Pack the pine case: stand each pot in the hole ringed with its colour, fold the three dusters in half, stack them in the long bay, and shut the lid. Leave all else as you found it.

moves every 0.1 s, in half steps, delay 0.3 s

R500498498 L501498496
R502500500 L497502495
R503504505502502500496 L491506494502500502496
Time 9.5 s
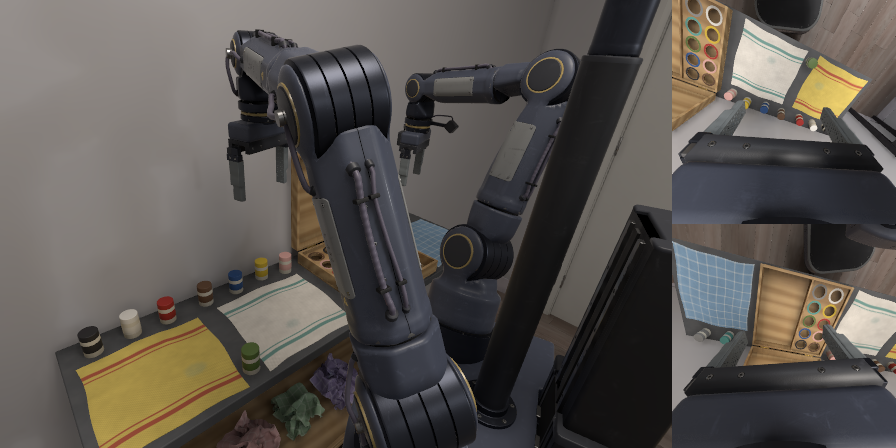C527 R556578482500600500451500413110e599509418 L469563410500600500451500413110e501512339

R503510515504504503500 L481514492504502503500
R503514523503506505492 L470518488504502503492
R503522533505508505500 L457528483505504505500
R503528544507510506490 L445538479505504507495
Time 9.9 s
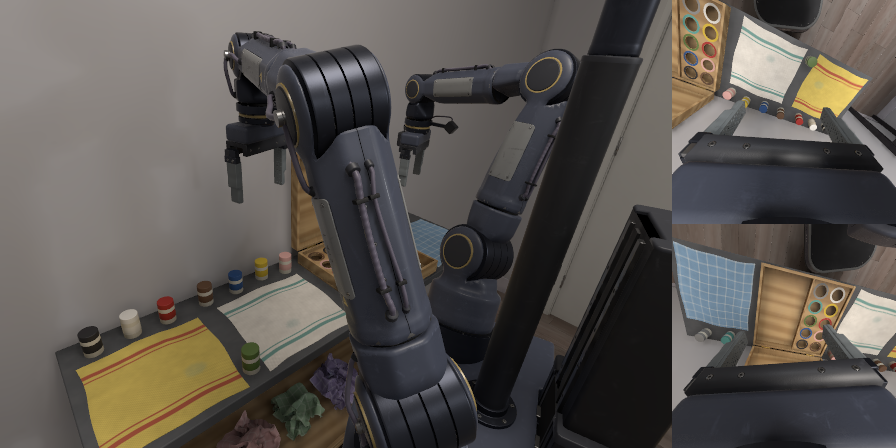C527 R556579484500600501450500414110e598508418 L467564410499600500450500413106e500512339

R506532550509510508500 L435544477506506509500
R507536557508512510495 L429548475506506509495
R508538559508514510500 L428548473508506510500
R506536558511514508495 L428548473508506510496
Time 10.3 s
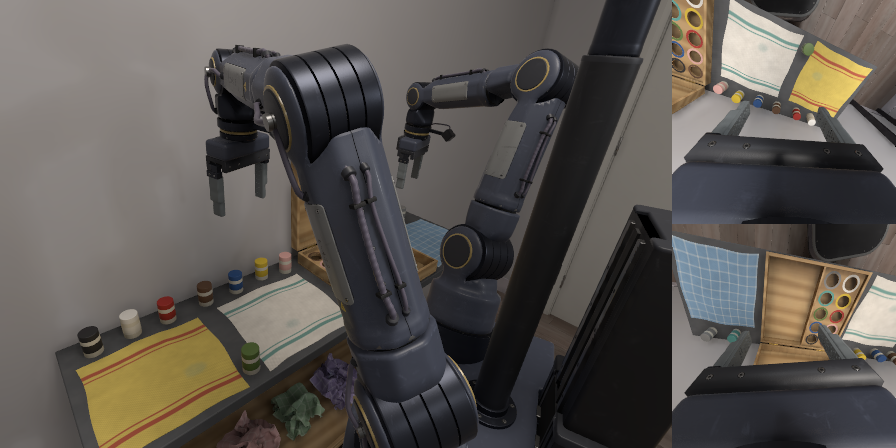C527 R556584492496600504445501417097e596509422 L457571406495600503448500415097e498512336

R506536558511512508500 L428548473508506510500
R506536558511512508495 L428548475506504509495
R506536558509512508500 L428548475506504509500
R508536559508514510495 L426550475508506512495
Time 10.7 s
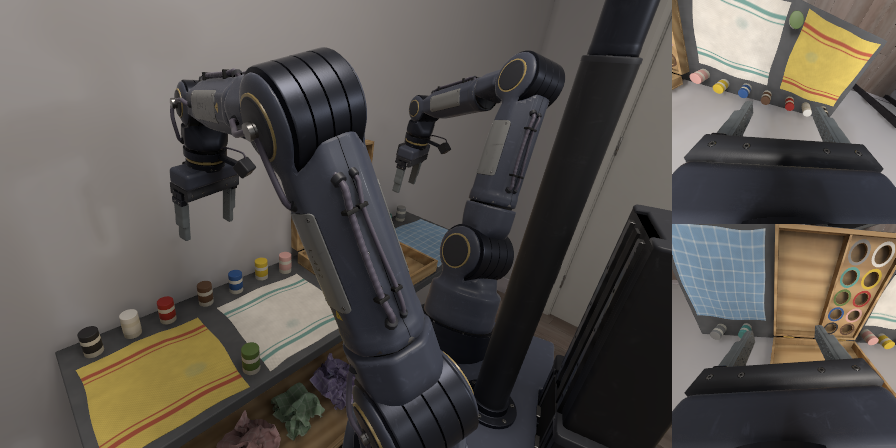C527 R558592505490599511437502423087e592509429 L442582401489599509444501417088e494513332

R506536558510514510500 L429548475508506512500
R508536559511512508495 L429548475506506509495
R506536558509512508500 L429546475506506509500
R506536558509514508495 L428546475508506510495
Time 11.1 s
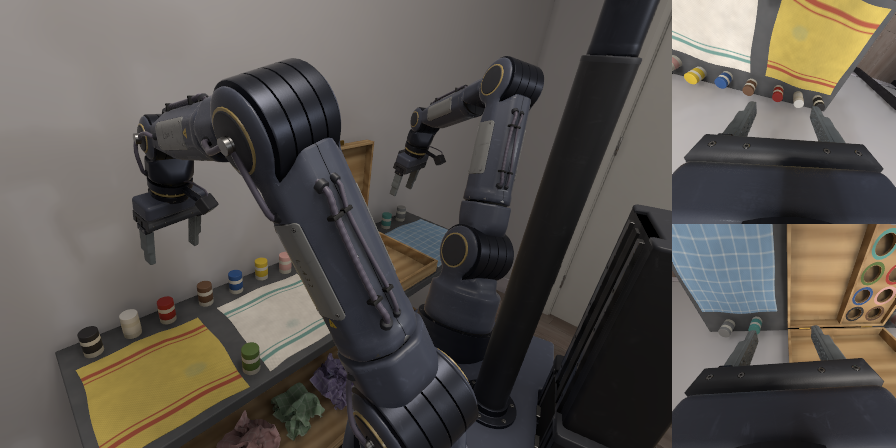C527 R559600517485597517430502428077e588512437 L428591397483597514441501419078e488515331

R508536559511514508500 L428548473508506510500
R509534557511512508495 L429548475508506510495
R507536555509512508500 L429550475508504510500
R504540552509510508497 L431550478506504509496
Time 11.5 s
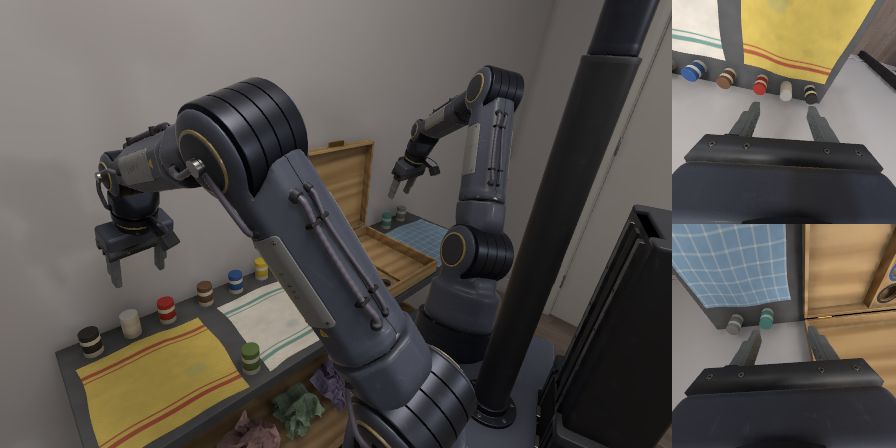C527 R560609532481595526423502437067e585516447 L410603391476595520437501422068e481520330

R501544547507510507500 L436554483507504507500
R498550542505508505497 L441560490505504507500
R496550532504504503500 L451560498503502505500
R495548524504502501500 L460560504504502503496
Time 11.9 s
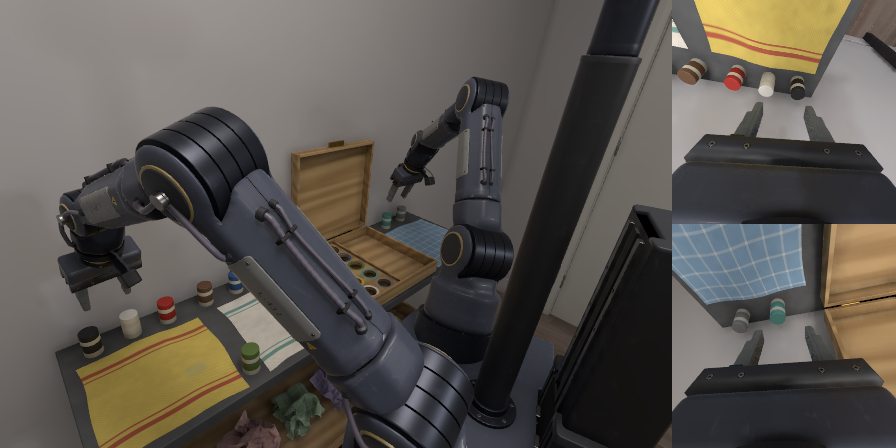C527 R561618544478592533418500443059e583522456 L395614387471592526434500425059e472526329

R495542515 L471554504
R494534509 L480542506
R495524505 L489530506500500502500
R498512502 L493518503
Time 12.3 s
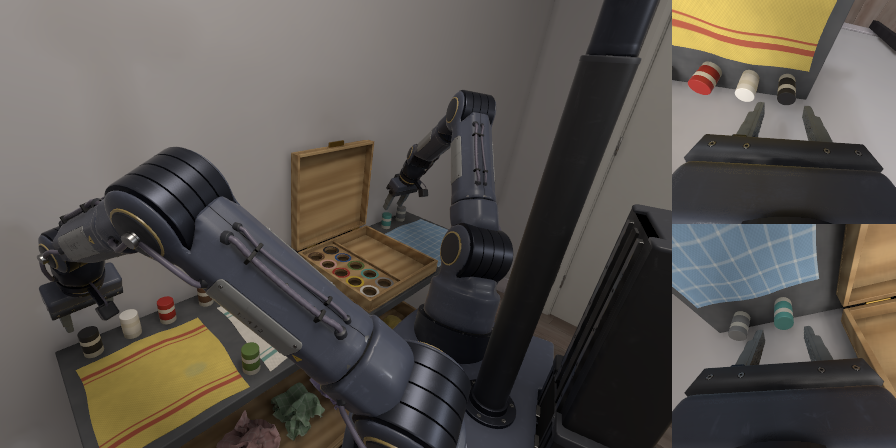C527 R560629551477591535416500446056e582530465 L385627387469591529432500426055e462537331

R500504500 L496508499
hold
hold
hold
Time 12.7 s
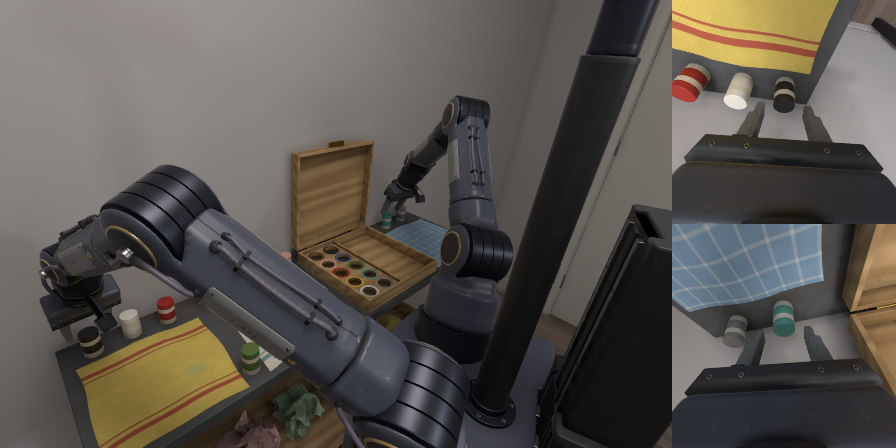C527 R559634552477591536416500446056e581533468 L383634388469591528432500426055e459542333

hold
hold
R501496496 L503496496
hold
R501496496
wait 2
L498502498
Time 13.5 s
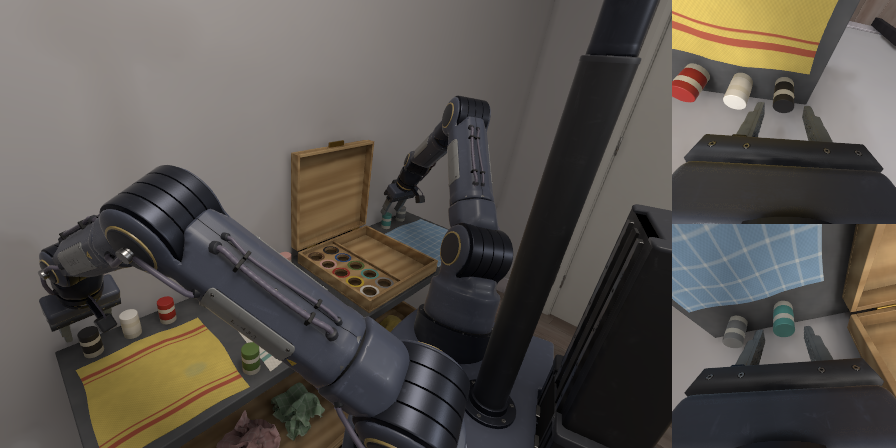C527 R559633552477591536416500446056e581533469 L383633388468591528432500426055e459542333

L498506500500500500497
L495512503
L495518505
L493524507
L491524506
L493522507
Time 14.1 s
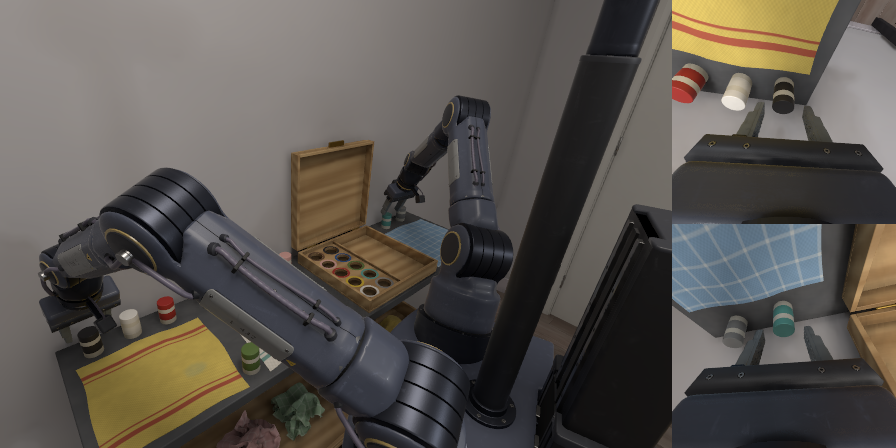C527 R559633552477591536416500446056e581533468 L382635388469591528432500426055e458543334

L493516505
L498512502
L498506500500500500497
hold
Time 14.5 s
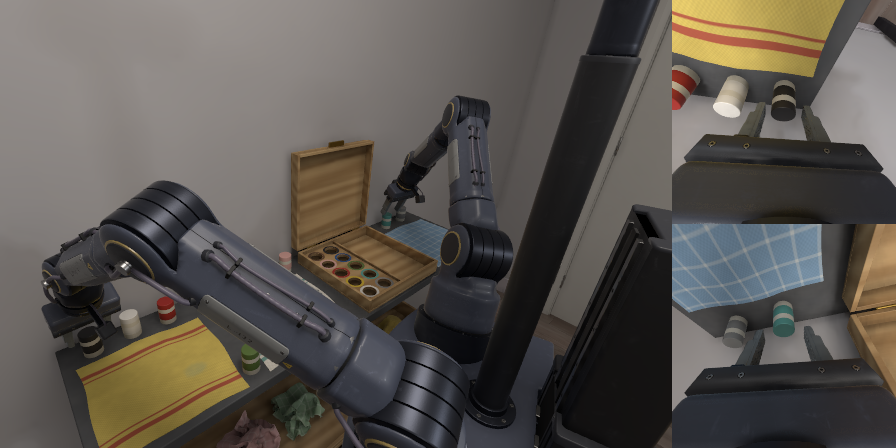C527 R559633552477591536416500446056e581533468 L380640390469591528432500426052e456548336

hold
hold
hold
hold
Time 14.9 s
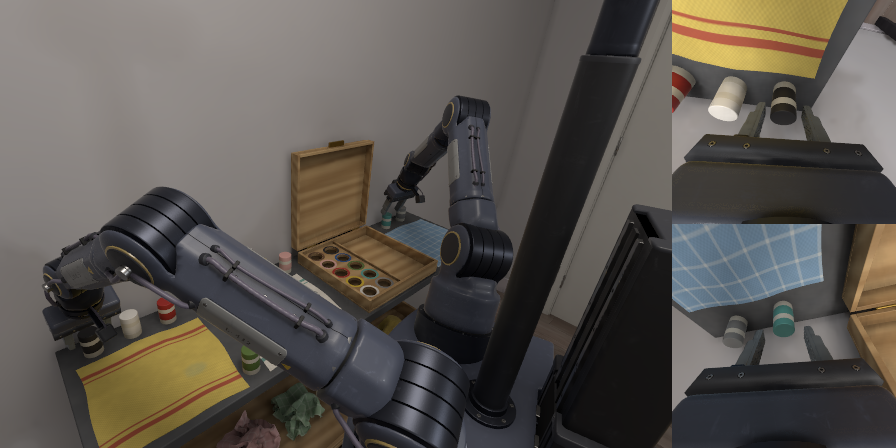C527 R559633552477591536416500446056e581533468 L379642391469591528432500426052e455550337

L500498498502500500497
hold
L500500498500500500497
hold
L500498498500500500497
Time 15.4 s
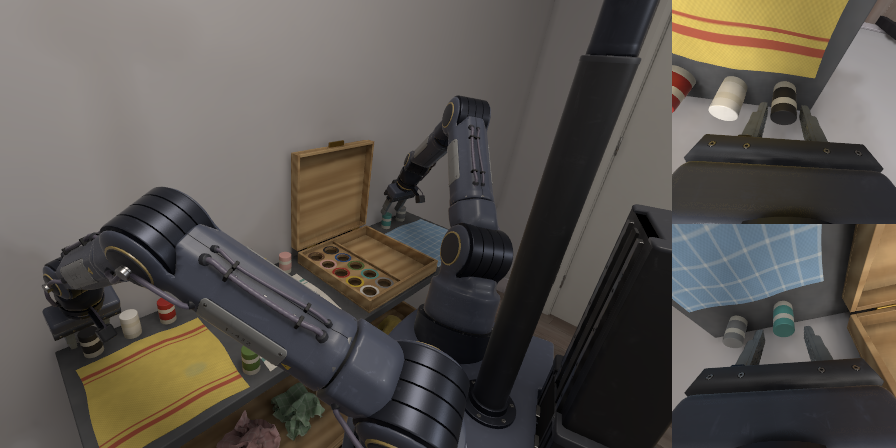C527 R559633552477591536416500446056e581533468 L379642391469591529432500426046e455550336

hold
L500498498500500500497
hold
L502500498500500500497
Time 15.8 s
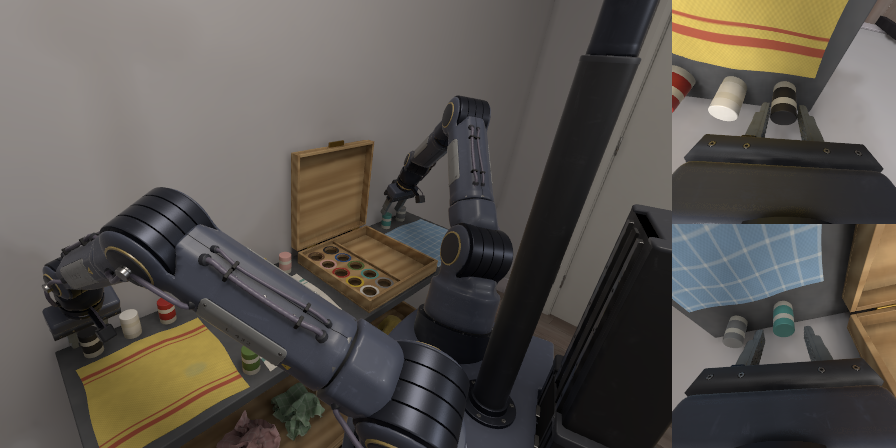C527 R559633552477591536416500446056e581533468 L379642391469591528432500426040e455550337

hold
L503500496500500500497
hold
L501500496500500500497
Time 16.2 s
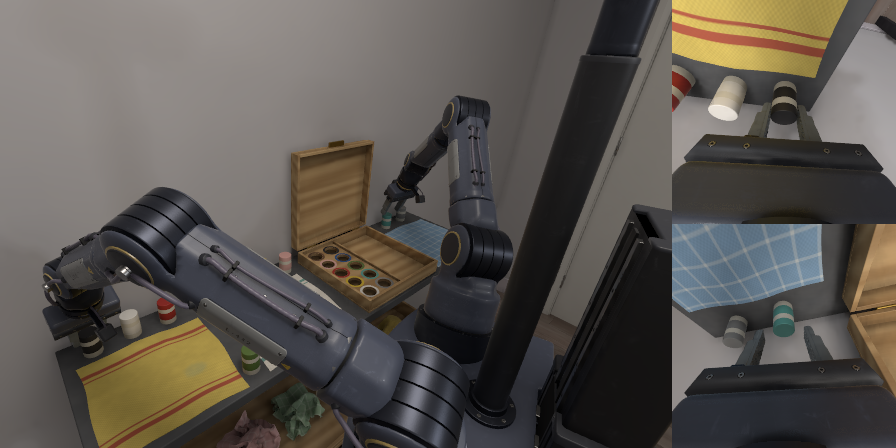C527 R559633552477591536416500446056e581533468 L379642391469591528432500426035e455550337

L500500498500500500497
hold
L500500498500500500497
hold
L501496496
L503488496
L505474495
L509458494
L520448490
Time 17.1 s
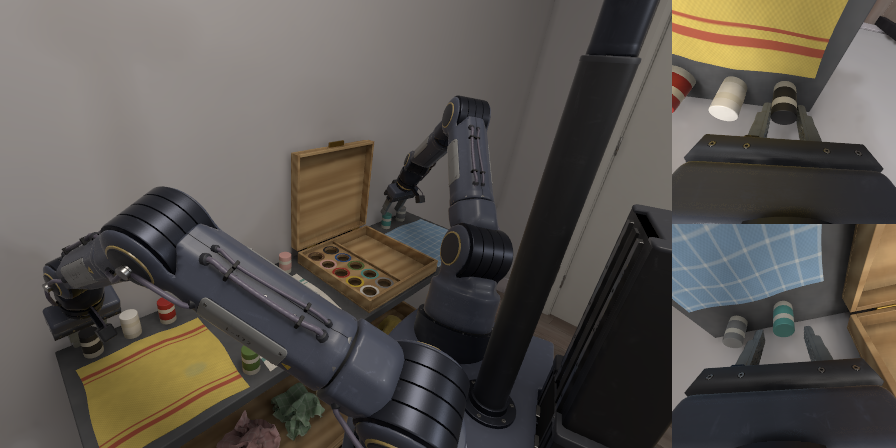C527 R559633552477591536416500446056e581533468 L380642390469591528432500426035e455550337

L535444491
L553444490500502500500
L573450490
L589458494500504500500
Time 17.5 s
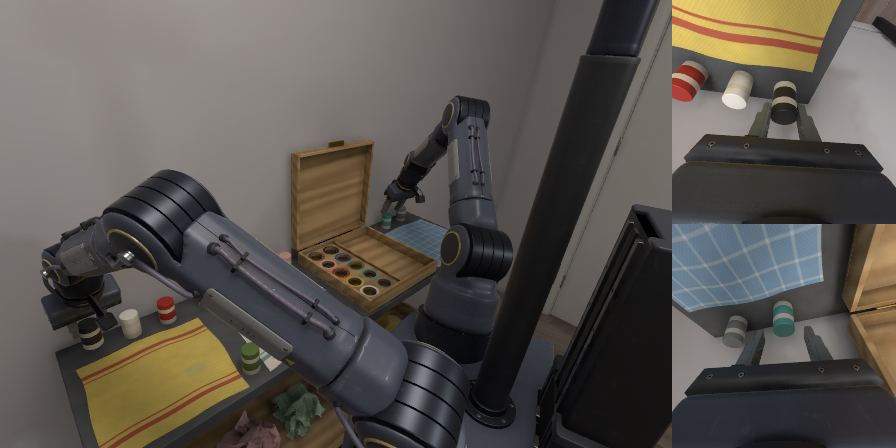C527 R559633552477591536416500446056e581533468 L383633389468591528432499426035e458544335

L596466501500504500500
L591474512500506498500
L587480524500506498500
L586486540500508500500
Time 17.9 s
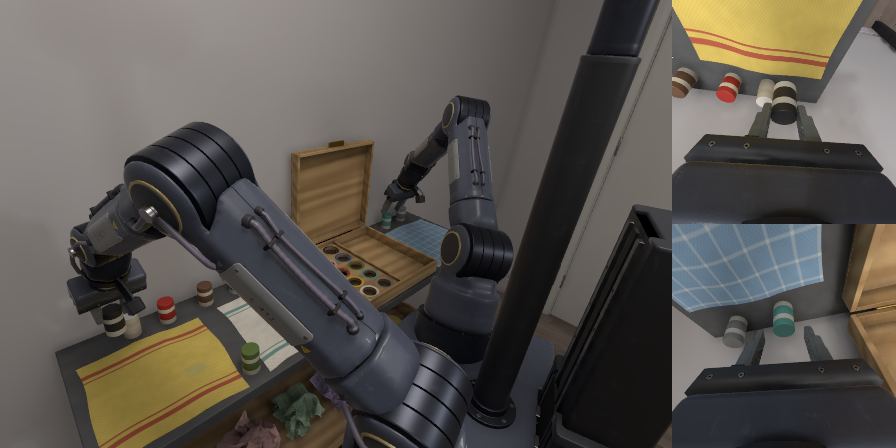C527 R559633552477591536416500446056e581533468 L399623389469590529431499428035e468530331

L583492552500508500500
L583496562500510500500
L579498563500510498500
L581500565500510498500
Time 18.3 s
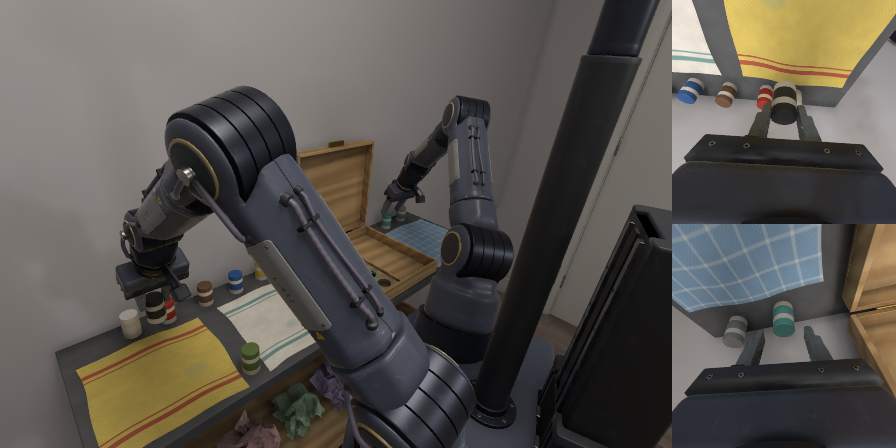C527 R559633552477591536416500446056e581533469 L415620394470590530428499431035e478522331

L579500565500510500500
L579498565500510500500
L579496565502510500500
L579498563502510500500
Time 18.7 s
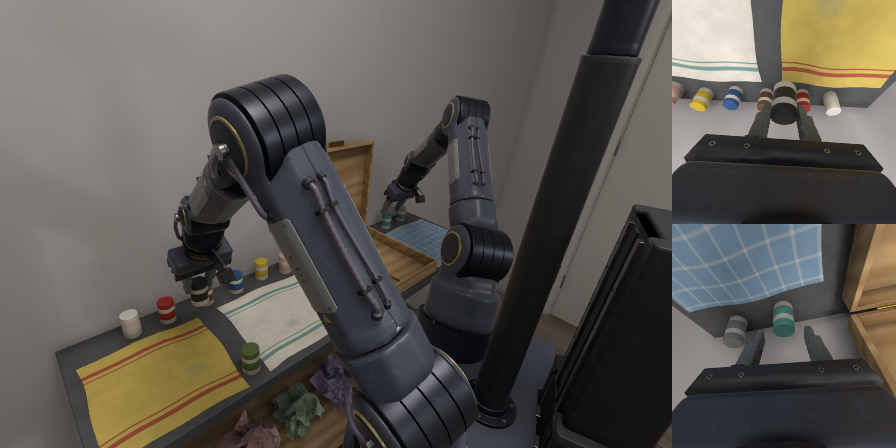C527 R559633552477591536416500446056e581533469 L432620408473591532423500436035e485519339

L581498565500510500500
L579498565500508500500
L579498565500510498500
L581498565500510498500
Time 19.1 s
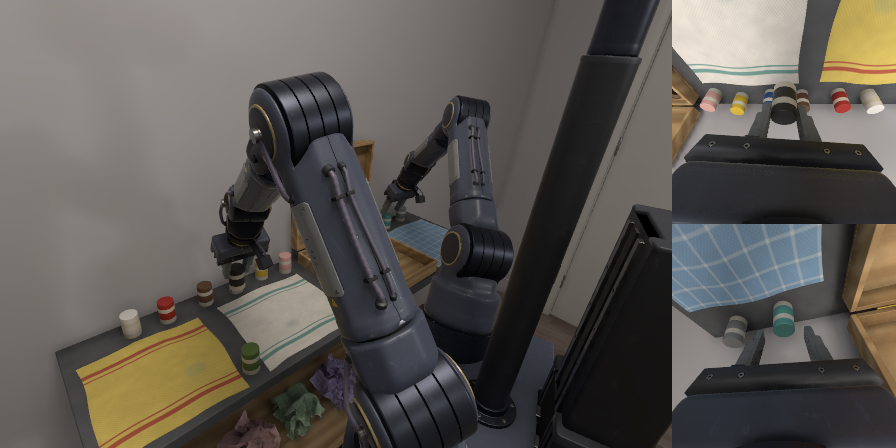C527 R559633552477591536416500446056e581533468 L451620425475590535418500442035e492518347

L581498565500510500500
L581498565502510500500
L581498565502510500500
L579498565500510500500
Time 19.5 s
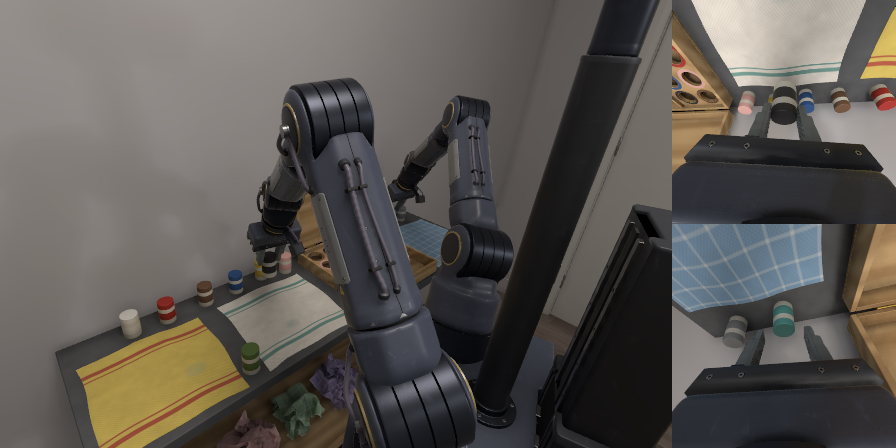C527 R559633552477591536416501446056e581533468 L467620440478591536415500448035e499520357

L578500567500510500500
L572502570502508500500
L564504574502508500500
L557506581500508500500
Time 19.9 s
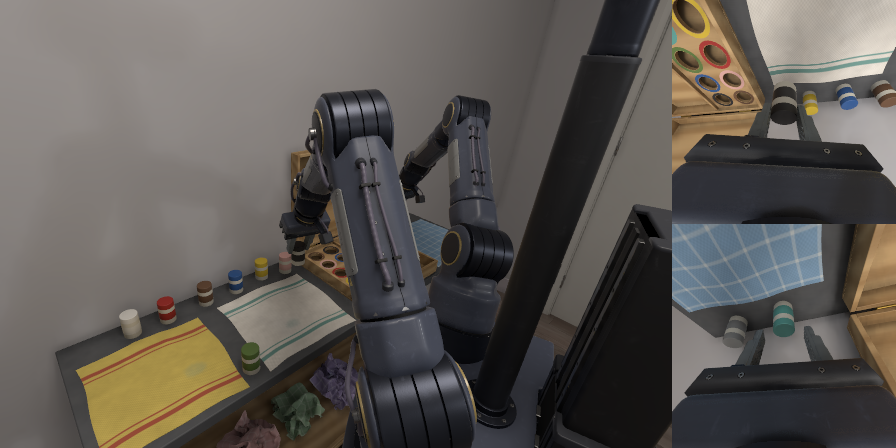C527 R559633552477591536416500446056e581533468 L484620454481591537411500454035e507523366

L550508586500508500500
L540510586502508498500
L539512592502508498500
L528518583502506500500
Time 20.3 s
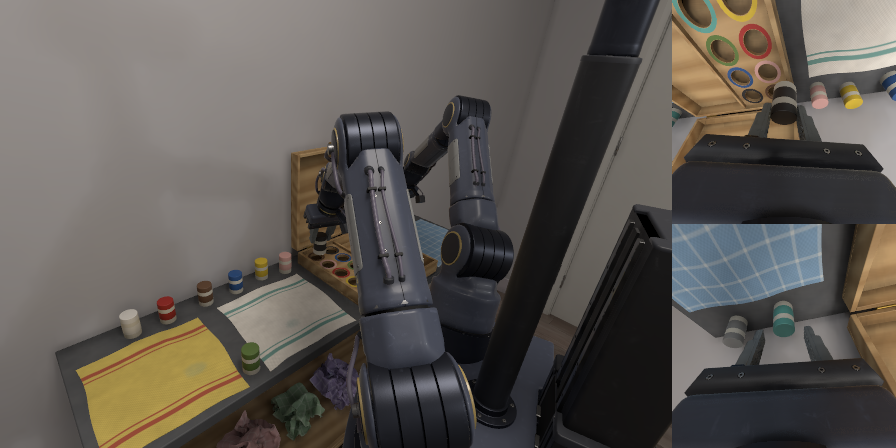C527 R559633552477591536416500446056e581533468 L497621471482591538409499460035e514531378

L521526568
L511532545502502500500
L503534525
L500530512
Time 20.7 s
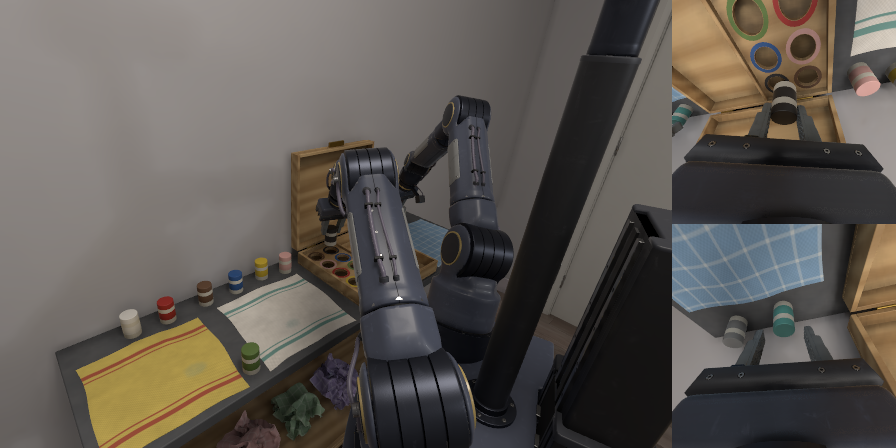C527 R559634552477591536416500446056e581533468 L504625490485591539407500464035e516547390

L499520504
L500508500
hold
hold
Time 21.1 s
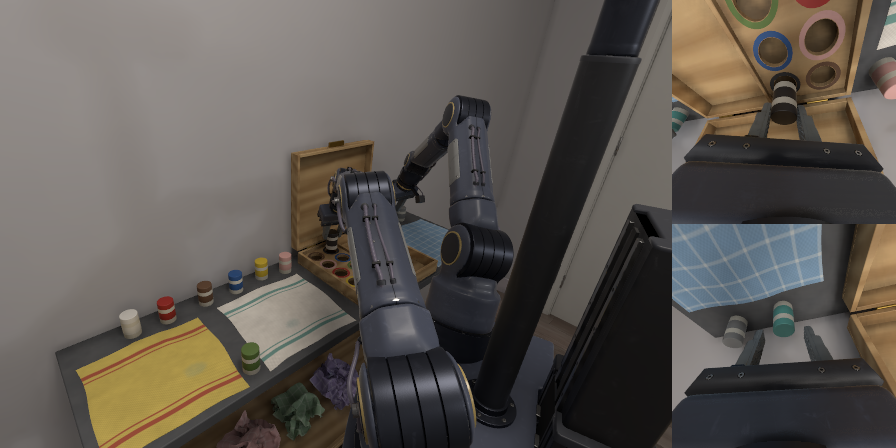C527 R559633552477591536416500446056e581533468 L505632496485591539406500465035e517559396

hold
L500498498
L500500498
L501504496
L501504496
L500504498
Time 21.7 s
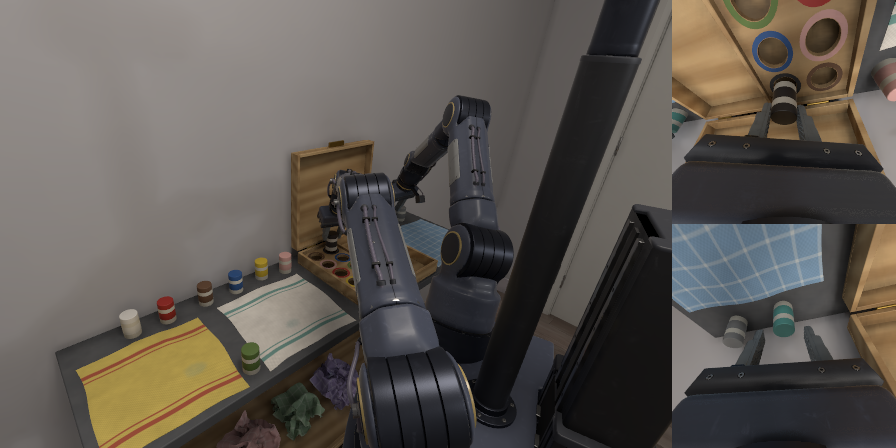C527 R559633552477591536416500446056e581533468 L505633496485590540406500465035e517560396

L500504498
L501506496
L501506496
L501508496
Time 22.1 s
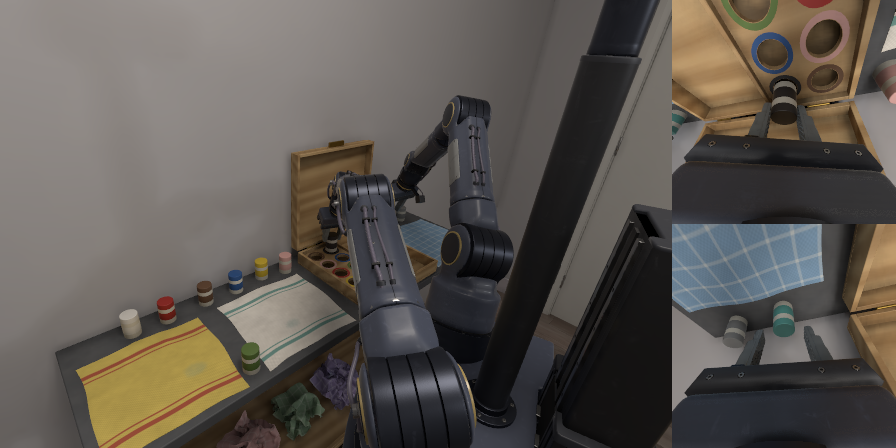C527 R559633552477591536416500446056e581533468 L505635496485590540406500465035e517561397

L501510496
L501512496
L500510498
L500506498
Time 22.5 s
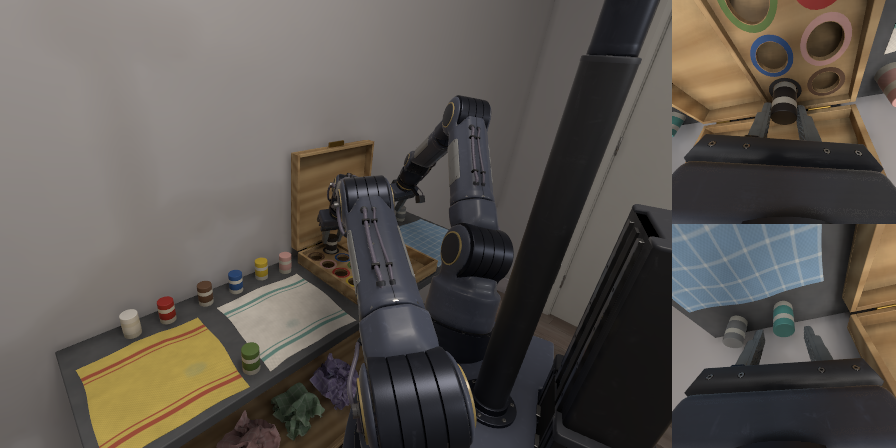C527 R559633552477591536416500446056e581533468 L505636496485590540406500465035e517561397

L501504496
hold
hold
hold
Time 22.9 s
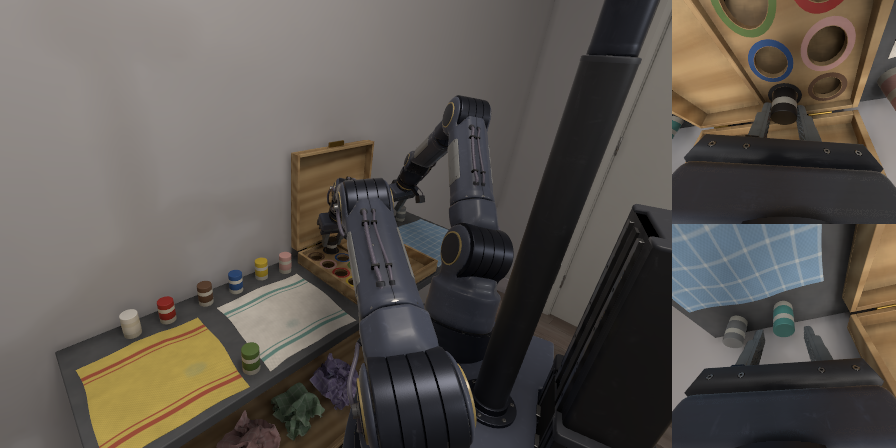C527 R559633552477591536416500446056e581533468 L505639496485590540406500465035e517563397

L500498498
hold
hold
L501498496500500500511
hold
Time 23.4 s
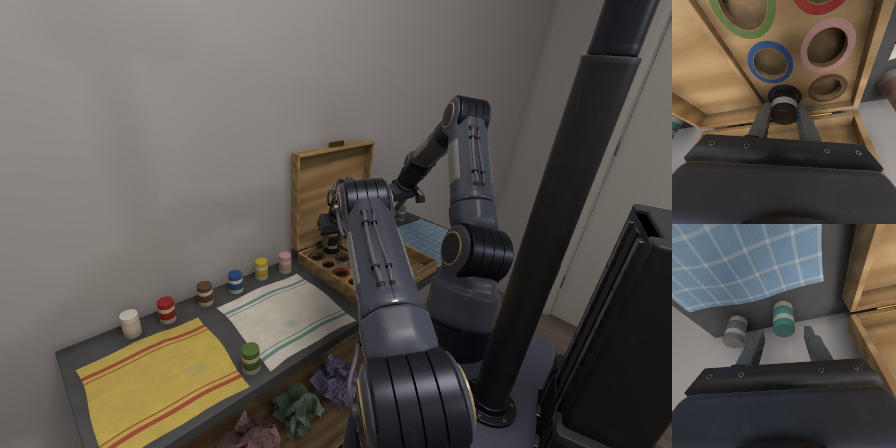C527 R559633552477591536416500446056e581533468 L505639496485590540406500465035e517563397

hold
hold
hold
hold
L503490496
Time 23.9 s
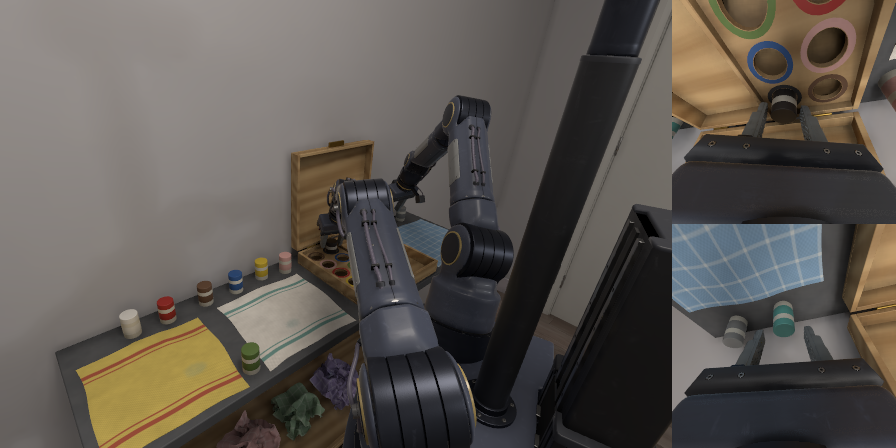C527 R559633552477591536416500446056e581533468 L505640496485591540406500465046e517563398

L503480495
L504466491
L503458484500500500503
L496454471500496500500
L487456453500492500506
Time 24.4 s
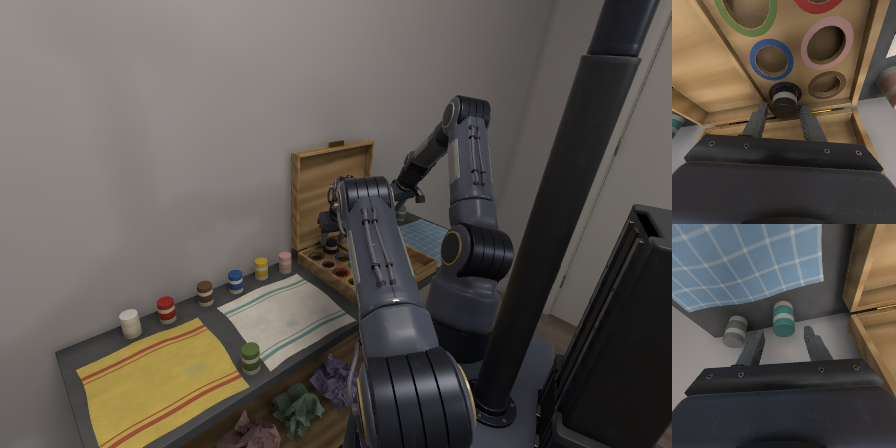C527 R559633552477591536416500446056e581533468 L505637496485591540406500465046e517562397

L473464431500488500500
L462474415500486500503
L450484412500484500500
L441488417498486500500
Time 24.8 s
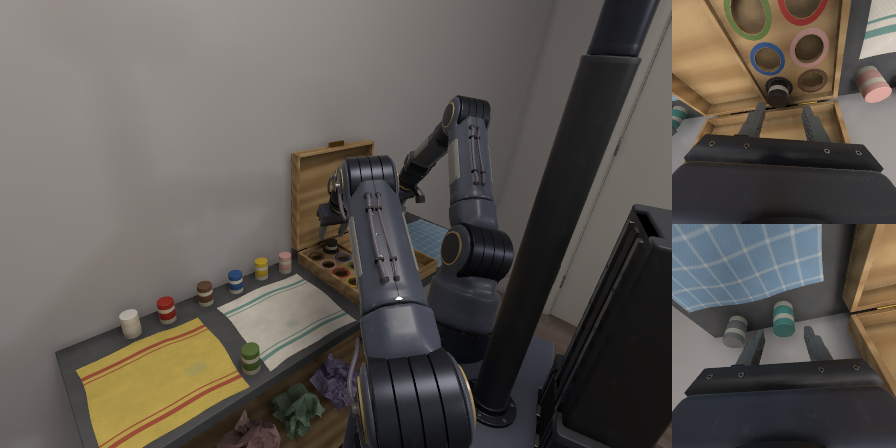C527 R559633552477591536416500446056e581533468 L503628489484590539408500461052e517551392

L432494423498488500500
L423496427500488500500
L420498431500488502500
L422498433498488502500
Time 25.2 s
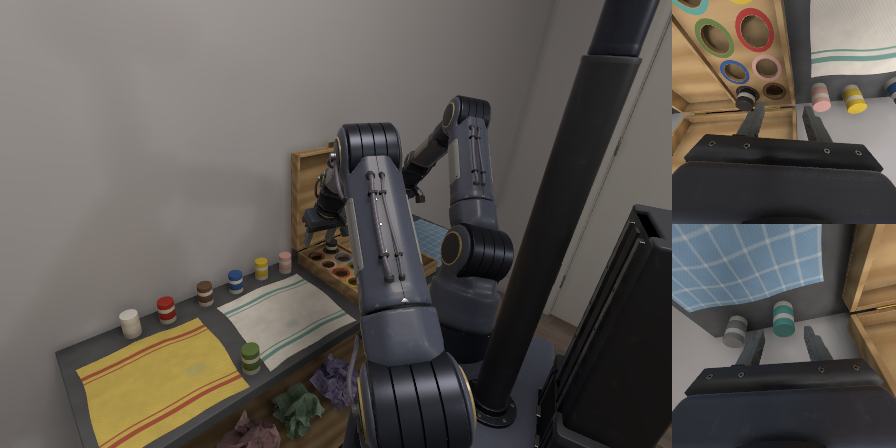C527 R559633552477591536416500446056e581533468 L494625473480590538412500453055e514535382

L420498433498490500500
L420498433500490500500
L422500433500490500500
L419500435500488500500
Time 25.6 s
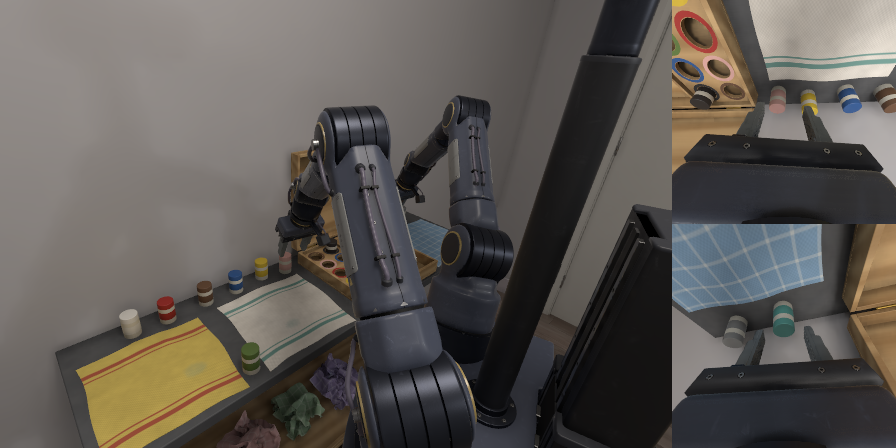C527 R559633552477591536416500446056e581533468 L476625456476591535417500444055e508529373

L416502442500490500500
L412506450500492500500
L408510461500492500500
L406512471500492500500
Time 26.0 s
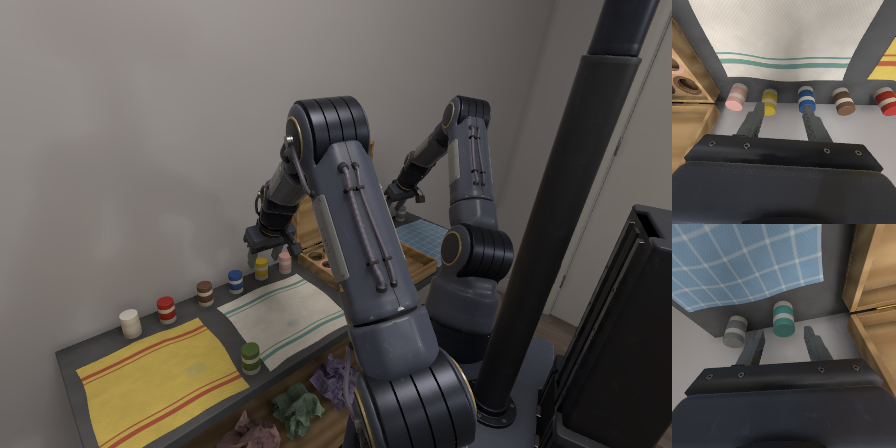C527 R559633552477591536416500446056e581533468 L458625443474591533422500438055e499525365

L409520477500494500500
L414526482500496502497
L435538491
L458544498502498500500
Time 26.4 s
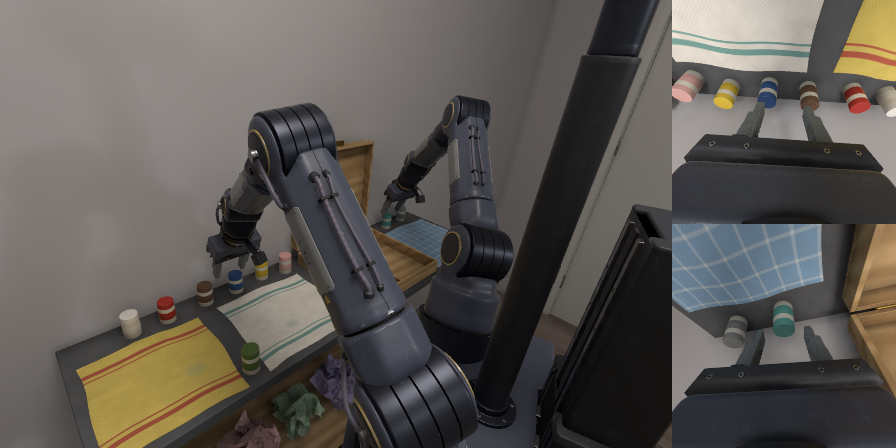C527 R559633552477591536416500446056e581533468 L441627436472591532425500434055e488528361

L479544504502498500500
L489540506
L495528505
L496516501
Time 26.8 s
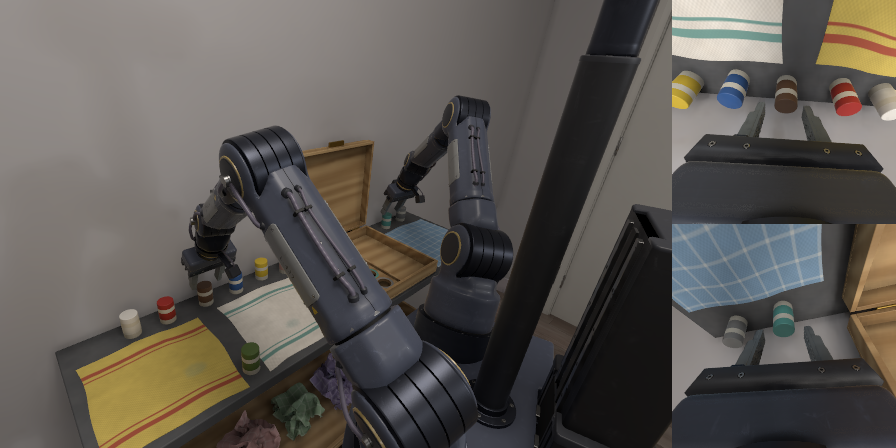C527 R559633552477591536416500446056e581533468 L426636434472591531426500433052e479536362

hold
hold
hold
L500498498500500500497
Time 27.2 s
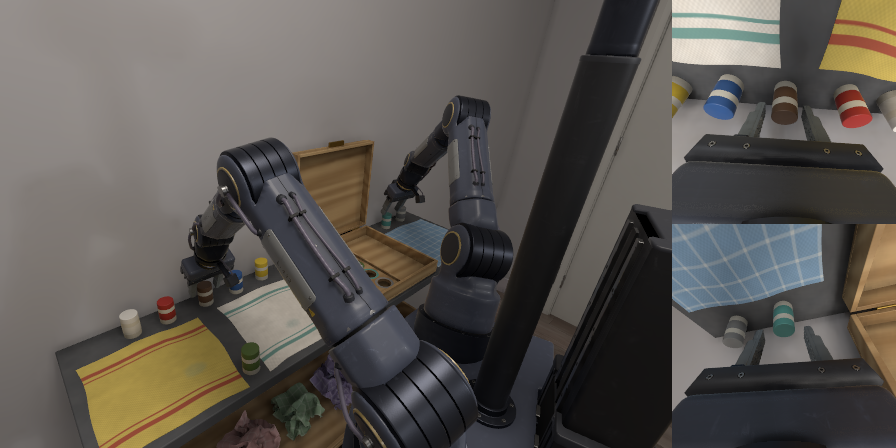C527 R559633552477591536416500446056e581533468 L425642435471591531426500432052e477541365

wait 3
L503498496500500500497
L503498496500500500497
L500498498500500500497
L500498498500500500497
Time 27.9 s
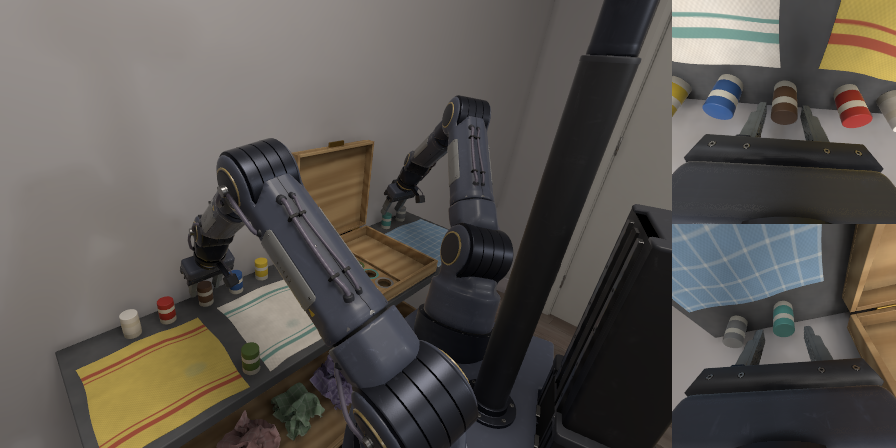C527 R559633552477591536416500446056e581533468 L424642435471591531426500432049e477541365

L500500498500500500497
L500498498502500500497
L500498498502500500497
L501498496500500500497
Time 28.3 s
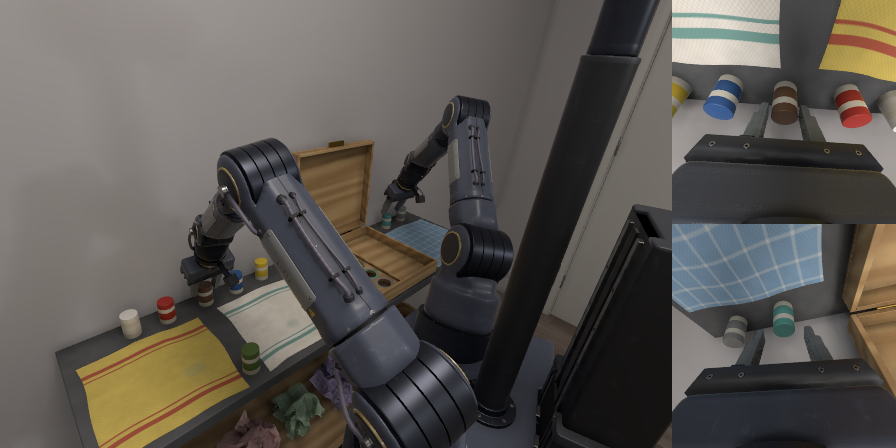C527 R559633552477591536416500446056e581533468 L425642435471591531426500432043e477541365

L501498496500500500497
L500498498500500500497
L500498498500500500497
L500498498500500500497
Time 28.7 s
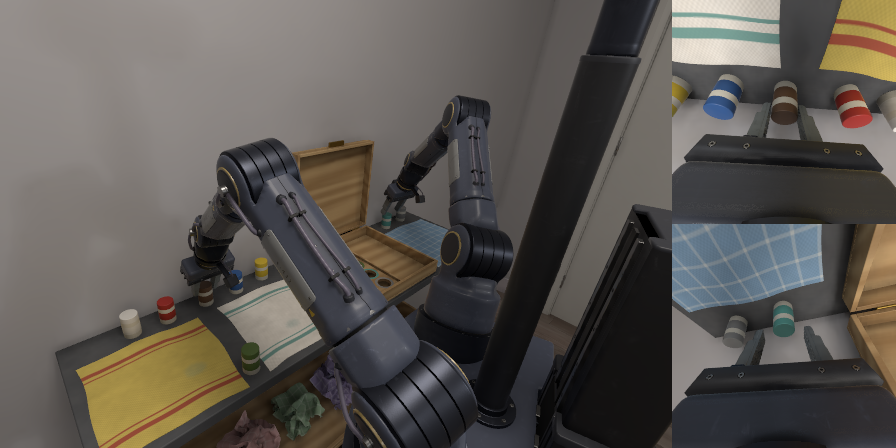C527 R559633552477591536416500446056e581533468 L425642435471591531426500432037e477541365

L500498498500500500497
L500498498500500500497
L500498498500500500497
hold
L500498498502500500497
hold
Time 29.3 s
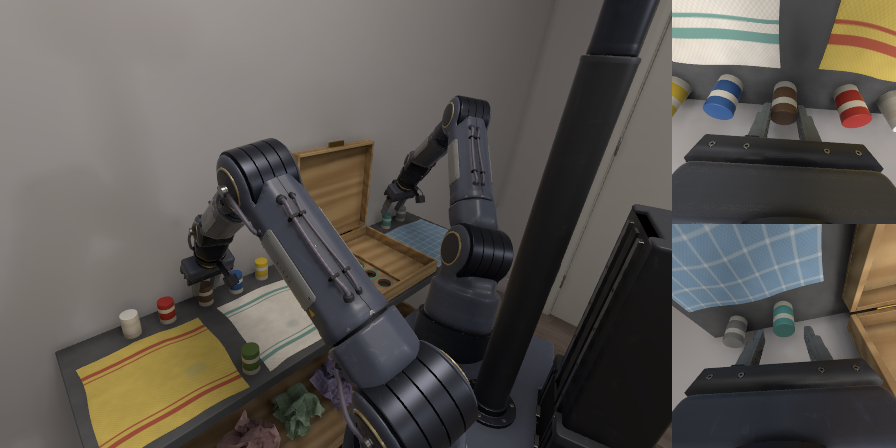C527 R559633552477591536416500446056e581533468 L425642435471591531426500432035e477541365

L501498496500500500500
L503494496
L503488496
L505474495
L506462493
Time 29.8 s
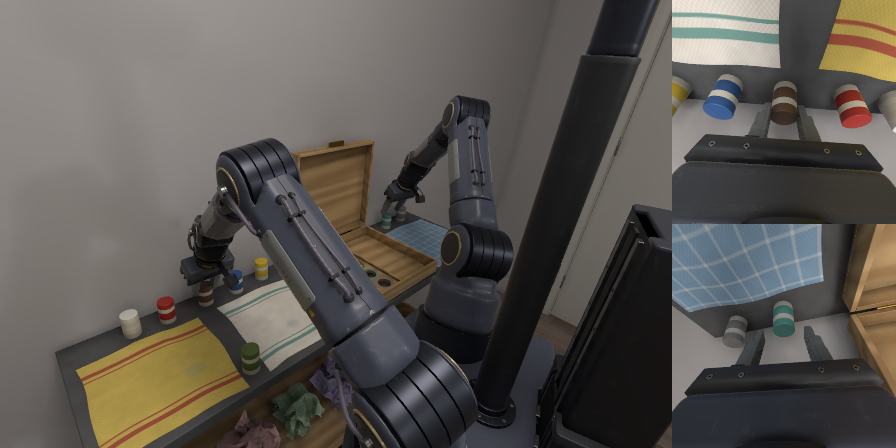C527 R559633552477591536416500446056e581533468 L425642435471591531426500432035e477541365

L516450493
L528446493
L549446498500502500500
L571456500500504500500
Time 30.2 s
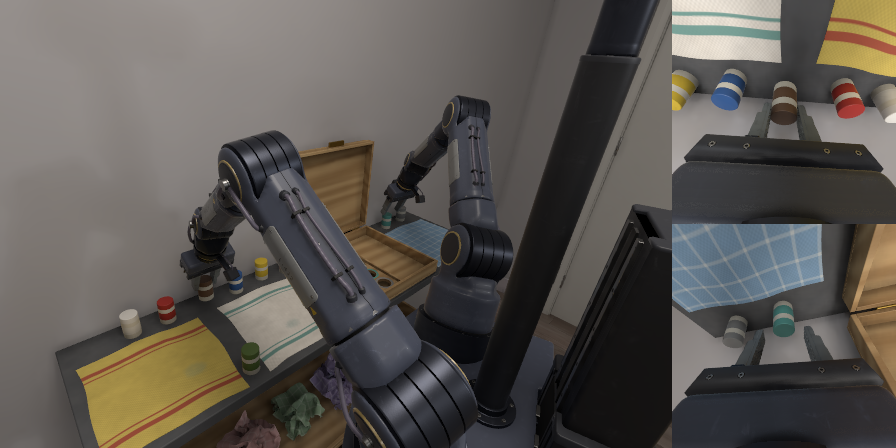C527 R559633552477591536416500446056e581533468 L425637434471591531426500432035e478538363

L584464507500504500500
L589470512500504500500
L591476525500504500500
L585486536500504500500
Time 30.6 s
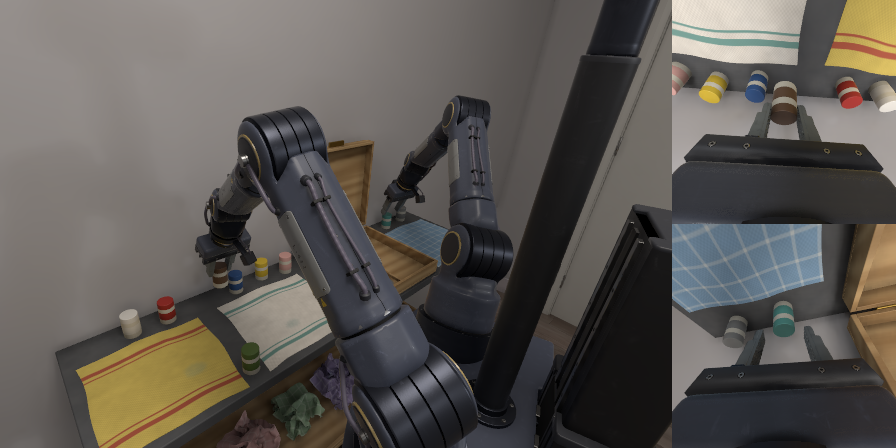C527 R559633552477591536416500446056e581533468 L437626435472590532425500434035e486529360

L582492549500506500500
L578496559500506500500
L577498563500506500500
L579498565500506500500
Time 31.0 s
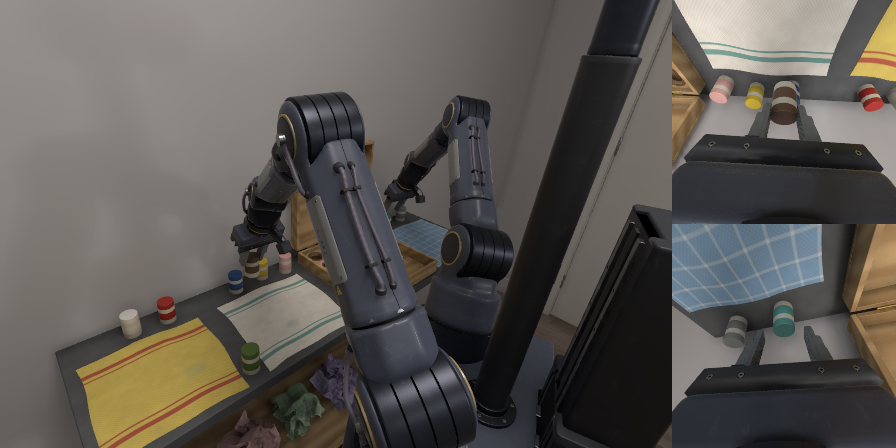C527 R559633552477591536416500446056e581533468 L456622441473591532423500436035e497524362

L577498563500506500500
L579498565502506498500
L573498564502506498500
L568498567500506500500
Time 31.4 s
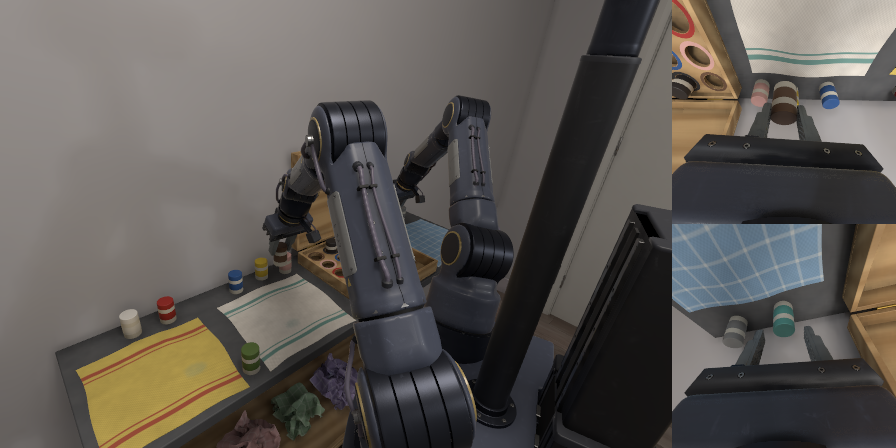C527 R559634552477591536416500446056e581533468 L470622454474591533421499439035e506527370

L559500573500506500500
L549504581502508500500
L532516572
L518530551500504500500
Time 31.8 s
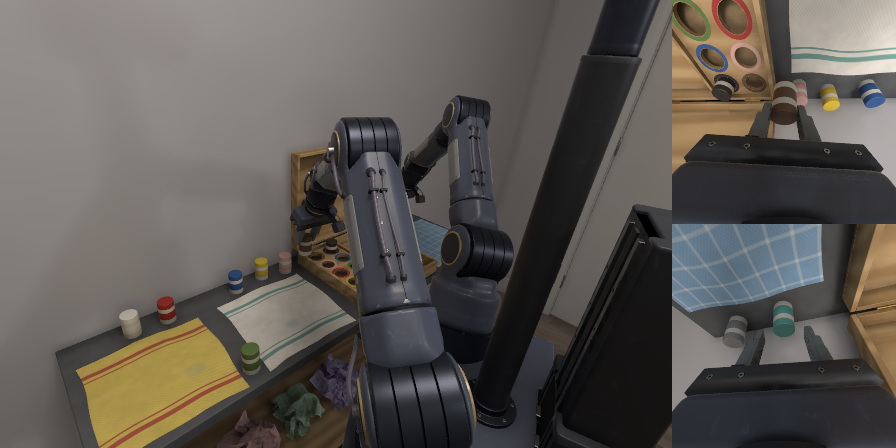C527 R559633552477591536416501446056e581533468 L487622470476591534418500443035e513533379

L508538530
L502538513
L500532502
L498520498
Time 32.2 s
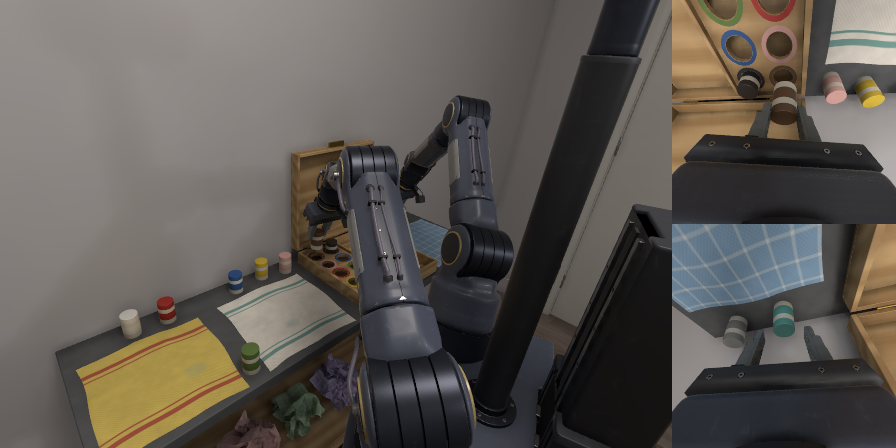C527 R559633552477591536416500446056e581533468 L493627485477591535416499446035e516546389

L500510498
hold
L500498498
hold
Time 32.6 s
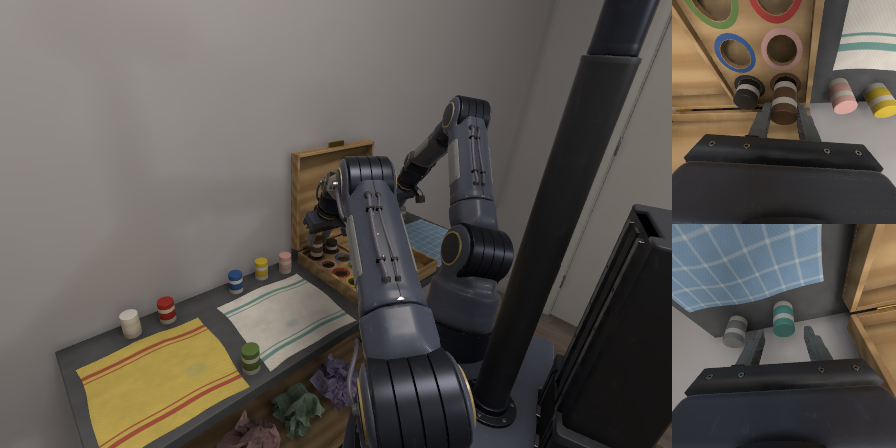C527 R559633552477591536416500446056e581533468 L493633486477591535416500446035e516551392

hold
L501498496
L499500496
L499502496
L501504496
L501506496
L500506498
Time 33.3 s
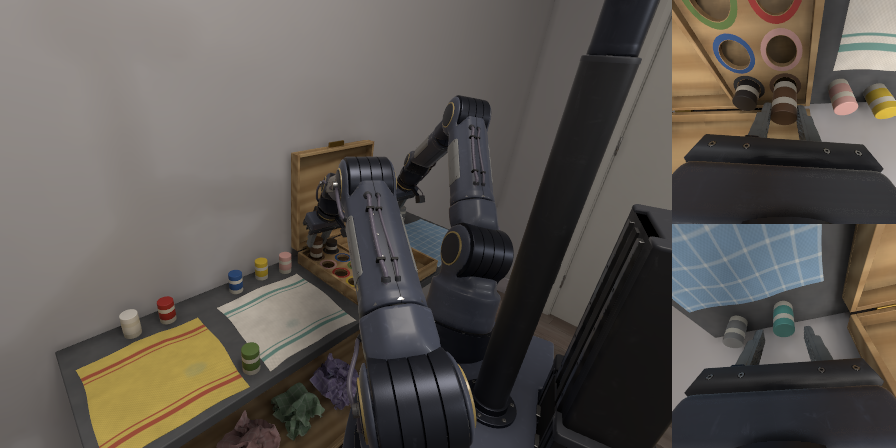C527 R559633552477591536416500446056e581533468 L493634486477591535416500446035e516551392

L500508498
L500508498
L501510496
L501512496
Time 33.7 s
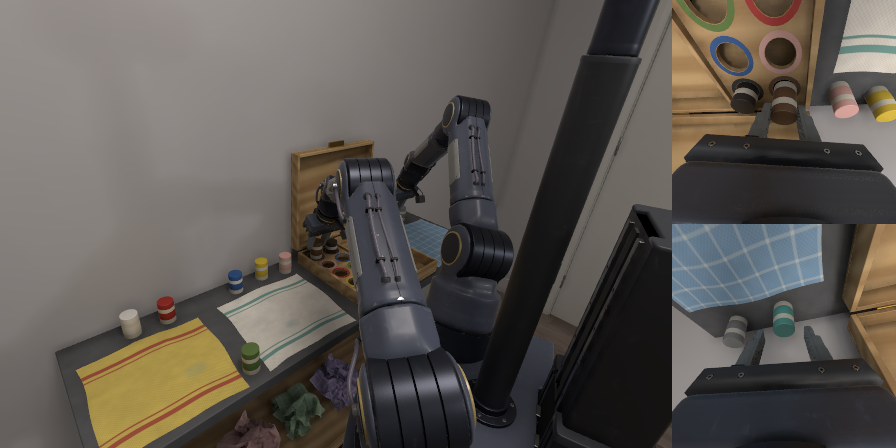C527 R559633552477591536416500446056e581533468 L493635486477591535416500446035e516552393

L501512496
L500510498
L500508498
L502506498
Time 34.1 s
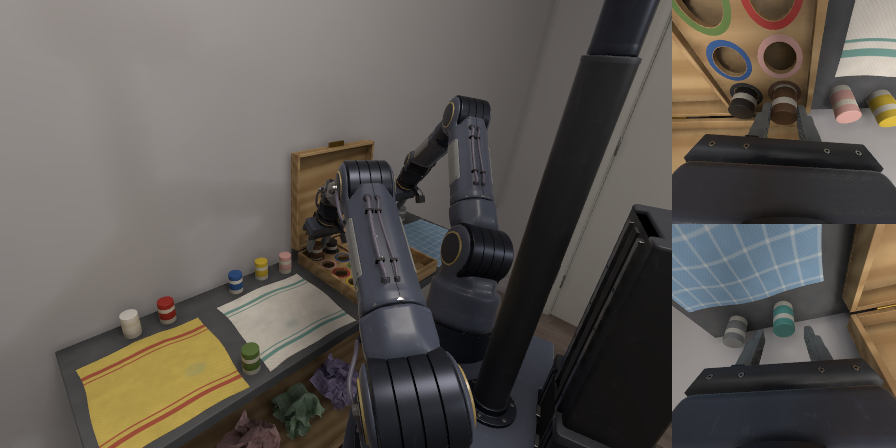C527 R559633552477591536416500446056e581533468 L493638486477591535416500446035e516553393

hold
hold
L501498496
hold
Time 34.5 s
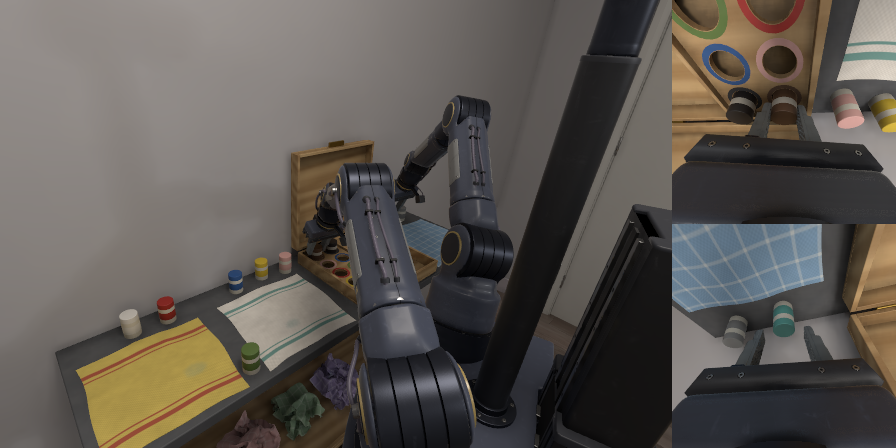C527 R559633552477591536416500446056e581533468 L493640486477591535416500446035e516554394

L501498496500500500509
hold
hold
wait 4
L500498498
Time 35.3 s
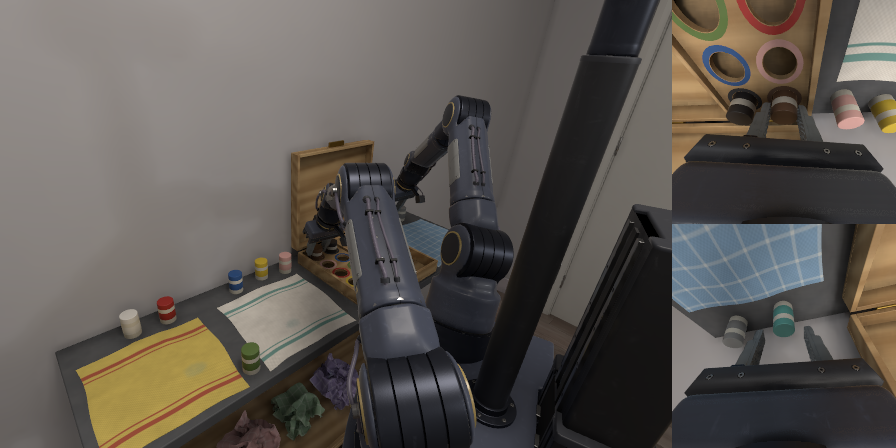C527 R559633552477591536416500446056e581533468 L493640486477591535416500446044e516554394

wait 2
L501490496
L503482495
L504468491
L503458486502500500503
L495454474
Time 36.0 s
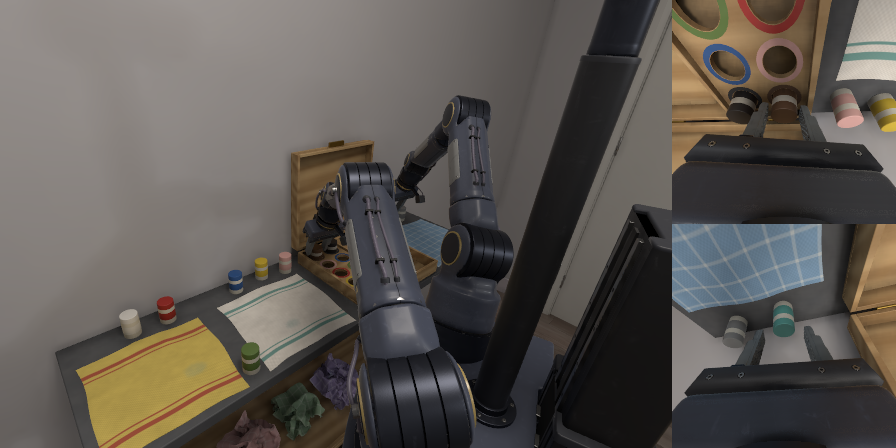C527 R559633552477591536416500446056e581533468 L493639486477591535416500446044e516554394

L486456458500498500508
L472464439500496500500
L458472424500494500503
L445482419500494500500
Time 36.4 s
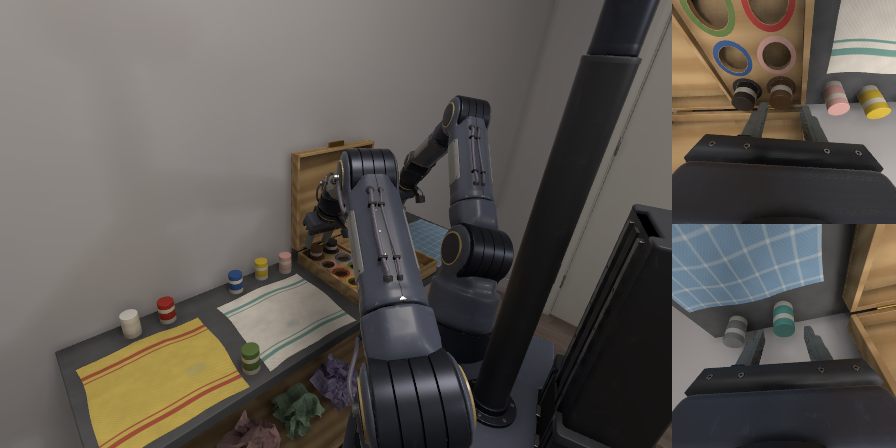C527 R559633552477591536416500446056e581533468 L493632483477590536416500446047e516547390

L438488424498494500500
L432494431498494500500
L423496435500494500500
L421500439500494500500
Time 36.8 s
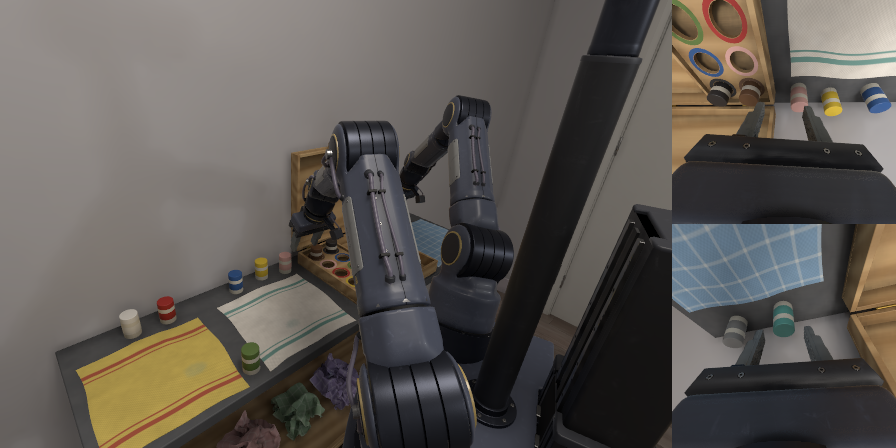C527 R559633552477591536416500446056e581533468 L483626467476590535418500443055e513534381

L419502445500494500500
L415504454500494500500
L415510464
L415520477500496502500
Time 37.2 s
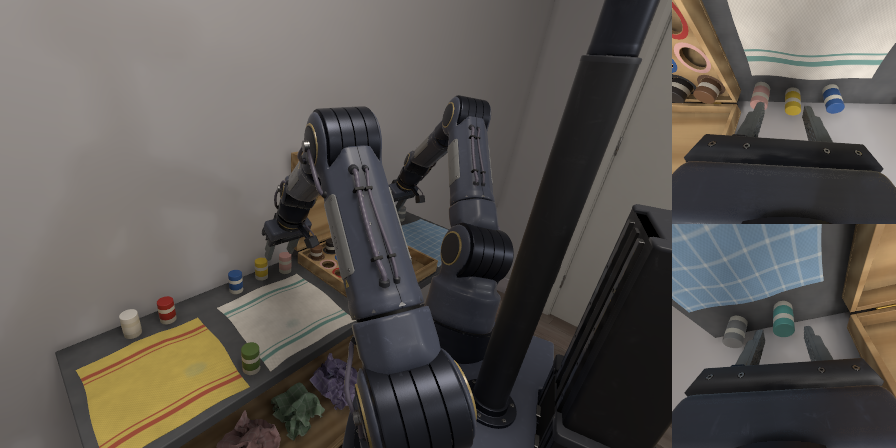C527 R559633552477591536416500446056e581533468 L469626455475591534420500440055e505529373

L419530488500496502497
L441538498500498500500
L461544502
L478544506
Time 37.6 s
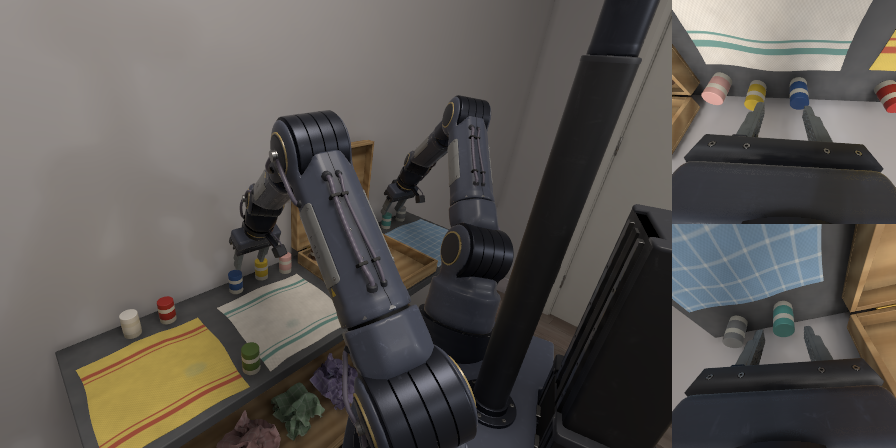C527 R559633552477591536416500446056e581533468 L449629447473591533423500437055e494531369

L489540506
L495526503
L498516500
hold
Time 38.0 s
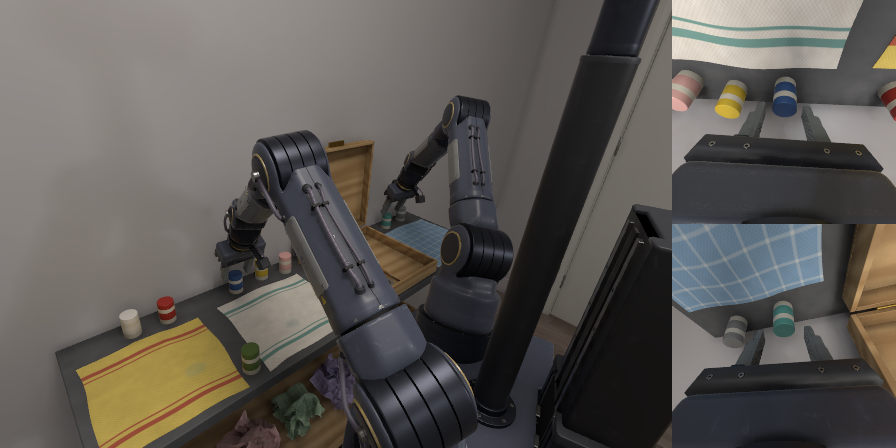C527 R559633552477591536416500446056e581533468 L441639448473591532423500436052e487539372

L500500498
hold
hold
L500498498500500500497
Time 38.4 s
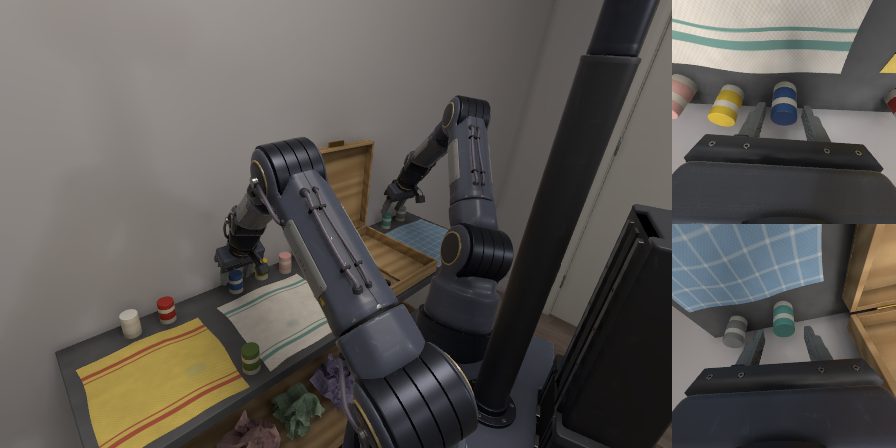C527 R559633552477591536416500446056e581533468 L440642449473591532423500436052e486541374

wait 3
L502498498500500500497
hold
L501498496502500500497
hold
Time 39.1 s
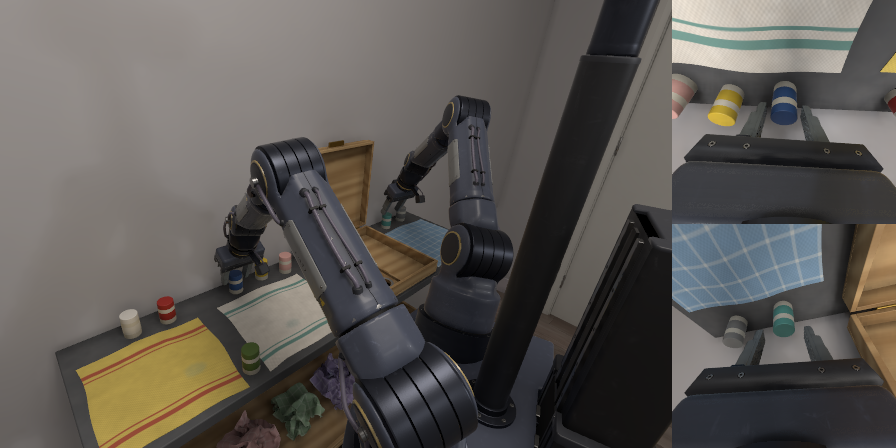C527 R559633552477591536416500446056e581533468 L440642449473591532423500436046e486542374

L500498498500500500497
L500498498
L500498498500500500497
hold
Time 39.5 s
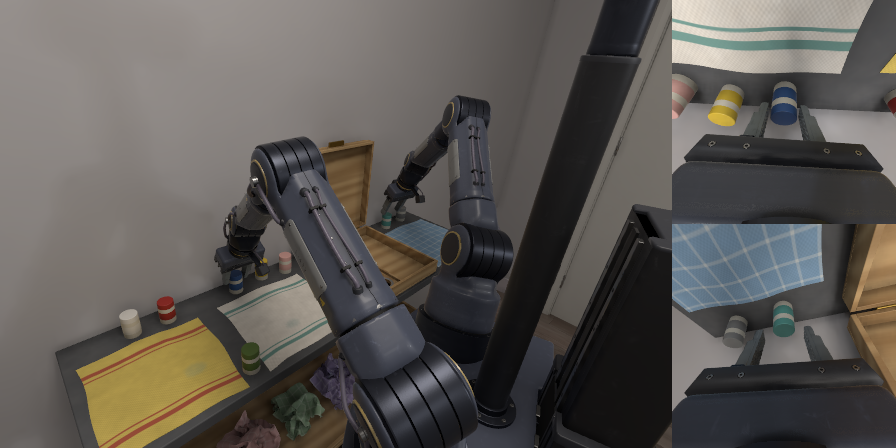C527 R559633552477591536416500446056e581533468 L440642448473590533423500436040e486541374

L500498498500500500497
hold
L502498498500500500497
hold
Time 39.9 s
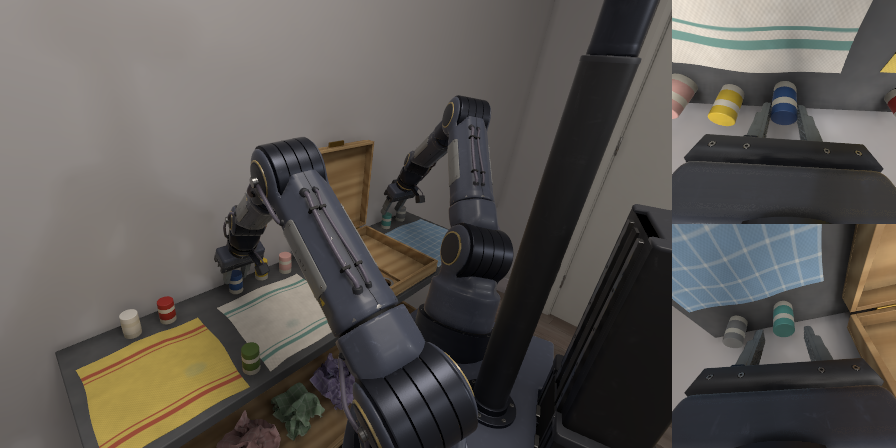C527 R559633552477591536416500446056e581533468 L440642449473591533423500436035e486541374

L500498498500500500497
L501498496500500500497
hold
L501498496502500500497
L500498498
L500498498500500500500
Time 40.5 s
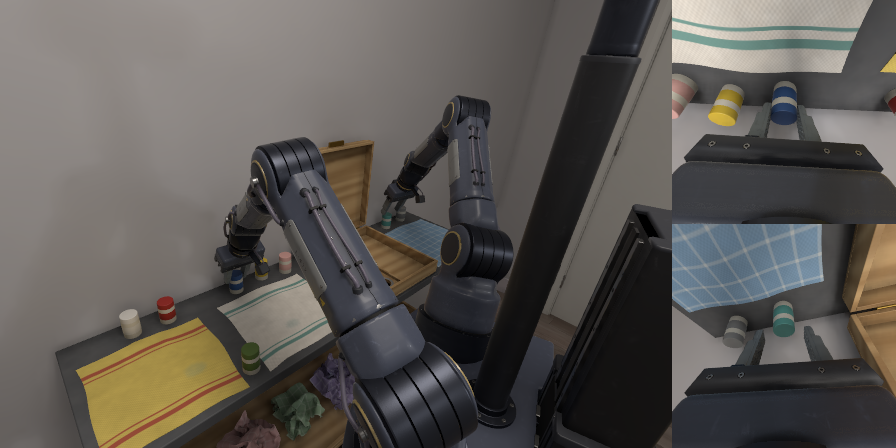C527 R559633552477591536416500446056e581533468 L441642449473591532423500436035e486541374

hold
hold
L501490496
L503480495
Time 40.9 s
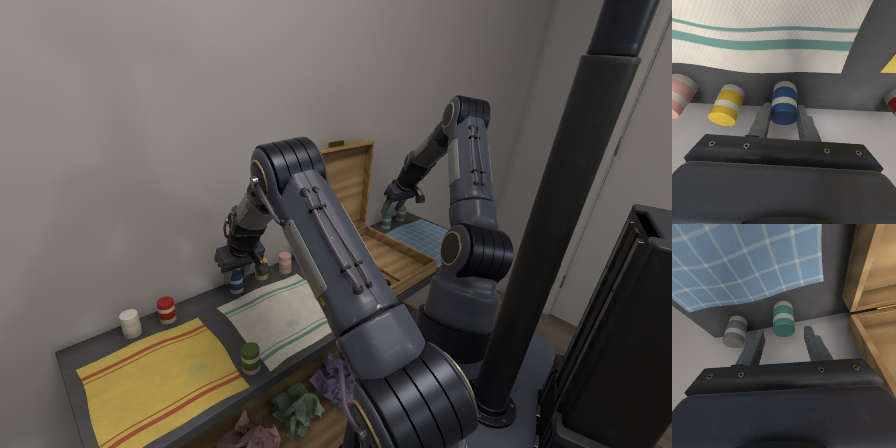C527 R559633552477591536416500446056e581533468 L441642449473591533423500436035e486541374

L505466495
L511454494
L524444493
L538442491500502500500
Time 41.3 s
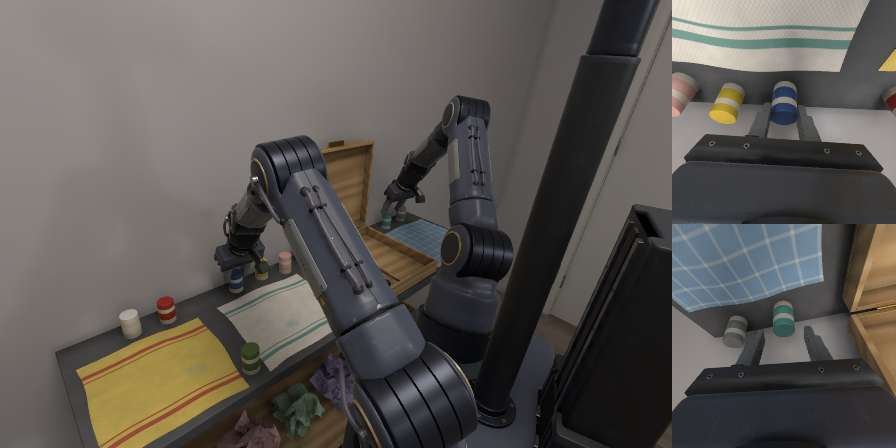C527 R559633552477591536416500446056e581533468 L441640448473591532423500436035e486540373

L562448496500504500500
L582456500500504500500
L596464509500504500500
L596474520500506500500
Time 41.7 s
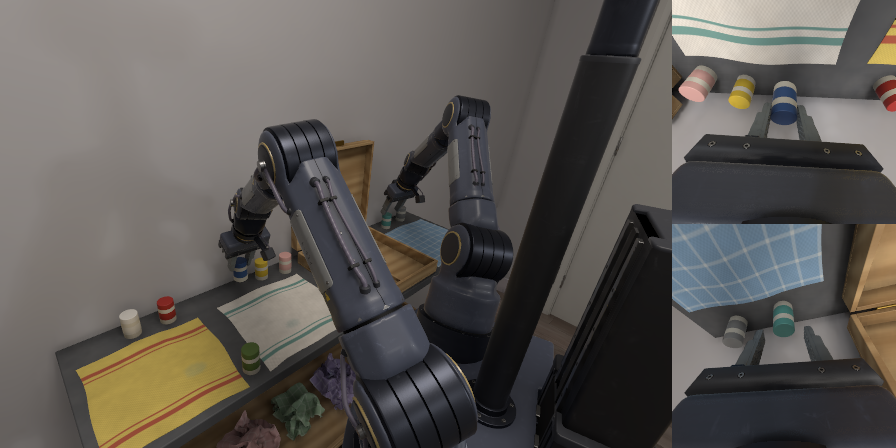C527 R559633552477591536416500446056e581533468 L446630447473591533423500437035e490533369

L594484531500506500500
L590492541500506500500
L592496549500506500500
L594496552500508500500
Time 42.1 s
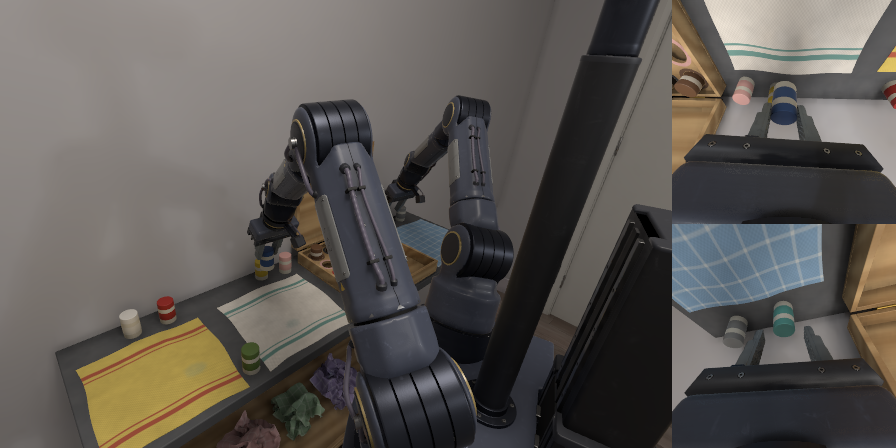C527 R559633552477591536416500446056e581533468 L464622450474591534420500440035e502526368

L592498551500508500500
L589498555500506498500
L582500558500506498500
L581502561502506500500
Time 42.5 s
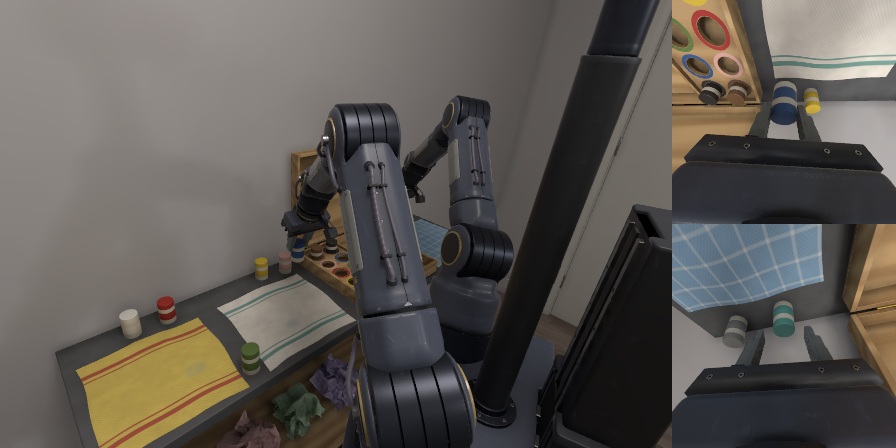C527 R559634552477591536416500446056e581533468 L483621460476591534418499443035e512528374

L579504563502504500500
L573508562502504500500
L554520548
L534534531500502500500
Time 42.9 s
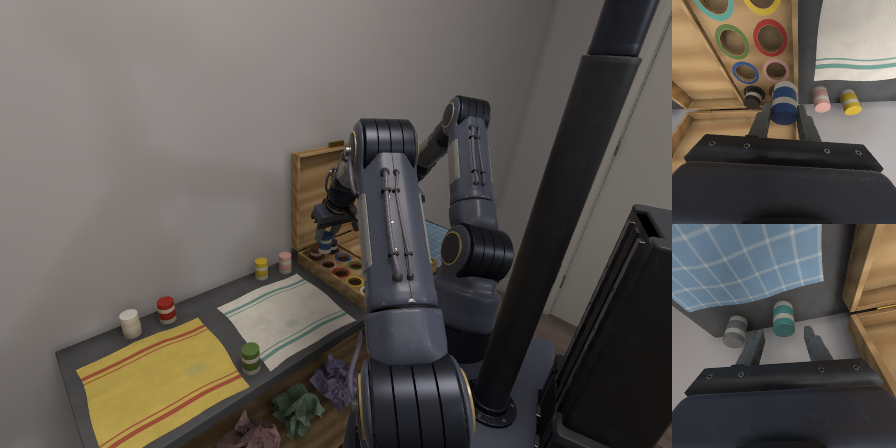C527 R559633552477591536416501446056e581533468 L501622474478591536415500447035e521534382

L517540516
L505538505
L500528500
L500516498
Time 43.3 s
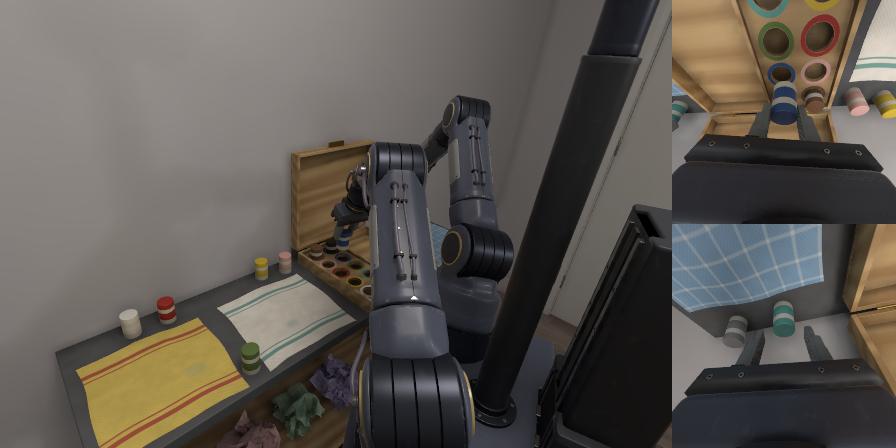C527 R559633552477591536416500446056e581533468 L513625484478591536414500449035e527545390

L500504498
L500500498
hold
hold
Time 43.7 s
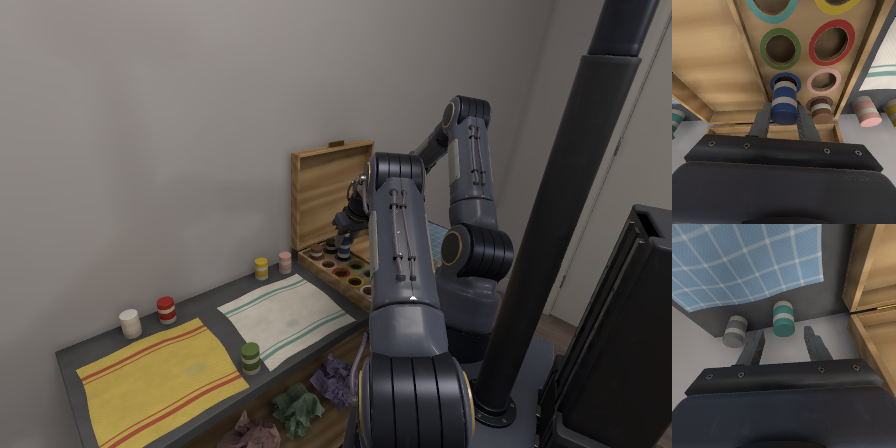C527 R559633552477591536416500446056e581533468 L514633486478591536414500449035e528549392

L499498496
L499500496
L499502496
L500504498
L500506498
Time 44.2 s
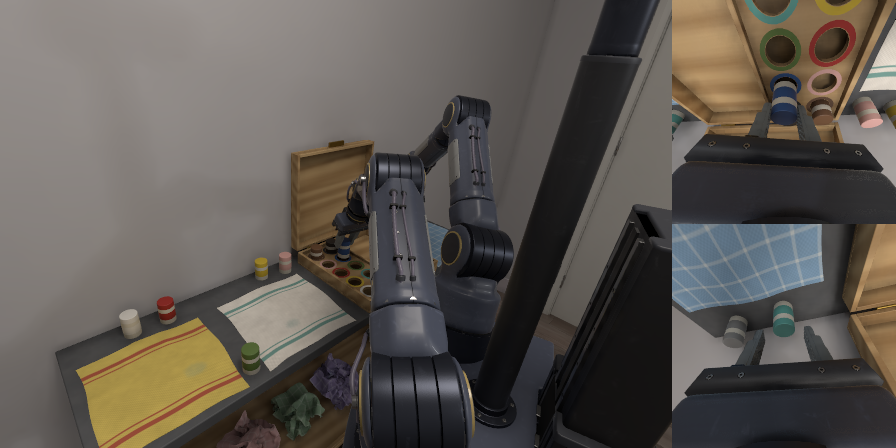C527 R559633552477591536416500446056e581533468 L514633486478591536414500449035e528549392

L500506498
L501506496
L501508496
L501510496
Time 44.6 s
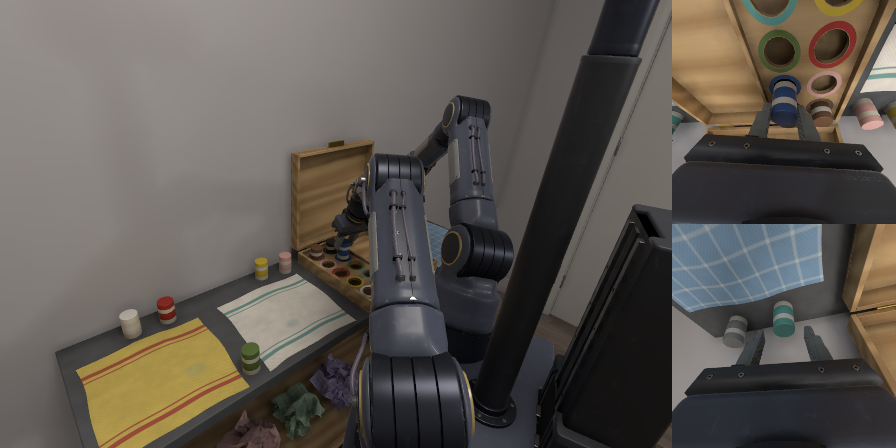C527 R559633552477591536416500446056e581533468 L514635486478591536414500449035e528550392

L500512498
L500512498
L500510498
L501508496
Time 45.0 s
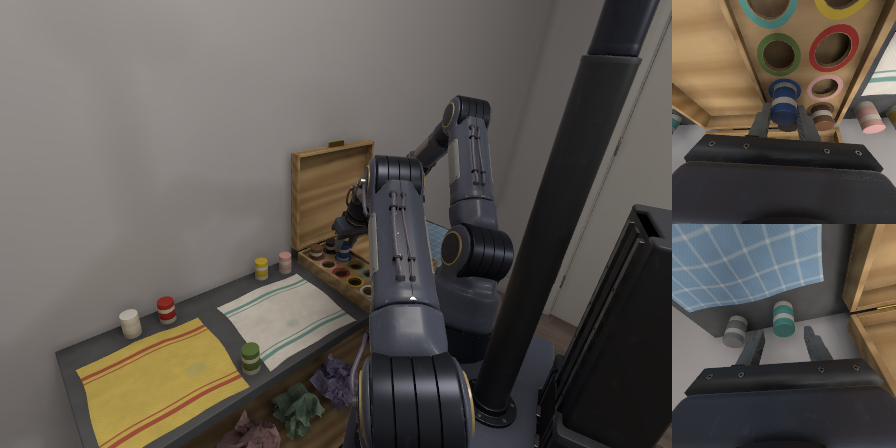C527 R559633552477591536416500446056e581533468 L514637486478591536414500449035e528550393

L501506496
hold
hold
hold
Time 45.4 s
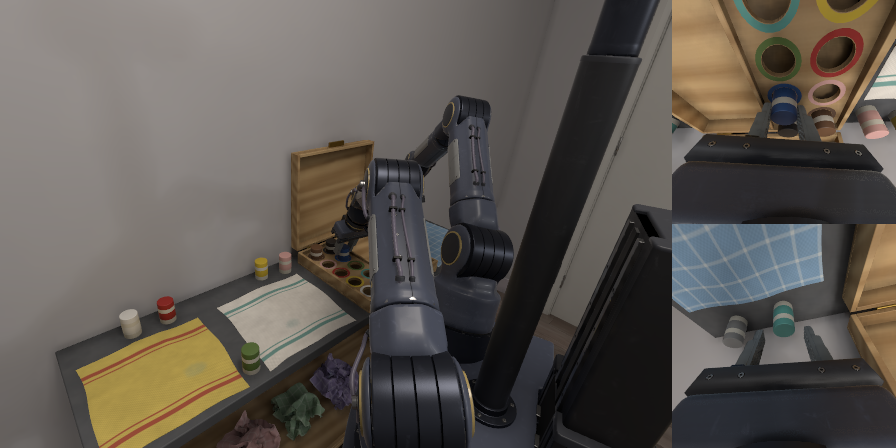C527 R559633552477591536416500446056e581533468 L514639486478591536414500449035e528552394

L500498498500500500509
hold
hold
hold
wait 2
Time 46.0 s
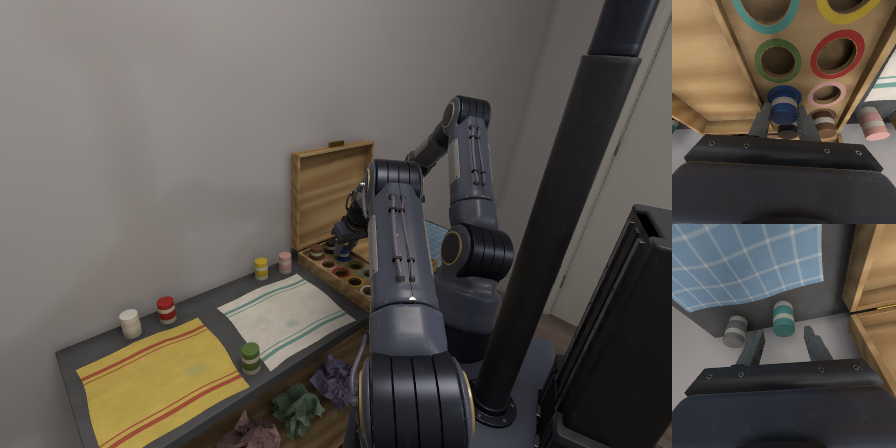C527 R559633552477591536416500446056e581533468 L514640486478591536414500449039e528552394

L501492496
L503482495
L504468491
L500460488500500500503
L489454482
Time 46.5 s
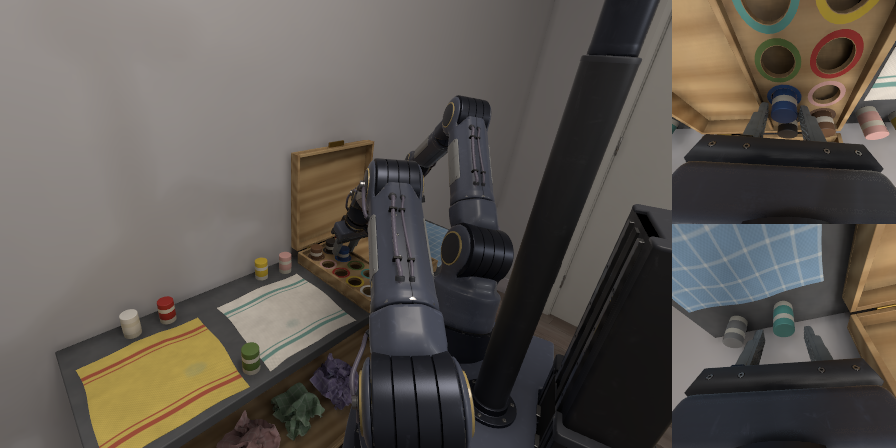C527 R559633552477591536416500446056e581533468 L514639486478591536414500449044e528552394

L473456474500502500507
L448466463
L429478457500502500503
L417486457
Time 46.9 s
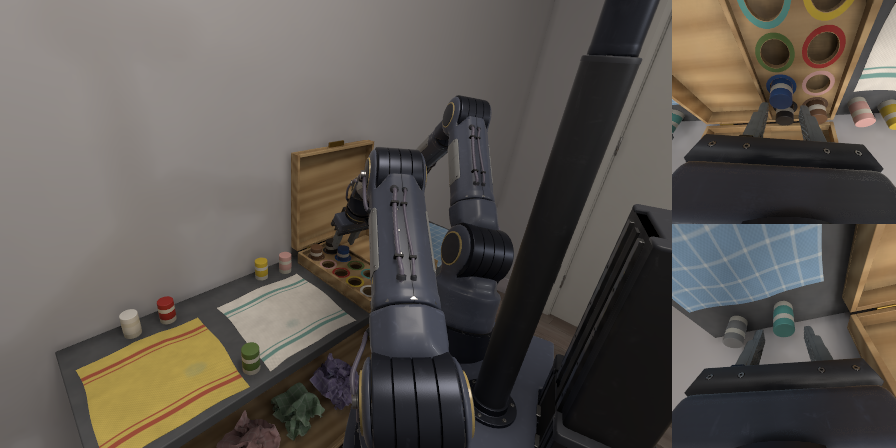C527 R559633552477591536416500446056e581533468 L512631483478591536414500449046e528546391

L415492464
L413498474500502500500
L411506484
L410518492500502500500
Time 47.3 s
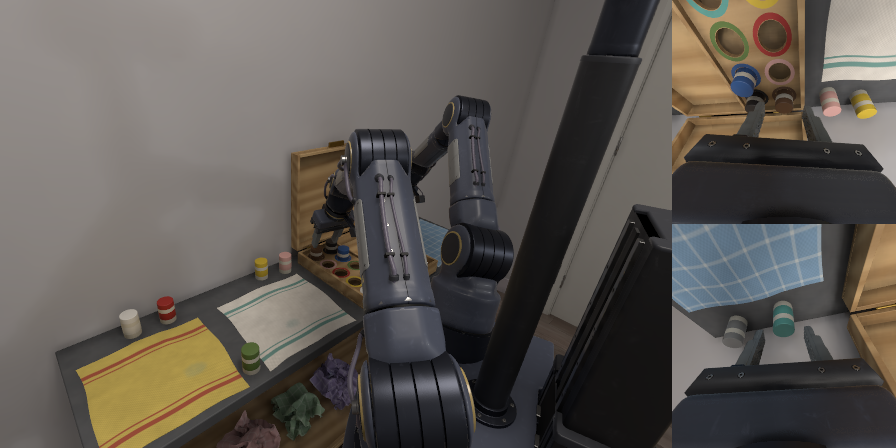C527 R559633552477591536416500446056e581533468 L497627475479591536413500450054e519538384

L421526498
L444536503
L463544509502500502497
L480546508
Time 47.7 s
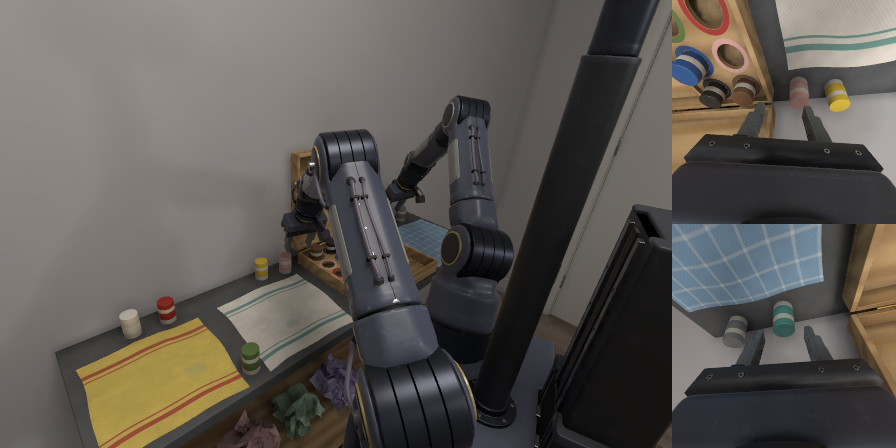C527 R559633552477591536416500446056e581533468 L478630472480591537412500452054e506539382

L491538506
L495524505
L500514502
L500504498
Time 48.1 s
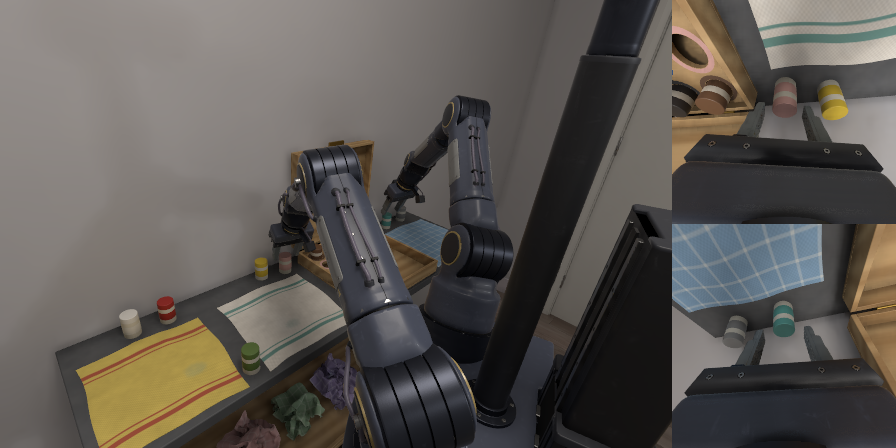C527 R559634552477591536416500446056e581533468 L471639474479591537412499452054e501546385

hold
L500498498
hold
hold
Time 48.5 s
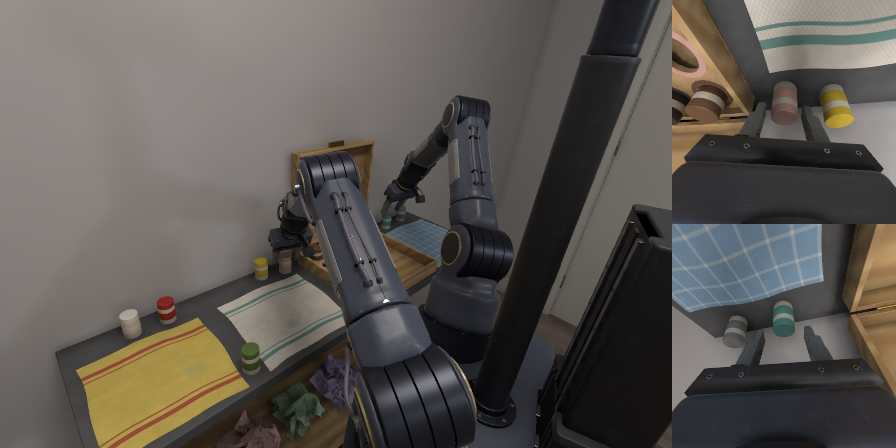C527 R559633552477591536416500446056e581533468 L471642475479590537412499452051e500549387

hold
L501498496500500498497
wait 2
L500498498500502502497
hold
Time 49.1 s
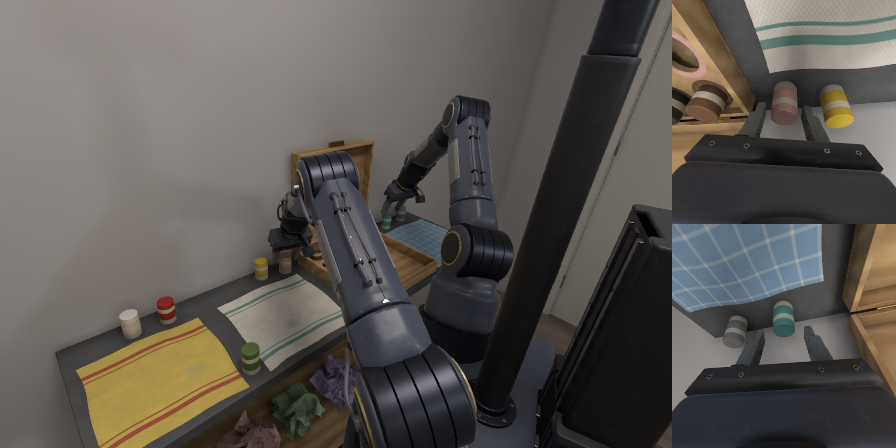C527 R559633552477591536416500446056e581533468 L471642475480591537412500452050e500549387

L502498498500500500497
hold
L500498498500500500497
hold
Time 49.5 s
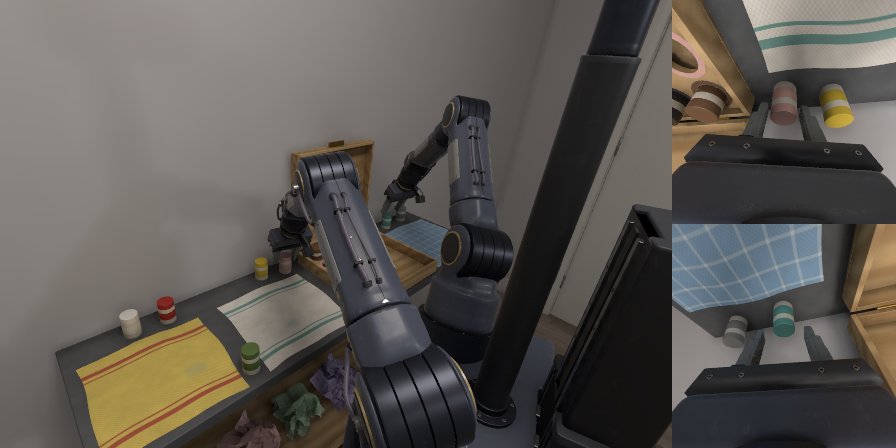C527 R559633552477591536416500446056e581533468 L471642475479591537412499453042e500549387

L501498496500500500497
hold
L500498498502500500497
L500498498
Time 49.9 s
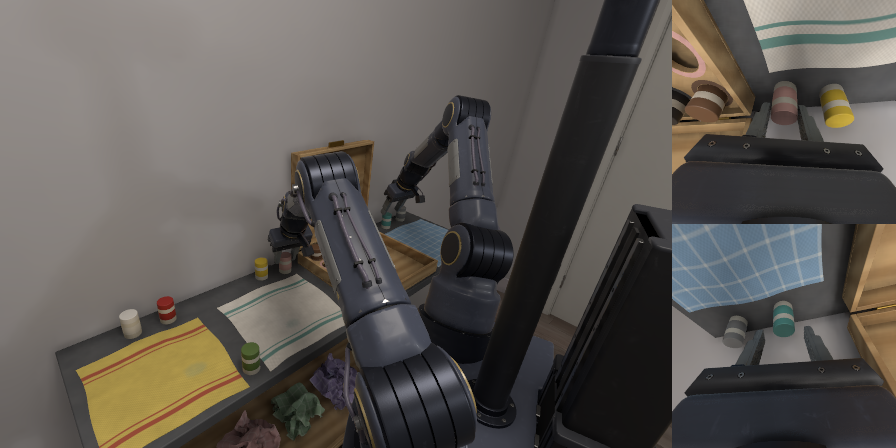C527 R559633552477591536416500446056e581533468 L471642475480591537412500452036e500549387

L500498498500500500497
L500498498500500500497
L500498498500500500497
L500498498500500500497
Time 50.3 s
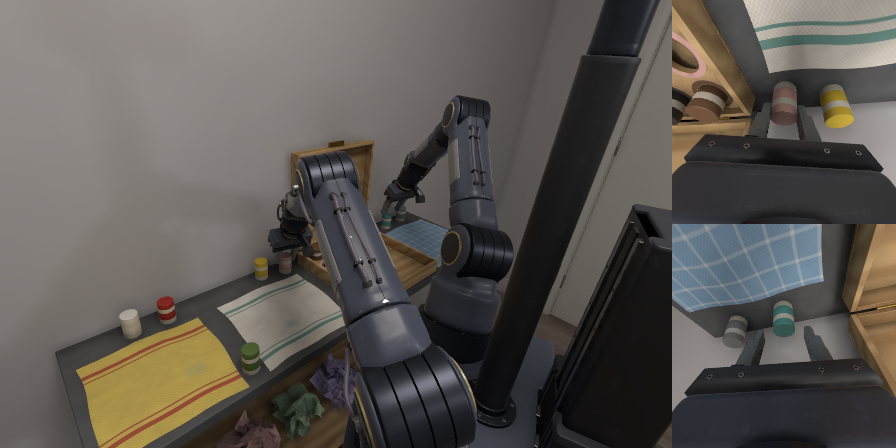C527 R559633552477591536416500446056e581533468 L471642475480590537412500452035e500549387

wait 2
L501490496500500500497
L503482495
L506468493
L507456493
L514444491
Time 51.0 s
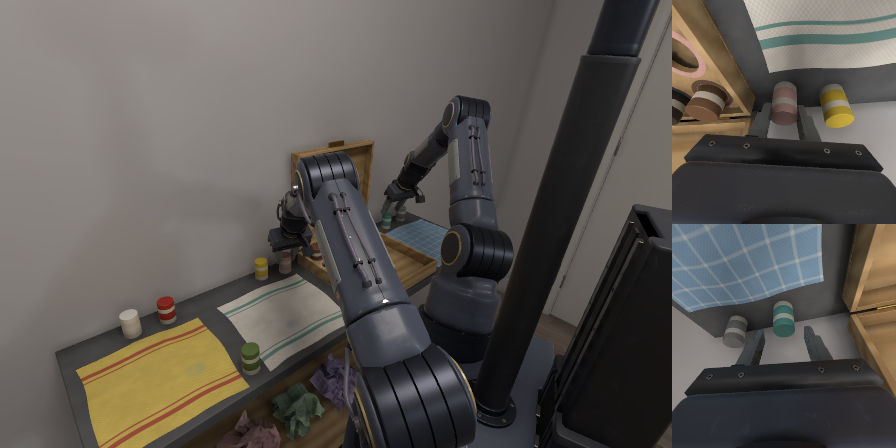C527 R559633552477591536416500446056e581533468 L471642475480591537412500452035e500549387

L527442487500498500500
L547444489500496500500
L565448491500494500500
L578462496500494500500
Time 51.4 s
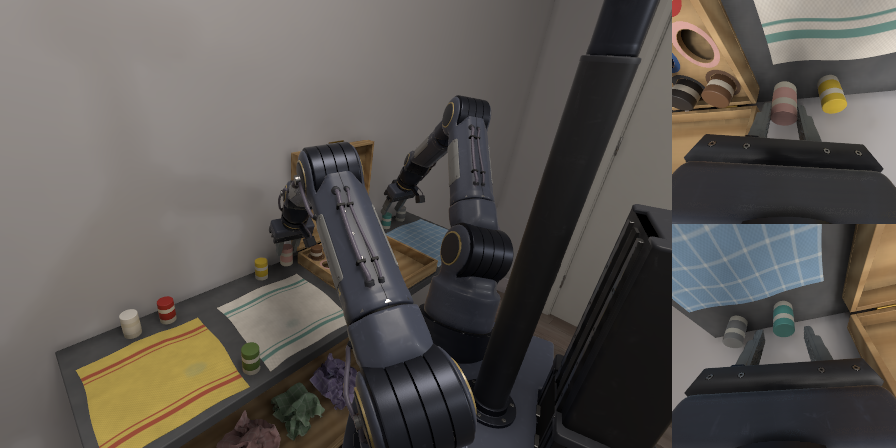C527 R559633552477591536416500446056e581533468 L472635474480591537412500452035e501544384

L584478499500494500500
L583494505
L578508510500496500500
L559524510
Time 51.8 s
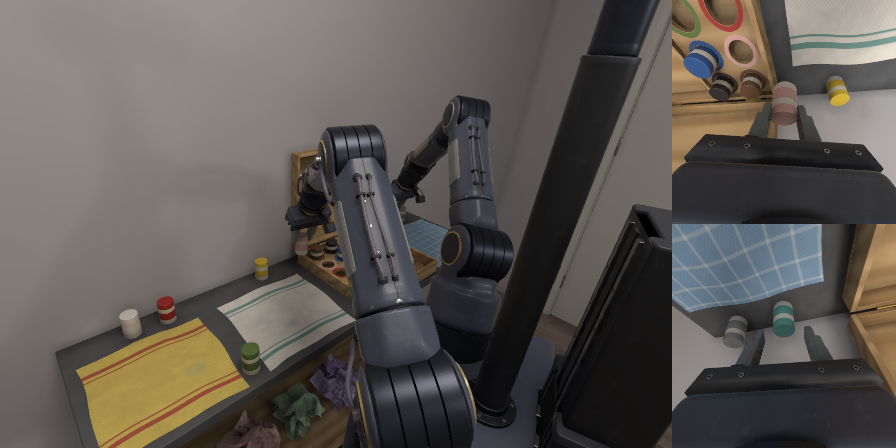C527 R559633552477591536416500446056e581533468 L485623472478591536414500449035e510536381

L538534506500498500500
L516538501
L506536501
L500526500
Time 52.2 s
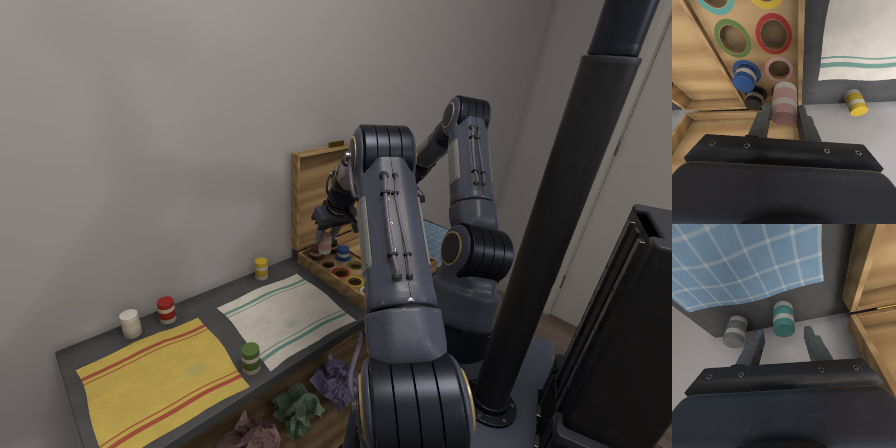C527 R559633552477591536416500446056e581533468 L501625475477591535415500447035e521537384

L498514498502500500500
hold
hold
hold
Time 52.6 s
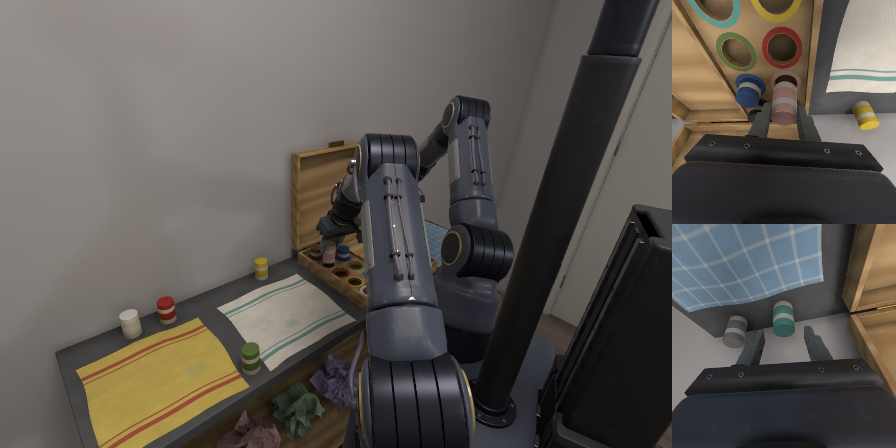C527 R559633552477591536416500446056e581533468 L503632476477591535416500446035e523540387

L500498498
hold
L500500498
L500502498
L500504498
L500504498
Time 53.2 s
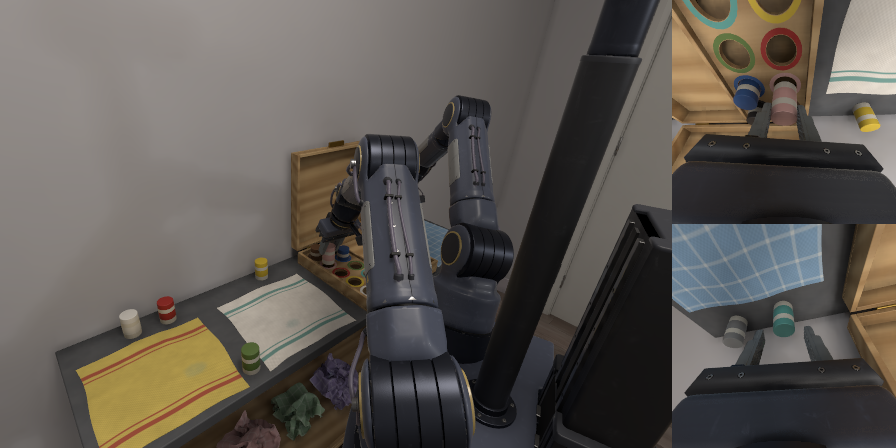C527 R559633552477591536416500446056e581533468 L502633476477591536416500446035e523540387

L501506496
L501506496
L501508496
L500508498
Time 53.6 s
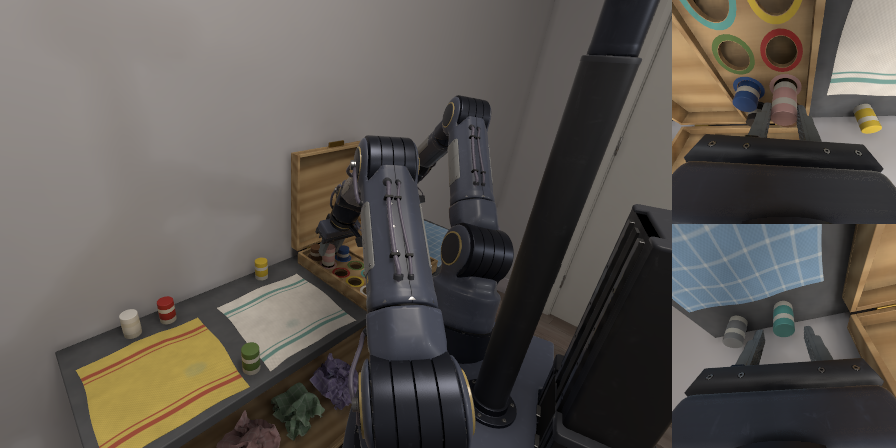C527 R559633552477591536416500446056e581533468 L502634476477590536416500446035e523541387

L500512498
L500512498
L501512496
L501510496
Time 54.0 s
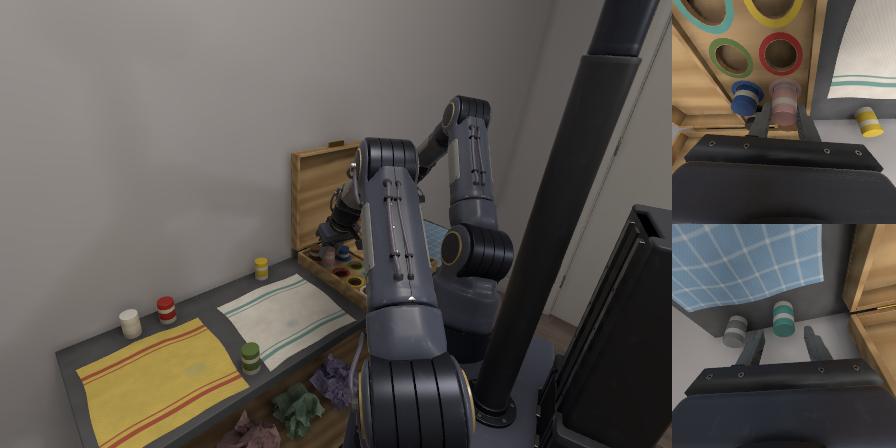C527 R559633552477591536416500446056e581533468 L502637476477591536416500446035e523542388

L500510498
L500508498
hold
hold
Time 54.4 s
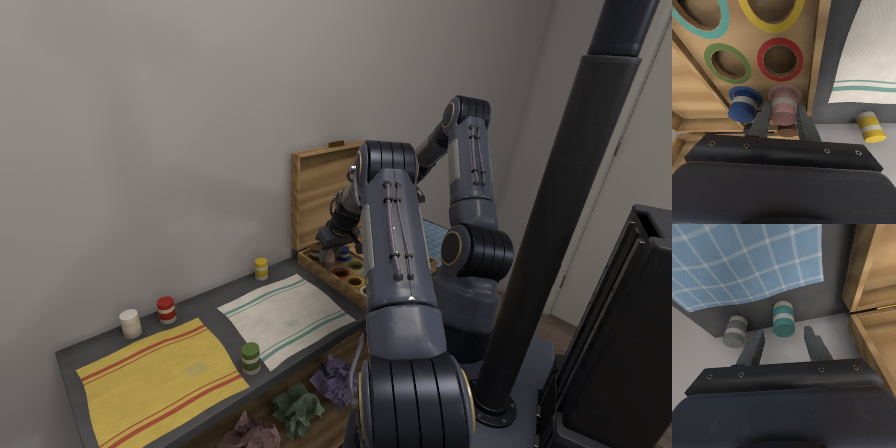C527 R559633552477591536416500446056e581533468 L502640476477591536416500446035e523543389

hold
L502498498500500500509
hold
hold
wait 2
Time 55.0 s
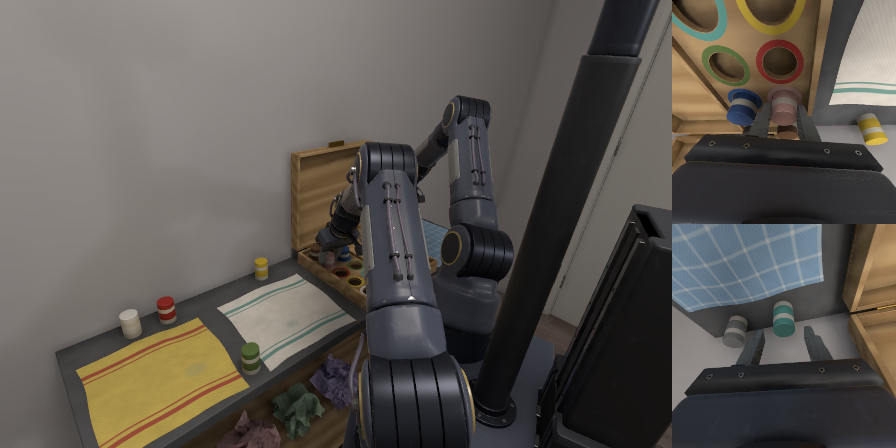C527 R559633552477591536416500446056e581533468 L502641476477591536416500446035e523544389

hold
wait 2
L501490496
L501482494
L504468491
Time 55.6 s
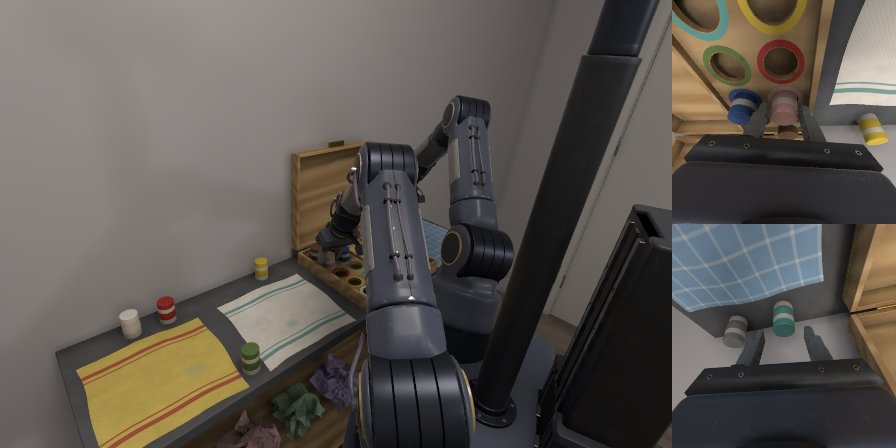C527 R559633552477591536416500446056e581533468 L503641476477591536416500446044e523544389

L503458486500500500503
L497454473
L491456455500498500506
L481464435500496500500
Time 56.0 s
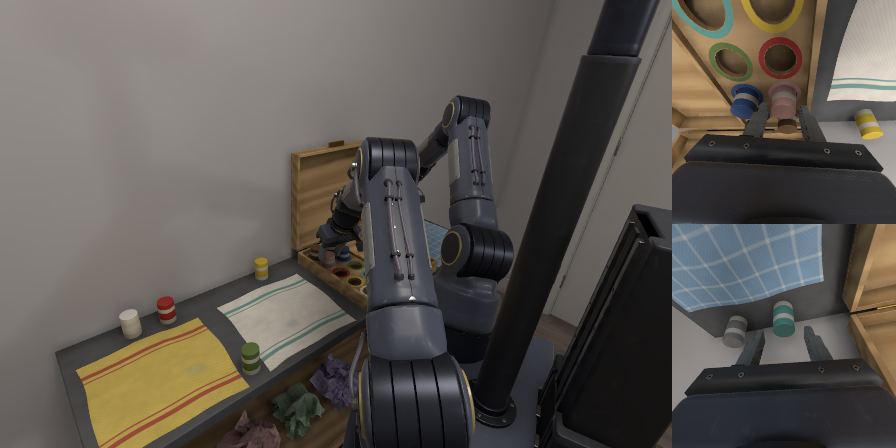C527 R559633552477591536416500446056e581533468 L503636475477591536416500446044e523542388

L470472418500496500504
L463480409500496500500
L462484405
L464488407500496500500
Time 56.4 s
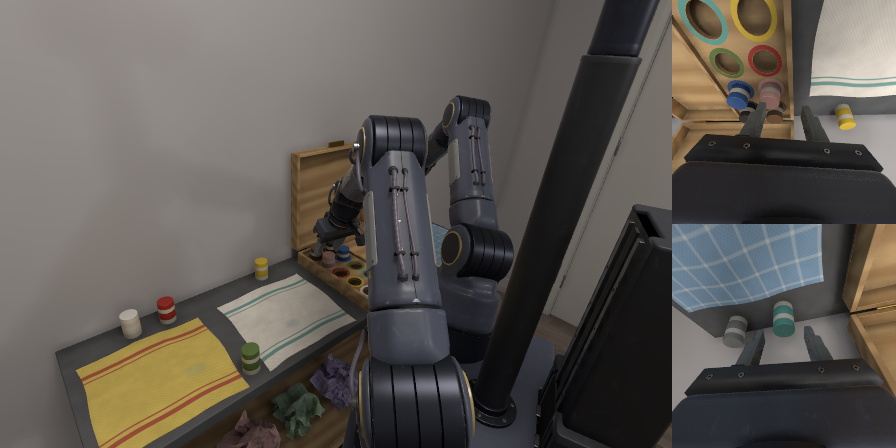C527 R559633552477591536416500446056e581533468 L500628464477591535417500445054e523532380

L462492407
L462496407
L462500407498498500500
L462500405498496500500
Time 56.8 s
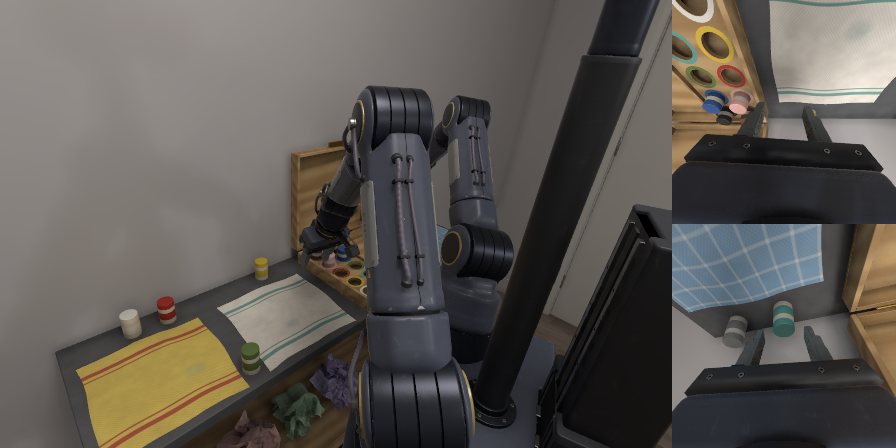C527 R559633552477591536416500446056e581533468 L492625445476590535418500443054e520521368

L462500407
L464500407500498500500
L462500407500498500500
L462500407500496502500
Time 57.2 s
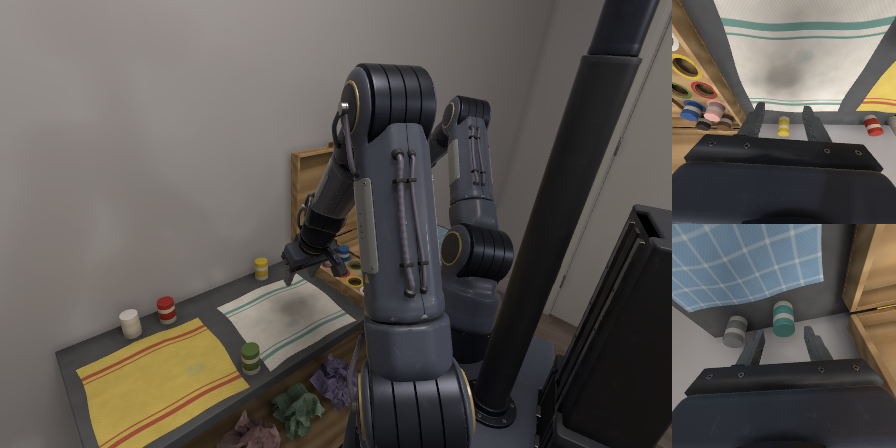C527 R559633552477591536416500446056e581533468 L484625425475591534419500441054e516515356

L462500405
L462504407500498500500
L461508408500498500500
L462520415
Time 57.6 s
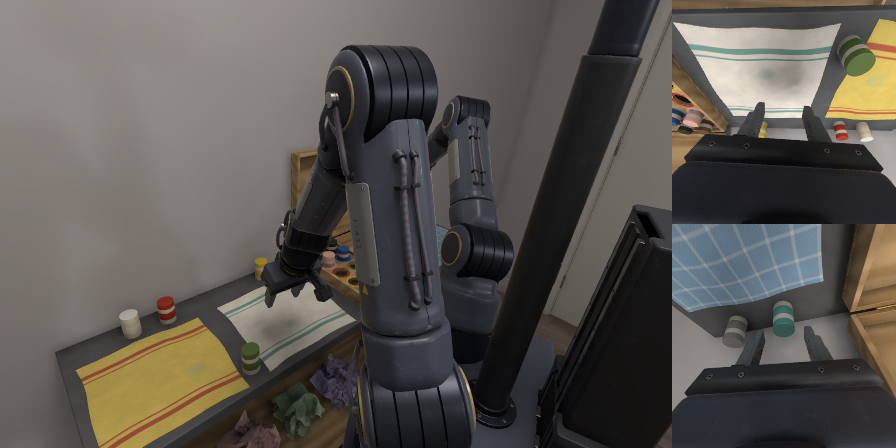C527 R559633552477591536416500446056e581533468 L477625405474590534420500440054e512510344

L465530423
L471542451
L480550478500498500497
L488550498
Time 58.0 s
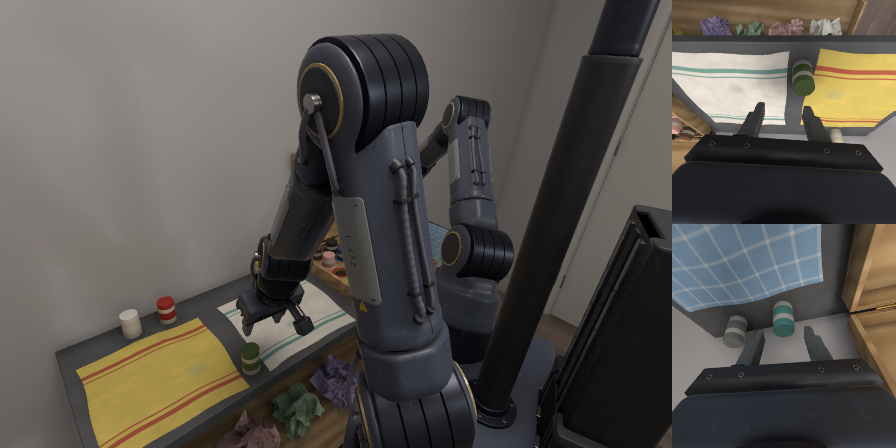C527 R559633552477591536416500446056e581533468 L470627389474590534420500439054e507509332

L493542505500500500500
L495526505
L498514502
L500506498
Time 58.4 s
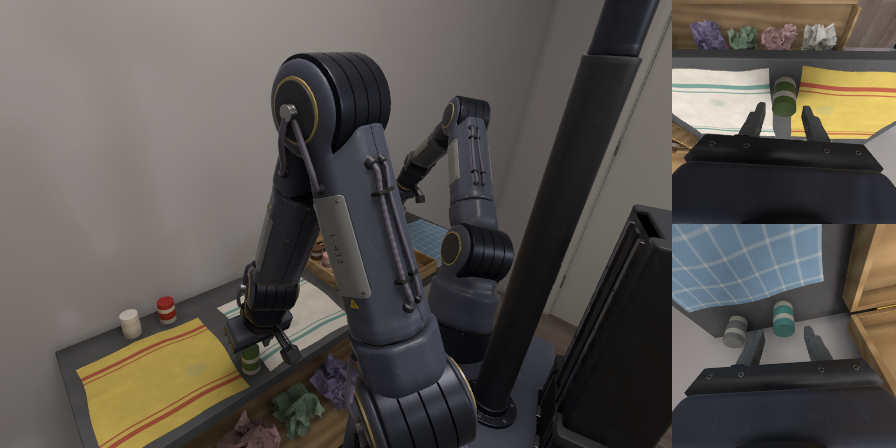C527 R559634552477591536416500446056e581533469 L465639383474591533421500439051e500512340

hold
hold
L500498498500500500497
hold
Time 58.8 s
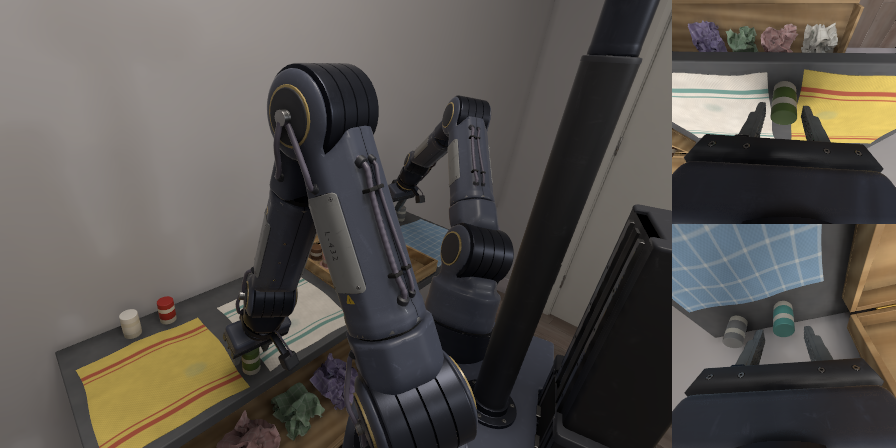C527 R559633552477591536416500446056e581533468 L464642384474591534421500439051e498515345

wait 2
L500500498500500500497
hold
L500500498500500500497
hold
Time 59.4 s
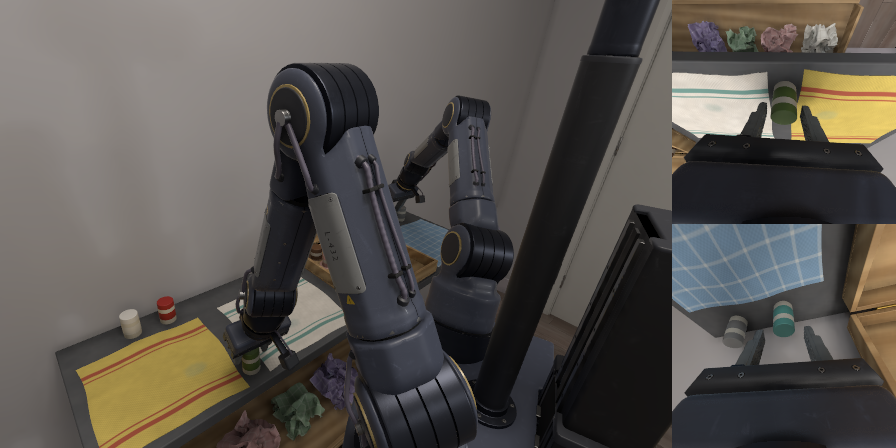C527 R559633552477591536416500446056e581533468 L464642384474591533421500439045e498515345

L500498498500500500497
hold
L500498498502500500497
hold
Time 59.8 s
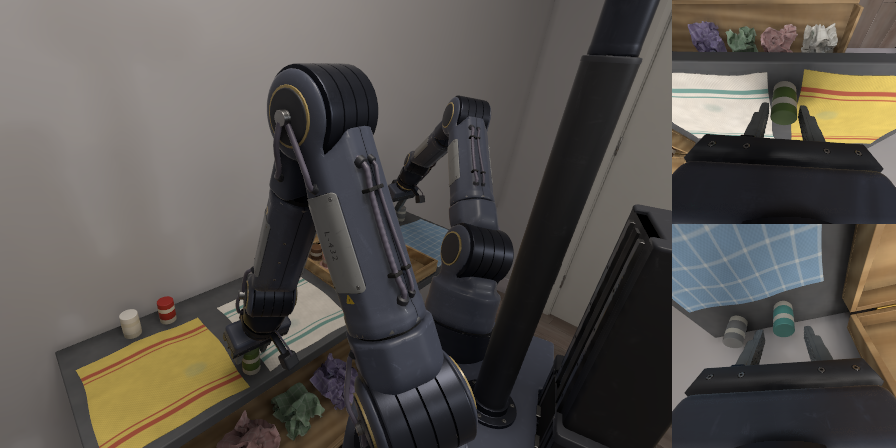C527 R559633552477591536416500446056e581533468 L464642384474591533421500439039e498515345

L501500496500500500497
hold
L501500496500500500497
hold
L500500498500500500497
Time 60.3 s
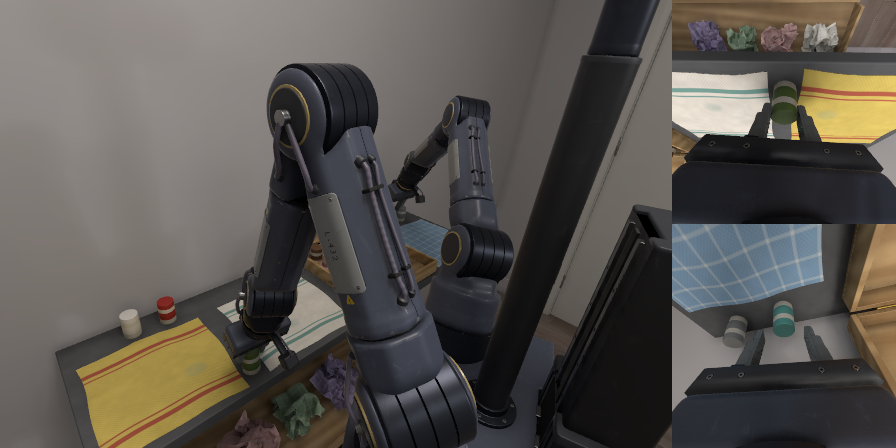C527 R559633552477591536416500446056e581533468 L464642384474590534421500439035e498515345

hold
L500500498500500500497
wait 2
L503492496
L503482495
L505468495
L507458497
L513448505
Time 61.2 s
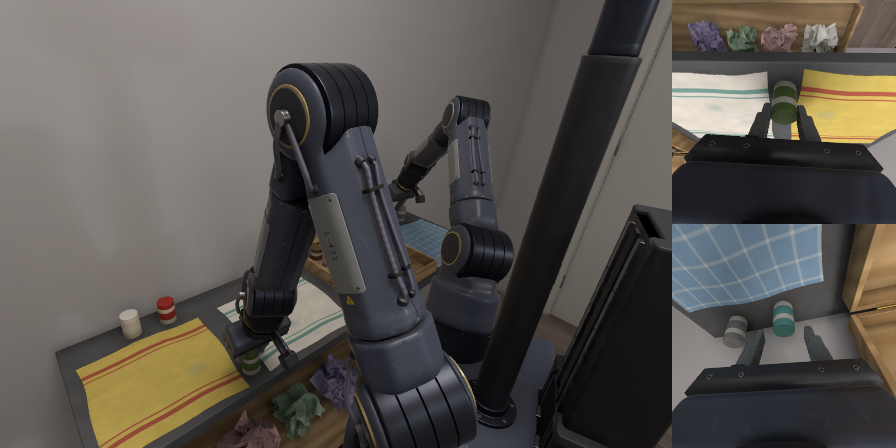C527 R559634552477591536416500446056e581533468 L464641384474591534421500439035e498515345

L521442517
L535444538500502500500
L544454556
L551466570500502500500e531496517
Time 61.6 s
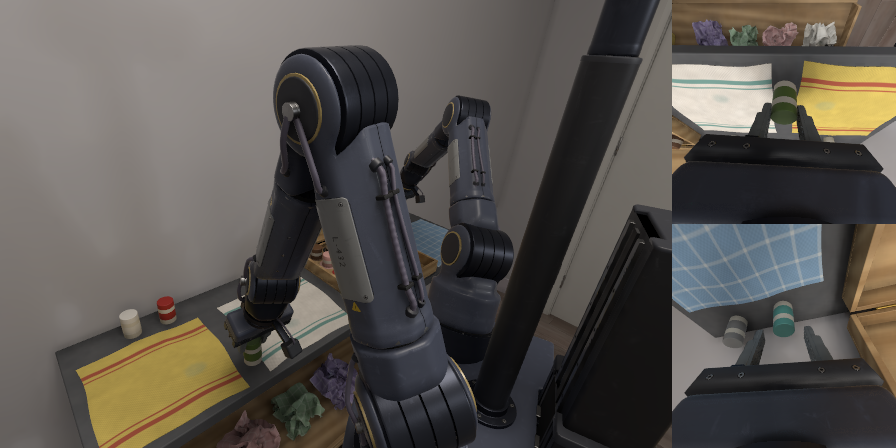C527 R559633552477591536416500446056e581533468 L465635383474591534421500439035e502510335

L553476572500502500500
L554484576500504500500
L554492578
L555496581502504500500
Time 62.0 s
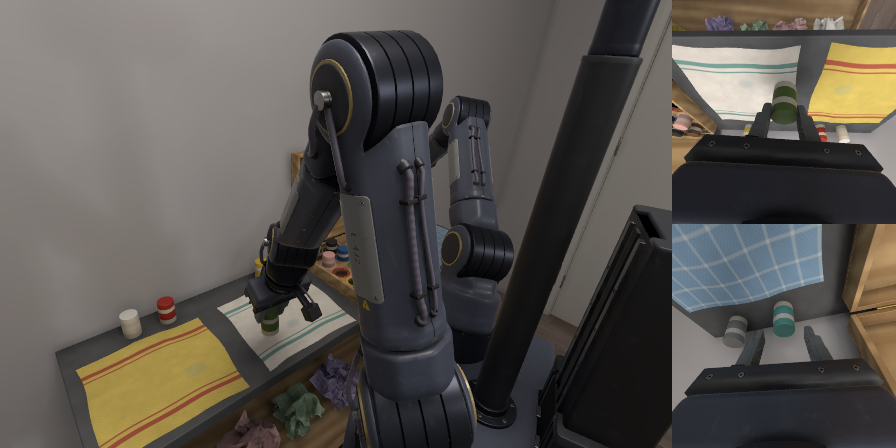C527 R559634552477591536416500446056e581533469 L474623395474591534420500440035e510508332

L557498581502504500500
L554498578500504500500
L554498578500504500500
L554498578502504498500
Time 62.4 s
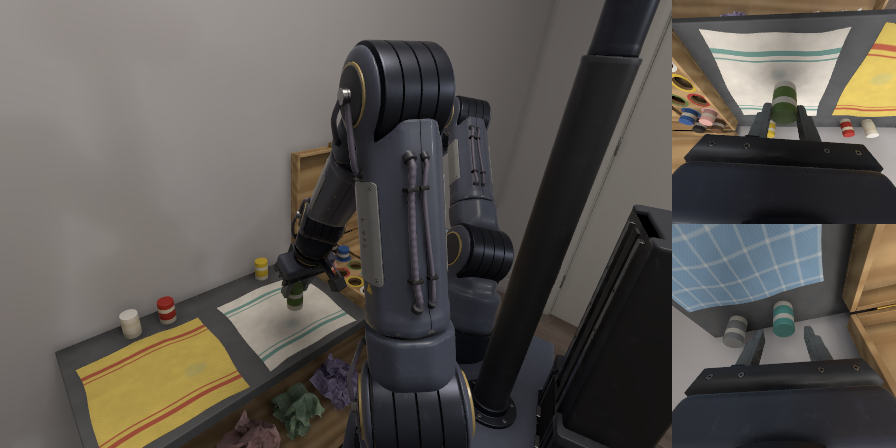C527 R559633552477591536416501446056e581533468 L484621410475591534419499442035e516509343

L554498578502504498500
L554496578500504500500
L555496581500504500500
L554498578502504500500
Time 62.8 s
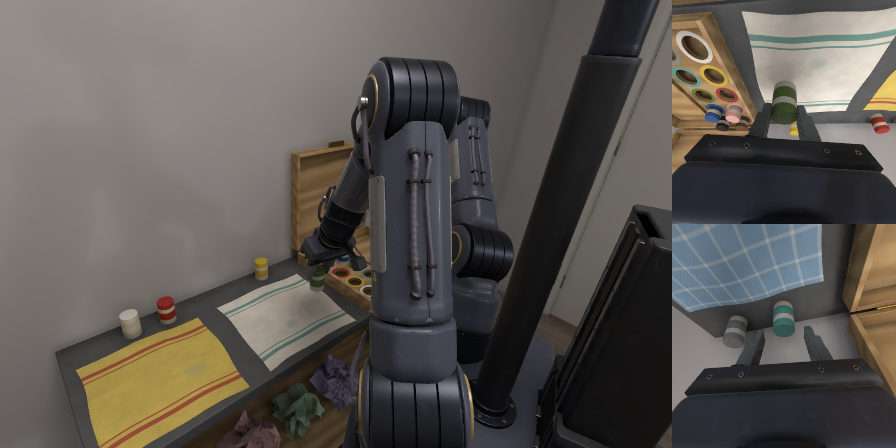C527 R559633552477591536416500446056e581533468 L497621430476591535417500444035e522513354

L554498578502504500500
L552498578
L553500582502504500500
L549506581
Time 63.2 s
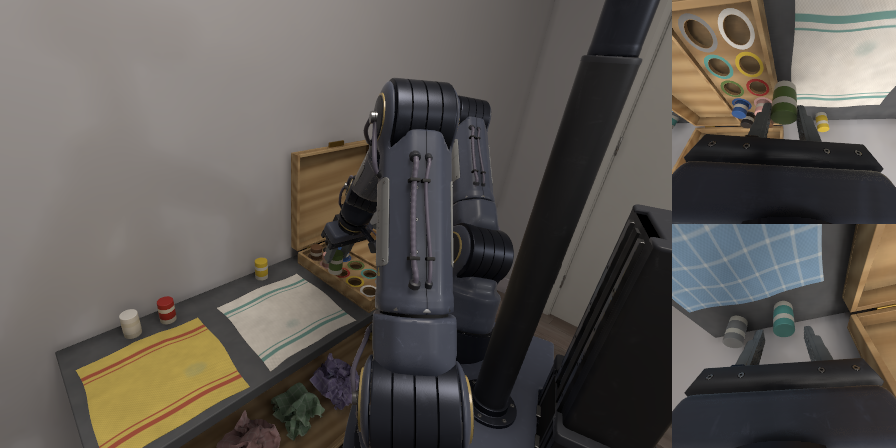C527 R559633552477591536416500446056e581533468 L508621448477591535416500446035e527520365

L542512574
L532524555500502500500
L520534535
L509540516
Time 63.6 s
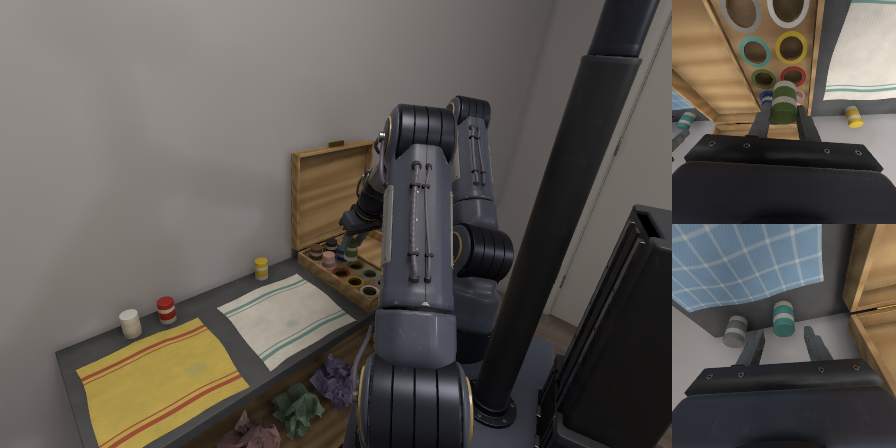C527 R559633552477591536416500446056e581533468 L519622466478591536414499448035e532529377

L503536505
L500526500
L498514500
L498504498
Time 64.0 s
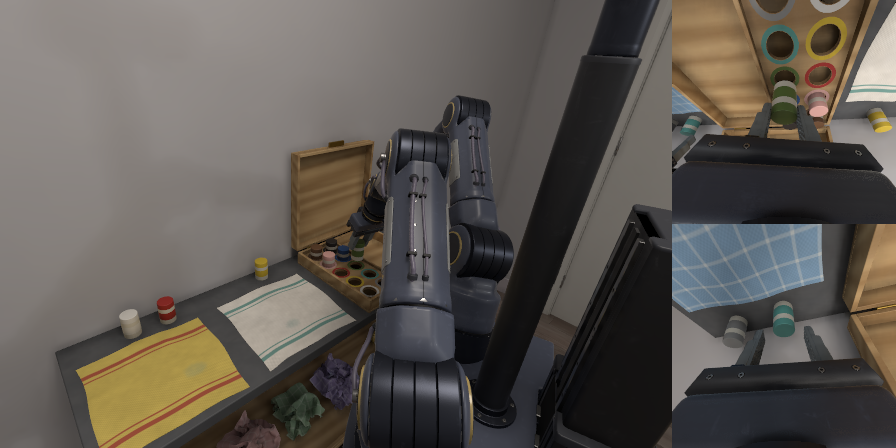C527 R559634552477591536416500446056e581533468 L523629475478591536414499449035e534538385

hold
hold
hold
L500500498
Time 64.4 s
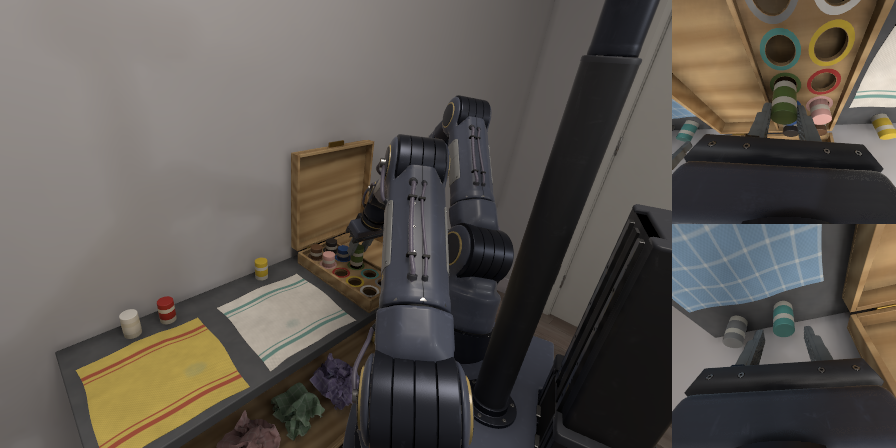C527 R559633552477591536416500446056e581533468 L523633476478591536414499449035e535540386

L500502500
L500504498
L500504498
L501504496
L500506498
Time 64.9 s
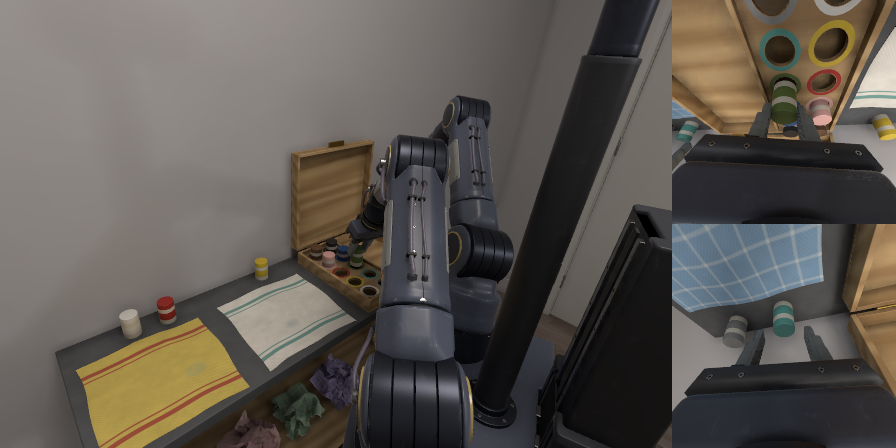C527 R559633552477591536416500446056e581533468 L523633476478591536414499449035e535541387

L501508496
L500508498
L500508498
L500510498
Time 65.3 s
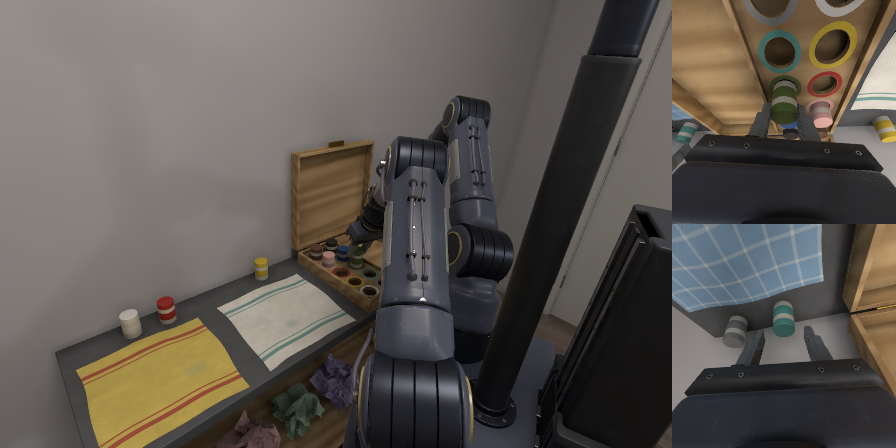C527 R559633552477591536416500446056e581533468 L523635476478591536414499449035e535541387

L501512496
L501512496
L500510498
L500506498
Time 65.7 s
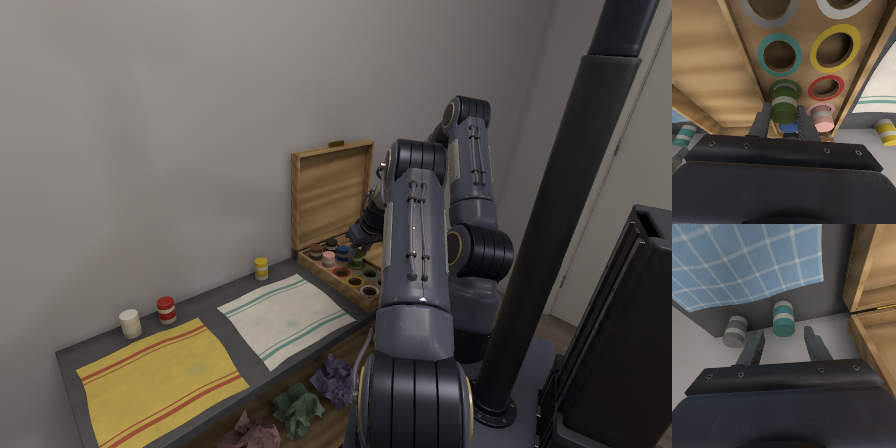C527 R559633552477591536416500446056e581533468 L523637476478591536414499449035e535542388

hold
hold
hold
L500498498500500500509
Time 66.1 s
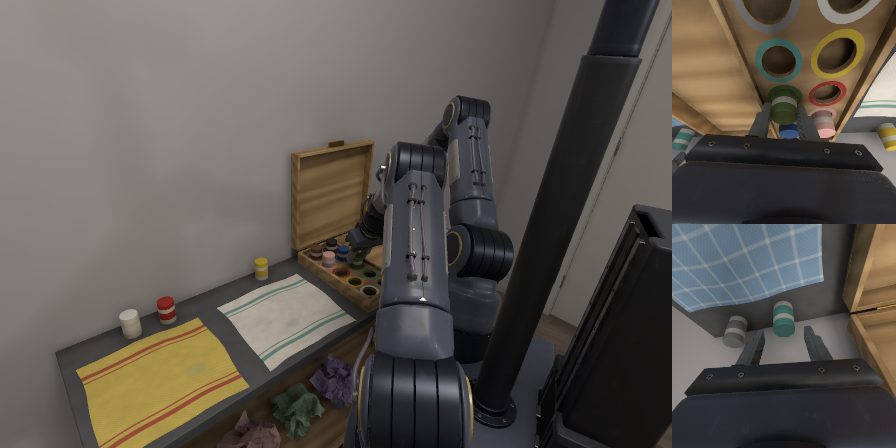C527 R559633552477591536416500446056e581533468 L523640476478591536414499449035e535544389

hold
hold
hold
hold
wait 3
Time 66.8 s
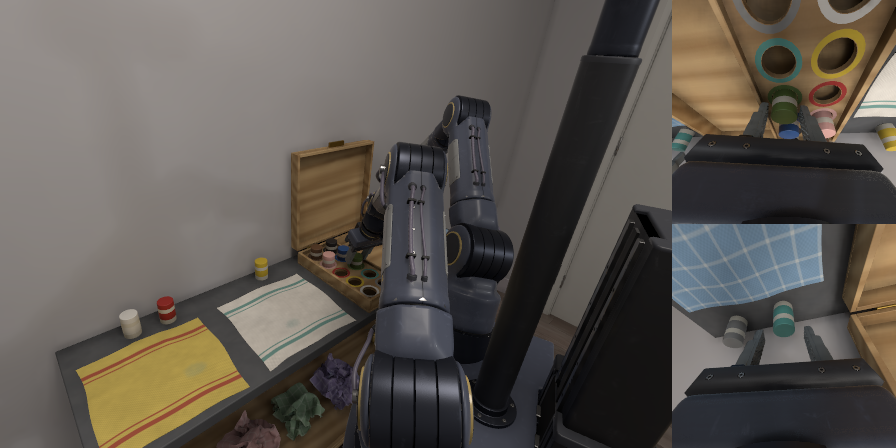C527 R559633552477591536416500446056e581533468 L523640476478591536414499449044e535544389

L503490496
L503480495
L504468491
L498458487502500500503
L484454480
L464456474500498500507
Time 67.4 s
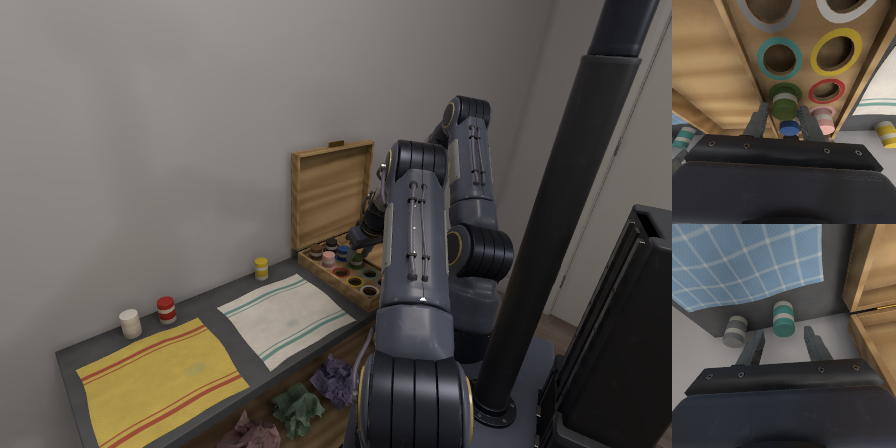C527 R559633552477591536416500446056e581533468 L523638475478591536414499449044e535543388

L440466465
L419476457500496500509
L408482451500496500500
L408484449500496500500
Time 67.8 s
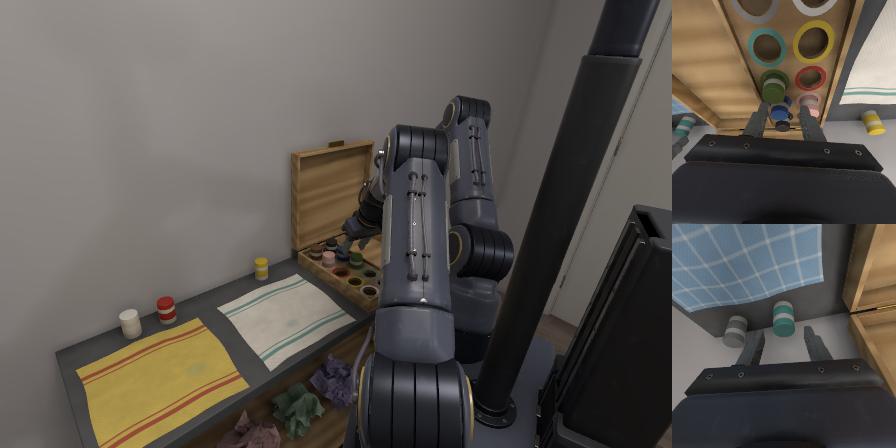C527 R559633552477591536416500446056e581533468 L518629471478590536414500448050e533536383

L408490449500496500500
L408494449500494500500
L409496447500494500500
L409498445500494500500
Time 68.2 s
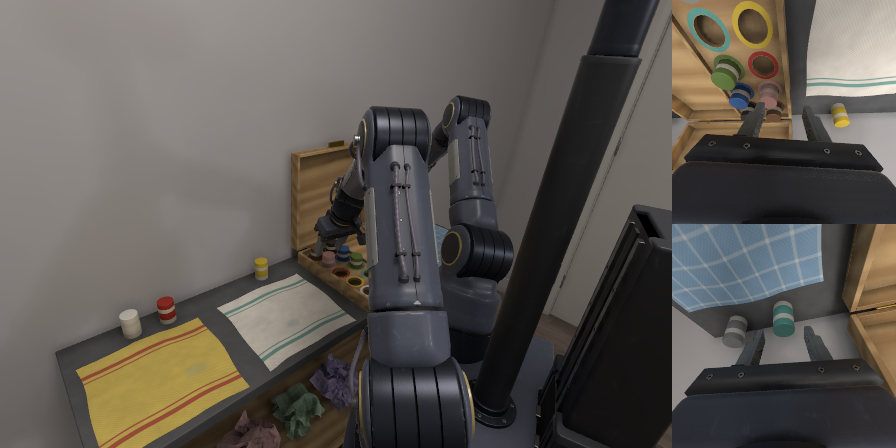C527 R559633552477591536416500446056e581533468 L500625461477590536416500446054e523529376

L411500445500496500500
L413500448500496500500
L409498447500494500500
L409500445500494500500
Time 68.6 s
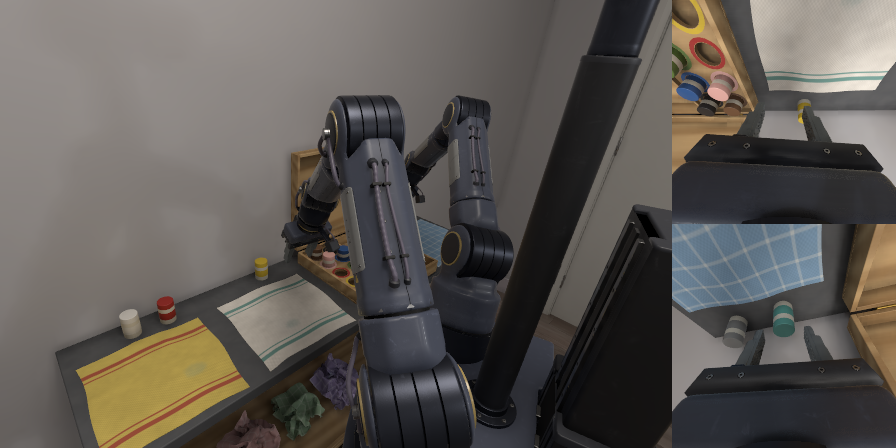C527 R559633552477591536416500446056e581533468 L480625450476590535418500443054e512524370

L409500445500494500500
L409500445500494500500
L411498447500494502500
L411498447500496502500
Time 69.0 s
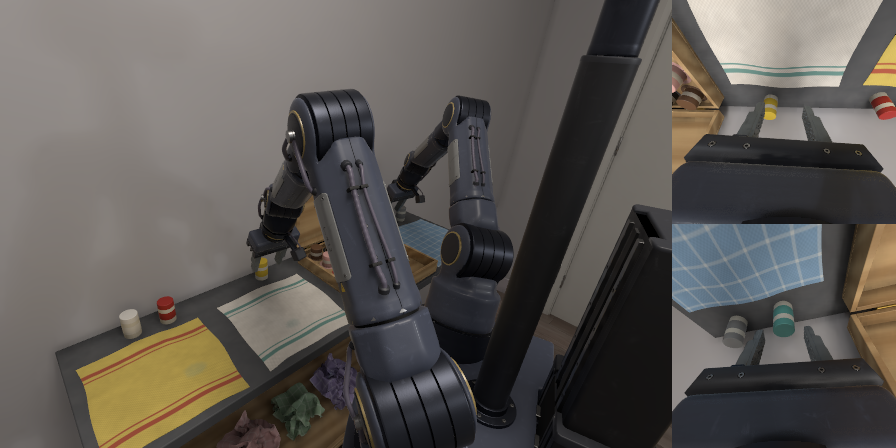C527 R559633552477591536416500446056e581533468 L461625439475591534420500440054e500523363

L410500449500496500500
L410502449500494500500
L407504455500494500500
L406510460500494500500
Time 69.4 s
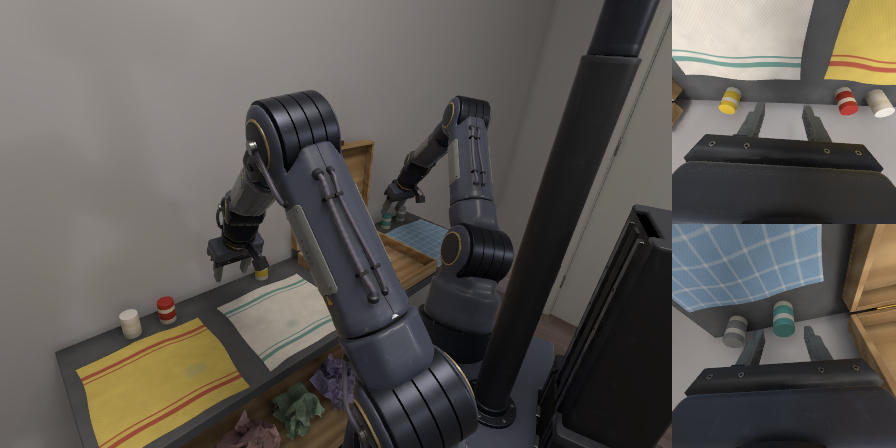C527 R559633552477591536416500446056e581533468 L441625428473591533422500437054e489524355

L409518467
L415526475500496500500
L435538487
L458546498502498502497
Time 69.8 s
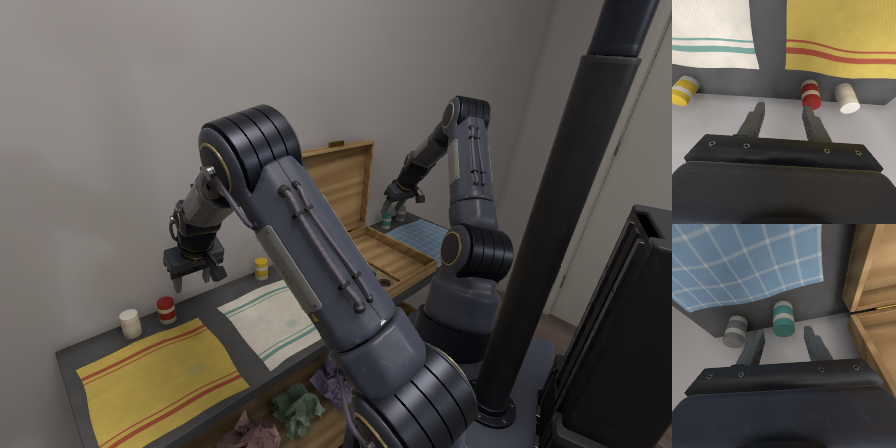C527 R559633552477591536416500446056e581533468 L422627419472591532425500434054e478528349

L475546503502498502500
L487540503
L493528503
L496516501
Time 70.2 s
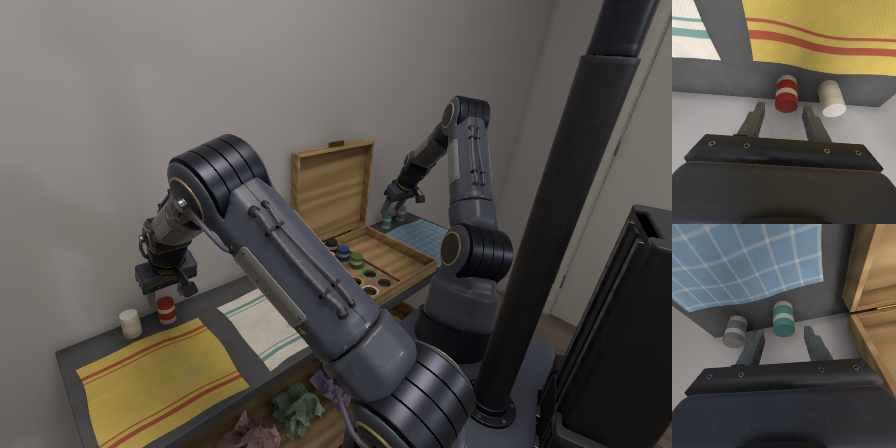C527 R559633552477591536416500446056e581533468 L410635416472591531426500433054e469537349

hold
L500500498
hold
hold
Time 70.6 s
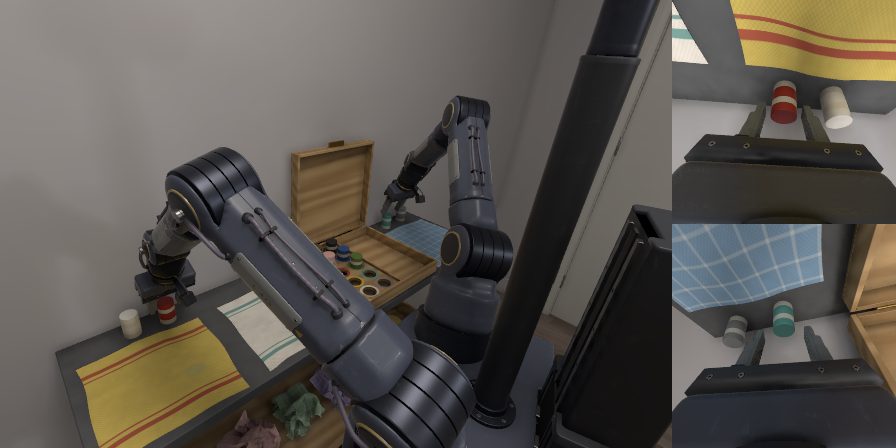C527 R559633552477591536416500446056e581533468 L407642418471591531426500432051e466541352

hold
hold
L500498498500500500497
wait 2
L502498498500500500497
hold
L501498496500500500497
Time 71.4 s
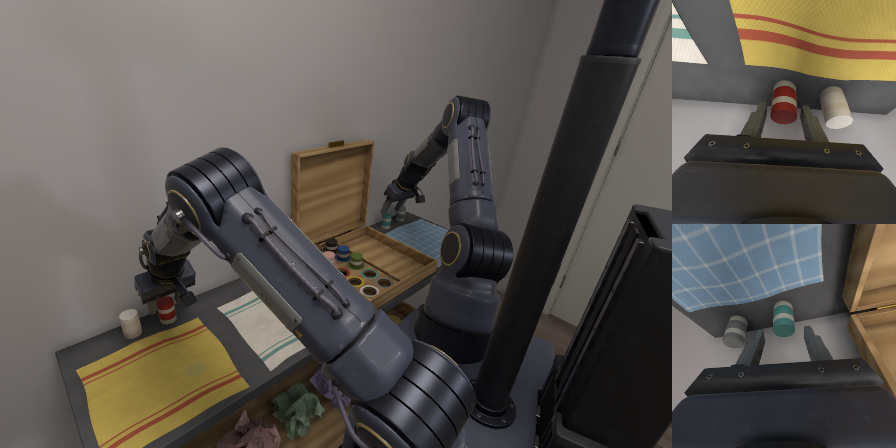C527 R559633552477591536416500446056e581533468 L407642418471591531426500432048e466542352

hold
L500498498500500500497
hold
L500500498500500500497
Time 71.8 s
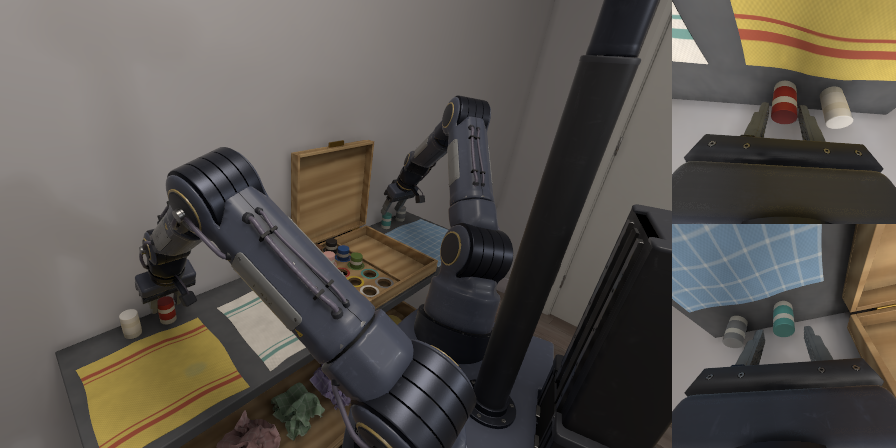C527 R559633552477591536416500446056e581533468 L408641417471591531426499432042e466542352

L501500496
L501498496500500500497
hold
L500498498502500500497
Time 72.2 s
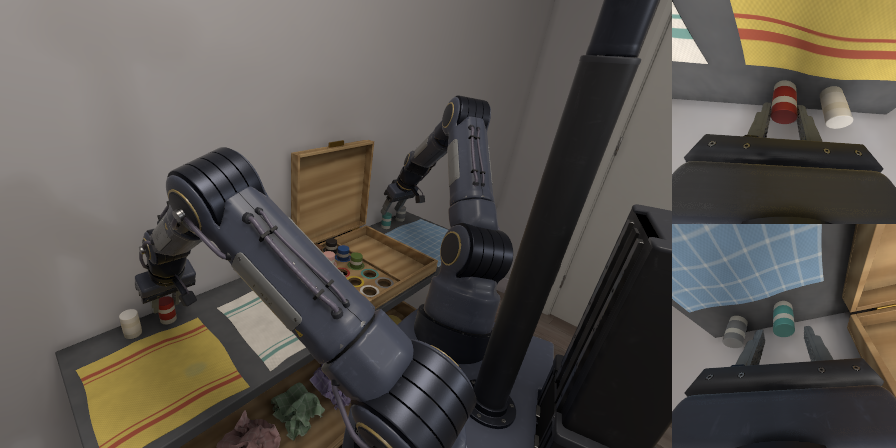C527 R559633552477591536416500446056e581533468 L408642418471591531426499432036e466542352

L500498498502500500497
L500498498500500500497
L500498498500500500497
hold
L500498498500500500497
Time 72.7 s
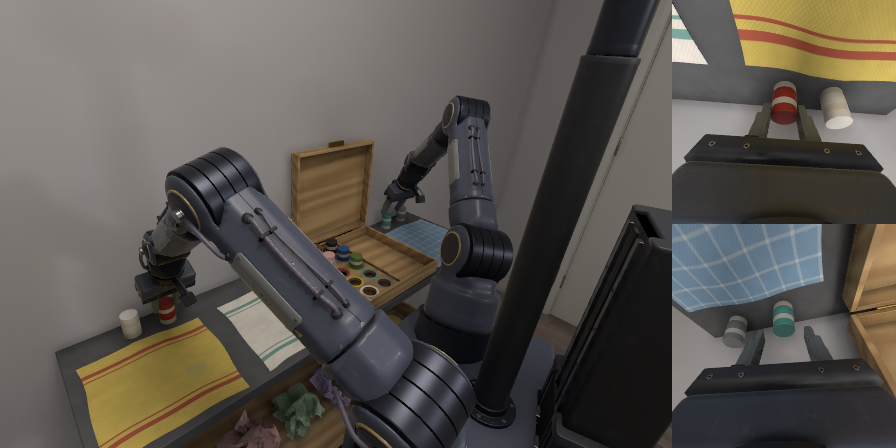C527 R559633552477591536416500446056e581533468 L408642417471591531426500432035e466542352

hold
hold
L503490496
L503482495
L506466493
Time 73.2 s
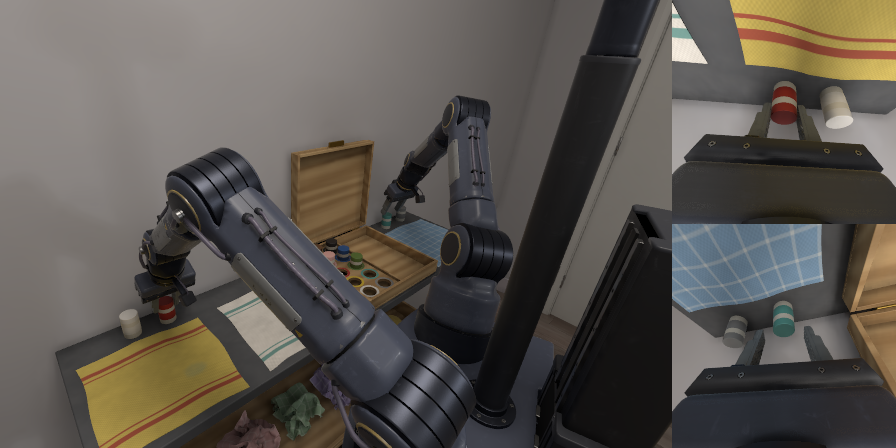C527 R559633552477591536416500446056e581533468 L407642418471591531426500432035e466542352

L512456492
L524446495
L537446497500502500500
L560448504
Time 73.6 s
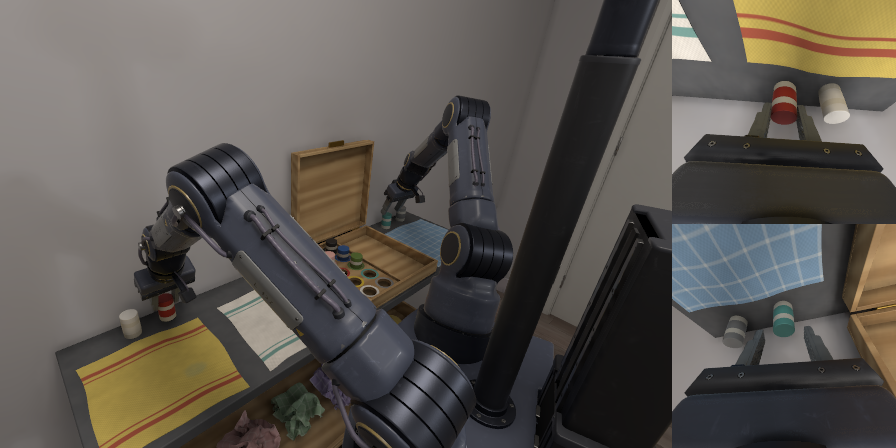C527 R559633552477591536416500446056e581533468 L408639417471591531426499432035e468539351

L580458510500504500500
L591466516500506500500
L593476523
L594484531500504498500
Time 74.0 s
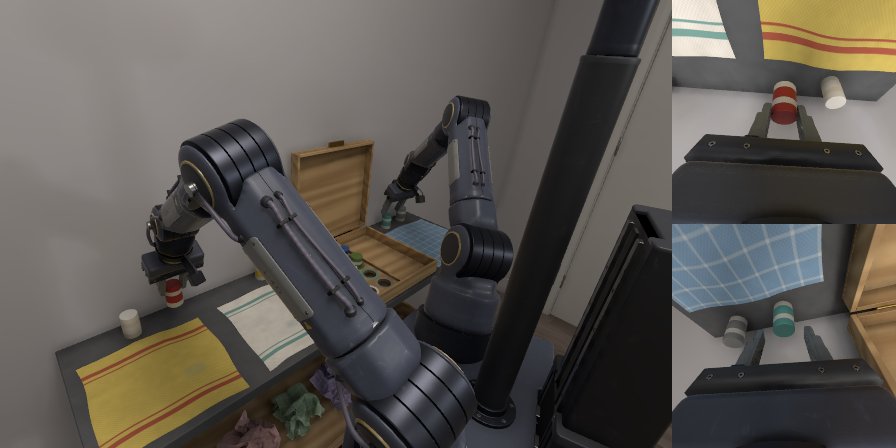C527 R559633552477591536416500446056e581533468 L416627417471591531426499433035e474531348

L594490538500504498500
L594494541500506500500
L593496543500506500500
L591498543500504500500
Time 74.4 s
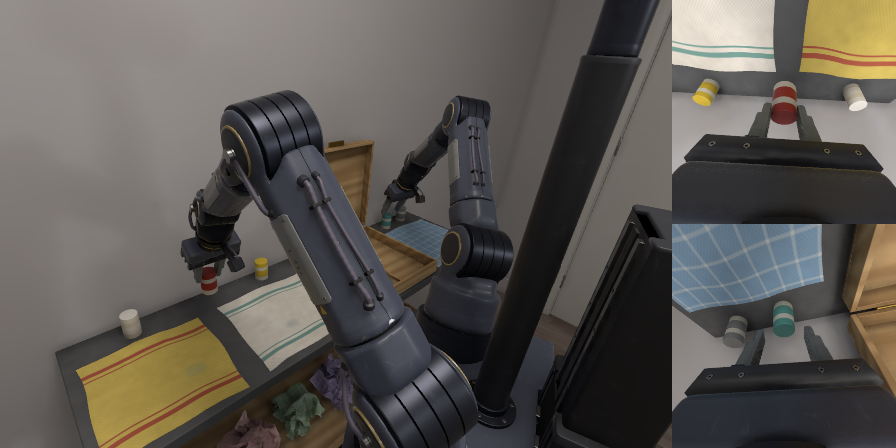C527 R559633552477591536416500446056e581533468 L435622423472591532424500435035e485523349

L591498545500504500500
L593498545500506500500
L589498543500506500500
L593498545500506500500
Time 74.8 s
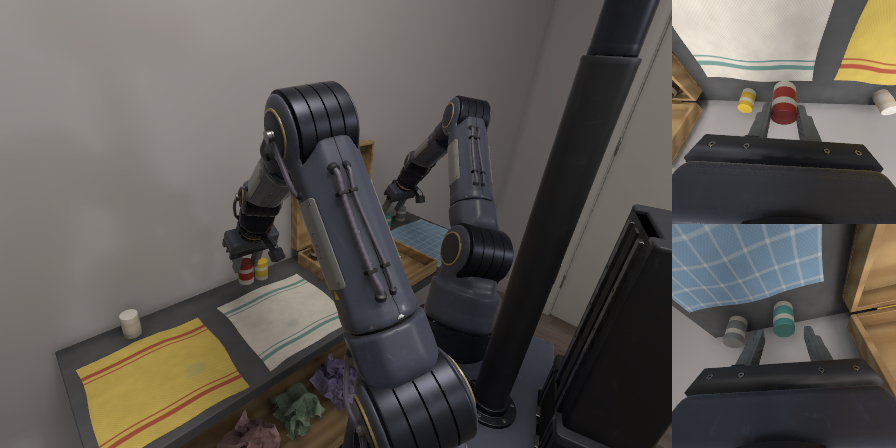C527 R559633552477591536416500446056e581533468 L455621433474591533421500438035e496521356

L591498545502504500500
L591498543502504498500
L593498543500506498500
L589498545
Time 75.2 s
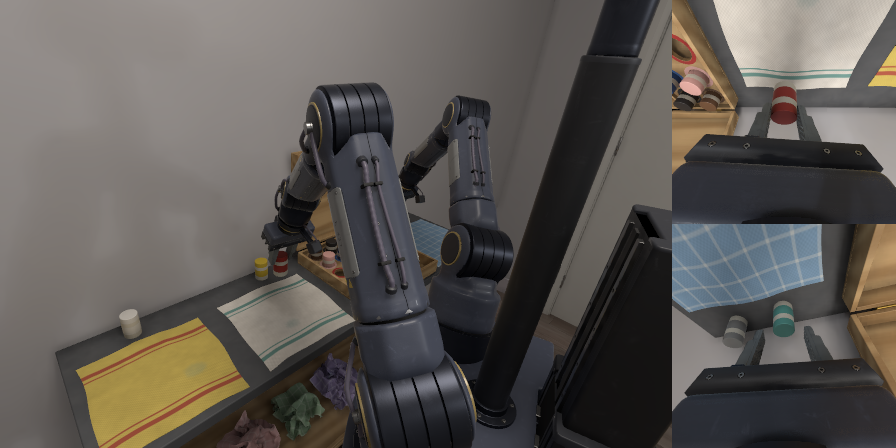C527 R559633552477591536416500446056e581533468 L474621443475591534419499441035e507521363

L592500547500504500500
L587504546502504500500
L581510543502504500500
L562522535
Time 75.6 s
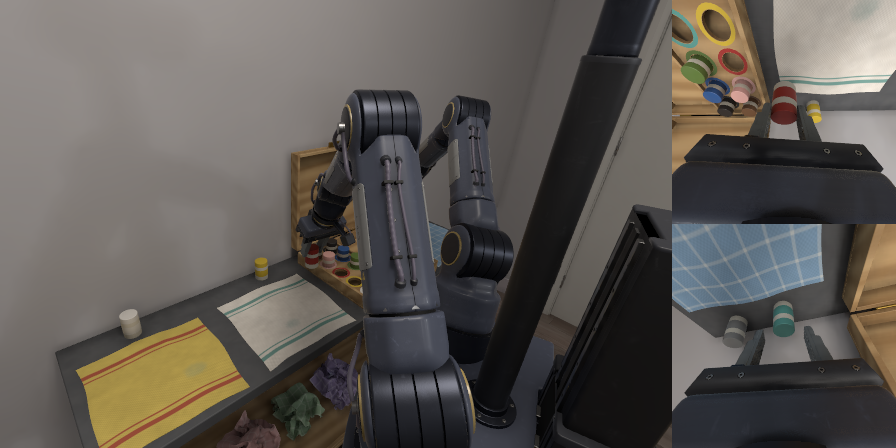C527 R559633552477591536416501446056e581533468 L491621452476591535417500444035e518523369

L538536522
L516542511
L505538503
L502526500
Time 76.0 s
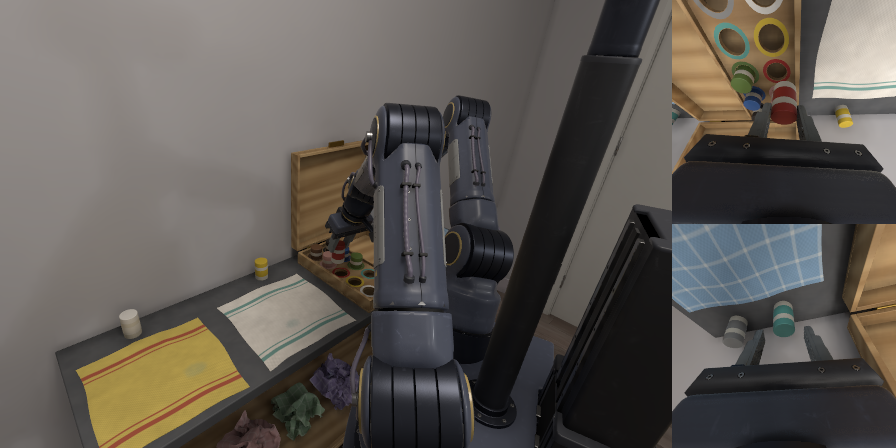C527 R559633552477591536416500446056e581533468 L510624463477591536416500446035e528528376

L500516498
L500506498
hold
hold
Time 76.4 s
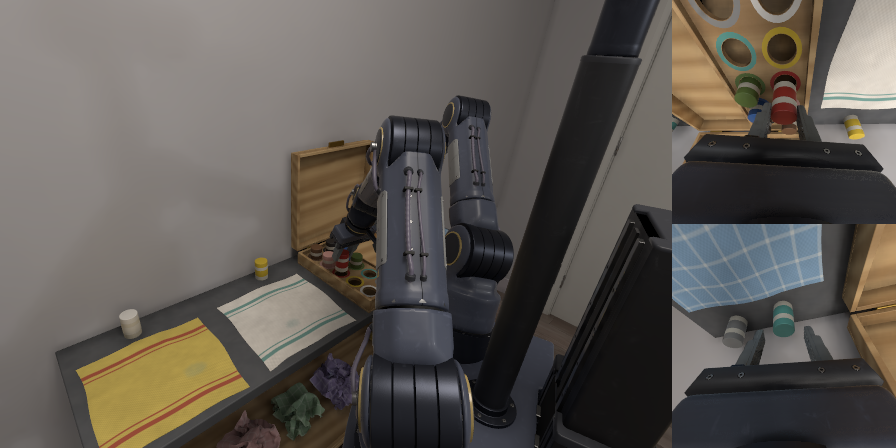C527 R559633552477591536416500446056e581533468 L512632465477591536416500446035e530533380

L500498498
L498500498
L498504498
L501506496
L501504496
L501504496
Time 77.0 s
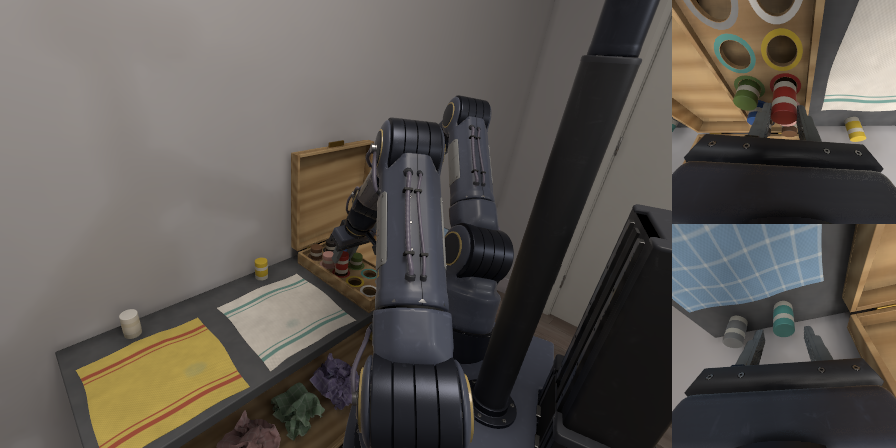C527 R559633552477591536416500446056e581533468 L512633465477590536416500446035e530533381

L500506498
L500508498
L500510498
L501512496
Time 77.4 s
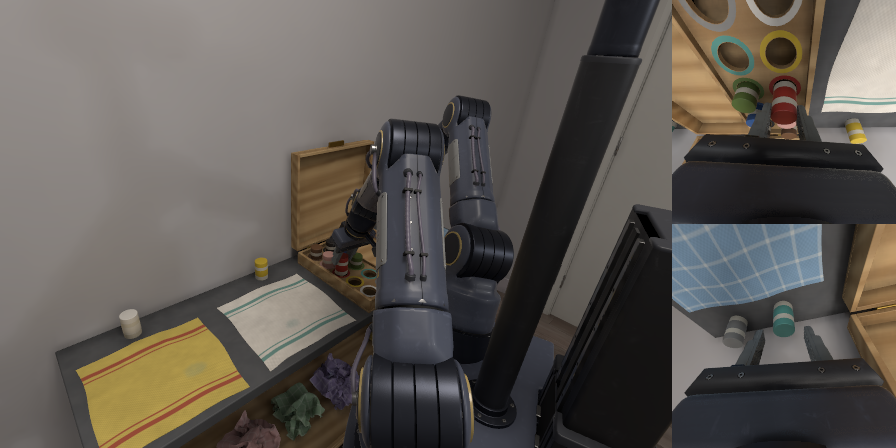C527 R559633552477591536416500446056e581533468 L512635465477590536416500446035e530534382

L500512498
L502510498
L500508498
L501506496
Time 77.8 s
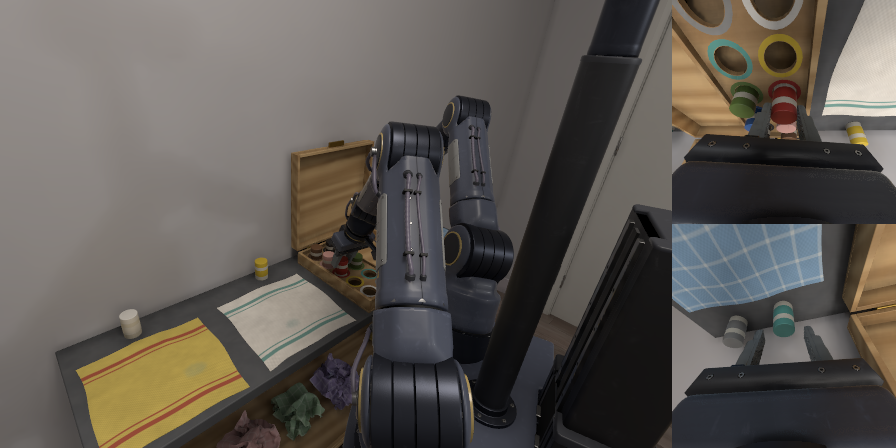C527 R559633552477591536416500446056e581533468 L512637465477590536416500446035e530535383

hold
hold
hold
L502498498500500500509
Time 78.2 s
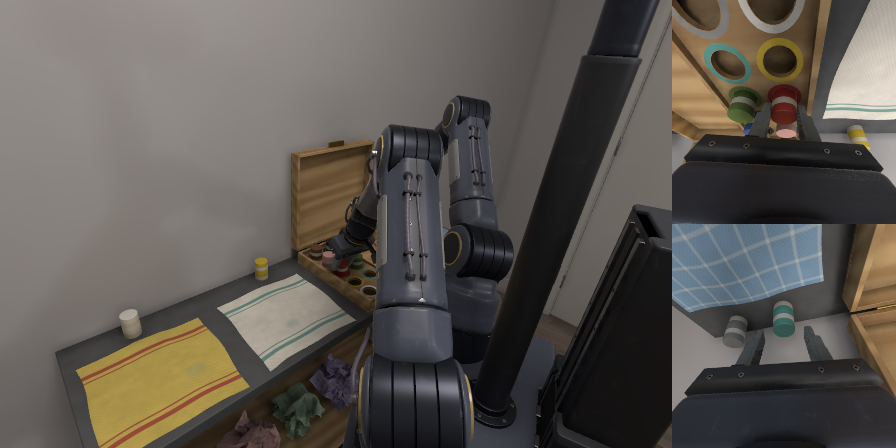C527 R559633552477591536416500446056e581533468 L512640465477590536416500446035e530536384

hold
hold
hold
hold
hold
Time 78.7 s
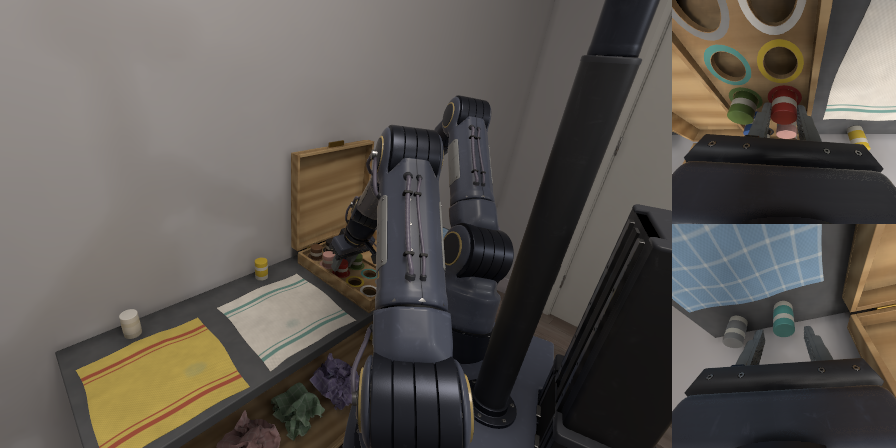C527 R559633552477591536416500446056e581533468 L512640465477591536416500446035e530536384

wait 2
L501492496
L501482494
L502468492
L500458492500500500503
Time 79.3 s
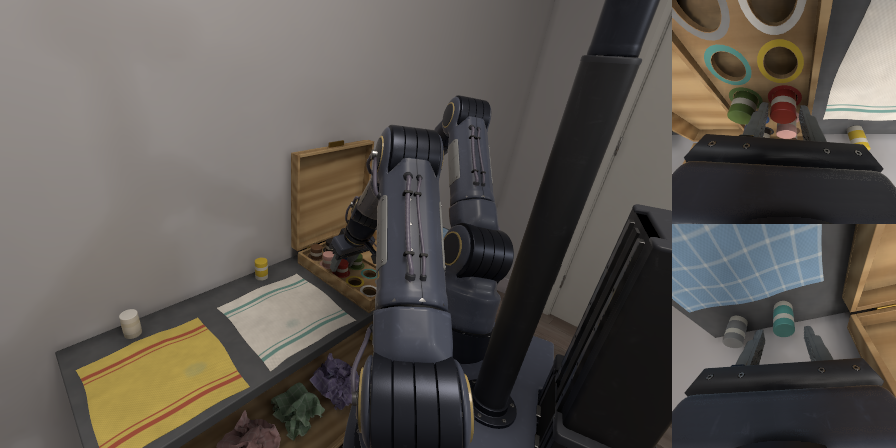C527 R559633552477591536416500446056e581533468 L512640465477591536416500446044e530536384

L488454489
L468456487500498500508
L442464484500496500500
L420474484500496500507
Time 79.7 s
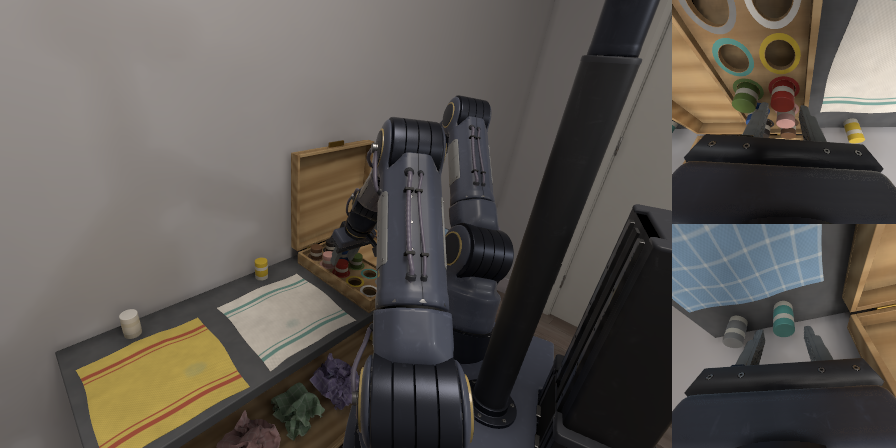C527 R559633552477591536416500446056e581533468 L512633464477590536416500446044e530533381

L407484487500496500500
L405492493500496500500
L404500499500496500500
L406508501500496502500
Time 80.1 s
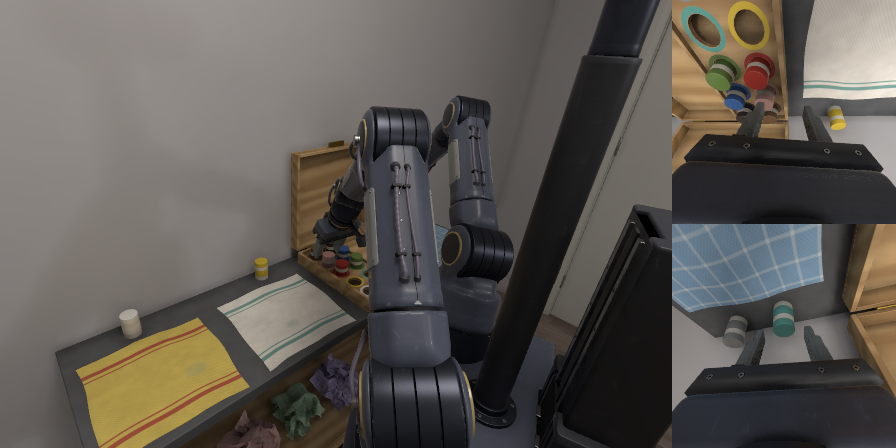C527 R559633552477591536416500446056e581533468 L501627462476591535417500444055e523529376

L407510504500496502500
L407510504500496500500
L409516504502496500500
L419522506502496500497
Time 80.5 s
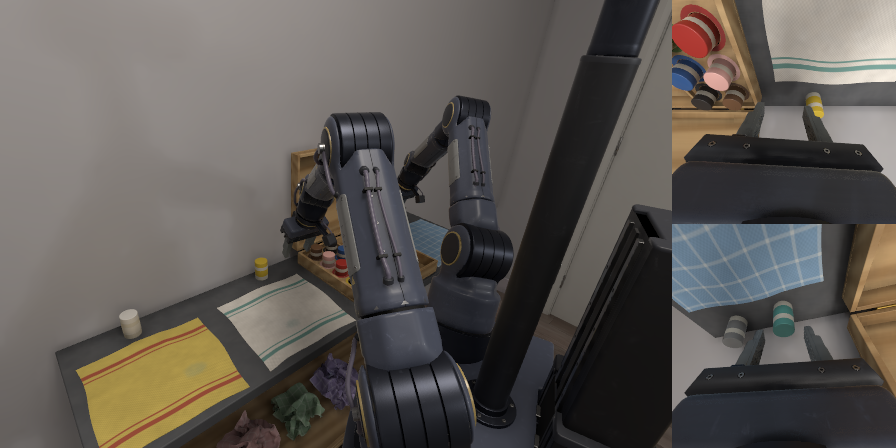C527 R559633552477591536416500446056e581533468 L478627461475591534419500442055e510531376

L439532508
L462540509500498500500
L480542508
L490538508
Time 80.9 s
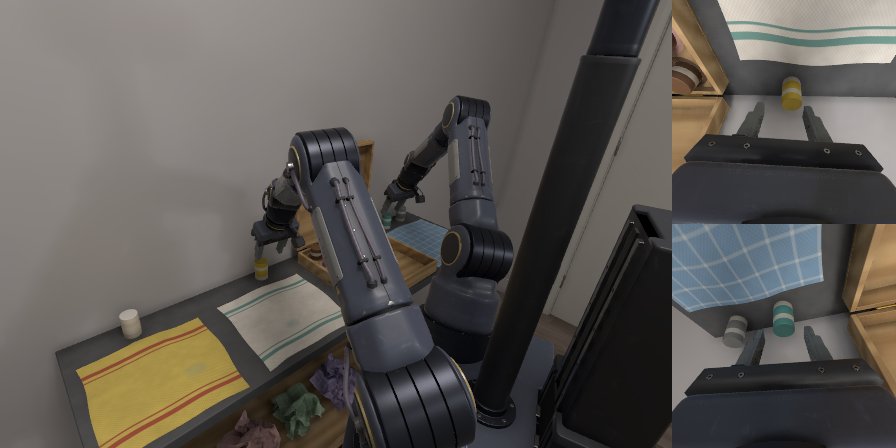C527 R559633552477591536416500446056e581533468 L459631463474591534420500439055e499538378

L495526505
L500514502
L500504498
hold
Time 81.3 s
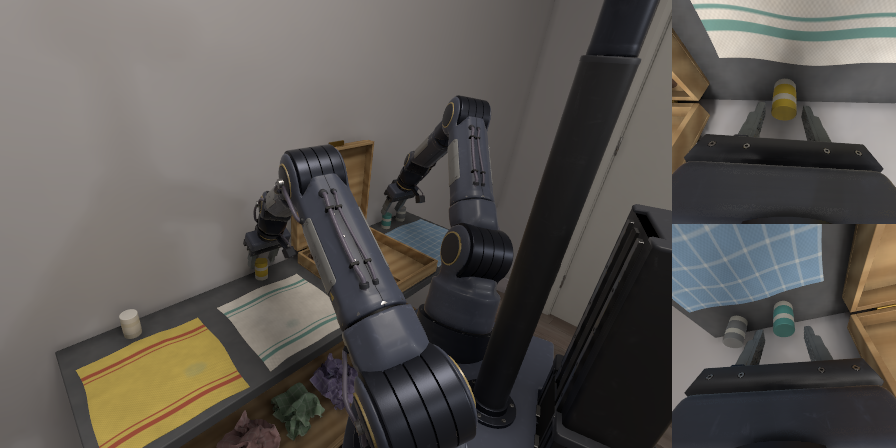C527 R559633552477591536416500446056e581533468 L455639465474591533421500439052e494545382

hold
L500498498
L500498498500500500497
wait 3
L502498498502500500497
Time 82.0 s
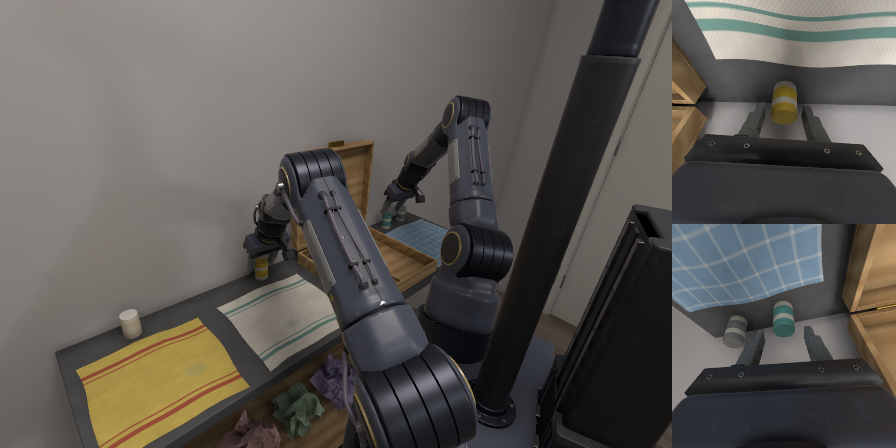C527 R559633552477591536416500446056e581533468 L455642465474591533421500439052e494547383

hold
L500498498500500500497
hold
L501498496500500500497
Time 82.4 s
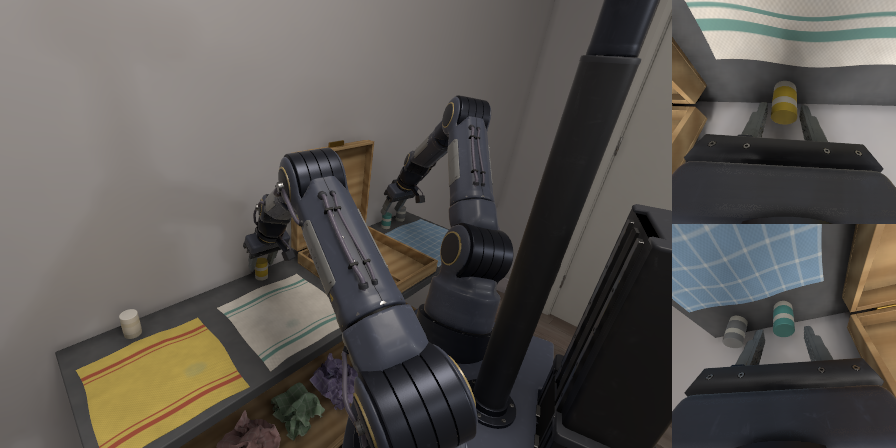C527 R559633552477591536416500446056e581533468 L455642465474591534421500439046e494547383

hold
L500498498500500500497
L500498498
L500498498500500500497
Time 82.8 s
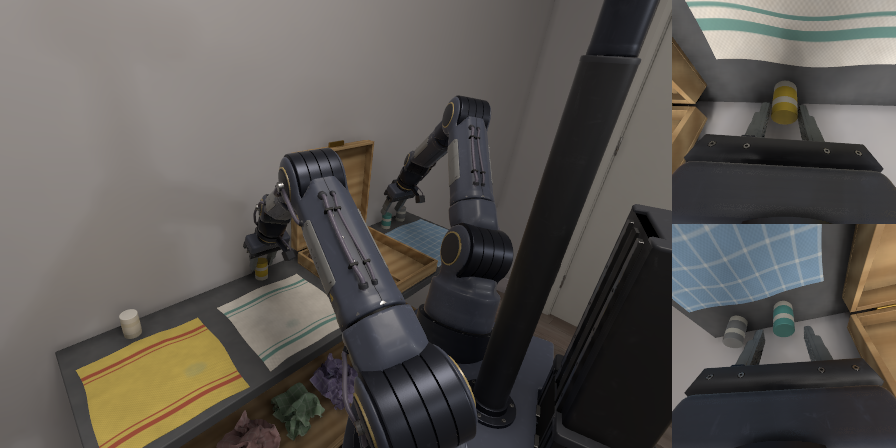C527 R559633552477591536416500446056e581533468 L455642465474591533421500439040e494547383

hold
L500498498500500500497
hold
L501498496502500500497
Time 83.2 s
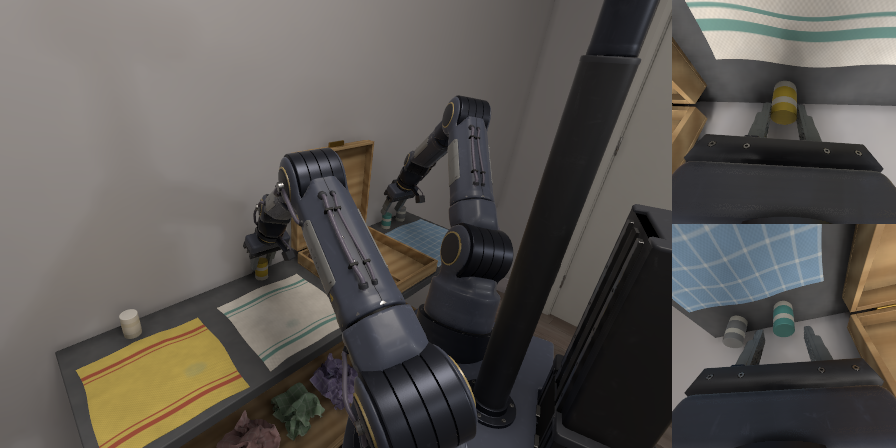C527 R559633552477591536416500446056e581533468 L455642465474591533421500439035e494547383

L501498496502500500497
L501498496500500500497
L500498498
hold
L500496498
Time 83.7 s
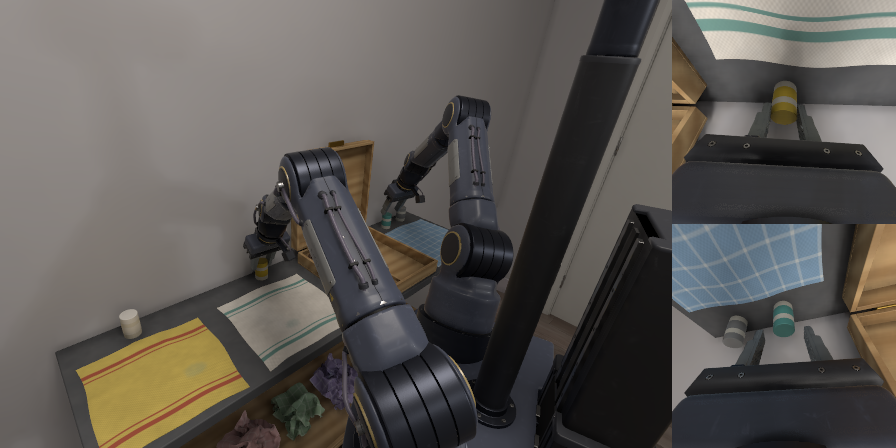C527 R559633552477591536416500446056e581533468 L455642465474590534421500439035e494547383

L503490496
L503482496500500500497
L506468493
L510456492
L521446488
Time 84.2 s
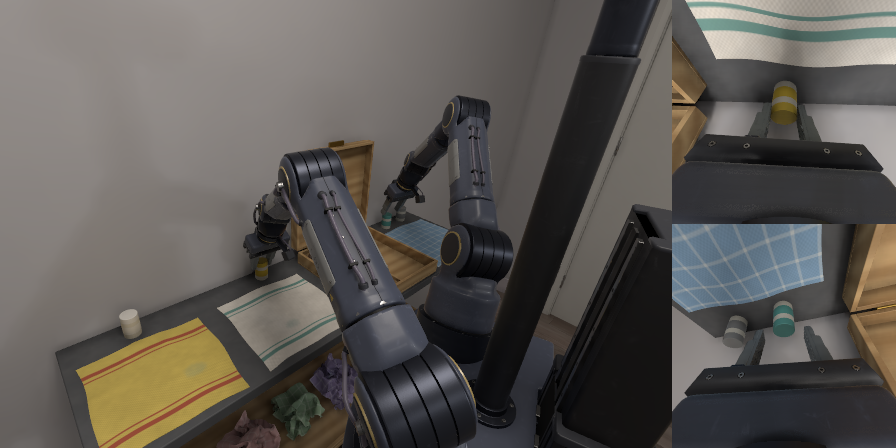C527 R559633552477591536416500446056e581533468 L455641465474591533421500439035e494547383

L534446484500502500500
L553448478
L573458474500504500500
L585466474500504500500
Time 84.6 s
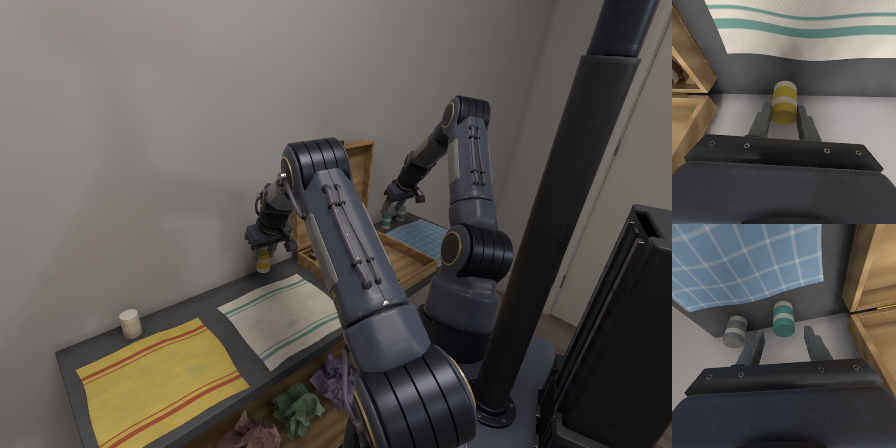C527 R559633552477591536416500446056e581533468 L457633464474591533421500439035e496541380

L589474475500504500500
L590484479500504500500
L595490483500504500500
L597494487
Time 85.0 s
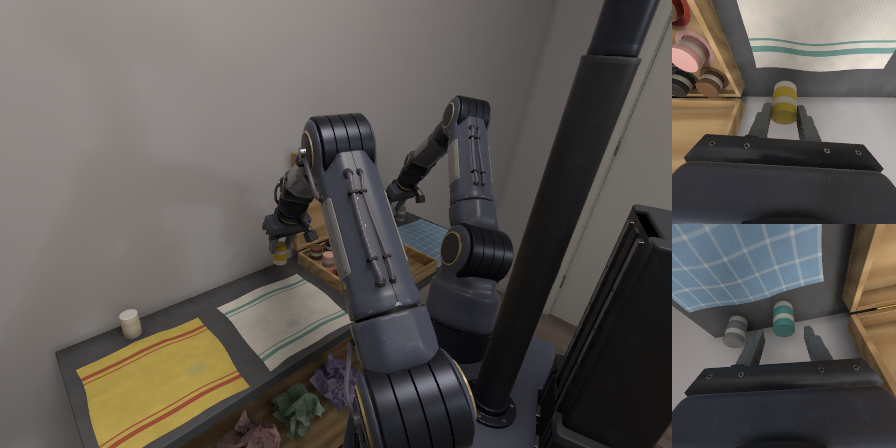C527 R559633552477591536416500446056e581533468 L471624460475591534419500441035e505531374

L598498487500504500500
L596500489
L598500489500504500500e552494496
L596504489
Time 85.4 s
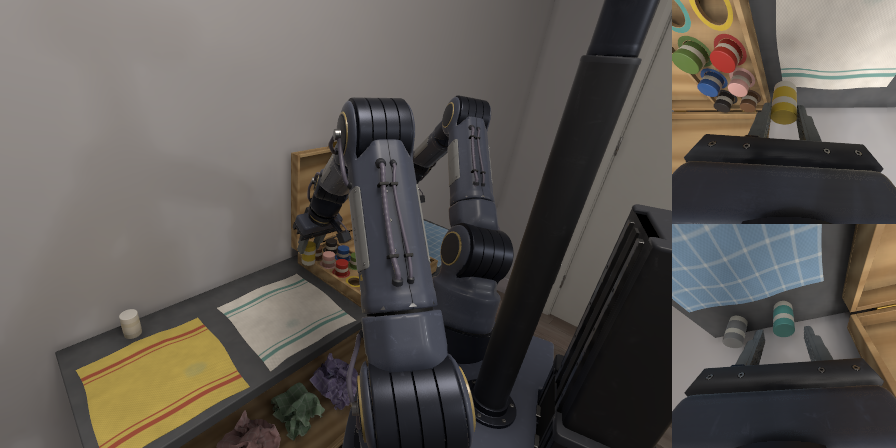C527 R559633552477591536416500446056e581533468 L491622457476590535418500443035e517525371

L586508491500502500500
L567522493500502500500
L538534495
L517540497
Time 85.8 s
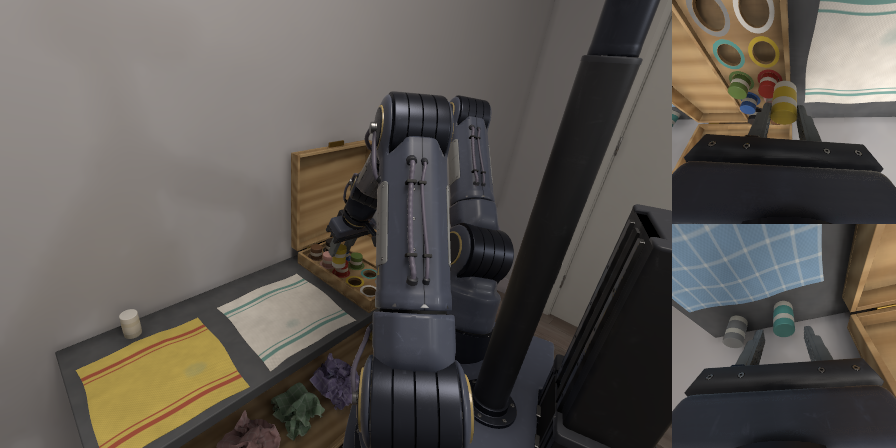C527 R559633552477591536416500446056e581533468 L511622455476590536416500445035e529523370

L506536499
L502526498
L500514498
L500506498
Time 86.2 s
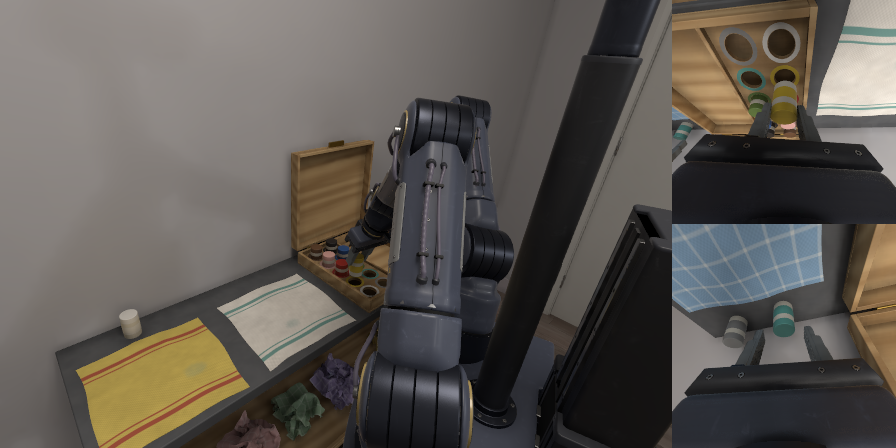C527 R559633552477591536416500446056e581533468 L521629455476590536416499446035e536526373

hold
hold
hold
L498498498
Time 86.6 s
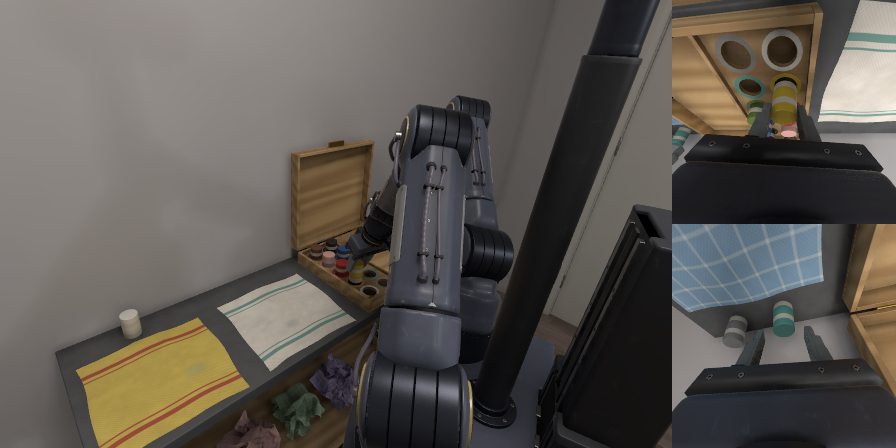C527 R559633552477591536416500446056e581533468 L522633455477590536416500446035e537528375

L498500498
L498504498
L498506498
L498506498
L500504498
L500506498
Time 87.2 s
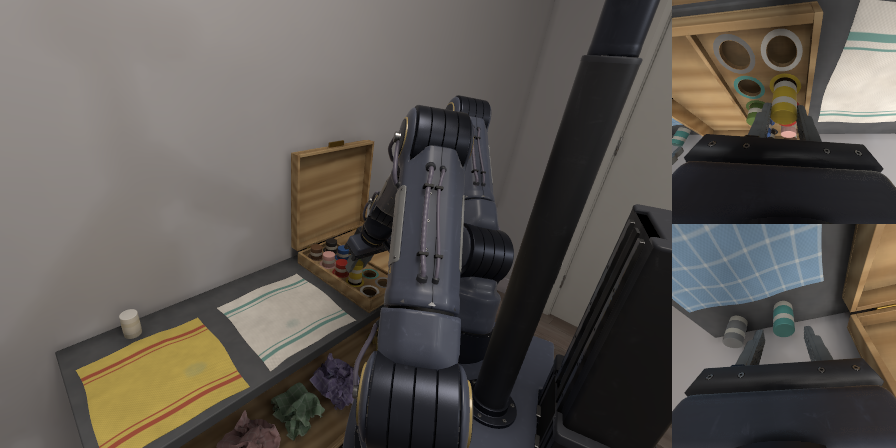C527 R559633552477591536416500446056e581533468 L521633455477590536416500446035e537528375

L500508498
L500510498
L501510496
L501512496
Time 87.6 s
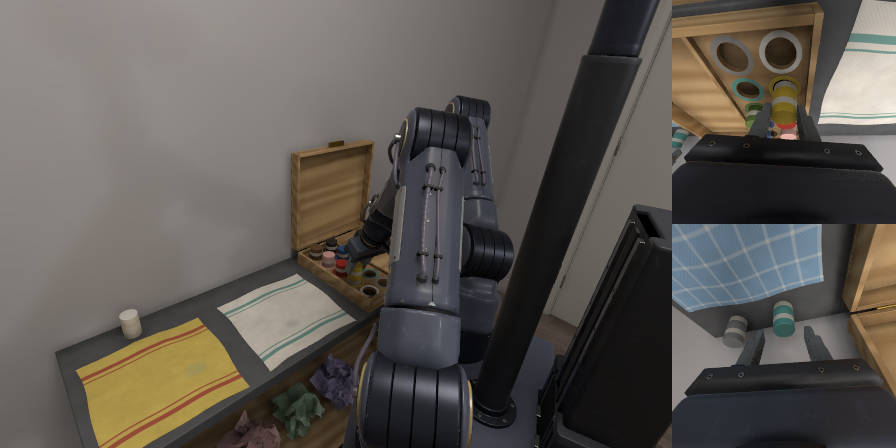C527 R559633552477591536416500446056e581533468 L521635455477590536416500446035e537529376

L501512496
L500508498
L500504498
L500502498
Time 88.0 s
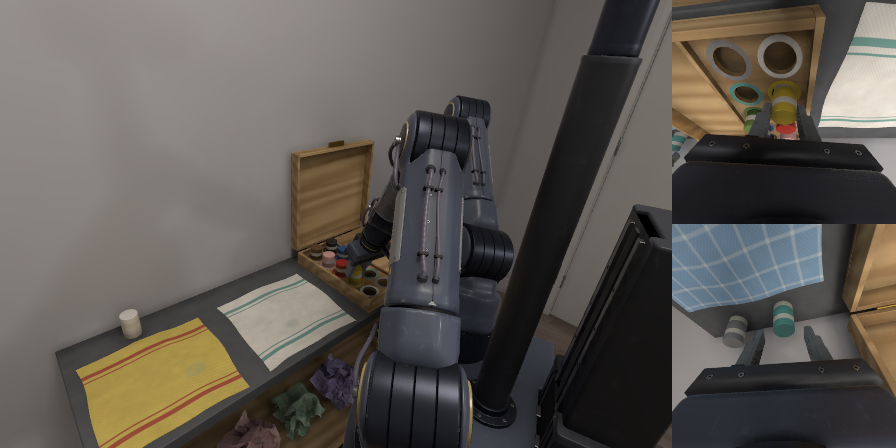C527 R559633552477591536416500446056e581533468 L521638455477590536416500446035e538530377

hold
hold
hold
L502498498500500500509
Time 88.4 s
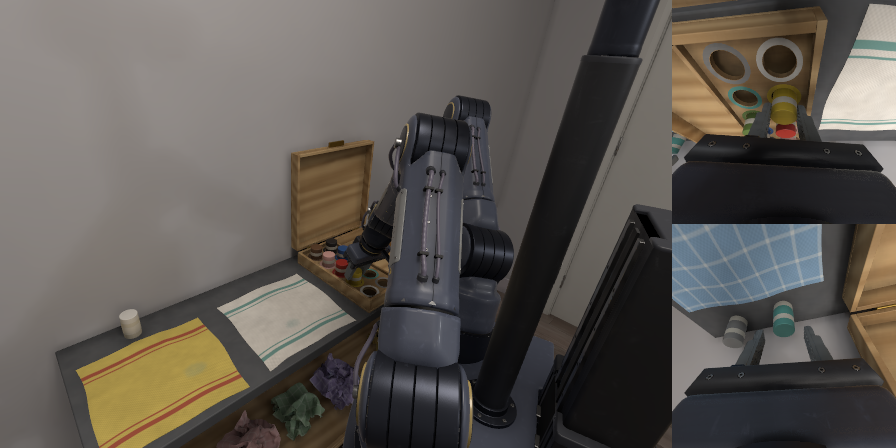C527 R559633552477591536416500446056e581533468 L521640455477590536416500446035e538531378

hold
hold
hold
hold
hold
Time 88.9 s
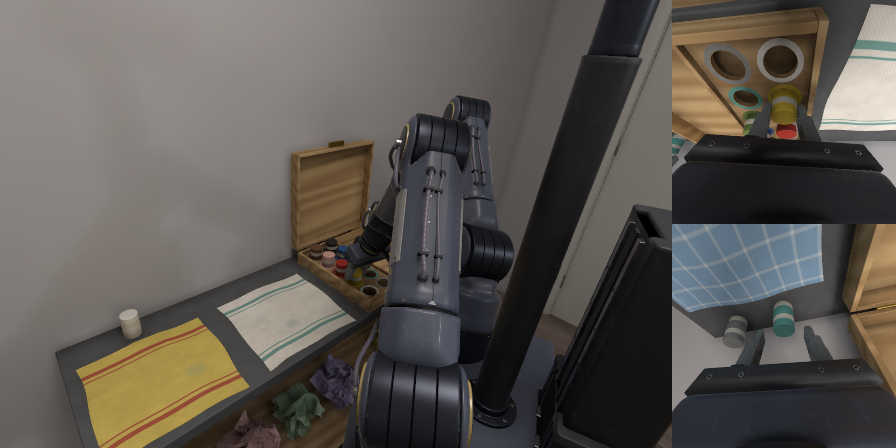C527 R559633552477591536416500446056e581533468 L521640455477591536416500446036e538531378

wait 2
L501490496
L501482494
L502468492
L500458490500500500503
L485454485
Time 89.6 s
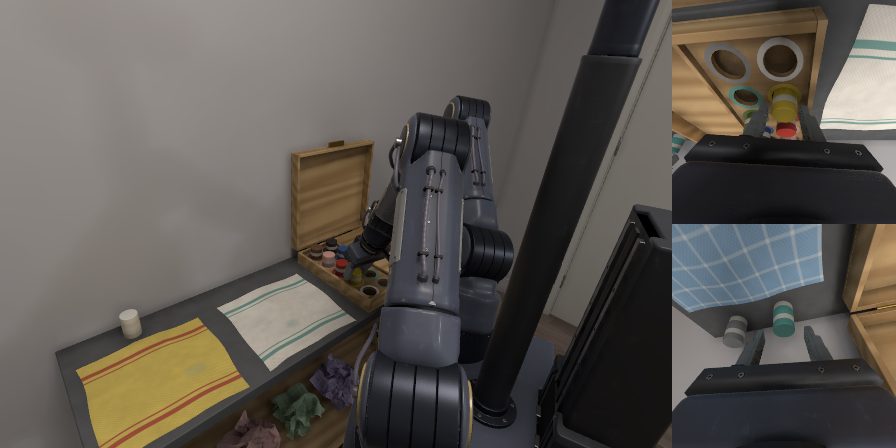C527 R559633552477591536416500446056e581533468 L521639455477591536416500446044e538531378

L465456481500498500507
L436464473
L417474467500496500503
L409484465500496500500
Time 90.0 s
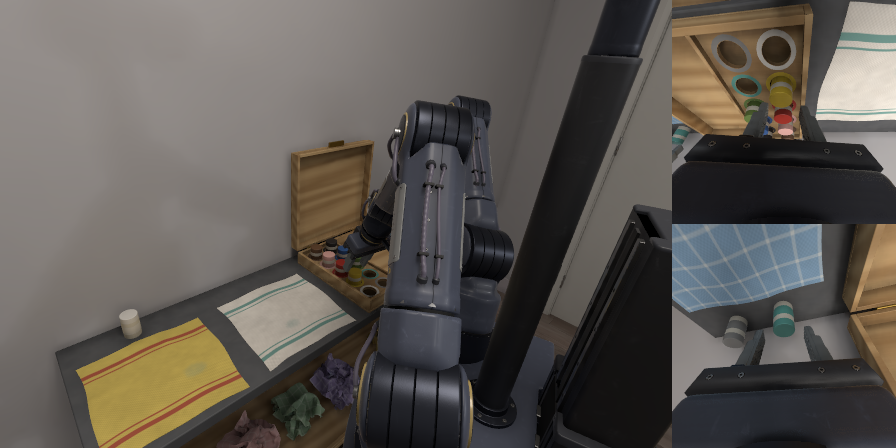C527 R559633552477591536416500446056e581533468 L519630453477591536416500446050e536526373

L406486462500496500500
L406492460500494500500
L406496459500494500500
L406498459500494500500
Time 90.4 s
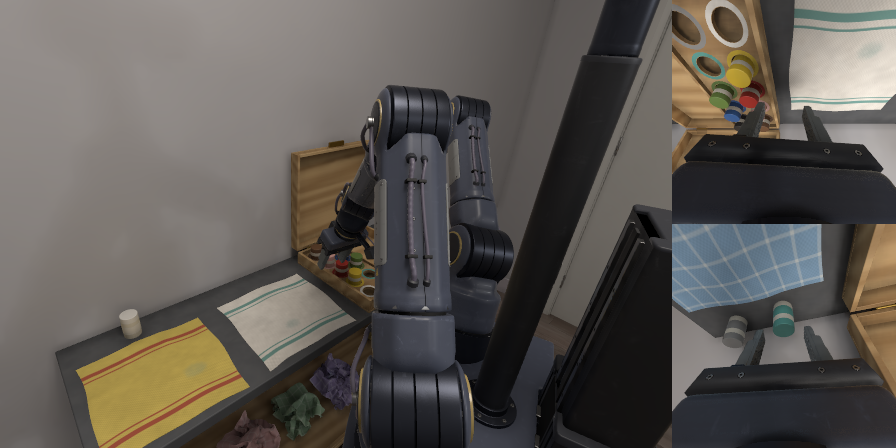C527 R559633552477591536416500446056e581533468 L502626446476591535417500444054e526521368

L406498459
L406500459500496502500
L406500459500494502500
L408498459500494500500
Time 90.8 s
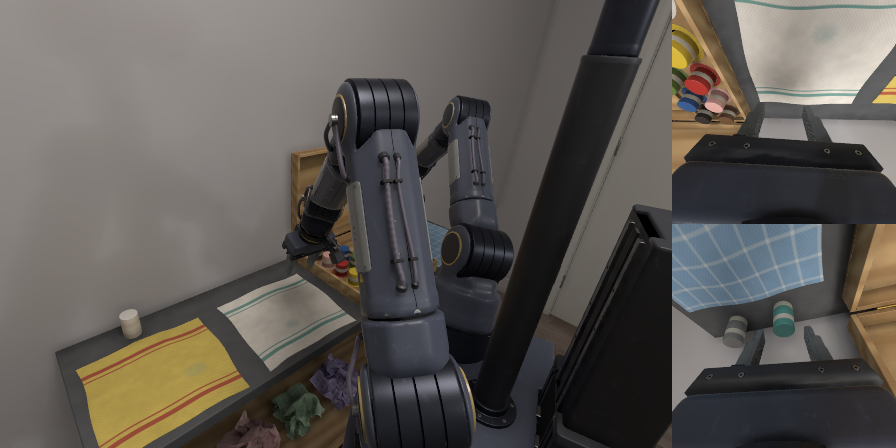C527 R559633552477591536416500446056e581533468 L482625438475591534420500440054e514519362

L404498458502494500500
L406500459
L406498459500496500500
L406498459500494500500
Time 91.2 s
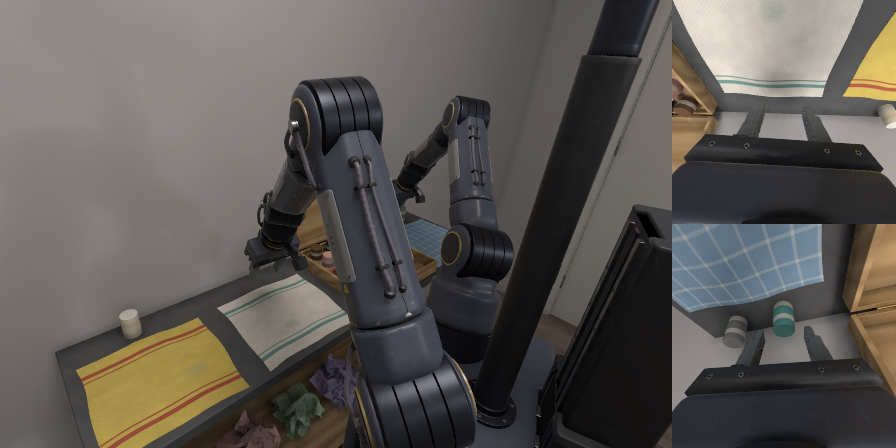C527 R559633552477591536416500446056e581533468 L462625429474591533422500437054e502519357

L408500459500494500500
L406500459500494500500
L406498459
L408500459500496502500
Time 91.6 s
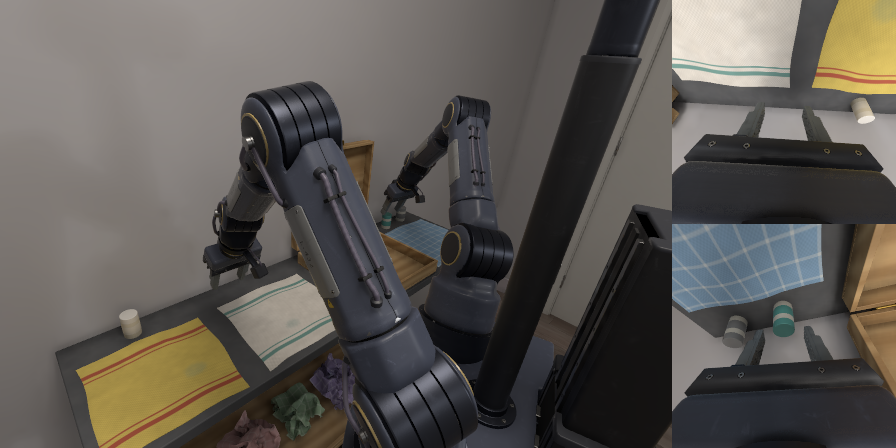C527 R559633552477591536416500446056e581533468 L442625420472591532424500435054e489521350

L406502459500494502500
L406506462500494500500
L403510464502494500500
L408518471
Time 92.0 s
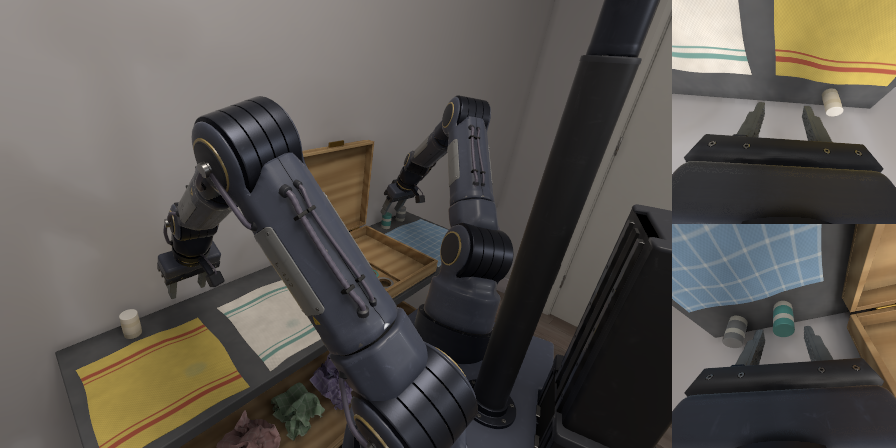C527 R559633552477591536416500446056e581533468 L424625413471591531426500433054e479525344

L417526477500496500500
L437538487
L458546498500498500497
L477544503
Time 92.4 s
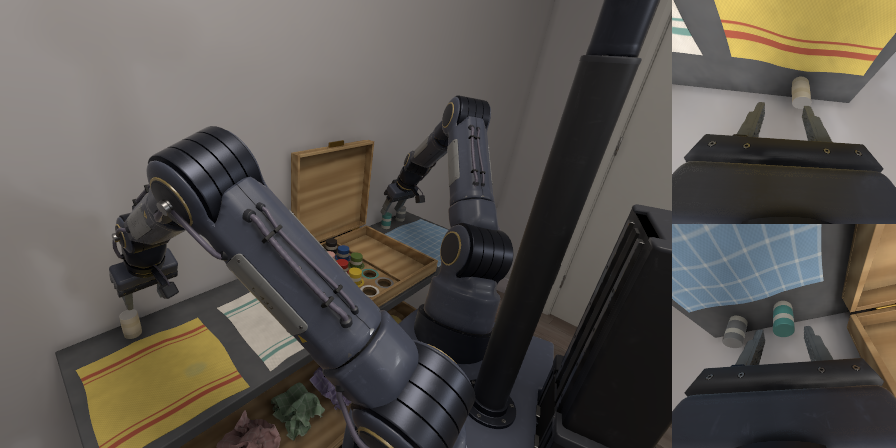C527 R559633552477591536416500446056e581533468 L402629405470591530429500430054e468533340

L487540505
L493528503
L498516500
hold
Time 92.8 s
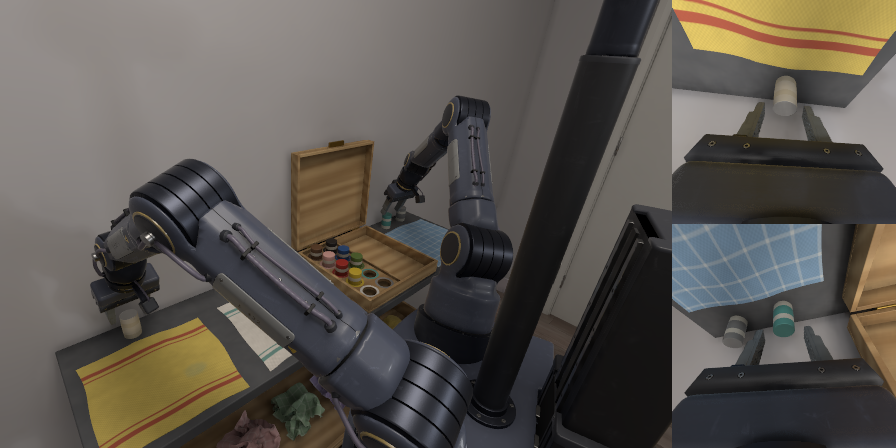C527 R559633552477591536416500446056e581533468 L393638405470591529430500429053e461543342

L500500498
hold
hold
L500498498502500500497
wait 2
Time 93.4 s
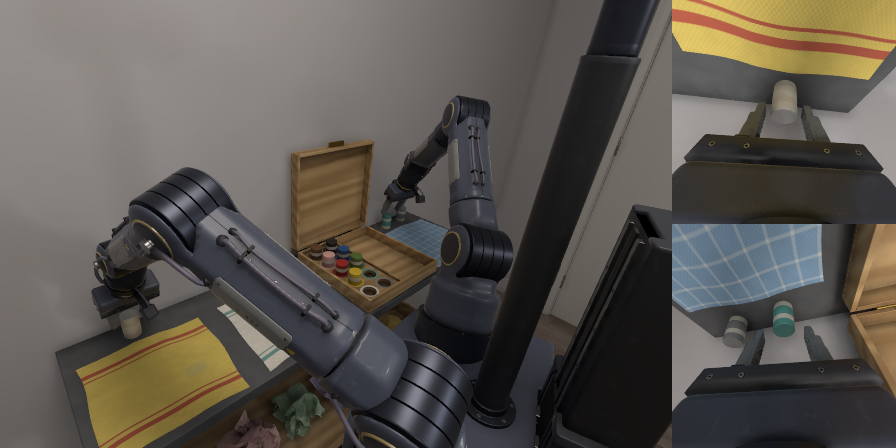C527 R559633552477591536416500446056e581533468 L393642405470591529430500429051e459546343

L502498498500500500497
L502498498500500500497
L500498498500500500497
L501500496500500500497
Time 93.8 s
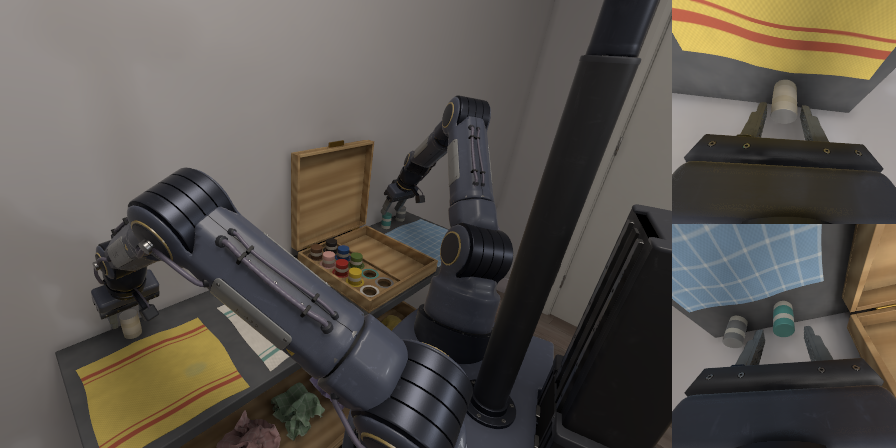C527 R559633552477591536416500446056e581533468 L393641405470591530430500429048e459546343

L501500496500500500497
L500498498500500500497
L500498498500500500497
L502498498500500500497
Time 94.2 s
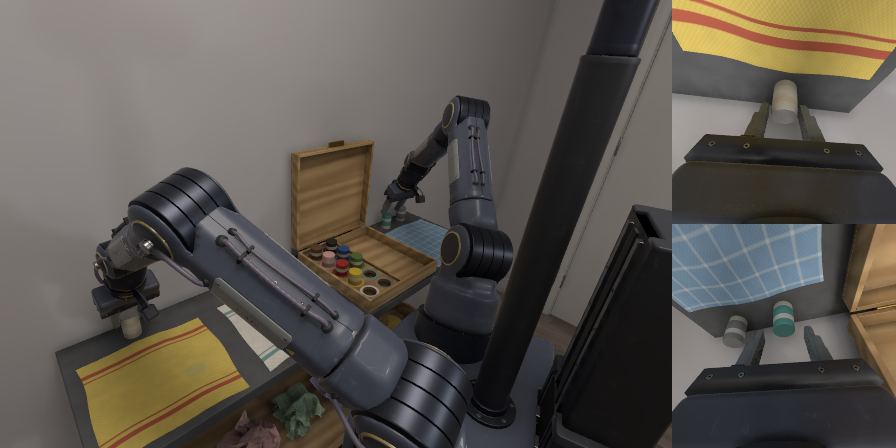C527 R559633552477591536416500446056e581533468 L393642405470591530430500429041e459546343

L500498498500500500497
L500498498500500500497
hold
L500498498500500500497
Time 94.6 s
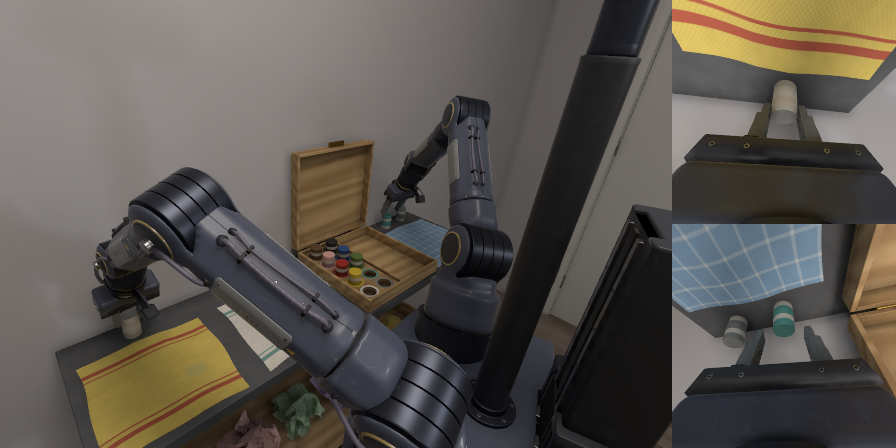C527 R559633552477591536416500446056e581533468 L393641405470591530430500429035e459546343

L500498498500500500497
L500498498500500502497
L501498496502500502497
hold
L501498496500500500497
hold
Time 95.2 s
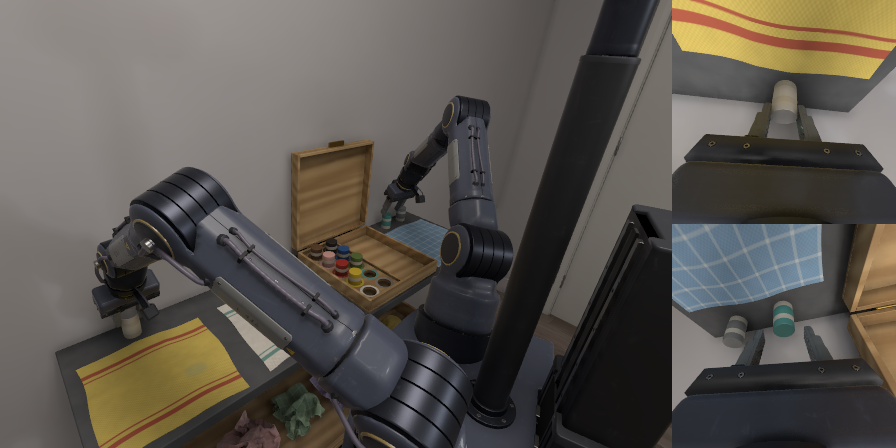C527 R559633552477591536416500446056e581533468 L393641405469591529430499429035e460546344

hold
L502492498
L503484496
L503474495
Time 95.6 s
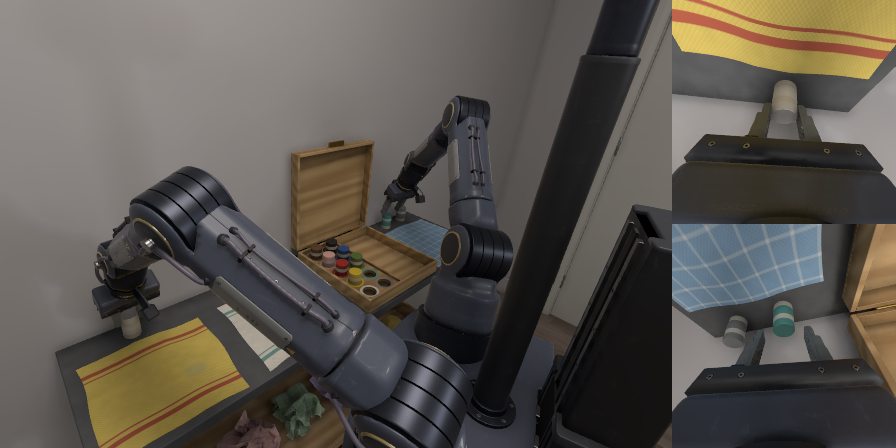C527 R559633552477591536416500446056e581533468 L393641405469591529430499429035e460546344

L507464493
L515454495
L524448495
L544452497500502498500
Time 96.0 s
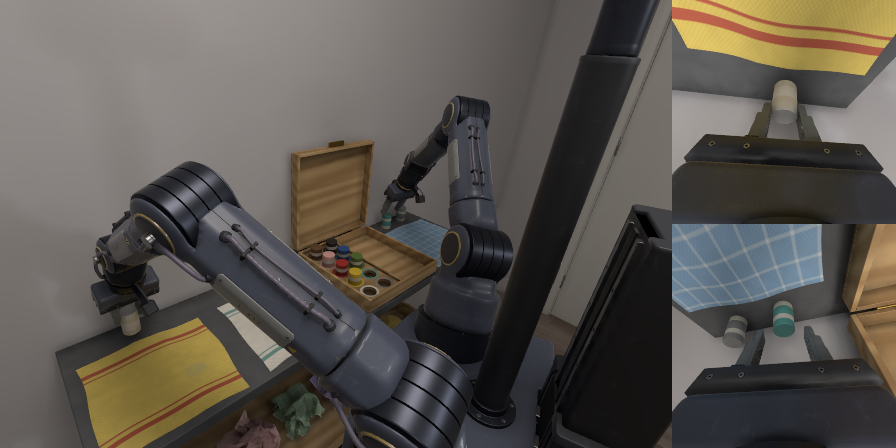C527 R559633552477591536416500446056e581533468 L393639405469591529430499429035e461544343

L563454501500504498500
L578462506500506500500
L586470509500506500500
L591478512500506500500
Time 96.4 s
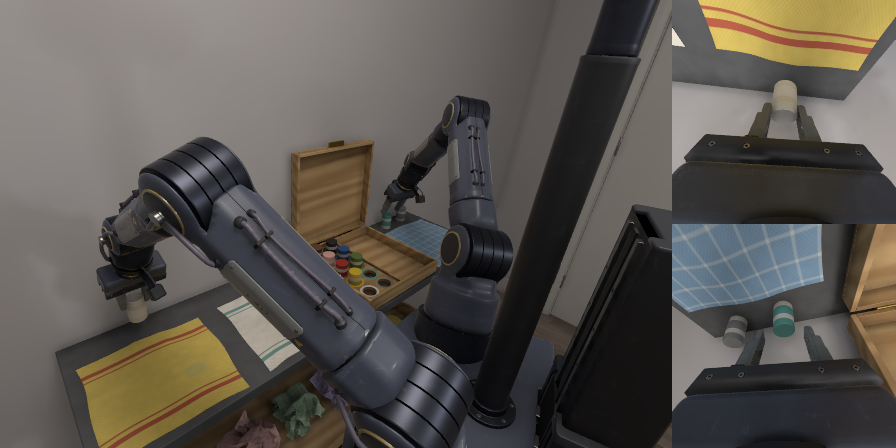C527 R559633552477591536416500446056e581533468 L400628405470591530429500429035e466536340

L594484517500506500500
L593490523500506500500
L591496525500506500500
L595498525
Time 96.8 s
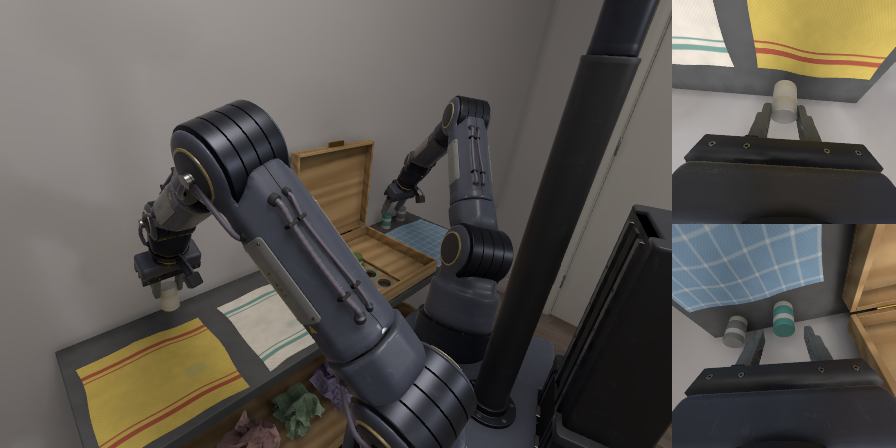C527 R559633552477591536416500446056e581533468 L416622407471591531427500432035e476526339

L595498525500504498500
L592498527500506498500
L591498527500506500500
L593498525500506500500
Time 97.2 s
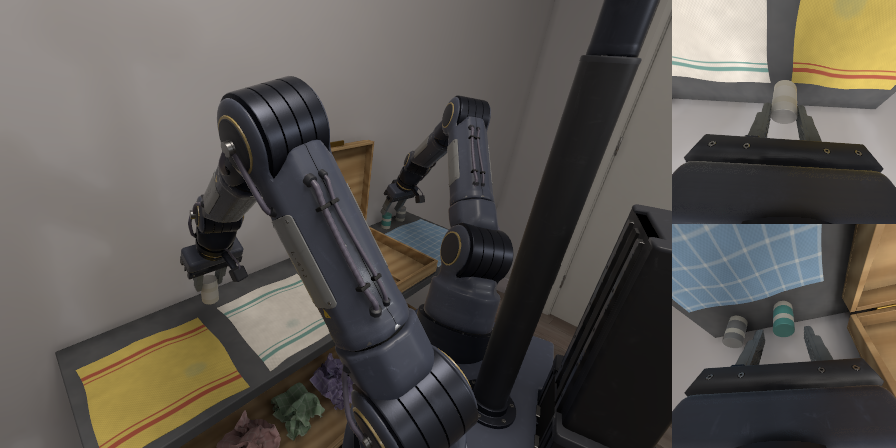C527 R559633552477591536416500446056e581533468 L439621414472590532424499435035e486520342

L595498525
L594498527500504500500
L594498527500506500500
L593498525500506500500
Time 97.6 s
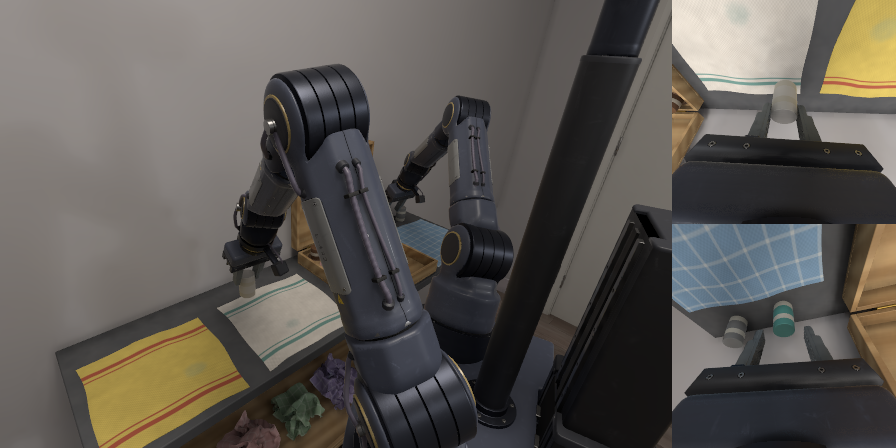C527 R559633552477591536416500446056e581533468 L458621420474591533421500438035e496516346

L591498525500506500500
L593500525
L592498527500504498500
L592498527500506498500
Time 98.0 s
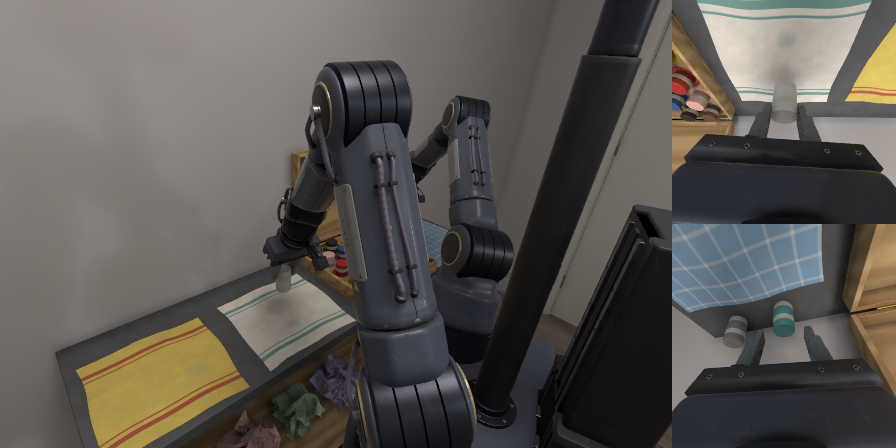C527 R559633552477591536416500446056e581533468 L478621427475591534419499441035e508514351

L593498525500506500500
L595498525500506500500
L594498527
L592500527502504500500e545512519
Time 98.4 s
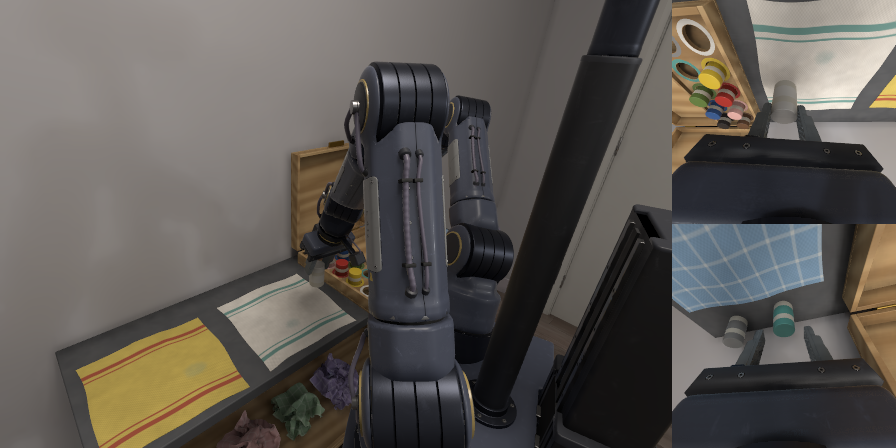C527 R559633552477591536416500446056e581533468 L498621433477591535417500444035e519514355

L590502529502506500500e543514519
L579508524
L571514521500504498500
L548526514
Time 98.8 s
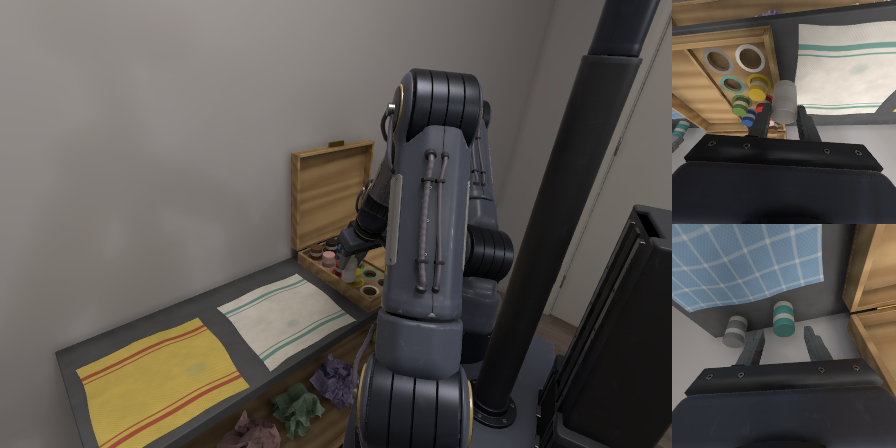C527 R559633552477591536416500446056e581533468 L517621440477590536415500447035e531516359

L525536509500502500500
L509538504
L502532500
L500522498
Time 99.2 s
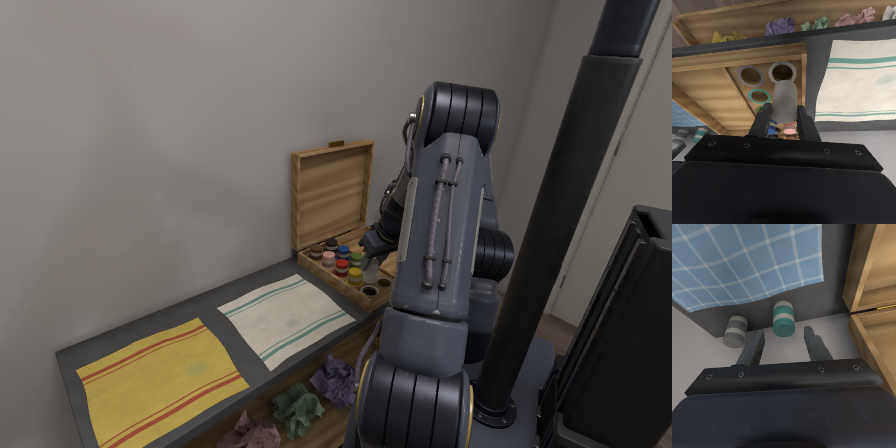C527 R559633552477591536416500446056e581533468 L530626444478591536414500449035e539519364

L500512498
L500504498
hold
hold
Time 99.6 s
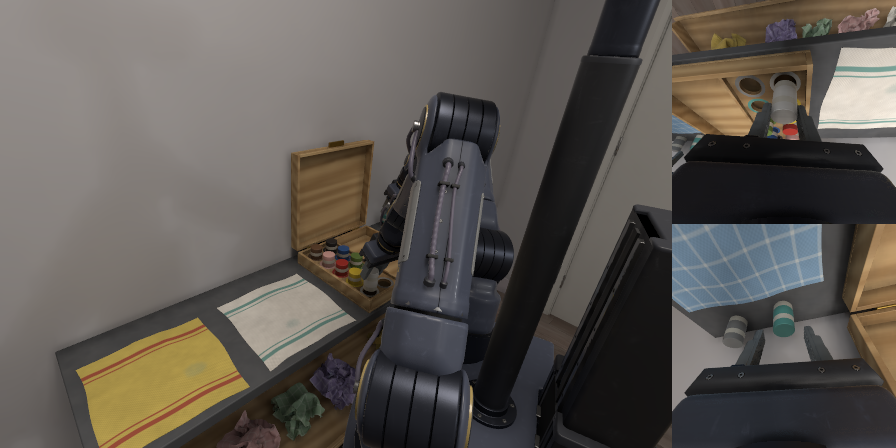C527 R559633552477591536416500446056e581533468 L531632445478591536414500449035e541523368

L500500498
L500502498
L500504498
L501504496
L501506496
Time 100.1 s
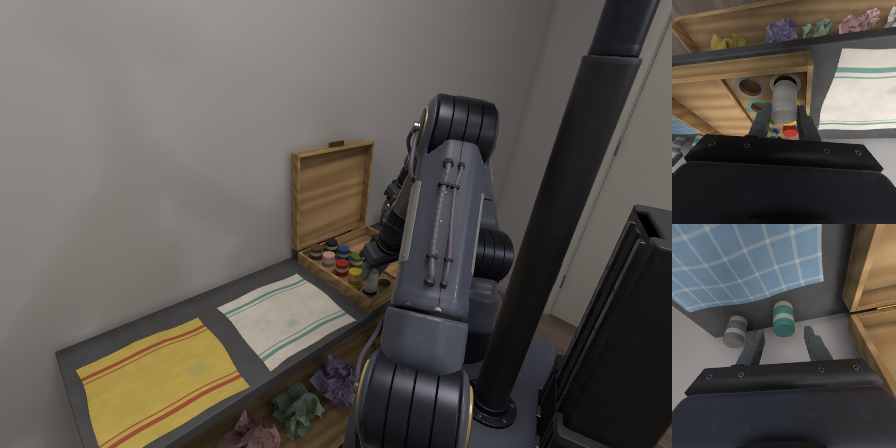C527 R559633552477591536416500446056e581533468 L531633445479591536414500449035e542523369

L500506498
L500508498
L500508498
L501510496
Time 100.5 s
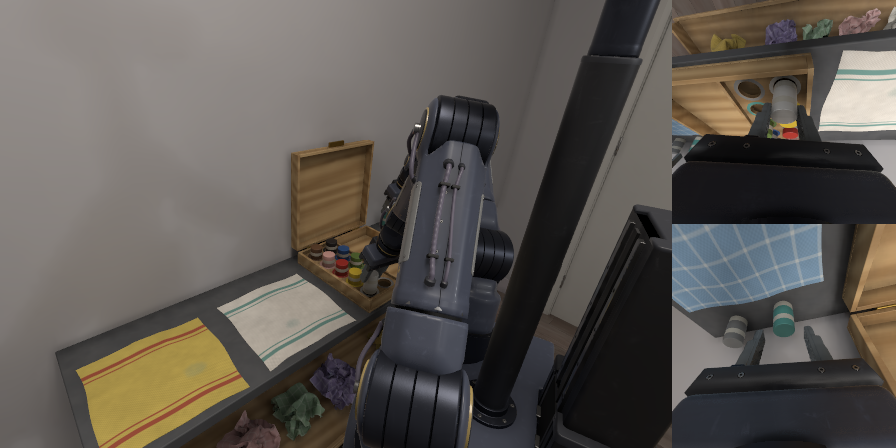C527 R559633552477591536416500446056e581533468 L531634445479591536414500449035e542524369

L500512498
L500512498
L500512498
L500510498
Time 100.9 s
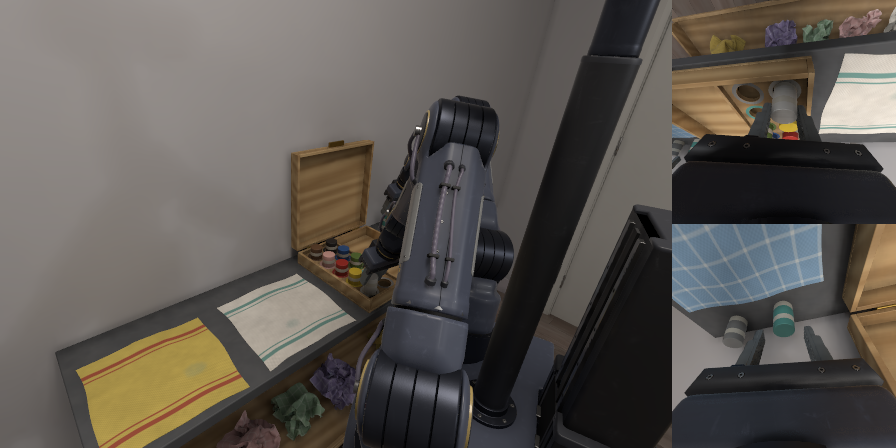C527 R559633552477591536416500446056e581533468 L531637445479591536414500449035e543525371

L500506498
L500502498
hold
hold
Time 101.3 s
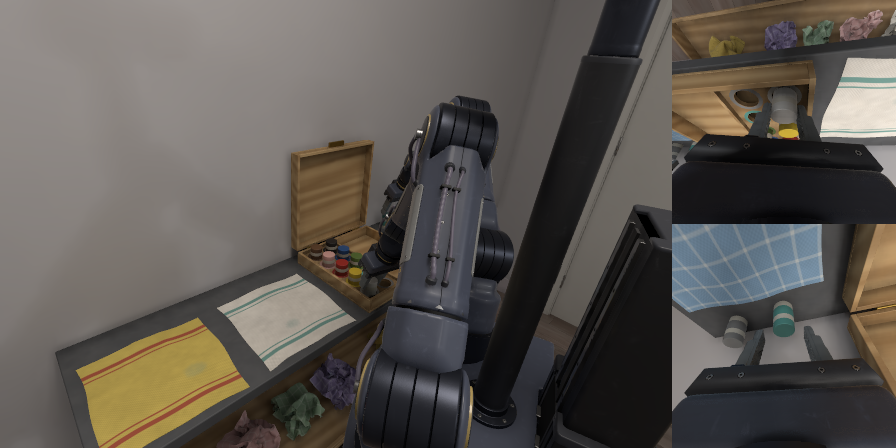C527 R559633552477591536416500446056e581533468 L530640445479591536414500449035e544527372

L501498496
L501498496500500500509
hold
hold
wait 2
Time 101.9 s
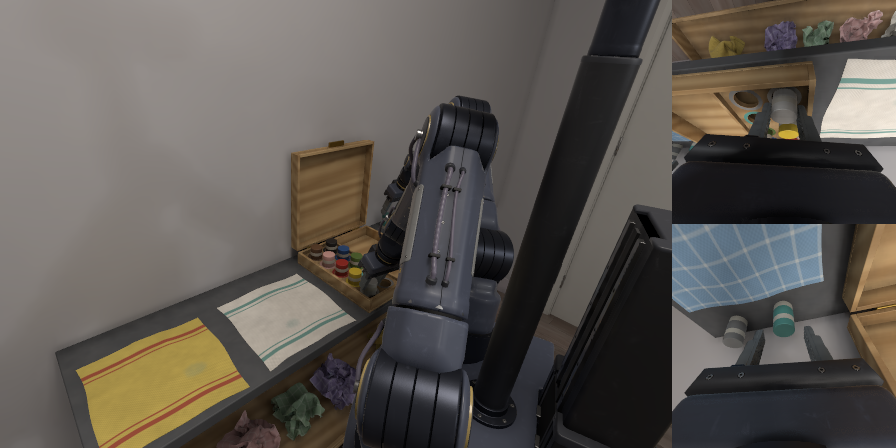C527 R559633552477591536416500446056e581533468 L530640445479591536414500449035e544527372

hold
L503490496
L503482495
L504468493
L500458488500498500500
L489454475498498500500
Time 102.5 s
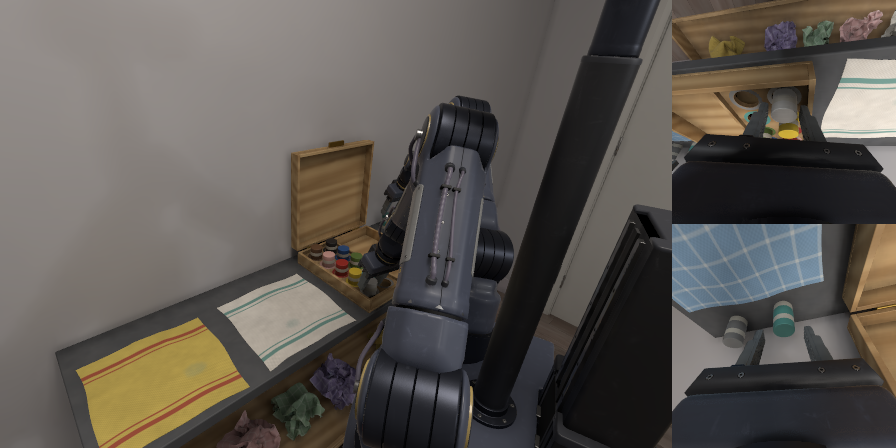C527 R559633552477591536416500446056e581533468 L531639445479591536414500449044e544527372

L473456464496496497500
L453464450493494496500
L439476441491492494503
L430484435491492494500
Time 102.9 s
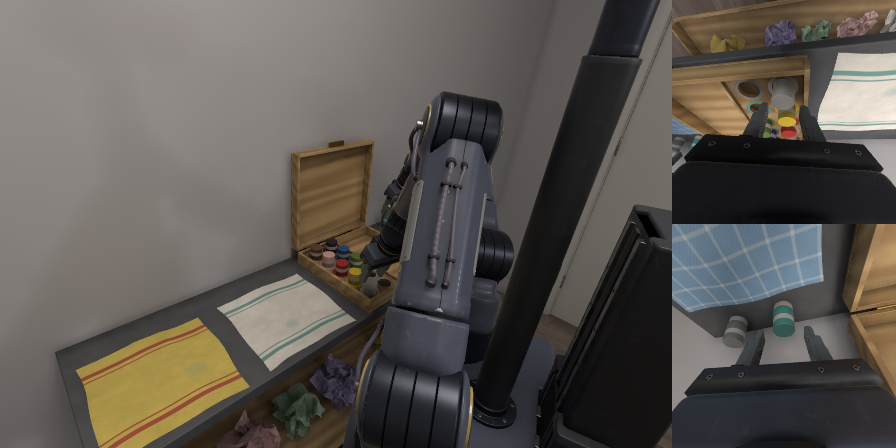C527 R559633552477591536416500446056e581533468 L531633443478591536414500449044e541522366

L430490435493492496500
L430494433495494497500
L430498433495496497500
L428502432495496497500
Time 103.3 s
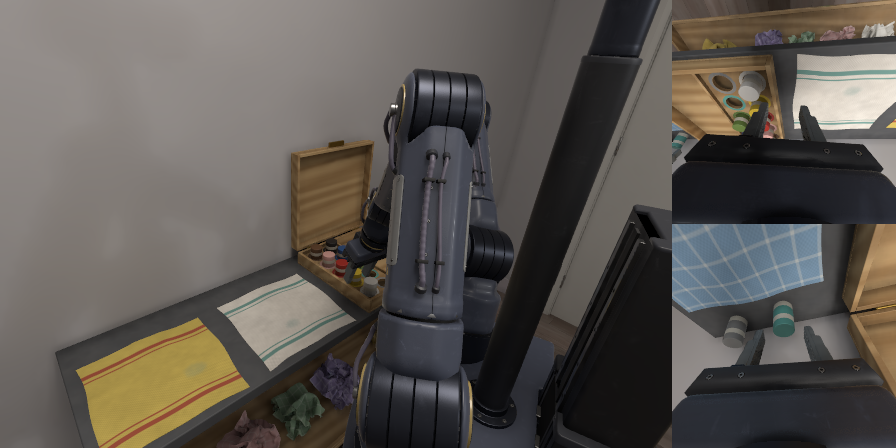C527 R559633552477591536416500446056e581533468 L518626431481593530417500444045e530515358

L430504433496494497500
L430504433496494497500
L428502432495496497500
L430502435495496497500
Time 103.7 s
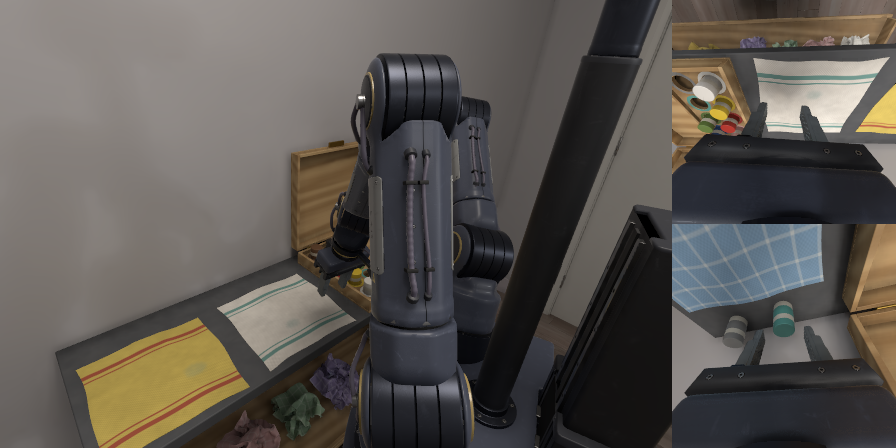C527 R559633552477591536416500446056e581533468 L503625417482595525419500441047e519511349

L428504432496496497500
L430504433496496497500
R500498498500500502497 L432502435496496497500
R500500498500500502497 L430502433494496499500
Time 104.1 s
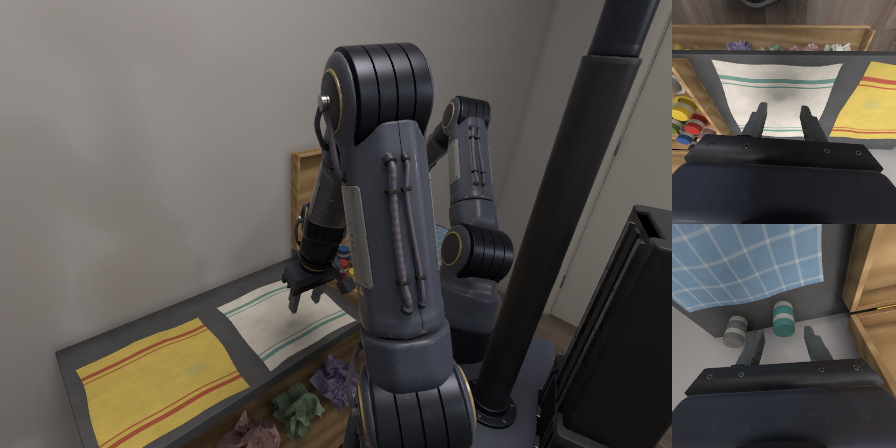C527 R559633552477591536416500446056e581533468 L488626403484596522421500439047e510510340

R500504500 L428502430494494499500
R497510504 L428504432495494497500
R495516505 L432504435496496497503
R494520507 L437502440496496497500
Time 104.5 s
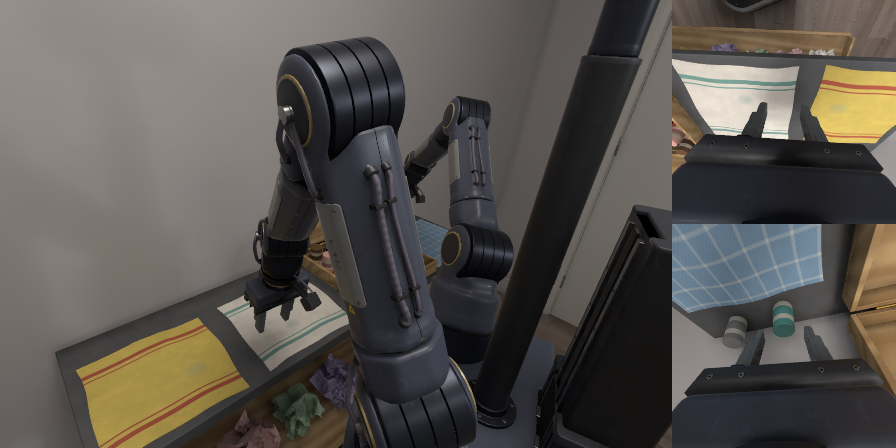C527 R559634552477591535416500446056e581534469 L475627390485597519423501437047e501510331

R496522507 L444500446496496497500
R496520507 L452502454
R494516507 L464502464498498500500
R497512504500500500497 L476500477
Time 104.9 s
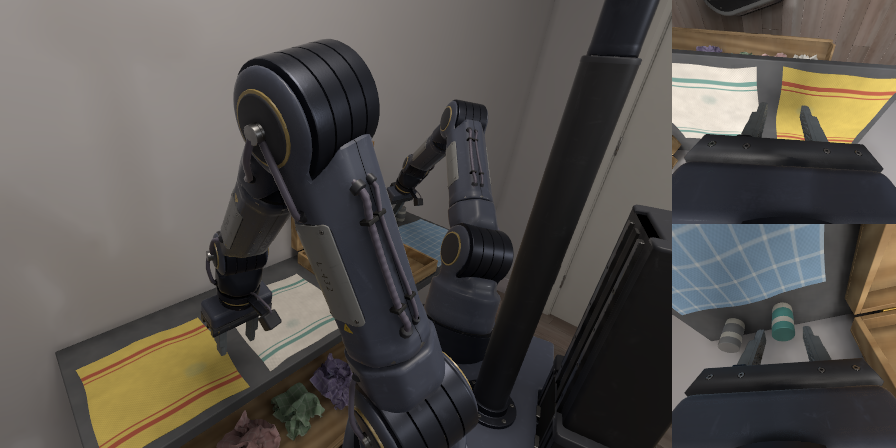C527 R558637553477591535416500446053e581536471 L459628375487598515425500434047e495512323

R498506502 L487500485
hold
hold
hold
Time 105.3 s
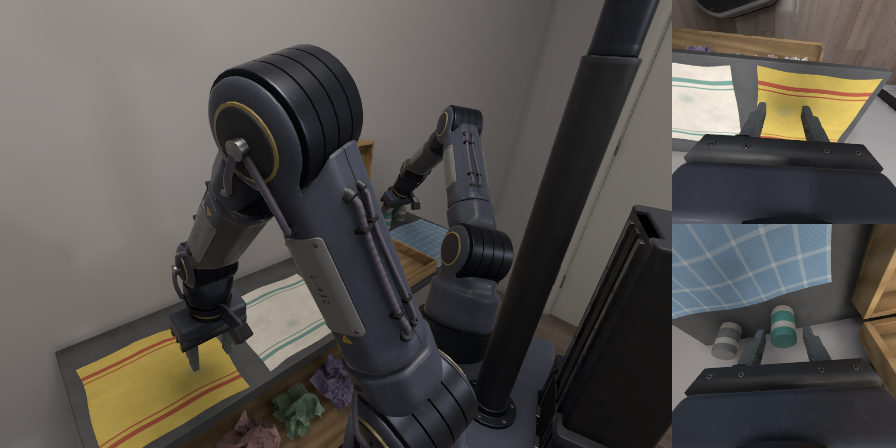C527 R557641555477591535416500446053e580539474 L451628367488598513426500433050e492513319

hold
hold
R502498498500500500497
hold
R501498496500500500497
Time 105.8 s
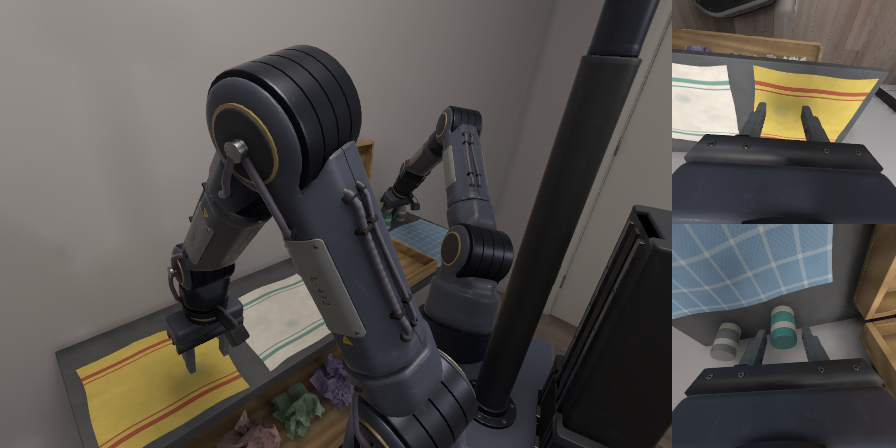C527 R556642555477591535416500446050e580540474 L450629367488598513426500433050e492513319

hold
R500496498502500500497
hold
R500498498500500500497
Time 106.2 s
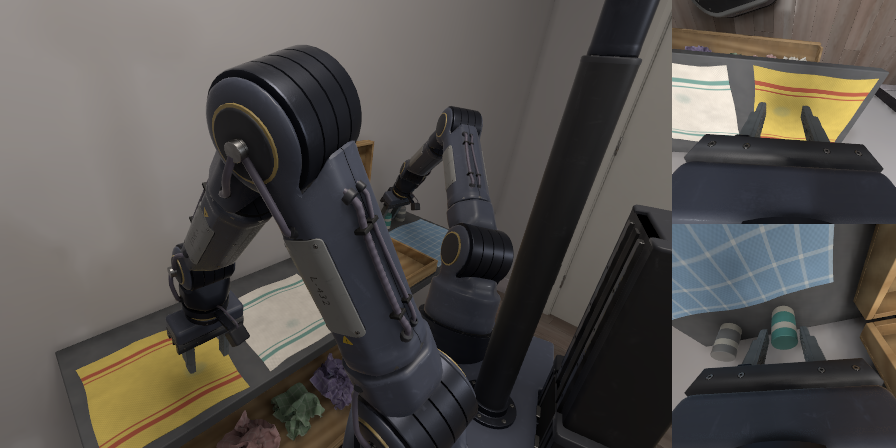C527 R557642555477591535416499446044e580540474 L450629367488598513426500433050e492513319

hold
R500498498500500500497
hold
R500496498500500500497
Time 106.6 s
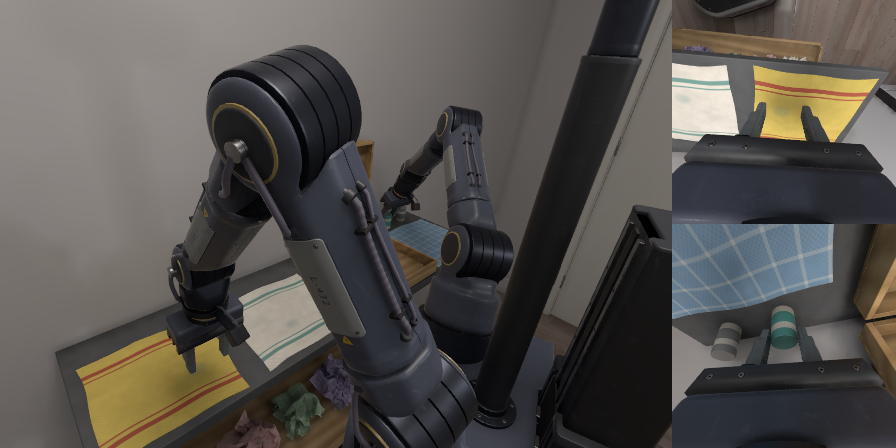C527 R557642555477591535416500446038e580540474 L450629367488598513426500433050e492513319

hold
R500496498500500500497
R501498496500500500497
R501498496502500500497
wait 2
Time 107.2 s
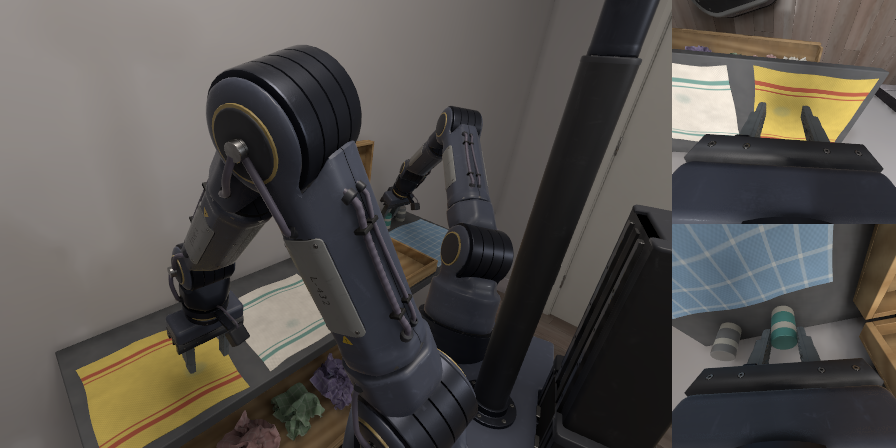C527 R557642555477591535416500446035e580540474 L450629367488598513426500433050e492513319

R502490498500500500497
R503482496
R503470495
R504462491
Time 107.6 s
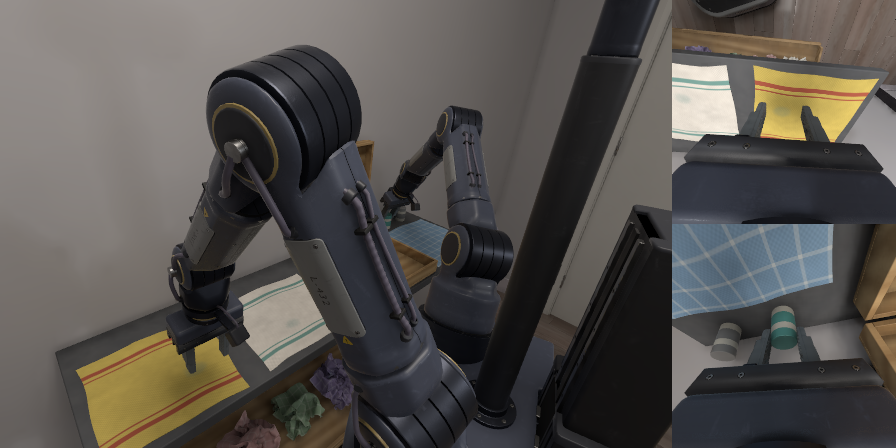C527 R557642555477590536416500446035e580540474 L450629367488598513426500433050e492513319

R506452483
R504448472500498500500
R503448454500494500500
R501452433500492500500
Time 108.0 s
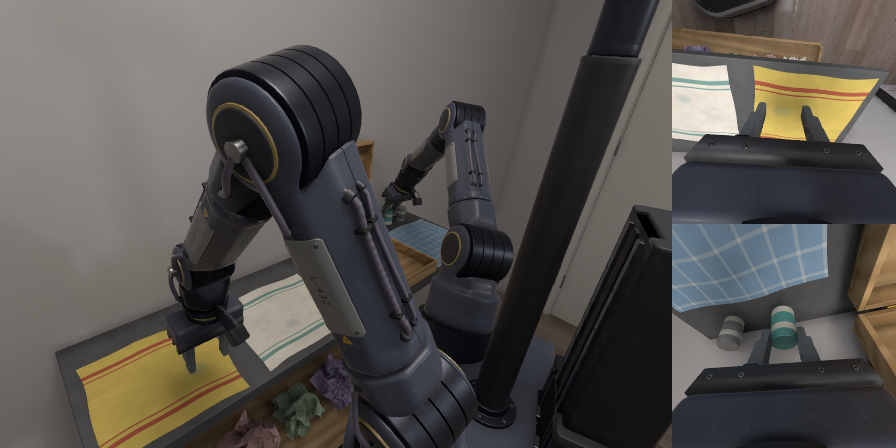C527 R557636554477590536416500446035e580537471 L450629367488598513426500433050e492513319

R499458416500490500500
R492466407500488500500
R487478405500486500500
R479486404498484500500
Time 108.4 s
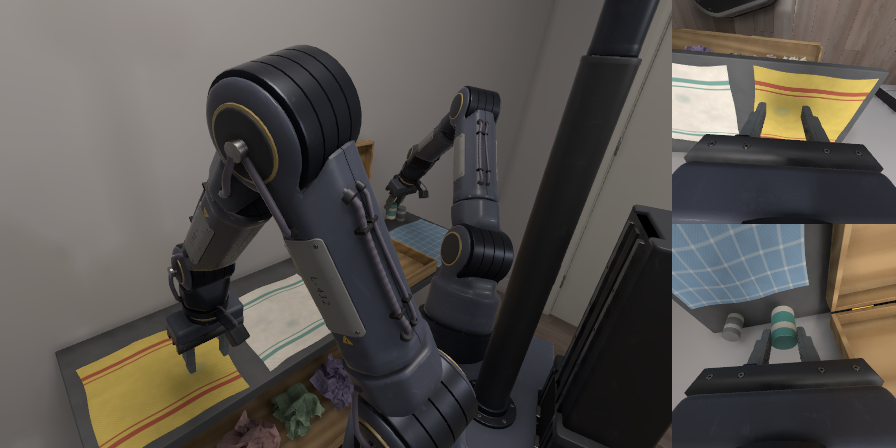C527 R558627546476590535418500443035e583527462 L450629367488598513426500433050e492513319

R473492403498482500500
R470494404500482500500
R468496406500484500500
R468498406500484500500
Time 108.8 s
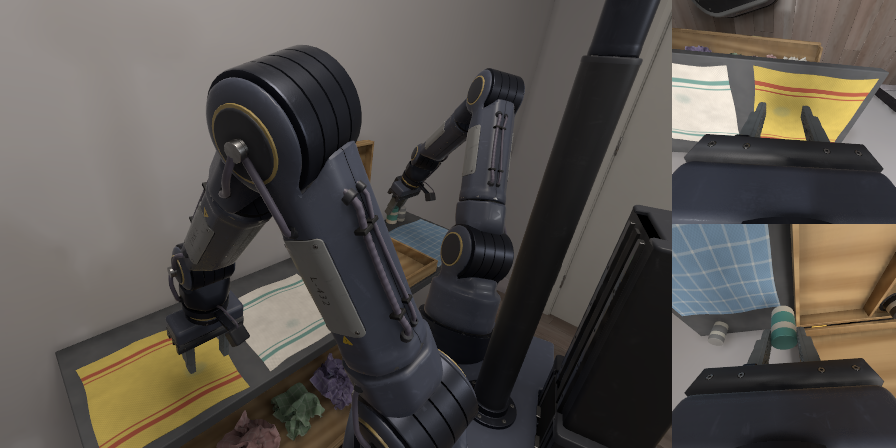C527 R555622523472591532425500434035e587518449 L450629367488598513426500433050e492513319

R469498404500482500500
R470496404500482500500
R469496404498484500500
R467498403498484500500
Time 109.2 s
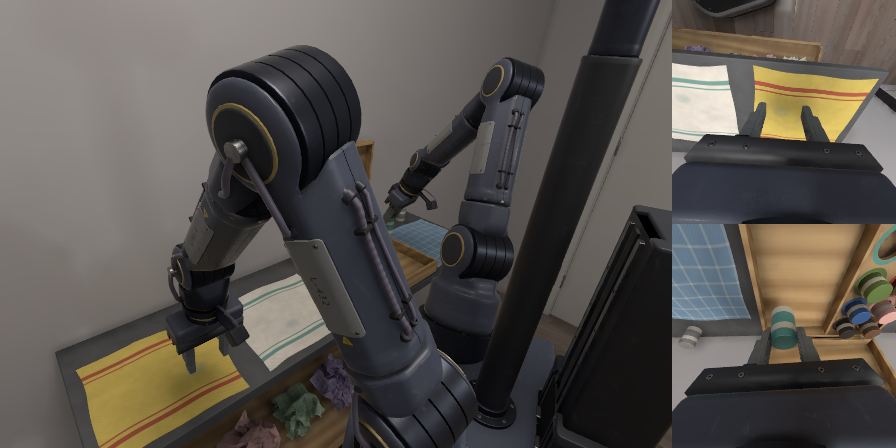C527 R548621503468590529434501425035e589512438 L450629367488598513426500433050e492513319

R464500405500484502500
R463502409500486502500
R463508419500488500500
R465516430498490500500
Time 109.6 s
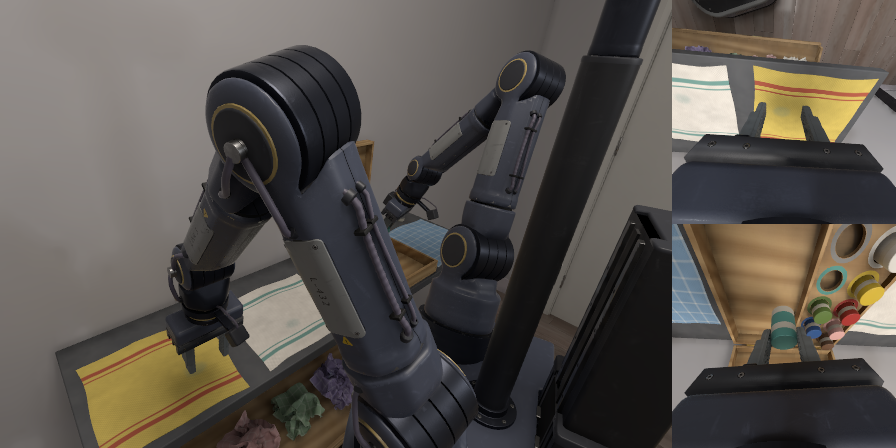C527 R541621483465591524444500417035e592509428 L450629367488598513426500433050e492513319

R477528454498494500500
R487536475
R492536490
R495534495
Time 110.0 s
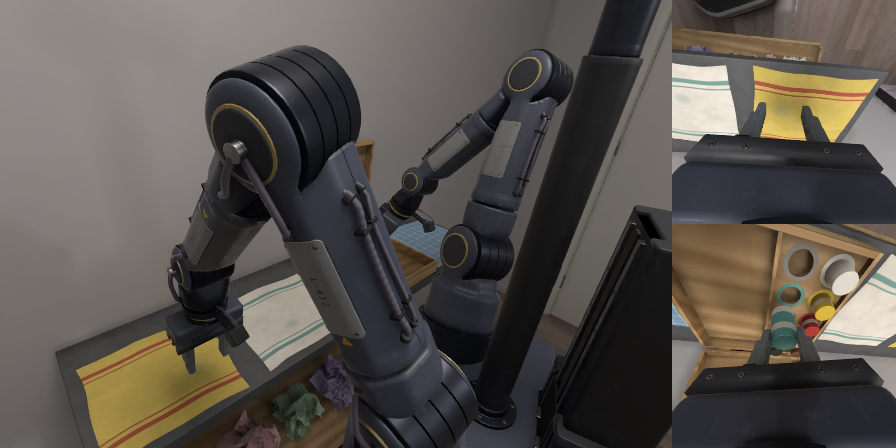C527 R534624467463591521450500413035e594509425 L450629366488598513426500433050e492513319

R499524496
R501512496
R500504498
hold
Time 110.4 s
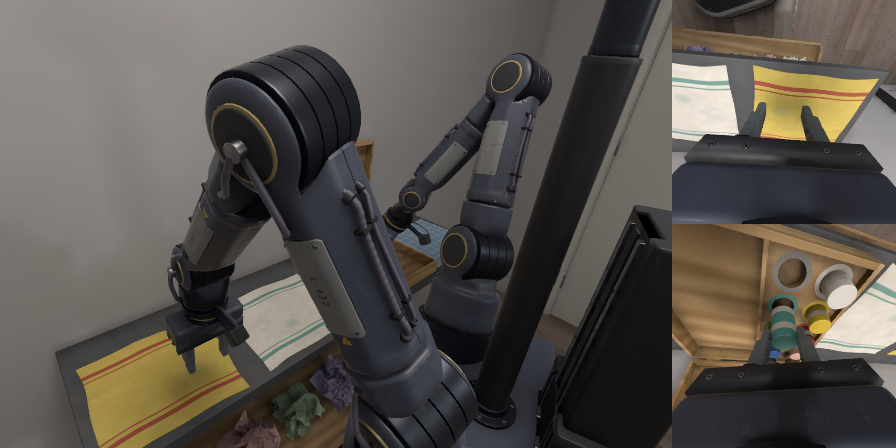C527 R532631465463591520451500413035e590511434 L450629367488598513426500433050e492513319

hold
hold
hold
hold
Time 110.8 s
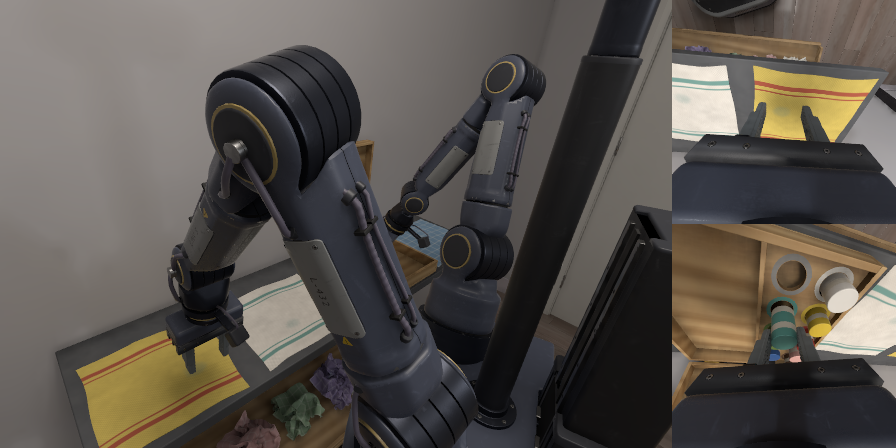C527 R532633465463591520451500413035e589511436 L450629367488598513426500433050e492513319

R502500500
hold
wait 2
R502500498
R500502498
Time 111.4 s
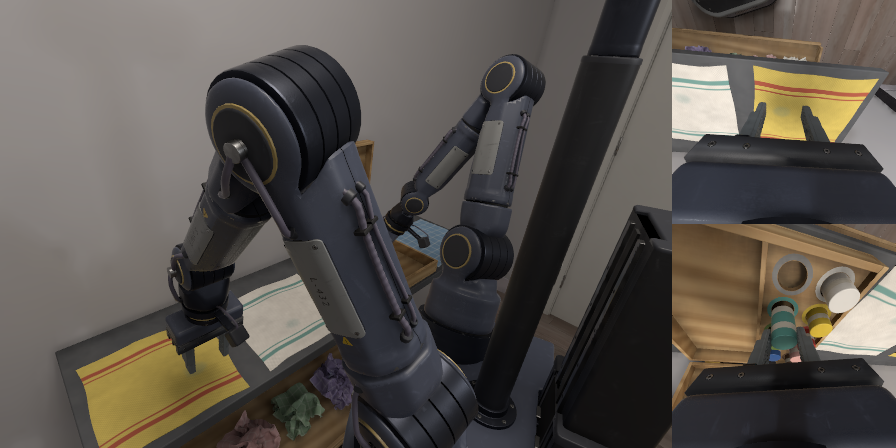C527 R532633465463591520451500413035e588511436 L450629367488598513426500433050e492513319

R500504498
R500506498
R500506500
R500506498
R502508498e491504513
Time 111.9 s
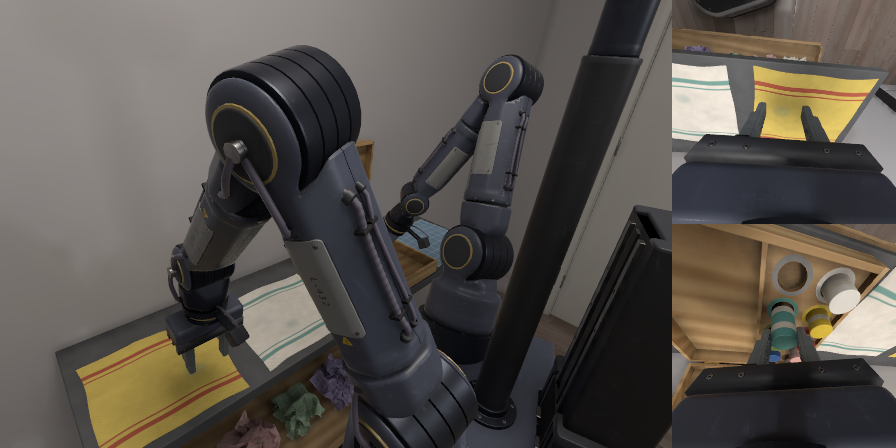C527 R532634465463591520451500413035e588512437 L450629367488598513426500433050e492513319

R502512498502500500500e498508520
R502514498e503512527
R500516498e508516532
R498514500
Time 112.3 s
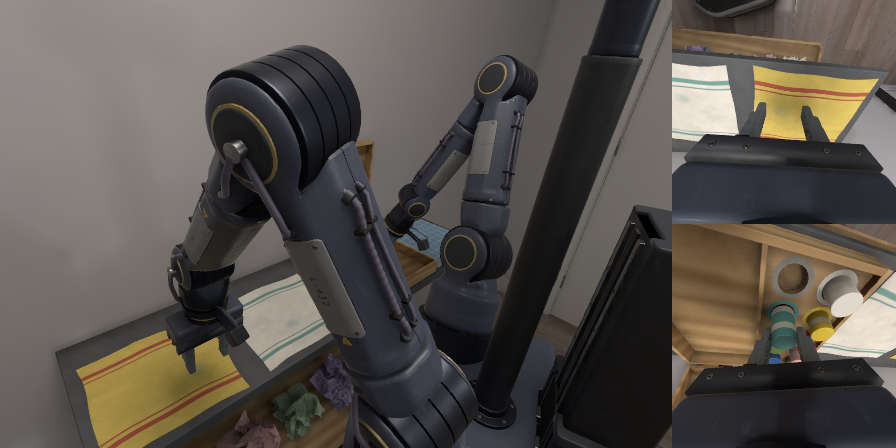C527 R532635465464591520451500413035e586512438 L450629367488598513426500433050e492513319

R500512500
R500510498
R500506498
R500502498
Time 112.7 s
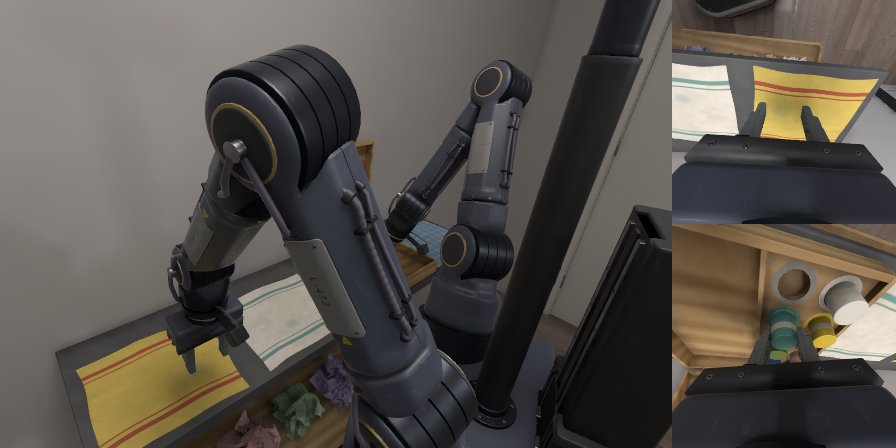C527 R532638465463591521451500413035e587515444 L450629367488598513426500433050e492513319

hold
hold
R502500498500500500509
hold
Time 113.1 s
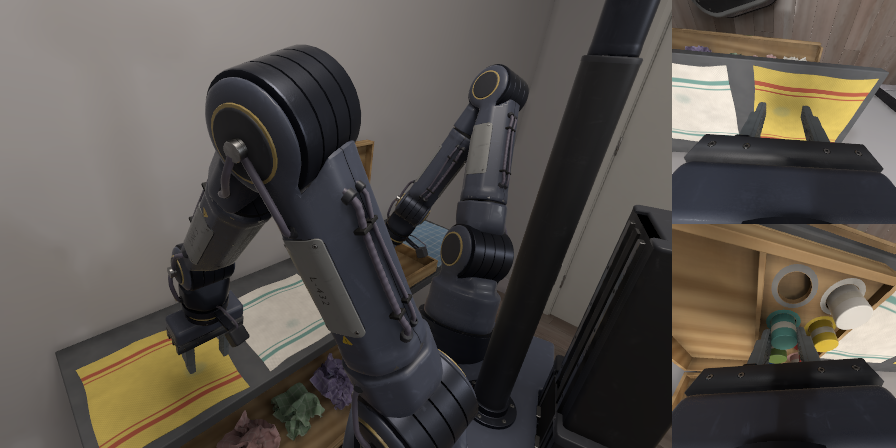C527 R532640465463591521451500413035e587516447 L450629367488598513426500433050e492513319

R500498498
hold
hold
hold
hold
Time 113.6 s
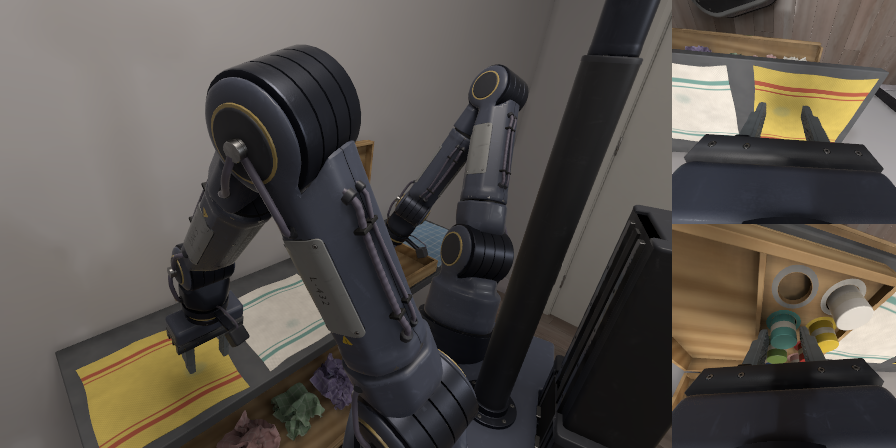C527 R532640465463591521451500413044e587517447 L450629367488598513426500433050e492513319

R502500498e513506509
Re522510513
Re522512513
Re522512511
Re524514513
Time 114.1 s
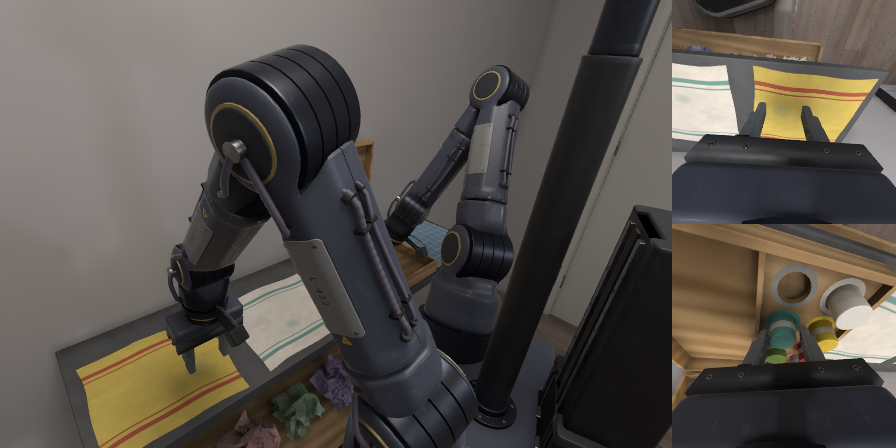C527 R532640465463591521451500413044e588517448 L450629367488598513426500433050e492513319

Re528516514
Re529518516
Re533522517
Re537526520
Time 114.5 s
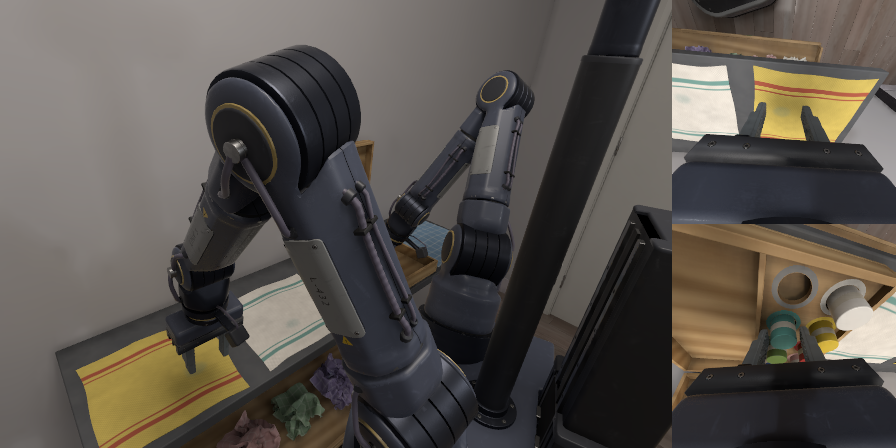C527 R532640465464591521451500413044e593519450 L450629367488598513426500433050e492513319

Re542532523
Re548540524
R500496498e545538519
R502488498e523510498
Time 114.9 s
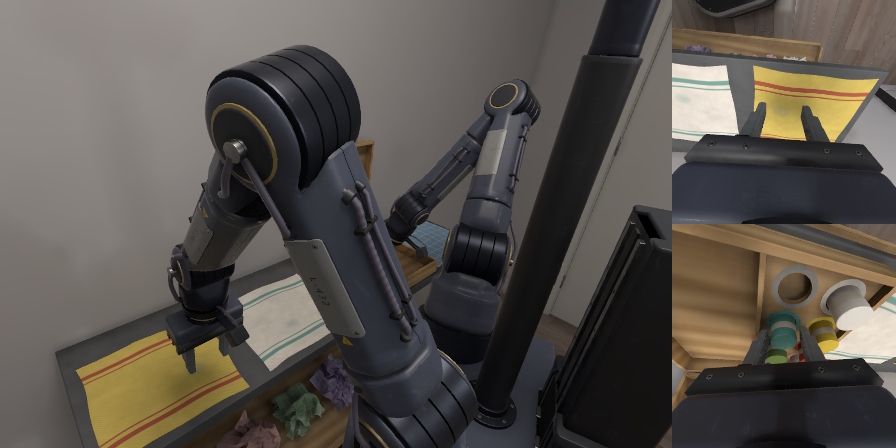C527 R532640465464591520451500413044e600524454 L450629367488598513426500433050e492513319

R503480496e499476473
R507468495e477444440
R510460500500502500503e470432418
R516458511500504500500e490452427
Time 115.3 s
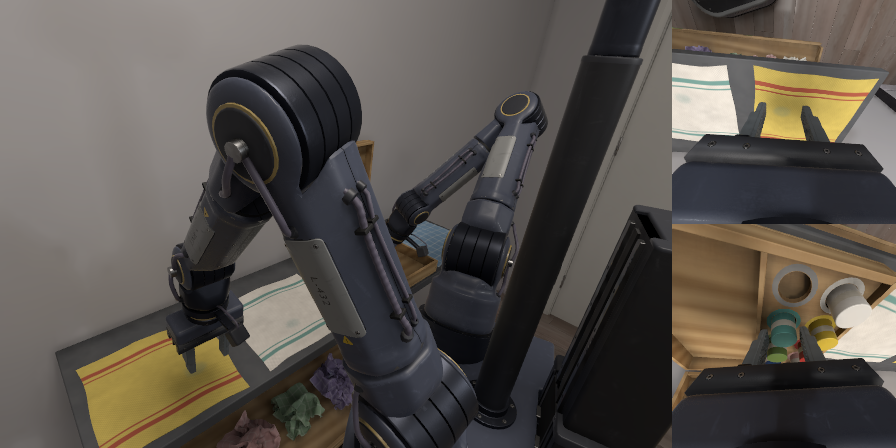C527 R532640465463591520451500413044e608530457 L450628367488598513426500433050e492513319

R520462524500504500507e527488457
R531468547498508498500e564520486
R541474570496512497503
R546480583496516497500
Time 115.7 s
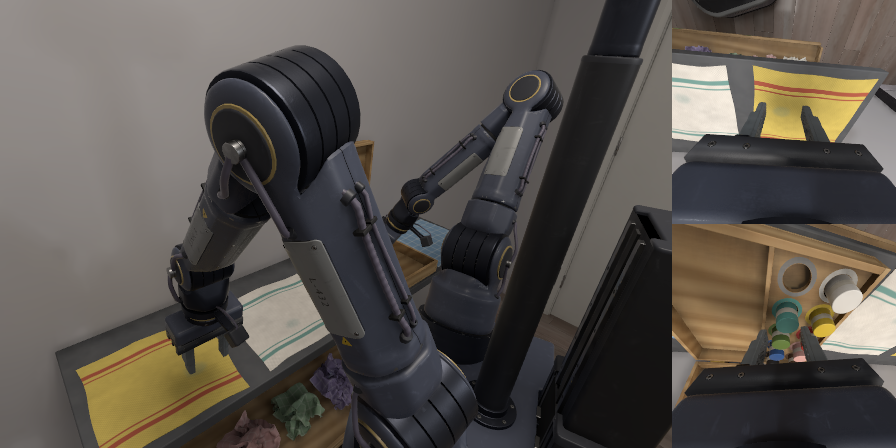C527 R535631466464591521449500414051e604518443 L450629366488598513426500433050e492513319

R548484587497516495500
R547488591497518495500
R545494591499518496500
R544496593498518498500e515530528
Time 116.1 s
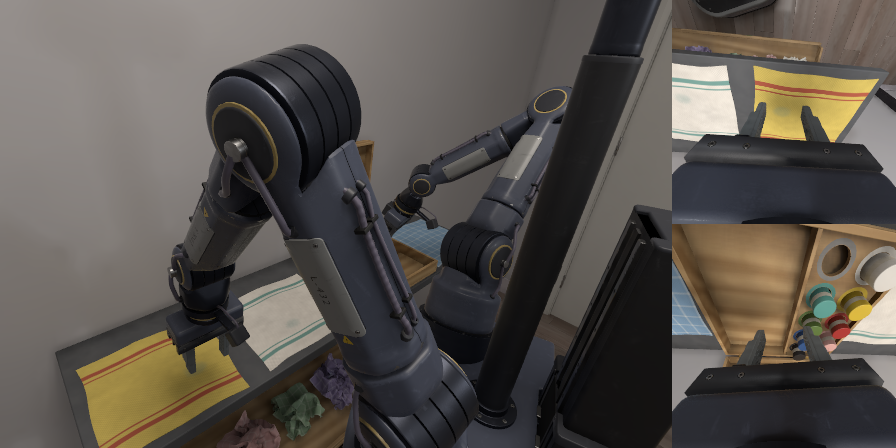C527 R543626482468592522442499419054e618525442 L450629367488598513426500433050e492513319

R542498592498518498500e512534531
R542500592498520498500e507534534
R541500590498520498500e503532535 L500498498
R541500592498518498500e500534539
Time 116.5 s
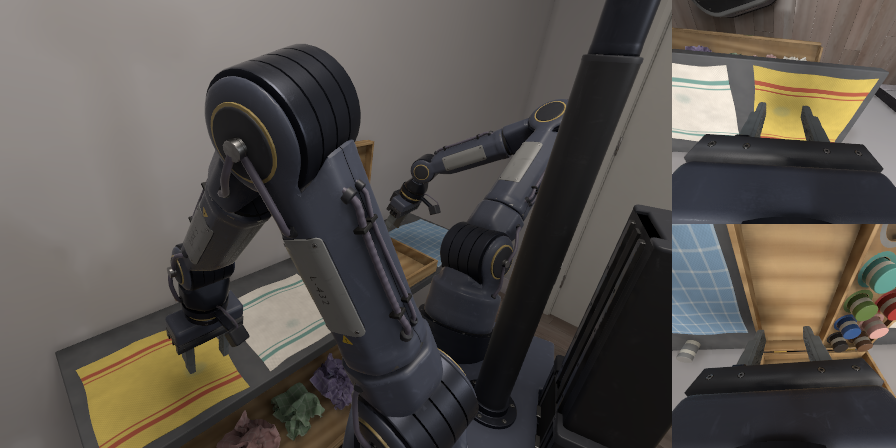C527 R552625502473593524432499427054e623532447 L450629367488598513426500433050e492513319

R541500590499518496500e496536538
R543498590499520496500e494538540
R542498592498520498500
R542498592498518498500
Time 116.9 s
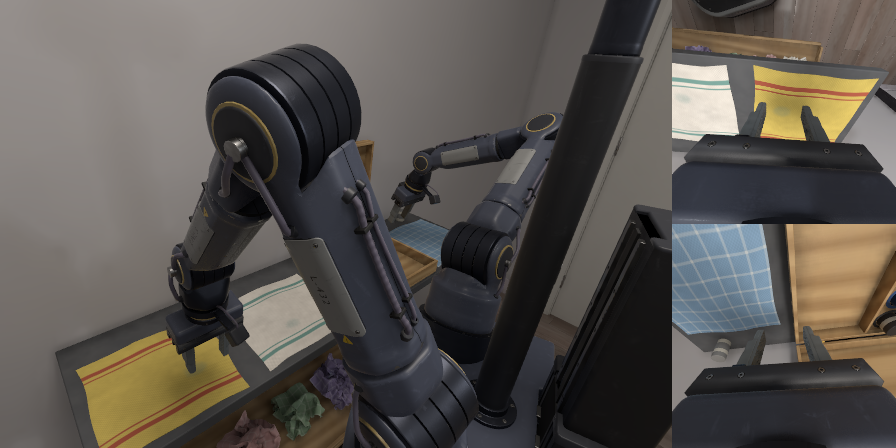C527 R560626522478594525422499437054e624540455 L450628367488598513426500433050e492513319

R542500592498518498500
R539500592498520498500e476548548
R532504592500518498500e469554551
R522514590500518498500e459556553
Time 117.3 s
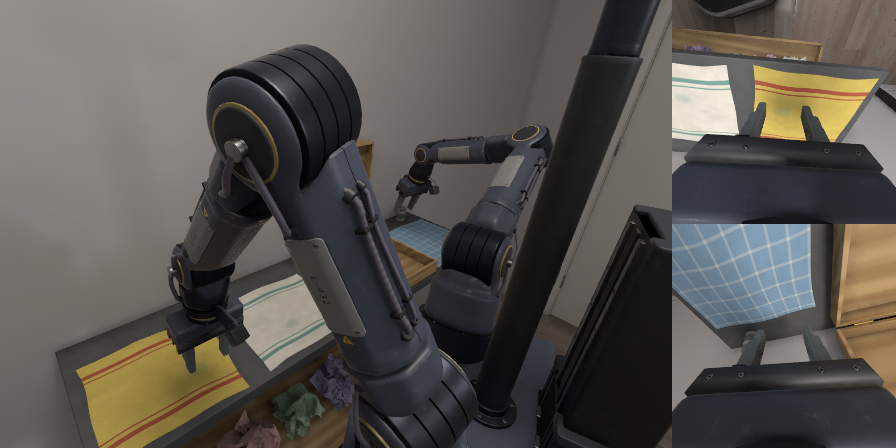C527 R568626540483595526415499447054e622548464 L450628367488598513426500433050e492513319

R513522588500516498500e446562554
R504534572502512498500
R498546551502508500497
R498546532
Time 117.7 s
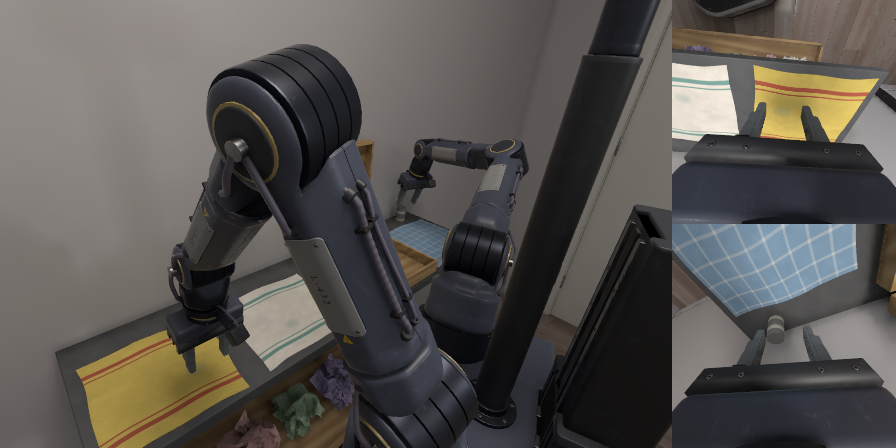C527 R575629562488596526408499460054e615559475 L450628367488598513426500433050e492513319

R496542518
R498532508
R497518504
hold
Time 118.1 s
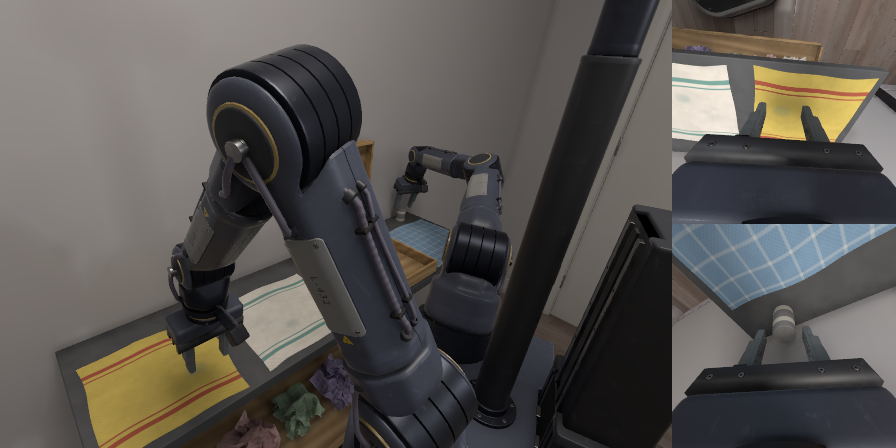C527 R574637572489596527406499465052e606571483 L450628367488598513426500433050e492513319

R500500498
hold
hold
hold
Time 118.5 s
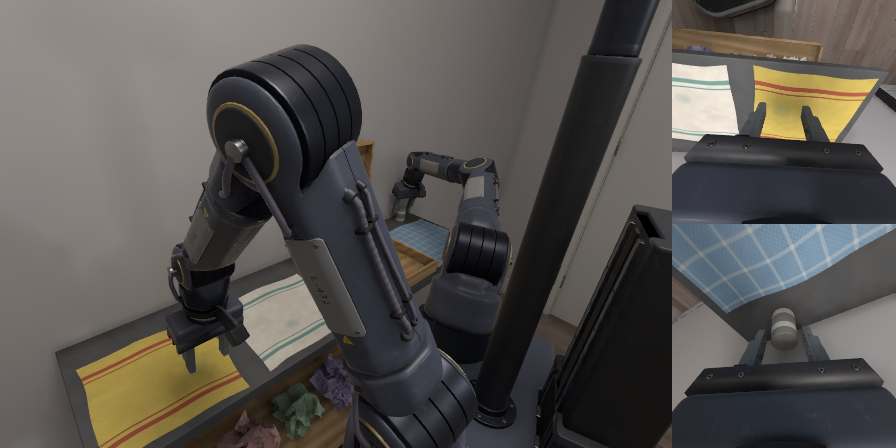C527 R574642574489596527406500465051e604574484 L450628367488598513426500433050e492513319

hold
hold
R499496496
hold
hold
hold
R500496498500500500497
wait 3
R501498496502500500497
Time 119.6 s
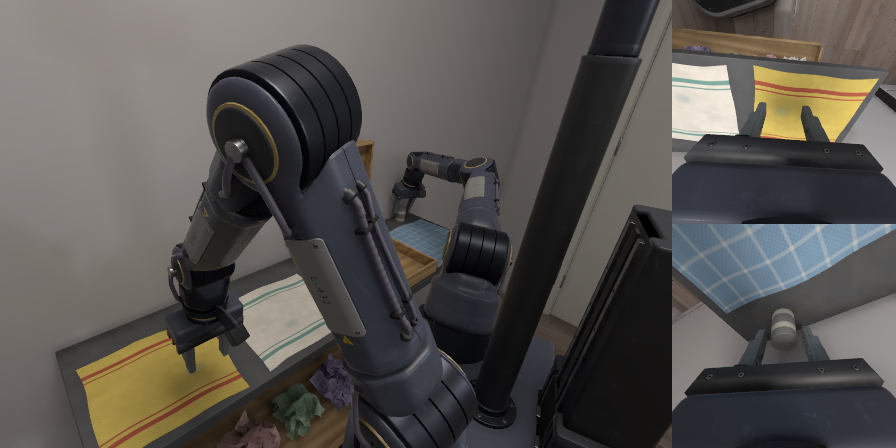C527 R574642573489596527406500465051e605574484 L450628367488598513426500433050e492513319

hold
R502496498500500500497
hold
R500498498500500500497
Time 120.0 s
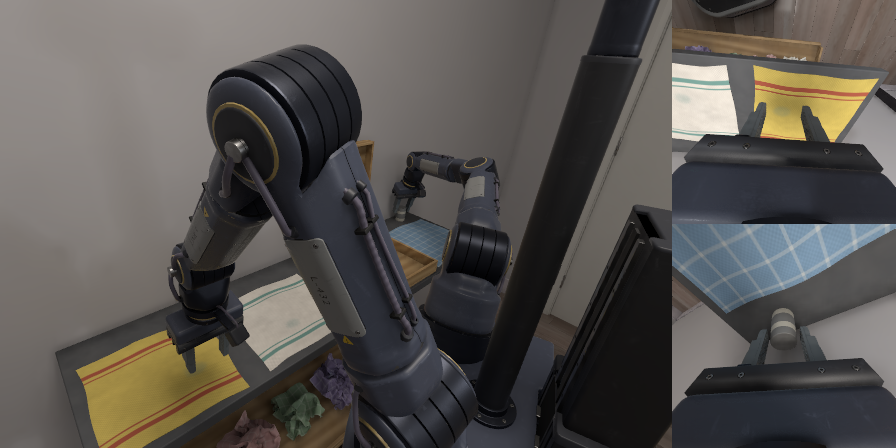C527 R574642573489596527407500465045e605574484 L450628367488598513426500433050e492513319

hold
R501498496500500500497
hold
R500496498500500500497
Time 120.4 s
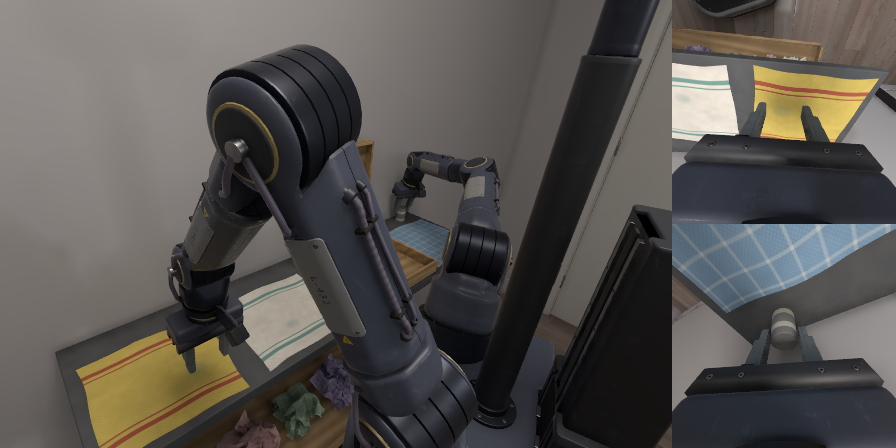C527 R574642573489596527407500464039e605574484 L450628367488598513426500433050e492513319

hold
R500498498500500500497
hold
R500496498500500500497
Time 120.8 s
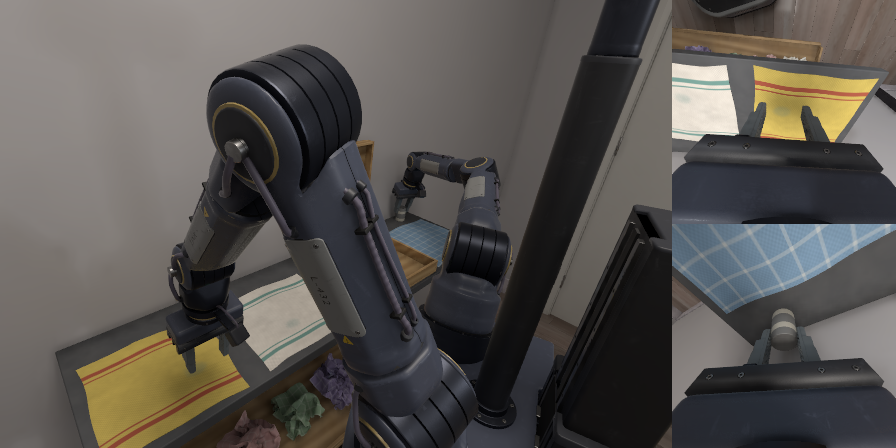C527 R574642573489596527407500464035e605574484 L450628367488598513426500433050e492513319

hold
R501498496502500500497
R501498496
hold
R500496498
R500490498
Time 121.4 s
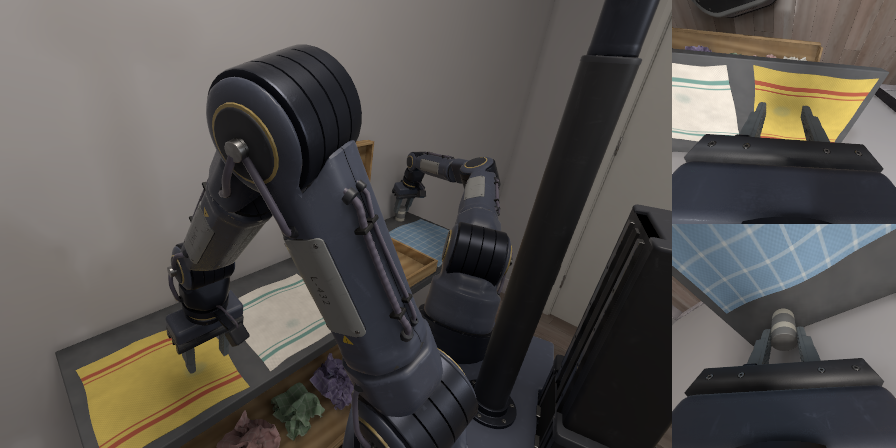C527 R574642573489596528407500464035e605574484 L450628367488598513426500433050e492513319

R503480496
R504468493
R504458489
R504452482500498500500
R506448473500496500500e522468482
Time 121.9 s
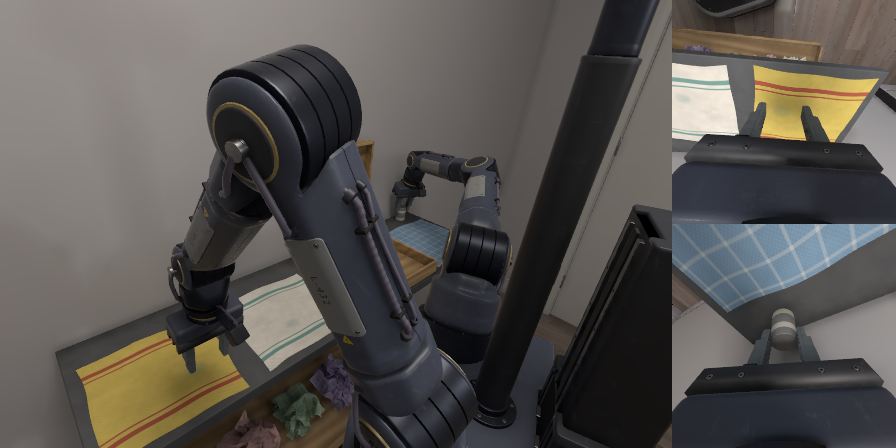C527 R574641573489596528407500465035e605573483 L450628367488598513426500433050e492513319

R504448452500490500500e539458469
R502452431500486500500e550446457
R496460418500484500500e549442451
R492470411500480500500
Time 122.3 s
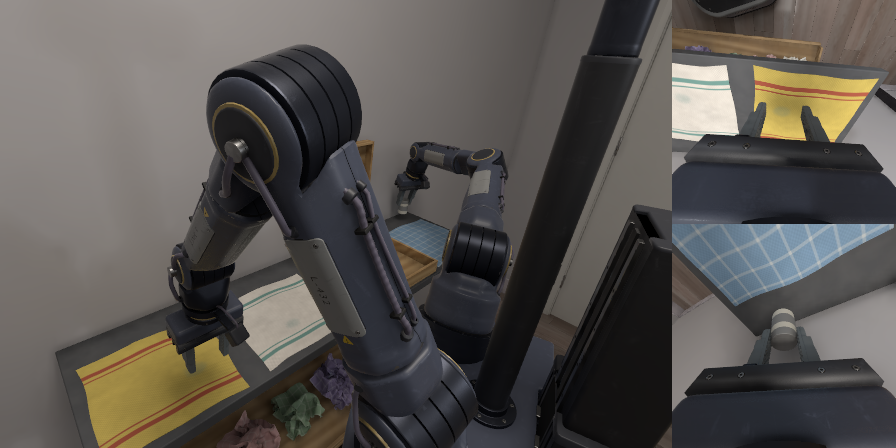C527 R575631570489596527407500463035e608567481 L450629367488598513426500433050e492513319

R486480407500476500500
R478486406498474502500
R472492405498472502500e528466453
R470496404500470500500e528472455
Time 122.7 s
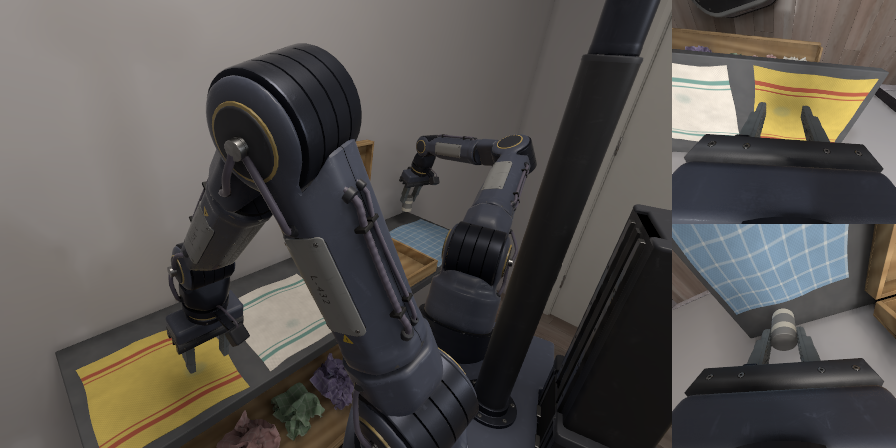C527 R574623554486595526412501452035e619554470 L450628367488598513426500433050e492513319

R469498404500468500500
R470496406500470500500
R469496402500470502500
R470496404500470502500e518482461
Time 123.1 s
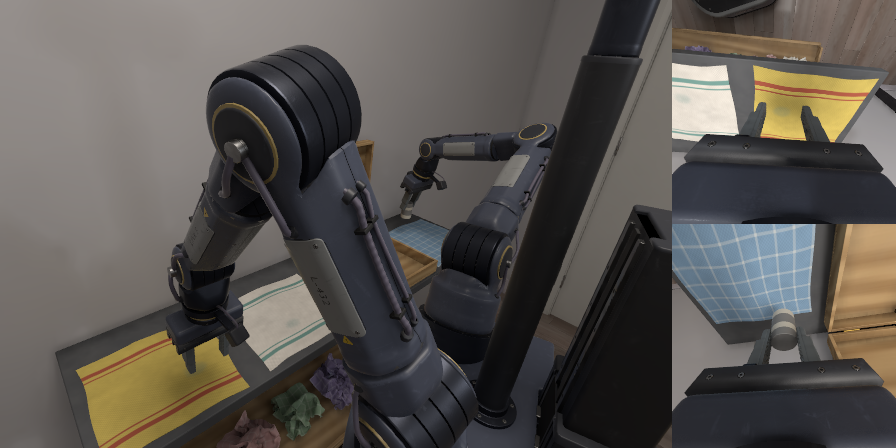C527 R570622536482596523422500438035e625546459 L450629367488598513426500433050e492513319

R470498404498470500500e517488465
R472498407498470500500
R469496404500468500500
R470496404500470500500
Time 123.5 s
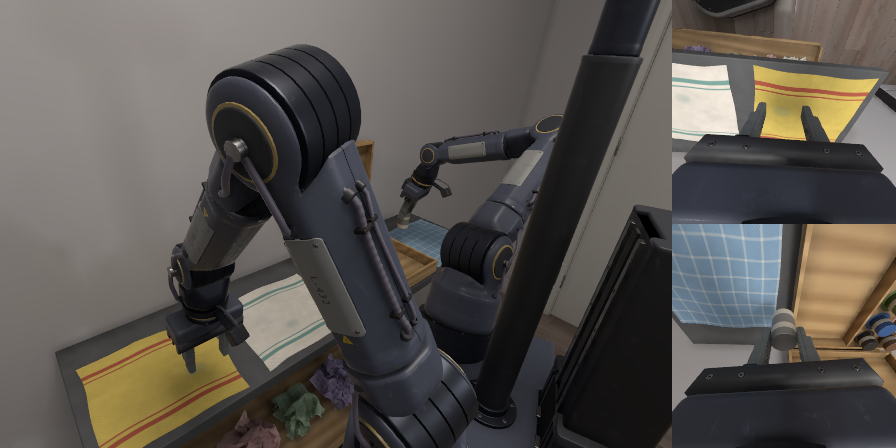C527 R563622514476595518440500420035e628539450 L450628367488598513426500433050e492513319

R471498402500470502500e515496475
R470498404500470502500e529520488
R470498404500470500500e533536499
R469498404498472500500e532548513
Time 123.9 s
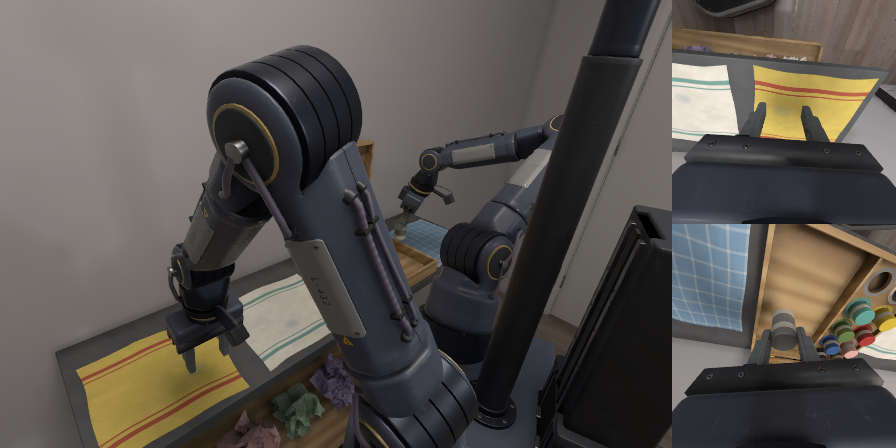C527 R557621496474596513456501410035e631536443 L450628367488598513426500433050e492513319

R466500407498474500500e527560530
R465504413500478500500e518564544
R466510424500482502500e501544543
R472516437500486502500e483512533
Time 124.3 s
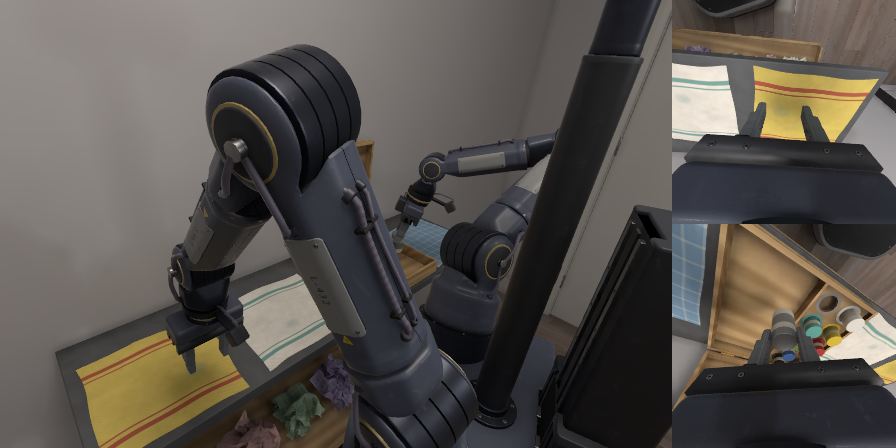C527 R550621473472596506479500402035e637542442 L450629367488598513426500433050e492513319

R480528457498490500500e478496528
R487536475500494500500
R494538491
R499532496500498500500
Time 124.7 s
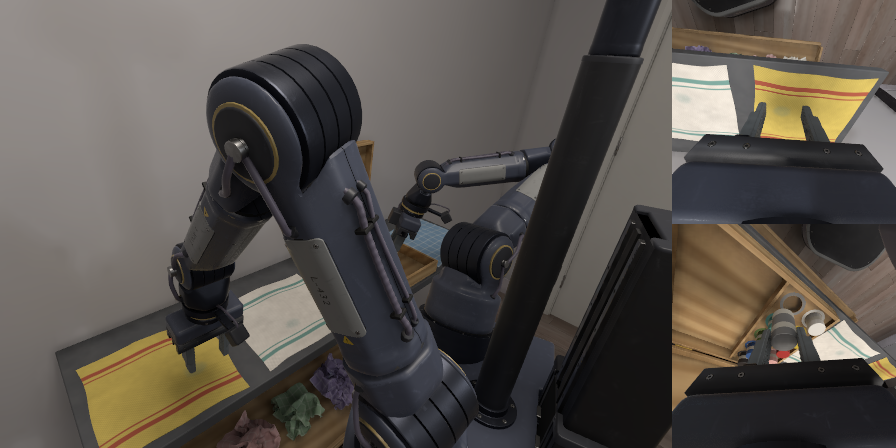C527 R544624457471596502493500400035e637550450 L450628367488598513426500433050e492513319

R500520498
R500510498
hold
hold
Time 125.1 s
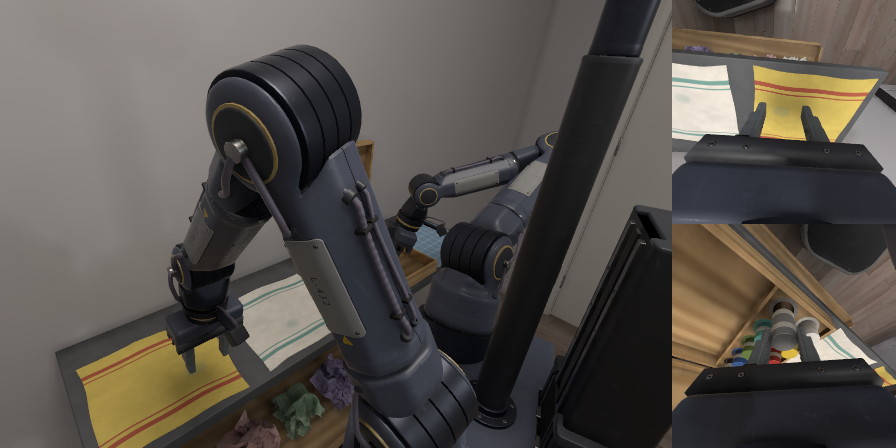C527 R542631454471596501496500400035e633550455 L450628367488598513426500433050e492513319

R500500498
R500502498
R501504496
R501504496
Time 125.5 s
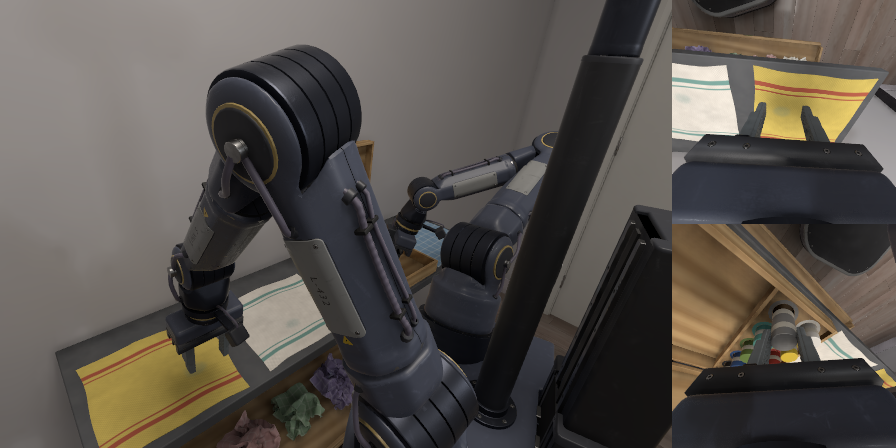C527 R542633454471596501496500400035e632550456 L450628367488598513426500433050e492513319

R502506498
R502508500
R500508498
R500508498
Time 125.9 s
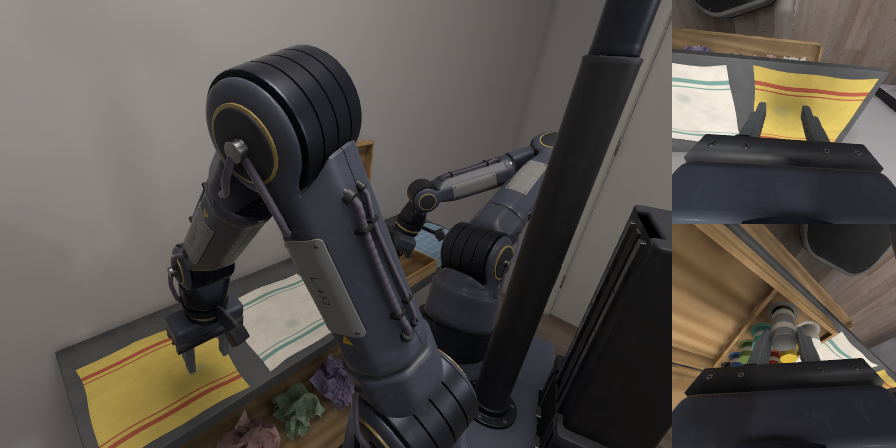C527 R542634454471596501496500400035e632550456 L450628367488598513426500433050e492513319

R500510498
R500514498
R500514498
R500512498
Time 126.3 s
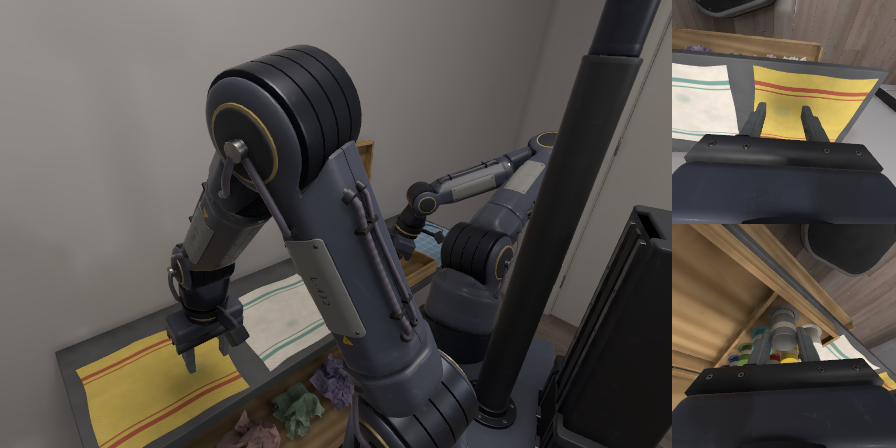C527 R542636454471596501496500400035e631550457 L450628367488598513426500433050e492513319

R500508498
R502506498
R502504498
hold
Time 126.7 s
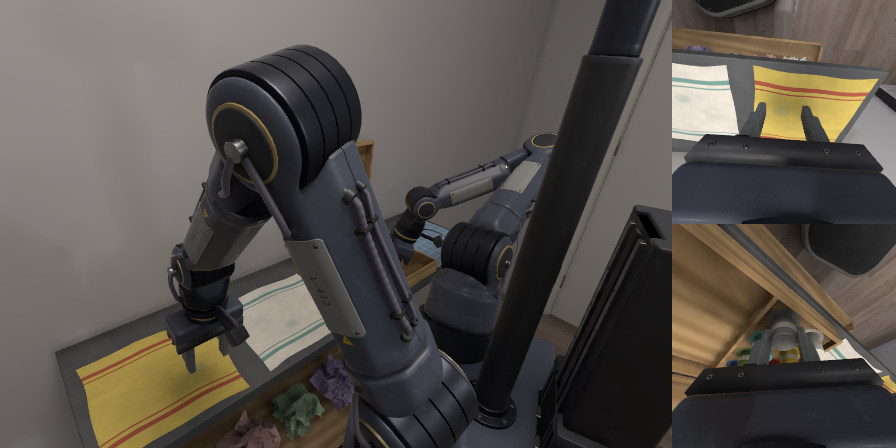C527 R542639454471596501496500400035e630551459 L450628367488598513426500433050e492513319

R500498498
hold
R500498498500500500509
hold
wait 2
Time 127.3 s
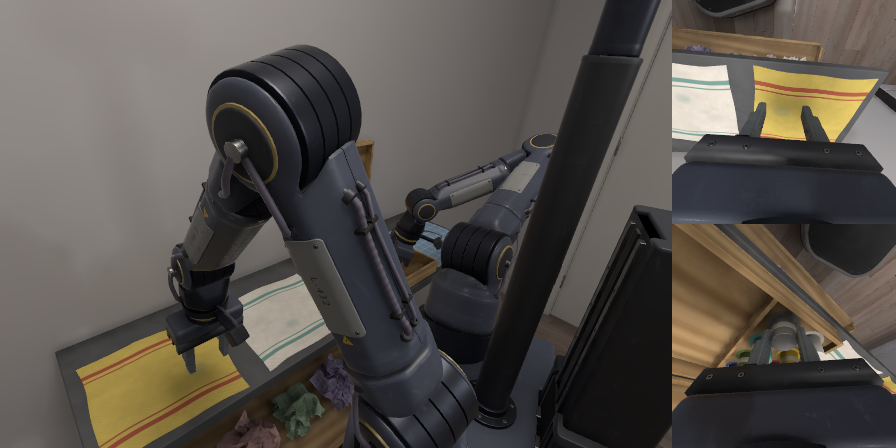C527 R542641454471596501496500400035e630552460 L450628367488598513426500433050e492513319

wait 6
R502500500
hold
hold
hold
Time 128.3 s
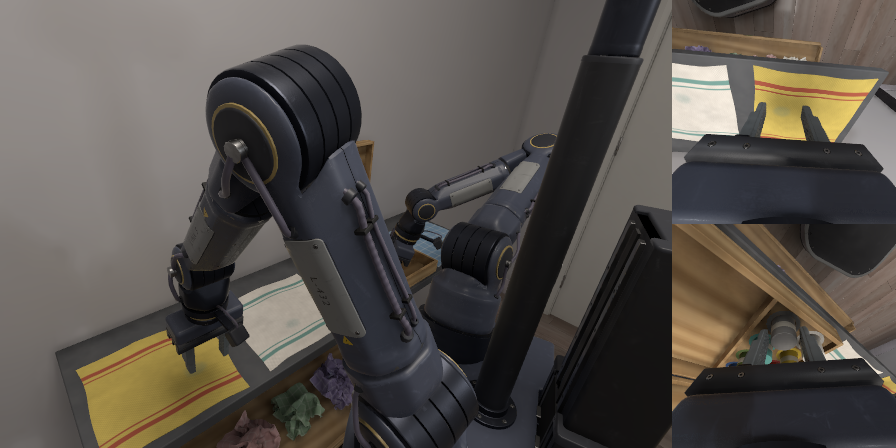C527 R542640454471596501496500400044e630552460 L450628367488598513426500433050e492513319

R500490498
R500480498
R500468498
R498458500500502500500
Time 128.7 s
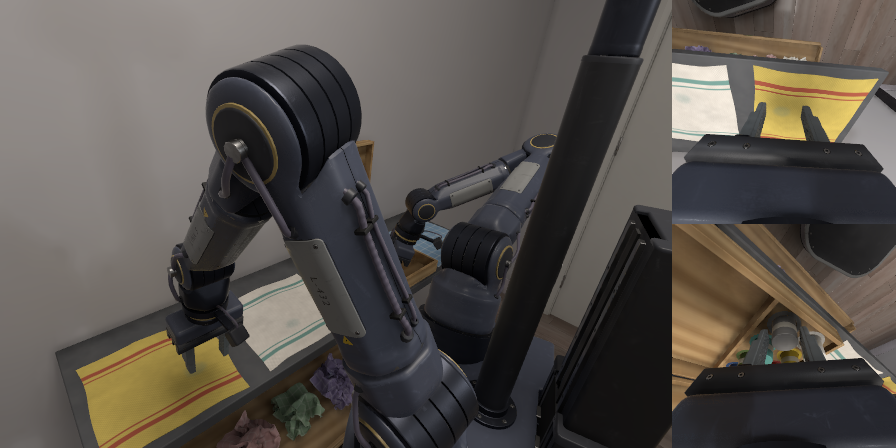C527 R542641454471596501496500400044e630552460 L450628367488598513426500433050e492513319

R485452501500506500500
R467452501500512500503
R440464502500518498500
R420476502498524498500e396446542
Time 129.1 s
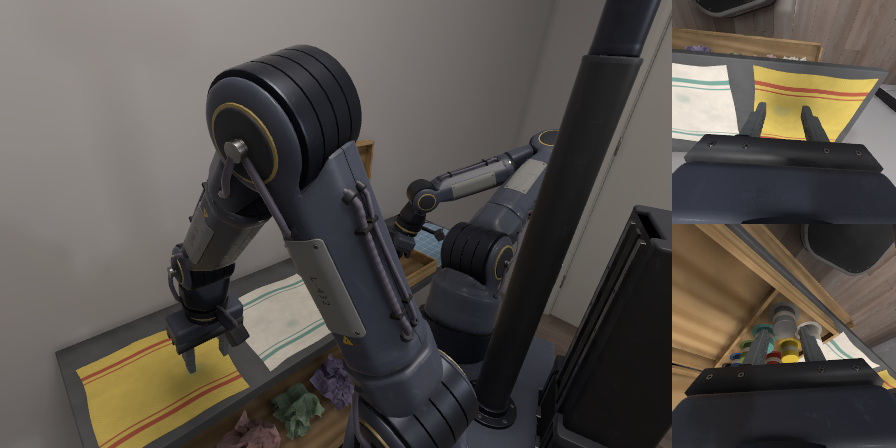C527 R541633455471596501495500400044e631549456 L450628367488598513426500433050e492513319

R409484504498528498500e383454544
R407484504498530498504e382468539
R406484501500528498500e384484538
R407484497500526498500e390500537
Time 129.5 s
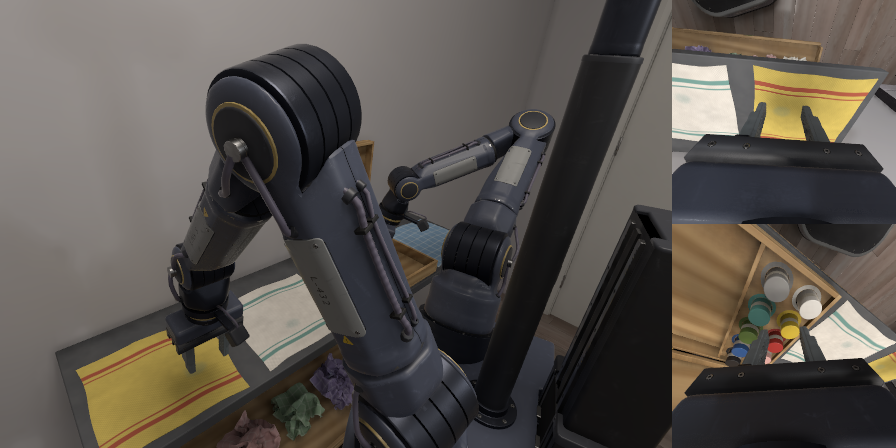C527 R528627455473596505480499402046e617539461 L450628367488598513426500433050e492513319

R408488490498524498500e392514537
R410492482498522498500e393522533
R412496472500518498500e395524526
R415498464500514500500e395526515
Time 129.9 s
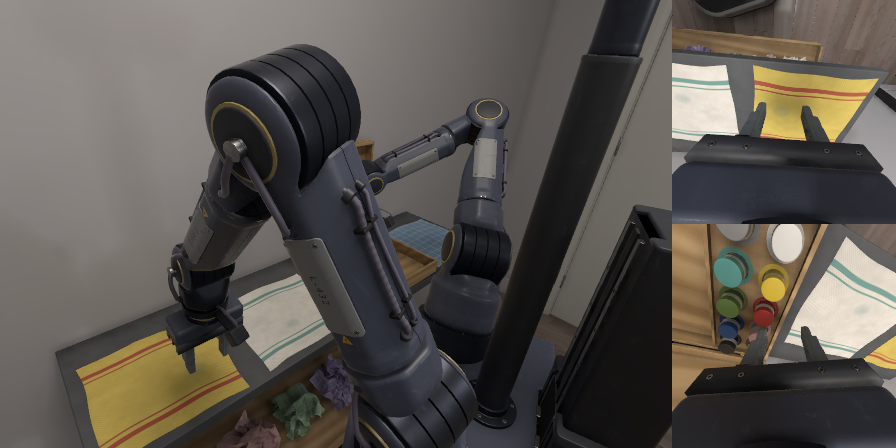C527 R508624456477597510460500408048e593535469 L450629367488598513426500433050e492513319

R415500458500512500500e396526509
R415502458498510500500e396528501
R417504457498510500500e400528492
R417504457500510500500e401528484
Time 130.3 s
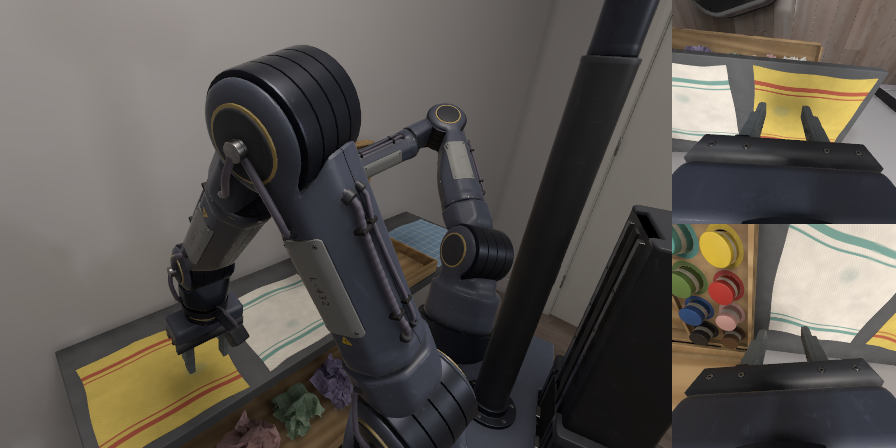C527 R491624450480597512450500414048e570540474 L450628367488598513426500433050e492513319

R415502456500510500500e403528476
R417502457498510500500e408530471
R417504457498510500500e413528464
R417504457500510500500e415528458
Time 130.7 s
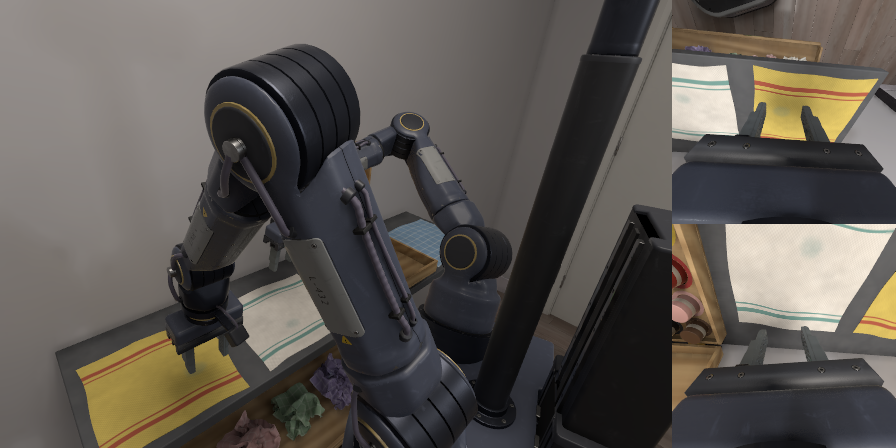C527 R470625440482598513442500418048e548546472 L450628366488598513426500433050e492513319

R415502456500510500500e416530452
R417502457500510500500e421532447
R419504457500510500500
R420504453498510500500
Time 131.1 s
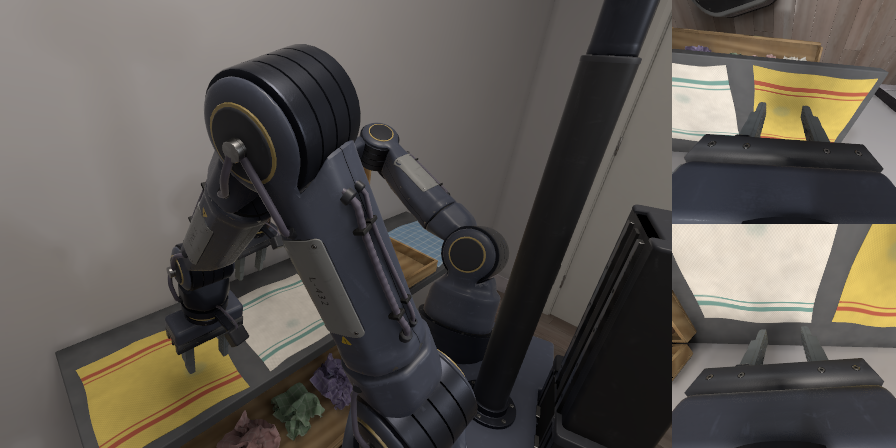C527 R452626431484598513436500423048e529552464 L450628366488598513426500433050e492513319

R422504450500508500500
R425506448500506500500
R431508447500506502500
R442506454500506502500e452538425
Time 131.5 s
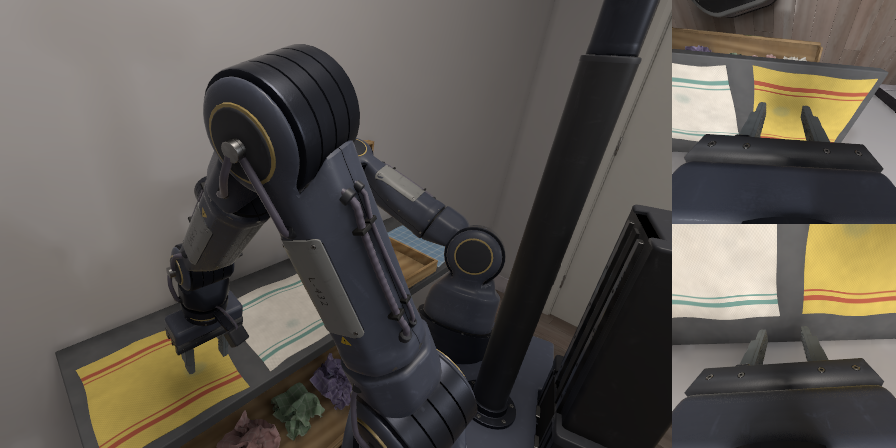C527 R435627421487598513430500428048e513559451 L450629366488598513426500433050e492513319

R453504460
R465504470500502502500
R477502481502502502500
R488500489
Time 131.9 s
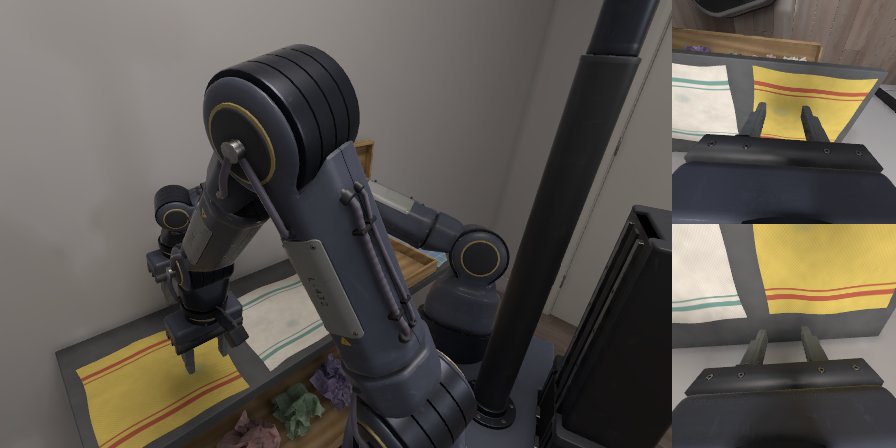C527 R421629410488598514427500431048e501566434 L450629366488598513426500433050e492513319

R495498495
hold
hold
hold
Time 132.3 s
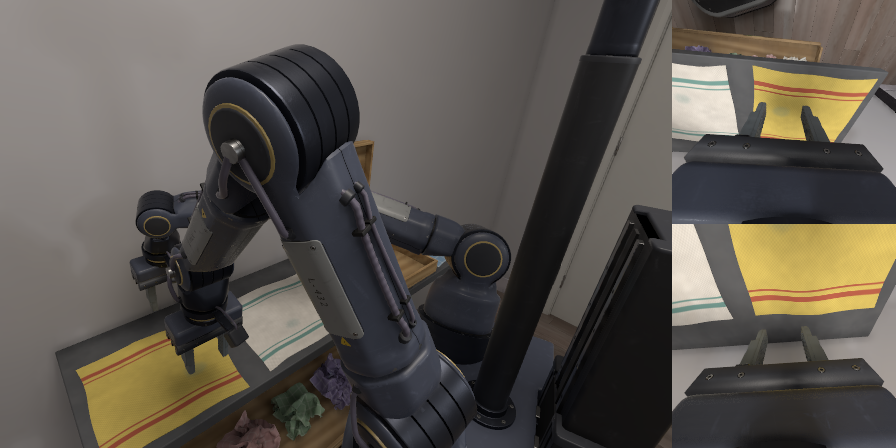C527 R416629406487598514427500432048e497569425 L450629366488598513426500433050e492513319

hold
hold
R504498503
hold
R504498503
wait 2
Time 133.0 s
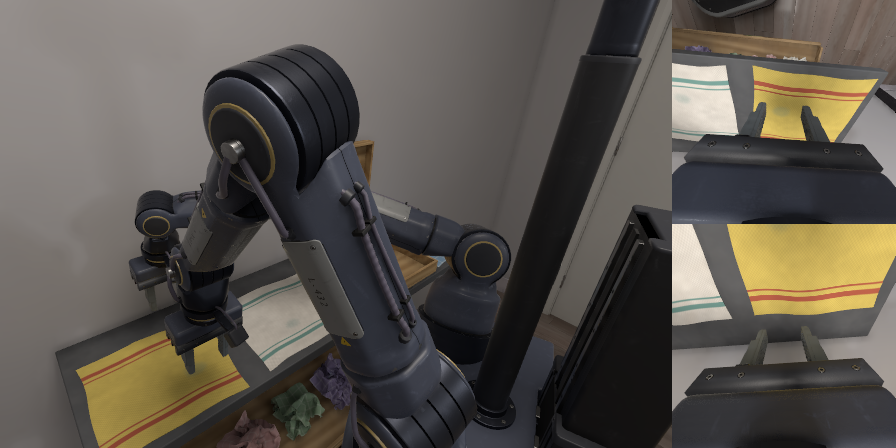C527 R416629406487598514427500432048e497569424 L450629366488598513426500433050e492513319

B500501500
B503509500
B508523500
B511535500
B512537500
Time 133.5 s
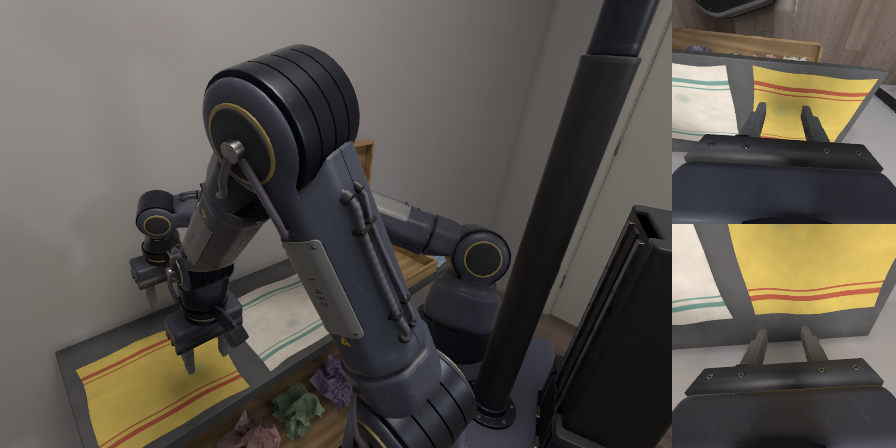C527 R416629407487598514427500432048e497569425 L450629366488598513426500433050e492513319

B509528500
hold
hold
R509496504 L507496506 B500500500
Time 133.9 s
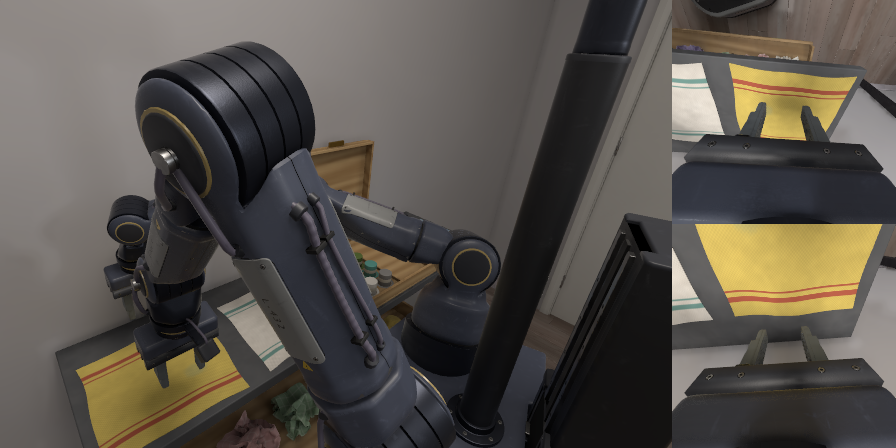C527 R406630397487598514427500432048e488569416 L440629357488598513426500433050e482513310

R502504498 L500504498
R497512493498500498500 L497512495500500498500
R502516500 L502516500498500498500
R507520504496502497500 L505522505496502497500
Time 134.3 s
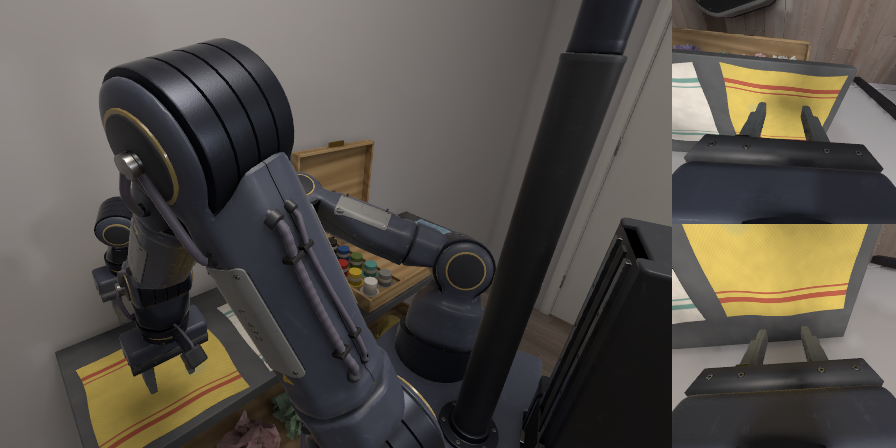C527 R404629396487598514427500432048e486569414 L438628356488598513426500433050e480512308

R507530504495502495500 L505532505495502497500
R505538503495502495500 L503538505495502497500
R505542503493502494500 L505542505495502497500
R505544503493502494500 L505544503495502495500
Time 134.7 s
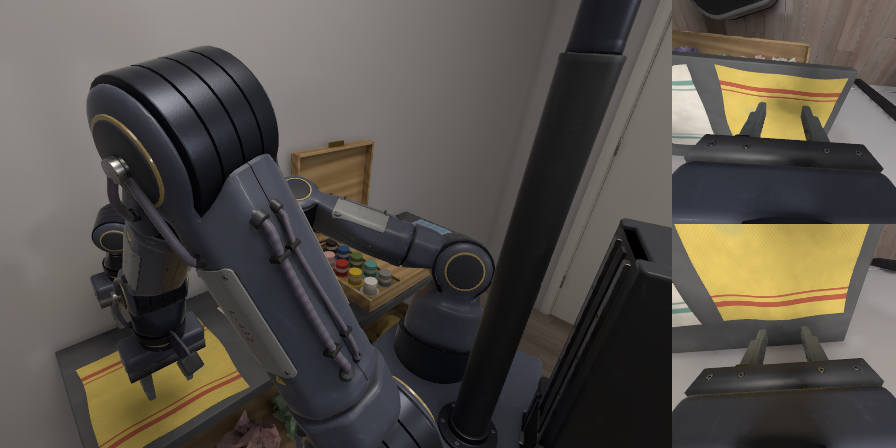C527 R404632395488598513426500432048e485571414 L438632355490599512426500433050e477514310

R505540503495502497500 L505542503495502495500
R505536503495502497503 L505538505495502497500
R505530503495502495500 L505532505495502497500
R506522501 L504524503
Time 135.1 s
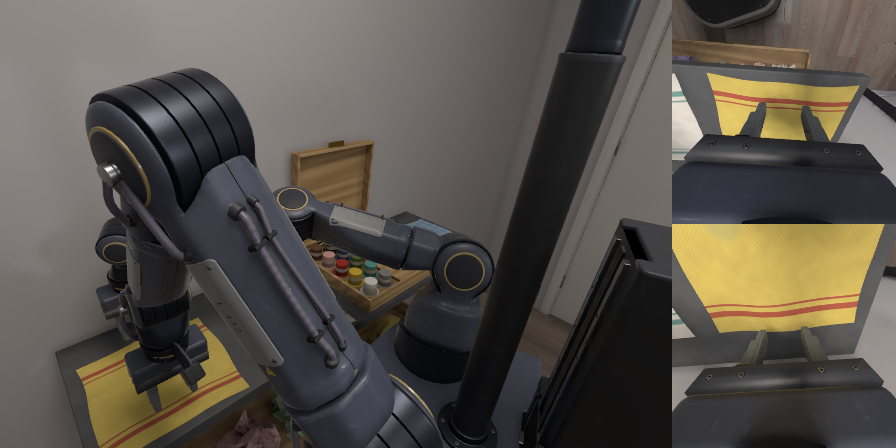C527 R404642396493599509425500434048e483577413 L438641356493599508425500434050e471518318

R504514499498500500500 L504514501498500498500
R504506501498500500500 L502506500
R504502501 L502502502
hold
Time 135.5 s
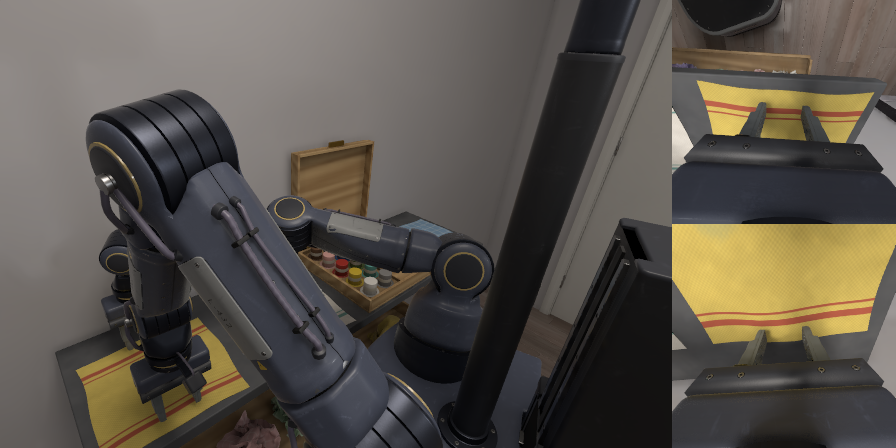C527 R405649396496600505424501434051e483581413 L438649357496600505424500435050e467522324

hold
hold
hold
hold
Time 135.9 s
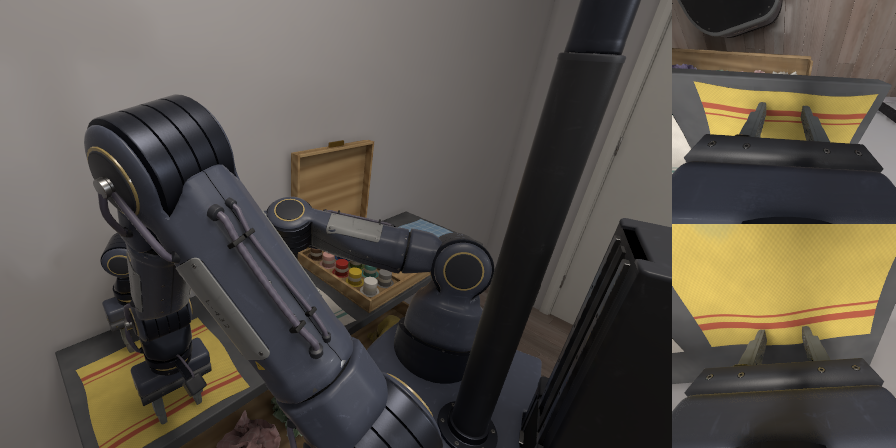C527 R405650396496600505424500434051e483582413 L438650357497600505424500435050e466523325

L504498501
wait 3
R502500500 L500500500
R500500498
R498502498 L498502498
R500502498 L498504498
R500504498 L500504498
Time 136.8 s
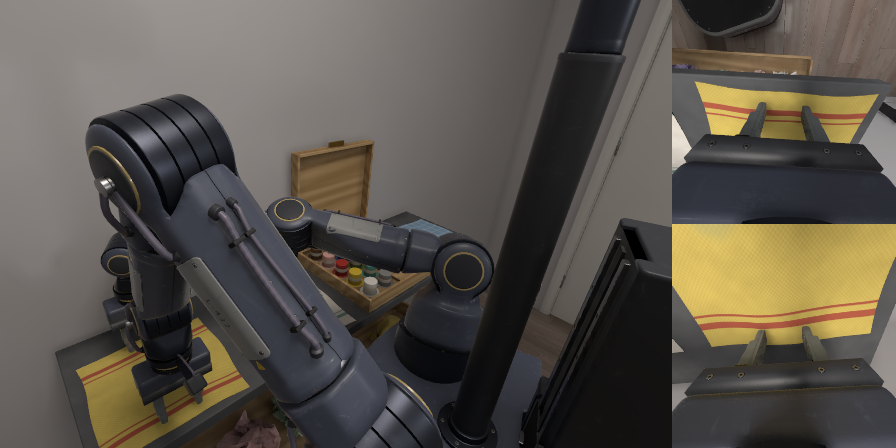C527 R405650396496600505424500434051e483582413 L439650357497600505424500435050e466523325

R502504500 L502504500
R502502500
R502502500 L502502498
hold
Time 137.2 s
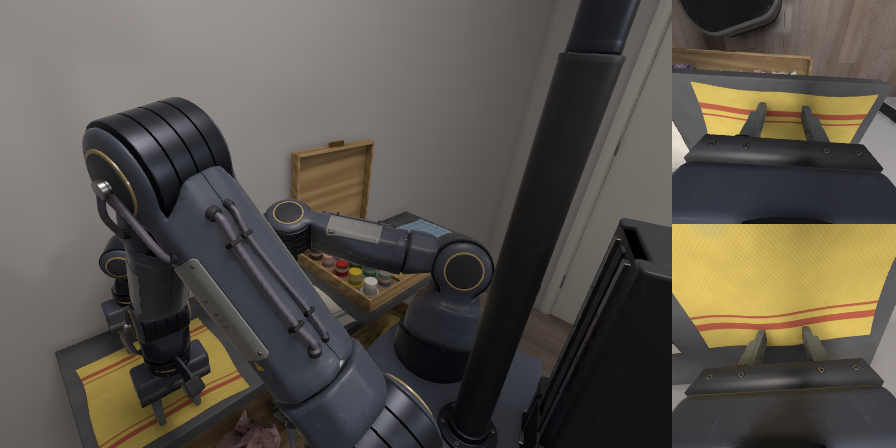C527 R404651396496600505424500434051e482583412 L438651357497600505424500435050e465524325

hold
R502502500500500500493 L502502500500500500493
hold
hold
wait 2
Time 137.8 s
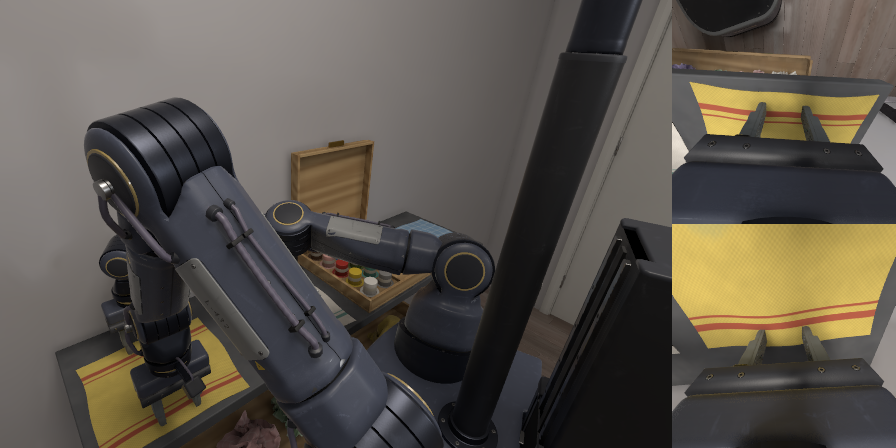C527 R404651396496600504425500434051e482583411 L438651357496600505424500435050e465524325

L502502498
R504502501500500500493 L502502498500500500494
hold
hold
hold
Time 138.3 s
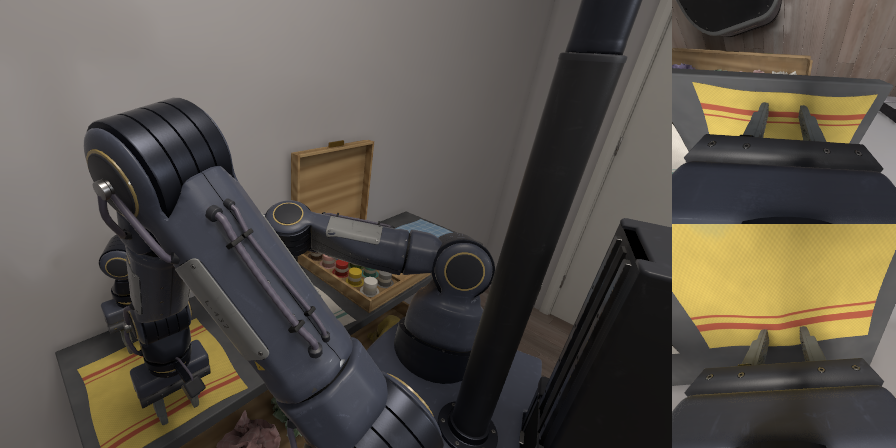C527 R404651396496600504425500434038e482583411 L438651357496600505424500435038e465524325

R504502501500500500493 L502502500500500500493
hold
hold
R502502500
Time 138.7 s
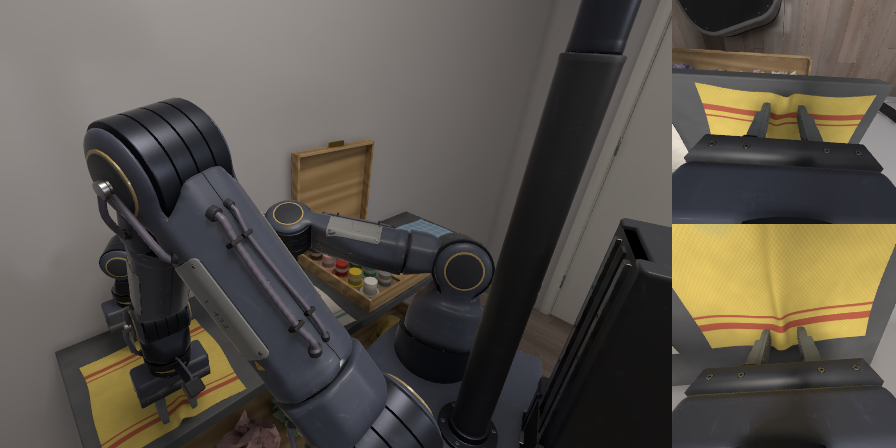C527 R404651396496600504424500434031e482583412 L438651357496600505424500435032e465524325

R502502500502500500493 L502502500500500500493
hold
R504502501500500500500
hold
R504502501500500500493 L504502501500500500493
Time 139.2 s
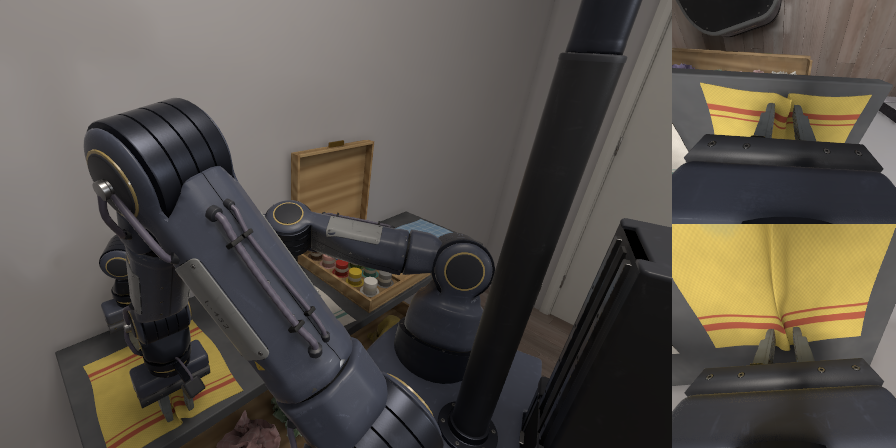C527 R404651396496600504424500434024e482583411 L438651357496600504424500435025e465524325

hold
hold
hold
R502502500500500500493 L502502498500500500493
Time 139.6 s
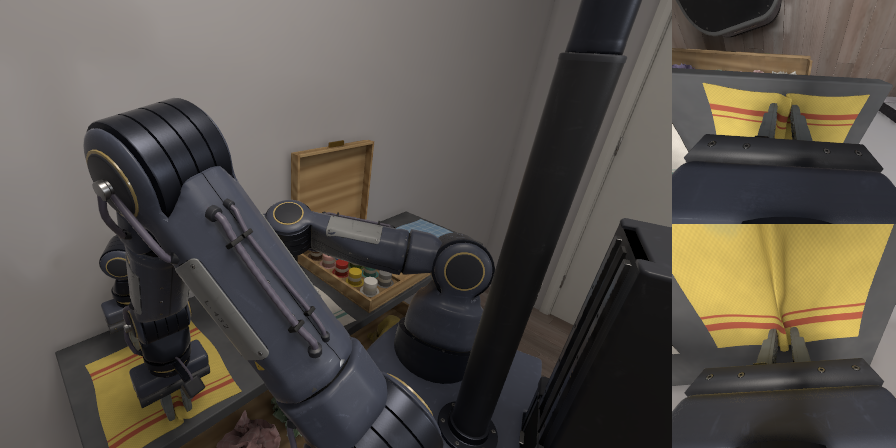C527 R404651396496600504424500435018e482583412 L438651357496600504424500435018e465524325

hold
L502502498
hold
R504502501500500500496 L502502498500500500496
hold
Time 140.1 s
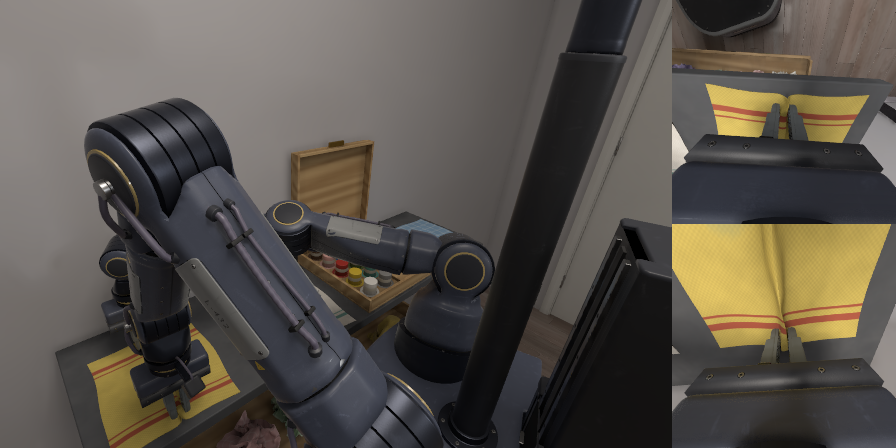C527 R404651396496600504424500435011e482583412 L438651357496600504424500435011e465524325

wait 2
R502502500500500500497 L502502498500500500497
L502502498500500500497
R504502501500500500497 L502502498500500500497
L502502498500500500504
hold
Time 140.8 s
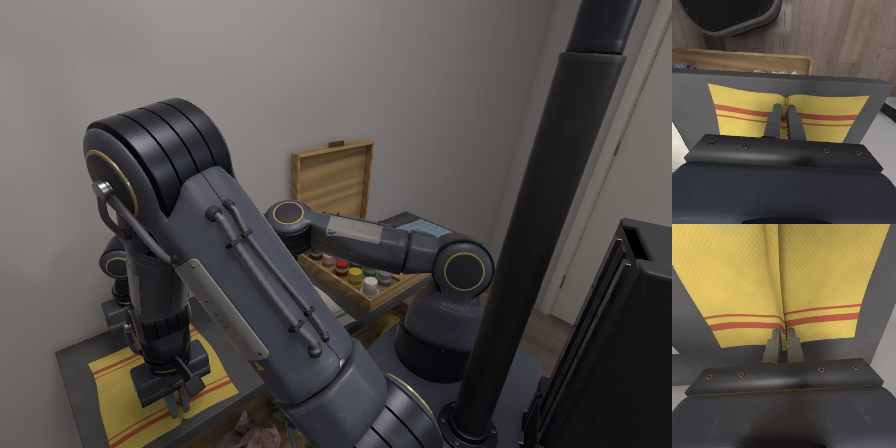C527 R404651396496600504424500435008e482583412 L438651357497600505424500435008e465524325

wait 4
R504500501 L502498498
R504494501 L502494498
R504486501502500500500 L502486498500500502500
R502476500502500500497 L502476500
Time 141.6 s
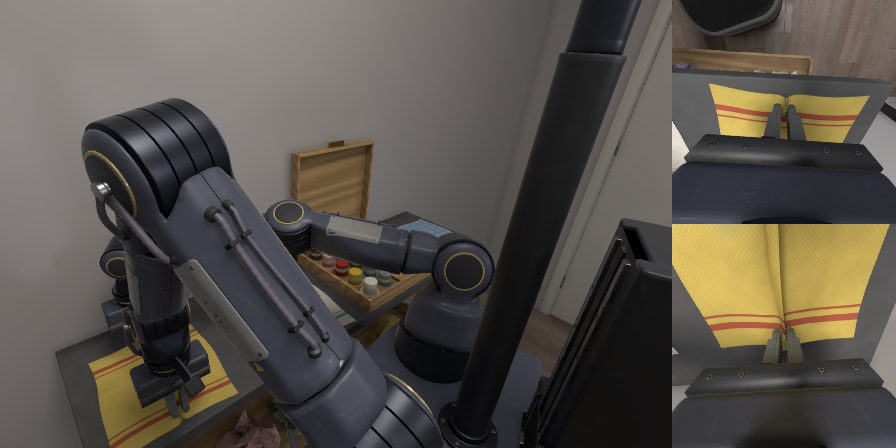C527 R404651396496600504424499435007e482583412 L438651357497600505424501435008e465524325

R502468500502500500500 L502468500502500502500
R502462500 L502462500
R504456501502500502500e501484504 L502456500502500500500
R504452501 L502452500502500502500
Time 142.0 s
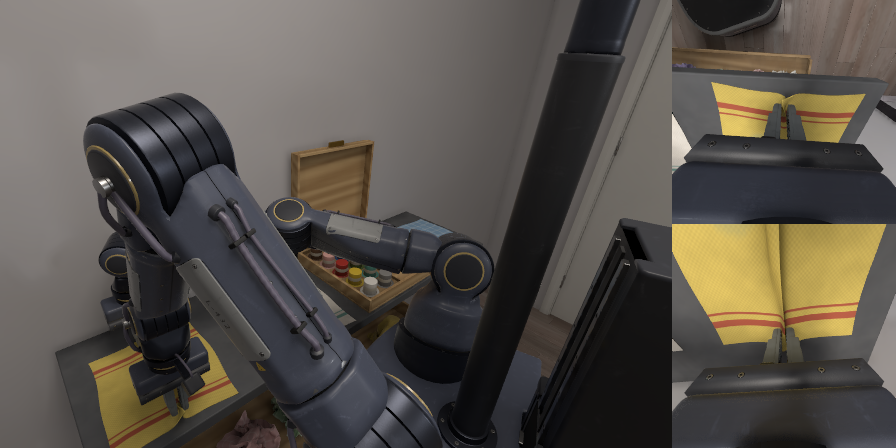C527 R404648396496600505424500435007e483581412 L438648357496600505424500435008e467522323

R504452503504500503500 L502452502504500503500
R502452502 L504452503
R504452503504500503497 L503452505502500502500
R503452505504500503500 L505452507504498503500
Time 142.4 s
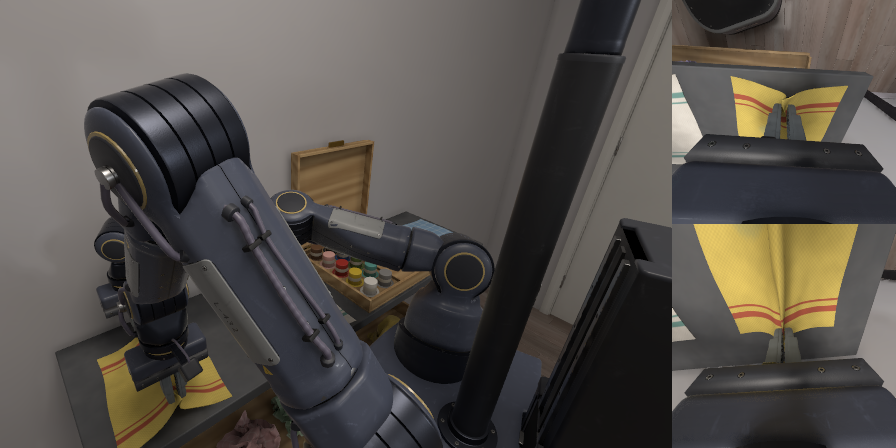C527 R404640396495600506425500434002e483577412 L438639357495600506424500435008e472518318

R505452507503498505500 L506454509505498503500
R504452511505498505504 L505454513505498505500
R505456515505498505500 L507456516505498505500
R505456513505498505500 L507456516505498505500
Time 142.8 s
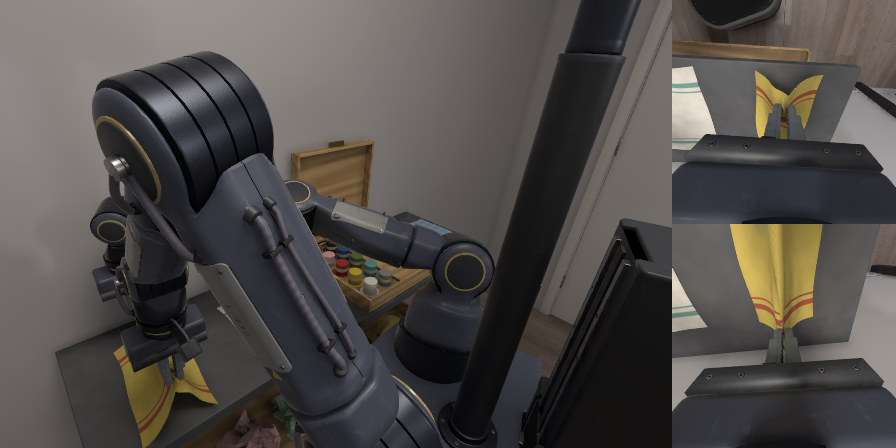C527 R404630397493599508425500434002e484571412 L438629358493599508424500435008e477514312

R505458515505498505500 L507460516505498505500
R505464515507498504500 L507464516505498505500
R505472513505498503500 L507472514504498503500
R504478509504498503500e505494507 L506478511504498503500
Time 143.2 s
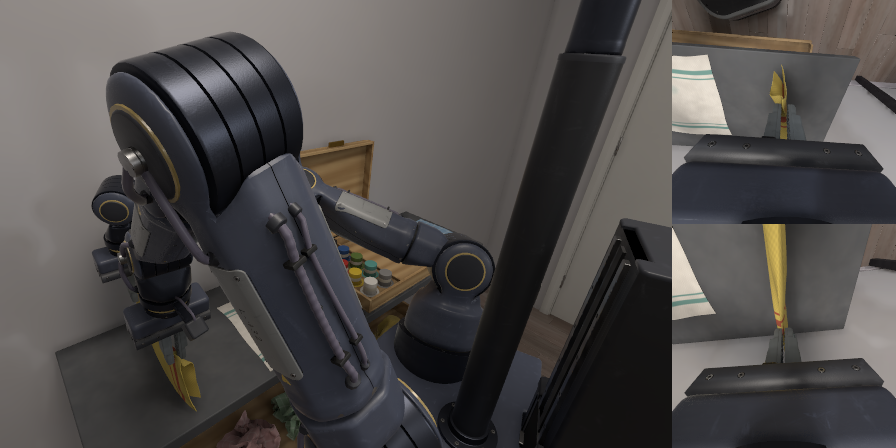C527 R405620399489599512426500433002e486565414 L439620361489599512425500434008e483511307

R503484507e503500507 L505486507
R504492503502500502500e501500504 L504492503
L504494503
hold
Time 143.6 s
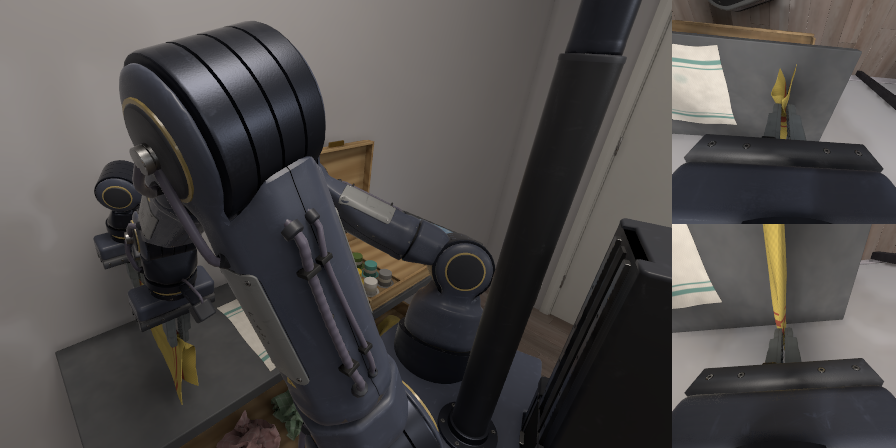C527 R405614402487598515427500432002e488561416 L440614364486598515426500433008e486510304

L502498500
R502498500
hold
hold
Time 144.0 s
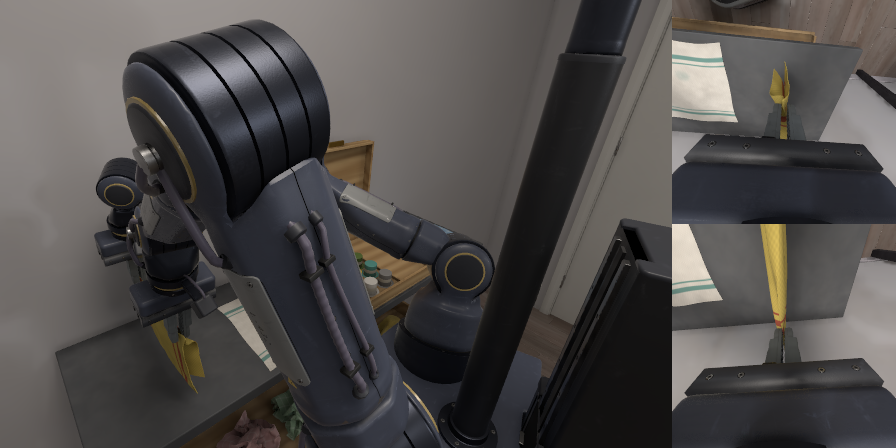C527 R405613402486598516427500432002e488561417 L440613365486598516426500432008e486510304

hold
hold
hold
hold
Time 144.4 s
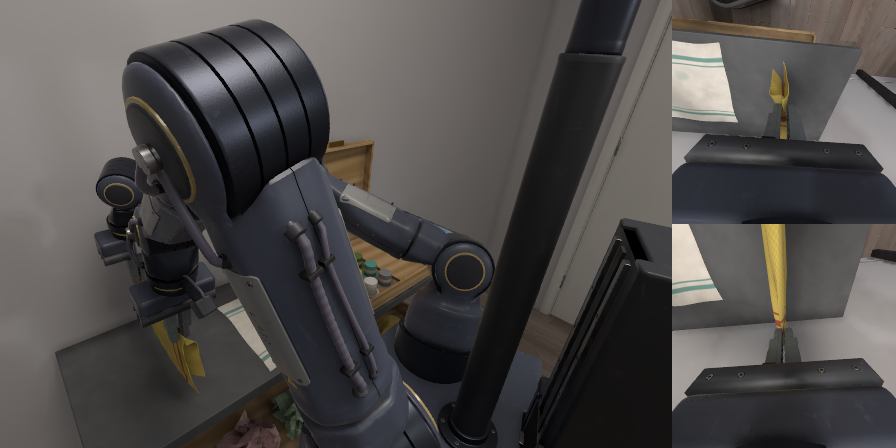C527 R405613402486598516427500432002e488561417 L440613365486598516426500433008e486510304

B500499500
B498492500
B494481500
B489468500
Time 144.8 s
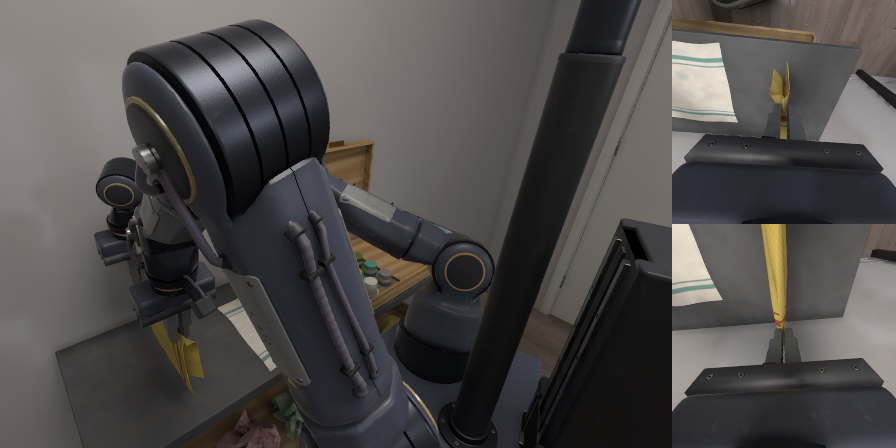C527 R405613402486598516427500432002e488561417 L440613365486598516426500433008e486510304

L507496504500500502500 B486457500
B483447500
B482442500
B480439499
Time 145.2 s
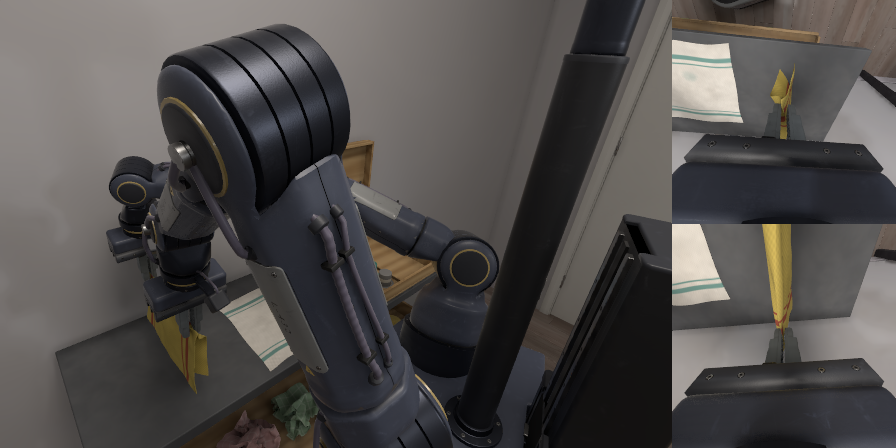C527 R411613407486598516427501432002e494561422 L445613370486598516426501433008e492510309

B481440499
B482443500
B484449500
B486458500
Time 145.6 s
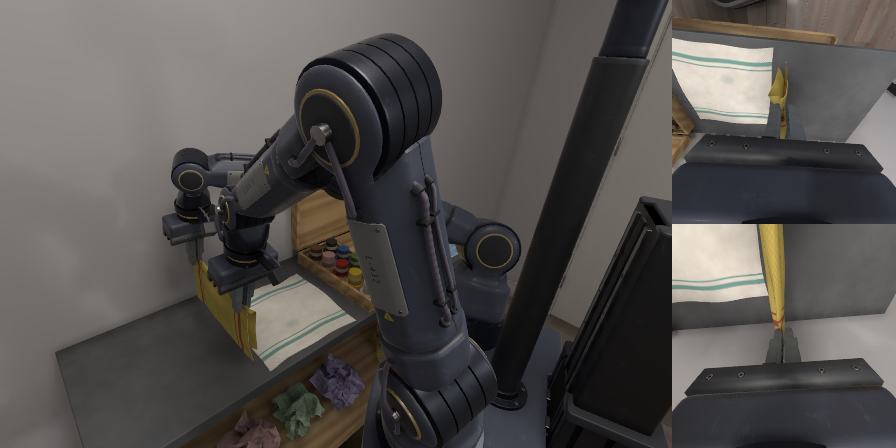C527 R429613425486598516426500432002e513561439 L464613387486598516426500433008e510510326

B490470500
B494482500
hold
hold
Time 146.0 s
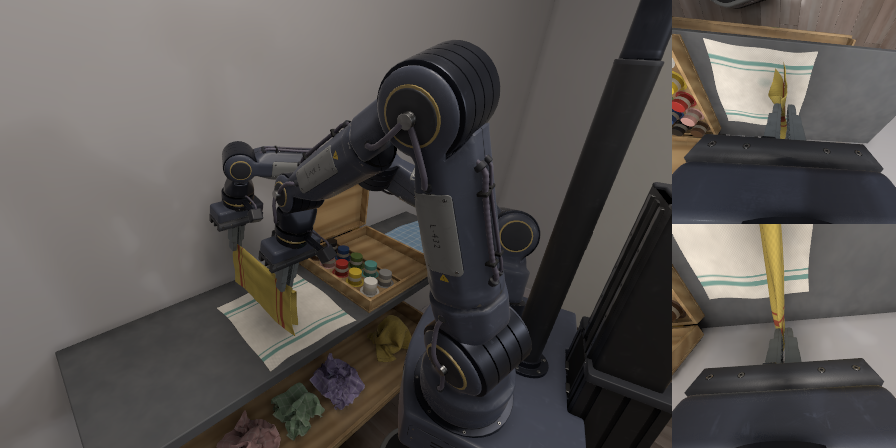C527 R445613440486598516426500432002e530561454 L480613402486598515426500433008e527510342

hold
hold
hold
L504498501
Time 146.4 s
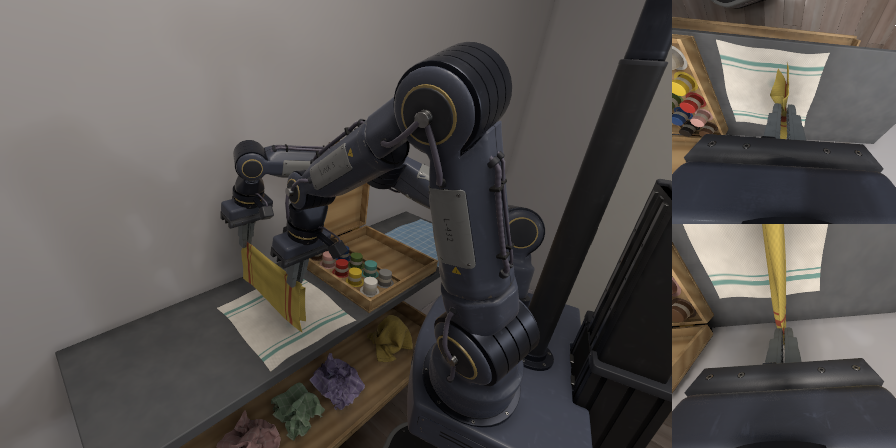C527 R450613444486598516426500432002e533561458 L484613406486598516426500433008e531510345

hold
hold
hold
hold
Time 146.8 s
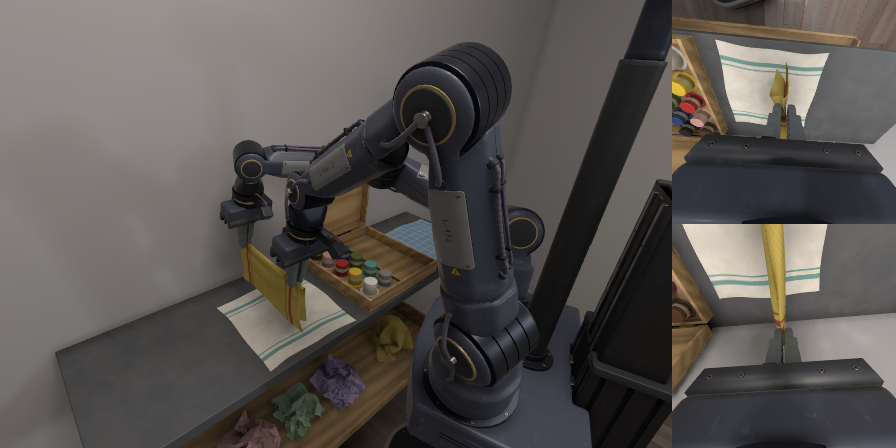C527 R450613444486598516426500432002e533561458 L485613406486598516426500433008e531510345

hold
hold
hold
hold
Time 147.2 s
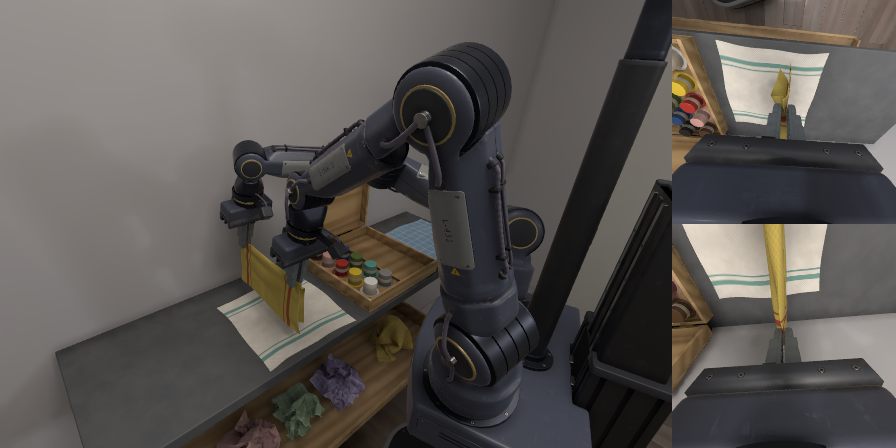C527 R450613444486598516426500432002e533561458 L485613406486598516426500433008e531510345

hold
hold
hold
hold
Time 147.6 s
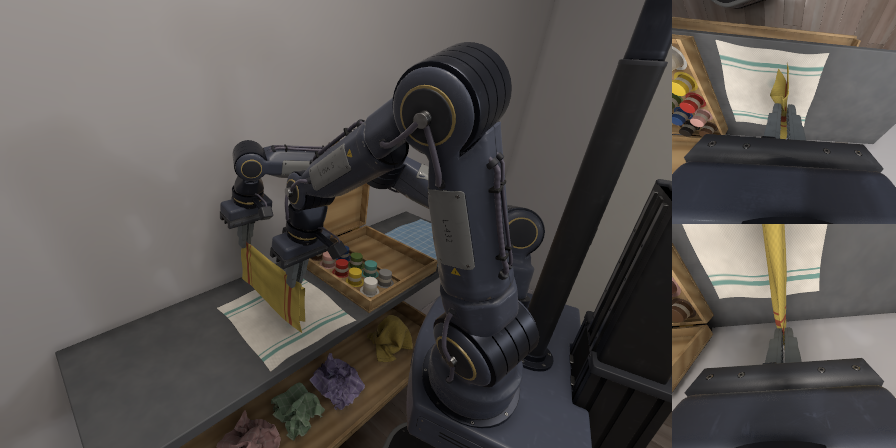C527 R450613443486598516426500432002e533561458 L485613406486598516426500433008e531510345

hold
hold
hold
hold
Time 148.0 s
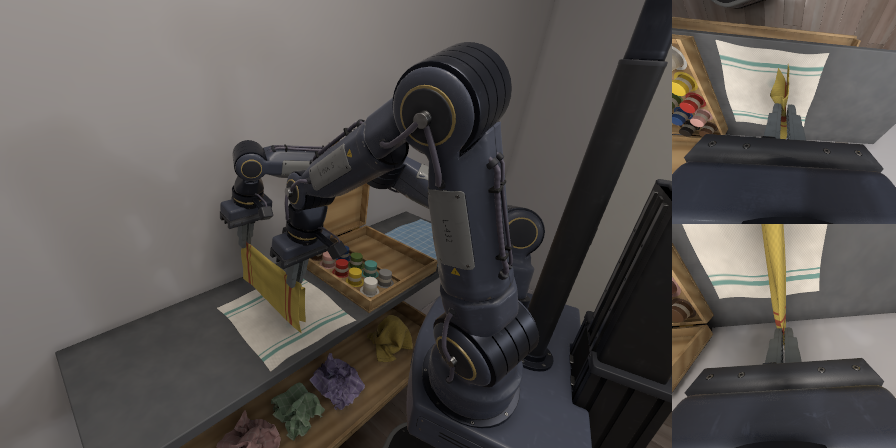C527 R450613443486598516426500432002e533561458 L485613406486598516426500433008e531510345

hold
hold
R505498503 L505498503
R511496506 L511496506
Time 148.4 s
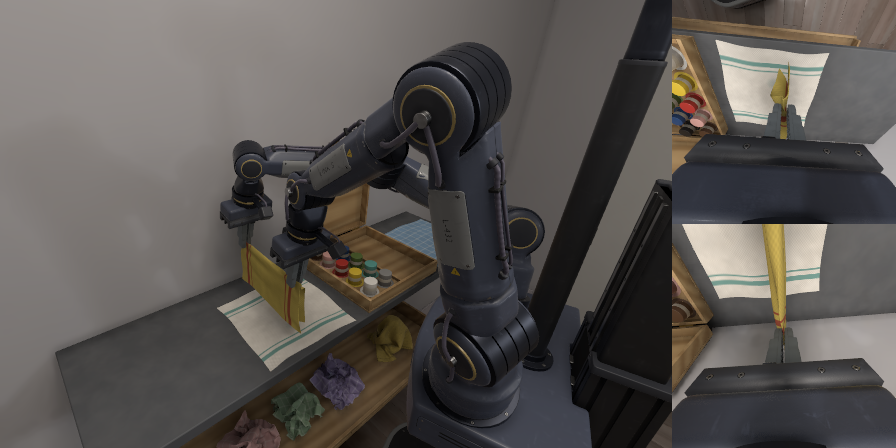C527 R450613443486598516426500432002e533561458 L485613406486598516426500433008e531510345

R516494513 L516494511
R523492519 L523492517
R530492524 L530492524
R535490530 L535490530
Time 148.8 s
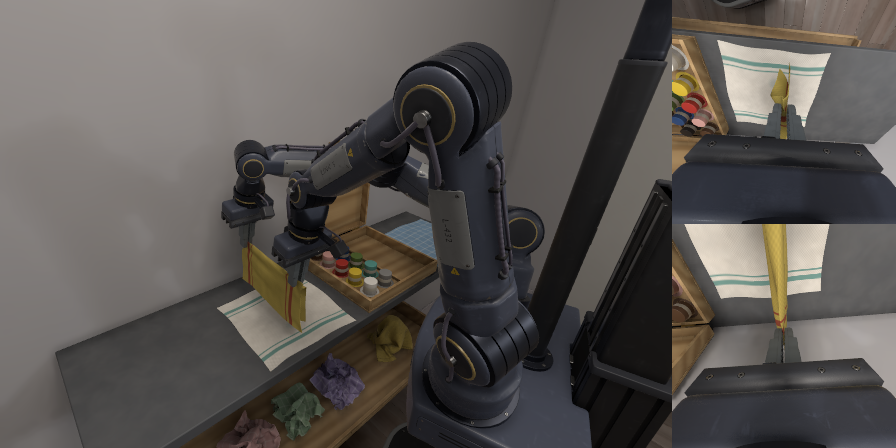C527 R451613444486598516426500432002e534561459 L486613407486598516426500433008e531510345

R542488535 L541488537
R547486540 L549488543
R554484548e545480558 L556488546
R557486550e549482559 L558486548
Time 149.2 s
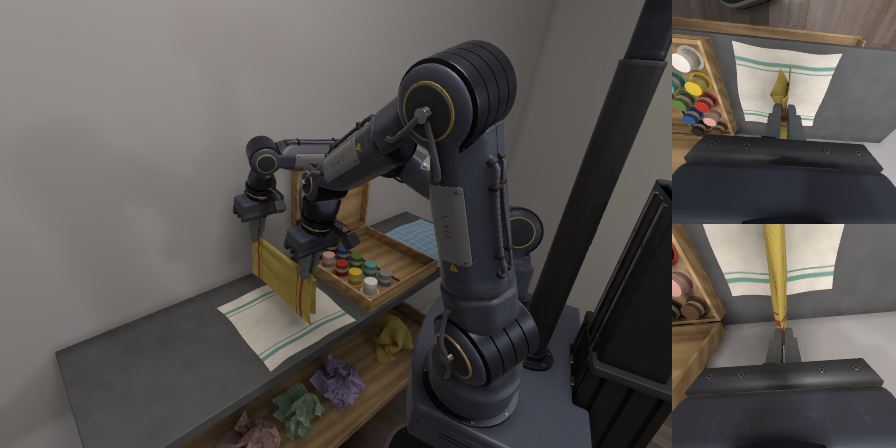C527 R457611450486598516426500432002e538557467 L492611412486598516426500433008e532509346

R559488551e552482555 L559488551
R561488551 L561490553
R561490551 L561492551
R559494551 L561494551500500498500
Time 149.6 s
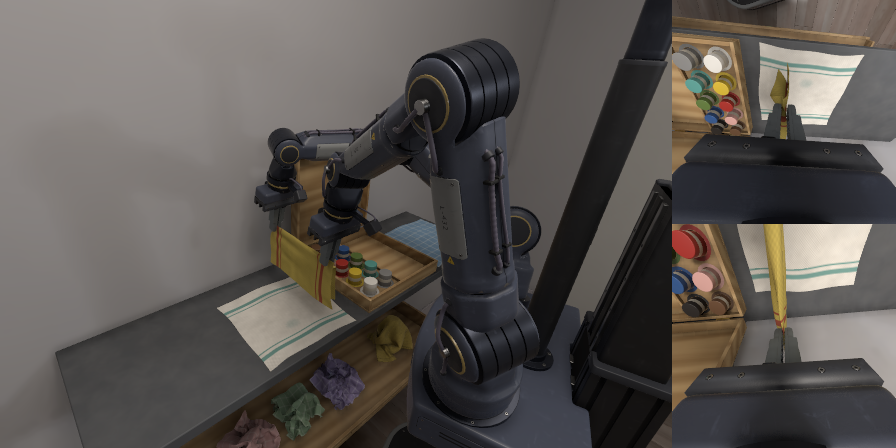C527 R468608460485598516426500432002e548552479 L503608423486598515426500433008e535509351

R559496551 L561494553
R559496551498500500500e560490539 L559496551
R554496546e554494534 L554498546
R549498543e550492524 L549498541
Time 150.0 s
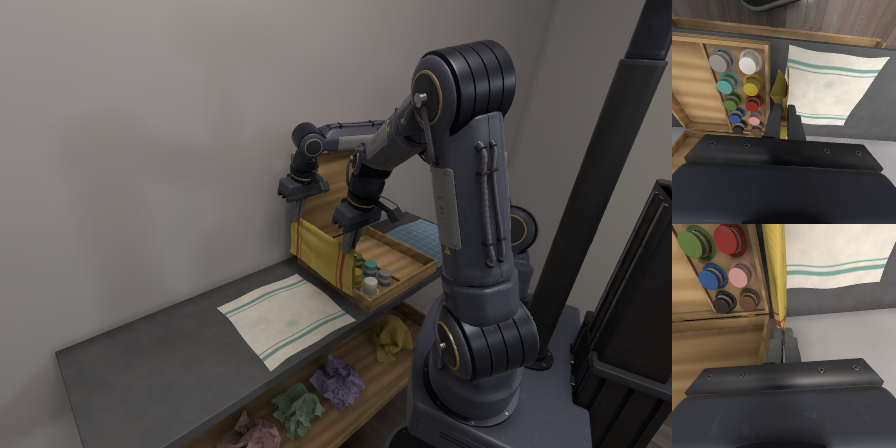C527 R481607472486598516426500432002e561547489 L515607434486598515426500432008e537508359

R540498535e542492517 L542498535
R535498528e534494513 L535498528
R528498522 L528498522
R521498517 L521498517
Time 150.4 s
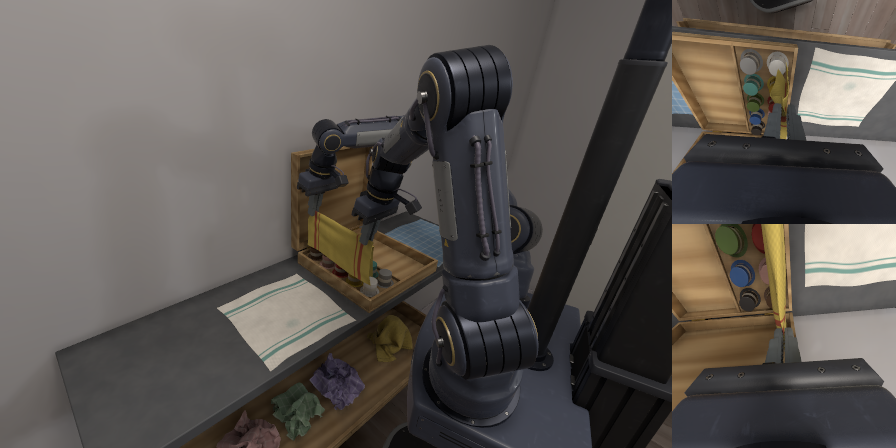C527 R491607482486598515426499432002e573544496 L526607444486598515426500432008e541509367

R513498509 L514498509
R507498504 L507498504
hold
hold
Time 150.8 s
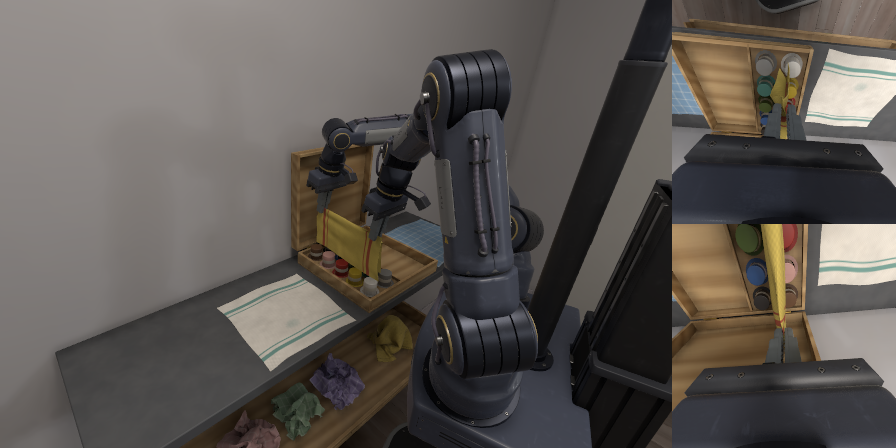C527 R496607486486598515426500432002e580543499 L531607449486598515426500432008e543510372

R500498498
hold
hold
hold
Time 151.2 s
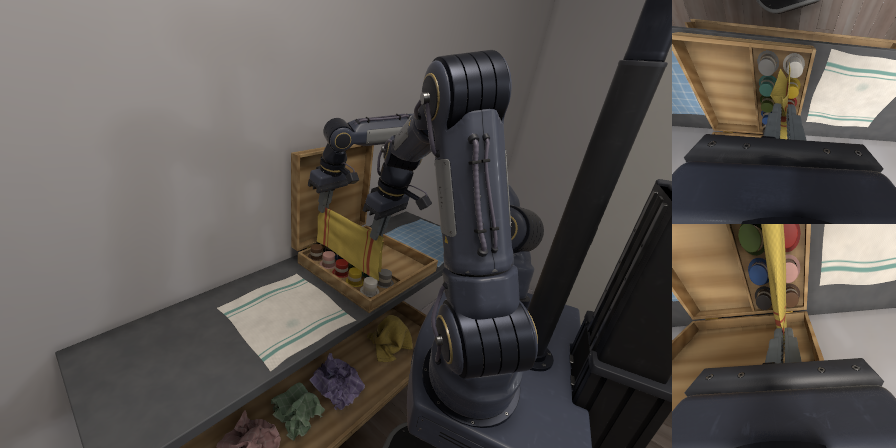C527 R497607487486598515426500432002e581542499 L532607450486598515426500432008e543510372

R499498496
L501500496
hold
hold
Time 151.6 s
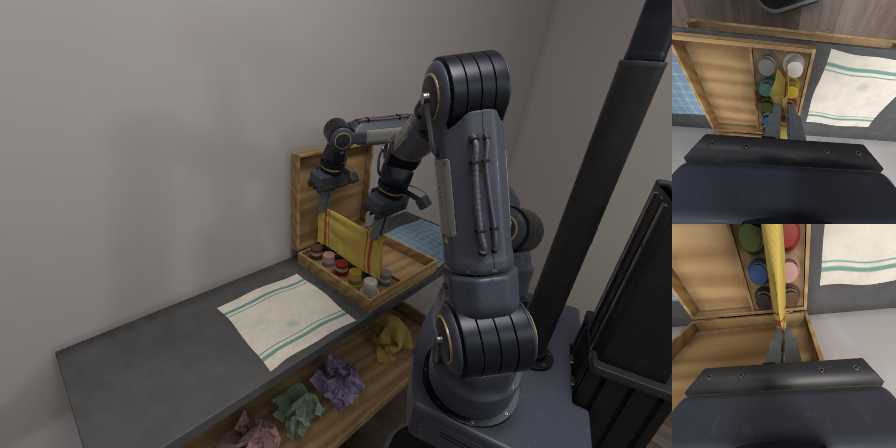C527 R497607487486598515426500432002e581542499 L532607450486598516426500433008e543510372

hold
L501498496
hold
hold
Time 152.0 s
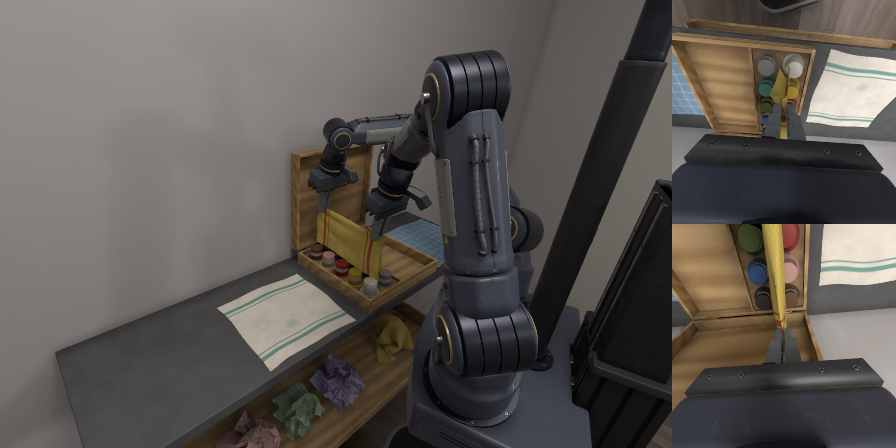C527 R497607487486598515426500432002e581542499 L532607449486598516426500432008e543510372

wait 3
R504500499 L504500501
R506504501 L505504503
R511508506 L511508506
R516512511 L516512511
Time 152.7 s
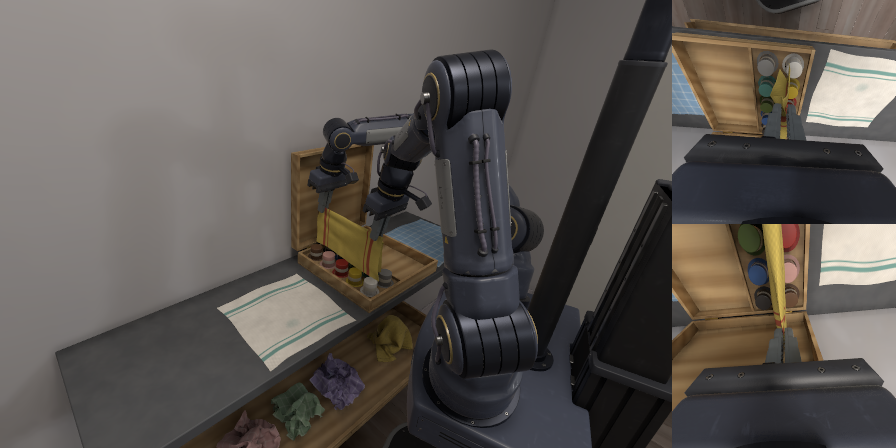C527 R497607487486598515426500432002e581542499 L532607449486598516426500432008e543510372

R523516517 L523516517
R526518522 L527520520
R528520522 L526522522
R528520522e525508515 L528522522
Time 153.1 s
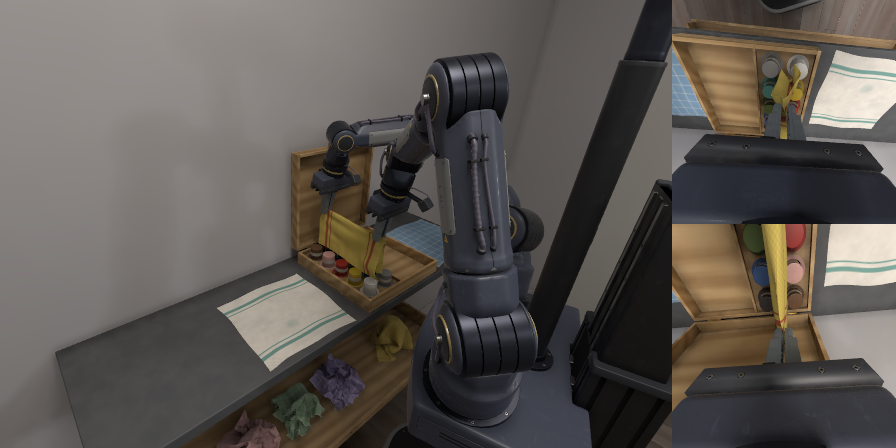C527 R500609489486598515426500432002e583542500 L534609452486598515426500432008e544511375

R528520522 L528520522500500502500
R528522522500500502500 L528520522
R526520522 L526520522498500502500
R528520522497500504500 L529520520497500504500
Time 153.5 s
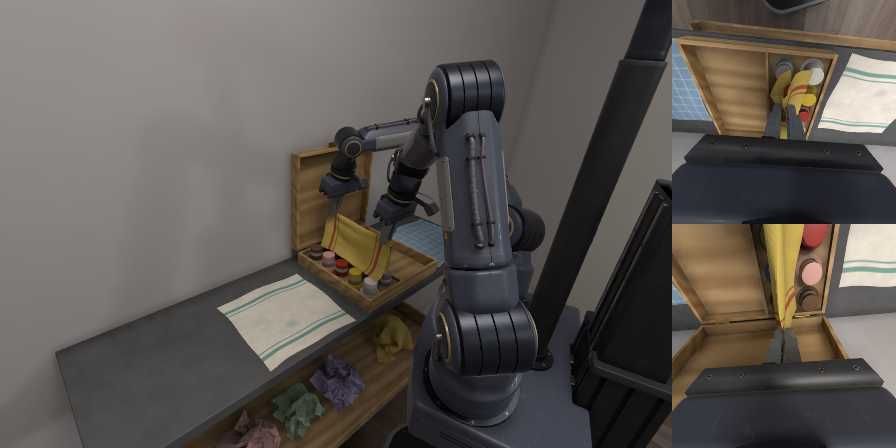C527 R505614495486598515426500432002e588543502 L540614457486598515426500432008e547513381

R528520522495500503500 L528520522497500504500
R528520522495500505500 L528520522497500504500
R526520522497500505500 L528522522497500505500
R528520522497500505500e534512511 L528520522497500505500
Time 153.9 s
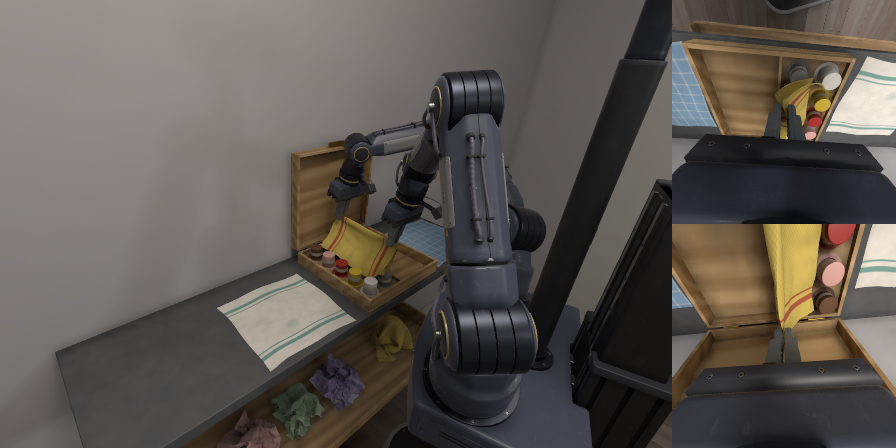C527 R511619500484598513427497432002e595543504 L546618462484598513426497432008e551516389

R528520522497500505500e534516511 L527520520497500505500
R526520522495500505500 L527522520495500505500
R527522520495500505500 L527524520495500505500
R527522520497500505500 L527524520497500504500
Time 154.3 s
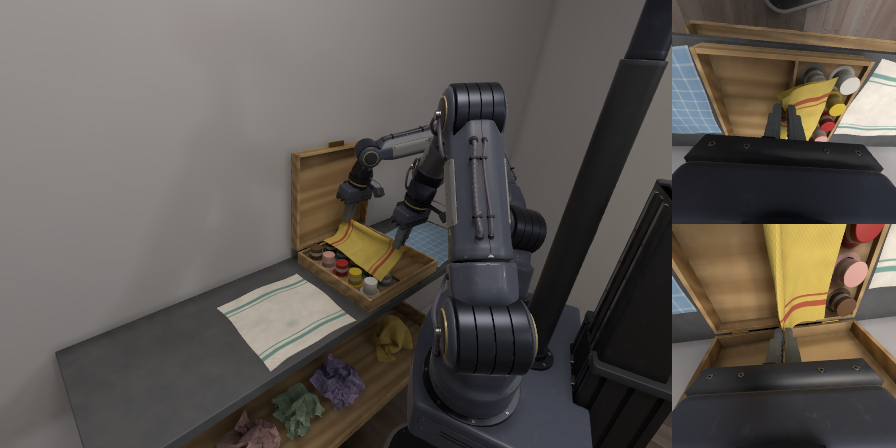C527 R517623505480597510427492432002e602545506 L552623468480598510427492432008e556520397

R525524519497500505500 L527524520497500504500
R525524519497500504500 L525524519497500504500
R525526519497500504500 L525526519497500505500
R525526519497500504500 L525528519497500505500
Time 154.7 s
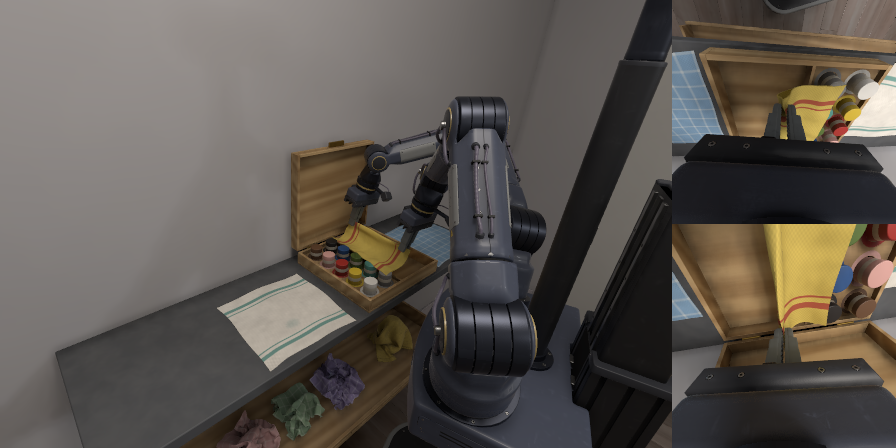C527 R522628510477597507427487433002e610547508 L557628473477597507427488433008e561526403

R523526519495500505500e528526512 L523528519497500504500
R523528519e528528512 L523528519497500504500
R523530519497500504500 L523528517497500504500
R522530515497500504500 L522530515497500504500
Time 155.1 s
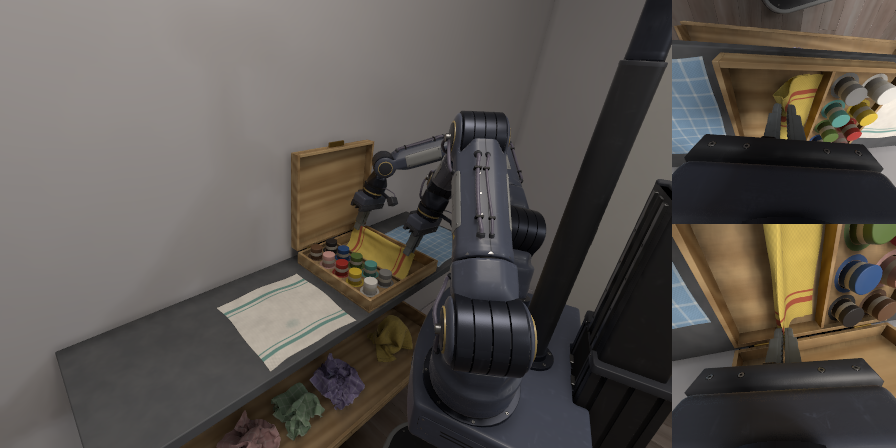C527 R527633514474597505427484433002e615550509 L561634477474596504428484433008e567533410

R520528514 L520530514
R518528512500500502500 L518530512
R513524509 L514524509500500500500
R509520506 L509518506
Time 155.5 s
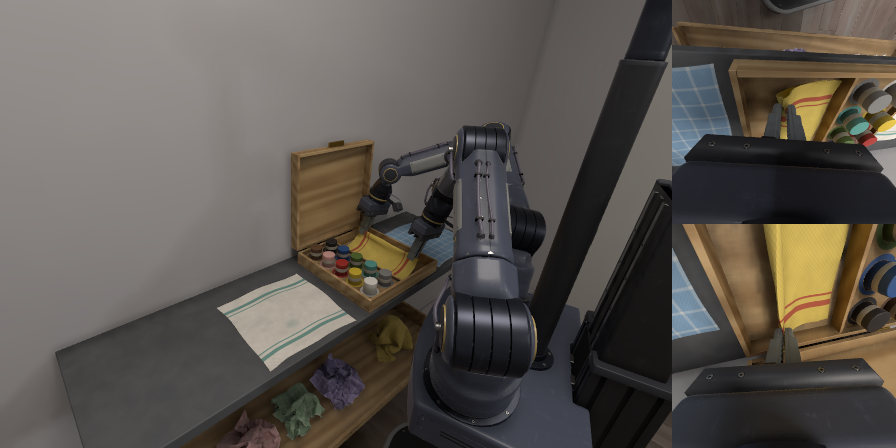C527 R531640519472596502428480433002e620555511 L566640481472596502428480434008e571540415

R505512503 L505512503
R504506501 L504508501
hold
R500500498
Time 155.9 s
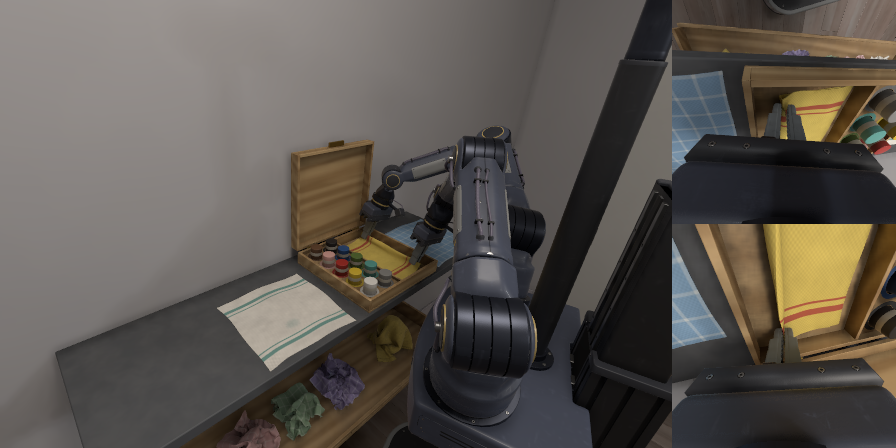C527 R534646521471596502428480433002e622558512 L569646484471596501428479434008e573546419

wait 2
R502502498 L502498498
R504502501502500498500 L504500501502500498500
R505504503503500496500 L505504503505500497500
R505506505505500495500 L505504503505500495500
R505506505505500495500 L506502501503500495500
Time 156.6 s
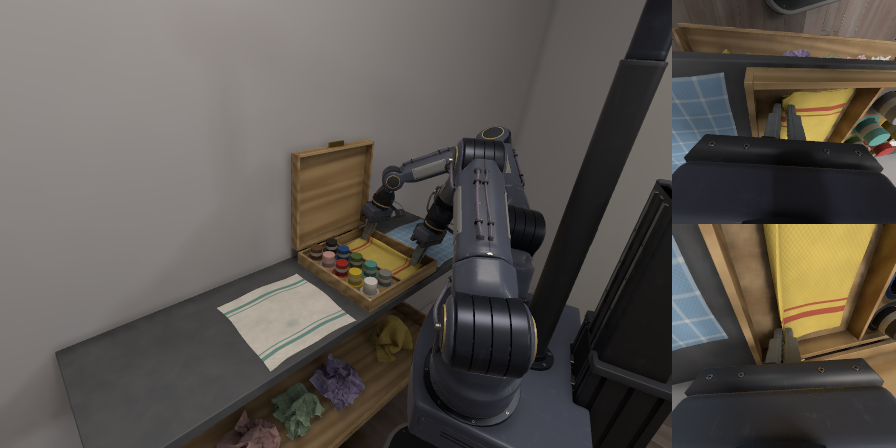C527 R535647522471596502428480433002e622558513 L569647484471596502428479434008e573547419

R504504501503500496516 L504500499503500496511
L502500498
R502502498
hold
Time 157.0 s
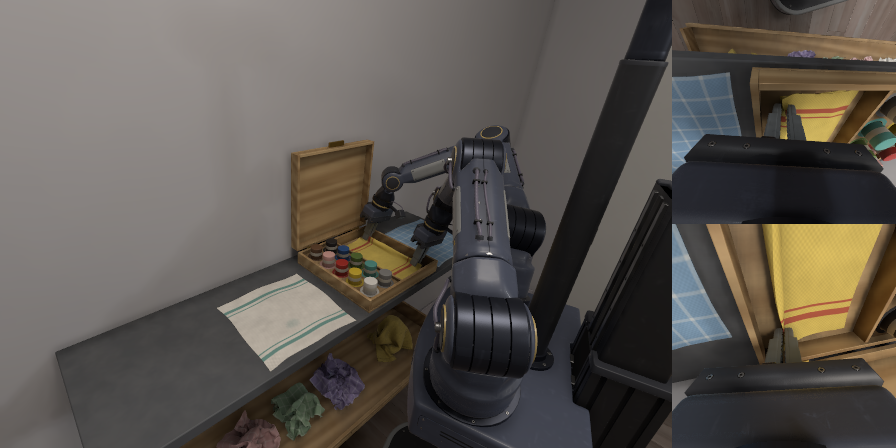C527 R536648523474596504428483433003e621558512 L570648485474597504428484433008e573547419

hold
hold
hold
R500494498502500498500 L500496498
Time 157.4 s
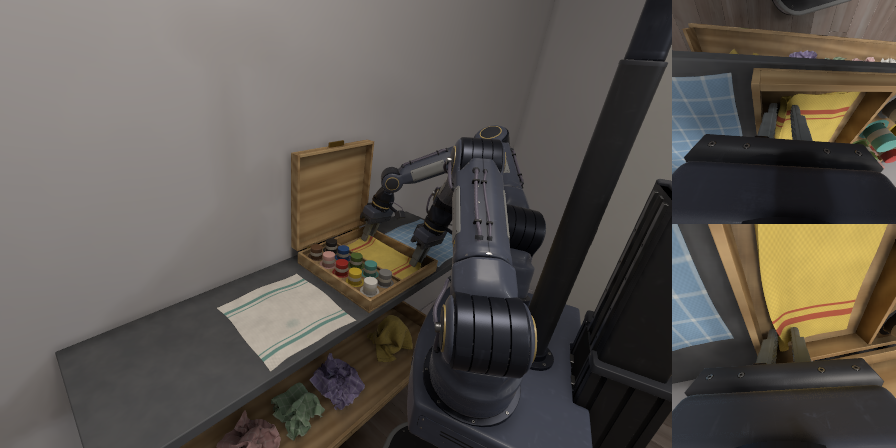C527 R536649523474597504428484433019e621558513 L571648485475597505427484433019e572546419

R502488498 L502490498502500498500
R502482498503500496500 L502482498503500496500
R502476498505500495503e499490496 L502476498505500495503
R500466498505500495500 L502468500506500493500
R502460498506500493507 L500462498506500493508
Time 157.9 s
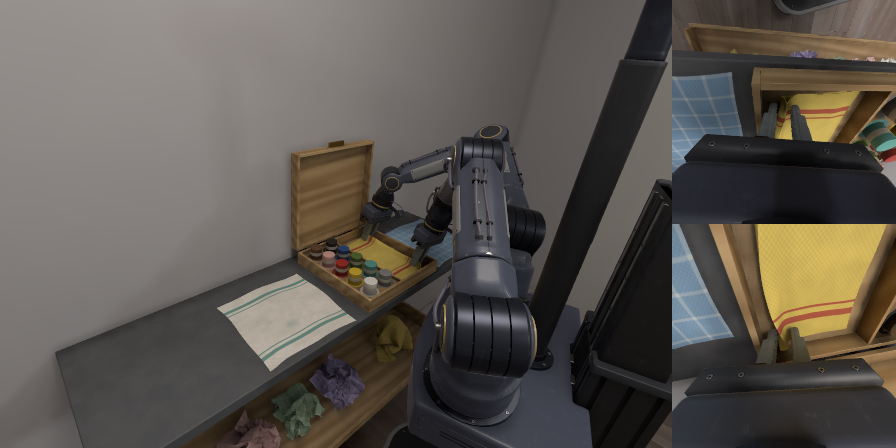C527 R536648523475597505427485433019e621557512 L571648485475597505427485433019e572546419

R498456498507500493500 L499456496507500493500
R495456493507500493507 L495456493507500493505
R488458487506500493500 L488460487505500495500
R483462482505500495505 L481464482503500495505
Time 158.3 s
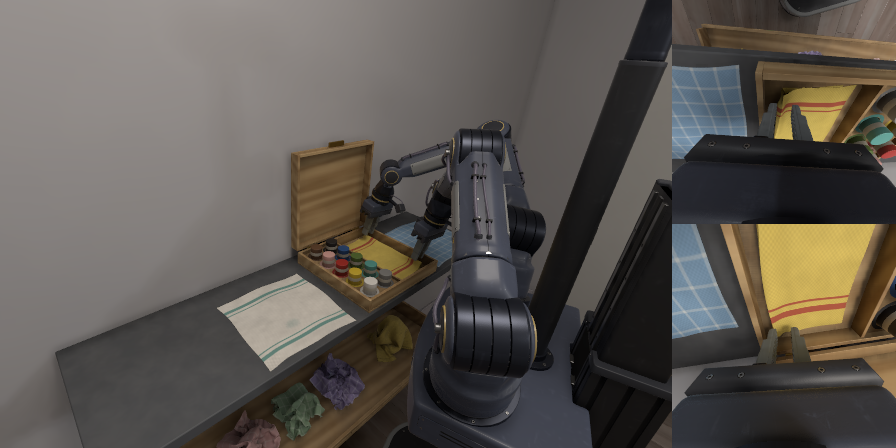C527 R536641523479597509427490432024e620553510 L571641486480597509427491432026e570541416

R476466477503500496500 L476468477503500496500
R475470472503500496504e478494500 L475470472502500498504
R475474474 L475474472502500498500
R478478477502500498503 L478478477
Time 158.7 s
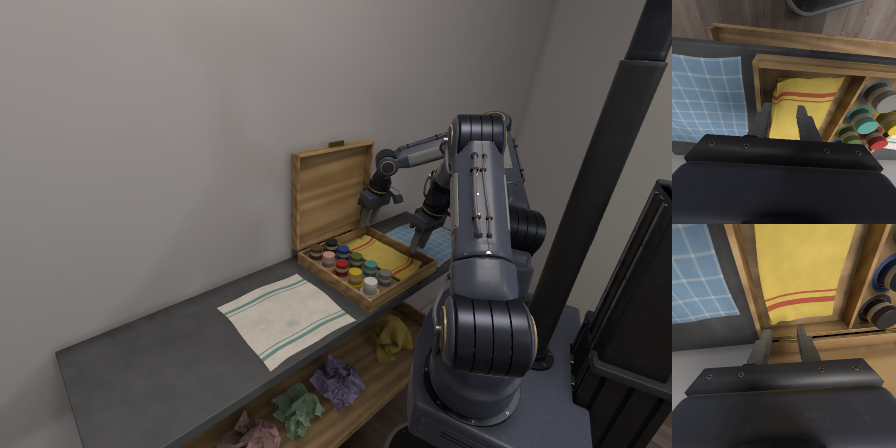C527 R534633521483598513427497432036e616547508 L569633484484598513426497432036e565533410

R482482480 L481484482
R487486485 L487486485500500498503
R492490490 L490490488
R495494493
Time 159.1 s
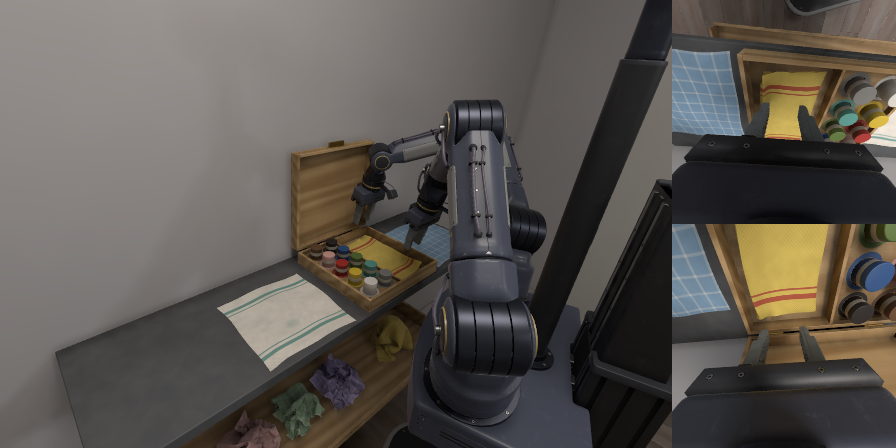C527 R529628517485598514427499432043e611545507 L564628479485598515426499432040e561527405

hold
L500498498
R500498498
hold
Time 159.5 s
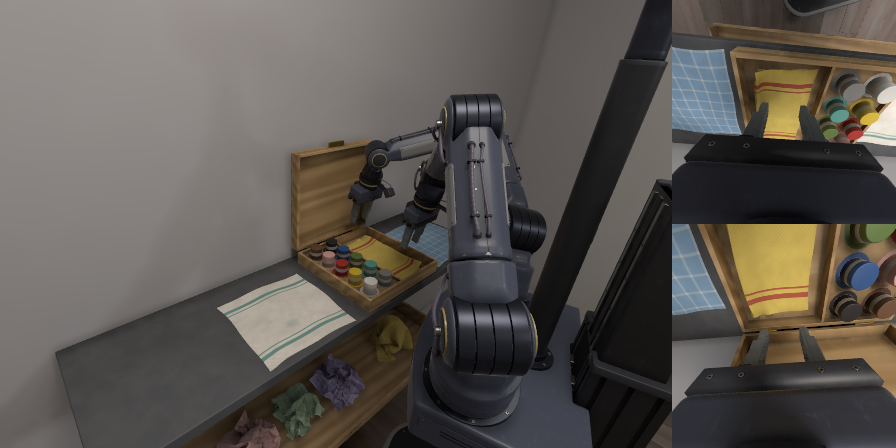C527 R526625514485598515427499432043e610544506 L561625477486598515426500432043e559525403

L499498496
R497498493 L497498493
R492498488 L492500488
R485498483 L483500482
R479498475500500498500 L477498475
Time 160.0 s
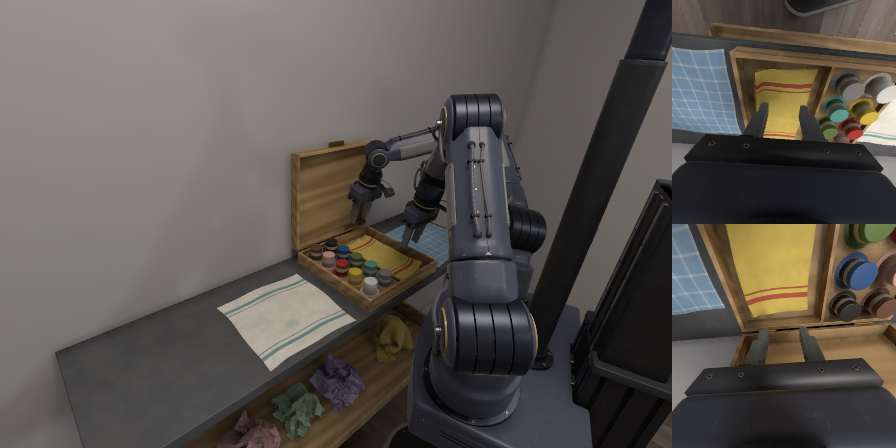C527 R526625514485598515427499432043e609544506 L561625476486598515426500432043e559525403

R468498467 L468496467
R461498459500500500503e460510504 L461498459500500500503
R454498454e453514503 L454498454
R448498447e443512499 L448500447
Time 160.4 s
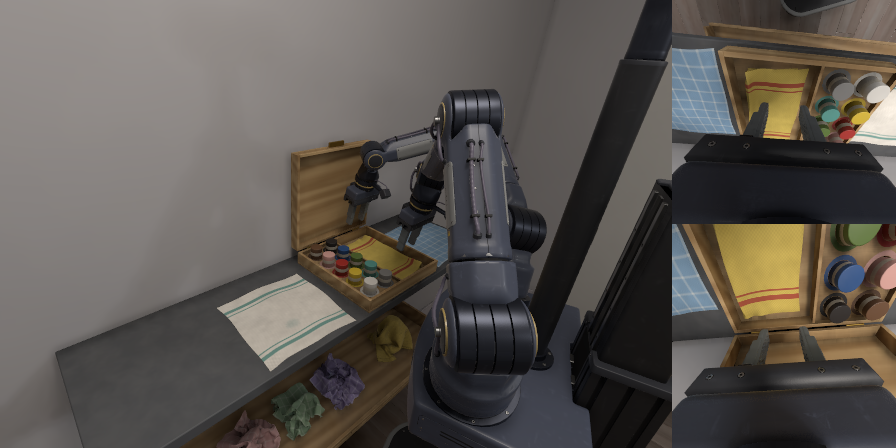C527 R522625510486598515427500432043e606544506 L557625473486598515426500432043e557523400

R443498441e436512495 L443500441
R439498437500500500504e430514492 L437498438500500500503
R439498439e429516488 L437498438
R439498437e428516483 L437498436
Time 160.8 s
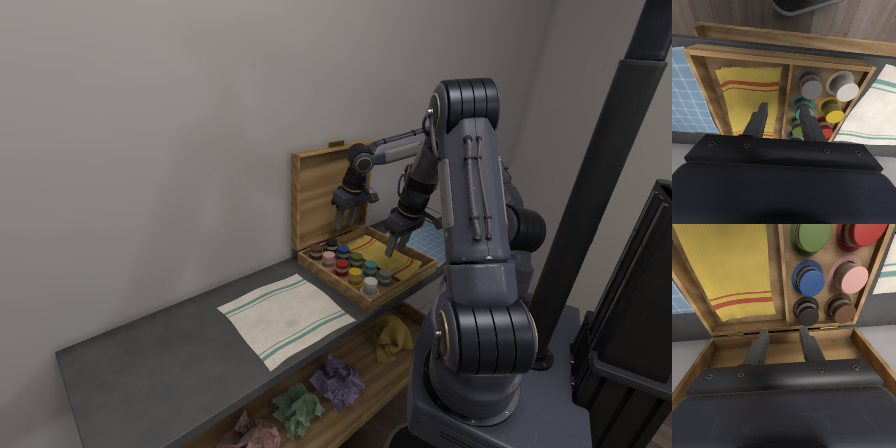C527 R512625500486598515427500432046e596546506 L547626462486598515426500432046e552519394

R439498437e429516479 L437498436498500500500
R441498439500500500500e429516475 L437498438
R437498438500500500503e426518471 L437500438498500500503
R437498436e427518467 L437500436
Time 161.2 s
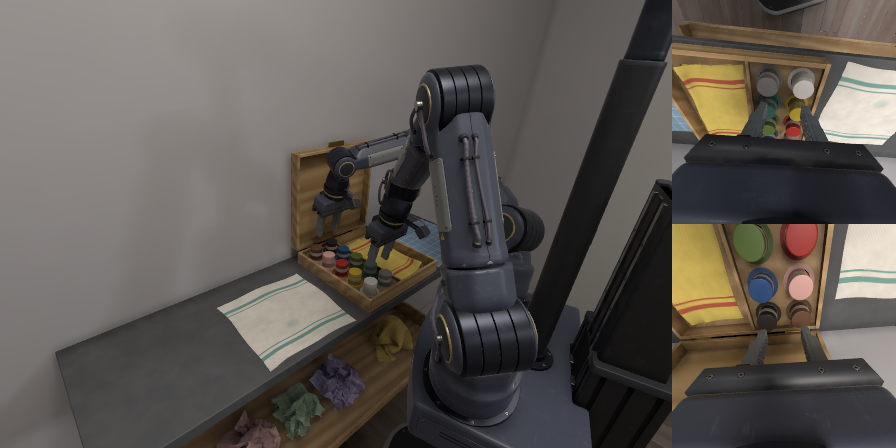C527 R501625489486598514427500432047e581549504 L535625451487598515426500432047e544515384

R439502439498500500500e431522466 L439502439
R441506439496500497500e430526461 L439506439498500498500
R443510439496500497500e431528457 L441512439495500497500
R443514437495502497500 L441516437493502494500
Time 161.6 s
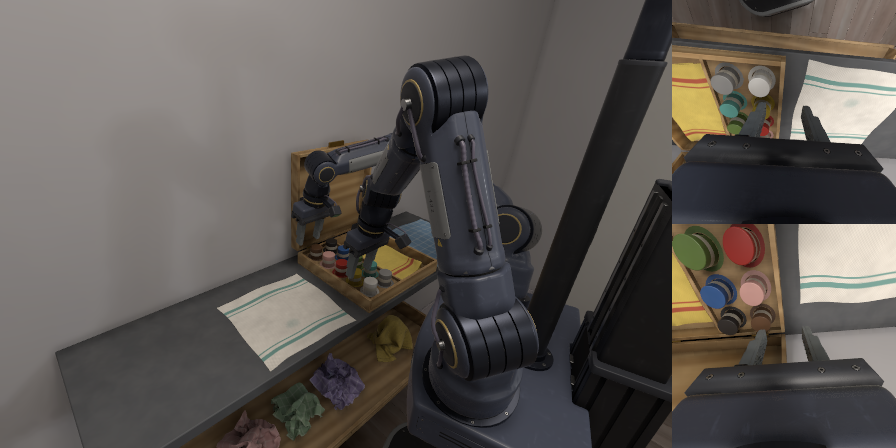C527 R486625474487598514426500432050e566553497 L520625436487598514426500433050e537512374

R443518439493502494500 L441518437493502494500
R443522439493502494500 L441520439493502494500
R448528445495502495500 L448526445493502494500
R455534450495502495500e448548447 L453534448493502494500
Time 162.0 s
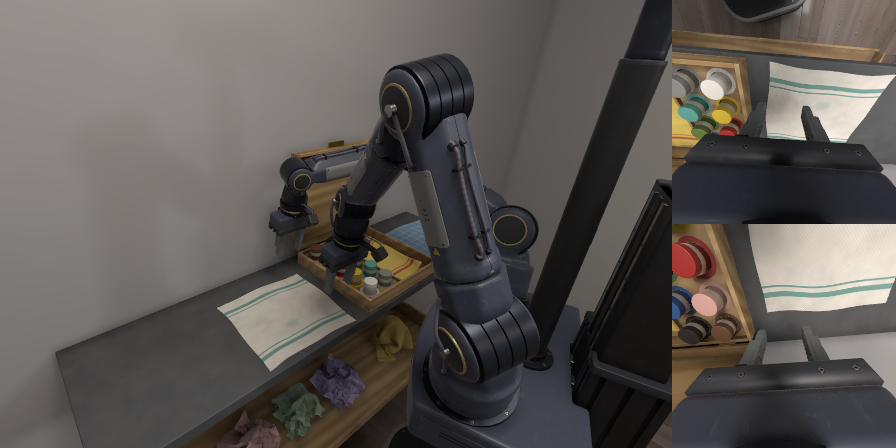C527 R473628461490599511426500433050e551558488 L507628423491599511425500433050e530513367

R465540462495502497500 L463542460495502497500
R475548472494502499500 L473548470496502499500
R485548483 L485548483498500500500
R492546490498500500500 L492546488498500500500
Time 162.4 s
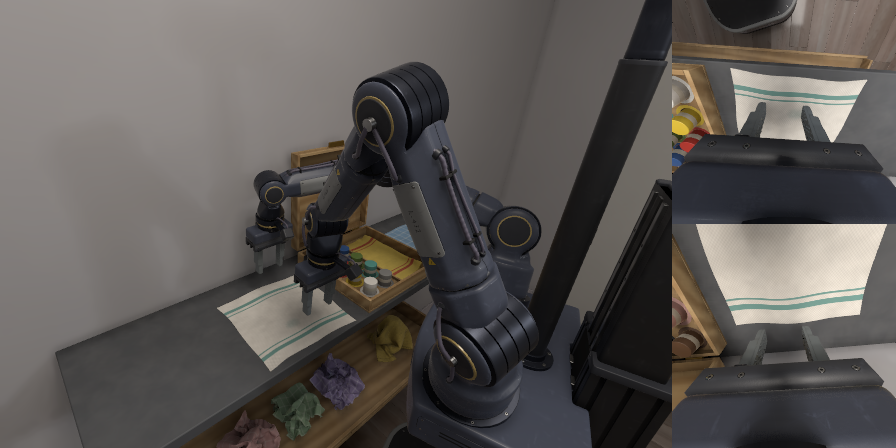C527 R463635450495600507425501434050e539566476 L496635411495600506424501434050e522515362

R495538495 L495538493498500500500
R498530498 L499530496
R500520498500500500500 L500520498
R502510500 L500510498500500500500
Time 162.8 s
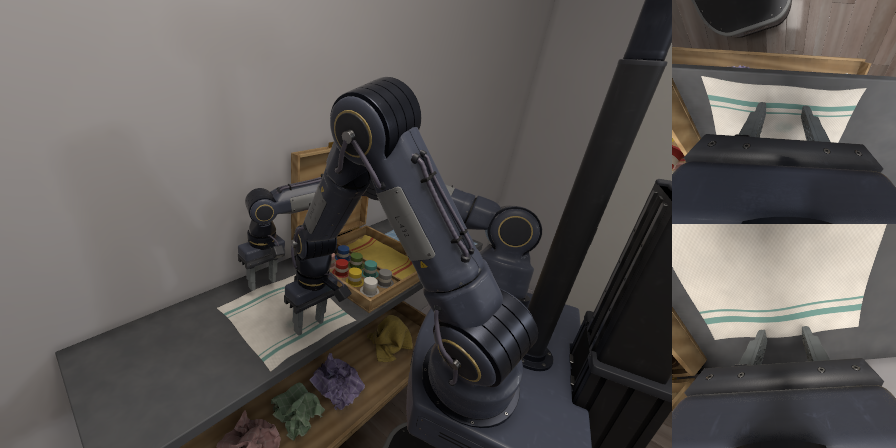C527 R459645446496600504424500435050e534574471 L493645407496600504424500435050e515520367

R502506498 L500506500
R502506498 L502506500
R502506500 L502506500
R502504500 L502504498
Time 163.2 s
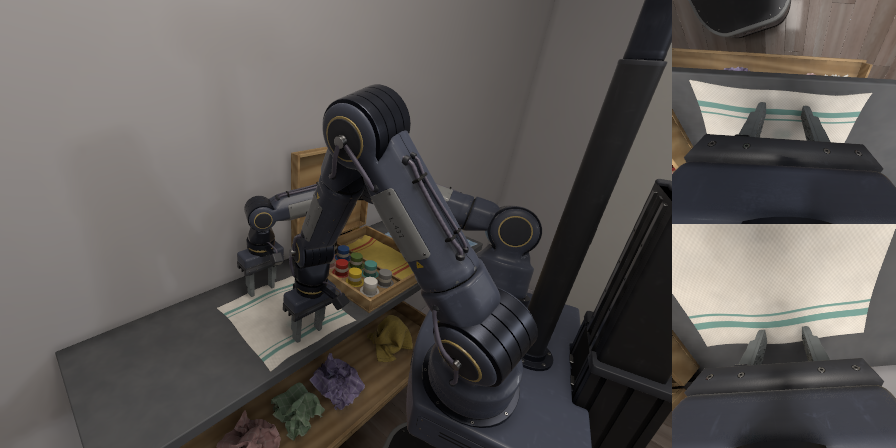C527 R459649446496600504424500435050e533577470 L492649407497600504424500435050e513523370

R502504500 L502504498
R502504500 L502504500
hold
hold
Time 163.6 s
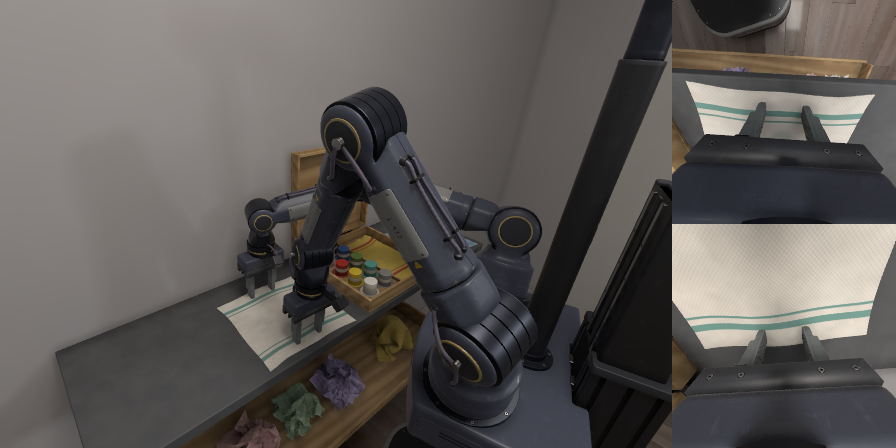C527 R459651446497600504424500435050e533577470 L492651407497600504424500435050e512523371

R502502500500500500493 L502502500500500500493
hold
hold
hold
L502502498
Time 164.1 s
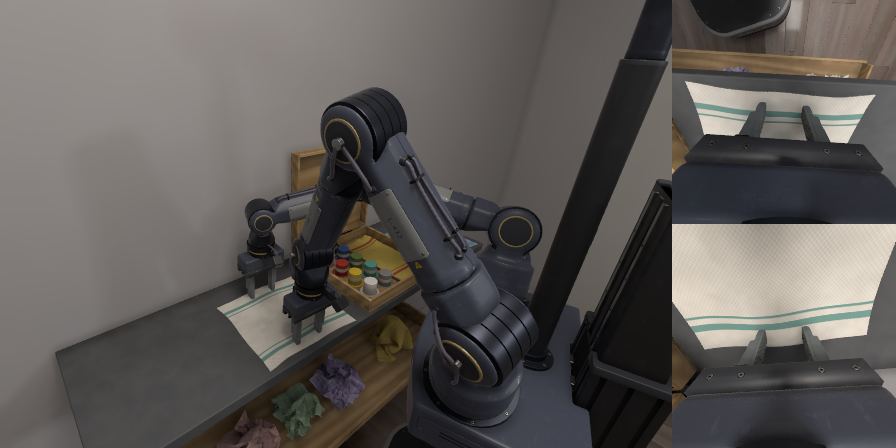C527 R459651446496600504424500435050e533578470 L492651407497600504424500435050e512524371

hold
R502502498500500500494 L502502498500500500493
hold
hold
hold
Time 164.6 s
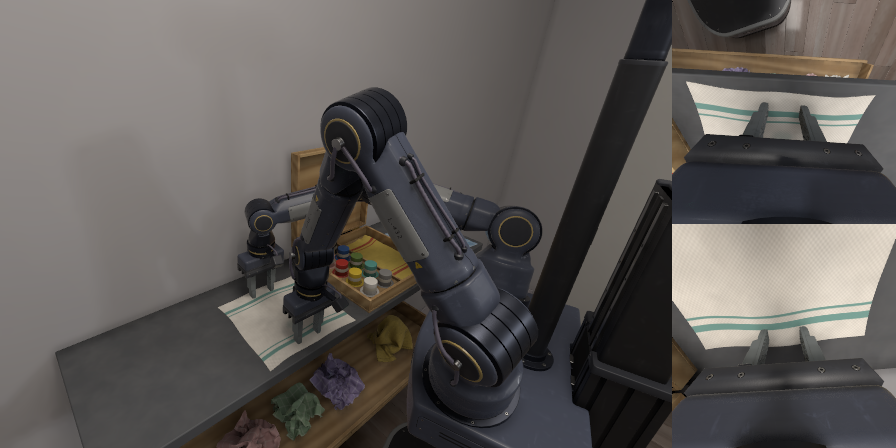C527 R459651446496600504424500435039e533578470 L492651407497600504424500435038e512524371

R502502500500500500493 L502502500500500500493
hold
hold
hold
R502502500500500500493 L502502498500500500493
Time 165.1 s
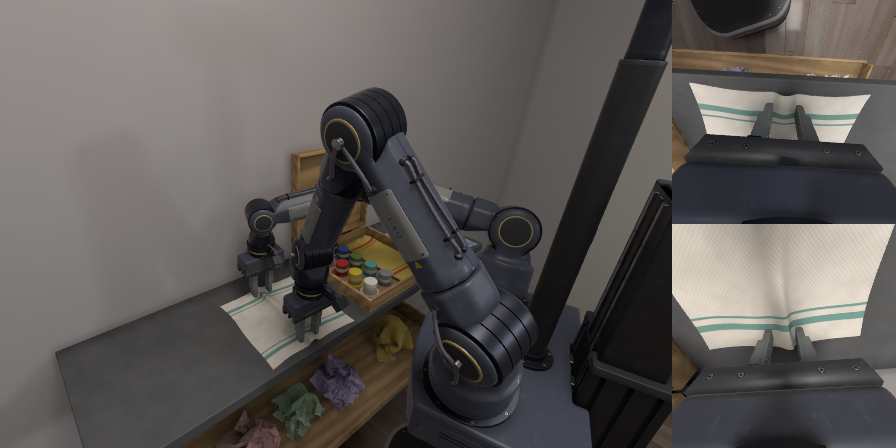C527 R459651446497600504424500435032e533578470 L492651407497600504424500435031e512524371

hold
hold
hold
R502502500500500500493 L502502498500500500493
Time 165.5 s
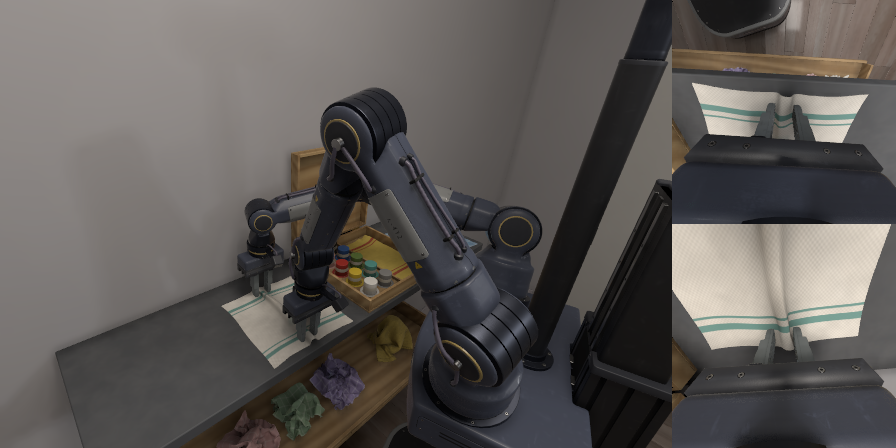C527 R459651446497600504424500435025e533578470 L492651407497600504424500435024e512524371

hold
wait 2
R502502498502500500493 L502502500500500500493
hold
R502502500500500500500
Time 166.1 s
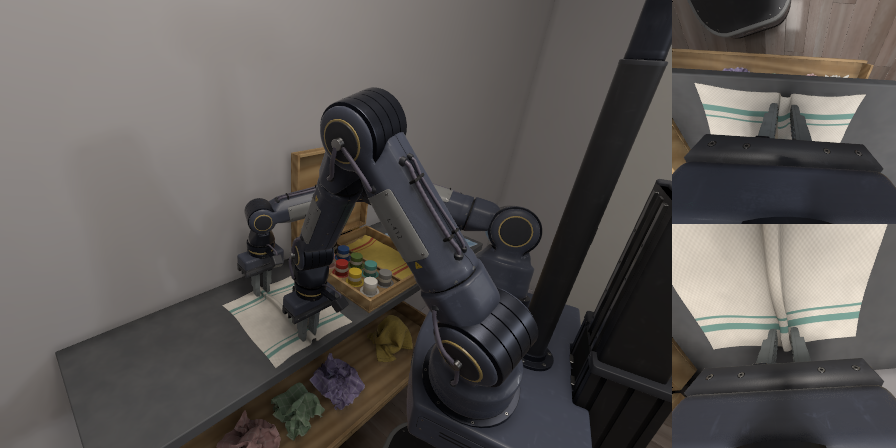C527 R459651446497600504424500435019e533578470 L492651407497600504424500435018e512524371

hold
R502502500500500500496 L504502499500500500496
hold
hold
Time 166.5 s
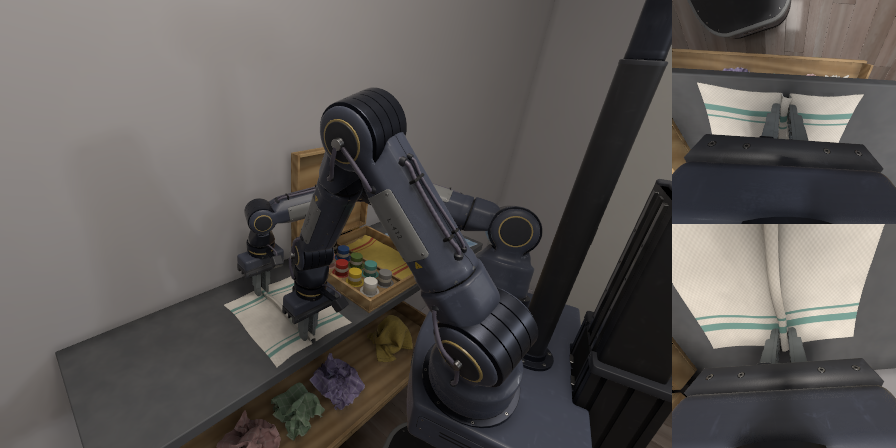C527 R459651446497600504424500434012e533578469 L492651407497600504424500435011e512524371

hold
R502502500500500500497 L502502498500500500497
L502502498500500500497
R502502500500500500497 L502502498500500500497
hold
R502502500500500500497 L502502498500500500497
L502502498500500500504
R502502500500500500497
R502502500502500500497
R502502500502500500497
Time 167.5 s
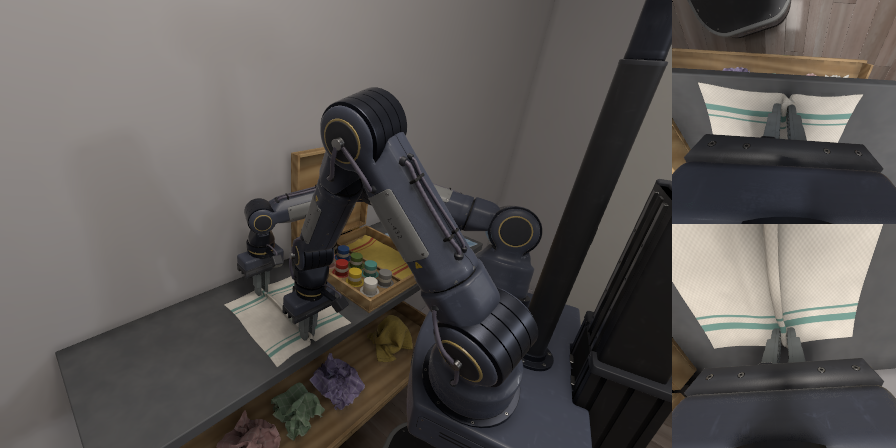C527 R459651446497600504425500434009e533578469 L492651407497600504424500435008e512524371

hold
R502502500500502500497
hold
R502502500500500500500
hold
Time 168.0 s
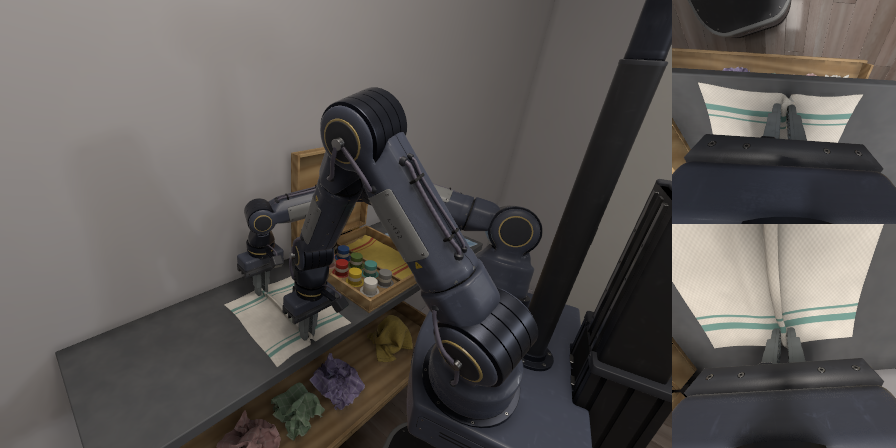C527 R459651446497600504425500434009e533578469 L492651407497600504424500435009e512524371

hold
R502498500 L502498500
R502494500 L502494500
R502484500502500502497 L504486499
R502474498 L504476499502500500500
R502466498e504492503 L502466498502500502500
R502460498502500500500 L500460500502500502500
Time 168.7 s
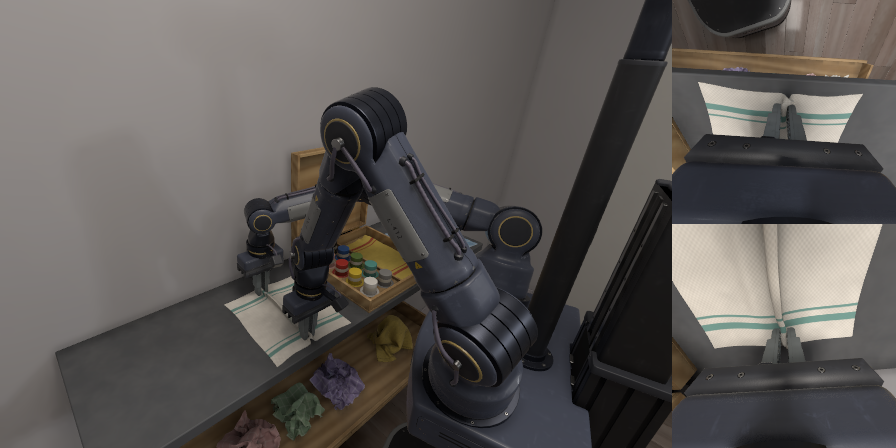C527 R459651446497600504424500435009e533577469 L492651407497600504424500435009e512523371

R502452502 L500452500
R502446500502500502500 L502446500502500502500
R500442500502500502500 L502442500
R502444500504500503500 L504444503502500502500
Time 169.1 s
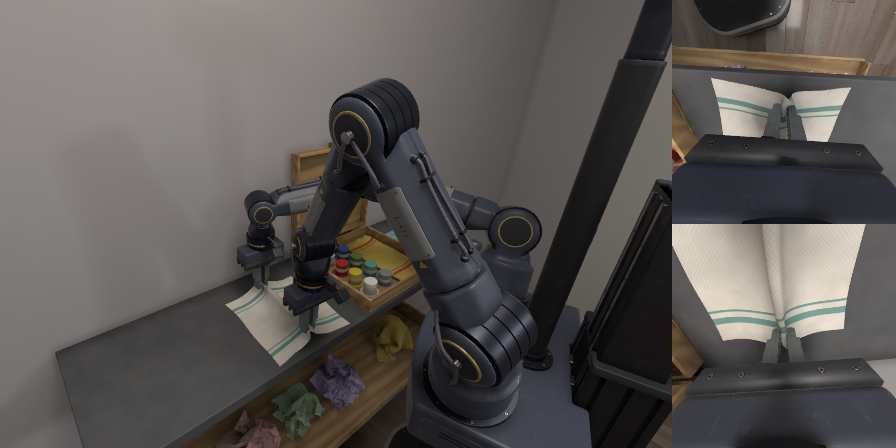C527 R459644446496600505424500435009e534574470 L492644407496600505424500435009e515520366

R504446503504500503500 L503446505504500503500
R507448507504500503500 L507448507
R510450512504498503500 L512450513504498503500
R513452515504498503500e512478511 L515452517504498503500
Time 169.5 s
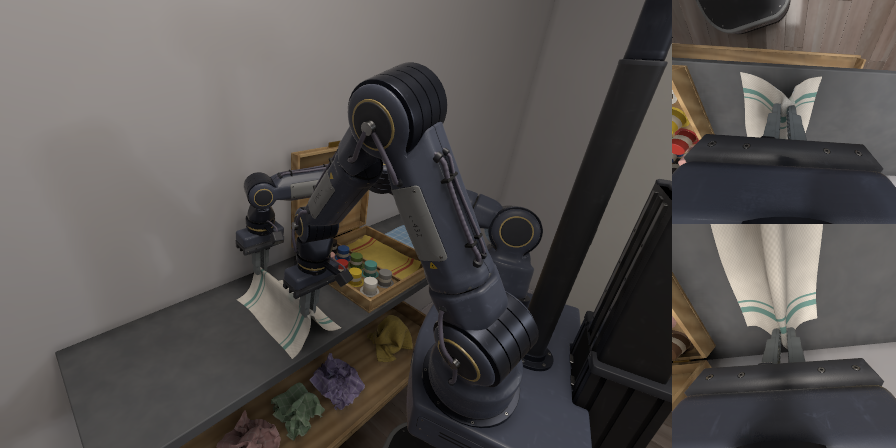C527 R458634446495600506424500435009e535568469 L492634407494600506424500435009e521515358

R516452520504498503500e519480518 L518454522504498503500
R520454524505498505500 L520456524504498503500
R523456529505498505500 L523458529505498505500
R525462529505498503500 L526462532505498505500
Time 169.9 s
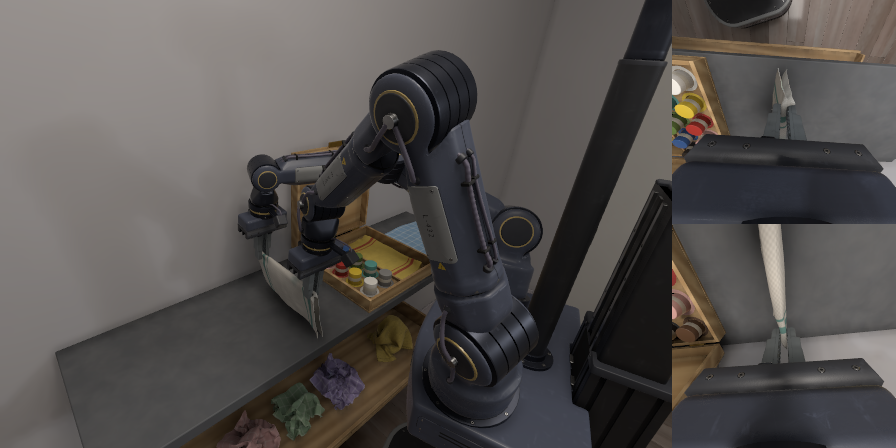C527 R460622448492599509425500434009e538562471 L494622410492599509425500434009e526512352

R526466532505498503500 L528466534505498505500
R528468532 L530470535
R532474533502500502500 L532476533504500503500
R534478533504500503500 L536478536504500503500
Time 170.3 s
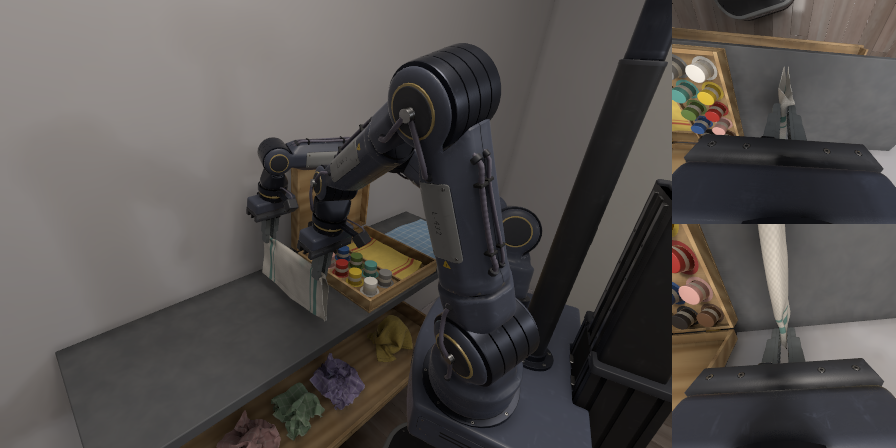C527 R464613454489599512426500433009e544555476 L498613416489599512426500433009e531510350

R536484536e538488534 L538482536
R538488536 L540488535502498500500
R541494537500500500500 L540494535
R542494535 L541496537
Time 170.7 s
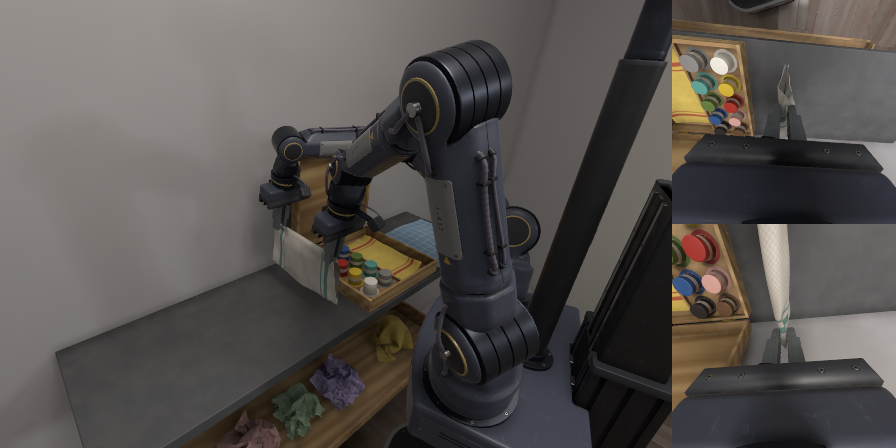C527 R470608461487598515426500432009e551550481 L505608424486598515426500433009e534509351

R544496535 L543496537
R542498535 L544498535
R544498535e543496529 L544498535
R544498535 L544500535
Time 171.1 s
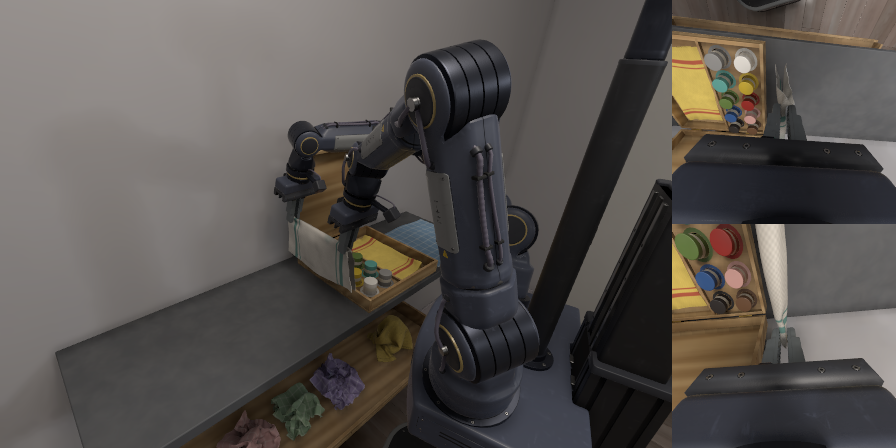C527 R477606468486598515426500432009e560547489 L512606431486598515427500432009e535509357

R541498537 L543498537
R540498535 L542498535
R535498530 L535498530
R530498524 L530498522
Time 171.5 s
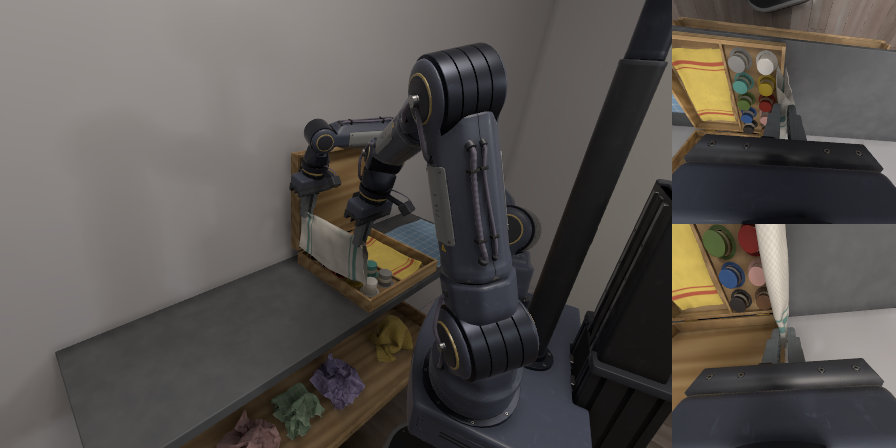C527 R487606477486598515426500432009e569545495 L522606440486598515427500432009e537509363

R523498517 L523498517
R518498512 L520498512
R513498509 L513498509
R507498504 L507500506
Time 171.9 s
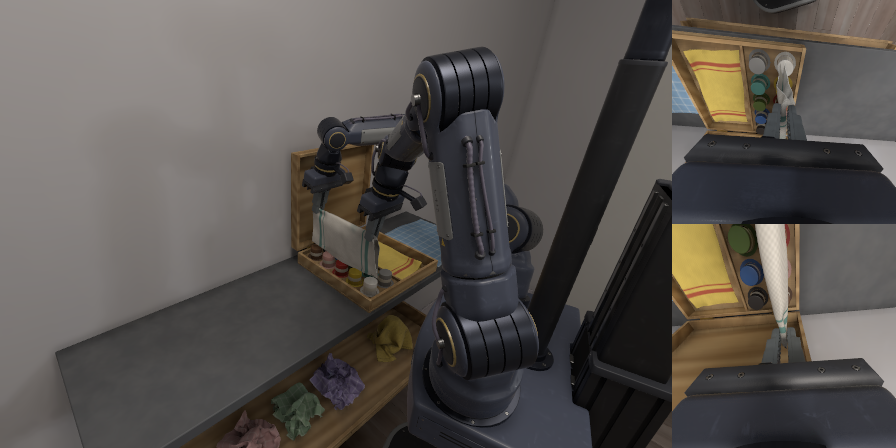C527 R494606485486598515426500432009e577543498 L529606447486598515427500432009e540510369

R504498501 L504500501
hold
hold
hold
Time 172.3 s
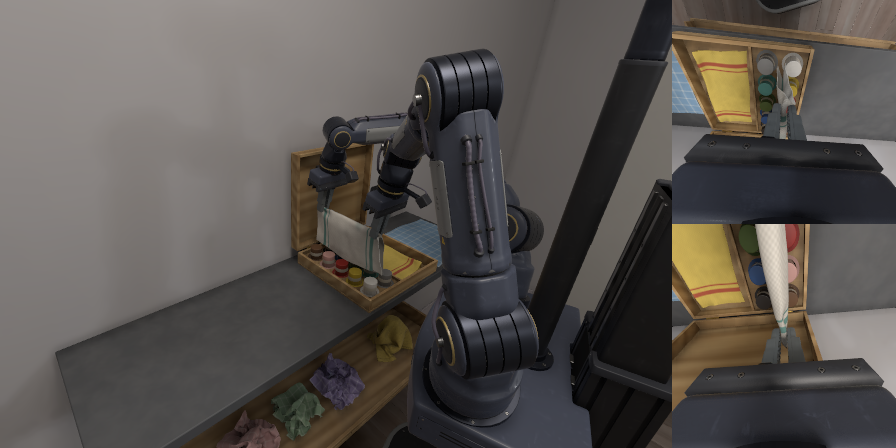C527 R497606487486598515426500432009e580542498 L532606449486598515427500432009e541511372

hold
hold
hold
hold
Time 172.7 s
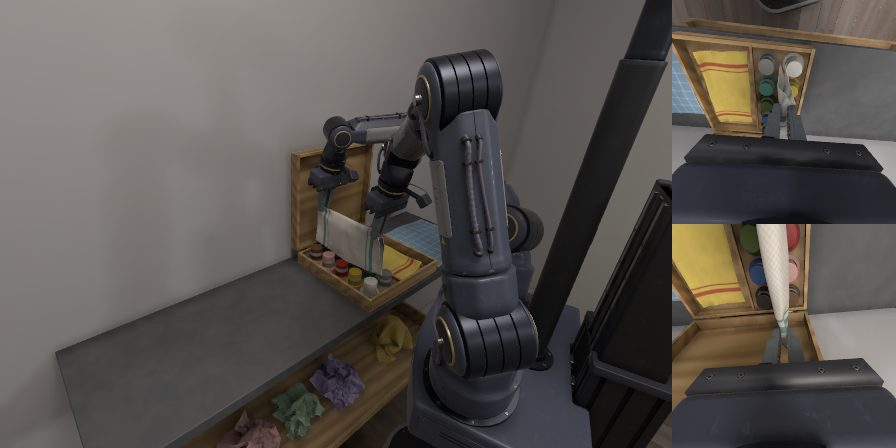C527 R497606487486598515426500432009e581542499 L532606450486598515427500432009e541511372

hold
hold
hold
R504500501 L504500499
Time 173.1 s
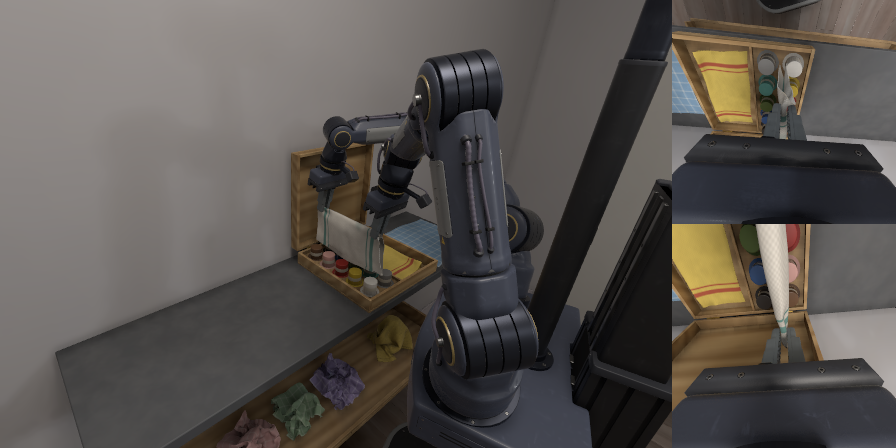C527 R497606487486598515426500432009e581542499 L532606450486598515427500432009e541511372

R505504503e505508507 L506504501
R511508506 L511508506
R516512509 L516512511
R521514517 L521516517
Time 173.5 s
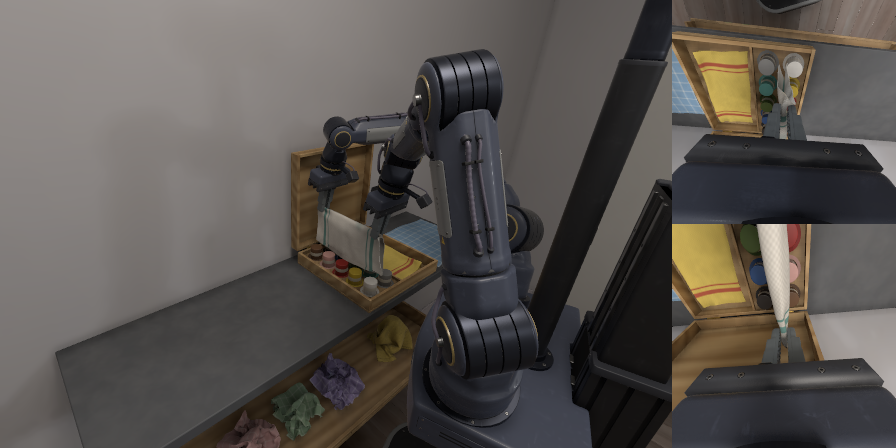C527 R498606487486598515426500432009e581542499 L532606450486598515427500432009e541511372

R525520519 L525520519
R528522522 L528522522
R528522522500498502500 L528522522
R528520522 L528522522500500502500
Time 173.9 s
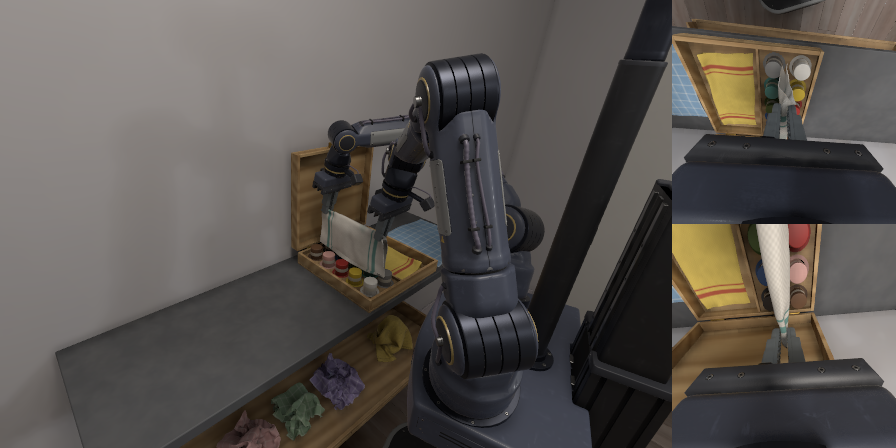C527 R500608490486598515426500432009e584542500 L535609452486598515427500432009e542512376

R528520522500500502500e528510514 L528522522
R528520522498500502500 L528522522500500502500
R528522524497500504500 L528520522497500504500
R526520522497500504500 L528520522497500504500
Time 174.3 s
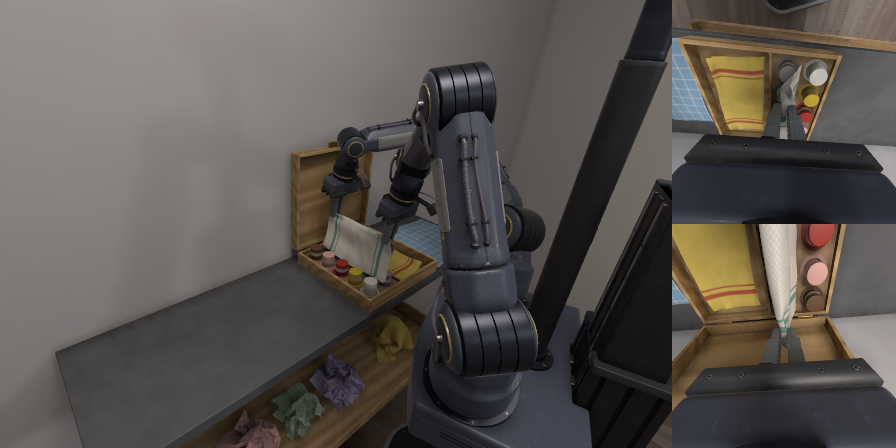C527 R507614496485598515427499432009e590543503 L542614458485598515427499432009e545514383

R528520522497500504500 L527520520497502504500
R528520522497500505500 L527520520497502505500
R526520522497502505500 L526520522497500505500
R526520522495500505500 L528522522495500505500
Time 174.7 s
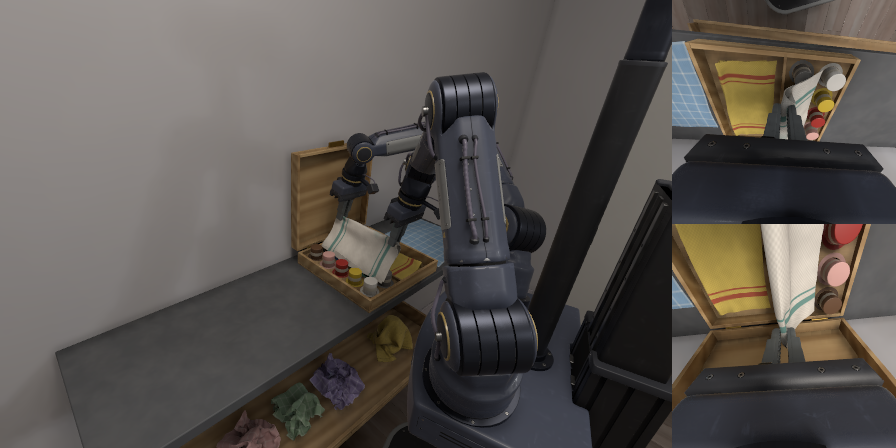C527 R513619501483598512427496432009e597544505 L547619464483598513427496432009e549518391

R526520522495500505500e534516513 L527522520495500505500
R527522520495500505500 L527524520497500505500
R527524520497500505500 L527524520497500505500
R527524520497500504500 L527524520497500504500
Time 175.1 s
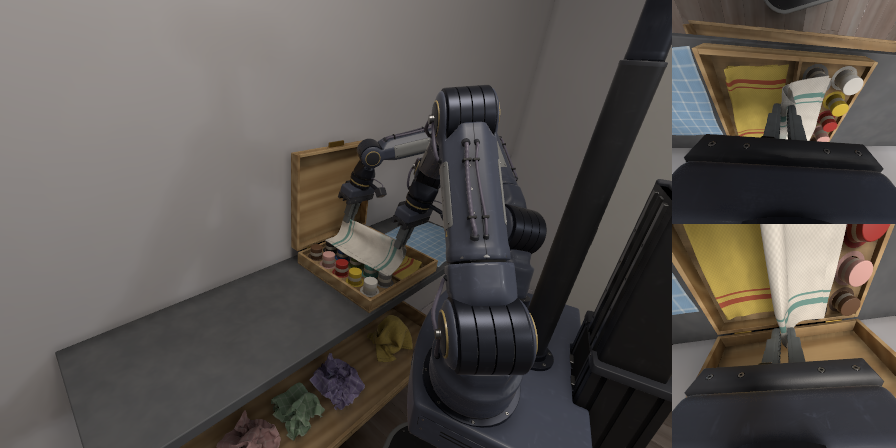C527 R518624507480597509427491432009e604545507 L553624469480597509427491433009e554522398

R527524520497500504500 L527524520497500504500
R525526519497500505500 L525526519495500503500
R525528519497500505500 L525528519497500504500
R523528519497500504500 L525528519497500504500
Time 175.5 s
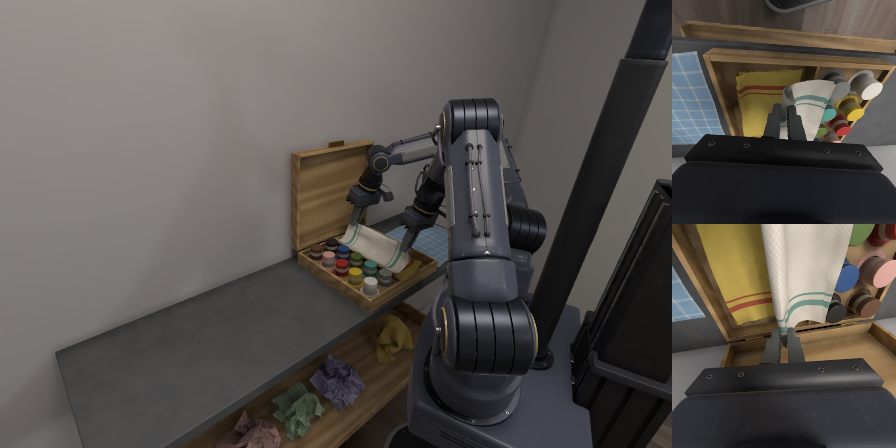C527 R524629511476597506427487433009e611548509 L558629474476597507427487433009e560527405

R523526519498500502500e523524509 L523528517497500504500
R523528519498500502500e523526509 L523528517
R523528517e521520506 L523528517500500502500
R521528517500500502500e517520506 L521530517
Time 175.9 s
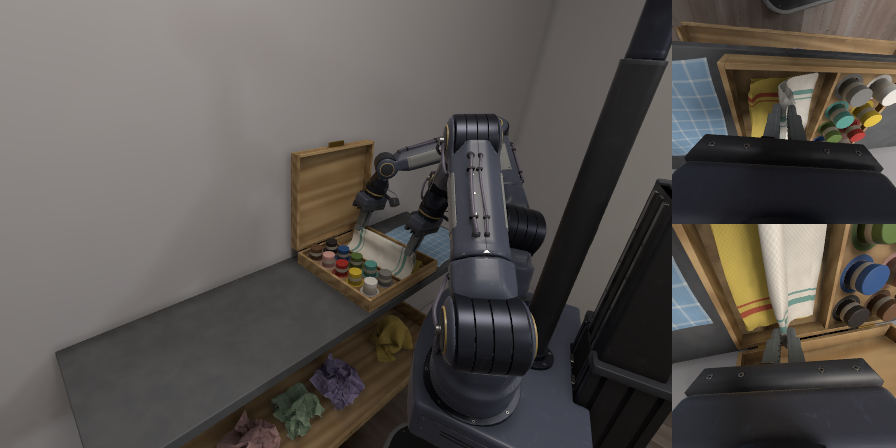C527 R529635516473596504428483433009e617551510 L563635479474596503428483433009e565534412

R520528514 L518528514
R514524511 L514524511
R511518508 L513518507
R507510504 L509512504
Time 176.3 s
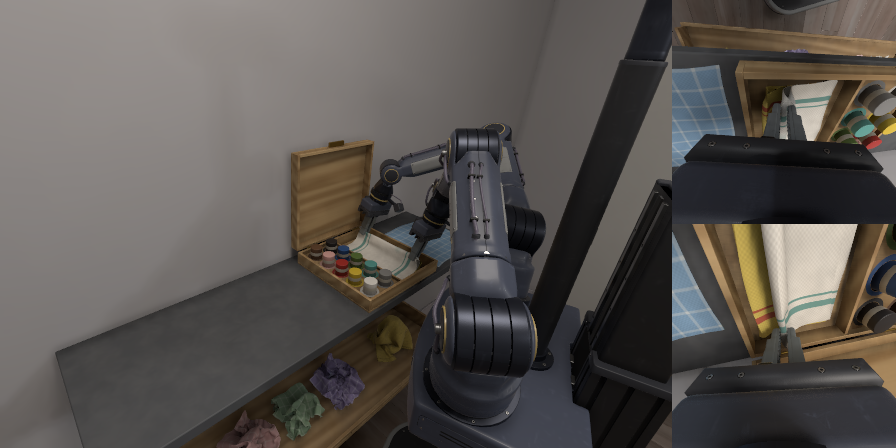C527 R533642520472596503428481433009e621556512 L568642483472596503428481433009e569541417

R504504501 L504506501
R502502498
L500498498
hold
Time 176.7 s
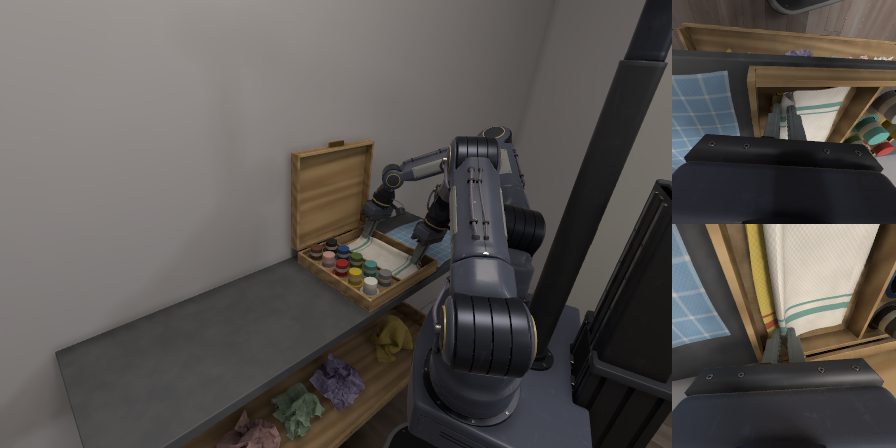C527 R535646522472596503428481433009e623558512 L570646484472596503428481433009e570546419

hold
R500496498500500500512 L500500498500500502512
hold
R500498498 L500498498500500500500
hold
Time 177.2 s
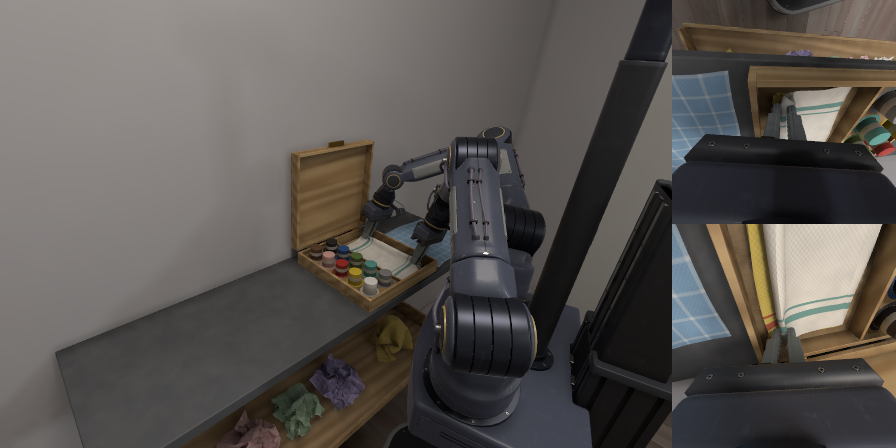C527 R535646522472596503428481433009e623558512 L570646485472596503428481433009e570546419

hold
hold
R502496498 L502498498
R502494498 L502494498
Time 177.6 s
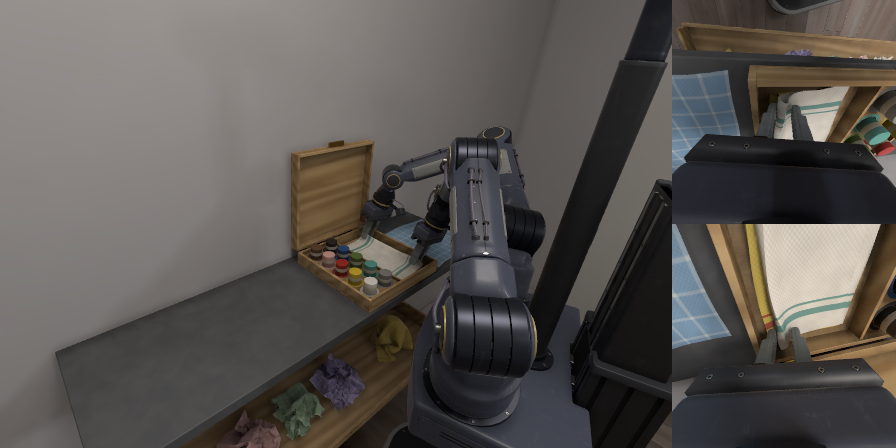C527 R535646522472596502428481433021e623558512 L570646485472596503428481433021e570546419

R504488501502500498500 L506490501502500498500
R505482503503500496500 L507482504503500496500
R507476504505500495503 L509476504505500495503
R509472506506500493500 L509472506506500493500
R509468506508500491507 L509470504507500493507
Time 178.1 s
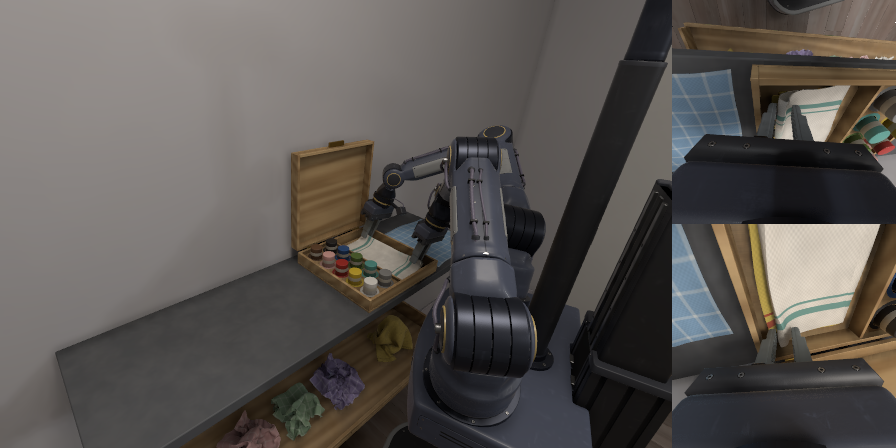C527 R536645523473596503428482433021e623557512 L571645485473596503428482433021e571546419

R507466506508500491500e496480491 L507468506508500491500
R508466502508500491510e496480491 L507466504508500491510
R507466504508500491500e494478491 L505466503508500491500
R505468503508500491506e492478490 L506470501508500491507
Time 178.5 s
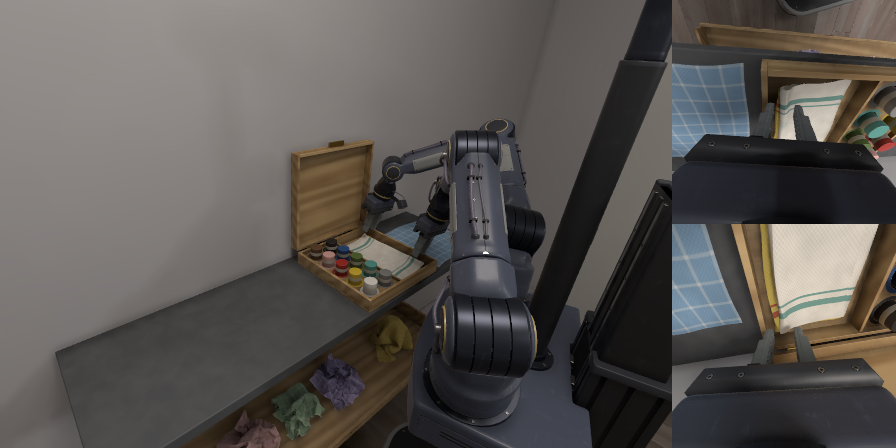C527 R537639524478597508427489432028e622552510 L572639487477597508427488433028e569542417

R504474501507500493500 L504476501507500493500
R502482498505500495500 L502482498505500495500
R502488498503500496500 L502486498503500496500
R502492500
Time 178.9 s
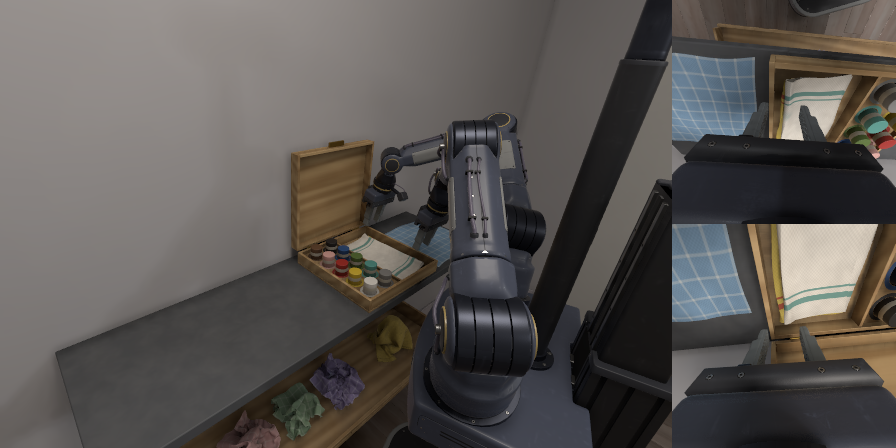C527 R539632526484598513427497432044e621548508 L574633488484598513427497432044e566537414

hold
R500498498502500500503
hold
R501498496500500500500
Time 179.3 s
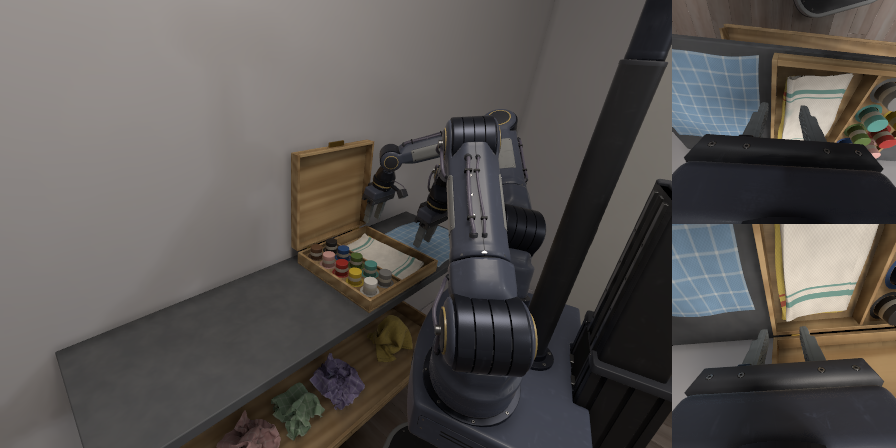C527 R539630526486598515427500432044e620546507 L574630488486598515427500432044e565535412

hold
hold
hold
B499497500
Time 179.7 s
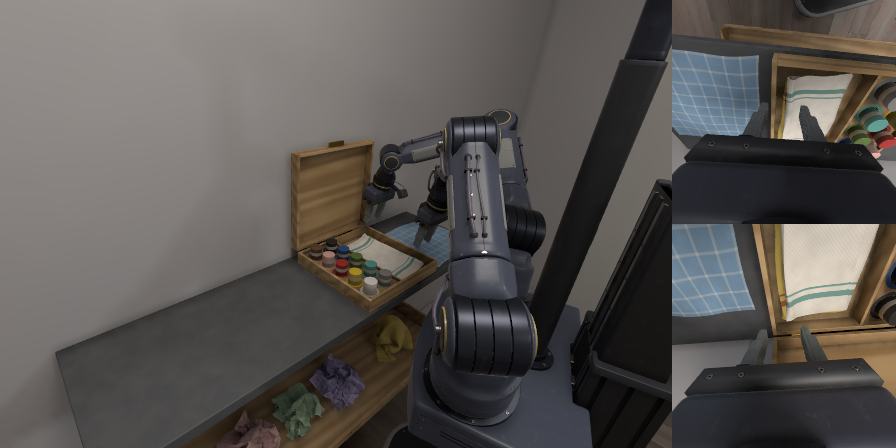C527 R539630526486598515427500432047e620545506 L574630488486598515427500432044e565535412

B496486500
B492472500
L506500501500500500500 B487459500
B484450500
B483444500
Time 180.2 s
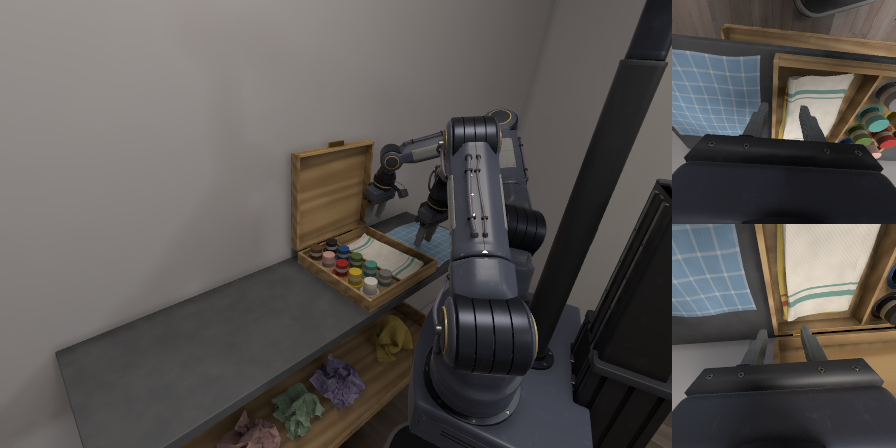C527 R539630526486598515427500432047e622546508 L574630488486598515427500432044e566536414

B483443500
B485449500
B487457500
B491470500
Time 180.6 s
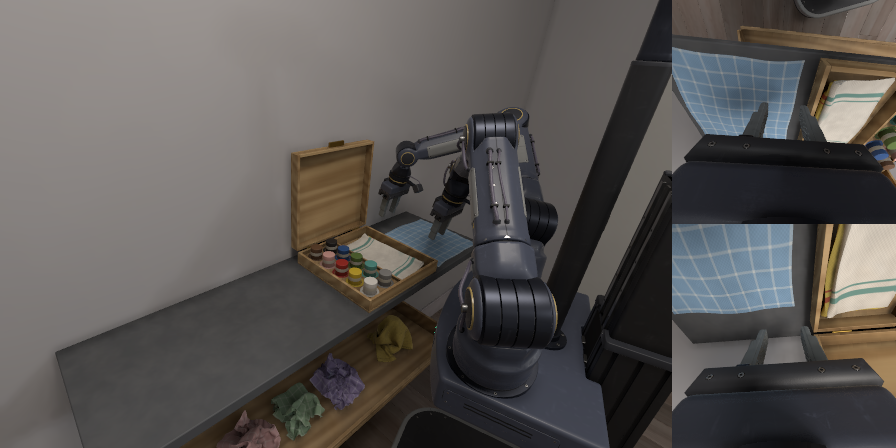C527 R556630542486598515427500432047e637546522 L591630504486598515427500432044e582536428

B495483500
hold
hold
L500498498
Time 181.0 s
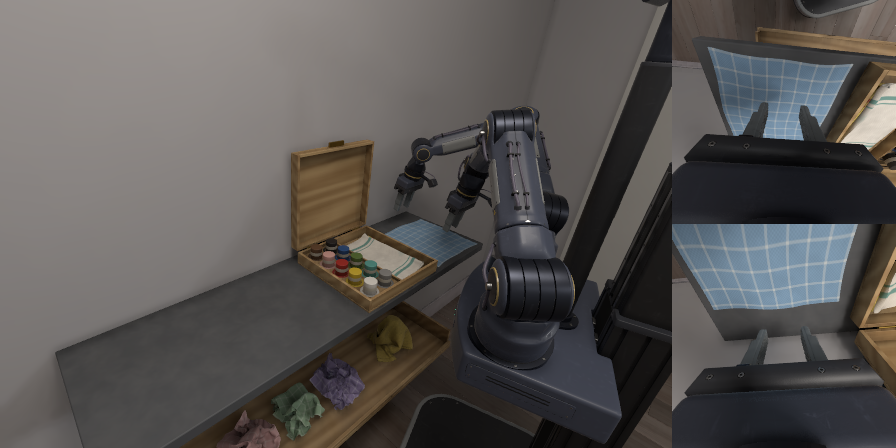C527 R570630555486598515427500432047e651546536 L605631517486598515427500432044e595535441

hold
hold
hold
hold
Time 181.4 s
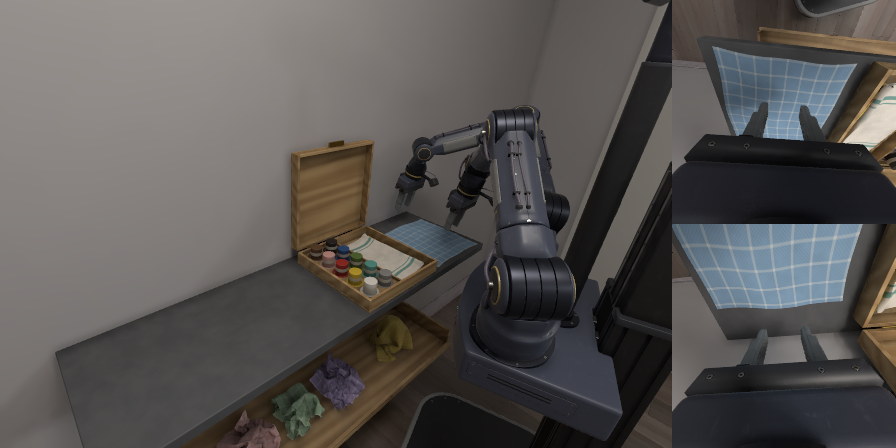C527 R570630556486598515427500432047e652545537 L605630518486598515427500432044e596535442

R503502496 L503504496
R505508495498500498500 L503510495498500498503
R509518494495502495500 L506518491495502495500
R512528492493504494503 L508526489493504494505
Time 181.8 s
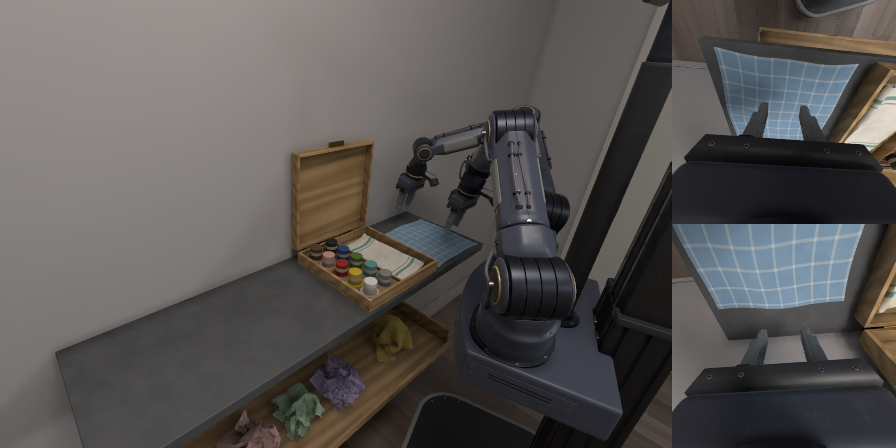C527 R571630556486598515427500432047e652546537 L606630518486598515427500432044e596535443

R516538493491504492500 L511538486491504492500
R518544491491504492500 L513544484491504492500
R516546491491502492500 L513546486491502492500
R512544492493502493500e492534519 L510546490493502493500
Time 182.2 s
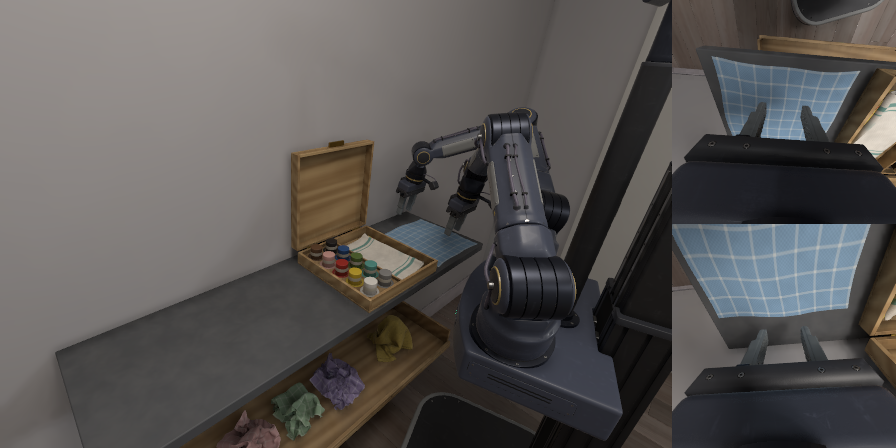C527 R573635555489599511426500433047e651547538 L607636517489599511425500434049e595537444

R507538497495502495500 L503540495495500495500
R503528496496500497500 L500528498496500497500
R501518496 L501518496
R500510498 L501510496
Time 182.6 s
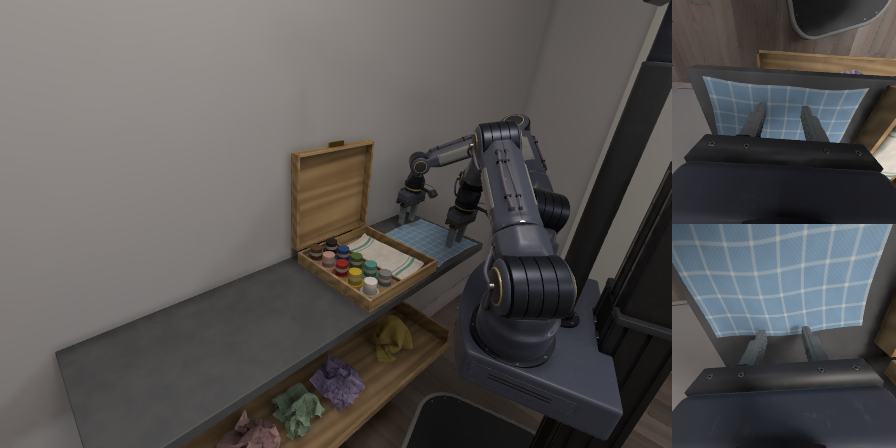C527 R576644554495600506424500434050e649553541 L609645515495600506424500435049e593543448

R500506498500500500500 L501506496
R500504498 L500506498500500498500
R500504498 L500504498
R500504498 L500504498500500500500
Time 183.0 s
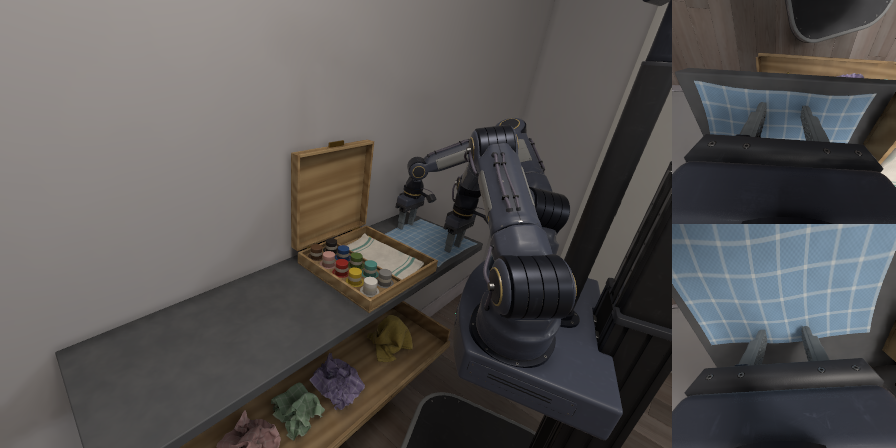C527 R576649554496600505424500434050e648556543 L609649515496600504424500435049e593546450

R500504498 L502504498
R500502498 L500504498
hold
hold
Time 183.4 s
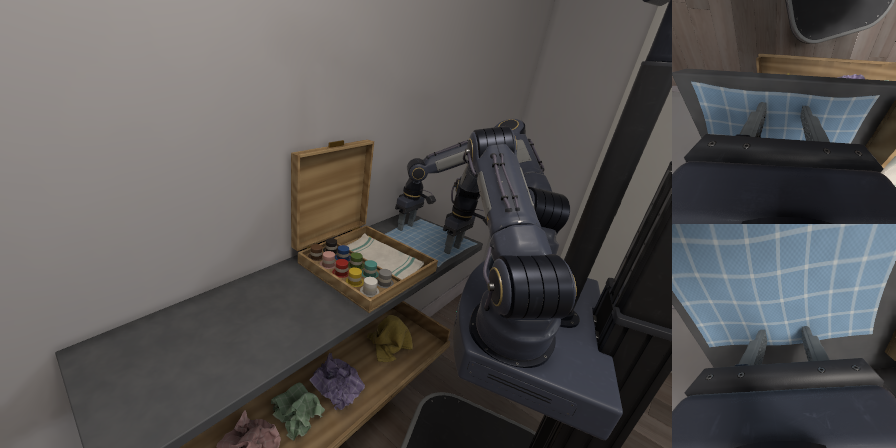C527 R576651554496600504425500434050e648557543 L609651515497600504424500435049e593547451

R500502498500500500493 L500502498500500500493
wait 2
R500502498500500500504 L500502498500500500504
R500502498500500500510 L500502498500500500510
hold
R500502498500500500494 L500502498500500500493
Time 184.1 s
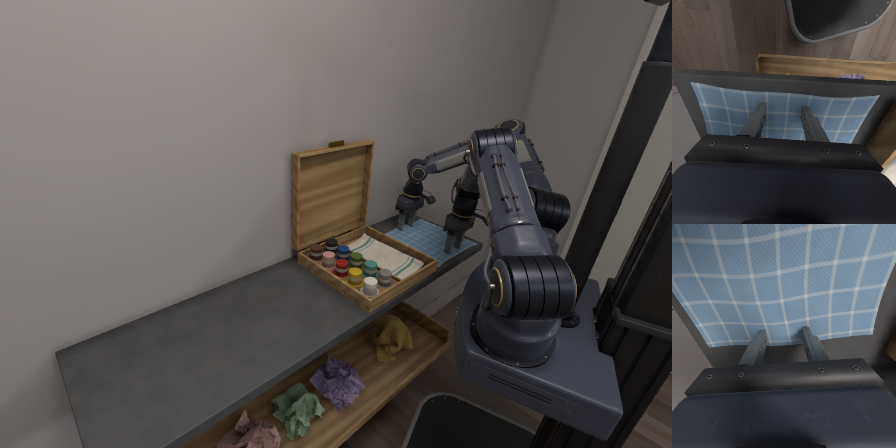C527 R576651554496600504425500434045e648558543 L609651515497600504424500435044e593547451

R500502498500500500493 L500502498500500500493
R502502498500500500493
L501502496502500500493
R502502498500500500493 L501502496500500500493
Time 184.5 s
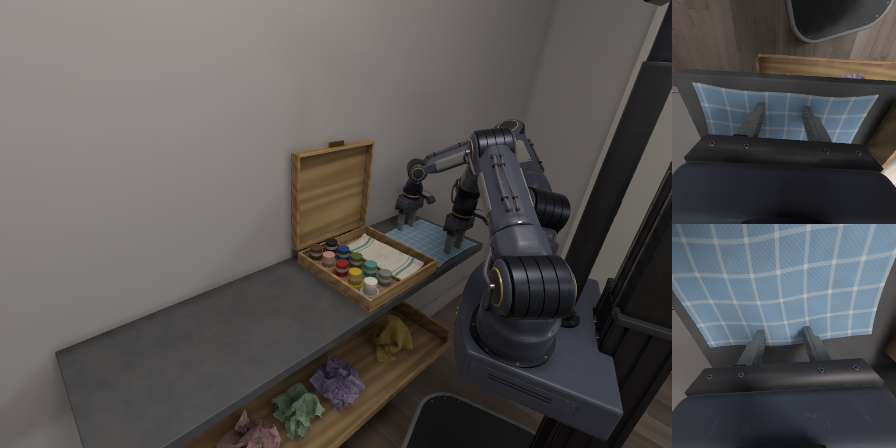C527 R576651554496600504425500434054e647558543 L609651515497600504424500435054e593547451

L501502496500500500493
hold
R503502496502500500504
hold
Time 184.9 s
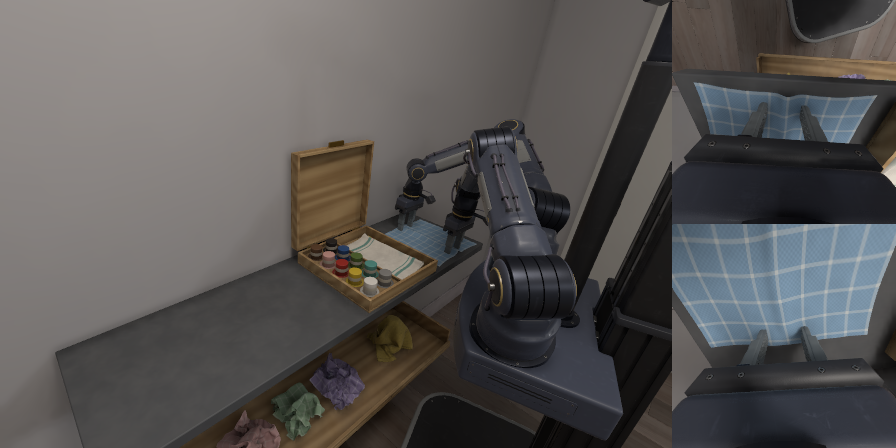C527 R576651554497600504425500434047e647558543 L610651515497600504424500435046e593547451

R502502498500500500490
R502502498500500500490
R502502498500500500493 L500502498500500500493
hold
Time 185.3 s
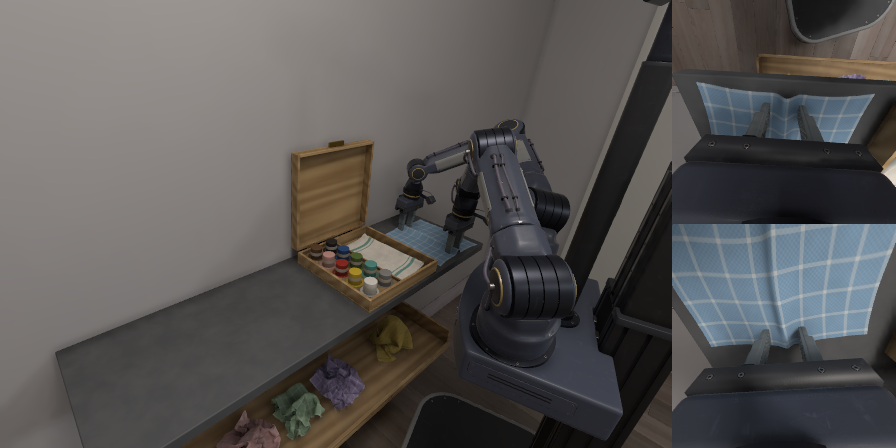C527 R576651554496600504425500434040e647557543 L610651515497600504424500435039e593547451

hold
R503502496500500500503 L501502496500500500504
hold
hold
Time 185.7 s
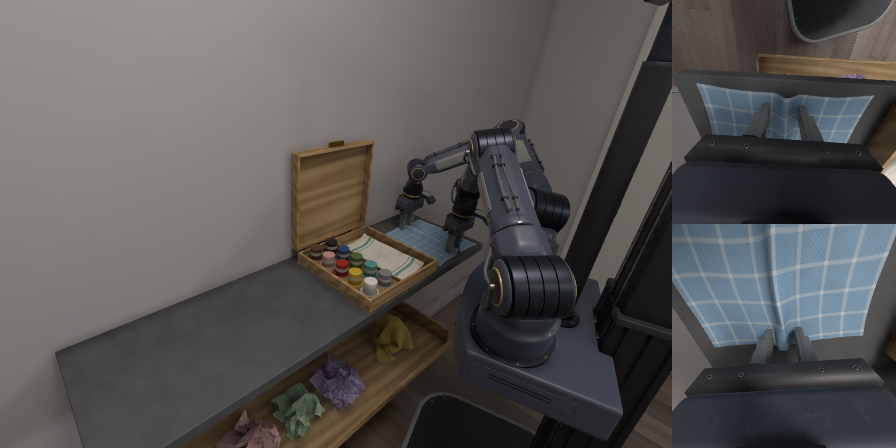C527 R576651554496600504425500434030e648557543 L610651515497600504424500435039e593547451

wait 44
R502502498500502498493 L501502496500500500493
hold
R502502498500500500500
L500502498500500500504
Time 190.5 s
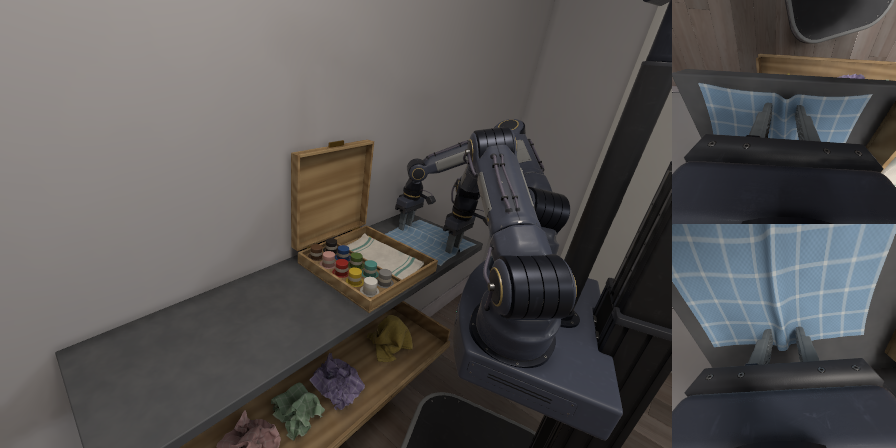C527 R576651554496600504425500434033e648557543 L609651515497600504424500435033e593547451

R502502498 L500502498
hold
R502502498500500500493 L500502498500500500493
hold
hold
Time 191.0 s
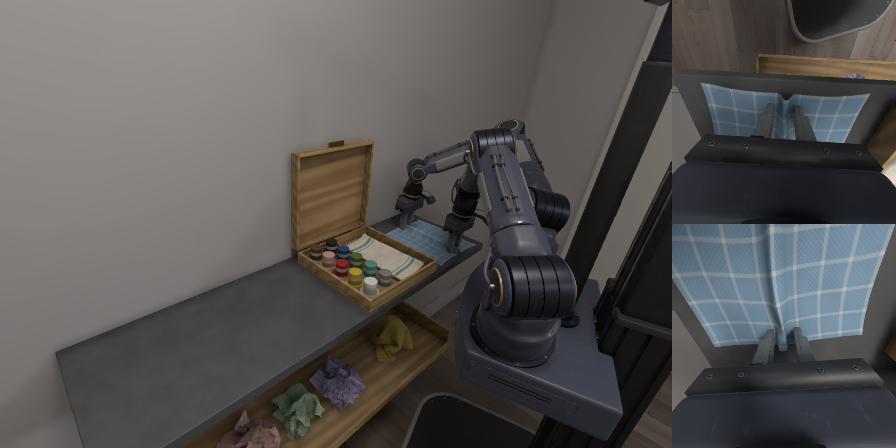C527 R576651554496600504424500435026e647557543 L609651515497600504424500435026e593547451

L500502498500500500504
L501502496500500500504
L501502496500500500490
L501502496500498500490
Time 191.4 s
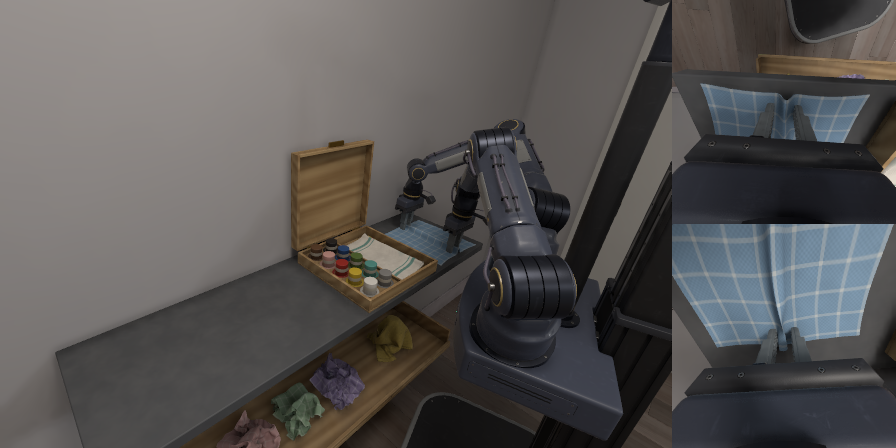C527 R576651554496600504424500435020e648557543 L609651515497600504424500435024e593547451

R502502498500500498493 L501502496500498500493
L501502496500500500494
L500502498500500500503
R502502498500500500504
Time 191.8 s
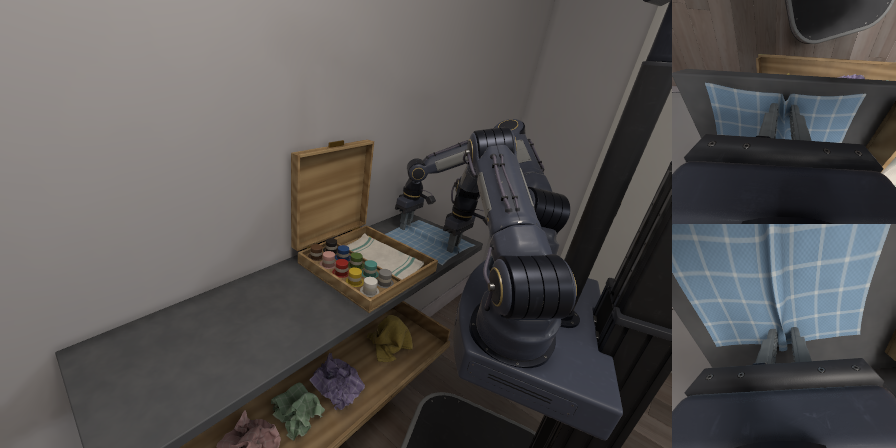C527 R576651554496600504424500435019e648557543 L610651515497600504424500435010e593547451

R502502498500500500504
hold
R502502498502500500504 L499502496500500500495
hold
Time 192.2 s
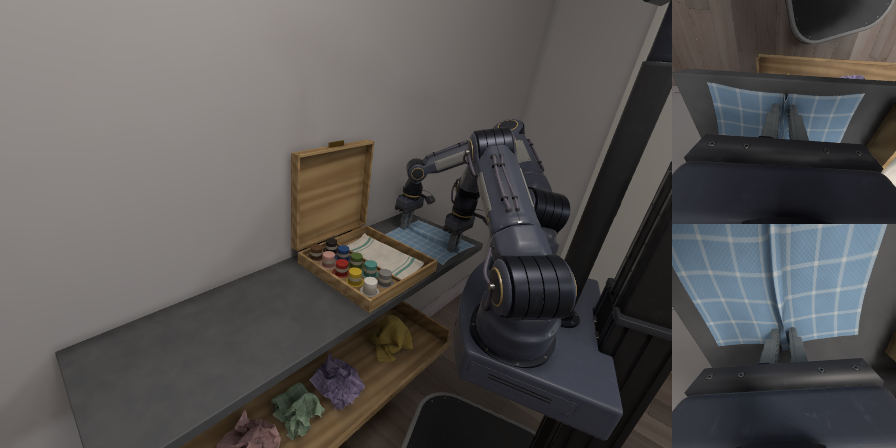C527 R576651554497600504424500434013e647558543 L610651515497600504424500435013e593547451

hold
R502502498500500500505 L501502496500500500504
hold
L500502498
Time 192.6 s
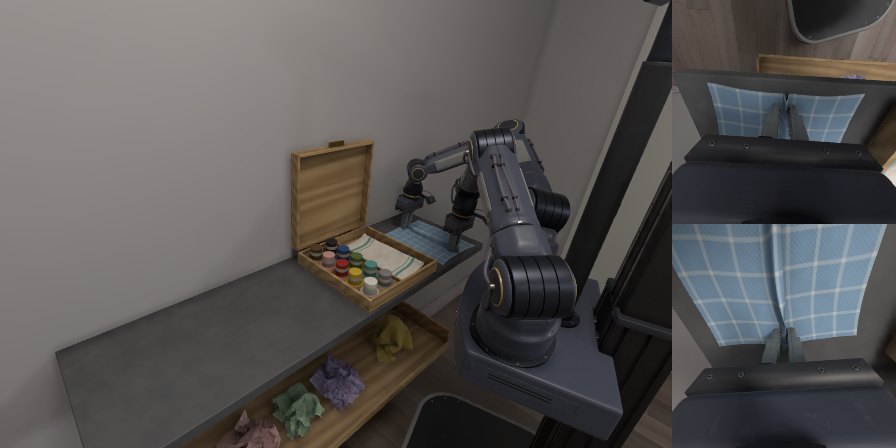C527 R576651554496600504425500434010e647557543 L609651515497600504424500435009e593547451

R502502498500502500504 L500502498500500500497
hold
hold
hold
hold
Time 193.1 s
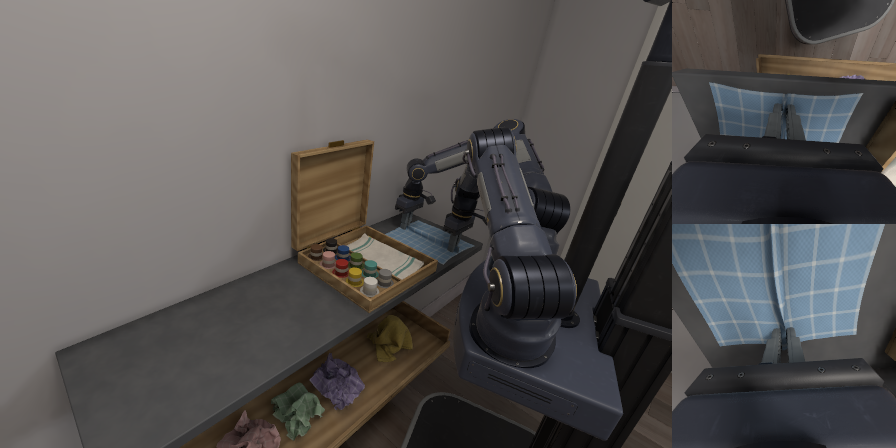C527 R576651554496600504424500435009e647557543 L609651515497600504424500435007e593547451

hold
L501502496502500502497
hold
L500502498500500500500
L500502498500500500504
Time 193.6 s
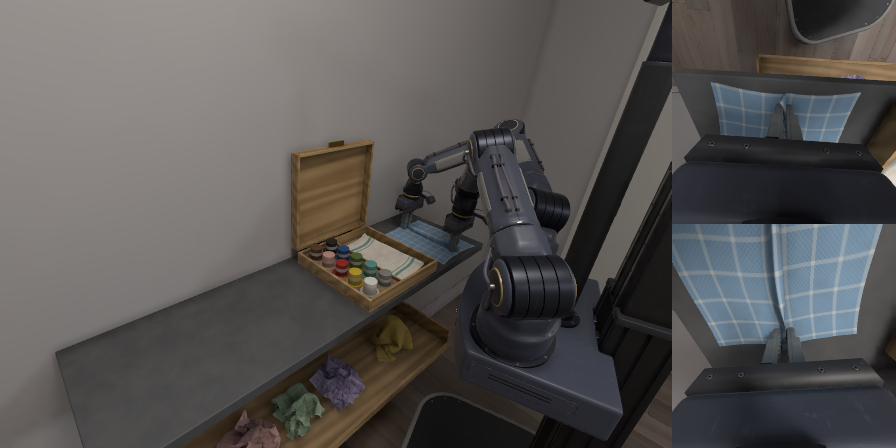C527 R576651554496600504424500435009e647557543 L609651515497600504424500435002e593547451

hold
hold
hold
hold
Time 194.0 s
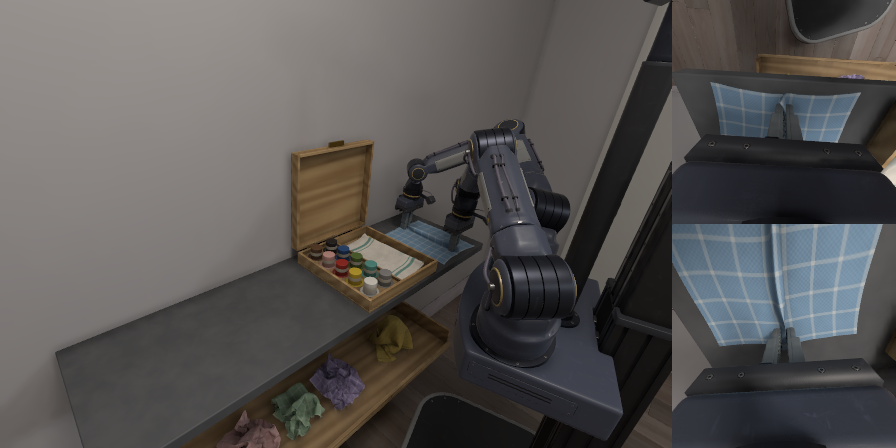C527 R576651554496600504424500435009e647557543 L609651515496600504424500435002e593547451

hold
R502498498 L500498498
R502492498 L500494498
R502484498 L501486496
R501476496502500500500 L501476496
R501468496e509488494 L500468498502500500500
R500460498502500500500 L500464498
R500456498502500502500 L500458498502500502500
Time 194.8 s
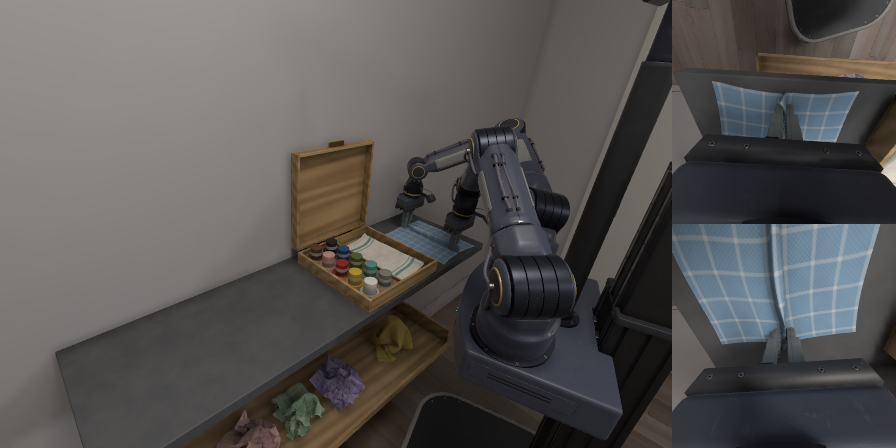C527 R576649554496600504424500435008e648556543 L609649515496600504424500435002e593546450

R498452498 L500452498
R500452498502500500500 L501452496502500502500
R500450498504500501500 L500452498
R499452496e511480486 L500454498504500503500
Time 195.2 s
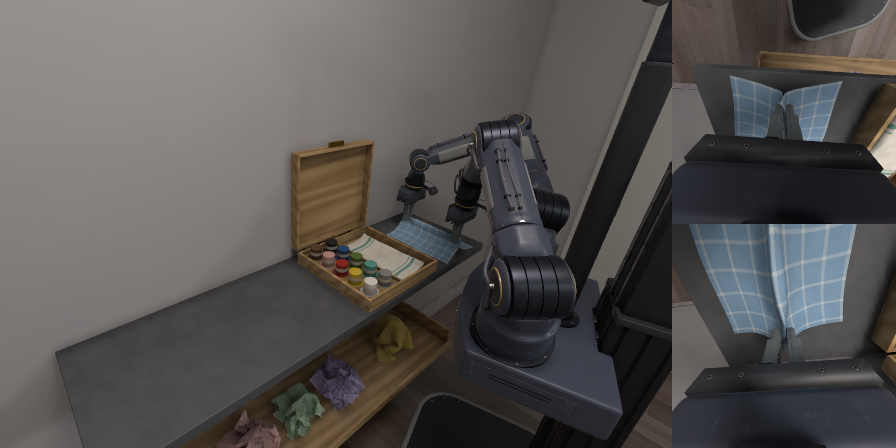C527 R576641554495600505424500435008e650552541 L609641515495600505424500435002e593542448

R497454495502500502500e510486490 L498454498
R493454494504498503500 L495454495504500503500
R487458493504498503500 L489458494504500503500
R482462488505498503500 L484462491503498505500
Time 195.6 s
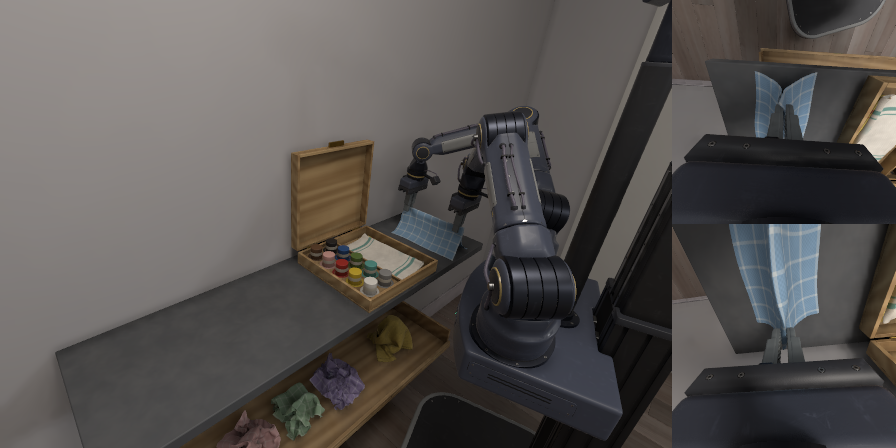C527 R575631554494600507424500435008e651546537 L609631515494600507424500435002e593537444

R476462487505498505500 L480462488505498505500
R473464484505498505500 L475464485507498506500
R469468481505498505500 L471466484507498506500
R468474479505498505500 L469472481505498505500
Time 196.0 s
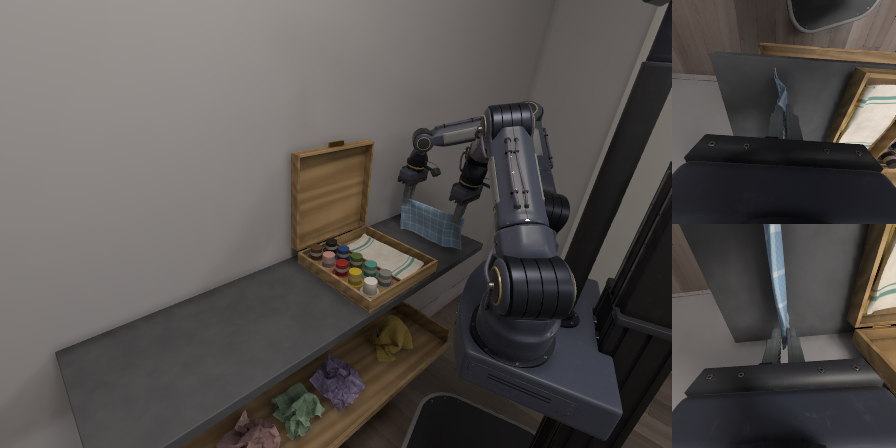C527 R573623553492599509425500434008e651542535 L607623514492599509425500434002e593532440

R468478477505498505500e484498501 L469476480505498505500
R468482475505498503500e481502502 L468482477504498503500
R465486472504498503500 L467486473502498502500
R463490470 L465492470
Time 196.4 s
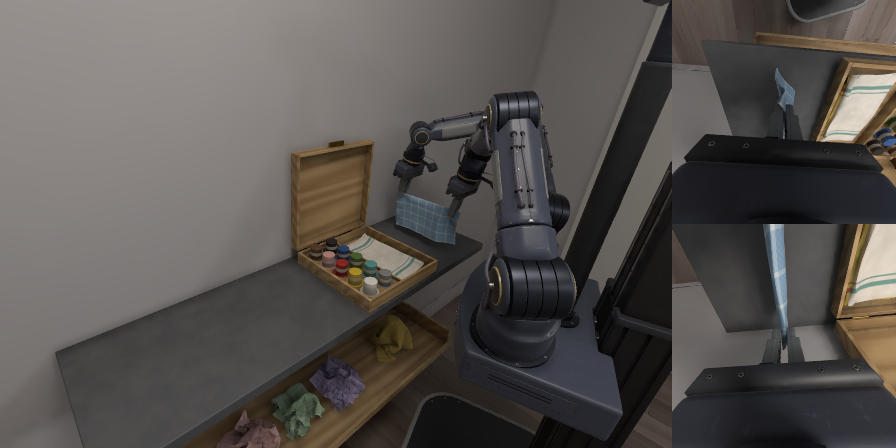C527 R566616549488598513426500433008e649539533 L600616511488598514426500433002e591526434

R466494469 L468494469
R469496469 L469498469
R475498472 L473498472
R480498478 L478498477
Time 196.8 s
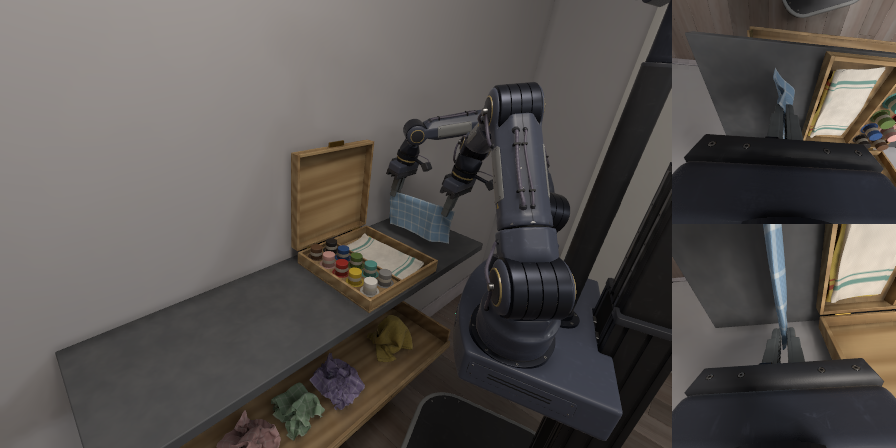C527 R558614543486598515427500432008e644539533 L593614505486598515426500432002e588522428

R483498482 L485498483
R488498487 L490498488502500500500
R493498493
L499500496
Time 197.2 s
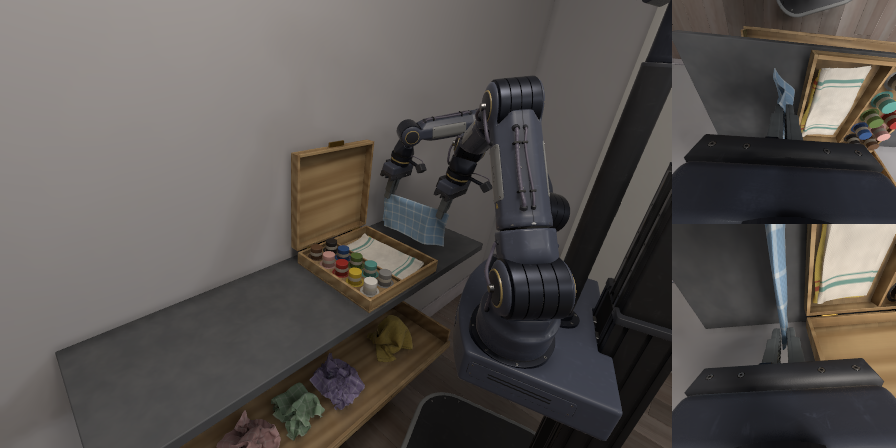C527 R553614538486598515427500432008e638539533 L588614500486598515426500432002e585519424

hold
hold
hold
hold
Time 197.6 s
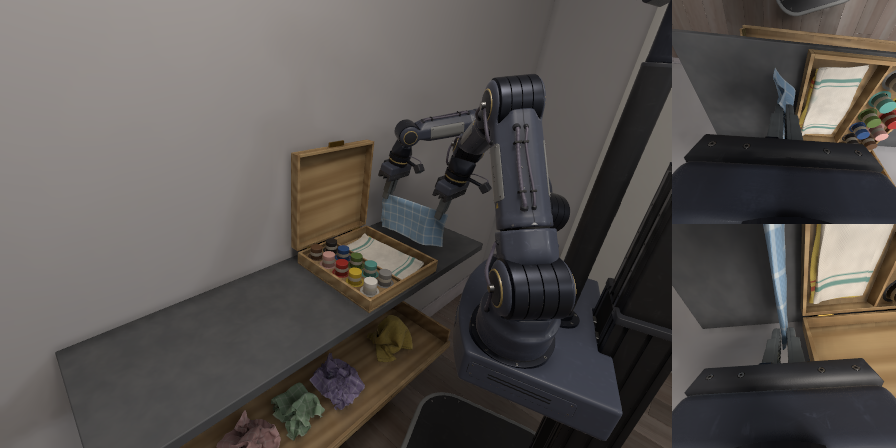C527 R552613537486598515427500432008e636540533 L587614499486598516426500432002e584518422

hold
hold
hold
hold
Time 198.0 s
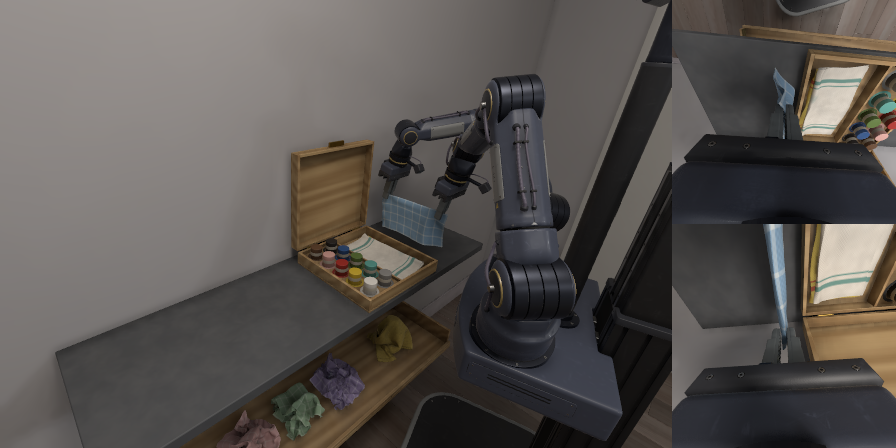C527 R552614537486598515427500432008e636540533 L587614499486598515426500432002e584518422

hold
hold
hold
hold
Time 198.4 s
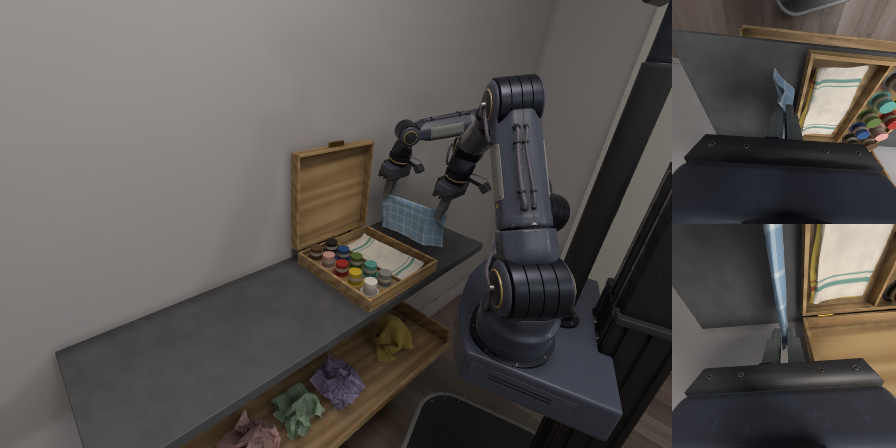C527 R552614537486598515427500432008e636540533 L587614499486598515426500432002e584518422

R499502496 L497500495
R495504493 L495504493
R492510488e490510508 L490510488
R489514485e486514509 L487514485
R484520480502500500500e478514508 L483518482
R478522477 L480522478
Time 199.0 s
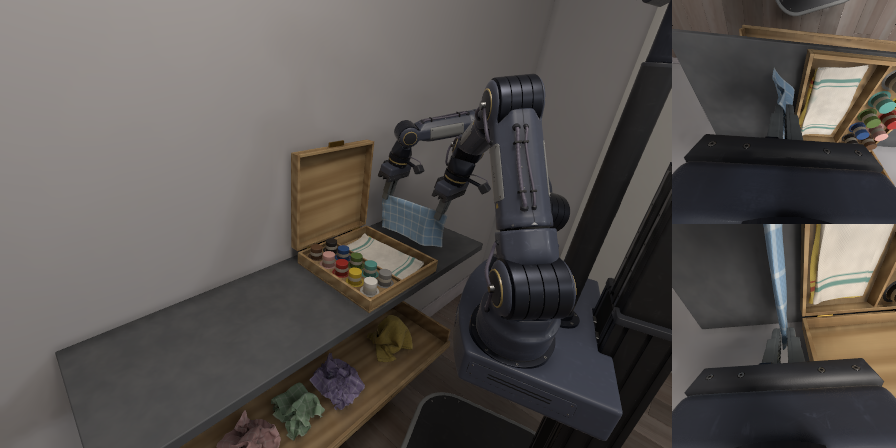C527 R551614537486598515427500432008e635540533 L586614499486598515426500432002e584518422

R477522475 L476522477502500498500
R477520475502500498500 L475520474
R477518475503500496500 L475518474503500496500
R475516474503500496500 L475516472503500496500
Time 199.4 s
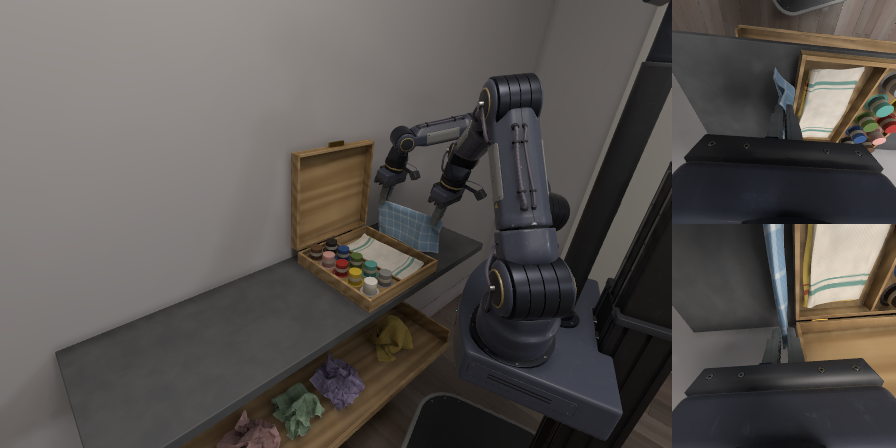C527 R548618533486598516427501432008e631543535 L583618495486598515426500432002e582518421

R473514472503500496500 L473514472503500496500
R473512472505500497500 L475514472503500496500
R473514472505500495500e454518497 L475516474505500495500
R475516474505500495500 L475516474505500495500
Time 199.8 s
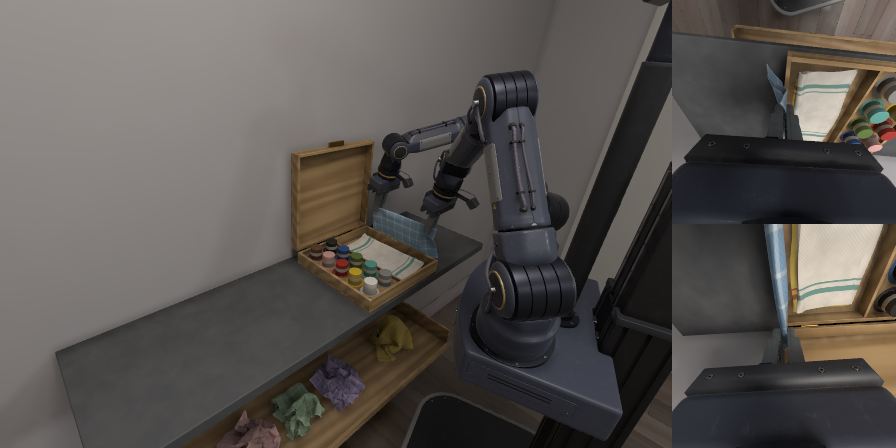C527 R542623528488598517427503432008e623545535 L577623490488598517426503432002e578517419

R475518474505500495500 L473516474505500495500
R477516475505500495500 L475516474505500495500
R477518475505500497500 L477518475505500495500
R476520477505500495500 L476520477505498495500
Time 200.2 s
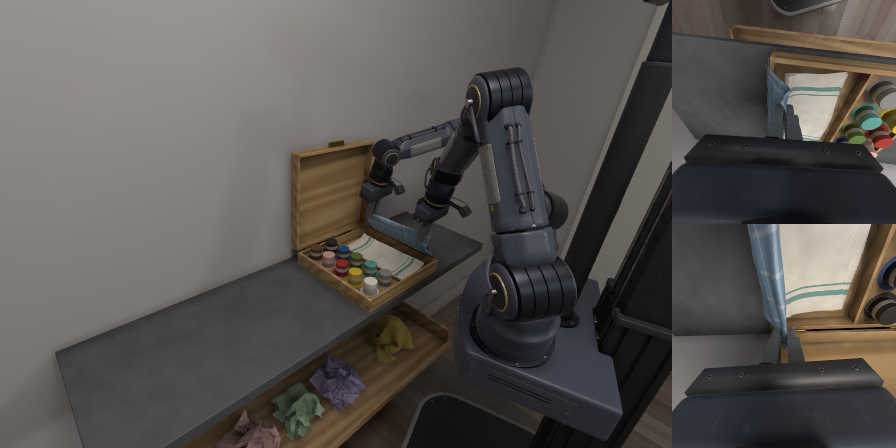C527 R537626523491598520427508432008e614548534 L572626485491598520426508433002e573516416

R476522477505500495500 L478522477505500495500
R476522477505500495500 L478524477505500495500
R480522478505500495500 L480524478505500495500
R480524478505500495500e458526485 L478524477506500493500
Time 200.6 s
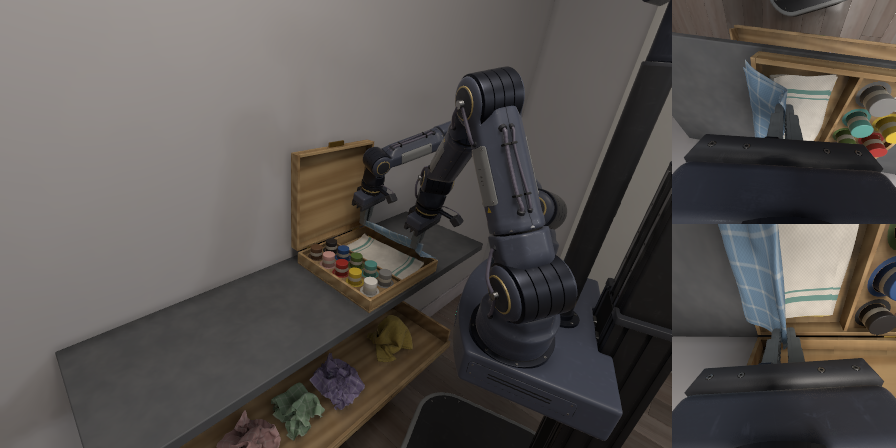C527 R532631518495597524427513432008e604551531 L566630480495597524427513433002e568516413

R480524480507500495500e458530485 L480526480506500493500
R480526480507500495500e457526481 L480526480507500495500
R482526480505500495500 L484526480505500495500
R483526482503500495500 L483526482505500495500
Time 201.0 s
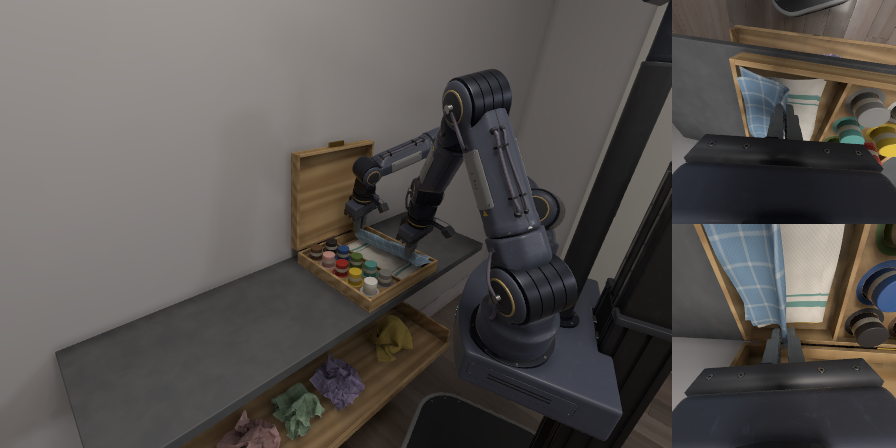C527 R527636514499596527428518433008e595555527 L562636476499596527428518433002e562518411

R487522485 L487522485
R490516488 L490518488
R494510491 L493510493
R497506495 L497506495
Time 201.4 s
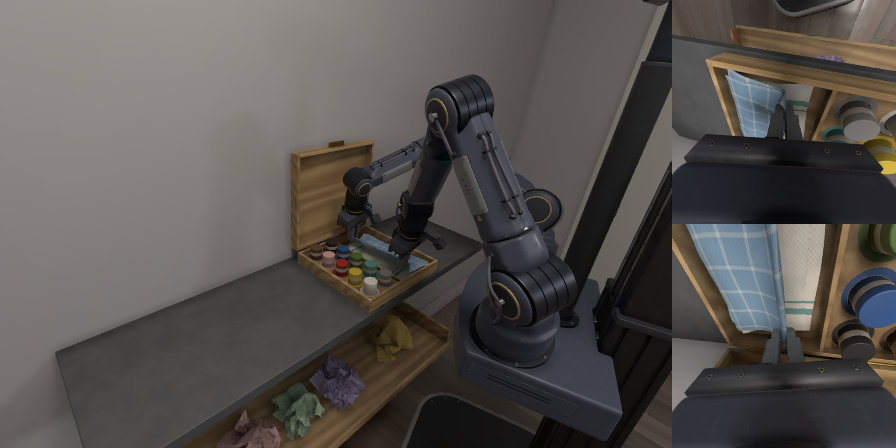C527 R523641510502595531429523434008e587560523 L558641472503595531428523434002e555520411

hold
hold
hold
R500498498502500500514 L500498498500500500521
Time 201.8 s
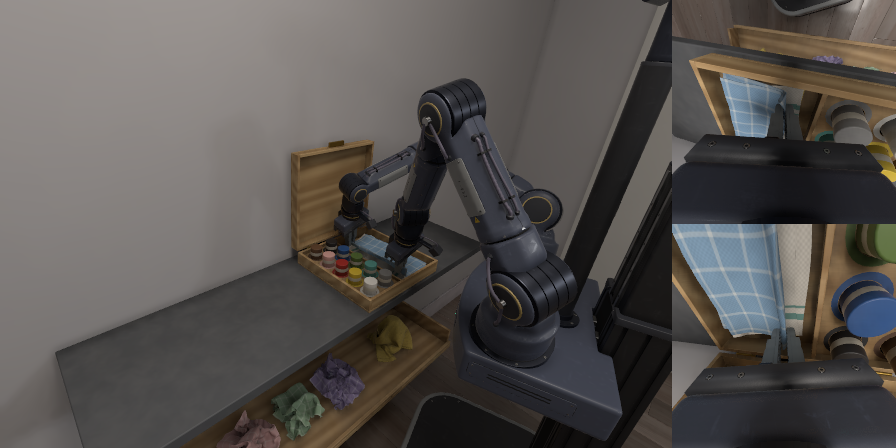C527 R521645508503595531429524434008e585562522 L555645470503595531429524434002e553522411

hold
R502498498500500500500
hold
hold
R500498498
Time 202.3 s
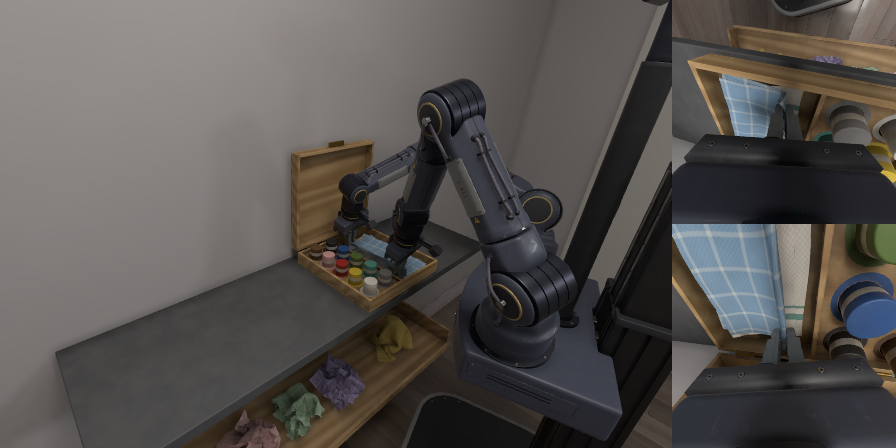C527 R520645508503595532429524434008e585562522 L555645470503595531429524434002e553522411

R498498498 L500498498
R497496495 L499496496
R495492493 L495492493
R494488491 L492490490
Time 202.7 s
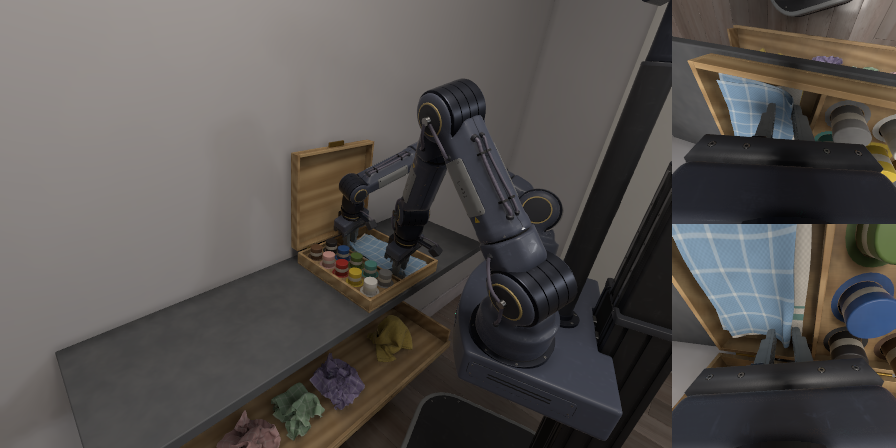C527 R521645508503595531429524434022e585562522 L555645470503595531429524434023e553522411

R490482488498500502500 L490484488498500502500
R488474487497500504500 L490476488497500505500
R491468492494500507504 L492470490494500507504
R495466495492500509500 L495466493492500509500
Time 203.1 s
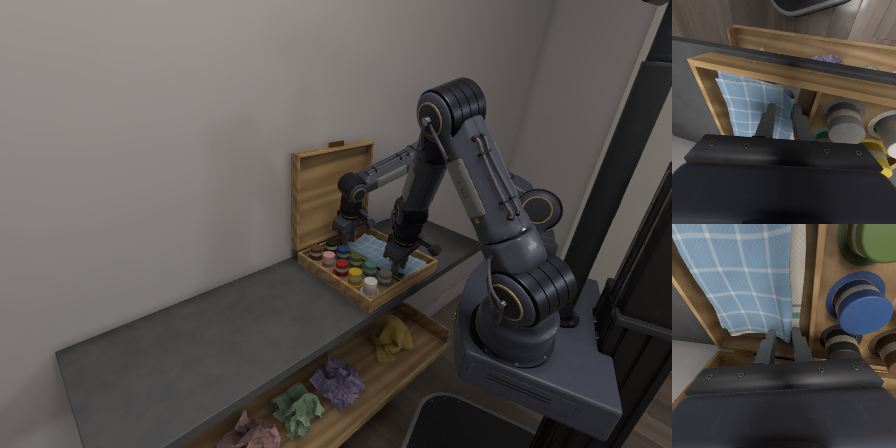C527 R519644507503595531429524434022e584561521 L554643469503595531429524434023e552521409

R498464498492500509509e522490515 L498464498492500509509
R500464498492500511500 L500464500492500509500
R502464500492500511508 L502466500492500509507
R504464501492500509500 L504466501492500511500e522488492
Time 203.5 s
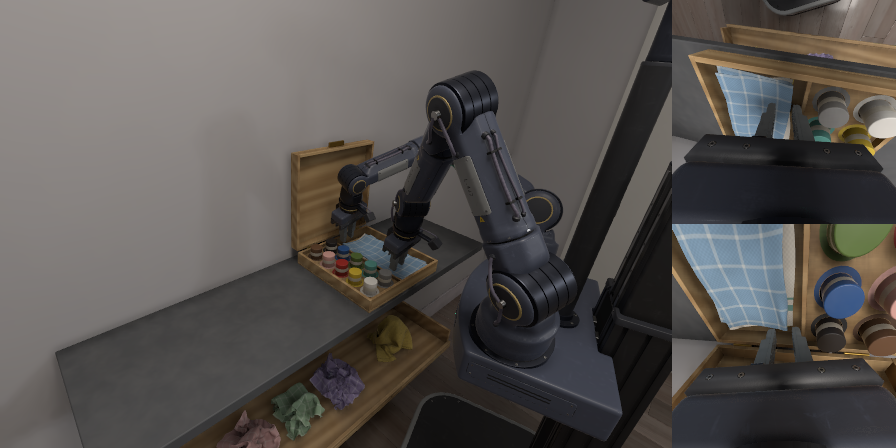C527 R517638505499596527428519433022e586559521 L552638467499596527428518434023e556518405

R504466499492500509505 L504466501492500511505
R504468501492500509500 L504466501492500509500
R504470501493500507503 L504470501493500507503
R504474501495500505500 L504478501495500505500
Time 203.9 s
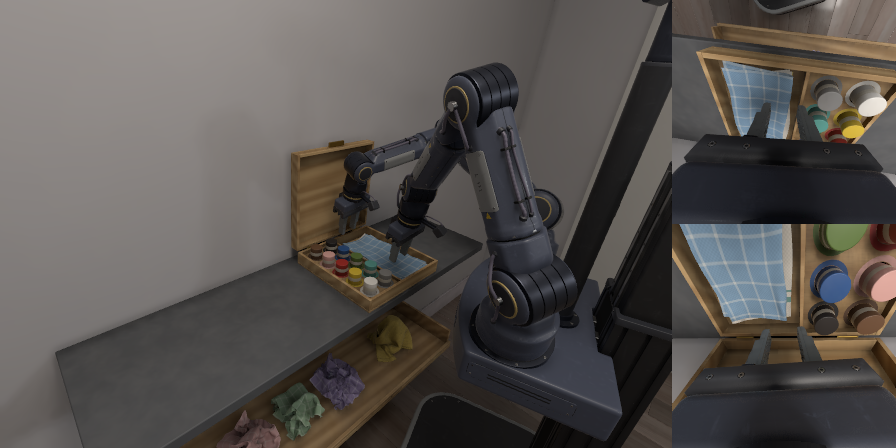C527 R517630505492597521427509432037e591555524 L552630467493597522427509433037e561514403

R502482500497500505500 L502482500497500505500
R500488498 L500490498
L500494498
hold
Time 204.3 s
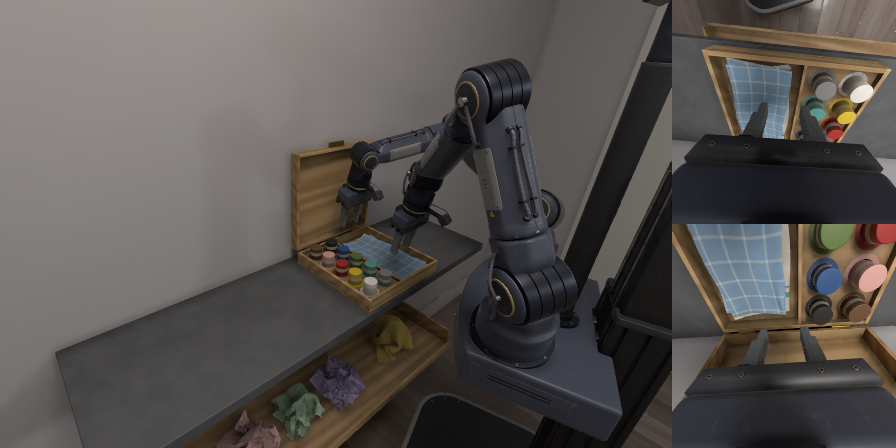C527 R518624506487598516427502432045e596552526 L553624468488598517426502432045e565513401

hold
hold
R502492498 L499498494500500500503
R503486496500500500505 L494496489500500500505
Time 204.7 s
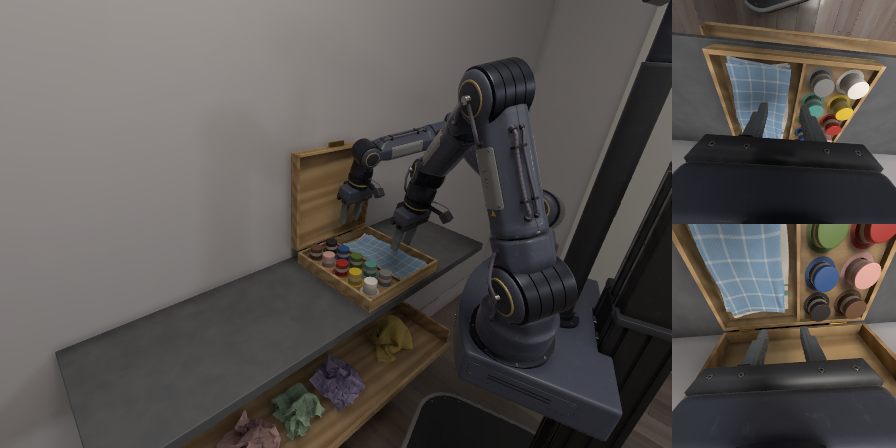C527 R518623506486598516427500432045e597552526 L553623468486598516426500432045e566512401

R503474495502500502500e504494499 L488494479
R504466493502500502510e507490497 L481492472500500500506
R504454491504500503500e507482493 L473490462
R504442489504500503506 L468486455500500500507
R505430487504500503500 L460484445
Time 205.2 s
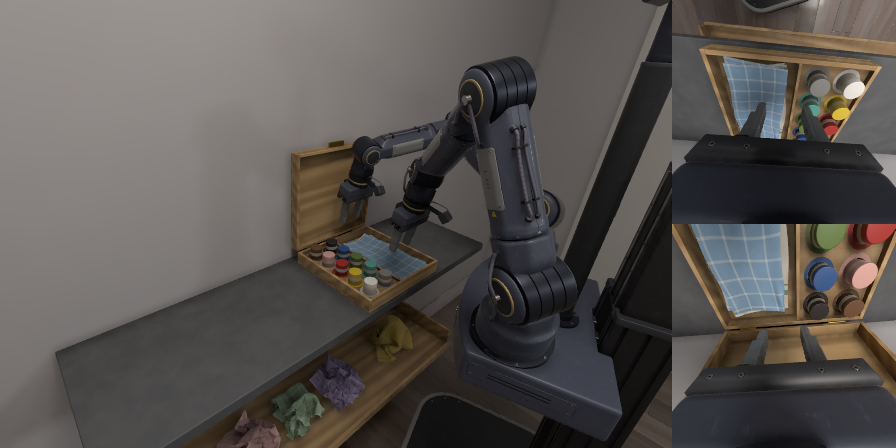C527 R518621506486598516427500432046e598551526 L552622467486598516426501432050e565512399

R505420487505500505506 L454484437500500502507
R505418487505500505500e512468482 L450486435
R504418489505500505505e508472483 L450486435500500502508
R502418492505500505500e506472481 L450486437
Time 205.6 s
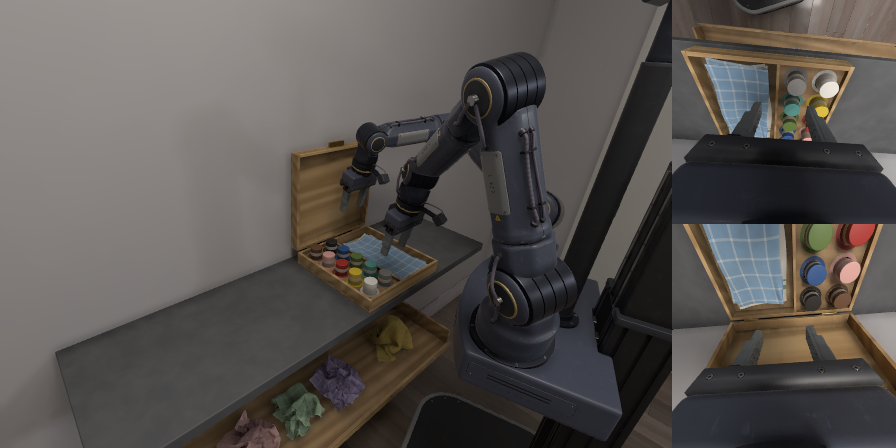C527 R519608503483597518427500432061e600545524 L545620457486598516426501433063e564510389

R499416496507500506503e504472478 L447486438502500502508
R496416499509500506500e503476476 L447488438
R494416501509500508503e501476476 L445488438502498502508
R491414502509500508500e499478475 L445488438
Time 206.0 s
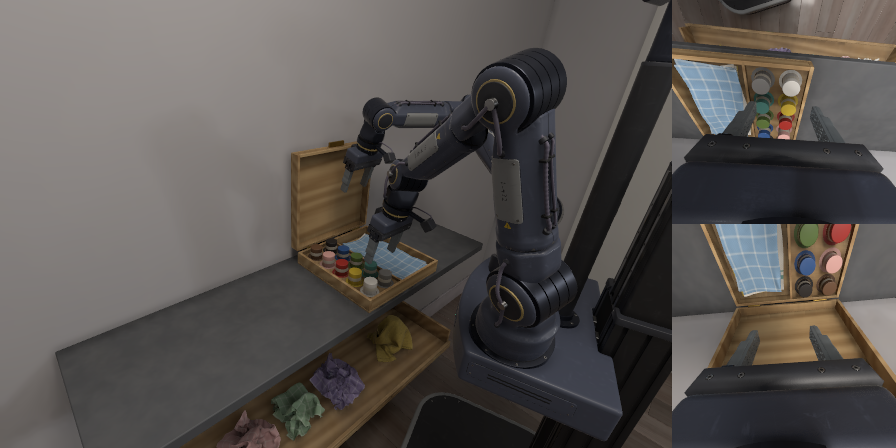C527 R519591501480595522427500432072e603538520 L534617443485598516426500433078e564510377

R491414504509500508503e497478475 L445488438502500502507
R491418506509500508500e495482474 L447490440502500502500
R490424508509500508500e493484476 L448490443502500502505
R487442512509500506500e488492479 L457490450
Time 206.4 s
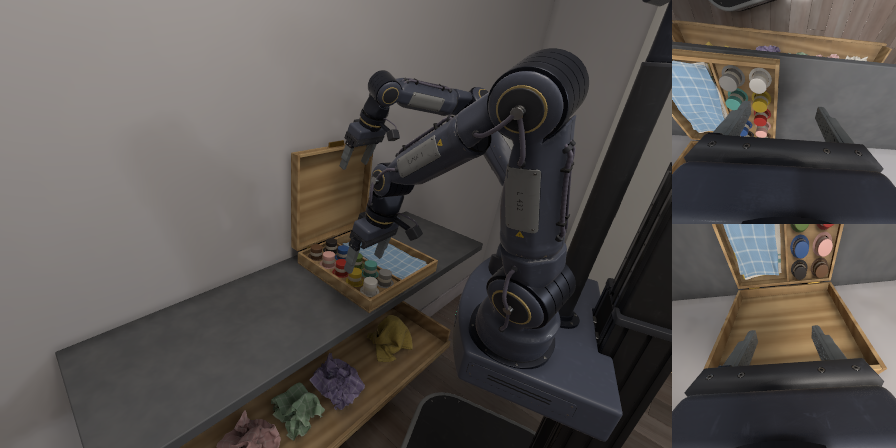C527 R518573501475593527427500432078e604533515 L522615430484597517427500432094e565510367

R484460517507500506500 L464492458502500502503
R482480521 L470494465
R481490523502500502500 L477494473
R487496516 L487496483
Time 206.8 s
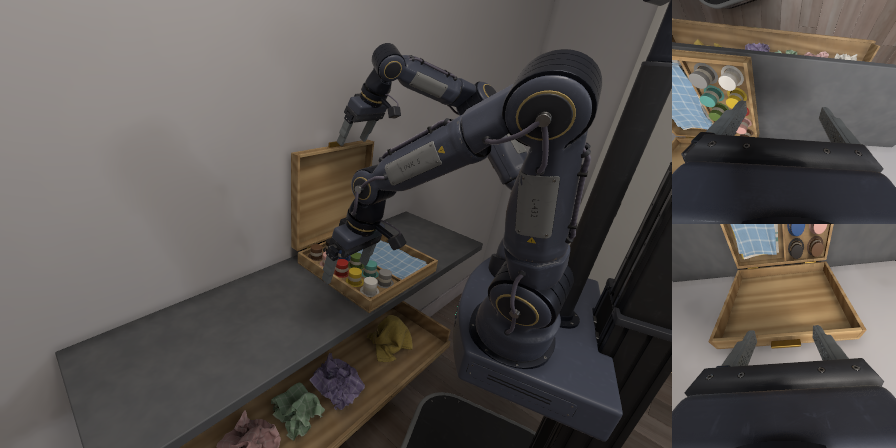C527 R515558503470590533427500432081e602529510 L511613418483597518426500432106e567510362

R494496509502502502500 L494496491
hold
hold
hold
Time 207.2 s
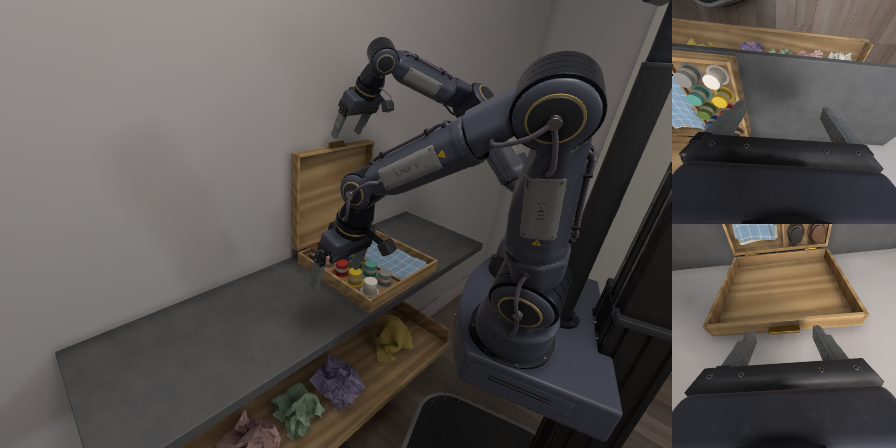C527 R511555507469589534427500432081e600530509 L506612412483597519426500432109e567510360

R502500500
hold
R504500503 L504500503
hold
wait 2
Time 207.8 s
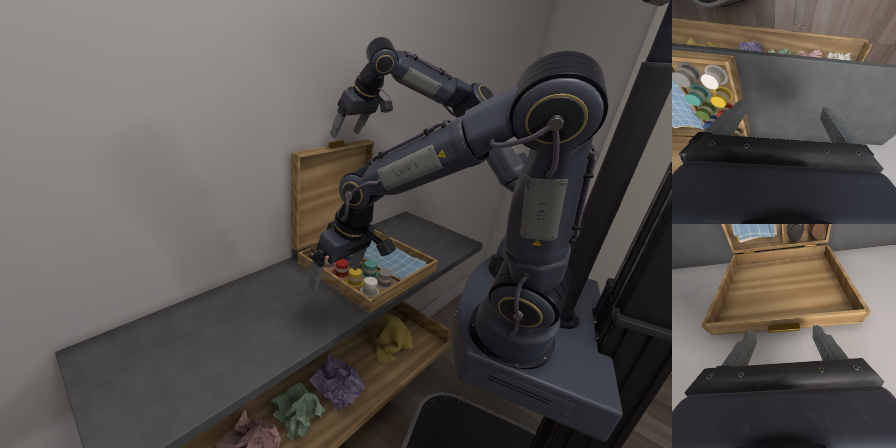C527 R510555508468588535426500432081e600530509 L506612411483597519426500432109e567510360

R502500500
R499502504
R494504509498500498500
R491506513496500497497
R489510514496498497500
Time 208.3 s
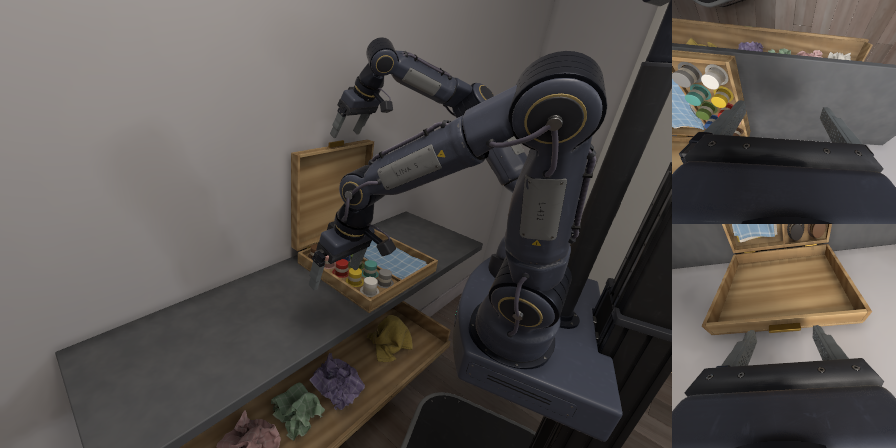C527 R510555508468588535426500432081e600530509 L506612412483597519426500432109e567510360

R489512516498500498500
R489512516498500498500
R489514512496500497500
R494518509496500497497
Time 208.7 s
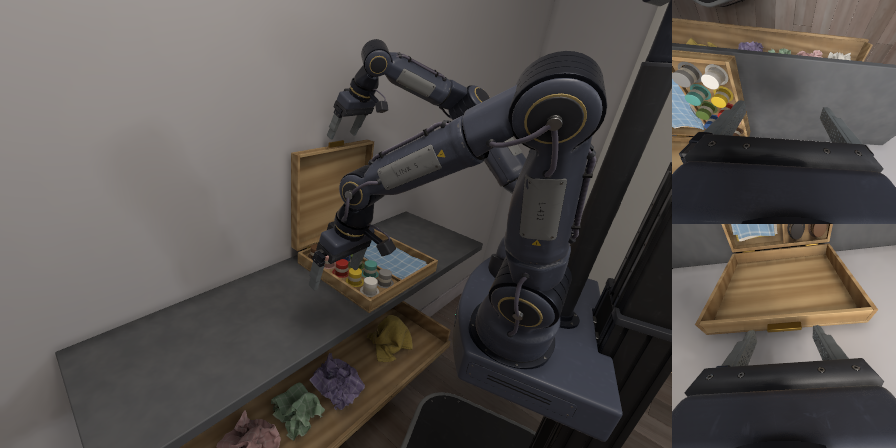C527 R508557511470590533427500432081e597532509 L506612412483597519426500432109e567510360

R497520505
R500520502498500500500
R502516500498500500500
R502510500
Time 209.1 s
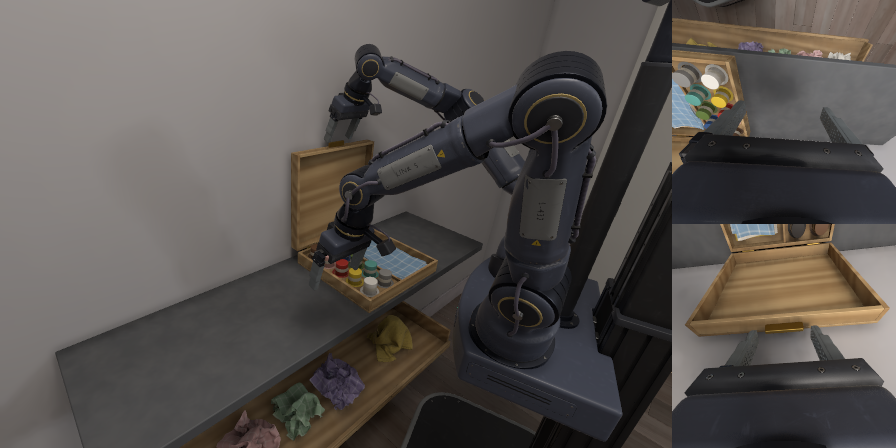C527 R506561514472591531426500432075e595534509 L506612412483597519426500432109e567510360

R502506498
hold
hold
hold
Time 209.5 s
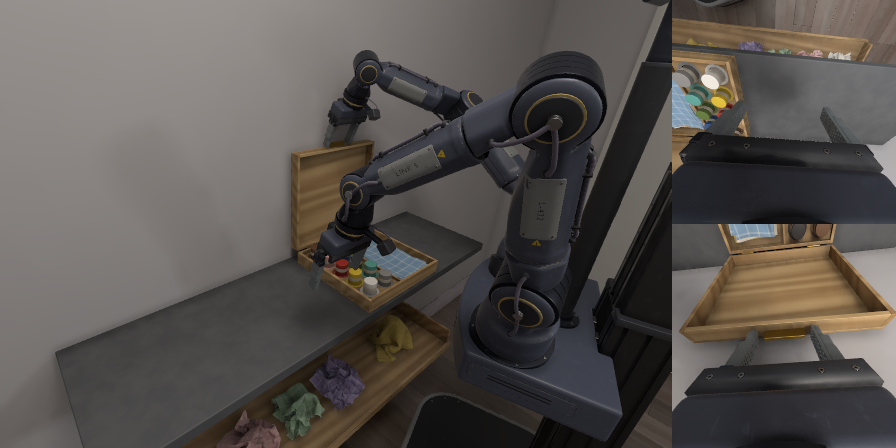C527 R505564514472591530426500432075e595535510 L506612412483597519426500432109e567510360

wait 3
R504496499
hold
R502498498
hold
R502500500500500500494
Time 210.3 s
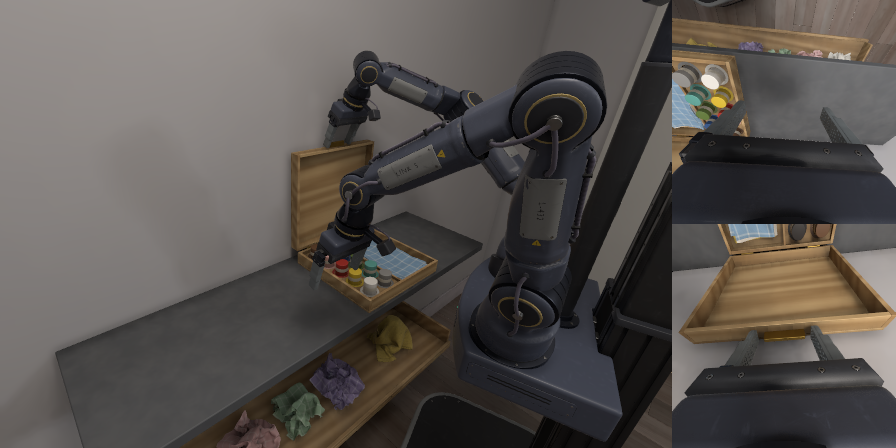C527 R506564514472591530426500432075e595535510 L506612412483597519426500432109e567510360

R502500500
R500500500
R500500500500500500494
hold
R504498501500500500494
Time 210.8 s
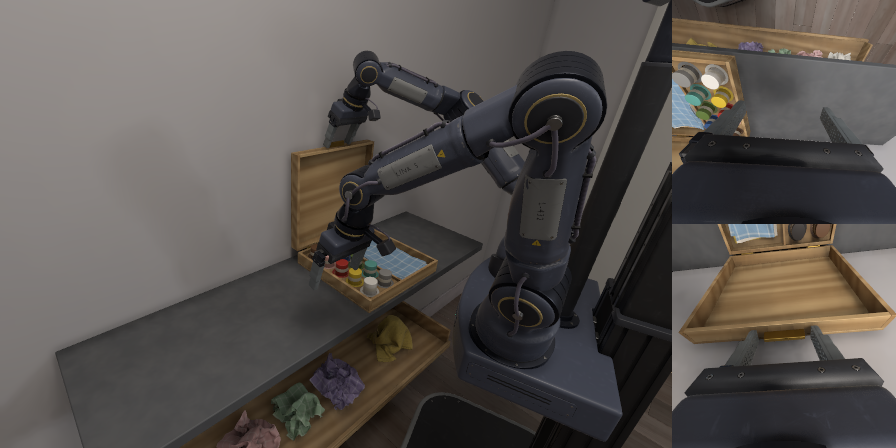C527 R505564514472591530427500432071e595535510 L506612412483597519426500432109e567510360

hold
R502498498500500500494
hold
hold
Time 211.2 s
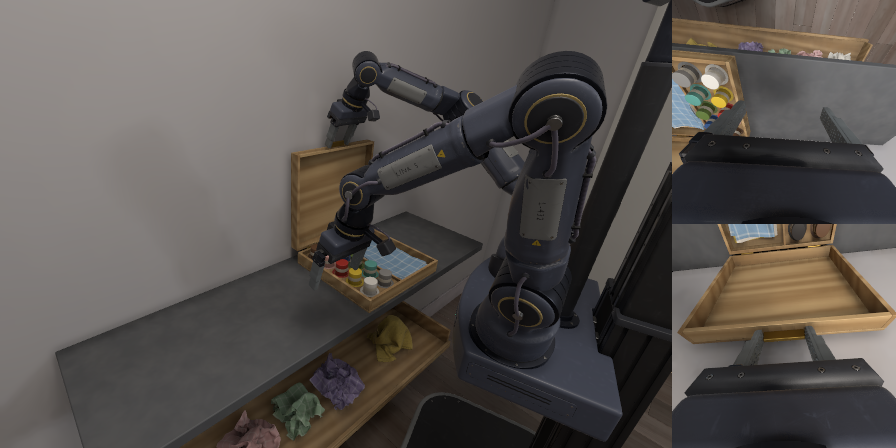C527 R505564514473591530426500432060e594535510 L506612412483597519426500432109e567510360

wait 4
R505498497
R507498493
R513498488e505500505
R518498483500500500500e509500508
R520498480
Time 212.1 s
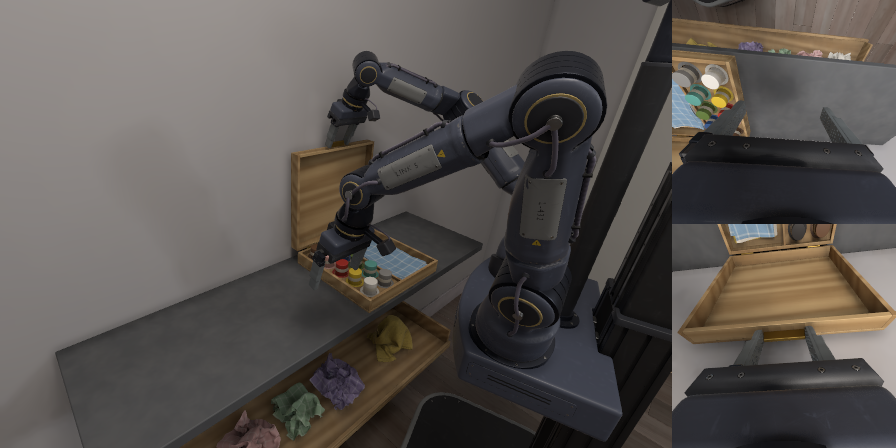C527 R505564514472591530426500432060e595535510 L506612412483597519426500432109e567510360

R523498476502500500500
R528500471
R533500466502500500500
R537502460502500500500
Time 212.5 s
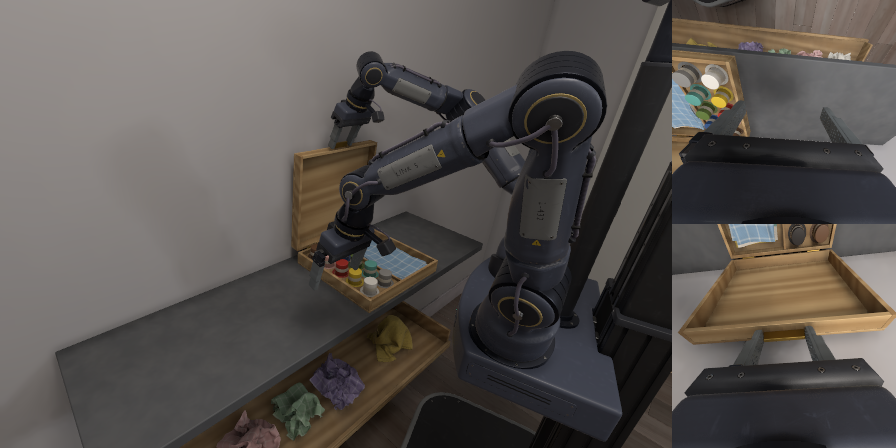C527 R508564511472591531426500432060e597534511 L506612412483597519426500432109e567510360

R539506459502500500500
R541508457502498500500e524488503
R539510457502498500500e522490502
R539512459502500500500e520488500
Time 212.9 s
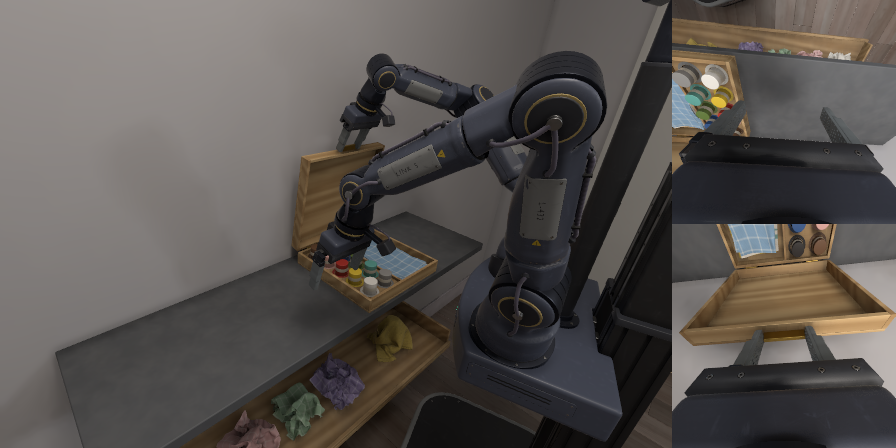C527 R514565504471590532426500432060e603531512 L506612412483597519426500432109e567510360

R539514459502500500500e521486498
R539516459502500500500e519488498
R539518461502500500500e517490497
R539520461502500502500e515490495
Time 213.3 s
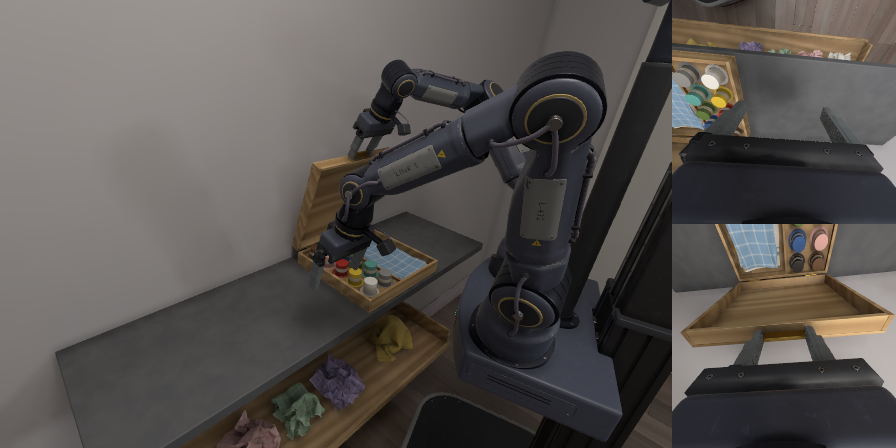C527 R521567497469589533426500432060e608528513 L506612412483597519426500432109e567510360

R539522461504500503500e513490495
R536524462
R536526462502500500500
R534528464502500500500
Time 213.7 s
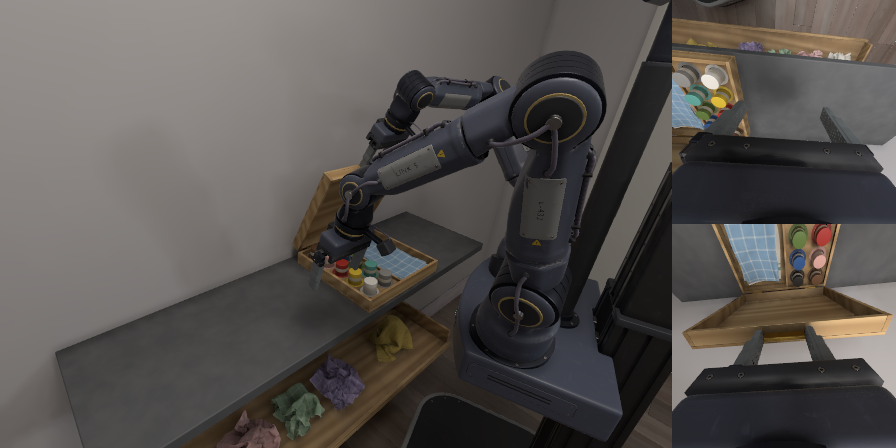C527 R530572487468588535426500432060e613525512 L506612412483597519426500432109e567510360

R534528464502500500500
R533532466502500500500
R533534466502500500500
R531534468502500500500e491502496
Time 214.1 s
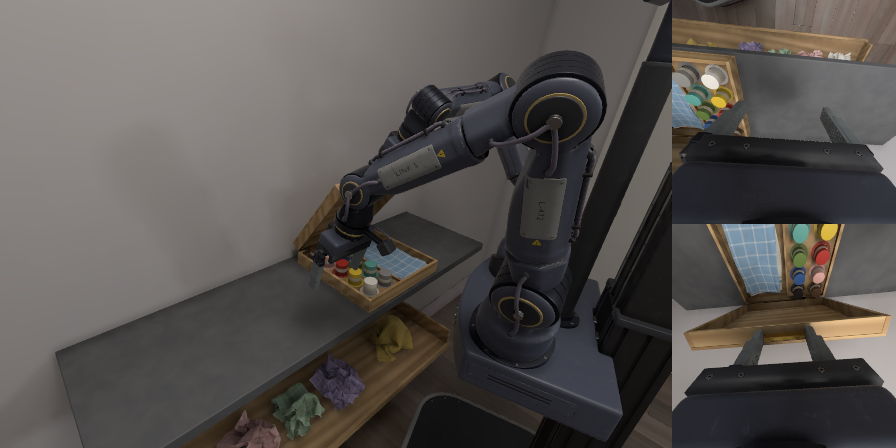C527 R536577480466587537426500432060e615523510 L506612412483597519426500432109e567510360

R531536469502500500500e485504495
R531538469502500500500e483502492
R528540471502500502500e480502490
R528542471502500500500
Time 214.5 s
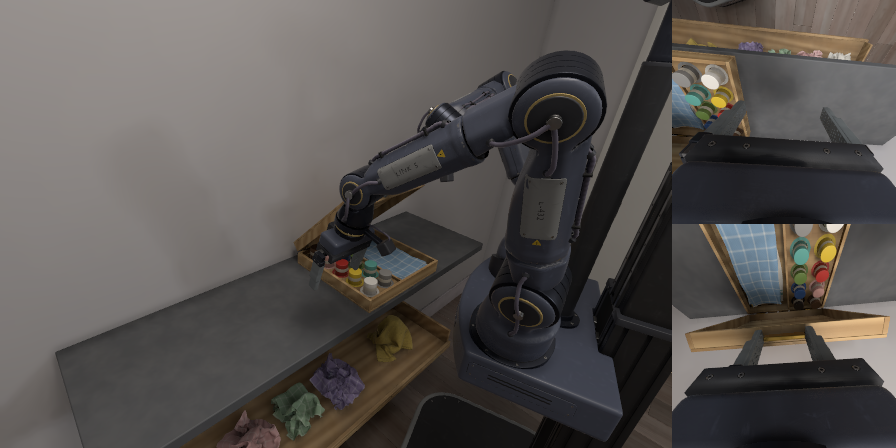C527 R544585472465585538426500432060e614522509 L506612412483597519426500432109e567510360

R528544473502500500500
R526544475502500500500
R523546476502500500500
R523546478502500500500
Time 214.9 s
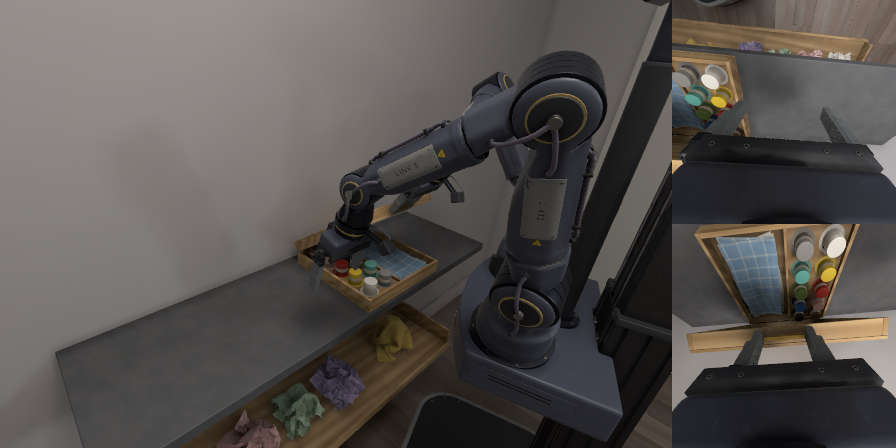C527 R549594466463584540426500432060e610523506 L506612412482597519426500432109e567510360

R520548480502500502500e458516485
R520550480502500500500e454520485
R518550481502500500500e455520481
R518552483502500502500e454520476
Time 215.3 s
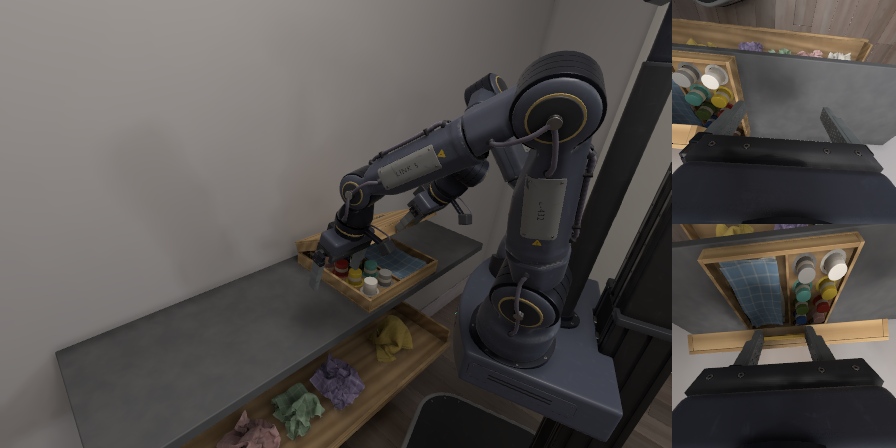C527 R554604461462583541426500432060e604524503 L506612412483597519426500432109e567510360

R515552485502500502500
R513548488502500500500
R512546490502500500500
R510542492 L502498500
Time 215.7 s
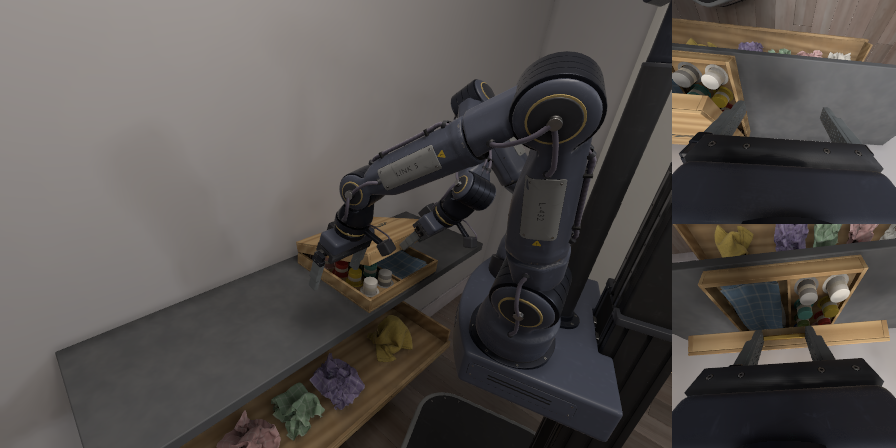C527 R557616457460581543426500432060e593528498 L506612412482597519426500432109e567511360

R507540493500500500500
R507536495502500500500
R507534495e468528485
R505528497500500500500
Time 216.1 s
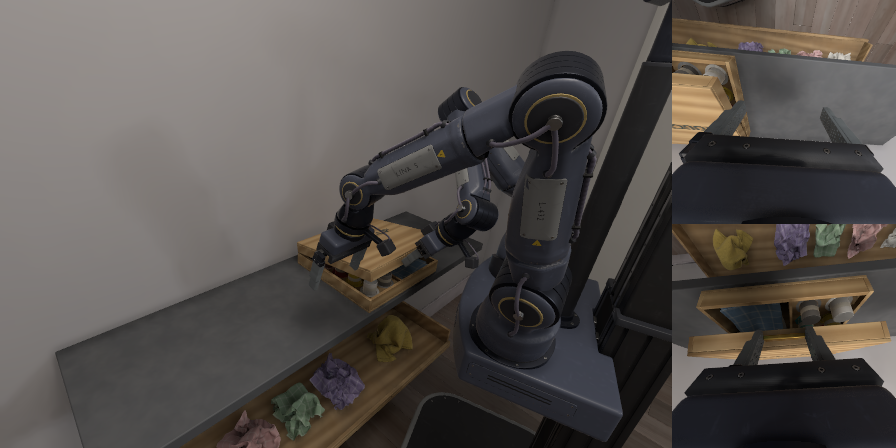C527 R560626455459580544426500432060e585533492 L506612412483597519426500432109e567510360

R505524497500500500500
R504518499
R502516498
R502512498500500500500
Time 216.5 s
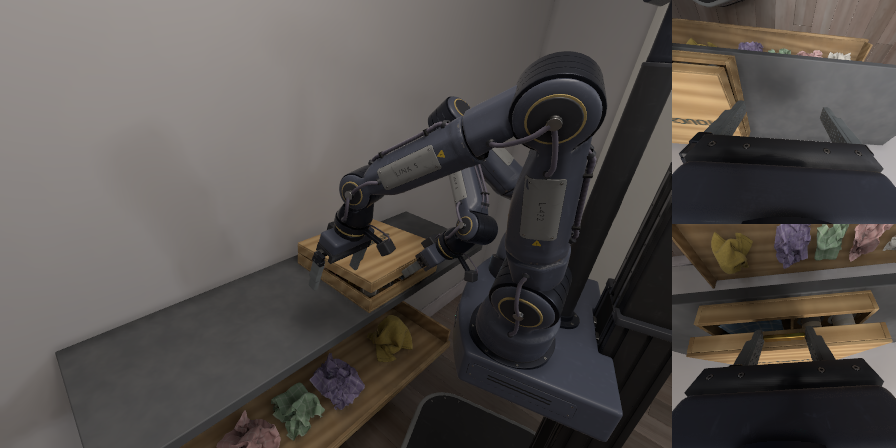C527 R560633454459579545426500432060e578538488 L506612412483597519426500432109e567511360

R502510498
R502506498
R502504500
hold
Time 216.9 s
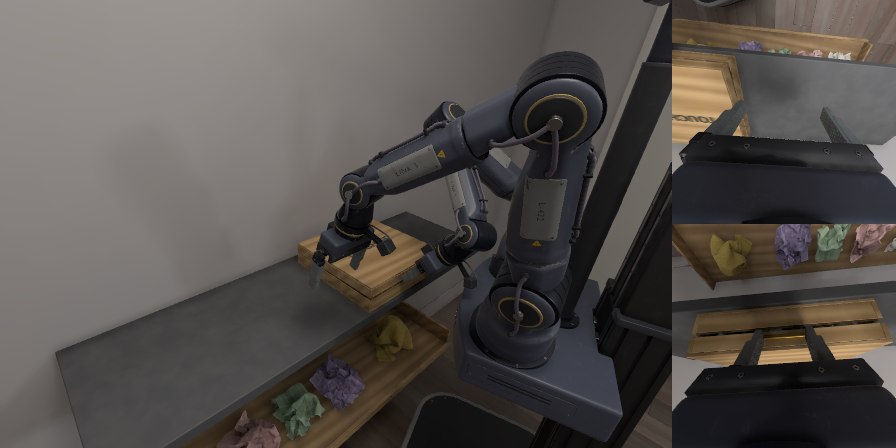C527 R561637454458579545426500432060e576541486 L506612412483597519426500432109e567511360

hold
hold
R502498500500500500517
hold
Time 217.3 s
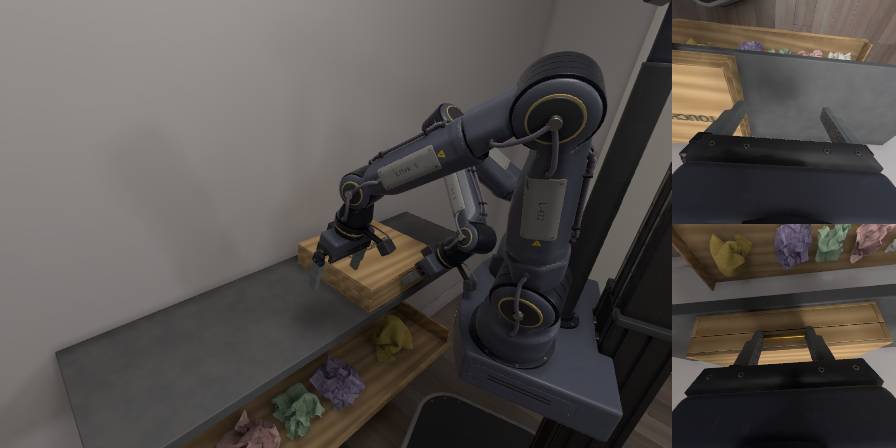C527 R561638454458579546426500432060e575542486 L506612412483597519426500432109e567511360

hold
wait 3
R502498498500500500503
R504492499
R504484499498500500507
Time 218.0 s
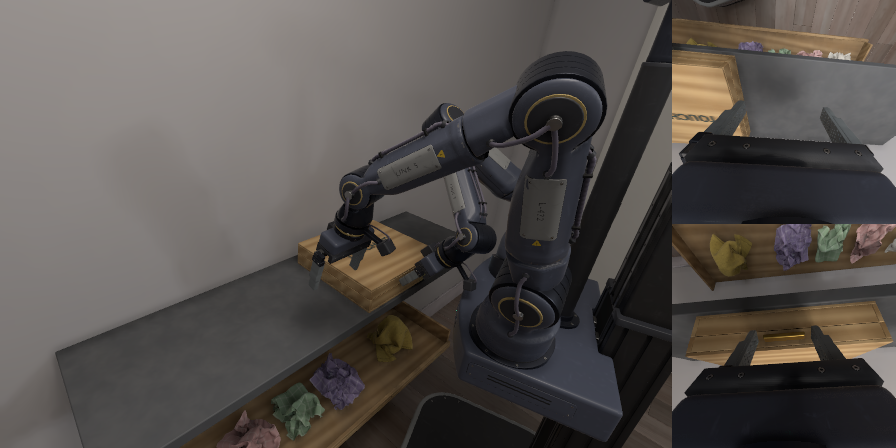C527 R561638454458579546426500432077e575542486 L506612412483597519426500432109e567511360

R505476497
R507468497496500497508
R506458499495500495500
R507450504493500493505e545470542
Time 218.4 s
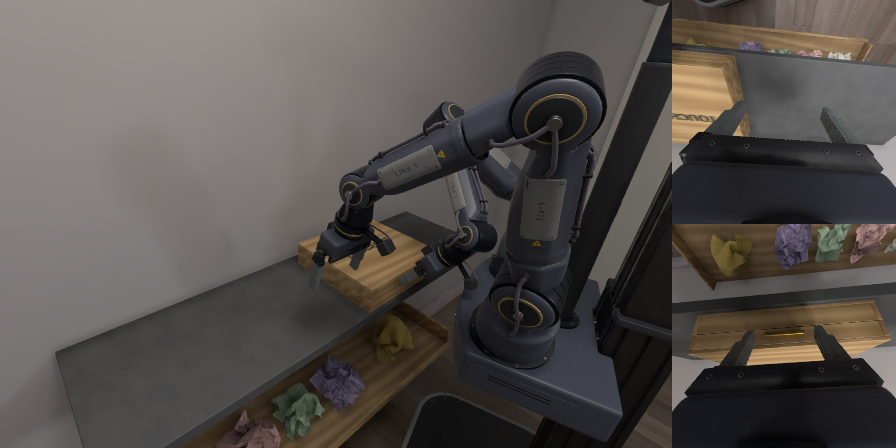C527 R561637454458579545426500432086e576540486 L506612412483597519426500432109e567511360

R509448508490500490500
R508446512486500489504
R508444512486500489500
R508446510488500487504
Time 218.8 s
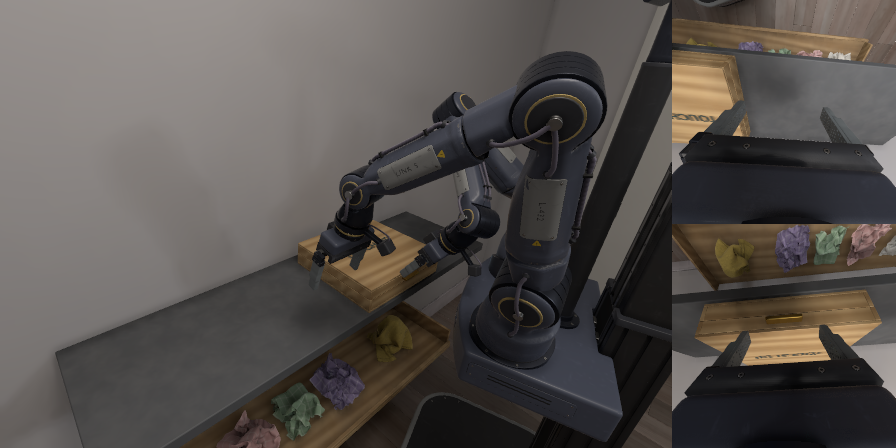C527 R562628453461582542426500432100e583534492 L506612412483597519426500432109e567511360

R507452507488500489500e553486539
R505460507489500492500e542492533
R507468507493500493500
R505476505495500495500
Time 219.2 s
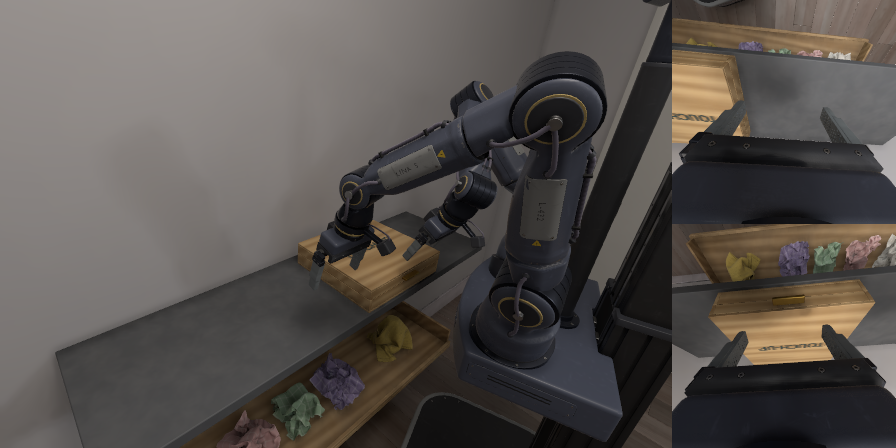C527 R563617456469589534427500432108e597528503 L506612412483597519426500432109e567511360

R504484503496500497500
R502492502
hold
hold
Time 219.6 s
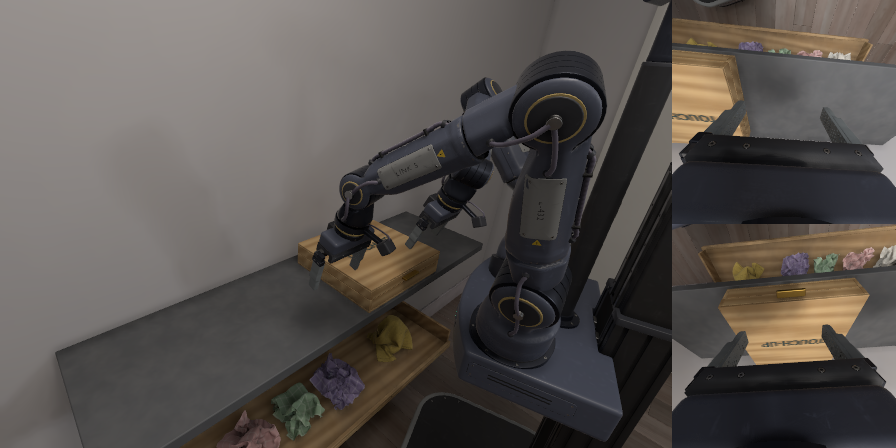C527 R564610457474592528427500432108e605526508 L506612412483597519426500432109e567510360

hold
hold
hold
hold
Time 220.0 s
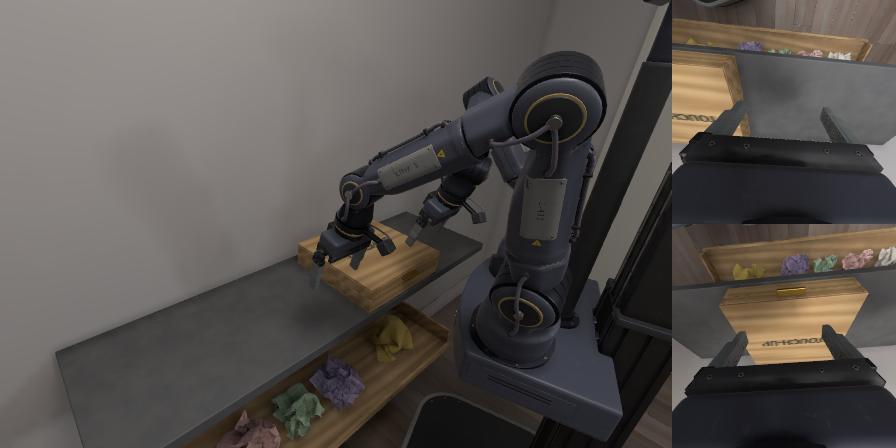C527 R564609457474593528427500432108e606526509 L506612412483597519426500432109e567510360

hold
hold
hold
hold
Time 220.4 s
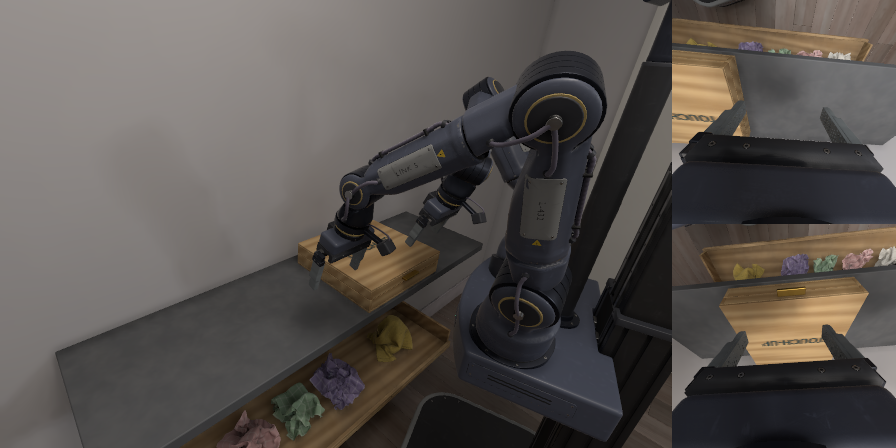C527 R564609457474593528427500432108e606526508 L506612412483597519426500432109e567510360

hold
hold
hold
hold
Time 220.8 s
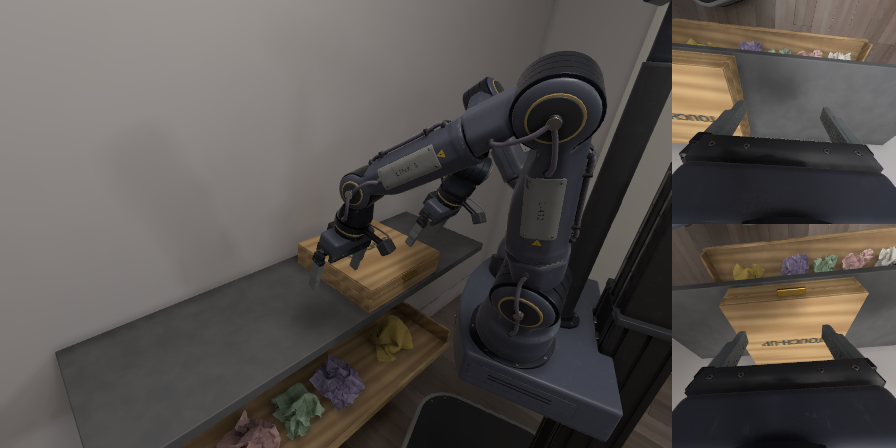C527 R564609457474593528427500432108e606526508 L506612412483597519426500432109e567510360

done
